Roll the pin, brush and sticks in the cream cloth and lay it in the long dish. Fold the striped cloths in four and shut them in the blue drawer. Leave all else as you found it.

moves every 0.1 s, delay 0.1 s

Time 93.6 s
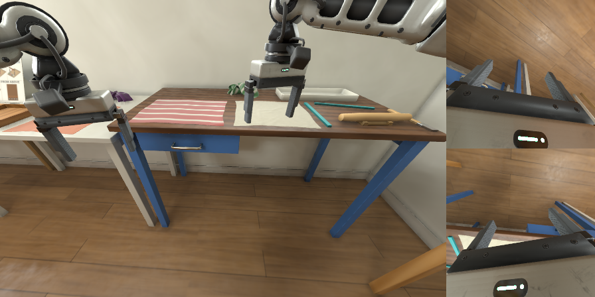C536 R531541339500600500404500471110e590498299 L434552315500600500404500471110e393513258 E483536

hold
E509498
E531495
E563489
E597483
E624478
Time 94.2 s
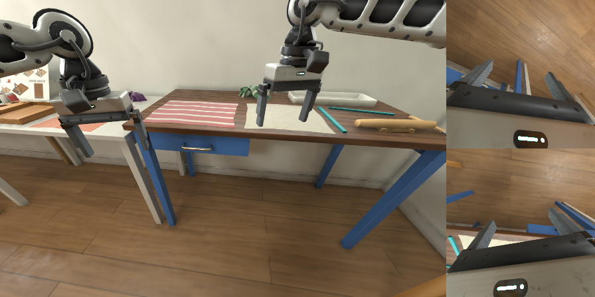C535 R543542335500600500402500481110e598499289 L444553322500600500402500481110e397513269 E489535

E640476
E643475
E632477
E610481
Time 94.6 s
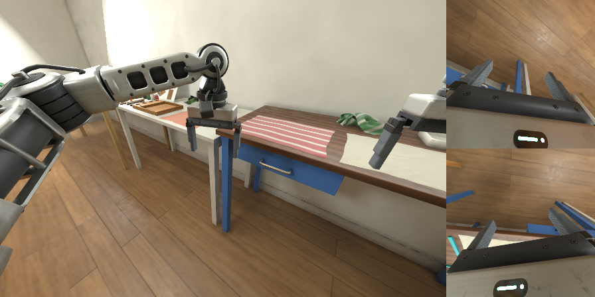C530 R589544303500600500404500529110e616501237 L495555337500600500404500529110e430515312 E517530

E576487
hold
hold
hold
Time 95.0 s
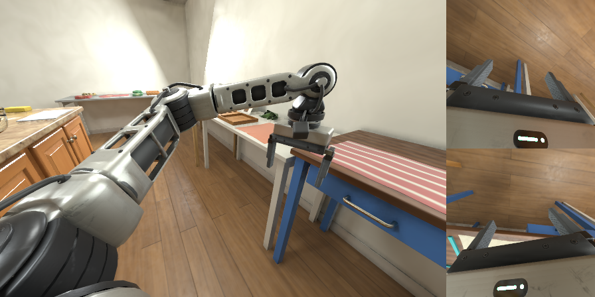C525 R615546256500600500426500568110e611503185 L545557328500600500426500568110e475517334 E543525

hold
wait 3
E496500
E481502
E456504
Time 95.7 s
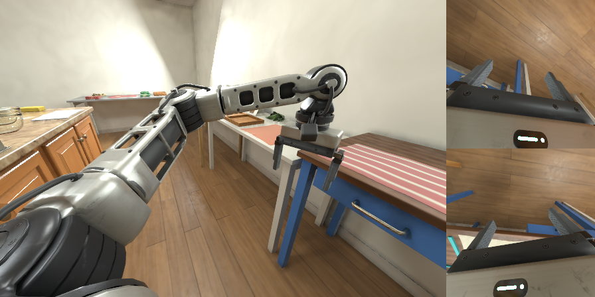C525 R616546252500600500429500570110e609503182 L549557327500600500429500570110e479517335 E545525

E427507
E399509
E374512
E353514
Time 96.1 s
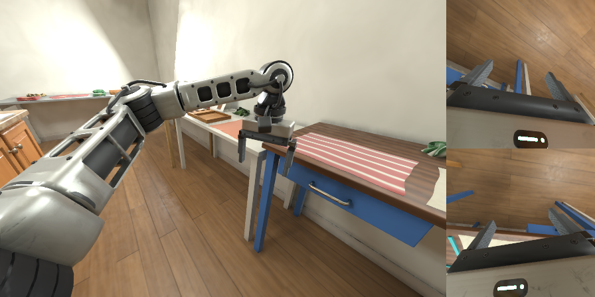C526 R605546281500600500413500550110e616502211 L521556336500600500413500550110e451517325 E530526

E339515
E331516
E331516
E337515
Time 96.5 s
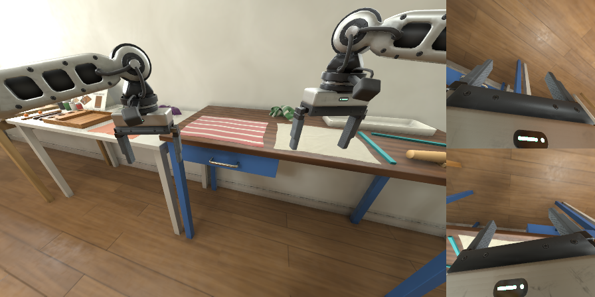C530 R548544332500600500401500486110e601501284 L449555324500600500401500486110e400515273 E492530

E350514
E369512
E394510
E422507
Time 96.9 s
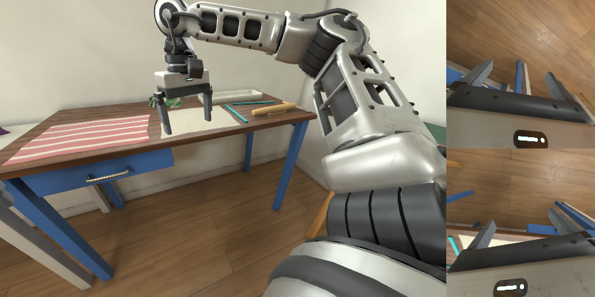C533 R472542338500600500431500428110e542499333 L398553270500600500431500428110e391513200 E454534

E453504
hold
hold
hold
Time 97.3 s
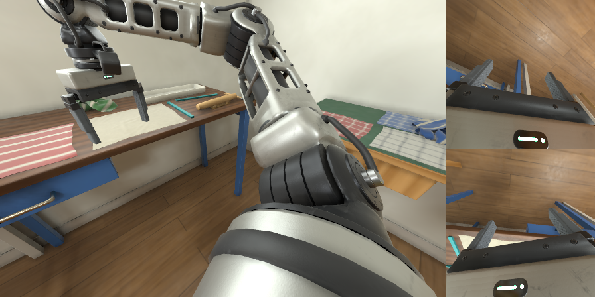C535 R442542326500600500453500412110e512499340 L390553241500600500453500412110e402513172 E438535

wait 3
E499499
E485489
E460471
E437454
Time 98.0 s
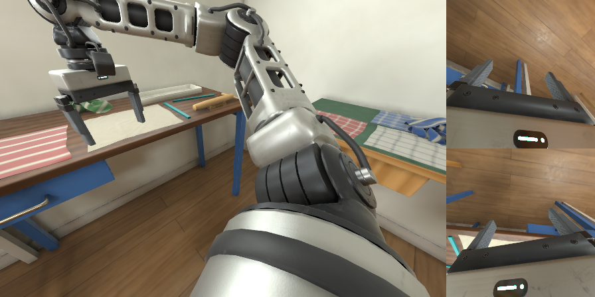C534 R440542325500600500455500411110e510499340 L390553239500600500455500411110e403513169 E437534

E430450
E447462
hold
hold
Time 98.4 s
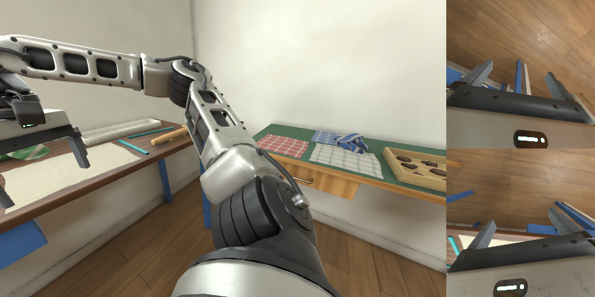C524 R417547305500600500479500402110e480504337 L390558208500600500479500402110e421518145 E422524

hold
hold
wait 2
E501500
E511505
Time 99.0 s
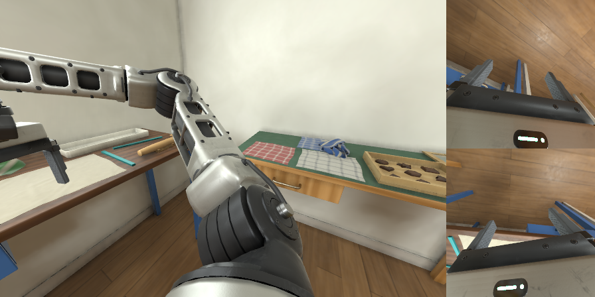C522 R414548301500600500483500401110e476504336 L391558204500600500483500401110e424519142 E420522

E534516
E564531
E597546
E624559
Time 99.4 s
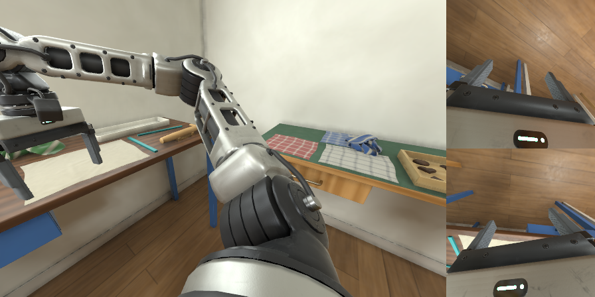C526 R427546315500600500467500406110e494502339 L389556222500600500467500406110e412517156 E429526

E644568
E655574
E656574
E647570
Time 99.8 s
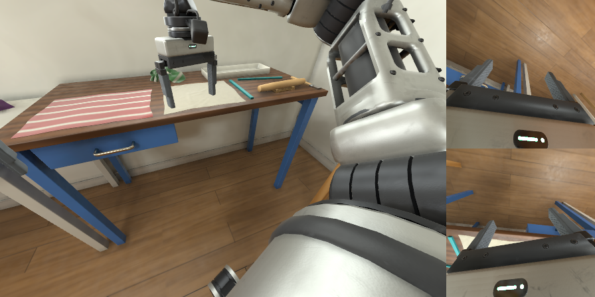C543 R492538344500600500419500441110e561495326 L408549290500600500419500441110e389509222 E464543

E629561
E602548
E568532
hold
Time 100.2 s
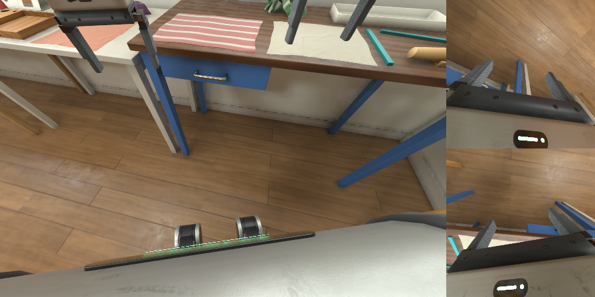C558 R554533336500600500400500491110e603490285 L454544333500600500400500491110e402504284 E495558

hold
hold
hold
hold
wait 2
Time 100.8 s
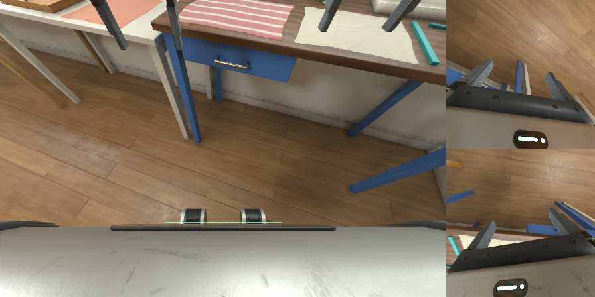C560 R562532332500600500400500499110e608489277 L462543337500600500400500499110e407503293 E500560

R500499500 L500499500
R500495500e500495500 L500495500e500495500
R500489500e500489500 L500489500e500489500
R500484500e500483500 L500484500e500483500
R500480500e500480500 L500480500e500480500
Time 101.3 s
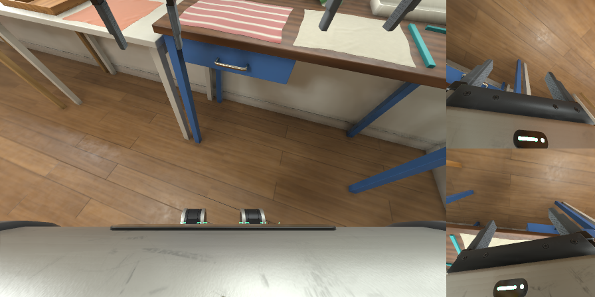C560 R562532332500600500400500499110e608490277 L462543337500600500400500499110e407504293 E500560

R500475500e499478500 L500475500e501477500
R500474500e499478500 L500474500e501477500
R500477500e499479500 L500477500e501479500
R500481500e500481500 L500481500e500481500
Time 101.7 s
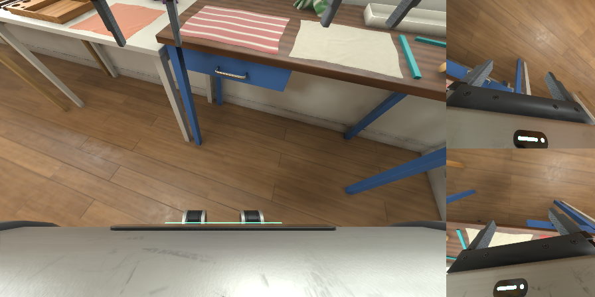C560 R562530332500600500400500499110e607489277 L462541337500600500400500499110e407503293 E500560

R500481500e500481500 L500481500e500481500
R500481500e500481500 L500481500e500481500
R500481500e500481500 L500481500e500481500
R500482500e501481500 L500482500e500481500
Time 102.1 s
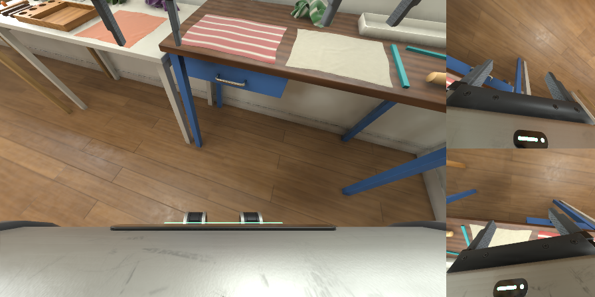C560 R562530332500600500400500499110e607489277 L462541337500600500400500499110e407503293 E500560

R500481500e501480500 L500480500e500480500
R500479500e500479500 L500479500e500479500
R500480500e500479500 L500480500e500480500
R500480500e500480500 L500480500e500480500
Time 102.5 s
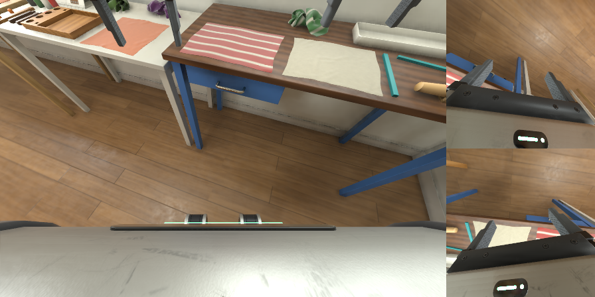C560 R562530332500600500400500499110e607489277 L462541337500600500400500499110e407503293 E500560

R500480500e500480500 L500480500e500480500
R500479500e500480500 L500479500e500479500
R500479500e500479500 L500479500e500479500
R500480500e500479500 L500479500e500479500
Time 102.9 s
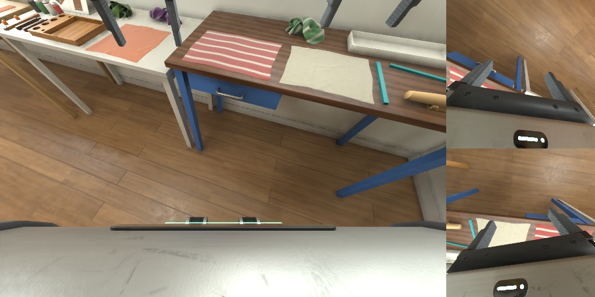C560 R562530332500600500400500499110e607489277 L462541337500600500400500499110e407503293 E500560

R500481500e500480500 L500481500e500480500
R500481500e500481500 L500482500e500481500
R500484500e501482500 L500484500e499482500
R500488500e502484500 L500488500e499485500
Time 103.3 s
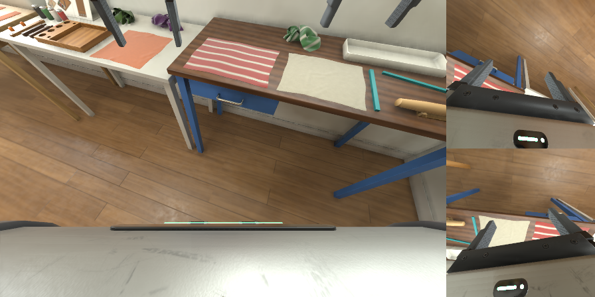C560 R562530332500600500400500499110e607488277 L462541337500600500400500499110e407502293 E500560

Re501491500 L500495500
L500499500
hold
hold
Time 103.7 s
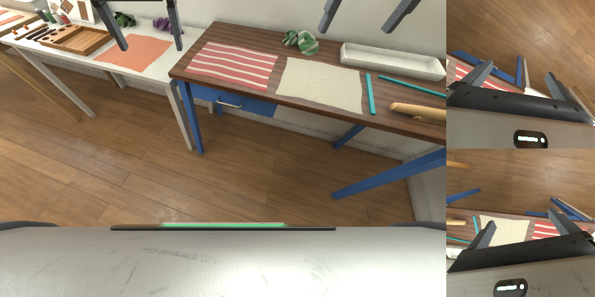C560 R562533332500600499400500499110e608489277 L462543337500600500400500499110e407503293 E500560

hold
R500499500
B500500497
B500500489
B500500479
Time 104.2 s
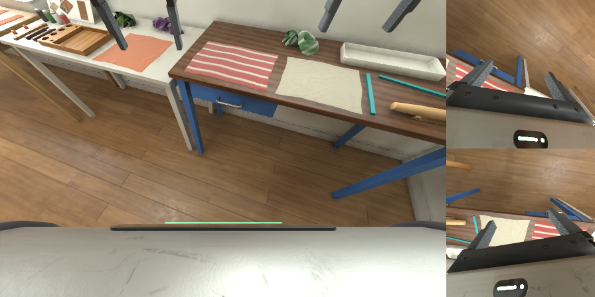C560 R562532332500600500400500499110e608489277 L462543337500600500400500499110e407503293 E500560

B500500469
R501500500 L501500500 B500500459
R501500499 B500500450
B500500442
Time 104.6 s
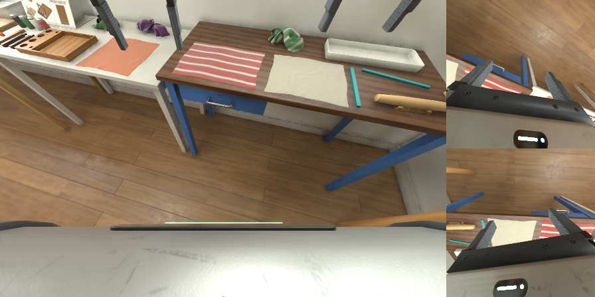C560 R562532332500600500400500499110e608489277 L462543337500600500400500499110e407503293 E500560

L501499500 B500500436
R501499500 B500500430
L501500500 B500500425
B500500422
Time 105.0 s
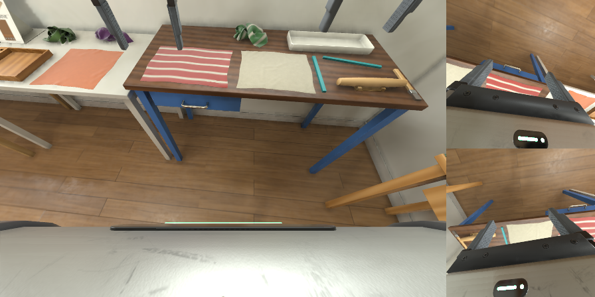C560 R563532332500600500400500499110e609489274 L463543337500600500400500499110e410503296 E500560

B500500420
B500500418
B500500418
B500500420
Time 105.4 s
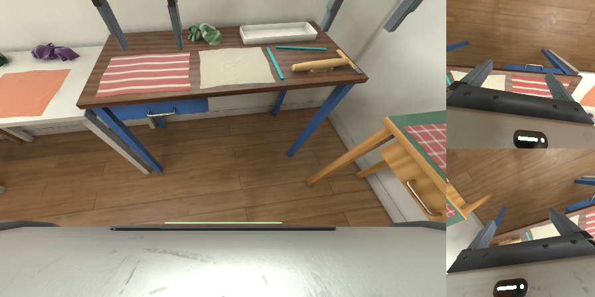C560 R563532332500600500400500499110e608489277 L463543337500600500400500499110e408503293 E500560

B500500424
B500500428
B500500433
B500500440
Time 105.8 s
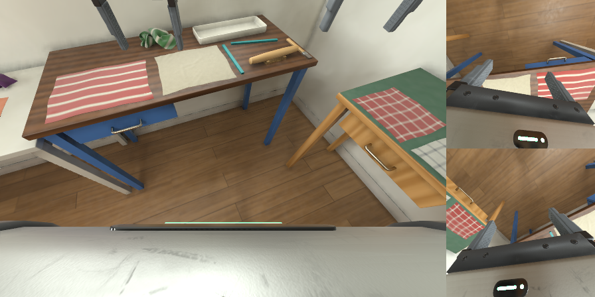C560 R563532332500600500400500499110e608489277 L463543337500600500400500499110e407503293 E500560

B500500447
R499500500 B500500456
L499500500 B500500465
B500500474
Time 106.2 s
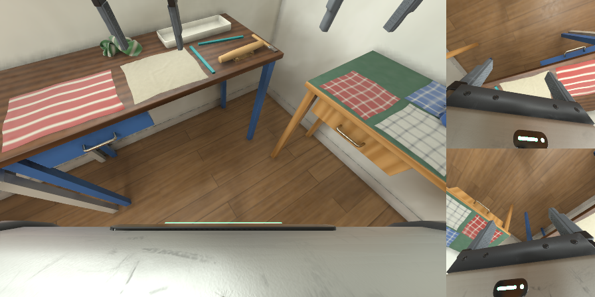C560 R563532332500600500400500499110e608489277 L463543337500600500400500499110e407503293 E500560

R499500500 B500500484
R499500501 L498500500
B505500499
L499500500 B513500500
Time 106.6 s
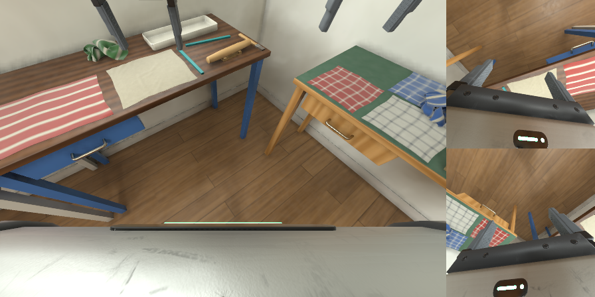C560 R562532332500600500400500499110e608489277 L462543337500600500400500499110e407503293 E500560

B522500500
B530500500
B538500500
B546500500
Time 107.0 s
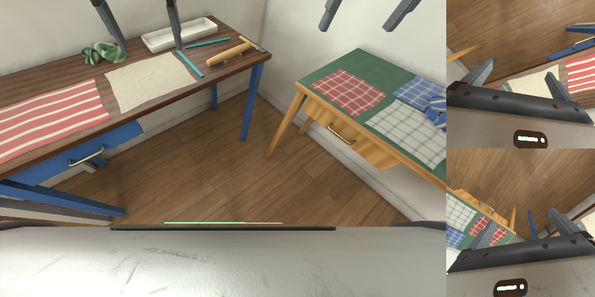C560 R562532332500600500400500499110e608489278 L462543337500600500400500499110e407503293 E500560

B552500500
B558500500
B562500500
B566500500
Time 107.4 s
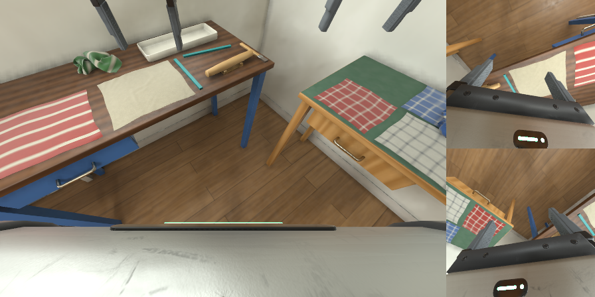C560 R562532332500600500400500499110e608489277 L462543337500600500400500499110e407503293 E500560

B569500500
B571500500
B571500499
B571500499
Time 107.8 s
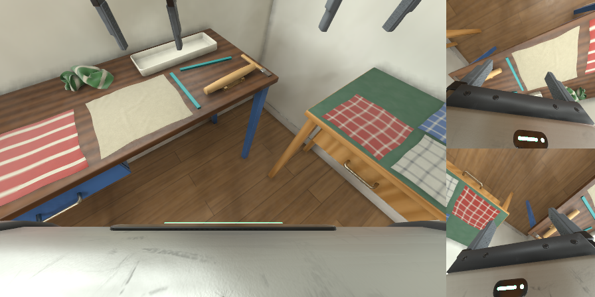C560 R562532332500600500400500499110e608489277 L462543337500600500400500499110e407503293 E500560

B570500500
B567500500
B563500500
B558500500
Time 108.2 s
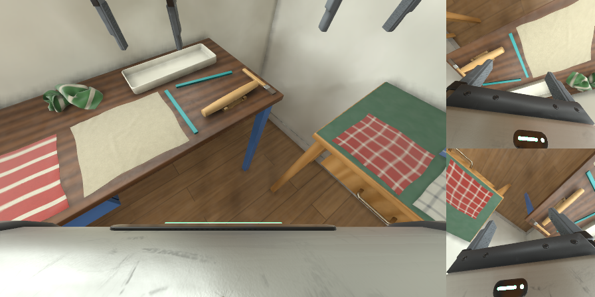C560 R562532332500600500400500499110e608489281 L462543337500600500400500499110e407503296 E500560

B553500500
B547500500
B539500500
B531500500
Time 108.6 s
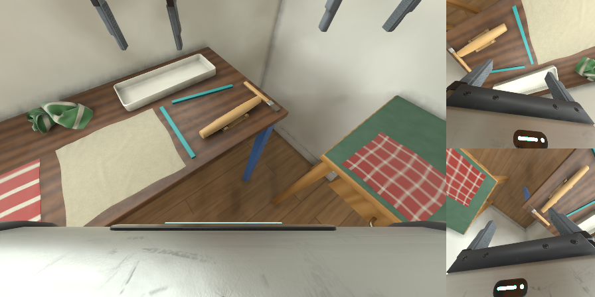C560 R562532332500600499400500499110e608489279 L462543337500600500400500499110e407503295 E500560

B524500500
B515500500
B507500501
B501500506
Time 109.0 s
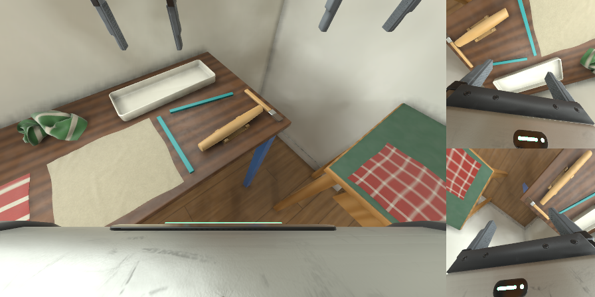C560 R562532332500600499400500499110e608489277 L462543337500600500400500499110e407503293 E500560

B499500517
B500500531
R498500501 L499500500 B501500545
L498500500 B501500556
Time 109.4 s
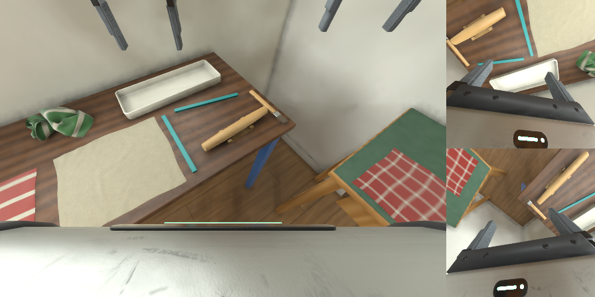C560 R562532332500600500400500499110e607489279 L462543337500600500400500499110e406503292 E500560

B500500564
B500500570
R499500500 B500500575
B500500576
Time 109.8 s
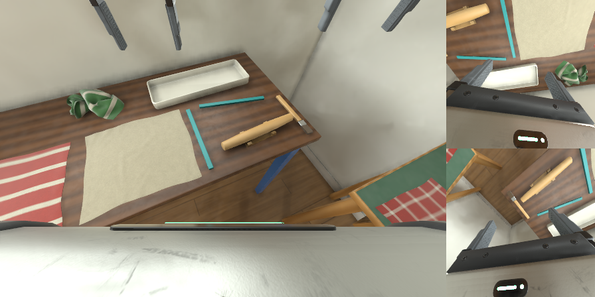C560 R562532332500600499400500499110e607489278 L462543337500600500400500499110e407503293 E500560

B500500574
B500500569
B500500563
R501500500 B500500553
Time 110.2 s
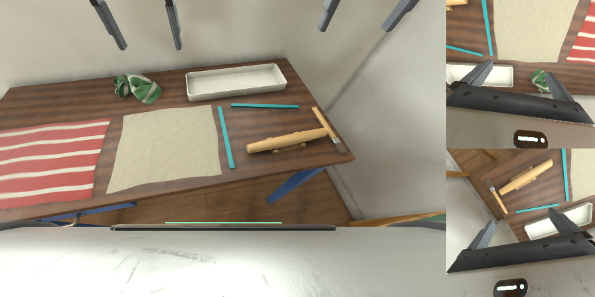C560 R562532332500600499400500499110e607489278 L462543337500600500400500499110e407503293 E500560

B500500542
L501500500 B500500530
R501500499 B500500516
R502500499 L502500501
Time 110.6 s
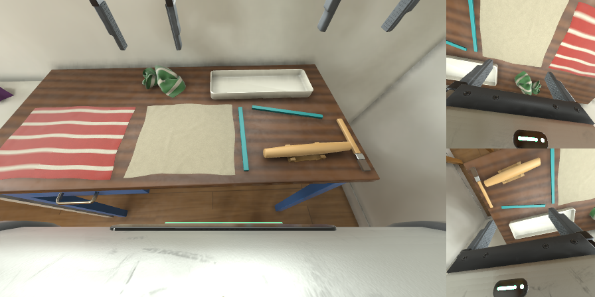C560 R562532332500600499400500499110e607489278 L462543337500600500400500499110e407503293 E500560

hold
hold
hold
hold
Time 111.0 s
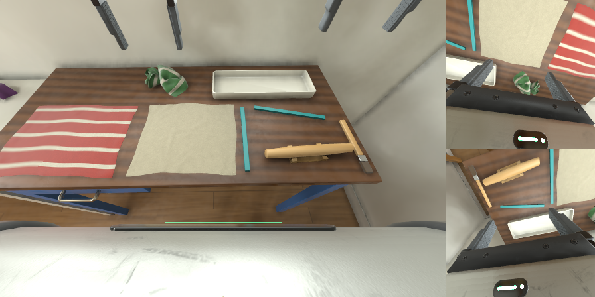C560 R562532332500600500400500499110e608489277 L462543337500600500400500499110e407503293 E500560

R501501500 L499500499
R503503499500500500495 L498501499500498500495
R507508498 L493504496500495500500
R513514497500500500491 L488507493500493500492
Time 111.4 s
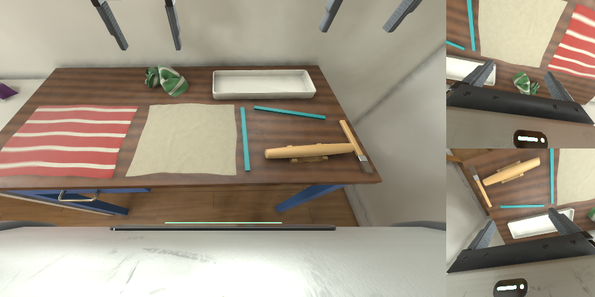C560 R563532332500600500400500499106e608489277 L462543337500600500400500498105e407503293 E500560

R519521495 L481510490500489500500
R525526494500500500491 L476512487500485500491
R529530493 L472514485500483500500
R531532492500500500491 L470515484500482500491
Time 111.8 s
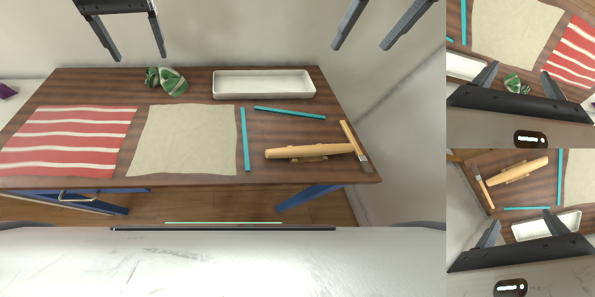C560 R571541330500600500400500499088e614495273 L454547333500600500402500482088e399506288 E500560

R531533492 L470515484500482500500
R531534492500500500491e516518481 L470515484499482500491
R531534492 L470515484499482500500
R531533492500500500490 L469515484500481500490
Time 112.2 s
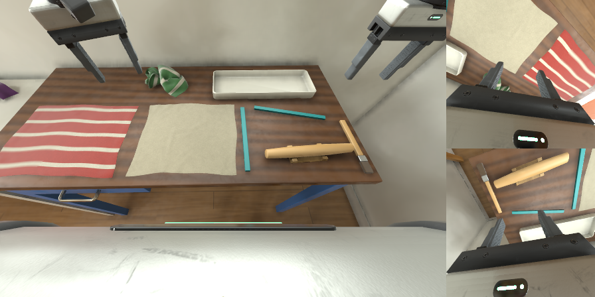C560 R584555327500600500400500499070e622504266 L442553326500600500410500457070e389510278 E500560

R532533492 L469516483500481500500
R532533492500499499491 L470516483500482500491
R531533493 L470515484500482500500
R530533493501500500493 L470515485499482500493
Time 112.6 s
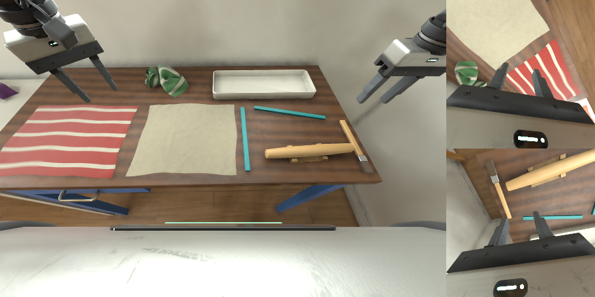C560 R596568324500600499400500499051e627512258 L430559319500600500423501436051e380515266 E500560

R529534493 L472514485499483500500
R526536493500500500496 L475512486500485501496
R520537495 L481510489500489501500
R514536497 L487507493500492500500
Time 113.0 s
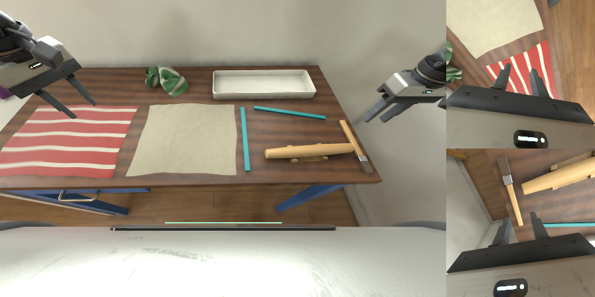C560 R610584321500600500400500498040e630518252 L417566312500600500444500417040e375519254 E500560

R508530498 L493504497500495500500
R504523499 L496501499
R501514500
R500507501
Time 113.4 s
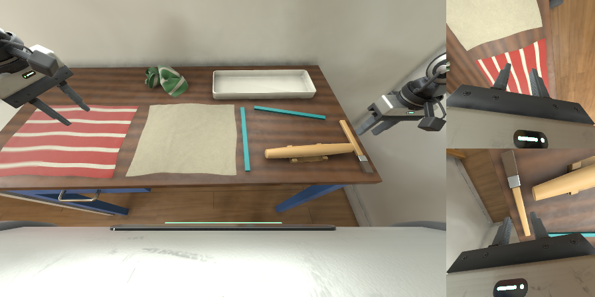C560 R614597320500600500400500498040e630521253 L413568310500600500451500413040e374520250 E500560

L500500500
R500501500
hold
hold
hold
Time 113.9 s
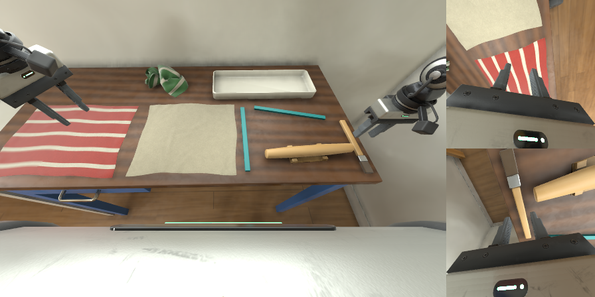C560 R614599320500600500400500498040e630521253 L413568310500600500451500413040e374520250 E500560

R500502500
R499506499
R499509499500500500497
R499513499
R500516499
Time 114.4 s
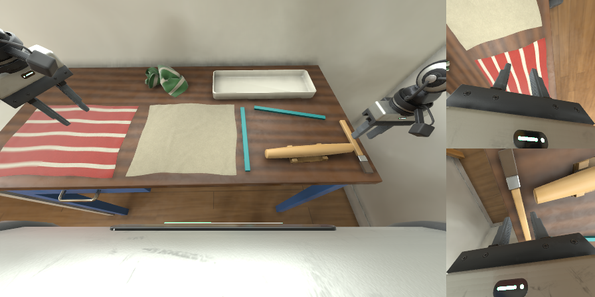C560 R614602319500600500400500498037e630521254 L413568310500600500451500413040e374520250 E500560

R500515498e500506502
R499511499e500507500 Le500497500
R499506499
R500503500
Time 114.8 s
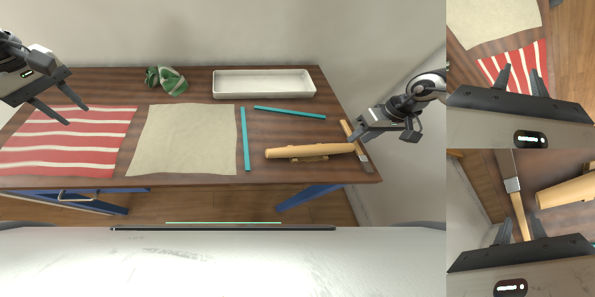C560 R614607319500600500400500498037e629523255 L413568310500600500451500413040e374520250 E500560

hold
hold
hold
R500501500
R500502500
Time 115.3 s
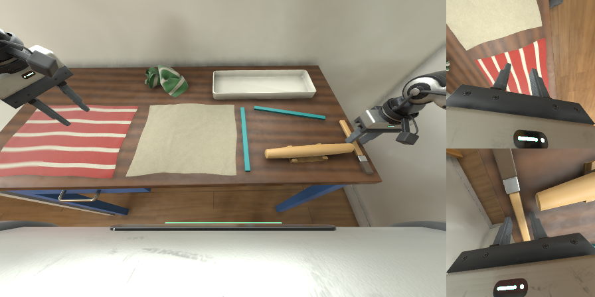C560 R614609319500600500400500498037e629524255 L413568310500600500451500413040e374520249 E500560

R500503499
hold
R500502500
R500503500
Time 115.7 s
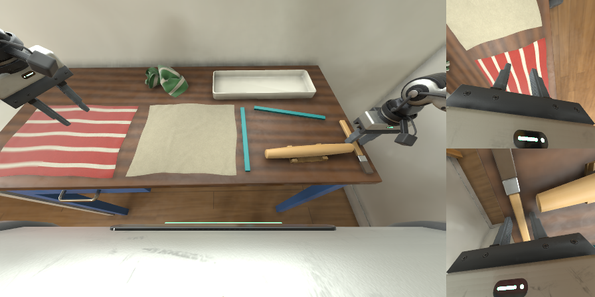C560 R613610319500600500400500498037e629524255 L413568310500600500451500413040e374520249 E500560

R500503500
R500503500
R500503500
R500503500
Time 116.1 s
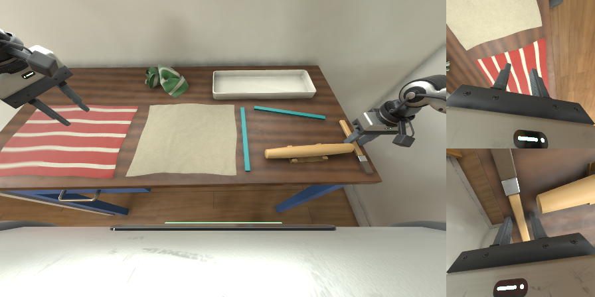C560 R613611319500600500400500498037e629524256 L413568310500600500451500413040e374520249 E500560

R501503500
R501504500
R500500500
hold
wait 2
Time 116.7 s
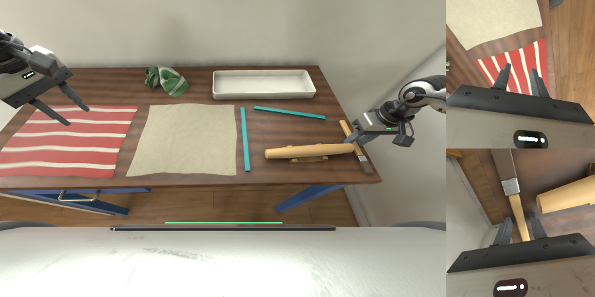C560 R613611319500600500400500498037e629524256 L413568310500600500451500413040e374520249 E500560

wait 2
R501500500500500500463
hold
R501500501
hold
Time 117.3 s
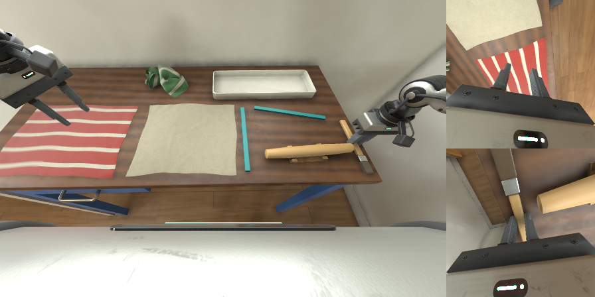C560 R614611319500600500400500498017e629524256 L413568310500600500451500413040e374520249 E500560

hold
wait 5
R500498500
R500495500
R500489500
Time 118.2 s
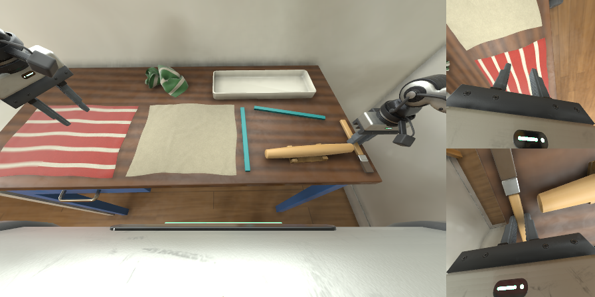C560 R614610319500600500400500498017e629524256 L413568310500600500451500413040e374520249 E500560

R499482500
R497474500500501500500
R494469500500502500500
R486470501500505500500
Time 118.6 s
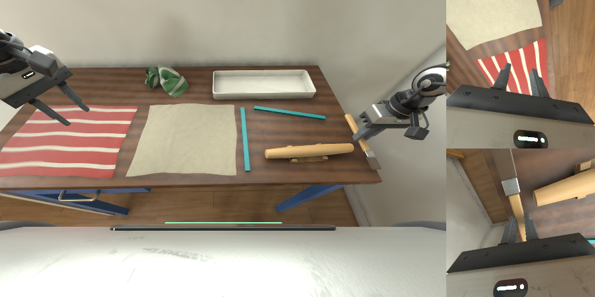C560 R613603319500600500400500499017e630523253 L413568310500600500451500413040e374520249 E500560

R477475501500507500500
R467484502500510500500
R460491503500513500500
R455497503499515500500
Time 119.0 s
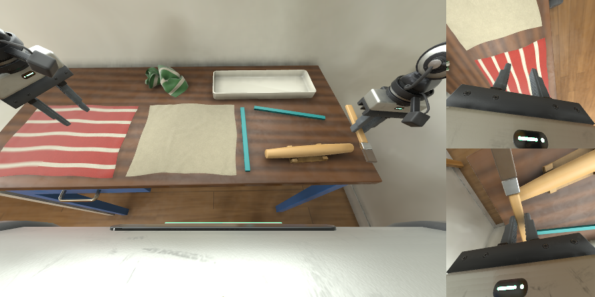C560 R602592320500600501401500512017e630522254 L413568310500600500451500413040e374520250 E500560

R452499503500515500500e490492527
R451500503500515500500
R451500504500516501500
R451501504500516501500
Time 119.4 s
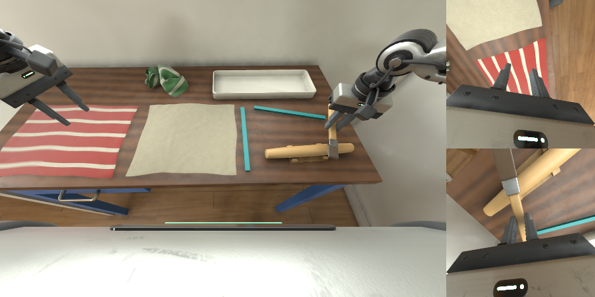C560 R581592321501600500406501533017e626518265 L413568310500600500451500413040e374520250 E500560

R451500503500516501500
R451500503500516501500
R451499503500516500500e474494534
R452500503500516500500e470494534
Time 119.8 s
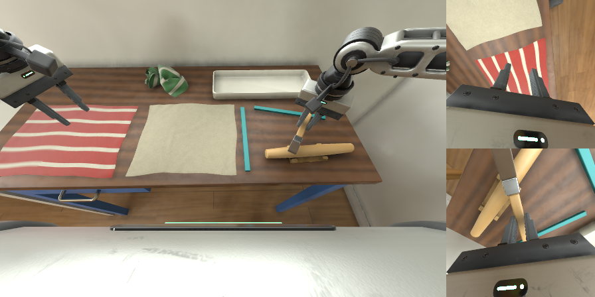C560 R560592322501600500416501555017e617517279 L413568310500600500451500413040e374520250 E500560

R452500504500516501500e469495531
R451500503500516501500
R451499503501516500500
R451500503501516500500
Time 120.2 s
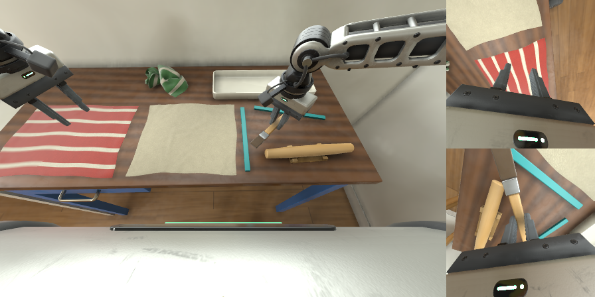C560 R539592323501600500431501573017e603515292 L413568310500600500451500413040e374520249 E500560

R452500503500515501500
R452500504500515501500
R452500504500516500500
R451500503500516500500
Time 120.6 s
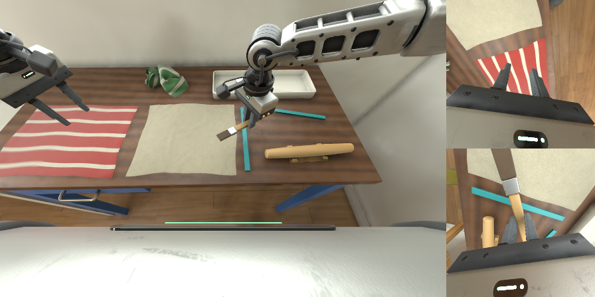C560 R521592324501600500447501585017e586516303 L413568310500600500451500413040e374520249 E500560

R451500503500516501500
R451499503501515501500e455501509
R452500503501515500500e454501506
R452501503500515500500e453503503
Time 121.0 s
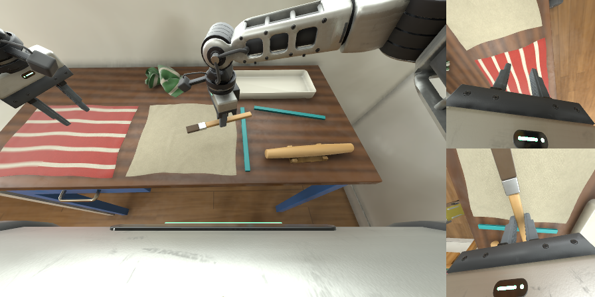C560 R500592325501600499469501595017e567518308 L413568310500600500451500413040e374520249 E500560

R454503503500515501500
R459507503501513501500
R466513503501511500500
R476521502500508500500
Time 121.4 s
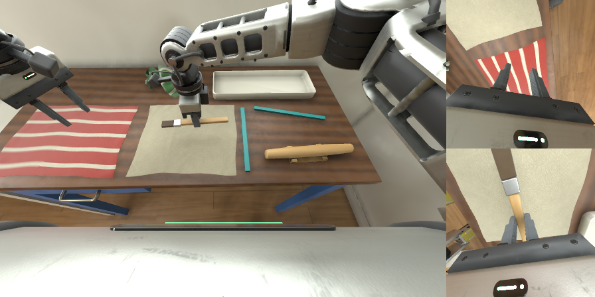C560 R479594326501600499492501600017e548521308 L413569310500600500451500413040e374520249 E500560

R485526502500505500500
R494525501
R498520500
R500513500
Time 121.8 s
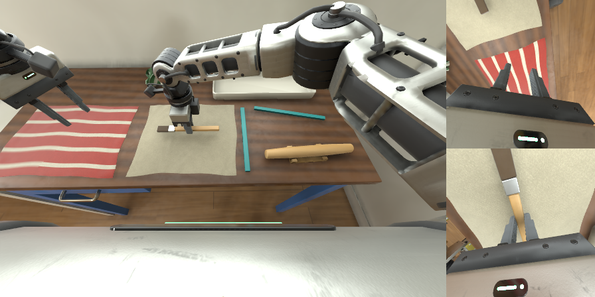C560 R473604327501600499499501600017e538528306 L413569310500600500451500413040e374520249 E500560

R500506500
R500502500
hold
hold
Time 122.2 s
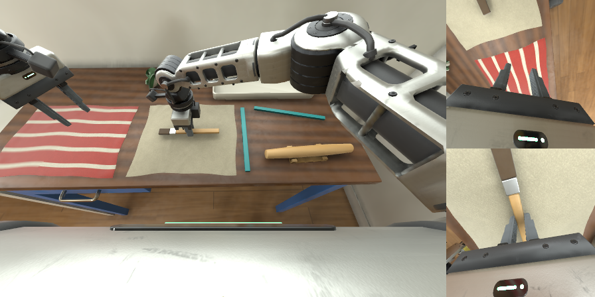C560 R473607327501600499498501600017e538530306 L413569310500600500451500413040e374520249 E500560

hold
R500500500
R500501500
R500504500500500501500
R500506500
R500507501
R500506501501500500500
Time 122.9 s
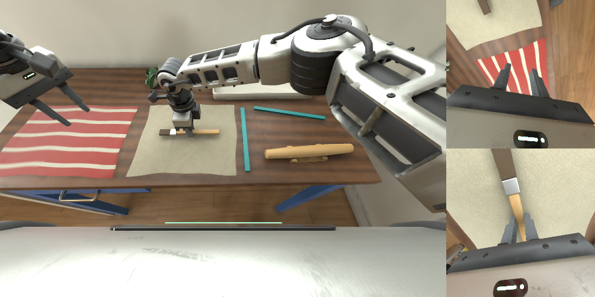C560 R473609327500600499498501600017e538531306 L413569310500600500451500413040e374520249 E500560

R500504500
R500502500
R500501500
hold
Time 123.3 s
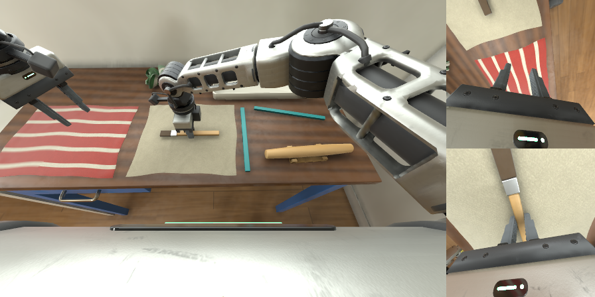C560 R473610327500600500498500600017e538532306 L413569310500600500451500413040e374520249 E500560

hold
R500500500500500500513
hold
hold
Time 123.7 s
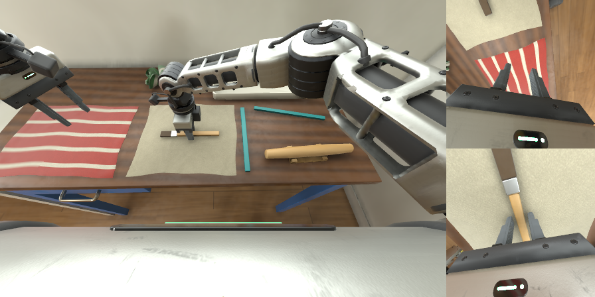C560 R473611327500600500498500600030e538532306 L413569310500600500451500413040e374520249 E500560

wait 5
R500498500
R500496500
R501490500
R501483500
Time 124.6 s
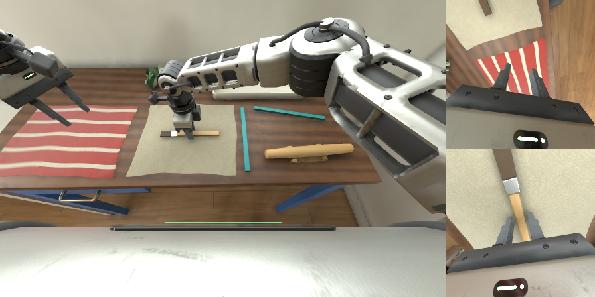C560 R473610327500600500498500600030e538531306 L413569310500600500451500413040e374520249 E500560

R503477500500497500500
R506475499500494500500
R510480500500491500500
R513486499500487500500
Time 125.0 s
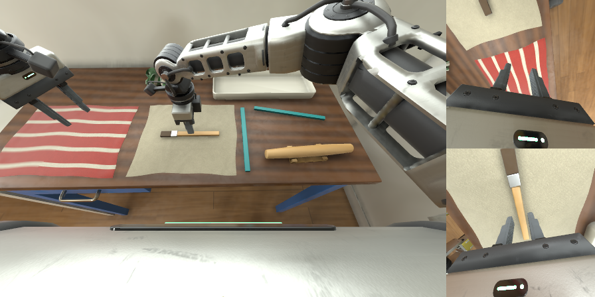C560 R475600327500600501492499600030e541526307 L413569310500600500451500413040e374520249 E500560

R517492499500485500500
R518496499500483500500
R519499499499482500500
R519499499499482500503
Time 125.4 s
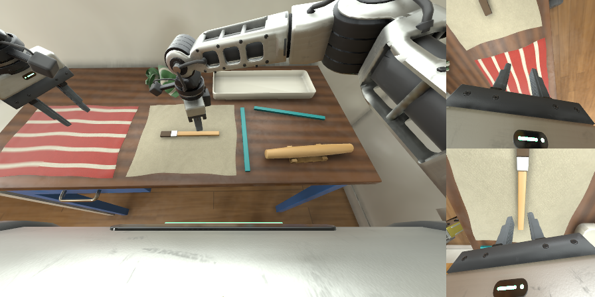C560 R482597327499600501469499595030e548523308 L413569310500600500451500413040e374520249 E500560

R519499499500482500500
R519499499500482500500
R519500499500482499500
R519500500500482499500
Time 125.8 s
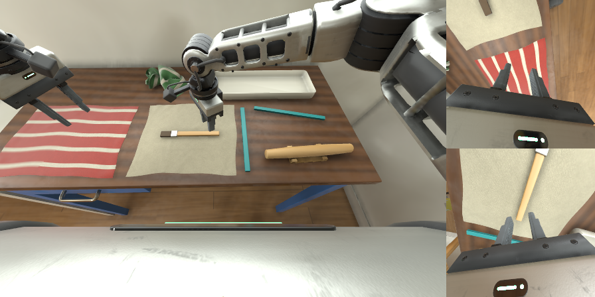C560 R489596326499600500448499585033e557522309 L413569310500600500451500413040e374520249 E500560

R519499499500482500500
R519498499500482500500
R519499499500482500500
R519499499500482499500
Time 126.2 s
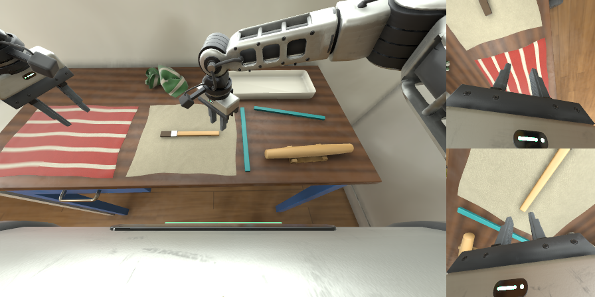C560 R498596326499600500425499566033e565521308 L413569310500600500451500413040e374520249 E500560

R519499499500482499500
R519499499500482500503
R519499499499482500500
R519499499499482500500
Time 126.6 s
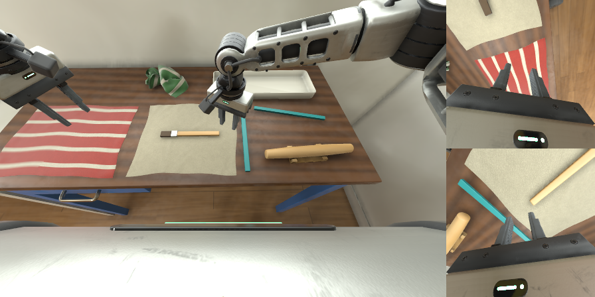C560 R507596326499600500410499543036e573520307 L413569310500600500451500413040e374520249 E500560

R519499499500482500500
R519500500500482499500
R518502499500483499500
R516505499500484500500
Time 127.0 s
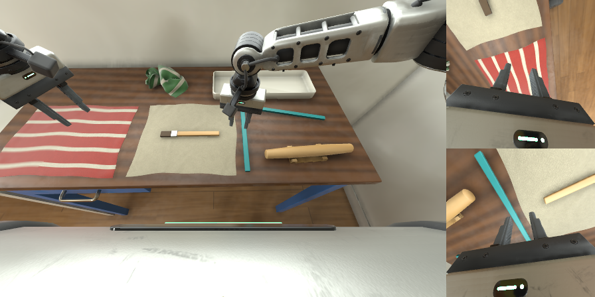C560 R515595326500600500402500517036e580520305 L413569310500600500451500413040e374520249 E500560

R514511499500487500500
R510516500500491500500
R506518500500495500500e500505500
R503517500500497500500
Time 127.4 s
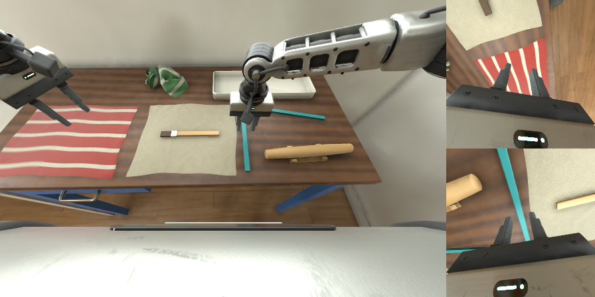C560 R520601325500600500400500500036e585522304 L413569310500600500451500413040e374520249 E500560

R501511500
R500506500
hold
hold
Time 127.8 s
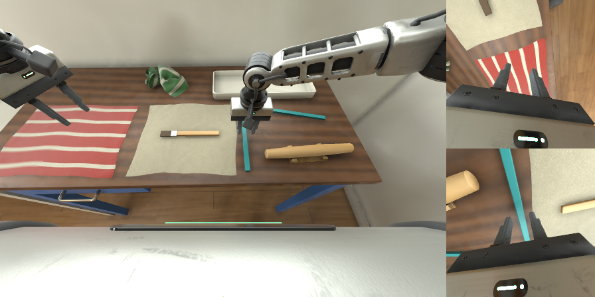C560 R520604325500600500400500498036e584523304 L413568310500600500451500413040e374520249 E500560

hold
R500501500
R500502500500500500497
R500504500
R500506500
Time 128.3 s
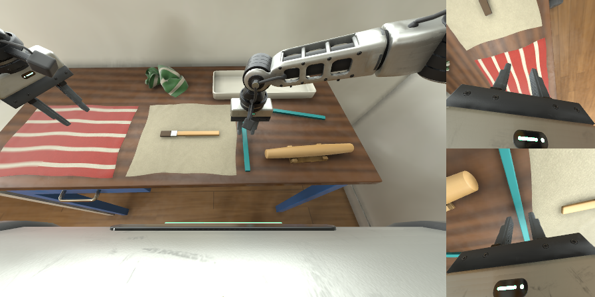C560 R520605325500600500400500498033e584524304 L413568310500600500451500413040e374520249 E500560

R500509500
R500510500500501499496
R500509500
R500507500
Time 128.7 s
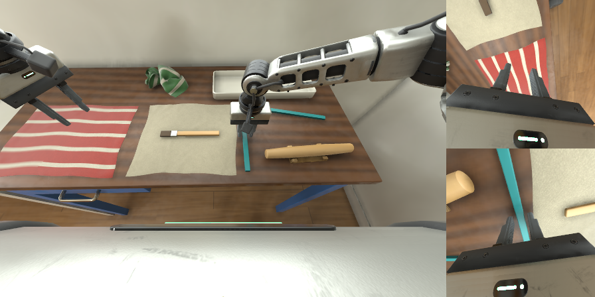C560 R520609325501600499400501499029e583525304 L413568310500600500451500413040e374520249 E500560

R501505501
hold
R500501500
hold
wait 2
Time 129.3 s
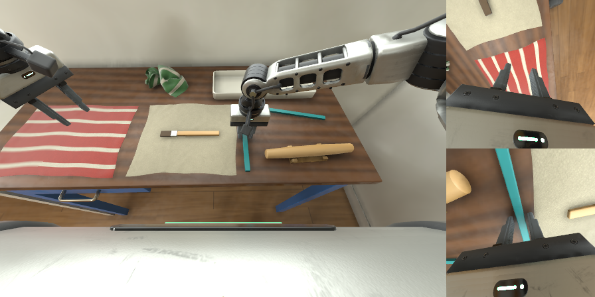C560 R521611325501600500400501499029e583527304 L413568310500600500451500413040e374520249 E500560

R500500500500500500471
hold
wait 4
R500498500
R500495500
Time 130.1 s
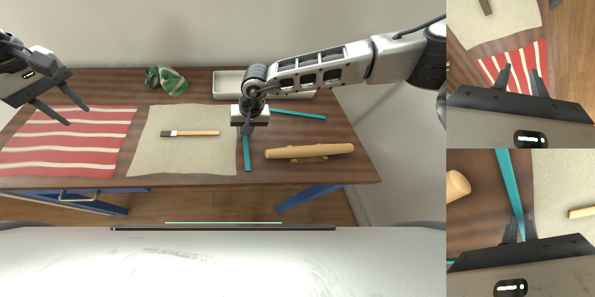C560 R521611325501600499400501499015e583527304 L413568310500600500451500413040e374520249 E500560

R500489500
R500482500
R499473500500501500500
R497468500500502500500
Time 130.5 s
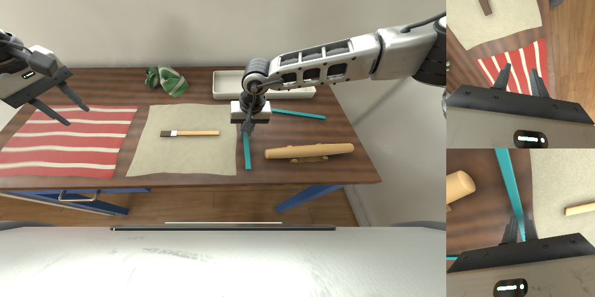C560 R520606325501600500400501499015e584524304 L413568310500600500451500413040e374520249 E500560

R494470500500505500500
R490476500500508500500
R486485500500512500500
R483492501500515500500
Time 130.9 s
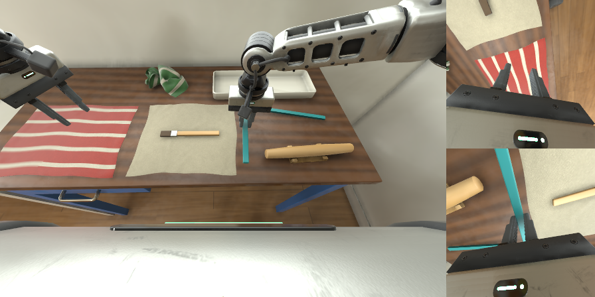C560 R518594325500600500400500507015e584518304 L413568310500600500451500413040e374520249 E500560

R481497501500517500500
R480499501500518500500
R480500501500518501500
R480500501501518501500
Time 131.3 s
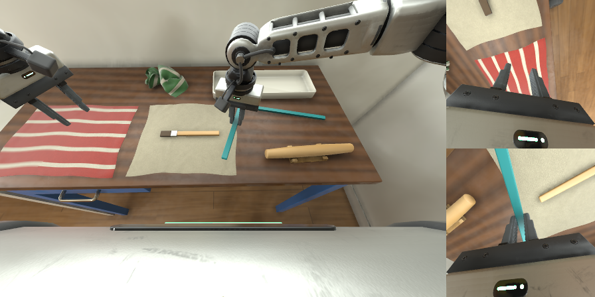C560 R510592326501600500405501531015e577518306 L413568310500600500451500413040e374520249 E500560

R480501501501518500500
R480500501500517500500e479499504
R480500501500517500500e480498503
R480500501500518501500e482498502
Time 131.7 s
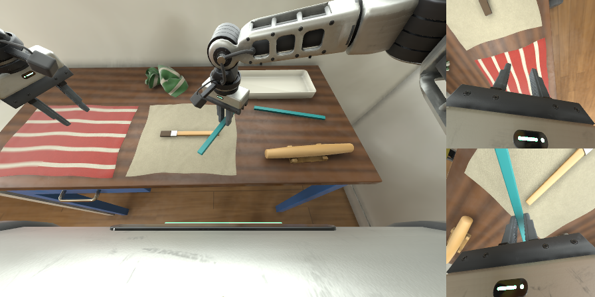C560 R502592326500600500416500555015e569518308 L413568310500600500451500413040e374520249 E500560

R480500501500518501500e481500502
R480499501500518500500e480503502
R480500500501518500500e481502501
R480501501501518500500
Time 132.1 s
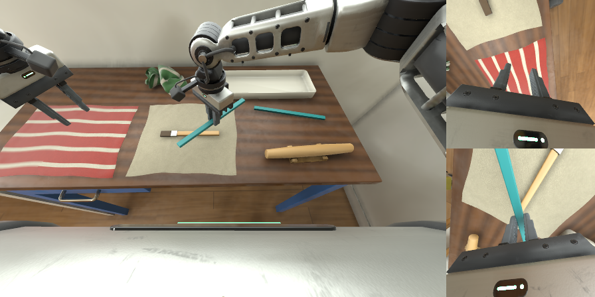C560 R493592326500600500434500575015e560518309 L413568310500600500451500413040e374520249 E500560

R480499501500517500500
R480499501500517500500
R480500501500518500500
R480500501500518501500
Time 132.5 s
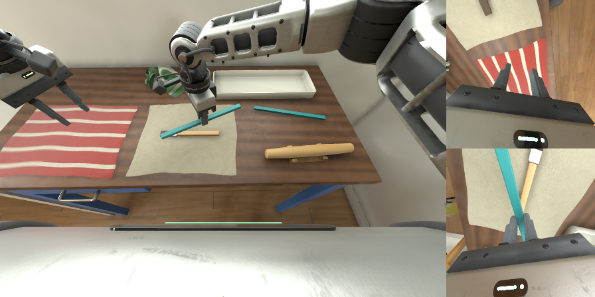C560 R484592326501600500456500590015e552519308 L413568310500600500451500413040e374520249 E500560

R480500501501518501500
R481501501501517500500
R483506501500515500500
R485512500500513500500
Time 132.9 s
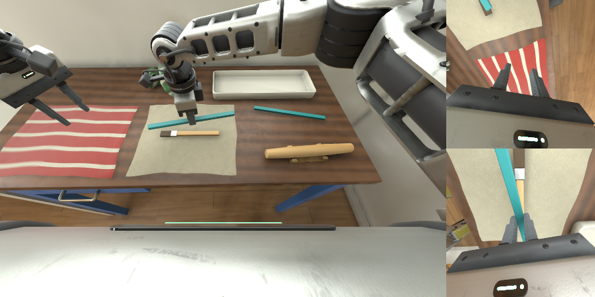C560 R476592327500600501481499598015e543520307 L413568310500600500451500413040e374520249 E500560

R489519500500510500500
R493523500500506500500
R497523501500503501500
R498520501
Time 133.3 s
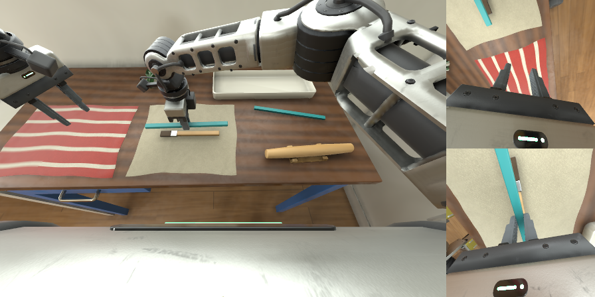C560 R471599327501600500496500600015e537525306 L413568310500600500451500413040e374520250 E500560

R500513500501501500500
R500507500
hold
hold
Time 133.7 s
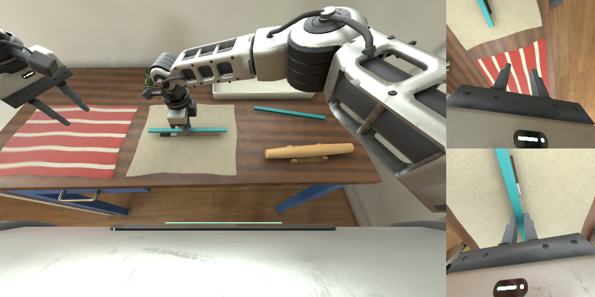C560 R471606327500600501498499600015e536529305 L413568310500600500451500413040e374520249 E500560

hold
R500500499
R500501499
R500503500
R500503500
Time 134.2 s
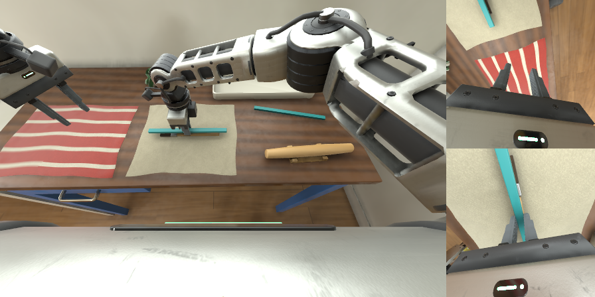C560 R471606327500600501498499600015e536529305 L413568310500600500451500413040e374520249 E500560

R500503500
R500503500
R500503500
hold
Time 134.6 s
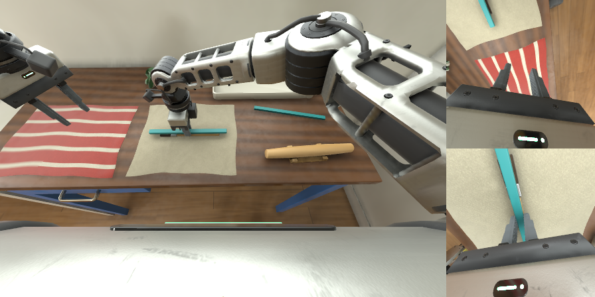C560 R470607327500600501498499600015e536530305 L413568310500600500451500413040e374520249 E500560

hold
hold
R500500500499500500513
R500501500
R500501500500500500500
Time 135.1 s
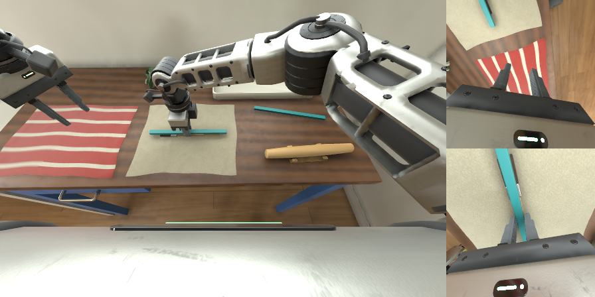C560 R471608327500600500498500600029e535530305 L413568310500600500451500413040e374520249 E500560

hold
hold
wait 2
R500498500
R500496500
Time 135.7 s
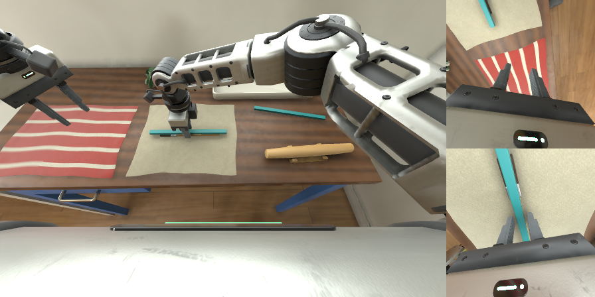C560 R470608327500600500498500600028e535530305 L413568310500600500451500413040e374520249 E500560

R501490500
R502483501
R507477502
R513475503500501500500
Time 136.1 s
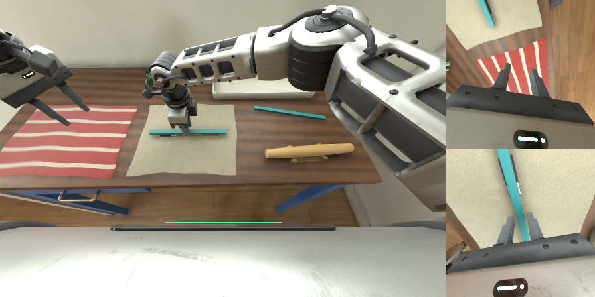C560 R471605327500600501498499600028e537528306 L413568310500600500451500413040e374520249 E500560

R524479506500502500500
R532485508500502500503
R540492510499502500500
R545496511499503500500
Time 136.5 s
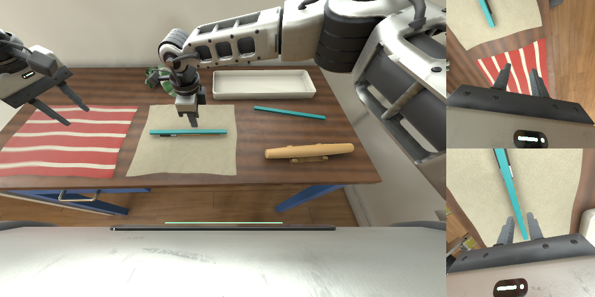C560 R480595330500600501500499600028e547521308 L413568310500600500451500413040e374520249 E500560

R548498512500503500500
R548499512500503499504
R548499512500503499500e536494496
R548499512500503500500e536494494
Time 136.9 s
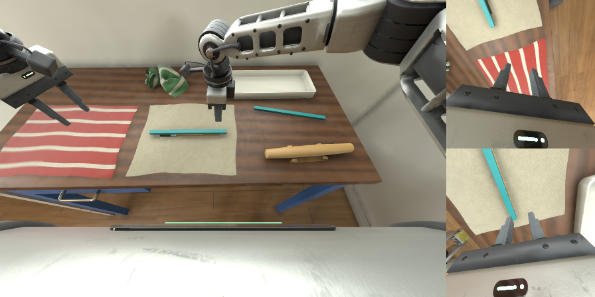C560 R500594335500600501504499600032e564519308 L413568310500600500451500413040e374520249 E500560

R548499512499503500500
R548499512499503500500
R547499512500503500500
R547499512500503500503
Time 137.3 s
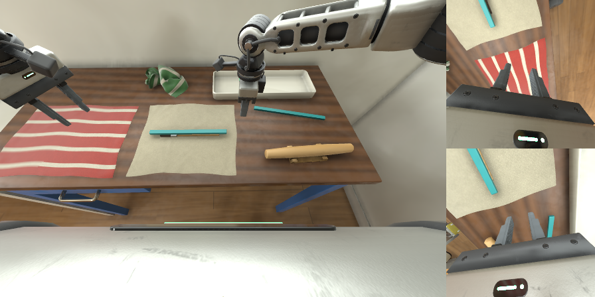C560 R521593340500600500509500600032e580517305 L413568310500600500451500413040e374520249 E500560

R548498512500503499500
R548498512500503499500
R548499512500503500500
R547501511500503500500
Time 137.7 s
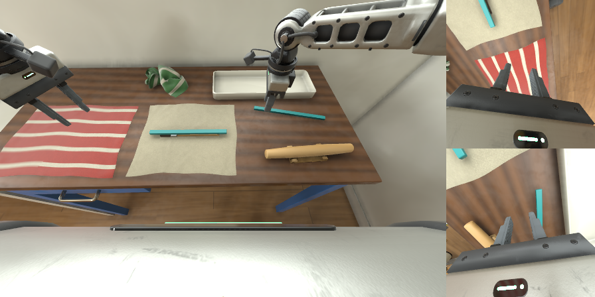C560 R541593345500600500513500599035e593518300 L413568310500600500451500413040e374520249 E500560

R543504510500503500500e516501490
R538508509500503499500
R529515508
R520521505500501500500
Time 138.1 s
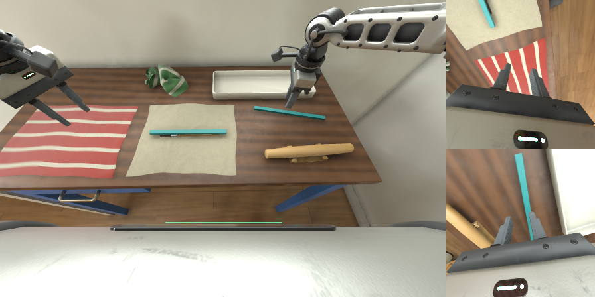C560 R559594350500600500518500598035e601518295 L413568310500600500451500413040e374520249 E500560

R511522503
R505519501
R501513500
R500506500
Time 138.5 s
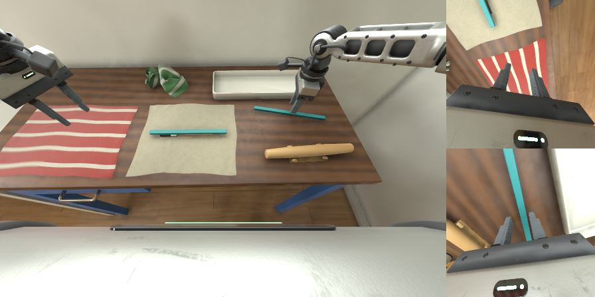C560 R565603352500600500519500598035e602523294 L413568310500600500451500413040e374520249 E500560

hold
hold
hold
R500501501
R500502501
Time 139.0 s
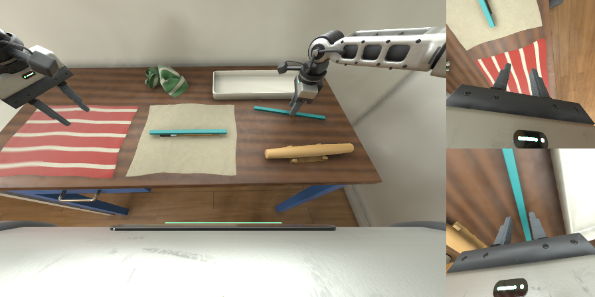C560 R565604352500600500519500598035e602524294 L413568310500600500451500413040e374520249 E500560

R499504501
R499506501500501500497
R500509502
R500510502
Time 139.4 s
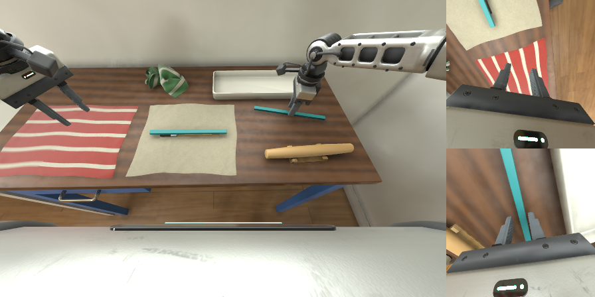C560 R565606352500600500519500598032e601525295 L413568310500600500451500413040e374520249 E500560

R500510502
R500508502
R500505501
hold
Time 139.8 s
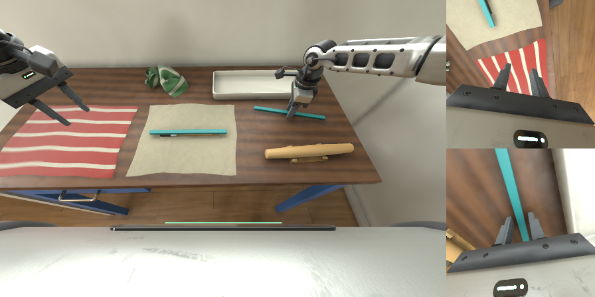C560 R565610353500600500520500598032e599527296 L413568310500600500451500413040e374520249 E500560

hold
hold
R500500500500500500468
hold
hold
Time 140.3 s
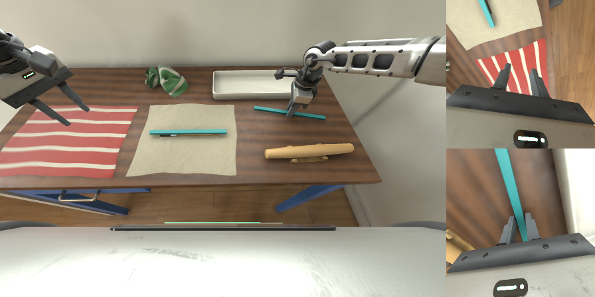C560 R565611353500600500520500598015e599527296 L413568310500600500451500413040e374520249 E500560

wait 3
R500499500
R500496500
R500488500
R499480500
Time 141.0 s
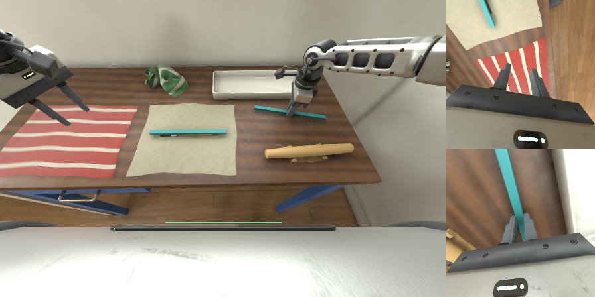C560 R565610353500600500520500598015e599527296 L413568310500600500451500413040e374520249 E500560

R497471499
R493467498
R484470496499499500500
R474477493499498500500
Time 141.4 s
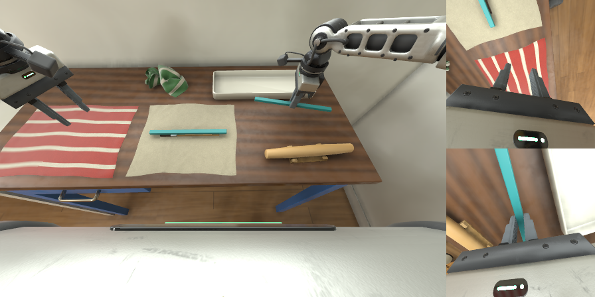C560 R563597352500600500519500598015e601522295 L413568310500600500451500413040e374520249 E500560

R463486491500497500500e487488508
R457494489500497500500
R453498487500497500500
R451500487500497500500
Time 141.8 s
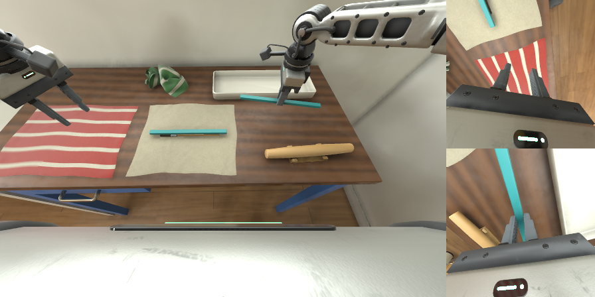C560 R547592348500600500515500599015e596517298 L413568310500600500451500413040e374520250 E500560

R451500487500497500500
R451500487500497500500
R451500487500496500500
R450500487500496501500
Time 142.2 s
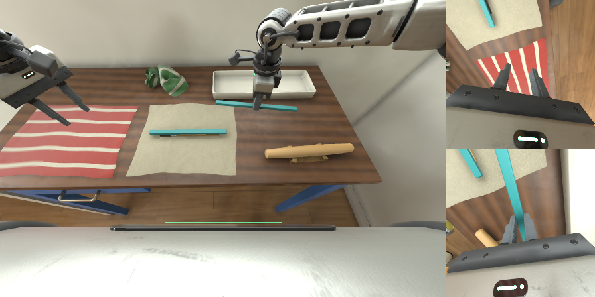C560 R526592342501600500511500599015e585517303 L413568310500600500451500413040e374520249 E500560

R451500487500497501500
R451500487500497500500e463498508
R451500487500497500500
R451500488500497500500
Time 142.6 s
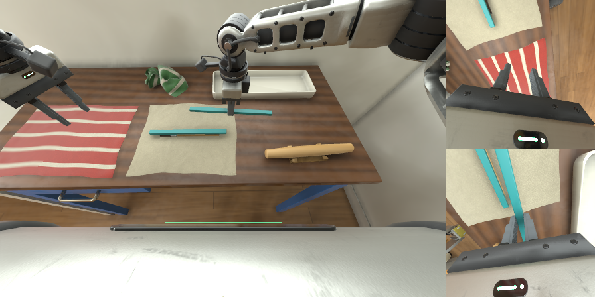C560 R507592337501600500506500600015e570517307 L413568310500600500451500413040e374520249 E500560

R451500487500497501500
R451500487500497501500
R454503488500497500500
R459507489500497500500
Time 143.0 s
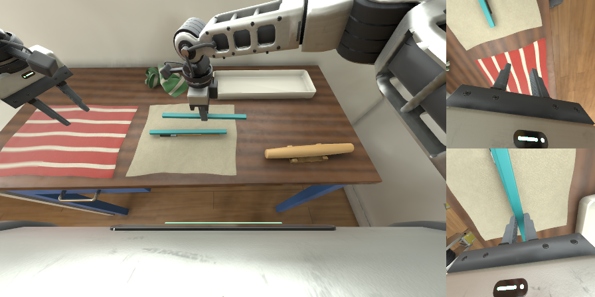C560 R484592331500600499501501600015e552519308 L413568310500600500451500413040e374520249 E500560

R468514492
R477520494500498501500
R487522497
R494519499
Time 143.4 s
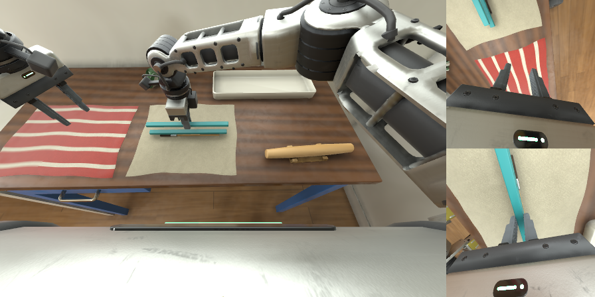C560 R471599327500600499498501600015e538524306 L413568310500600500451500413040e374520250 E500560

R498512500501500500500
R500506500
R500503500
hold
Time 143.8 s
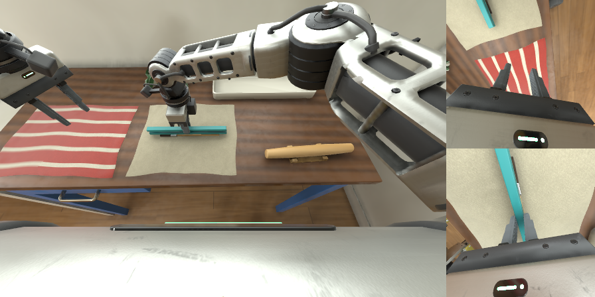C560 R470604327500600500498500600015e536527305 L413568310500600500451500413040e374520249 E500560

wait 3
R500501499
R500502499
R500503500
R500503500
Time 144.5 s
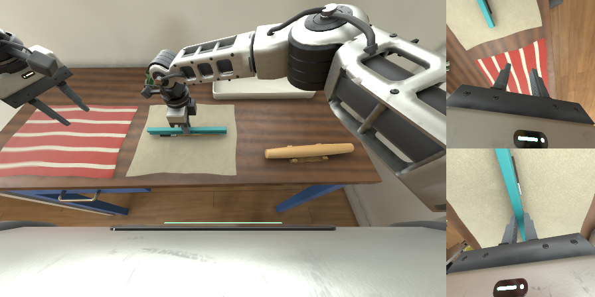C560 R470604327500600500498500600015e536528305 L413568310500600500451500413040e374520249 E500560

R500502500
R500502500
hold
R500500500
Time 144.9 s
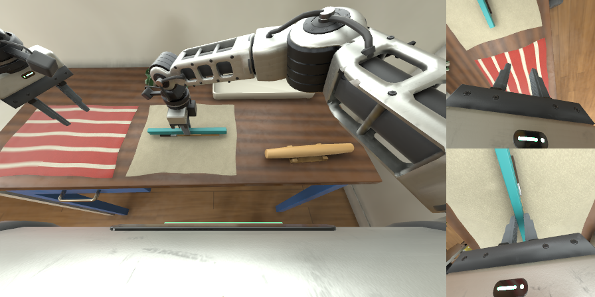C560 R470605327500600500498500600015e536529305 L413568310500600500451500413040e374520249 E500560

hold
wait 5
R500501500500500500513
hold
R500500500
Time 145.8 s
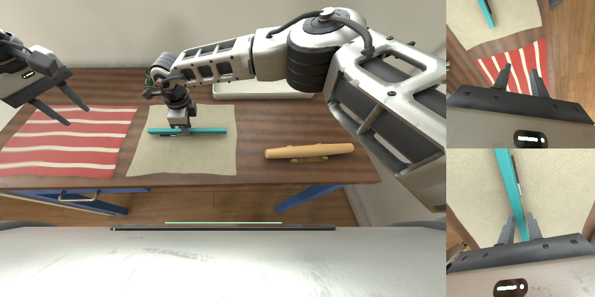C560 R470606327500600500498500600028e536529305 L413568310500600500451500413040e374520249 E500560

hold
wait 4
R500499500
R500496500
R500489500
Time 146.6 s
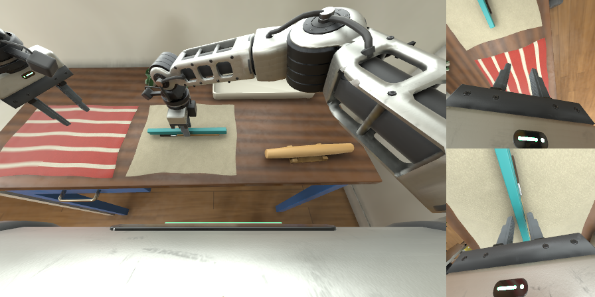C560 R470605327500600500498500600028e536529305 L413568310500600500451500413040e374520249 E500560

R501481500
R505474499
R511472498500500500503
R520475496
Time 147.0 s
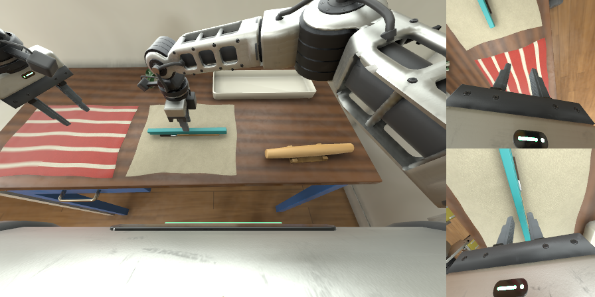C560 R472596327500600500498500600028e538524306 L413568310500600500451500413040e374520249 E500560

R530481494500500500505
R539488492499499500500
R544494491499499500503
R548498490
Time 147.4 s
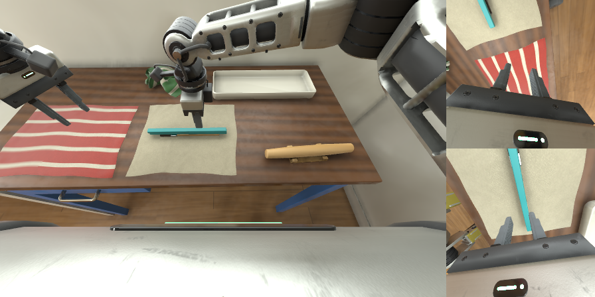C560 R486589324500600500497500600038e552517308 L413568310500600500451500413040e374520249 E500560

R549499490500499499504
R549500489
R549500490499499499503
R550499490499499500500e546493485
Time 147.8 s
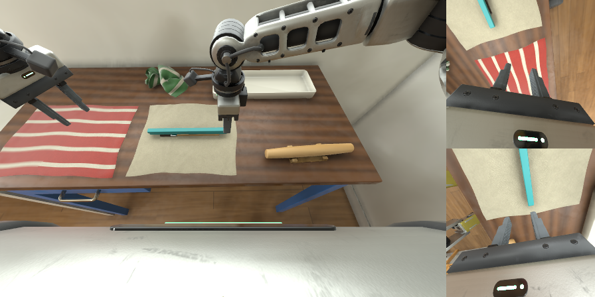C560 R506588320500600500496500600045e572514307 L413568310500600500451500413040e374520249 E500560

R550499490500499500503
R549499489
R549500489499499499504
R549499490
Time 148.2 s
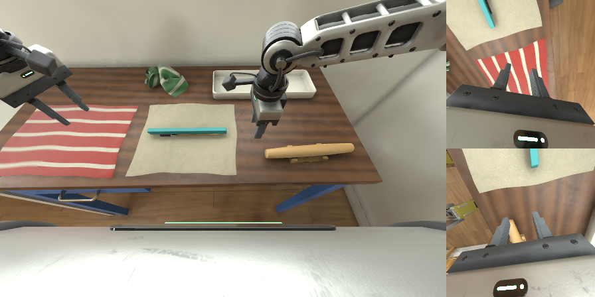C560 R528588315500600500495500600052e592512299 L413568310500600500451500413040e374520249 E500560

R549499490500499500503
R549499490500499500500
R548499490500499499503e535502463
R547501490500499499500e530502462
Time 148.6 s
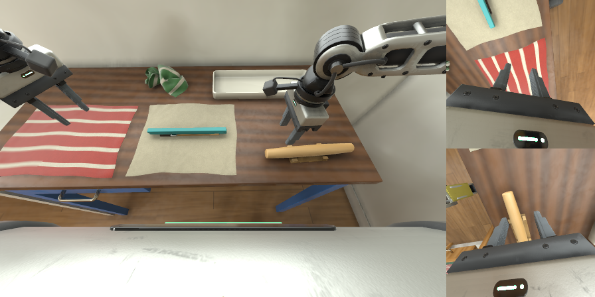C560 R549587311499600500493500600058e611513285 L413568310500600500451500413040e374520249 E500560

R545503491
R539507492
R530511493
R519513496499499499500
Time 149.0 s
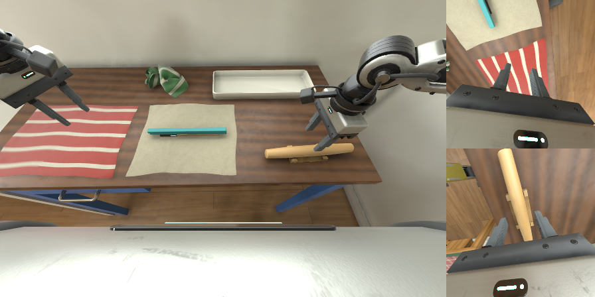C560 R565589308500600500492500600058e623516269 L413568310500600500451500413040e374520250 E500560

R511513498500499499503
R505510499
R502505500500500500500
R500502500
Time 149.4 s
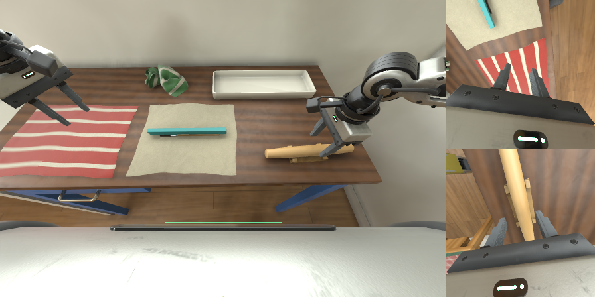C560 R571594307500600500491500600061e626518264 L413568310500600500451500413040e374520249 E500560

hold
R500500500
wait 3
R500501500
R500502500
R500505501
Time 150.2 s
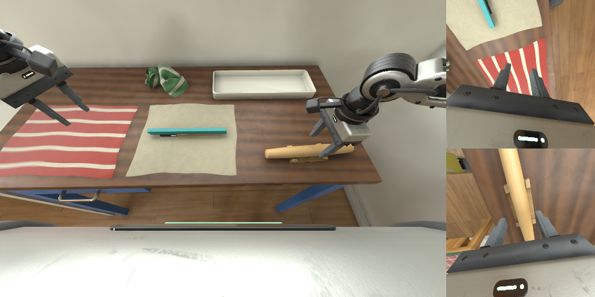C560 R571595307500600500491500600061e626519265 L413568310500600500451500413040e374520249 E500560

R500508501500500500497
R500513501
R500517502
R500519502
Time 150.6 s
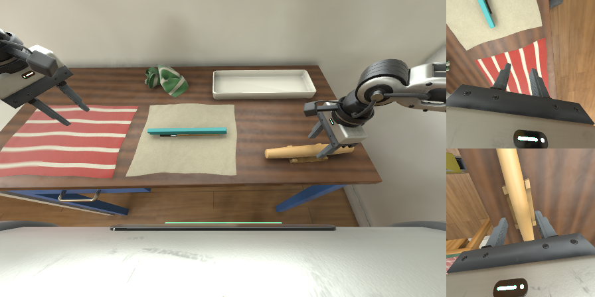C560 R571598307500600500491500600058e625520266 L413568310500600500451500413040e374520249 E500560

R500518502
R500514501
R500510501
R500506501
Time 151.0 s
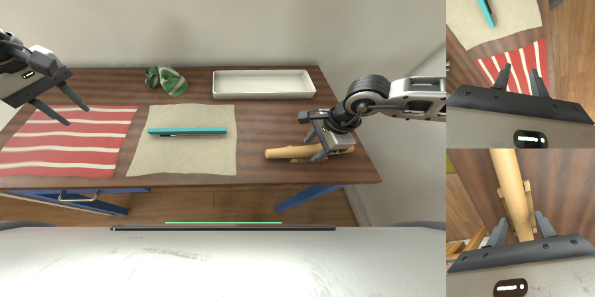C560 R571605308500600500491500600058e624522268 L413568310500600500451500413040e374520249 E500560

hold
R500501500
hold
hold
hold
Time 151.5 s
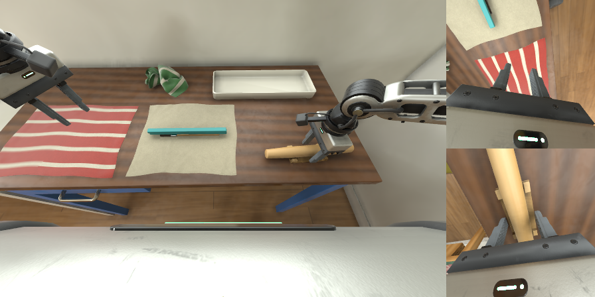C560 R571607308500600500491500600058e624522269 L413568310500600500451500413040e374520249 E500560

R500499500500500500460
R500500500500500500460
R500500500500500500460
R500500500500500500490
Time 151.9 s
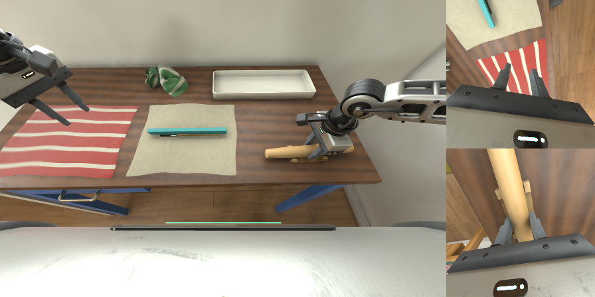C560 R571607308500600500491500600035e624522269 L413568310500600500451500413040e374520249 E500560

R500500500500500500490
R500500500500500500490
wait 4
R500498500
R500496500
R500489500
R499481500e502492495
R496473500e502488496
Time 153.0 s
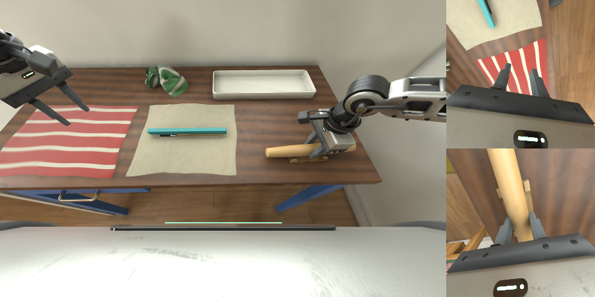C560 R571605308500600500491500600035e624522268 L413568310500600500451500413040e374520249 E500560

R492468501
R484471502500501500500
R474479501
R464486503
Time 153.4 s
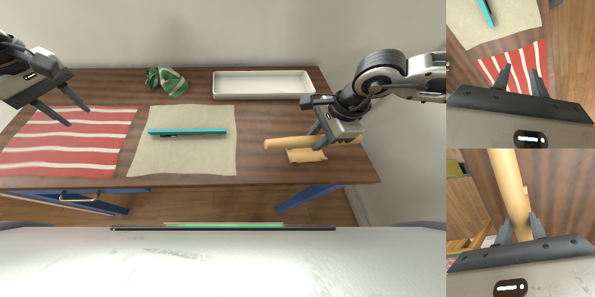C560 R566593309500600500492500600035e624518268 L413569310500600500451500413040e374520250 E500560

R457493504500501500500
R452498503e468491540
R451499504500501501500e465492538
R451499504e463494535
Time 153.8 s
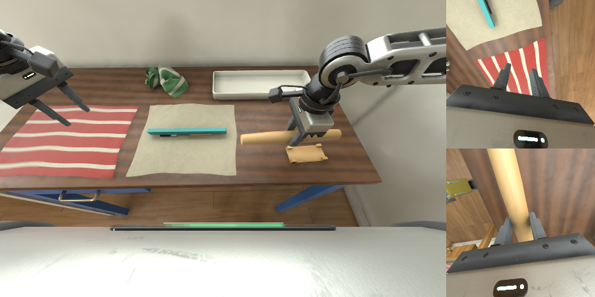C560 R547590310501600500493500600035e613514283 L413568310500600500451500413040e374520249 E500560

R451500503500501501500
R450500503
R450499504
R451499504500501500500
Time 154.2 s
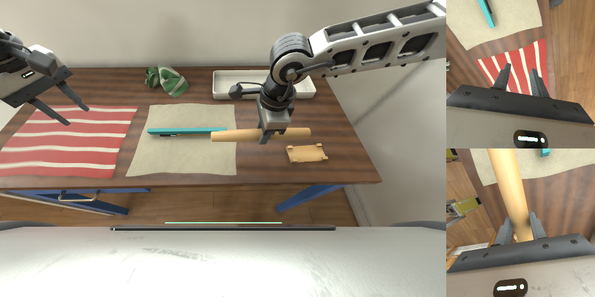C560 R529589311500600500495500600035e596512297 L413568310500600500451500413040e374520249 E500560

R451499504
R451500504501501501500
R451499504501501501500
R451500503e453502509
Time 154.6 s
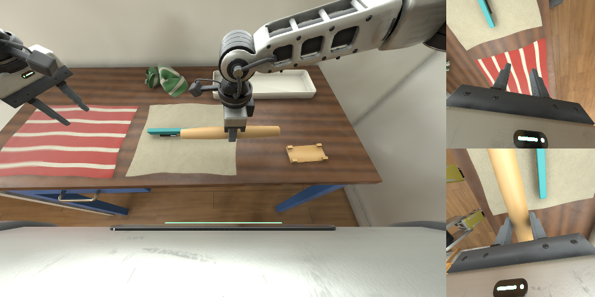C560 R505589313500600500496500600035e576514306 L413568310500600500451500413040e374520249 E500560

R451500503500501500500e452503506
R452501504e453506503
R454502504500501501500e457508500
R460508504e461510498
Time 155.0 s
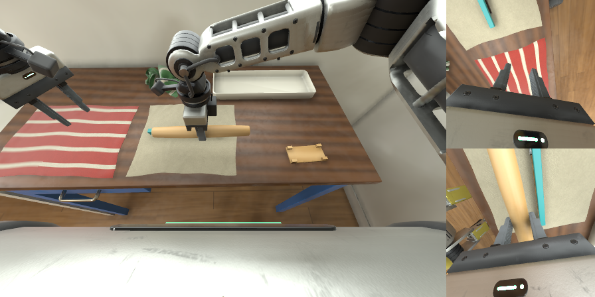C560 R484590314501600500498500600035e556516308 L413569310500600500451500413040e374520249 E500560

R468515504
R479524504
R488530503
R495527503
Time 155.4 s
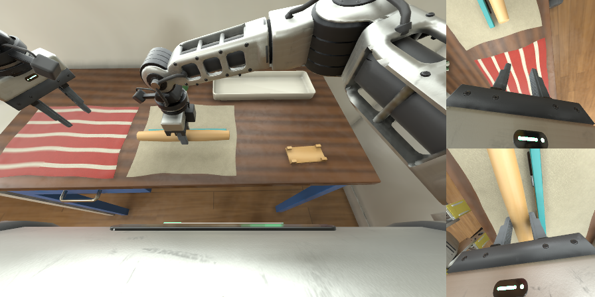C560 R472599315500600500498500600035e541523307 L413569310500600500451500413040e374520249 E500560

R498521502
R500513501501501500500
R500507500
hold
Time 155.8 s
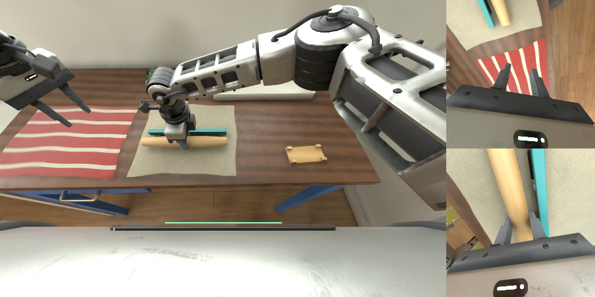C560 R471607316500600500499500600035e538528306 L413569310500600500451500413040e374520249 E500560

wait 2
R501500500
R501501500
R500503500
R500503500
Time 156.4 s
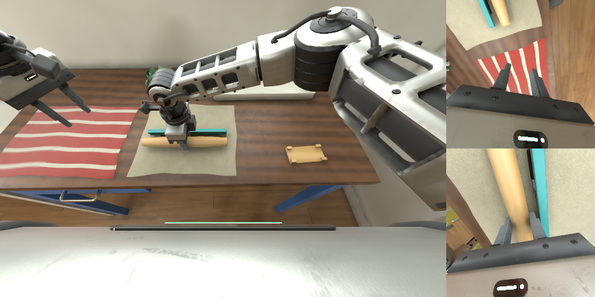C560 R471608316500600501499499600035e538529306 L413569310500600500451500413040e374520249 E500560

R500503500
R500503500
R500503500
R500502500
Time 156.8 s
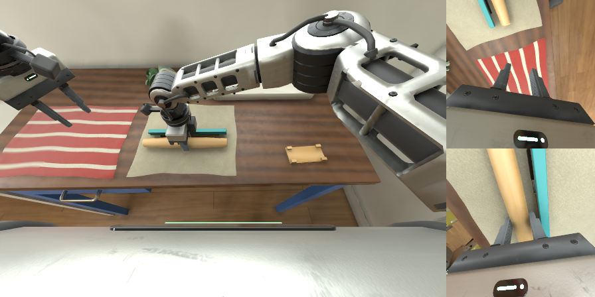C560 R471609316500600501499499600035e538530306 L413569310500600500451500413040e374520249 E500560

R500503500
R500500500
hold
hold
hold
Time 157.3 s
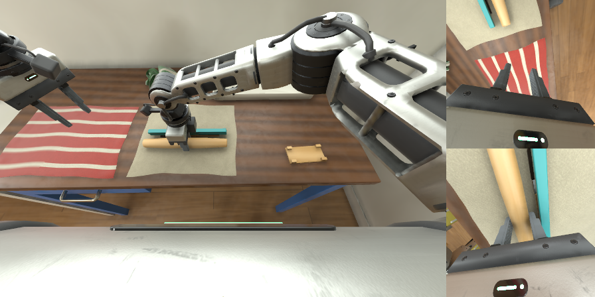C560 R471609316500600500499500600035e538530306 L413569310500600500451500413040e374520249 E500560

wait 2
R500500500500500500510
R501500500500500500508
hold
R500500500
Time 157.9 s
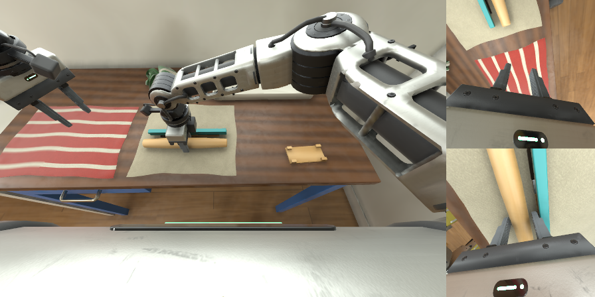C560 R471609316500600500499500600044e538530306 L413569310500600500451500413040e374520249 E500560

hold
hold
hold
R500499500
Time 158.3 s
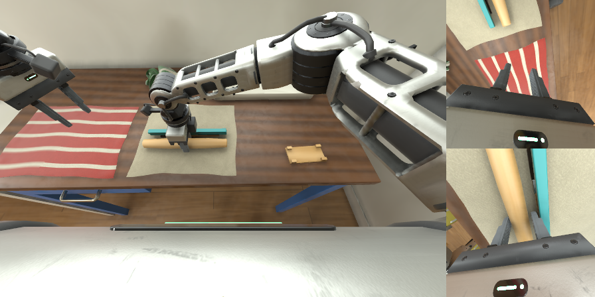C560 R471609316500600501499499600043e538530306 L413569310500600500451500413040e374520249 E500560

R500497500
R500491500
R500486500
R500478500
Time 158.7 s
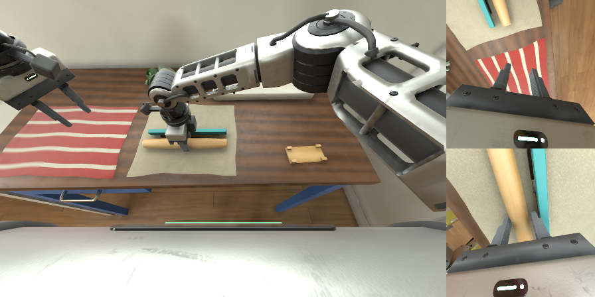C560 R471609316500600501499499600043e538529306 L413569310500600500451500413040e374520249 E500560

R501472499 L501501499500499500500
R505471497 L504503498500498500500
R509474494 L507506496500496500500
R516481491 L511511493500493500500
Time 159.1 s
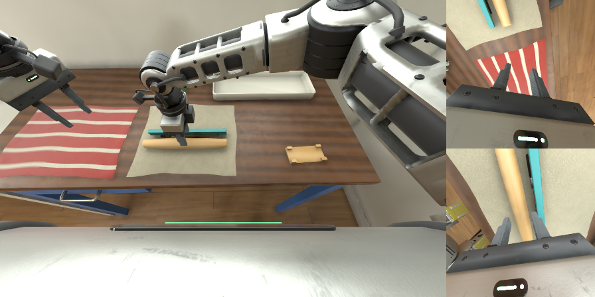C560 R472597315500600501499499600043e541523307 L414570310500600500452500412040e374520249 E500560

R522488487499500500497 L515515489500490500500
R528494483 L519518487500488500500
R531498481 L521520486500486500497
R533501481 L523522485500485499500
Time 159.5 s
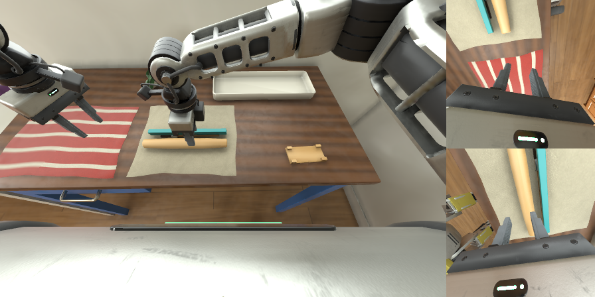C560 R481591310500600500499500600040e551517308 L420576306500600500465500406040e374521250 E500560

R533502481500499500497 L523522485500485499500
R533503481 L523523485500486500500
R531505482 L521524486500486500500
R526510484 L518526488500488500500
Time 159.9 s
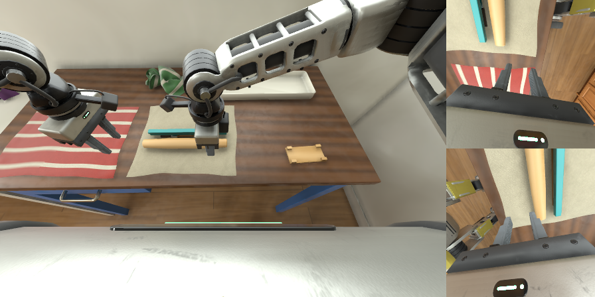C560 R495592302499600501498499600037e564515308 L429586299500600500486500401037e375523253 E500560

R520515487 L514528491500491500500
R513521492 L509529494500494499500
R507524496 L505528496
R503522498e498510501 L502523499500499500500e503503508
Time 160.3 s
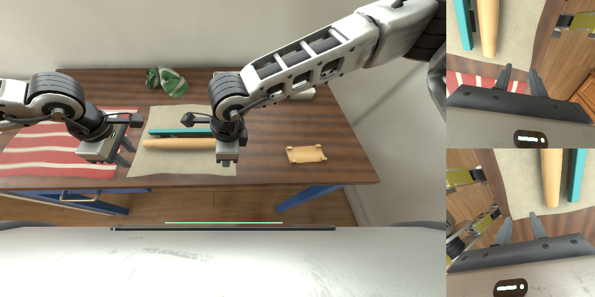C560 R504598296499600500498500600037e571518307 L436597295500600500500500400037e376526258 E500560

R501517500e497507501 L501517500
R501510500e499503501 L500510501
R500505500e499503500 L500505499e500502500
L500502500
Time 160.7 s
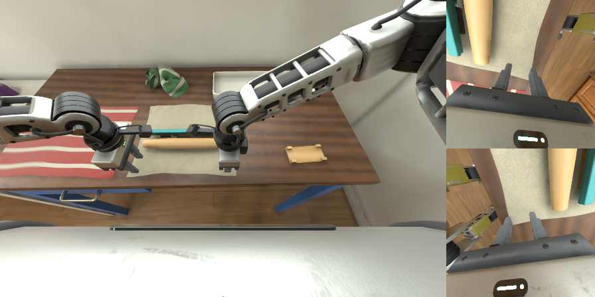C560 R505606296500600500498500600037e570522308 L436606295500600500501500400037e377527261 E500560

hold
hold
hold
R500501500
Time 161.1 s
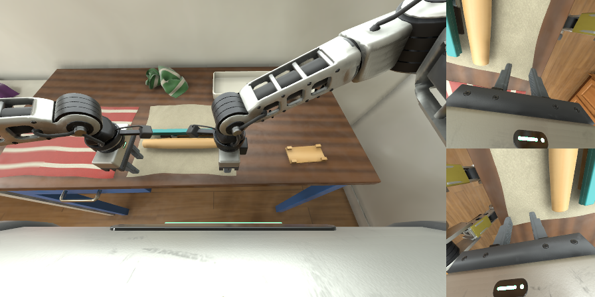C560 R505606296500600500498500600037e570522308 L436606295500600500501500400037e377528261 E500560

R500502500 L500501500
R500504499 L500503499
R500505499 L500506499
R499508498 L500508498500499500500
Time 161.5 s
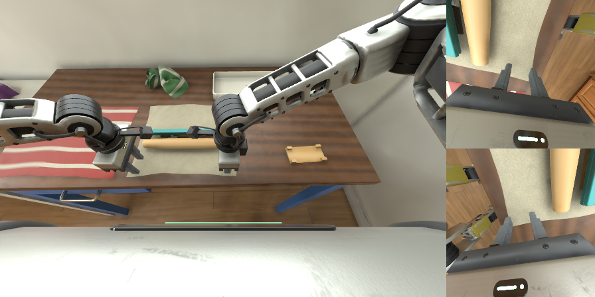C560 R505606296500600500498500600037e570522308 L436606295500600500501500400037e377528261 E500560

R499509498 L500509498
R500509498 L500509498
R500507499 L500507499
R499504499499500500500 L500504499
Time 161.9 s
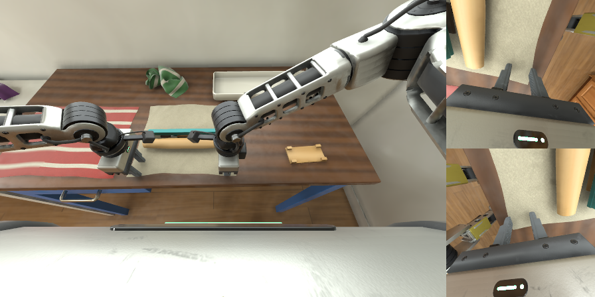C560 R505610295500600500498500600037e569525308 L436610294500600500502500400037e378529261 E500560

R499502500 L500502500
R500501500
hold
hold
hold
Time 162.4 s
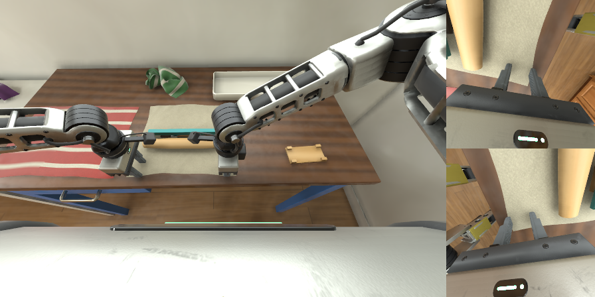C560 R504611295500600499498501600037e569526308 L436611294500600500502500400037e378529261 E500560

hold
R500502500 L500501500
R500503500 L500502500
R500504500 L500502500
R500504500500500500497 L500502500
hold
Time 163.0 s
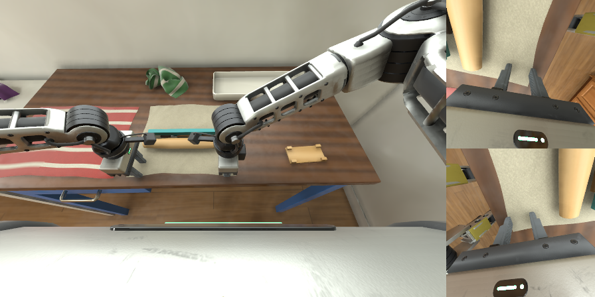C560 R504612295500600499498501600037e569526308 L436612294500600500502500400037e378530262 E500560

R500503500 L500502500500500500497
hold
R500502501500500500496 L500503501500500499496
R500502502 L500502502
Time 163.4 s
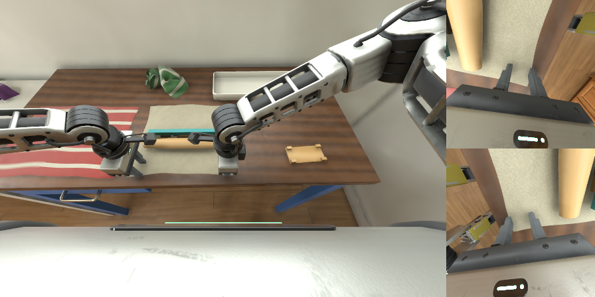C560 R504612295500600499498500600034e569526308 L436612294500600500502500400034e378530262 E500560

R500503503500500500494 L499502504500500500494
R500503505 L499502505
R500503505500500500494 L500502505500500500494
R500502505 L500502505
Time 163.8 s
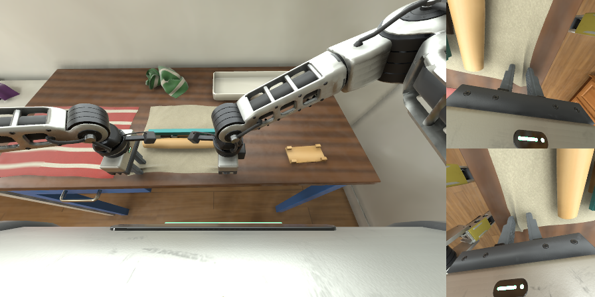C560 R504612296500600499498500600025e569526308 L436612295500600500502500400025e378530262 E500560

R501503504500500500494 L499502504500500500494
R501503505 L499503504
R501502505500500499494 L499503505500500500494
R500502505500500499494 L500502505500500500494
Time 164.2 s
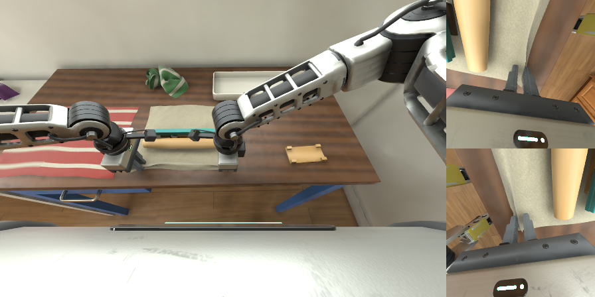C560 R504612298500600499498501600013e569526308 L436612297500600500502500400013e378530263 E500560

R500502505500500500495 L499503504
hold
hold
R500503501 L499503501
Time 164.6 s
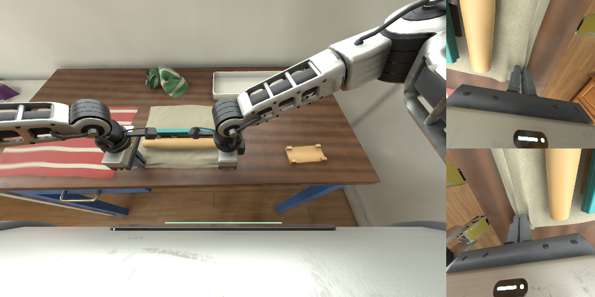C560 R504612299500600499498501600002e569526308 L436612298500600500502500400006e379530264 E500560

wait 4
L499502501
R501502501 L499501501
R501499501 L499499502
R500495502 L499496502
R500490502 L500491502500500501495
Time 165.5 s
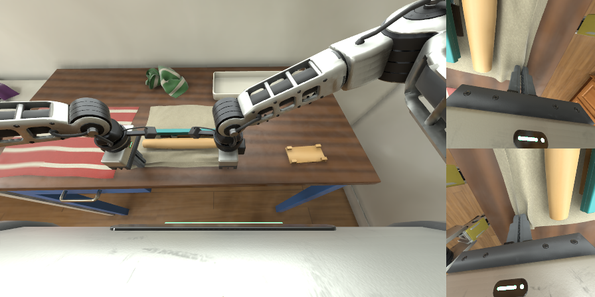C560 R504611299500600499498501600002e569526308 L436611298500600500502500400004e379530263 E500560

R500487503 L500487503
R501485504498501500500 L500485504498500500500
R500484506497501499500 L500485506497500500500
R500485507496500499500 L500485508496500500500
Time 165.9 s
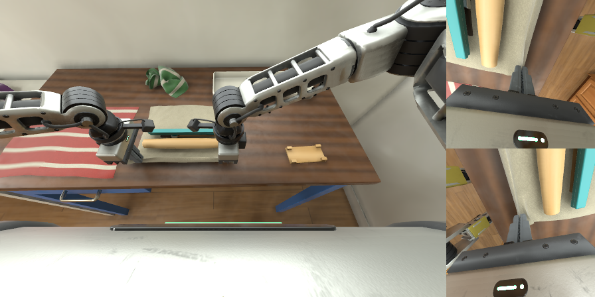C560 R504605301500600498499502600002e571523308 L436605300500600498502498400002e378528263 E500560

R500486508496500500500 L500486509496500500500
R500486510496500500500 L500487509496500500500
R500487511495500500500 L500487510495500500500
R500489512494500500500 L500488512494500500500
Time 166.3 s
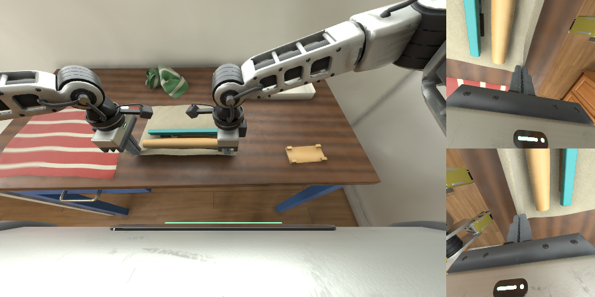C560 R504599304501600492499508600002e572520307 L436599303500600492502492400002e380526266 E500560

R500491513494500500500 L500490513494500500500
R500492513494500500500 L500492514494500500500
R500493514494500500500 L499494514494500500500
R500495514494500500500 L500495514494500500500
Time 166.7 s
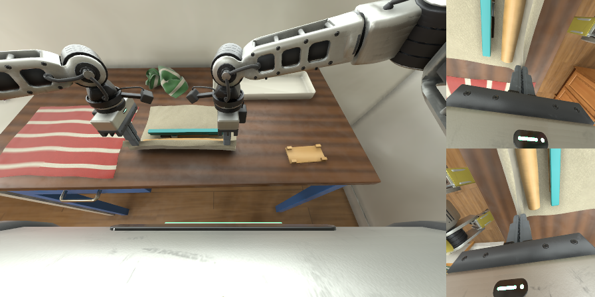C560 R504595310500599483499517599002e572520307 L436595309500599483502483402002e382525271 E500560

R500496513495500500500 L500496513495500500500
R500497510496500500500 L500497511496500500500
R500498507497500500500 L500498507497500500500
R500499505 L500499504
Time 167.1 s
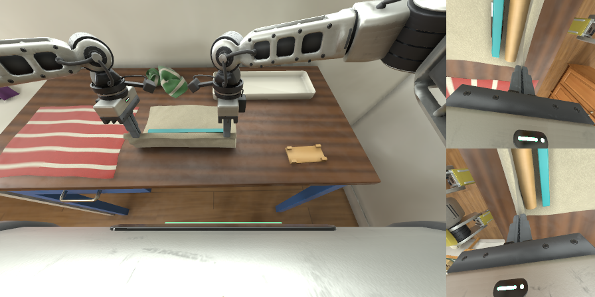C560 R504593315500597476499524597002e571522308 L436593314501597476502476403002e386525277 E500560

R500500502499500500500 L499500502499500500500
hold
R500500500
L500500500
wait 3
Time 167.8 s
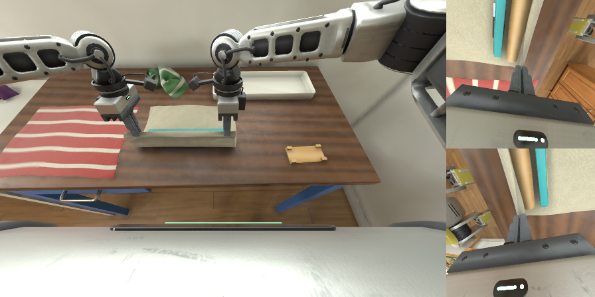C560 R504593316500597475499525597002e570522308 L436593315501597475502475403002e387525278 E500560

R500500501499500500500 L500500501499500501500
R500501503498500500500 L500500503498500501500
R500501504497500500500 L500501504497500500500
R500501506496500500500 L500502506496501500500
R500501508495500500500 L500501508495500500500
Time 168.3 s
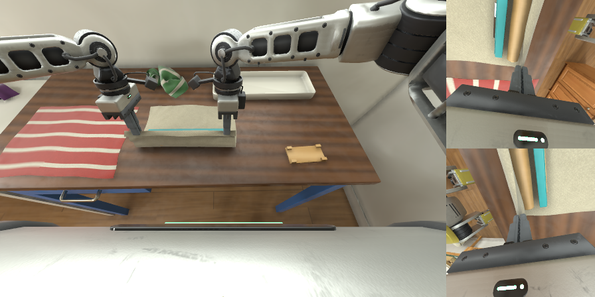C560 R504593317500596472499528596002e569523308 L436593316500596472502472404002e388525279 E500560

R500502510495499500500 L500501510494500500500e511497513
R500502511494499499500 L500502510494500500500e513499514
R500503511494500499500 L500502511494500500500
R499503511493500500500 L500503510494500500500
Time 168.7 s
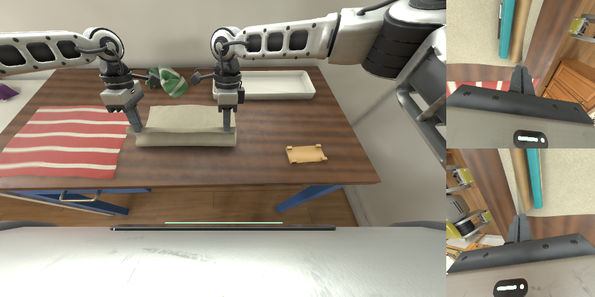C560 R504594321501594465498535593002e566525308 L436594320500593464502464407002e392524285 E500560

R500504510494500500500 L500504510494500500500
R500505509494500500500 L500505509494501500500
R500506509494500500500 L500507509493500500500
R500507509494500500500 L500507509494500500500
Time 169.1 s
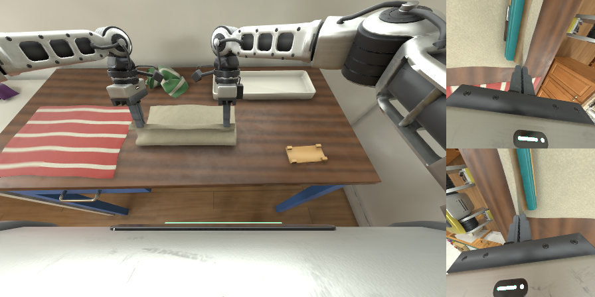C560 R504595325501590456499544590002e560529309 L436595324500590456501456410002e398527290 E500560

R500508509494500500500 L500508509494500500500
R500508508494500500500 L500508508494500500500
R500508507495500500500 L500508507495500500500
R500507506496500500500 L500507506496500500500
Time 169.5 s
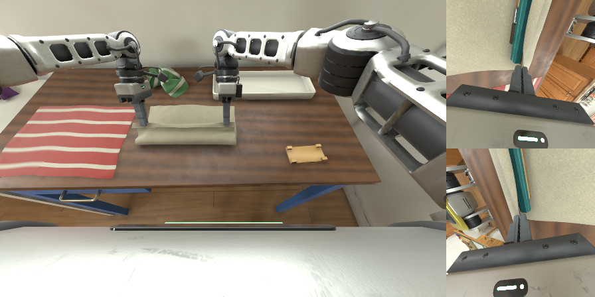C560 R504598329501585448499552585002e552534308 L436599328501585447501447415002e405530295 E500560

R500506505497500499500 L500505504497500501500
R500504503498500499500 L500504503498500500500
R500502501 L499503502499500500500
R500501501499500500500 L500501501
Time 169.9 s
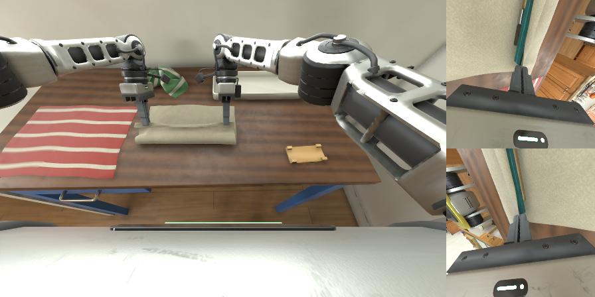C560 R504601331501582443499557582002e545537306 L436601330501582443501443418002e410533298 E500560

hold
hold
hold
hold
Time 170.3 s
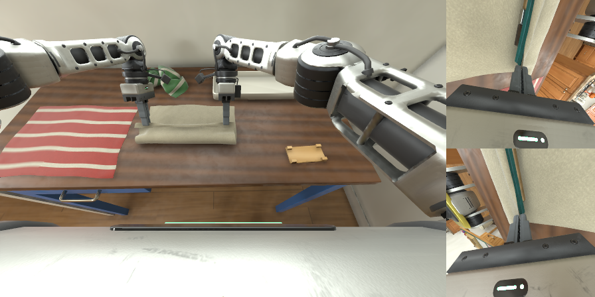C560 R504601331501582443499557582002e543538306 L436601330500582443501443418002e411533298 E500560

L500500500499500500500
hold
hold
hold
hold
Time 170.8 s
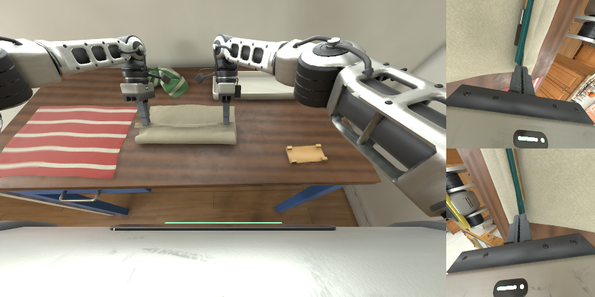C560 R504601331501582443499557582002e543538306 L436601330500582442501442418002e411533298 E500560

hold
hold
hold
hold
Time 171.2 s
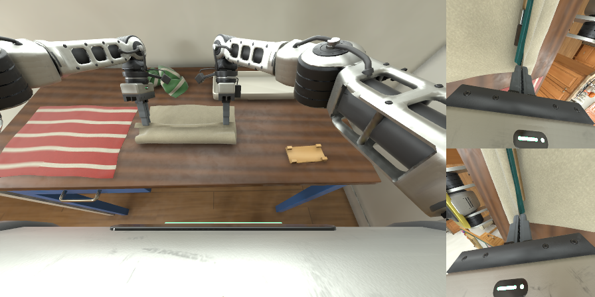C560 R504601331501582443499557582002e543538306 L436601330500582442501442418002e411533298 E500560

hold
hold
hold
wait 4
L500501501501500500500
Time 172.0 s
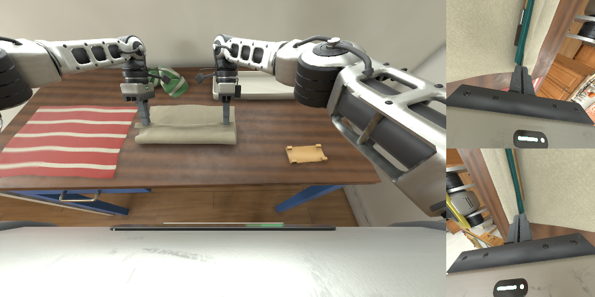C560 R504601331501582443499557582002e543538306 L436601330500582442501442418002e411533298 E500560

R500501501501500501500 L500501502502500500500
R500502502503500501500 L499501502503500500500
R500502504504500500500 L500501503503500500500
R500502504504500500500 L500502504504500500500
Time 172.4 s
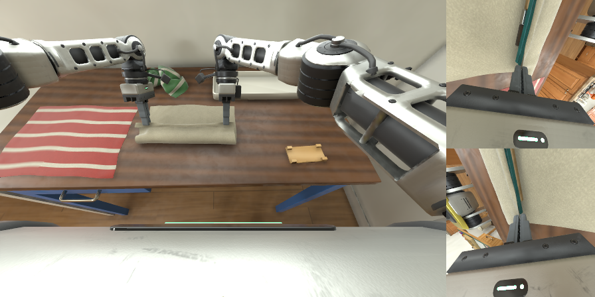C560 R504602332501584445498555584002e545537306 L436602331501583445501445417002e410533298 E500560

R500501503504499500500 L500502504504500500500
R500501503504500500500 L500502503503500500500
R500501502 L500501502
L499501501501500500500
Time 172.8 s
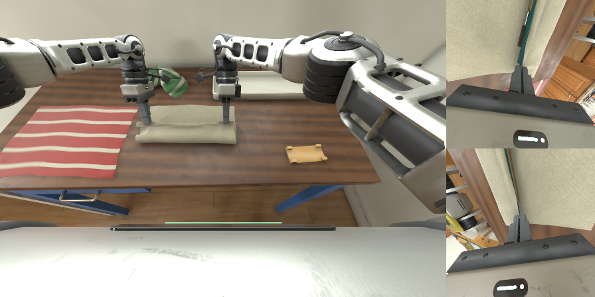C560 R504602333501586449498551586002e547536307 L436602332501586449501449414002e409532297 E500560

hold
L500500500
hold
hold
R500500501500500500510 L500500501500500500510
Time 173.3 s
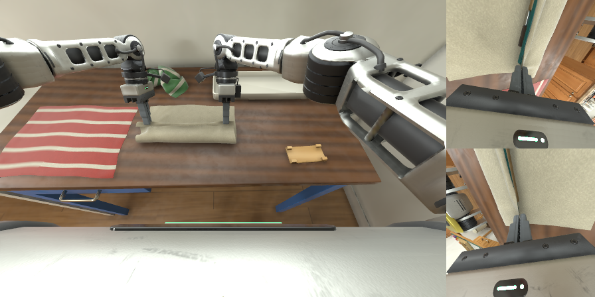C560 R504602333501587450498550586002e547536307 L436602332501586450501450414002e409532297 E500560

R500501502500500500520 L500500502500500500520
R500501503 L500501503
L500501502
R501500501
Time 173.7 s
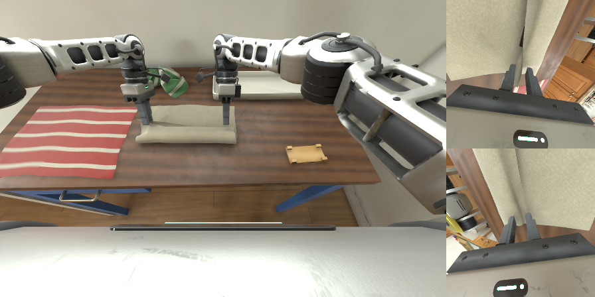C560 R503603334501586450498550586022e546536307 L436603333501586450502450414022e410532297 E500560

hold
hold
hold
hold
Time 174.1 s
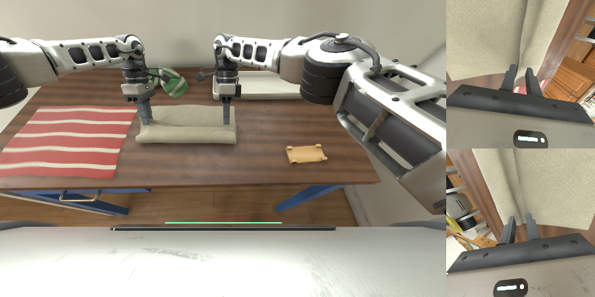C560 R504603334501586450498550586022e546536307 L436603333501586450501450414022e410532297 E500560

hold
R500500501501500500500 L500500501
R500499503501500500503 L500499502501500500503
R500498506502500500500 L500498505503500500500
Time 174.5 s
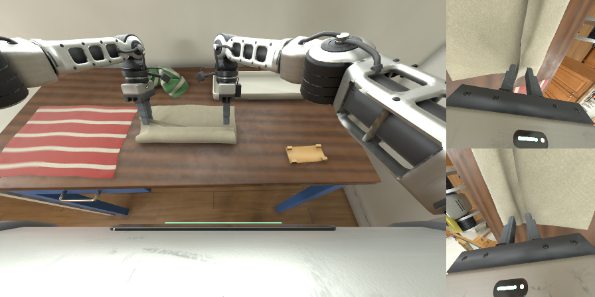C560 R504603335501587450498550587022e546536307 L436603334501586450501450414024e410532297 E500560

R499497509504500500505 L500496509505500500504
R499495513507500500500 L500495514507500500500
R500494517510500500503 L500494518509500500503
R500495520512500500500 L500495520512500499500
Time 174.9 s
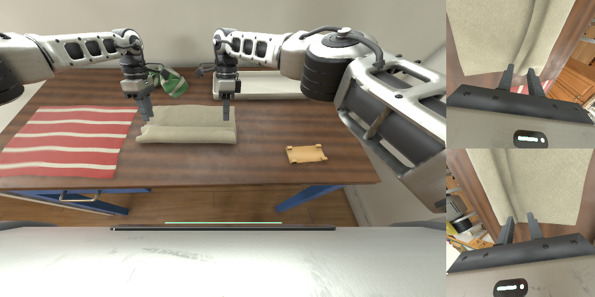C560 R503601339501590457498543590032e545535307 L436601338500590457501457410032e410531297 E500560

R500497521513500500500 L500497520513500500500
R500499520514500500500 L500499520514500500500
R500501520515500500504 L500501520515500500503
R499503519515500500500 L500503519515500500500
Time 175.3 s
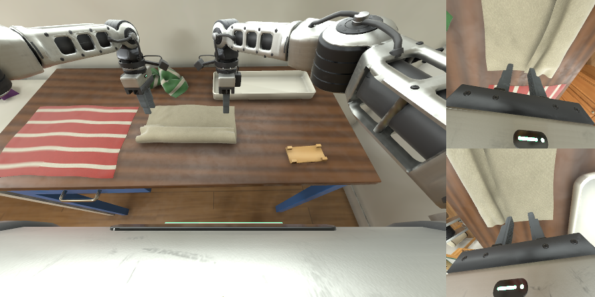C560 R503600348501597476498524597036e548531308 L436600347501597476501476403035e408529297 E500560

R499504518514500500500 L499505518514500500500
R500507515511500500500 L500508515512500500500
R501510512509500500500 L500510512509500500500
R500510508507500501500 L500510508506500500500
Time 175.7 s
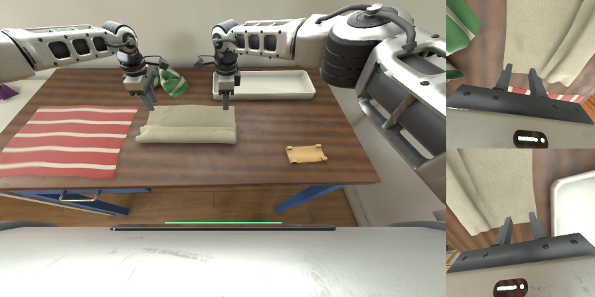C560 R503602355501600494498506600035e552529308 L435603354500600494501494400035e405529295 E500560

R500509505505500501500 L499508505505500500500
R500506503 L500506502
R500503501 L500503501
hold
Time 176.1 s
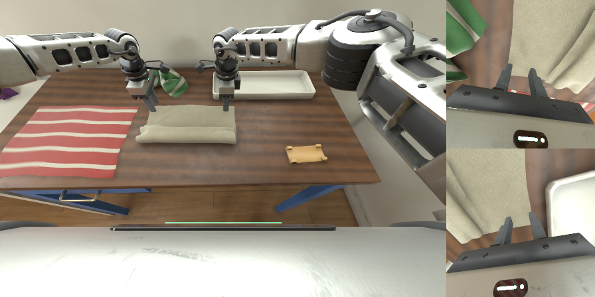C560 R503606357500600500498500600035e553530308 L435606356500600500501500400035e404530294 E500560

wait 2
L500501500
R500501500 L500502500
R500503500 L501503500
R500506500 L501505500
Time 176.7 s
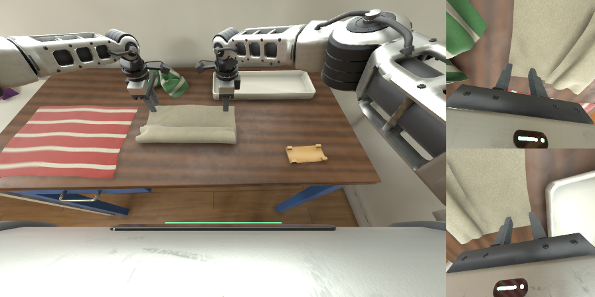C560 R503606357500600500498500600035e553530308 L435606356500600500501500400035e404530294 E500560

R501508500 L501507501
R501508499 L501509501
R501507499 L501508501500499500500
R500506499500500499500 L500506500
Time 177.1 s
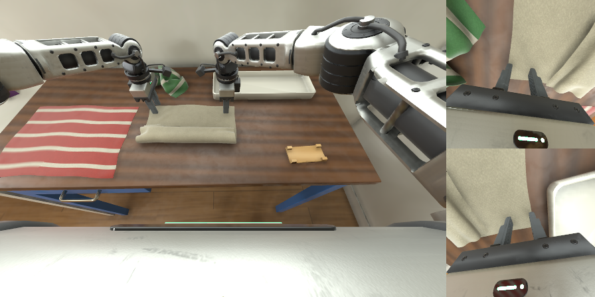C560 R503609357500600500498500600035e552532308 L436609356500600500501500400035e405532295 E500560

R500504500 L500504500
R500502500
hold
hold
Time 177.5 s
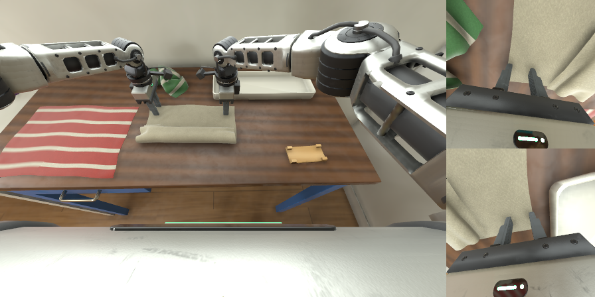C560 R504611357501600500498500600035e551533308 L436611356500600500502500400035e406533295 E500560

L500500500
R500502500 L500501500
L500502500
R500503500
R500503500 L500502500
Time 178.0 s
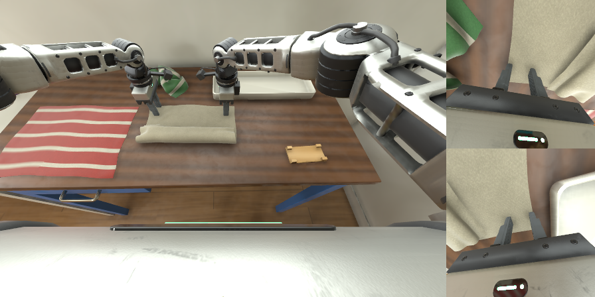C560 R504611357501600500498500600035e551533308 L436611356500600500502500400035e406533295 E500560

R500504500
R500505500 L500503500
hold
R500505500500500500495 L500503500500500500495
L500504500
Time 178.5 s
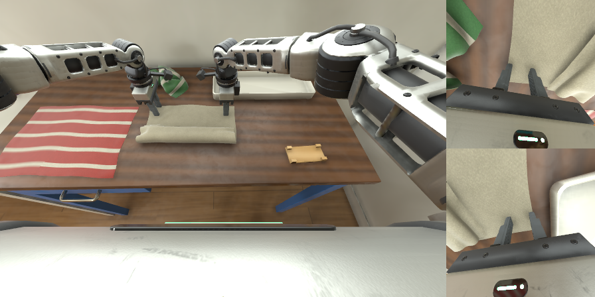C560 R504612357500600500498500600036e551534308 L436611357500600500502500400035e406533295 E500560

hold
hold
L500503500
hold
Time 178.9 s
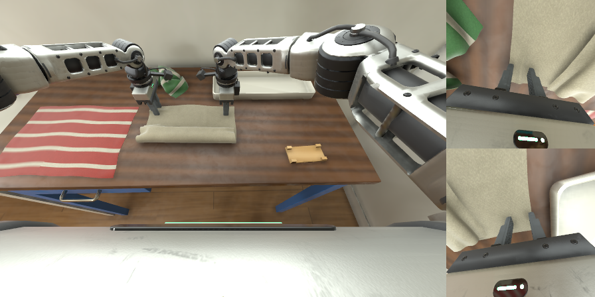C560 R503611357500600500498500600031e551534308 L436611357500600501502501400030e406533295 E500560

R500504500
hold
L500504500
hold
R500505500 L500503500
hold
hold
L500504500
hold
R500504500
hold
R500505500
L500503500
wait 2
L500504500
R500504500
hold
R500505500
L500503500
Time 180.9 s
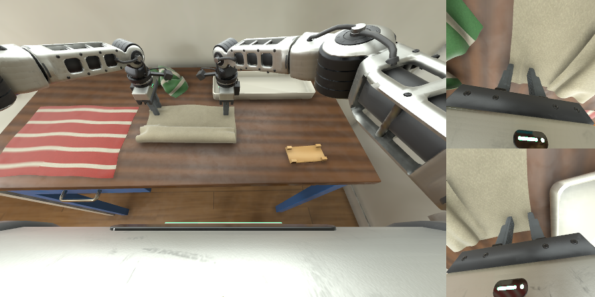C560 R504611357500600500498500600031e551534308 L436611357500600501502501400030e406533295 E500560

hold
L500504500
hold
R500504500
hold
R500505500
L500503500
hold
hold
L500504500
hold
hold
R500504500
hold
R500505500
hold
L500503500
hold
L500504500
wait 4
R500504500
R500505500500500500494 L500503500500500500494
R500505499 L500504499
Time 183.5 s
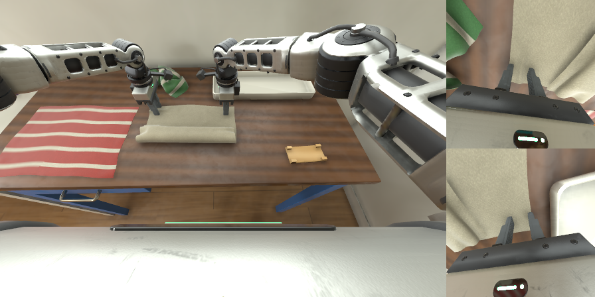C560 R503611357500600500498500600031e551534308 L436611357500600501502501400030e406533295 E500560

R500505497500500500494 L499504498500500500494
R500504496 L499504497
R500504496500499500494 L499504496499500500494
R500504496 L499504495
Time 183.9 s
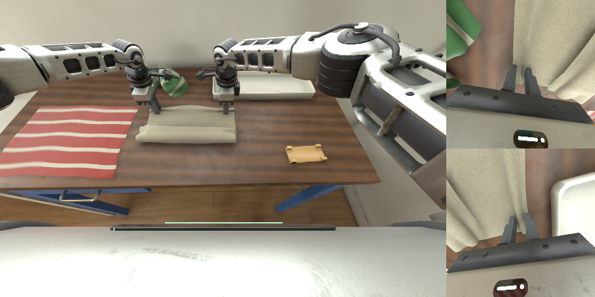C560 R503611357500600501499499600019e552533308 L436611356500600501502501400018e405533295 E500560

R501504496500500500494 L499504495499500500494
R501504495499500500494 L499504495500500500494
R501504496 L499504496500500500495
R500504495 L499504495
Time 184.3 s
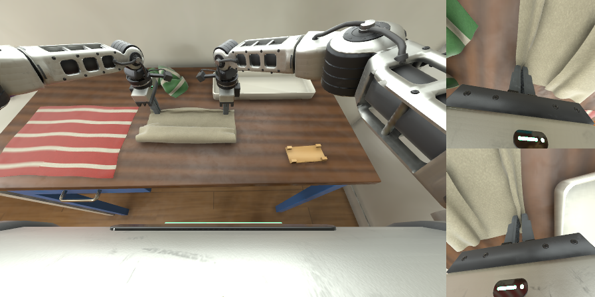C560 R503611355500600501498499600008e554533308 L436611354501600501502501400003e404533294 E500560

R500504495 L499505495
R500503496 L499505496
hold
R501504499
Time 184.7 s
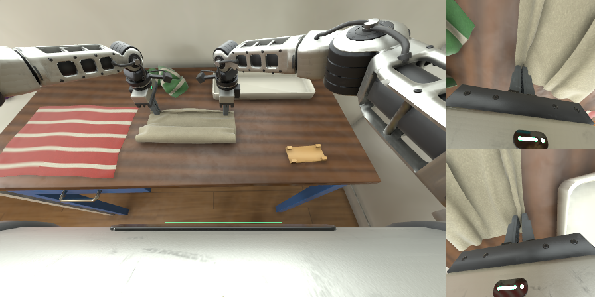C560 R503611354500600501498499600008e555532308 L436611353501600501502501400002e403533293 E500560

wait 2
L499504498
R500503499 L499503497
R501500498 L499500497
R501496498500500499500 L498496497498500501500
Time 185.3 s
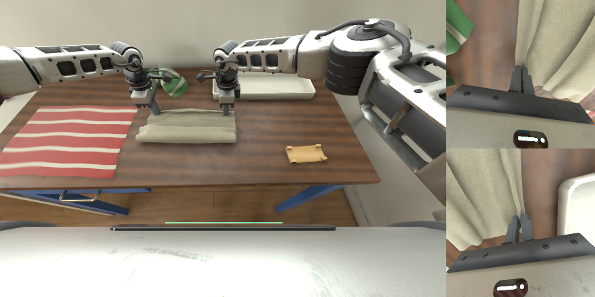C560 R503611353500600500498500600008e555532308 L436611353501600501502501400002e403533293 E500560

R501489498 L498490497
R500484498 L500485497500500500500
R500482497501501500500 L500483495501500500500
R500482496502501500500 L500482495502500500500
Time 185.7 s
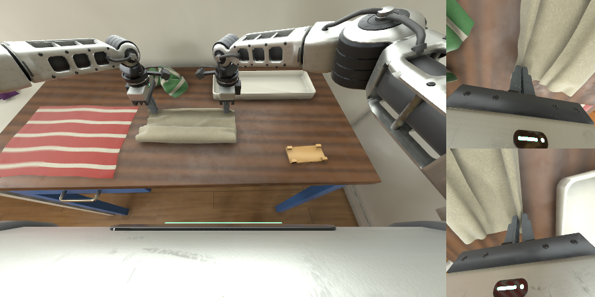C560 R504606352500600501498499600008e556530309 L436607351500600500502500400002e401531292 E500560

R500482494503500500500 L499482493503500500500
R500483492504500500500 L500483492504500500500
R500484490504500500500 L500484490504500500500
R501485489504500500500 L500485489504500500500
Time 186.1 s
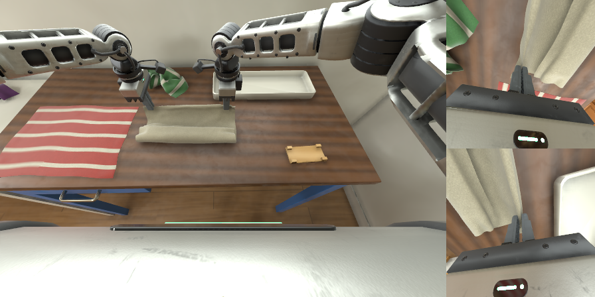C560 R504599350500600506499494600008e561523309 L436599348500600505502505400002e397527288 E500560

R500487487504500500500 L500487487504500500500
R500488486504500500500 L500488486504500500500
R500489485504500500500 L500489485504500500500
R501491485504500500500 L500491484504500500500
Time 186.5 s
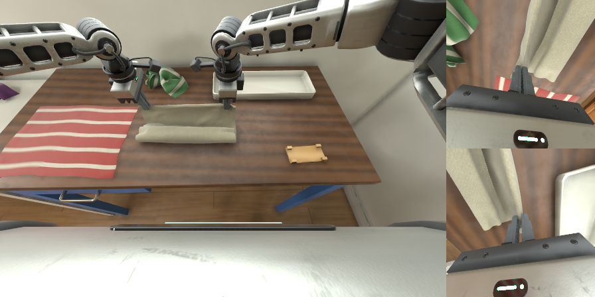C560 R504593344500599512499488599008e566517308 L436593342500599512502512401002e391524283 E500560

R500492483505500500500 L500492484505500500500
R500494483505500500500 L500494483505500500500
R500495483504500500500 L500495483504500500500
R500496485503500500500 L500496485504500500500
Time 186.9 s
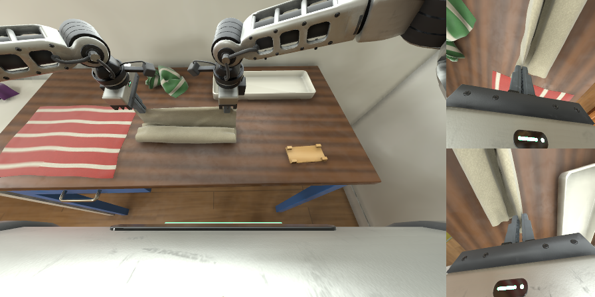C560 R504590338500598519499481598008e569513307 L436590336500598518502518402002e386523276 E500560

R500497488503500500500 L500497489503500500500
R500498491 L500498491502500500500e497495494
R500499495501500500500 L500499495e498497497
L500500498e500498499
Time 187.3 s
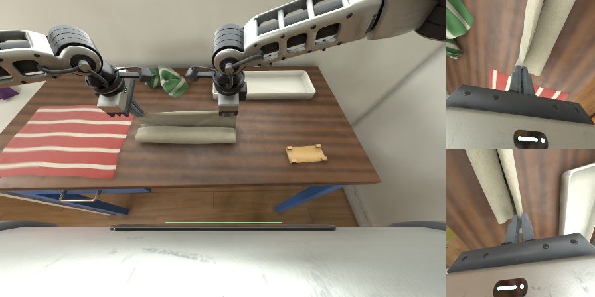C560 R504589332500597523499477597008e571510306 L436589331499597522502522403002e383522272 E500560

R500500499e497498500
hold
hold
R500501500
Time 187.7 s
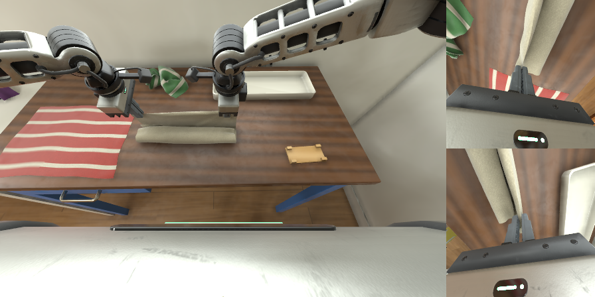C560 R504589332500597524499476597008e571510306 L436589330499597523502523403002e383521272 E500560

hold
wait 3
R500500499501500500500 L500500499501500500500
R500501496 L500500497502500500500
R500501494502500500500 L500501494502500500500
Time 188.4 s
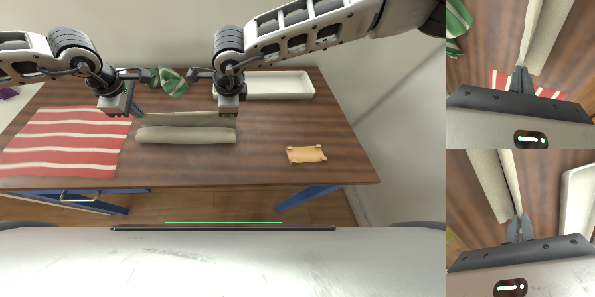C560 R504589332500597524499476597008e571510306 L436589330499597523502523403002e383521271 E500560

R500501492503500500500 L500501491503500500500
R500502489504500500500 L501501489504500500500
R500502487505500500500 L501502488505500500500
R500503486505500500500 L501503487506501500500
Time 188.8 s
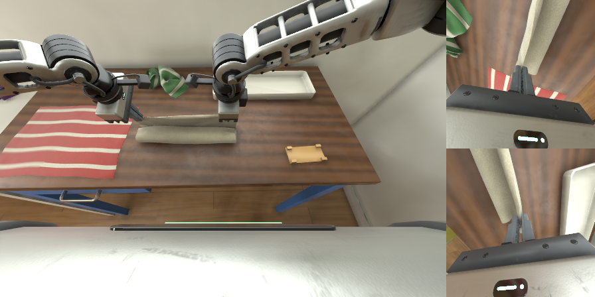C560 R504589329500596527498473596008e571509306 L436589327499596527502527404002e381522268 E500560

R500504487505500500500 L500504487506501500500
R500505487505500500500 L500505487505500500500
R500507488505500500500 L500506488505500500500
R500508488505500500500 L500507488505500500500
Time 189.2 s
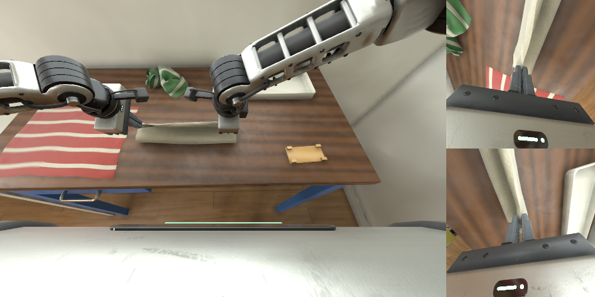C560 R504591323500593536499464593007e570509306 L436591321500594535501535406002e378524263 E500560

R500509489505500500500 L500509489505500500500
R500510489505500500500 L500510490505500500500
R500511490504500500500 L500511490505500500500
R500511491504500500500 L500511490505500500500
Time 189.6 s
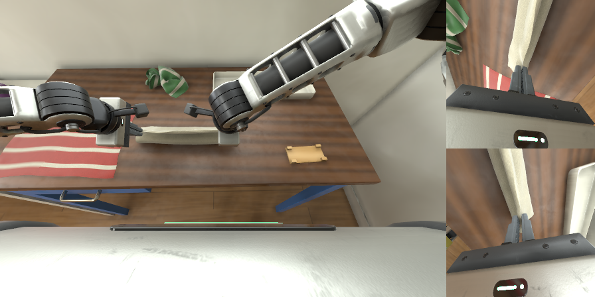C560 R504595318499590543499457590007e567511307 L436595317500591542501542409002e376526258 E500560

R500512492504500500500 L500512492505500500500
R500512492504500500500e490507502 L500512493504500500500
R500512493503500500500 L500512493
R500511494502500500490 L500511494502500500500
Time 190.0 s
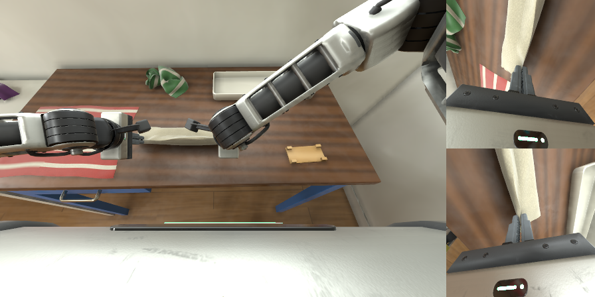C560 R504599315499588547499453588006e563514308 L437599313499588548501548412002e376528256 E500560

R500509496 L500510496
R500507498501500500500 L500507497
R501505499 L500504499
hold
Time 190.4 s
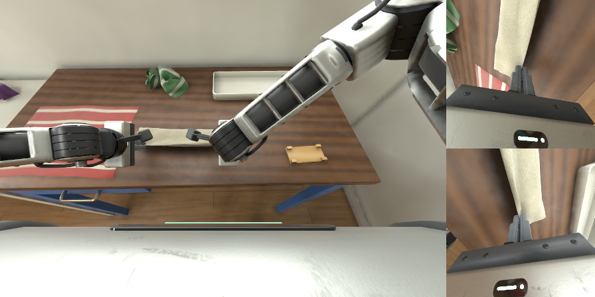C560 R504604312499587550499450587002e561517308 L437604311499587550501550413002e376530255 E500560

R500501500 L500501500
hold
R500500500
hold
R500500500500500500510 L500500500500500500510
R500500499 L500501499
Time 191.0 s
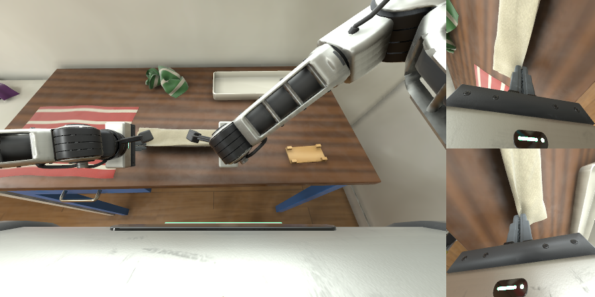C560 R504604312499586550499450586002e561518308 L437604311499587550501550413002e376530256 E500560

R501501498500500500514 L500501498500500500514
R501501497 L500501497
R500501498 L500501498
R500501499 L500501499
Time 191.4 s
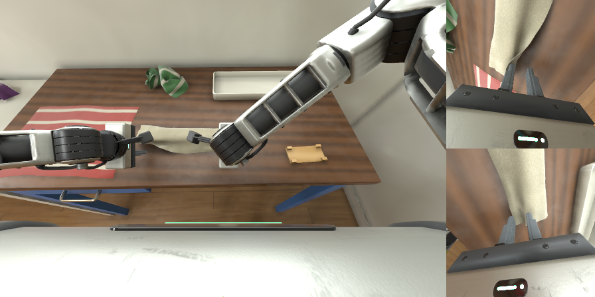C560 R505605311499586550499450586024e561518309 L437605310499587550501550413024e376530255 E500560

hold
hold
hold
hold
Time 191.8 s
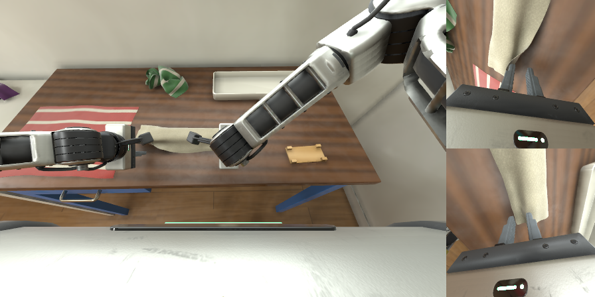C560 R505605311499586550499450586024e561519309 L437605310499587550501550413024e376530255 E500560

R500499499499500499500 L500499499500499500500
R500498497498500499504 L499498498499499500504
R499496495496500500500 L499496495496500500500
R498493492493500500511 L497493492493500500507
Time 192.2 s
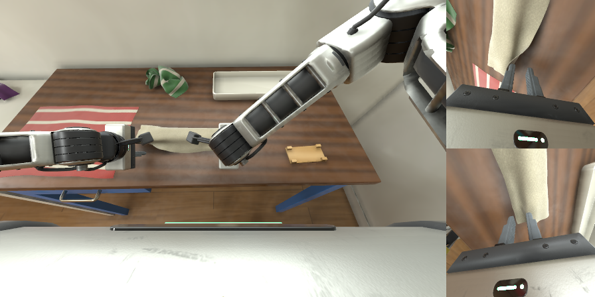C560 R505605311500587549498451587026e561518308 L436605309499587549502549413024e376530255 E500560

R497488491489499500500 L495489491489500500500
R495484491485499500509 L491486491486500500500
R493481495483500500500 L488483493483500500500
R491480498482500500510 L485482495482500500504
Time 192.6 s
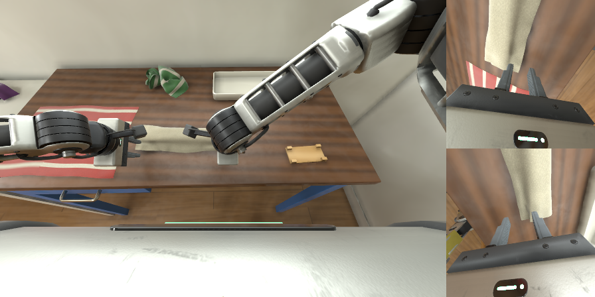C560 R503600307500594535498465594046e564514308 L434600306499593536502536407031e375527252 E500560

R489481500482500500500 L484481498482500500500
R487482502484500500511 L483481499483500500500
R483485505487500500500 L481482501486500500500
R479489508490500500511 L479483502490500500500
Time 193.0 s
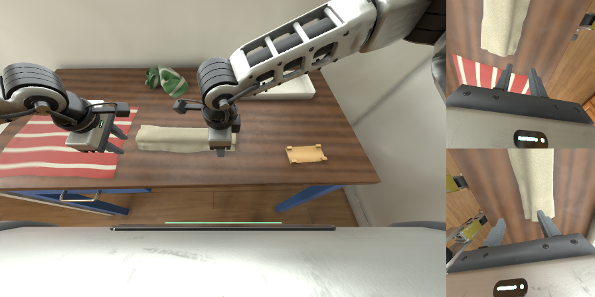C560 R500592307500599513498487599067e566512307 L428593305499599514502514401035e374524252 E500560

R475493512494500500500e477502502 L477484504494499500500
R471496515497500500511 L475485506
R469499517 L474485507499500500500
R469500517500500500510 L474486507
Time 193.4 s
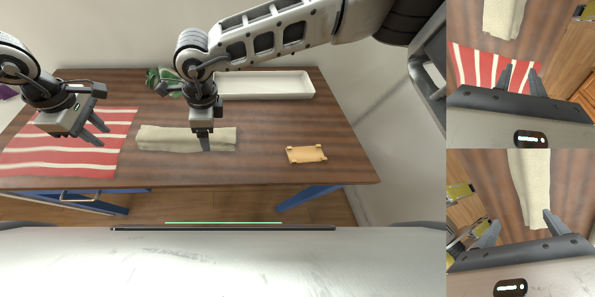C560 R490588311500600500498500600089e557513308 L419586306500600501502501400035e374523249 E500560

R470500517 L475487507
R472500516500500500505 L477488506500500501500
R478500513 L481490505
R484500509 L486493503
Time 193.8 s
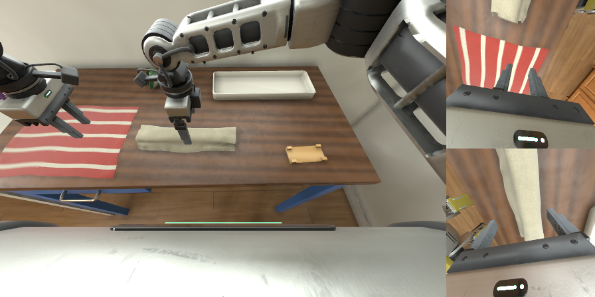C560 R475588319501600499498501600104e544516307 L407579309500600501502501400035e373523245 E500560

R491500505 L492495502
R495500503
L499499501
hold
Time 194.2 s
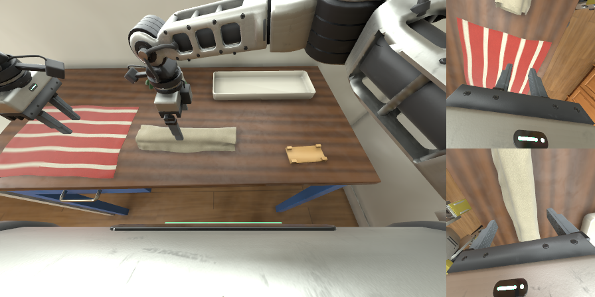C560 R471588321501600499498501600104e539518306 L403577310500600500502500400035e373522244 E500560

hold
hold
R500501500
R500503501500500500497
R501507501
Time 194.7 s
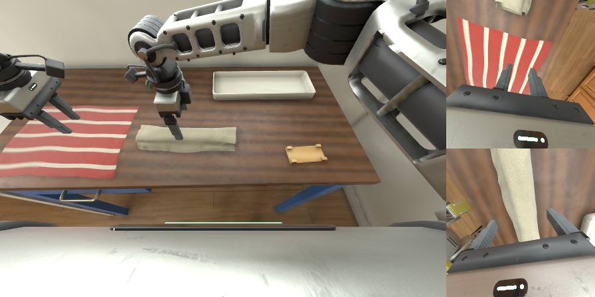C560 R470588321500600499498501600101e539518306 L403577310499600501502501400035e373522244 E500560

R501511502501500500495
R500516503
R500521504501500501497
R500525504
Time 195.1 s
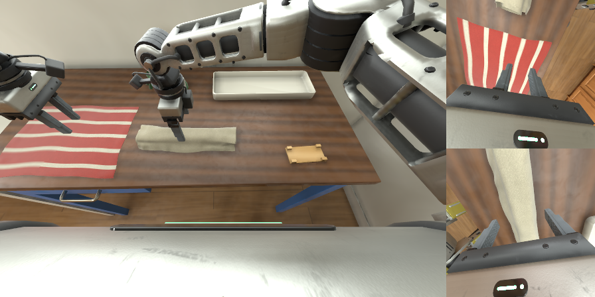C560 R470594322500600500498500600093e539520306 L403577310499600501502501400035e373522244 E500560

R501526503
R500525501500501500500
R500524501
R500519500500500500500
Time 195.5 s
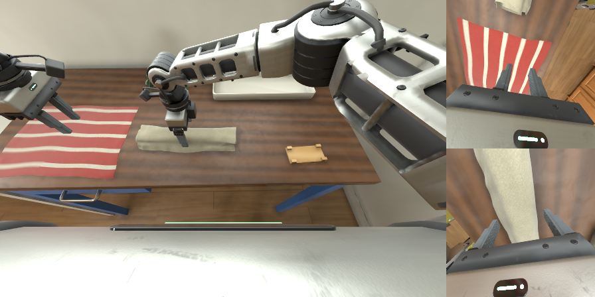C560 R471605323500600500499500600093e538527306 L403577310499600501502501400035e373522244 E500560

R500514500
R500508500
R500504500
hold
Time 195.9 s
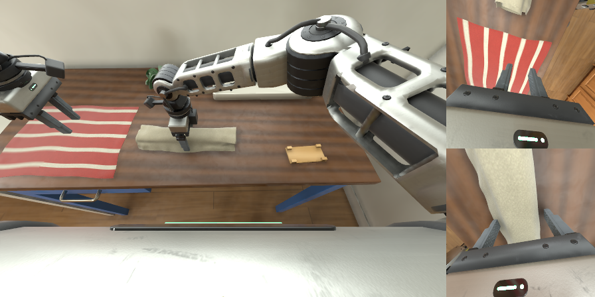C560 R471610323500600500498500600093e536530305 L403577310499600501502501400035e373522244 E500560

hold
hold
R500500500500500500493
hold
R500500500500500500493
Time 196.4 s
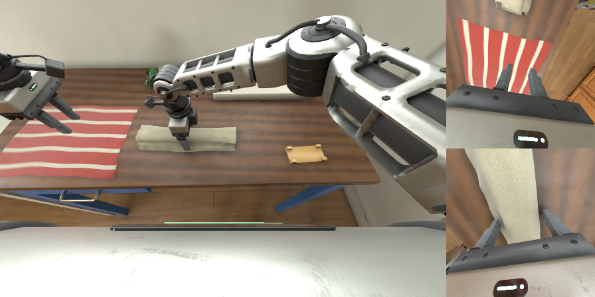C560 R471610323500600500498500600086e536531305 L403577310499600501502501400035e373522244 E500560

hold
R500500500500500500493
hold
R500500500500500500493
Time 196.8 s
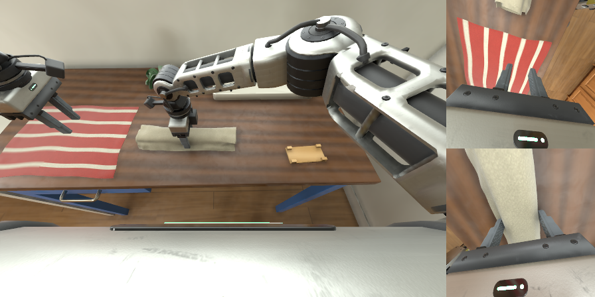C560 R471610323500600500498500600072e536531305 L403577310499600501502501400035e373522244 E500560

hold
R500499500500500500497
hold
hold
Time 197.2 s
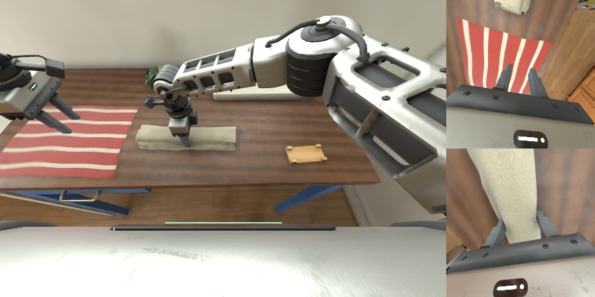C560 R471610323500600500498500600062e536531305 L403577310499600501502501400035e373522244 E500560

hold
hold
hold
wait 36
R500500500500500500493
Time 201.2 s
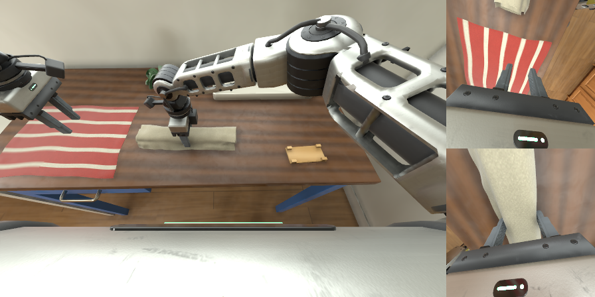C560 R471610323500600500498500600062e536530305 L403577310499600501502501400035e373522244 E500560

hold
R500501500500500500493
hold
R500501499500500500493
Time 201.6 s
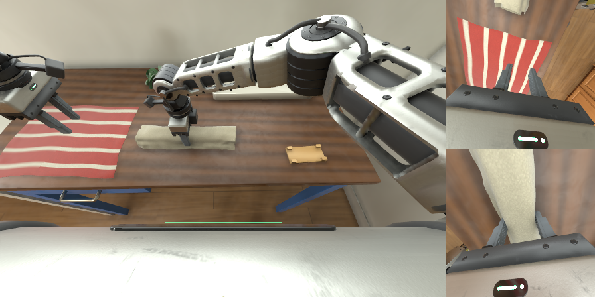C560 R471610324500600501498499600055e536530305 L403577310499600501502501400035e373522244 E500560

hold
hold
hold
hold
hold
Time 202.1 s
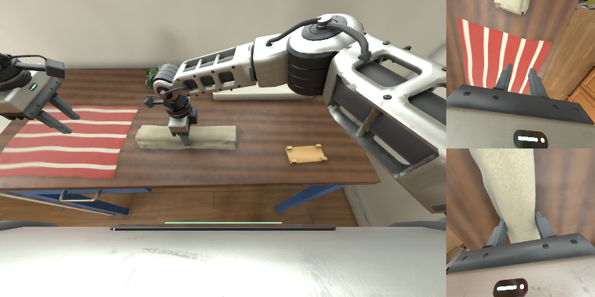C560 R471610324500600501498499600055e536530305 L403577310499600501502501400035e373522244 E500560

hold
hold
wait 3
R500500499
R500498499
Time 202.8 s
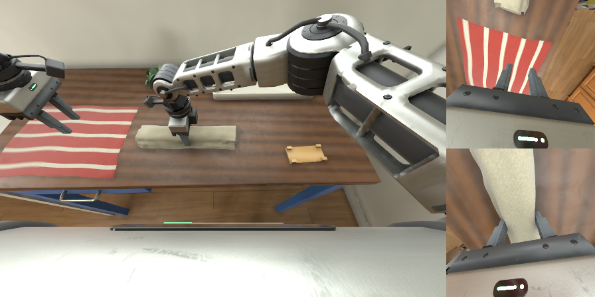C560 R471610324500600501498499600055e537530305 L403577310499600501502501400035e373522244 E500560

R500495499
R500492499
R500487501
R501485501
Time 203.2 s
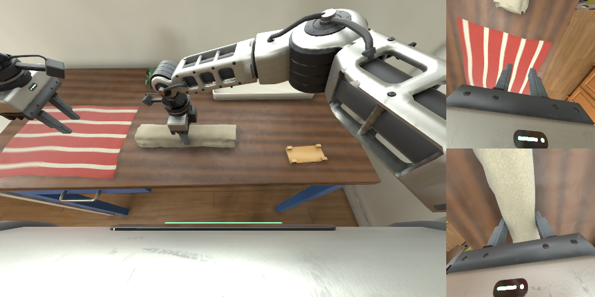C560 R471607323500600501498499600054e537529306 L403577310499600500502500400035e373522244 E500560

R502483502
R504482502
R506481503
R510481505
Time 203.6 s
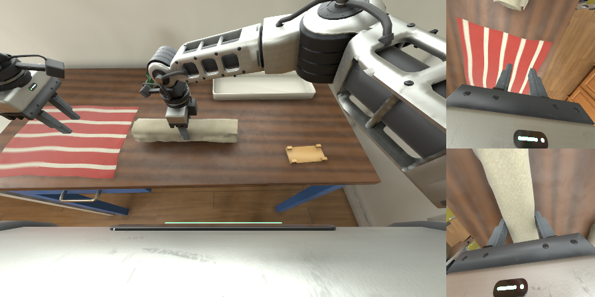C560 R472600324500600501498499600054e539525306 L403577310499600500502500400035e373522244 E500560

R514481507
R517482508
R520485509
R523488511
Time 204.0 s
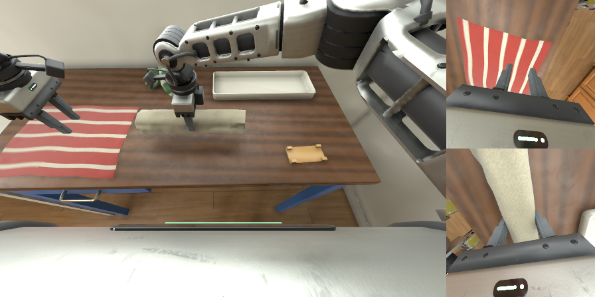C560 R478593327500600501498499600054e545520308 L403577310499600500502501400035e373522244 E500560

R526491513
R529494514
R531497515
R532498515
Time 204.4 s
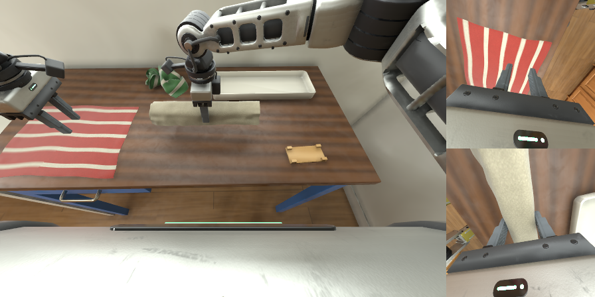C560 R490589333500600501498499600054e554518308 L403577310499600500502501400035e373522244 E500560

R533498515
R533499515e523496498
R533499516
R532498516
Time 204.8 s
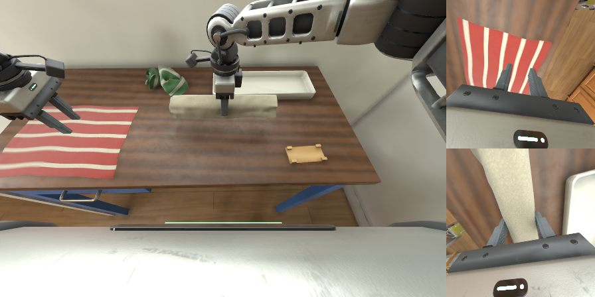C560 R502589339500600501498499600054e565517308 L403577310499600501502501400035e373522244 E500560

R532498515
R532499515
R533499515
R533498515
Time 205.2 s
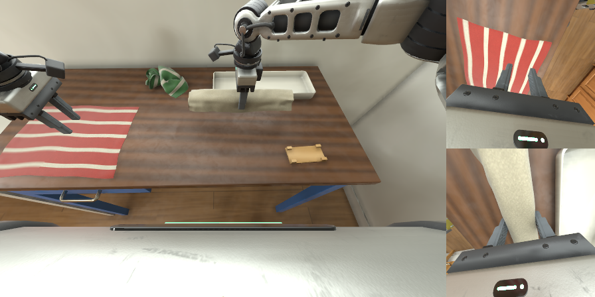C560 R517589347500600501498499600054e574517307 L403577310499600500502501400035e373522244 E500560

R532498515
R532498516
R532499516
R530499514
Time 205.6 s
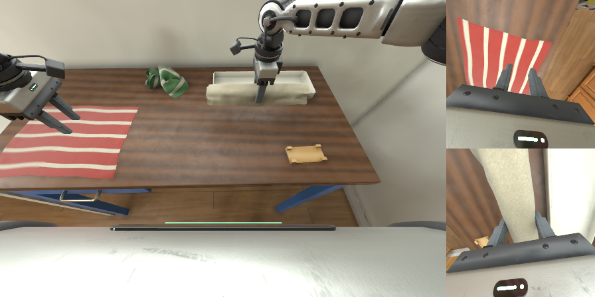C560 R532589354500600500498500600054e582518305 L403577310499600500502500400035e373522244 E500560

R527499512
R522498510
R516498508
R509499505
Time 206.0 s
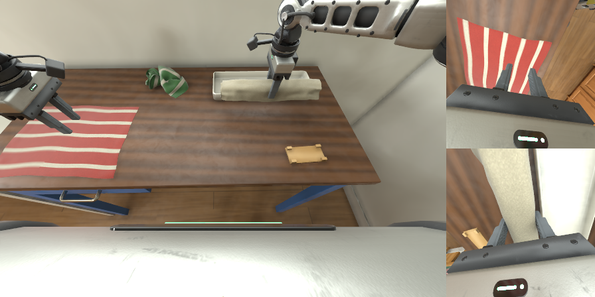C560 R541589358500600500498500600054e586519303 L403577310499600500502501400035e373522244 E500560

R504499502
hold
hold
hold
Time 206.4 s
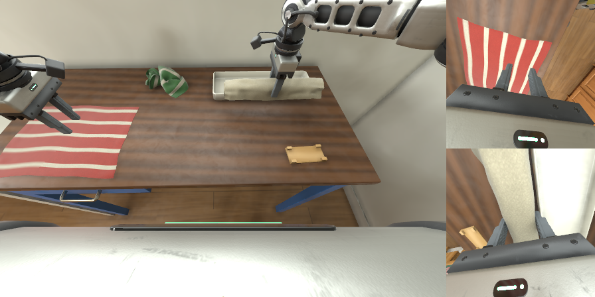C560 R544589360500600501498499600054e587519303 L403577310499600500502500400035e373522244 E500560

hold
hold
hold
hold
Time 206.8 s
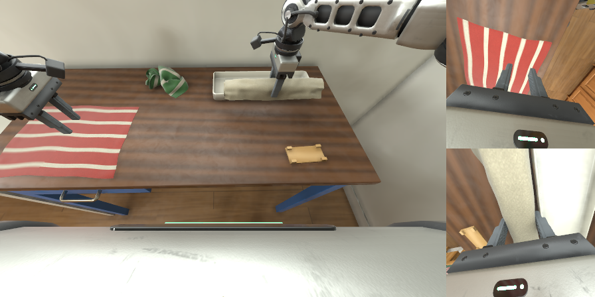C560 R544589360500600501498499600054e587519303 L403577310499600500502500400035e373522244 E500560

hold
hold
hold
hold
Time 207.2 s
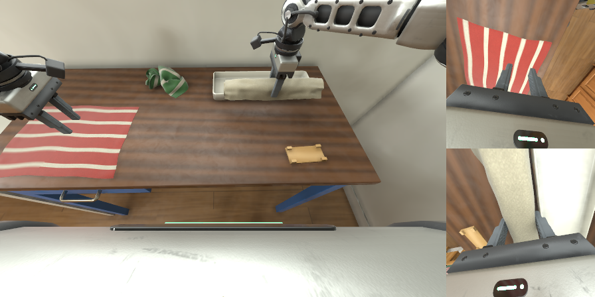C560 R544588360500600501498499600054e587519303 L403577310499600500502500400035e373522244 E500560

hold
hold
hold
hold
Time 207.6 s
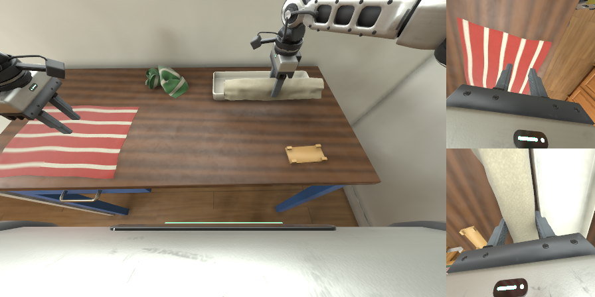C560 R544588360500600501498499600054e587519303 L403577310499600500502500400035e373522244 E500560

hold
hold
hold
hold
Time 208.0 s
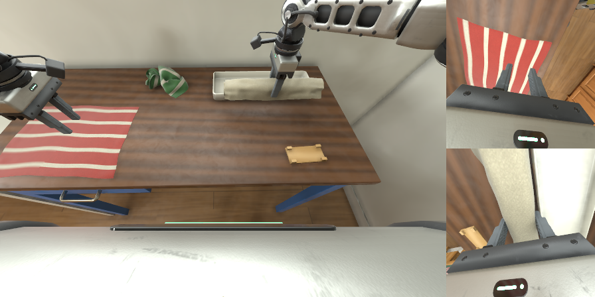C560 R544589360500600501498499600054e587519303 L403577310499600500502500400035e373522244 E500560

hold
hold
hold
hold
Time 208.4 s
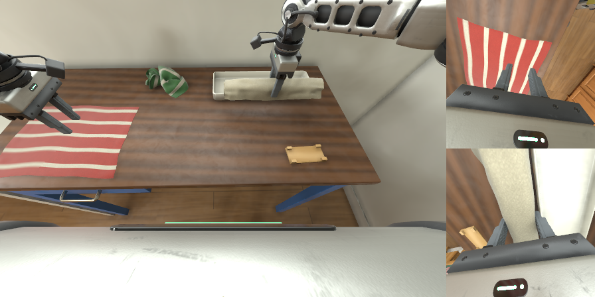C560 R544589360500600501498499600054e587519303 L403577310499600500502500400035e373522244 E500560

hold
hold
hold
hold
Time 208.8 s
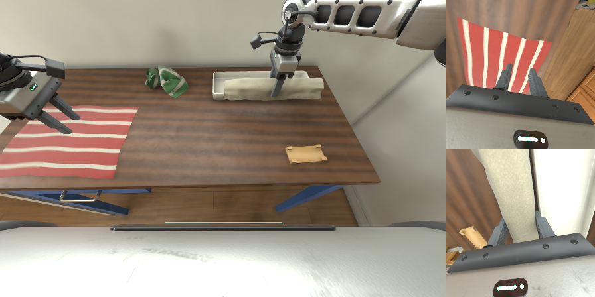C560 R544589360500600501498499600054e587519303 L403577310499600500502500400035e373522244 E500560

hold
hold
hold
hold
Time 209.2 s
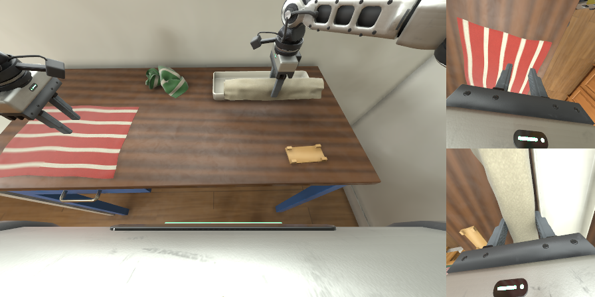C560 R544589360500600501498499600054e587519303 L403577310499600500502500400035e373522244 E500560

hold
hold
hold
hold
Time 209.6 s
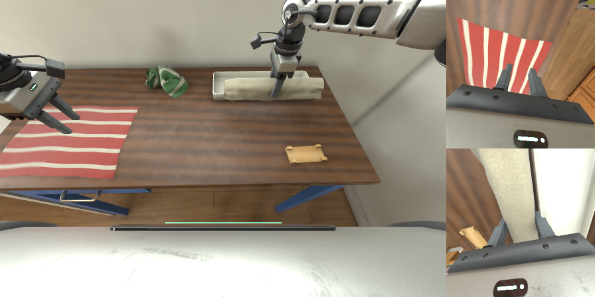C560 R544589360500600501498499600054e587519303 L403577310499600500502500400035e373522244 E500560

hold
hold
B501500500
B503500500
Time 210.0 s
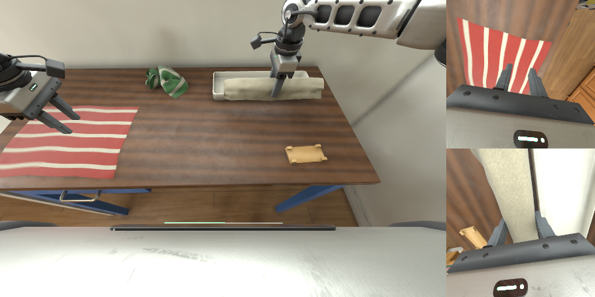C560 R544588360500600501498499600054e587519303 L403577310499600500502500400035e373522244 E500560

B505500500
B507500500
B508500500
B509500500
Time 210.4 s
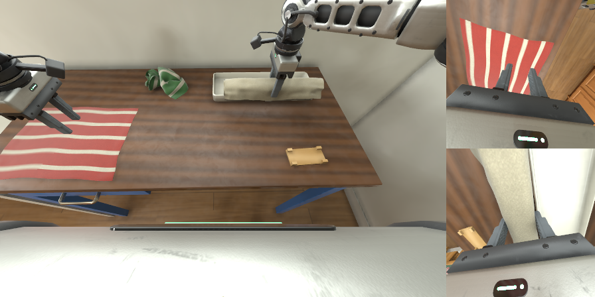C560 R544588360500600501498499600054e587519302 L403577310499600501502501400035e373522244 E500560

B509500500
B510500500
B510500500
B510500500
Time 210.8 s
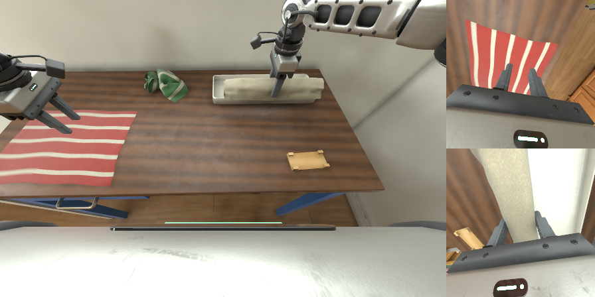C560 R544588360500600501498499600054e587519303 L403577310499600500502501400035e373522244 E500560

B510500500
B510500500
B509500500
B508500500
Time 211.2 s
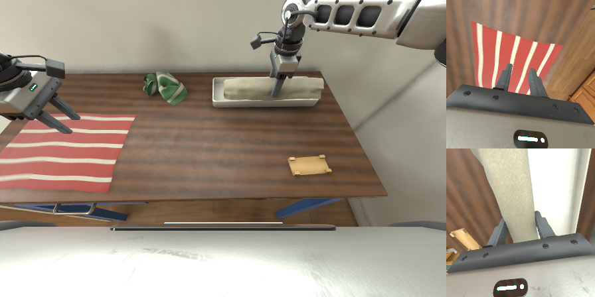C560 R544589360500600501498499600054e587519302 L403577310499600500502500400035e373522244 E500560

B506500500
B505500500
B504500500
hold
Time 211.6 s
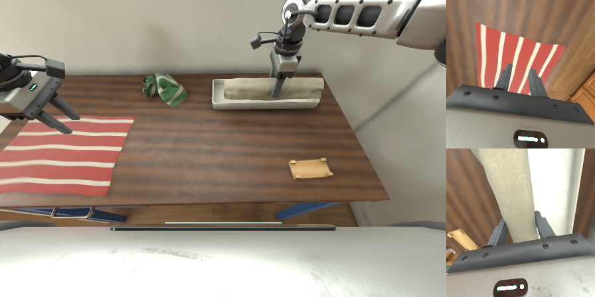C560 R544588360500600501498499600054e587519302 L403577310499600500502500400035e373522244 E500560

hold
B502500500
B505500500
B507500500
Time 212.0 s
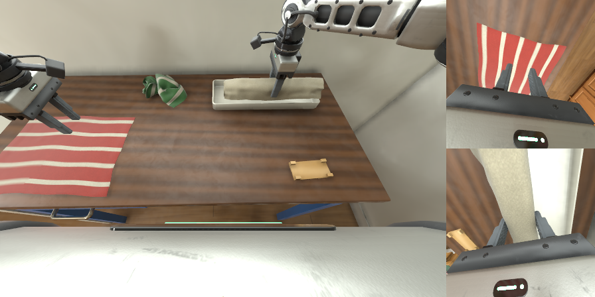C560 R544588360500600501498499600054e587519303 L403577310499600501502501400035e373523244 E500560

B509500500
B509500500
B509500500
B508500500
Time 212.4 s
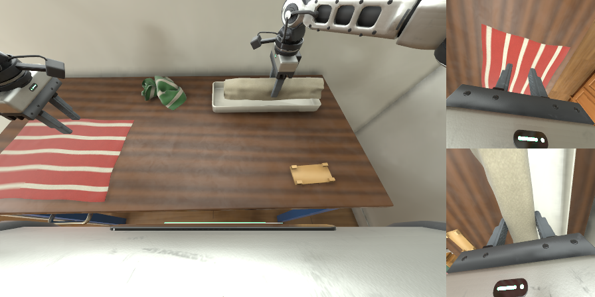C560 R544589360500600501498499600054e587519302 L403577310499600500502500400035e373522244 E500560

B506500500
B503500500
hold
hold
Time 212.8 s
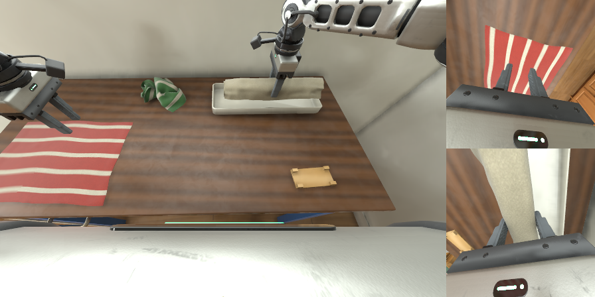C560 R544589360500600500498500600054e587519303 L403577310499600500502500400035e373522244 E500560

hold
hold
hold
R500499501
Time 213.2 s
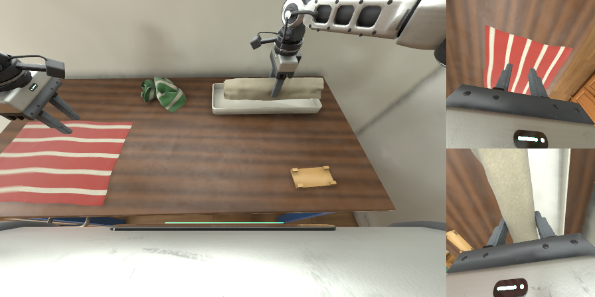C560 R544589360500600501498499600054e587519303 L403577310499600500502500400035e373522244 E500560

R500499502
R499500505
R499501509
R500502515
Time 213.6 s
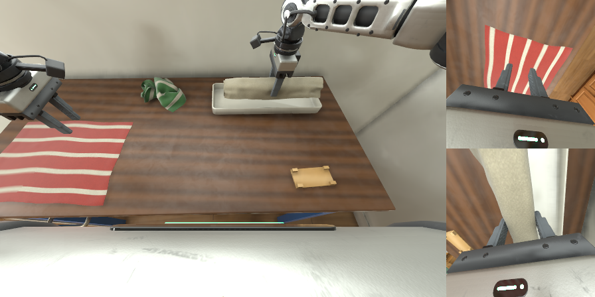C560 R544589361500600501498499600054e586519303 L403577310499600500502501400035e373522244 E500560

R500502520
R499504522
R499506522
R500509517
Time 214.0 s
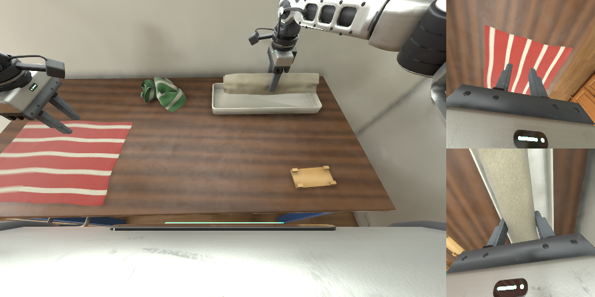C560 R543591370500600500498500600054e578522306 L403577310499600500502501400035e373522244 E500560

R500511512
R500514508500500499500
R500516505
R500518502
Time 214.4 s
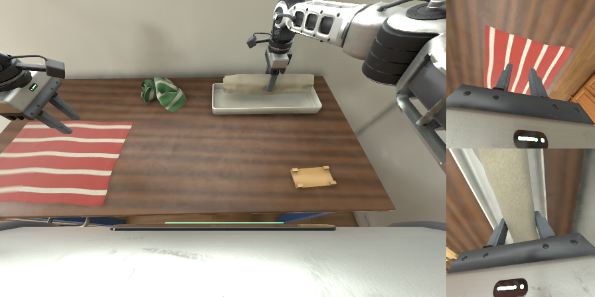C560 R543595374500600500498500600054e569527308 L403577310499600501502501400035e373522244 E500560

R500516500
R500514498
R500511496
R500509494
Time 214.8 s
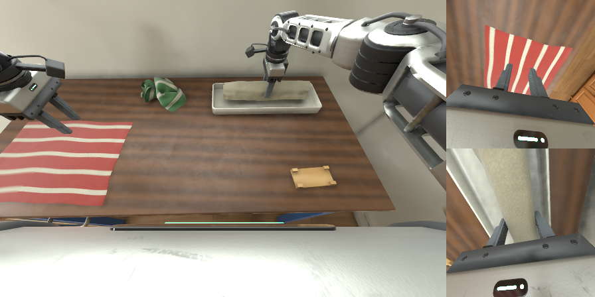C560 R543603374500600500498500600054e566532308 L403577310499600500502500400035e373522244 E500560

R500507493
R501505492
R500504492
R500503494
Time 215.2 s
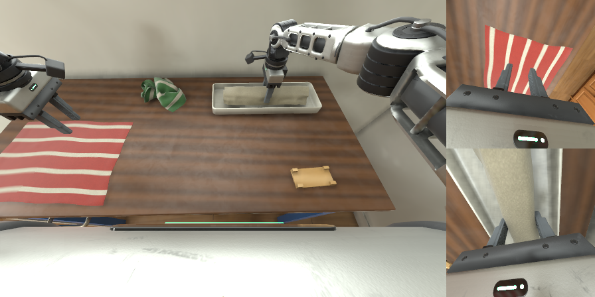C560 R543606371500600500498500600054e570532307 L403577310499600500502500400035e373522244 E500560

R500502496
R500501498
hold
R500500499
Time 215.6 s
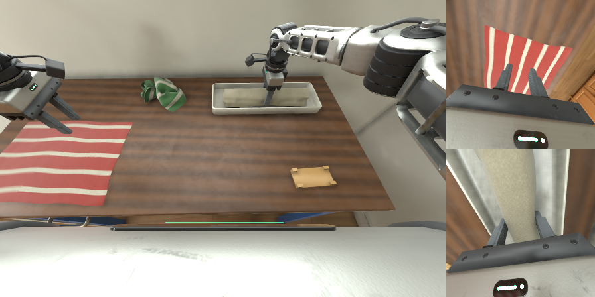C560 R543607370500600500498500600054e572532307 L403577310499600500502501400035e373522244 E500560

hold
hold
hold
hold
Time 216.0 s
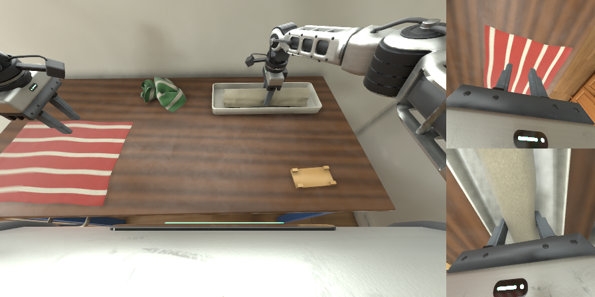C560 R543607370500600500498500600054e572532307 L403577310499600500502501400035e373522244 E500560

hold
hold
hold
hold
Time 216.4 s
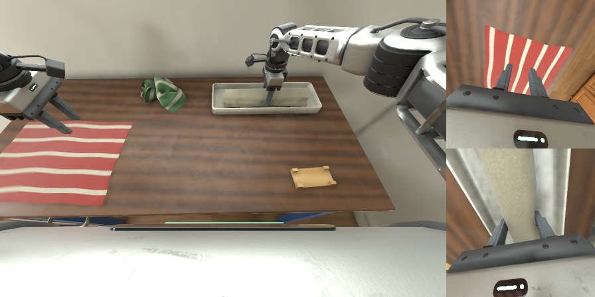C560 R543607370500600500498500600054e572532307 L403577310499600500502501400035e373522244 E500560

hold
hold
hold
hold
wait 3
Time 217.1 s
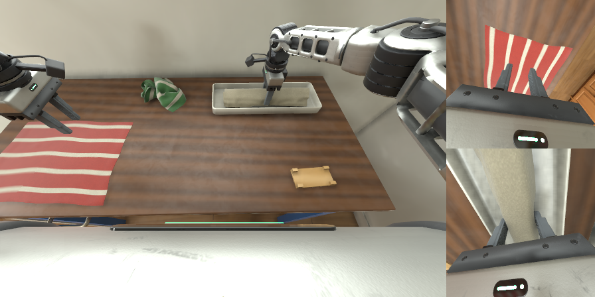C560 R543607370500600500498500600054e572532307 L403577310499600500502501400035e373522244 E500560

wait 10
R500500499
R500501499
R500502499
R500503498
R500499500
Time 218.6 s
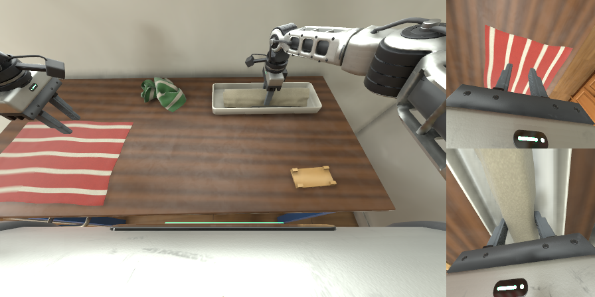C560 R543608370500600500498500600054e573532307 L403577310499600501502501400035e373522244 E500560

hold
hold
hold
hold
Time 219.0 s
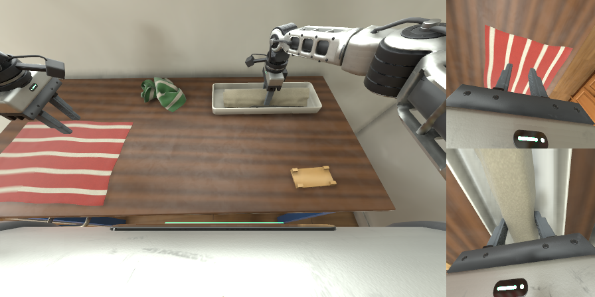C560 R543608370500600500498500600054e573532307 L403577310499600500502500400035e373522244 E500560

hold
R500500500500500500520
R500501500
hold
hold
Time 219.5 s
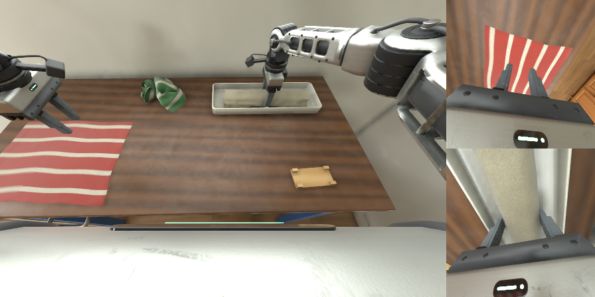C560 R543608370500600500498500600074e573532307 L403577310499600501502501400035e373522244 E500560

hold
hold
hold
R500499500
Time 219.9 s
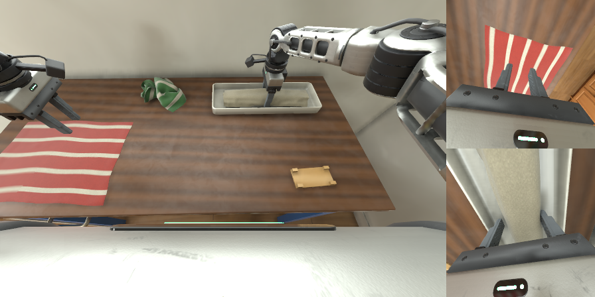C560 R543608370500600500498500600074e572533307 L403577310499600501502501400035e373522244 E500560

R500498500
R500495500
R500491499
R500486498
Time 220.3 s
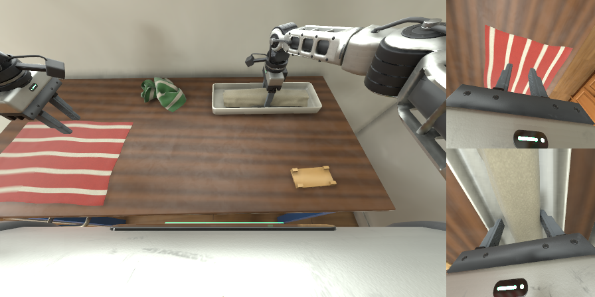C560 R543607370500600500498500600074e573532307 L403577310499600500502501400035e373522244 E500560

R500482498
R500479498
R499478496
R497477492
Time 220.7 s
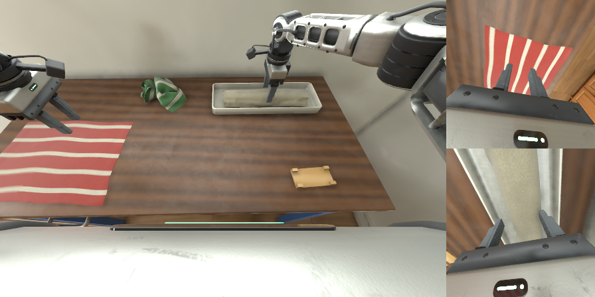C560 R543601369500600500498500600074e576528306 L403577310499600501502501400035e373522244 E500560

R495476488
R492476481
R489476475
R487478472
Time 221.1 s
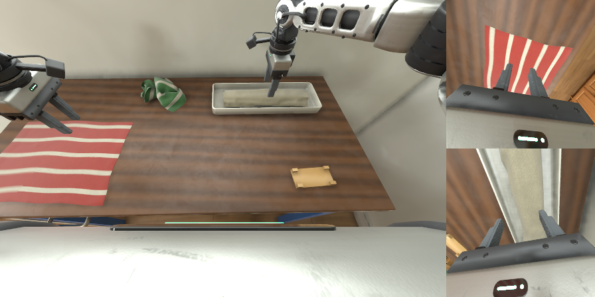C560 R541590364500600501498499600074e581521305 L403577310499600500502500400035e373522244 E500560

R487480473
R489485477
R492489483
R495494490
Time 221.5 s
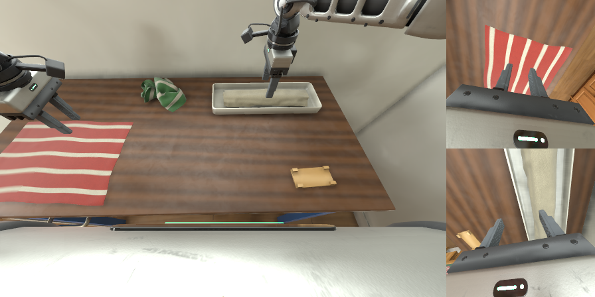C560 R536581353500600501498499600074e587515302 L403577310499600500502500400035e373522244 E500560

R497497496
R499499498
hold
hold
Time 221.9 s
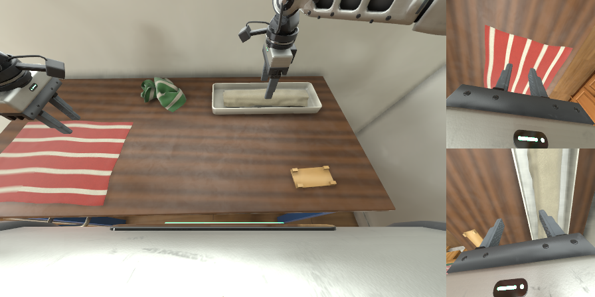C560 R535579350501600500498500600074e588514302 L403577310499600500502500400035e373522244 E500560

hold
L501500501
R501500499 L503501503
R504500495 L508502508
R506500491500500500497 L513502513
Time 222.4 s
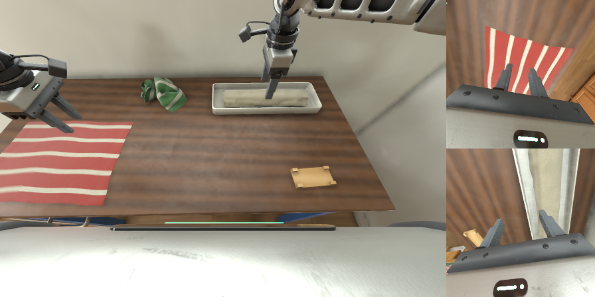C560 R535579349500600500498500600074e588514302 L404577311499600501502501400035e373522245 E500560

R509499487 L520503520500501500500
R512499483500500501495 L526505526
R514498480 L532506530
R515498479 L534506533500501500500
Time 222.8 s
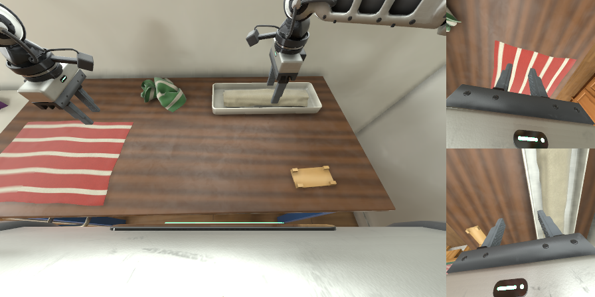C560 R539579343500600500498500600069e594513298 L413579320500600500501500400035e376521256 E500560

R515498478e519495486 L534507534
R515499478499500500495e519496485 L534507534
R515498478e518498485 L535506534
R516499477e518499484 L535507534500501500500
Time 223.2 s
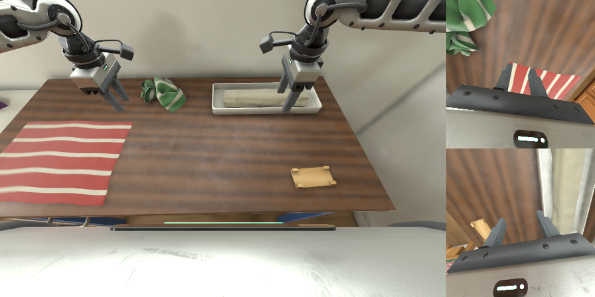C560 R546578334499600500498500600064e603512292 L428582335499600500500500400035e385521274 E500560

R515499478 L534508534
R514498479500500500497 L533509533501501499500
R512498481 L530513530
R511499484 L526518527501501500500
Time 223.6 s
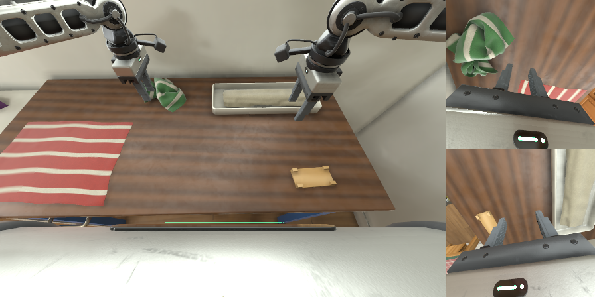C560 R552577324499600500498500600061e611512285 L442585349500600500499500400035e398523290 E500560

R508499490 L520524522
R504499494 L514528517
R501500497 L507526511
L504520507
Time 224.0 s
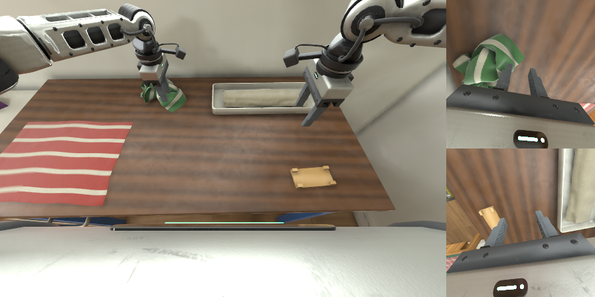C560 R555577320499600500498500600061e615512280 L450596358500600500498500400035e410528298 E500560

L502512503
L501507501
L499502501500500500500
hold
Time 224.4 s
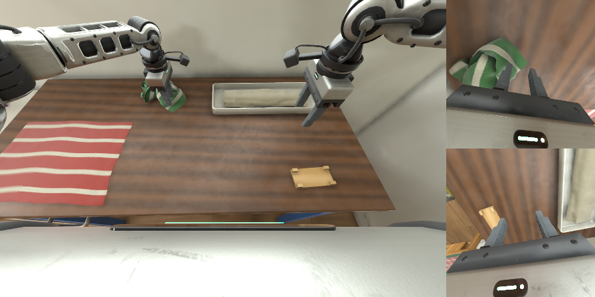C560 R555577320499600500498500600061e615512280 L451601359500600500498500400035e413531299 E500560

hold
L501500500
hold
L500501500
L500501500500499500500
L500503501500496500500
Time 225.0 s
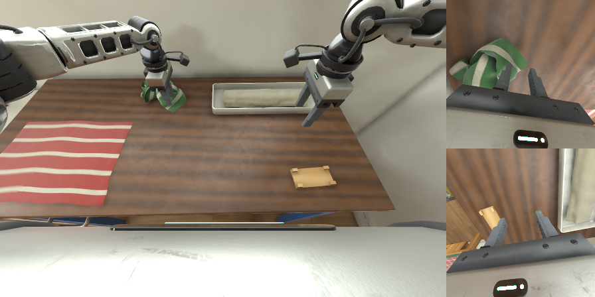C560 R555577320499600500498500600061e615512280 L451601360500600500498500400035e413531300 E500560

L500506501500494500500
L500510501500492500500
L500512502500491500500
L500513502500491500500
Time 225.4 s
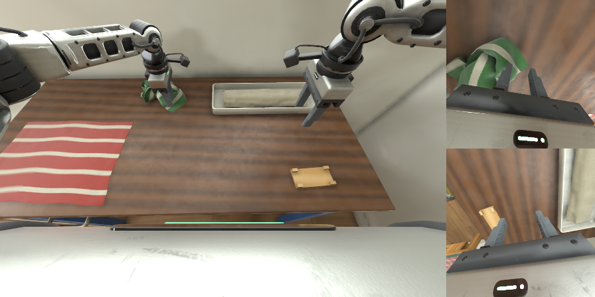C560 R555577320499600500498500600061e615512280 L451603360500600500506500400035e414532300 E500560

L500513502500492500500
L500511501500494500500
L500510500
L500507500501499500500
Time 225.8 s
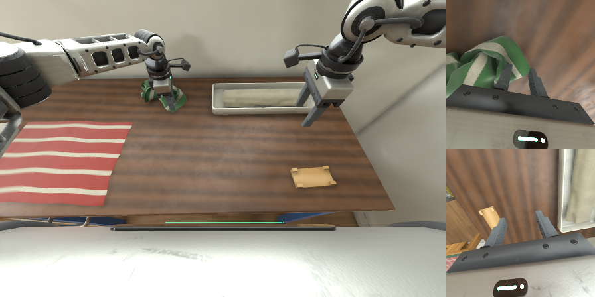C560 R555577320499600500498500600061e615512280 L451609361500600500518500402035e416535300 E500560

L500504500
L500502500
hold
L500501500
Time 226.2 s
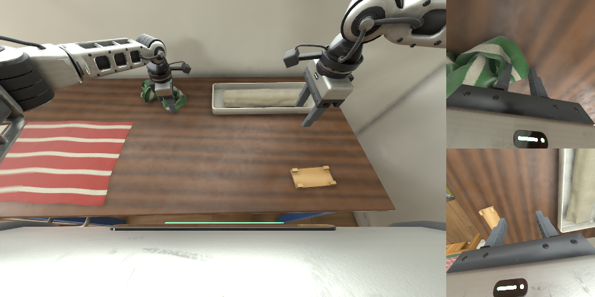C560 R555577320499600500498500600061e615512280 L451611361500600501519501402035e416536300 E500560

hold
hold
L500500500499500500497
L500500500499500500496
L501500500500500500500
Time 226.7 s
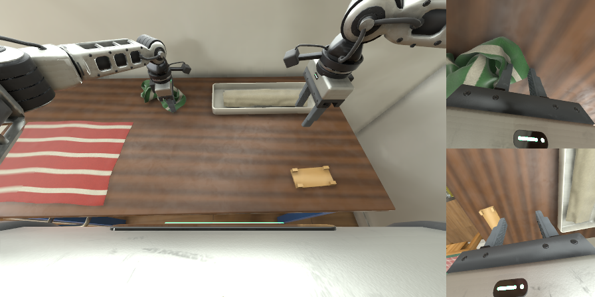C560 R555577320499600500498500600061e615512280 L451611361500600501519501402033e416536300 E500560

Le501496502
hold
hold
hold
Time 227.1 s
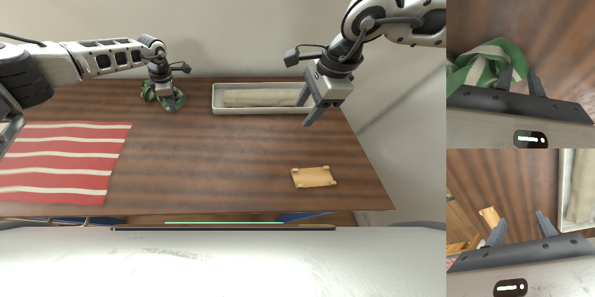C560 R555577320499600500498500600061e615512280 L451611361500600500519500402031e417535301 E500560

L499501500500500500503
L499502500
L500503500
L500503500500500500497
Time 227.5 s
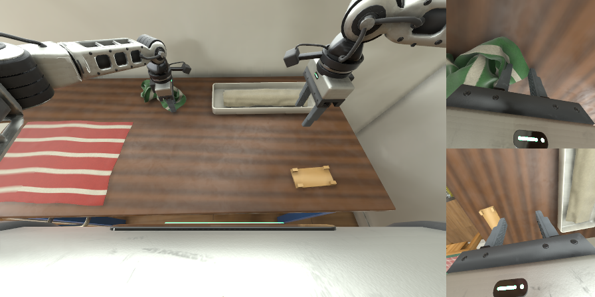C560 R555577320499600500498500600061e615512280 L451611361500600500519500402034e417535301 E500560

L500503500500500500490
R500500500 L500503500500500500490
L500503499500500500510
hold
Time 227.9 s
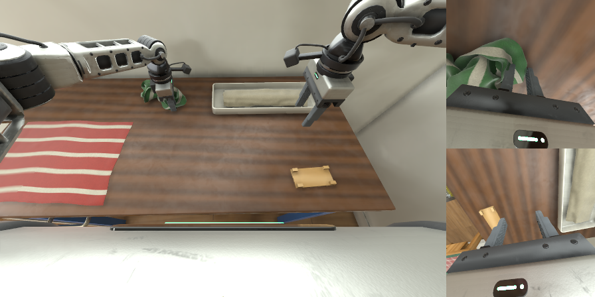C560 R555577320499600500498500600061e615512281 L451611361500600501519501402024e417535301 E500560

L500503500499500500496
hold
hold
hold
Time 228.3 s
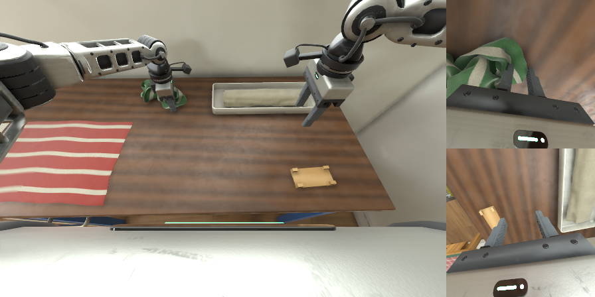C560 R555577320499600500498500600061e615512281 L451611361500600500519501402028e417535301 E500560

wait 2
L500504499
hold
L500503499
hold
L500503499500500499497
L500504499500500499490
hold
L500503499499500500509
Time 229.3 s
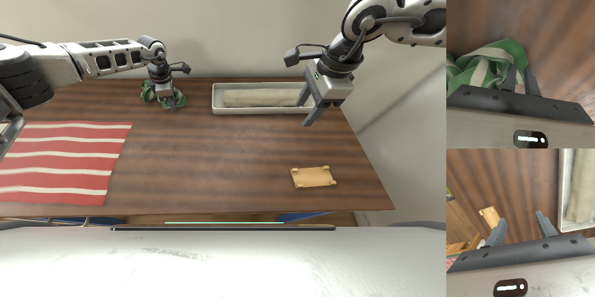C560 R555577320499600500498500600061e615512281 L451611361500600501519501402018e417535301 E500560

hold
hold
L500503499499500500495
hold
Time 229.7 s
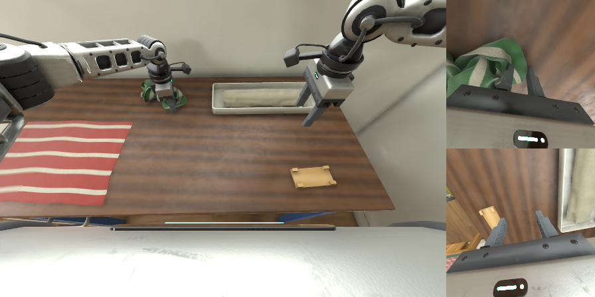C560 R555577320499600500498500600061e615512281 L451611361500600501519501402026e417535301 E500560

L500504499500500500497
hold
hold
hold
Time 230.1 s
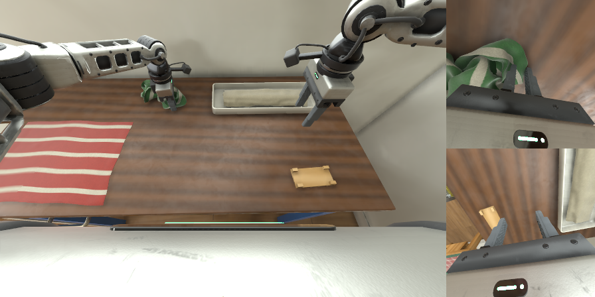C560 R555577320499600500498500600061e615512281 L451611361500600501519501402019e417535301 E500560

L499503499499500500497
hold
L500504499499500500497
hold
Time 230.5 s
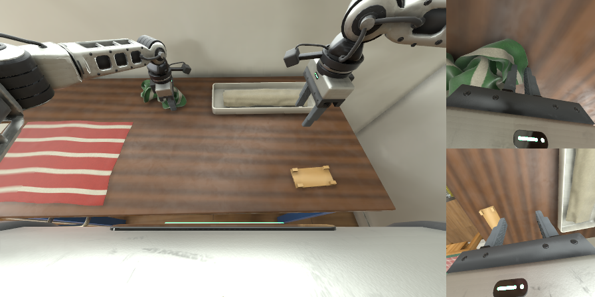C560 R555577320499600500498500600061e615512280 L451611361500600501519501402013e417535301 E500560

hold
hold
L500503499499501500493
L500503499499501500493
L500504499500500500495
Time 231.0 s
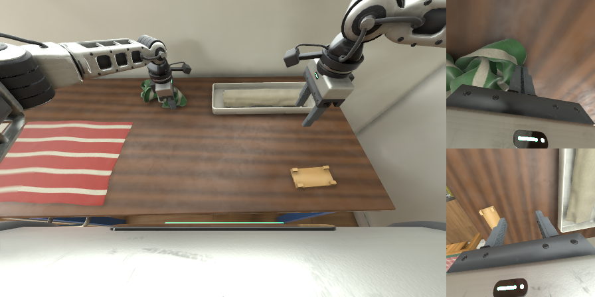C560 R555577320499600500498500600061e615512280 L451611361500600500519500402003e417535301 E500560

hold
hold
hold
L500503499
hold
hold
L500504499
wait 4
L499503499
L499501499
L499497498
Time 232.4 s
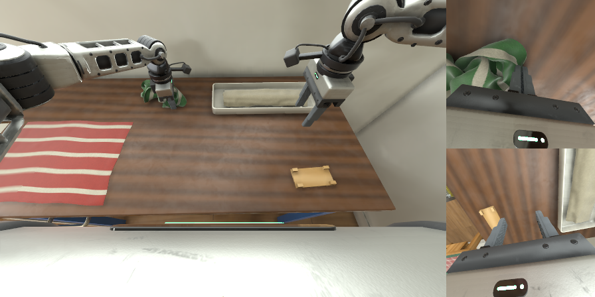C560 R555577320499600500498500600061e615512280 L451611361500600501519501402003e417535301 E500560

L499492497
L499485497499501500500
L499480497
L498476496500501500500
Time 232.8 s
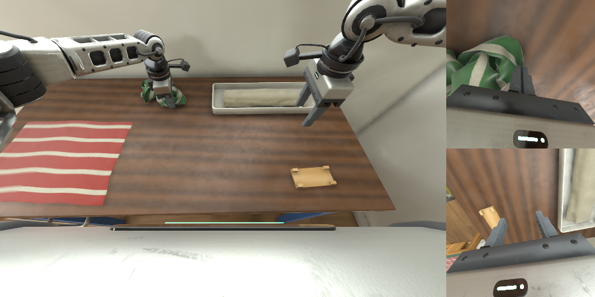C560 R555577320499600500498500600061e615512280 L451608360500600500518500402003e415534300 E500560

L498474495500501500500
L499473495500502500500
L499472495
L499470496502501500500
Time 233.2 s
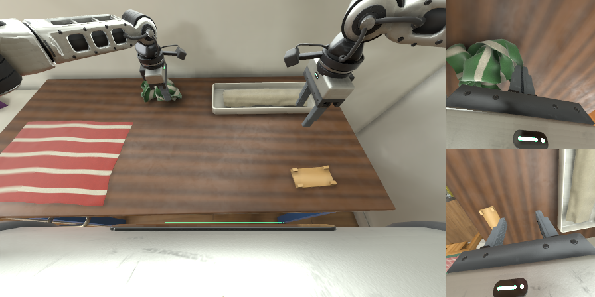C560 R555577320499600500498500600061e615512280 L450596358500600500516500401003e411528299 E500560

L500468496504502500500
L501466495506502500500
L501464496507502500500
L501462496509502501500
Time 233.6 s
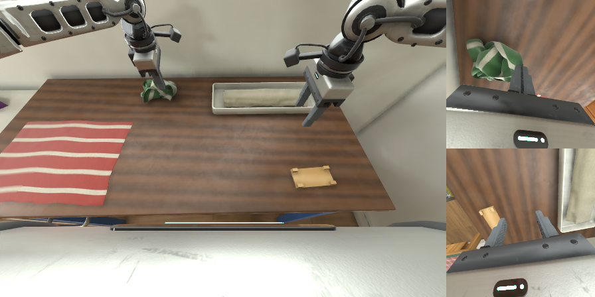C560 R555577320499600500498500600061e615512280 L450581356500600507514507401002e406522296 E500560

L502461496509503501500
L502460495509503501500
L502460496510502500500
L502460496510502500500e491481489
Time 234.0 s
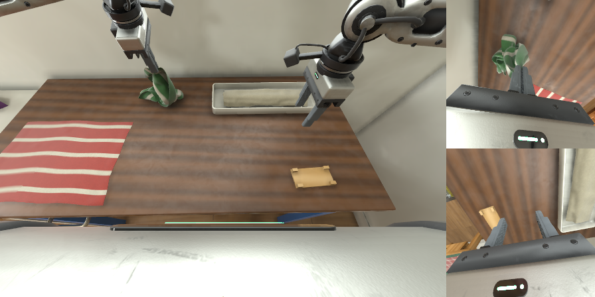C560 R555577320499600500498500600061e615512280 L451564354499598521510521403003e401515291 E500560

L502460496510502501500
L503460495510502501500
L504460495510502501500
L504460494510502500500
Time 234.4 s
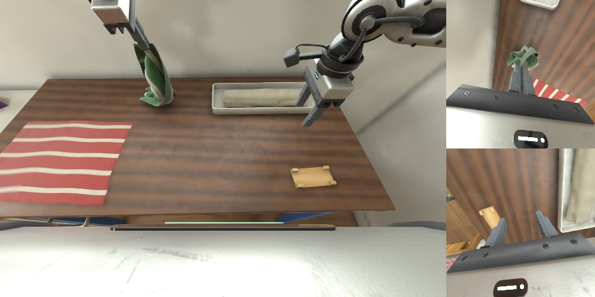C560 R555577320499600500498500600061e615512280 L452547352499593536507536407003e398507287 E500560

L506461493510502500500
L508461492510501501500
L509461492510501501500
L510462491510501501500
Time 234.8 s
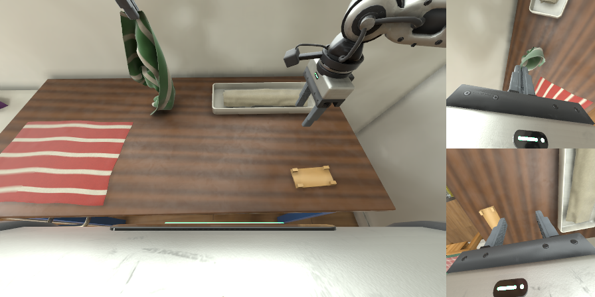C560 R555577320499600500498500600061e615512280 L455530349499587549504549413003e397502284 E500560

L510462491510500500500
L510462491510500500500e504482494
L510462491510501501500e505481494
L511461490510501501500e506482495
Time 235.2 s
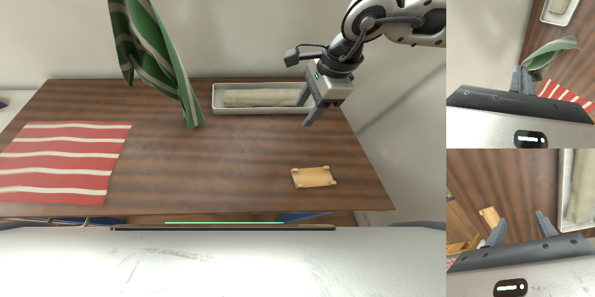C560 R555577320499600500498500600061e615512280 L459514345499579562503562421003e398495282 E500560

L511461490510501500500e506484495
L510462490510500500500
L509462491510500501500
L509463491510500501500
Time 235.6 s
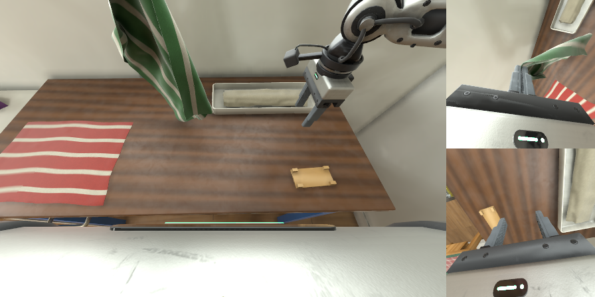C560 R555577320499600500498500600061e615512280 L463497341499569573502573431003e400488279 E500560

L509467492509501500500
L507474494507501500500
L505481496505500500500
L503489497503500500500
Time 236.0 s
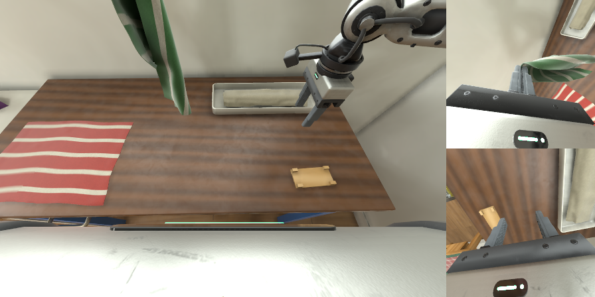C560 R555577320499600500498500600061e615512280 L467484338499560580501580440003e403482278 E500560

L501495498502500500500
L500498500
hold
hold
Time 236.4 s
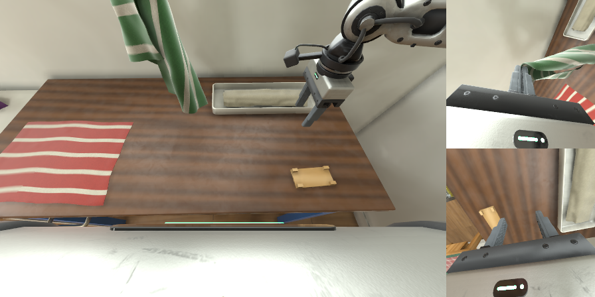C560 R555577320499600500498500600061e615512280 L467482337499558581501581442003e404481277 E500560

hold
E501498
E505481
E514452
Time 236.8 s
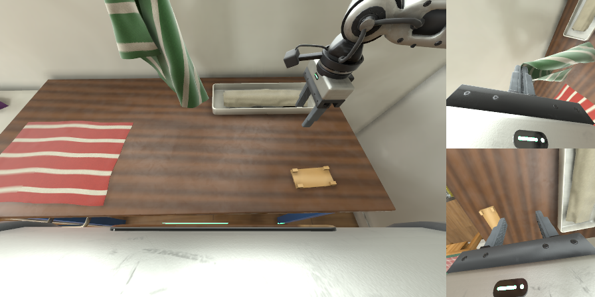C560 R555577320499600500499500600061e615512280 L467482337499558581501581442003e404481277 E500560

E523419
E530396
E531392
E526407
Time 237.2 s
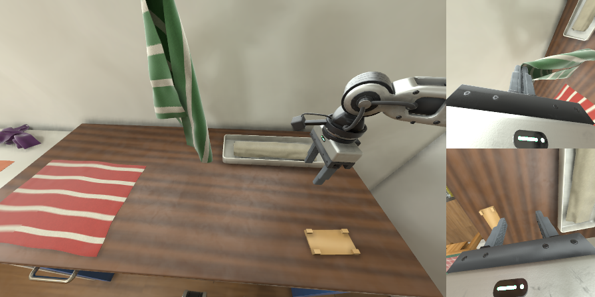C540 R564584309499600500508500600061e619520264 L478489335507558581495581442003e409488282 E506541

E517439
hold
hold
hold
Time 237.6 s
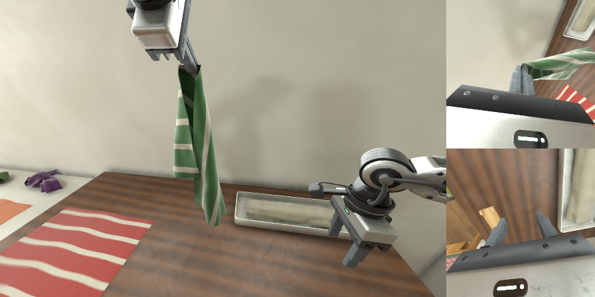C525 R570591302499600500516500599061e622526252 L487496334513558580491581443003e414495287 E510525

hold
hold
hold
hold
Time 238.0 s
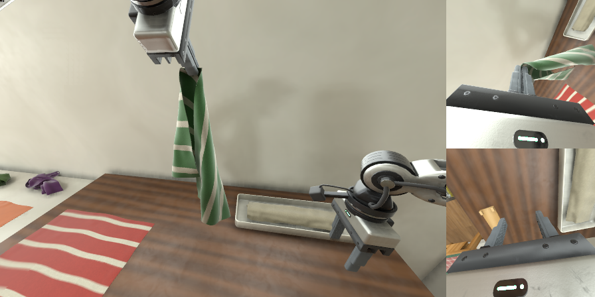C525 R570591302499600500516500599061e622527252 L487496334514558580491581443003e414495287 E510525

hold
hold
hold
hold
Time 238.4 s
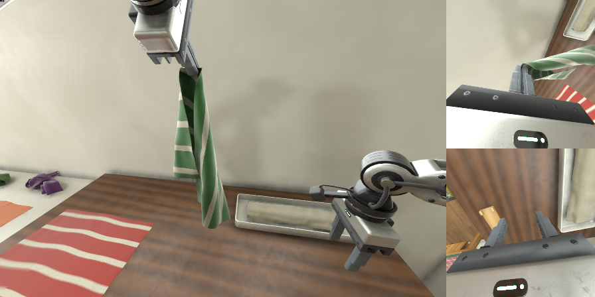C525 R570591302499600500516500599061e622527252 L487496334514558580491581443003e414495287 E510525

hold
hold
hold
hold
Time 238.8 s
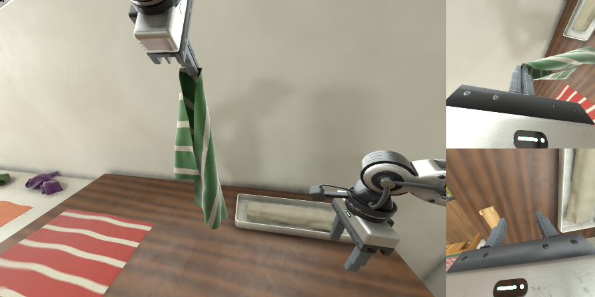C525 R570591302499600500516500599061e622527252 L487496334514558580491581443003e414495287 E510525

hold
hold
hold
hold
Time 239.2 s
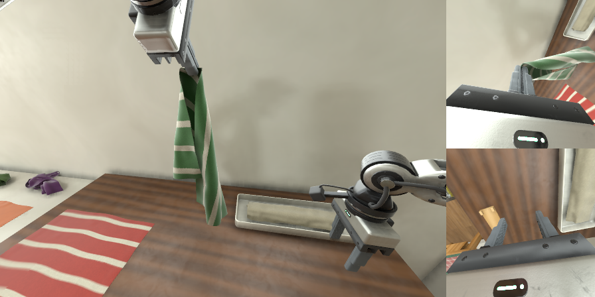C525 R570591302499600500516500599061e622527252 L487496334514558580491581443003e414495287 E510525

hold
hold
hold
hold
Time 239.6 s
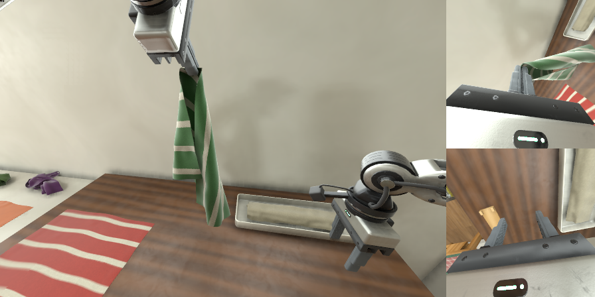C525 R570591302499600500516500599061e622527252 L487496334514558580491581443003e414495287 E510525

hold
hold
hold
hold
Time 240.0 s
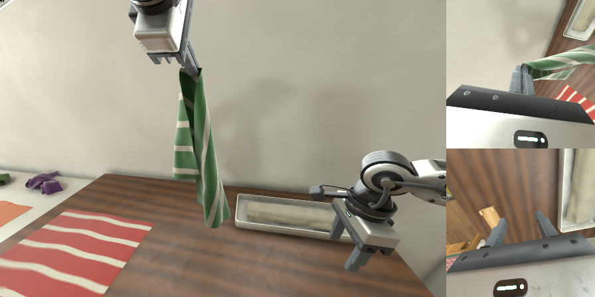C525 R570591302499600500516500599061e622527252 L487496334514558580491581443003e414495287 E510525

hold
hold
hold
hold
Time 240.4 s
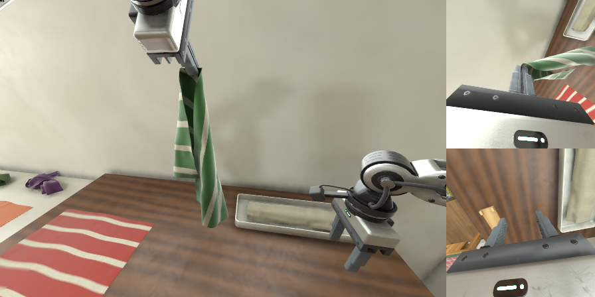C525 R570591302499600500516500599061e622527252 L487496334514558580491581443003e414495287 E510525

hold
hold
hold
hold
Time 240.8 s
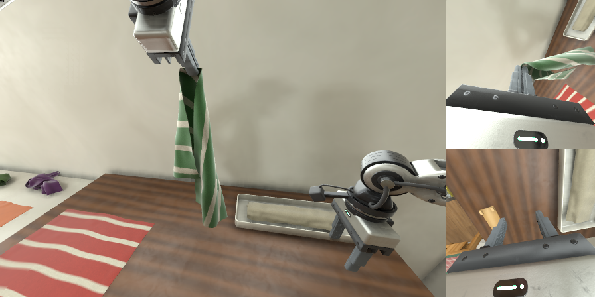C525 R570591302499600500516500599061e622527252 L487496334514558580491581443003e414495287 E510525

hold
hold
hold
hold
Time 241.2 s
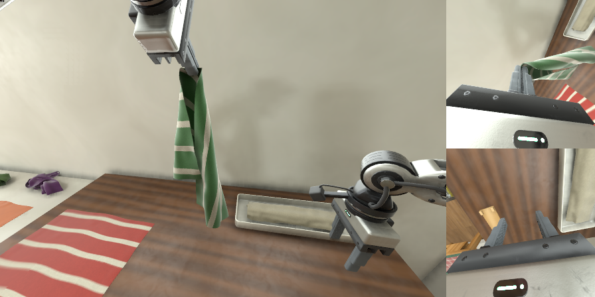C525 R570591302499600500516500599061e622527252 L487496334514558580491581443003e414495287 E510525

hold
hold
hold
hold
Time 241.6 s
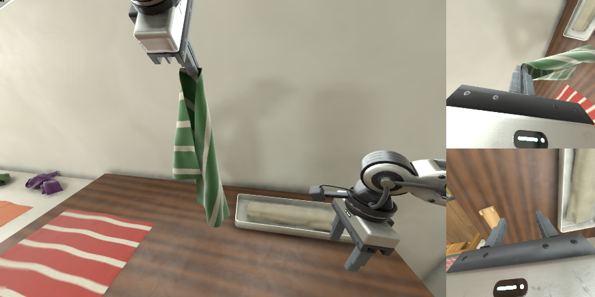C525 R570591302499600500516500599061e622527252 L487496334514558580491581443003e414495287 E510525

hold
hold
hold
hold
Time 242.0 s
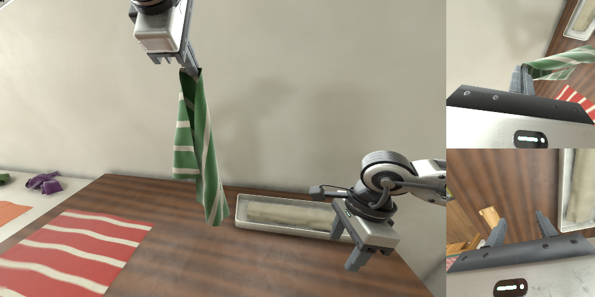C525 R570591302499600500516500599061e622527252 L487496334514558580491581443003e414495287 E510525

hold
hold
hold
hold
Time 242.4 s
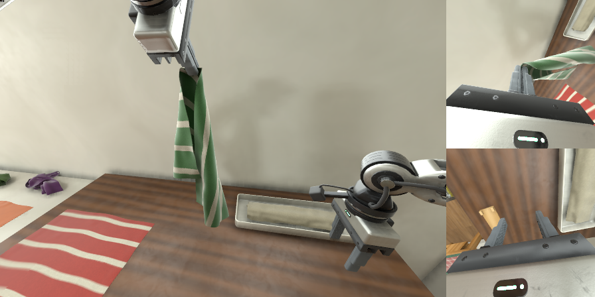C525 R570591302499600500516500599061e622527252 L487496334514558580491581443003e414495287 E510525

hold
hold
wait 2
R499500500 L500500500500499499500
R498500500500501502500 L500501499498497498500
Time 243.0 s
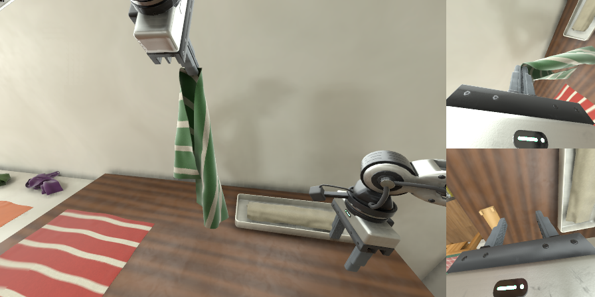C525 R570591302499600500516500599061e622527252 L487496334514558580491581443003e414495287 E510525

R496500500500501503500 L501503499497495496500
R494500501501502504500 L501504500496493493500
R492501501502503505500 L500505500495490491500
R490501501502503507500 L500506499494489490500
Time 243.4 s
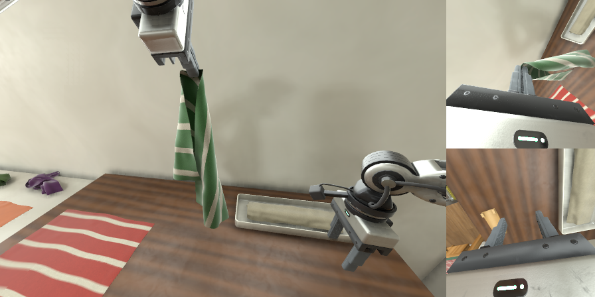C525 R568591302496600501518500598061e622527252 L487497334512560579500579439003e415495287 E510525

R490500501501503507500 L502506499493488489500
R490500501502503507500 L502506499493487489500
R490500501502504507500 L501507500493487489500
R489500501502504507500 L501507499493488489500e503498500
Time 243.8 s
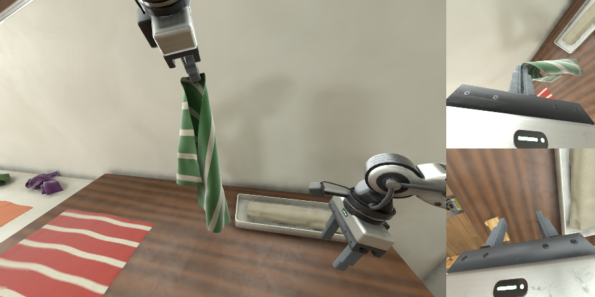C525 R564591303486599504523499597061e623529250 L487500334508566574523571434002e418494289 E510525

R489501502502503507500 L501506499493488489500
R490501501502503507500 L501506499493488488500
R490500501502503507500 L502507499492488488500
R490500501502503507500 L502506499492487489500
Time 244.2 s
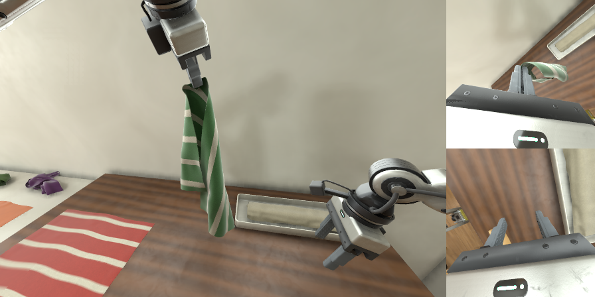C525 R560592303476597508528499596061e624530249 L488503333507573568546558433002e419494289 E510525

R490500501502504507500 L502506499493487489500
R490500501502504507500 L502506499493488489500
R489500502502503507500 L501506499493488489500
R489501502502503507500 L502506499494487489500
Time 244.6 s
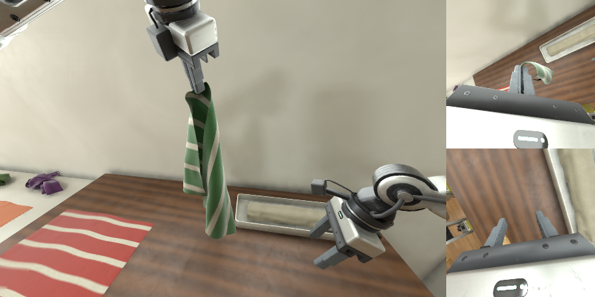C525 R555592304467594512533499594061e625532247 L489505333507579561567542439002e421495291 E510525

R490501501503504507500 L502506499494486490500
R490501501503504508500 L502505499494486491500
R490501501503503508500 L501505500494485492500e503495497
R490502502504503507500 L501505500495485492500e502491494
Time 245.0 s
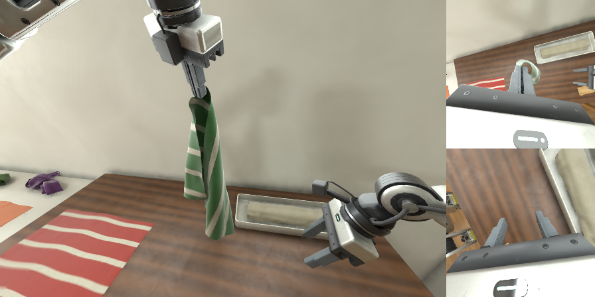C525 R551592304458589518538500592061e626534245 L489508333508583555583525451002e422495292 E510525

R490502501504504507500 L501504500495484492500e502493496
R489502501504504507500 L502504499495484492500
R490502501504504507500 L502505500495484492500
R490503501504504507500 L501505500495485492500
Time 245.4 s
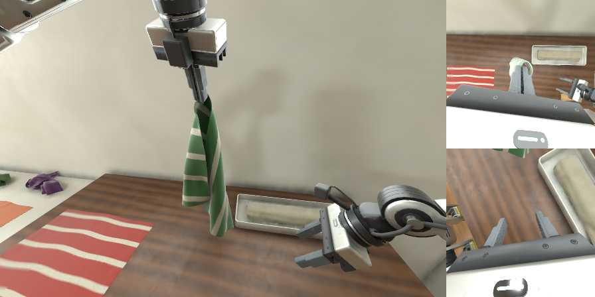C525 R546593305450583525543499590061e627536243 L490510333505586550595511470002e423493290 E510525

R490502501504504507500 L501505500495485492500
R490502501503504508500 L502505500495484492500
R490501501503504508500 L502505500494484493500
R490502501504504507500e501502498 L502504499494485493500
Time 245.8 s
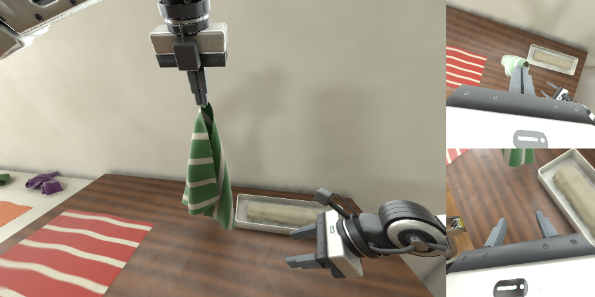C525 R542594305443576532549499587061e628539242 L491512333505589545600498493002e425493291 E510525

R490502501504503507500 L501504499495485492500
R490501501504503507500 L501504500496484492500
R490502501504504507497 L501504500496484493500
R489502501505504507500 L502504499496484494500
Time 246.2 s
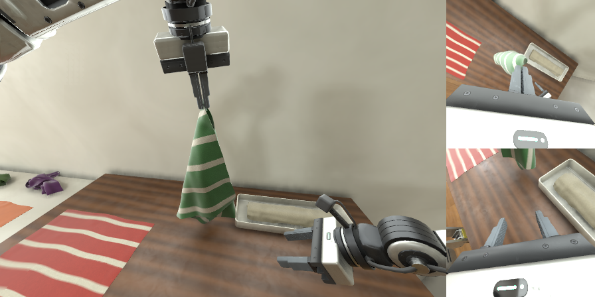C525 R538595306437567539553500585061e628541241 L491514332506592539598487517002e425494292 E510525

R488502501505504506497 L502503500496483494500
R488502501505504506500 L501502500496483494500
R487501501505504507500 L500502500496483495500
R487502500505503506500 L501502500497483495500
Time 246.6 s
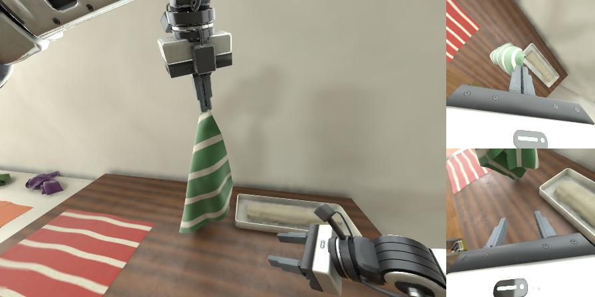C525 R533596306434558548558499581057e627546241 L492515332505594535589480541002e427494292 E510525

R488502500505503506497 L501501500497483495500
R488502500505504506500 L501501500497483495500
R488501500505504507500 L501501499497483495500
R488501501505504507500 L501502499497483494500
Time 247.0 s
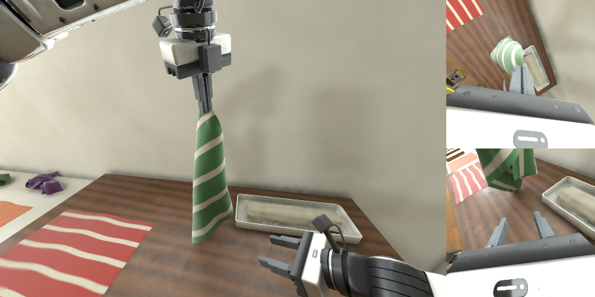C525 R527596306432548555562499578054e626556240 L492516332504595531574477563002e428493292 E510525

R488501501506504506500 L501502500497483494500
R487501500505504505500e488538487 L500502501496484495500
R490501500504504505497e485541481 L501501500497485496500
R494502501504503504500e486534481 L501501499498488497500
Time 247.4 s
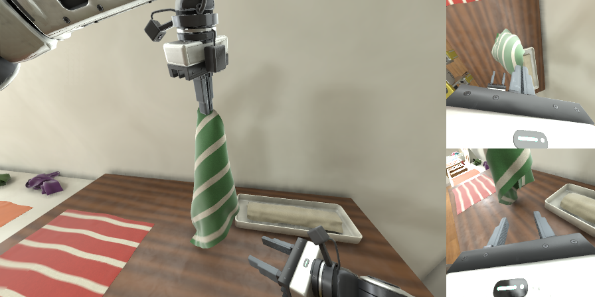C525 R522597306431537562567499574054e622569236 L493517332504596527554475580002e429493292 E510525

R496502501503502503500e489524485 L501500499499492497500
Re492516490 L500500500499495498500
R498501500501501501500 Le500497498
hold
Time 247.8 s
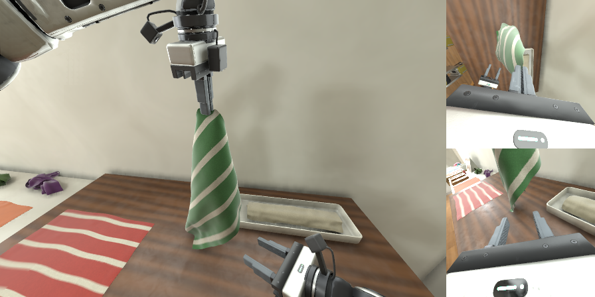C525 R520597307432532566569500572051e617580230 L493517332504596526542475587003e429493292 E510525

L501500500500500500500
R500500500
hold
hold
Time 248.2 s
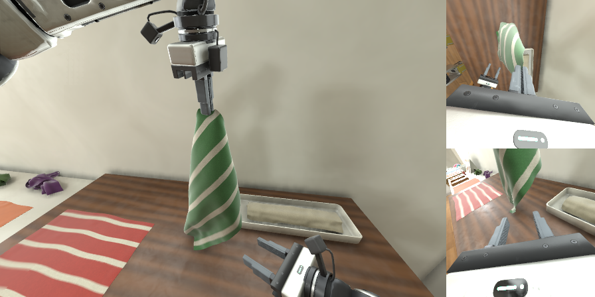C525 R520597307432531566570500572051e616582229 L493517332504597526541475588003e429492292 E510525

hold
hold
hold
hold
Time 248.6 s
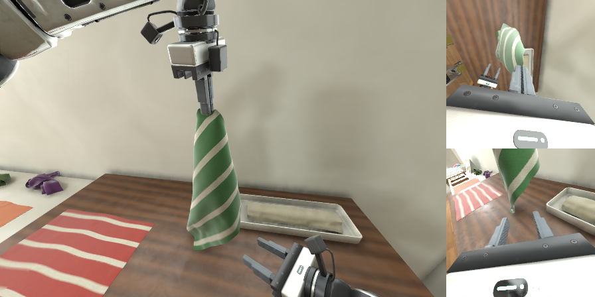C525 R519597307432531566570500572051e616582229 L493517332504597526541475588003e429492292 E510525

hold
hold
hold
hold
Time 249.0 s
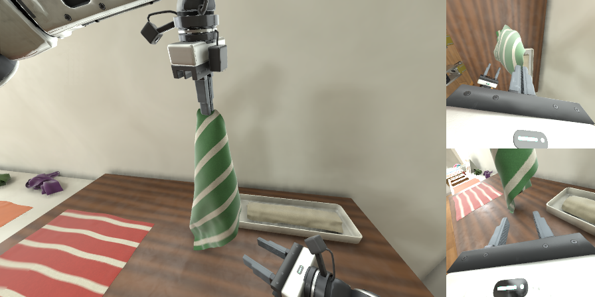C525 R520597307432531566570500572051e616582229 L493517332504597526541475587003e429492292 E510525

hold
hold
hold
hold
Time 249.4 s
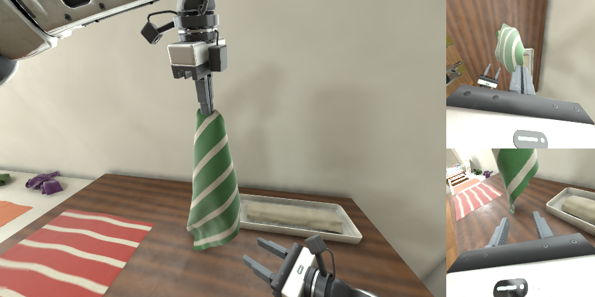C525 R520597307432531566570500572051e616582229 L493517332504597526541475587003e429492292 E510525

hold
hold
hold
hold
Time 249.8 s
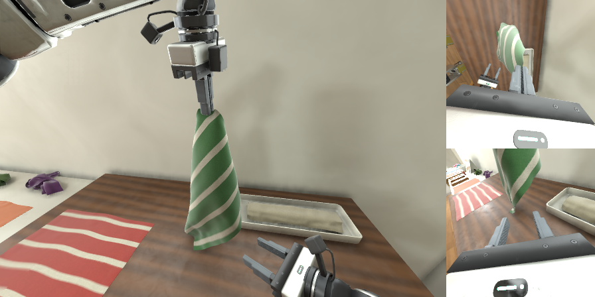C525 R520597307432531566570500572051e616582229 L493517332504597526541475587003e429492292 E510525

hold
hold
hold
hold
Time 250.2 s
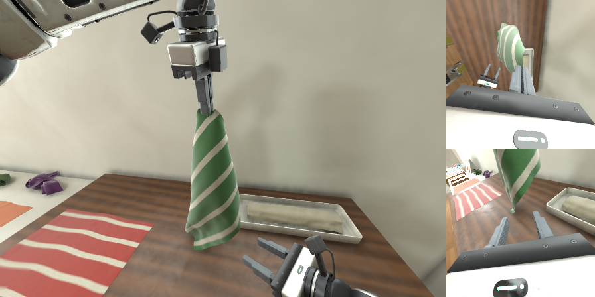C525 R520597307432531566570500572051e616582229 L493517332504597526541475587003e429492292 E510525

hold
hold
hold
hold
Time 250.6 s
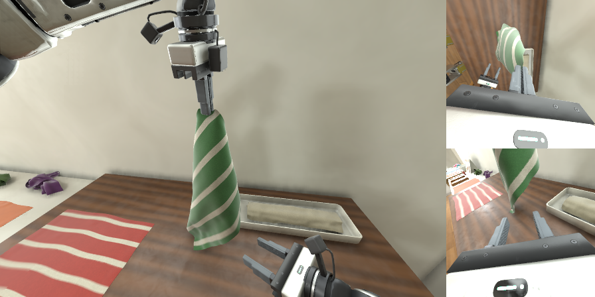C525 R520597307432531566570500572051e616582229 L493517332504597526541475587003e429492292 E510525

hold
hold
hold
hold
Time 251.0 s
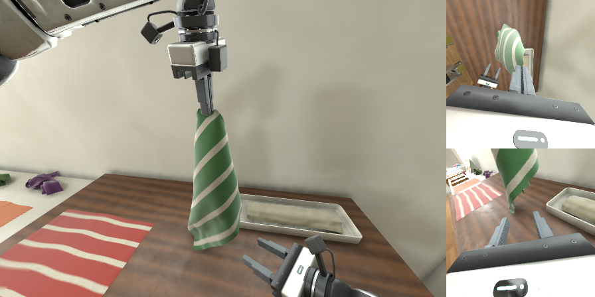C525 R520597307432531566570500572051e616582229 L493517332504597526541475587003e429492292 E510525

hold
hold
hold
hold
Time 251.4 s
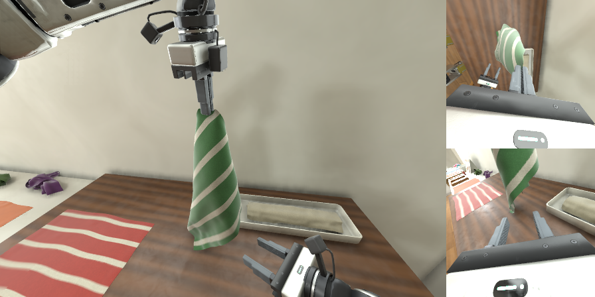C525 R520597307432531566570500572051e616582229 L493517332504597526541475587003e429492292 E510525

hold
hold
hold
hold
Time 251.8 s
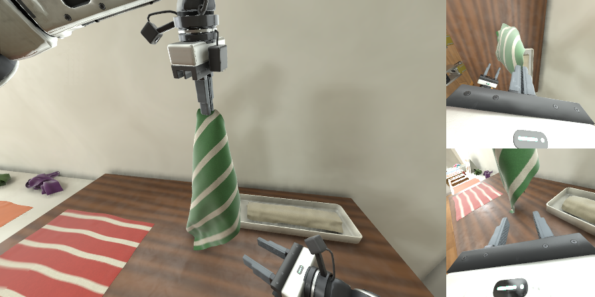C525 R520597307432531566570500572051e616582229 L493517332504597526541475587003e429492292 E510525

hold
hold
hold
hold
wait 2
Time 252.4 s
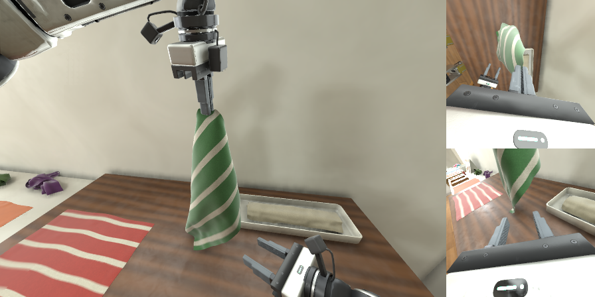C525 R520597307432531566570500572051e616582229 L493517332504597526541475587003e429492292 E510525

hold
hold
hold
hold
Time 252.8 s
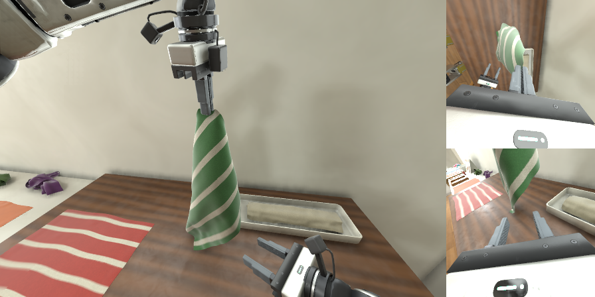C525 R520597307432531566570500572051e616582229 L493517332504597526541475587003e429492292 E510525

hold
hold
hold
hold
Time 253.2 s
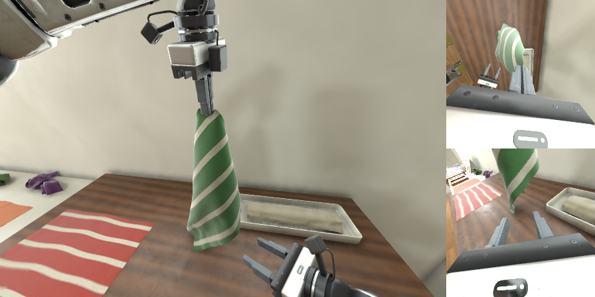C525 R520597307432531566570500572051e616582229 L493517332504597526541475587003e429492292 E510525

hold
hold
hold
hold
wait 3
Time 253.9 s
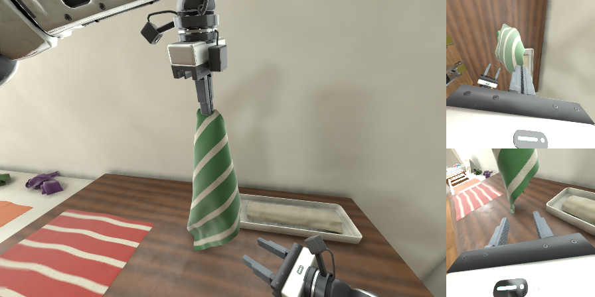C525 R520597307432531566570500572051e616582229 L493517332504597526541475587003e429492292 E510525

hold
hold
hold
hold
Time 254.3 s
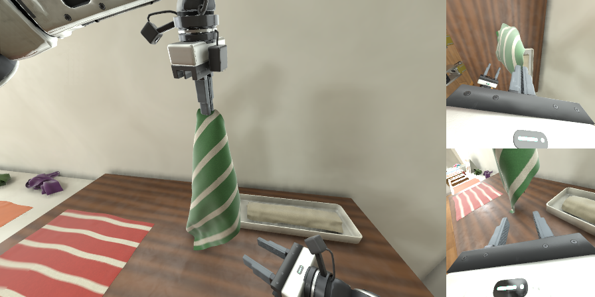C525 R520597307432531566570500572051e616582229 L493517332504597526541475587003e429492292 E510525

hold
hold
hold
hold
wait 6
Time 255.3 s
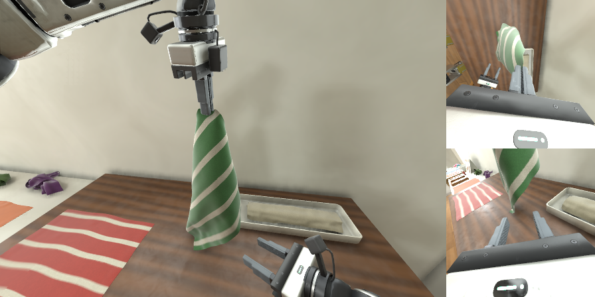C525 R520597307432531566570500572051e616582229 L493517332504597526541475587003e429492292 E510525

hold
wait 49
R501500501
R501500503500498500500
R503501506500496500500
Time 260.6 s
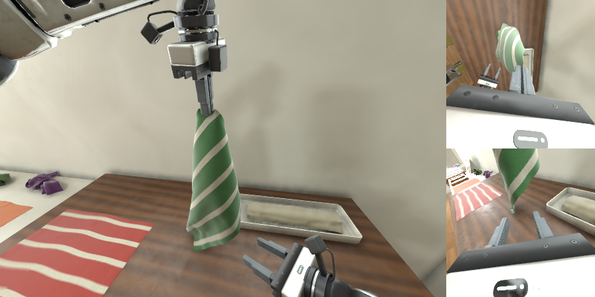C525 R520597307432531566570500572051e616581229 L493517332504597526541475587003e429492292 E510525

R505501510500493500500
R507501512500492500500
R507501513500492500500
R506501512499492500500
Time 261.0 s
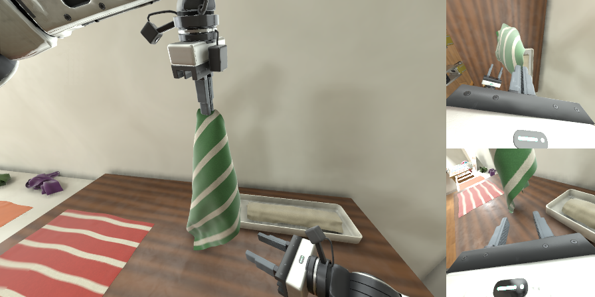C525 R521598311426531560563500578051e620573235 L493517332504597526541475587003e429492292 E510525

R506501512499493500500
R506501513500493500500
R506501512500493501500
R507501513500494500500
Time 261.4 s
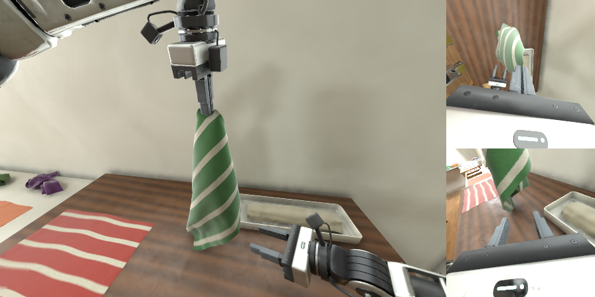C525 R524598316420531551554501584051e623557247 L493517332504597526541475587003e429492292 E510525

R506502512500493499500
R505503514500491499500e485471528
R505505521500487500500
R504506526500485500504
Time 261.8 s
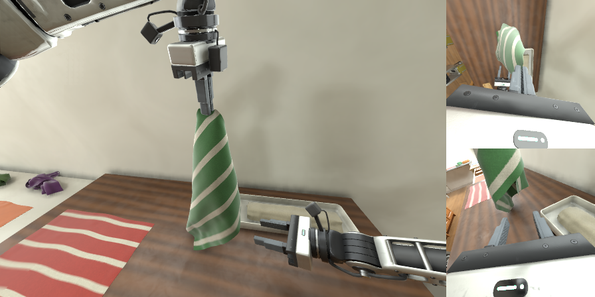C525 R527599322415530543545500589051e619541259 L493517332504597526541475587003e429492292 E510525

R501506528500484499500
R499506524499486499500
R498504519499489500500
R498503513500492500500
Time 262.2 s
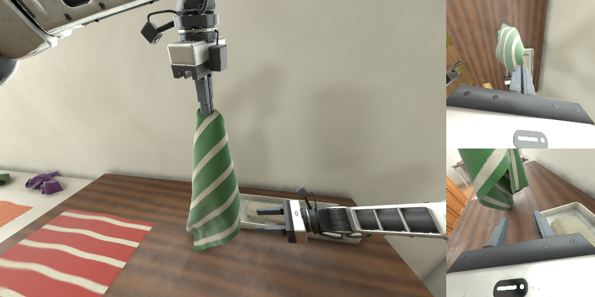C525 R528601333408531523524500597055e605535274 L493517332504597526541475587003e429492292 E510525

R499502507
R500501503500499500500
hold
hold
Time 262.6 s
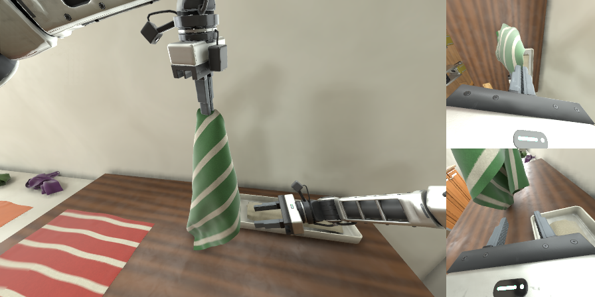C525 R527602337406531515516501599055e599537278 L493517332504597526541475587003e429492292 E510525

R499500500
hold
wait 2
R498500500
R495500500501499501500
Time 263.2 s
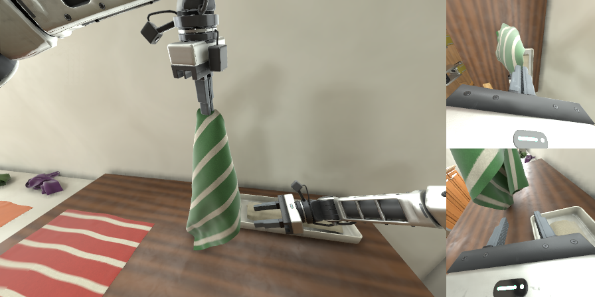C525 R527602337406531515517501599055e599537278 L493517332504597526541475587003e429492292 E510525

R491499500501499502500
R486498501500499503500
R482498501500499503500
R479498501501499504500
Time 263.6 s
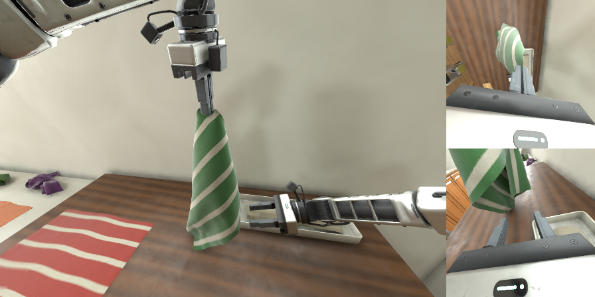C525 R522602337405528514515501599055e598538280 L493517332504597526541475587003e429492292 E510525

R478498500501499504500
R477497500501499504500
R477497501501499504500
R479498501501499505500
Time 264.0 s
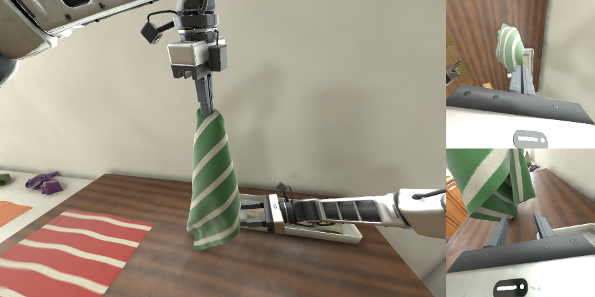C525 R514601337404523513513500599055e594541282 L493517332504597526541475587003e429492292 E510525

R481498500501499504500
R485498500501499503500
R489499500500499502500
R493500500
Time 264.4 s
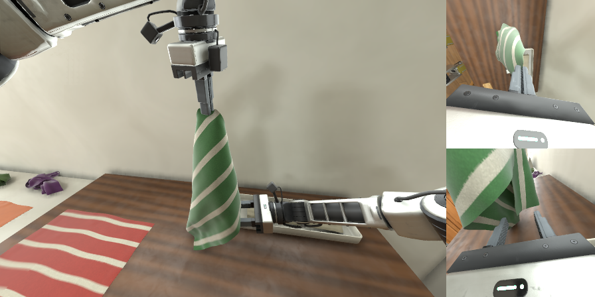C525 R505600337402517511511499599055e590545284 L493517332504597526541475587003e429492292 E510525

R497500501500500501500
hold
R500500500
hold
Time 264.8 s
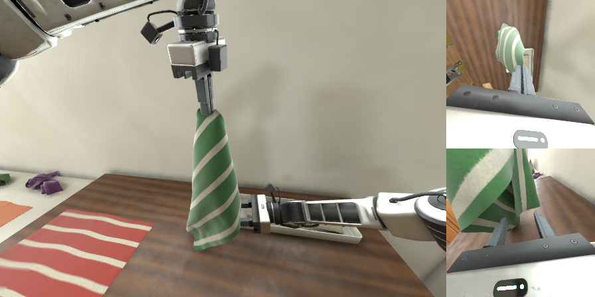C525 R504600337402515511511500599055e588546284 L493517332504597526541475587003e429492292 E510525

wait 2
R499500500
R497500500
R495499500
R492500500
R490500500500500500496
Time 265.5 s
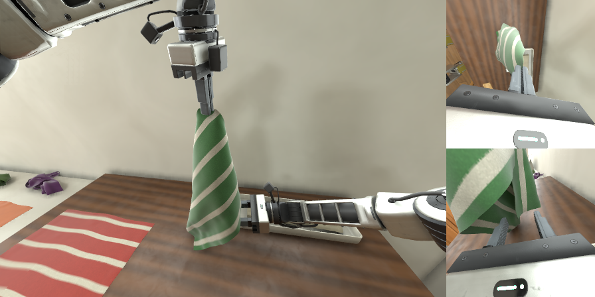C525 R503600337402516511511500599055e588546284 L493517332504597526541475587003e429492292 E510525

R488500500
R487499500500500500497
R486500500
R486500500
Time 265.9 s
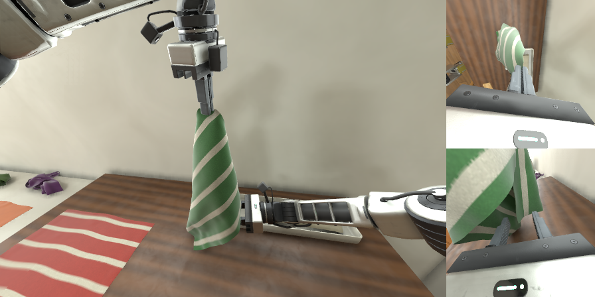C525 R498600337402516511511500599048e585546285 L493517332504597526541475587003e429492292 E510525

R487499501
R489499501500500500497
R492500500
R494500499
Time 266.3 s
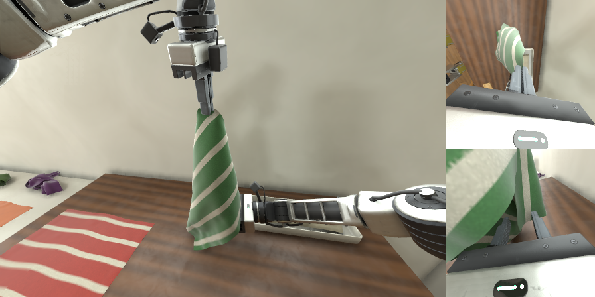C525 R492599337402516511511500599045e582547287 L493517332504597526541475587003e429492292 E510525

R496500500
hold
hold
hold
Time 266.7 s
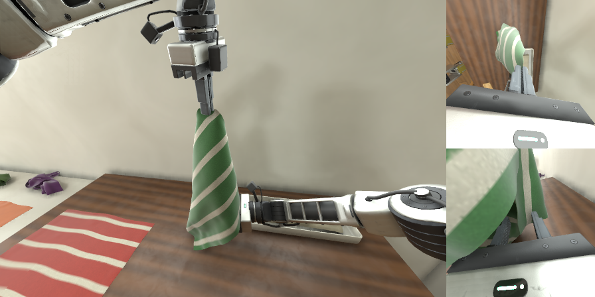C525 R490599337402516511511500599045e581547287 L493517332504597526541475587003e429492292 E510525

hold
hold
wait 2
R500500500500500500460
R500500500500500500460
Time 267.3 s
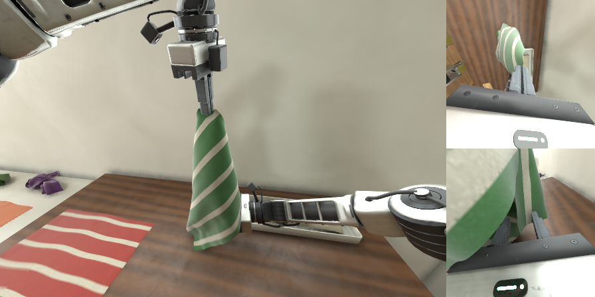C525 R490599337402516511511500599045e581547287 L493517332504597526541475587003e429492292 E510525

R500500500500500500476
hold
hold
hold
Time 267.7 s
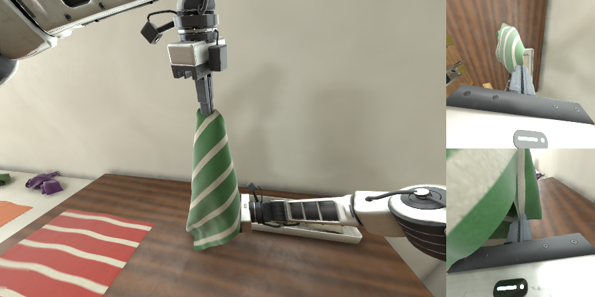C525 R490599337402516511511500599002e581547287 L493517332504597526541475587003e429492292 E510525

hold
hold
hold
hold
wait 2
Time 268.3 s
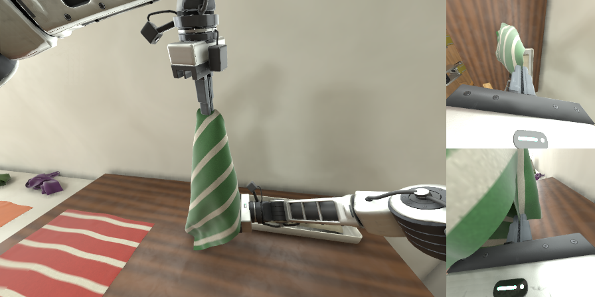C525 R490599337402516511511500599002e581547287 L493517332504597526541475587003e429492292 E510525

hold
hold
hold
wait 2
R501500499500501499500 L499500500500501500500
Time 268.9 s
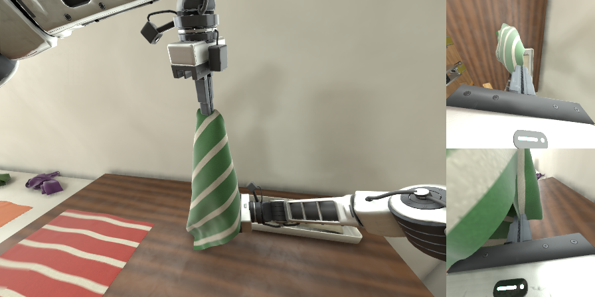C525 R490599337402516511511500599002e581547287 L493517332504597526541475587003e429492292 E510525

R503499499500503499500 L499500500500504501500
R505498499500505499500 L499500500500507502500
R507498499499508499500 L499500500500511503500
R509497499499510499500 L499499500501514504500
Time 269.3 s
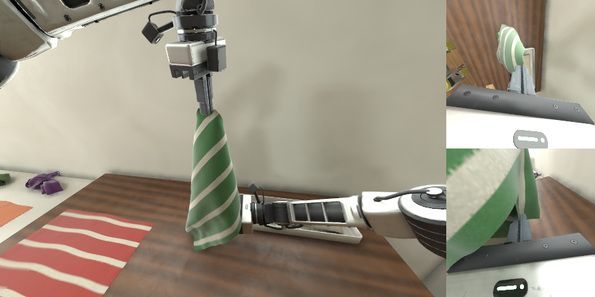C525 R492599337403517516517500599002e584546286 L493517332504597525549476584003e429492292 E510525

R510497498499511499500 L498499500501516505500
R511496498500512499500 L498499499501517505500
R512497498499513498500 L498500500501518505500
R512497498499513498500 L498500500501518505500
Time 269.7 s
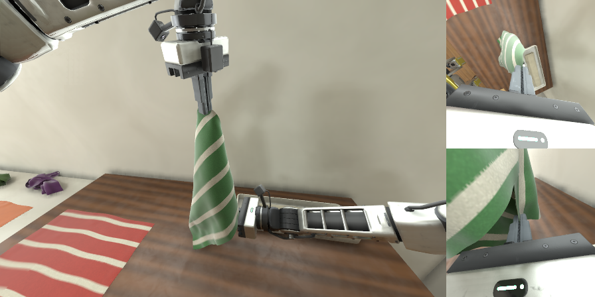C525 R496598336407519533533500594002e593548281 L492517332504597526569479569002e429493292 E510525

R512497498499512499500 L498500500500518505500e498498497
R512497498499512499500 L498499500500518505500e498494494
R512496497499512498500 L498499500501518504500
R513496497499511498500 L498499500501518504500
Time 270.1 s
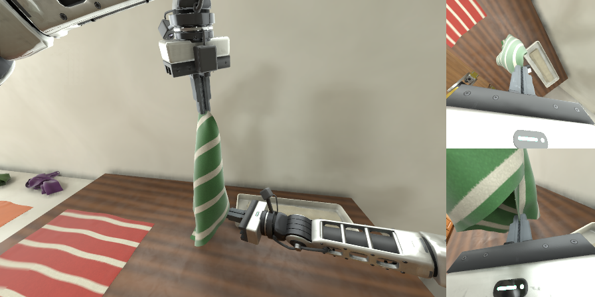C525 R501596335415522548550501587002e603558272 L491517332504597525586484548002e428492292 E510525

R513497497499510498500 L497500500501518505500
R513496498499509497500 L496500500501518505500
R513495498497507495500 L495501499501518505500
R511494497496505495500 L493502499501518505500
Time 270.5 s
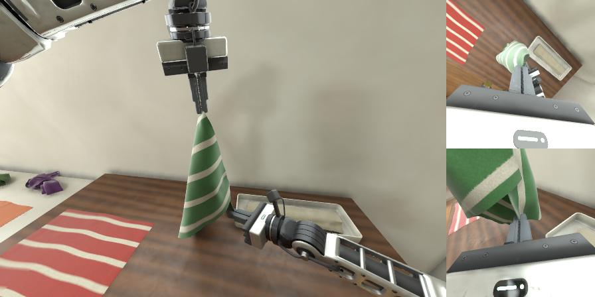C525 R507595334424527559561500579002e605577258 L490517332504597526597490523002e427493292 E510525

R510494495495503494500 L492503499501517505500
R509494494495501493500 L492503500500517505500e492499496
R509494494495500493500 L493502499500518505500e492496493
R509494494494500494500 L493502499501518505500e492499495
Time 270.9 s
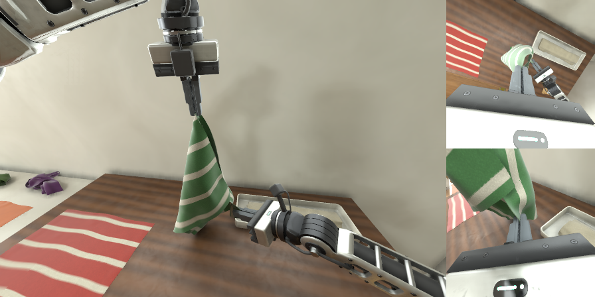C525 R511592331429538559564500577002e608576256 L486518332504597525600497497002e424494292 E510525

R509494494494500494500 L492502499501518504500e492503498
R509494494494500493500 L492503499501518504500
R509494493494500493500 L492503499501518505500
R509494493494500493500 L492503499501518505500
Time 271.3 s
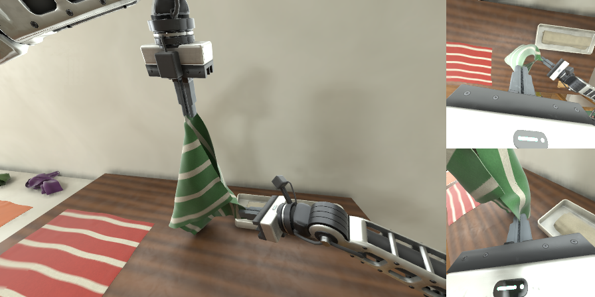C525 R515589329433550555564500577002e611570257 L483519331504597526595504470002e421495290 E510525

R510494494495500493500 L492503499500518505500
R510494494495499493500 L492503499500518505500
R510492494494498493500e504481505 L492504499500518505500
R510491493494498492500 L491505499500518504500
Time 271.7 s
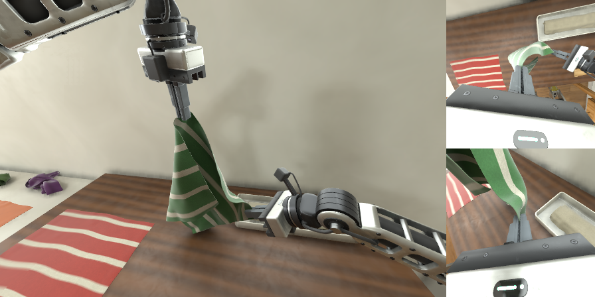C525 R519587326438561550563500578002e613564259 L480520331504597525583511446002e418497291 E510525

R510489494494497491500 L490507498500518504500
R510488493494495491500 L490509497499518504500
R511486494494494491500 L490510497499518505500
R512486494494494490500 L490510497499517505500
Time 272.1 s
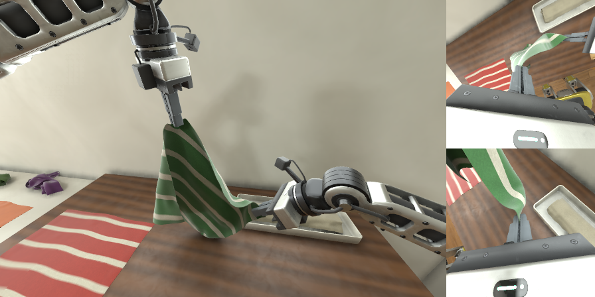C525 R524582323444572541558499581002e614557262 L476524330505597523565515426002e414500291 E510525

R512485494494493490500 L489510497498517504500
R511485493494493490500 L489511498498518504500e490504495
R511485493493493490500 L489511498498518504500e490500492
R511484493494493490500 L489510497498518504500e490502494
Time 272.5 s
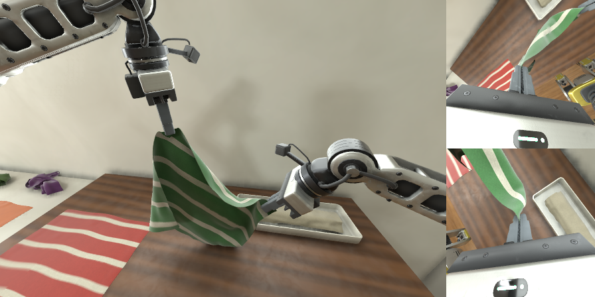C525 R529576320452583529550499587002e613549265 L471528329504598520542517411002e410503290 E510525

R510482494495493490500 L489511497498517504500
R509480494496493490500 L489514497498516504500
R507477493497492490500 L489515497498516503500
R506474492498492491500 L489516497498515503500
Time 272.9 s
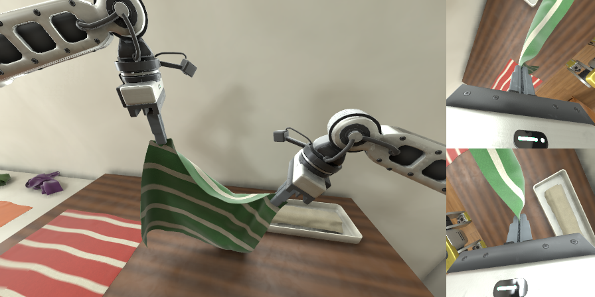C525 R533568317463591518540498592002e611541269 L466534327503599516518516403002e405506288 E510525

R504471493500492491500 L490516496497513503500
R503470493500491491500 L490517497497513502500
R503471494500491491500 L490517497497512502500
R502473494500492492500 L491516497497511502500
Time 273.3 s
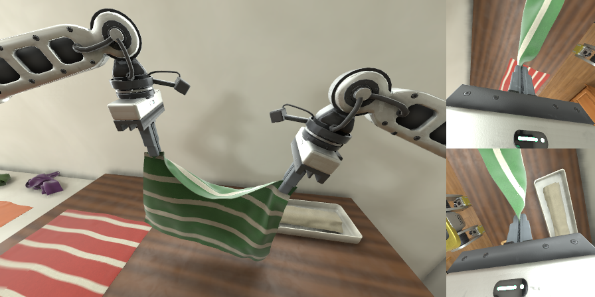C525 R535555314473595513527494596002e607533272 L462541326503599512497512401002e401510287 E510525

R502479495501494494500 L493512497498509502500
R502485496501496495500 L495508498499507501500
R501491498500497497500 L497505499499504501500
R500495499 L498503500
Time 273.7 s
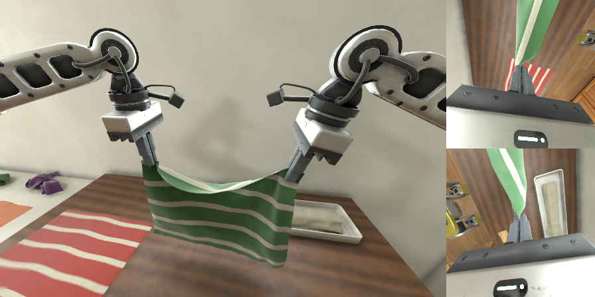C525 R536547312481597512519491598002e603526274 L459546325502600509485509402002e399514287 E510525

hold
hold
hold
hold
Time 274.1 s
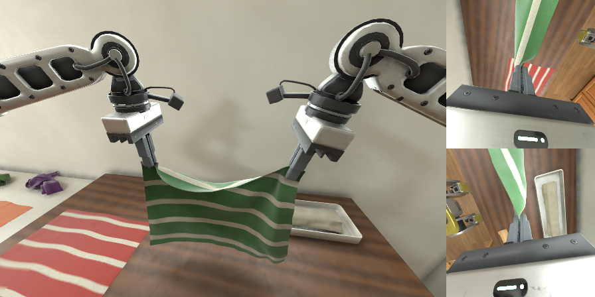C525 R536546312481597512518492598002e603525274 L459546325501600509484509402002e398514287 E510525

hold
hold
hold
hold
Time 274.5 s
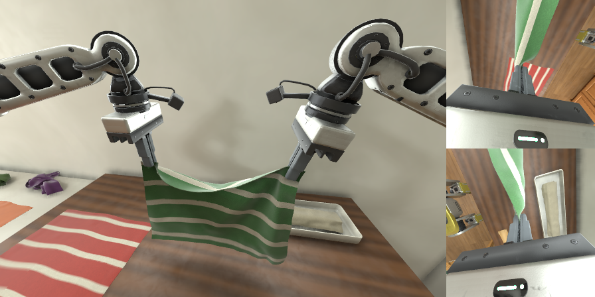C525 R536546312481597512518492598002e603525274 L459546325501600509485509402002e398514287 E510525

hold
L500500500500501500500
hold
hold
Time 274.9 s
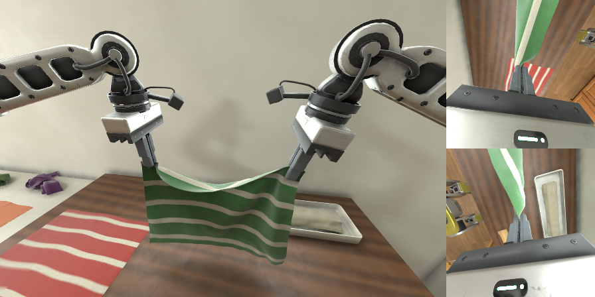C525 R536546312481597512518492598002e603525274 L459546325501600509484509402002e398514287 E510525

hold
hold
hold
hold
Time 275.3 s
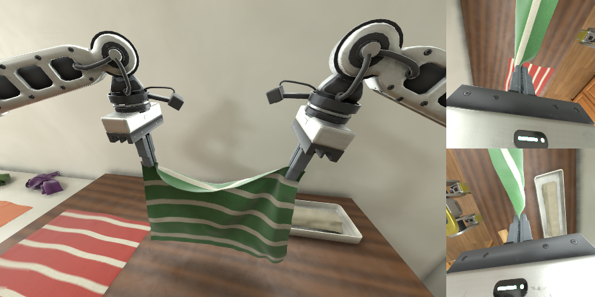C525 R536546312481597512518492598002e603525274 L459546325501600509484509402002e398514287 E510525

hold
hold
hold
hold
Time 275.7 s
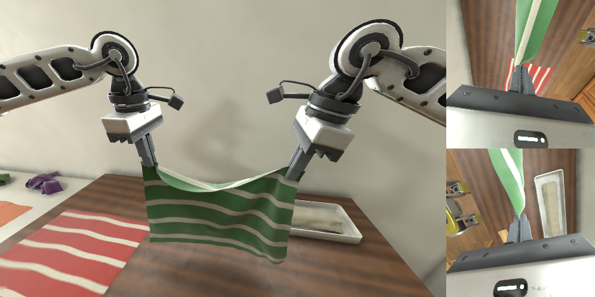C525 R536546312481597512518492598002e603525274 L459546325501600509484509402002e398514287 E510525

hold
hold
hold
E499509
E498533
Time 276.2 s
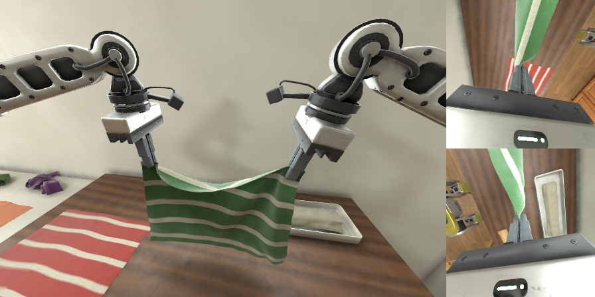C525 R536546312481597512518492598002e603525274 L459546325501600509484509402002e398514287 E510525

E495564
E494588
E493593
E495575
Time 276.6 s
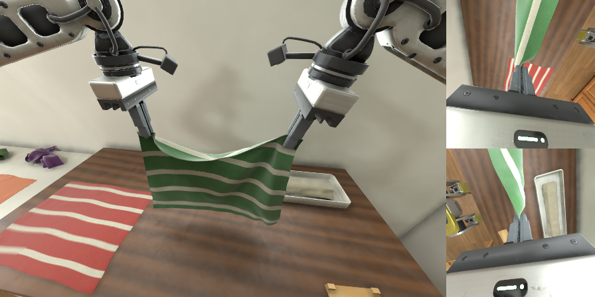C537 R534541314481597512516492598002e602519278 L457541326501600509486509401002e397509286 E509537

hold
hold
hold
hold
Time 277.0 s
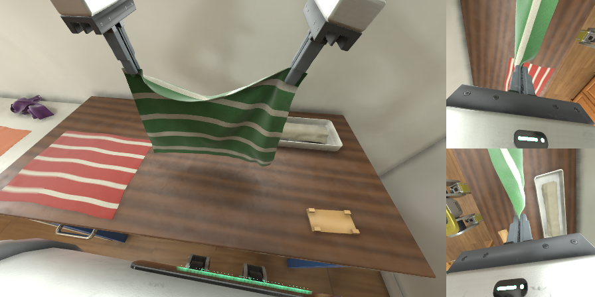C552 R533535318480597511514492599002e601514283 L455535328501600509488509401002e396503287 E508552

hold
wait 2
B496500500
B485500500
L500499499 B469500500
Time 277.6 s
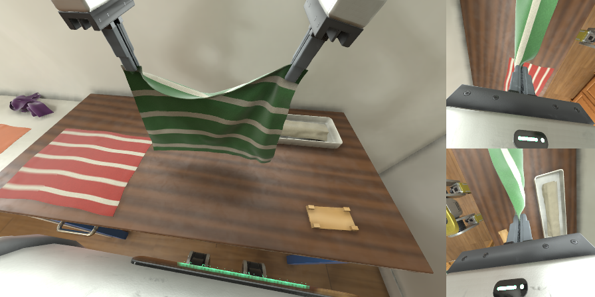C552 R533535318480597511514492599002e601513283 L455535328501600508488508401002e396503288 E508552

B458500500
R499498497501500499500 B456500500
B466500500
B483500500
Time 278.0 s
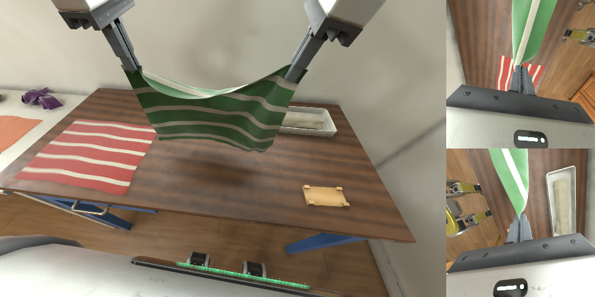C552 R532535318481597512514491599002e601513286 L455535328501600509488509401002e397503290 E508552

R501502503
hold
hold
hold
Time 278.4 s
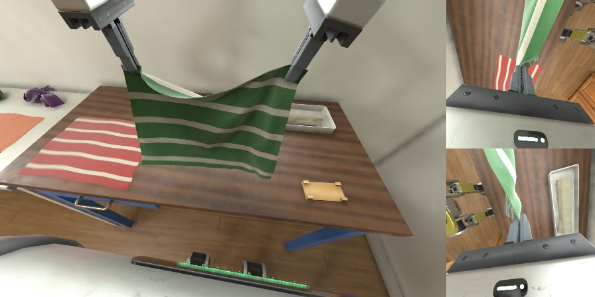C552 R533535318481598511515491599002e601513283 L455535328501600509488509401002e396503287 E508552

hold
hold
hold
hold
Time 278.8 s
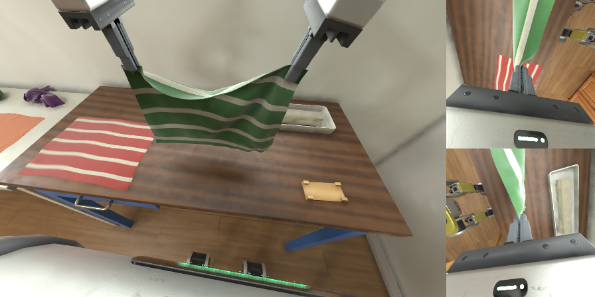C552 R533535318481598511515491599002e601513283 L455535328501600509488509401002e396503287 E508552

R500500501 L500500501
R500500502e501495498 L500500502
R501501505501500499500e501491497 L500501505501500500500
R502500509502500499500e500492498 L500501509502500500500
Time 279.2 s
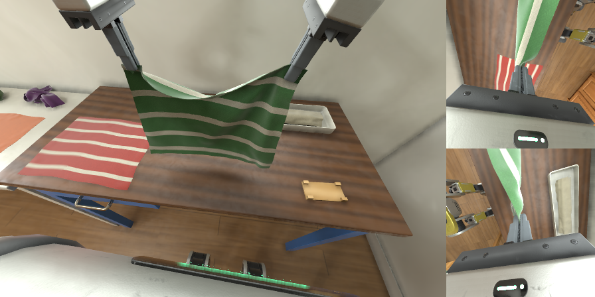C552 R533535319481598512515491599002e601512283 L455535329501600509488509401002e396503288 E508552

R502501515503500499500 L500501515503500500500
R503502520503500498500 L499502520503500499500
R503503523504500498500 L499503524504500499500
R503502524505501497500 L499502525505500499500
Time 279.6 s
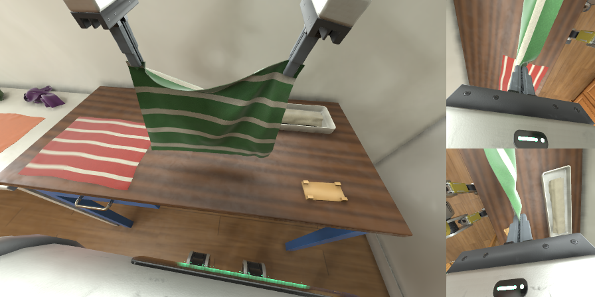C552 R534536326484597515515487598002e600510283 L455536336502599513488513402002e397503289 E508552

R503502524505501497500 L500502525505501500500
R503502525504501497500 L499502525505501500500
R504502525504501498500 L499502526505500499500
R504502525505500498500 L499502526505500499500
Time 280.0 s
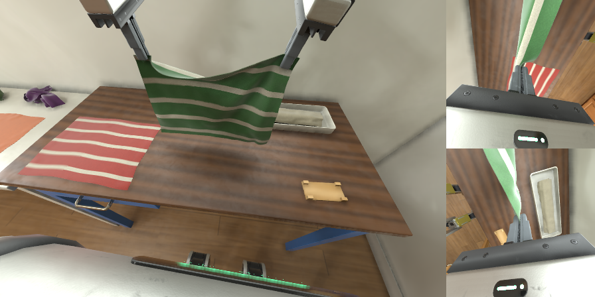C552 R535537337488597521515481597002e596510285 L454536347502598520487520403002e400504292 E508552

R504502525505500497500 L499503525505500499500
R503502525505501497500 L499502525505500500500
R503502525505501497500 L499502525505500500500
R503502525504501498500 L500502525505500499500
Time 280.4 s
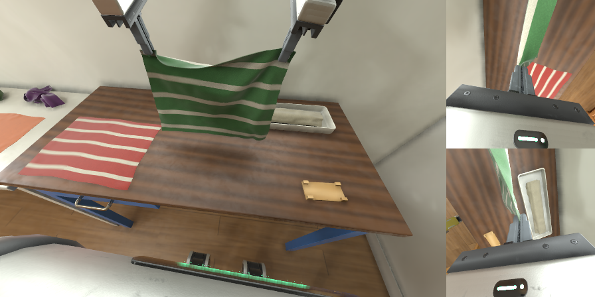C552 R536538347492596528515473595002e593510288 L454537358503596526488526404002e403505294 E508552

R504502523504501498500 L500502524505500499500
R503502521504500498500 L500502521504500499500
R502501517504500498500 L499501517504500500500e505498503
R502501512 L500501512
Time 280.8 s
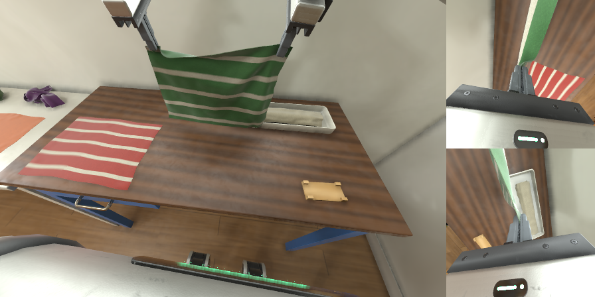C552 R538538356494594532515469594002e589510290 L454538367504595531488531406002e406506297 E508552

R501500506502500499500 L500500507502500500500
R500500503 L500500503
hold
hold
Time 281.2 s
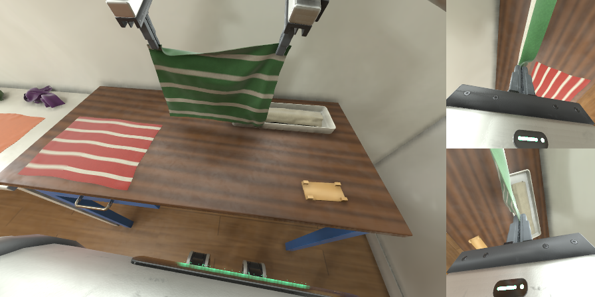C552 R538539360496594535515466593002e587510290 L453539370504594534488534407002e407505298 E508552

L500500500
hold
hold
hold
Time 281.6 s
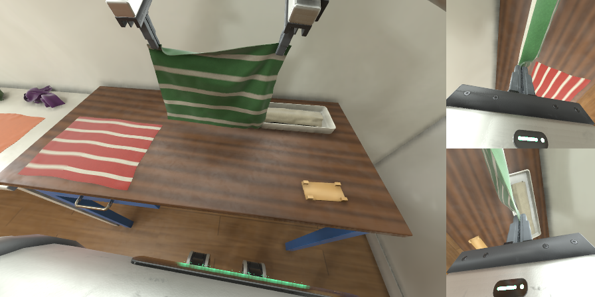C552 R538539360496594535514466593002e587510290 L453539370504594534488534407002e407505298 E508552

hold
hold
hold
hold
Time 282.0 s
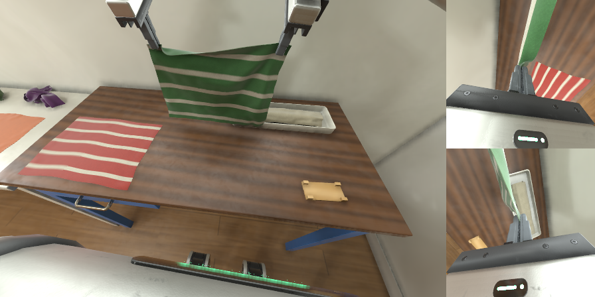C552 R538539360496594535514466593002e587510290 L453539370504594534488534407002e407505298 E508552

hold
hold
hold
hold
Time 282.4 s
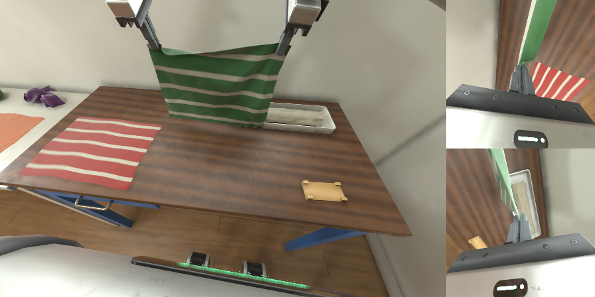C552 R538539360496594535515466593002e587510290 L453539370504594534488534407002e407505298 E508552

hold
hold
hold
hold
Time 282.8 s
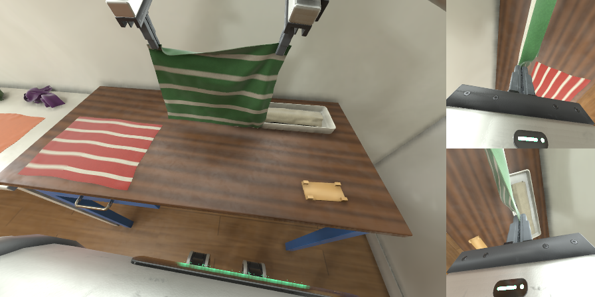C552 R538539360496594535515466593002e587510290 L453539370504594534488534407002e407505298 E508552

hold
hold
hold
hold
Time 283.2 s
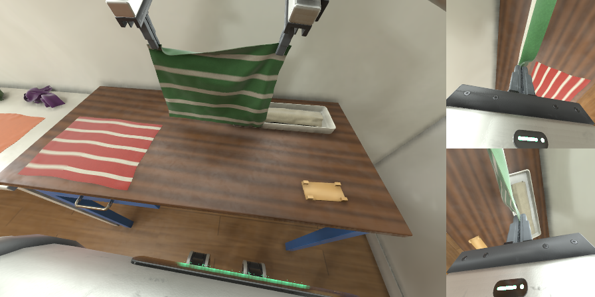C552 R538539360496594535515466593002e587510290 L453539370504594534488534407002e407505298 E508552

hold
hold
hold
hold
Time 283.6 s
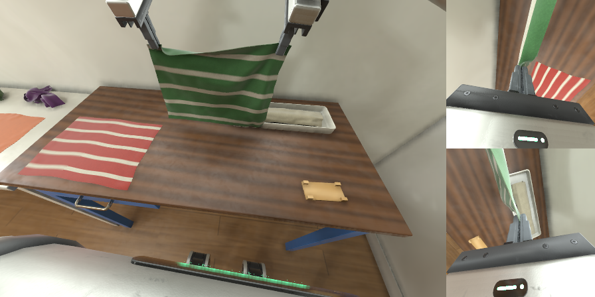C552 R538539360496594535515466593002e587510290 L453539370504594534488534407002e407505298 E508552

hold
hold
hold
hold
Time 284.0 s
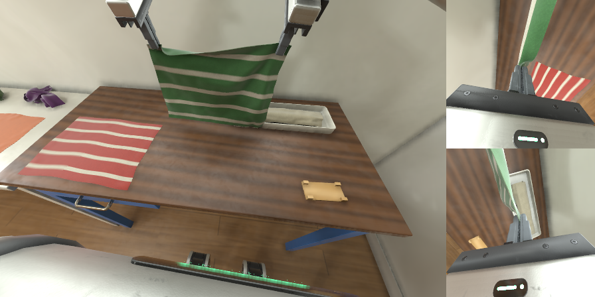C552 R538539360496594535515466593002e587510290 L453539370504594534488534407002e407505298 E508552

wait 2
L500501500
R500502499 L500502498
R500506496 L499506496
R500511492500500499500 L498510493
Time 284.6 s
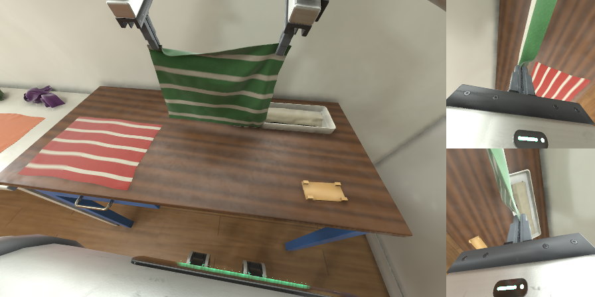C552 R538539359496594535514466593002e587510290 L454539370504594534488534407002e407506298 E508552

R499516489499500498500 L497516489
R498520486 L497520486
R498523483499500498500 L497524483
R498524482 L497525482499500499500
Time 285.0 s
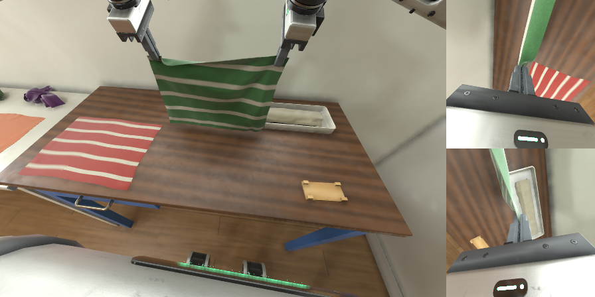C552 R537545355498594534514466593002e590513289 L452545366504594534488534407002e402509295 E508552

R497524481499500499500 L497524481
R497525480499500499500 L497525480499500500500
R497525479498500499500 L497525479498500500500
R498524479498500499500 L497524478
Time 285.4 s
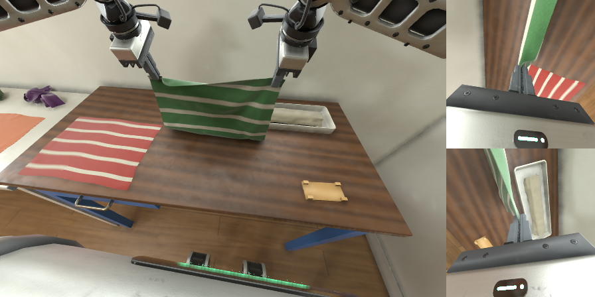C552 R536556347500594534513467593002e595518288 L451556357504594533488534407002e396513291 E508552

R497523478498500499500 L497524479498500500500
R497524478 L497524479
R497524479499500499500 L497524479
R497524479498500499500 L497524479499500500500e490505489
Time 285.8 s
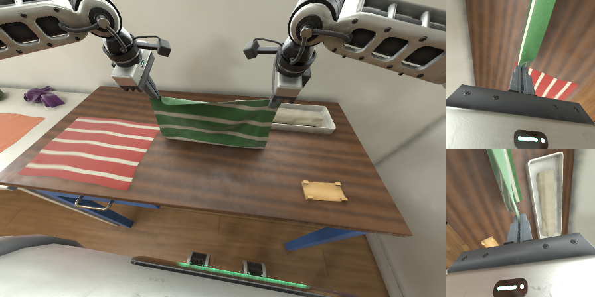C552 R535566337501595531513469594002e598522286 L450567348504595531489531406002e391518287 E508552

R497524479498500499500 L497524478498500501500
R497524479498500499500 L497523479498500501500
R498524479498500499500 L497524479498500500500
R497524479 L497524479
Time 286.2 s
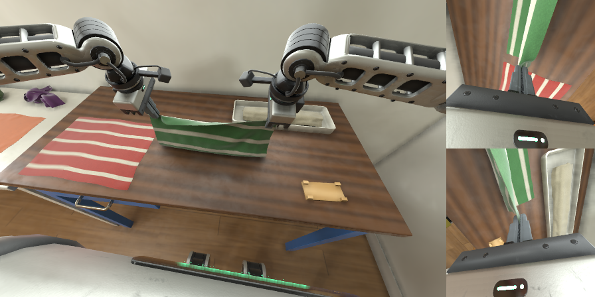C552 R534577328503596529513471595002e600527285 L449577339503596529488529405002e387520283 E508552

R497523478499500499500 L497523478499500500500
R497522477498500499500 L497522477498501500500
R497522477 L497522477
R497522477499500500500e502508498 L497521476499500500500
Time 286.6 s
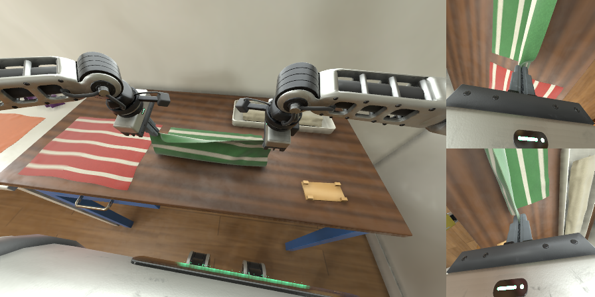C552 R533587319504596527512473595002e600532285 L448587330504596527488527405002e384524278 E508552

R497521476499500500500 L497521476498500501500
R497520476498500500500 L497521476
R497521476 L497521476499500500500
R496520475499499501500 L496520475499500500500
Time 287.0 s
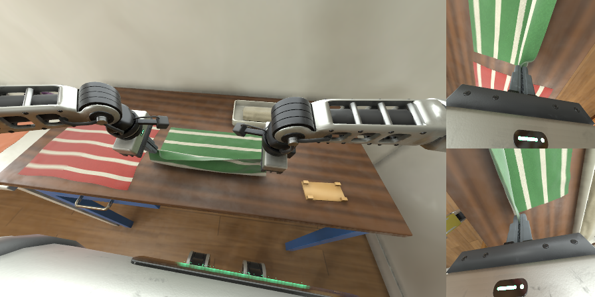C552 R532596309504597525513475596002e601536284 L447596319503597525488525404002e382527274 E508552

R496518473498499501500 L496518474498500500500
R497516473498500500500 L496516473498500500500
R496514474498500500500 L497514474498500500500
R496512475498500500500 L497512475498500500500
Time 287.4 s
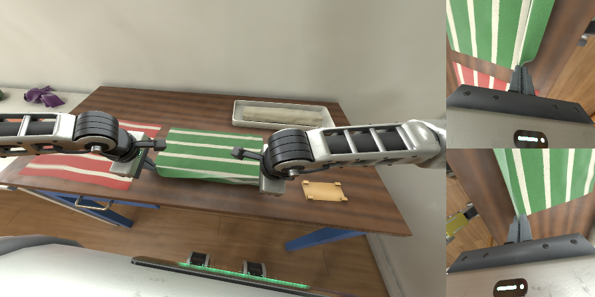C552 R530604297503597523512477597002e600542283 L445604308503597523488523404002e379530269 E508552

R497509480 L497509480
R499507485499500500500 L498506485499500501500
R499504492 L499503491499500501500
R499502496499500500500 L499502496
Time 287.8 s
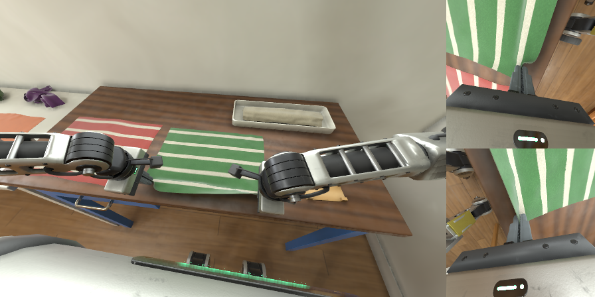C552 R529608289503598521512479597002e599546283 L444608300503598521488521403002e378531265 E508552

hold
hold
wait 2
R500499500
R501498501 L500498501499500500500
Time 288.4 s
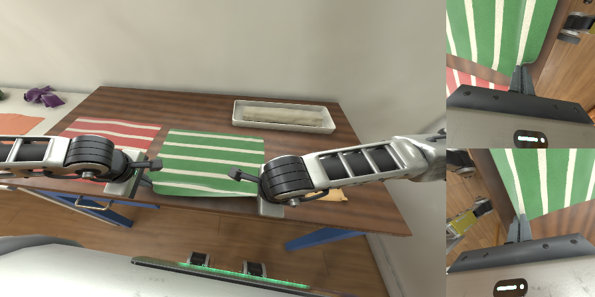C552 R529608288503598520512480597002e599547283 L444608298503598521488521403002e378531265 E508552

R501496502499500501500 L501495502
R501493504498500501500 L501492504498500500500
R501488506496500501500 L502489506496500500500
R501485508495500500500 L501486508495500501500
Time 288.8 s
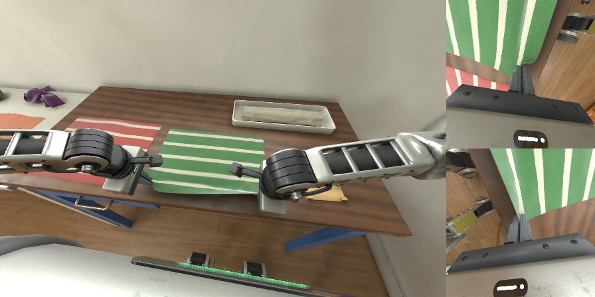C552 R529606289502598518513482598002e600545282 L444606300503598518488518402002e378531265 E508552

R502483511495500501500 L501483511494500501500e504492511
R502483512494500501500 L502482512494500501500e505491513
R503484514493500501500 L502484514493500501500
R502485516493500501500 L502486515493500501500
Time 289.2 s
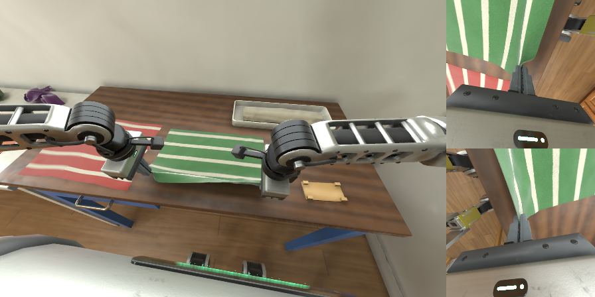C552 R530599294501600510513490599002e601540283 L445599304501600510488510401002e379528270 E508552

R502486517493500501500 L502486517493500501500
R502487517493500501500 L502487517493501501500
R502488517494500501500 L503488516494500501500
R502489515495500501500 L502489514495500501500
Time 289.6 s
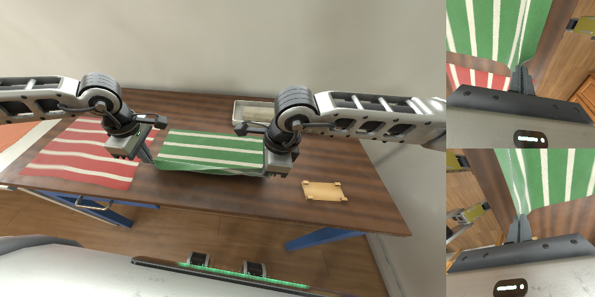C552 R531593301499600500513501599002e601537283 L445593311500600499487499401002e383526276 E508552

R502492512496500500500 L502491511496500501500
R502494509497500500500 L501494508497500500500
R501497505 L500497505498500500500
R500498502499500500500
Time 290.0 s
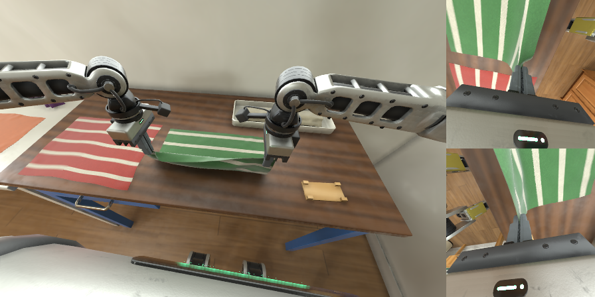C552 R532590306499600494513506599002e600535284 L446590316500600494488494401002e386524281 E508552

L500499501
hold
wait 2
B502500500
B510500500
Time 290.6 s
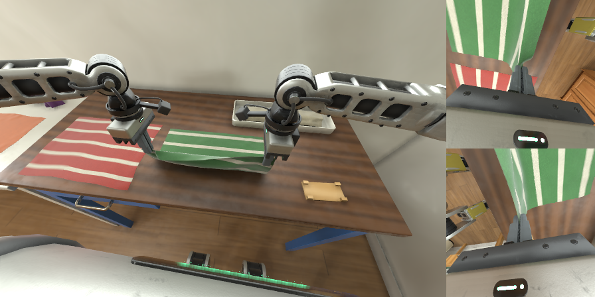C552 R532589306499600494513507599002e600535285 L446589316500600493488493401002e386524281 E508552

B525500500
L500501501499500500500 B539500500
L501502502 B546500500
B541500500
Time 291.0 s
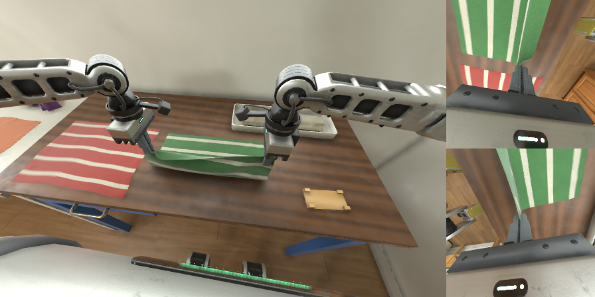C552 R532589306499600494513506599002e600535285 L446589316500600493488493401002e386524282 E508552

B528500500
hold
L499499498
hold
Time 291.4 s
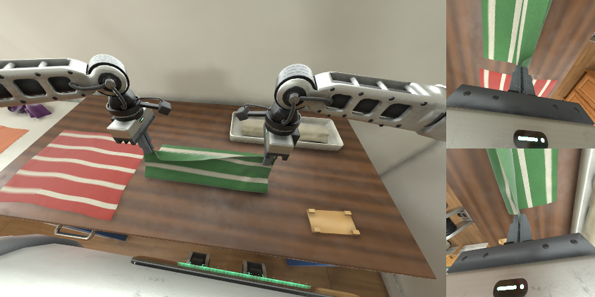C552 R532590306499600493513507599002e600535284 L446590316500600492488492401002e386524281 E508552

hold
hold
hold
hold
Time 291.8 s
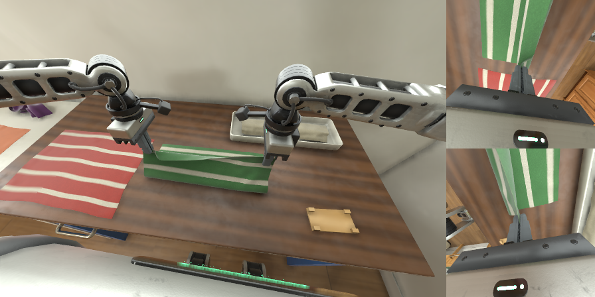C552 R531589306499600494513507599002e600535285 L446590316500600493488493401002e386524281 E508552

hold
hold
R500501501499500500500 L500501501499500500500
R500502503497500500500 L500502503497500500500
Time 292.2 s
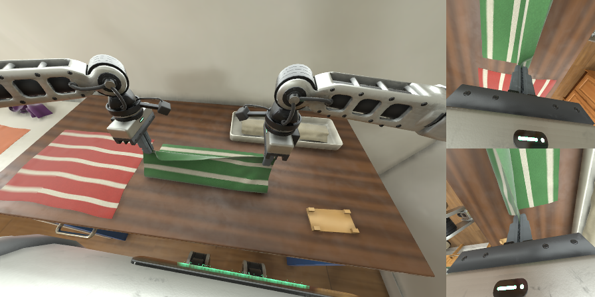C552 R532589306499600494513507599002e600535285 L446590316500600493488493401002e386524281 E508552

R501504505495500501500 L501504505495500501500
R501506508493500501500 L501506508493500501500
R502508511491500501500 L501508510491500502500
R502509513490500501500 L501509512490500502500
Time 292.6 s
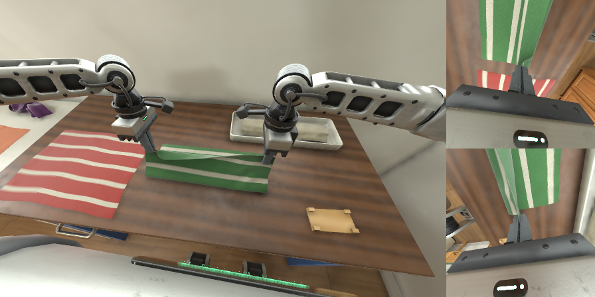C552 R532591308498599487513513598002e599536285 L446591318499599486488486402002e389525285 E508552

R502510514489500502500 L501509512490500502500
R502511513489500502500 L501510512490500501500
R501511513490500502500 L501511512489500501500
R501512512490499501500 L501512512490500502500
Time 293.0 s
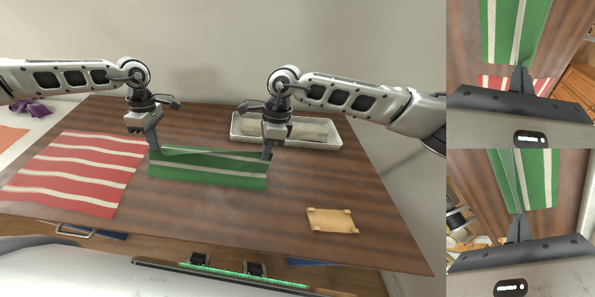C552 R533595314496596471512529595002e594539288 L447595323497596471488471405002e396526292 E508552

R502513512490500501500 L501512512491501502500
R502513512491500501500 L502513511491501501500
R502514511492500501500 L502514511492500501500
R501515510492500501500 L501515510492500501500
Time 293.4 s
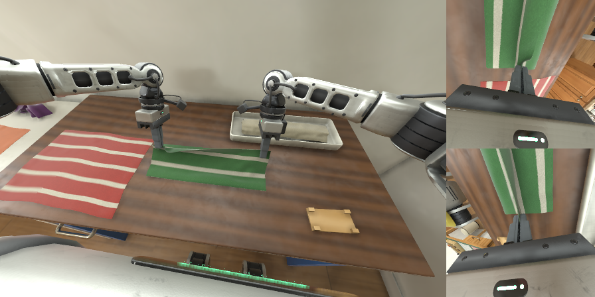C552 R533600319494590457512543589002e586542291 L447600328495590457488457410002e405530300 E508552

R501515509493500501500 L501515508493500501500
R501515507494500501500 L501515507494500501500
R501514506495500500500 L500514505494500501500
R501511504496500500500 L500512503495500501500
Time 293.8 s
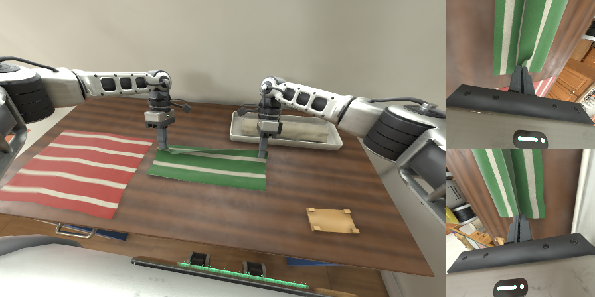C552 R534607323493585448511553584002e577546293 L448607332494585448489448416002e414535304 E508552

R500508502497500500500 L500509502497500501500
R500505501498500500500 L500505501
R500503501
hold
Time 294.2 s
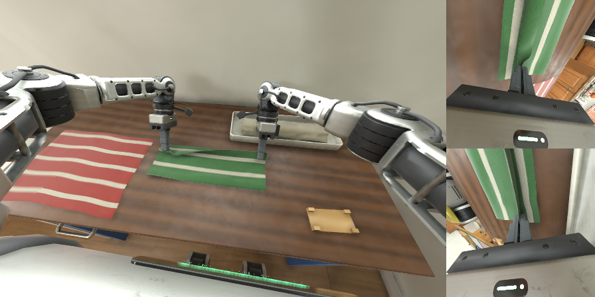C552 R534610324493582444511557582002e572548294 L448611333493582443490443419002e418539306 E508552

L500500500
hold
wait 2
L500500500499500500500
hold
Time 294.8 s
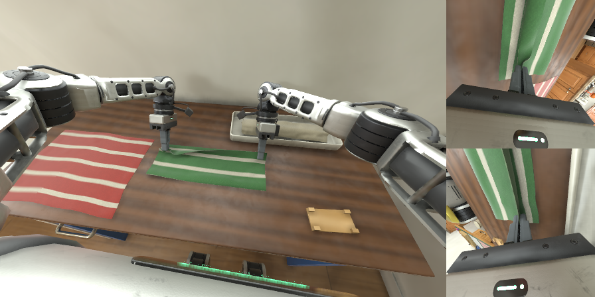C552 R534611324493582443511557581002e571548294 L448611333493582444490443418002e418539306 E508552

hold
hold
hold
hold
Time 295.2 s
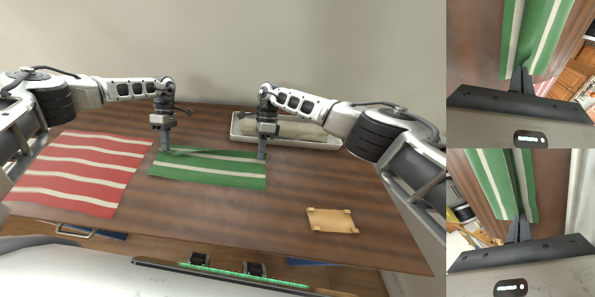C552 R534611324493582443511557581002e571548294 L448611333493582443490442419002e419539306 E508552

hold
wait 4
R500499500499499501518 L500499501500500500518
R500498501
hold
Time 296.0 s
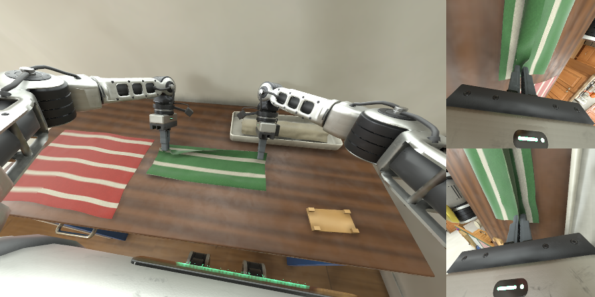C552 R534611324493582443510557581010e571548294 L448611333493582443490443419019e419539306 E508552

hold
hold
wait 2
L500499501
R501500501501500500500 L501499502501500499500
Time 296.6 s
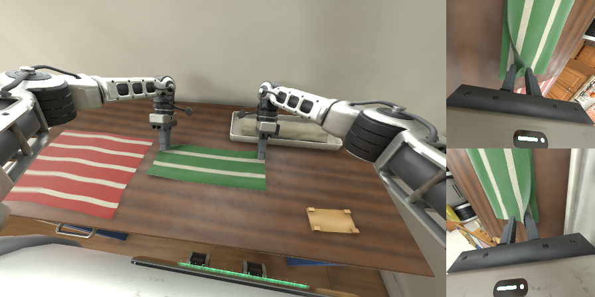C552 R534610324493582443509558581020e571548294 L448611333493582443490442419020e419539306 E508552

R501500504503500499500 L501500504502500499500
R501499507505500499500 L501500507504500499500
R501499510507500499500 L501499511507500499500
R502499512509501499503 L502499514509500499503
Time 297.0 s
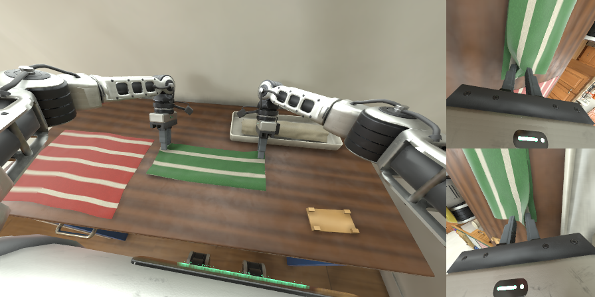C552 R534610326494584446510554583020e571547294 L448611335494584446489445417020e419538306 E508552

R502498513510501499500 L502498515510500499500
R502496513511500498500 L502496514511500498504
R502492511512500498500 L501491511512500498500
R502488507513500498507 L500487508513500498504
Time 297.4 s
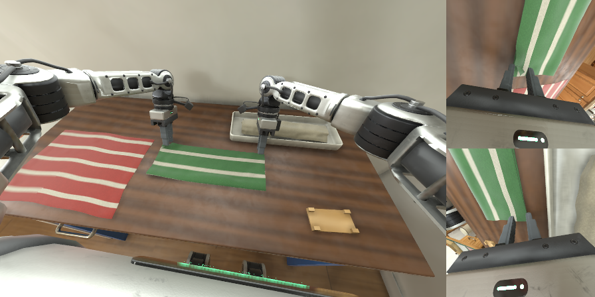C552 R535609331495591459511542590023e575545294 L449609341495591458488458410026e416536306 E508552

R502483502513500498500 L499483504513500499500
R501480499512500499504 L499480501512500498504e479482490
R501479498512500499500 L499480500512500498500e479482488
R502480497511500499500 L499481499511500498500e480488487
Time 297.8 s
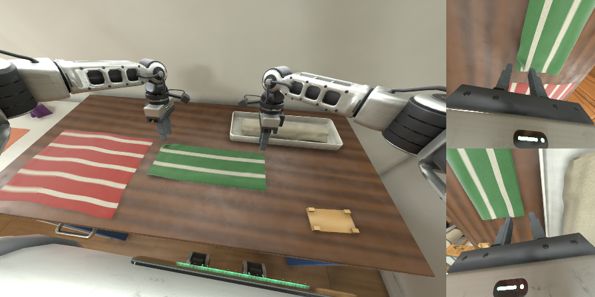C552 R536602333497597477512524596034e585540292 L449602344497597476487476404034e408529302 E508552

R501484498509500499500 L499484499509500499500
R501490498506500499500 L499489499506500499500
R501494499 L499494500503500500500
R500497500501500500500 L499497500501500500503
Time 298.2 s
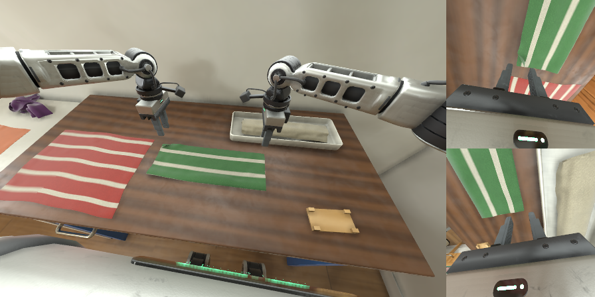C552 R536596332499600490512510599034e591535290 L448596343499599490487490401034e401525297 E508552

hold
hold
R500500500
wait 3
R501499499 L501500499501499500497
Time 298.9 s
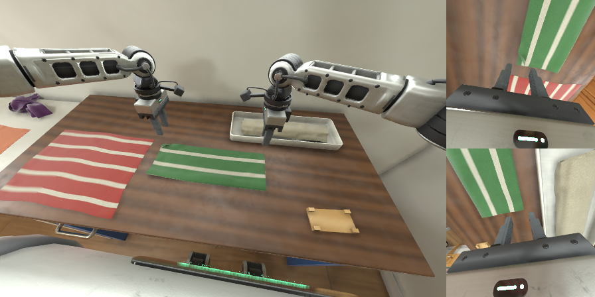C552 R536595332499600491512509599034e591535290 L448595343499600491487491401037e400525297 E508552

R503498498501500500500 L501501498501497500492
R508496495 L501504496501492500500
R513494493502500500500 L502507494502487500492
R516492492502500499500 L503508492502484501500
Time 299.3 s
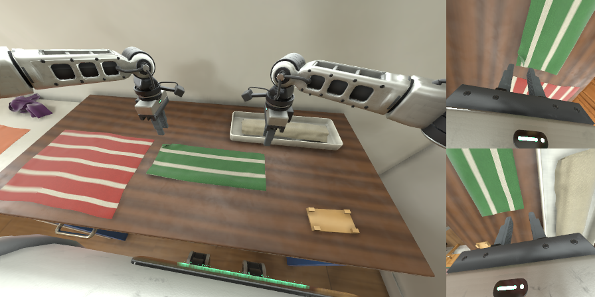C552 R538594331499600492512508599034e593535289 L449596342500600492493492401029e400525296 E508552

R517491491502500499500 L504508490502483501492
R517491490503500500500 L504509490503483500500
R518491490503500500500 L504509491503482500495
R518491490502500500500 L504509491503482501500
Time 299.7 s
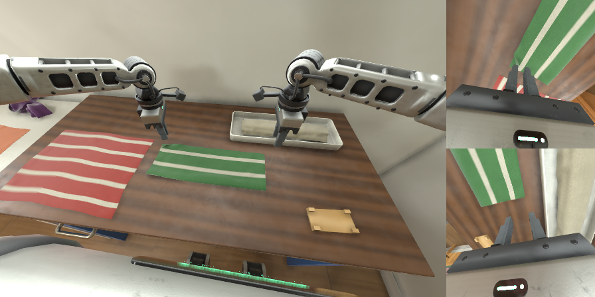C552 R545591327499600496512504599034e601533284 L450599338500600496517496402013e398526294 E508552

R518492490502501499500 L504509491502483501495
R517492489 L503509492502485500500
R517492489501500500500 L502508494502488500500
R517493489 L501508497501493500500
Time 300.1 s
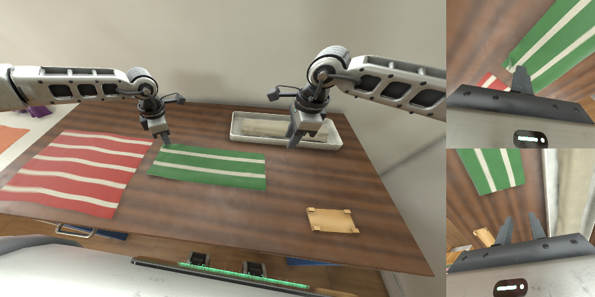C552 R552587323500600500513500599034e609531278 L452603335500600499541499409000e396528293 E508552

R517494489 L500508499500496500500
R516495490 L499508500
R516495490 L499508501500499500500
R516495489 L500508501500499500500
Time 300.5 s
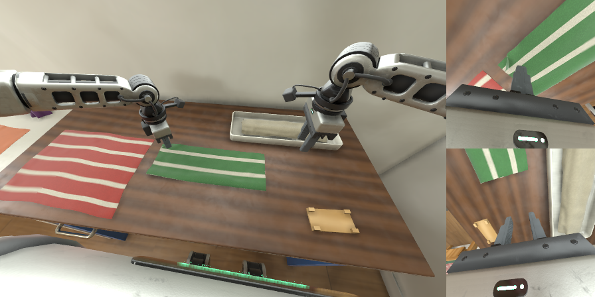C552 R560584318500600500513500599034e615529271 L452606334500600500548500413000e396529293 E508552

R516495489 L500508501
R516495489 L499508501500499500500
R516494489 L499508501e502498502
R515495490 L499507501500498500500e501499501
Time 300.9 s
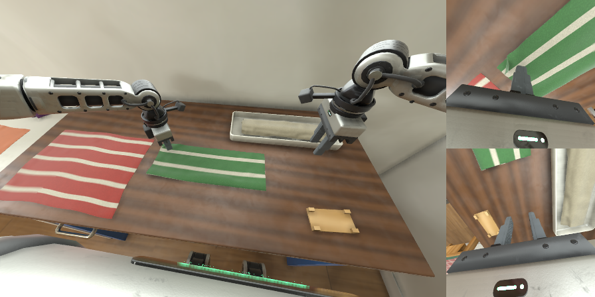C552 R567582314500600500513500599034e620529265 L451610334500600500550500413000e397531293 E508552

R513496491 L498505503
R508497494 L496504506
R504498497 L495503509
L494501511
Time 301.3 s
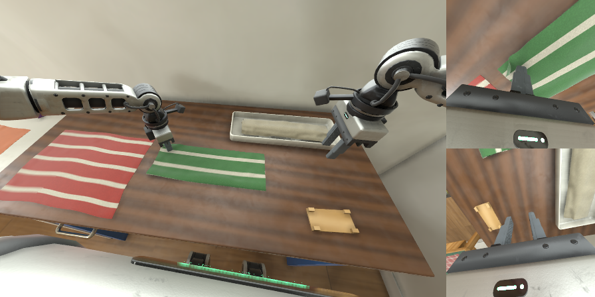C552 R572580310500600500513500599034e623528259 L450613336500600500551500414000e398531294 E508552

R501500500 L494501512
L494500511
L493500511
L493500512
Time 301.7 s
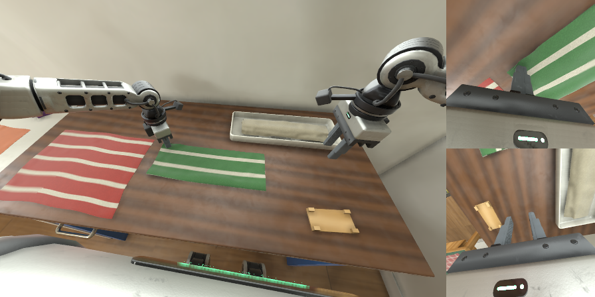C552 R572580310500600500513500599034e623528259 L448613340500600500551500414000e399532295 E508552

L493500512
L493500511
L493500511
L494499511
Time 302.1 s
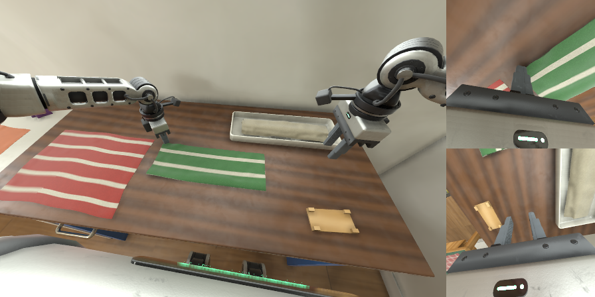C552 R572580310500600500513500599034e623528259 L445613345500600500551500414000e400532296 E508552

L495495510501499500500
L498487507501496500500
L500479504500494500500
L502475502500493500500
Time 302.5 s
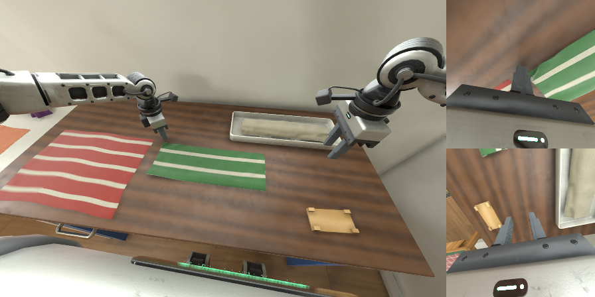C552 R572580310500600500513500599034e623528259 L443611349500600501553500415000e400531296 E508552

L503475501500493500500
L502482500500495500500
L501491499
L501497500
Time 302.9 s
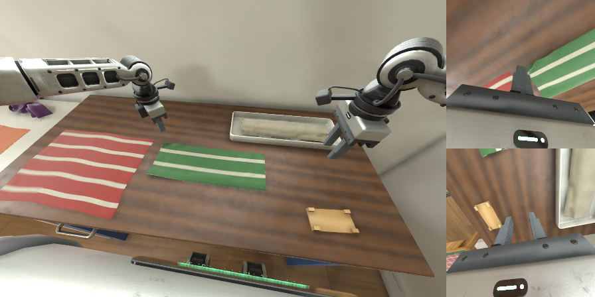C552 R572580310500600500513500599034e623528259 L444601350500600501561500421000e399528296 E508552

L500499500
L500500500
hold
hold
L501500499500499500500
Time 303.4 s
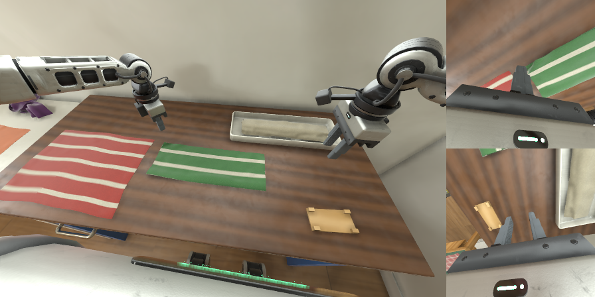C552 R572580310500600500513500599034e623528259 L444600350500600500561500421000e399527296 E508552

L504500498500499500510
L510500496500497500506
L517500494500495500500
L526500490500493500506e510496508
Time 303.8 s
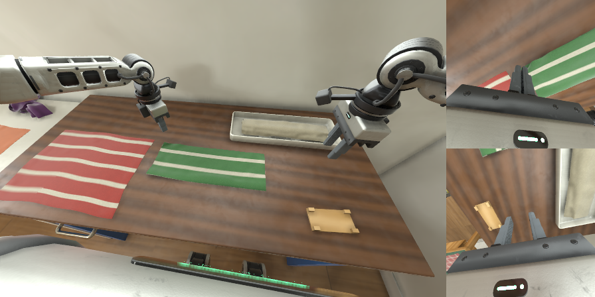C552 R572580310500600500513500599034e624528259 L447600349500600501564500423002e400527296 E508552

L534499486500491500509
L540499484500490500500
L544500483499489500505
L545500482499488500500
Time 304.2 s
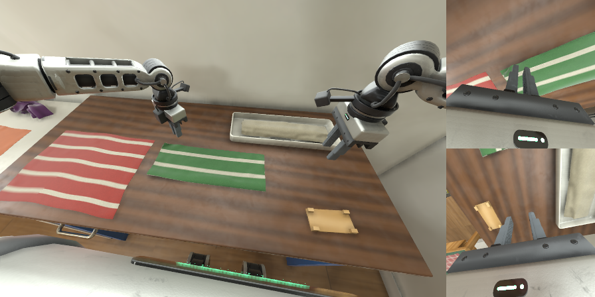C552 R572581310500600500513500599034e623528259 L460601344500600501572500431011e405527300 E508552

L545499482500488500504
L545499482500488500500
L545499482500488500505e530498514
L545499482500488500500
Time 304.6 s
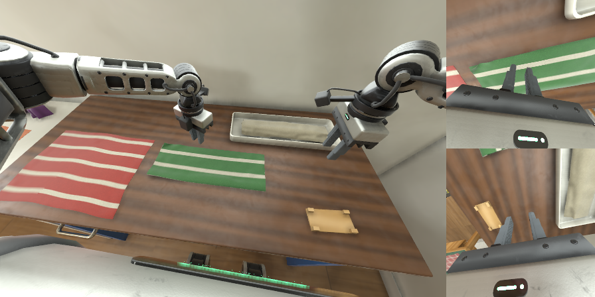C552 R572581310500600500513500599034e624528259 L481600335500600500584500446025e416528306 E508552

L545499482500488500505
L545499482500488499500
L545500483500488499505
L545500483500488500500
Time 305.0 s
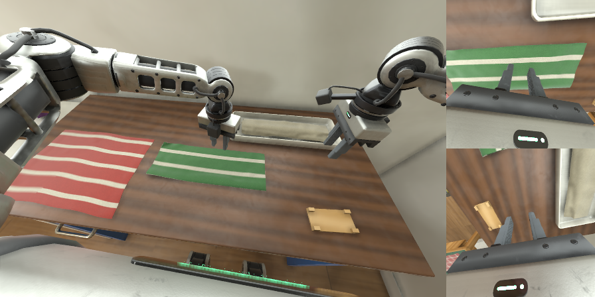C552 R572580310500600500513500599034e623528259 L501599328500600500593500462035e431527311 E508552

L544500482500488500503
L543503482500489500500
L540507482500490500500
L535512483500492499500
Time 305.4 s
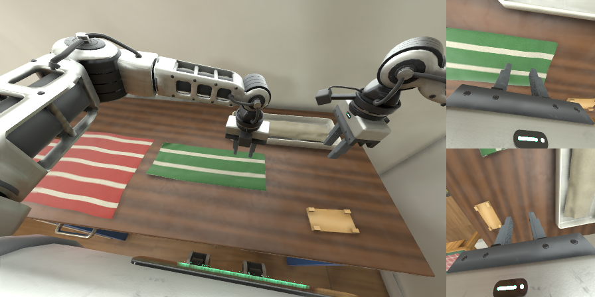C552 R572580310500600500513500599034e623528259 L520600320499600500598501479038e448529313 E508552

L529516486500494499500
L521517489500496500500
L515514492500497500500
L508509495
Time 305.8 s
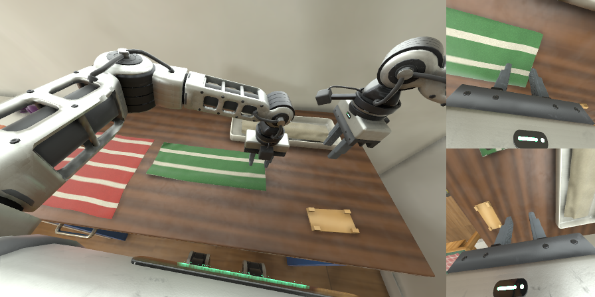C552 R572580310500600500513500599034e623528259 L531606315499600499599501487038e460534312 E508552

L503505498
L501502500
hold
hold
hold
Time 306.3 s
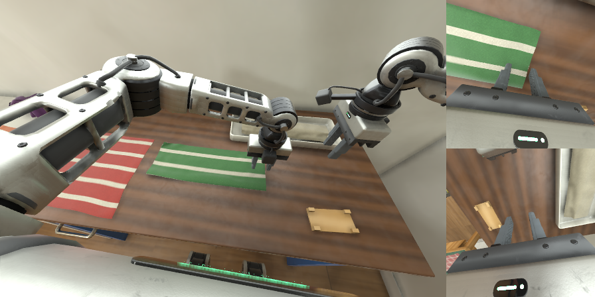C552 R572580310500600500513500599034e623528259 L533608314500600499599500488038e463535311 E508552

hold
L500501501
L501503501500500501500
L501505502500500502503
L501507503501500502500
L502509504501500502500
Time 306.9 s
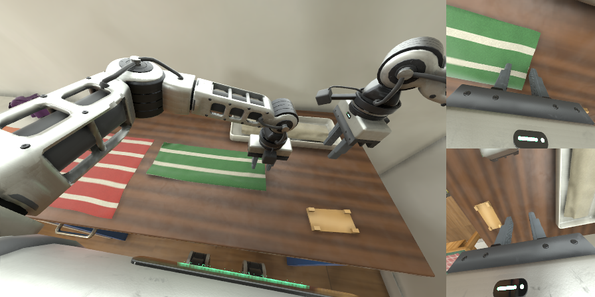C552 R572580310500600500513500599034e623528259 L533610315498600500599502488038e464536311 E508552

L502509503501500502500
L501507503500500502500
L501504502
hold
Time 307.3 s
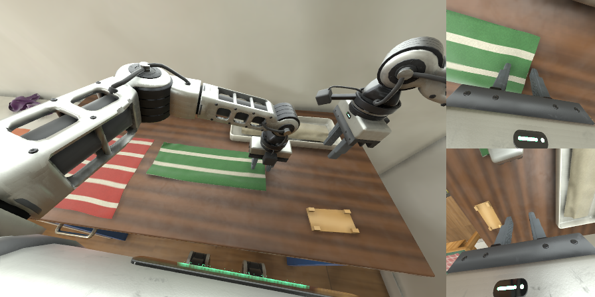C552 R572580310500600500513500599034e623528259 L533613316495600500599505488041e467538310 E508552

L500501500
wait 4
L500501500
L500502500
L500503500
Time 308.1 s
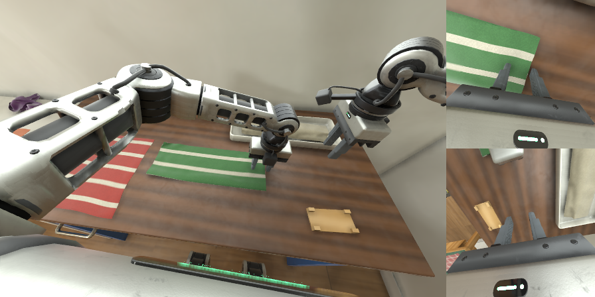C552 R572580310500600500513500599034e623528259 L534614316495600500599505488041e467538309 E508552

hold
L500501500
L500502500
hold
L499502500500500500494
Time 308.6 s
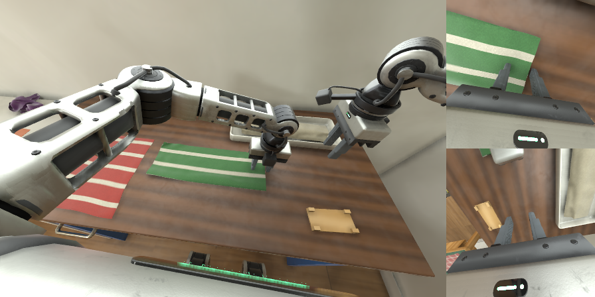C552 R572580310500600500513500599034e624528259 L534615316495600500599505488041e467539309 E508552

hold
L499503500500500501500
hold
L499503500500500500495
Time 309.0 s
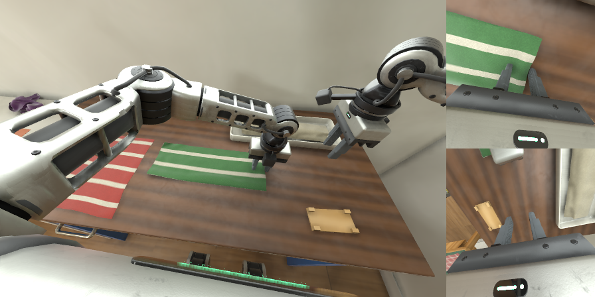C552 R572580310500600500513500599034e624528259 L534615316495600501599505488035e467539309 E508552

L498503500
L496503500500500501493
L495503501
L496503501500500500495
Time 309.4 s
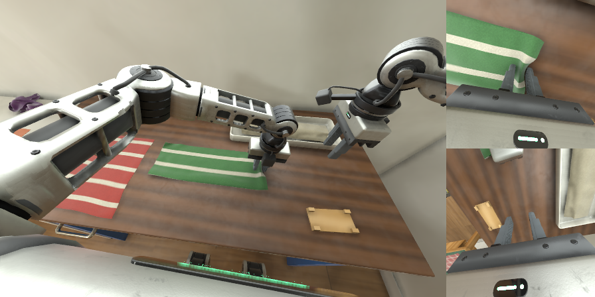C552 R572580310500600500513500599034e624528259 L533615316495600501599505488023e467539310 E508552

L495503500
L496503500500500500491
L496503500500500501491
L495503501500500500495
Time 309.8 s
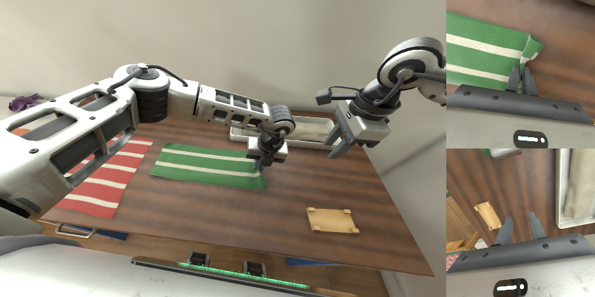C552 R572580310500600500513500599034e624528259 L532615316495600501599505488009e466538310 E508552

L493503501
L493503501
hold
L497504500
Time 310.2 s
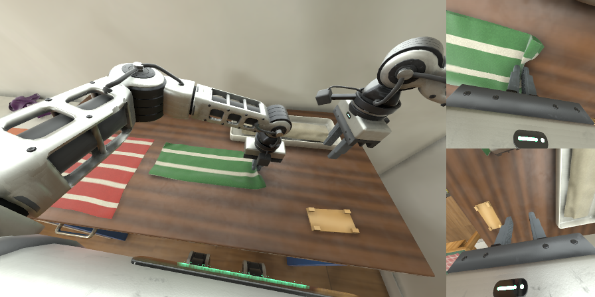C552 R572580310500600500513500599034e624528259 L530614316496600501599504488006e464538310 E508552

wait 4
L498503500
L498501500
L497498500499500501500
L496493501
L496486501
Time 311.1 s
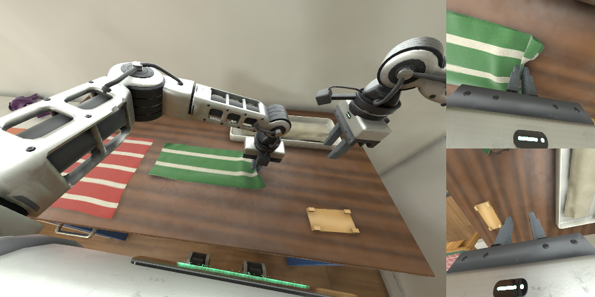C552 R572580310500600500513500599034e623528259 L529614316495600501599505487006e463538311 E508552

L495481501
L493479501
L490478501500500499500
L488479501499500498500
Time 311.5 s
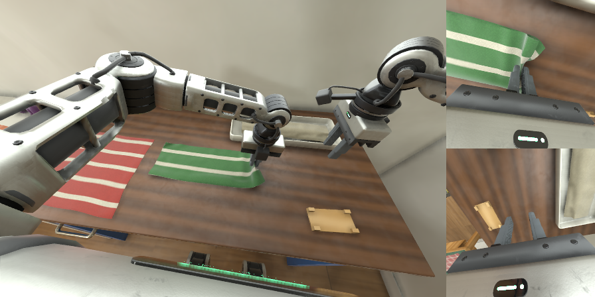C552 R572580310500600500513500599034e623528259 L527607317495600500599505487006e460534312 E508552

L488479502499500498500
L487480502499500498500
L486480502500500497500
L485482502500500497500
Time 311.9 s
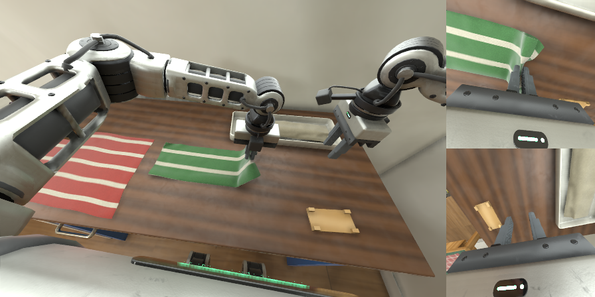C552 R572580310500600500513500599034e624528259 L522599317497600500599503487006e452529313 E508552

L485483502499500497500
L484485502499500496500
L482487502499500496500
L480489503499500496500
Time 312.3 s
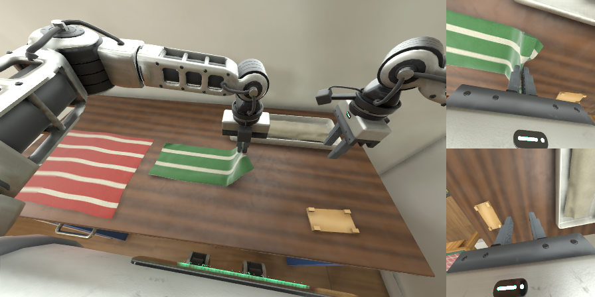C552 R572580310500600500513500599034e623528259 L516591318502600499599498487006e442525313 E508552

L479490503499500496500
L478492503499500495500
L478492503499500495500
L478492503499500496500
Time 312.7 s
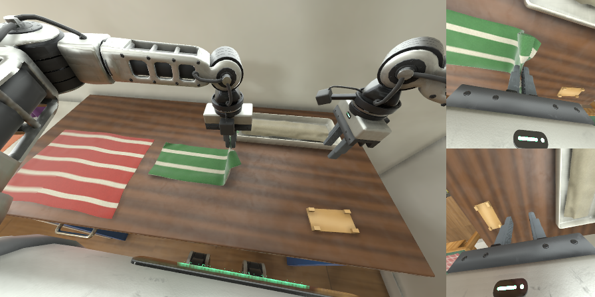C552 R572580310500600500513500599034e623528259 L507586319509600498599491487006e429524311 E508552

L479492503500500496500
L480493503500500496500
L481493502499500496500
L485495502499500497500
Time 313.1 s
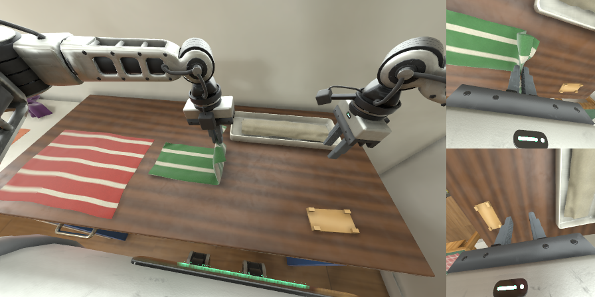C552 R572580310500600500513500599034e623528259 L497583321516599498598484487006e417524307 E508552

L489497501499500498500
L494498501
L497499501
hold
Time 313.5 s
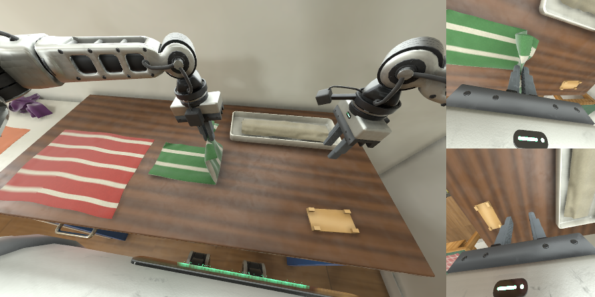C552 R572580310500600500513500599034e623528259 L492581321519598497597480488006e411524304 E508552

hold
hold
L499500500500500499500
L498500500
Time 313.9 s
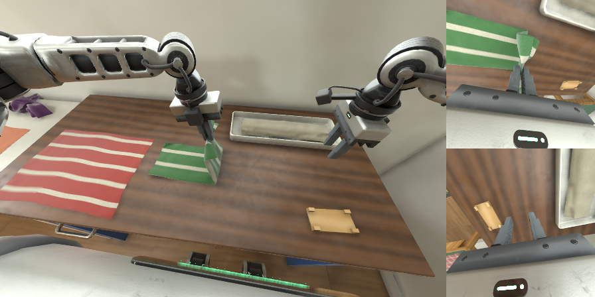C552 R572580310500600500513500599034e623528259 L491581321519598497597481488006e411524304 E508552

L496501500500500498500
L493502501500500497500
L489504501500500496500
L485505502499500495500
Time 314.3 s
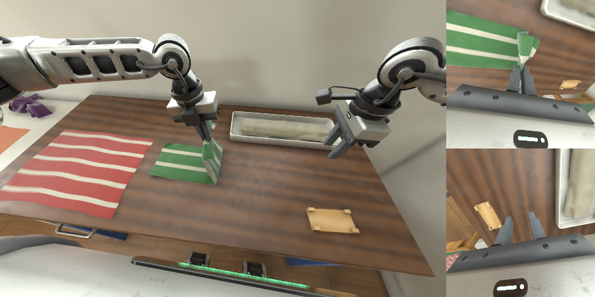C552 R572580310500600500513500599034e623528259 L490581321522598497597478488006e408525302 E508552

L482505503499499495500
L481506503499499494500
L481506502500500494500e479502483
Re500495501 L480506502500500494500
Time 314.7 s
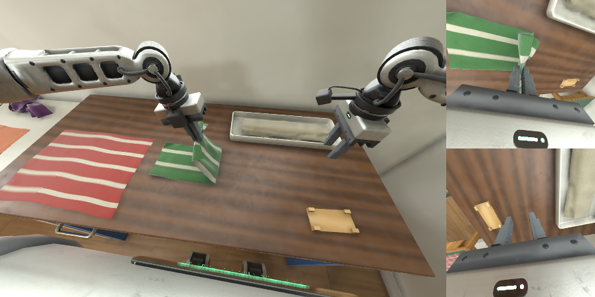C552 R572580310500600500513500599034e623528259 L482583322529596496595470489006e400528296 E508552

L481506503499500494500
L481506503499500494500
L481507503499500494500
L482508502499500494500
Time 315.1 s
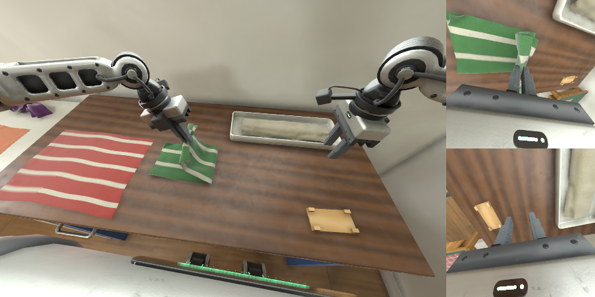C552 R572580310500600500513500599034e624527259 L474586323538593495592462489006e392529289 E508552

L483511502499500494500
L484513503500500494500
L485514503500500494500
L485514502499500494500
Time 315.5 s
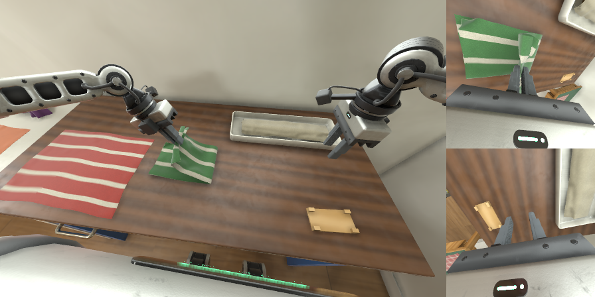C552 R572580310500600500513500599034e624527259 L467591324546589494588454489006e387531282 E508552

L486514502499499494500
L486515502499499494500
L486515502499500494500
L486516502499500494500
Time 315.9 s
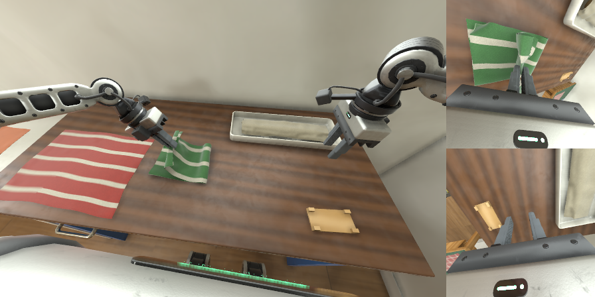C552 R572580310500600500513500599034e624527259 L461596325553585494584447490006e384534277 E508552

L488516502499500494500
L489516501500500494500
L490516501500500494500
L491515501499500494500
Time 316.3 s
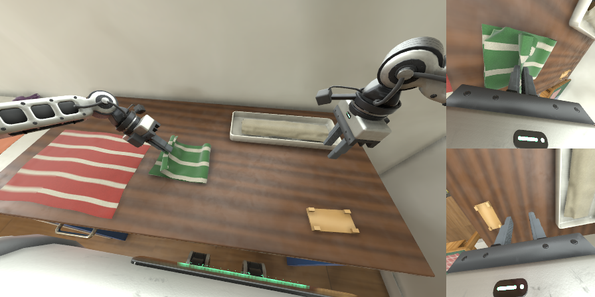C552 R572580310500600500513500599034e624527259 L455604326561579493578439490006e383536274 E508552

L493512501499500496500
L495508501500500497500
L498505501
L499502500500500499500
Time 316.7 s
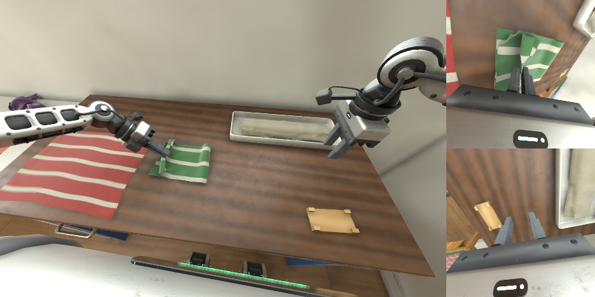C552 R572580310500600500513500599034e624527259 L452609326566575492574433491006e383538273 E508552

hold
hold
L500500500
hold
L500500500500500500520
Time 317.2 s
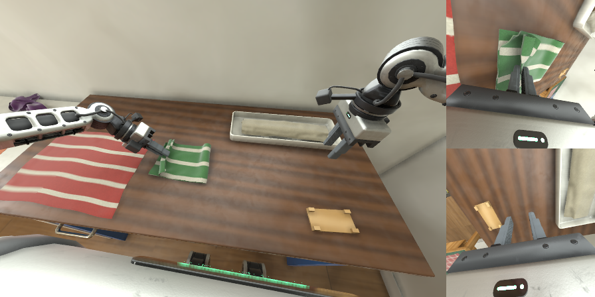C552 R572580310500600500513500599034e623527259 L452609326567574492574433491006e383539273 E508552

hold
L500499501499501500500
hold
hold
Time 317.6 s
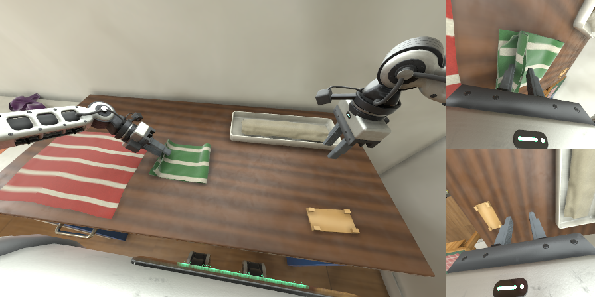C552 R572580310500600500513500599034e624527259 L452609327567574491574433491026e383539274 E508552

hold
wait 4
L500500500500500501500
L499500500501500503500
L498501500501500506500
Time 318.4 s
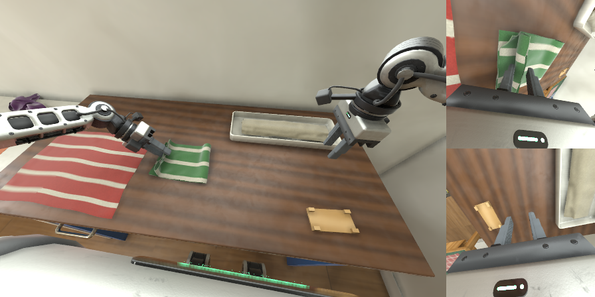C552 R572580310500600500513500599034e624527259 L452609327566574491574433491026e383539274 E508552

L495502500501500509500
L494502501502500512500
L494502500502500513500
L494502500502500513500
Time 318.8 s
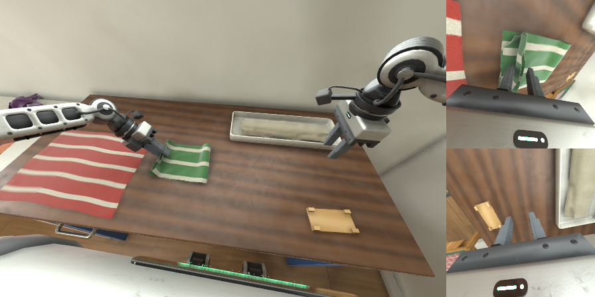C552 R572580310500600500513500599034e624527259 L450610327556582493582443490026e383537274 E508552

L493502501502500513500
L493502501502500514500
L494502501502500514500
L494502501502500514500
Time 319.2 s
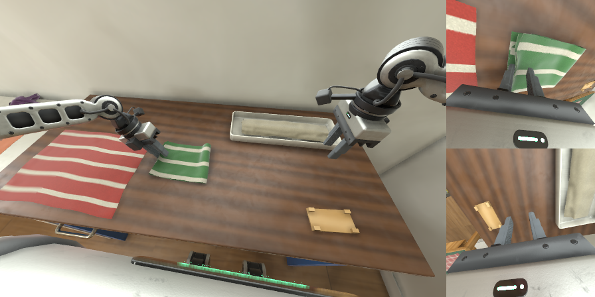C552 R572580310500600500513500599034e624527259 L447611327539592495591461488026e384536276 E508552

L494502501502500513500e505494509
L494502501502500513500
L493501501502500513500
L492501501501500511500
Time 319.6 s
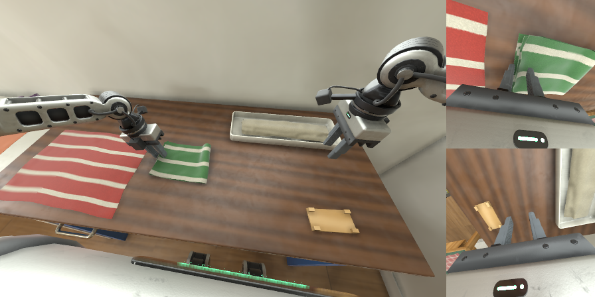C552 R572580310500600500513500599034e624527259 L445612327520598498597480487026e386534280 E508552

L492501501501500508500
L491501501501500505500
L490501501500500503500
L489500501500500503500
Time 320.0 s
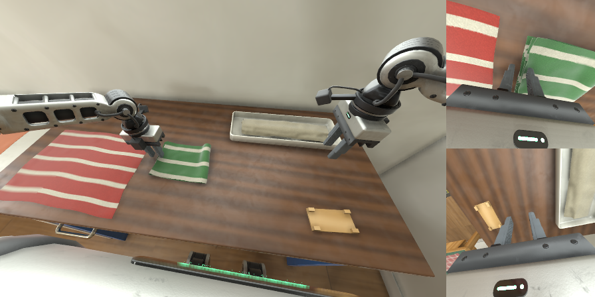C552 R572580310500600500513500599034e623527259 L441612328508600500599493487026e387534282 E508552

L489499501500500503500
L491495501
L492489501500500502500
L494481501501500502500
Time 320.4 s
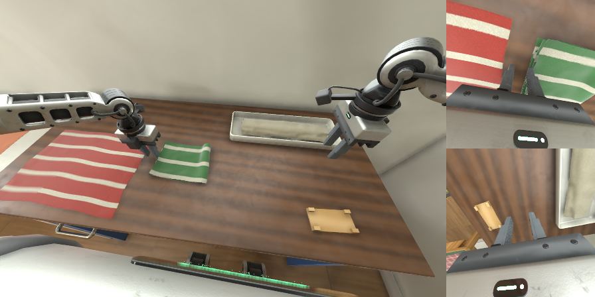C552 R572580310500600500513500599034e623527259 L437611328504600500599496487026e386533280 E508552

L496475501501500502500
L496475501500500502500
L497477501
L498485500500500501500
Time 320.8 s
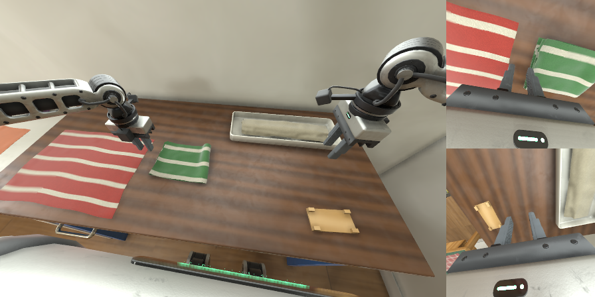C552 R572580310500600500513500599034e623527259 L434602329501600501599499487026e384530278 E508552

L499492500
hold
L500499500
hold
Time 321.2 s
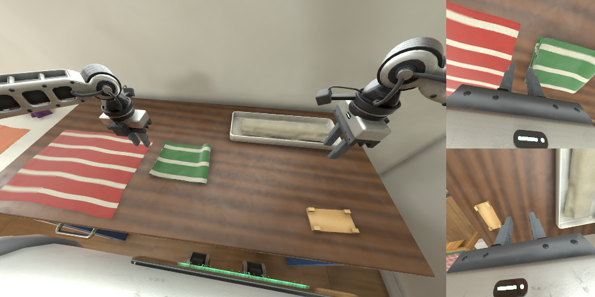C552 R572580310500600500513500599034e623527259 L434597329500600501599500487026e384529278 E508552

hold
E507496
E527484
E558467
E591447
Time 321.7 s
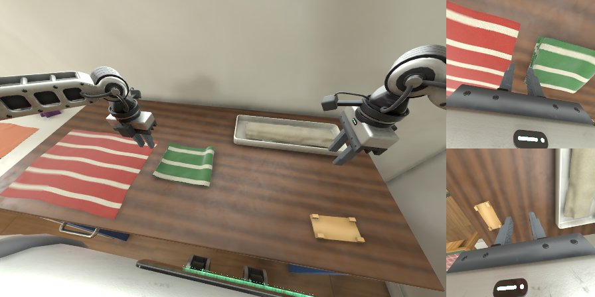C550 R577581305500600500519500598034e625527251 L440598332500600501598500481026e387530284 E511550

E621431
E641419
E650414
E648416
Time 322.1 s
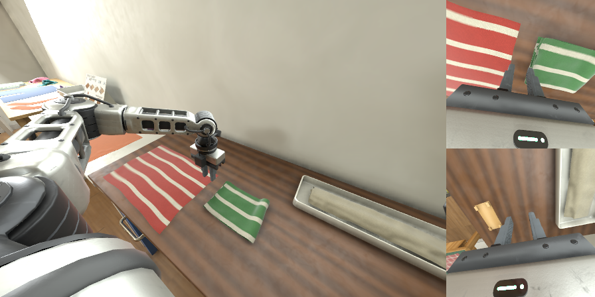C533 R605588255500600500564500576034e620534184 L499605346500600500576500436026e429537330 E541533

E633424
E608438
E575457
hold
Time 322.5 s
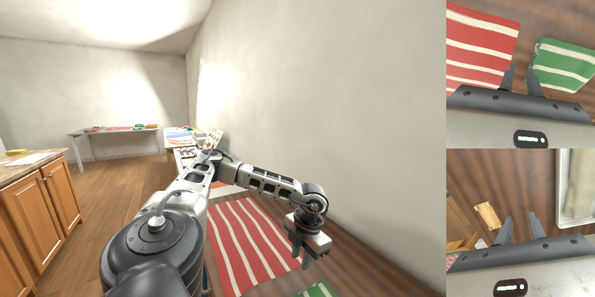C517 R606595199500600500594500535034e585542130 L558613331500600500535500406026e490544351 E570517

hold
hold
hold
hold
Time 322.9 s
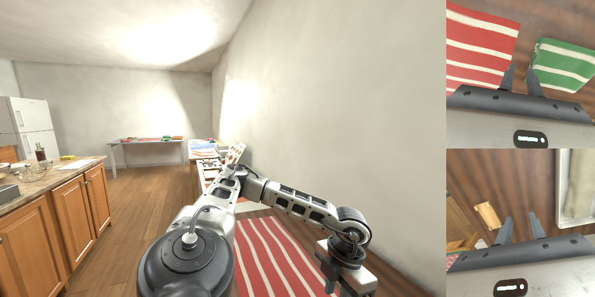C512 R602597185500600500598500521034e571544119 L573615321500600500521500402026e508547351 E578512

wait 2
E495503
E477513
E448528
E415546
E385563
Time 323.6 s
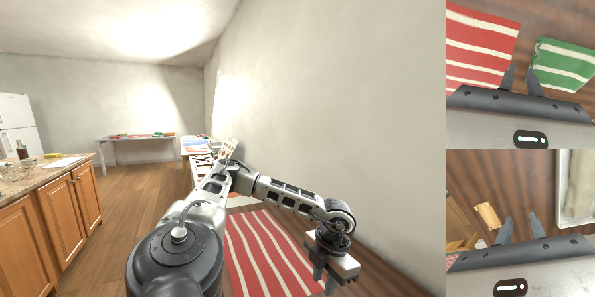C514 R605596193500600500596500529034e579543125 L565614327500600500529500404026e498545351 E573515

E363576
E349584
E345586
E351582
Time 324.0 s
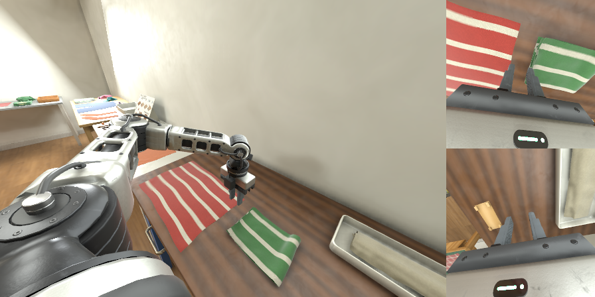C531 R606588251500600500567500574034e619535180 L503606345500600500574500433026e433538332 E543532

E367573
E392559
E425541
hold
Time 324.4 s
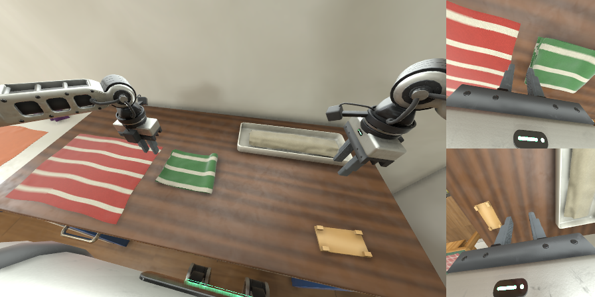C550 R573581309500600500513500599034e624527257 L434598328500600501599500487026e384530278 E508550

hold
hold
hold
hold
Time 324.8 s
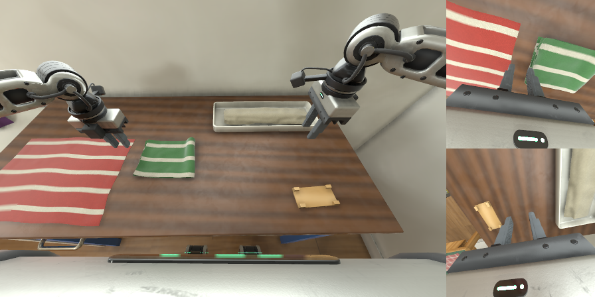C555 R561579319500600500499500600034e618526276 L421596319500600501600500501026e378528262 E500555

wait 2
B497500500
B488500500
B475500500
B460500500
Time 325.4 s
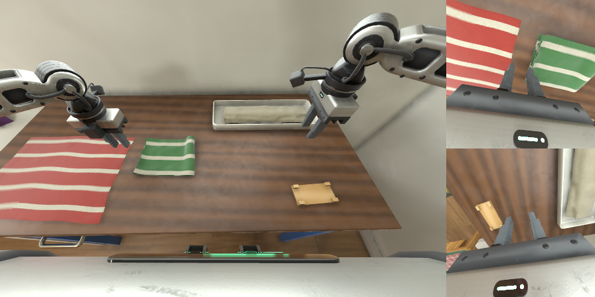C555 R560579319500600500499500600034e618525277 L421597319500600500600500501026e378528262 E500555

B449500500
B442500500
B440500500
B442500500
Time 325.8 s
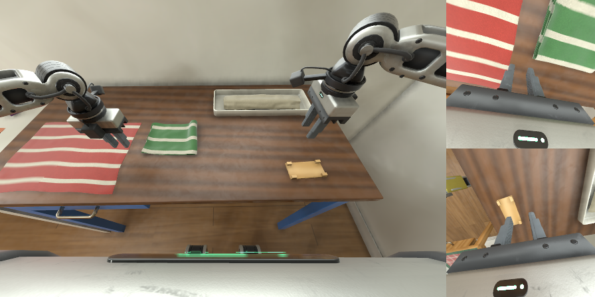C555 R560579320500600500499500600034e618526279 L421596319500600500600500501026e378528265 E500555

B449500499
B459500499
B473500500
B488500501
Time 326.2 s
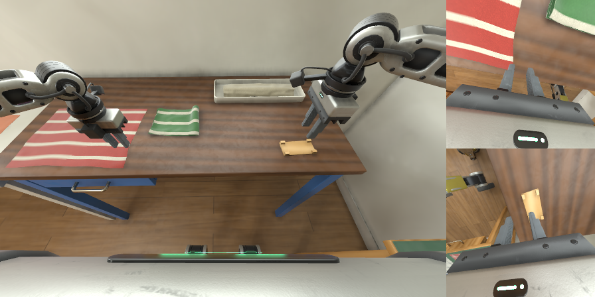C555 R560579320500600500499500600034e618526278 L421596319500600501600500501026e378528264 E500555

B498500503
B501500508
B501500516
B500500524
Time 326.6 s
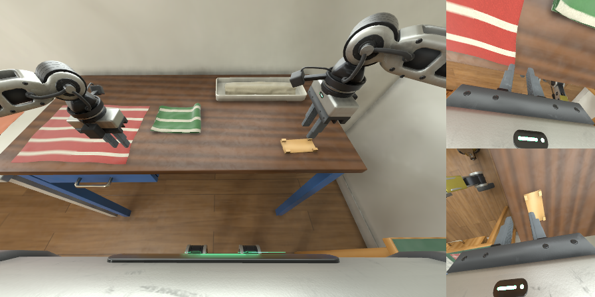C555 R560579319500600500499500600034e618525275 L421596319500600500600500501026e378528262 E500555

R499500500 L499500500 B499500531
L499500500 B499500537
B500500544
B500500550
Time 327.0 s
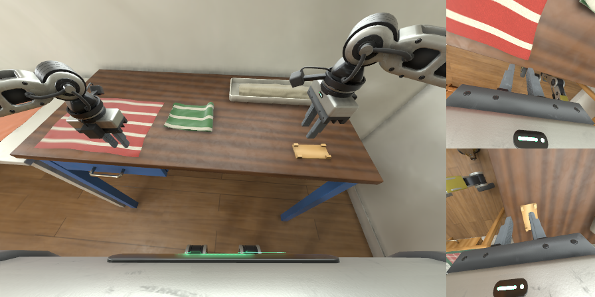C555 R560579320500600500499500600034e619526274 L420596319500600501600500501026e379528264 E500555

R499500501 B500500556
L500500499500499500500 B500500561
B500500566
L499500500 B500500571
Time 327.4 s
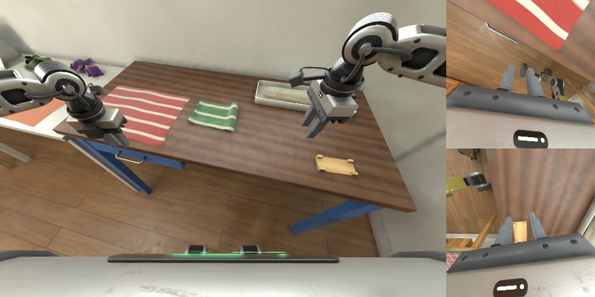C555 R560579320500600500499500600034e618526276 L420596319500600501600500502026e378528261 E500555

B500500575
B500500578
B500500580
B500500582
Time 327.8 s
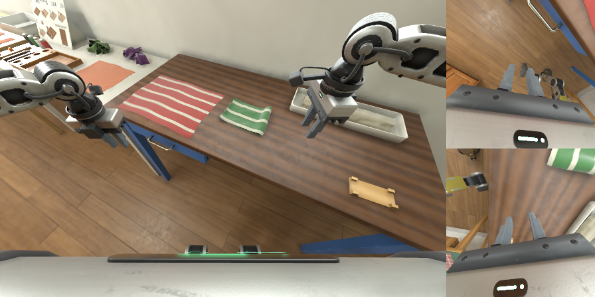C555 R560579320500600500499500600034e618526276 L420596319500600501600500502026e378528261 E500555

B500500584
B500500585
B500500586
L500500499 B500500585
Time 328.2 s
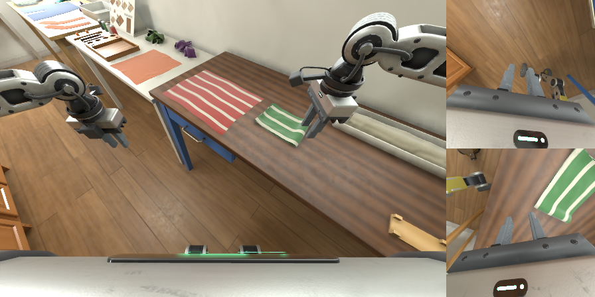C555 R560579320500600500499500600034e618526276 L420596319500600501600500502026e378528261 E500555

B500500584
B500500582
B500500579
B500500576
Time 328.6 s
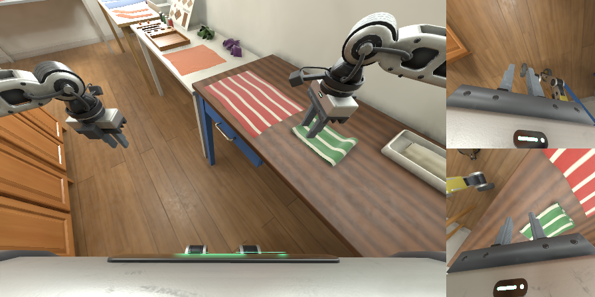C555 R560579320500600500499500600034e620526273 L420596318500600501600500502026e379528265 E500555

B500500573
B500500569
B500500564
L501500501 B500500559
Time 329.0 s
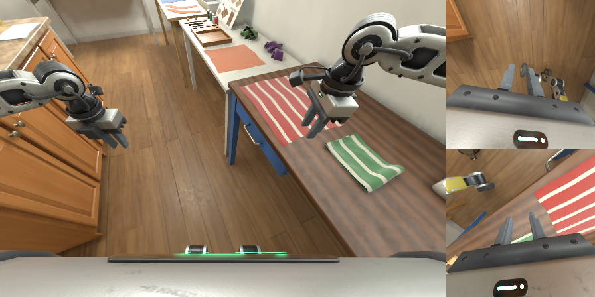C555 R560579320500600500499500600034e619526274 L420596318500600501600500502026e379528264 E500555

B500500553
B500500547
B500500541
B500500534
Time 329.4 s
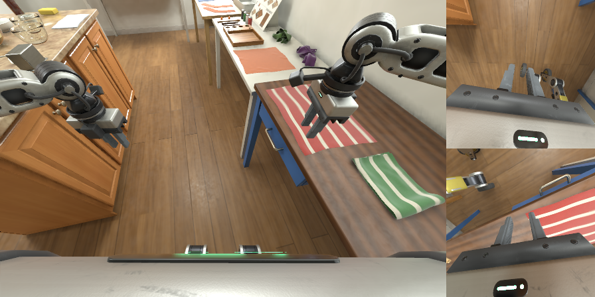C555 R560579320500600500499500600034e619526275 L420596319500600501600500502026e379528263 E500555

B500500527
R501500500 B500500520
B500500513
R501500499 L501500501
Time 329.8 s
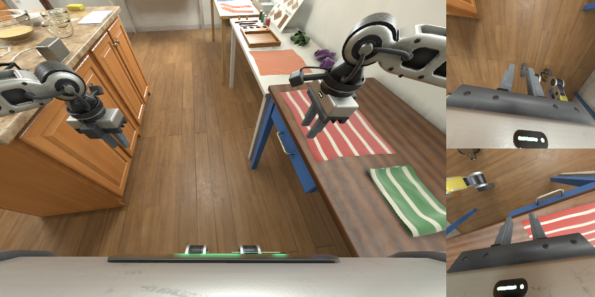C555 R560579320500600500499500600034e618526276 L420596319500600501600500502026e378528261 E500555

B504500501
B511500500
B519500500
B527500500
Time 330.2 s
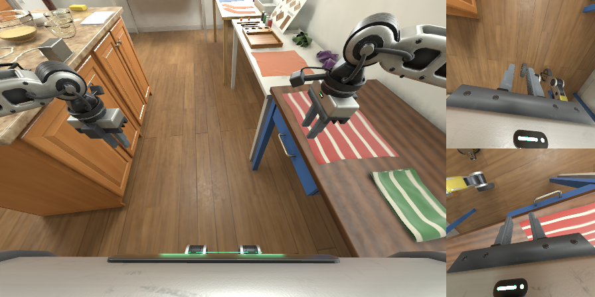C555 R560579320500600500499500600034e618526275 L421596319500600501600500502026e378528261 E500555

B535500500
B542500501
B549500501
B555500500
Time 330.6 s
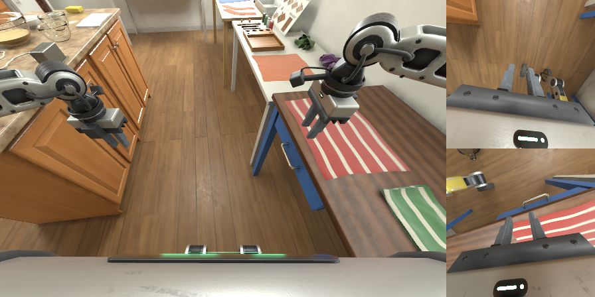C555 R560579320500600500499500600034e618526273 L421596319500600501600500502026e378528259 E500555

B560500500
B564500500
B567500500
B569500500
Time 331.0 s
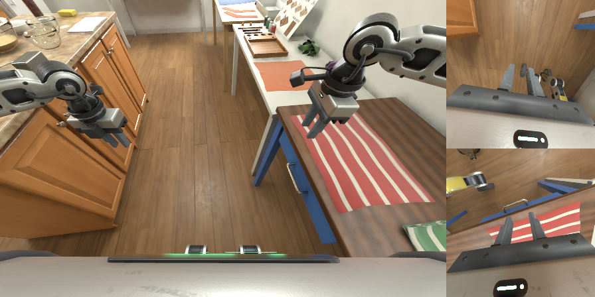C555 R560579319500600500499500600034e618526276 L421596319500600501600500502026e378528262 E500555

L500500500500501500500 B571500500
B572500500
B571500500
B570500500
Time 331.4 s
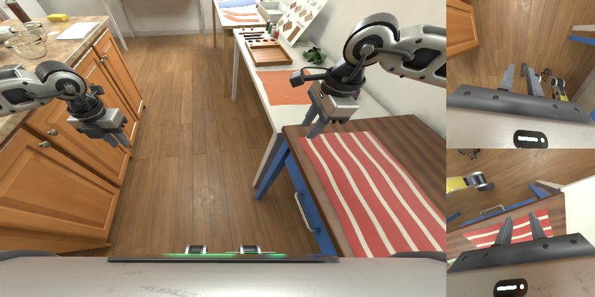C555 R560579319500600500499500600034e618526272 L421596319500600501600500501026e378528258 E500555

B568500500
B564500500
B560500500
B555500500
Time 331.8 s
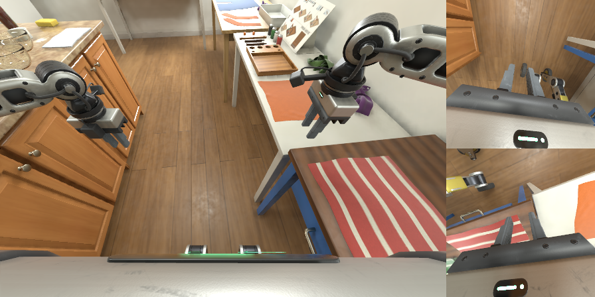C555 R560579319500600500499500600034e618525273 L421596319500600500600500501026e378528258 E500555

B549500501
B542500501
B535500500
B528500499
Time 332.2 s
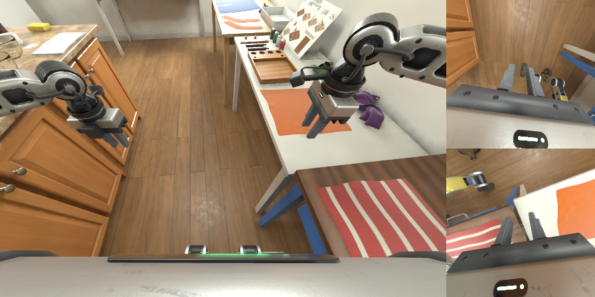C555 R560579319500600500499500600034e618526274 L421596319500600500600500501026e378528260 E500555

B521500500
B512500500
hold
B500500495
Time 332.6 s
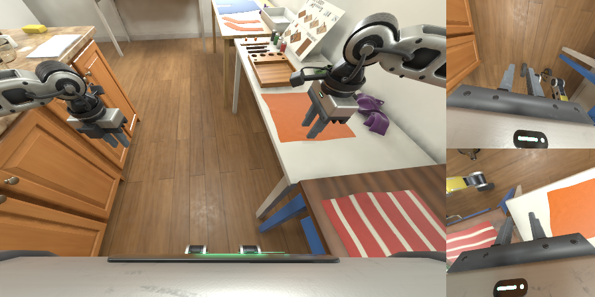C555 R560579319500600500499500600034e618525276 L421596319500600500600500501026e378528261 E500555

B500500489
B500500481
B500500474
R501500499 L501500500 B500500467
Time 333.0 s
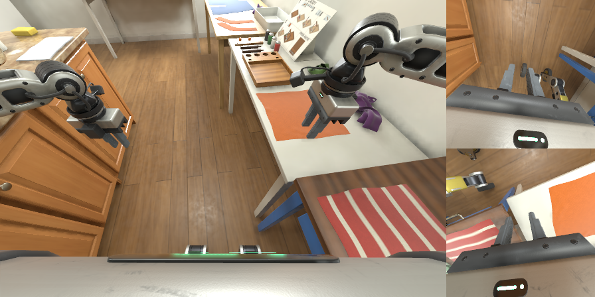C555 R560579319500600500499500600034e618526277 L421596319500600500600500501026e378528260 E500555

B501500460
B501500454
B500500448
B500500443
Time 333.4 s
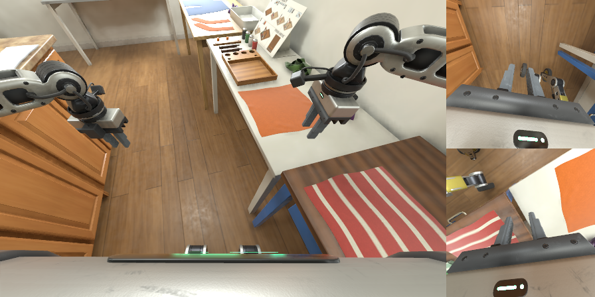C555 R561579319500600500499500600034e618526276 L421596319500600501600500501026e378528262 E500555

B500500437
R501500500 L501500501 B500500432
B500500428
B500500425
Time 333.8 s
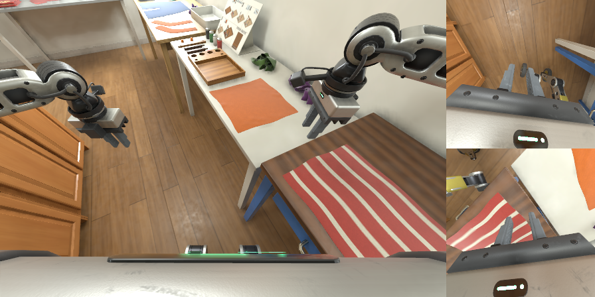C555 R561579319500600500499500600034e617526279 L421596319500600500600500501026e377528259 E500555

B500500421
B500500419
B500500417
B500500416
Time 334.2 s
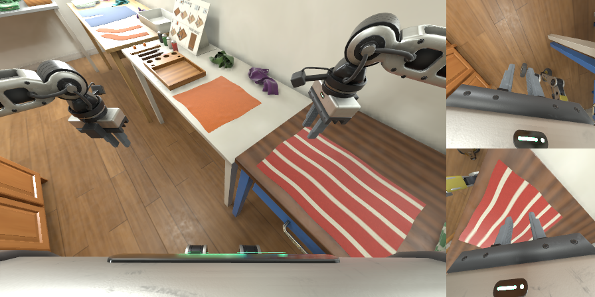C555 R561579319500600500499500600034e617526279 L421596319500600500600500501026e377528258 E500555

B500500415
B500500415
B500500415
B500500416
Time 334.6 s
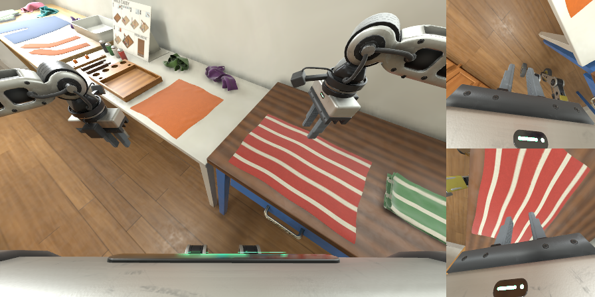C555 R561579319500600500499500600034e617526279 L421596319500600500600500501026e377528258 E500555

B500500418
B499500421
B499500424
B500500428
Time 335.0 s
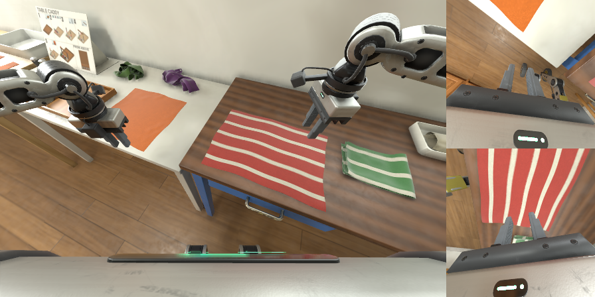C555 R561579319500600500499500600034e618526275 L421596319500600500600500501026e379528262 E500555

B501500432
B500500436
B500500441
B500500447
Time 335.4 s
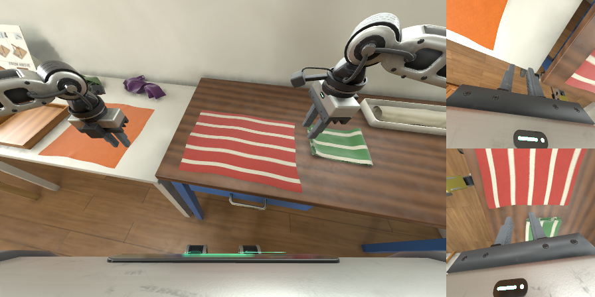C555 R561579319500600500499500600034e617526278 L421596319500600500600500501026e378528259 E500555

L499500500 B500500454
R499500501 B500500460
B500500466
B500500473
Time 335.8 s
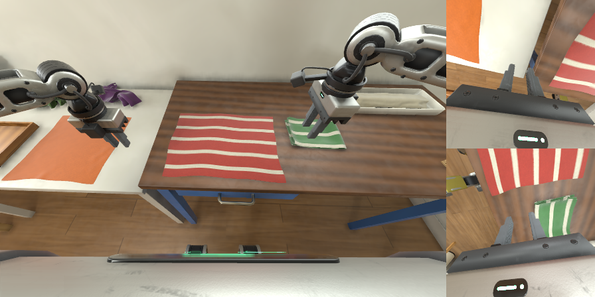C555 R561579319500600500499500600034e618526277 L421596319500600500600500501026e378528261 E500555

B500500480
L499500499 B500500487
R499500500
hold
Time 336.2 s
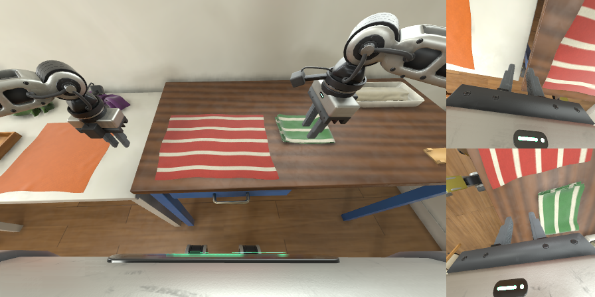C555 R561579319500600500499500600034e618526276 L421596319500600500600500501026e378528262 E500555

hold
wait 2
R500500501
R499500502 L501500502500502500500
R498501504 L503500505500504500500
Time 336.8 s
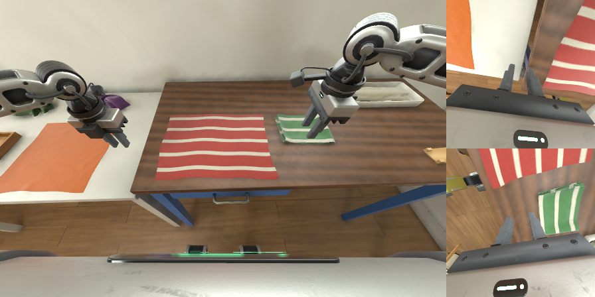C555 R560579320500600500499500600034e618526276 L421596319500600501600500501026e378528262 E500555

R497503507 L506500508500507500500
R495504511 L508500511500511500500
R493504515 L511499514500514500503
R492505517 L512499517500516500500
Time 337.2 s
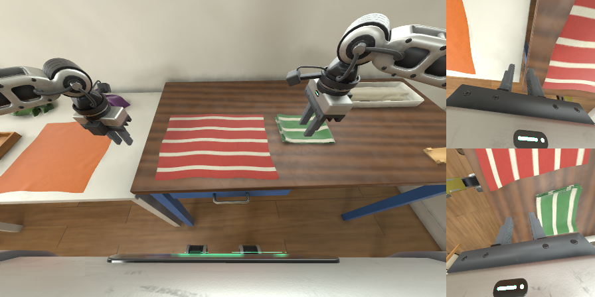C555 R559580322500600500499500600034e616526279 L422596322500600501600500493026e380529265 E500555

R491506518 L513499519500517500500
R491506519 L514500519500518500500
R491506519 L514500519500518500500
R492506519500499500500 L514499519500518500500
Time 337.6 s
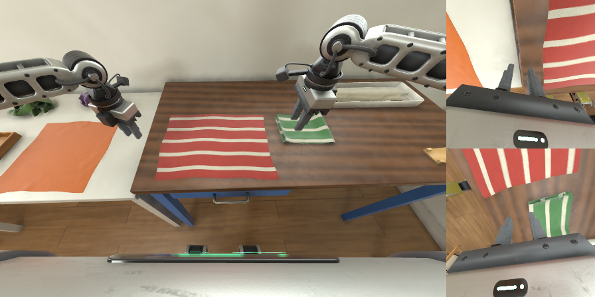C555 R555582330500600500499500600034e611527284 L428596330500600500594500466029e385529273 E500555

R492506519 L513499519500518500500
R491505519 L513500519500518500500
R491505519501500500500 L514500519501518500500
R491506519 L514499518501518500500
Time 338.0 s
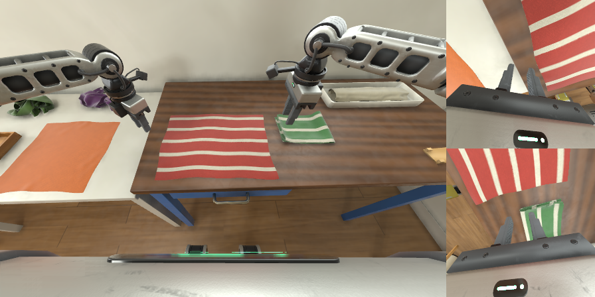C555 R551585338500600499498501600034e605528290 L434596338500600500582500442029e391530281 E500555

R492506519 L514499518500518500503
R491506519 L514499519500518500500
R491505519 L514500520500518500500
R491505519 L513500519500517500500
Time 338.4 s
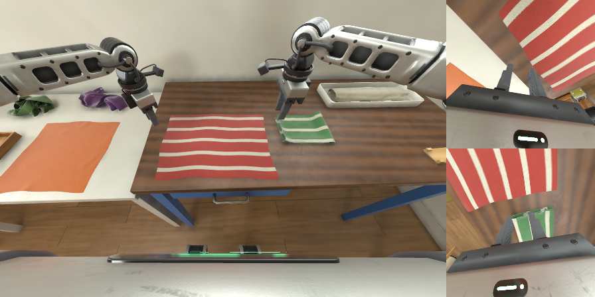C555 R548587346500600500498500600034e598530295 L440596346500600500563500422032e398530288 E500555

R492505519 L513500519500517500500
R492506519500499500500 L513499519501518500500
R491506519 L514499518501518500500
R491506518 L514500518500518500500
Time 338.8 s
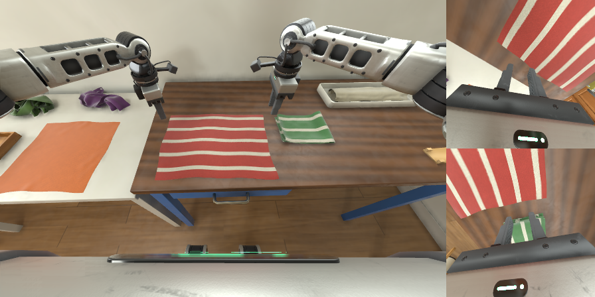C555 R544589355500600500498500600034e590531299 L446595355500600500541500409032e407531295 E500555

R491508518 L513502518500517500500
R493512517 L511506517500516500500
R494517515 L509511515500514500503
R496523512 L507517511501511500500
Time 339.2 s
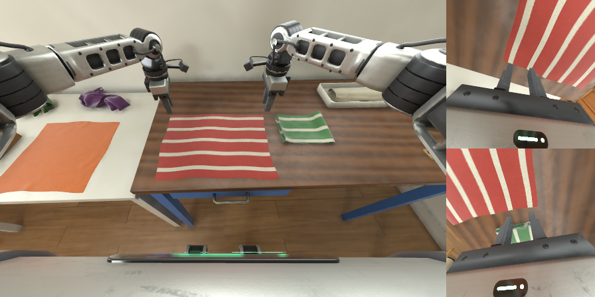C555 R540593362500600499497501600034e581533303 L451596362500600500516500401032e417532300 E500555

R497528510 L504521508501507500500
R498527506 L501521506500504500500
R499521504 L501517504500502500500
R500513502 L501511501
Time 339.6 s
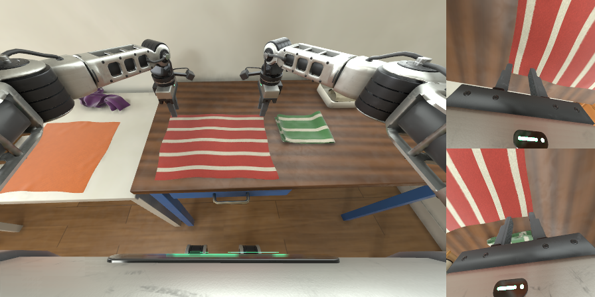C555 R539604366500600499497501600034e573538304 L453605366500600499504499400035e423536302 E500555

R500506500 L500506500
R500502500
L500500500500501500500
hold
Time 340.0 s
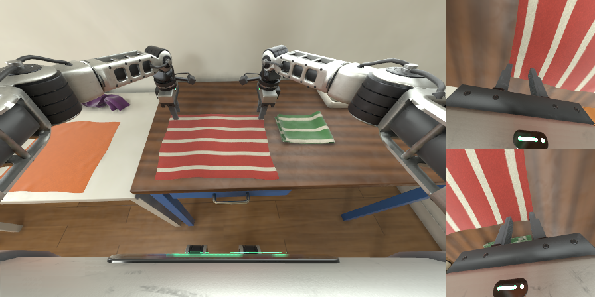C555 R539608367500600500497500600034e572540304 L453608366500600500504500400035e425538302 E500555

hold
R500500500
R500501500 L500501500
R499504501 L499504501
R498506501 L498506501
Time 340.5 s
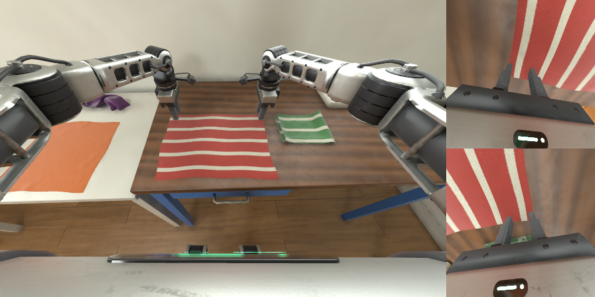C555 R539608367500600500497500600034e572540304 L453608366500600500503500400035e425538302 E500555

R496508501 L498508500
R496509501 L498509500501499500500
R496509501 L498509500
R497507501 L498507501
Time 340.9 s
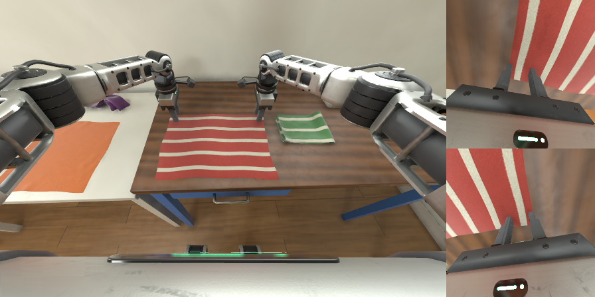C555 R537612367500600500497500600034e569541304 L452611367500600500504500400035e425539302 E500555

R498504501 L499504501
L500502500
R500501500
hold
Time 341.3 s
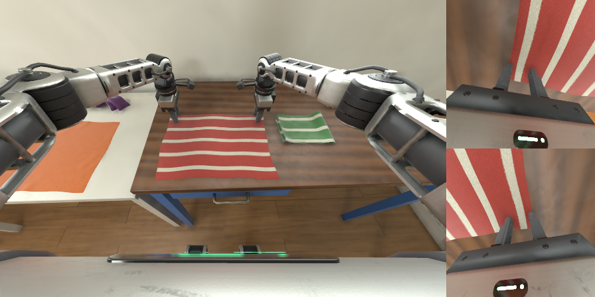C555 R537613368500600500497500600034e567542304 L452613367500600501504501400035e425541302 E500555

R500500500
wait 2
R500501500 L499501500
R500503500 L499503500
R500505500 L500503500
R500505500 L501503500500500500497
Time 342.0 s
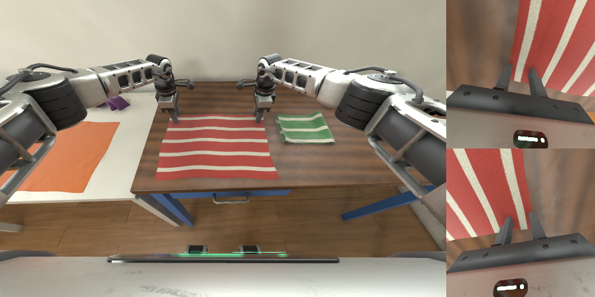C555 R537613368500600500497500600034e567543304 L452613367500600501504501400035e425541302 E500555

L500504500500500500496
hold
R500506500 L500504500499500500503
R500505500500499500494 L500504500499500500497
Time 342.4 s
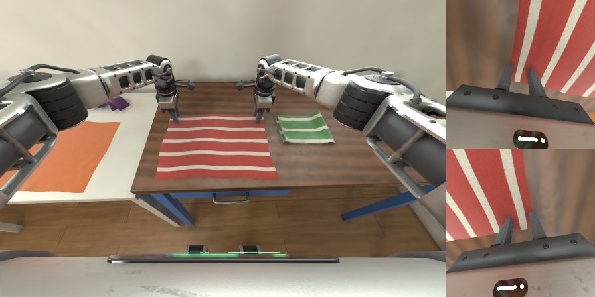C555 R537614368500600500497500600034e567543305 L452614367500600501504501400031e426541302 E500555

hold
hold
hold
R500505500500500500494 L500504500500500500494
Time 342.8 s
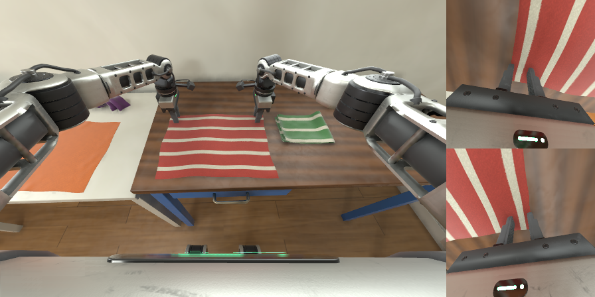C555 R536614368500600500497500600028e567543305 L452614367500600500504500400028e426541302 E500555

R500505499 L500504499
R500505497500500500493 L500504498500500500493
R500505496 L500504497
R501505496499500500492 L500504496499500500492
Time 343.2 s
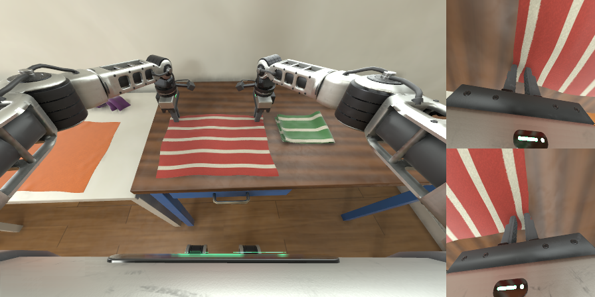C555 R536614368500600501497499600016e568543305 L452614367500600501504501400016e425541302 E500555

R501505495499500500492 L500504495499500500492
R501505495500500500495 L499504495500501500495
R501505494 L499504494
R500505493 L499504494499500500500
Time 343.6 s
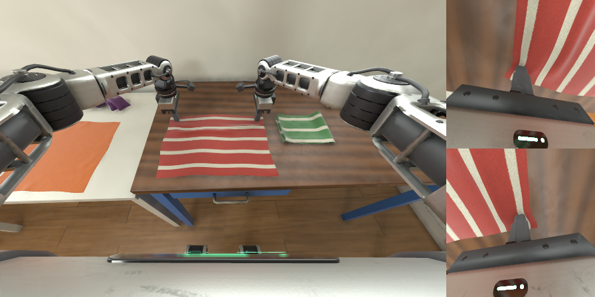C555 R536614366500600501497499600000e570543304 L452614365500600501503501400000e423541301 E500555

L500504495
R501505497 L499505497
hold
hold
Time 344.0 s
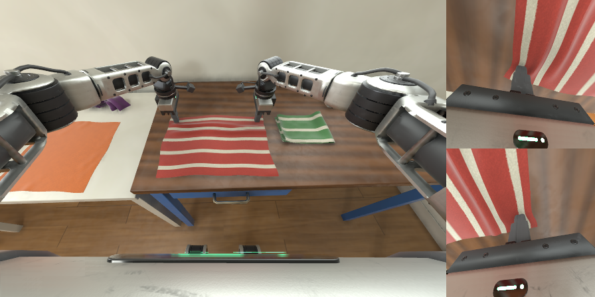C555 R536614365500600501497499600000e572543304 L452614364500600501503501400000e421541301 E500555

hold
R501504498 L499504499
R501503498498500499507 L499503499499500501507
R501500498 L499501498
R500497499499500500520 L499498498499500501520
R500495499499500500500 L499495498
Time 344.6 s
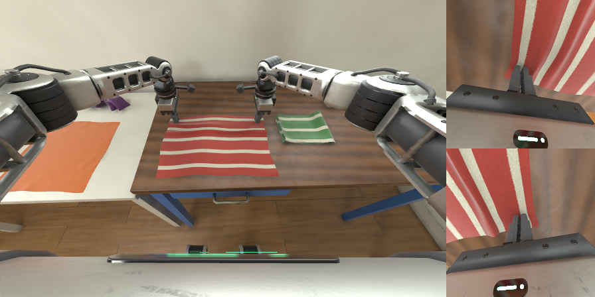C555 R537614364501600500497500600018e572542304 L452613363500600500503500400018e421540300 E500555

R500494499499500500522 L500494499499500500522
R500495499 L500495500
R500497499500500500504 L500497500500500500504
hold
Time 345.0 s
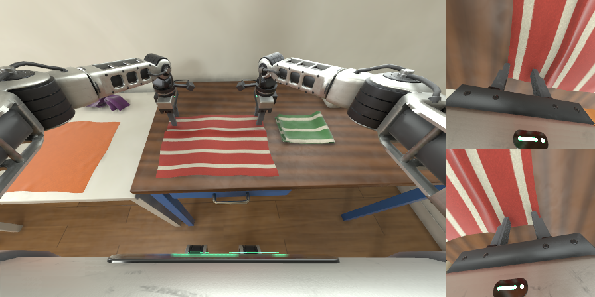C555 R537611364500600499497501600049e573541304 L452611363499600499503499400049e421539300 E500555

L500499499
R500500500
L500500500
hold
hold
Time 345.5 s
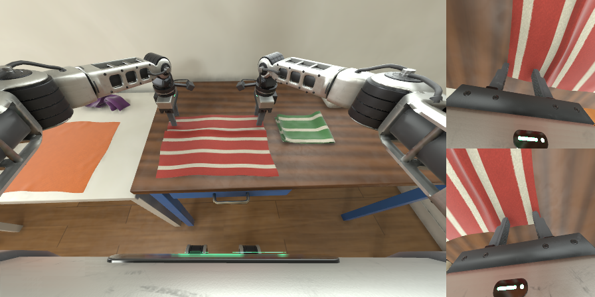C555 R537611364500600499497501600049e573541304 L452611363499600500503500400048e420539300 E500555

R500501501 L500501500
R499502502 L500502499
R498504504 L501504499500500499500
R498505506501500500500 L501506499
R499504506 L500505500
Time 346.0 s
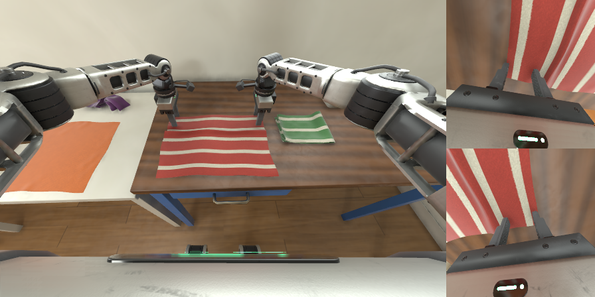C555 R536612365500600499497501600049e571542304 L452612362500600499503499400048e420540300 E500555

R499503504 L501503500
R499501502
hold
hold
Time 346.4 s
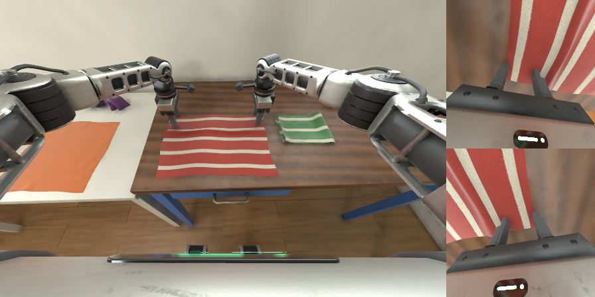C555 R536613366500600500497500600049e569542304 L452613362500600500503500400048e421540300 E500555

R500501500 L500501499
R500502500 L500503500
R500503500 L499505500
R500503500 L499506500
R500504500
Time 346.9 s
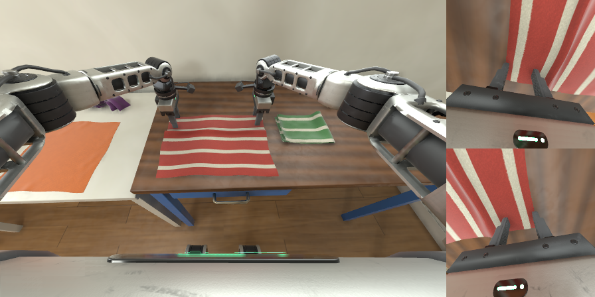C555 R536614366500600500497500600049e568543304 L452614363500600500503500400048e421541300 E500555

R500505500
hold
R500505500 L499507499
R500506500500500500495 L499507499499500500495
L499506500
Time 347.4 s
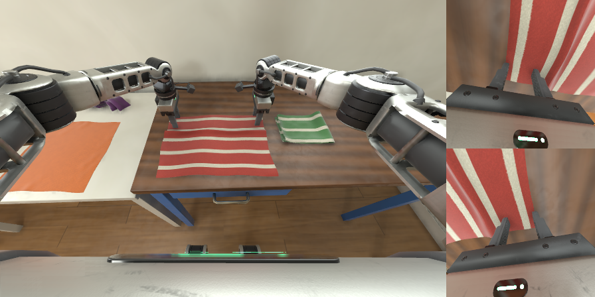C555 R536614367500600500497500600047e568543305 L452614363500600500503500400048e421541300 E500555

R500505500500500500497
R500505500500500500490
hold
R500505501500500500509
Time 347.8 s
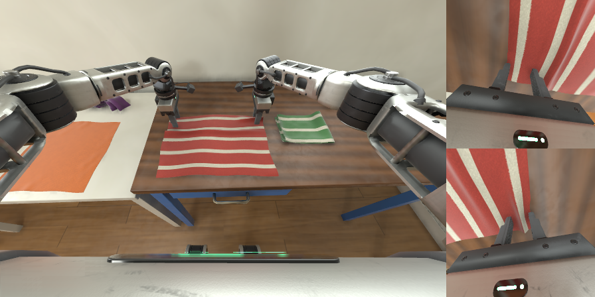C555 R536614367500600500497500600034e568543305 L452614363500600500503500400043e421541301 E500555

hold
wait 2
L500507499
R500505500500500500496 L500506499500500500495
hold
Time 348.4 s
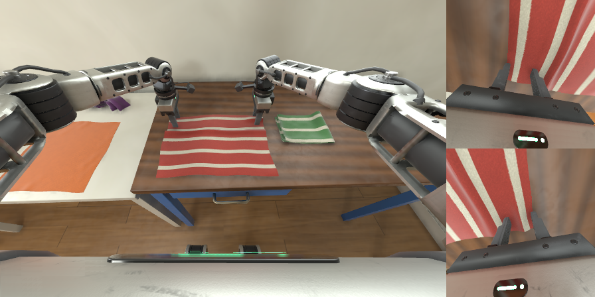C555 R536614367500600500497500600043e568543305 L452614363500600500503500400043e421541301 E500555

R501505500500500500497 L499507499
hold
R501506500 L499506499
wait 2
L499507499
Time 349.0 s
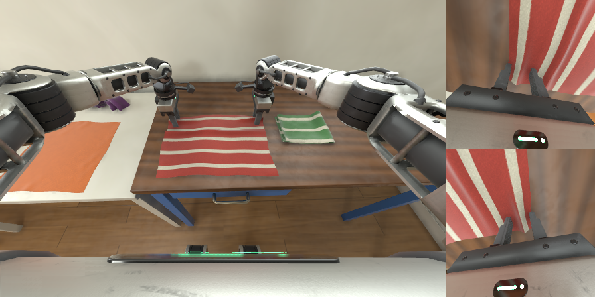C555 R536614367500600500497500600036e568543305 L452614363500600500503500400038e420541300 E500555

R501505500499500500503
hold
R500506500500500500497
hold
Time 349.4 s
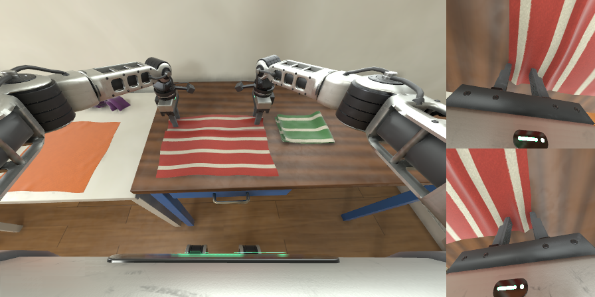C555 R536614367500600500497500600038e568543305 L452614363500600500503500400039e420541300 E500555

hold
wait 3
R501507499500500500503
hold
hold
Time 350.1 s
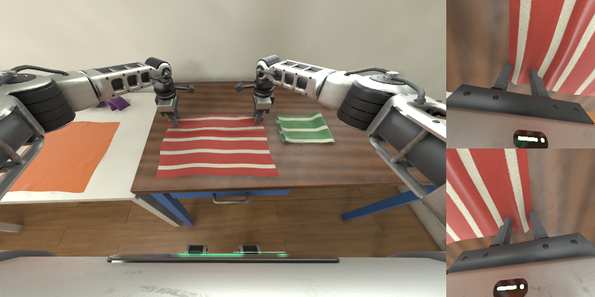C555 R536614367500600500497500600038e568543305 L452614363501600500503500400038e420541300 E500555

R500507499499500500497
hold
L499506499
R501507500
L499507499
hold
R501507500500500500503
hold
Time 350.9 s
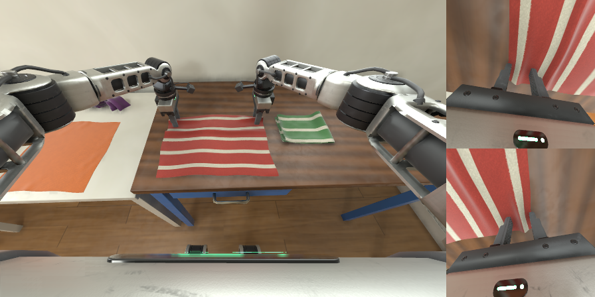C555 R536614367500600500497500600036e568543305 L452614363501600501503501400038e420541300 E500555

hold
R500507499500500500497
hold
hold
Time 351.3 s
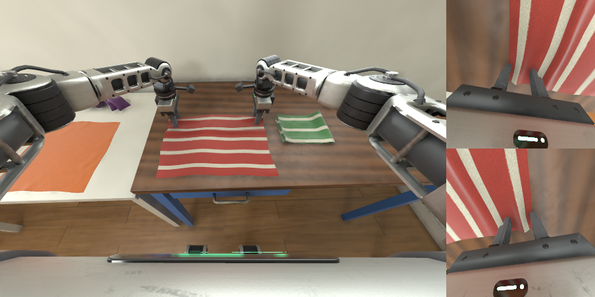C555 R536614367500600500497500600038e568543305 L452614363501600500503500400038e420541300 E500555

hold
R501508500
hold
hold
R501508500500500500503
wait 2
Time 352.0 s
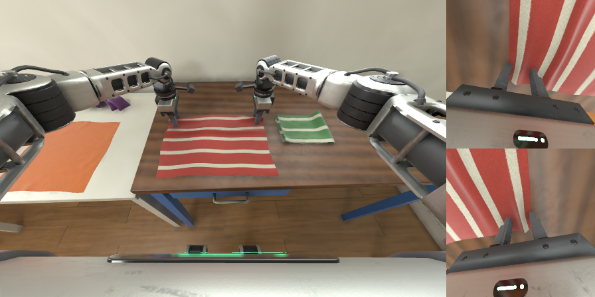C555 R536614367500600500497500600039e569543305 L452614363501600501503501400038e420541300 E500555

R501507499499501500497
hold
R500507500500500500500
hold
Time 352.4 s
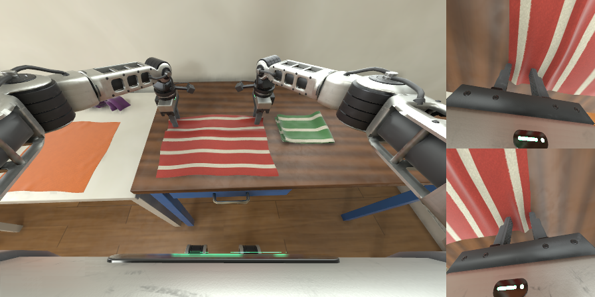C555 R536614367500600500497500600036e568543305 L452614363501600500503500400038e420541300 E500555

hold
hold
R500506500500500500503
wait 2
R501507500500500500497
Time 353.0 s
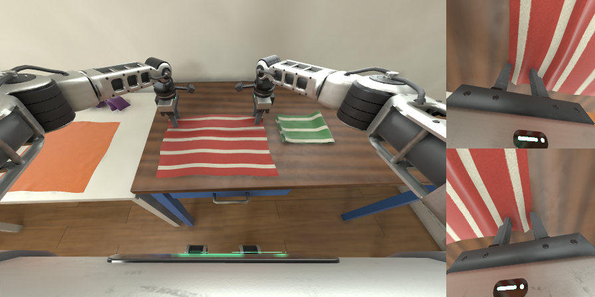C555 R536614367500600500497500600039e568543305 L452614363500600500503500400038e420541300 E500555

hold
R501506500
R501506499500500500497 L499507499499500500495
L499507498
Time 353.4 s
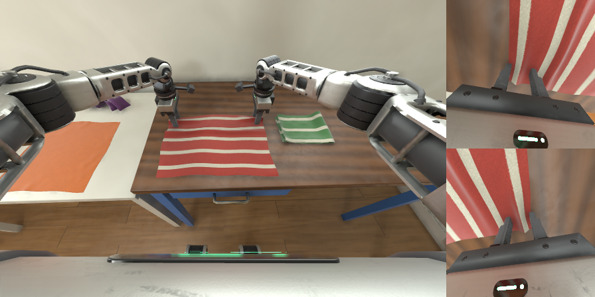C555 R536614367500600500497500600036e569543305 L452614363501600501503501400038e420541300 E500555

hold
R500507499
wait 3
R501506499
hold
hold
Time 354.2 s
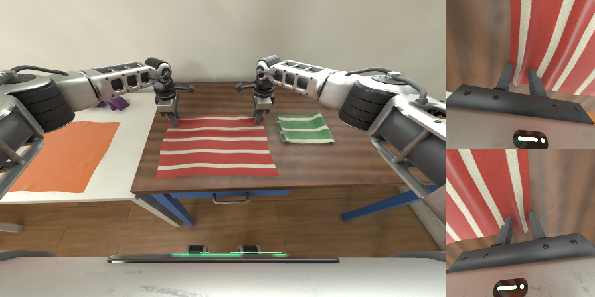C555 R536614366500600501497499600033e569543304 L452614362501600500503500400034e420541300 E500555

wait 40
R501506499499500500495 L500507498499500500495
hold
hold
R500507499
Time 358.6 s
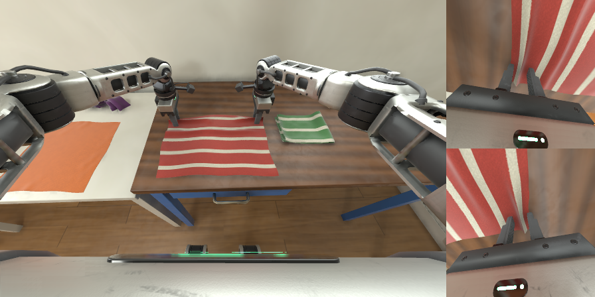C555 R536614366500600500497500600028e569543305 L452614362501600500503500400029e420541300 E500555

hold
hold
R500506499
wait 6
R500507500
hold
R500506499
hold
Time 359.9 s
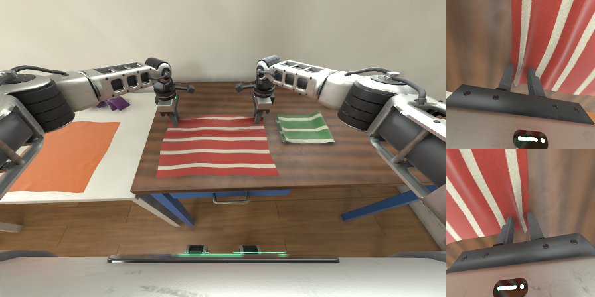C555 R536614366500600500497500600028e569543305 L452614362501600500503500400029e420541300 E500555

hold
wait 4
R500507500
hold
hold
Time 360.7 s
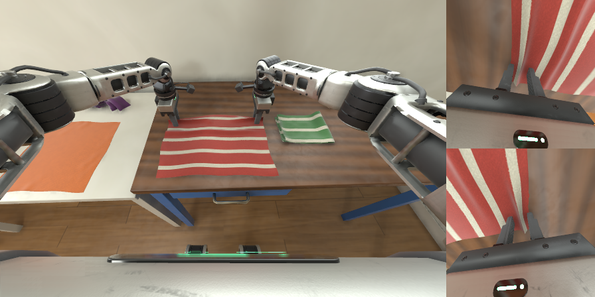C555 R536614366500600500497500600028e569543305 L452614362501600500503500400029e420541300 E500555

R500506499
hold
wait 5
R500507500
hold
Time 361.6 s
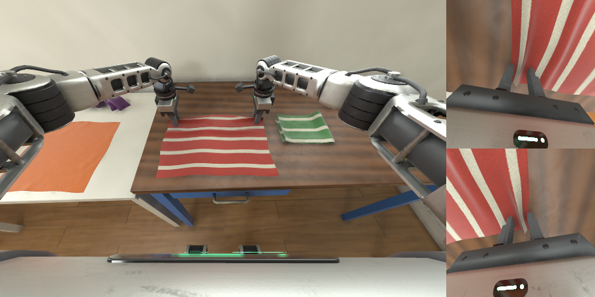C555 R536614366500600500497500600028e569543305 L452614362501600500503500400029e420541300 E500555

hold
R500506499
hold
hold
hold
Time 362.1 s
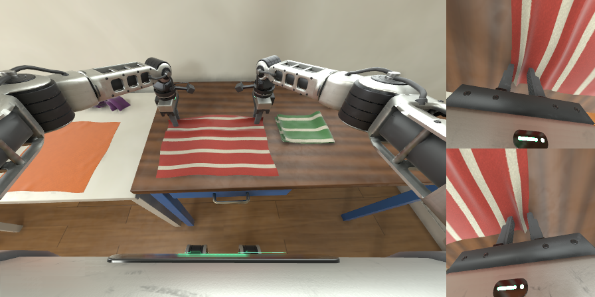C555 R536614366500600500497500600028e569543305 L452614362501600500503500400029e420541300 E500555

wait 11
R500506499500500500495 L499507498499500500495
hold
R501506499 L499507498499500500497
hold
R501507499499500500495 L499507498499500500497
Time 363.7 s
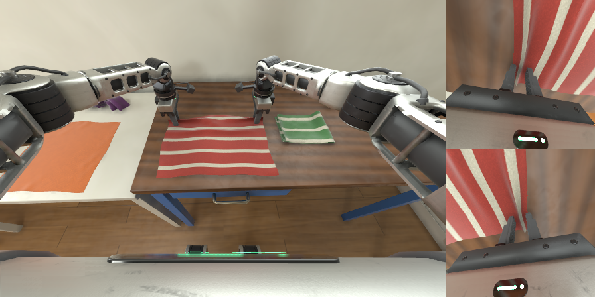C555 R536614366500600501497499600023e570543304 L452614362501600500503500400021e420541300 E500555

L499507497
R501506499
hold
R501506499500501500495 L499508498499500501495
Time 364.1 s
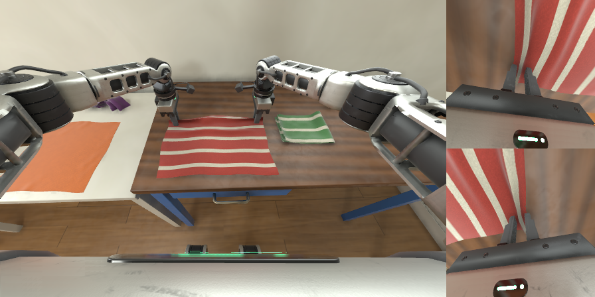C555 R536614366500600500497500600018e569543304 L452614362501600500503500400018e420541300 E500555

R501506498 L499508497
R501506498499500500500
L499507498
hold
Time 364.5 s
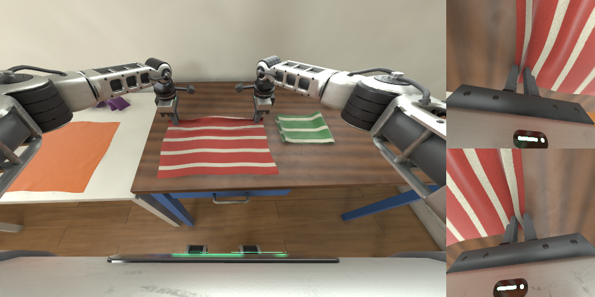C555 R536614366500600501497499600014e570543304 L452614362500600501503501400014e419540300 E500555

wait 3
R501507499
hold
hold
L500508498
hold
hold
L499507498
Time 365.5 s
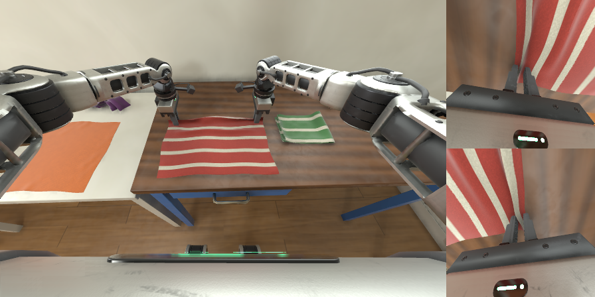C555 R536614366500600500497500600014e570543304 L452614362500600501503501400014e420540300 E500555

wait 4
L499508498
hold
hold
L499507498
hold
hold
hold
L499508498
hold
hold
L499507498
hold
hold
hold
L499508498
hold
hold
L499507498
hold
hold
hold
L499508498
hold
hold
L499507498
hold
hold
hold
L499508498
hold
hold
R501506498499500500493 L499507498499500500493
R501507498499500500493 L499507497499500500493
L499507497499500500495
hold
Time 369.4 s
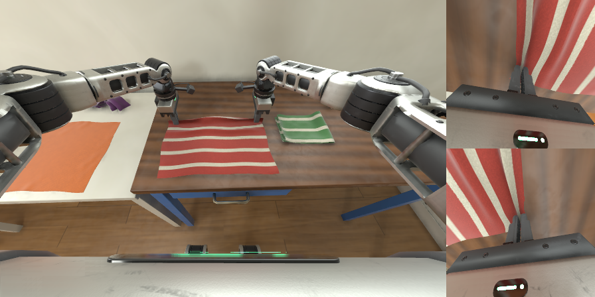C555 R536614365500600500497500600005e570543304 L452614362500600501503501400004e419540300 E500555

hold
L500508498
hold
hold
hold
L499507498
hold
hold
R501506499
L500508498
hold
hold
R501507499 L499507498
hold
hold
hold
L500508498
hold
hold
hold
hold
L499507498
hold
hold
R501506499 L500508498
hold
hold
R501507499 L499507498
hold
hold
hold
hold
L500508498
hold
R501506499
hold
R501507499 L499507498
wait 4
L500508498
hold
R501506499
hold
R501507499 L499507498
R501507498
L500507497
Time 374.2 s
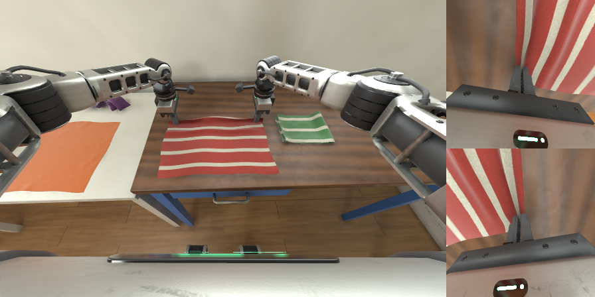C555 R536614366500600500497500600005e570543304 L452614361500600501503501400003e419540300 E500555

R501507497
hold
R501506498
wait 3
R501505498
R501504497 L499505497
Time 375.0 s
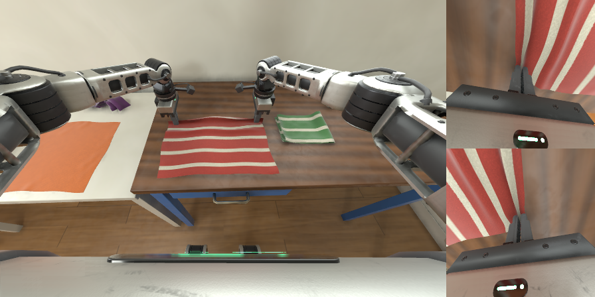C555 R536614365500600500497500600004e571543304 L452614361500600501503501400003e419540300 E500555

R501500497 L499501496
R501494496 L499496496
R501486495501500500495 L500488495
R501480494502500500500 L500481493501500500500
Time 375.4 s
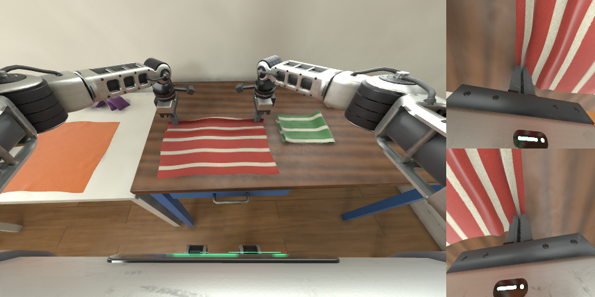C555 R536613364500600499497501600003e572542304 L452613360500600500503500400003e418540299 E500555

R501478491502500500500 L501478491502500500500
R500478488503500500500 L500478489503500500500
R501479486504500500500 L501478487504500500500
R501481484505500500500 L501480484505500500500
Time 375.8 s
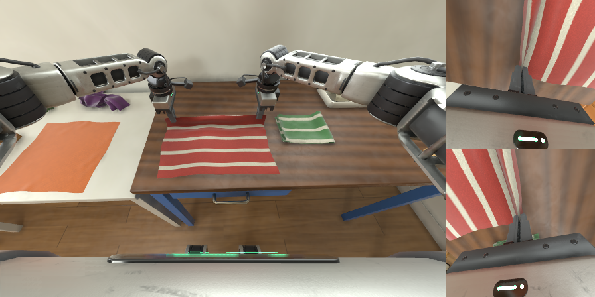C555 R536604360500600504497496600003e581537302 L452604356500600503503503400003e411535297 E500555

R501483482505500500500 L501483482505500500500
R501485480505500500500 L501486481506500500500
R501488479506500500500 L501489479506500500500
R501492477507500500500 L501491477506500500500
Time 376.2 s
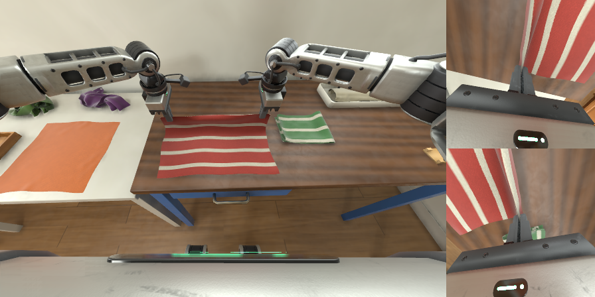C555 R537596352500599512497488599003e591534299 L453596349500599511503511401003e403531292 E500555

R501495476507500500500 L501494476506500500500
R501497476507500501500 L501497476507500500500
R501499476507500501500 L501500476507500501500
R501502475507500500500 L501502476507500501500
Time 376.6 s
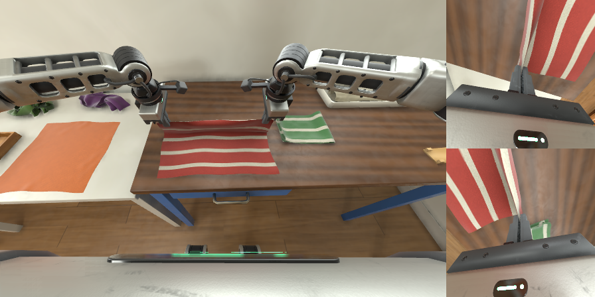C555 R537593342499597522497478597003e600532294 L453593338500598521503521402003e395530285 E500555

R501505476507500500500 L501505476507500500500
R501507477507500500500 L501507477508500500500
R502509478508500500500 L501509478508500500500
R502512478508500500500 L501512478508500500500
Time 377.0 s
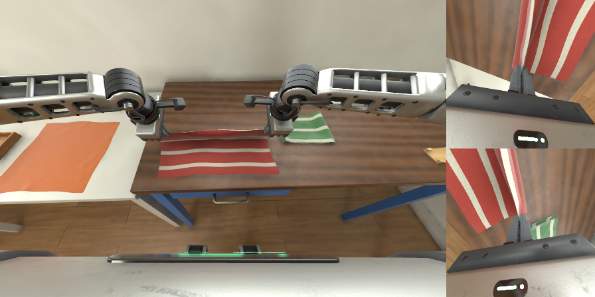C555 R538594333499595532497468595003e606534289 L454595329499595531503531405003e390531280 E500555

R501514479508500500500 L501514479508500500500
R501516481508500500500 L501516481508500501500e496509494
R500517483508500500500 L500517483508500501500e498510495
R501518484509500500500 L500518484508500500500e498512494
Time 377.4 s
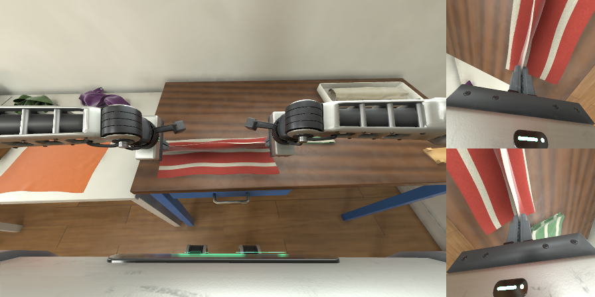C555 R539600323499590544497456590003e609538285 L454601319499590544503544410003e388535276 E500555

R501518486508500500500 L500518486508500500500
R501517488507500500500 L501517488508500500500
R501514491506500500500 L501514490506500500500
R500511493505500500500 L500511493504500500500
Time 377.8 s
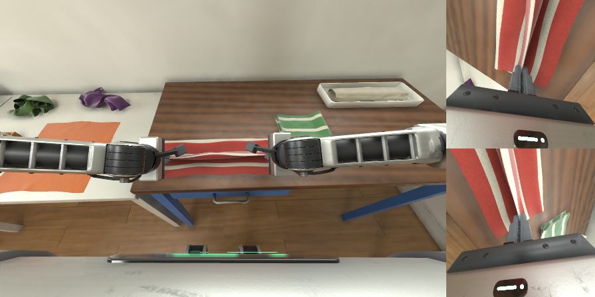C555 R539608317498584554497446584003e610545282 L455608313498584554502554416003e387541274 E500555

R500507496 L500506497503500500500e502503501
R500503498501500500500e499500501 L500503499e502497504
L500501500e502496504
hold
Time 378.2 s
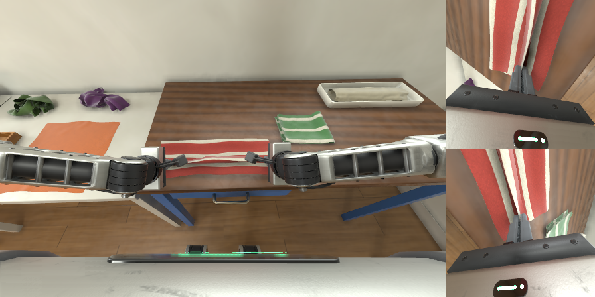C555 R539611315499581558498442581003e610547281 L455611311498582558502558418003e388543274 E500555

hold
hold
R500498500500500500510 L500498500499500500509
R500497500499500500522 L500497500499500500521
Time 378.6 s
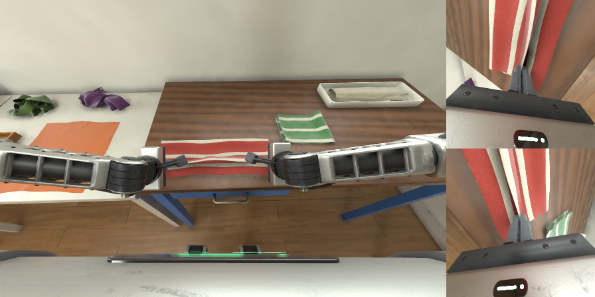C555 R539611315498581558497442581005e609547281 L455611311498582558502558418003e388542274 E500555

R500496500 L500496500499500500500
R499497500498500500500 L500495500498500500500
R499498500
hold
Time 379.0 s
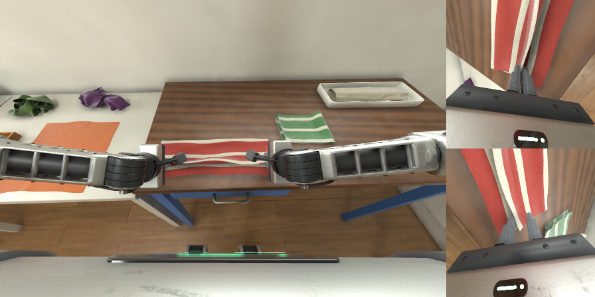C555 R539609315498583556497444583025e610546282 L455609311498583556502556417020e387541274 E500555

hold
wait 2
R500500499499500500500 L501500499499500500500
R501501498498500500500 L501501498498500500500
R501501496495500500500 L500501496495500500500
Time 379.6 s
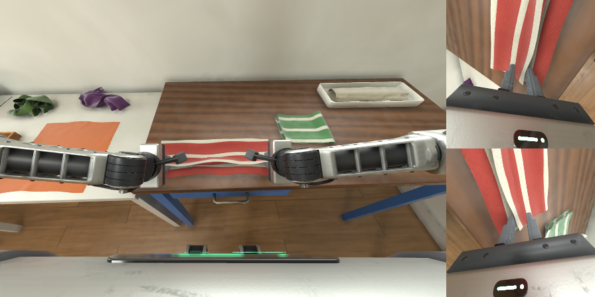C555 R539609315498583555497445583025e610546282 L455609311498584555502555416024e388541275 E500555

R500502494491500500500 L500502494491500500500
R500502492488500500500 L500502492489500500500
R500502491487500500500 L501502491488500500500
R501502491487500500500 L501502491487500500500
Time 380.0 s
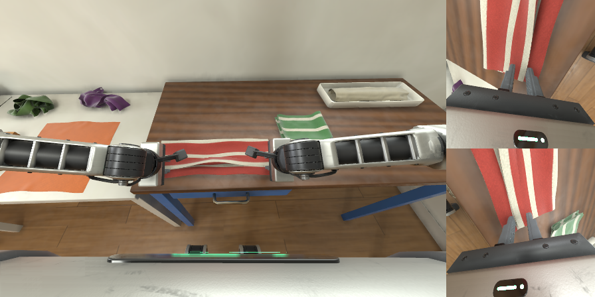C555 R539610312499590543497457590025e610544282 L455610308498590543502543410024e388539275 E500555

R500502491486500500500 L500502492486500499500
R500502491486500500500 L500502492486500499500
R500502492487500500500 L500502492487500500500
R500502492487500499500 L500502492487500500500
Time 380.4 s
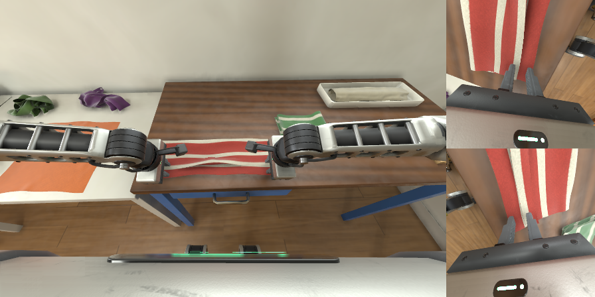C555 R539611308499597524497476597025e610542283 L455611304499597524503524403024e388537276 E500555

R500502492488500499500 L500502492488500500500
R500501491491500500500 L500501491491500500500
R501501490494500500500 L500501490494500500500
R501501490496500500500 L500501490496500500500
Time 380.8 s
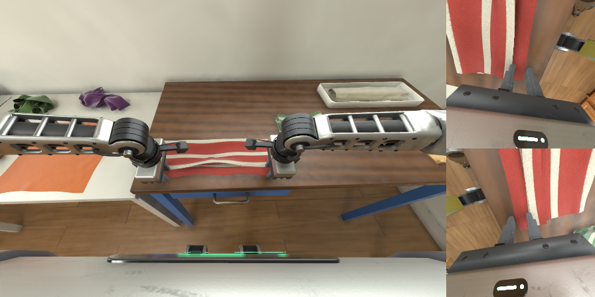C555 R539612305500599510497490599025e608541285 L455612301499599510503510401024e389536278 E500555

R500501490497500500500 L500501489
R500500489498500500500e501498500 L500500489498500500500e499497499
R501499489498500500500 L500499490498500500500
R501495492498500500500 L501495492498500500500
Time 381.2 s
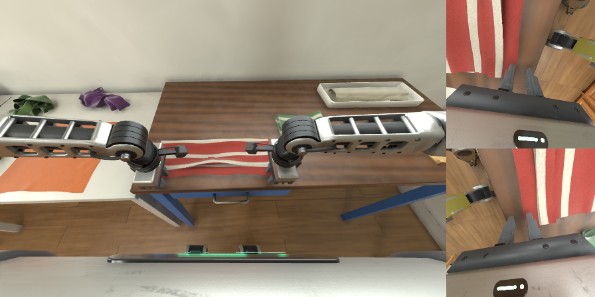C555 R539612300500600505497495600025e609541284 L455612296500600505503505400024e388536277 E500555

R500491494498500500500 L500490493498500500500
R500482497498500500500 L500482497498500500500
R500476500498500500500 L500477500498500500500
R500475502 L500475502498500500500
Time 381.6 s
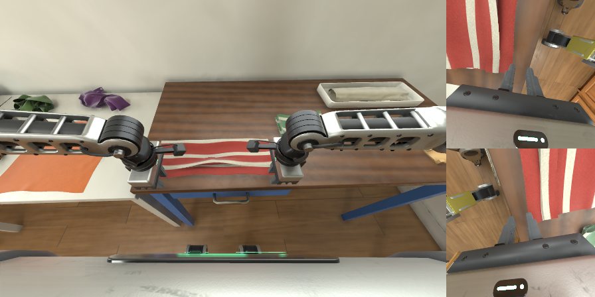C555 R540606298500600502497498600025e610539284 L456606294500600503503503400024e388534277 E500555

R499478502498500500500 L500478502498500500500
R500485501 L500485501
R500492501 L500492501
R500497500 L500497500
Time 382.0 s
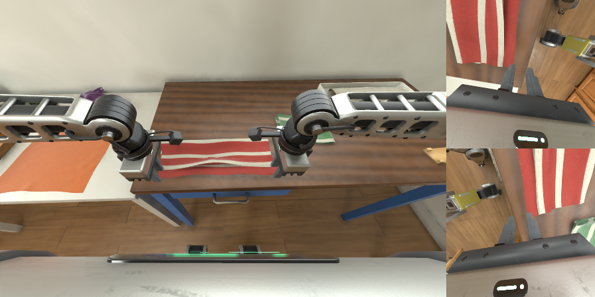C555 R539598298500600500497500600025e610535284 L455598295500600501503501400024e387530276 E500555

hold
hold
R499500501
R497500502500500500497 L498500501
R493501504 L495499502
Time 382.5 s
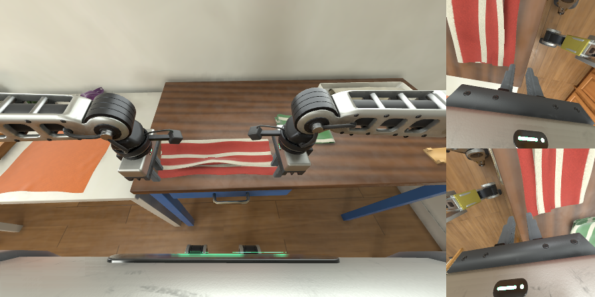C555 R539598298500600500497500600024e610535285 L455598295500600501503501400024e387530276 E500555

R487501506 L491499502
R480501510 L487499503
R474501514500500500494 L483498504
R470502517 L480497505499500500500
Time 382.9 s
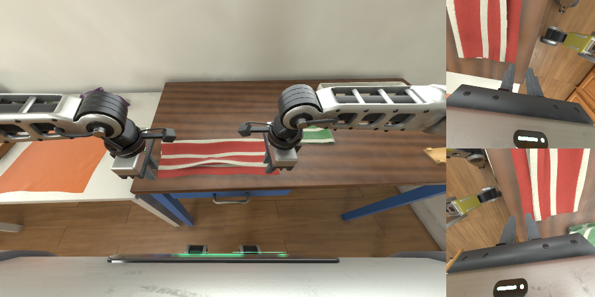C555 R532598302500600500497500600015e605536289 L451597296500600501503501400024e384529273 E500555

R467502518500500500496e467499522 L478497506
R466502518e466500520 L477497506
R465502518 L477497505
R465502518 L477497505
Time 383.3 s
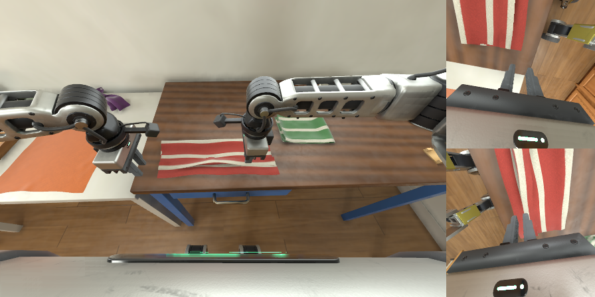C555 R518599309500600500497500600012e591536298 L441596298500600500503500400024e380528265 E500555

R466501518500500500496 L477498506
R467502518 L478498506
R467503518501500500495 L478497506
R470507517 L480497505
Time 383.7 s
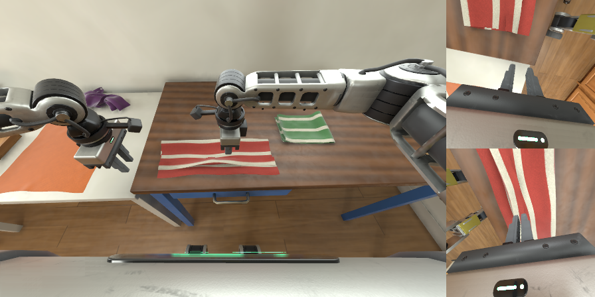C555 R504600317501600499497501600000e576538304 L432595300500600500503500400024e376527257 E500555

R474511516 L483498504
R480516513 L488499503
R486519510 L492499502
R492518506
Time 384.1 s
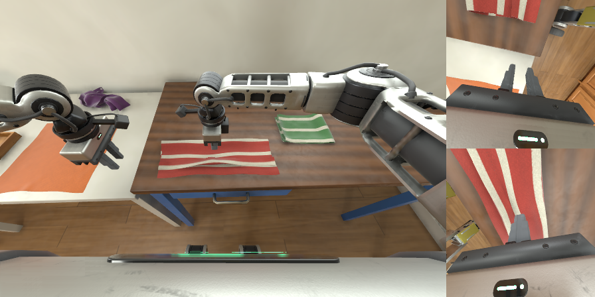C555 R494604323501600500497500600000e563540305 L426594302500600500503500400024e375527252 E500555

R496515504 L499500500
R498510502 L500500500
R500505501
hold
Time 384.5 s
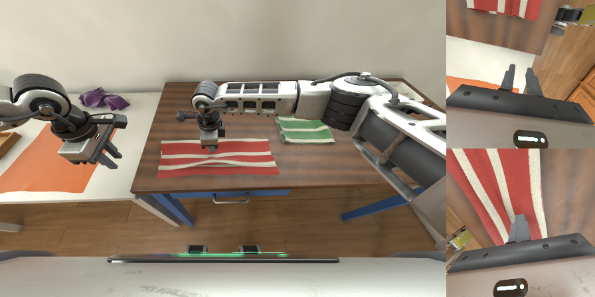C555 R491611325500600500497500600000e560543305 L425594302500600500503500400024e375527252 E500555

R500500500
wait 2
R500500500
R500501499
R500503498
R500504497
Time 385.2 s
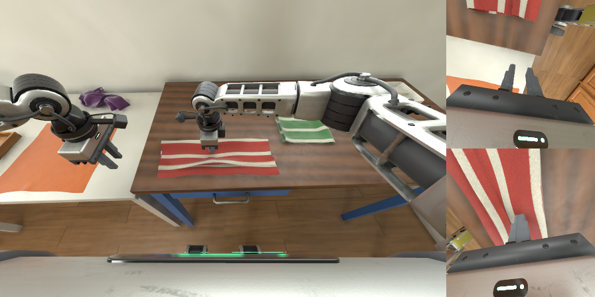C555 R491611324500600500497500600000e560544305 L425594302500600500503500400024e375527252 E500555

R500504496
R501503494
R501502493
R500500493
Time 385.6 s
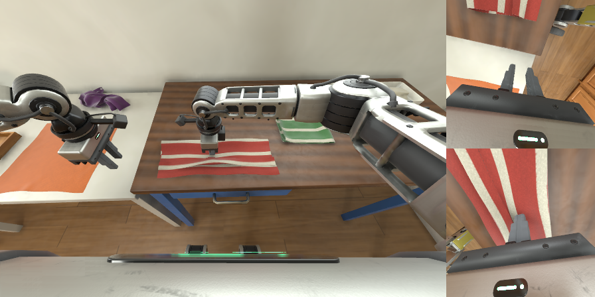C555 R492613323500600500497500600000e560545304 L425594302500600500503500400024e375527252 E500555

R500500492
R500500492
R500500492
R500500493
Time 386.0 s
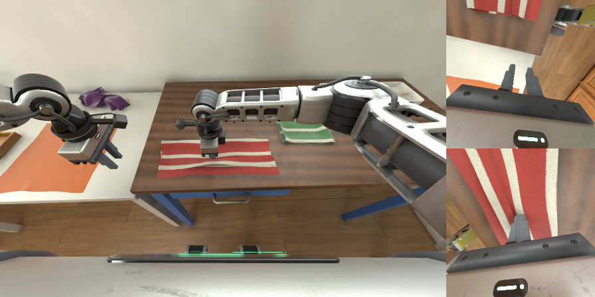C555 R492613319500600500497500600000e561545304 L425594302500600500503500400024e375527252 E500555

R500500493
R500500492
R500500492
R500500493
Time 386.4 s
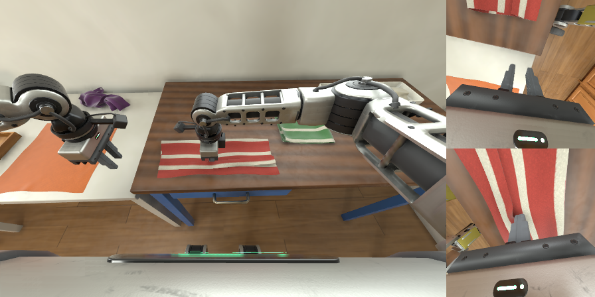C555 R492613316500600500497500600000e562545304 L425594302500600500503500400024e375527252 E500555

R500500493
R500500492
R501500492
R501500492
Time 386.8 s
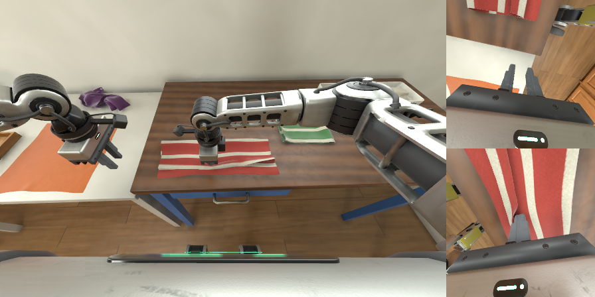C555 R492613312500600500497500600000e562545304 L425594302500600500503500400024e375527252 E500555

R500500493
R500500494
R500501496
R500501498
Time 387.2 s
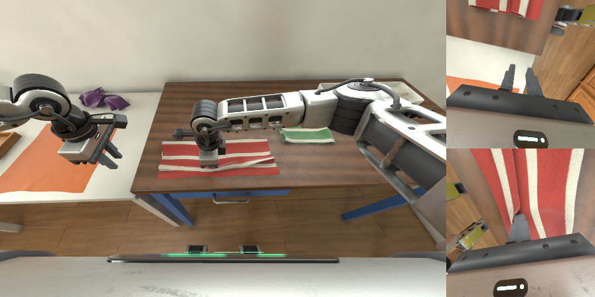C555 R492613310500600500497500600000e563546304 L425594302500600500503500400024e375527252 E500555

hold
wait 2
R500500500500501500500
R500500500500503500500
R500500500500508501500
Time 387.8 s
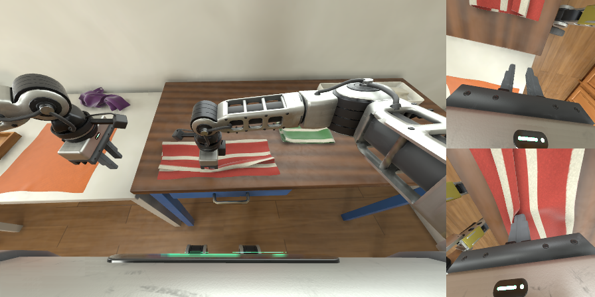C555 R492613309500600500498500600000e563546304 L425594302500600500503500400024e375527252 E500555

R500500500500513501500
R501500500500516500500
R500500500499517500500
R500500500500518500500
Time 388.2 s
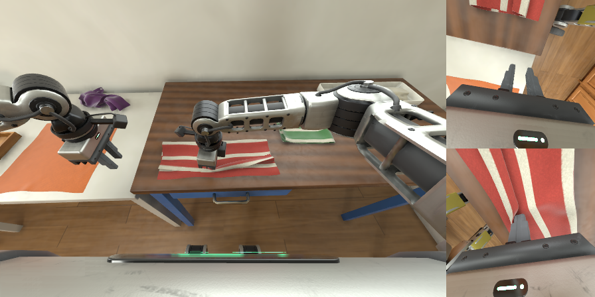C555 R492613309500600500515500599000e563547304 L425594302500600500503500400024e375527252 E500555

R500500501500518500500
R500500500500518500500
R501500500500518500500
R501500500500518500500
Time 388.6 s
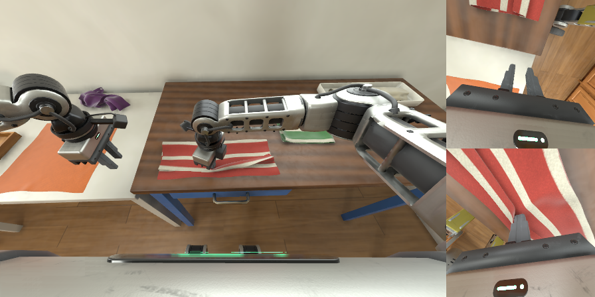C555 R492613310500600500540500591000e563548303 L425594302500600500503500400024e375527252 E500555

R500500500500518500500
R500500500500518500500
R500500501500518500500
R501500501500518500500
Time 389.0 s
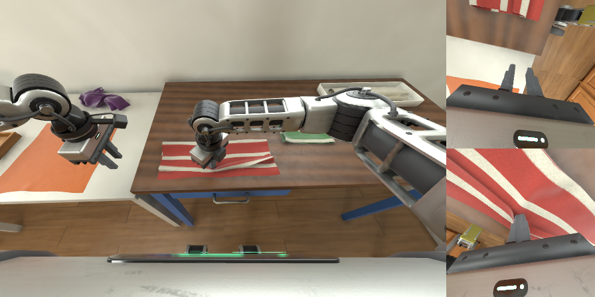C555 R492613310500600500563500577000e564549303 L425594302500600500503500400024e375527252 E500555

R500500500500518500500
R500500500500518500500
R500500500500518500500
R501500500500518500500
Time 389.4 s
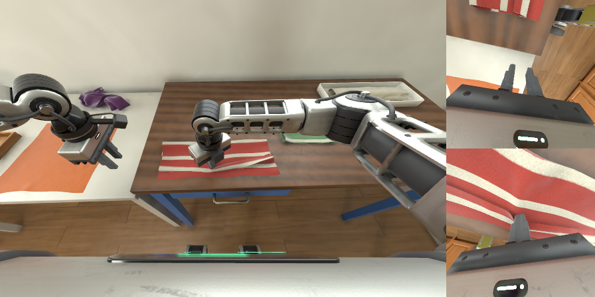C555 R492613310500600500582500557000e564551302 L425594302500600500503500400024e375527252 E500555

R501500500500518500500
R500500500500518500500
R500500500500518501516
R501500500500518501500
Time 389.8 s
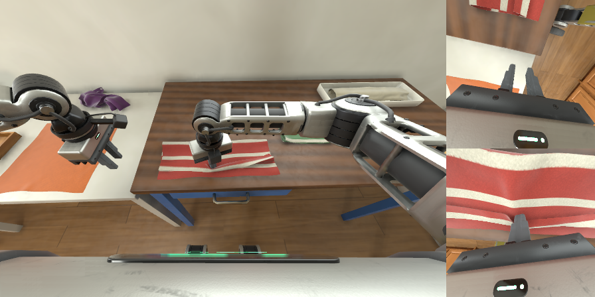C555 R493613310500600500593500536000e564552302 L425594302500600500503500400024e375527252 E500555

R503500500500517500530
R503500500500514499500
R503500499500511500516
R502500499500506500500
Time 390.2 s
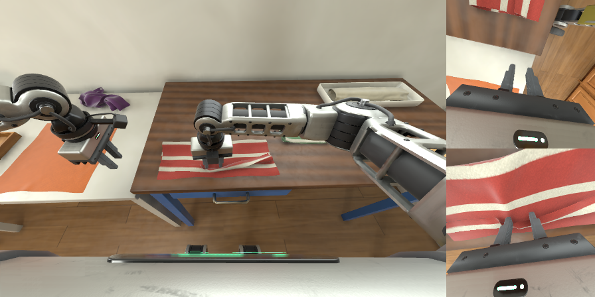C555 R493613310500600500600500509036e565554301 L425594302500600500503500400024e375527252 E500555

R502501500500502500515
R502501500
R503500499500500500515
hold
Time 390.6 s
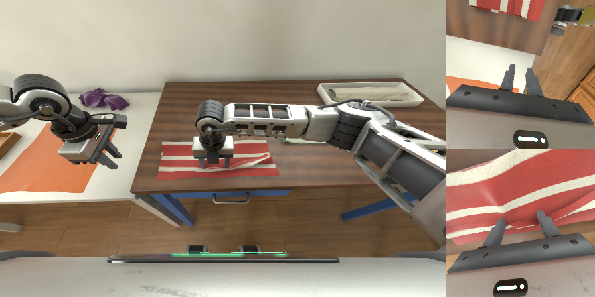C555 R494613310500600500600500503067e566554301 L425594302500600500503500400024e375527252 E500555

R502500499500500500514
R502500499
R502500499500500500512
R502500500
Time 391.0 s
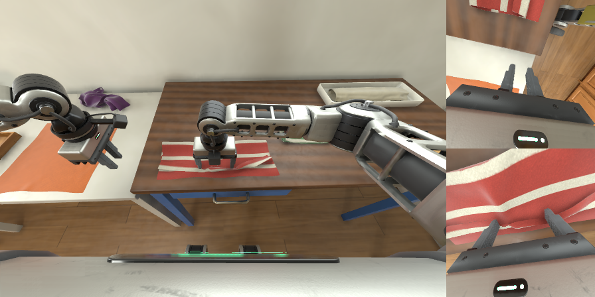C555 R495613309499600500600501503096e567554300 L425594302500600500503500400024e375527252 E500555

R502500500
hold
hold
hold
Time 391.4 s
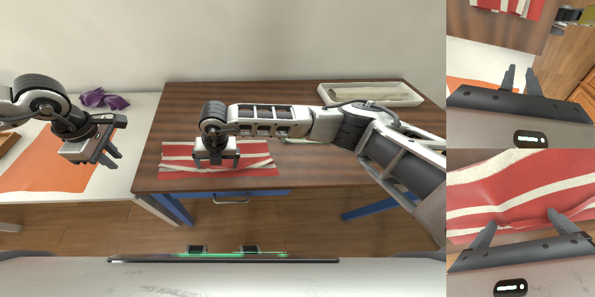C555 R496612309499600500600501503108e568554300 L425594302500600500503500400024e375527252 E500555

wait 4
R501501499
hold
R500500498
R500500496
R500500495
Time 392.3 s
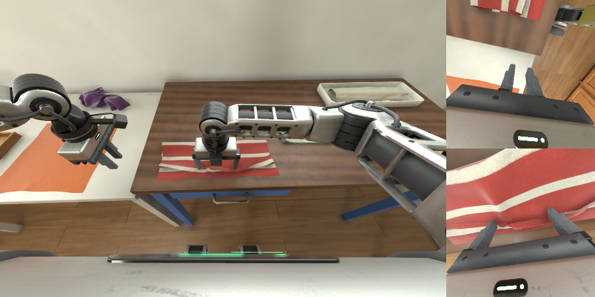C555 R496613308499600500600501503108e568554300 L425594302500600500503500400024e375527252 E500555

R500500495
R500500495
R500501495
R501501495
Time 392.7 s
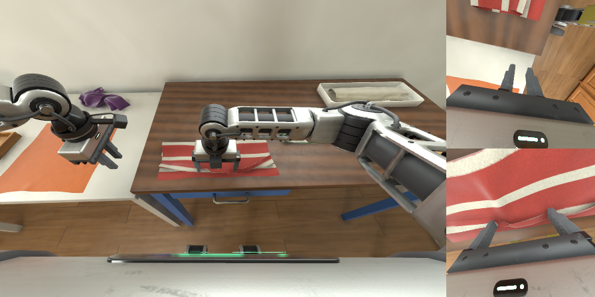C555 R496613306499600500600501503108e568555300 L425594302500600500503500400024e375527252 E500555

R501500494
R500500495
R500500495
R500500495
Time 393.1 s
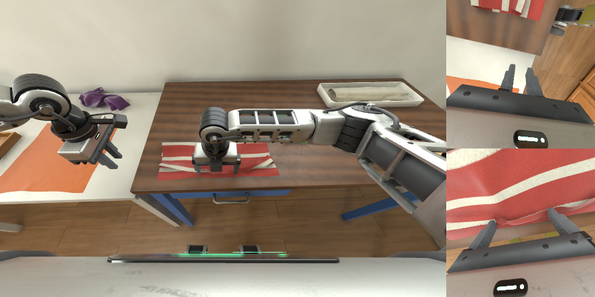C555 R496613304499600500600501503108e569555300 L425594302500600500503500400024e375527252 E500555

R501500496
hold
R500501499
hold
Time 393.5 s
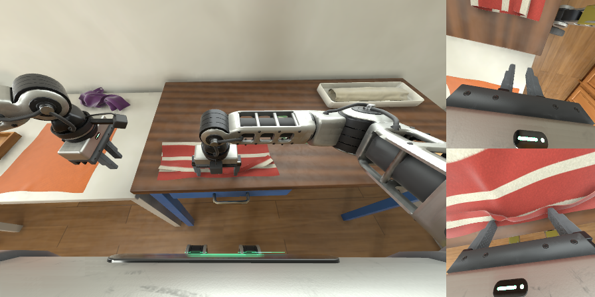C555 R497613303499600500600501503108e569556300 L425594302500600500503500400024e375527252 E500555

R500500499
hold
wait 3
R500499500 L502500501
R500497500 L504501502500500500492
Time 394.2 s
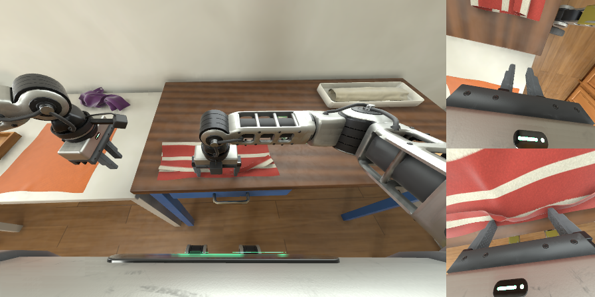C555 R497613302500600500600500503108e569556300 L425594302500600500503500400024e375527252 E500555

R500493500500500499500 L511504504
R501488499 L519506506500500500486e506499520
R502484499 L525508508e510500527
R504482500499500500491 L529509510500500500494e512501530
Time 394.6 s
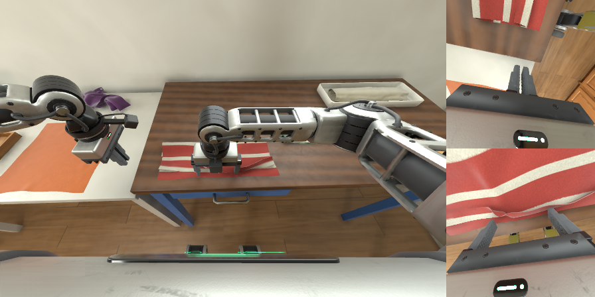C555 R497609302500600501600500503108e569555300 L431596304500600500503500400006e376527257 E500555

R509484502 L528509509
R516488504500500500477 L524508507
R525494507 L519506506501499499500
R531497510500500500480 L515504505
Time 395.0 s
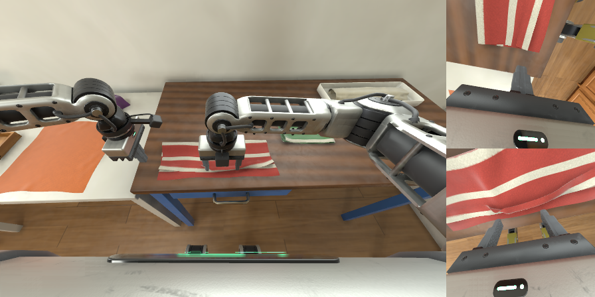C555 R502603303500600500600500503080e573551301 L442599308500600499503499400000e382528269 E500555

R534499512 L512504505
R535500512500500500480 L512504504
R535500512 L511504504
R535500512500500499480 L511504504
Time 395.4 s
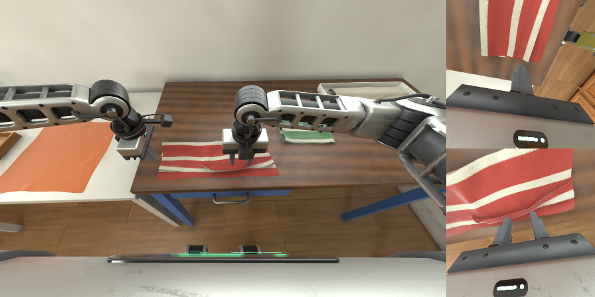C555 R517603308500600500600500503040e586549297 L447601310500600500504500400000e385529274 E500555

R534500512 L512504504
R534500512500500500488 L511505504
R532502511 L510505504
R527504509500501500495 L509506503
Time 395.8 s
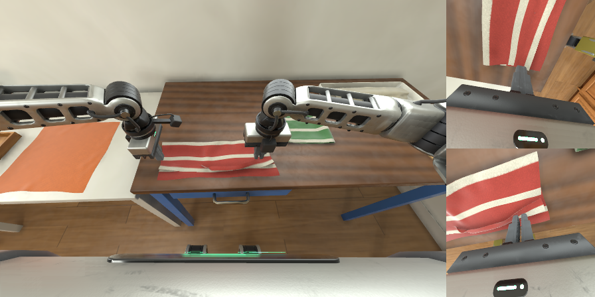C555 R531603314500600500600500503006e598546291 L452603311500600500504500400000e389531279 E500555

R519507507 L506508503
R511510504 L503511502
R505513502 L501512501
R502514501 L500512500
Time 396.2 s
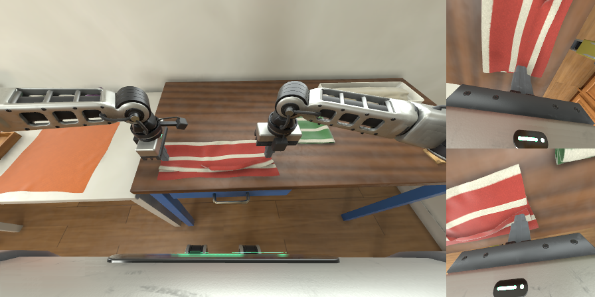C555 R538606316500600500600500502000e604546287 L454607312500600500504500400000e391533281 E500555

R500513500 L500511500
R499510500 L501509500
R500507500 L500505500
L500502500
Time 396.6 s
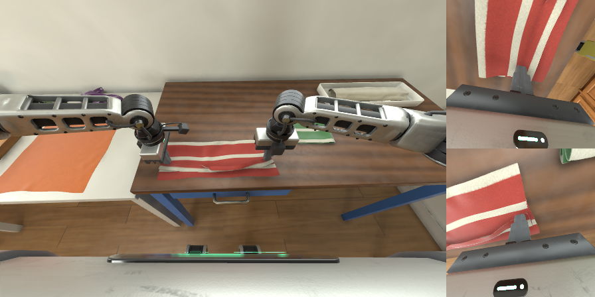C555 R538611316500600500600500502000e604548287 L454611312501600500504500400000e392535282 E500555

R500501500
hold
L500500500
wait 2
R500501500 L500501500
hold
R500502500
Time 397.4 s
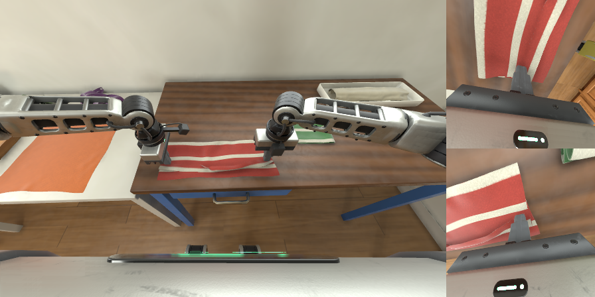C555 R539612316500600500600500502000e604549286 L454612312501600500504500400000e392535282 E500555

R500502500
L500501500
hold
L500501500
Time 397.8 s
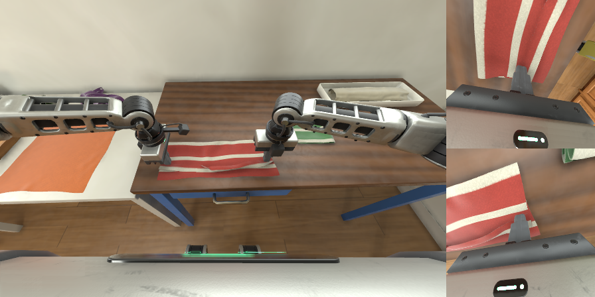C555 R539612316500600500600500502000e603549286 L454612312501600500504500400000e392535282 E500555

L500501500
R500501498 L500501498
R500501496 L500501496
R500501495 L500502495
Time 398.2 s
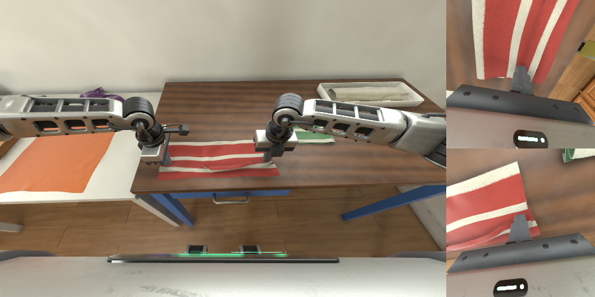C555 R539613316500600500600500502000e604549286 L454612312500600500504500400000e392535282 E500555

R500501495 L500502495
R500501495 L500502495
R500500495 L500502495
R500500495 L500501495
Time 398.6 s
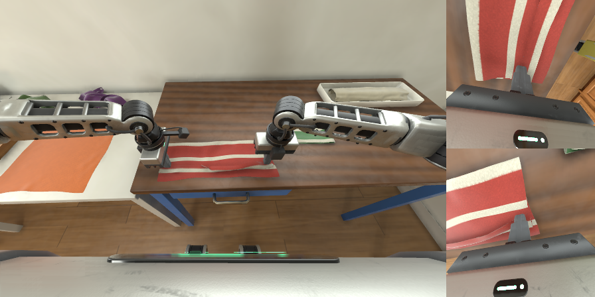C555 R539613314500600500600500502000e604549286 L454613310501600500504500400000e392536281 E500555

R500501496 L500501495
R500502496 L500502495
R500502495 L500502495
R500502495 L500502494
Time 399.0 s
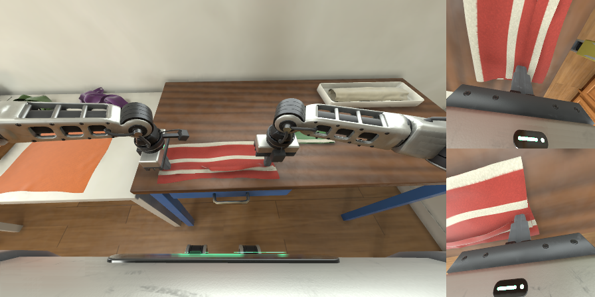C555 R539613312500600500600500502000e605550285 L455613308501600501504501400000e391536281 E500555

R501501495 L500502495
L499502496
hold
hold
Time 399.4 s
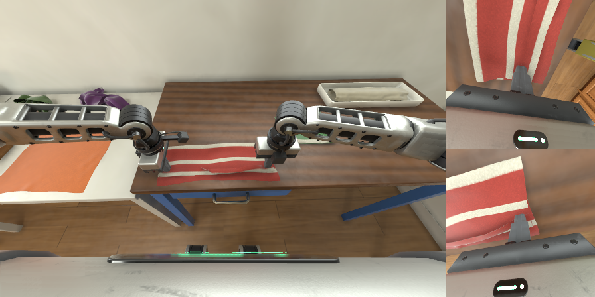C555 R539613310500600500600500502000e605550284 L454613307501600501503500400000e391536280 E500555

L500502500
L500501500
R500500500 L500500500
R500498500 L500498501
R499493502499499500500 L500493503
R499488506 L500488506499501501500
R497486513 L502487512
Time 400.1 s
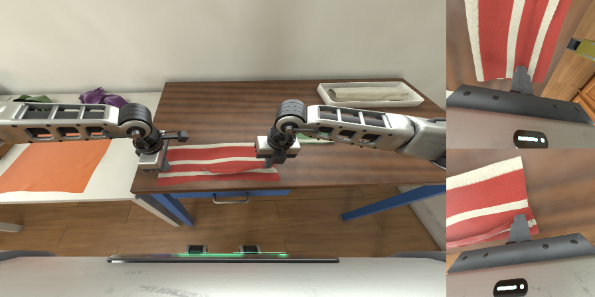C555 R539612311500600500600500503000e605549285 L455612307500600500504500400000e391536280 E500555

R495488518 L504488519
R493492523 L505492524
R493496525 L506496526
R493500525 L506500525
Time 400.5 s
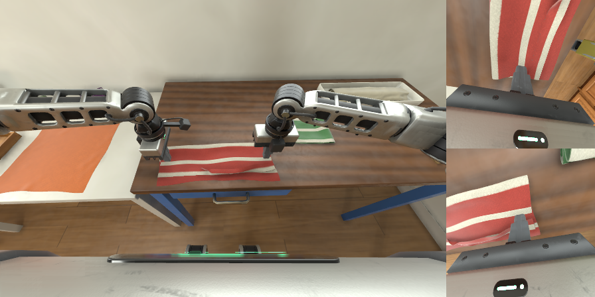C555 R537607318500600499600500503000e602547288 L456607314500600499503499400000e394534284 E500555

R494503521 L504503521
R496507514 L502507514
R498510508 L501510508
R499511504 L501511504
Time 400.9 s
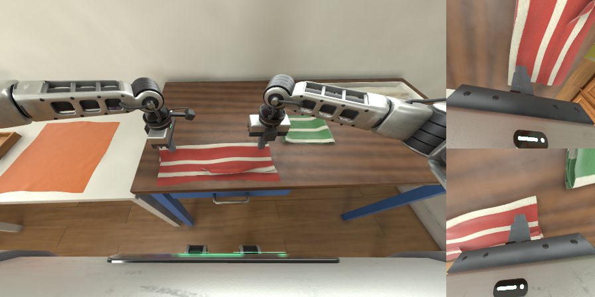C555 R534608327501600499600499503000e597548292 L458608323500600499503499400000e398535288 E500555

R500509502 L501510502
R500506501 L500506501
L499503500
R500501500
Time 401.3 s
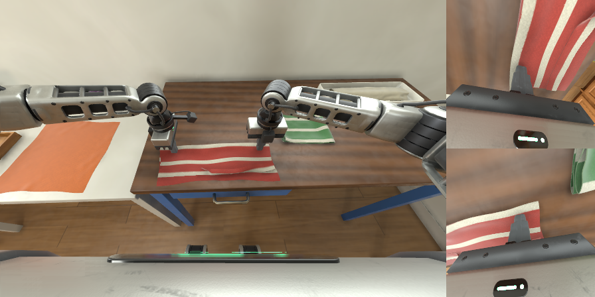C555 R534612328501600499600500503000e596549292 L458612324500600499503499400000e399536288 E500555

hold
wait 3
R500501500 L500501500
hold
R500501500 L500501500
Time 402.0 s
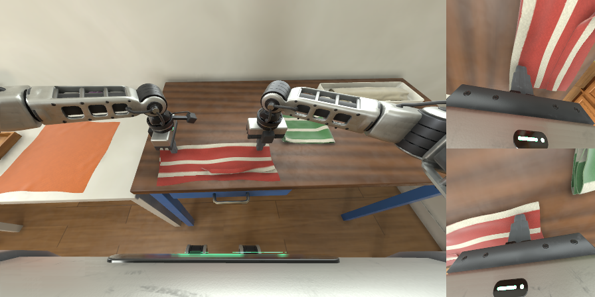C555 R534612328500600499600500503000e596550292 L458612324500600499503499400000e399537288 E500555

R500501500 L501501500
L501502500
R500501500
R500501500
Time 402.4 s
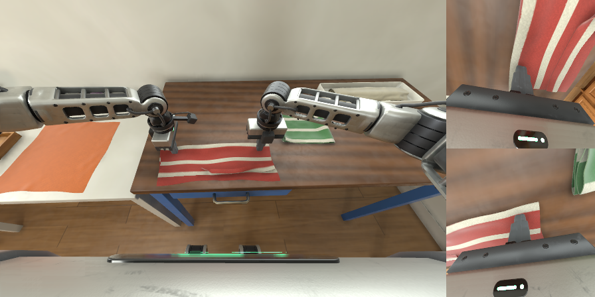C555 R534613328501600499600500503000e596550292 L458613324500600499503499400000e399537288 E500555

R500501497 L499501498
R500501493 L500501493
R500501490 L500501489
R500501488 L500501488
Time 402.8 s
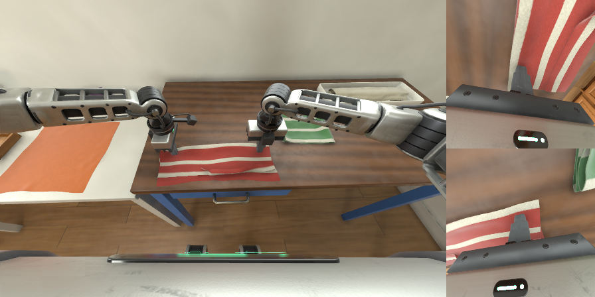C555 R534613326500600499600500503000e596550291 L458613322500600499503499400000e399537288 E500555

R500502488 L500502488
R500502489 L500502489
R501502489 L500502488
R501502488 L500502488
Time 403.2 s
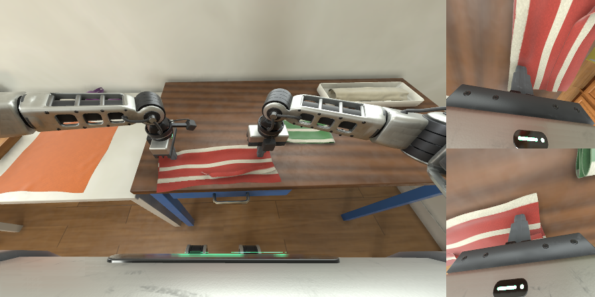C555 R534614321500600500600500503000e598551290 L458613318500600500503500400000e397537286 E500555

R500502488 L500502488
R500502488 L500502488
R501502487 L500502487
R501502487 L500502487
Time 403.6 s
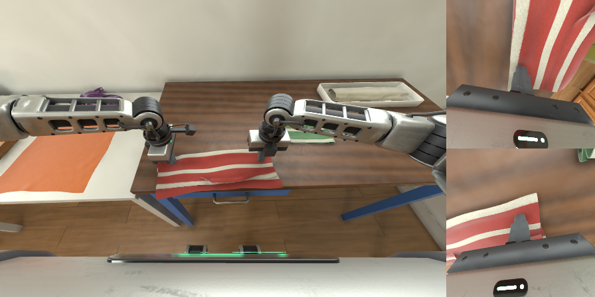C555 R534614316500600500600500503000e600551288 L458613313500600500503500400000e396537285 E500555

R501502488 L500503487
R500502488 L500503488
R500502488 L500503487
R500502488 L500503487
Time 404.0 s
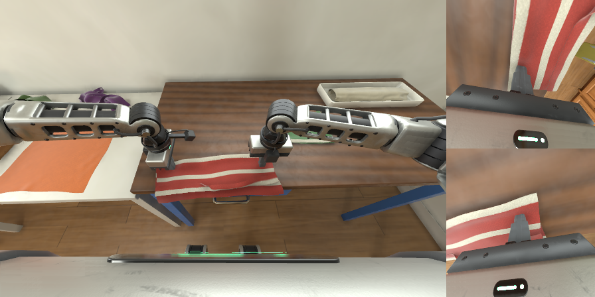C555 R534614311500600500600500503000e601551287 L458613308500600500503500400000e394538283 E500555

R501502488 L500503487
R501502488 L500503487
R501502487 L499502487
R500502487 L499503487
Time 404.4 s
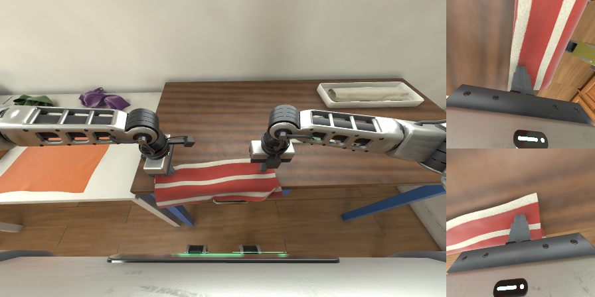C555 R535614307500600500600500503000e603552286 L459613303500600500503500400000e393538282 E500555

R500502490 L500503490
hold
hold
hold
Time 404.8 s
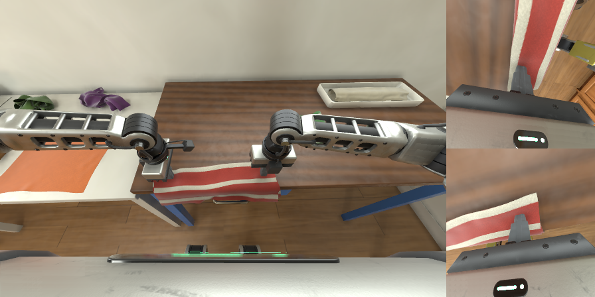C555 R535614303500600500600500503000e604552285 L459613300500600500503500400000e392539281 E500555

hold
hold
hold
hold
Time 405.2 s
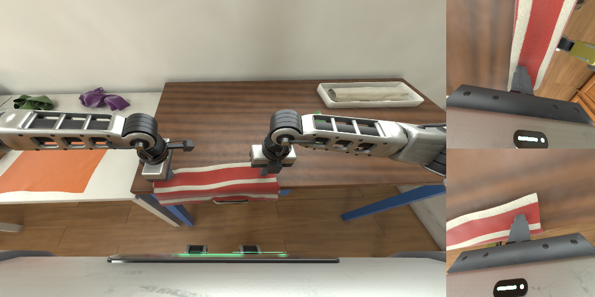C555 R535614303500600500600500503000e604552285 L459613300500600500503500400000e392539281 E500555

hold
hold
hold
hold
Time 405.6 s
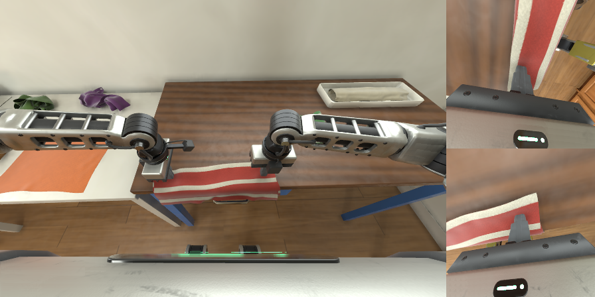C555 R535614303500600500600500503000e604552285 L459613300500600500503500400000e392539281 E500555

hold
hold
hold
hold
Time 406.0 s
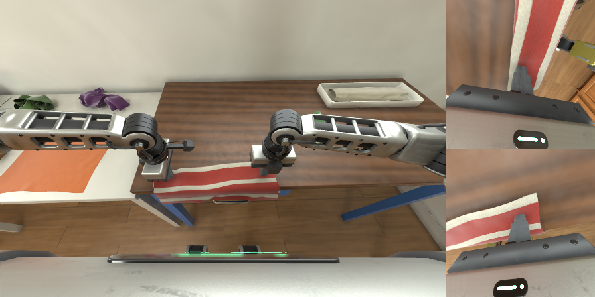C555 R535614303500600500600500503000e604552285 L459613300500600500503500400000e392539281 E500555

hold
hold
hold
hold
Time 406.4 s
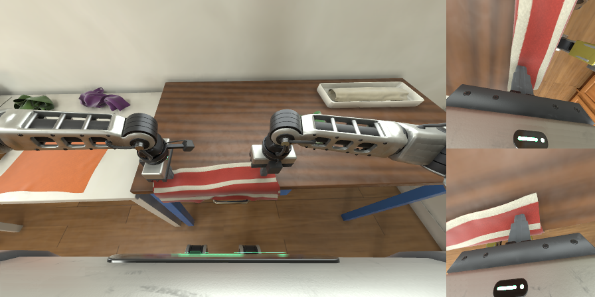C555 R535614303500600500600500503000e604552285 L459613300500600500503500400000e392539281 E500555

hold
hold
hold
hold
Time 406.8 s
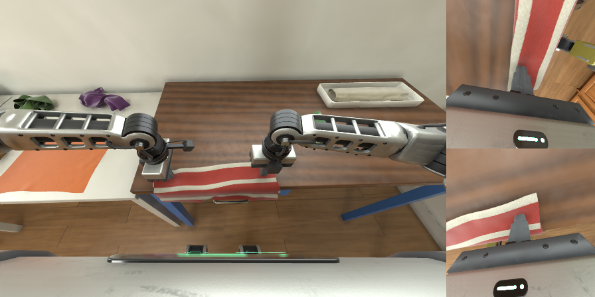C555 R535614303500600500600500503000e604552285 L459613300500600500503500400000e392539281 E500555

hold
hold
hold
L499502499
R500502502 L499502502
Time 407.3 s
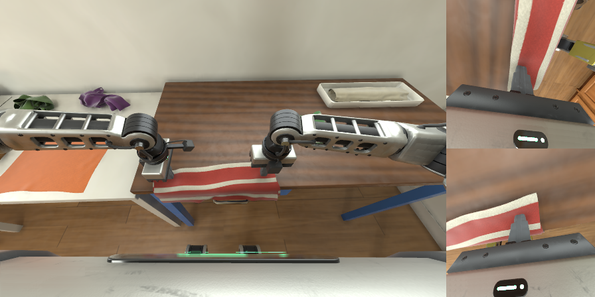C555 R535614303500600500600500503000e604552285 L459613300500600500503500400000e392539281 E500555

R500503506 L499503507
R500502510 L499502512
R500502511 L499502514
R500502511 L500502514
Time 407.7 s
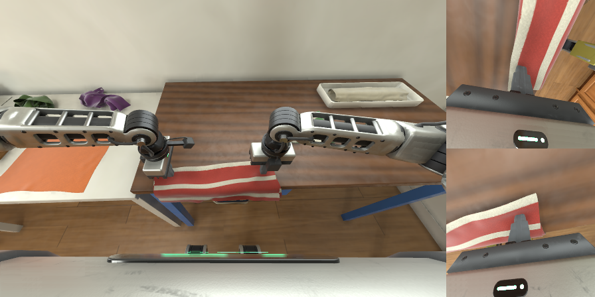C555 R534614306501600499600499503000e603552285 L458613303500600499502499400000e393538282 E500555

R500502511 L500502513
R500502512 L500502513
R500502512 L499502513
R500502511 L499502514
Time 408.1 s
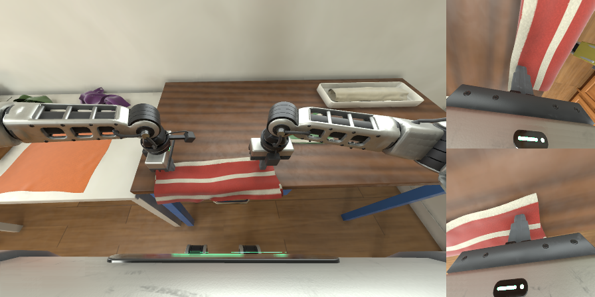C555 R534614310501600499600499503000e602552286 L458613308500600499503499400000e394538283 E500555

R500502511 L499502514
R499502511 L500502514
R499502511 L500502513
R500502511 L500502513
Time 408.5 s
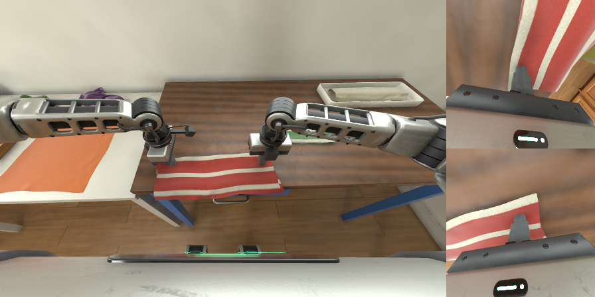C555 R534614314501600499600499503000e601552287 L458613313500600499503499400000e395538284 E500555

R500502511 L499501513
R500502511 L499501513
R500502511 L500502513
R500502511 L500502513
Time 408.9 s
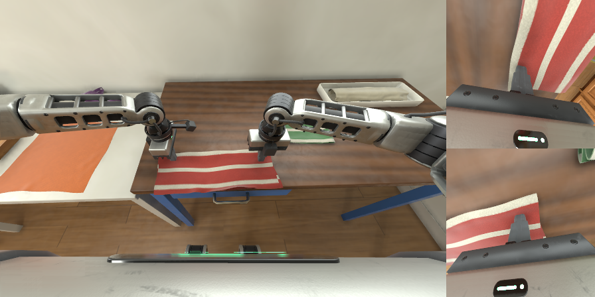C555 R534614318501600499600499503000e599551289 L458613318500600499503499400000e397538286 E500555

R500502511 L500501513
R500502511 L500501513
R500502510 L500502513
R500502510 L500502512
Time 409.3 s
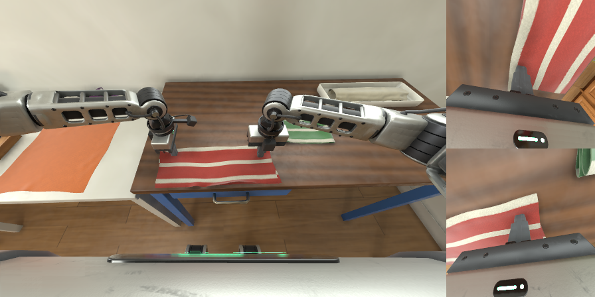C555 R534614322501600499600499503000e598551290 L458613323500600499503499400000e398538287 E500555

R500501511 L499502512
R500501511 L499502513
R500502511 L500502513
R500502511 L500502512
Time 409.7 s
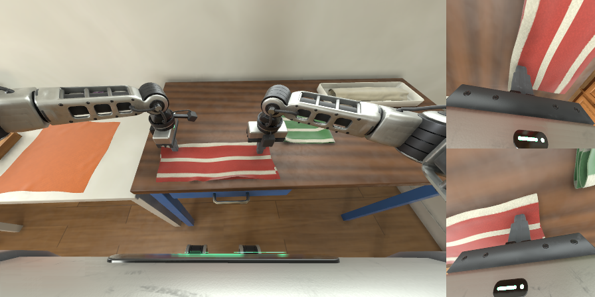C555 R534614326501600499600499503000e596551291 L458613328500600499503499400000e400538289 E500555

R500502511 L499502512
R500502511 L499502513
R499502511 L500502513
R499502508 L500502509
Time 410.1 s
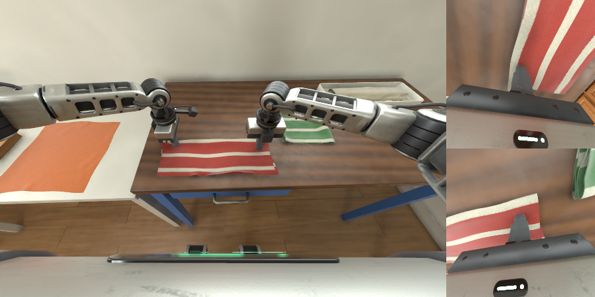C555 R534614330501600499600499503000e595551292 L457613333500600499503499400000e402539291 E500555

hold
hold
R500500501 L500501501
R501498501 L500499501500499500500
R502492501 L500494501500498500500
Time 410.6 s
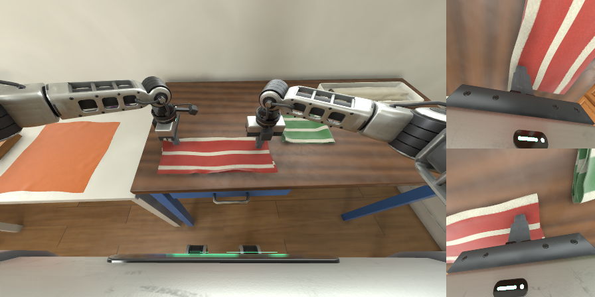C555 R534613331501600499600499503000e594551293 L457613334500600499503499400000e403539291 E500555

R503485501 L501488500501496500500
R507479502501500501500 L504482499501493500500
R512477504501500501510 L508479499501491500510
R519478505500500500508 L515481498500488500508
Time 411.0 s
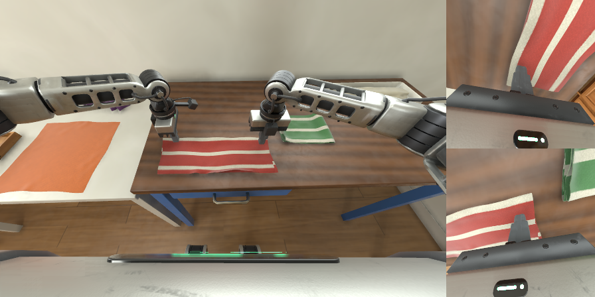C555 R535608332500600500600500503000e596548292 L458609334500600500509500400000e403537291 E500555

R525482506 L521485497500486500510
R531486507500500500506 L526489495500484500500
R535490508500500500512 L530492494500483500506
R536491509 L531494495500483500500
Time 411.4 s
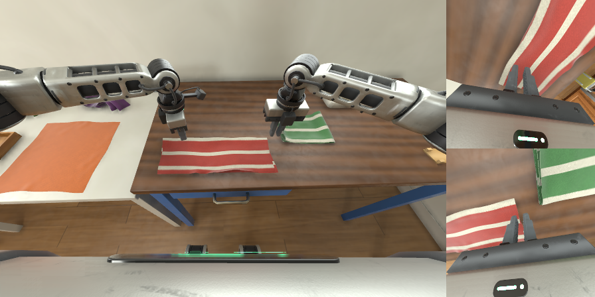C555 R548599335500600500600500503019e602544289 L468602332500600500532500405019e407535294 E500555

R536492509500500500506 L532495495500483500506
R537492509 L532495495500482500500
R537493508500500500506 L532495494500482500507
R537493509 L531495495500482500500
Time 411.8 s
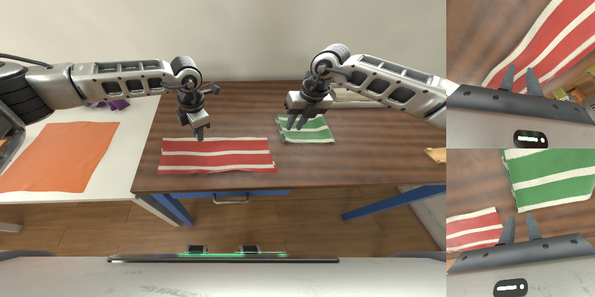C555 R563596339500600500600500503031e609540284 L482599330499600500555500417032e416535299 E500555

R536492509500500500506 L531495495500483500505
R535492508 L532495494500483499500
R535493508500500499503 L532496494500482499504
R532494509 L532497494500482500500
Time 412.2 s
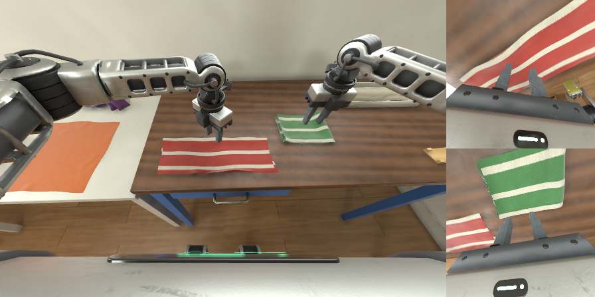C555 R578592342499600500600501503039e614538280 L495597328500600500575500434041e427536303 E500555

R528495509 L533498495500483500500
R523497508 L535500495500483500500
R520498507 L535501495500482500500
R517500508 L536502495501482500500
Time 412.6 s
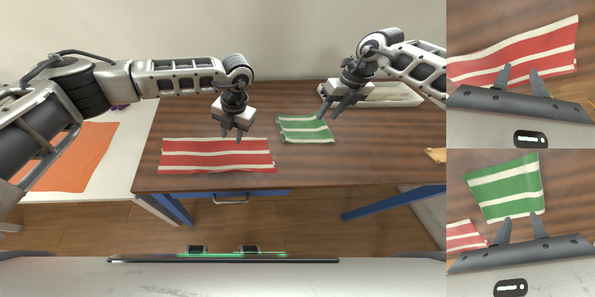C555 R590591346500600500600500503039e615536278 L510596326500600500590500456041e439537305 E500555

R515500508 L536502496501483500500
R514500508 L536503495500483500500
R514500508 L535503495500483499500
R514500507 L533505496500484499500
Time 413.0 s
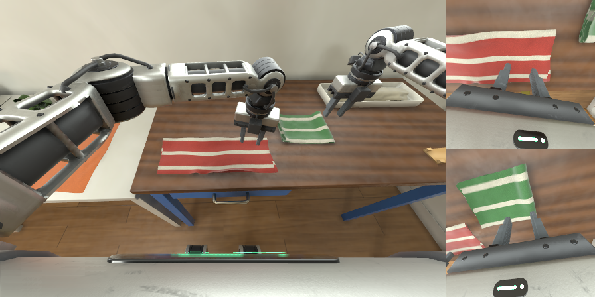C555 R597591349500600500600500503039e615536279 L525598324499600500598501480041e454538305 E500555

R512500506 L530508497500486500500
R510500505 L524514497501489500500
R507500504 L518517498501492500500
R504500502 L510517499500495500500
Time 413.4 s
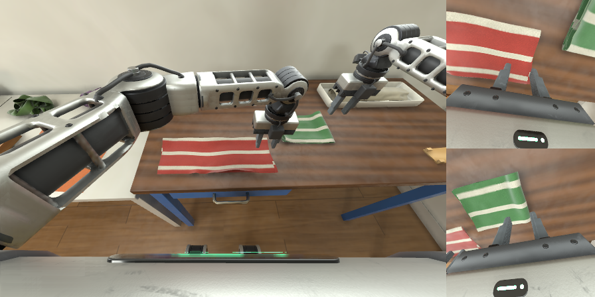C555 R601591352500600500600500503039e613536281 L537602323499600500600501500041e468540302 E500555

L506515499
L502510500
L501506500
hold
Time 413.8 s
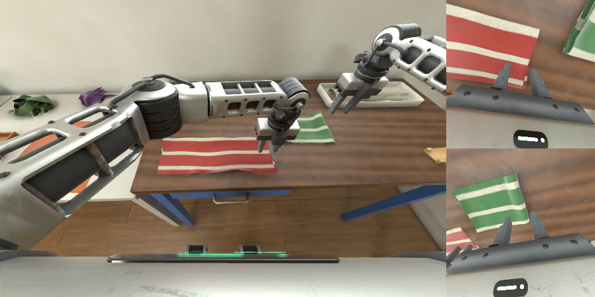C555 R602590352500600500600500503039e613536281 L539607322499600500600501503041e472543300 E500555

hold
hold
R500500501
L500501500500499500500
R500500500 L500503500
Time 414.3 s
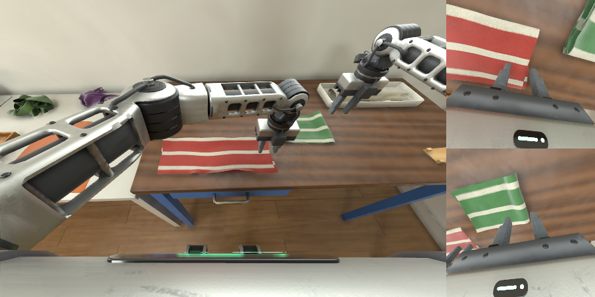C555 R602591352500600500600500503039e613536281 L539608322499600500600501503041e472543299 E500555

L500506500500500501500
L500508500500500502500
L500508501
L500508501500500501500
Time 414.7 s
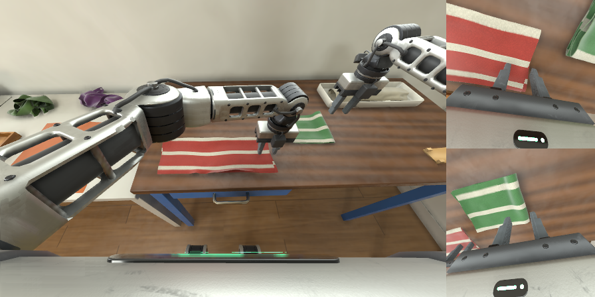C555 R602591352500600500600500503039e613536281 L539610323498600500600502503041e473544299 E500555

L501507500500500501500
L501504499
L500502500501500501500
hold
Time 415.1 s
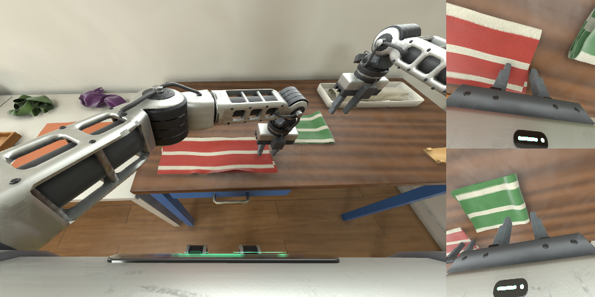C555 R602591352500600500600500503039e613536281 L540613323497600500600503503041e475545298 E500555

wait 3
L500501500
L500503500
L500503500
L500503500
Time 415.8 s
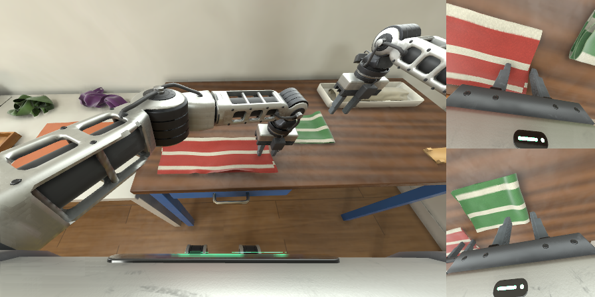C555 R602591352500600500600500503039e613536281 L540613323496600501600504503040e475545298 E500555

hold
hold
L500503500
L500503500500500500495
hold
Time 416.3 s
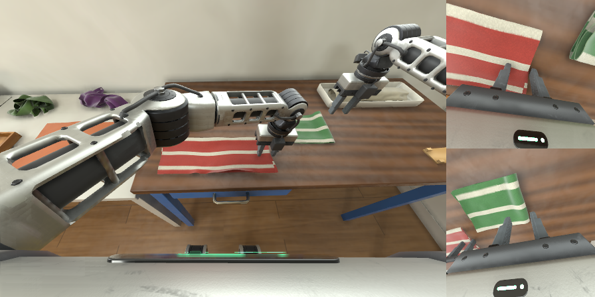C555 R602590352500600500600500503039e613536281 L540614323496600501600504503040e475546298 E500555

L499503500
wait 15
L500504500
hold
L500503500
hold
hold
hold
L499503500500500500494
L498503500
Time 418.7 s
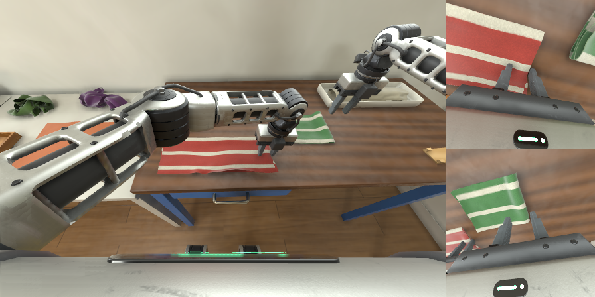C555 R602590352500600500600500503039e613536281 L540614323496600501600504503035e475546298 E500555

L496503500499500500490
L496503500
L496503500500499500492
L495504500
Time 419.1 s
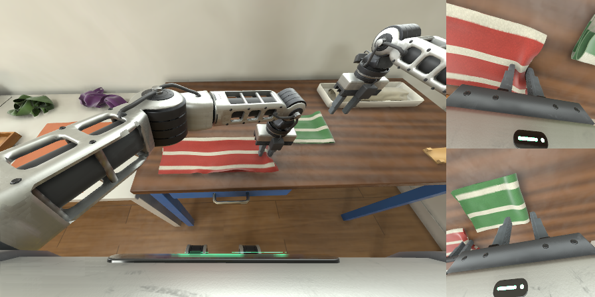C555 R602590352500600500600500503039e613536281 L538614323496600500600504503017e474546298 E500555

L496504500500500500492
L495504501500500500492
L495504501500500500495
L493504500
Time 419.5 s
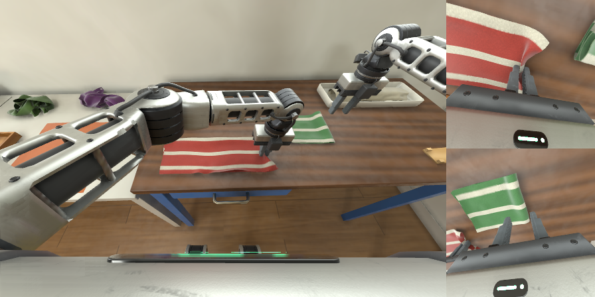C555 R602590352500600500600500503039e613536281 L537614323496600500600504504006e473546299 E500555

L493504500
hold
L497503501
hold
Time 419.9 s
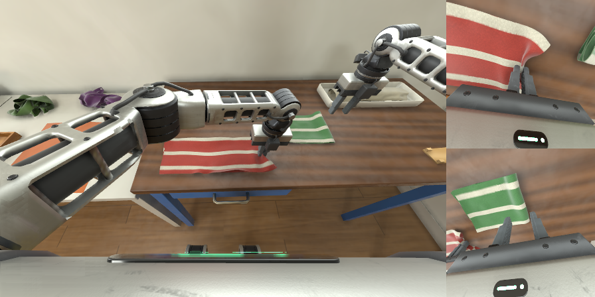C555 R602590352500600500600500503039e613536281 L536614323496600501600503503006e471546299 E500555

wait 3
L498501500
L497497500
L497492501
L497486501499500501500
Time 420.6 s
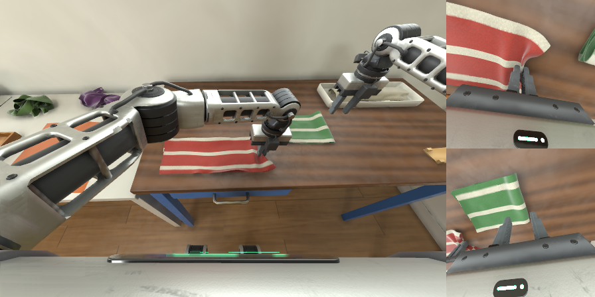C555 R602591352500600500600500503039e613536281 L535613322496600500600504504006e470545300 E500555

L496481500
L494478499
L492477500500500499500
L490477501500500498500
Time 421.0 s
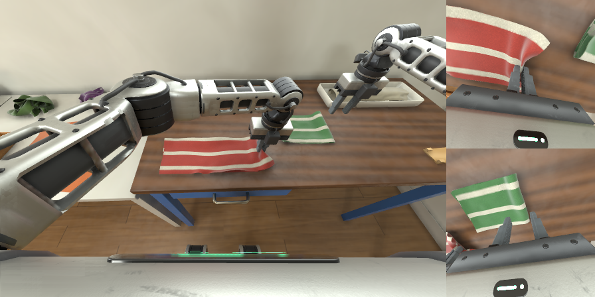C555 R602590352500600500600500503039e613536281 L533606322495600500600505503006e467542301 E500555

L488478500500500498500
L486479500500500497500
L485480500499500497500
L485480500499500497500
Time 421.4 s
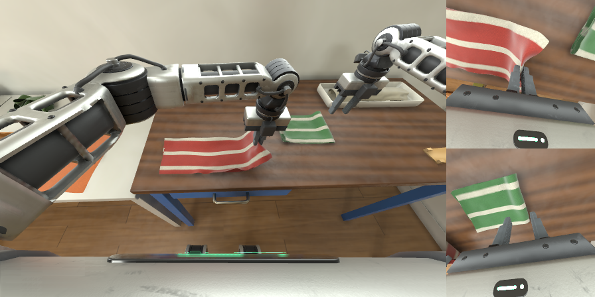C555 R602591352500600500600500503039e613536281 L528596323499600500600501503006e459537304 E500555

L484482499500500497500
L482484500500500496500
L480486500500500496500
L479489500500500496500
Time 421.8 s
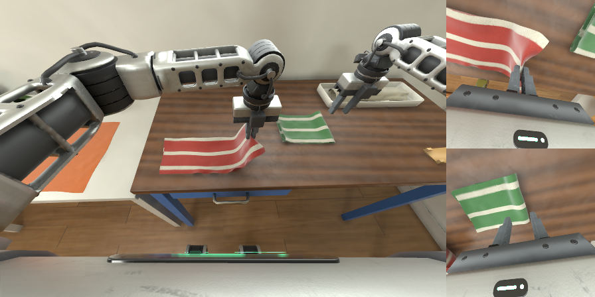C555 R602591352500600500600500503039e613536281 L521588322504600500600496503006e449534306 E500555

L478491500500500496500
L477492500499500495500
L476492500500500495500
L476493499500500496500
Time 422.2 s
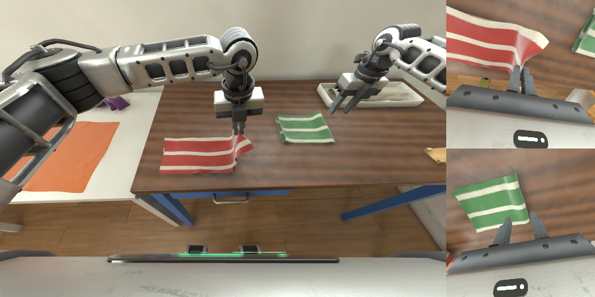C555 R602591352500600500600500503039e613536281 L512584322510599500599490503006e436534305 E500555

L477492499500500496500
L478493500499500496500
L480493500500500496500
L485495500500500497500
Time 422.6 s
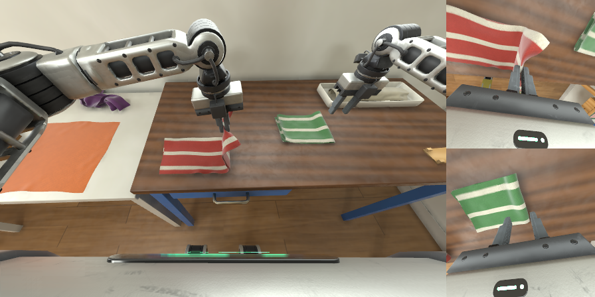C555 R602591352500600500600500503039e613536281 L501580322517599500599483503006e423534302 E500555

L489496500500500498500
L494498500
L497499500
hold
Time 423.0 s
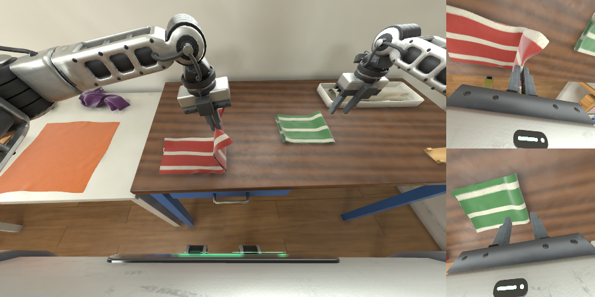C555 R602591352500600500600500503039e613536281 L496579322520598501598480503006e417534300 E500555

L500500500500500499500
L500500500
hold
hold
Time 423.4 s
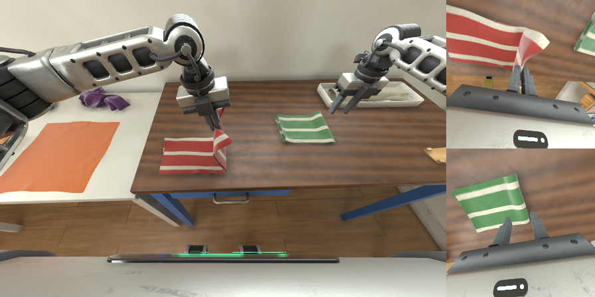C555 R602591352500600500600500503039e613536281 L496579322521598500598479503006e417534300 E500555

hold
L498501500
L495501500500500498500
L492502500500500497500
L488504500500500495500
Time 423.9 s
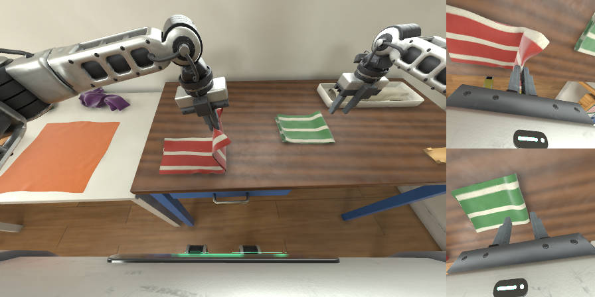C555 R602591352500600500600500503039e613536281 L495579322522598501598478503006e415534299 E500555

L485505500500501494500
L481506500500501493500
L480506500500500493500
L480506500500500493500
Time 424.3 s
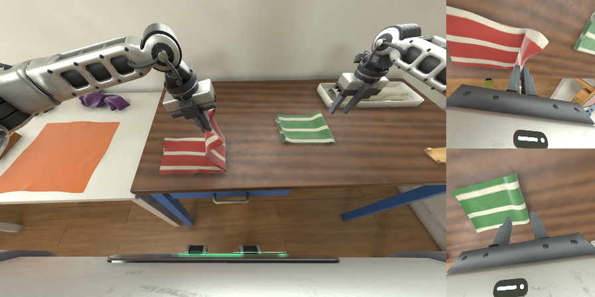C555 R602591352500600500600500503039e613536281 L489581322529596500596471503006e407537294 E500555

L481506500500500493500
L481506499500500493500
L480506500501500492500
L481508500500500492500
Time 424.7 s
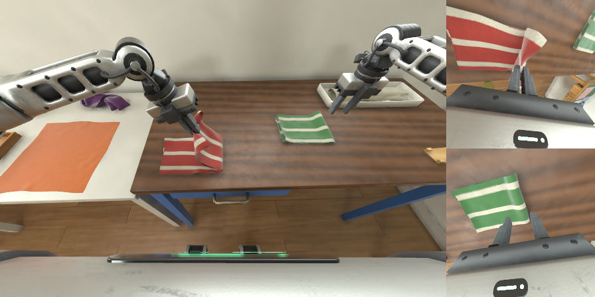C555 R602591352500600500600500503039e613536281 L480583322539592501592461503006e397540285 E500555

L482509500500500492500
L483511500500500492500
L484513500500500492500
L485514500500500492500
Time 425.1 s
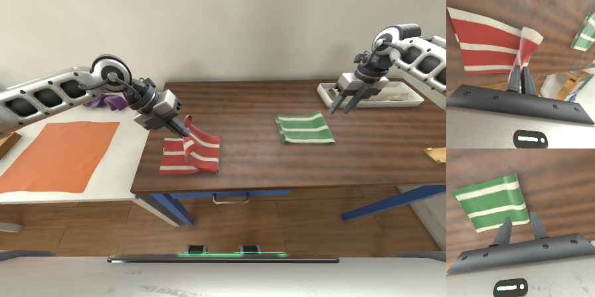C555 R602591352500600500600500503039e613536281 L473587322550587501587450502006e389543276 E500555

L486515500501500492500
L486515500501500492500
L486515499500500492500
L487515500500500491500
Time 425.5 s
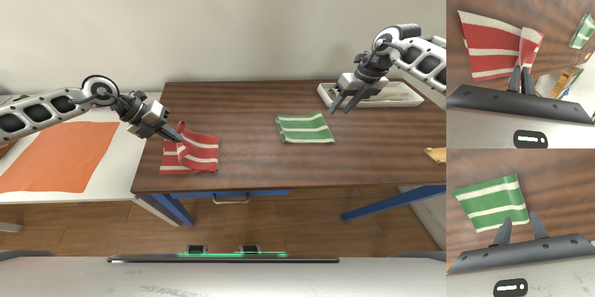C555 R602591352500600500600500503039e613536281 L466593321560580502580440502006e384545268 E500555

L488516500500500491500
L488517500500500491500
L489517500500500492500
L491517500500500492500
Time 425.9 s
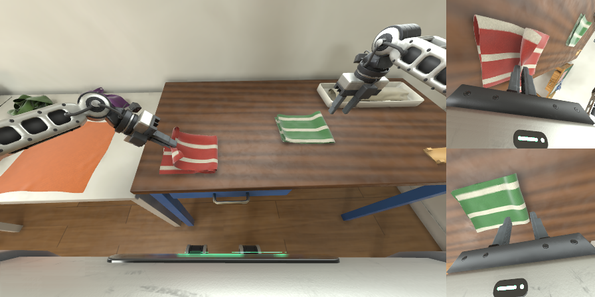C555 R602591352500600500600500503039e613536281 L461600321570572502572430502006e382548262 E500555

L492516499501500493500
L494513499501500494500
L496509500500499495500
L498505500
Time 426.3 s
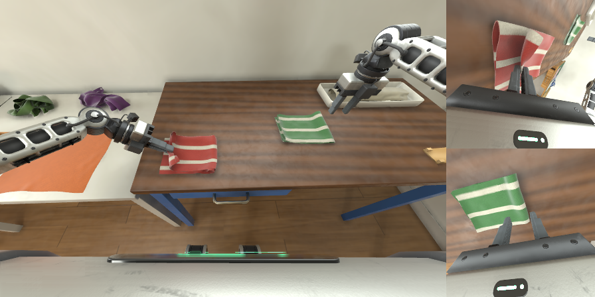C555 R602591352500600500600500503039e613536281 L457607321577564502564423501006e382551259 E500555

L499502500500500499500
L500501500
hold
hold
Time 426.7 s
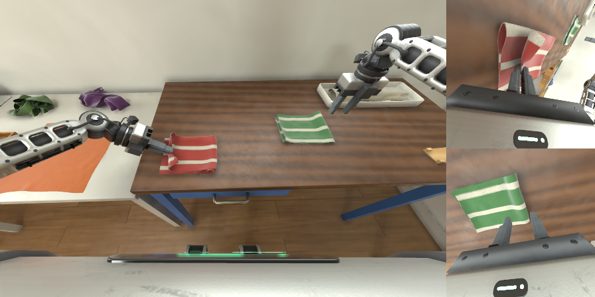C555 R602591352500600500600500503039e613536281 L457608321579562503562421502006e382552259 E500555

hold
L500499500500500500519
L500498499
L499498499499500499500
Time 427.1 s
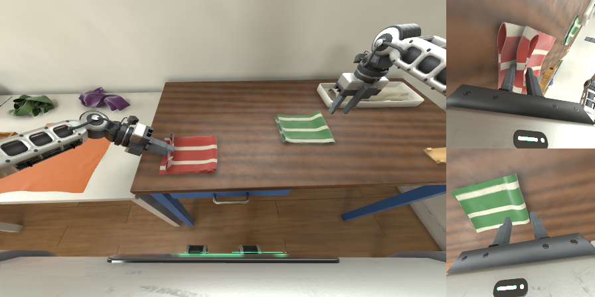C555 R602591352500600500600500503039e613536281 L457608321579562502562421502025e382552259 E500555

hold
hold
hold
hold
L500501500500500501500
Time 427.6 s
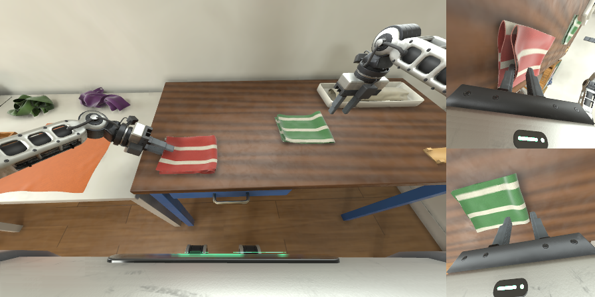C555 R602591352500600500600500503039e613536281 L457608321579561502561421502025e382552259 E500555

L499501500500500503500
L496500501501500506500
L493501500501500509500
L492501500500500512500
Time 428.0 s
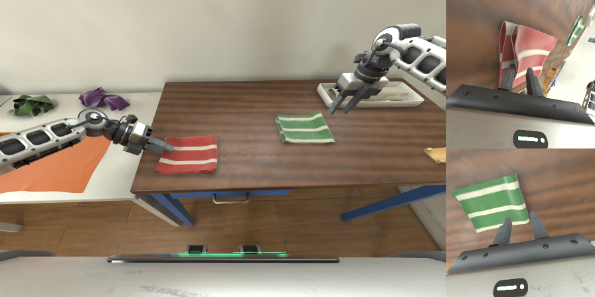C555 R602591352500600500600500503039e613536281 L456608321575566502566425502025e382551259 E500555

L492501500500500513500
L492502500500500514500
L493502500499500514500
L495502500499500514500
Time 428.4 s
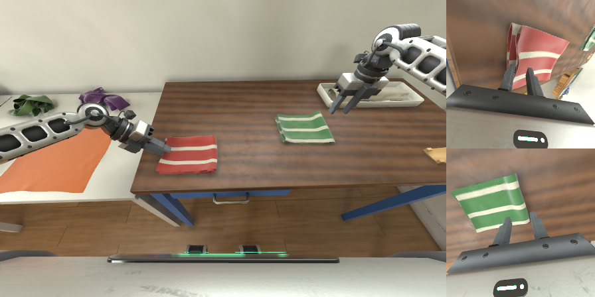C555 R602591352500600500600500503039e613536281 L452609321561579502579439502025e381548260 E500555

L496502500500500513500
L496503499500500513500
L496502500500500514500
L495502500500500514500
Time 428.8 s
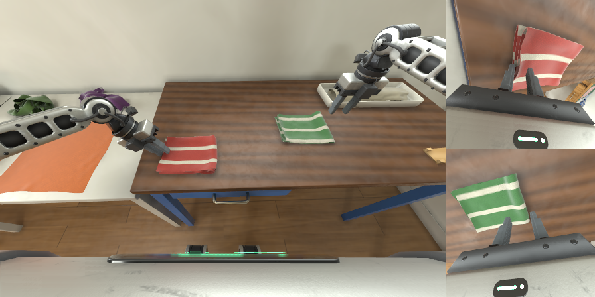C555 R602591352500600500600500503039e613536281 L450610321544590502590456502025e382546264 E500555

R500501501 L495502500500500513500
R500503501 L494502500499500512500
R500505501 L493501500499500511500
R500507501 L492501500500500509500e503495507
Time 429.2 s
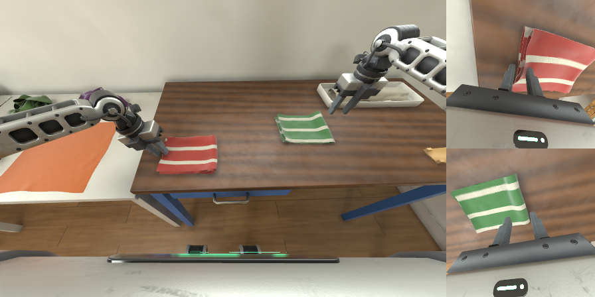C555 R602591353500600500600500503039e613536281 L448611321526597501596474503025e385546268 E500555

R499509501 L492501499500500508500
R499510501 L491501500500500507500
R499510501 L491501500500500507500
R500509501 L490500500500500507500
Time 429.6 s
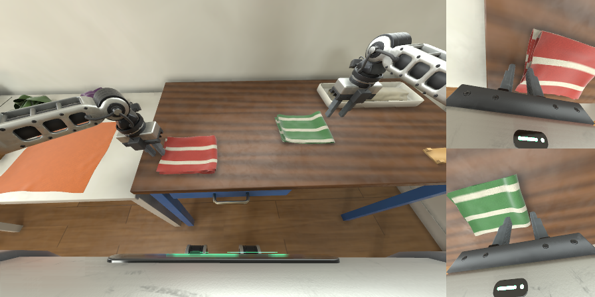C555 R602595353500600500600500503039e612537282 L445611321516599501599484503025e385544270 E500555

R500509501 L491499500499500507500
R500510501500501501500 L492493499499500506500
R499510501 L494486499500501505500
R499508501 L495478499500500504500
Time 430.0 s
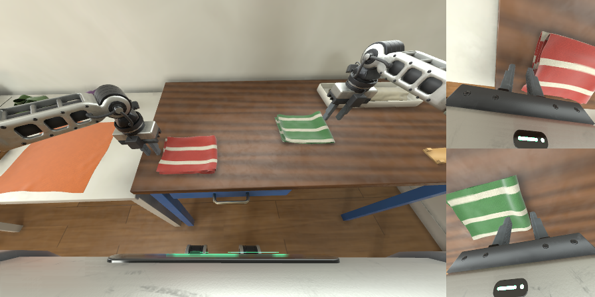C555 R602599353500600500600500503039e612539282 L441610321506600500600494503025e386543271 E500555

R500507500 L495474498500500503500
R500507500 L496474499500500502500
R500507500 L497478499500500502500
L498485499499500502500
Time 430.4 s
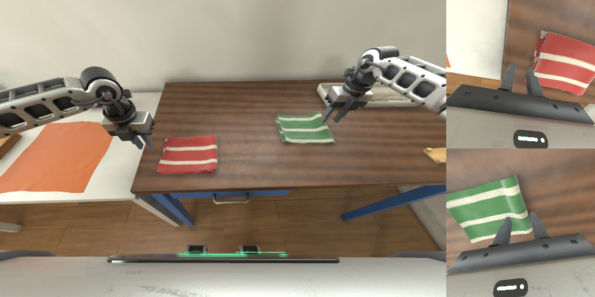C555 R601603354499600500600501502039e611540282 L439599320501600501600499503025e385540271 E500555

R500502500 L499492500
L499497500
L500499500
hold
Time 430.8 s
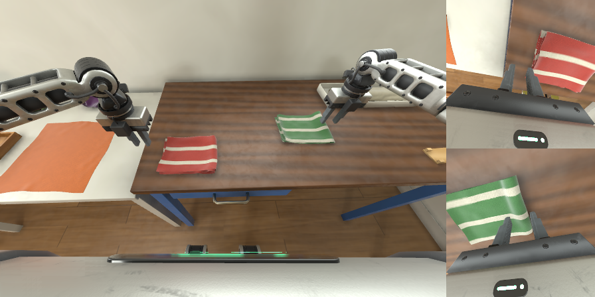C555 R601604354499600500600501502039e611541282 L438595320500600500600500503025e385538271 E500555

hold
R500501500
R500502500
R500506501500499502500
R499510501500499504500
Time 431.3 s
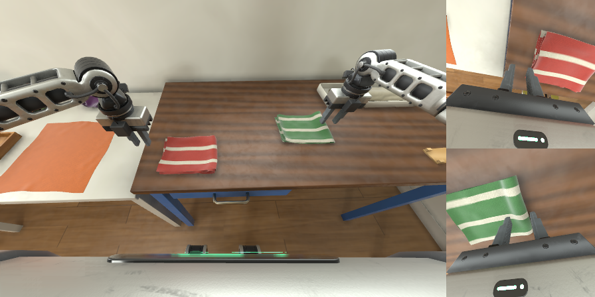C555 R601604354499600500600501503039e611541282 L438595320500600500600500503025e385538272 E500555

R499512501500500505500
R499512501500500505503
R499511501
R499510500
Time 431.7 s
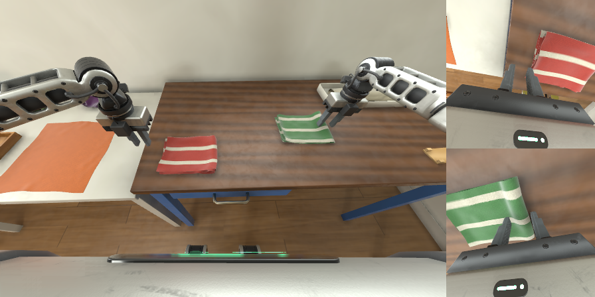C555 R601609354492600500600508503042e610543283 L438595320500600500600500502025e385538272 E500555

R500508500
R501506500
R500504500
hold
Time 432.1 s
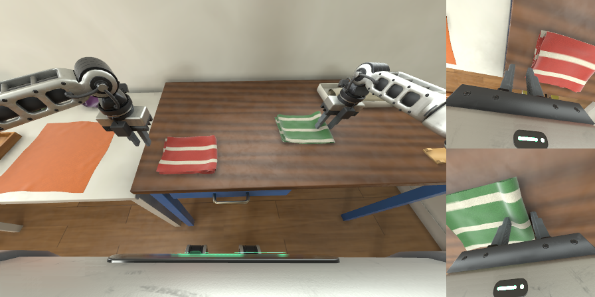C555 R601612354492600500600508503042e609545283 L438595320500600500600500502025e385538272 E500555

hold
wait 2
R500501500
R500502500
R500502500500500501500
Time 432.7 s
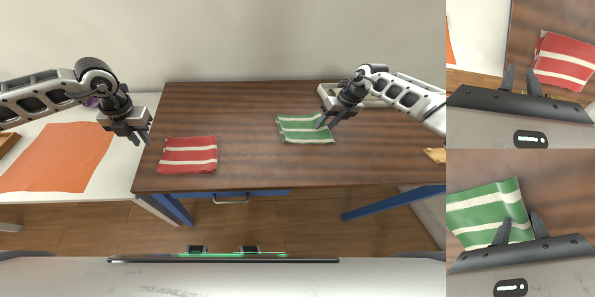C555 R601613354492600500600508503042e609545283 L438595320500600500600500502025e385538272 E500555

hold
R500501500
R500502500
hold
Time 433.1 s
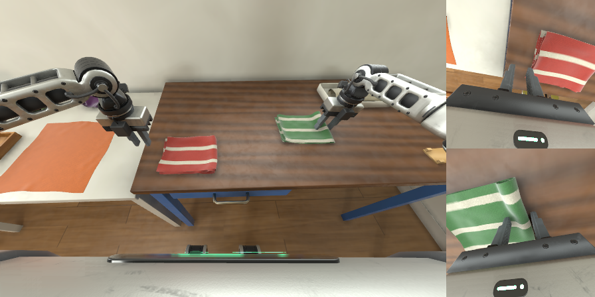C555 R601613354491600500600509503042e609545283 L438595320500600500600500503025e385538272 E500555

R500501500500500500493
hold
hold
R500501500
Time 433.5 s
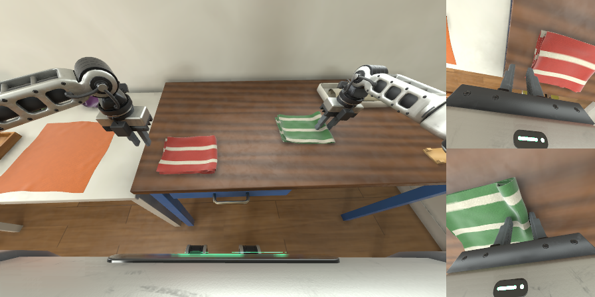C555 R601614354491600500600509503035e608545283 L438595320500600500600500503025e385538272 E500555

R499502500500500500494
R498502500
R497502500500500499494
R497502500
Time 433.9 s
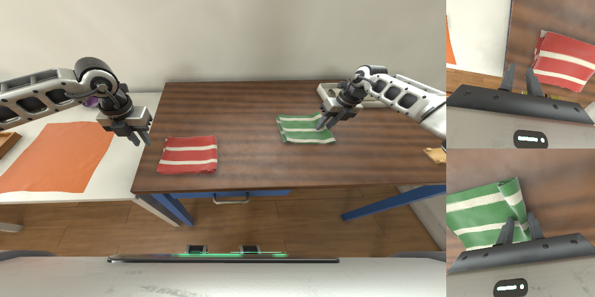C555 R600614354491600500600509503024e608545283 L438595320500600500600500503025e385538272 E500555

R497502500500500500494
R496503500
R496503499500500500491
R496503499499500500491
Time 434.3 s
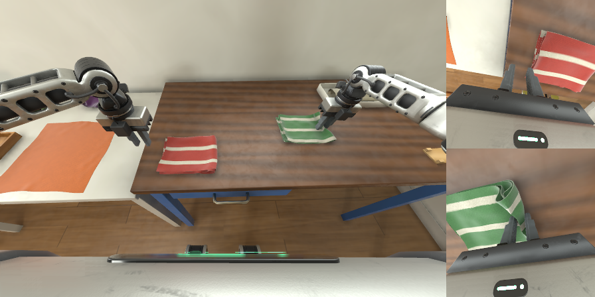C555 R599614354491600500600508503011e608545283 L438595320500600500600500503025e385538272 E500555

R496503499499500500495
R494503500500500500495
R495503499
hold
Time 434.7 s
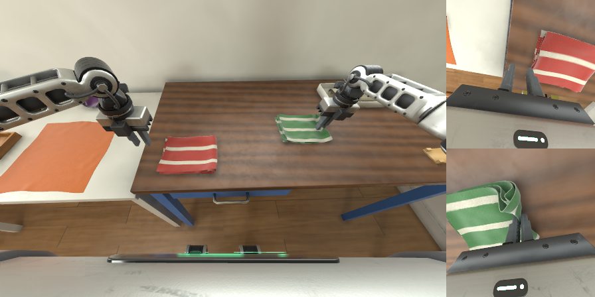C555 R598614354492600501600508503005e608545284 L438595320500600500600500502025e385538272 E500555

hold
hold
R499503500499499500490
hold
hold
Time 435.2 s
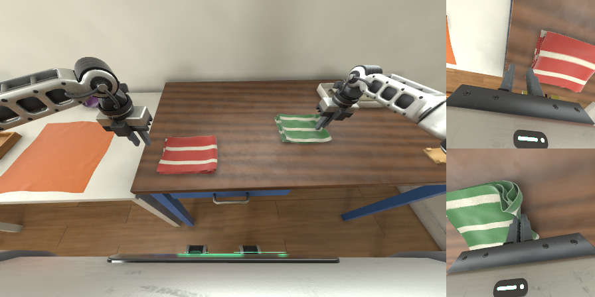C555 R597614354491600500600509503004e608546284 L438595320500600500600500502025e385538272 E500555

R500503500500500500500
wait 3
R499503499
R499502499
R499500500
R498498500
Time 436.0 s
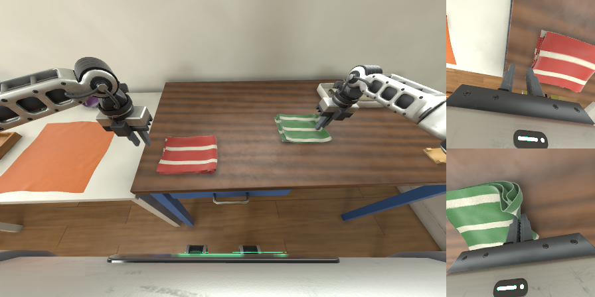C555 R597614354491600500600509503004e608545283 L438595320500600500600500502025e385538272 E500555

R497494500500500501500
R497491500
R497488500500500501500
R497487500500500501500
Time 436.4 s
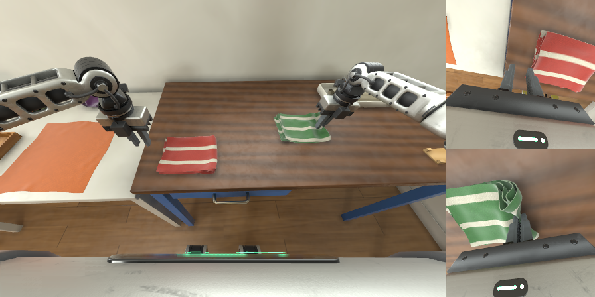C555 R596611354491600500599509503004e609545283 L438595320500600500600500502025e385538272 E500555

R497487500500500502500
R497487499
R497487499499500501500
R497487500
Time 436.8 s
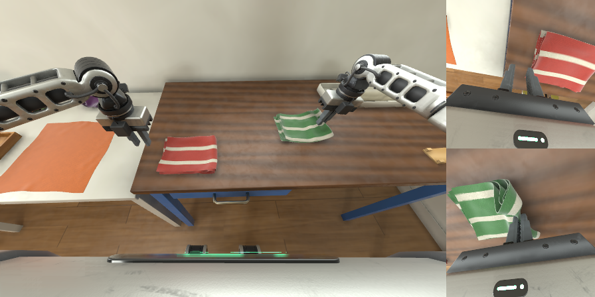C555 R595606354489599500599511503004e610543283 L438595320500600500600500502025e385538271 E500555

R496488500500500501500
R497489500500500501500
R498491500500500501500
R499494500
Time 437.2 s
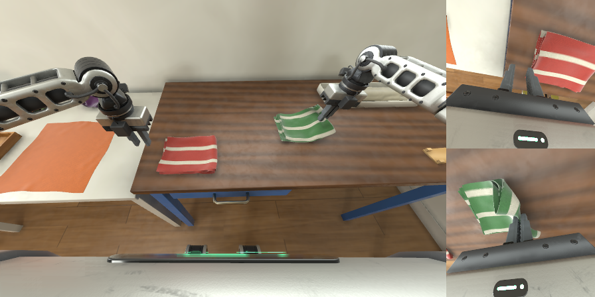C555 R593601354487599500599513503004e611541283 L438595320500600500600500503025e385538272 E500555

R499497500500500501500
R500498500
R500499500
hold
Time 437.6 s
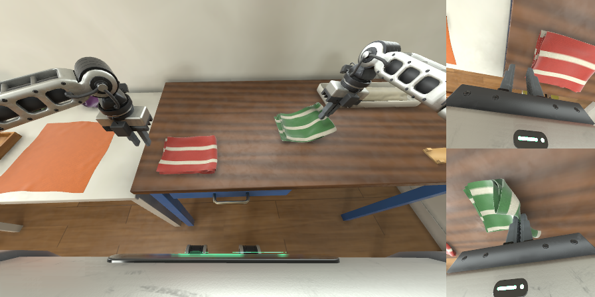C555 R593599354486599499599514503004e611540283 L438595320500600500600500502025e385538272 E500555

hold
hold
R499498500 L501500500501501500500
R497495500 L503499501501503500500
R495492500500500499500 L505498501502505501500
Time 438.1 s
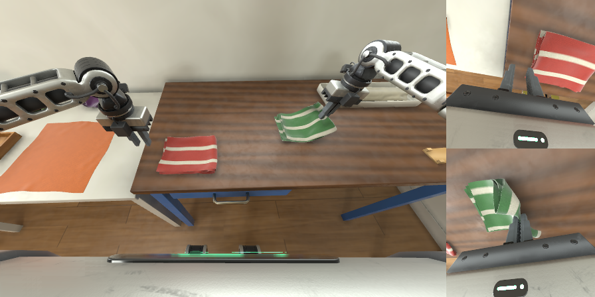C555 R593598354486599499599514503004e611540283 L438595320500600501600500501025e385538271 E500555

R492488499 L508497502503508501500
R489485499500500499500 L510496502504511501500
R488482499500500499500 L512496502504513501500
R487480500500500499500 L513496502504513501500
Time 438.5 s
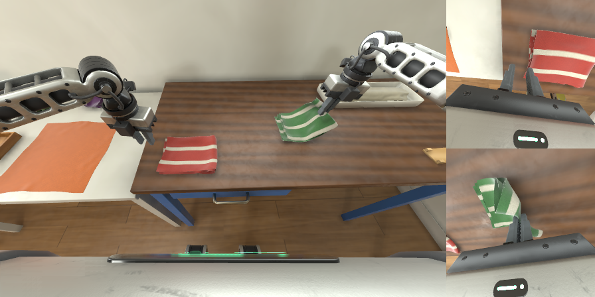C555 R589593353488599500599512503004e611539283 L442594321499600505599502488025e386538273 E500555

R486480499500500499500 L513495503504513501500
R486480499500500498500 L513495503505514501500
R487480499 L514495502505514501500
R487480499500500499500 L514496502504514501500
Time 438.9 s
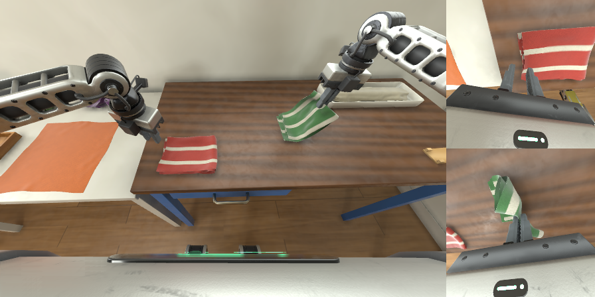C555 R583584353490600500599510503004e610536284 L448592322499599512595505468025e388538276 E500555

R487481498500500499500 L514496503505514502500
R488482497500500498500 L515497503505514503500
R491484496500500498500 L515498503506515503500
R493485495499500498500 L515499503506515504500
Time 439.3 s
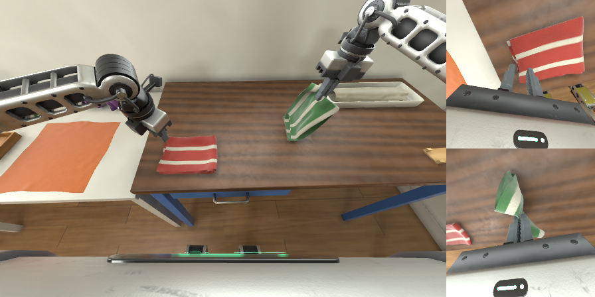C555 R578576352492600500600508503004e609533286 L454590323498598519586511450025e390539279 E500555

R494485495499500498500 L516499503506515505500e509497511
R494486495500500498500 L517499503507516505500
R494486494500500498500 L516499503507516505500
R494486493500500497500 L516499503507515505500
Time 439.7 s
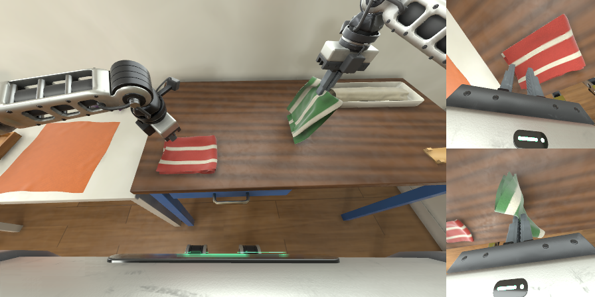C555 R576570350495600500600505503004e609530286 L460590324497596528573521435025e394538283 E500555

R494486494500500497500 L516500503507515505500
R495487493500500498500 L517500503507516505500
R496489491500500498500 L518500503507516506500
R497491489e505491496 L519500503507515506504
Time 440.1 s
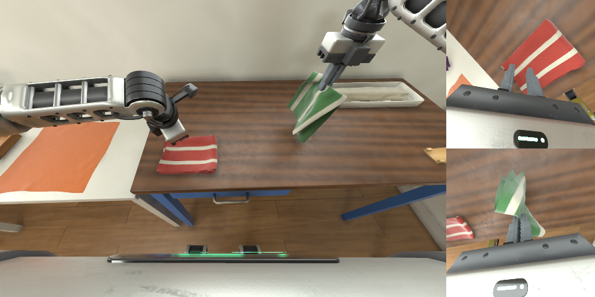C555 R573564347499600500600501503004e609528287 L468590326498592540551535422025e398538287 E500555

R498493487 L520500503507514507500
R499495484 L521501502507514508507
R500497482e509497490 L521502502508514508500
R500498481e510496489 L522502502508513508503
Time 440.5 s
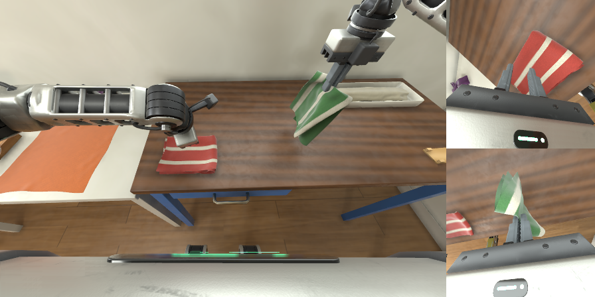C555 R572561342500600500600500503004e612526284 L476590327497587548532547417032e405539292 E500555

R500498482 L521502502507512508500
R500499484 L519502502507512507500
R500499488 L515501502506509505500
R500499491 L511500501504507504500
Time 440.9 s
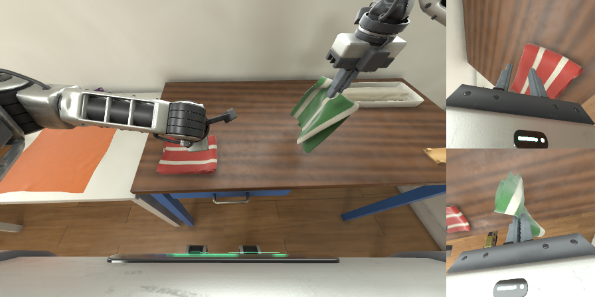C555 R572561333500600500600500503004e616525279 L485591328498581559508559420035e414539297 E500555

R500500494 L506501501
L503501500501502501500
hold
hold
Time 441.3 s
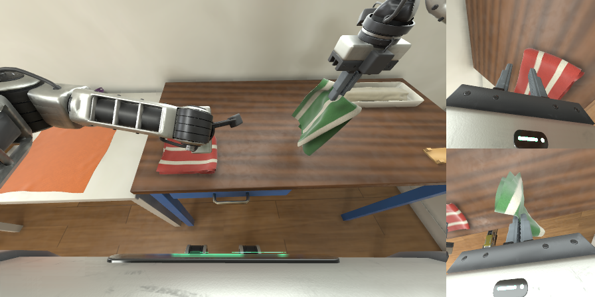C555 R573560331500600500600500503004e617525278 L488591328498579562502562421035e417539299 E500555

hold
hold
R500499500500500499500
hold
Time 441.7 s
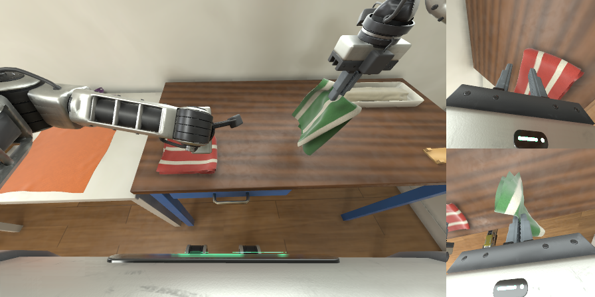C555 R573560331500600500600500503004e617525278 L488591328499579562502562421035e417539299 E500555

R500500500
hold
hold
hold
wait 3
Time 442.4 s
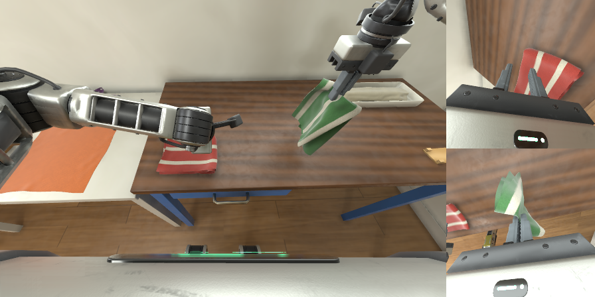C555 R573560331501600500600499503004e617525278 L488591328499579562502562421035e417539299 E500555

hold
B497500500
B487500500
L500499500 B472500500
B457500500
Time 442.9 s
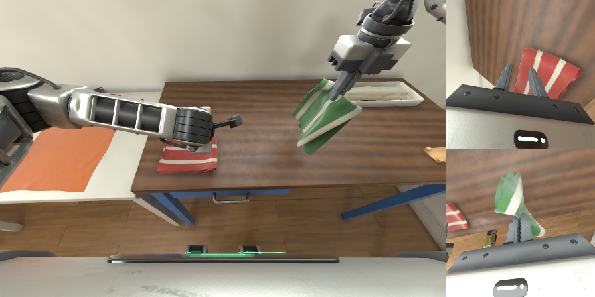C555 R573561331501600500600500503004e617525277 L488592328499579561502561421035e417539298 E500555

B447500500
B442500500
B442500500
B447500500
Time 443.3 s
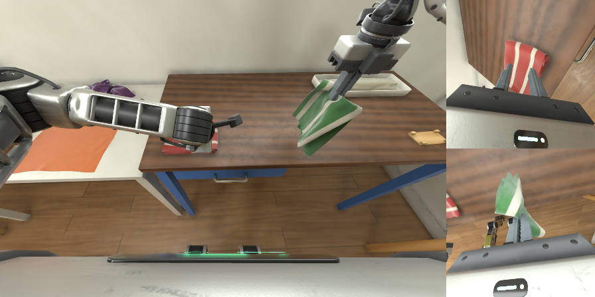C555 R573560331501600500600499503004e617525278 L488591328499579562502562421035e417539299 E500555

B457500500
B471500500
B487500500
hold
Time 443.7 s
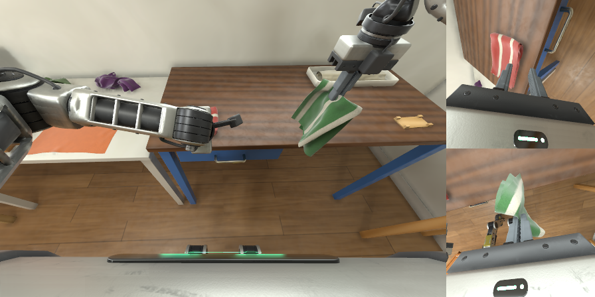C555 R573560331500600501600499503004e617525278 L488591329499578562502562422035e417539299 E500555

hold
hold
hold
hold
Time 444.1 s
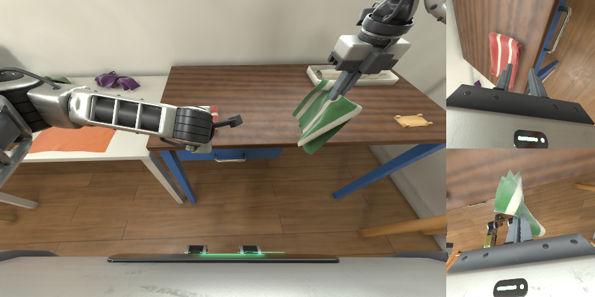C555 R573560331500600500600500503004e617525278 L488591328499579562502562421035e417539299 E500555

hold
hold
hold
hold
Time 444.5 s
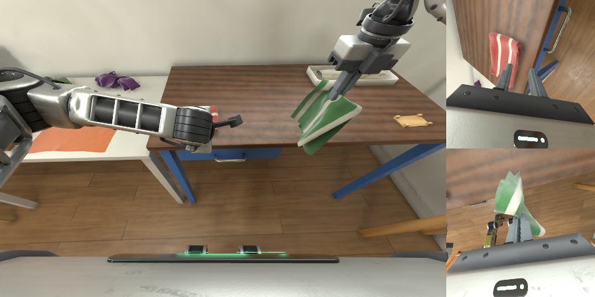C555 R573560331501600500600499503004e617525278 L488591328499579562502562421035e417539299 E500555

hold
hold
hold
hold
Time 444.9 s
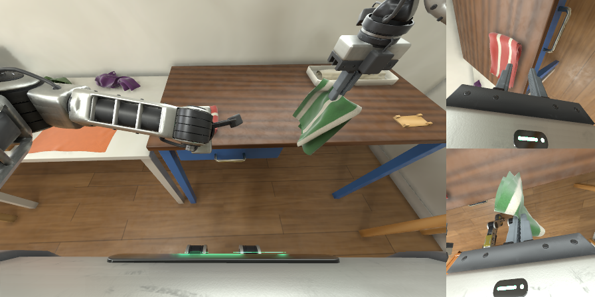C555 R573560331501600500600499503004e617525278 L488591328499579562502562421035e417539299 E500555

hold
hold
hold
hold
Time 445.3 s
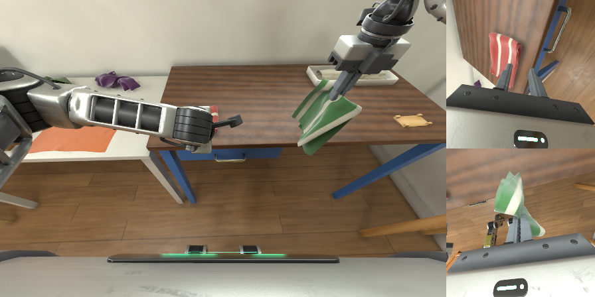C555 R573560331501600500600499503004e617525278 L488591328499579562502562421035e417539299 E500555

hold
hold
hold
L501501499
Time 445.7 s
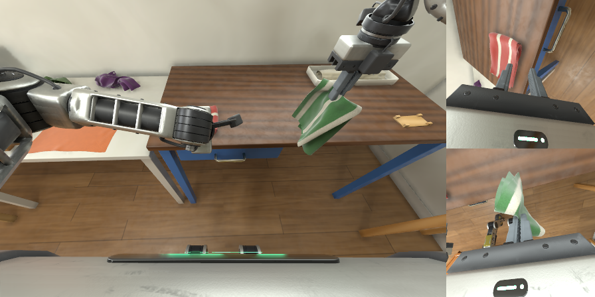C555 R573560331501600500600499503004e617525278 L488591328499579562502562421035e417539299 E500555

L502502499
L504506497502500500500
L507510494503500500500
L512514490504500500500
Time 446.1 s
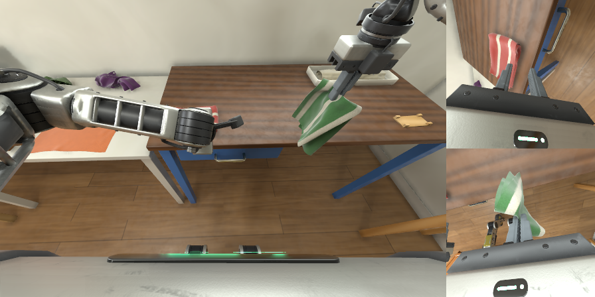C555 R573560331501600500600499503004e617525278 L489592328498578563502563422035e418540299 E500555

L515518488505500500497
L517521486507500500500e527509506
L518523485507500500500e533500509
L519523486507500500500e538499508
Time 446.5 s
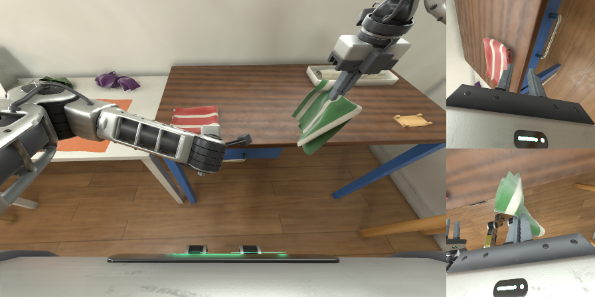C555 R573560331501600500600499503004e617525278 L495600323498573568502568427032e426545301 E500555

L518524487506500501500e540500506
L516525490506500501500e540500504
L515526494506500500500e533506500
L513527499505500500500e525515495
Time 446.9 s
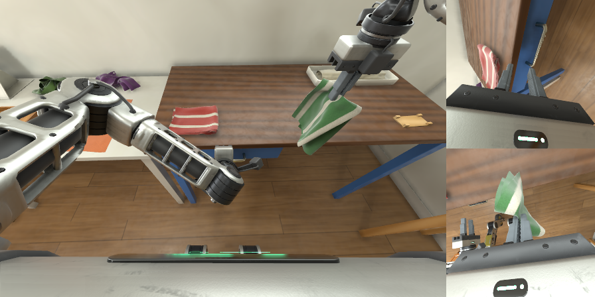C555 R573560331501600500600499503004e617525278 L502610318498566575502575434032e443545304 E500555

L511529503504500500500e518519493
L510529507504500500500e517517493
L509528509504500500500e519511494
L507524510e517507495
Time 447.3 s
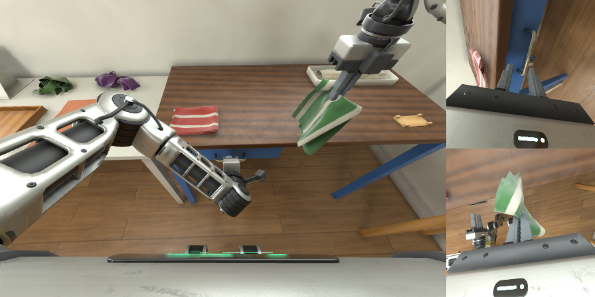C555 R573560331501600500600499503004e617525278 L507622319497560580502580440032e453552301 E500555

L505520510501500500500e512505496
L502515510501500500500e508503497
L501511510e504502498
L500509511e502501499
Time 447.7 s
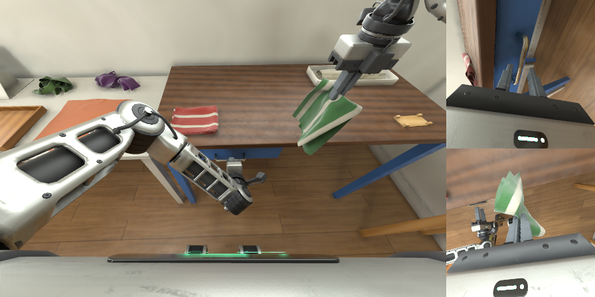C555 R573560331501600500600499503004e617525278 L509631323497557582502582443032e459554299 E500555

L500508511e501501499
L499507511e501502499
L499507509e501502499
L500506507
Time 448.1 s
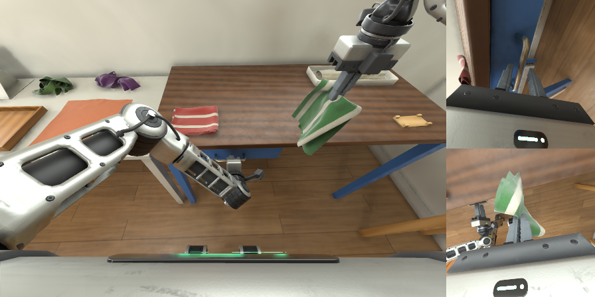C555 R573561331500600500600500503004e617525278 L509635328497557582502582443032e460555299 E500555

L500504506
L500502504
hold
hold
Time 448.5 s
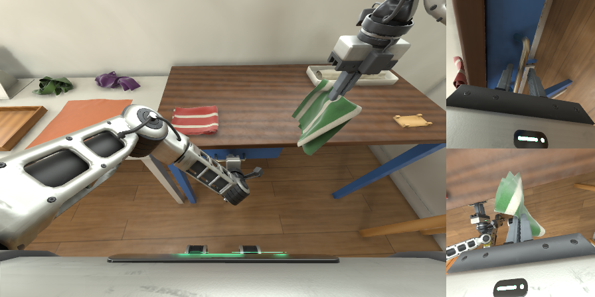C555 R573561331501600500600499503004e617525278 L509637331497557582502582443032e460556298 E500555

L500500500500500500496
hold
L500500500500500500496
hold
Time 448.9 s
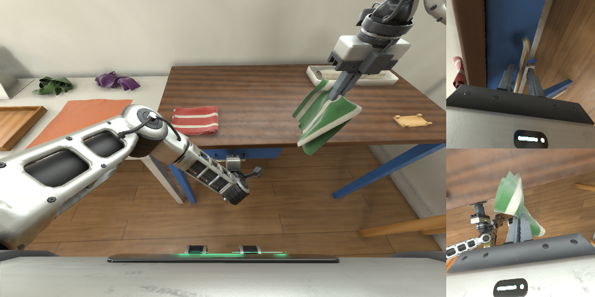C555 R573561331501600500600499503004e617525278 L509637331497557582502582443028e460556298 E500555

L500500500500500500496
hold
L500500500500500500496
hold
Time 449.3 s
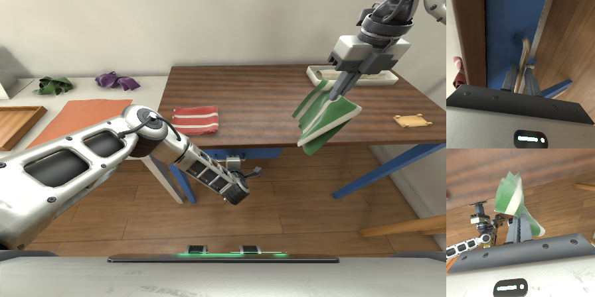C555 R573561331501600500600499503004e617525278 L509637331497557582502582443015e460556298 E500555

L500500500500500500496
hold
L500502499500500500497
hold
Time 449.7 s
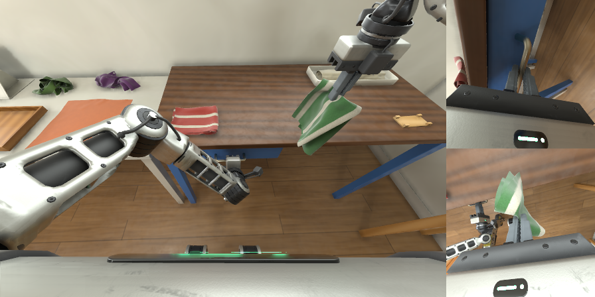C555 R573561331501600500600499503004e617525278 L509637331497557582502582443012e460556298 E500555

L500502499499501500497
hold
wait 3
B499500500
B498500500
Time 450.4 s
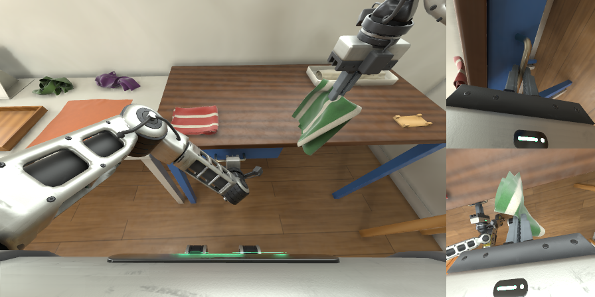C555 R573561331501600500600499503004e617525278 L509637331498557582502582443012e460556299 E500555

B496500500
B495500500
B494500500
B493500500
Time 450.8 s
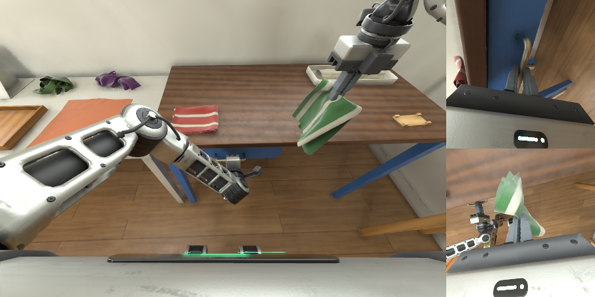C555 R573561331501600500600500503004e617525277 L509637331498557582503582443012e460556298 E500555

B492500500
B491500500
B490500499
B490500499
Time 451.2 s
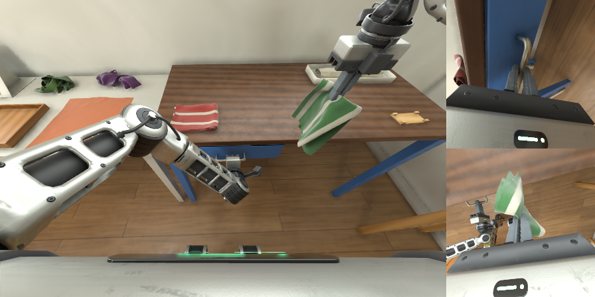C555 R573561331500600500600500503004e617525278 L509637331498557582503582443012e460556298 E500555

B489500500
B488500500
B487500500
B486500500
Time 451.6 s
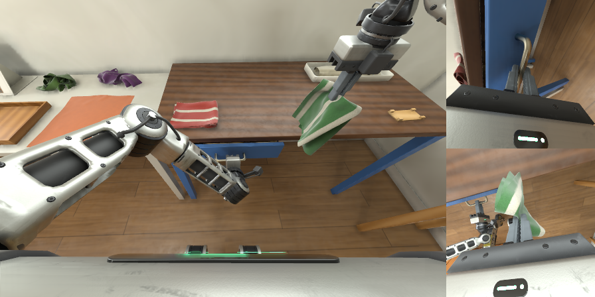C555 R573561331500600500600500503004e617525278 L509637331498557582503582443012e460556298 E500555

B485500500
B485500499
B485500499
B484500500
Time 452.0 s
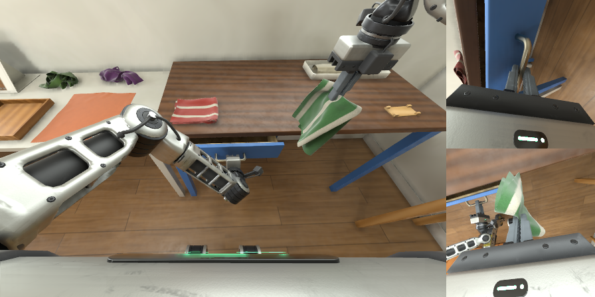C555 R573561331500600500600500503004e617525278 L509637331498557582503582443012e460556299 E500555

B483500500
B483500500
B483500500
B483500500
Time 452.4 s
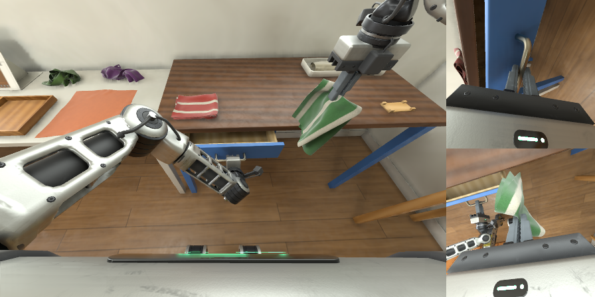C555 R573561331500600500600500503004e617525278 L510637331498557582503582443012e460556299 E500555

B483500499
B483500499
B483500500
B483500500
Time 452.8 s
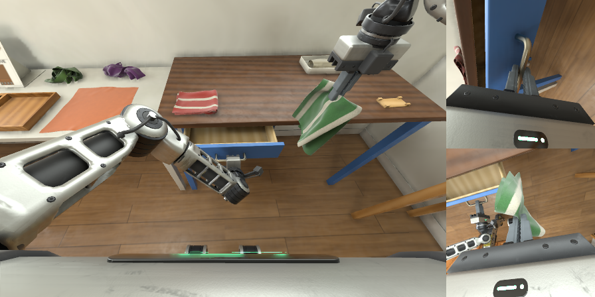C555 R573561331500600500600500503004e617525278 L510637331498557582503582443012e460556298 E500555

B482500500
B483500499
B483500499
B484500500
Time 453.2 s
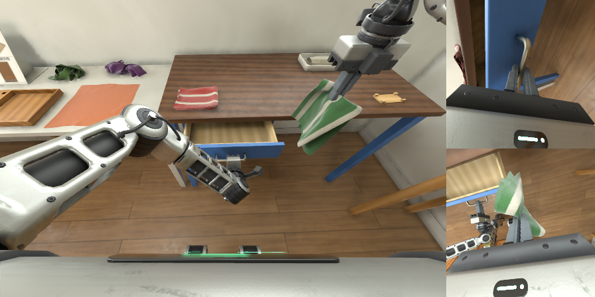C555 R573561331500600500600500503004e617525278 L510637331498557582503582443012e460556299 E500555

B484500500
B484500500
B485500499
B486500500
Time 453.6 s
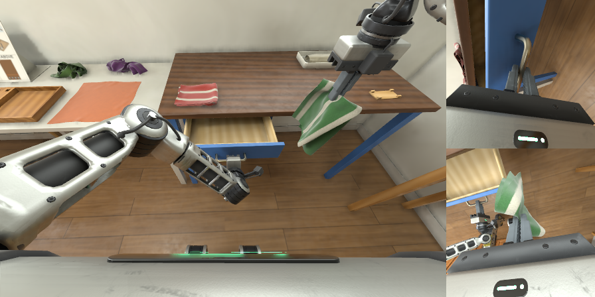C555 R573561331500600500600500503004e617525278 L510637331498557582503582443012e460556298 E500555

B486500500
B487500500
B488500499
B489500500
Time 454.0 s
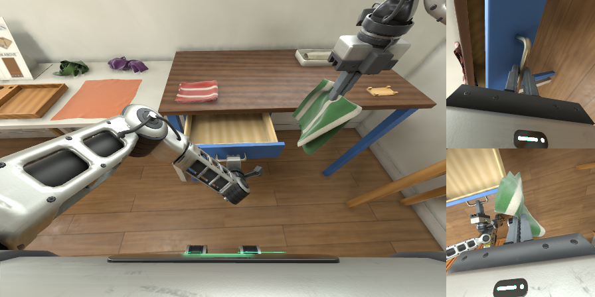C555 R573561331500600500600500503004e617525278 L510637331498557582503582443012e460556298 E500555

B489500500
B490500500
B491500500
B492500500
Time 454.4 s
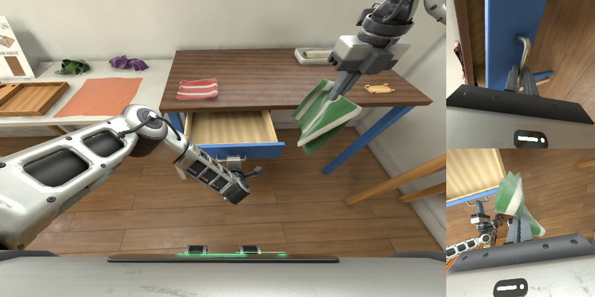C555 R573561331500600500600500503004e617525278 L510637331499557582503582443012e460556298 E500555

B493500500
B494500500
B495500500
B496501500
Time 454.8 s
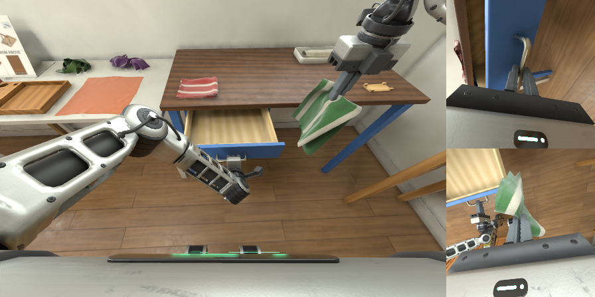C555 R573561331500600500600500503004e617525278 L510637331499557582503582443012e460556298 E500555

hold
B499500500
hold
hold
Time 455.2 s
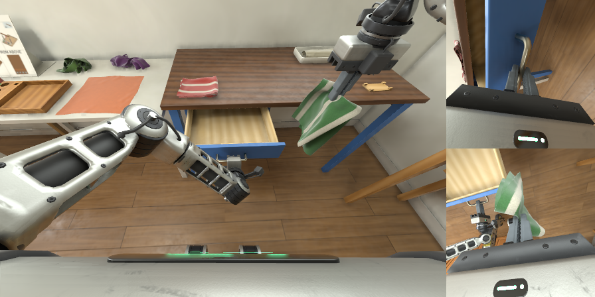C555 R573561331500600500600500503004e617525278 L511637331499557582503582443012e460556298 E500555

hold
L500500500500500500500
hold
L500500500500500500518
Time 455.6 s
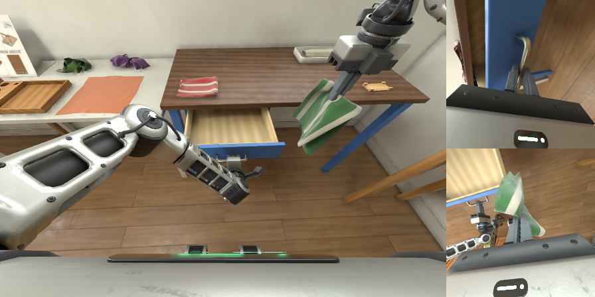C555 R573561331500600500600500503004e617525278 L510637331499557582503582443012e460556298 E500555

L499500500
hold
hold
hold
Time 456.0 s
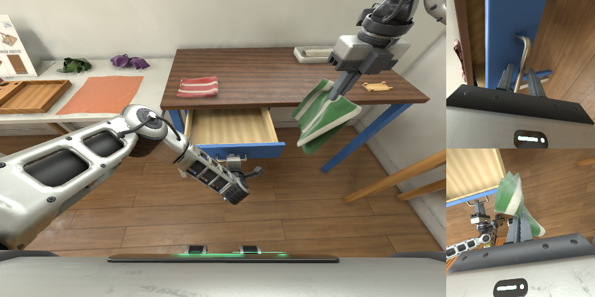C555 R573561331500600500600499503004e617525278 L510637331499557582503582443030e460556298 E500555

hold
hold
hold
L500499498
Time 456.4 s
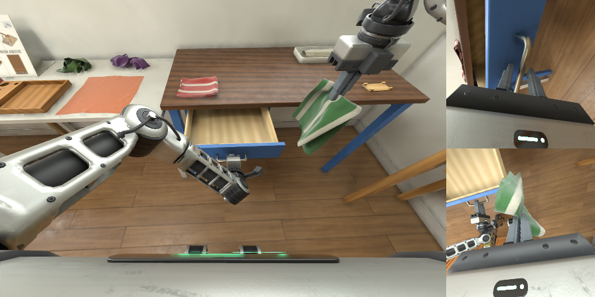C555 R573561331501600500600499503004e617525278 L510637331499557582503582443030e460556298 E500555

L500497496e503496501
L500495494
L501493490
L500491487
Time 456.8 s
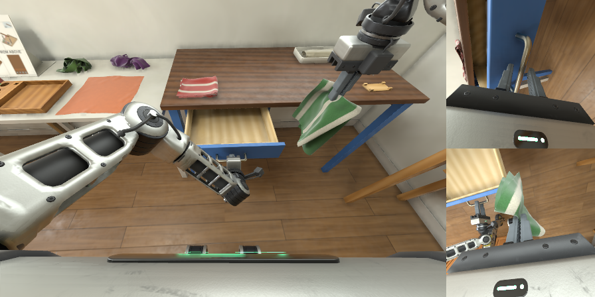C555 R573561331500600500600500503004e617525278 L510636330499557582503582443030e460555299 E500555

L498488486499499500500
L495485488497499499503
L490481491494498498500
L486478495491497497503
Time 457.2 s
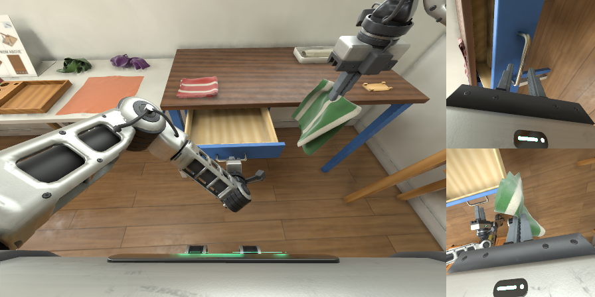C555 R573561331500600500600500503004e617525278 L509631324499559581504581441033e459552300 E500555

L481475498488495497500
L478473500487494496503
L477472502486494495500
L477473502486493495500
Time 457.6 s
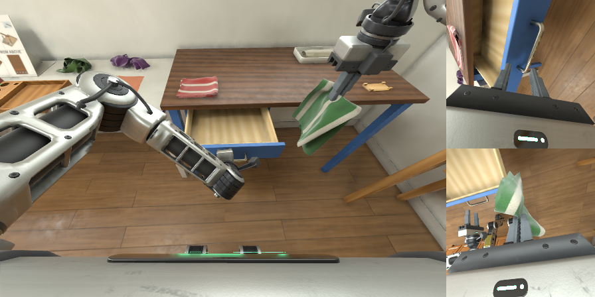C555 R573561331500600500600500503004e617525278 L502620322497571570512570429039e446541304 E500555

L477476503488491494500
L477480504489489494500
L478484505490487494500
L478486505492485494500e473488494
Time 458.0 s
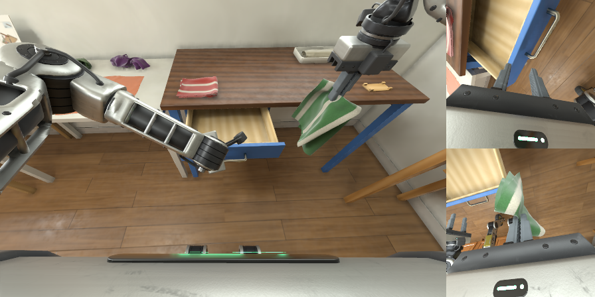C555 R573561331500600500600500503004e617525278 L493611323497582557525556421039e430532304 E500555

L478488506493485493500e475488493
L478488506493485493500e476490492
L478488506492485494500e476493491
L478488506492484494500
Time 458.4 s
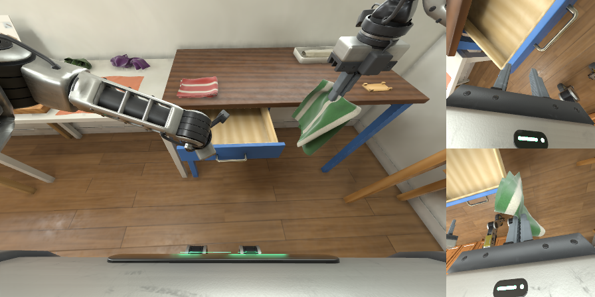C555 R573560331501600500600499503004e617525278 L483604326494590544550541423039e419527301 E500555

L478488506492484494500
L479488505492485493500
L479487506493485493500
L479488506493485494500
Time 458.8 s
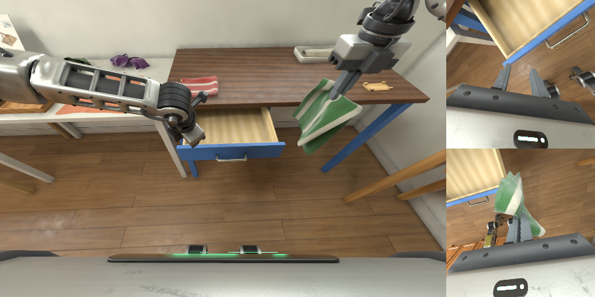C555 R573560331500600500600500503004e617525278 L473598328495595532570526433039e409524296 E500555

L479489506493485494500
L481489506493484495500
L482491506493484496500
L484493506493484496500
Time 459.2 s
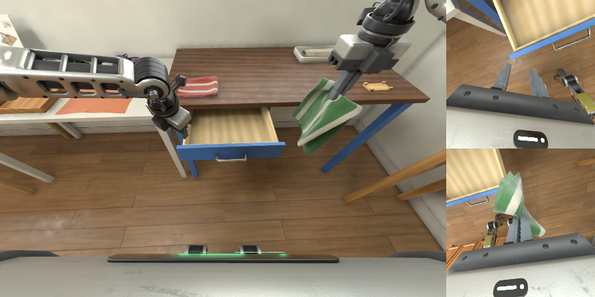C555 R573560331500600500600500503004e617525278 L464593330497598521585513449039e401523291 E500555

L485496506494483497500
L487498507494483498500
L488499507494483498500
L488499507495483498500
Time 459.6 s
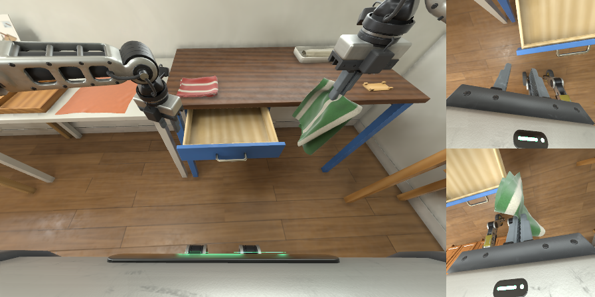C555 R573560331501600500600499503004e617525278 L458591333499599511596505471039e399523289 E500555

L489499506495484499500e500498500
L490499506495485499500e500497500
L493499505496488499500
L494500503497491499500
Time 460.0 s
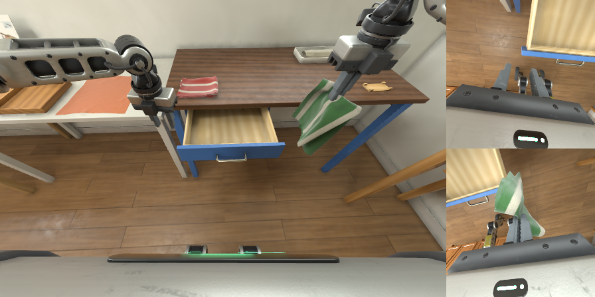C555 R573561331501600500600499503004e617525278 L453591336499600503600501494039e399523289 E500555

L497499502499495500500
L498499501500498500500
hold
hold
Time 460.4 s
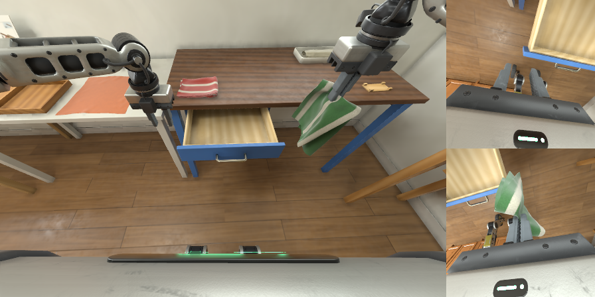C555 R573561331501600500600499503004e617525278 L452591337500600500600500503039e399523289 E500555

hold
B503500500
B511500500
B523500501
B535500502
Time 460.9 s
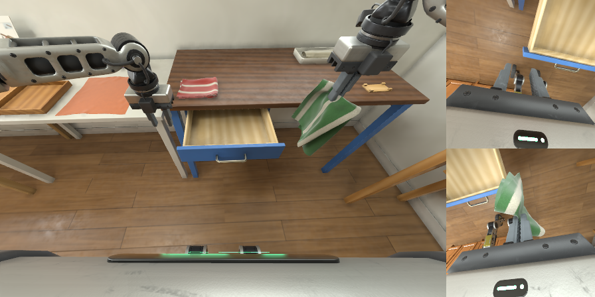C555 R573561331501600500600499503004e617525278 L452591337500600500600500503039e399524289 E500555

B546500502
B554500502
B560500503
B564500503
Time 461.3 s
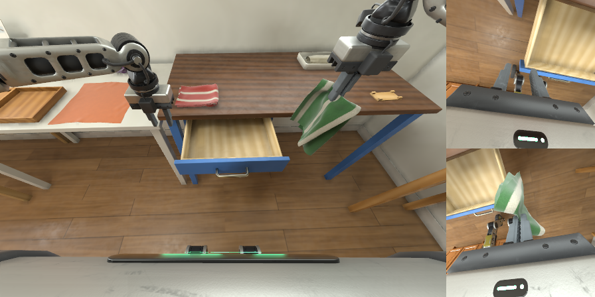C555 R573561331501600500600499503004e617525278 L452591337500600500600500503039e399523289 E500555

B566500503
B565500502
B562500502
B556501502
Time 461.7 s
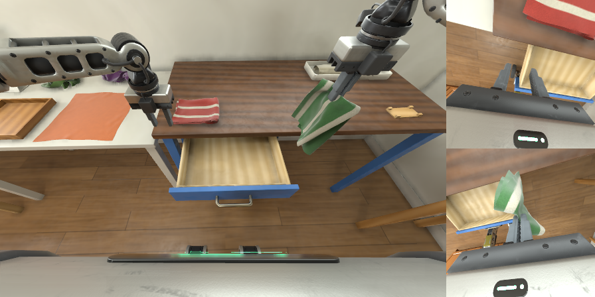C555 R573561331500600500600500503004e617525281 L451591337500600500600500503039e399523292 E500555

B548501503
B539500502
B528500501
B516500500
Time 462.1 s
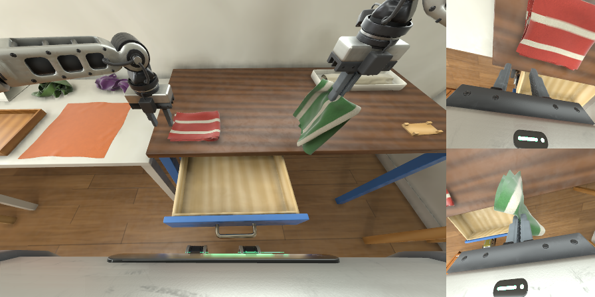C555 R573561331501600500600499503004e617525277 L452591337500600500600500503039e399523289 E500555

hold
hold
hold
hold
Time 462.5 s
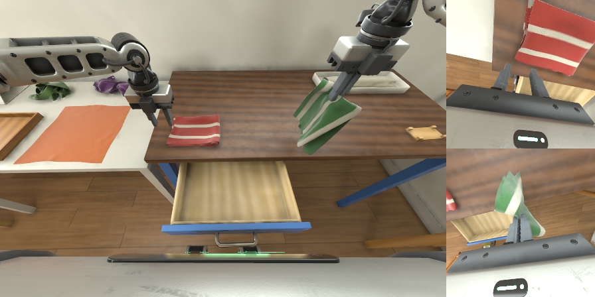C555 R573561331501600500600499503004e617525278 L452591337500600500600500503039e399523289 E500555

hold
hold
L500500500
hold
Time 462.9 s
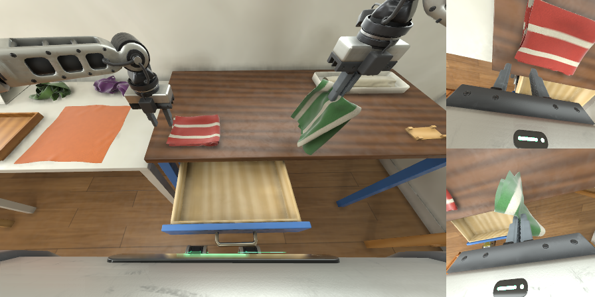C555 R573561331501600500600499503004e617525278 L452591337500600500600500503039e399523289 E500555

hold
hold
hold
R499500499
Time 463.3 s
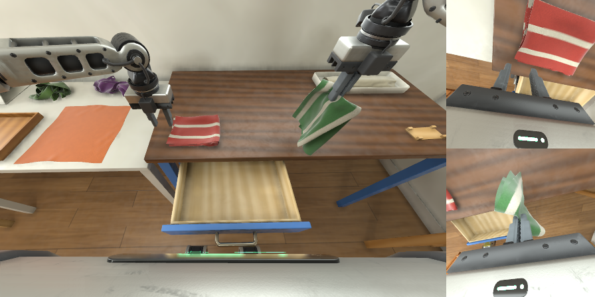C555 R573561331501600500600499503004e617525278 L451591337500600500600500503039e399523289 E500555

R497500499 L500500501
R493500497 L499500502
R489501494 L498500502
R482501490 L497500503
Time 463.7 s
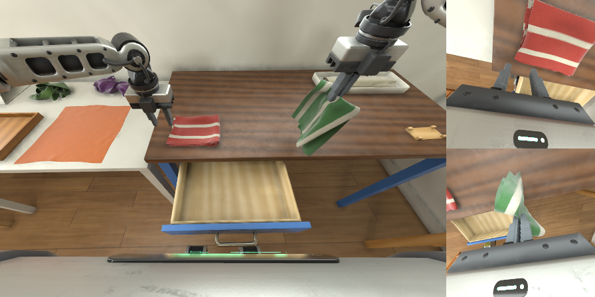C555 R571561331501600500600499503004e617525278 L451591337500600500600500503039e399524289 E500555

R477501487 L496500505
R473501486 L496500506
R471501485 L496500506
R470501484e492498511 L496500506500501500500
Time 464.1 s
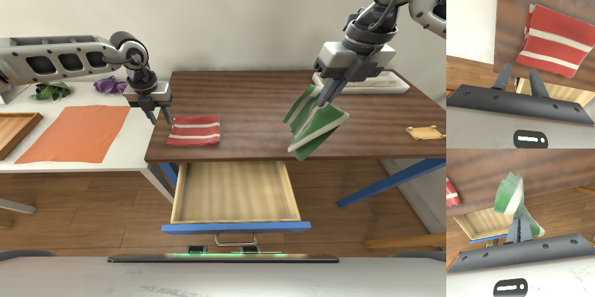C555 R562562326501600500600499503004e615526280 L450591339500600500600500503039e399524289 E500555

R470502484e492491509 L496500506e502500501
R470502484e491491510 L496500506
R470501484e487495513 L496500506
R470501484500500501500 L496500506
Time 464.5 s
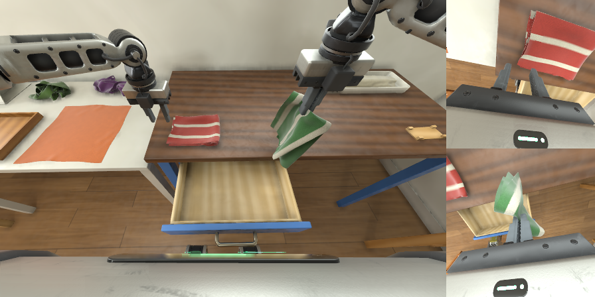C555 R549562319501600500600499503004e611523285 L448591342500600500600500502039e400523290 E500555

R470502484 L495501506
R470501484 L496500506
R470501484 L496500506
R471503484 L496500506
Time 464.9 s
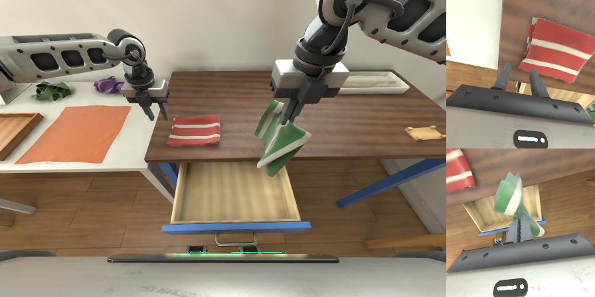C555 R536563311500600500600500502004e604523291 L446591344500600500600500502039e400524290 E500555

R471505484499501501500 L497500505500501500500
R471507485 L498500504
R471509485500500502500
R472511485 L499500501
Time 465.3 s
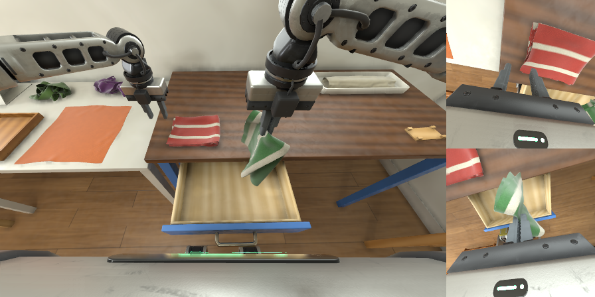C555 R524565305500600500600500501004e595523297 L445591346500600500600500502039e401524291 E500555

R472512485500500503500
R472513486500500503500
R473514486500500503500
R476514487
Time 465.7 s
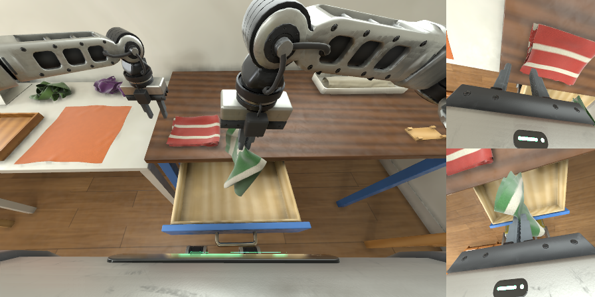C555 R512570298496600500600504502004e585526302 L445591347500600500600500502039e401524291 E500555

R480515489500500502500
R485518493500500503500
R490520495500500503500
R494520498500500503500
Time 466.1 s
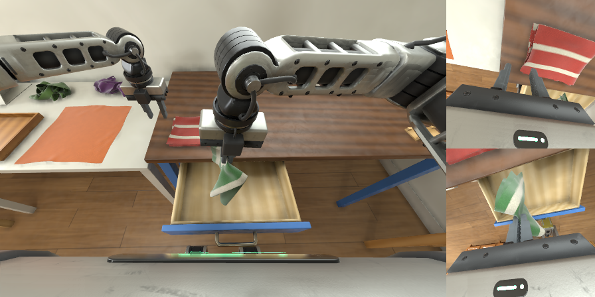C555 R503577294493600500600507501004e578530304 L445591347500600500600500502039e401524291 E500555

R497521499
R499522500500500502500e505509498
R499522500500500502500
R499520500500500502500
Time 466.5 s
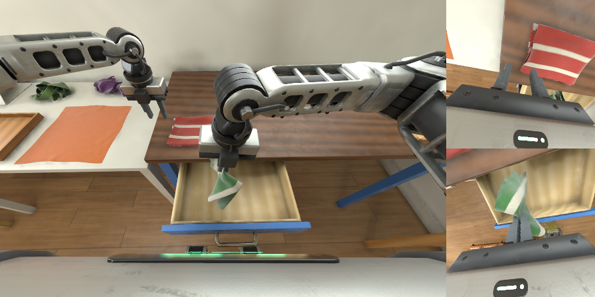C555 R501585293490600500600510501004e578535303 L445591347500600500600500502039e401524291 E500555

R499519500500500502500
R499515500
R500511500500500501500
R500506500 L500500500
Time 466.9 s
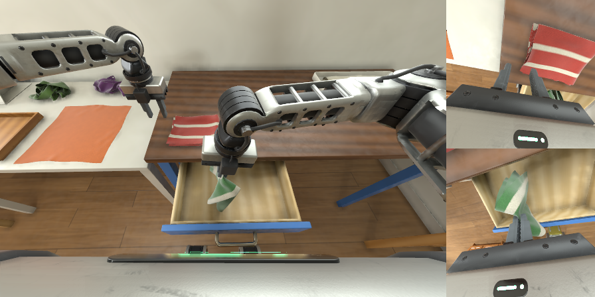C555 R501594293487599499599513501004e580539302 L445591347500600500600500502039e401524290 E500555

R500503501
hold
hold
hold
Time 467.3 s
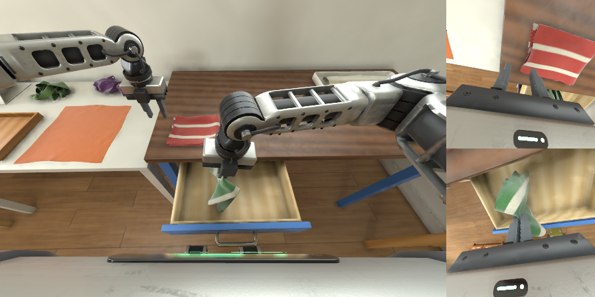C555 R501596293486599499599514501004e580541302 L445591347500600500600500502039e401524290 E500555

hold
hold
hold
hold
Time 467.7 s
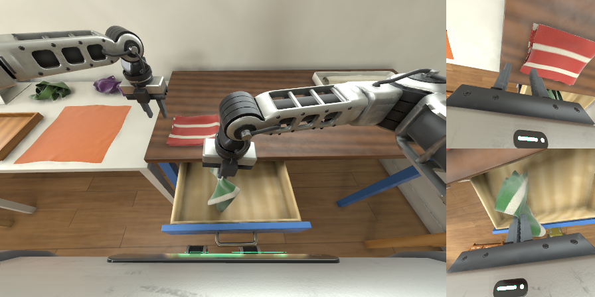C555 R501596293487599499599513501004e580541302 L445591347500600500600500502039e401524290 E500555

hold
hold
hold
hold
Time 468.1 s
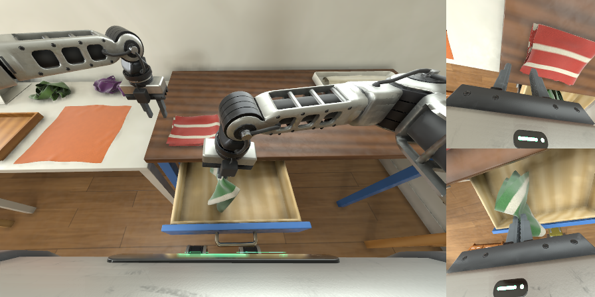C555 R501596293487599499599513501004e580541302 L445591347500600500600500502039e401524290 E500555

R501502500
R504504500501500501500
R507507499
R511511499500499501500
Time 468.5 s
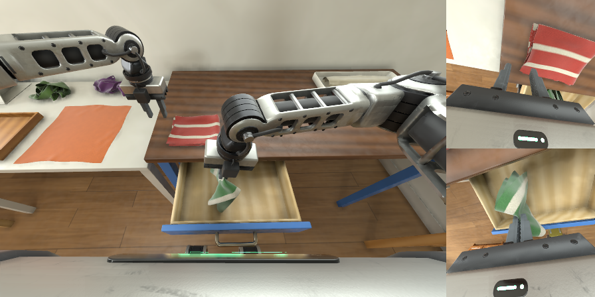C555 R502597293486599500599514501004e581541302 L445591347500600500600500502039e401524290 E500555

R514514500500499501500
R516517501500500502500
R517518500
R517518500500500501500
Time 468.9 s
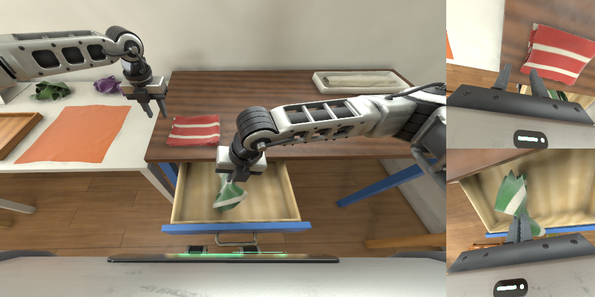C555 R508603293484599500599516502004e588544298 L445591347500600500600500502039e401524290 E500555

R517517500500500501500
R518517500500500501500
R518517500
R519517500
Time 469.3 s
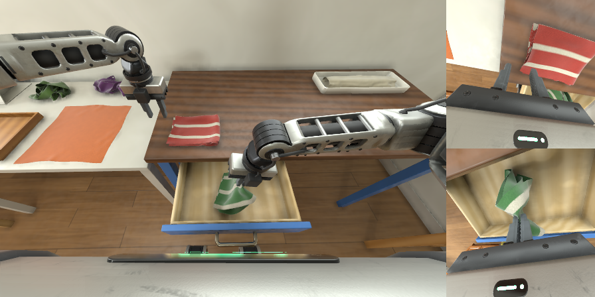C555 R515611293483598500598517502004e596547293 L445591347500600500600500502039e401524290 E500555

R519517500
R519517500
R519517500
R519516501
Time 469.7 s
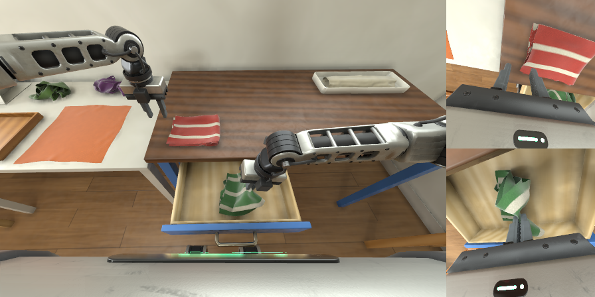C555 R524618293482598500598518502004e603548287 L445591347500600500600500502039e401524290 E500555

R519517500e514498488
R519517500
R519516501
R519516500501500499500
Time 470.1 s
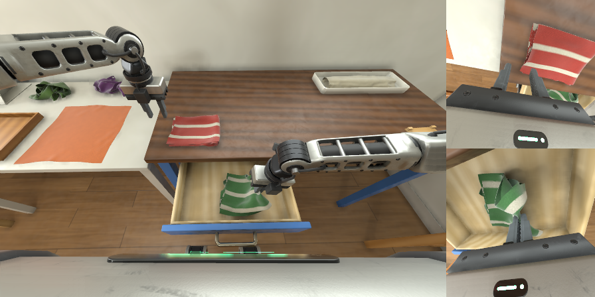C555 R532626293482598500598518502004e608549282 L445591347500600500600500502039e401524291 E500555

R519516500
R519516500500500499500
R520516501500500499500
R519516500500500498500
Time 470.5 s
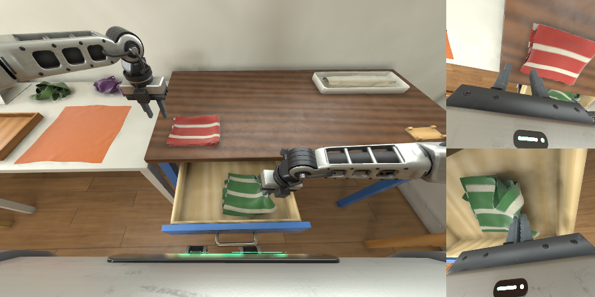C555 R540633293484599500599516502004e612549277 L445591347500600500600500502039e401524291 E500555

R517514500
R513511500
R510508500
R506505500
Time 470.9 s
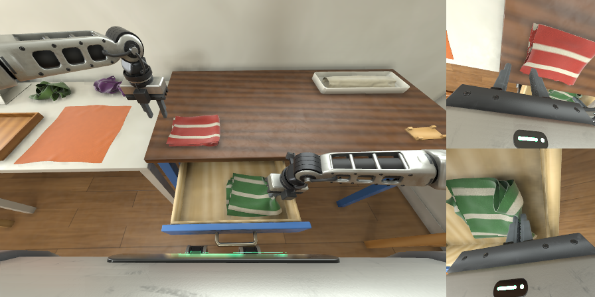C555 R546638293485599500599515502004e615550273 L445591347500600500600500502039e401524291 E500555

R503502500
hold
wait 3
R500500501500500499510
R501500501500500499506
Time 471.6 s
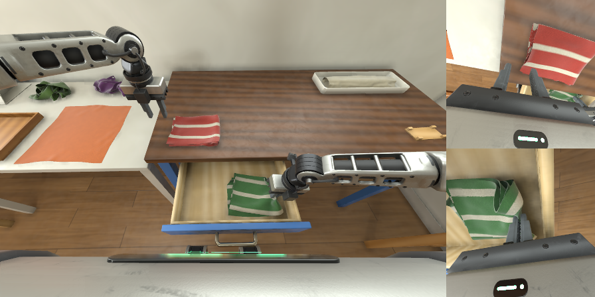C555 R548639293485599500599515502004e616550273 L445591347500600500600500502039e401524291 E500555

R502500500500500500510
R503499500
R504497500499500500504
R504494501499500499500
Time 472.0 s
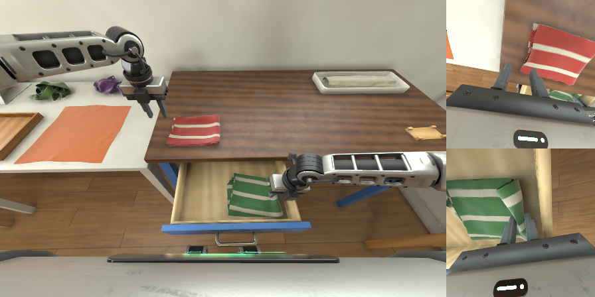C555 R548639294486599500599514502019e616549272 L445591347500600500600500502039e401524291 E500555

R503491501
R500487501500500499500
R498484502500500498500e500491505
R496481503500500497500
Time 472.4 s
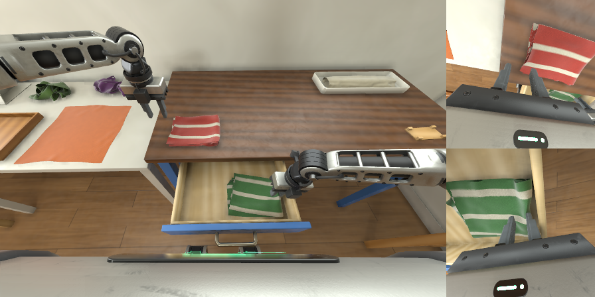C555 R550636294487599499599513502023e617547272 L445591347500600500600500502039e401524291 E500555

R494480503500500497500
R494483502500500498500
R496487502
R497491501500500499500
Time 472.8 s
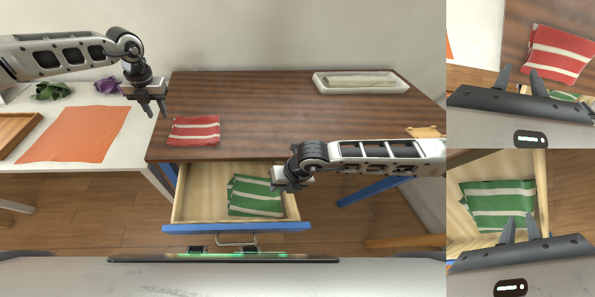C555 R548627295491600500600509502023e616544275 L445591347500600500600500502039e401524291 E500555

R498495501
hold
hold
R500500500
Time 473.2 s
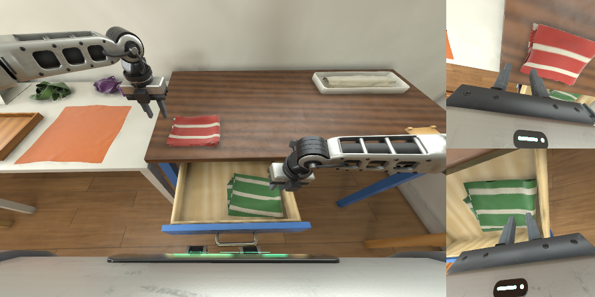C555 R547625295492600500600508502023e616544276 L445591347500600500600500502039e401524291 E500555

R500499500 L502500500
R500498500 L504501500
R501495499500500499500 L511502501500500501500
R502492498 L518503502
R503487498500500499500 L528505502500500502500
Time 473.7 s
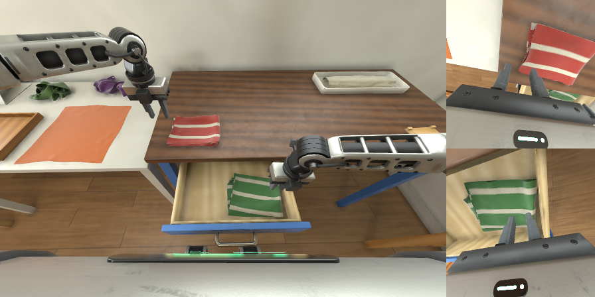C555 R547624295492600500600508502023e616543276 L447591347500600500600500502039e402524292 E500555

R504483497500500498500 L535506502500500502500
R504481497500500497500 L541507503500500503500
R505480497499500497500 L544507504500500503500
R505479497499500498500 L545508503500500503500
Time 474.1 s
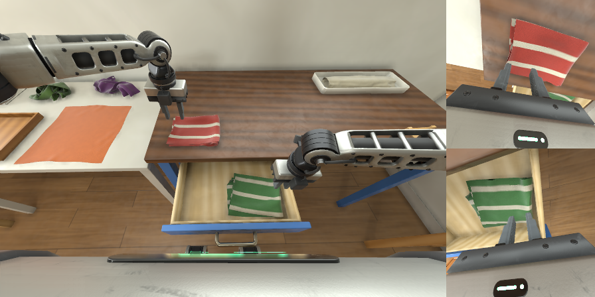C555 R548617294495600500600505502023e617541275 L461594348497600500600503502039e413525298 E500555

R504480496500500498500 L543508503
R505480496500500497500 L540508503501500502500
R506481496 L535507503501500502500
R508483496500500499500 L527507501500500502500
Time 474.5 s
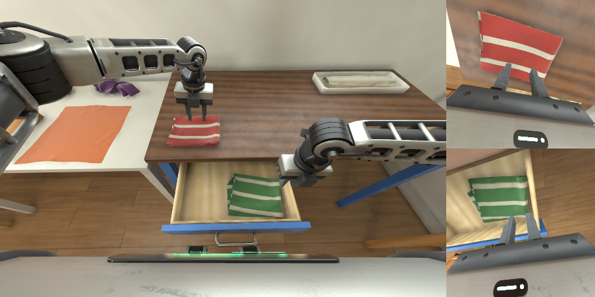C555 R550608293499600500600501502023e619537274 L480597350493600500600507502039e429528304 E500555

R510485496500500499500e507489491 L519507501
R511486496 L512507501
R512487496 L507507501
R513487495 L505507500
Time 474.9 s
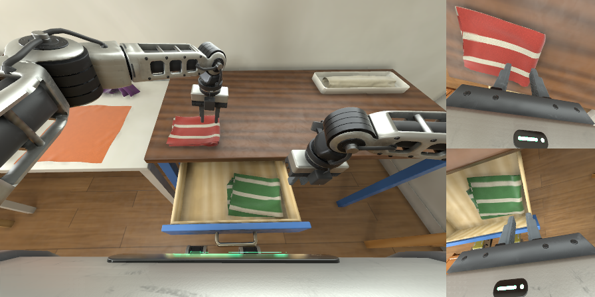C555 R554601291500600500600500502023e622533269 L489600350491600500600509502039e439530306 E500555

R513487496 L505507499
R512488496 L505507500
R512488496 L505506501
R513488495 L505506500
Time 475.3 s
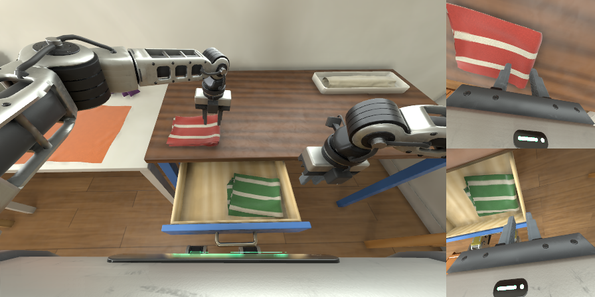C555 R560596289500600500600500502023e626530262 L491603350491600500600509502039e441532306 E500555

R513488495 L504507500
R512488496 L504507500
R511489497 L504506500
R509491497 L504504500
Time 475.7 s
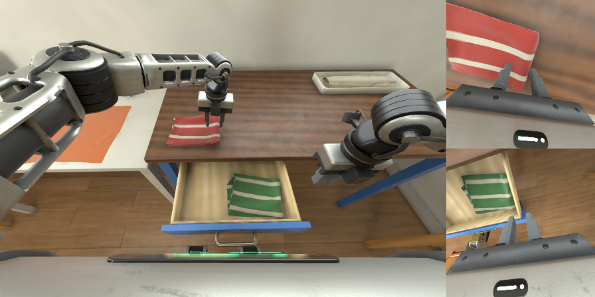C555 R565590287500600500600500502023e629528254 L493606350491600500600509502039e444534306 E500555

R507494498 L503503500
R504496498 L501502500
hold
hold
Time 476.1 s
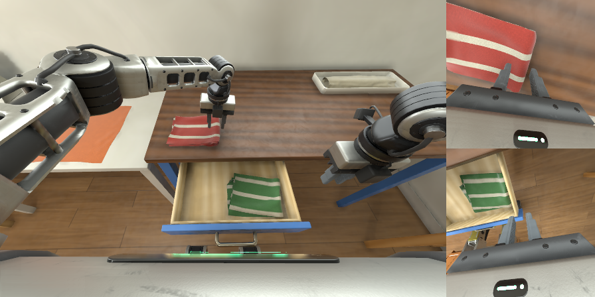C555 R568587286500600500600500502023e630527250 L494608350491600500600509502039e445535306 E500555

hold
L500501500
hold
L500502500
L501504500
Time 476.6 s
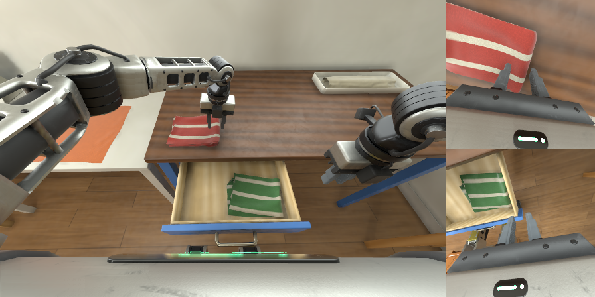C555 R568587286500600500600500502023e630527250 L494608350491600500600509502039e445535306 E500555

L500507500
L500509500
L500509501
L501509501
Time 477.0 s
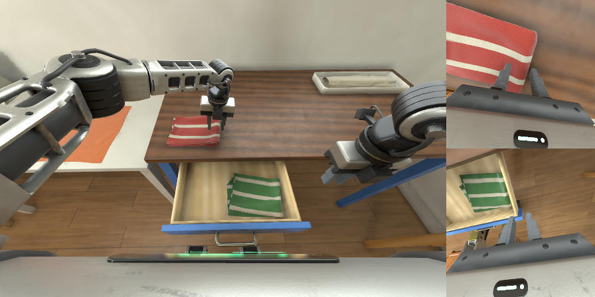C555 R568587286500600500600500502023e630527250 L494610350491600500600509502039e446536305 E500555

L501507500
L500505500
hold
L500502500
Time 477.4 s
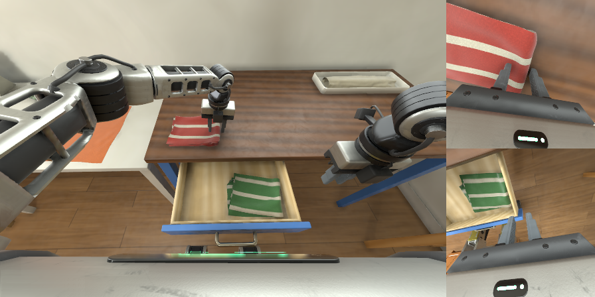C555 R568587286500600500600500502023e630527250 L494613350491600500600509502039e447538305 E500555

L500501500
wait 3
L500502500
L500503500
L500504500
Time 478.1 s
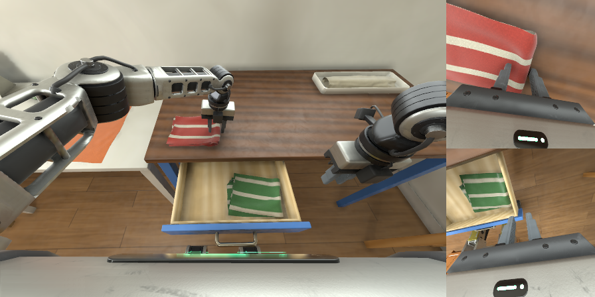C555 R568587286500600500600500502023e630527250 L494614351491600500600509502039e447538305 E500555

hold
L499504500500500500503
L499504500500500500503
hold
L501504500500500500494
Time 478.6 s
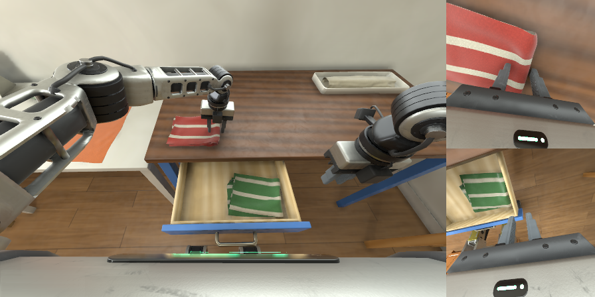C555 R568587286500600500600500502023e630527250 L494614351492600500600508502042e447538305 E500555

L501503500
L500503500
hold
hold
hold
L500504500
hold
hold
L500503500
hold
hold
L500504500
hold
hold
L500503500
hold
L500504500
hold
L500503500
hold
L500504500
hold
hold
L500503500
hold
L500504500
hold
hold
L500503500
hold
hold
L500504500
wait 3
L500503500
hold
hold
L500504500
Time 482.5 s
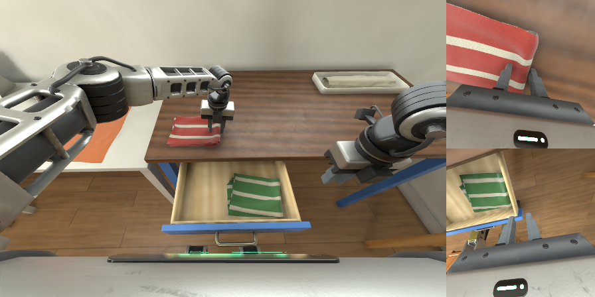C555 R568587286500600500600500502023e630527250 L494614351492600500600508502036e446538305 E500555

hold
hold
hold
L500503500
hold
hold
L500504500
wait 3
L500503500500499501494
L498503500
L497504500500500500490
L496504500500500500490
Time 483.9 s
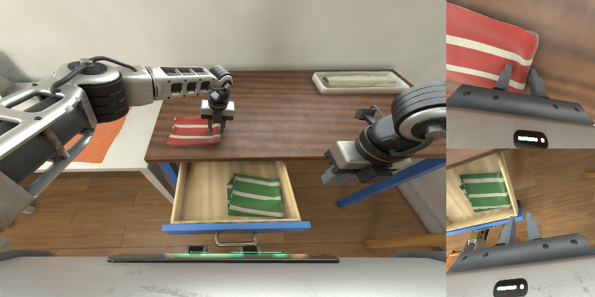C555 R568587286500600500600500502023e630527250 L494614351492600500600508502036e447538305 E500555

L495503500500500501490
R500500501 L495503500500500501490
L496503500500500500490
L496504500500500500490
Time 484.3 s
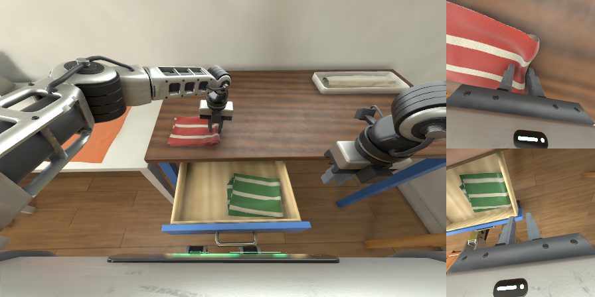C555 R568587286500600500600500502023e630527250 L493614351492600500600508502022e445538305 E500555

L495504499500500501491
L494504499499500501494
L495504500499500500500
L496504500
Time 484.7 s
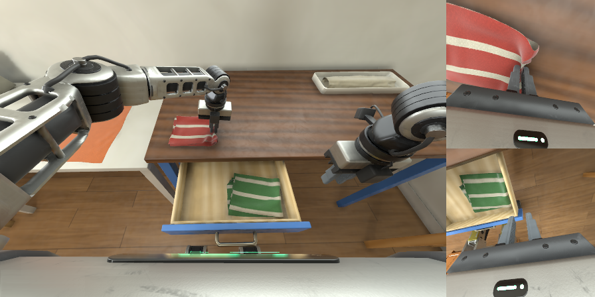C555 R568587286500600500600500502023e630527250 L491614351491600500600509502006e444538305 E500555

hold
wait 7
L499503499
L499502499
L498500499500500500490
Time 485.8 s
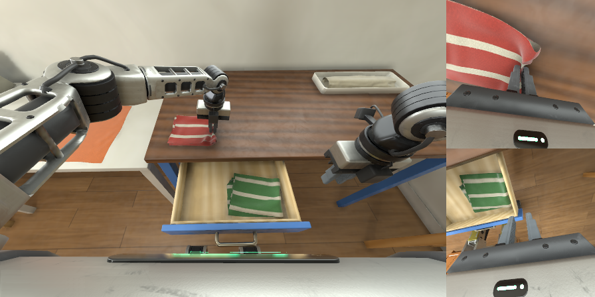C555 R568587286500600500600500502023e630527250 L490614351491600500600509502006e443538305 E500555

L498498499
L499495500
L499492500
L499490500
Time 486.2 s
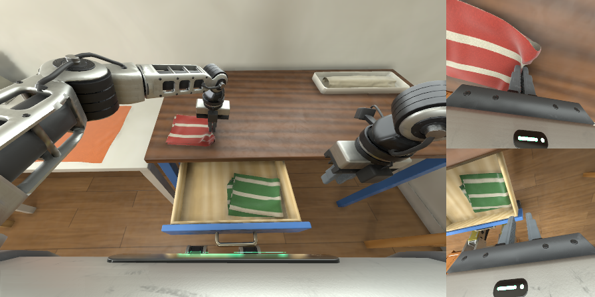C555 R568587286500600500600500502023e630527250 L490612350491600500600509502004e442537305 E500555

L498487500
L498485500
L497484499
L496483499
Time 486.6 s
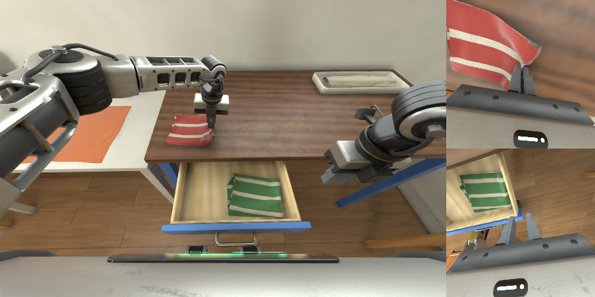C555 R568587286500600500600500502023e630527250 L489607350492600500600508502004e440534305 E500555

L495483500
L497485500
L497488500
L498492500
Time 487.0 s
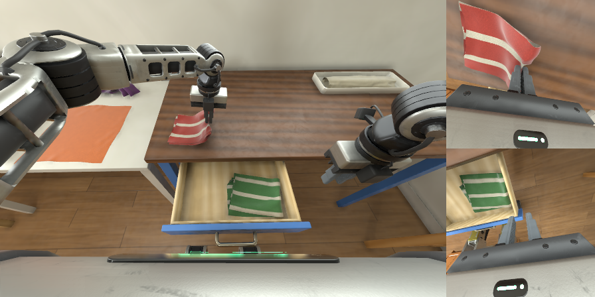C555 R568587286500600500600500502023e630527250 L487600350491600500600509502004e438530306 E500555

L499495500
hold
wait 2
L499499500
L499498500
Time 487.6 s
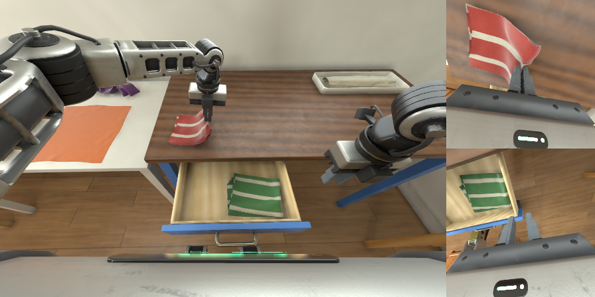C555 R568587286500600500600500502023e630527250 L487598350491600500600509502004e437529306 E500555

L497494500
L495489500
L493483500
L491479500
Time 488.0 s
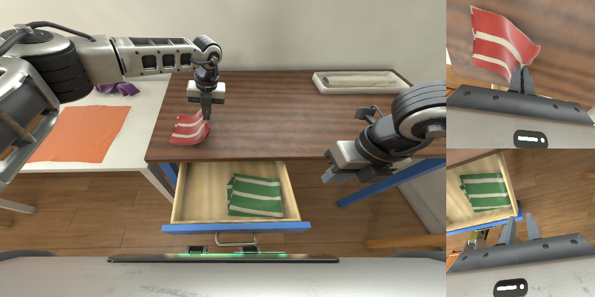C555 R568587286500600500600500502023e630527250 L486595350491600500600509502004e435528305 E500555

L490475501
L489473500
L489472500
L489473499499500501500
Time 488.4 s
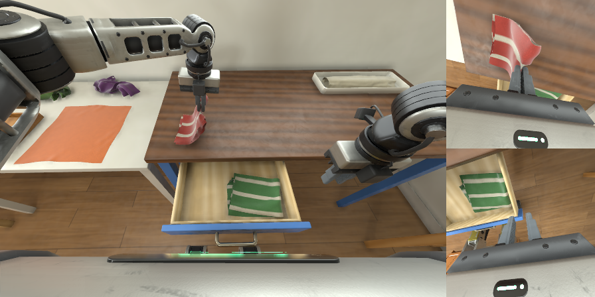C555 R568587286500600500600500502023e630527250 L482585350492600500600508502004e431522304 E500555

L491472499
L492472498
L492472497
L493473494
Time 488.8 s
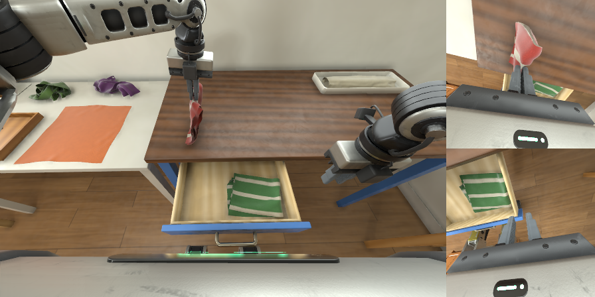C555 R568587286500600500600500502023e630527250 L477573350491600500600509502004e427516303 E500555

L495477490
L496482485500500501500
L497487479500500502500
L498491473500500502500
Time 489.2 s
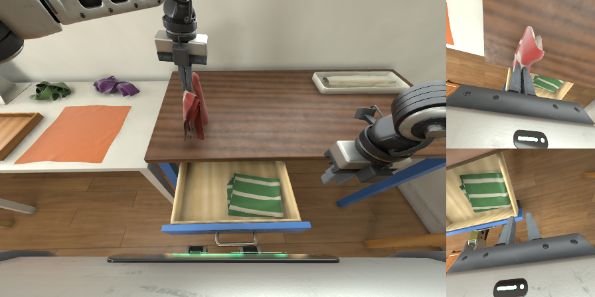C555 R568587286500600500600500502023e630527250 L475563345490600500600510502004e423511301 E500555

L499495469499500502500
L500498467499500502500
L500501466499500502500
L500502466
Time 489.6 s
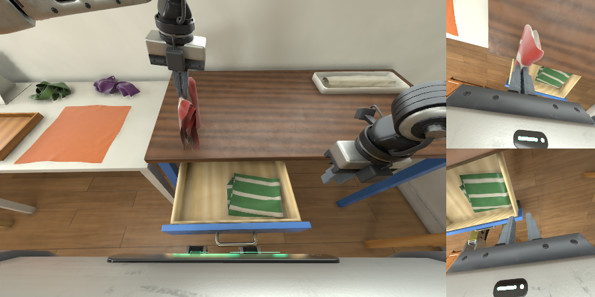C555 R568587286500600500600500502023e630527250 L475561333487599500599513502004e418509299 E500555

L500503466e490495494
L500504466e492497495
L500505466e493499496
L500506467
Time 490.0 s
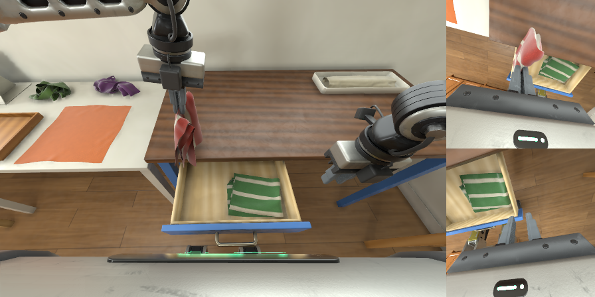C555 R568587286500600500600500502023e630527250 L475562318486599500599514502004e414508296 E500555

L500507468500500500500
L501510470
L501514474
L500518478
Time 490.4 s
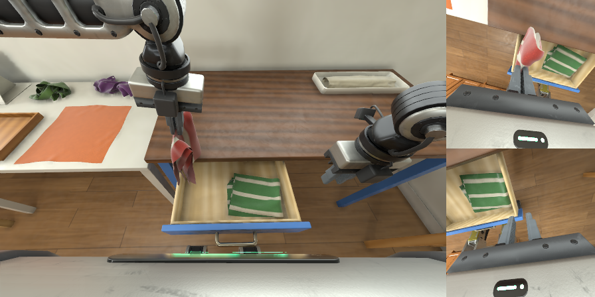C555 R568587286500600500600500502023e630527250 L475565304486599500599514502004e411508295 E500555

L500521482
L500523486
L500525490
L500526493
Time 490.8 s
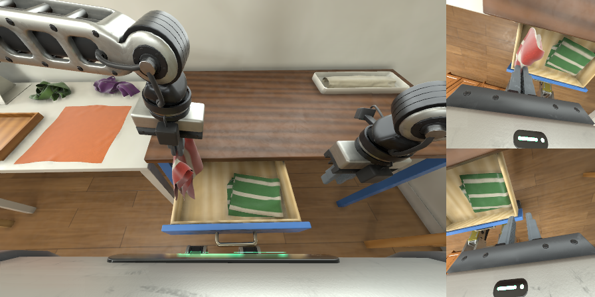C555 R568587286500600500600500502023e630527250 L475574296486599500599514502004e411512296 E500555

L500526495
L500524497
L501523498
L500521499
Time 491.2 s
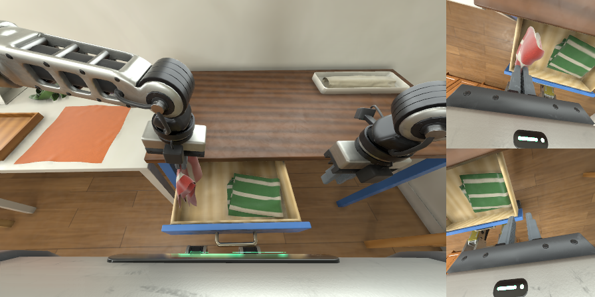C555 R568587286500600500600500502023e630527250 L475585294486599499599514502004e412518297 E500555

L500517499e502506501
Re501499500 L500512500
L500507500
L500503500
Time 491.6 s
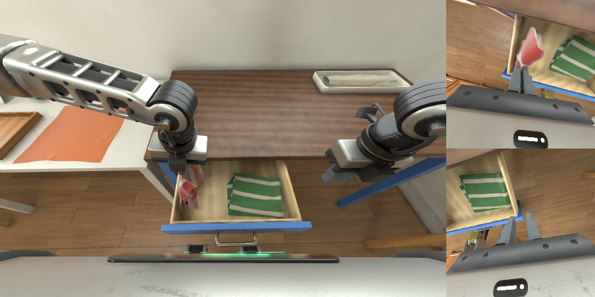C555 R568586286500600499600500502023e630526249 L475592293486599499599514502004e413521298 E500555

hold
L500500500
hold
hold
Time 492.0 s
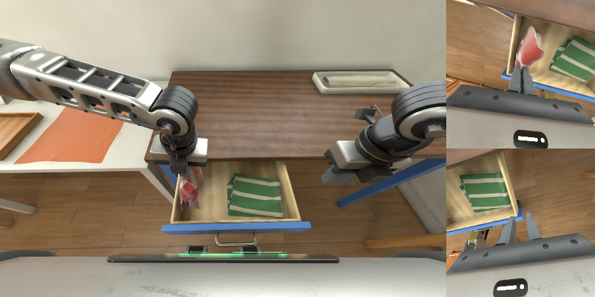C555 R568587286500600500600500502023e630526250 L475593293486599499599514502004e413522298 E500555

hold
hold
hold
hold
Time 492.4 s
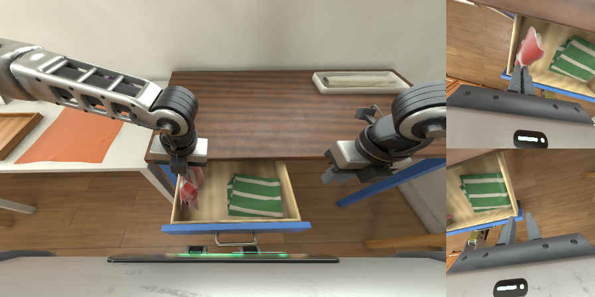C555 R568587286500600500600500502023e630526250 L475593293486599499599514502004e413522298 E500555

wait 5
L499501500
L498502500
L497503500
L497505499500500501500
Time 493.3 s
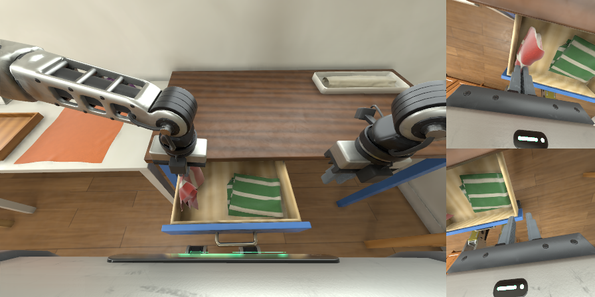C555 R568587286500600500600500502023e630526250 L475594294486599500599514502004e412522298 E500555

L497507499
L500508500500500502500
L503509500500500503500
L507509500500500504500
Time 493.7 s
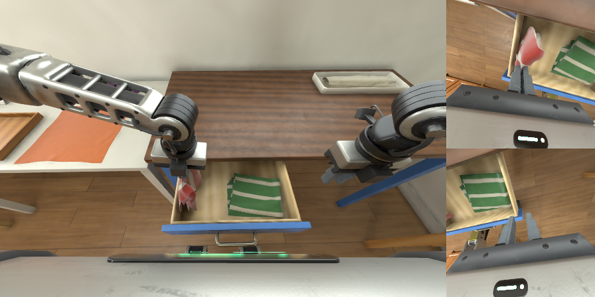C555 R568587286500600500600500502023e630526250 L474597293484599499599516502004e413523298 E500555

L510510500500500504500
L512510500500500504500
L513510500501500504500
L514510500501500504500
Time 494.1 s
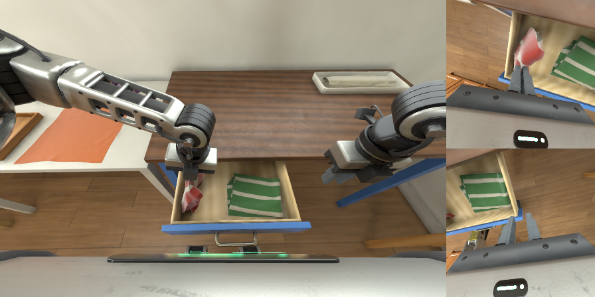C555 R568587286500600500600500502023e630526250 L478601293478597499597522502004e421526302 E500555

L515511500500500504500
L515511500500500504500
L516512500500500504500
L516513501500500503500
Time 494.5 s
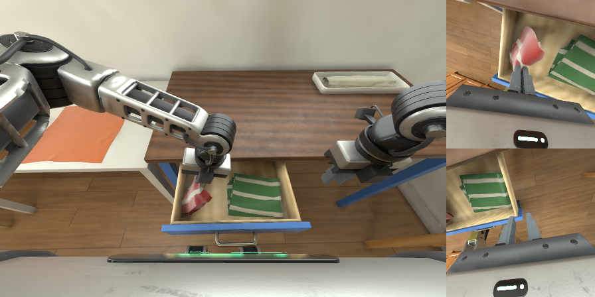C555 R568587286500600500600500502023e630526250 L485606293472596500596528502004e432530305 E500555

L516514501500500502500
L516516500
L516517500
L516517500
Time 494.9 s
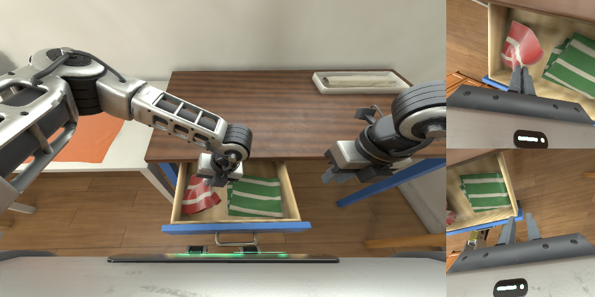C555 R568587286500600500600500502023e630526250 L492613294469595499595531502004e441534306 E500555

L517517500
L517517500
L516517500
L515517500500500501500
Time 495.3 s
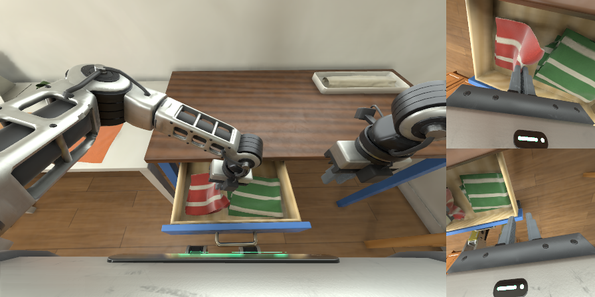C555 R568587286500600500600500502023e630526250 L499620294469595499595531502004e449540305 E500555

L515517500500500502500
L515516500
L514516500500500502500
L513517500
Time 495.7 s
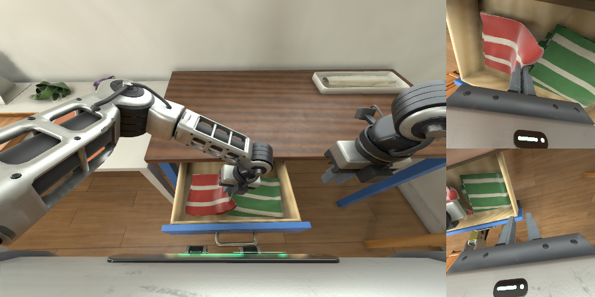C555 R568587286500600500600500502023e630526250 L505627294467594499594533502004e457545303 E500555

L513516500501501502500
L513515500501500502500
L512513500500500502500
L509511500
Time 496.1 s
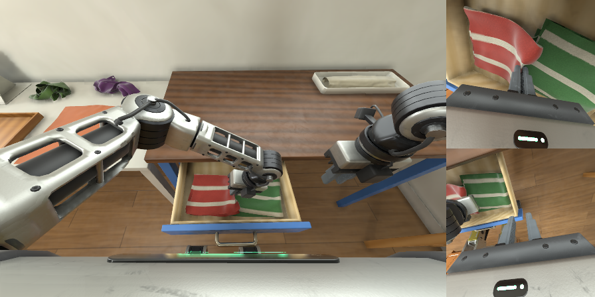C555 R568587286500600500600500502023e630526250 L511634294463593499593537502004e465550299 E500555

L506508500
L504504501
L502502500500500501500
L501501500
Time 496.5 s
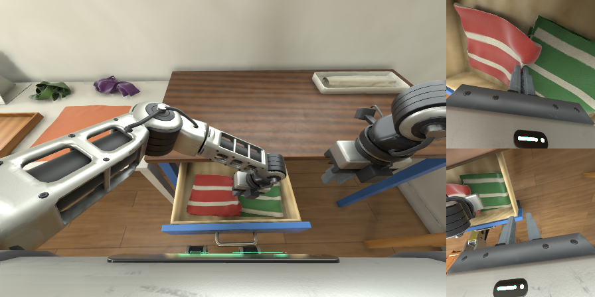C555 R568587286500600500600500502023e630526250 L513637294463593499593537501004e469553297 E500555

hold
hold
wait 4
L501500500500500500510
L502499500500500500506
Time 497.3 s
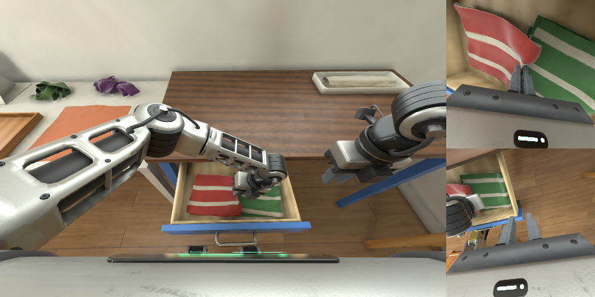C555 R568587286500600500600500502023e630526250 L513637294462593499593538501004e470553297 E500555

L504499499500500500505
L505498500
L507496500500500499504
L508494500
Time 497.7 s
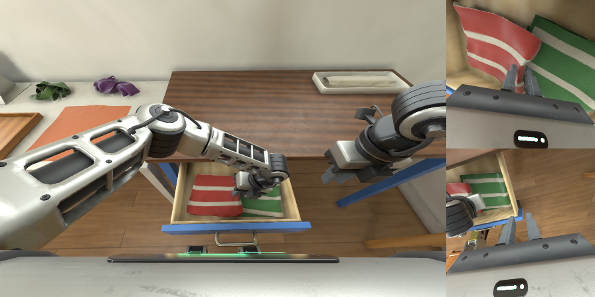C555 R568587286500600500600500502023e630526250 L514637294462593499593538502019e471553296 E500555

L507491500500500498500
L506487500500500497500
L505482501500500496500
L503477500500500495500
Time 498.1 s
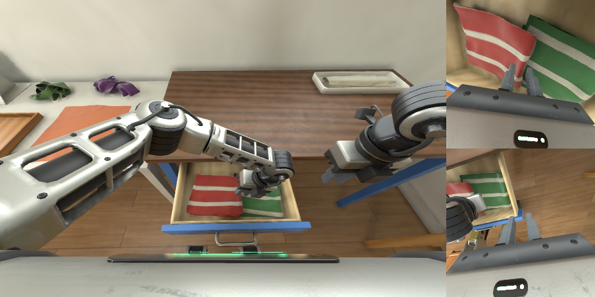C555 R568587286500600500600500502023e630526250 L518633294465594499594535501023e471551297 E500555

L499473500500500494500
L493470500500500493500
L487467500500500493500
L481465500500500493500
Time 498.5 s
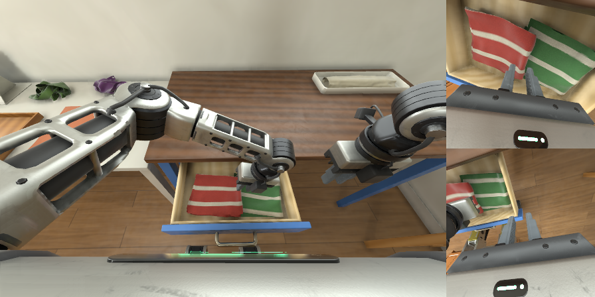C555 R568587286500600500600500502023e630526250 L517622294474596500596526501023e464544302 E500555

L476463500500500493500
L473461500500500494500
L471461500500500494500
L469463500499500494500
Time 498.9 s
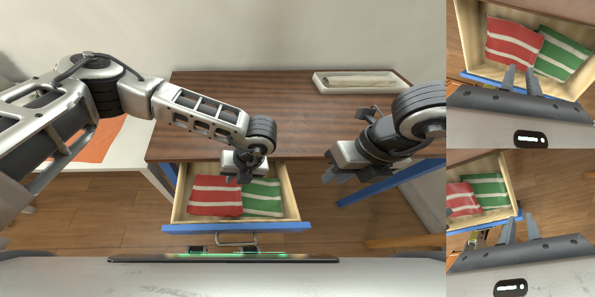C555 R568587286500600500600500502023e630526250 L508605294484599501599516501023e447534306 E500555

L466467501499500495500
L463471502500499496500
L460474503500499496500
L457477504499500497500
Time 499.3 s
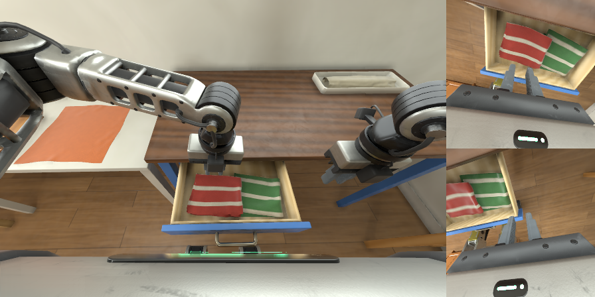C555 R568587286500600500600500502023e630526250 L493591294493600501600507502023e426526303 E500555

L457479505499501497500
L459481505500500497500
L464484504500500498500e461490473
L472487503500500499500
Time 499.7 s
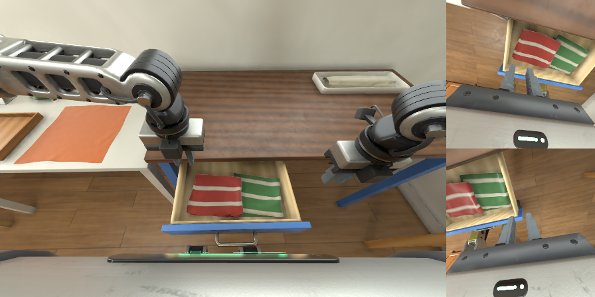C555 R568587286500600500600500502023e630526250 L477582296498600500600502502023e404522293 E500555

L480491502500500499500
L489495501
L495498501
hold
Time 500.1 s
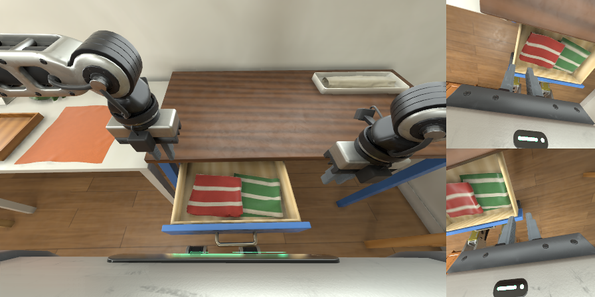C555 R568588286500600500600500502023e630526250 L466578297500600501600500502023e395520285 E500555

hold
hold
E495499
E479494
E451485
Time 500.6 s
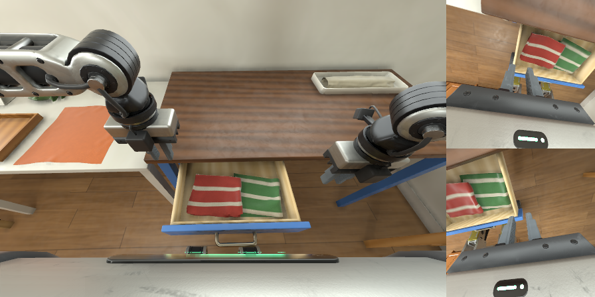C555 R568588287500600500600500503023e630526251 L465577296500600501600500503023e394520284 E500555

E419475
E389465
E365458
E349453
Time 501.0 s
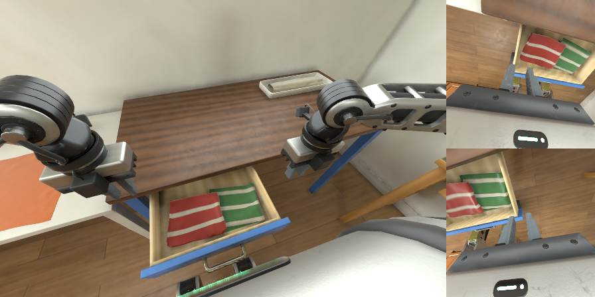C548 R544590304500600500593500537023e615529292 L444580278500600500593500537023e382522242 E480549

E343451
E347452
E361456
E384464
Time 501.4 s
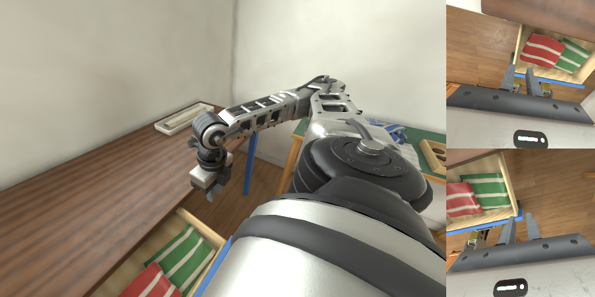C537 R489595312500600500551500586023e552534345 L426585230500600500551500586023e398527163 E442537

E415473
E449484
hold
hold
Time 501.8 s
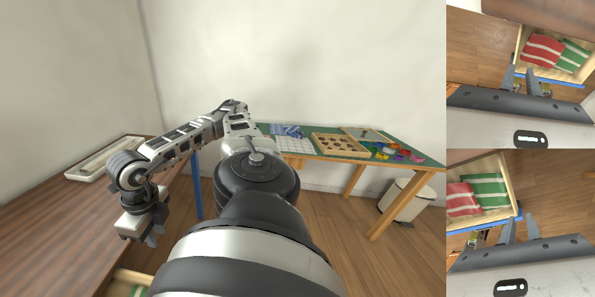C530 R459598300500600500517500598023e507536354 L429588202499600500518500598023e427530130 E421530

hold
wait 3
B499500500
B492500500
B479500500
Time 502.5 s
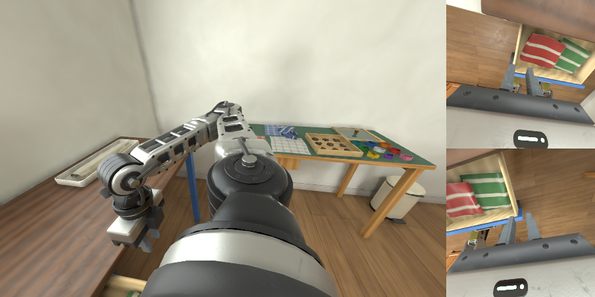C530 R458598300500600500516500599023e505537354 L429588200500600500516500599023e429530128 E420530

B465500500
B452500500
B444500499
B440500499
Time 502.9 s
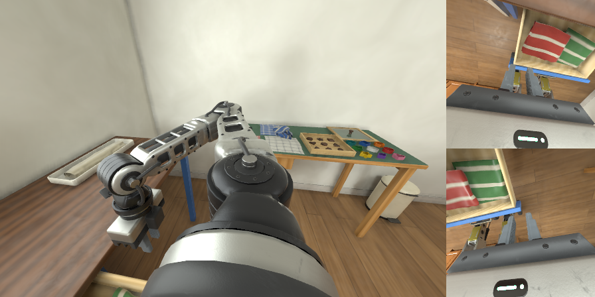C530 R458598300501600500516500599023e505536354 L429588200500600500516500599023e429530128 E420530

B440500500
B444500500
B452500500
B463500500
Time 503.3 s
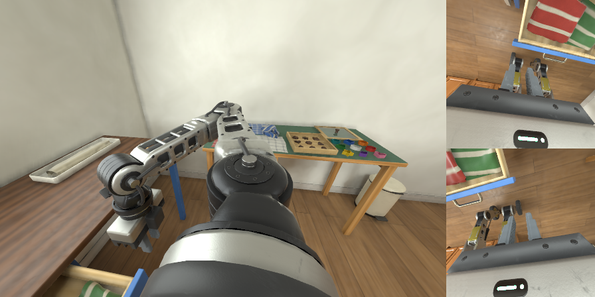C530 R458598300500600500516500599023e504537354 L429588200499600500516500599023e428530128 E420530

B477500500
B491500499
B500500496
B502500492
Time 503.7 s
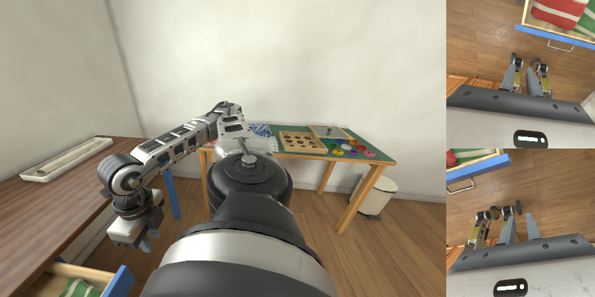C530 R457598300500600500516500599023e504537354 L429588200499600500516500599023e428530128 E420530

B501500486
B499500480
R501500500 B499500474
B499500469
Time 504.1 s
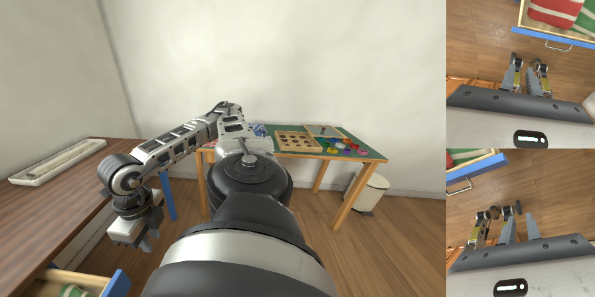C530 R458598300500600500516500599023e505537354 L429588200499600500516500599023e429530128 E420530

B500500463
B500500458
L500500501 B500500453
R500500501500501500500 B500500449
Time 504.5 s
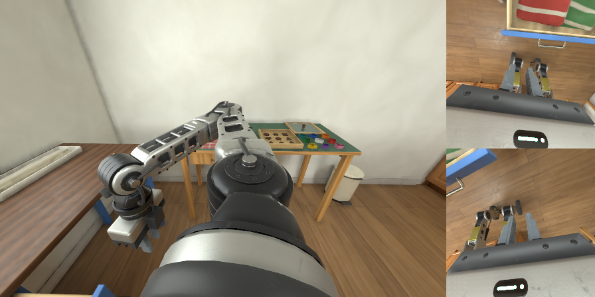C530 R458598300500600500516500599023e505537354 L429588200500600500516500599023e429530128 E420530

B500500444
B500500439
B500500435
R501500500 B500500432
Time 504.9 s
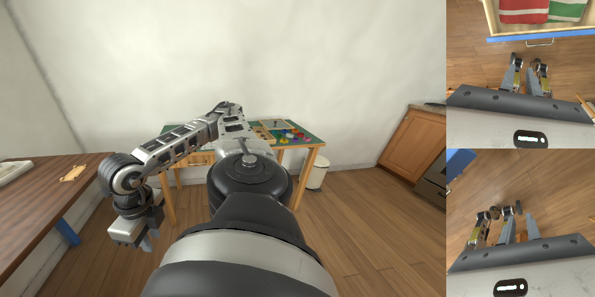C530 R458598300500600500517500599023e505537354 L429588201500600500516500599023e429530128 E420530

B500500428
B500500425
B500500422
B500500420
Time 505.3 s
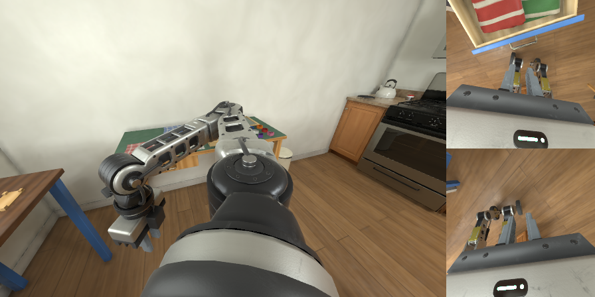C530 R458598300500600500517500599023e505537354 L429588201500600500516500599023e429530128 E420530

B500500418
B500500416
B500500415
B500500414
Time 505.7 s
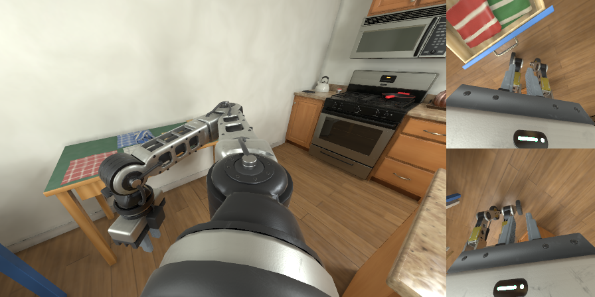C530 R458598300500600500517500599023e505537354 L429588201500600500516500599023e429530128 E420530

B500500413
B500500413
B500500413
B500500414
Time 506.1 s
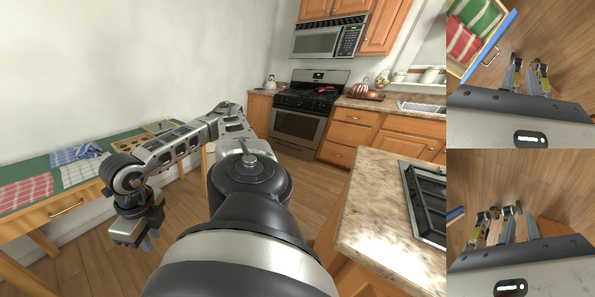C530 R458598300500600500517500599023e505537354 L429588201500600500516500599023e429530128 E420530

B500500414
B500500416
B500500418
B500500420
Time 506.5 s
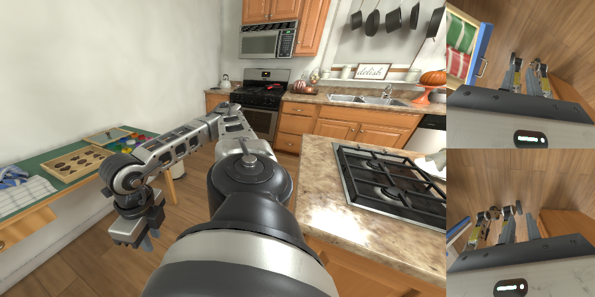C530 R458598300500600500517500599023e510537354 L429588201500600500516500599023e426530131 E420530

B500500422
B500500425
B500500429
B500500432
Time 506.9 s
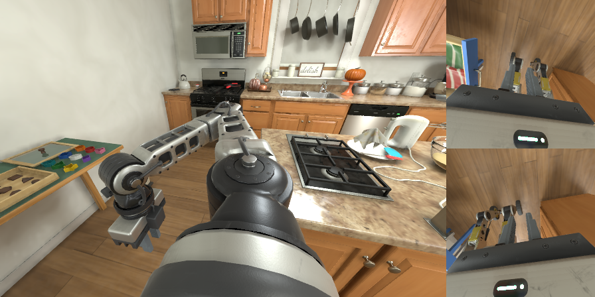C530 R458598300500600500517500599023e505537354 L429588201500600500516500599023e429530128 E420530

B500500436
B500500440
B500500444
B500500448
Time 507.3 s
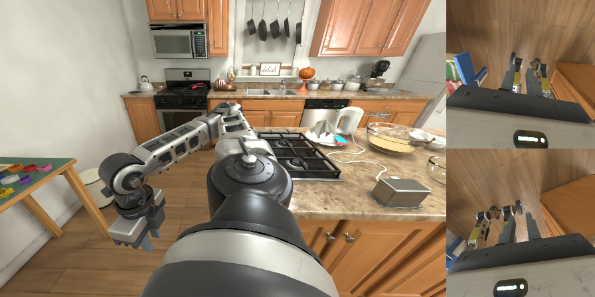C530 R458598300500600500517500599023e505537354 L429588201500600500516500599023e429530128 E420530

B500500453
B500500459
R499500500 B500500464
B500500469
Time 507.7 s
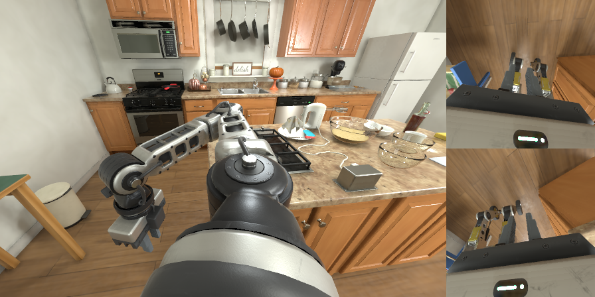C530 R458598300500600500517500599023e505537354 L429588201500600500516500599023e428530128 E420530

B500500474
R500500499 L500500499 B500500480
B500500486
R500500499500499500500 B500500492
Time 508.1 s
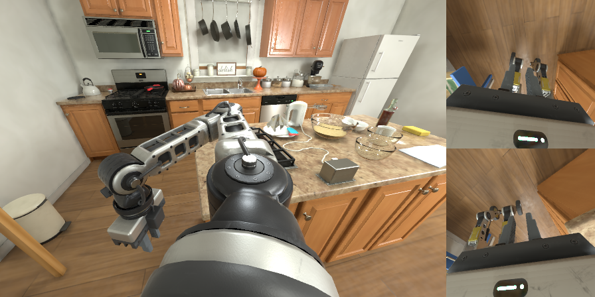C530 R458598300500600500517500599023e506537354 L429588201500600500516500599023e428530129 E420530

hold
B504500501
B510500503
B516500505
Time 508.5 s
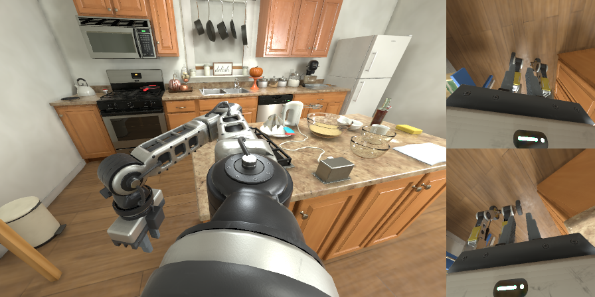C530 R458598300500600500516500599023e504537354 L429588200499600500516500599023e428530128 E420530

B522500506
B527500508
B533500509
B539500511
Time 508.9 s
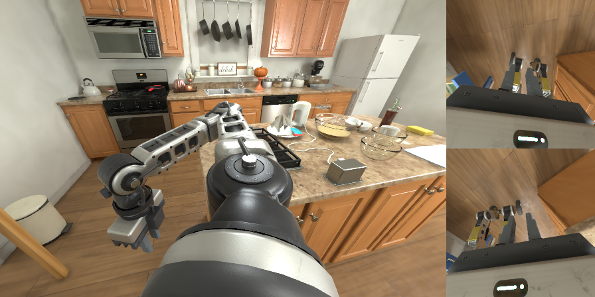C530 R458598300500600500516500599023e503537354 L429588200499600500516500599023e427530128 E420530

B544500512
B548501514
B552501515
R499500500 B557501516
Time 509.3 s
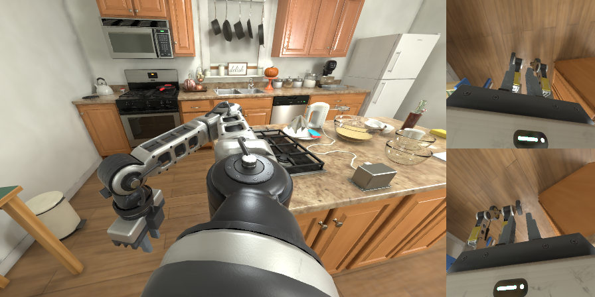C530 R458598300500600500516500599023e505537354 L429588200499600500516500599023e429530128 E420530

B561501517
B564501519
B567501520
B569501520
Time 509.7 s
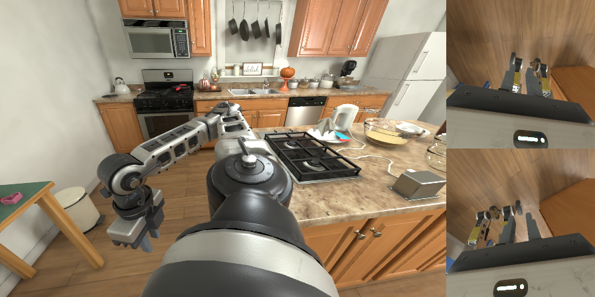C530 R458598300500600500516500599023e505537354 L429588200499600500516500599023e429530128 E420530

B571501520
B573502521
B574502522
B575502522
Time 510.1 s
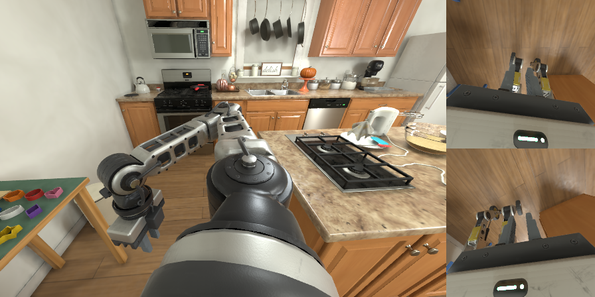C530 R458598300500600500516500599023e500537354 L429588200499600500516500599023e425530128 E420530

B575501521
B574501521
B573501521
B572502521
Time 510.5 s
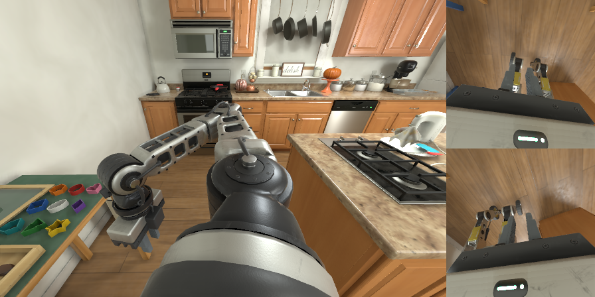C530 R458598300500600500516500599023e505537354 L429588200500600500516500599023e429530128 E420530

B570502520
B567501519
B565501519
B562501518
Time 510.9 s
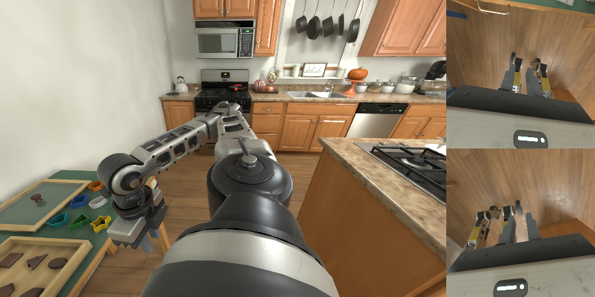C530 R458598300500600500516500599023e505537354 L429588200500600500516500599023e429530128 E420530

B558501517
B554500515
B550500514
B545501513
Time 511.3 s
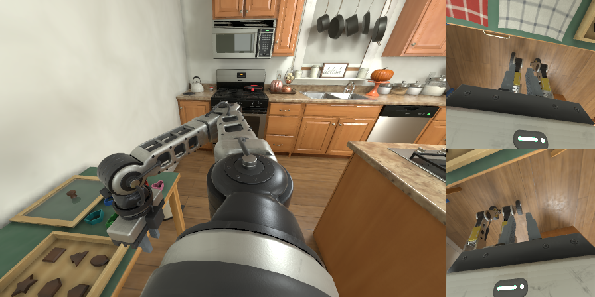C530 R458598300500600500516500599023e505537354 L429588200500600500516500599023e429530128 E420530

B540501512
B534500510
B529500508
B523500507
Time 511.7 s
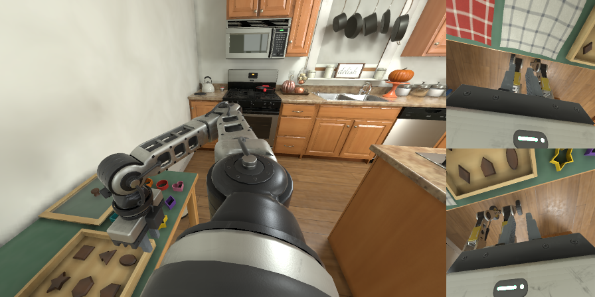C530 R458598300501600500516500599023e505537354 L429588200500600500516500599023e429530128 E420530

B518500505
B512500503
hold
hold
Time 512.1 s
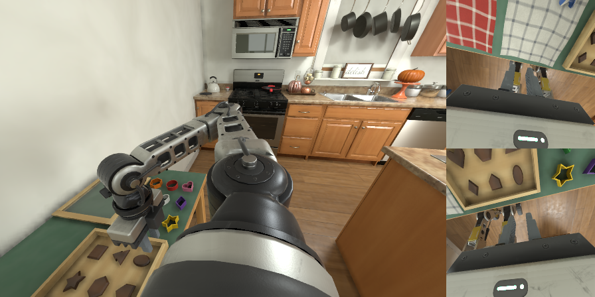C530 R458598300500600500516500599023e505537354 L429588200500600500516500599023e429530128 E420530

hold
hold
hold
E504501
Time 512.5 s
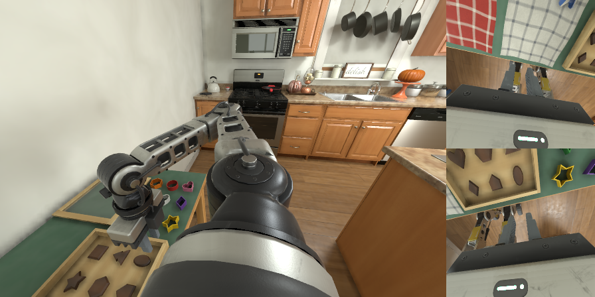C530 R458598300500600500516500599023e505537354 L429588200499600500516500599023e429530128 E420530

E519505
E545511
E577519
E608527
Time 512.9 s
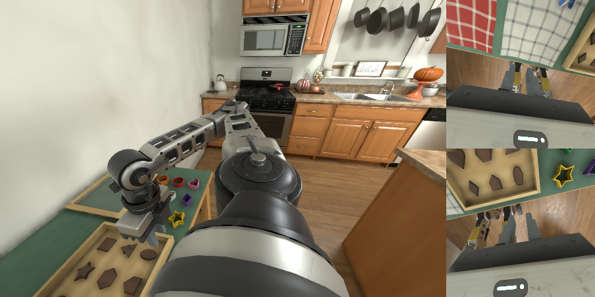C531 R463597303500600500522500597023e514536354 L428587205499600500522500597023e422530134 E424531

E634534
E650538
E657539
E654538
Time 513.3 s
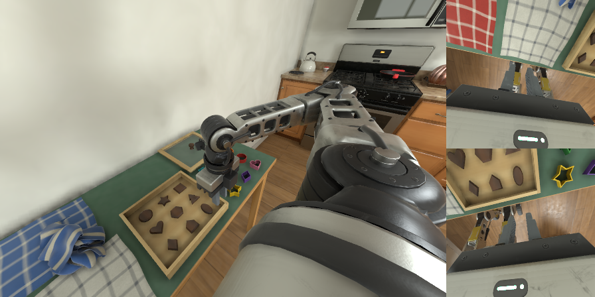C538 R507594313500600500568500574023e576533332 L428584246500600500568500574023e388527186 E453538

E641535
E619530
E588522
E554513
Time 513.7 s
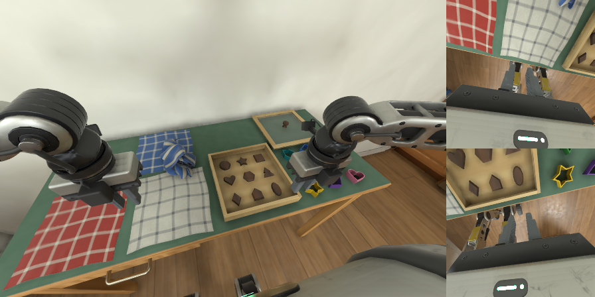C547 R557590296500600500598500520023e624529271 L454580287500600500598500520023e386523262 E489547

hold
hold
hold
hold
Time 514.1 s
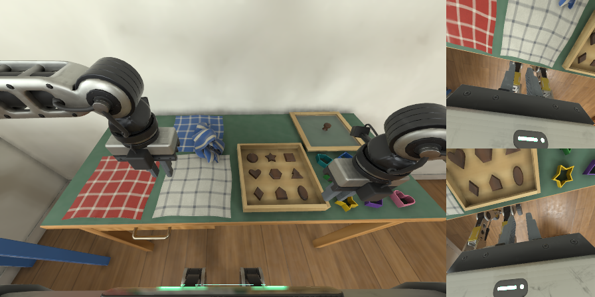C550 R568589285500600500600500502023e630528249 L465579295500600501600500502023e394522283 E500550

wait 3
L501501501501501500500
L503501503502504501500
L505502505504506503503
L508504508506509504500
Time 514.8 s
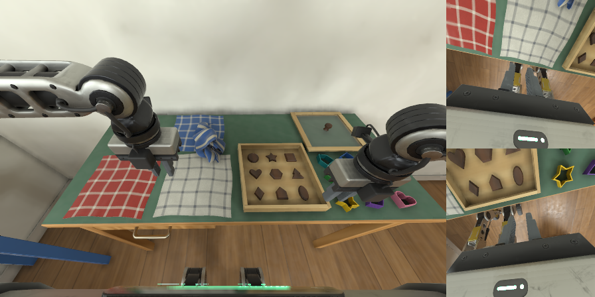C550 R568589285500600500600500502023e630528248 L466580296500600502600501499023e395522284 E500550

L510505510508511504500
L512505512509513505500
L513505513509514506500
L514506513509514506500
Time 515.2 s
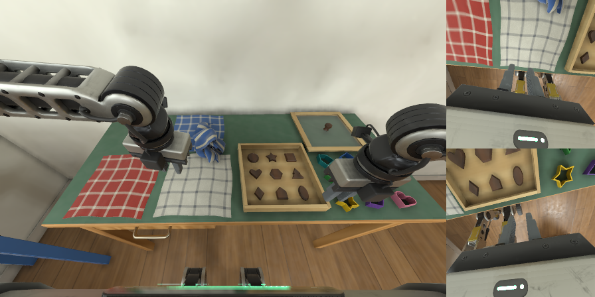C550 R568589285500600500600500502023e630528248 L470582300494599513598508484026e402521290 E500550

L514506513510514505500
L513505513510515505503
L513505513510515506500
L514505513510514506500
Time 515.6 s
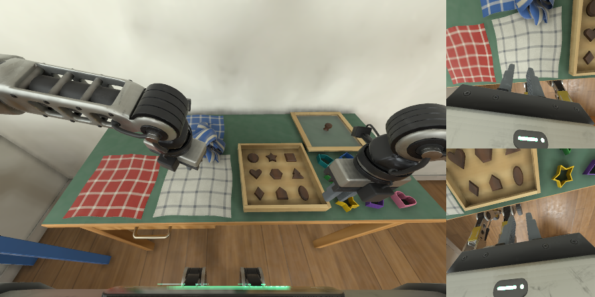C550 R568589285500600500600500502023e630528248 L475584305490596527593518468026e410521295 E500550

L515505513509514506500
L514506514509514506500
L512508514509513507500
L511510514509511510500e525497509
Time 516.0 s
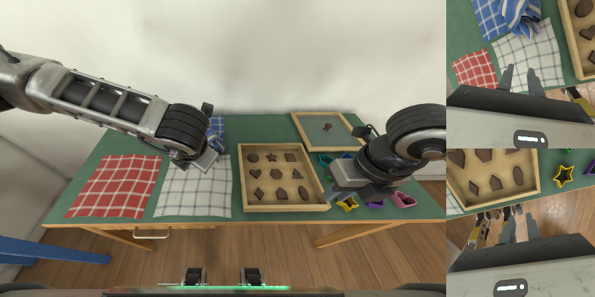C550 R568589285500600500600500502023e630528248 L482586312489589544580534451029e419521299 E500550

L511511515508510512500
L511512517508509513500
L509514517508507514500
L509514517508507514500
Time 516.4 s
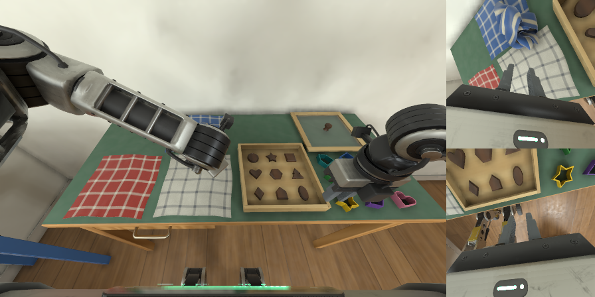C550 R568590285500600500600500502023e630528248 L487591318482581556565553445029e431521303 E500550

L509514516508507515500
L509514516507507515500
L509514516507507514500
L509513516507507514500
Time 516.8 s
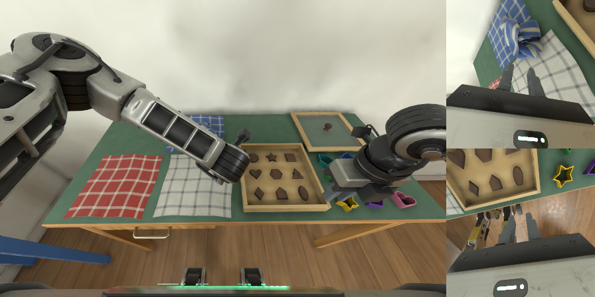C550 R568590285500600500600500502023e630528248 L490597326472569567545571446029e445525305 E500550

L509512514507507513500
L507509511505505510500
L505507508504504507500
L503504505
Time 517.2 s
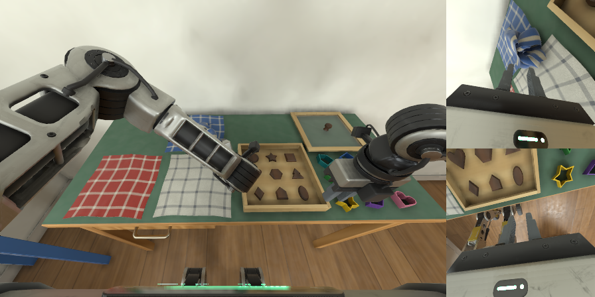C550 R568590285500600500600500502023e630528248 L494603332466556576525583450029e456528304 E500550

L502502502501501502500
hold
hold
hold
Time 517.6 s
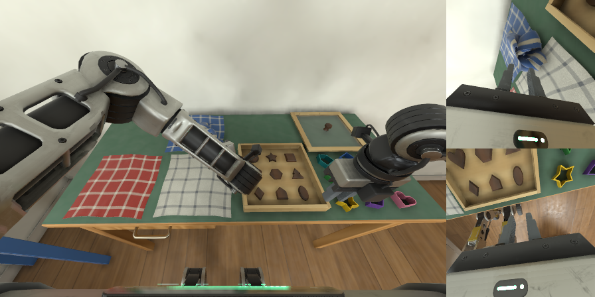C550 R568589285500600500600500502023e630528248 L495604333466553578521585451029e459530304 E500550

hold
L500500500500500499500
L500500500500499498500
L500501500500498496500
L499502500501497494500
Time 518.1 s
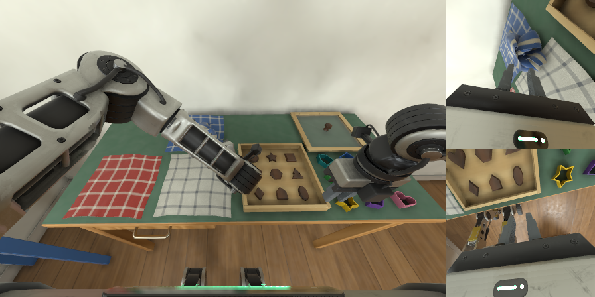C550 R568590285500600500600500502023e630528248 L495604333466553578522585452029e458530304 E500550

L499503499501495490500
L500504499501493487500
L501504499501492485500
L500504499501492485500
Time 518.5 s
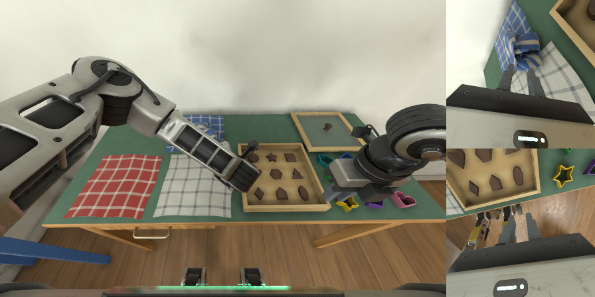C550 R568589285500600500600500502023e630528248 L495605333469558576540580456029e455531304 E500550

L500504499501492484500
L500504500501491484497
L500504499501491484500
L501505499501491484500
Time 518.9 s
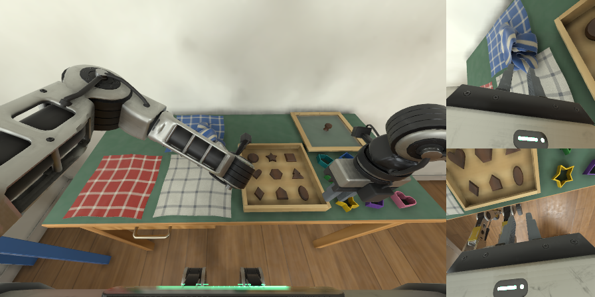C550 R568589285500600500600500502023e630528248 L495607333473563573563568464026e450534304 E500550

L500504499502492484500
L500504499502492484500
L501504499501491484500
L501504500501491484500
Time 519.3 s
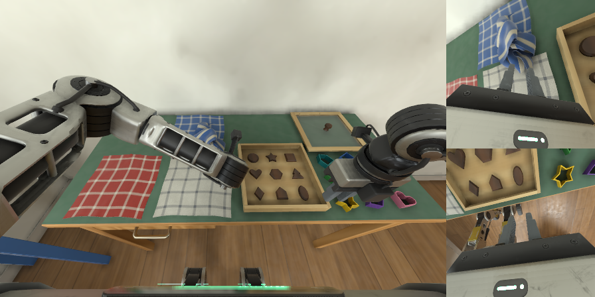C550 R568589285500600500600500502023e630528248 L495609332480567571582552475026e444538304 E500550

L500504500501492484500e487506498
L500503500501492484500
L500504499501491484500
L501504499501491484497
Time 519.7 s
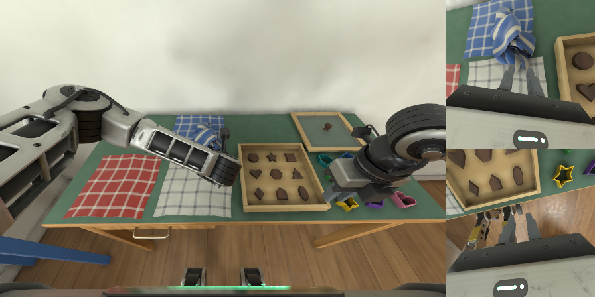C550 R568589285500600500600500502023e630528248 L495610332487570570594531487026e438541303 E500550

L501503500502492484500
L501503500502492484500
L501504499501491484500
L500503499501491484500
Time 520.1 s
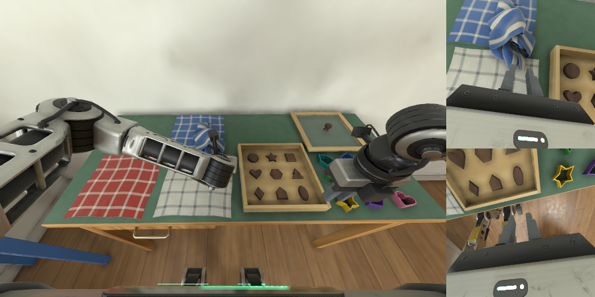C550 R568589285500600500600500502023e630528248 L496612332495571571600507500023e432546301 E500550

L501503500501492485500
L501503500501493486500e490507495
L500502500501494489500
L500501500501496492500
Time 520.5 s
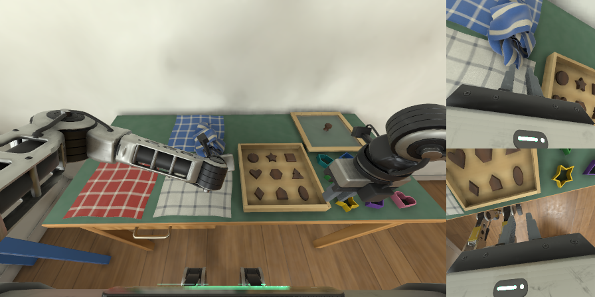C550 R568590285500600500600500502023e630528248 L496613332502570572598485512023e427551299 E500550

L500501500501498495500
hold
L500500500500499499500
hold
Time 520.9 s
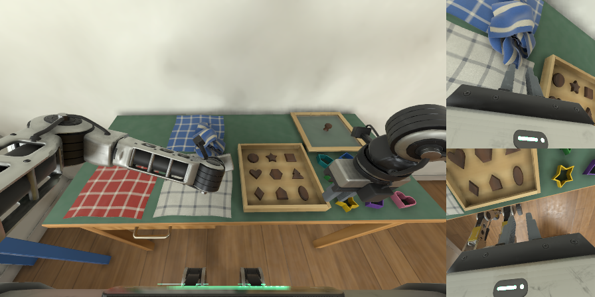C550 R568590285500600500600500502023e630528248 L496613332504569572597479514023e425552297 E500550

L500500500500500500500
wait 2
L500501500
hold
L500502502
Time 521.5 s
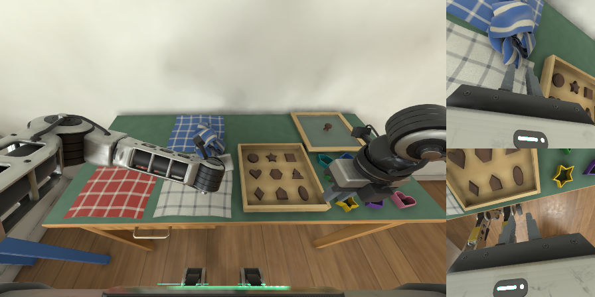C550 R568590285500600500600500502023e630528248 L496613332504569572597479515023e425552297 E500550

L500503503
L500505505e502498502
L499507506e503497502
L499508508e502499501
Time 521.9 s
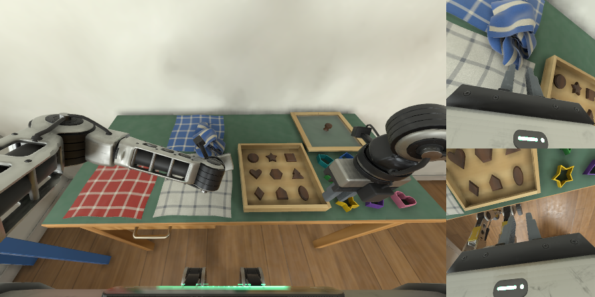C550 R568589285500600500600500502023e630528248 L496615333504569572597479514023e426552298 E500550

L499508508e502499501
L499507507
L500506507
L500507506
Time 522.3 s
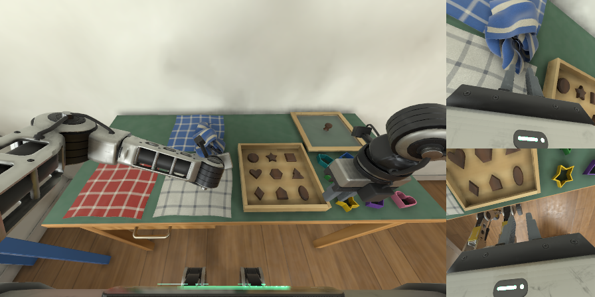C550 R568589285500600500600500502023e630528248 L495618337504569572597479515023e427551298 E500550

L501506506500501501500
L500505506e504497502
L500505505
L500504504
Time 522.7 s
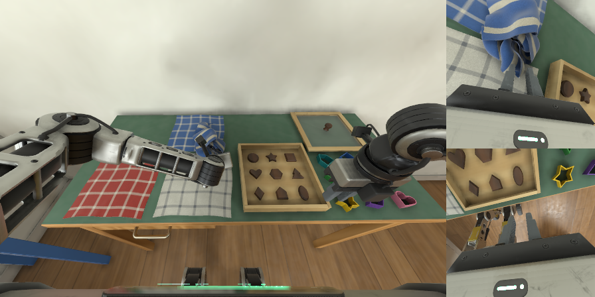C550 R568589285500600500600500502023e630528248 L495621339504569572597480514023e428552298 E500550

L500503502
hold
L500500501
hold
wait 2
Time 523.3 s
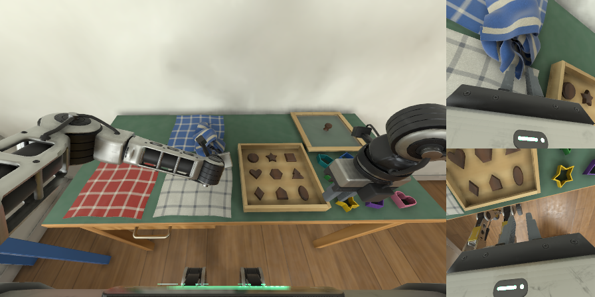C550 R568589285500600500600500502023e630528248 L495622340504569572597480514023e429552298 E500550

L500500500500500500477
hold
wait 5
L500499500
L500498500
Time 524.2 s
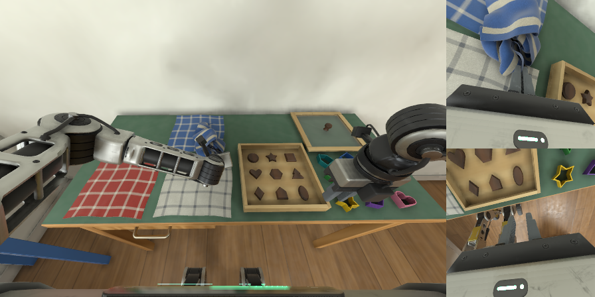C550 R568589285500600500600500502023e630528248 L495622340504569572597480514002e429552298 E500550

L500496501
L500494501499499499500
L500492501
L499490500
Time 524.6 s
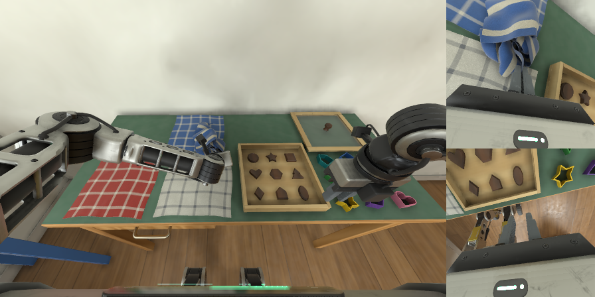C550 R568589285500600500600500502023e630528248 L496620340504569572597479514002e428551298 E500550

L499489501
L499488502
L500486502499501501500
L499484503498501502500e499485504
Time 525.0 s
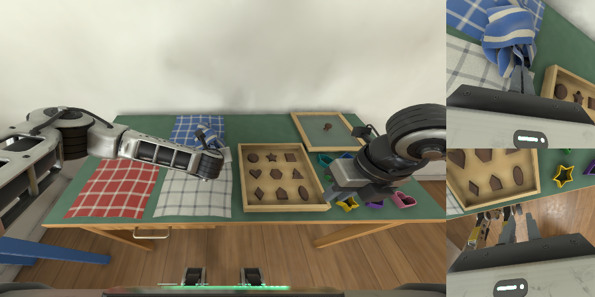C550 R568589285500600500600500502023e630528248 L495615341504570572597479515002e427549299 E500550

L498483504497501503500
L498482504496501503500
L498481504496502503500
L498481504497502503500
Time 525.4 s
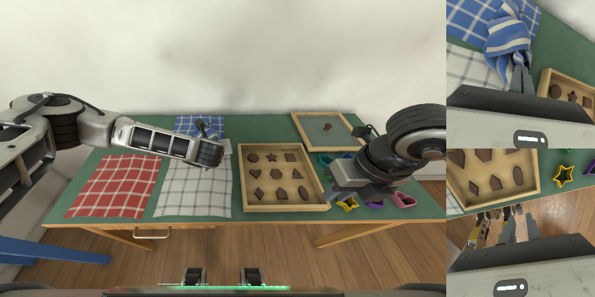C550 R568589285500600500600500502023e630528248 L495608342503573569598483514002e426542300 E500550

L498483504497502503500
L499486503497501503500
L499490503
L499495502499500501500
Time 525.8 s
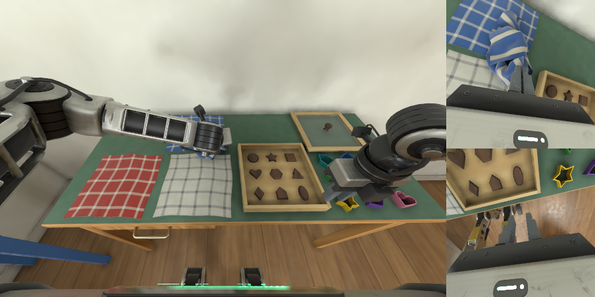C550 R568589285500600500600500502023e630528248 L494601344501576565599488512002e425537301 E500550

hold
L500499500
hold
hold
hold
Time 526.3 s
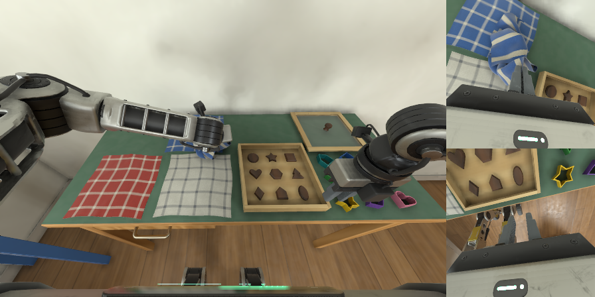C550 R568589285500600500600500502023e630528248 L494599344501576564599489512002e425536301 E500550

L500500500500501501500
hold
L500499501
L500498501
L499495502
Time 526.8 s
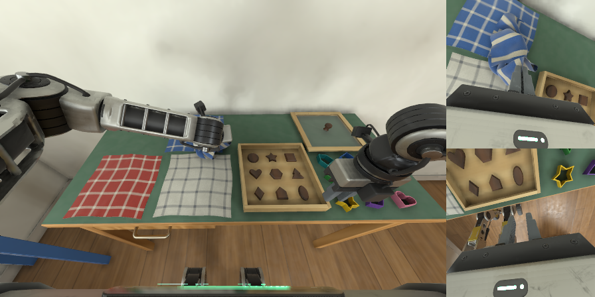C550 R568589285500600500600500502023e630528248 L494599344501576564599490511002e425536301 E500550

L497490503500501501500
L496484505500502502500e496486500
L495478508500503503500e496481500
L494473509500503503500
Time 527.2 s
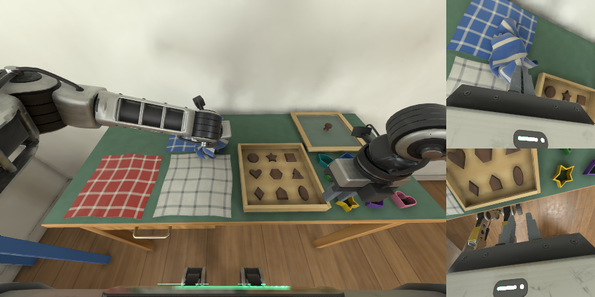C550 R568589285500600500600500502023e630528248 L493595346501576565599491510002e424532301 E500550

L494470510500503504500
L494469511500504504500
L494468511500504504500
L493467510500503503500
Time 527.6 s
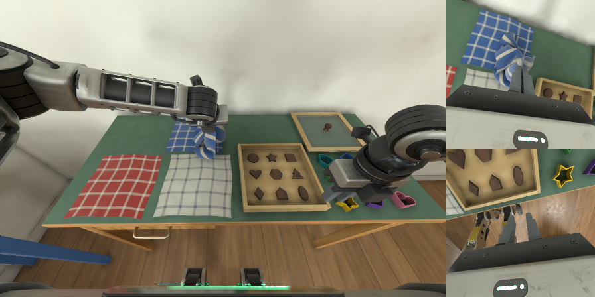C550 R568590285500600500600500502023e630528248 L491585349500576565600495506002e421525300 E500550

L494466510501502503500
L495464509501502502500e497480496
L497462507501501501500e497478495
L498461506502501501500e498480495
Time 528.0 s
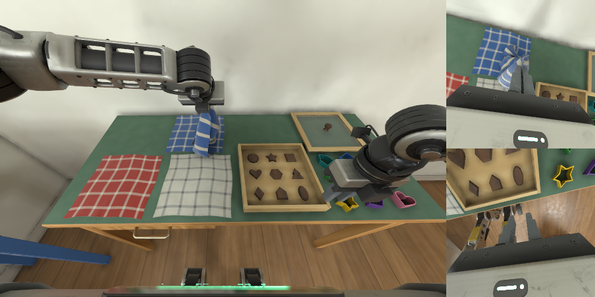C550 R568590285500600500600500502023e630528248 L487568354499576565600500501002e419517299 E500550

L498460506503500500500e498481495
L497460506
L497459506502500500500
L498459506503500501500
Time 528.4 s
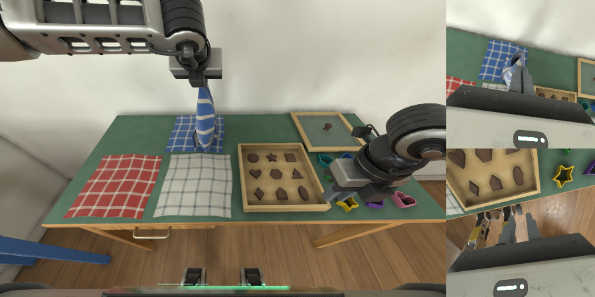C550 R568589285500600500600500502023e630528248 L486551357499574567600500501002e418508297 E500550

L498459506503500501500
L499460505503500500500
L498461504503500500500
L498462503504500500500
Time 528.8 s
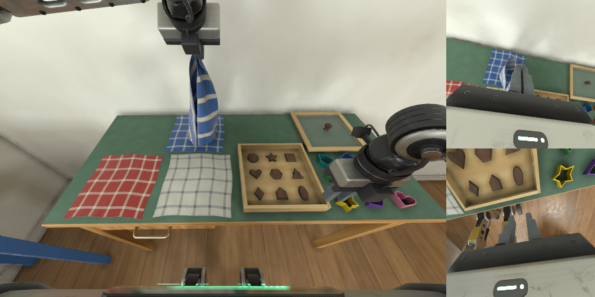C550 R568590285500600500600500502023e630528248 L485534359499571570600501501002e419501295 E500550

L498463502504500500500
L499464501505500500500
L499465501505500500500e502484492
L499465500505500500500
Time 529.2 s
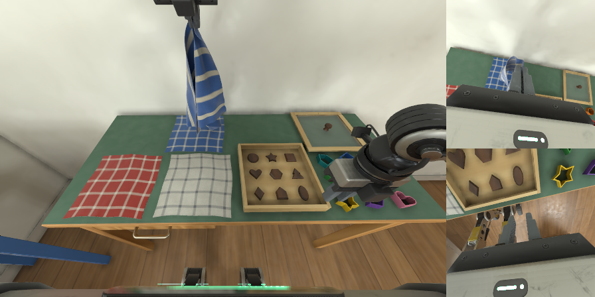C550 R568590285500600500600500502023e630528248 L485518360499567574600500501002e420496292 E500550

L498465500505500500500
L499466500505500500500
L499469500505500500500
L499474500505500500500
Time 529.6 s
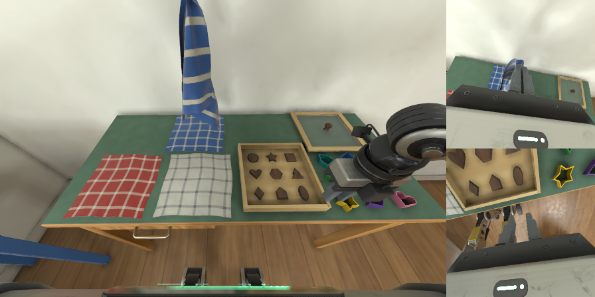C550 R568589285500600500600500502023e630528248 L484503360499562579600500501002e421489289 E500550

L499480500
L499487501502500501500
L500493500
hold
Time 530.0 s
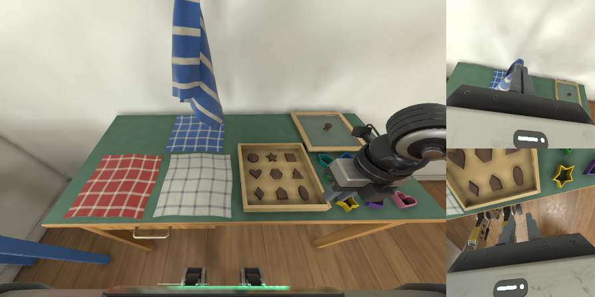C550 R568589285500600500600500502023e630528248 L484494360499558582600501501002e422486288 E500550

hold
hold
hold
E494498
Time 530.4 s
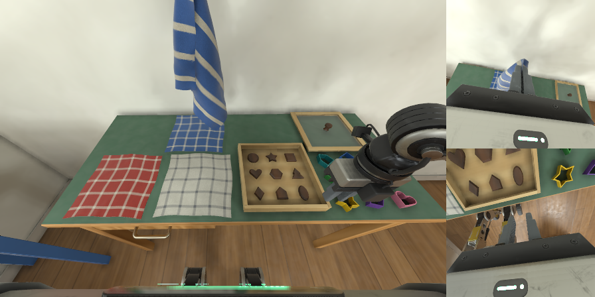C550 R568589285500600500600500502023e630528248 L484493360499557582600501501002e422486288 E500550

E476490
E448478
E416463
E386450
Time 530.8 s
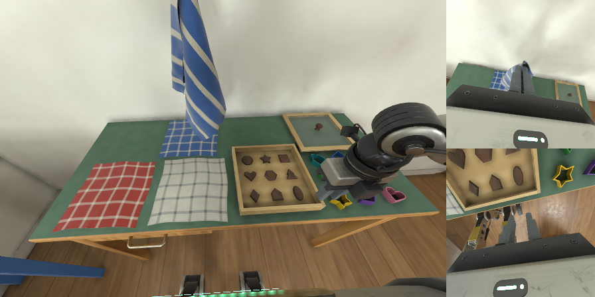C548 R563590290500600500599500510023e628529258 L473494357492557582600501509002e418487280 E495548

E363440
E348434
E343431
E348433
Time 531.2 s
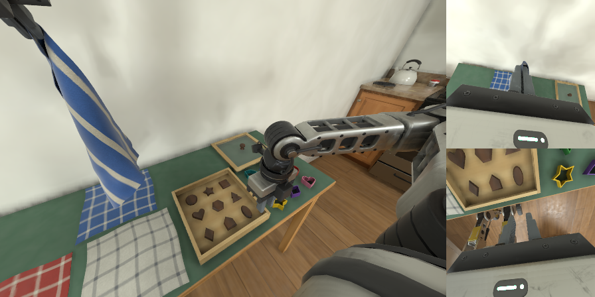C534 R523596310500600500580500559023e595534315 L411499322452557566581501559002e403493227 E465535

E363440
E387451
E418464
hold
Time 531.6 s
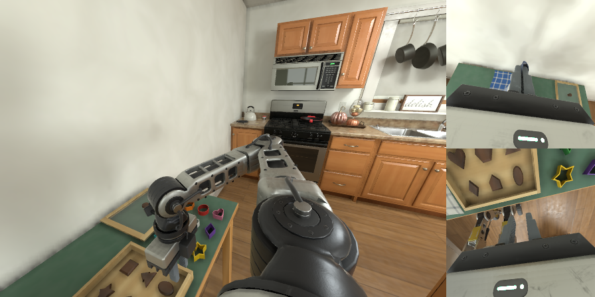C519 R471603305500600500532500595023e526541351 L372506251422557527533501594002e419500169 E429519

hold
hold
hold
hold
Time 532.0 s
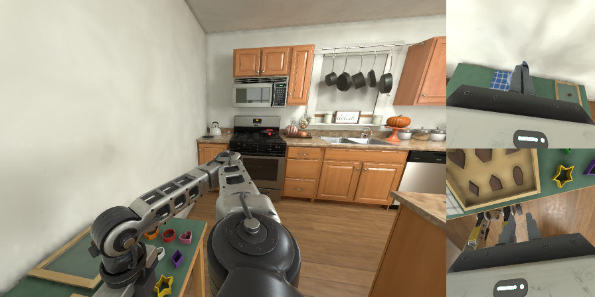C515 R458604299500600500517500599023e506543353 L369508230419557514517501598002e429501156 E420515

hold
hold
hold
hold
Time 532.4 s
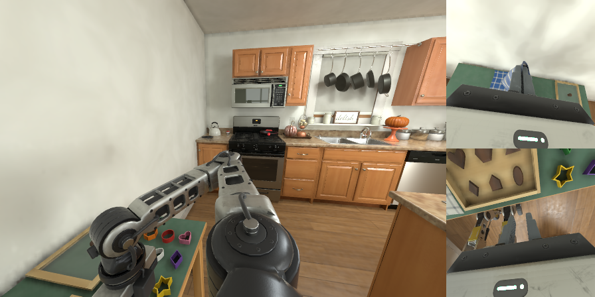C515 R458604299500600500516500599023e506543353 L369508230419557514517501598002e429501156 E420515

hold
hold
hold
hold
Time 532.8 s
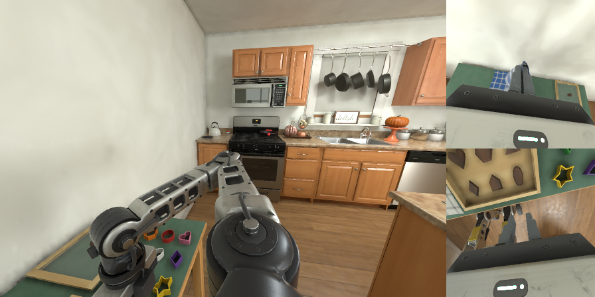C515 R458604299500600500516500599023e506543353 L369508230419557514517501598002e429501156 E420515

hold
hold
hold
hold
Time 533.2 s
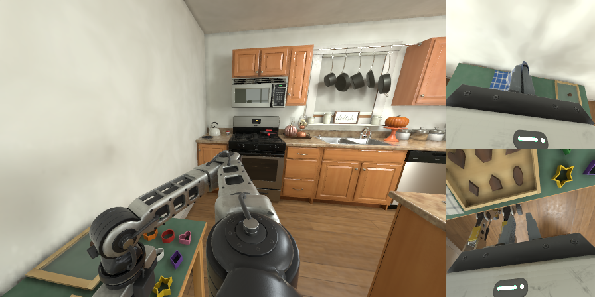C515 R458604299500600500516500599023e506543353 L369508230419557514517501598002e429501156 E420515

hold
hold
hold
hold
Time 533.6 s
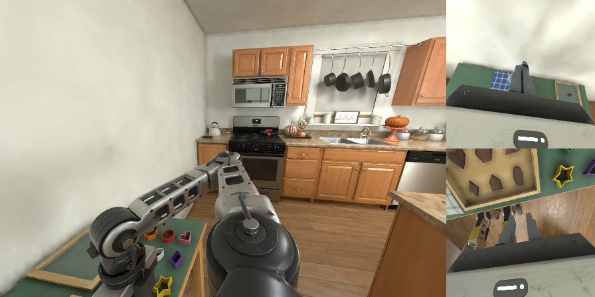C515 R458604299500600500516500599023e506543353 L369508230419557514517501598002e429501156 E420515

hold
hold
hold
hold
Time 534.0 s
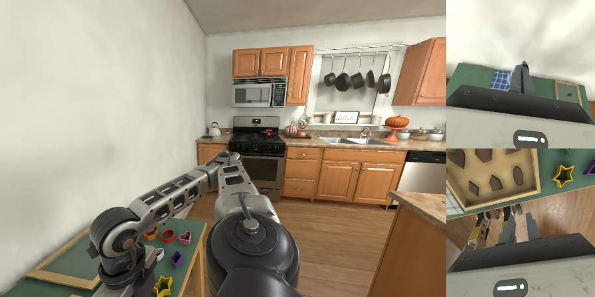C515 R458604299500600500516500599023e506543353 L369508230419557514517501598002e429501156 E420515

hold
hold
hold
hold
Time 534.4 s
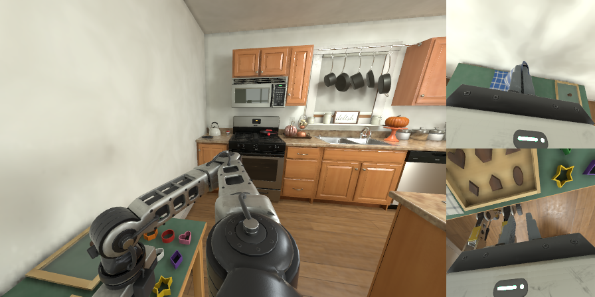C515 R458604299500600500516500599023e506543353 L369508230419557514517501598002e429501156 E420515

hold
hold
hold
hold
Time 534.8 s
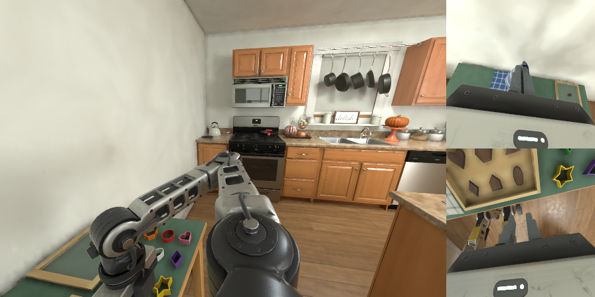C515 R458604299500600500516500599023e506543353 L369508230419557514517501598002e429501156 E420515

hold
hold
hold
hold
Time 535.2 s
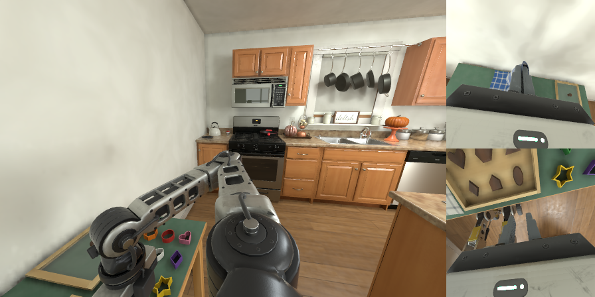C515 R458604299500600500516500599023e506543353 L369508230419557514517501598002e429501156 E420515

hold
hold
hold
E512502
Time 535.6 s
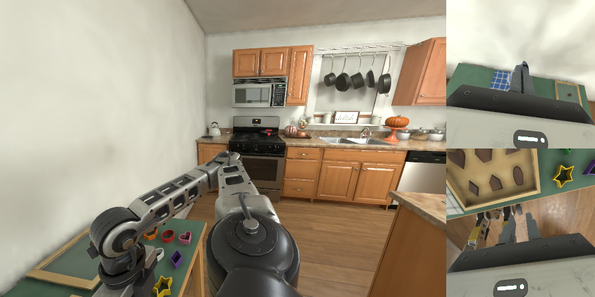C515 R458604299500600500516500599023e506543353 L369508230419557514517501598002e429501156 E420515

E536505
E568508
E600512
E626516
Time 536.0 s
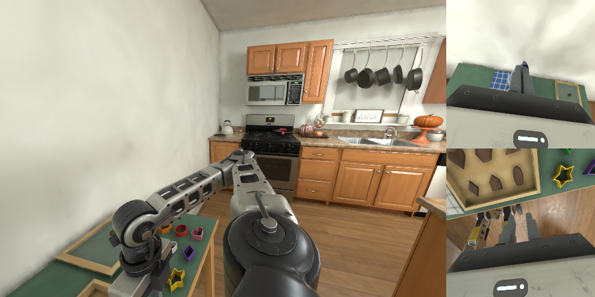C516 R468604304500600500528500596023e521543352 L371508246421557523529501596002e421501165 E427516

E646518
E656520
E656519
E646518
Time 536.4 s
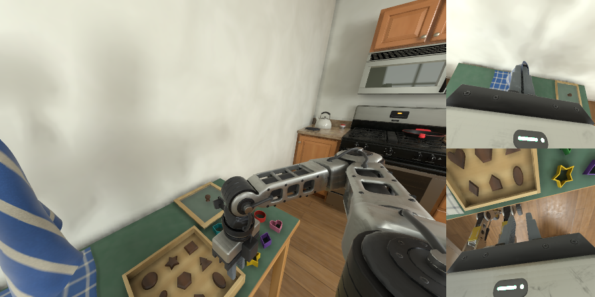C520 R517602310500600500576500565023e588541320 L404506314447557563577501564002e403499219 E460520

E626516
E598512
E564508
hold
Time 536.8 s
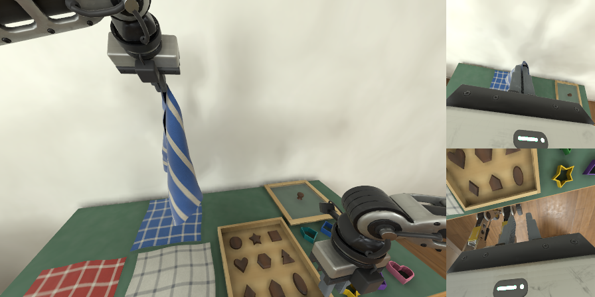C524 R562600288500600500599500513023e627539258 L469504353490557581599501512002e416497274 E493524

hold
hold
hold
hold
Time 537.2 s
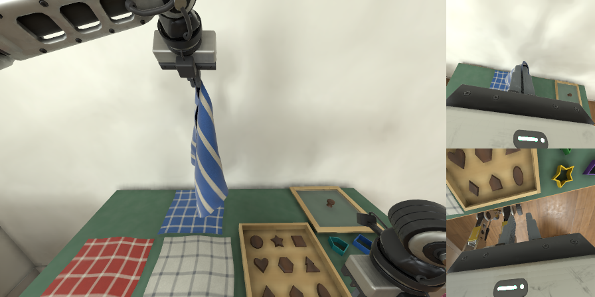C525 R568600280500600500600500501023e630539243 L484504356499557582600501501002e422497284 E500525

hold
hold
B498500500
B490500500
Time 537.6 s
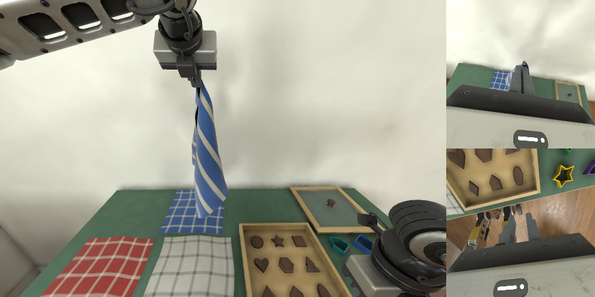C525 R569600280500600500600500501023e630539243 L484504356499557582600501500002e423497284 E500525

B478500500
B464500500
B452500500
B444500501
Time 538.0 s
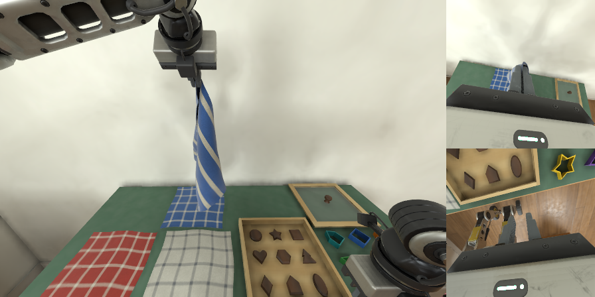C525 R569600280500600499600500501023e630539243 L484504356499558582600501500002e423497283 E500525

B439500501
B437500500
B439500500
B445500500
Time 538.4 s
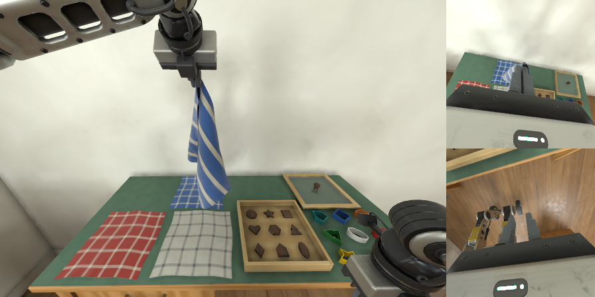C525 R569600280500600500600500501023e630539243 L484504356499557582600501500002e423497284 E500525

B455500500
B466500500
B479500501
B491500501
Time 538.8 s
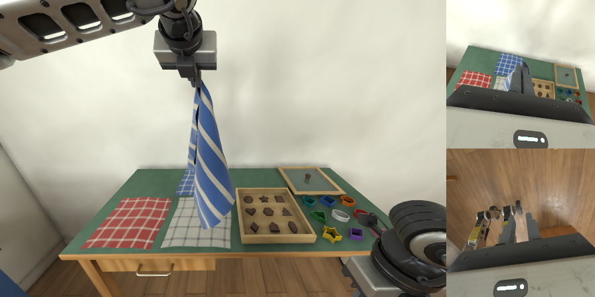C525 R569600281500600500600500501023e630539244 L484503356499557582600501500002e423497284 E500525

B499500504
B502500510
B501500517
B500500524
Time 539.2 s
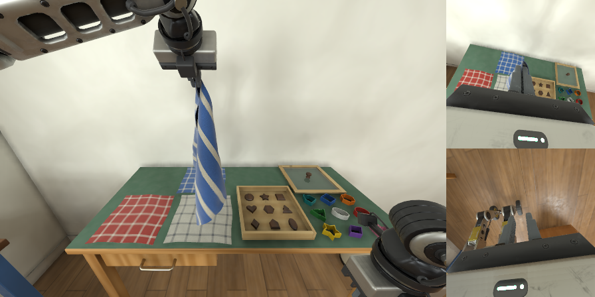C525 R569600280500600500600500501023e630539243 L484504356499557582600501500002e422497284 E500525

L499499500 B499500531
L499500500 B499500538
R499500501 B499500544
B500500549
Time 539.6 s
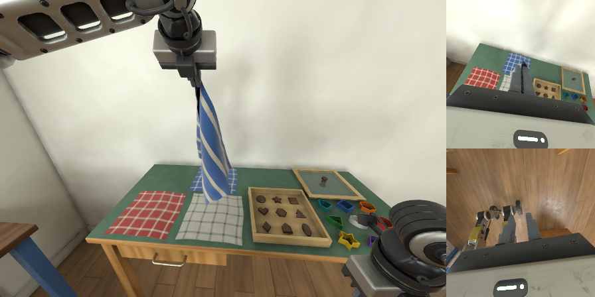C525 R569600280500600500600500501023e630539243 L484504356499557582600501500002e422497284 E500525

L499500500 B500500555
B500500560
B500500565
B500500569
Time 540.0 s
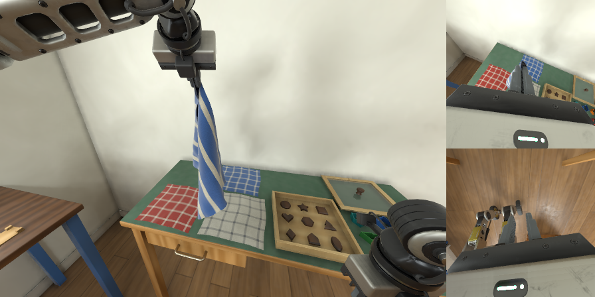C525 R568600281500600500600500501023e630539244 L484504356499557582600501500002e422497284 E500525

B500500574
B500500577
L499499500 B500500580
B500500582
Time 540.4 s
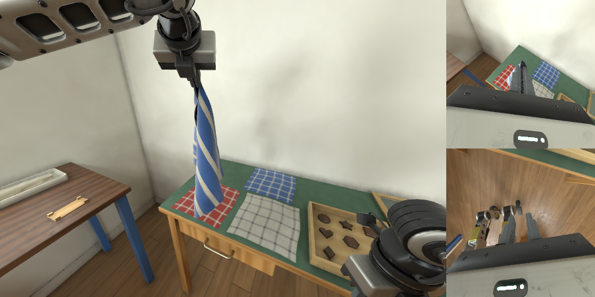C525 R568600281500600500600500501023e630539244 L484504356499557582600501500002e422497284 E500525

B500500584
B500500585
B500500585
B500500585
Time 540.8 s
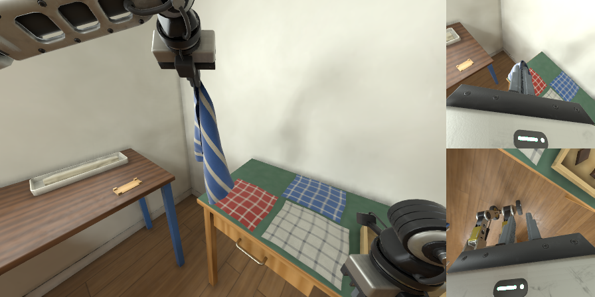C525 R568600281500600499600500501023e630539244 L484503356499557582600501500002e422497284 E500525

B500500585
B500500584
B500500583
B500500581
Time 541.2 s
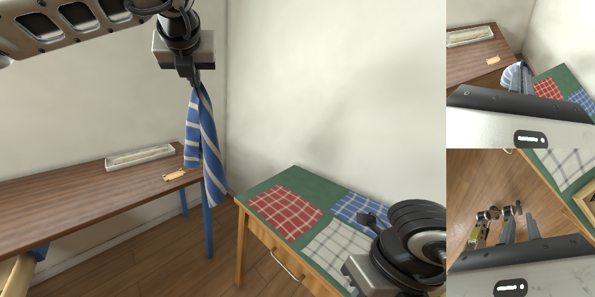C525 R568600281500600499600500501023e630539244 L484503356499557582600501500002e422497284 E500525

B500500578
B500500574
B500500570
B500500566
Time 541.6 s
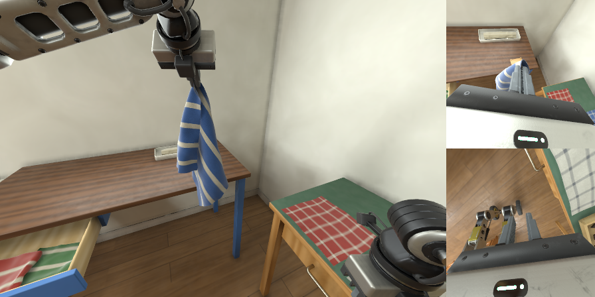C525 R568600281500600499600500501023e630539244 L484503356499557582600501500002e422497284 E500525

B500500561
B500500556
L501500500 B500500551
B500500545
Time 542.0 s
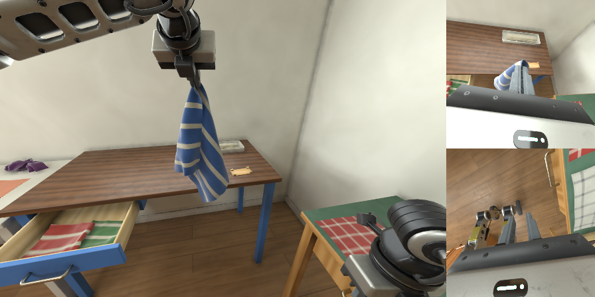C525 R568600281500600499600500501023e630539246 L484503356499557582600501500002e421497282 E500525

B500500539
B500500533
B500500526
L501500500 B500500519
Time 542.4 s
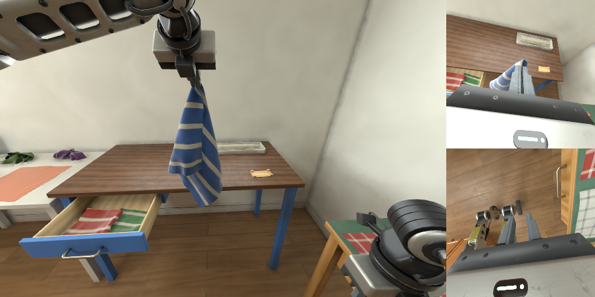C525 R568600281500600500600500501023e630539244 L484503356499557582600501500002e422497284 E500525

R501500499 B500500512
hold
L501500500 B505500501
B513500500
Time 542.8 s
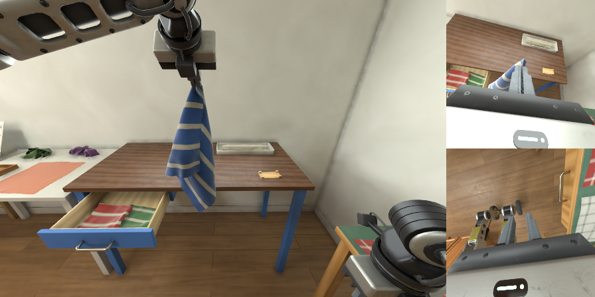C525 R569600280500600500600500501023e630539243 L484504356499557582600501500002e422497284 E500525

B524500500
B535500500
B544500500
B551500500
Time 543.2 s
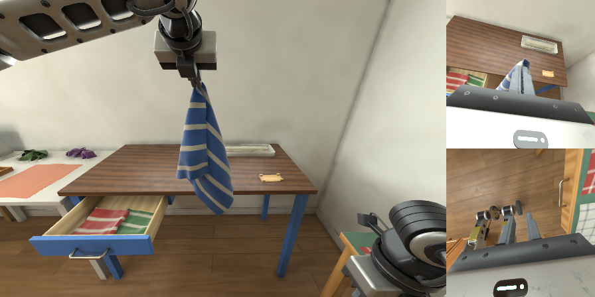C525 R569600280500600500600500501023e630539244 L484503356499557582600501500002e423497284 E500525

B558500500
B563500500
B567500500
B568500499
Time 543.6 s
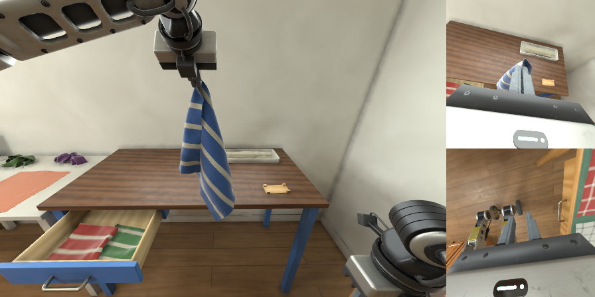C525 R569600280500600500600500501023e630539243 L484503356499557582600501500002e423497284 E500525

B569500499
B567500500
B564500500
B559500500
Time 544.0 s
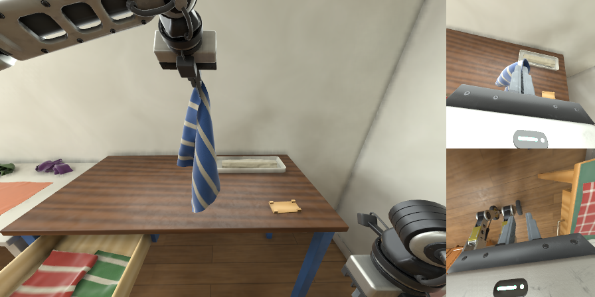C525 R569600280500600500600500501023e630539243 L484504356499557582600501500002e423497284 E500525

B553500500
B546500500
B537500500
B527500500
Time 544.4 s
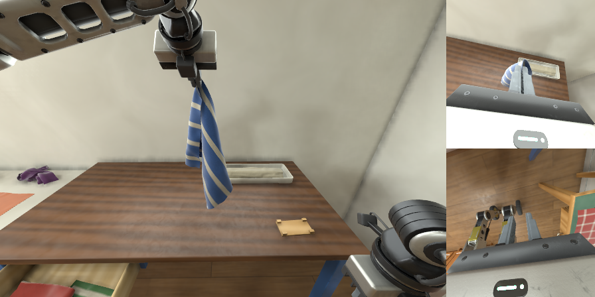C525 R569600280500600499600500501023e630539243 L484504356499557582600501500002e423497284 E500525

B517500500
hold
hold
hold
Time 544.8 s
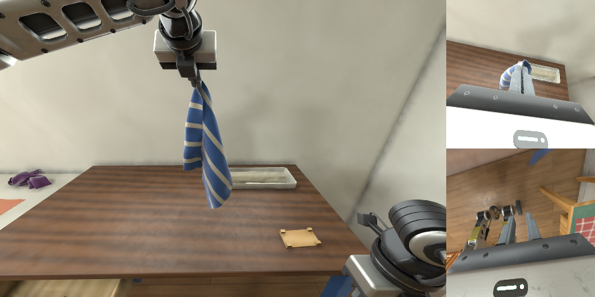C525 R569600280500600499600500501023e630539243 L484504356499558582600501500002e423497284 E500525

hold
hold
hold
hold
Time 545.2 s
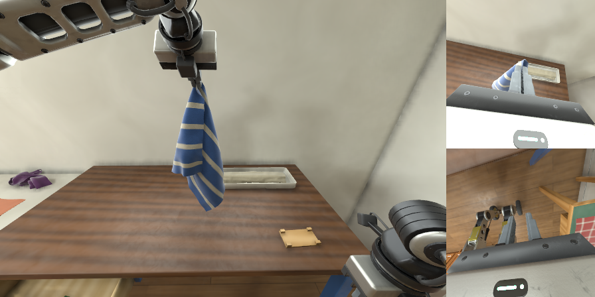C525 R569600280500600500600500501023e630539243 L484504356499557582600501500002e423497284 E500525

hold
hold
hold
hold
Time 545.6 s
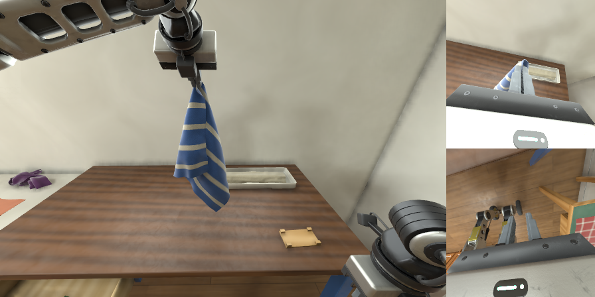C525 R569600280500600500600500501023e630539243 L484504356499557582600501500002e423497284 E500525

hold
hold
hold
hold
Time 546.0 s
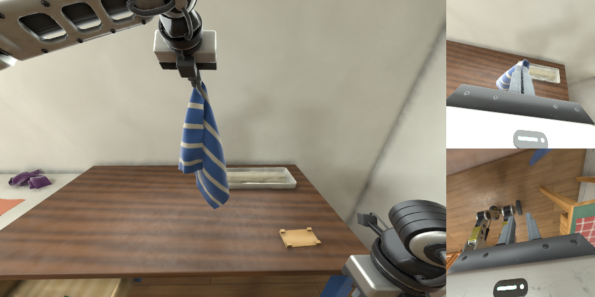C525 R569600280500600500600500501023e630539243 L484504356499557582600501500002e423497284 E500525

hold
hold
hold
hold
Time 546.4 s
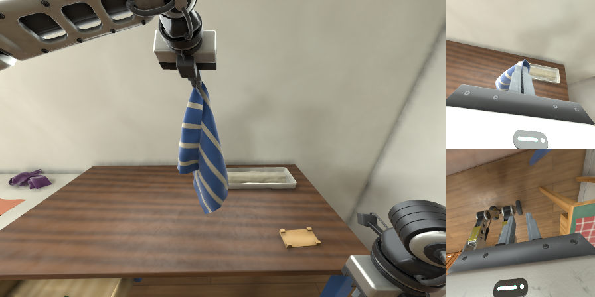C525 R569600280500600500600500501023e630539243 L484504356499557582600501500002e423497284 E500525

hold
hold
hold
hold
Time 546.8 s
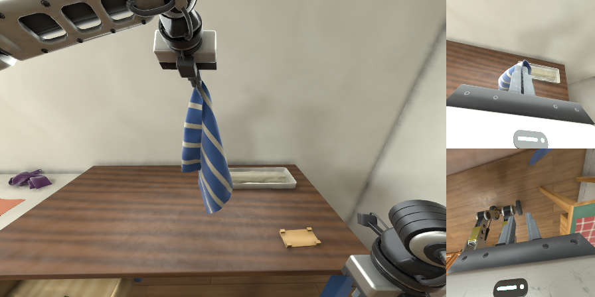C525 R569600280500600500600500501023e630539243 L484504356499557582600501500002e423497284 E500525

hold
hold
hold
hold
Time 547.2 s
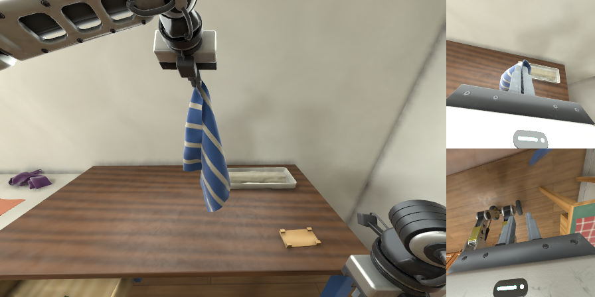C525 R569600280500600500600500501023e630539243 L484504356499557582600501500002e423497284 E500525

hold
hold
hold
hold
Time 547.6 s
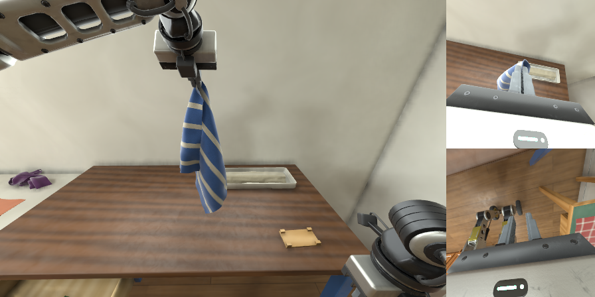C525 R569600280500600500600500501023e630539243 L484504356499557582600501500002e423497284 E500525

hold
hold
hold
hold
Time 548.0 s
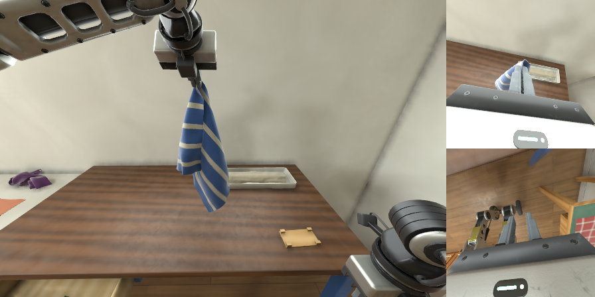C525 R569600280500600500600500501023e630539243 L484504356499557582600501500002e423497284 E500525

hold
hold
hold
hold
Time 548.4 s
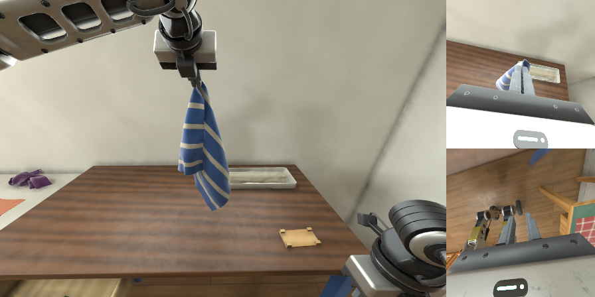C525 R569600280500600500600500501023e630539243 L484504356499557582600501500002e423497284 E500525

R499500501500499501503 L500500499500501501500
R498499503501497503500 L500499497499502502500
R497499506502495504503 L499499496498503504500
R495498508503493506500 L498499494498505506500
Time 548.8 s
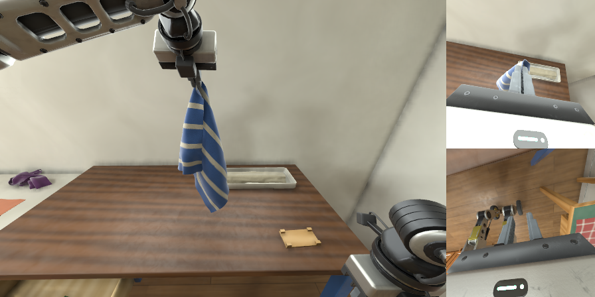C525 R568600281498600500600502503026e630539243 L484504355500558582600503499002e422497284 E500525

R493498510504490509503 L498499493498506507500
R492497512504489510500 L497498491497507508500
R492497513504488510503 L498498490496508509500
R491497513505488511500 L498499491496509510500
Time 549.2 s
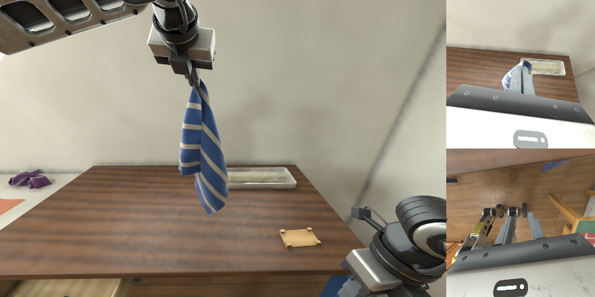C525 R565599285486599504598513517032e631539240 L484503352501561579599512490002e421496283 E500525

R492497513505488511503 L497500491496509510500
R492496512505488511500 L497499491496508510500
R491496512504488511503 L497498491497508510500
R492497512504488511500 L498498491497508509500
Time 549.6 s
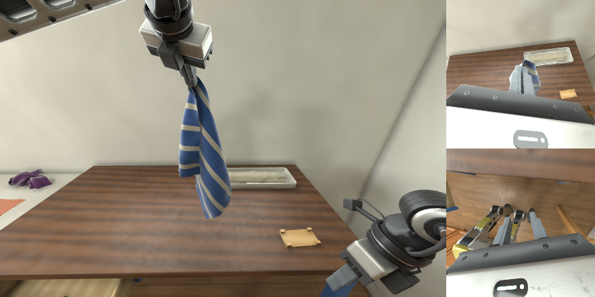C525 R562597291469595507590526535038e631539238 L482503348501565576594525476002e420495281 E500525

R492497512505488511504 L497499491496508509500
R491496512505488511500 L497499491496509509500
R491496512505488511500 L497499490496509510500
R491496512505488510500 L497499490496508510500
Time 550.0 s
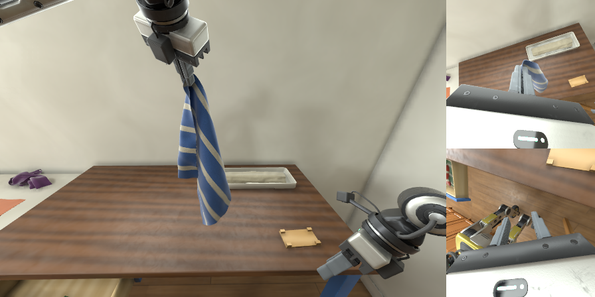C525 R558596296453588506577537552045e631539239 L481502345502570572586536463002e420494280 E500525

R492496512505488510505 L498498491497508509500
R491496511505489511500 L498498491497509509500
R490497511506490511500 L497499492496509509500
R489497511508491510500 L497500492496509508500
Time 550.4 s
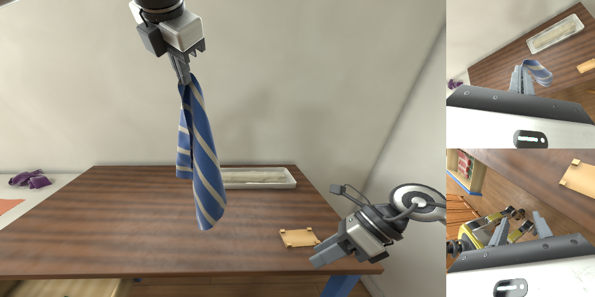C525 R555594300441581503562543566050e630540242 L480501341500573569576544453002e419493279 E500525

R488498512509491511500 L498500493497510508500
R487498512510492511500 L498500493497510508500
R486498511511493511500 L498500493497510507500
R486498511511493511500 L498500493497510507500
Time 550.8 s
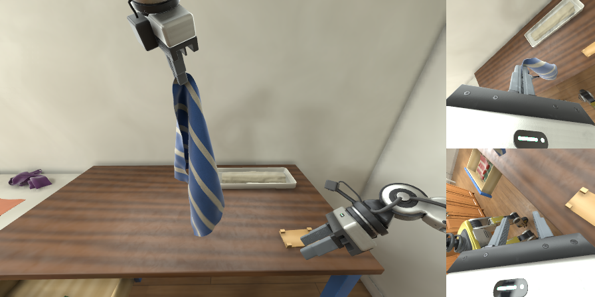C525 R550593305428570502545543578050e629542246 L479501338501576565562550440002e419492279 E500525

R486498511511493511500 L498500493497510507500
R486498512511493511500 L498500494497509507500
R487498511511494511500 L498500493497510507500
R486498511511494511500 L498499493497510507500
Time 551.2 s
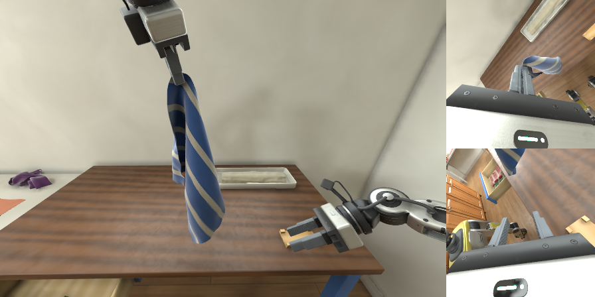C525 R543592311416555504527535590050e628545250 L478501334502580561546553429002e418492278 E500525

R486498510511493511500e494509513 L498500493496510507500
R487498510510493511500 L498500493496510508500
R487498511510493511500 L498500494497510508500
R487497510511493511500 L498500493497510507500e499494494
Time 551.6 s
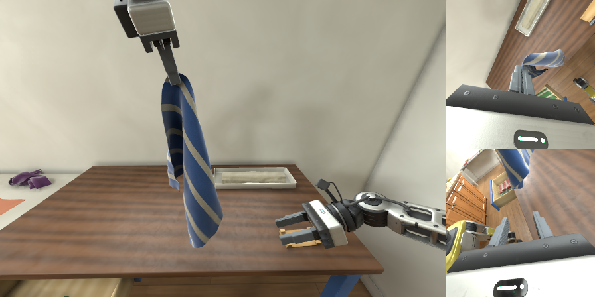C525 R537591315408540503513524596050e625549255 L477501331502583556528553420002e418492278 E500525

R487497510511493510500 L498500493497510507500e498491491
R488498509510494510500 L498499493497509507500e499493493
R488498508509494510500 L498500494497509506500
R491499507508495508500 L498501496498507505500
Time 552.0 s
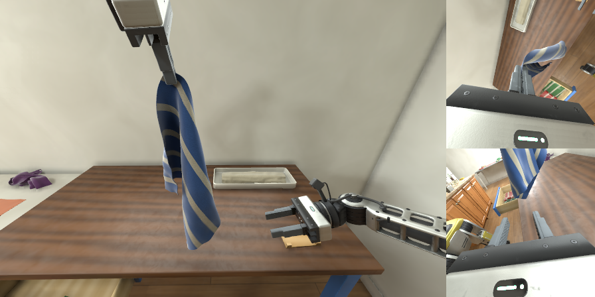C525 R532590320403524498501509600050e621556261 L477501328500585552511552415002e418489275 E500525

R493499505506497505500 L499500497498505504500e500496496
R496499503503498503500 L500499497499503502500
L500499498e500495494
hold
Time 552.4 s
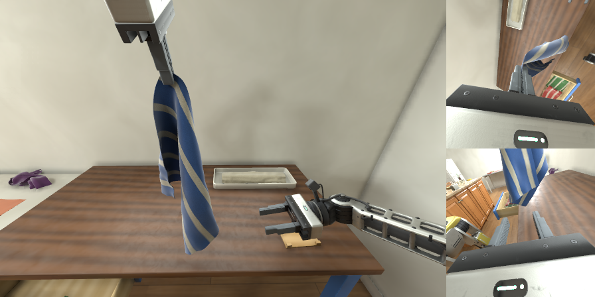C525 R529590322401516495495500600050e617560265 L476501327500587550501550413002e418488274 E500525

hold
R500500500
hold
hold
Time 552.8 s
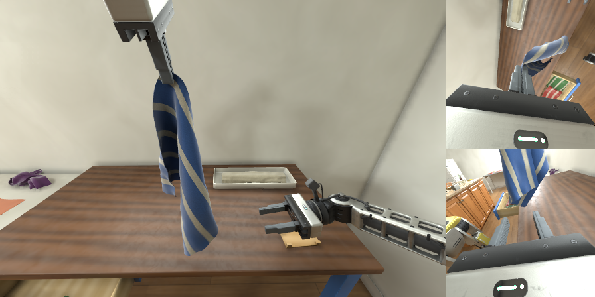C525 R529590322401516494494500600050e617560265 L476501327500587550501550413002e418487273 E500525

hold
hold
hold
hold
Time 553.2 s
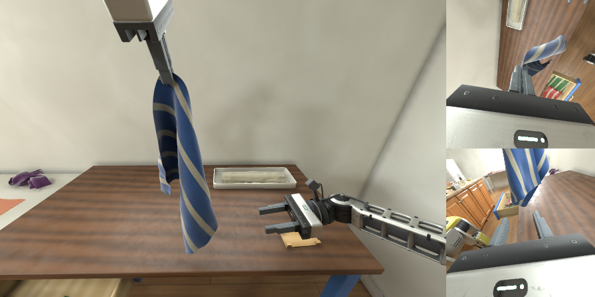C525 R528590322401516494494500600050e617560265 L476501327500586550501550414002e418487273 E500525

hold
hold
hold
hold
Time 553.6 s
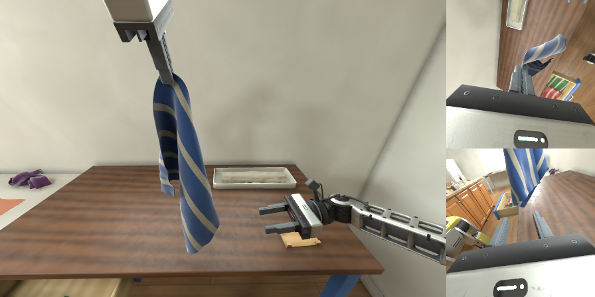C525 R528590322401516494494500600050e617560265 L476501327500587550501550413002e418487273 E500525

hold
hold
hold
hold
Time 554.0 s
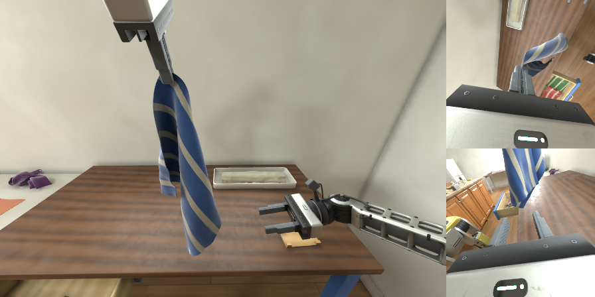C525 R528590322401516494494500600050e617560265 L476501327500587550501550413002e418487273 E500525

hold
hold
hold
hold
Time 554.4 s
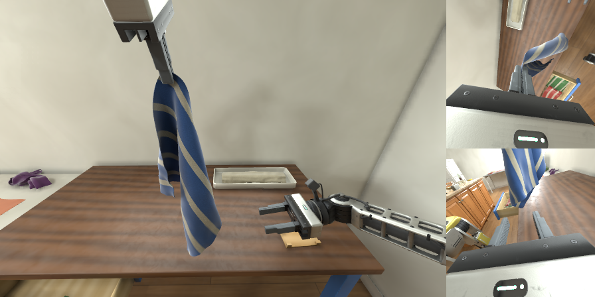C525 R528590322401516494494500600050e617560265 L476501327500587550501550413002e418487273 E500525

hold
hold
hold
hold
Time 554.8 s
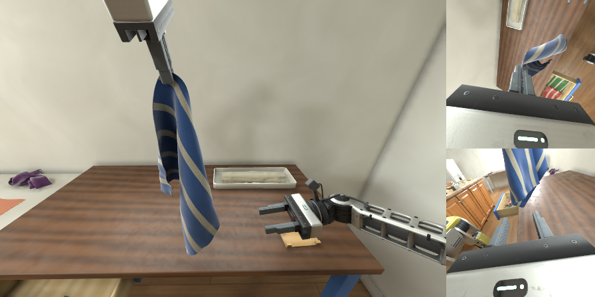C525 R528590322401516494494500600050e617560265 L476501327500587550501550414002e418487273 E500525

hold
hold
hold
hold
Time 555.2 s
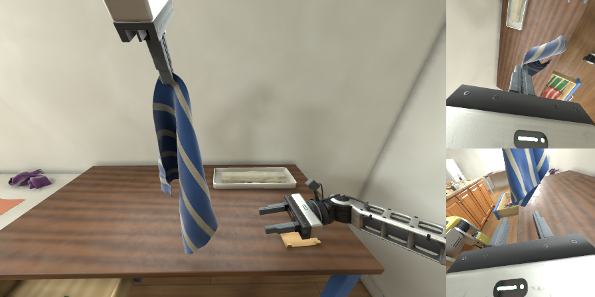C525 R528590322401516494494500600050e617560265 L476501327500587550501550414002e418487273 E500525

hold
hold
hold
hold
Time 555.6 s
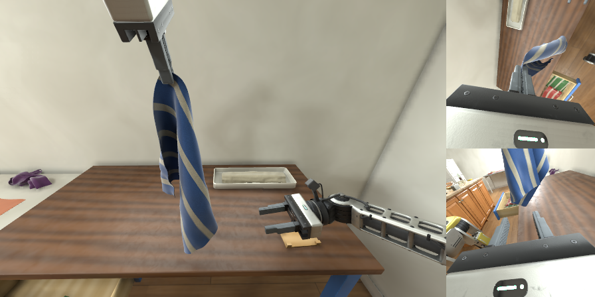C525 R528590322401516494494500600050e617560265 L476501327500587550501550413002e418487273 E500525

hold
hold
hold
hold
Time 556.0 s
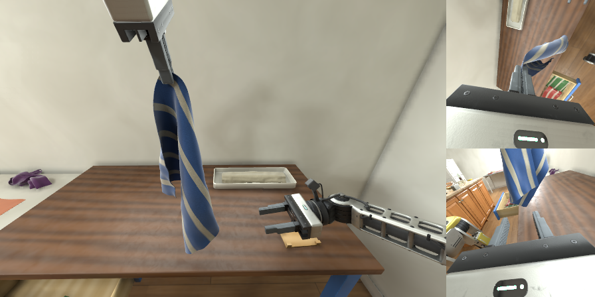C525 R528590322401516494494500600050e617560265 L476501327500587550501550413002e418487273 E500525

hold
L500500500500501501500
R500500499
hold
R499500500 L500500500500502501500
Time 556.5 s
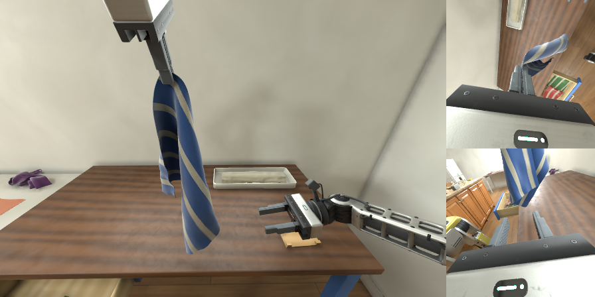C525 R528590322401516494494500600050e617560265 L476501327500586550500550413002e418487273 E500525

L500500501500504501500
R498499500 L500500501500505502500
R498499499 L500500501499506503500
R497499499 L501500500499508503500
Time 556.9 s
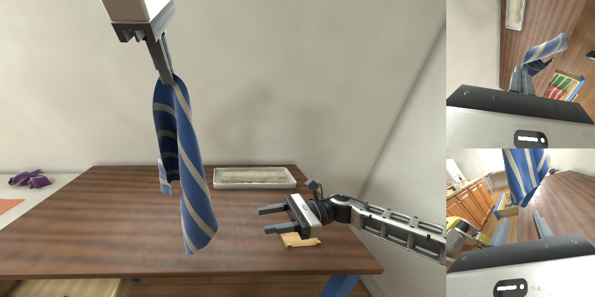C525 R528590322401516495495500600050e617560265 L476501327500587550494550414002e418488273 E500525

R497499499 L500500500500510504500
R496499499501500500500 L500500501500512505500
R495498499 L500500501500513505500
R495498499 L500500501499514506500
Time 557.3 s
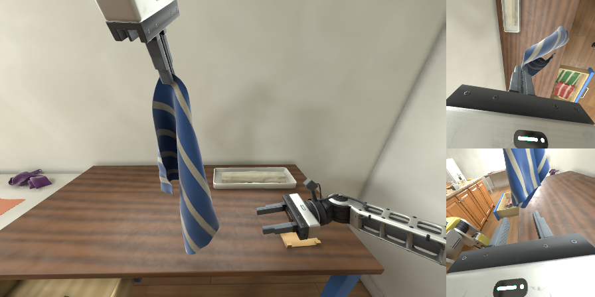C525 R526589321401516495495500600050e617560265 L476501327503587549477548416002e417488274 E500525

R495498499 L500500501499515506500
R495499499 L501500501500515506500
R495499499 L500500501500515506500
R495498499 L500500501499515506500
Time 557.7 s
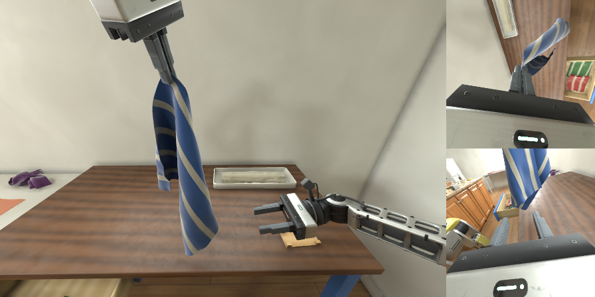C525 R524589321401516495494500600050e617560266 L476501328506588548455545423002e417490275 E500525

R495498500 L500501501499515506500
R495498499 L500501501500515506500
R495498499 L500500501500514506500
R496498499 L500500501500514506500
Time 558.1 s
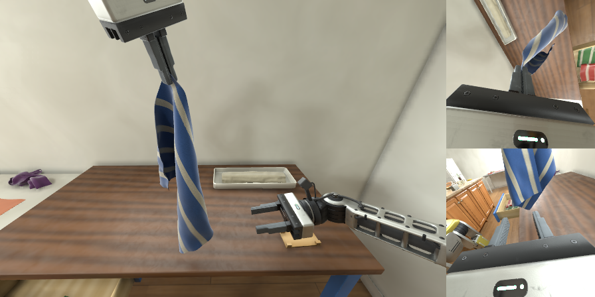C525 R522588320401516495494500600050e616560266 L476501328508589546435539435002e417491276 E500525

R496499499 L501501501500515506500
R495499499 L500501502500515506500
R495499499 L500500502501515505500
R496499499 L500500501501515505500
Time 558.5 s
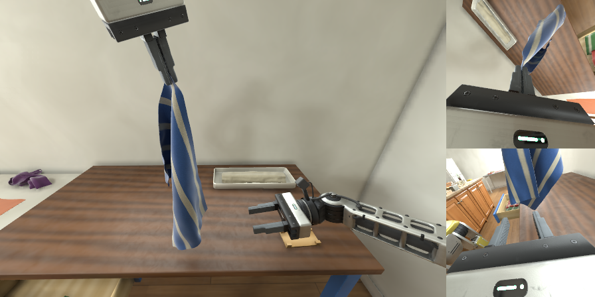C525 R520587320401516495495500600050e616561267 L476502329510590543420533451002e417492277 E500525

R496499499 L500500501501515506500
R495499499 L500500501501515506500e499500500
R496499499 L500501501500515505500
R496500499 L500501501500515505500
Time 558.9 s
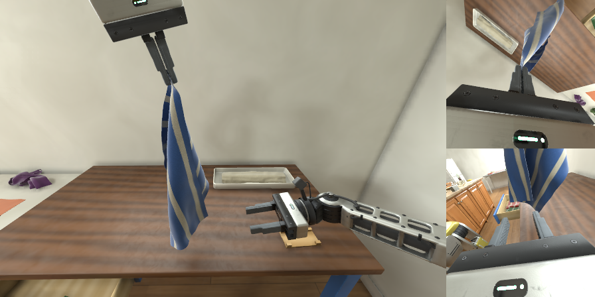C525 R518587320401516495494500600050e616561267 L476502329512590542408527471002e417493278 E500525

R496500499 L500501501501515505500
R496499499 L500500501501515505500
R496499499 L500500501501514505500
R496499499 L500500501501512505500
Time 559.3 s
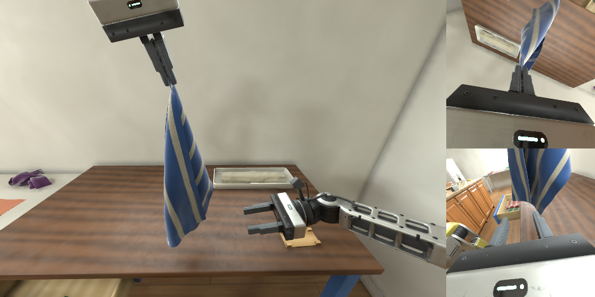C525 R516587319401516495494500600050e615561268 L476502330515590540402520492002e416494279 E500525

R497500500 L500500501501511504500
R498499500 L500500501500509504500
R498499499 L500501500500507503500
L500500500501506502500
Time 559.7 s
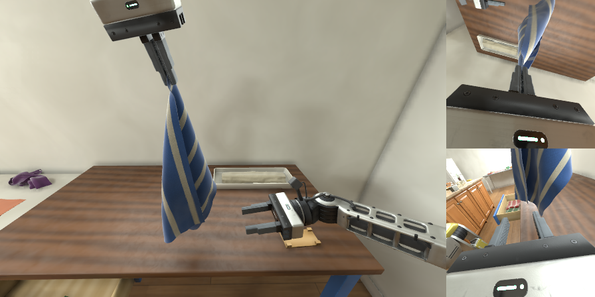C525 R515586319401516495495500600050e615561268 L476502330515591538401514506002e417495280 E500525

R499500500 L500500500501504501500
L500500500500503501500
hold
hold
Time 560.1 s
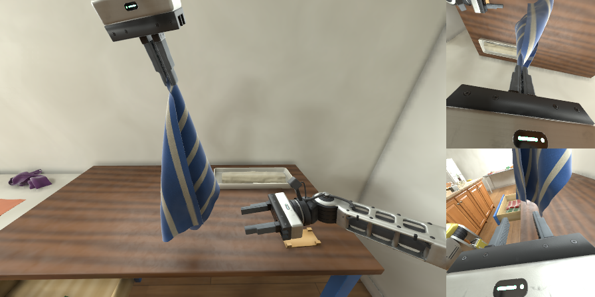C525 R515586319401516495495500600050e615561268 L476503330516591538402512513002e417495280 E500525

hold
hold
hold
hold
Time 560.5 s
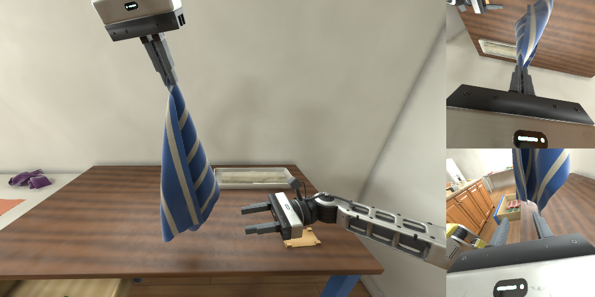C525 R515586319401516495495500600050e615561268 L476503330516591538402512513002e417495280 E500525

hold
hold
hold
hold
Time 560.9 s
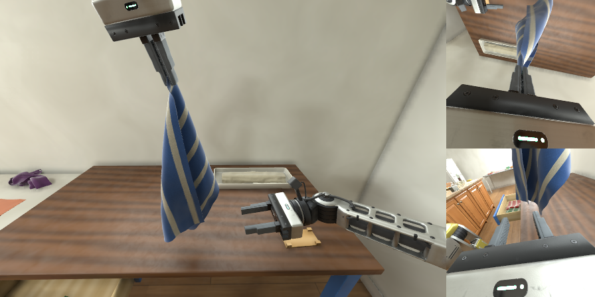C525 R515586319401516495495500600050e615561268 L476502330516591538402512513002e417495280 E500525

hold
hold
hold
hold
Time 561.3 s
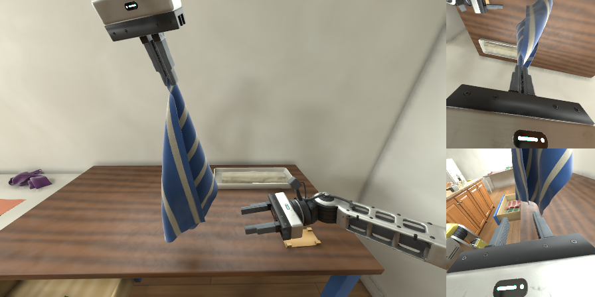C525 R515586319401516495495500600050e615561268 L476502330516591538402512513002e417495280 E500525

hold
hold
hold
hold
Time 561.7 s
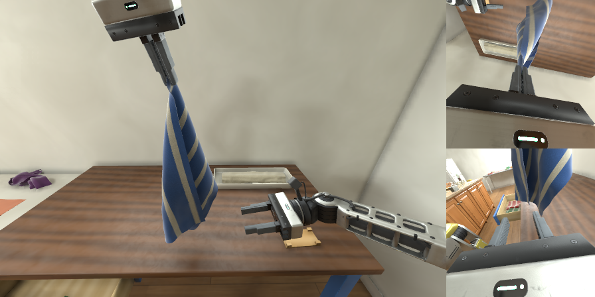C525 R515586319401516495495500600050e615561268 L476502330516591538402512513002e417495280 E500525

hold
hold
hold
hold
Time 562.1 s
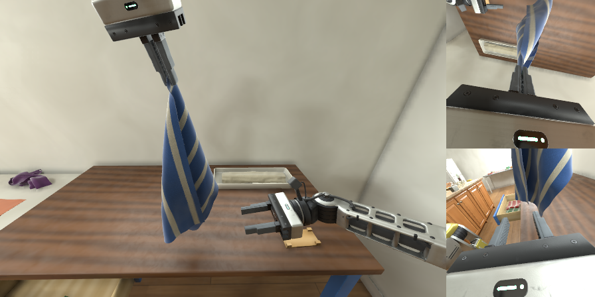C525 R515586319401516495495500600050e615561268 L476502330516591538402512513002e417495280 E500525

hold
hold
hold
hold
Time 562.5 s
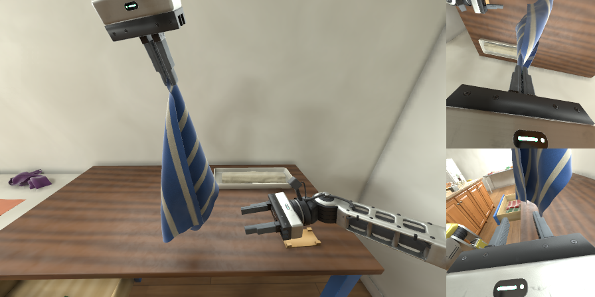C525 R515586319401516495495500600050e615561268 L476502330516591538402512513002e417495280 E500525

hold
R499500500
R498500500
R495501500
R491501501500500501495
R487501503
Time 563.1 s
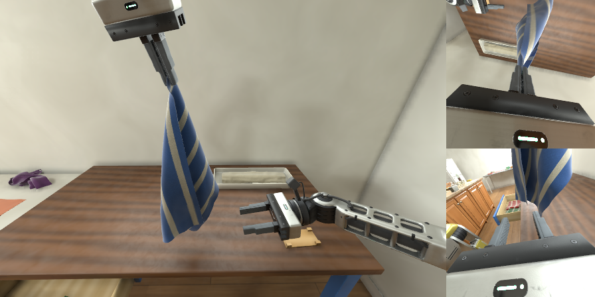C525 R513586319401516495494500600050e614561269 L476502330516591538402512513002e417495280 E500525

R484501504500500500492
R482501503e490500512
R481502503500500500497
R481502504
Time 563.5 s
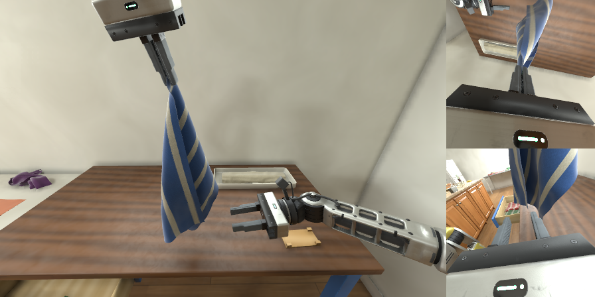C525 R506587320401515494494500600039e611563273 L476502330516591538402512513002e417495280 E500525

R481502503
R482501502
R484500502
R485500501
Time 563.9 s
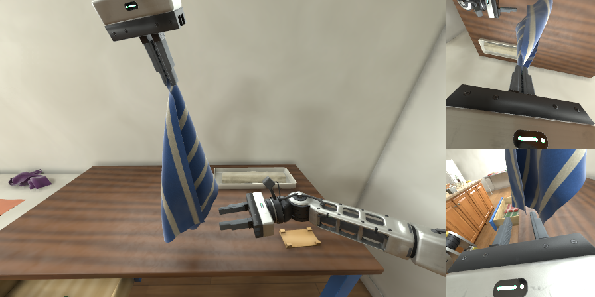C525 R498588321401515494494500600039e606564277 L476502330516591538402512513002e417495280 E500525

R486500500
R486500500
R486500500
R486500500
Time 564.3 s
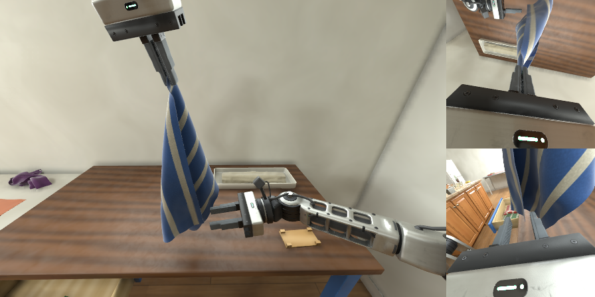C525 R492588322401515494494500600039e602565280 L476502330516591538402512513002e417495280 E500525

R487500500
R487500500
R488500500
R491500500
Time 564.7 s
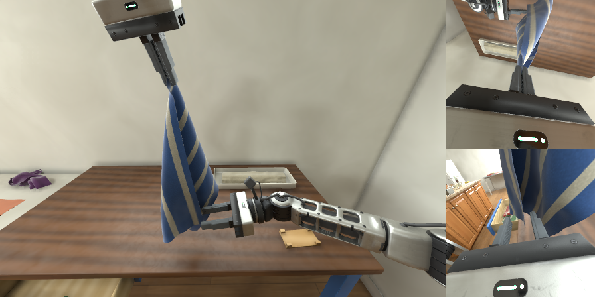C525 R486588322401515494494500600039e598566282 L476502330516591538402512513002e417495280 E500525

R494500500
R496500500
R498500500
hold
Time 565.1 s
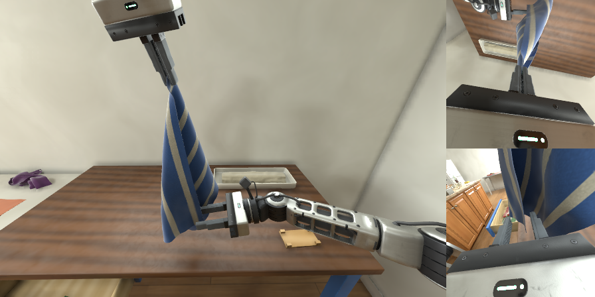C525 R484588321401515494494500600039e596567283 L476502330516591538402512513002e417495280 E500525

hold
R500500500500500500461
hold
hold
hold
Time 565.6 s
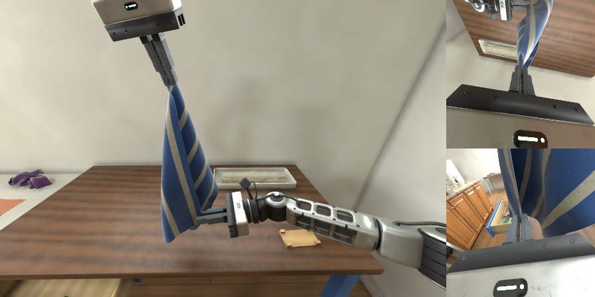C525 R484588322401515494494500600002e596567284 L476503330516591538402512513002e417495280 E500525

hold
hold
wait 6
R500499500e498511496
Re496520492
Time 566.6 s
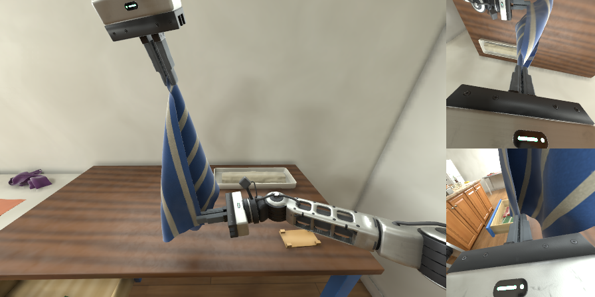C525 R484588322401515494494500600002e596567284 L476502330516591538402512513002e417495280 E500525

Re495522490
Re493522490
Re492522490
Re491522489
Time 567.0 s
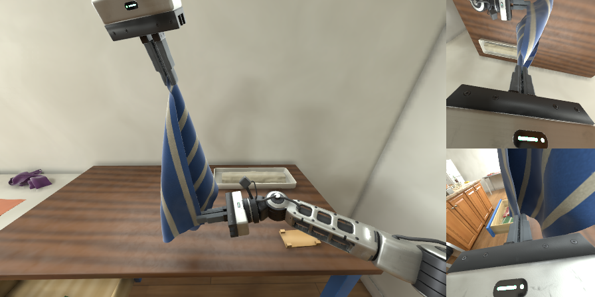C525 R484587321401515494494500600002e594575280 L476502330516591538402512513002e417495280 E500525

Re490520490
L499500500
R501500501499501499500 L499500501500499500500
R504499502499503498500 L498501501500497499500
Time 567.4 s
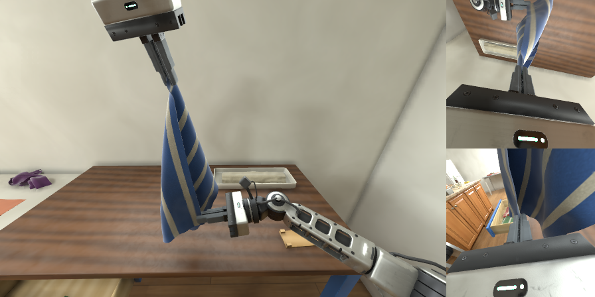C525 R484587322401515494494500600002e591583276 L476502330516591538402512513002e417495280 E500525

R507497502500505498500 L497502501500494498500
R510496503500507496500 L494503501500491497500
R514495505499509494500 L492504501499489497500
R516495506498511493500 L491504501499487496500
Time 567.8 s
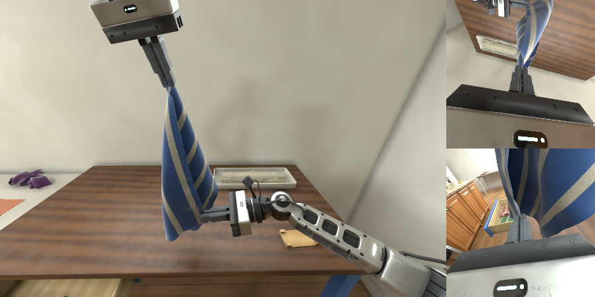C525 R486587322402519501501501600002e595580275 L475503331515591539401515504002e416495280 E500525

R517495505498512493500 L491505502499486496500
R517494505499512493500 L491505502499485496500
R518494506499512493500 L490505502499485496500
R518494506498512493500 L490504502500485496500
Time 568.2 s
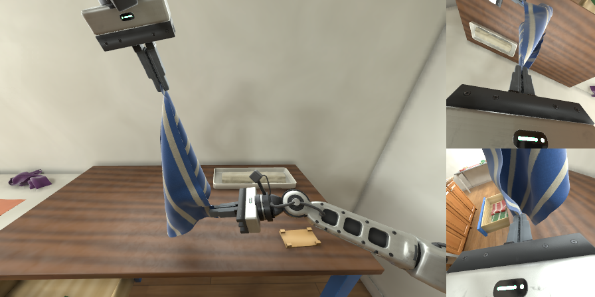C525 R493584325406530517518502598002e605570275 L471505331512591540403520484002e413496279 E500525

R518493505498512493500 L491505501500486496500e493499495
R518493506499511492500 L491505501499486496500
R518492507499510491500 L491506502499486496500
R518491507499509489500 L491509504500486496500
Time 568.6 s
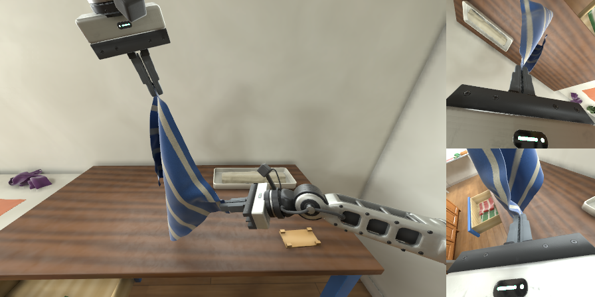C525 R501581327414540532535500594002e611559274 L467507332509590542410526464002e410497277 E500525

R518490508499507488500 L492510504500487496500
R519489508499506487500 L492510504501488496500
R519488508499505486500 L492511505501488496500
R518487508499504485500 L492512505501488496500
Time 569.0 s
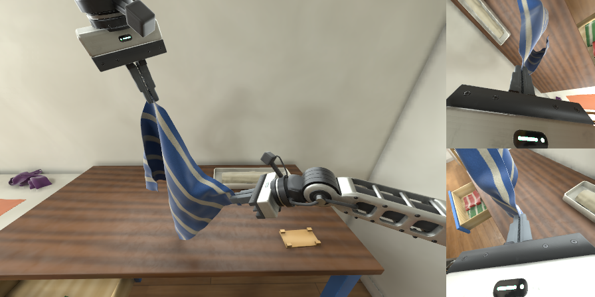C525 R509577331426554540544494589002e613552274 L463511334506590544421531447002e407499276 E500525

R517487509499504485500 L492511504500488496500
R518487508500504485500 L492511504500488496500
R519487508500504485500 L492511505501488496500
R518487508499503485500 L492512505501488496500
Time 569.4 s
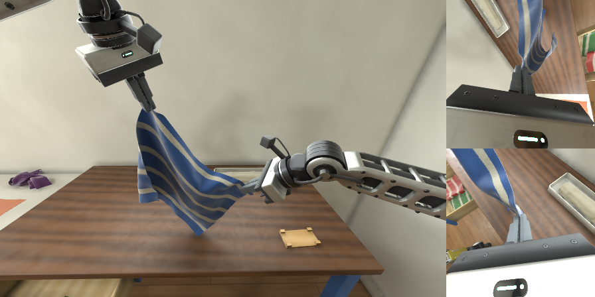C525 R517572334442569544547485587002e612545277 L460516335503589545434536434002e404501276 E500525

R517487508500502485500 L493512504501488495500
R516486507501501486500 L494513505501488495500
R515484507501500486500 L495514506501488495500
R513483508501497486500 L496515506500489495500
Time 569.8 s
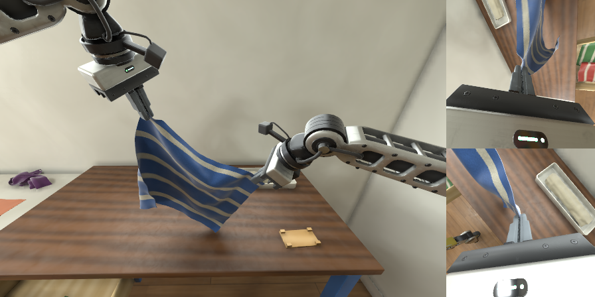C525 R525566337460579545546475585002e610537280 L457522338501588547449541424002e402504275 E500525

R511483507502495486500 L496516506501489495500
R511483507503494486500 L497517507501489494500
R510483507503494486500 L498516507501490494500
R510482507503494486500 L498516507501490494500e497504499
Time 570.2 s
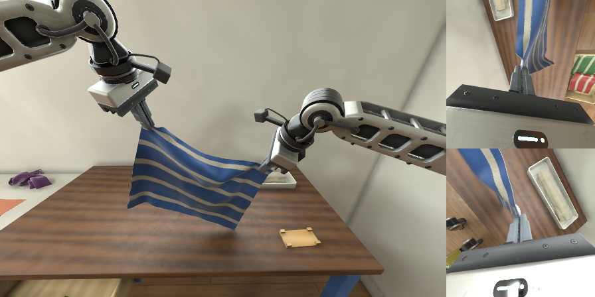C525 R530558340474585546534464587002e606531283 L455529340500588548465545418002e400507276 E500525

R510482507502494487500 L497517507501489494500
R511482507502494487500 L498516506501489494500
R510482507503494487500 L498517507500490494500
R509483507503494487500e493481500 L498516507500491495500
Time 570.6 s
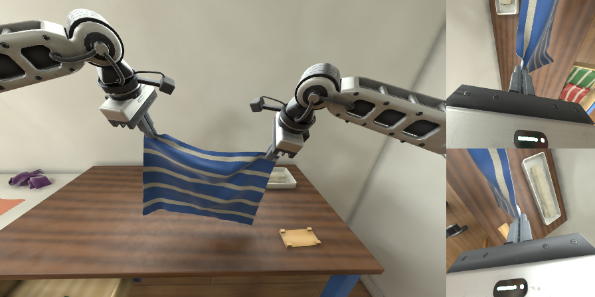C525 R534551343485587547520457588002e602524285 L454535343500587549481548415002e398509276 E500525

R508484506502495488500e493482500 L498514506501491495500
R507487504502496491500e495488500 L498510504501493496500
R505492503501497494500 L499507503501495497500
R503496502501498496500 L500505502
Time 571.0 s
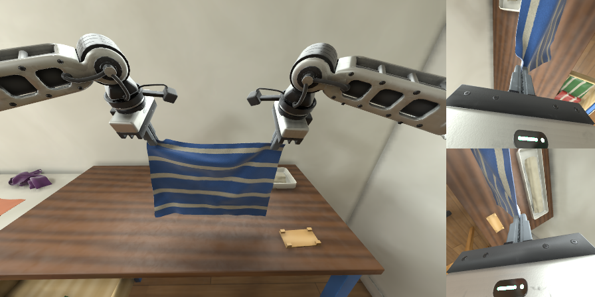C525 R538544346498587549503451587002e599518285 L453542346500587550497550413002e398512276 E500525

R501498501 L500502501500499500500
hold
hold
hold
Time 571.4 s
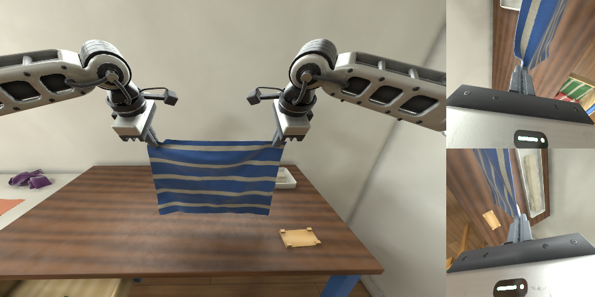C525 R539543347500587550500450587002e599517285 L453543346500587550500550413002e397513277 E500525

hold
hold
hold
hold
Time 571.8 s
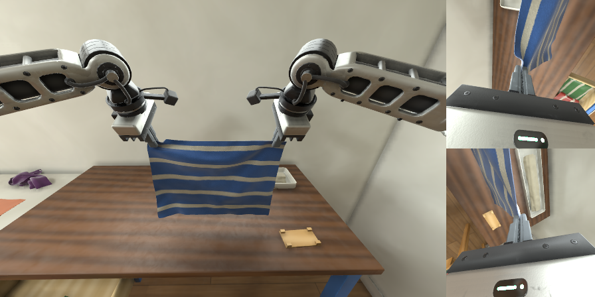C525 R538543347500587550500450587002e599517285 L453543346500587550500550413002e397513277 E500525

hold
hold
hold
hold
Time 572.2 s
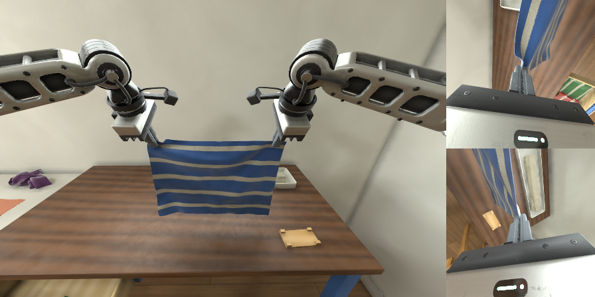C525 R538543346500587550500450587002e599517285 L453543346500587550500550413002e397513277 E500525

hold
B501500500
B511500500
R500500501 B527500501
B543500501
B551500501
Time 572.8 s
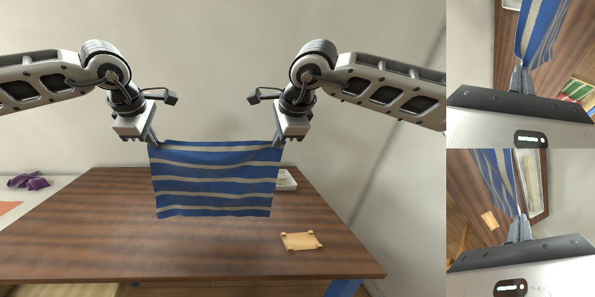C525 R539542347500586550500450586002e599517286 L453542347500586551500551414002e397513278 E500525

B552500501
B545500501
B532500501
B515500501
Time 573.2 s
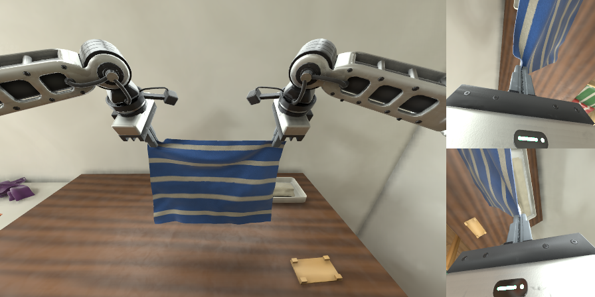C525 R539543347500587550500450587002e598517285 L453543346500587550500550413002e397513276 E500525

hold
L500498496
hold
hold
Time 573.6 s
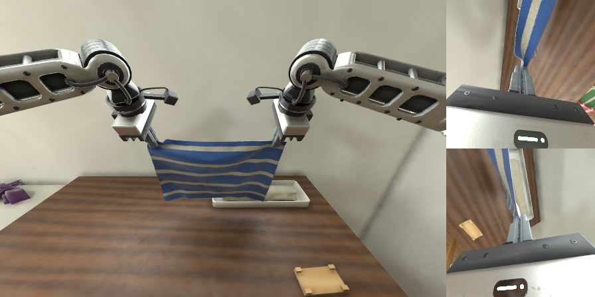C525 R538543347500587550500450587002e598517285 L453543346500587550500550413002e397513277 E500525

hold
hold
hold
E500506
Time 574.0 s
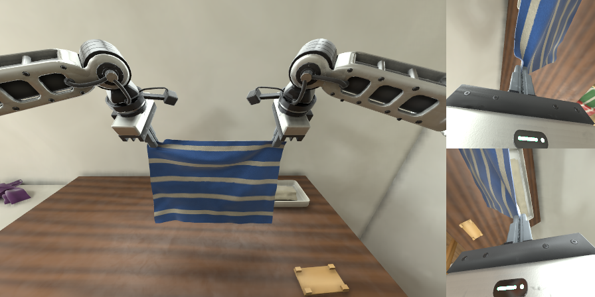C525 R539543347500587550500450587002e599517285 L453543346500587550500550413002e397513277 E500525

E500527
E500558
E500585
E500594
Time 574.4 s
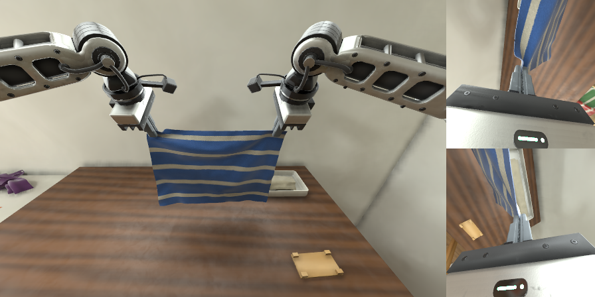C530 R538540347500587550500450587002e598515286 L453540347500587550500550413002e397510277 E500530

E500580
hold
hold
hold
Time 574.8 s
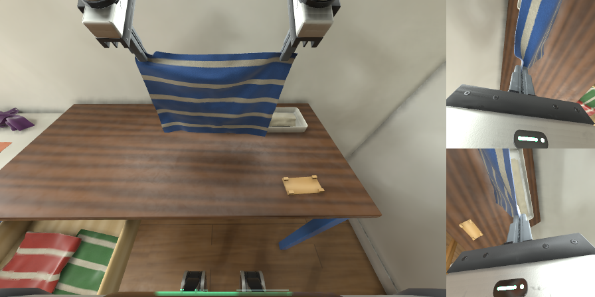C550 R538532351500587550500450587002e598506290 L453532350499587550500550413002e397502280 E500550

hold
hold
hold
hold
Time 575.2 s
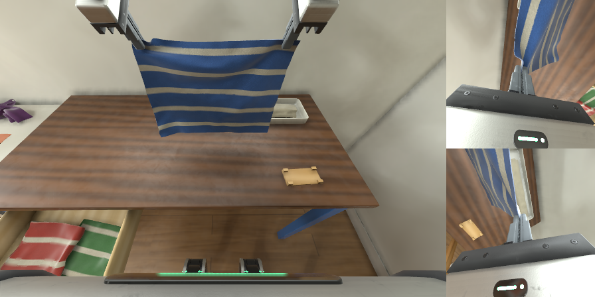C552 R538532352500587550500450587002e598506291 L452531351499587550500550413002e397501281 E500552

hold
hold
R499501502 L499501502
R497503504501500500500 L497503505501500500500
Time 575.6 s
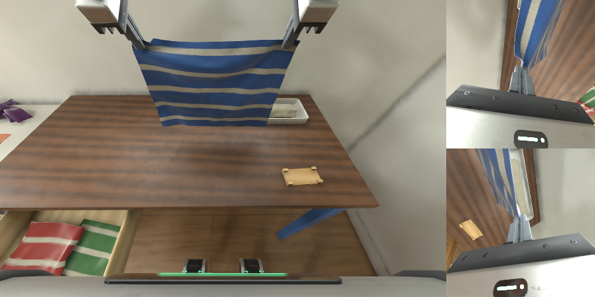C552 R538532352500587550500450587002e598506291 L452531351499587550500550413002e397501281 E500552

R496506507502500500500 L495506507502500500500
R494509511503500500500 L493509511503500500500
R492511514504500500500 L492512514503500500500
R491514514504500500500 L491514516503500499500
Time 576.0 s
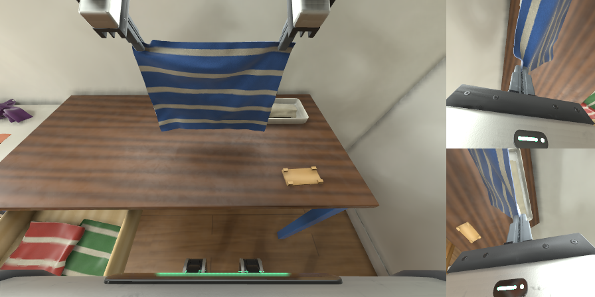C552 R536534355500585552500448585002e597507292 L451534354499585552500552415002e396503281 E500552

R491514513 L490514514503500499500
R493515509 L492515509
R495515504 L495515504499500500500
R498516498498500500500 L497516499497500500500
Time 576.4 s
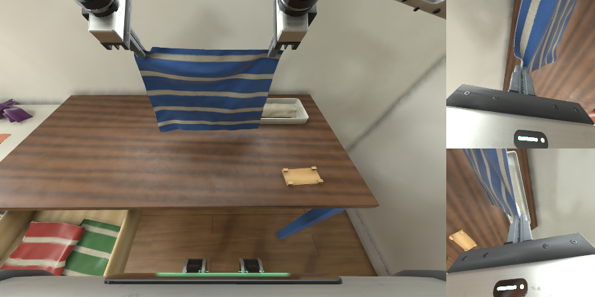C552 R532540360500584555500445584002e594509295 L447540359500583555500555417002e395507281 E500552

R499516493496500500500 L498516493496499500500
R499516488495500500500 L499516487495500500500
R500515484494500500500 L499515484495500500500
R500514480494500500500 L500514481495500500500
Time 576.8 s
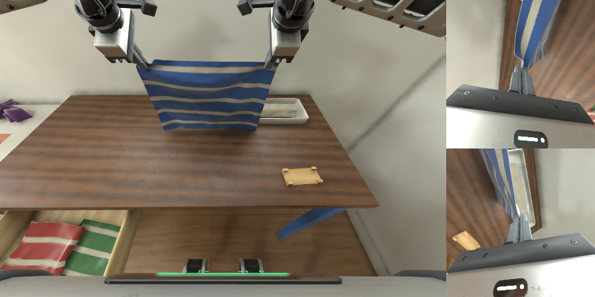C552 R532547357500586551500449586002e594512295 L446547357500586550500550414002e394509280 E500552

R500514478495499500500 L500514478495500500500
R500514477496499500500 L500514477495500500500
R500515477495500500500 L500516476495500500500
R500518476495500499500 L500518476495500500500
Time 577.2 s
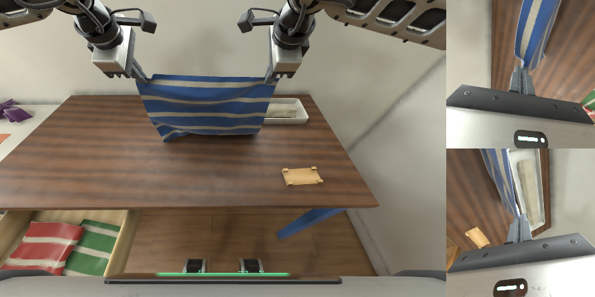C552 R532553348499589545499455589002e597514294 L446553348500590544500544410002e391511278 E500552

R500520476495500499500 L500519476494500500500e494502493
R500521475494500500500 L500520476494499500500
R500521475494500500500 L500521475495500500500
R500522475494500500500 L500522474494500500500
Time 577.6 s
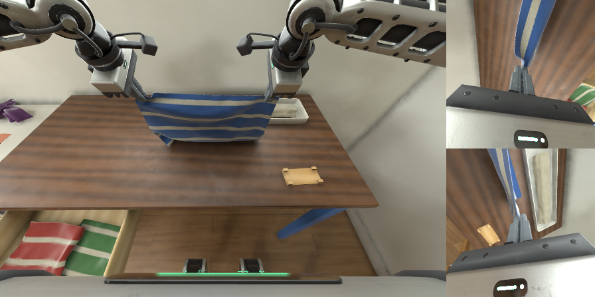C552 R532561338500593538499462593002e599517293 L446561338500593537501537407002e388513275 E500552

R499522475494500500500 L500522475494500500500
R500522475494500500500 L500522475494500500500
R500522475495500500500e505505497 L500522475494500500500
R500522475495500500500 L500522475494500500500
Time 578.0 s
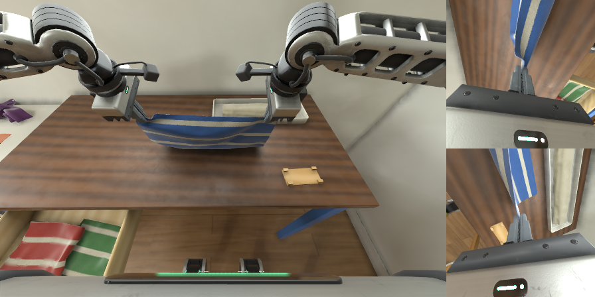C552 R532570327500595530499470595002e601521292 L446570327500595530500530405002e385517272 E500552

R500522476494500500500 L500523476495500500500
R500523477494500500500 L500523476495500500500
R499524477495500500500 L500523476494500500500
R500523476495500500500 L500523477494500500500
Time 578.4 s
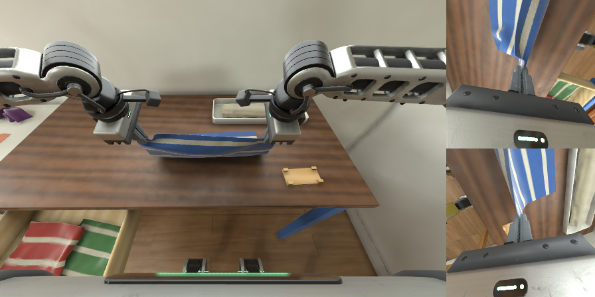C552 R532579318500597523499477597002e603524291 L446579318500597523500523403002e383520269 E500552

R500523476494500500500 L499523477495500500500e496505495
R500523476494500500500 L500523476495500500500
R500523476494500500500 L500523476495500500500
R500522478495500501500 L500522477495500500500
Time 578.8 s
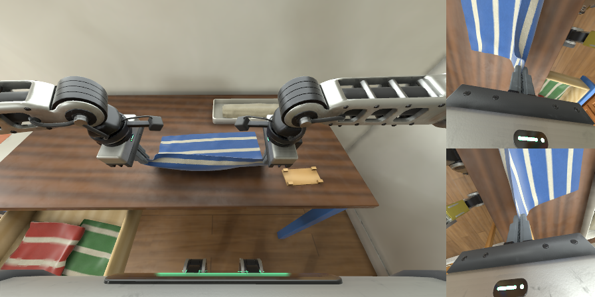C552 R532590306500599515499485599002e603530290 L446590306500599515500515401002e382523268 E500552

R500521478495500501500 L500520478495500500500
R500519479496500500500 L500519479495500500500
R500517480496500500500 L500517480496500500500
R499515481496500500500 L499516481496500500500
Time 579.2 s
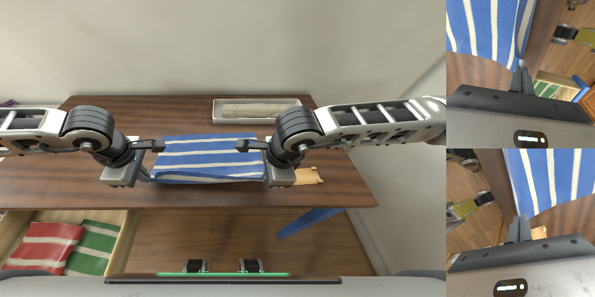C552 R532599297500600508500492600002e604536290 L446599297500600508500508400002e381527266 E500552

R500515481496500500500 L500515481496500500500
R500514482497500500500 L500513482497500500500
R500512484497500500500 L500512484497500500500
R500510487497500500500 L500510487497500500500
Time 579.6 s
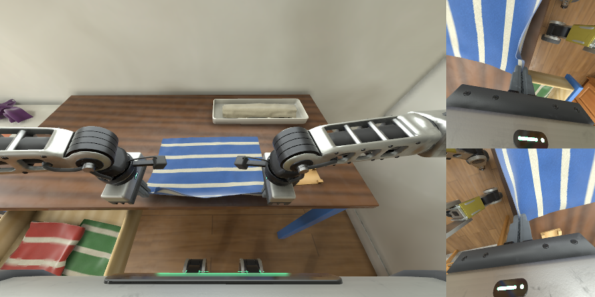C552 R532606289500600503500497600002e604540289 L446606288500600503500503400002e380530265 E500552

R500507491 L500507491
R500504494499500500500 L500504495499500500500
R500502497 L500502497
hold
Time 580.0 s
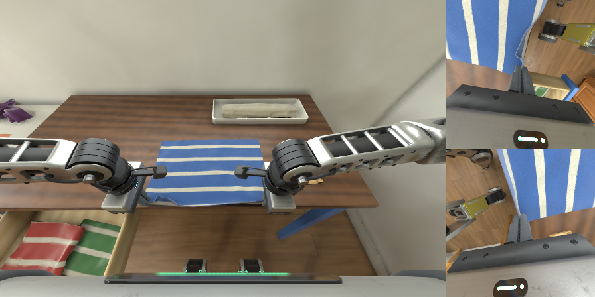C552 R532609285500600500500500600002e603542288 L446609284500600500500500400002e380532265 E500552

hold
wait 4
R500498502 L500499502
R501495504 L499495504
R501491507 L499491507
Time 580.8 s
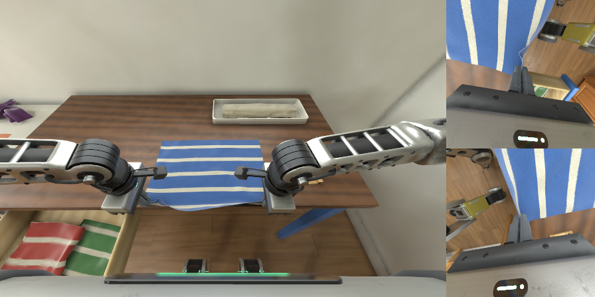C552 R532609285500600500500500600002e603542288 L446609284500600500500500400002e380532265 E500552

R501487511 L499487511e501490503
R502483514 L499484515
R502481517499500500500 L499481517499500500500
R502481519 L499480519
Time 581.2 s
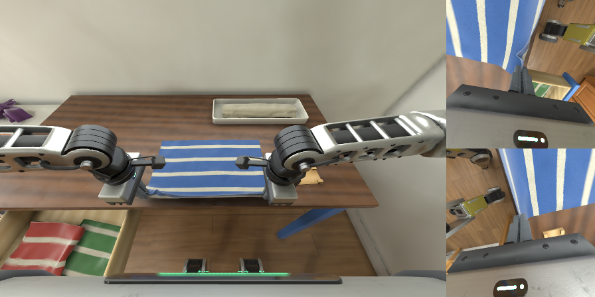C552 R533603289500600500500500600002e604539288 L446604289500600500500500400002e380528265 E500552

R501482521498500500500e499485503 L499482521498500501500
R501483522497500499500 L500483522
R501484524497500499500 L500484523497500500500
R501485524497500500500 L500486524496500500500
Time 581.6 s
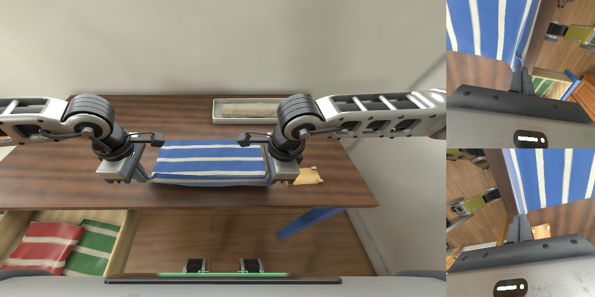C552 R533595298500600497500503600002e604533290 L445595298500600498501498400002e382525268 E500552

R501488524497500500500 L500489525496500500500
R500491525496500500500 L500491525497500500500
R500495526496500500500 L500494526497500500500
R500498527496500500500 L500497527496500500500
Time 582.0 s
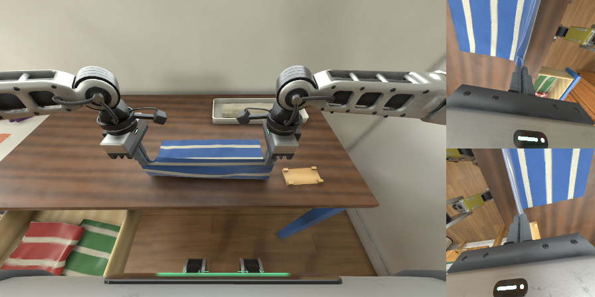C552 R533590308500600492500508600002e602530291 L445590308500600492500492400002e386523274 E500552

R501501527496500500500 L500501527496500501500e514496517
R500503527496500500500 L500504527496500500500
R500506526497500500500 L499506526496500500500
R501509525497500500500 L499509525497500500500
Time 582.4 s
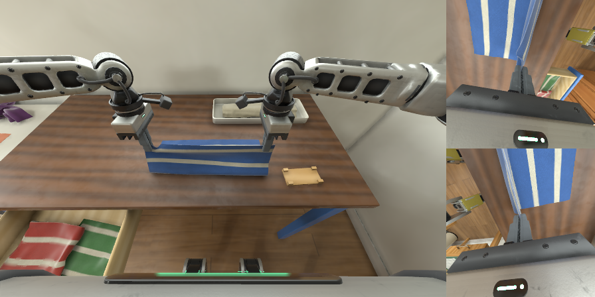C552 R533590320500599486500514599002e597531295 L445590320500599486500486401002e392522281 E500552

R501513524497500500500 L500512523497500501500
R500515523497500499500 L500515522497500501500
R500517521497500499500 L500517521497500500500
R500517519497500500500 L499518520497500500500
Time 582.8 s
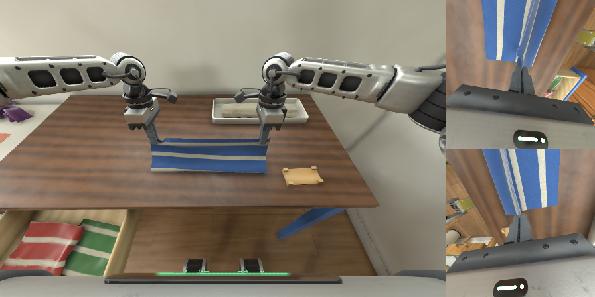C552 R533595330500598481500519598002e590533298 L445595330500598481501481402002e399525288 E500552

R501517518498500500500 L500517518498500500500
R501517516498500500500 L500516515498500500500
R500516513 L500515513
R500515510499500500500 L500515511498500500500
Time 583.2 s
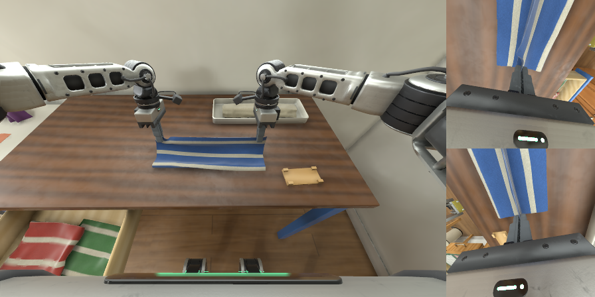C552 R533602338500597477500523597002e584537301 L445602338500597477500477403002e406529293 E500552

R500513509499500500500 L500514509
R500512508499500500500 L500513507499500501500
R500510506499500500500 L499510506
R501507504 L500507505499500500500
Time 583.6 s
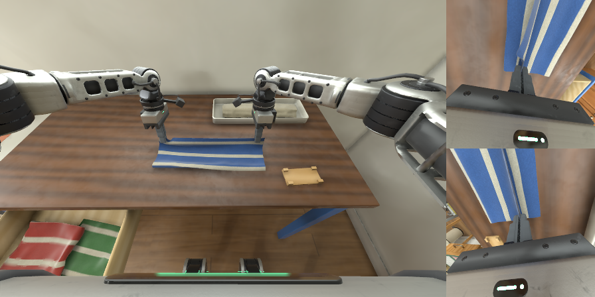C552 R533608342500597475500525597002e579540302 L445608342500597475501475403002e411533296 E500552

R500504503 L500504503
hold
hold
hold
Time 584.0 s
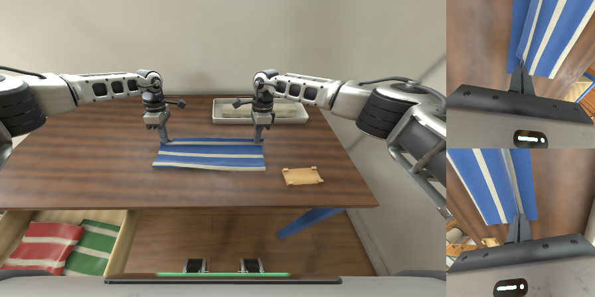C552 R533610343500597474500526597002e577541302 L445610343500597474501474403002e413535297 E500552

R501500500499500500500
hold
R500500500
hold
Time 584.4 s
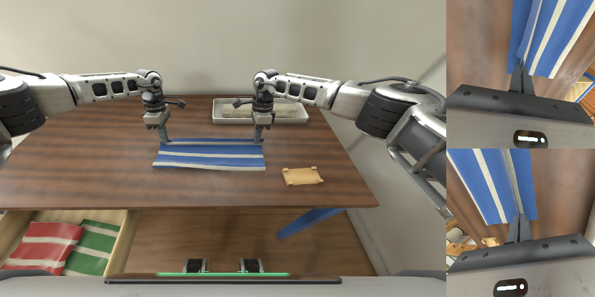C552 R533610343500597474500526597002e576541302 L445610343500597474501474403002e413535297 E500552

L499498498
R500499501 L500497496
L500495495
R500499501 L500493493
R500499501 L500493492
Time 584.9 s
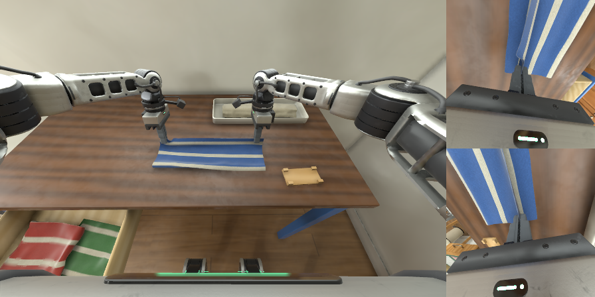C552 R533610344500596474500526596002e576541302 L445609342500597474501474403002e411534296 E500552

R500499502 L500495492500501500500
L500499495
R500502501 L500503498
R500503501 L500507500
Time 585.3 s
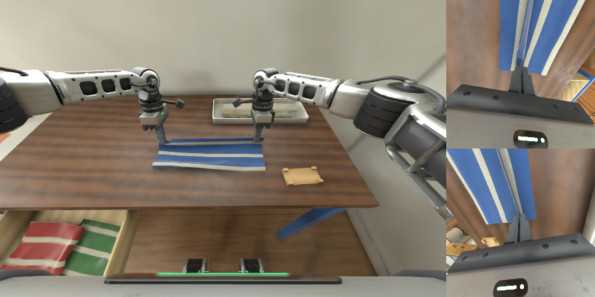C552 R533610344500596474500526596002e576541303 L445607339500597475500475403002e408532295 E500552

R500504501 L500509502
R499504501 L500509503
L500508503
R500502500 L500505502
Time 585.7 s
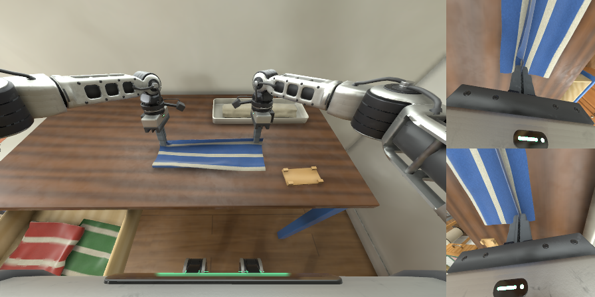C552 R533611345500596474500526596002e575542303 L445610339500597474500474403002e410534295 E500552

hold
L500501500
hold
hold
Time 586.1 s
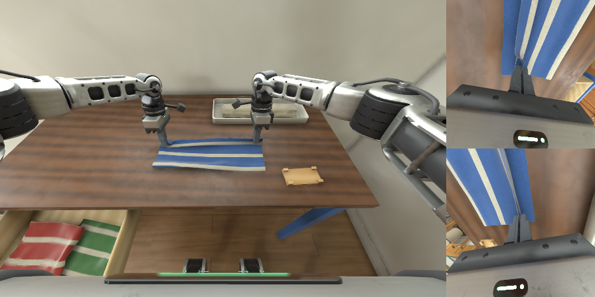C552 R533612345500597474500526597002e574542303 L445612340500597474500474403002e410535295 E500552

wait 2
L500500501
R500501500 L500500503
R500501501500500500510 L501500505500500501510
R500501502501500500506 L501501508501499501506
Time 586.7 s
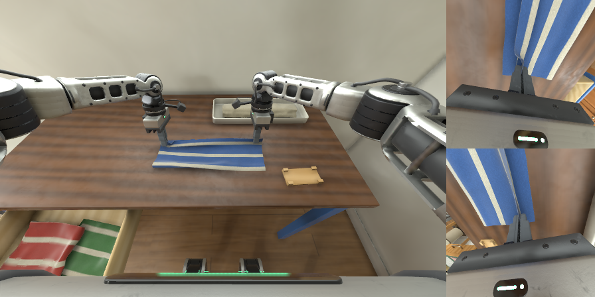C552 R533612345500597474500526597002e574542303 L445612341500597474500474403002e411535296 E500552

R500501503502500500512 L500501510502499500512
R500501505503500500500 L500501512503500500500
R500500508505500500516 L500501513505500500517
R500501511508500500500 L500501514508500500500
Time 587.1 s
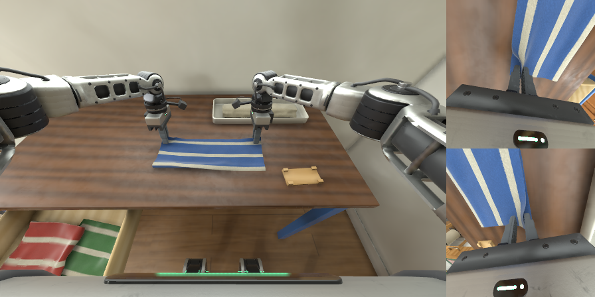C552 R533612347500597477500523597024e574542303 L446612345500597478501478403006e414536297 E500552

R500502513510500500500 L500501515510500500517
R499501515512500500500 L500501516512500500500
R500501517514500500500 L500502517514500500500
R501499516514500500500 L501500517514500500500
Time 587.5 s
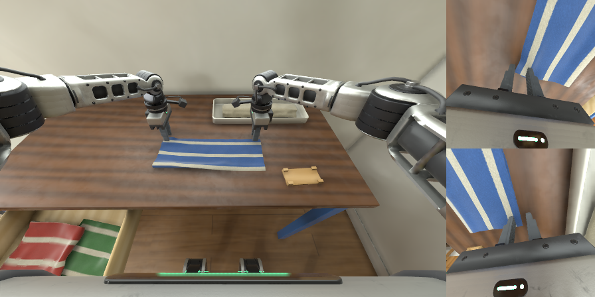C552 R532613352500600493500507600024e577541302 L445613352499600493501493400025e412535296 E500552

R501496513513500500500 L501496515513500500500
R502490509511500500500 L501491512512500500500e491491496
R504486505509500500500 L502487508509500499500e491488495
R506481501506500500500 L503483504506500499500
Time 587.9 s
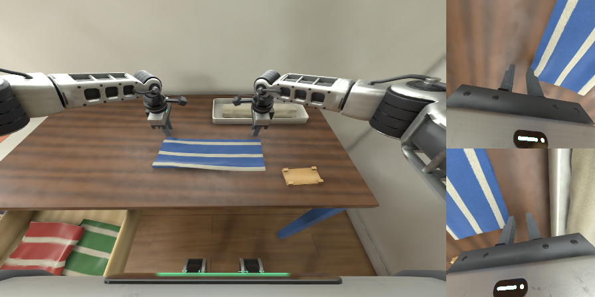C552 R533610357500599511500489599024e581540301 L446611358499599512501512401025e409533295 E500552

R507478497504501500500 L503480501504499500500
R511478492502503500500 L505480498502496500500
R515479488501505501500 L506481497501494499504
R520482483501507501500 L508485494500491499500
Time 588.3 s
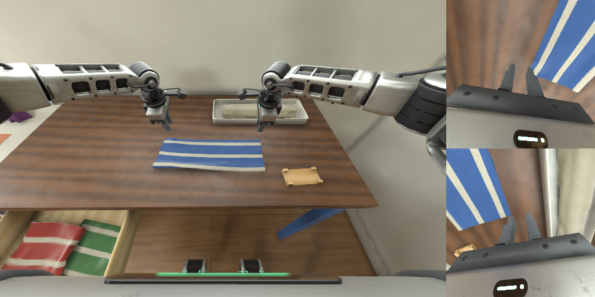C552 R537602355500599517503483599024e588535299 L448603358500599517504517402025e406529294 E500552

R523484480500509502500 L509487492499488498503
R526486477500511502500 L511489491499485498500
R528487476500512502500 L511489490499484498503
R529487476500512502500 L512489490499484497500
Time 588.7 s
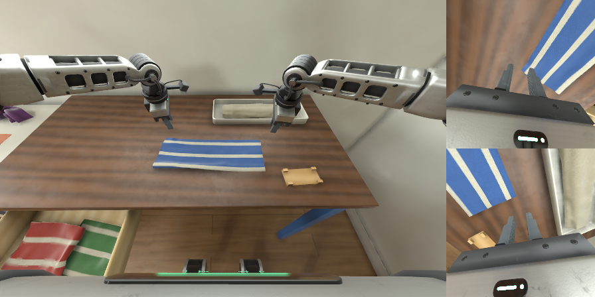C552 R548595347500598518517483597024e601532292 L452598355499599516523516404034e406526293 E500552

R529486475499512502500 L511490489499484497503
R528487475499512502500 L511490489499484497500
R528488476499512502500 L511490490499484498503
R527488477499511502500 L511491491499485498500
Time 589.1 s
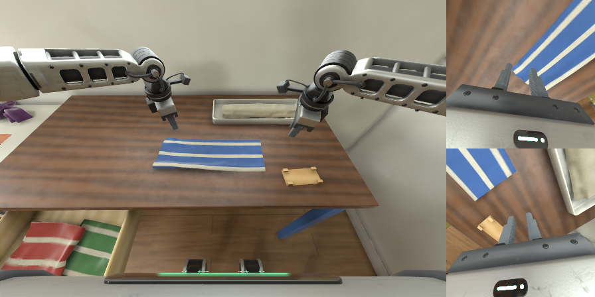C552 R560589336500598517535484592024e613529281 L457593350499599515546513412040e406524293 E500552

R524488479500510502500 L510492491499486498500
R519491483500508501500 L508493493500489498500
R514494488499506501500 L506495495500492498500
R508497493499504501500 L503497497500495499500
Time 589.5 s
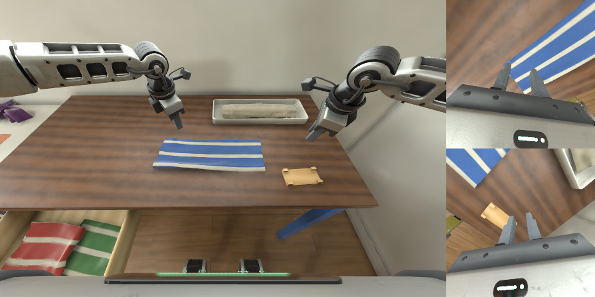C552 R569585328500598517547485587024e622528270 L461590347500599514562511422040e406522294 E500552

R504498497
hold
R501500500 L500500500
hold
hold
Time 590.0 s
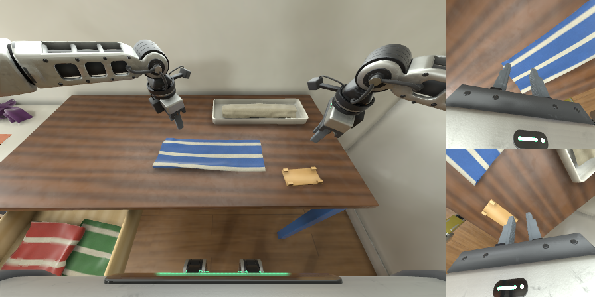C552 R571584327500599517550486586024e623527267 L461589346500599514565511425040e406522293 E500552

L502500500499499500500
L504500499
L509501498500496500500
L516502497500494500500
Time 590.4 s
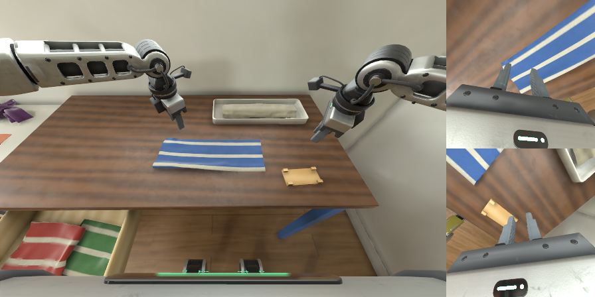C552 R571584327500599517550486586024e623527267 L462589346500599513565510425040e407522294 E500552

L525504495499490500500e519497510
Re500497501 L533504494498487499500
L539504493498486499500
L541505491498485499500
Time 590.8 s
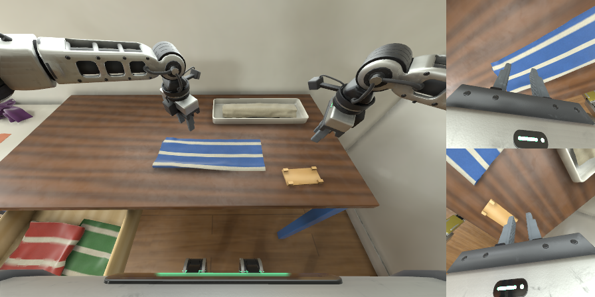C552 R571584327500599517550486586024e623527267 L472590344498599512575509435040e414521298 E500552

L542506491498484499500
L543505492498484499500
L542505492498484499500
L542505492498484499500
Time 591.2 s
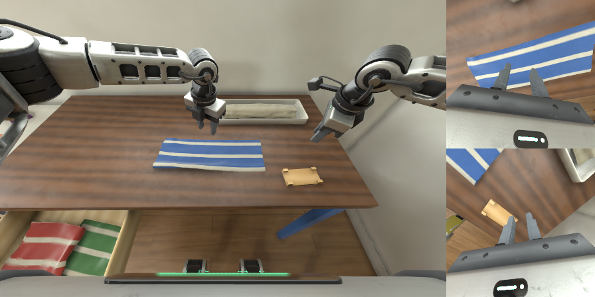C552 R571584327500599517550486586024e623527267 L490593341497600508588506454040e429523303 E500552

L541505492498484499500
L540507492498485500500
L537509492499487500500
L533511493499489499500
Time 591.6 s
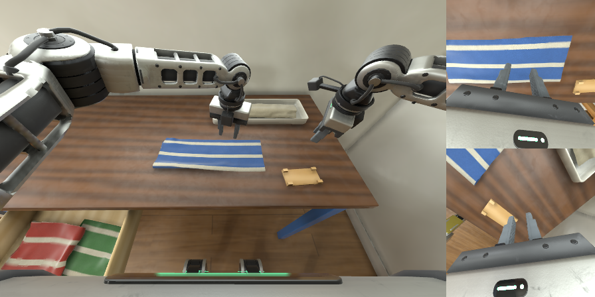C552 R571584327500599517550486586024e623527267 L508595338496600504597505476040e445526305 E500552

L529513494499491499500
L526515495499493500500
L524517495499494500500
L523517495499494500500
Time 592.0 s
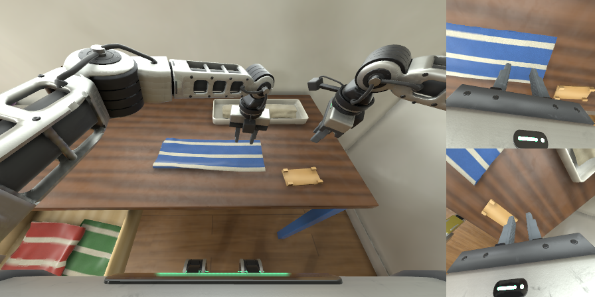C552 R571584327500599517550486586024e623527267 L521601335496600502599504489040e459531304 E500552

L521516495500495500500
L519515496500495500500
L515512497500496500500
L511508498500497500500
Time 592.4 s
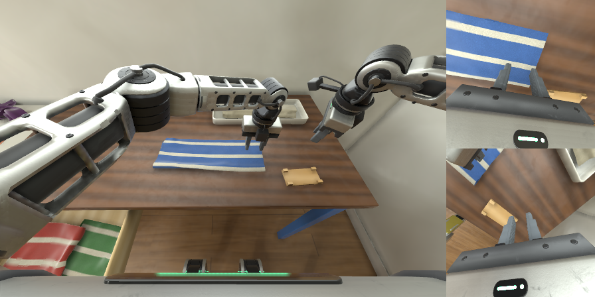C552 R571584327500599517550486586024e623527267 L530608333496600500600504498040e469536301 E500552

L507505499
hold
L501501500
hold
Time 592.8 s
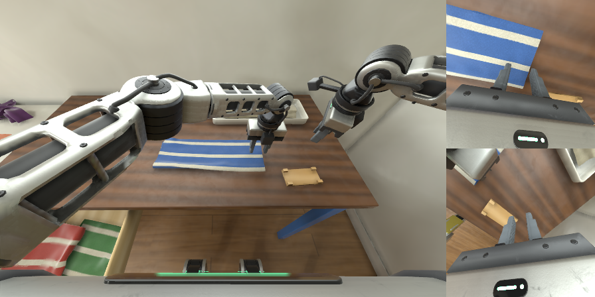C552 R571584327500599517550486586024e623527267 L533610332496600500600504500040e474538299 E500552

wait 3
L501502500
L501503501
L502505501
L502506502
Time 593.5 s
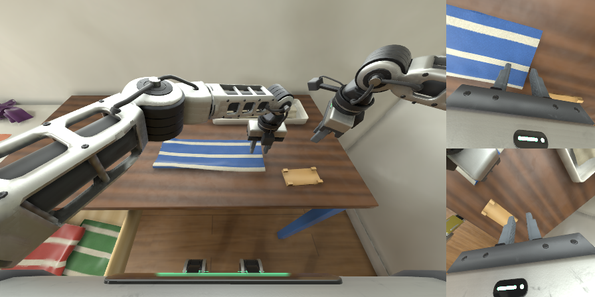C552 R571584327500599517550486586024e623527267 L534611332496600500600504500040e474538299 E500552

L502508502
L501508502
L501507501
L500506501
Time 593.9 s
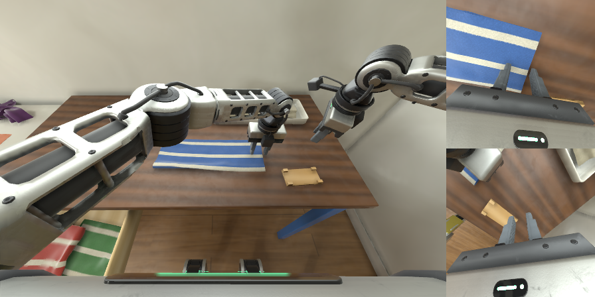C552 R571584327500599517550486586024e623527267 L534614333496600500600504500040e477540298 E500552

L501505500
L500504500
hold
L500501500
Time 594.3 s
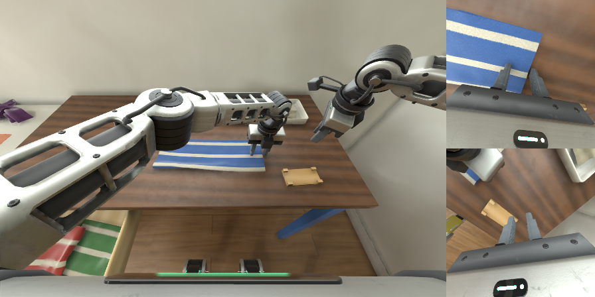C552 R571584327500599517550486586024e623527267 L534616333496600500600504500040e477542297 E500552

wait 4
L500502500
hold
L500503500
hold
hold
L500503500500500500495
hold
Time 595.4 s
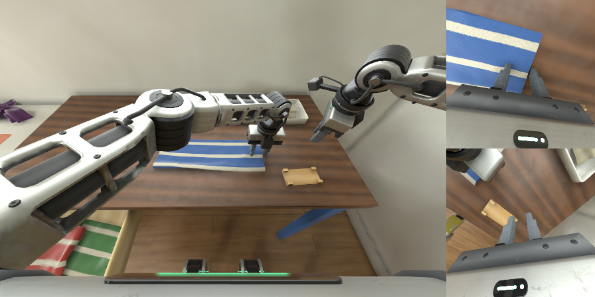C552 R571584327500599517550485586024e623527267 L534616333496600500600504500040e478542297 E500552

R500500500
hold
L499503500500500500494
L498503500
L497503500500500500494
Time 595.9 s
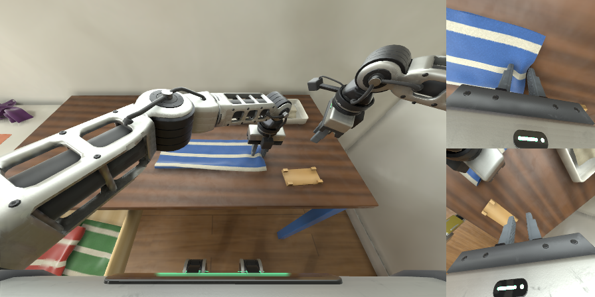C552 R571584327500599517550486586024e623527267 L534616333496600500600504500030e478542297 E500552

L496503500
L496503500499500500494
L495503500
L495503500500499500491
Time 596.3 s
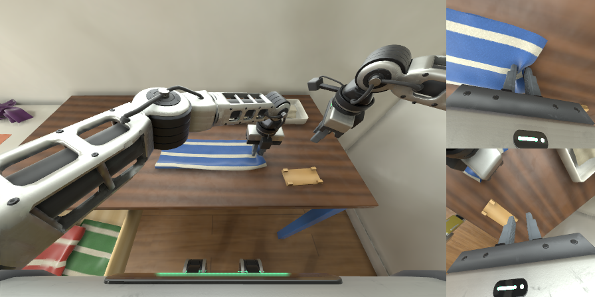C552 R571584327500599517550486586024e623527267 L533616333496600500600504500018e476542298 E500552

L495503500500499500491
L495504500500500500495
L493503500
L493503501
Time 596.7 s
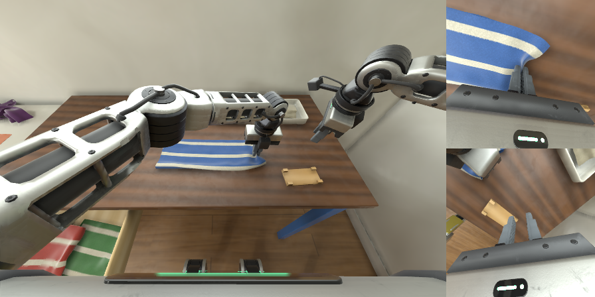C552 R571584327500599517550486586024e623527267 L532616333496600500600504501004e474541299 E500552

hold
hold
hold
hold
L497502500
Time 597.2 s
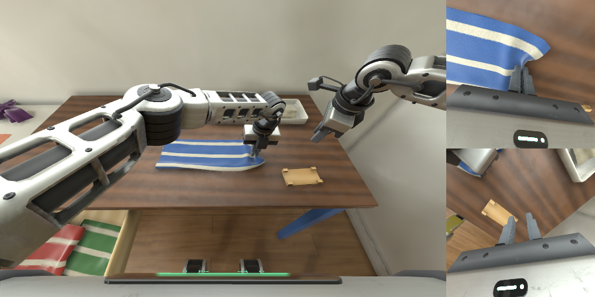C552 R571584327500599517550486586024e623527267 L531616333496600500600504500004e473541299 E500552

L497501500
L497499501
L497495501
L497492500
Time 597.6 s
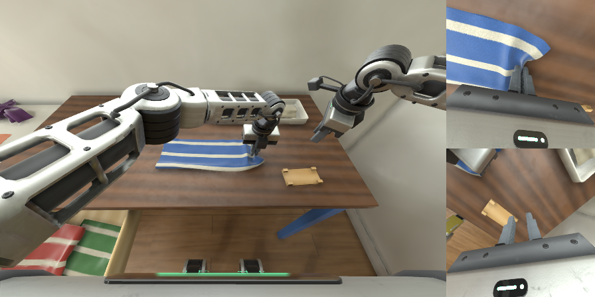C552 R571584327500599517550486586024e623527267 L530616333496600500600504501003e472541299 E500552

L497489500
L496487500
L494485501
L492484500499500499500
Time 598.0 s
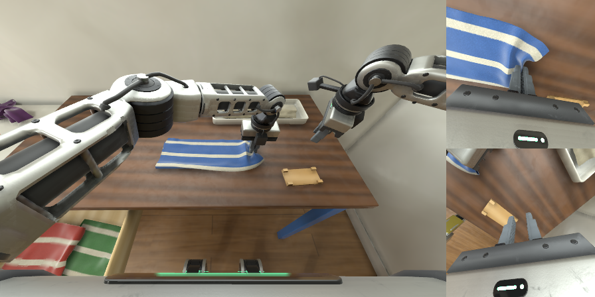C552 R571584327500599517550486586024e623527267 L528611333496600500600504501003e469538301 E500552

L490481500
L489479500500500498500
L488477501500500498500
L486478501500500498500
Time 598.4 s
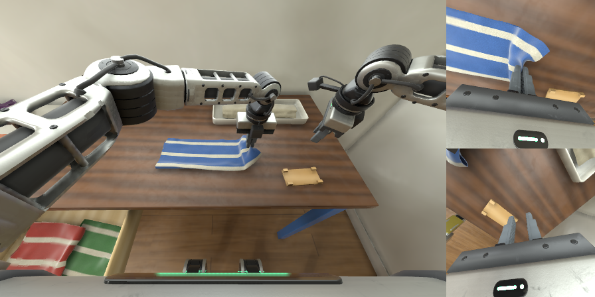C552 R571584327500599517550486586024e623527267 L524602333498600500600502500003e462533303 E500552

L484479500499500497500
L482480500499500497500
L480482501500500497500
L479483501500500496500
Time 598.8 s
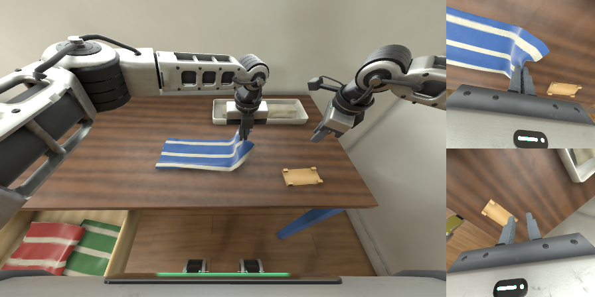C552 R571584327500599517550486586024e623527267 L517593333502600500600498500003e452528305 E500552

L477485500500500495500
L476486500500500495500
L475488501499500495500
L475490501499500494500
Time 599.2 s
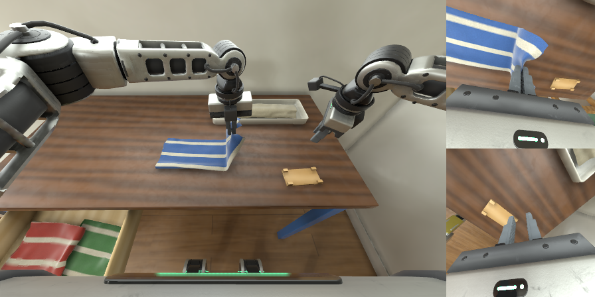C552 R571584327500599517550486586024e623527267 L507587334509600500600491500003e438524305 E500552

L474492501500500494500
L474494500500500494500
L475495500500500494500
L477496500499500495500
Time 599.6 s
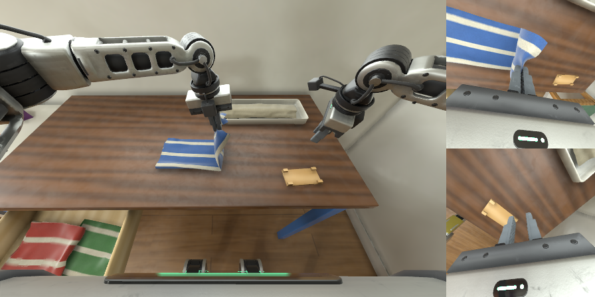C552 R571584327500599517550486586024e623527267 L496584334518598500598482501003e423524302 E500552

L481496500499500496500
L487497500500500497500
L492499501
L496500501500500499500
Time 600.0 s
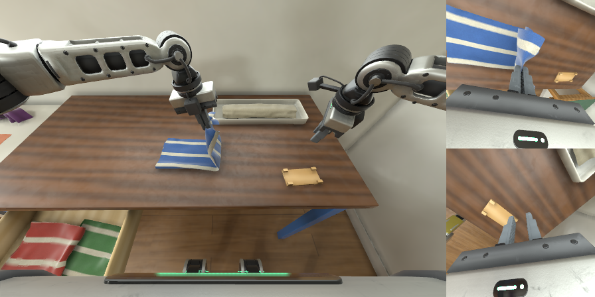C552 R571584327500599517550486586024e623527267 L489582334524597500597476501003e414525298 E500552

L499500500
hold
hold
hold
hold
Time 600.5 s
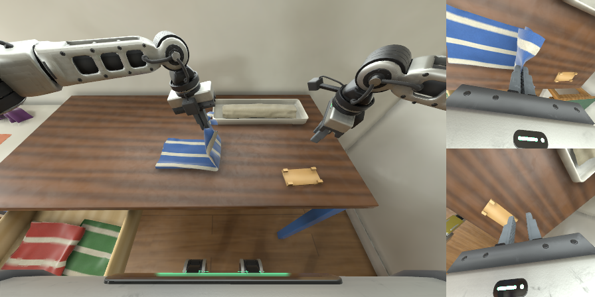C552 R571584327500599517550486586024e623527267 L488582334524597500597476501003e413525297 E500552

hold
L499500500
L498500500500500499500
L494501500500500497500
L490503500500500495500
L484505501500500493500
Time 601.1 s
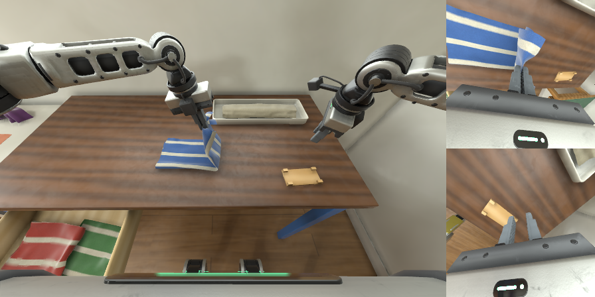C552 R571584327500599517550486586024e623527267 L486582334527596500596473501003e411526296 E500552

L480506501500500491500
L478506500500500490500
L476507500500500489500
L476509500500500489500
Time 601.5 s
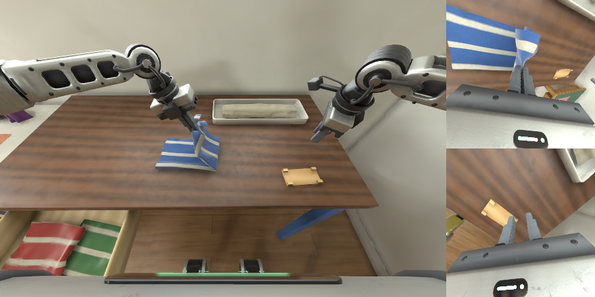C552 R571584327500599517550486586024e623527267 L478585334539592500592461501003e401530290 E500552

L477511500500500489500
L479512501500500489500
L480513501500500490500
L480514501500500490500
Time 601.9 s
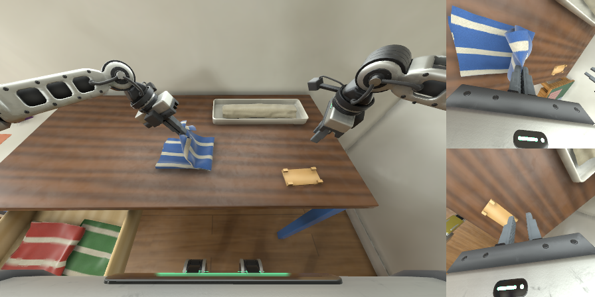C552 R571584327500599517550486586024e623527267 L468590334554584500584446500003e392535281 E500552

L481515501500500490500
L482515500500500491500
L484514500500500492500
L486514500500500493500
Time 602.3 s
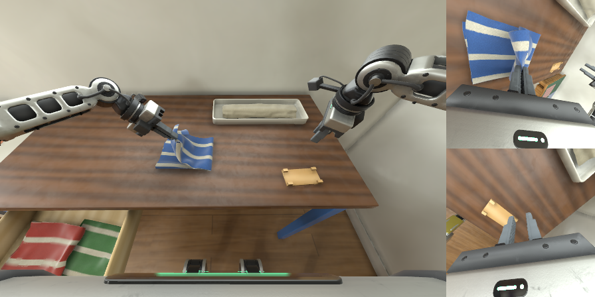C552 R571584327500599517550486586024e623527267 L461595334564577500577436500003e388541274 E500552

L488514501500500494500
L489514500500500495500
L490514500500500496500
L490514500500500496500
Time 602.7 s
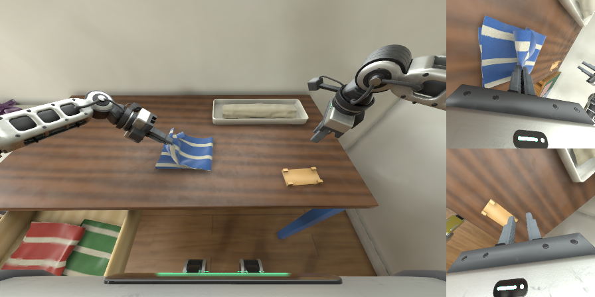C552 R571584327500599517550486586024e623527267 L455602334571571500571429500003e386544271 E500552

L491514501500500496500
L491513500500500496500
L492511500500500497500
L493509500500500497500
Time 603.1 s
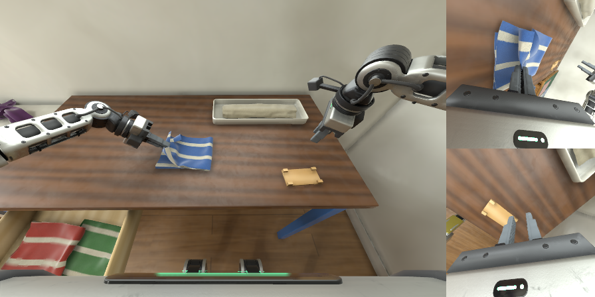C552 R571584327500599517550486586024e623527267 L451607334575566500566425500003e387548270 E500552

L496507500
L497504500500500499500
L499502500
hold
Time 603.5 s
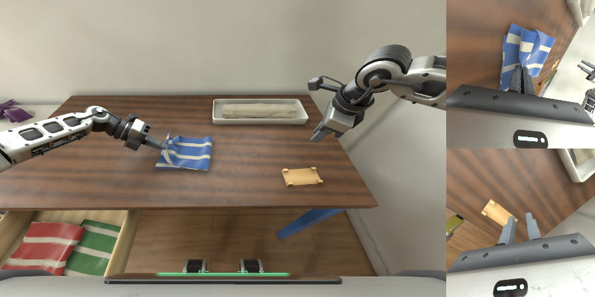C552 R571584327500599517550486586024e623527267 L449610334576565500565424500003e387550269 E500552

hold
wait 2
L500500500500500499500
L498500500
L497501500500500498500
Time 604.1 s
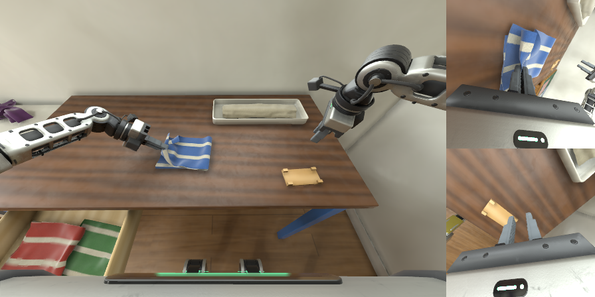C552 R571584327500599517550486586024e623527267 L449610334577564500564423500003e387550269 E500552

L496501500500500497500
L495502499500500497510
L494502499500499498505
L493502500500499499508
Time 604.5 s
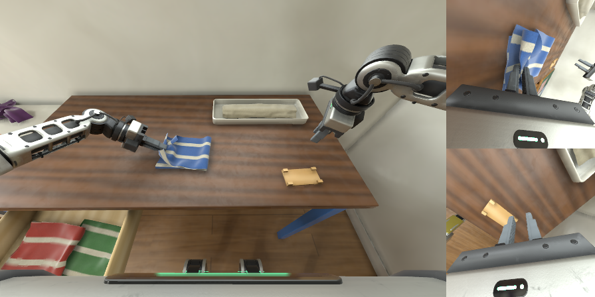C552 R571584327500599517550486586024e623527267 L447611334579561500561421500011e387551269 E500552

L493500500500500502500
L492499500500500505512
L491500500500500509500
L489501500500500512500
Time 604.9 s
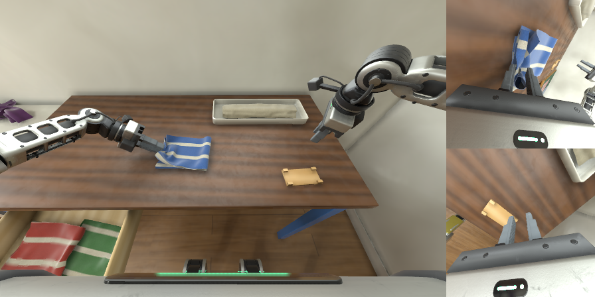C552 R571584327500599517550486586024e623527267 L444611334576565501565424501023e386550268 E500552

L487500501500500515500
L485500500500500517500
L484499500500500517500
L484497500500500517500
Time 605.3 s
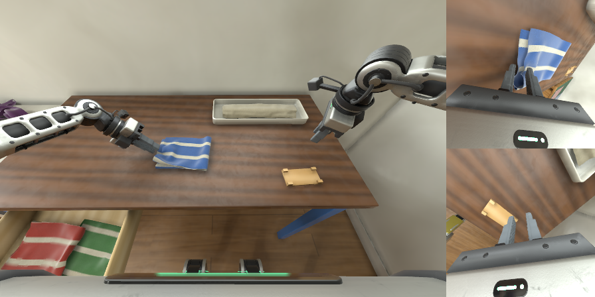C552 R571584327500599517550486586024e623527267 L438611334560580501580440501023e385545268 E500552

L486494500500501517500
L488490500500500517500
L491485500500500515500
L494482500500500514500e500484505
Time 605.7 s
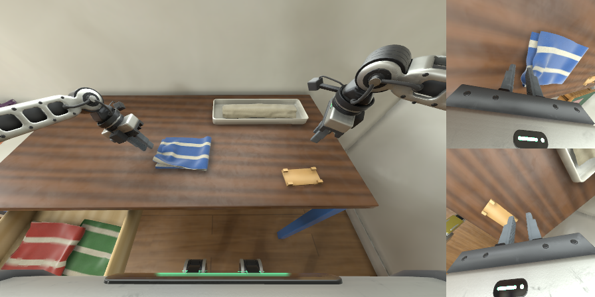C552 R571584327500599517550486586024e623527267 L432608334538592501592462501023e384540269 E500552

L497480500500500512500
L499480500500500510500
L500483500500500508500
L500488500500500506500
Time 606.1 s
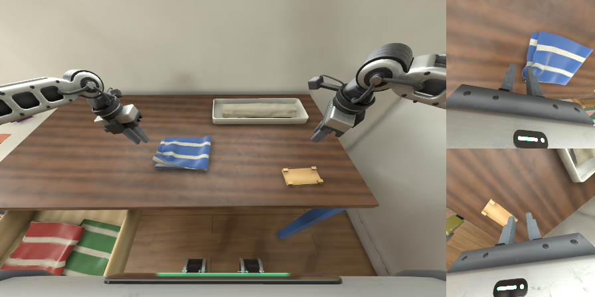C552 R571584327500599517550486586024e623527267 L431600334524597501597476501023e384534271 E500552

L500493500
L501497500499501501500
hold
L500500500500500500500
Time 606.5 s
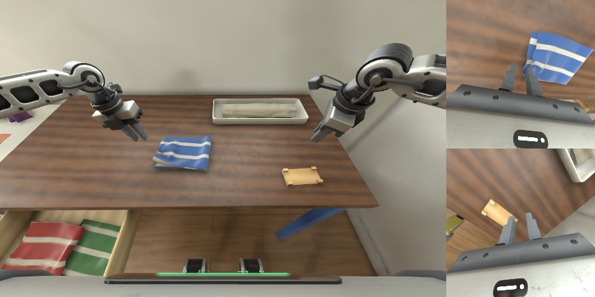C552 R571584327500599517550486586024e623527267 L431596334518598500598482500023e385532272 E500552

hold
L500500500
hold
hold
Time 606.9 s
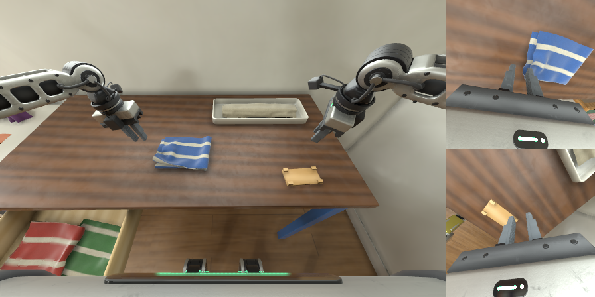C552 R571584327500599517550486586024e623527267 L431596334518598500598482500023e385532272 E500552

L501500500
L504500500500500501503
L510500500500500502500
L517499500500501503506
L525499500500501504500
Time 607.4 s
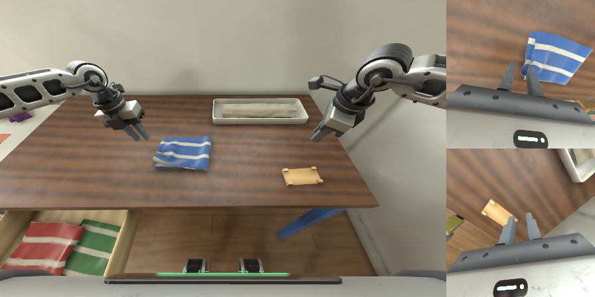C552 R571584327500599517550486586024e623527267 L433596334517599500599483501026e386532274 E500552

L533499500500501504504
L539499499500501505500
L542499499500501506504
L542499500500501506500
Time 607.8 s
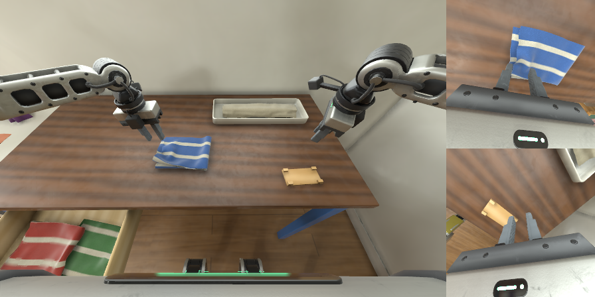C552 R571584327500599517550486586024e623527267 L447596334510599500599490499034e392532281 E500552

L542499500500501506500
L539502500500501505500e531497523
L535505500500501505503
L530508500500501504500
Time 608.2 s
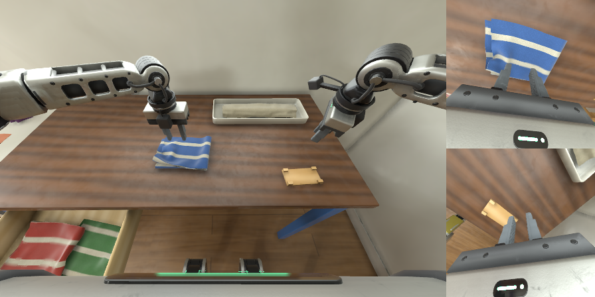C552 R571584327500599517550486586024e623527267 L464596334502600500600498497038e405532293 E500552

L526511499501501504500
L523514499501501503500
L522515499500501503500
L520515500500500503500
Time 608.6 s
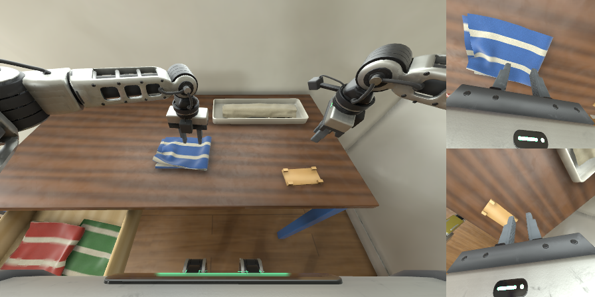C552 R571584327500599517550486586024e623527267 L476600334495600500600505496041e416534299 E500552

L518513500500500502500
L514510500500501502500
L510507500
L506505500
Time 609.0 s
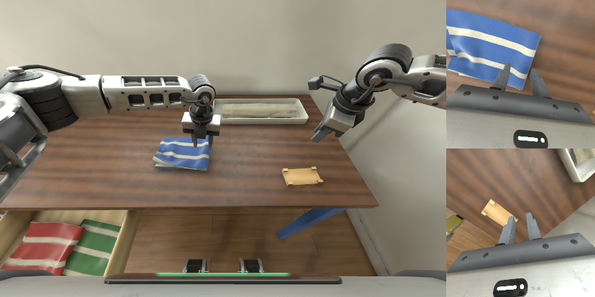C552 R571584327500599517550486586024e623527267 L484606334492600500600508495041e425536302 E500552

hold
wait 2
L500500500
L500501500
L500502500
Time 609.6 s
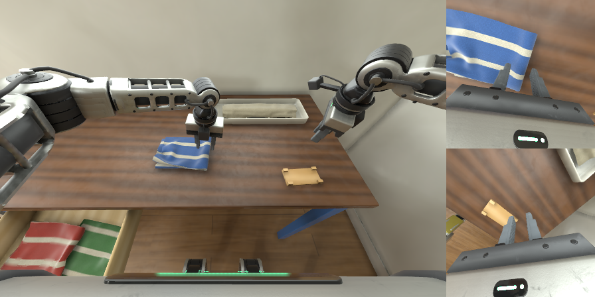C552 R571584327500599517550486586024e623527267 L485607334491600500599509495041e427537302 E500552

L500504500
L499507500
L499509499
L499510500501500500500
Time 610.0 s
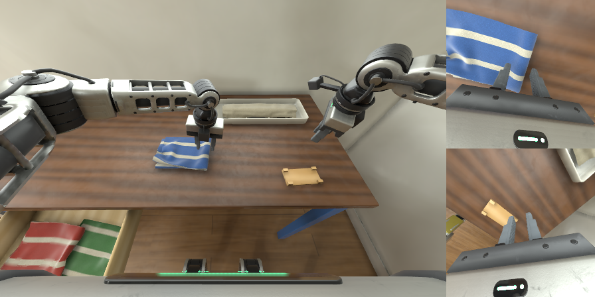C552 R571584327500599517550486586024e623527267 L485609334491600500599509495041e427538302 E500552

L499510500
L499510500
L500509500
L500506500
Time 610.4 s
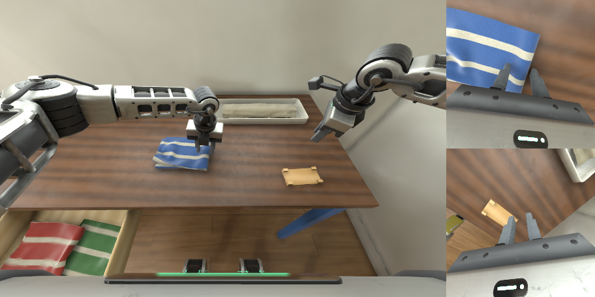C552 R571584327500599517550486586024e623527267 L484613334491600501599509495041e427540302 E500552

L500504500
hold
L500501500
hold
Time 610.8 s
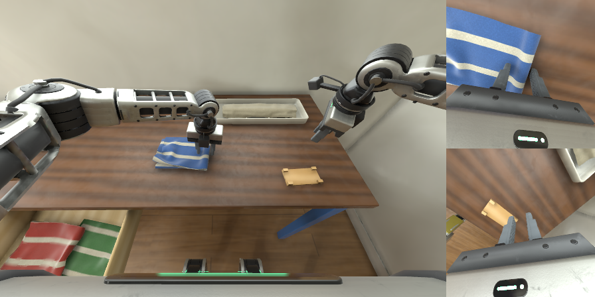C552 R571584327500599517550486586024e623527267 L484615334491600501599509495041e428541301 E500552

hold
L500501500
L500502500
L500503500
L500504500
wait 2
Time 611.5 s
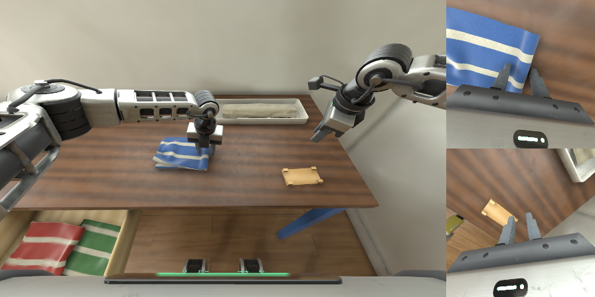C552 R571584327500599517550485586024e623527267 L485616334492600501600508495041e428542302 E500552

L500503500500500501494
hold
hold
hold
L499503500500499500494
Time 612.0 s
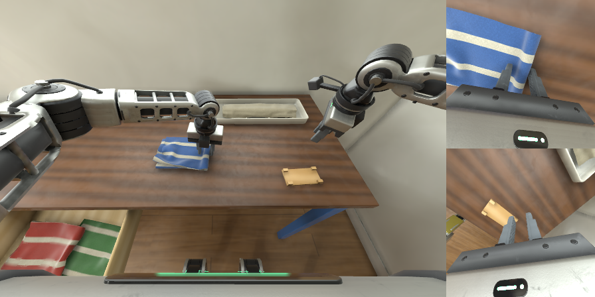C552 R571584327500599517550486586024e623527267 L485616334491600501599509495035e428542302 E500552

L498503500
L496503500500500500495
L495503501
L496503501500500500493
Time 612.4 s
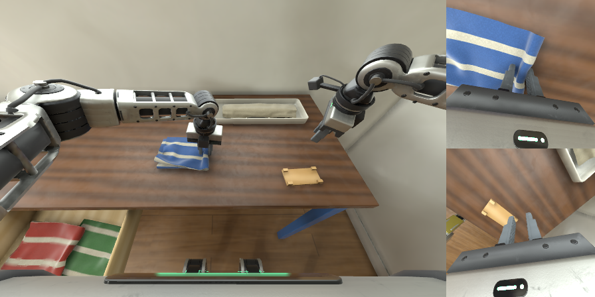C552 R571584327500599517550486586024e623527267 L484616334491600501600509495024e427542301 E500552

L496503500
L495503500500500500491
L495504500499500501491
L494504500499500501493
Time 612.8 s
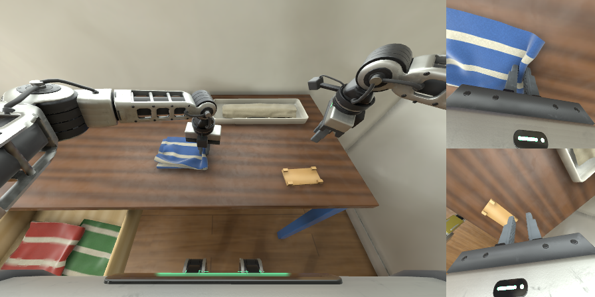C552 R571584327500599517550486586024e623527267 L483616334492600501600509495013e426541301 E500552

L493504500500500500493
L493504500500500500494
L495504500500500500494
L497504500500500500494
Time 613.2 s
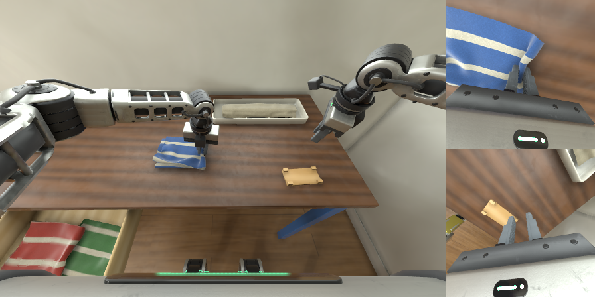C552 R571584327500599517550486586024e623527267 L481616334491600501600509495011e425541301 E500552

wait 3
L498503500
L497501500
L497499499
L497496499499500501500
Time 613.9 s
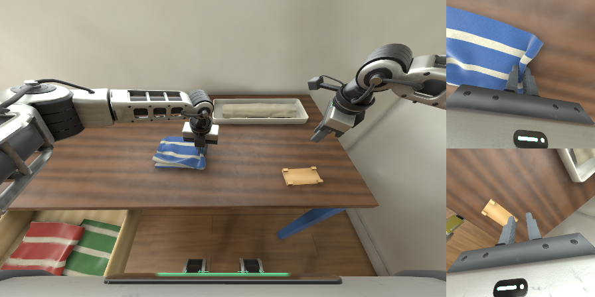C552 R571584327500599517550486586024e623527267 L481615334491600501600509495011e425541301 E500552

L497492500
L498488501499499500500
L497486500
L496483500500498500500
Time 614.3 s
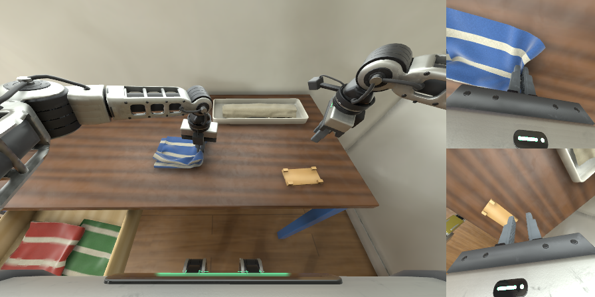C552 R571584327500599517550486586024e623527267 L480613334491600500599509495004e424539301 E500552

L495481500500498500500
L495481500500498500500
L495481500500497500500
L497485500
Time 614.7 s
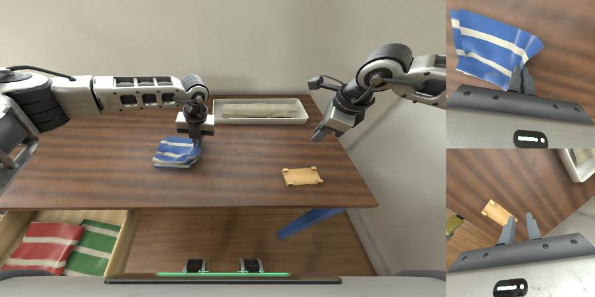C552 R571584327500599517550486586024e623527267 L478605334491600500600509498004e421536300 E500552

L498490500
L498494500
L499497500500499500500
hold
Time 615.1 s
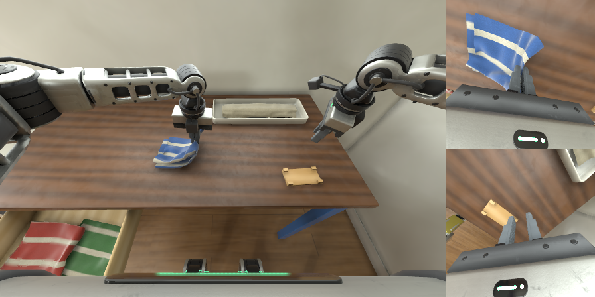C552 R571584327500599517550486586024e623527267 L477599334491600500600509500004e419533300 E500552

hold
L500500500
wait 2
L500499500
L499498500
L497493500
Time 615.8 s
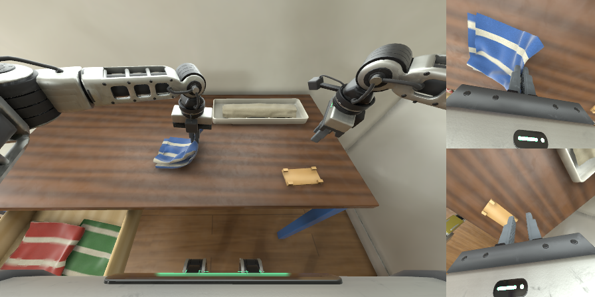C552 R571584327500599517550486586024e623527267 L477599334491600500600509501004e419533300 E500552

L496489500
L494483500
L492478500
L491474500
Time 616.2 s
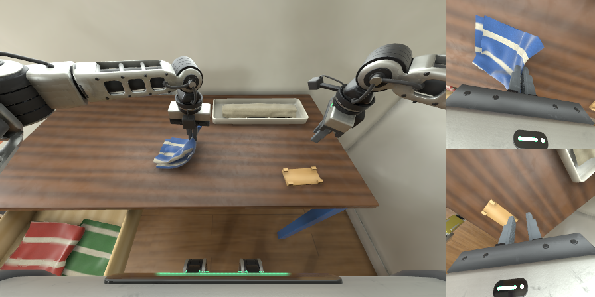C552 R571584327500599517550486586024e623527267 L475595334491600500600509501004e417531299 E500552

L491473500
L490472499
L489472499
L489472498
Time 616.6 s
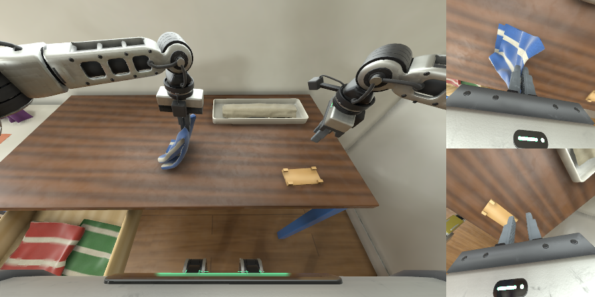C552 R571584327500599517550486586024e623527267 L471583334491600500600509501004e414525298 E500552

L489473497
L489474496
L488474495
L486476493
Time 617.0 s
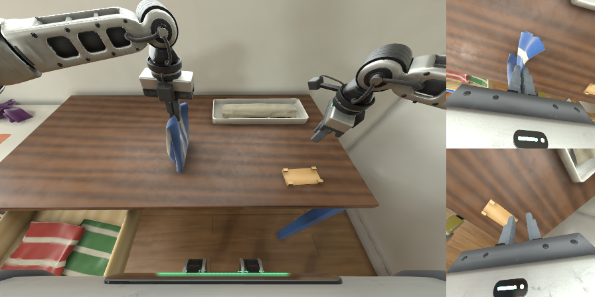C552 R571584327500599517550486586024e623527267 L466571333491600500600509501004e409520295 E500552

L483480491
L478486488
L473491485
L470495482499501501500
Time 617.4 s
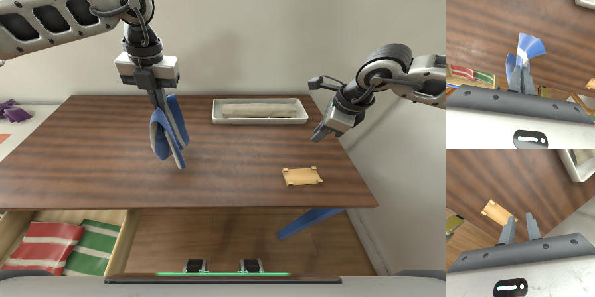C552 R571584327500599517550486586024e623527267 L459563329491600500600509501004e403517291 E500552

L468497480
L467499480500500501500
L467499480e475499472
L467499479500500502500
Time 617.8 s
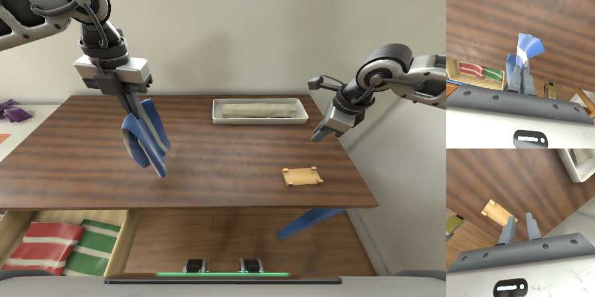C552 R571584327500599517550486586024e623527267 L445561320490600500600510500004e392518281 E500552

L467499479
L467499480
L466499480499500501500
L466499479
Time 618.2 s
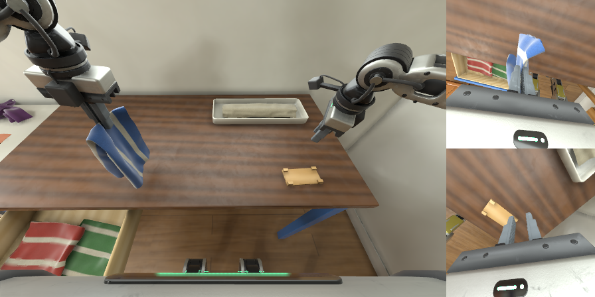C552 R571584327500599517550486586024e623527267 L431561312489599500599511500004e382518267 E500552

L467499479
L467499480500500501500
L467499480500499502500
L467499480
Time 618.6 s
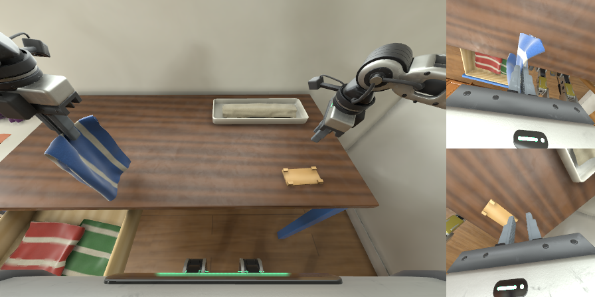C552 R571584327500599517550486586024e623527267 L419560304488599500599512500004e375521252 E500552

L468500480
L468501480
L468502480
L469503481
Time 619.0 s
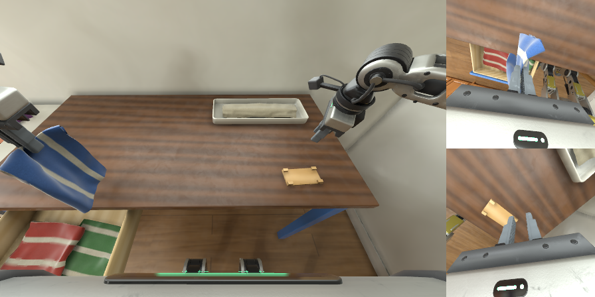C552 R571584327500599517550486586024e623527267 L403560294487599500599513501004e372525236 E500552

L469503481
L469503481e504510469
L469503481
L469503481
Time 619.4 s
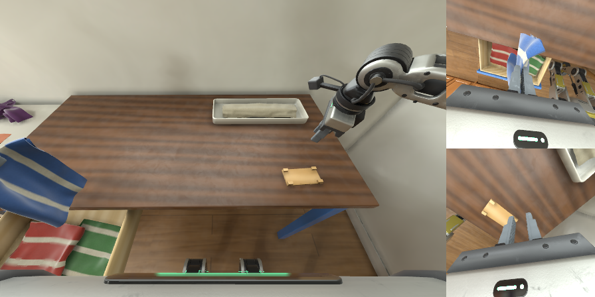C552 R571584327500599517550486586024e623527267 L390562285487599500599513501004e373528221 E500552

L469503480e506496469
L469503481e507489470
L469503481e507488472
L469503481e510487475
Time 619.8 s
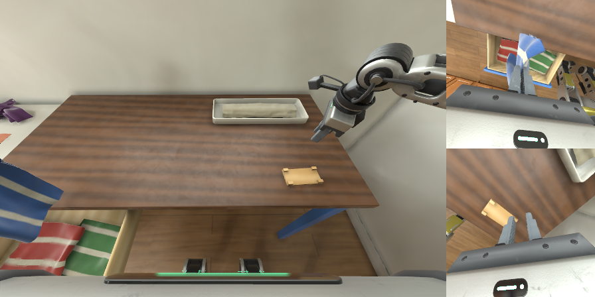C552 R571584327500599517550486586024e623526267 L376563277487599499599513501004e375528208 E500552

L469503481e509489478
L470503482
L471505483
L474508483
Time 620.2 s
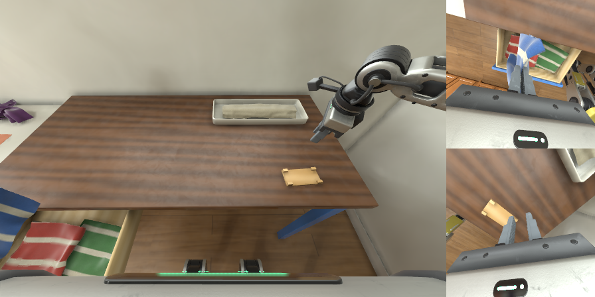C552 R571584327500599517550486586024e623527267 L363565269487599500599513501004e379524199 E500552

L476511485
L479514487500500501500
L481516489
L483517490
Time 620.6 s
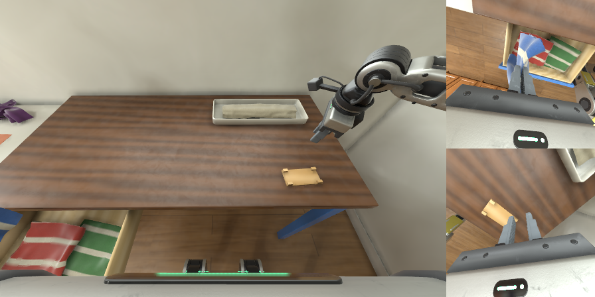C552 R571584327500599517550486586024e623527267 L353570262486599500599514501004e382524194 E500552

L485518490
L488518492e502506496
L491519495
L494518498
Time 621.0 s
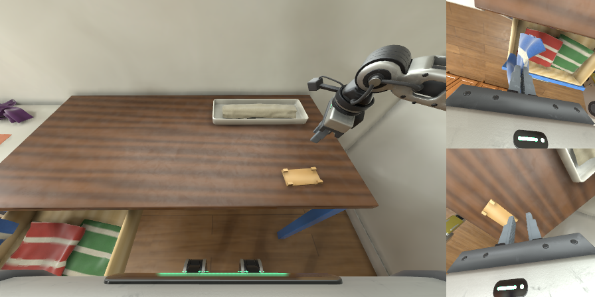C552 R571584327500599517550486586024e623527267 L346577258486599499599514501004e383525192 E500552

L497517499
L499514499
L500510499
L500505500
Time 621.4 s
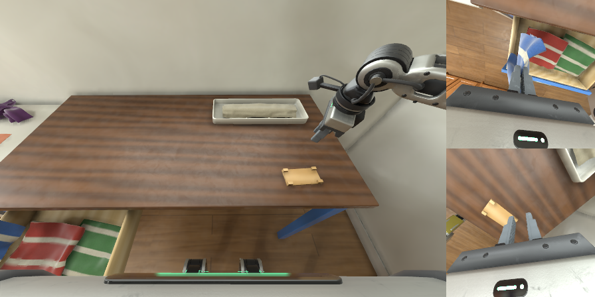C552 R571584327500599517550486586024e623527267 L345584257486599499599514501004e383525192 E500552

L500502500
L500501500
hold
hold
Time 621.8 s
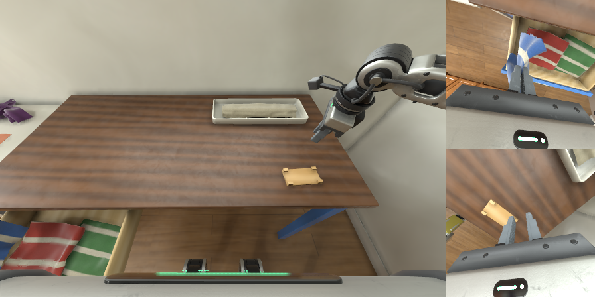C552 R571584327500599517550486586024e623527267 L345586257486599500599514501004e383525192 E500552

hold
E502500
E517498
E545495
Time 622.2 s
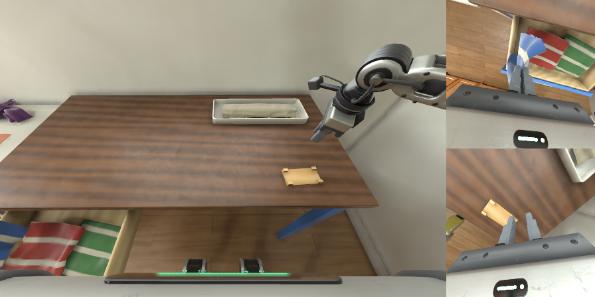C552 R571584327500599517550486586024e623527267 L345586257486599500599514501004e383525192 E500552

E579490
E610486
E630483
E637483
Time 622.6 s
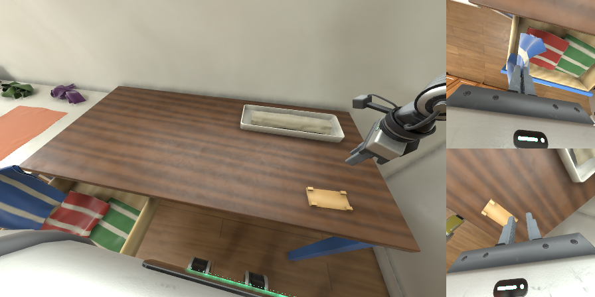C550 R595585304504599516571486569024e629527233 L358587298486599503596514474004e377526225 E516550

E628484
E606487
E571491
hold
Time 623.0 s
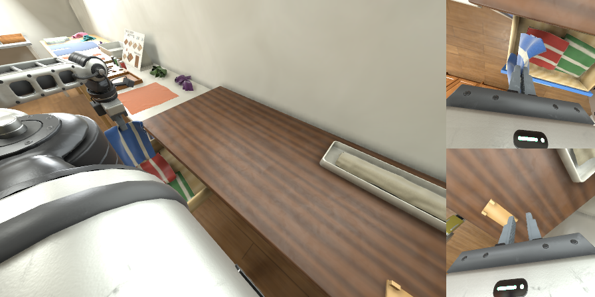C546 R621586242512599512597486521024e612529164 L416588362490599510567514428004e394527290 E547546

hold
hold
hold
hold
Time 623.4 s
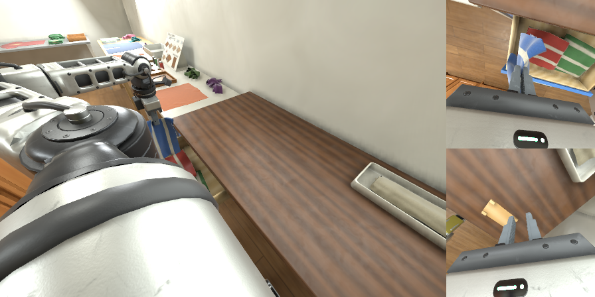C545 R622586227514599510599486509024e603529150 L435588372492599511557514419004e404528304 E555545

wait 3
L500501500
L501503499
L502506499
L502509498
L503511497500501500500
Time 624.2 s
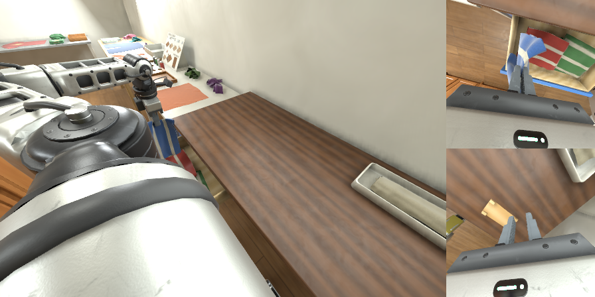C545 R622586226514599510599486509024e603529150 L435590372492599511557514419004e404528304 E555545

L504513496
L504514495501500500500
L504514495e498504497
L504513494502500501500
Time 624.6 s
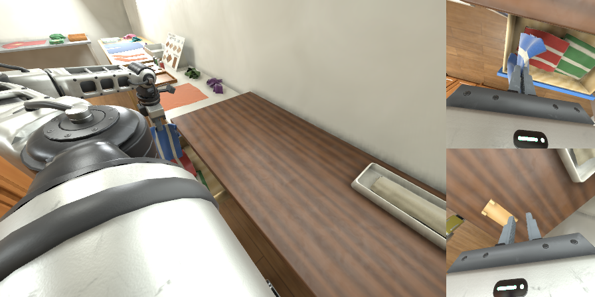C545 R622586226514599510599486509024e603529150 L437595371492599512557515419004e404528304 E555545

L505513493502500501500
L505513492502500502500
L507513491503500502500
L508512490504500502500
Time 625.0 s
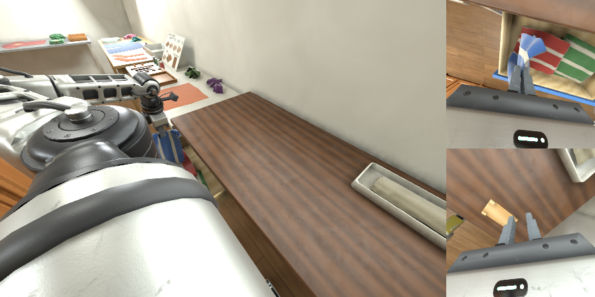C545 R622586226514599510599486509024e603529150 L439601368490598514557518419004e403528303 E555545

L507512489504500503500
L508512488504500503500
L509513487503500502500e500503501
L509514487503500502500
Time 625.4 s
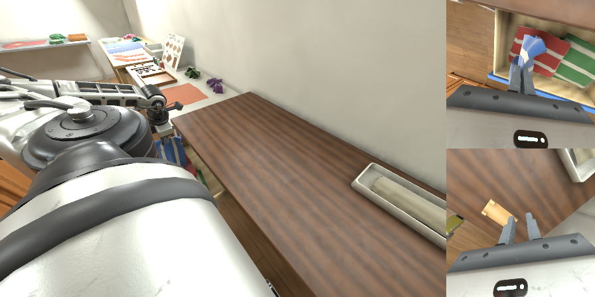C545 R622586226514599510599486509024e603529150 L442606363486597520556525421004e403528303 E555545

L509515487503500502500
L509516486502500502500
L510516486502500501500
L510516486502500501500
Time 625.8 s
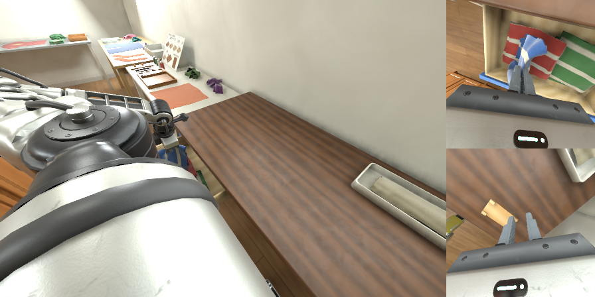C545 R622587226514599510599486509024e603529150 L446613357483596524555529422004e404529305 E555545

L510516486502500501500
L510517486502500501500e506506509
L510516487502500501500
L509516487502500502500e509500517
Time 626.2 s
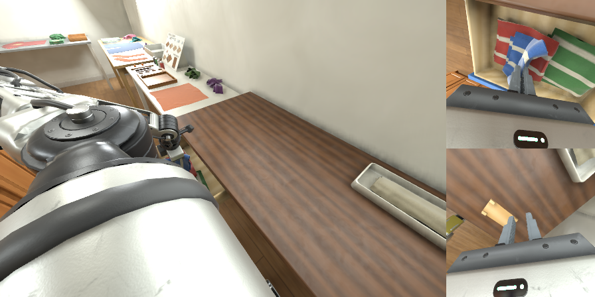C545 R622587226514599510599486509024e603529150 L450620351481594527554533423004e406530309 E555545

L509516487502500502500e514497522
L509516487502500501500e516497524
L509515487502500501500e519497525
L508515487e521499526
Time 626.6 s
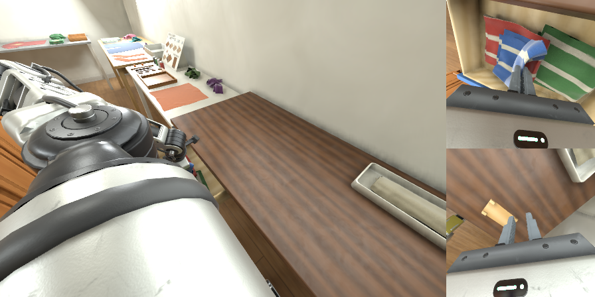C545 R622586227514599510599486509024e603529150 L455627346479593530554537424004e411530317 E555545

L508514489501500501500e523501525
L507513490502500502500e523504523
L506510491e519505518
L505508493e514504512
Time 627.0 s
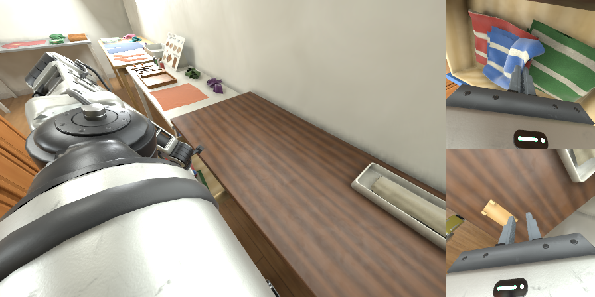C545 R622586226514599510599486509024e603529150 L458633341477592532553540425004e421530328 E555545

L503505496e508502508
hold
hold
L500500500501500500500
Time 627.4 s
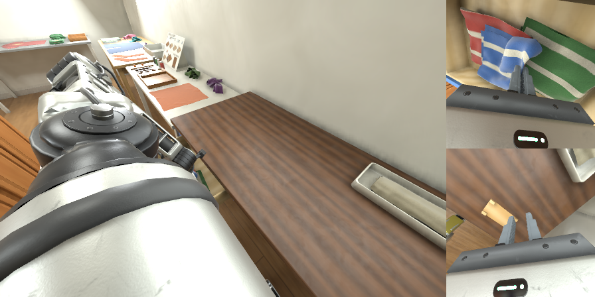C545 R622586226514599510599486509024e603529150 L459635339477592533553540425004e425531332 E555545

hold
hold
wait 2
L501500500
L502500498
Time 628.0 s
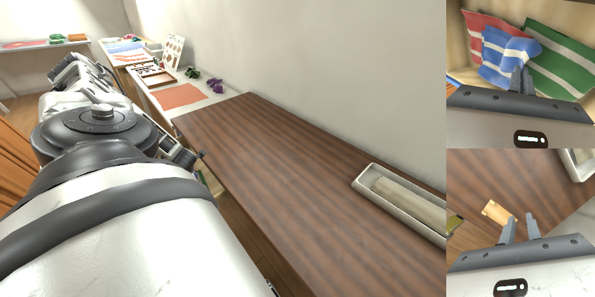C545 R622586226514599510599486509024e603529150 L459635339477591533553541425004e425531332 E555545

L503499497
L505499495
L507500494
L508500493
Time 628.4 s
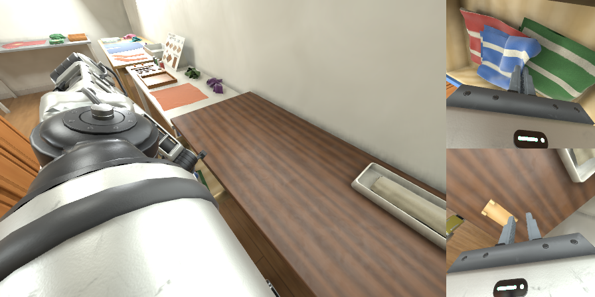C545 R622586226514599510599486509024e603529150 L461635338477591533553541425004e426532333 E555545

L508500492499500500500
L509501492
L509502492499500499500
L508503492498500499500
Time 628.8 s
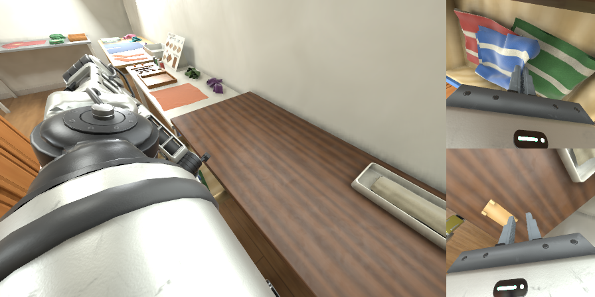C545 R622586226514599510599486509024e603529150 L464635334477592533553540425004e430533335 E555545

L507503493
L506503495499500499500
L504502496
L502501498
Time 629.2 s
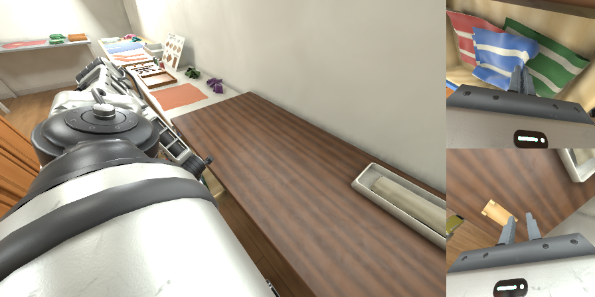C545 R622586226514599510599486509024e603529150 L467636332478593531553538424004e433535337 E555545

L501501499
hold
hold
hold
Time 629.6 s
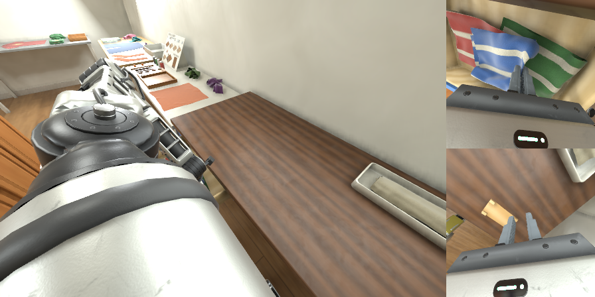C545 R622586226514599510599486509024e603529150 L468637331478593531553538424004e434535338 E555545

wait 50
L501499499500500500505
L501499498
L502499497499499500512
L503498496
L504497495499500499505
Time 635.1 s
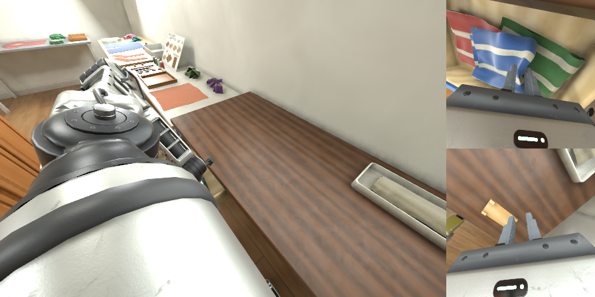C545 R622586226514599510599486509024e603529150 L468636330478593530554537424018e434535338 E555545

L504495494498500499500
L503492495498500498500
L503488496497500497500
L502485497495500497500
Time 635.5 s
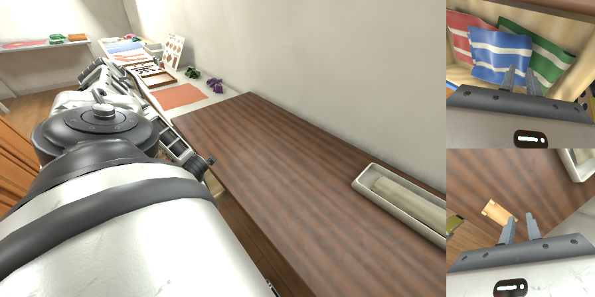C545 R622586226514599510599486509024e603529150 L470634328480594528554534423023e433535337 E555545

Re501500500 L500481498494500496500e476485484
Re501500500 L498478501494500496503e472481478
L494475505494500496500e470480472
L492474509493500495500
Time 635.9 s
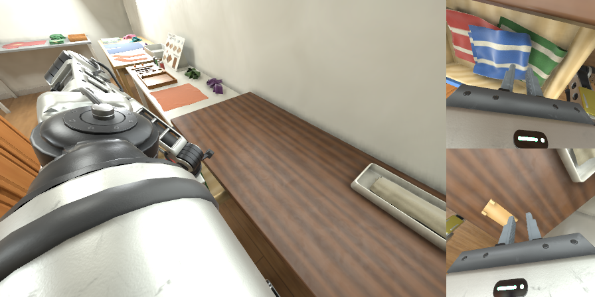C545 R622587226514599510599486509024e603530150 L470627327485597520556525421023e423530330 E555545

L488472513493500495500
L486471517493500495500
L483471520494500496500
L483472520494500496503
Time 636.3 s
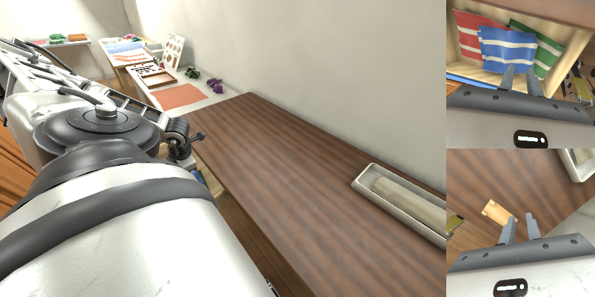C545 R622587227514599510599486509024e603530150 L465614333492599510558513419026e410520315 E555545

L484474518494500496500
L487478515495500496500e493496482
L490483512496500497500e495500488
L494489508
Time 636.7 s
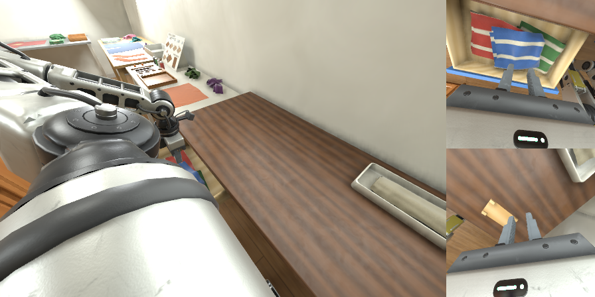C545 R622586226514599510599486509024e603530150 L459603340498600502558503419029e405515304 E555545

L497495504499501500500
hold
L499500500500500500500
L499500500
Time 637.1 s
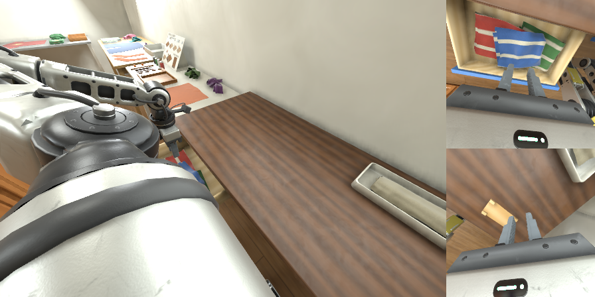C545 R622586226514599510599486509024e603530150 L457600342500600500558500418029e405515303 E555545

hold
hold
B496500500
B487500500
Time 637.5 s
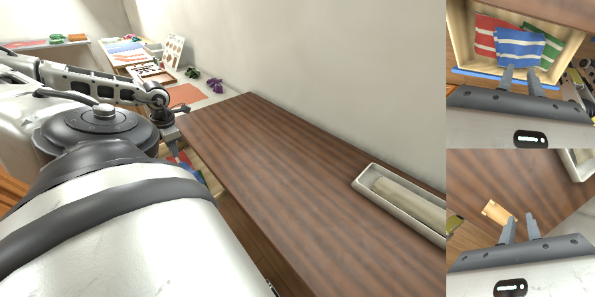C545 R622586226514599510599486509024e603530150 L457600342500600500558500418029e404515302 E555545

B474500500
B460500500
B449500500
B442500500
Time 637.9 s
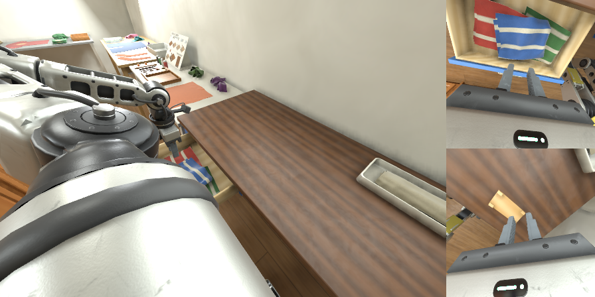C545 R622586226513599510599486509024e605530151 L457600342500600500558500418029e406515304 E555545

B438500500
B438500500
B441500500
B447500500
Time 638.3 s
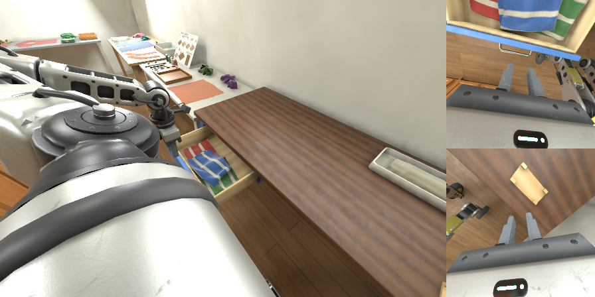C545 R622586227514599510599485509024e606530152 L457600343500600500558500418029e407515305 E555545

B455500500
B466500500
B480500500
hold
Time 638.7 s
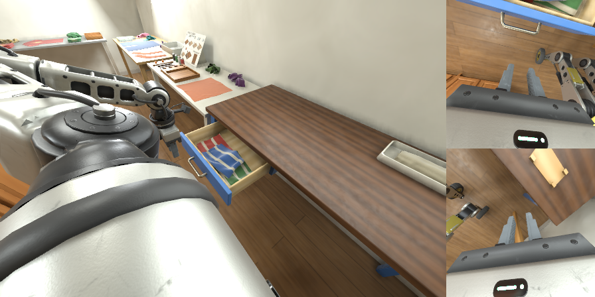C545 R622586227514599510599485508024e604530151 L457600343500600500558500418029e406515304 E555545

hold
hold
hold
hold
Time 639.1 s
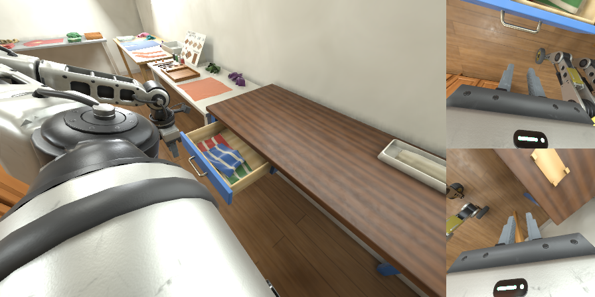C545 R622586226514599510599486509024e603530150 L457600342500600500558500418029e404515302 E555545

hold
hold
L500501501501500499500
L501504502502500497500
L502507502503500495494
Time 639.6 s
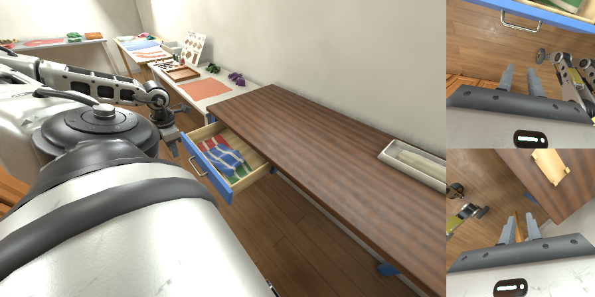C545 R622586226514599510599486509024e603530150 L457600343500600500558500418029e404515302 E555545

L503510504505500493500
L504513506507500490492
L504515506508500488500
L505516507509500488495
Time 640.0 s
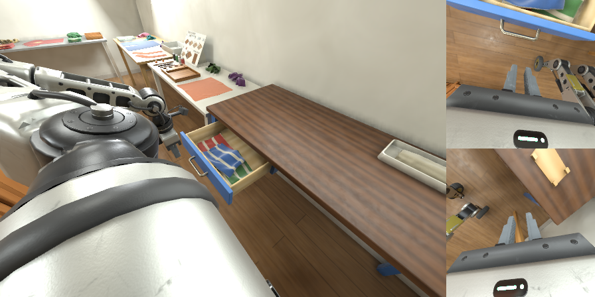C545 R622586226514599510599486509024e603530150 L458604344511599507558500418017e403516299 E555545

L505517507509500487500
L505517507509500487496e493514486
L504516507509500487500e495517488
L505516507509500487495e496515491
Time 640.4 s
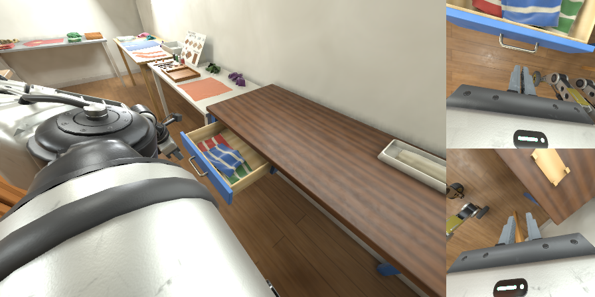C545 R622586226514599510599486509024e603530150 L460612347529594520558500418005e401521294 E555545

L506516508509500488500e498515496
L507517508508500488500e500514502
Re499501500 L509517508507500489500e501515505
L509517509507500490500e501520503
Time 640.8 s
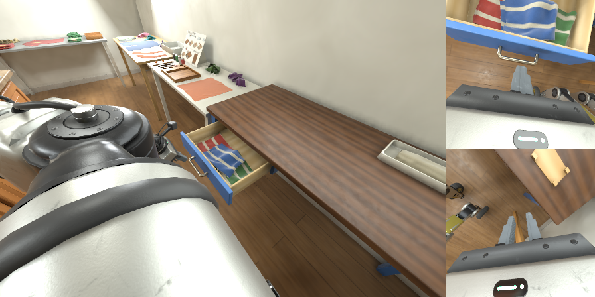C545 R622586226514599510599486509024e603530150 L463619351545583532558500418000e400527293 E555545

L509517509507500491500e500530495
L509518509506500492500e500543483
L509517509506500493500
L510515508505500493500
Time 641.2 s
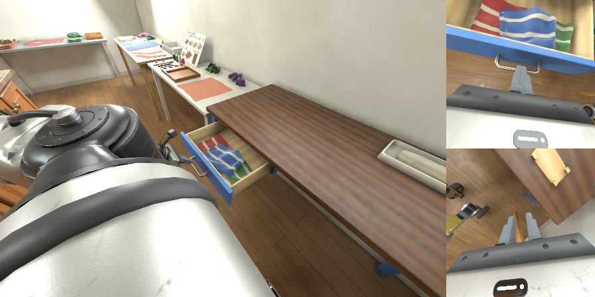C545 R622586226513599510599486509024e603530150 L467626355556573540558500418000e400540290 E555545

L508512505504500495500
L506508503503500496500
L503505502
hold
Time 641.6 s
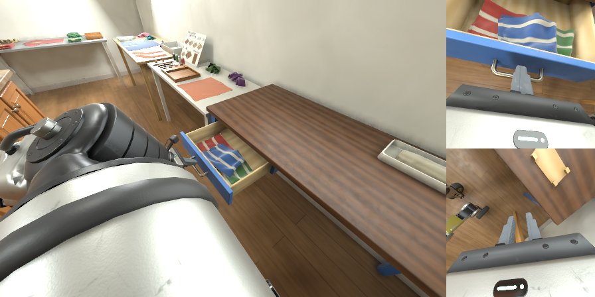C545 R622586226514599510599486509024e603530150 L470632357562565544558500418000e403556282 E555545

hold
L500500500
hold
hold
L500500500500500499500
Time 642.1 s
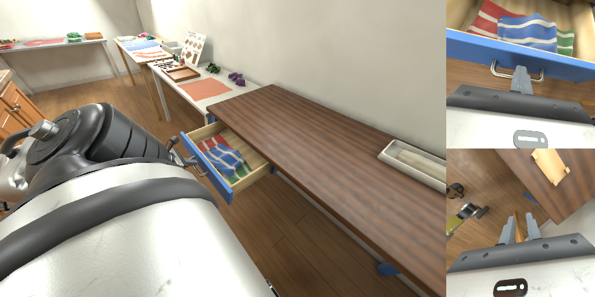C545 R622586226514599510599486509024e603530150 L470632358562565544558500418000e403558282 E555545

hold
L501500501
L503500503e501502502
L504500503e502505501
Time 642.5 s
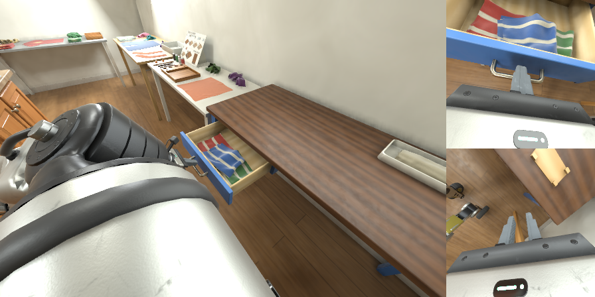C545 R622586227514599510599486509024e603530150 L471632358563564544558500418000e404558282 E555545

L505500504e503507500
L506500504e504507501
L506500504e504507501
L507500504e504508501
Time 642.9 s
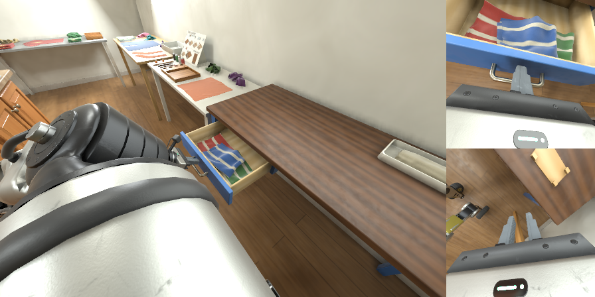C545 R622586227514599510599486509024e603530150 L473632359563564544558500418000e405561282 E555545

L507500505e504509501
L507500506e505509501
L508500506e506510502
L510499508e508512502
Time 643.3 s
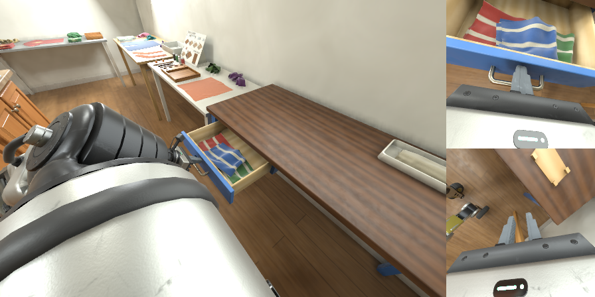C545 R622586227514599510599486509024e603530150 L475632361563564544558500418000e407564282 E555545

L512499509e509515502
L515499510e511517503
L514498511e511516505
L510498507500501499500e507509504
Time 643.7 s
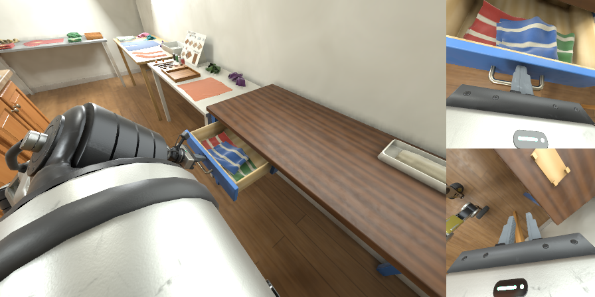C545 R622586226514599510599486509024e603530150 L480632365562565544558500419000e410570283 E555545

Le503503502
hold
hold
hold
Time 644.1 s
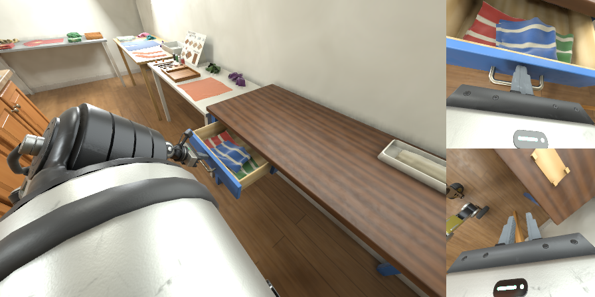C545 R622586227514599510599486509024e603530150 L482632366563564543557499418000e412573284 E555545

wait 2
B501500500
B503500500
B505500500
L501500501 B506500500
B507500500
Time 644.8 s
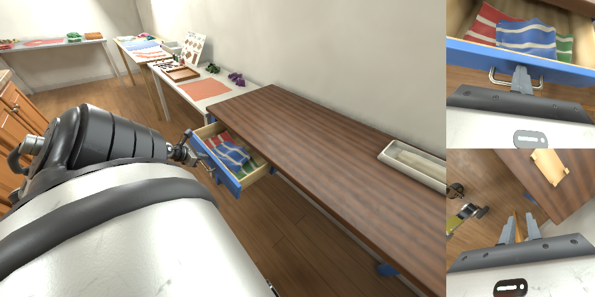C545 R622586226514599510599486509024e603530150 L482632366563564544557499418000e412573284 E555545

B508500500
B509500500
B510500500
B510500500
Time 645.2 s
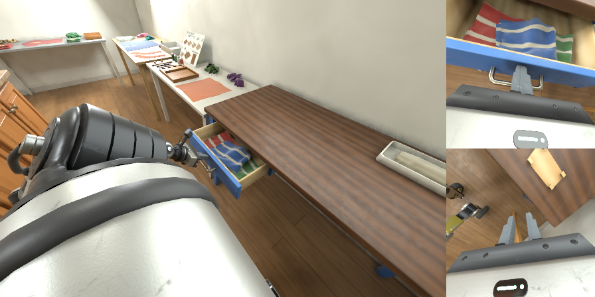C545 R622586226514599510599486509024e603530150 L482632366563564544557499418000e412573284 E555545

B510500500
B510500500
B510500500
B509500500
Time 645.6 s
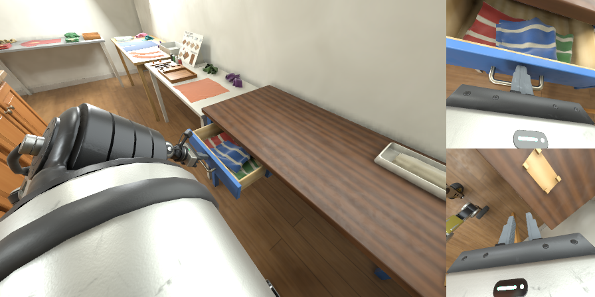C545 R622586226514599510599486509024e603530150 L482632366563564544557499418000e412573284 E555545

B508500500
B507500500
B505500500
B504500500
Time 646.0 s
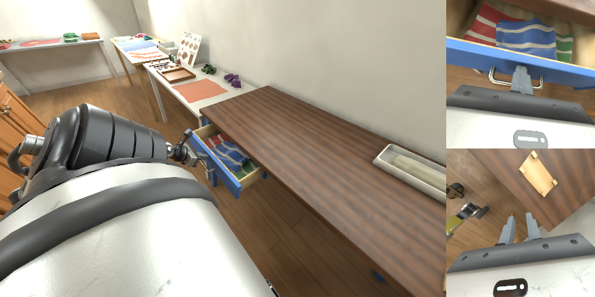C545 R622586226514599510599486509024e603530150 L482632366563564544557499418000e412573284 E555545

hold
hold
B501500500
B503500500
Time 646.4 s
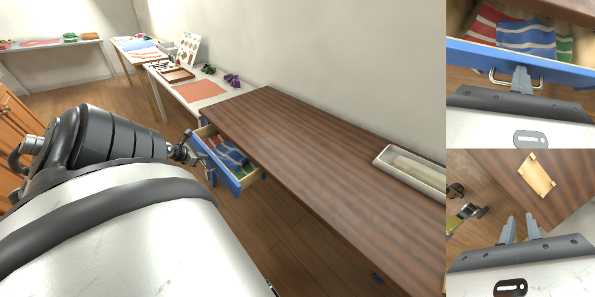C545 R622586226514599510599486509024e603530150 L482632366563564544557499418000e412573284 E555545

B505500500
B506500500
B507500500
B508500500
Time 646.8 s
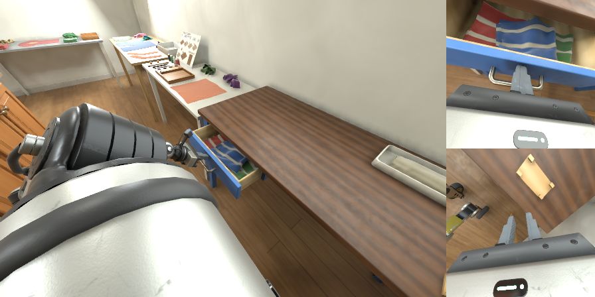C545 R622586227514599510599486509024e603530150 L482632366563564544557499418000e412573284 E555545

B509500500
B510500500
B511500500
B511500500
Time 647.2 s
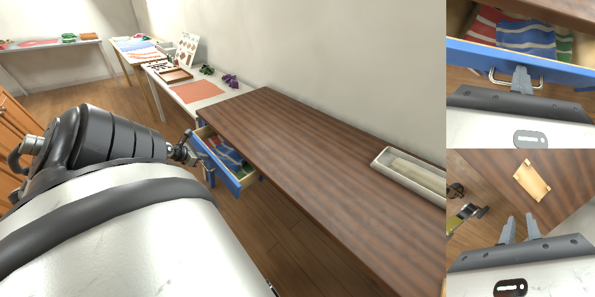C545 R622586226514599510599486509024e603530150 L482632366563564544557499418000e412573284 E555545

B510500500
B509500500
B509500500
B508500500
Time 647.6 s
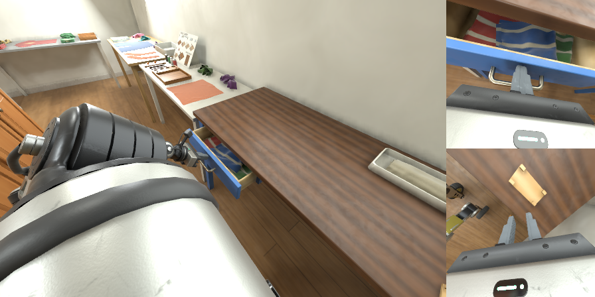C545 R622586226514599510599486509024e603530150 L482632366563564544557499418000e412573284 E555545

B507500500
B505500500
B504500500
hold
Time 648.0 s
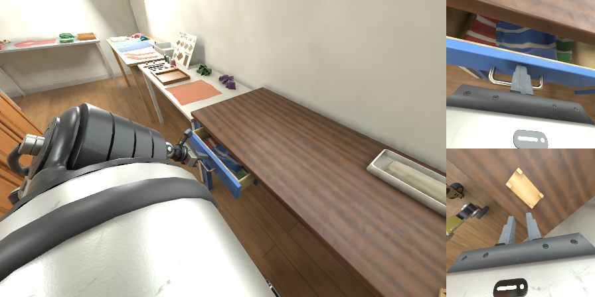C545 R622586226514599510599486509024e603530150 L482632366563564544557499418000e412573284 E555545

hold
B501500500
B503500500
B505500500
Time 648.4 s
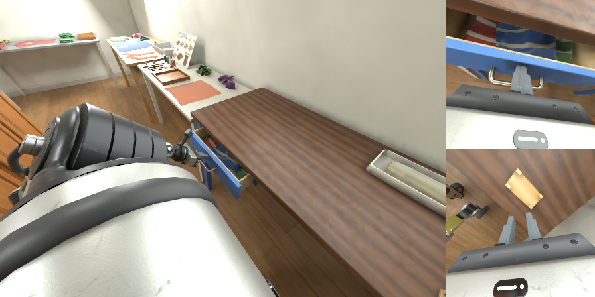C545 R622586227514599510599486509024e603530150 L482632366563564544557499418000e412573284 E555545

B506500500
B507500500
B509500500
B510500500
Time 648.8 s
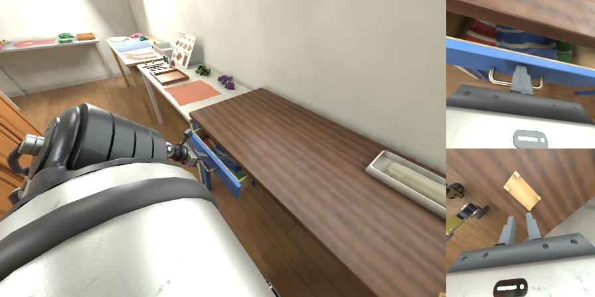C545 R622586227514599510599486509024e603530150 L482632366563564544557499418000e412573284 E555545

B510500500
B510500500
B510500500
B510500500
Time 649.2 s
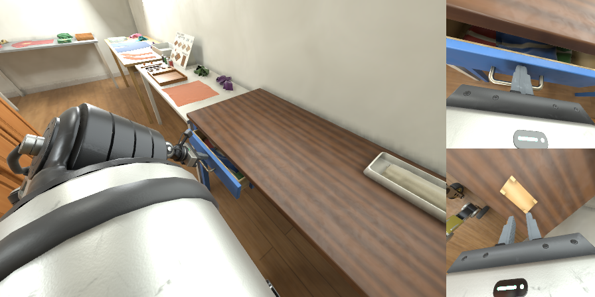C545 R622586227514599510599486509024e603530150 L482632366563564544557499418000e412573284 E555545

B510500500
B509500500
B508500500
B506500500
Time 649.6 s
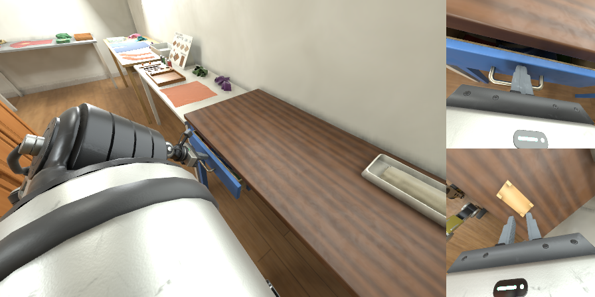C545 R622586226514599510599486509024e603530150 L482632366563564544557499418000e413573285 E555545

B505500500
B503500500
B502500500
hold
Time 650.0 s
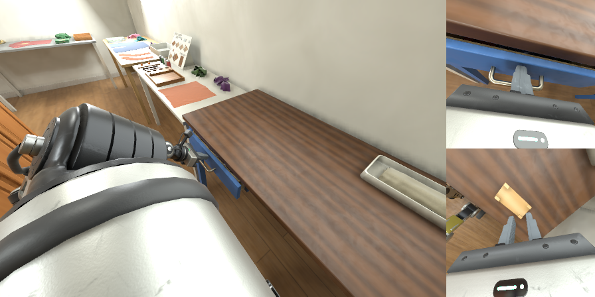C545 R622586226514599510599486509024e603530150 L482632366563564544557499418000e412573284 E555545

B502500500
B504500500
B506500500
B507500500
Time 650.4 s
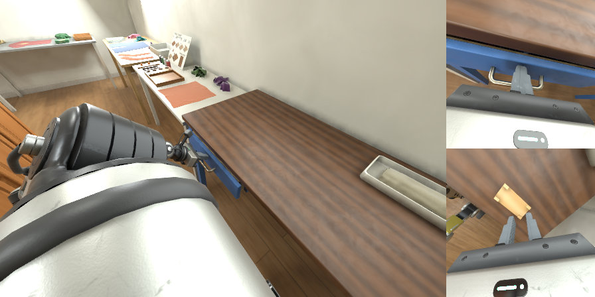C545 R622586227514599510599485509024e603530150 L482632366563564544557499418000e412573284 E555545

B509500500
B510500500
B510500500
B510500500
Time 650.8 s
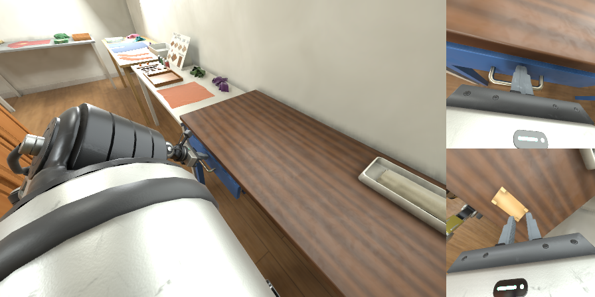C545 R622586226514599510599486509024e603530150 L482632366563564544557499418000e412573284 E555545

B509500500
B508500500
B507500500
B506500500
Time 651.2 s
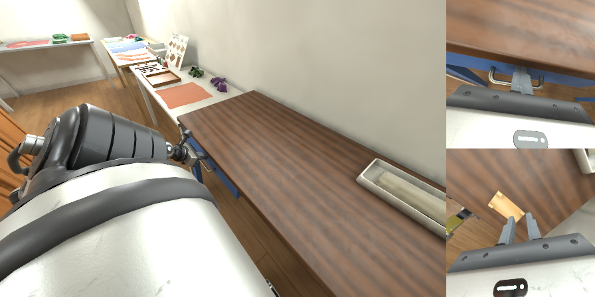C545 R622586226514599510599486509024e603530150 L482632366563564544557499418000e412573284 E555545

B504500500
L501500501500500500500 B499500500
hold
hold
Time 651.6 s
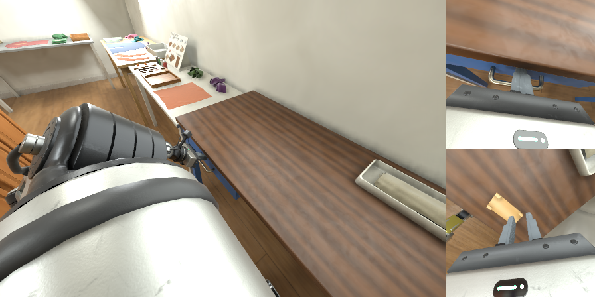C545 R622586226514599510599486509024e603530150 L481632366563565544557499418000e412572284 E555545

hold
hold
hold
hold
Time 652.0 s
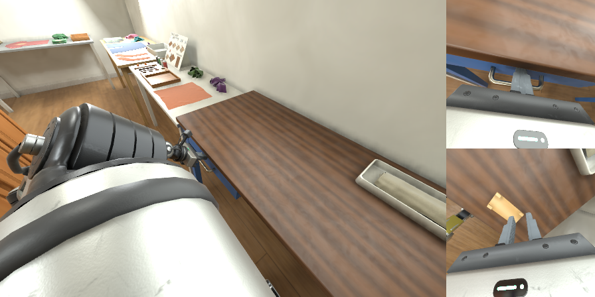C545 R622586227514599510599486509024e603530150 L482632366563564544557499418000e412572284 E555545

hold
hold
hold
L500500500
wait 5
B493500500
B480500500
B465500500
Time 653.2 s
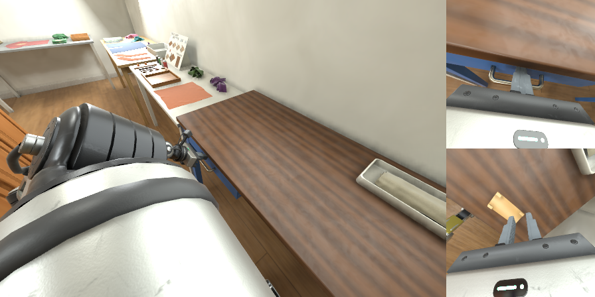C545 R622587226513599510599486509024e603530150 L481632366563565544557499418000e412572284 E555545

B452500500
B444500500
B441500500
B443500500
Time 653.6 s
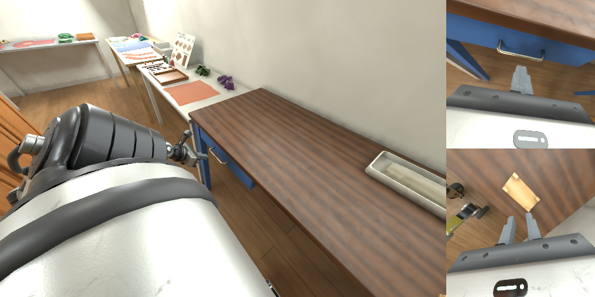C545 R622586227513599510599486509024e606530152 L482632366563564544557499418000e415572286 E555545

B449500500
B458500500
B471500500
B487500500
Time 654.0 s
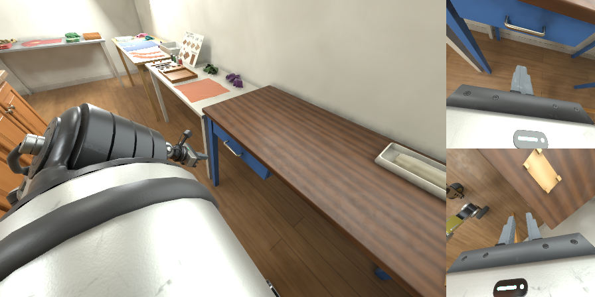C545 R622586227514599510599485508024e605530151 L482632366563564544557499418000e414572285 E555545

hold
hold
hold
hold
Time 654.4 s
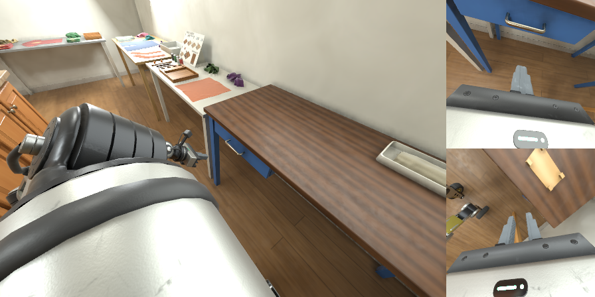C545 R622586226514599510599486509024e603530150 L482632366563564544557499418000e412572284 E555545

hold
hold
R500500500500500500540 L500500500500500500540
R500500500500500500540 L500500500500500500540
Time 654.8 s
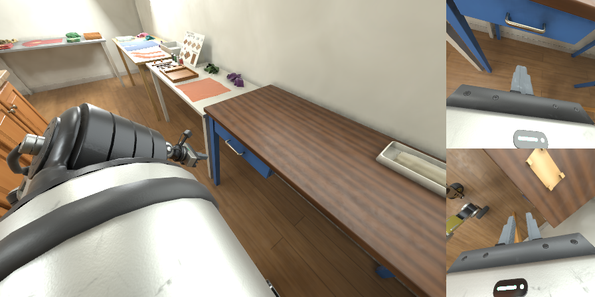C545 R622586226514599510599486509024e603530150 L482632366563564544557499418000e412572284 E555545

R500500500500500500540 L500500500500500500540
R500500500500500500540 L500500500500500500540
R500500500500500500532 L500500500500500500540
L500500500500500500540
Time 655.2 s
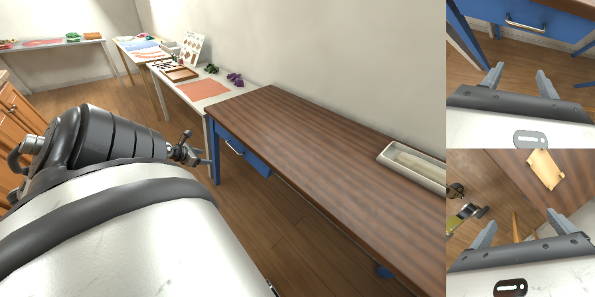C545 R622586226514599510599486509110e603530150 L482632366563564544557499418080e412572284 E555545

L500500500500500500530
hold
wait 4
R501500500
R501500501
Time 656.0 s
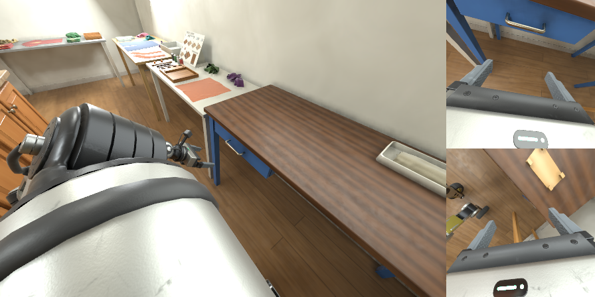C545 R622586226514599510599486509110e603530150 L482632366563564544557499418110e412572284 E555545

hold
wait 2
E495499
E474497
E442493
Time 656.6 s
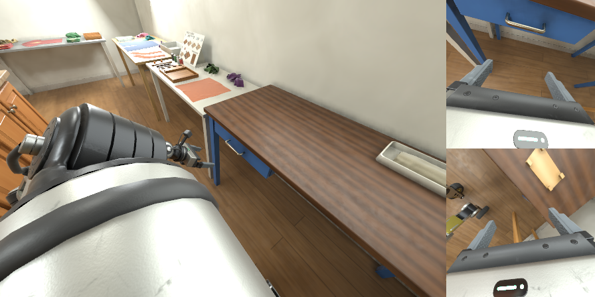C545 R622586227514599510599486509110e603530150 L481632366563564544558499418110e412572284 E555545

E409489
E385487
E378486
E389487
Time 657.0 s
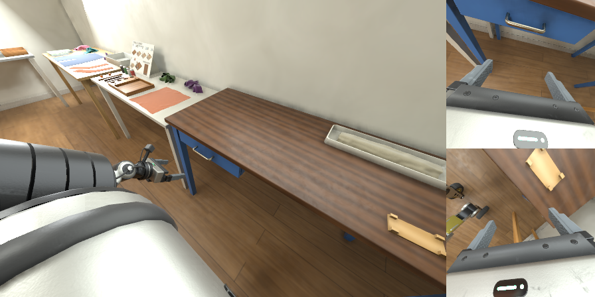C543 R616587264510599514591486539110e622531185 L439633352546564561580499440110e399573252 E537543

E417490
E452494
hold
hold
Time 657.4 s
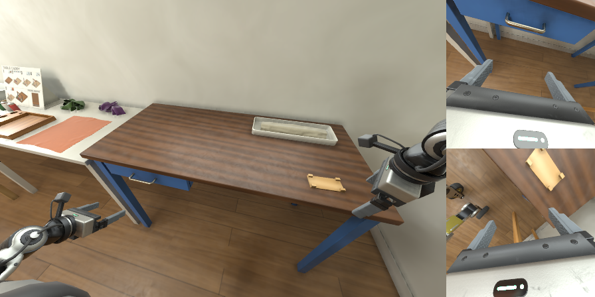C540 R592588305504599516568486572110e629532235 L395634317518564574597499476110e397574209 E514540

hold
hold
hold
hold
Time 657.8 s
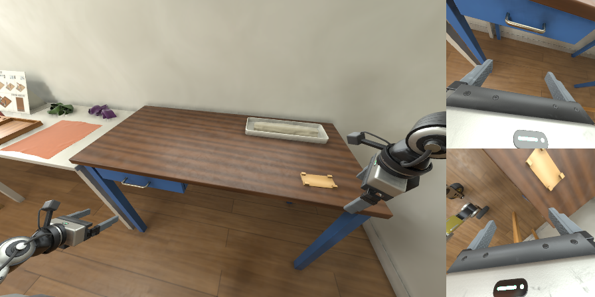C540 R590588307503599516567486573110e628532238 L393634314517564575598499479110e397574206 E512540

hold
hold
hold
hold
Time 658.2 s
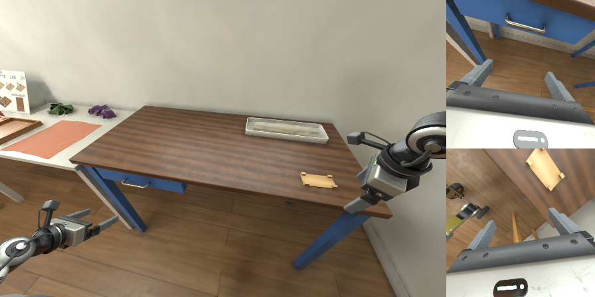C540 R590588307503599516567486573110e628532238 L393634314517564575598499479110e397574206 E512540

hold
hold
hold
hold
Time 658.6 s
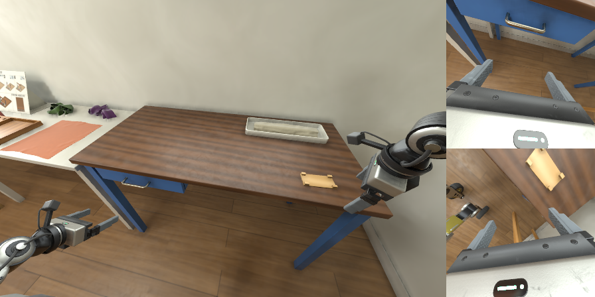C540 R590588307503599516567486573110e628532238 L393634314517564575598499479110e397574206 E512540

done
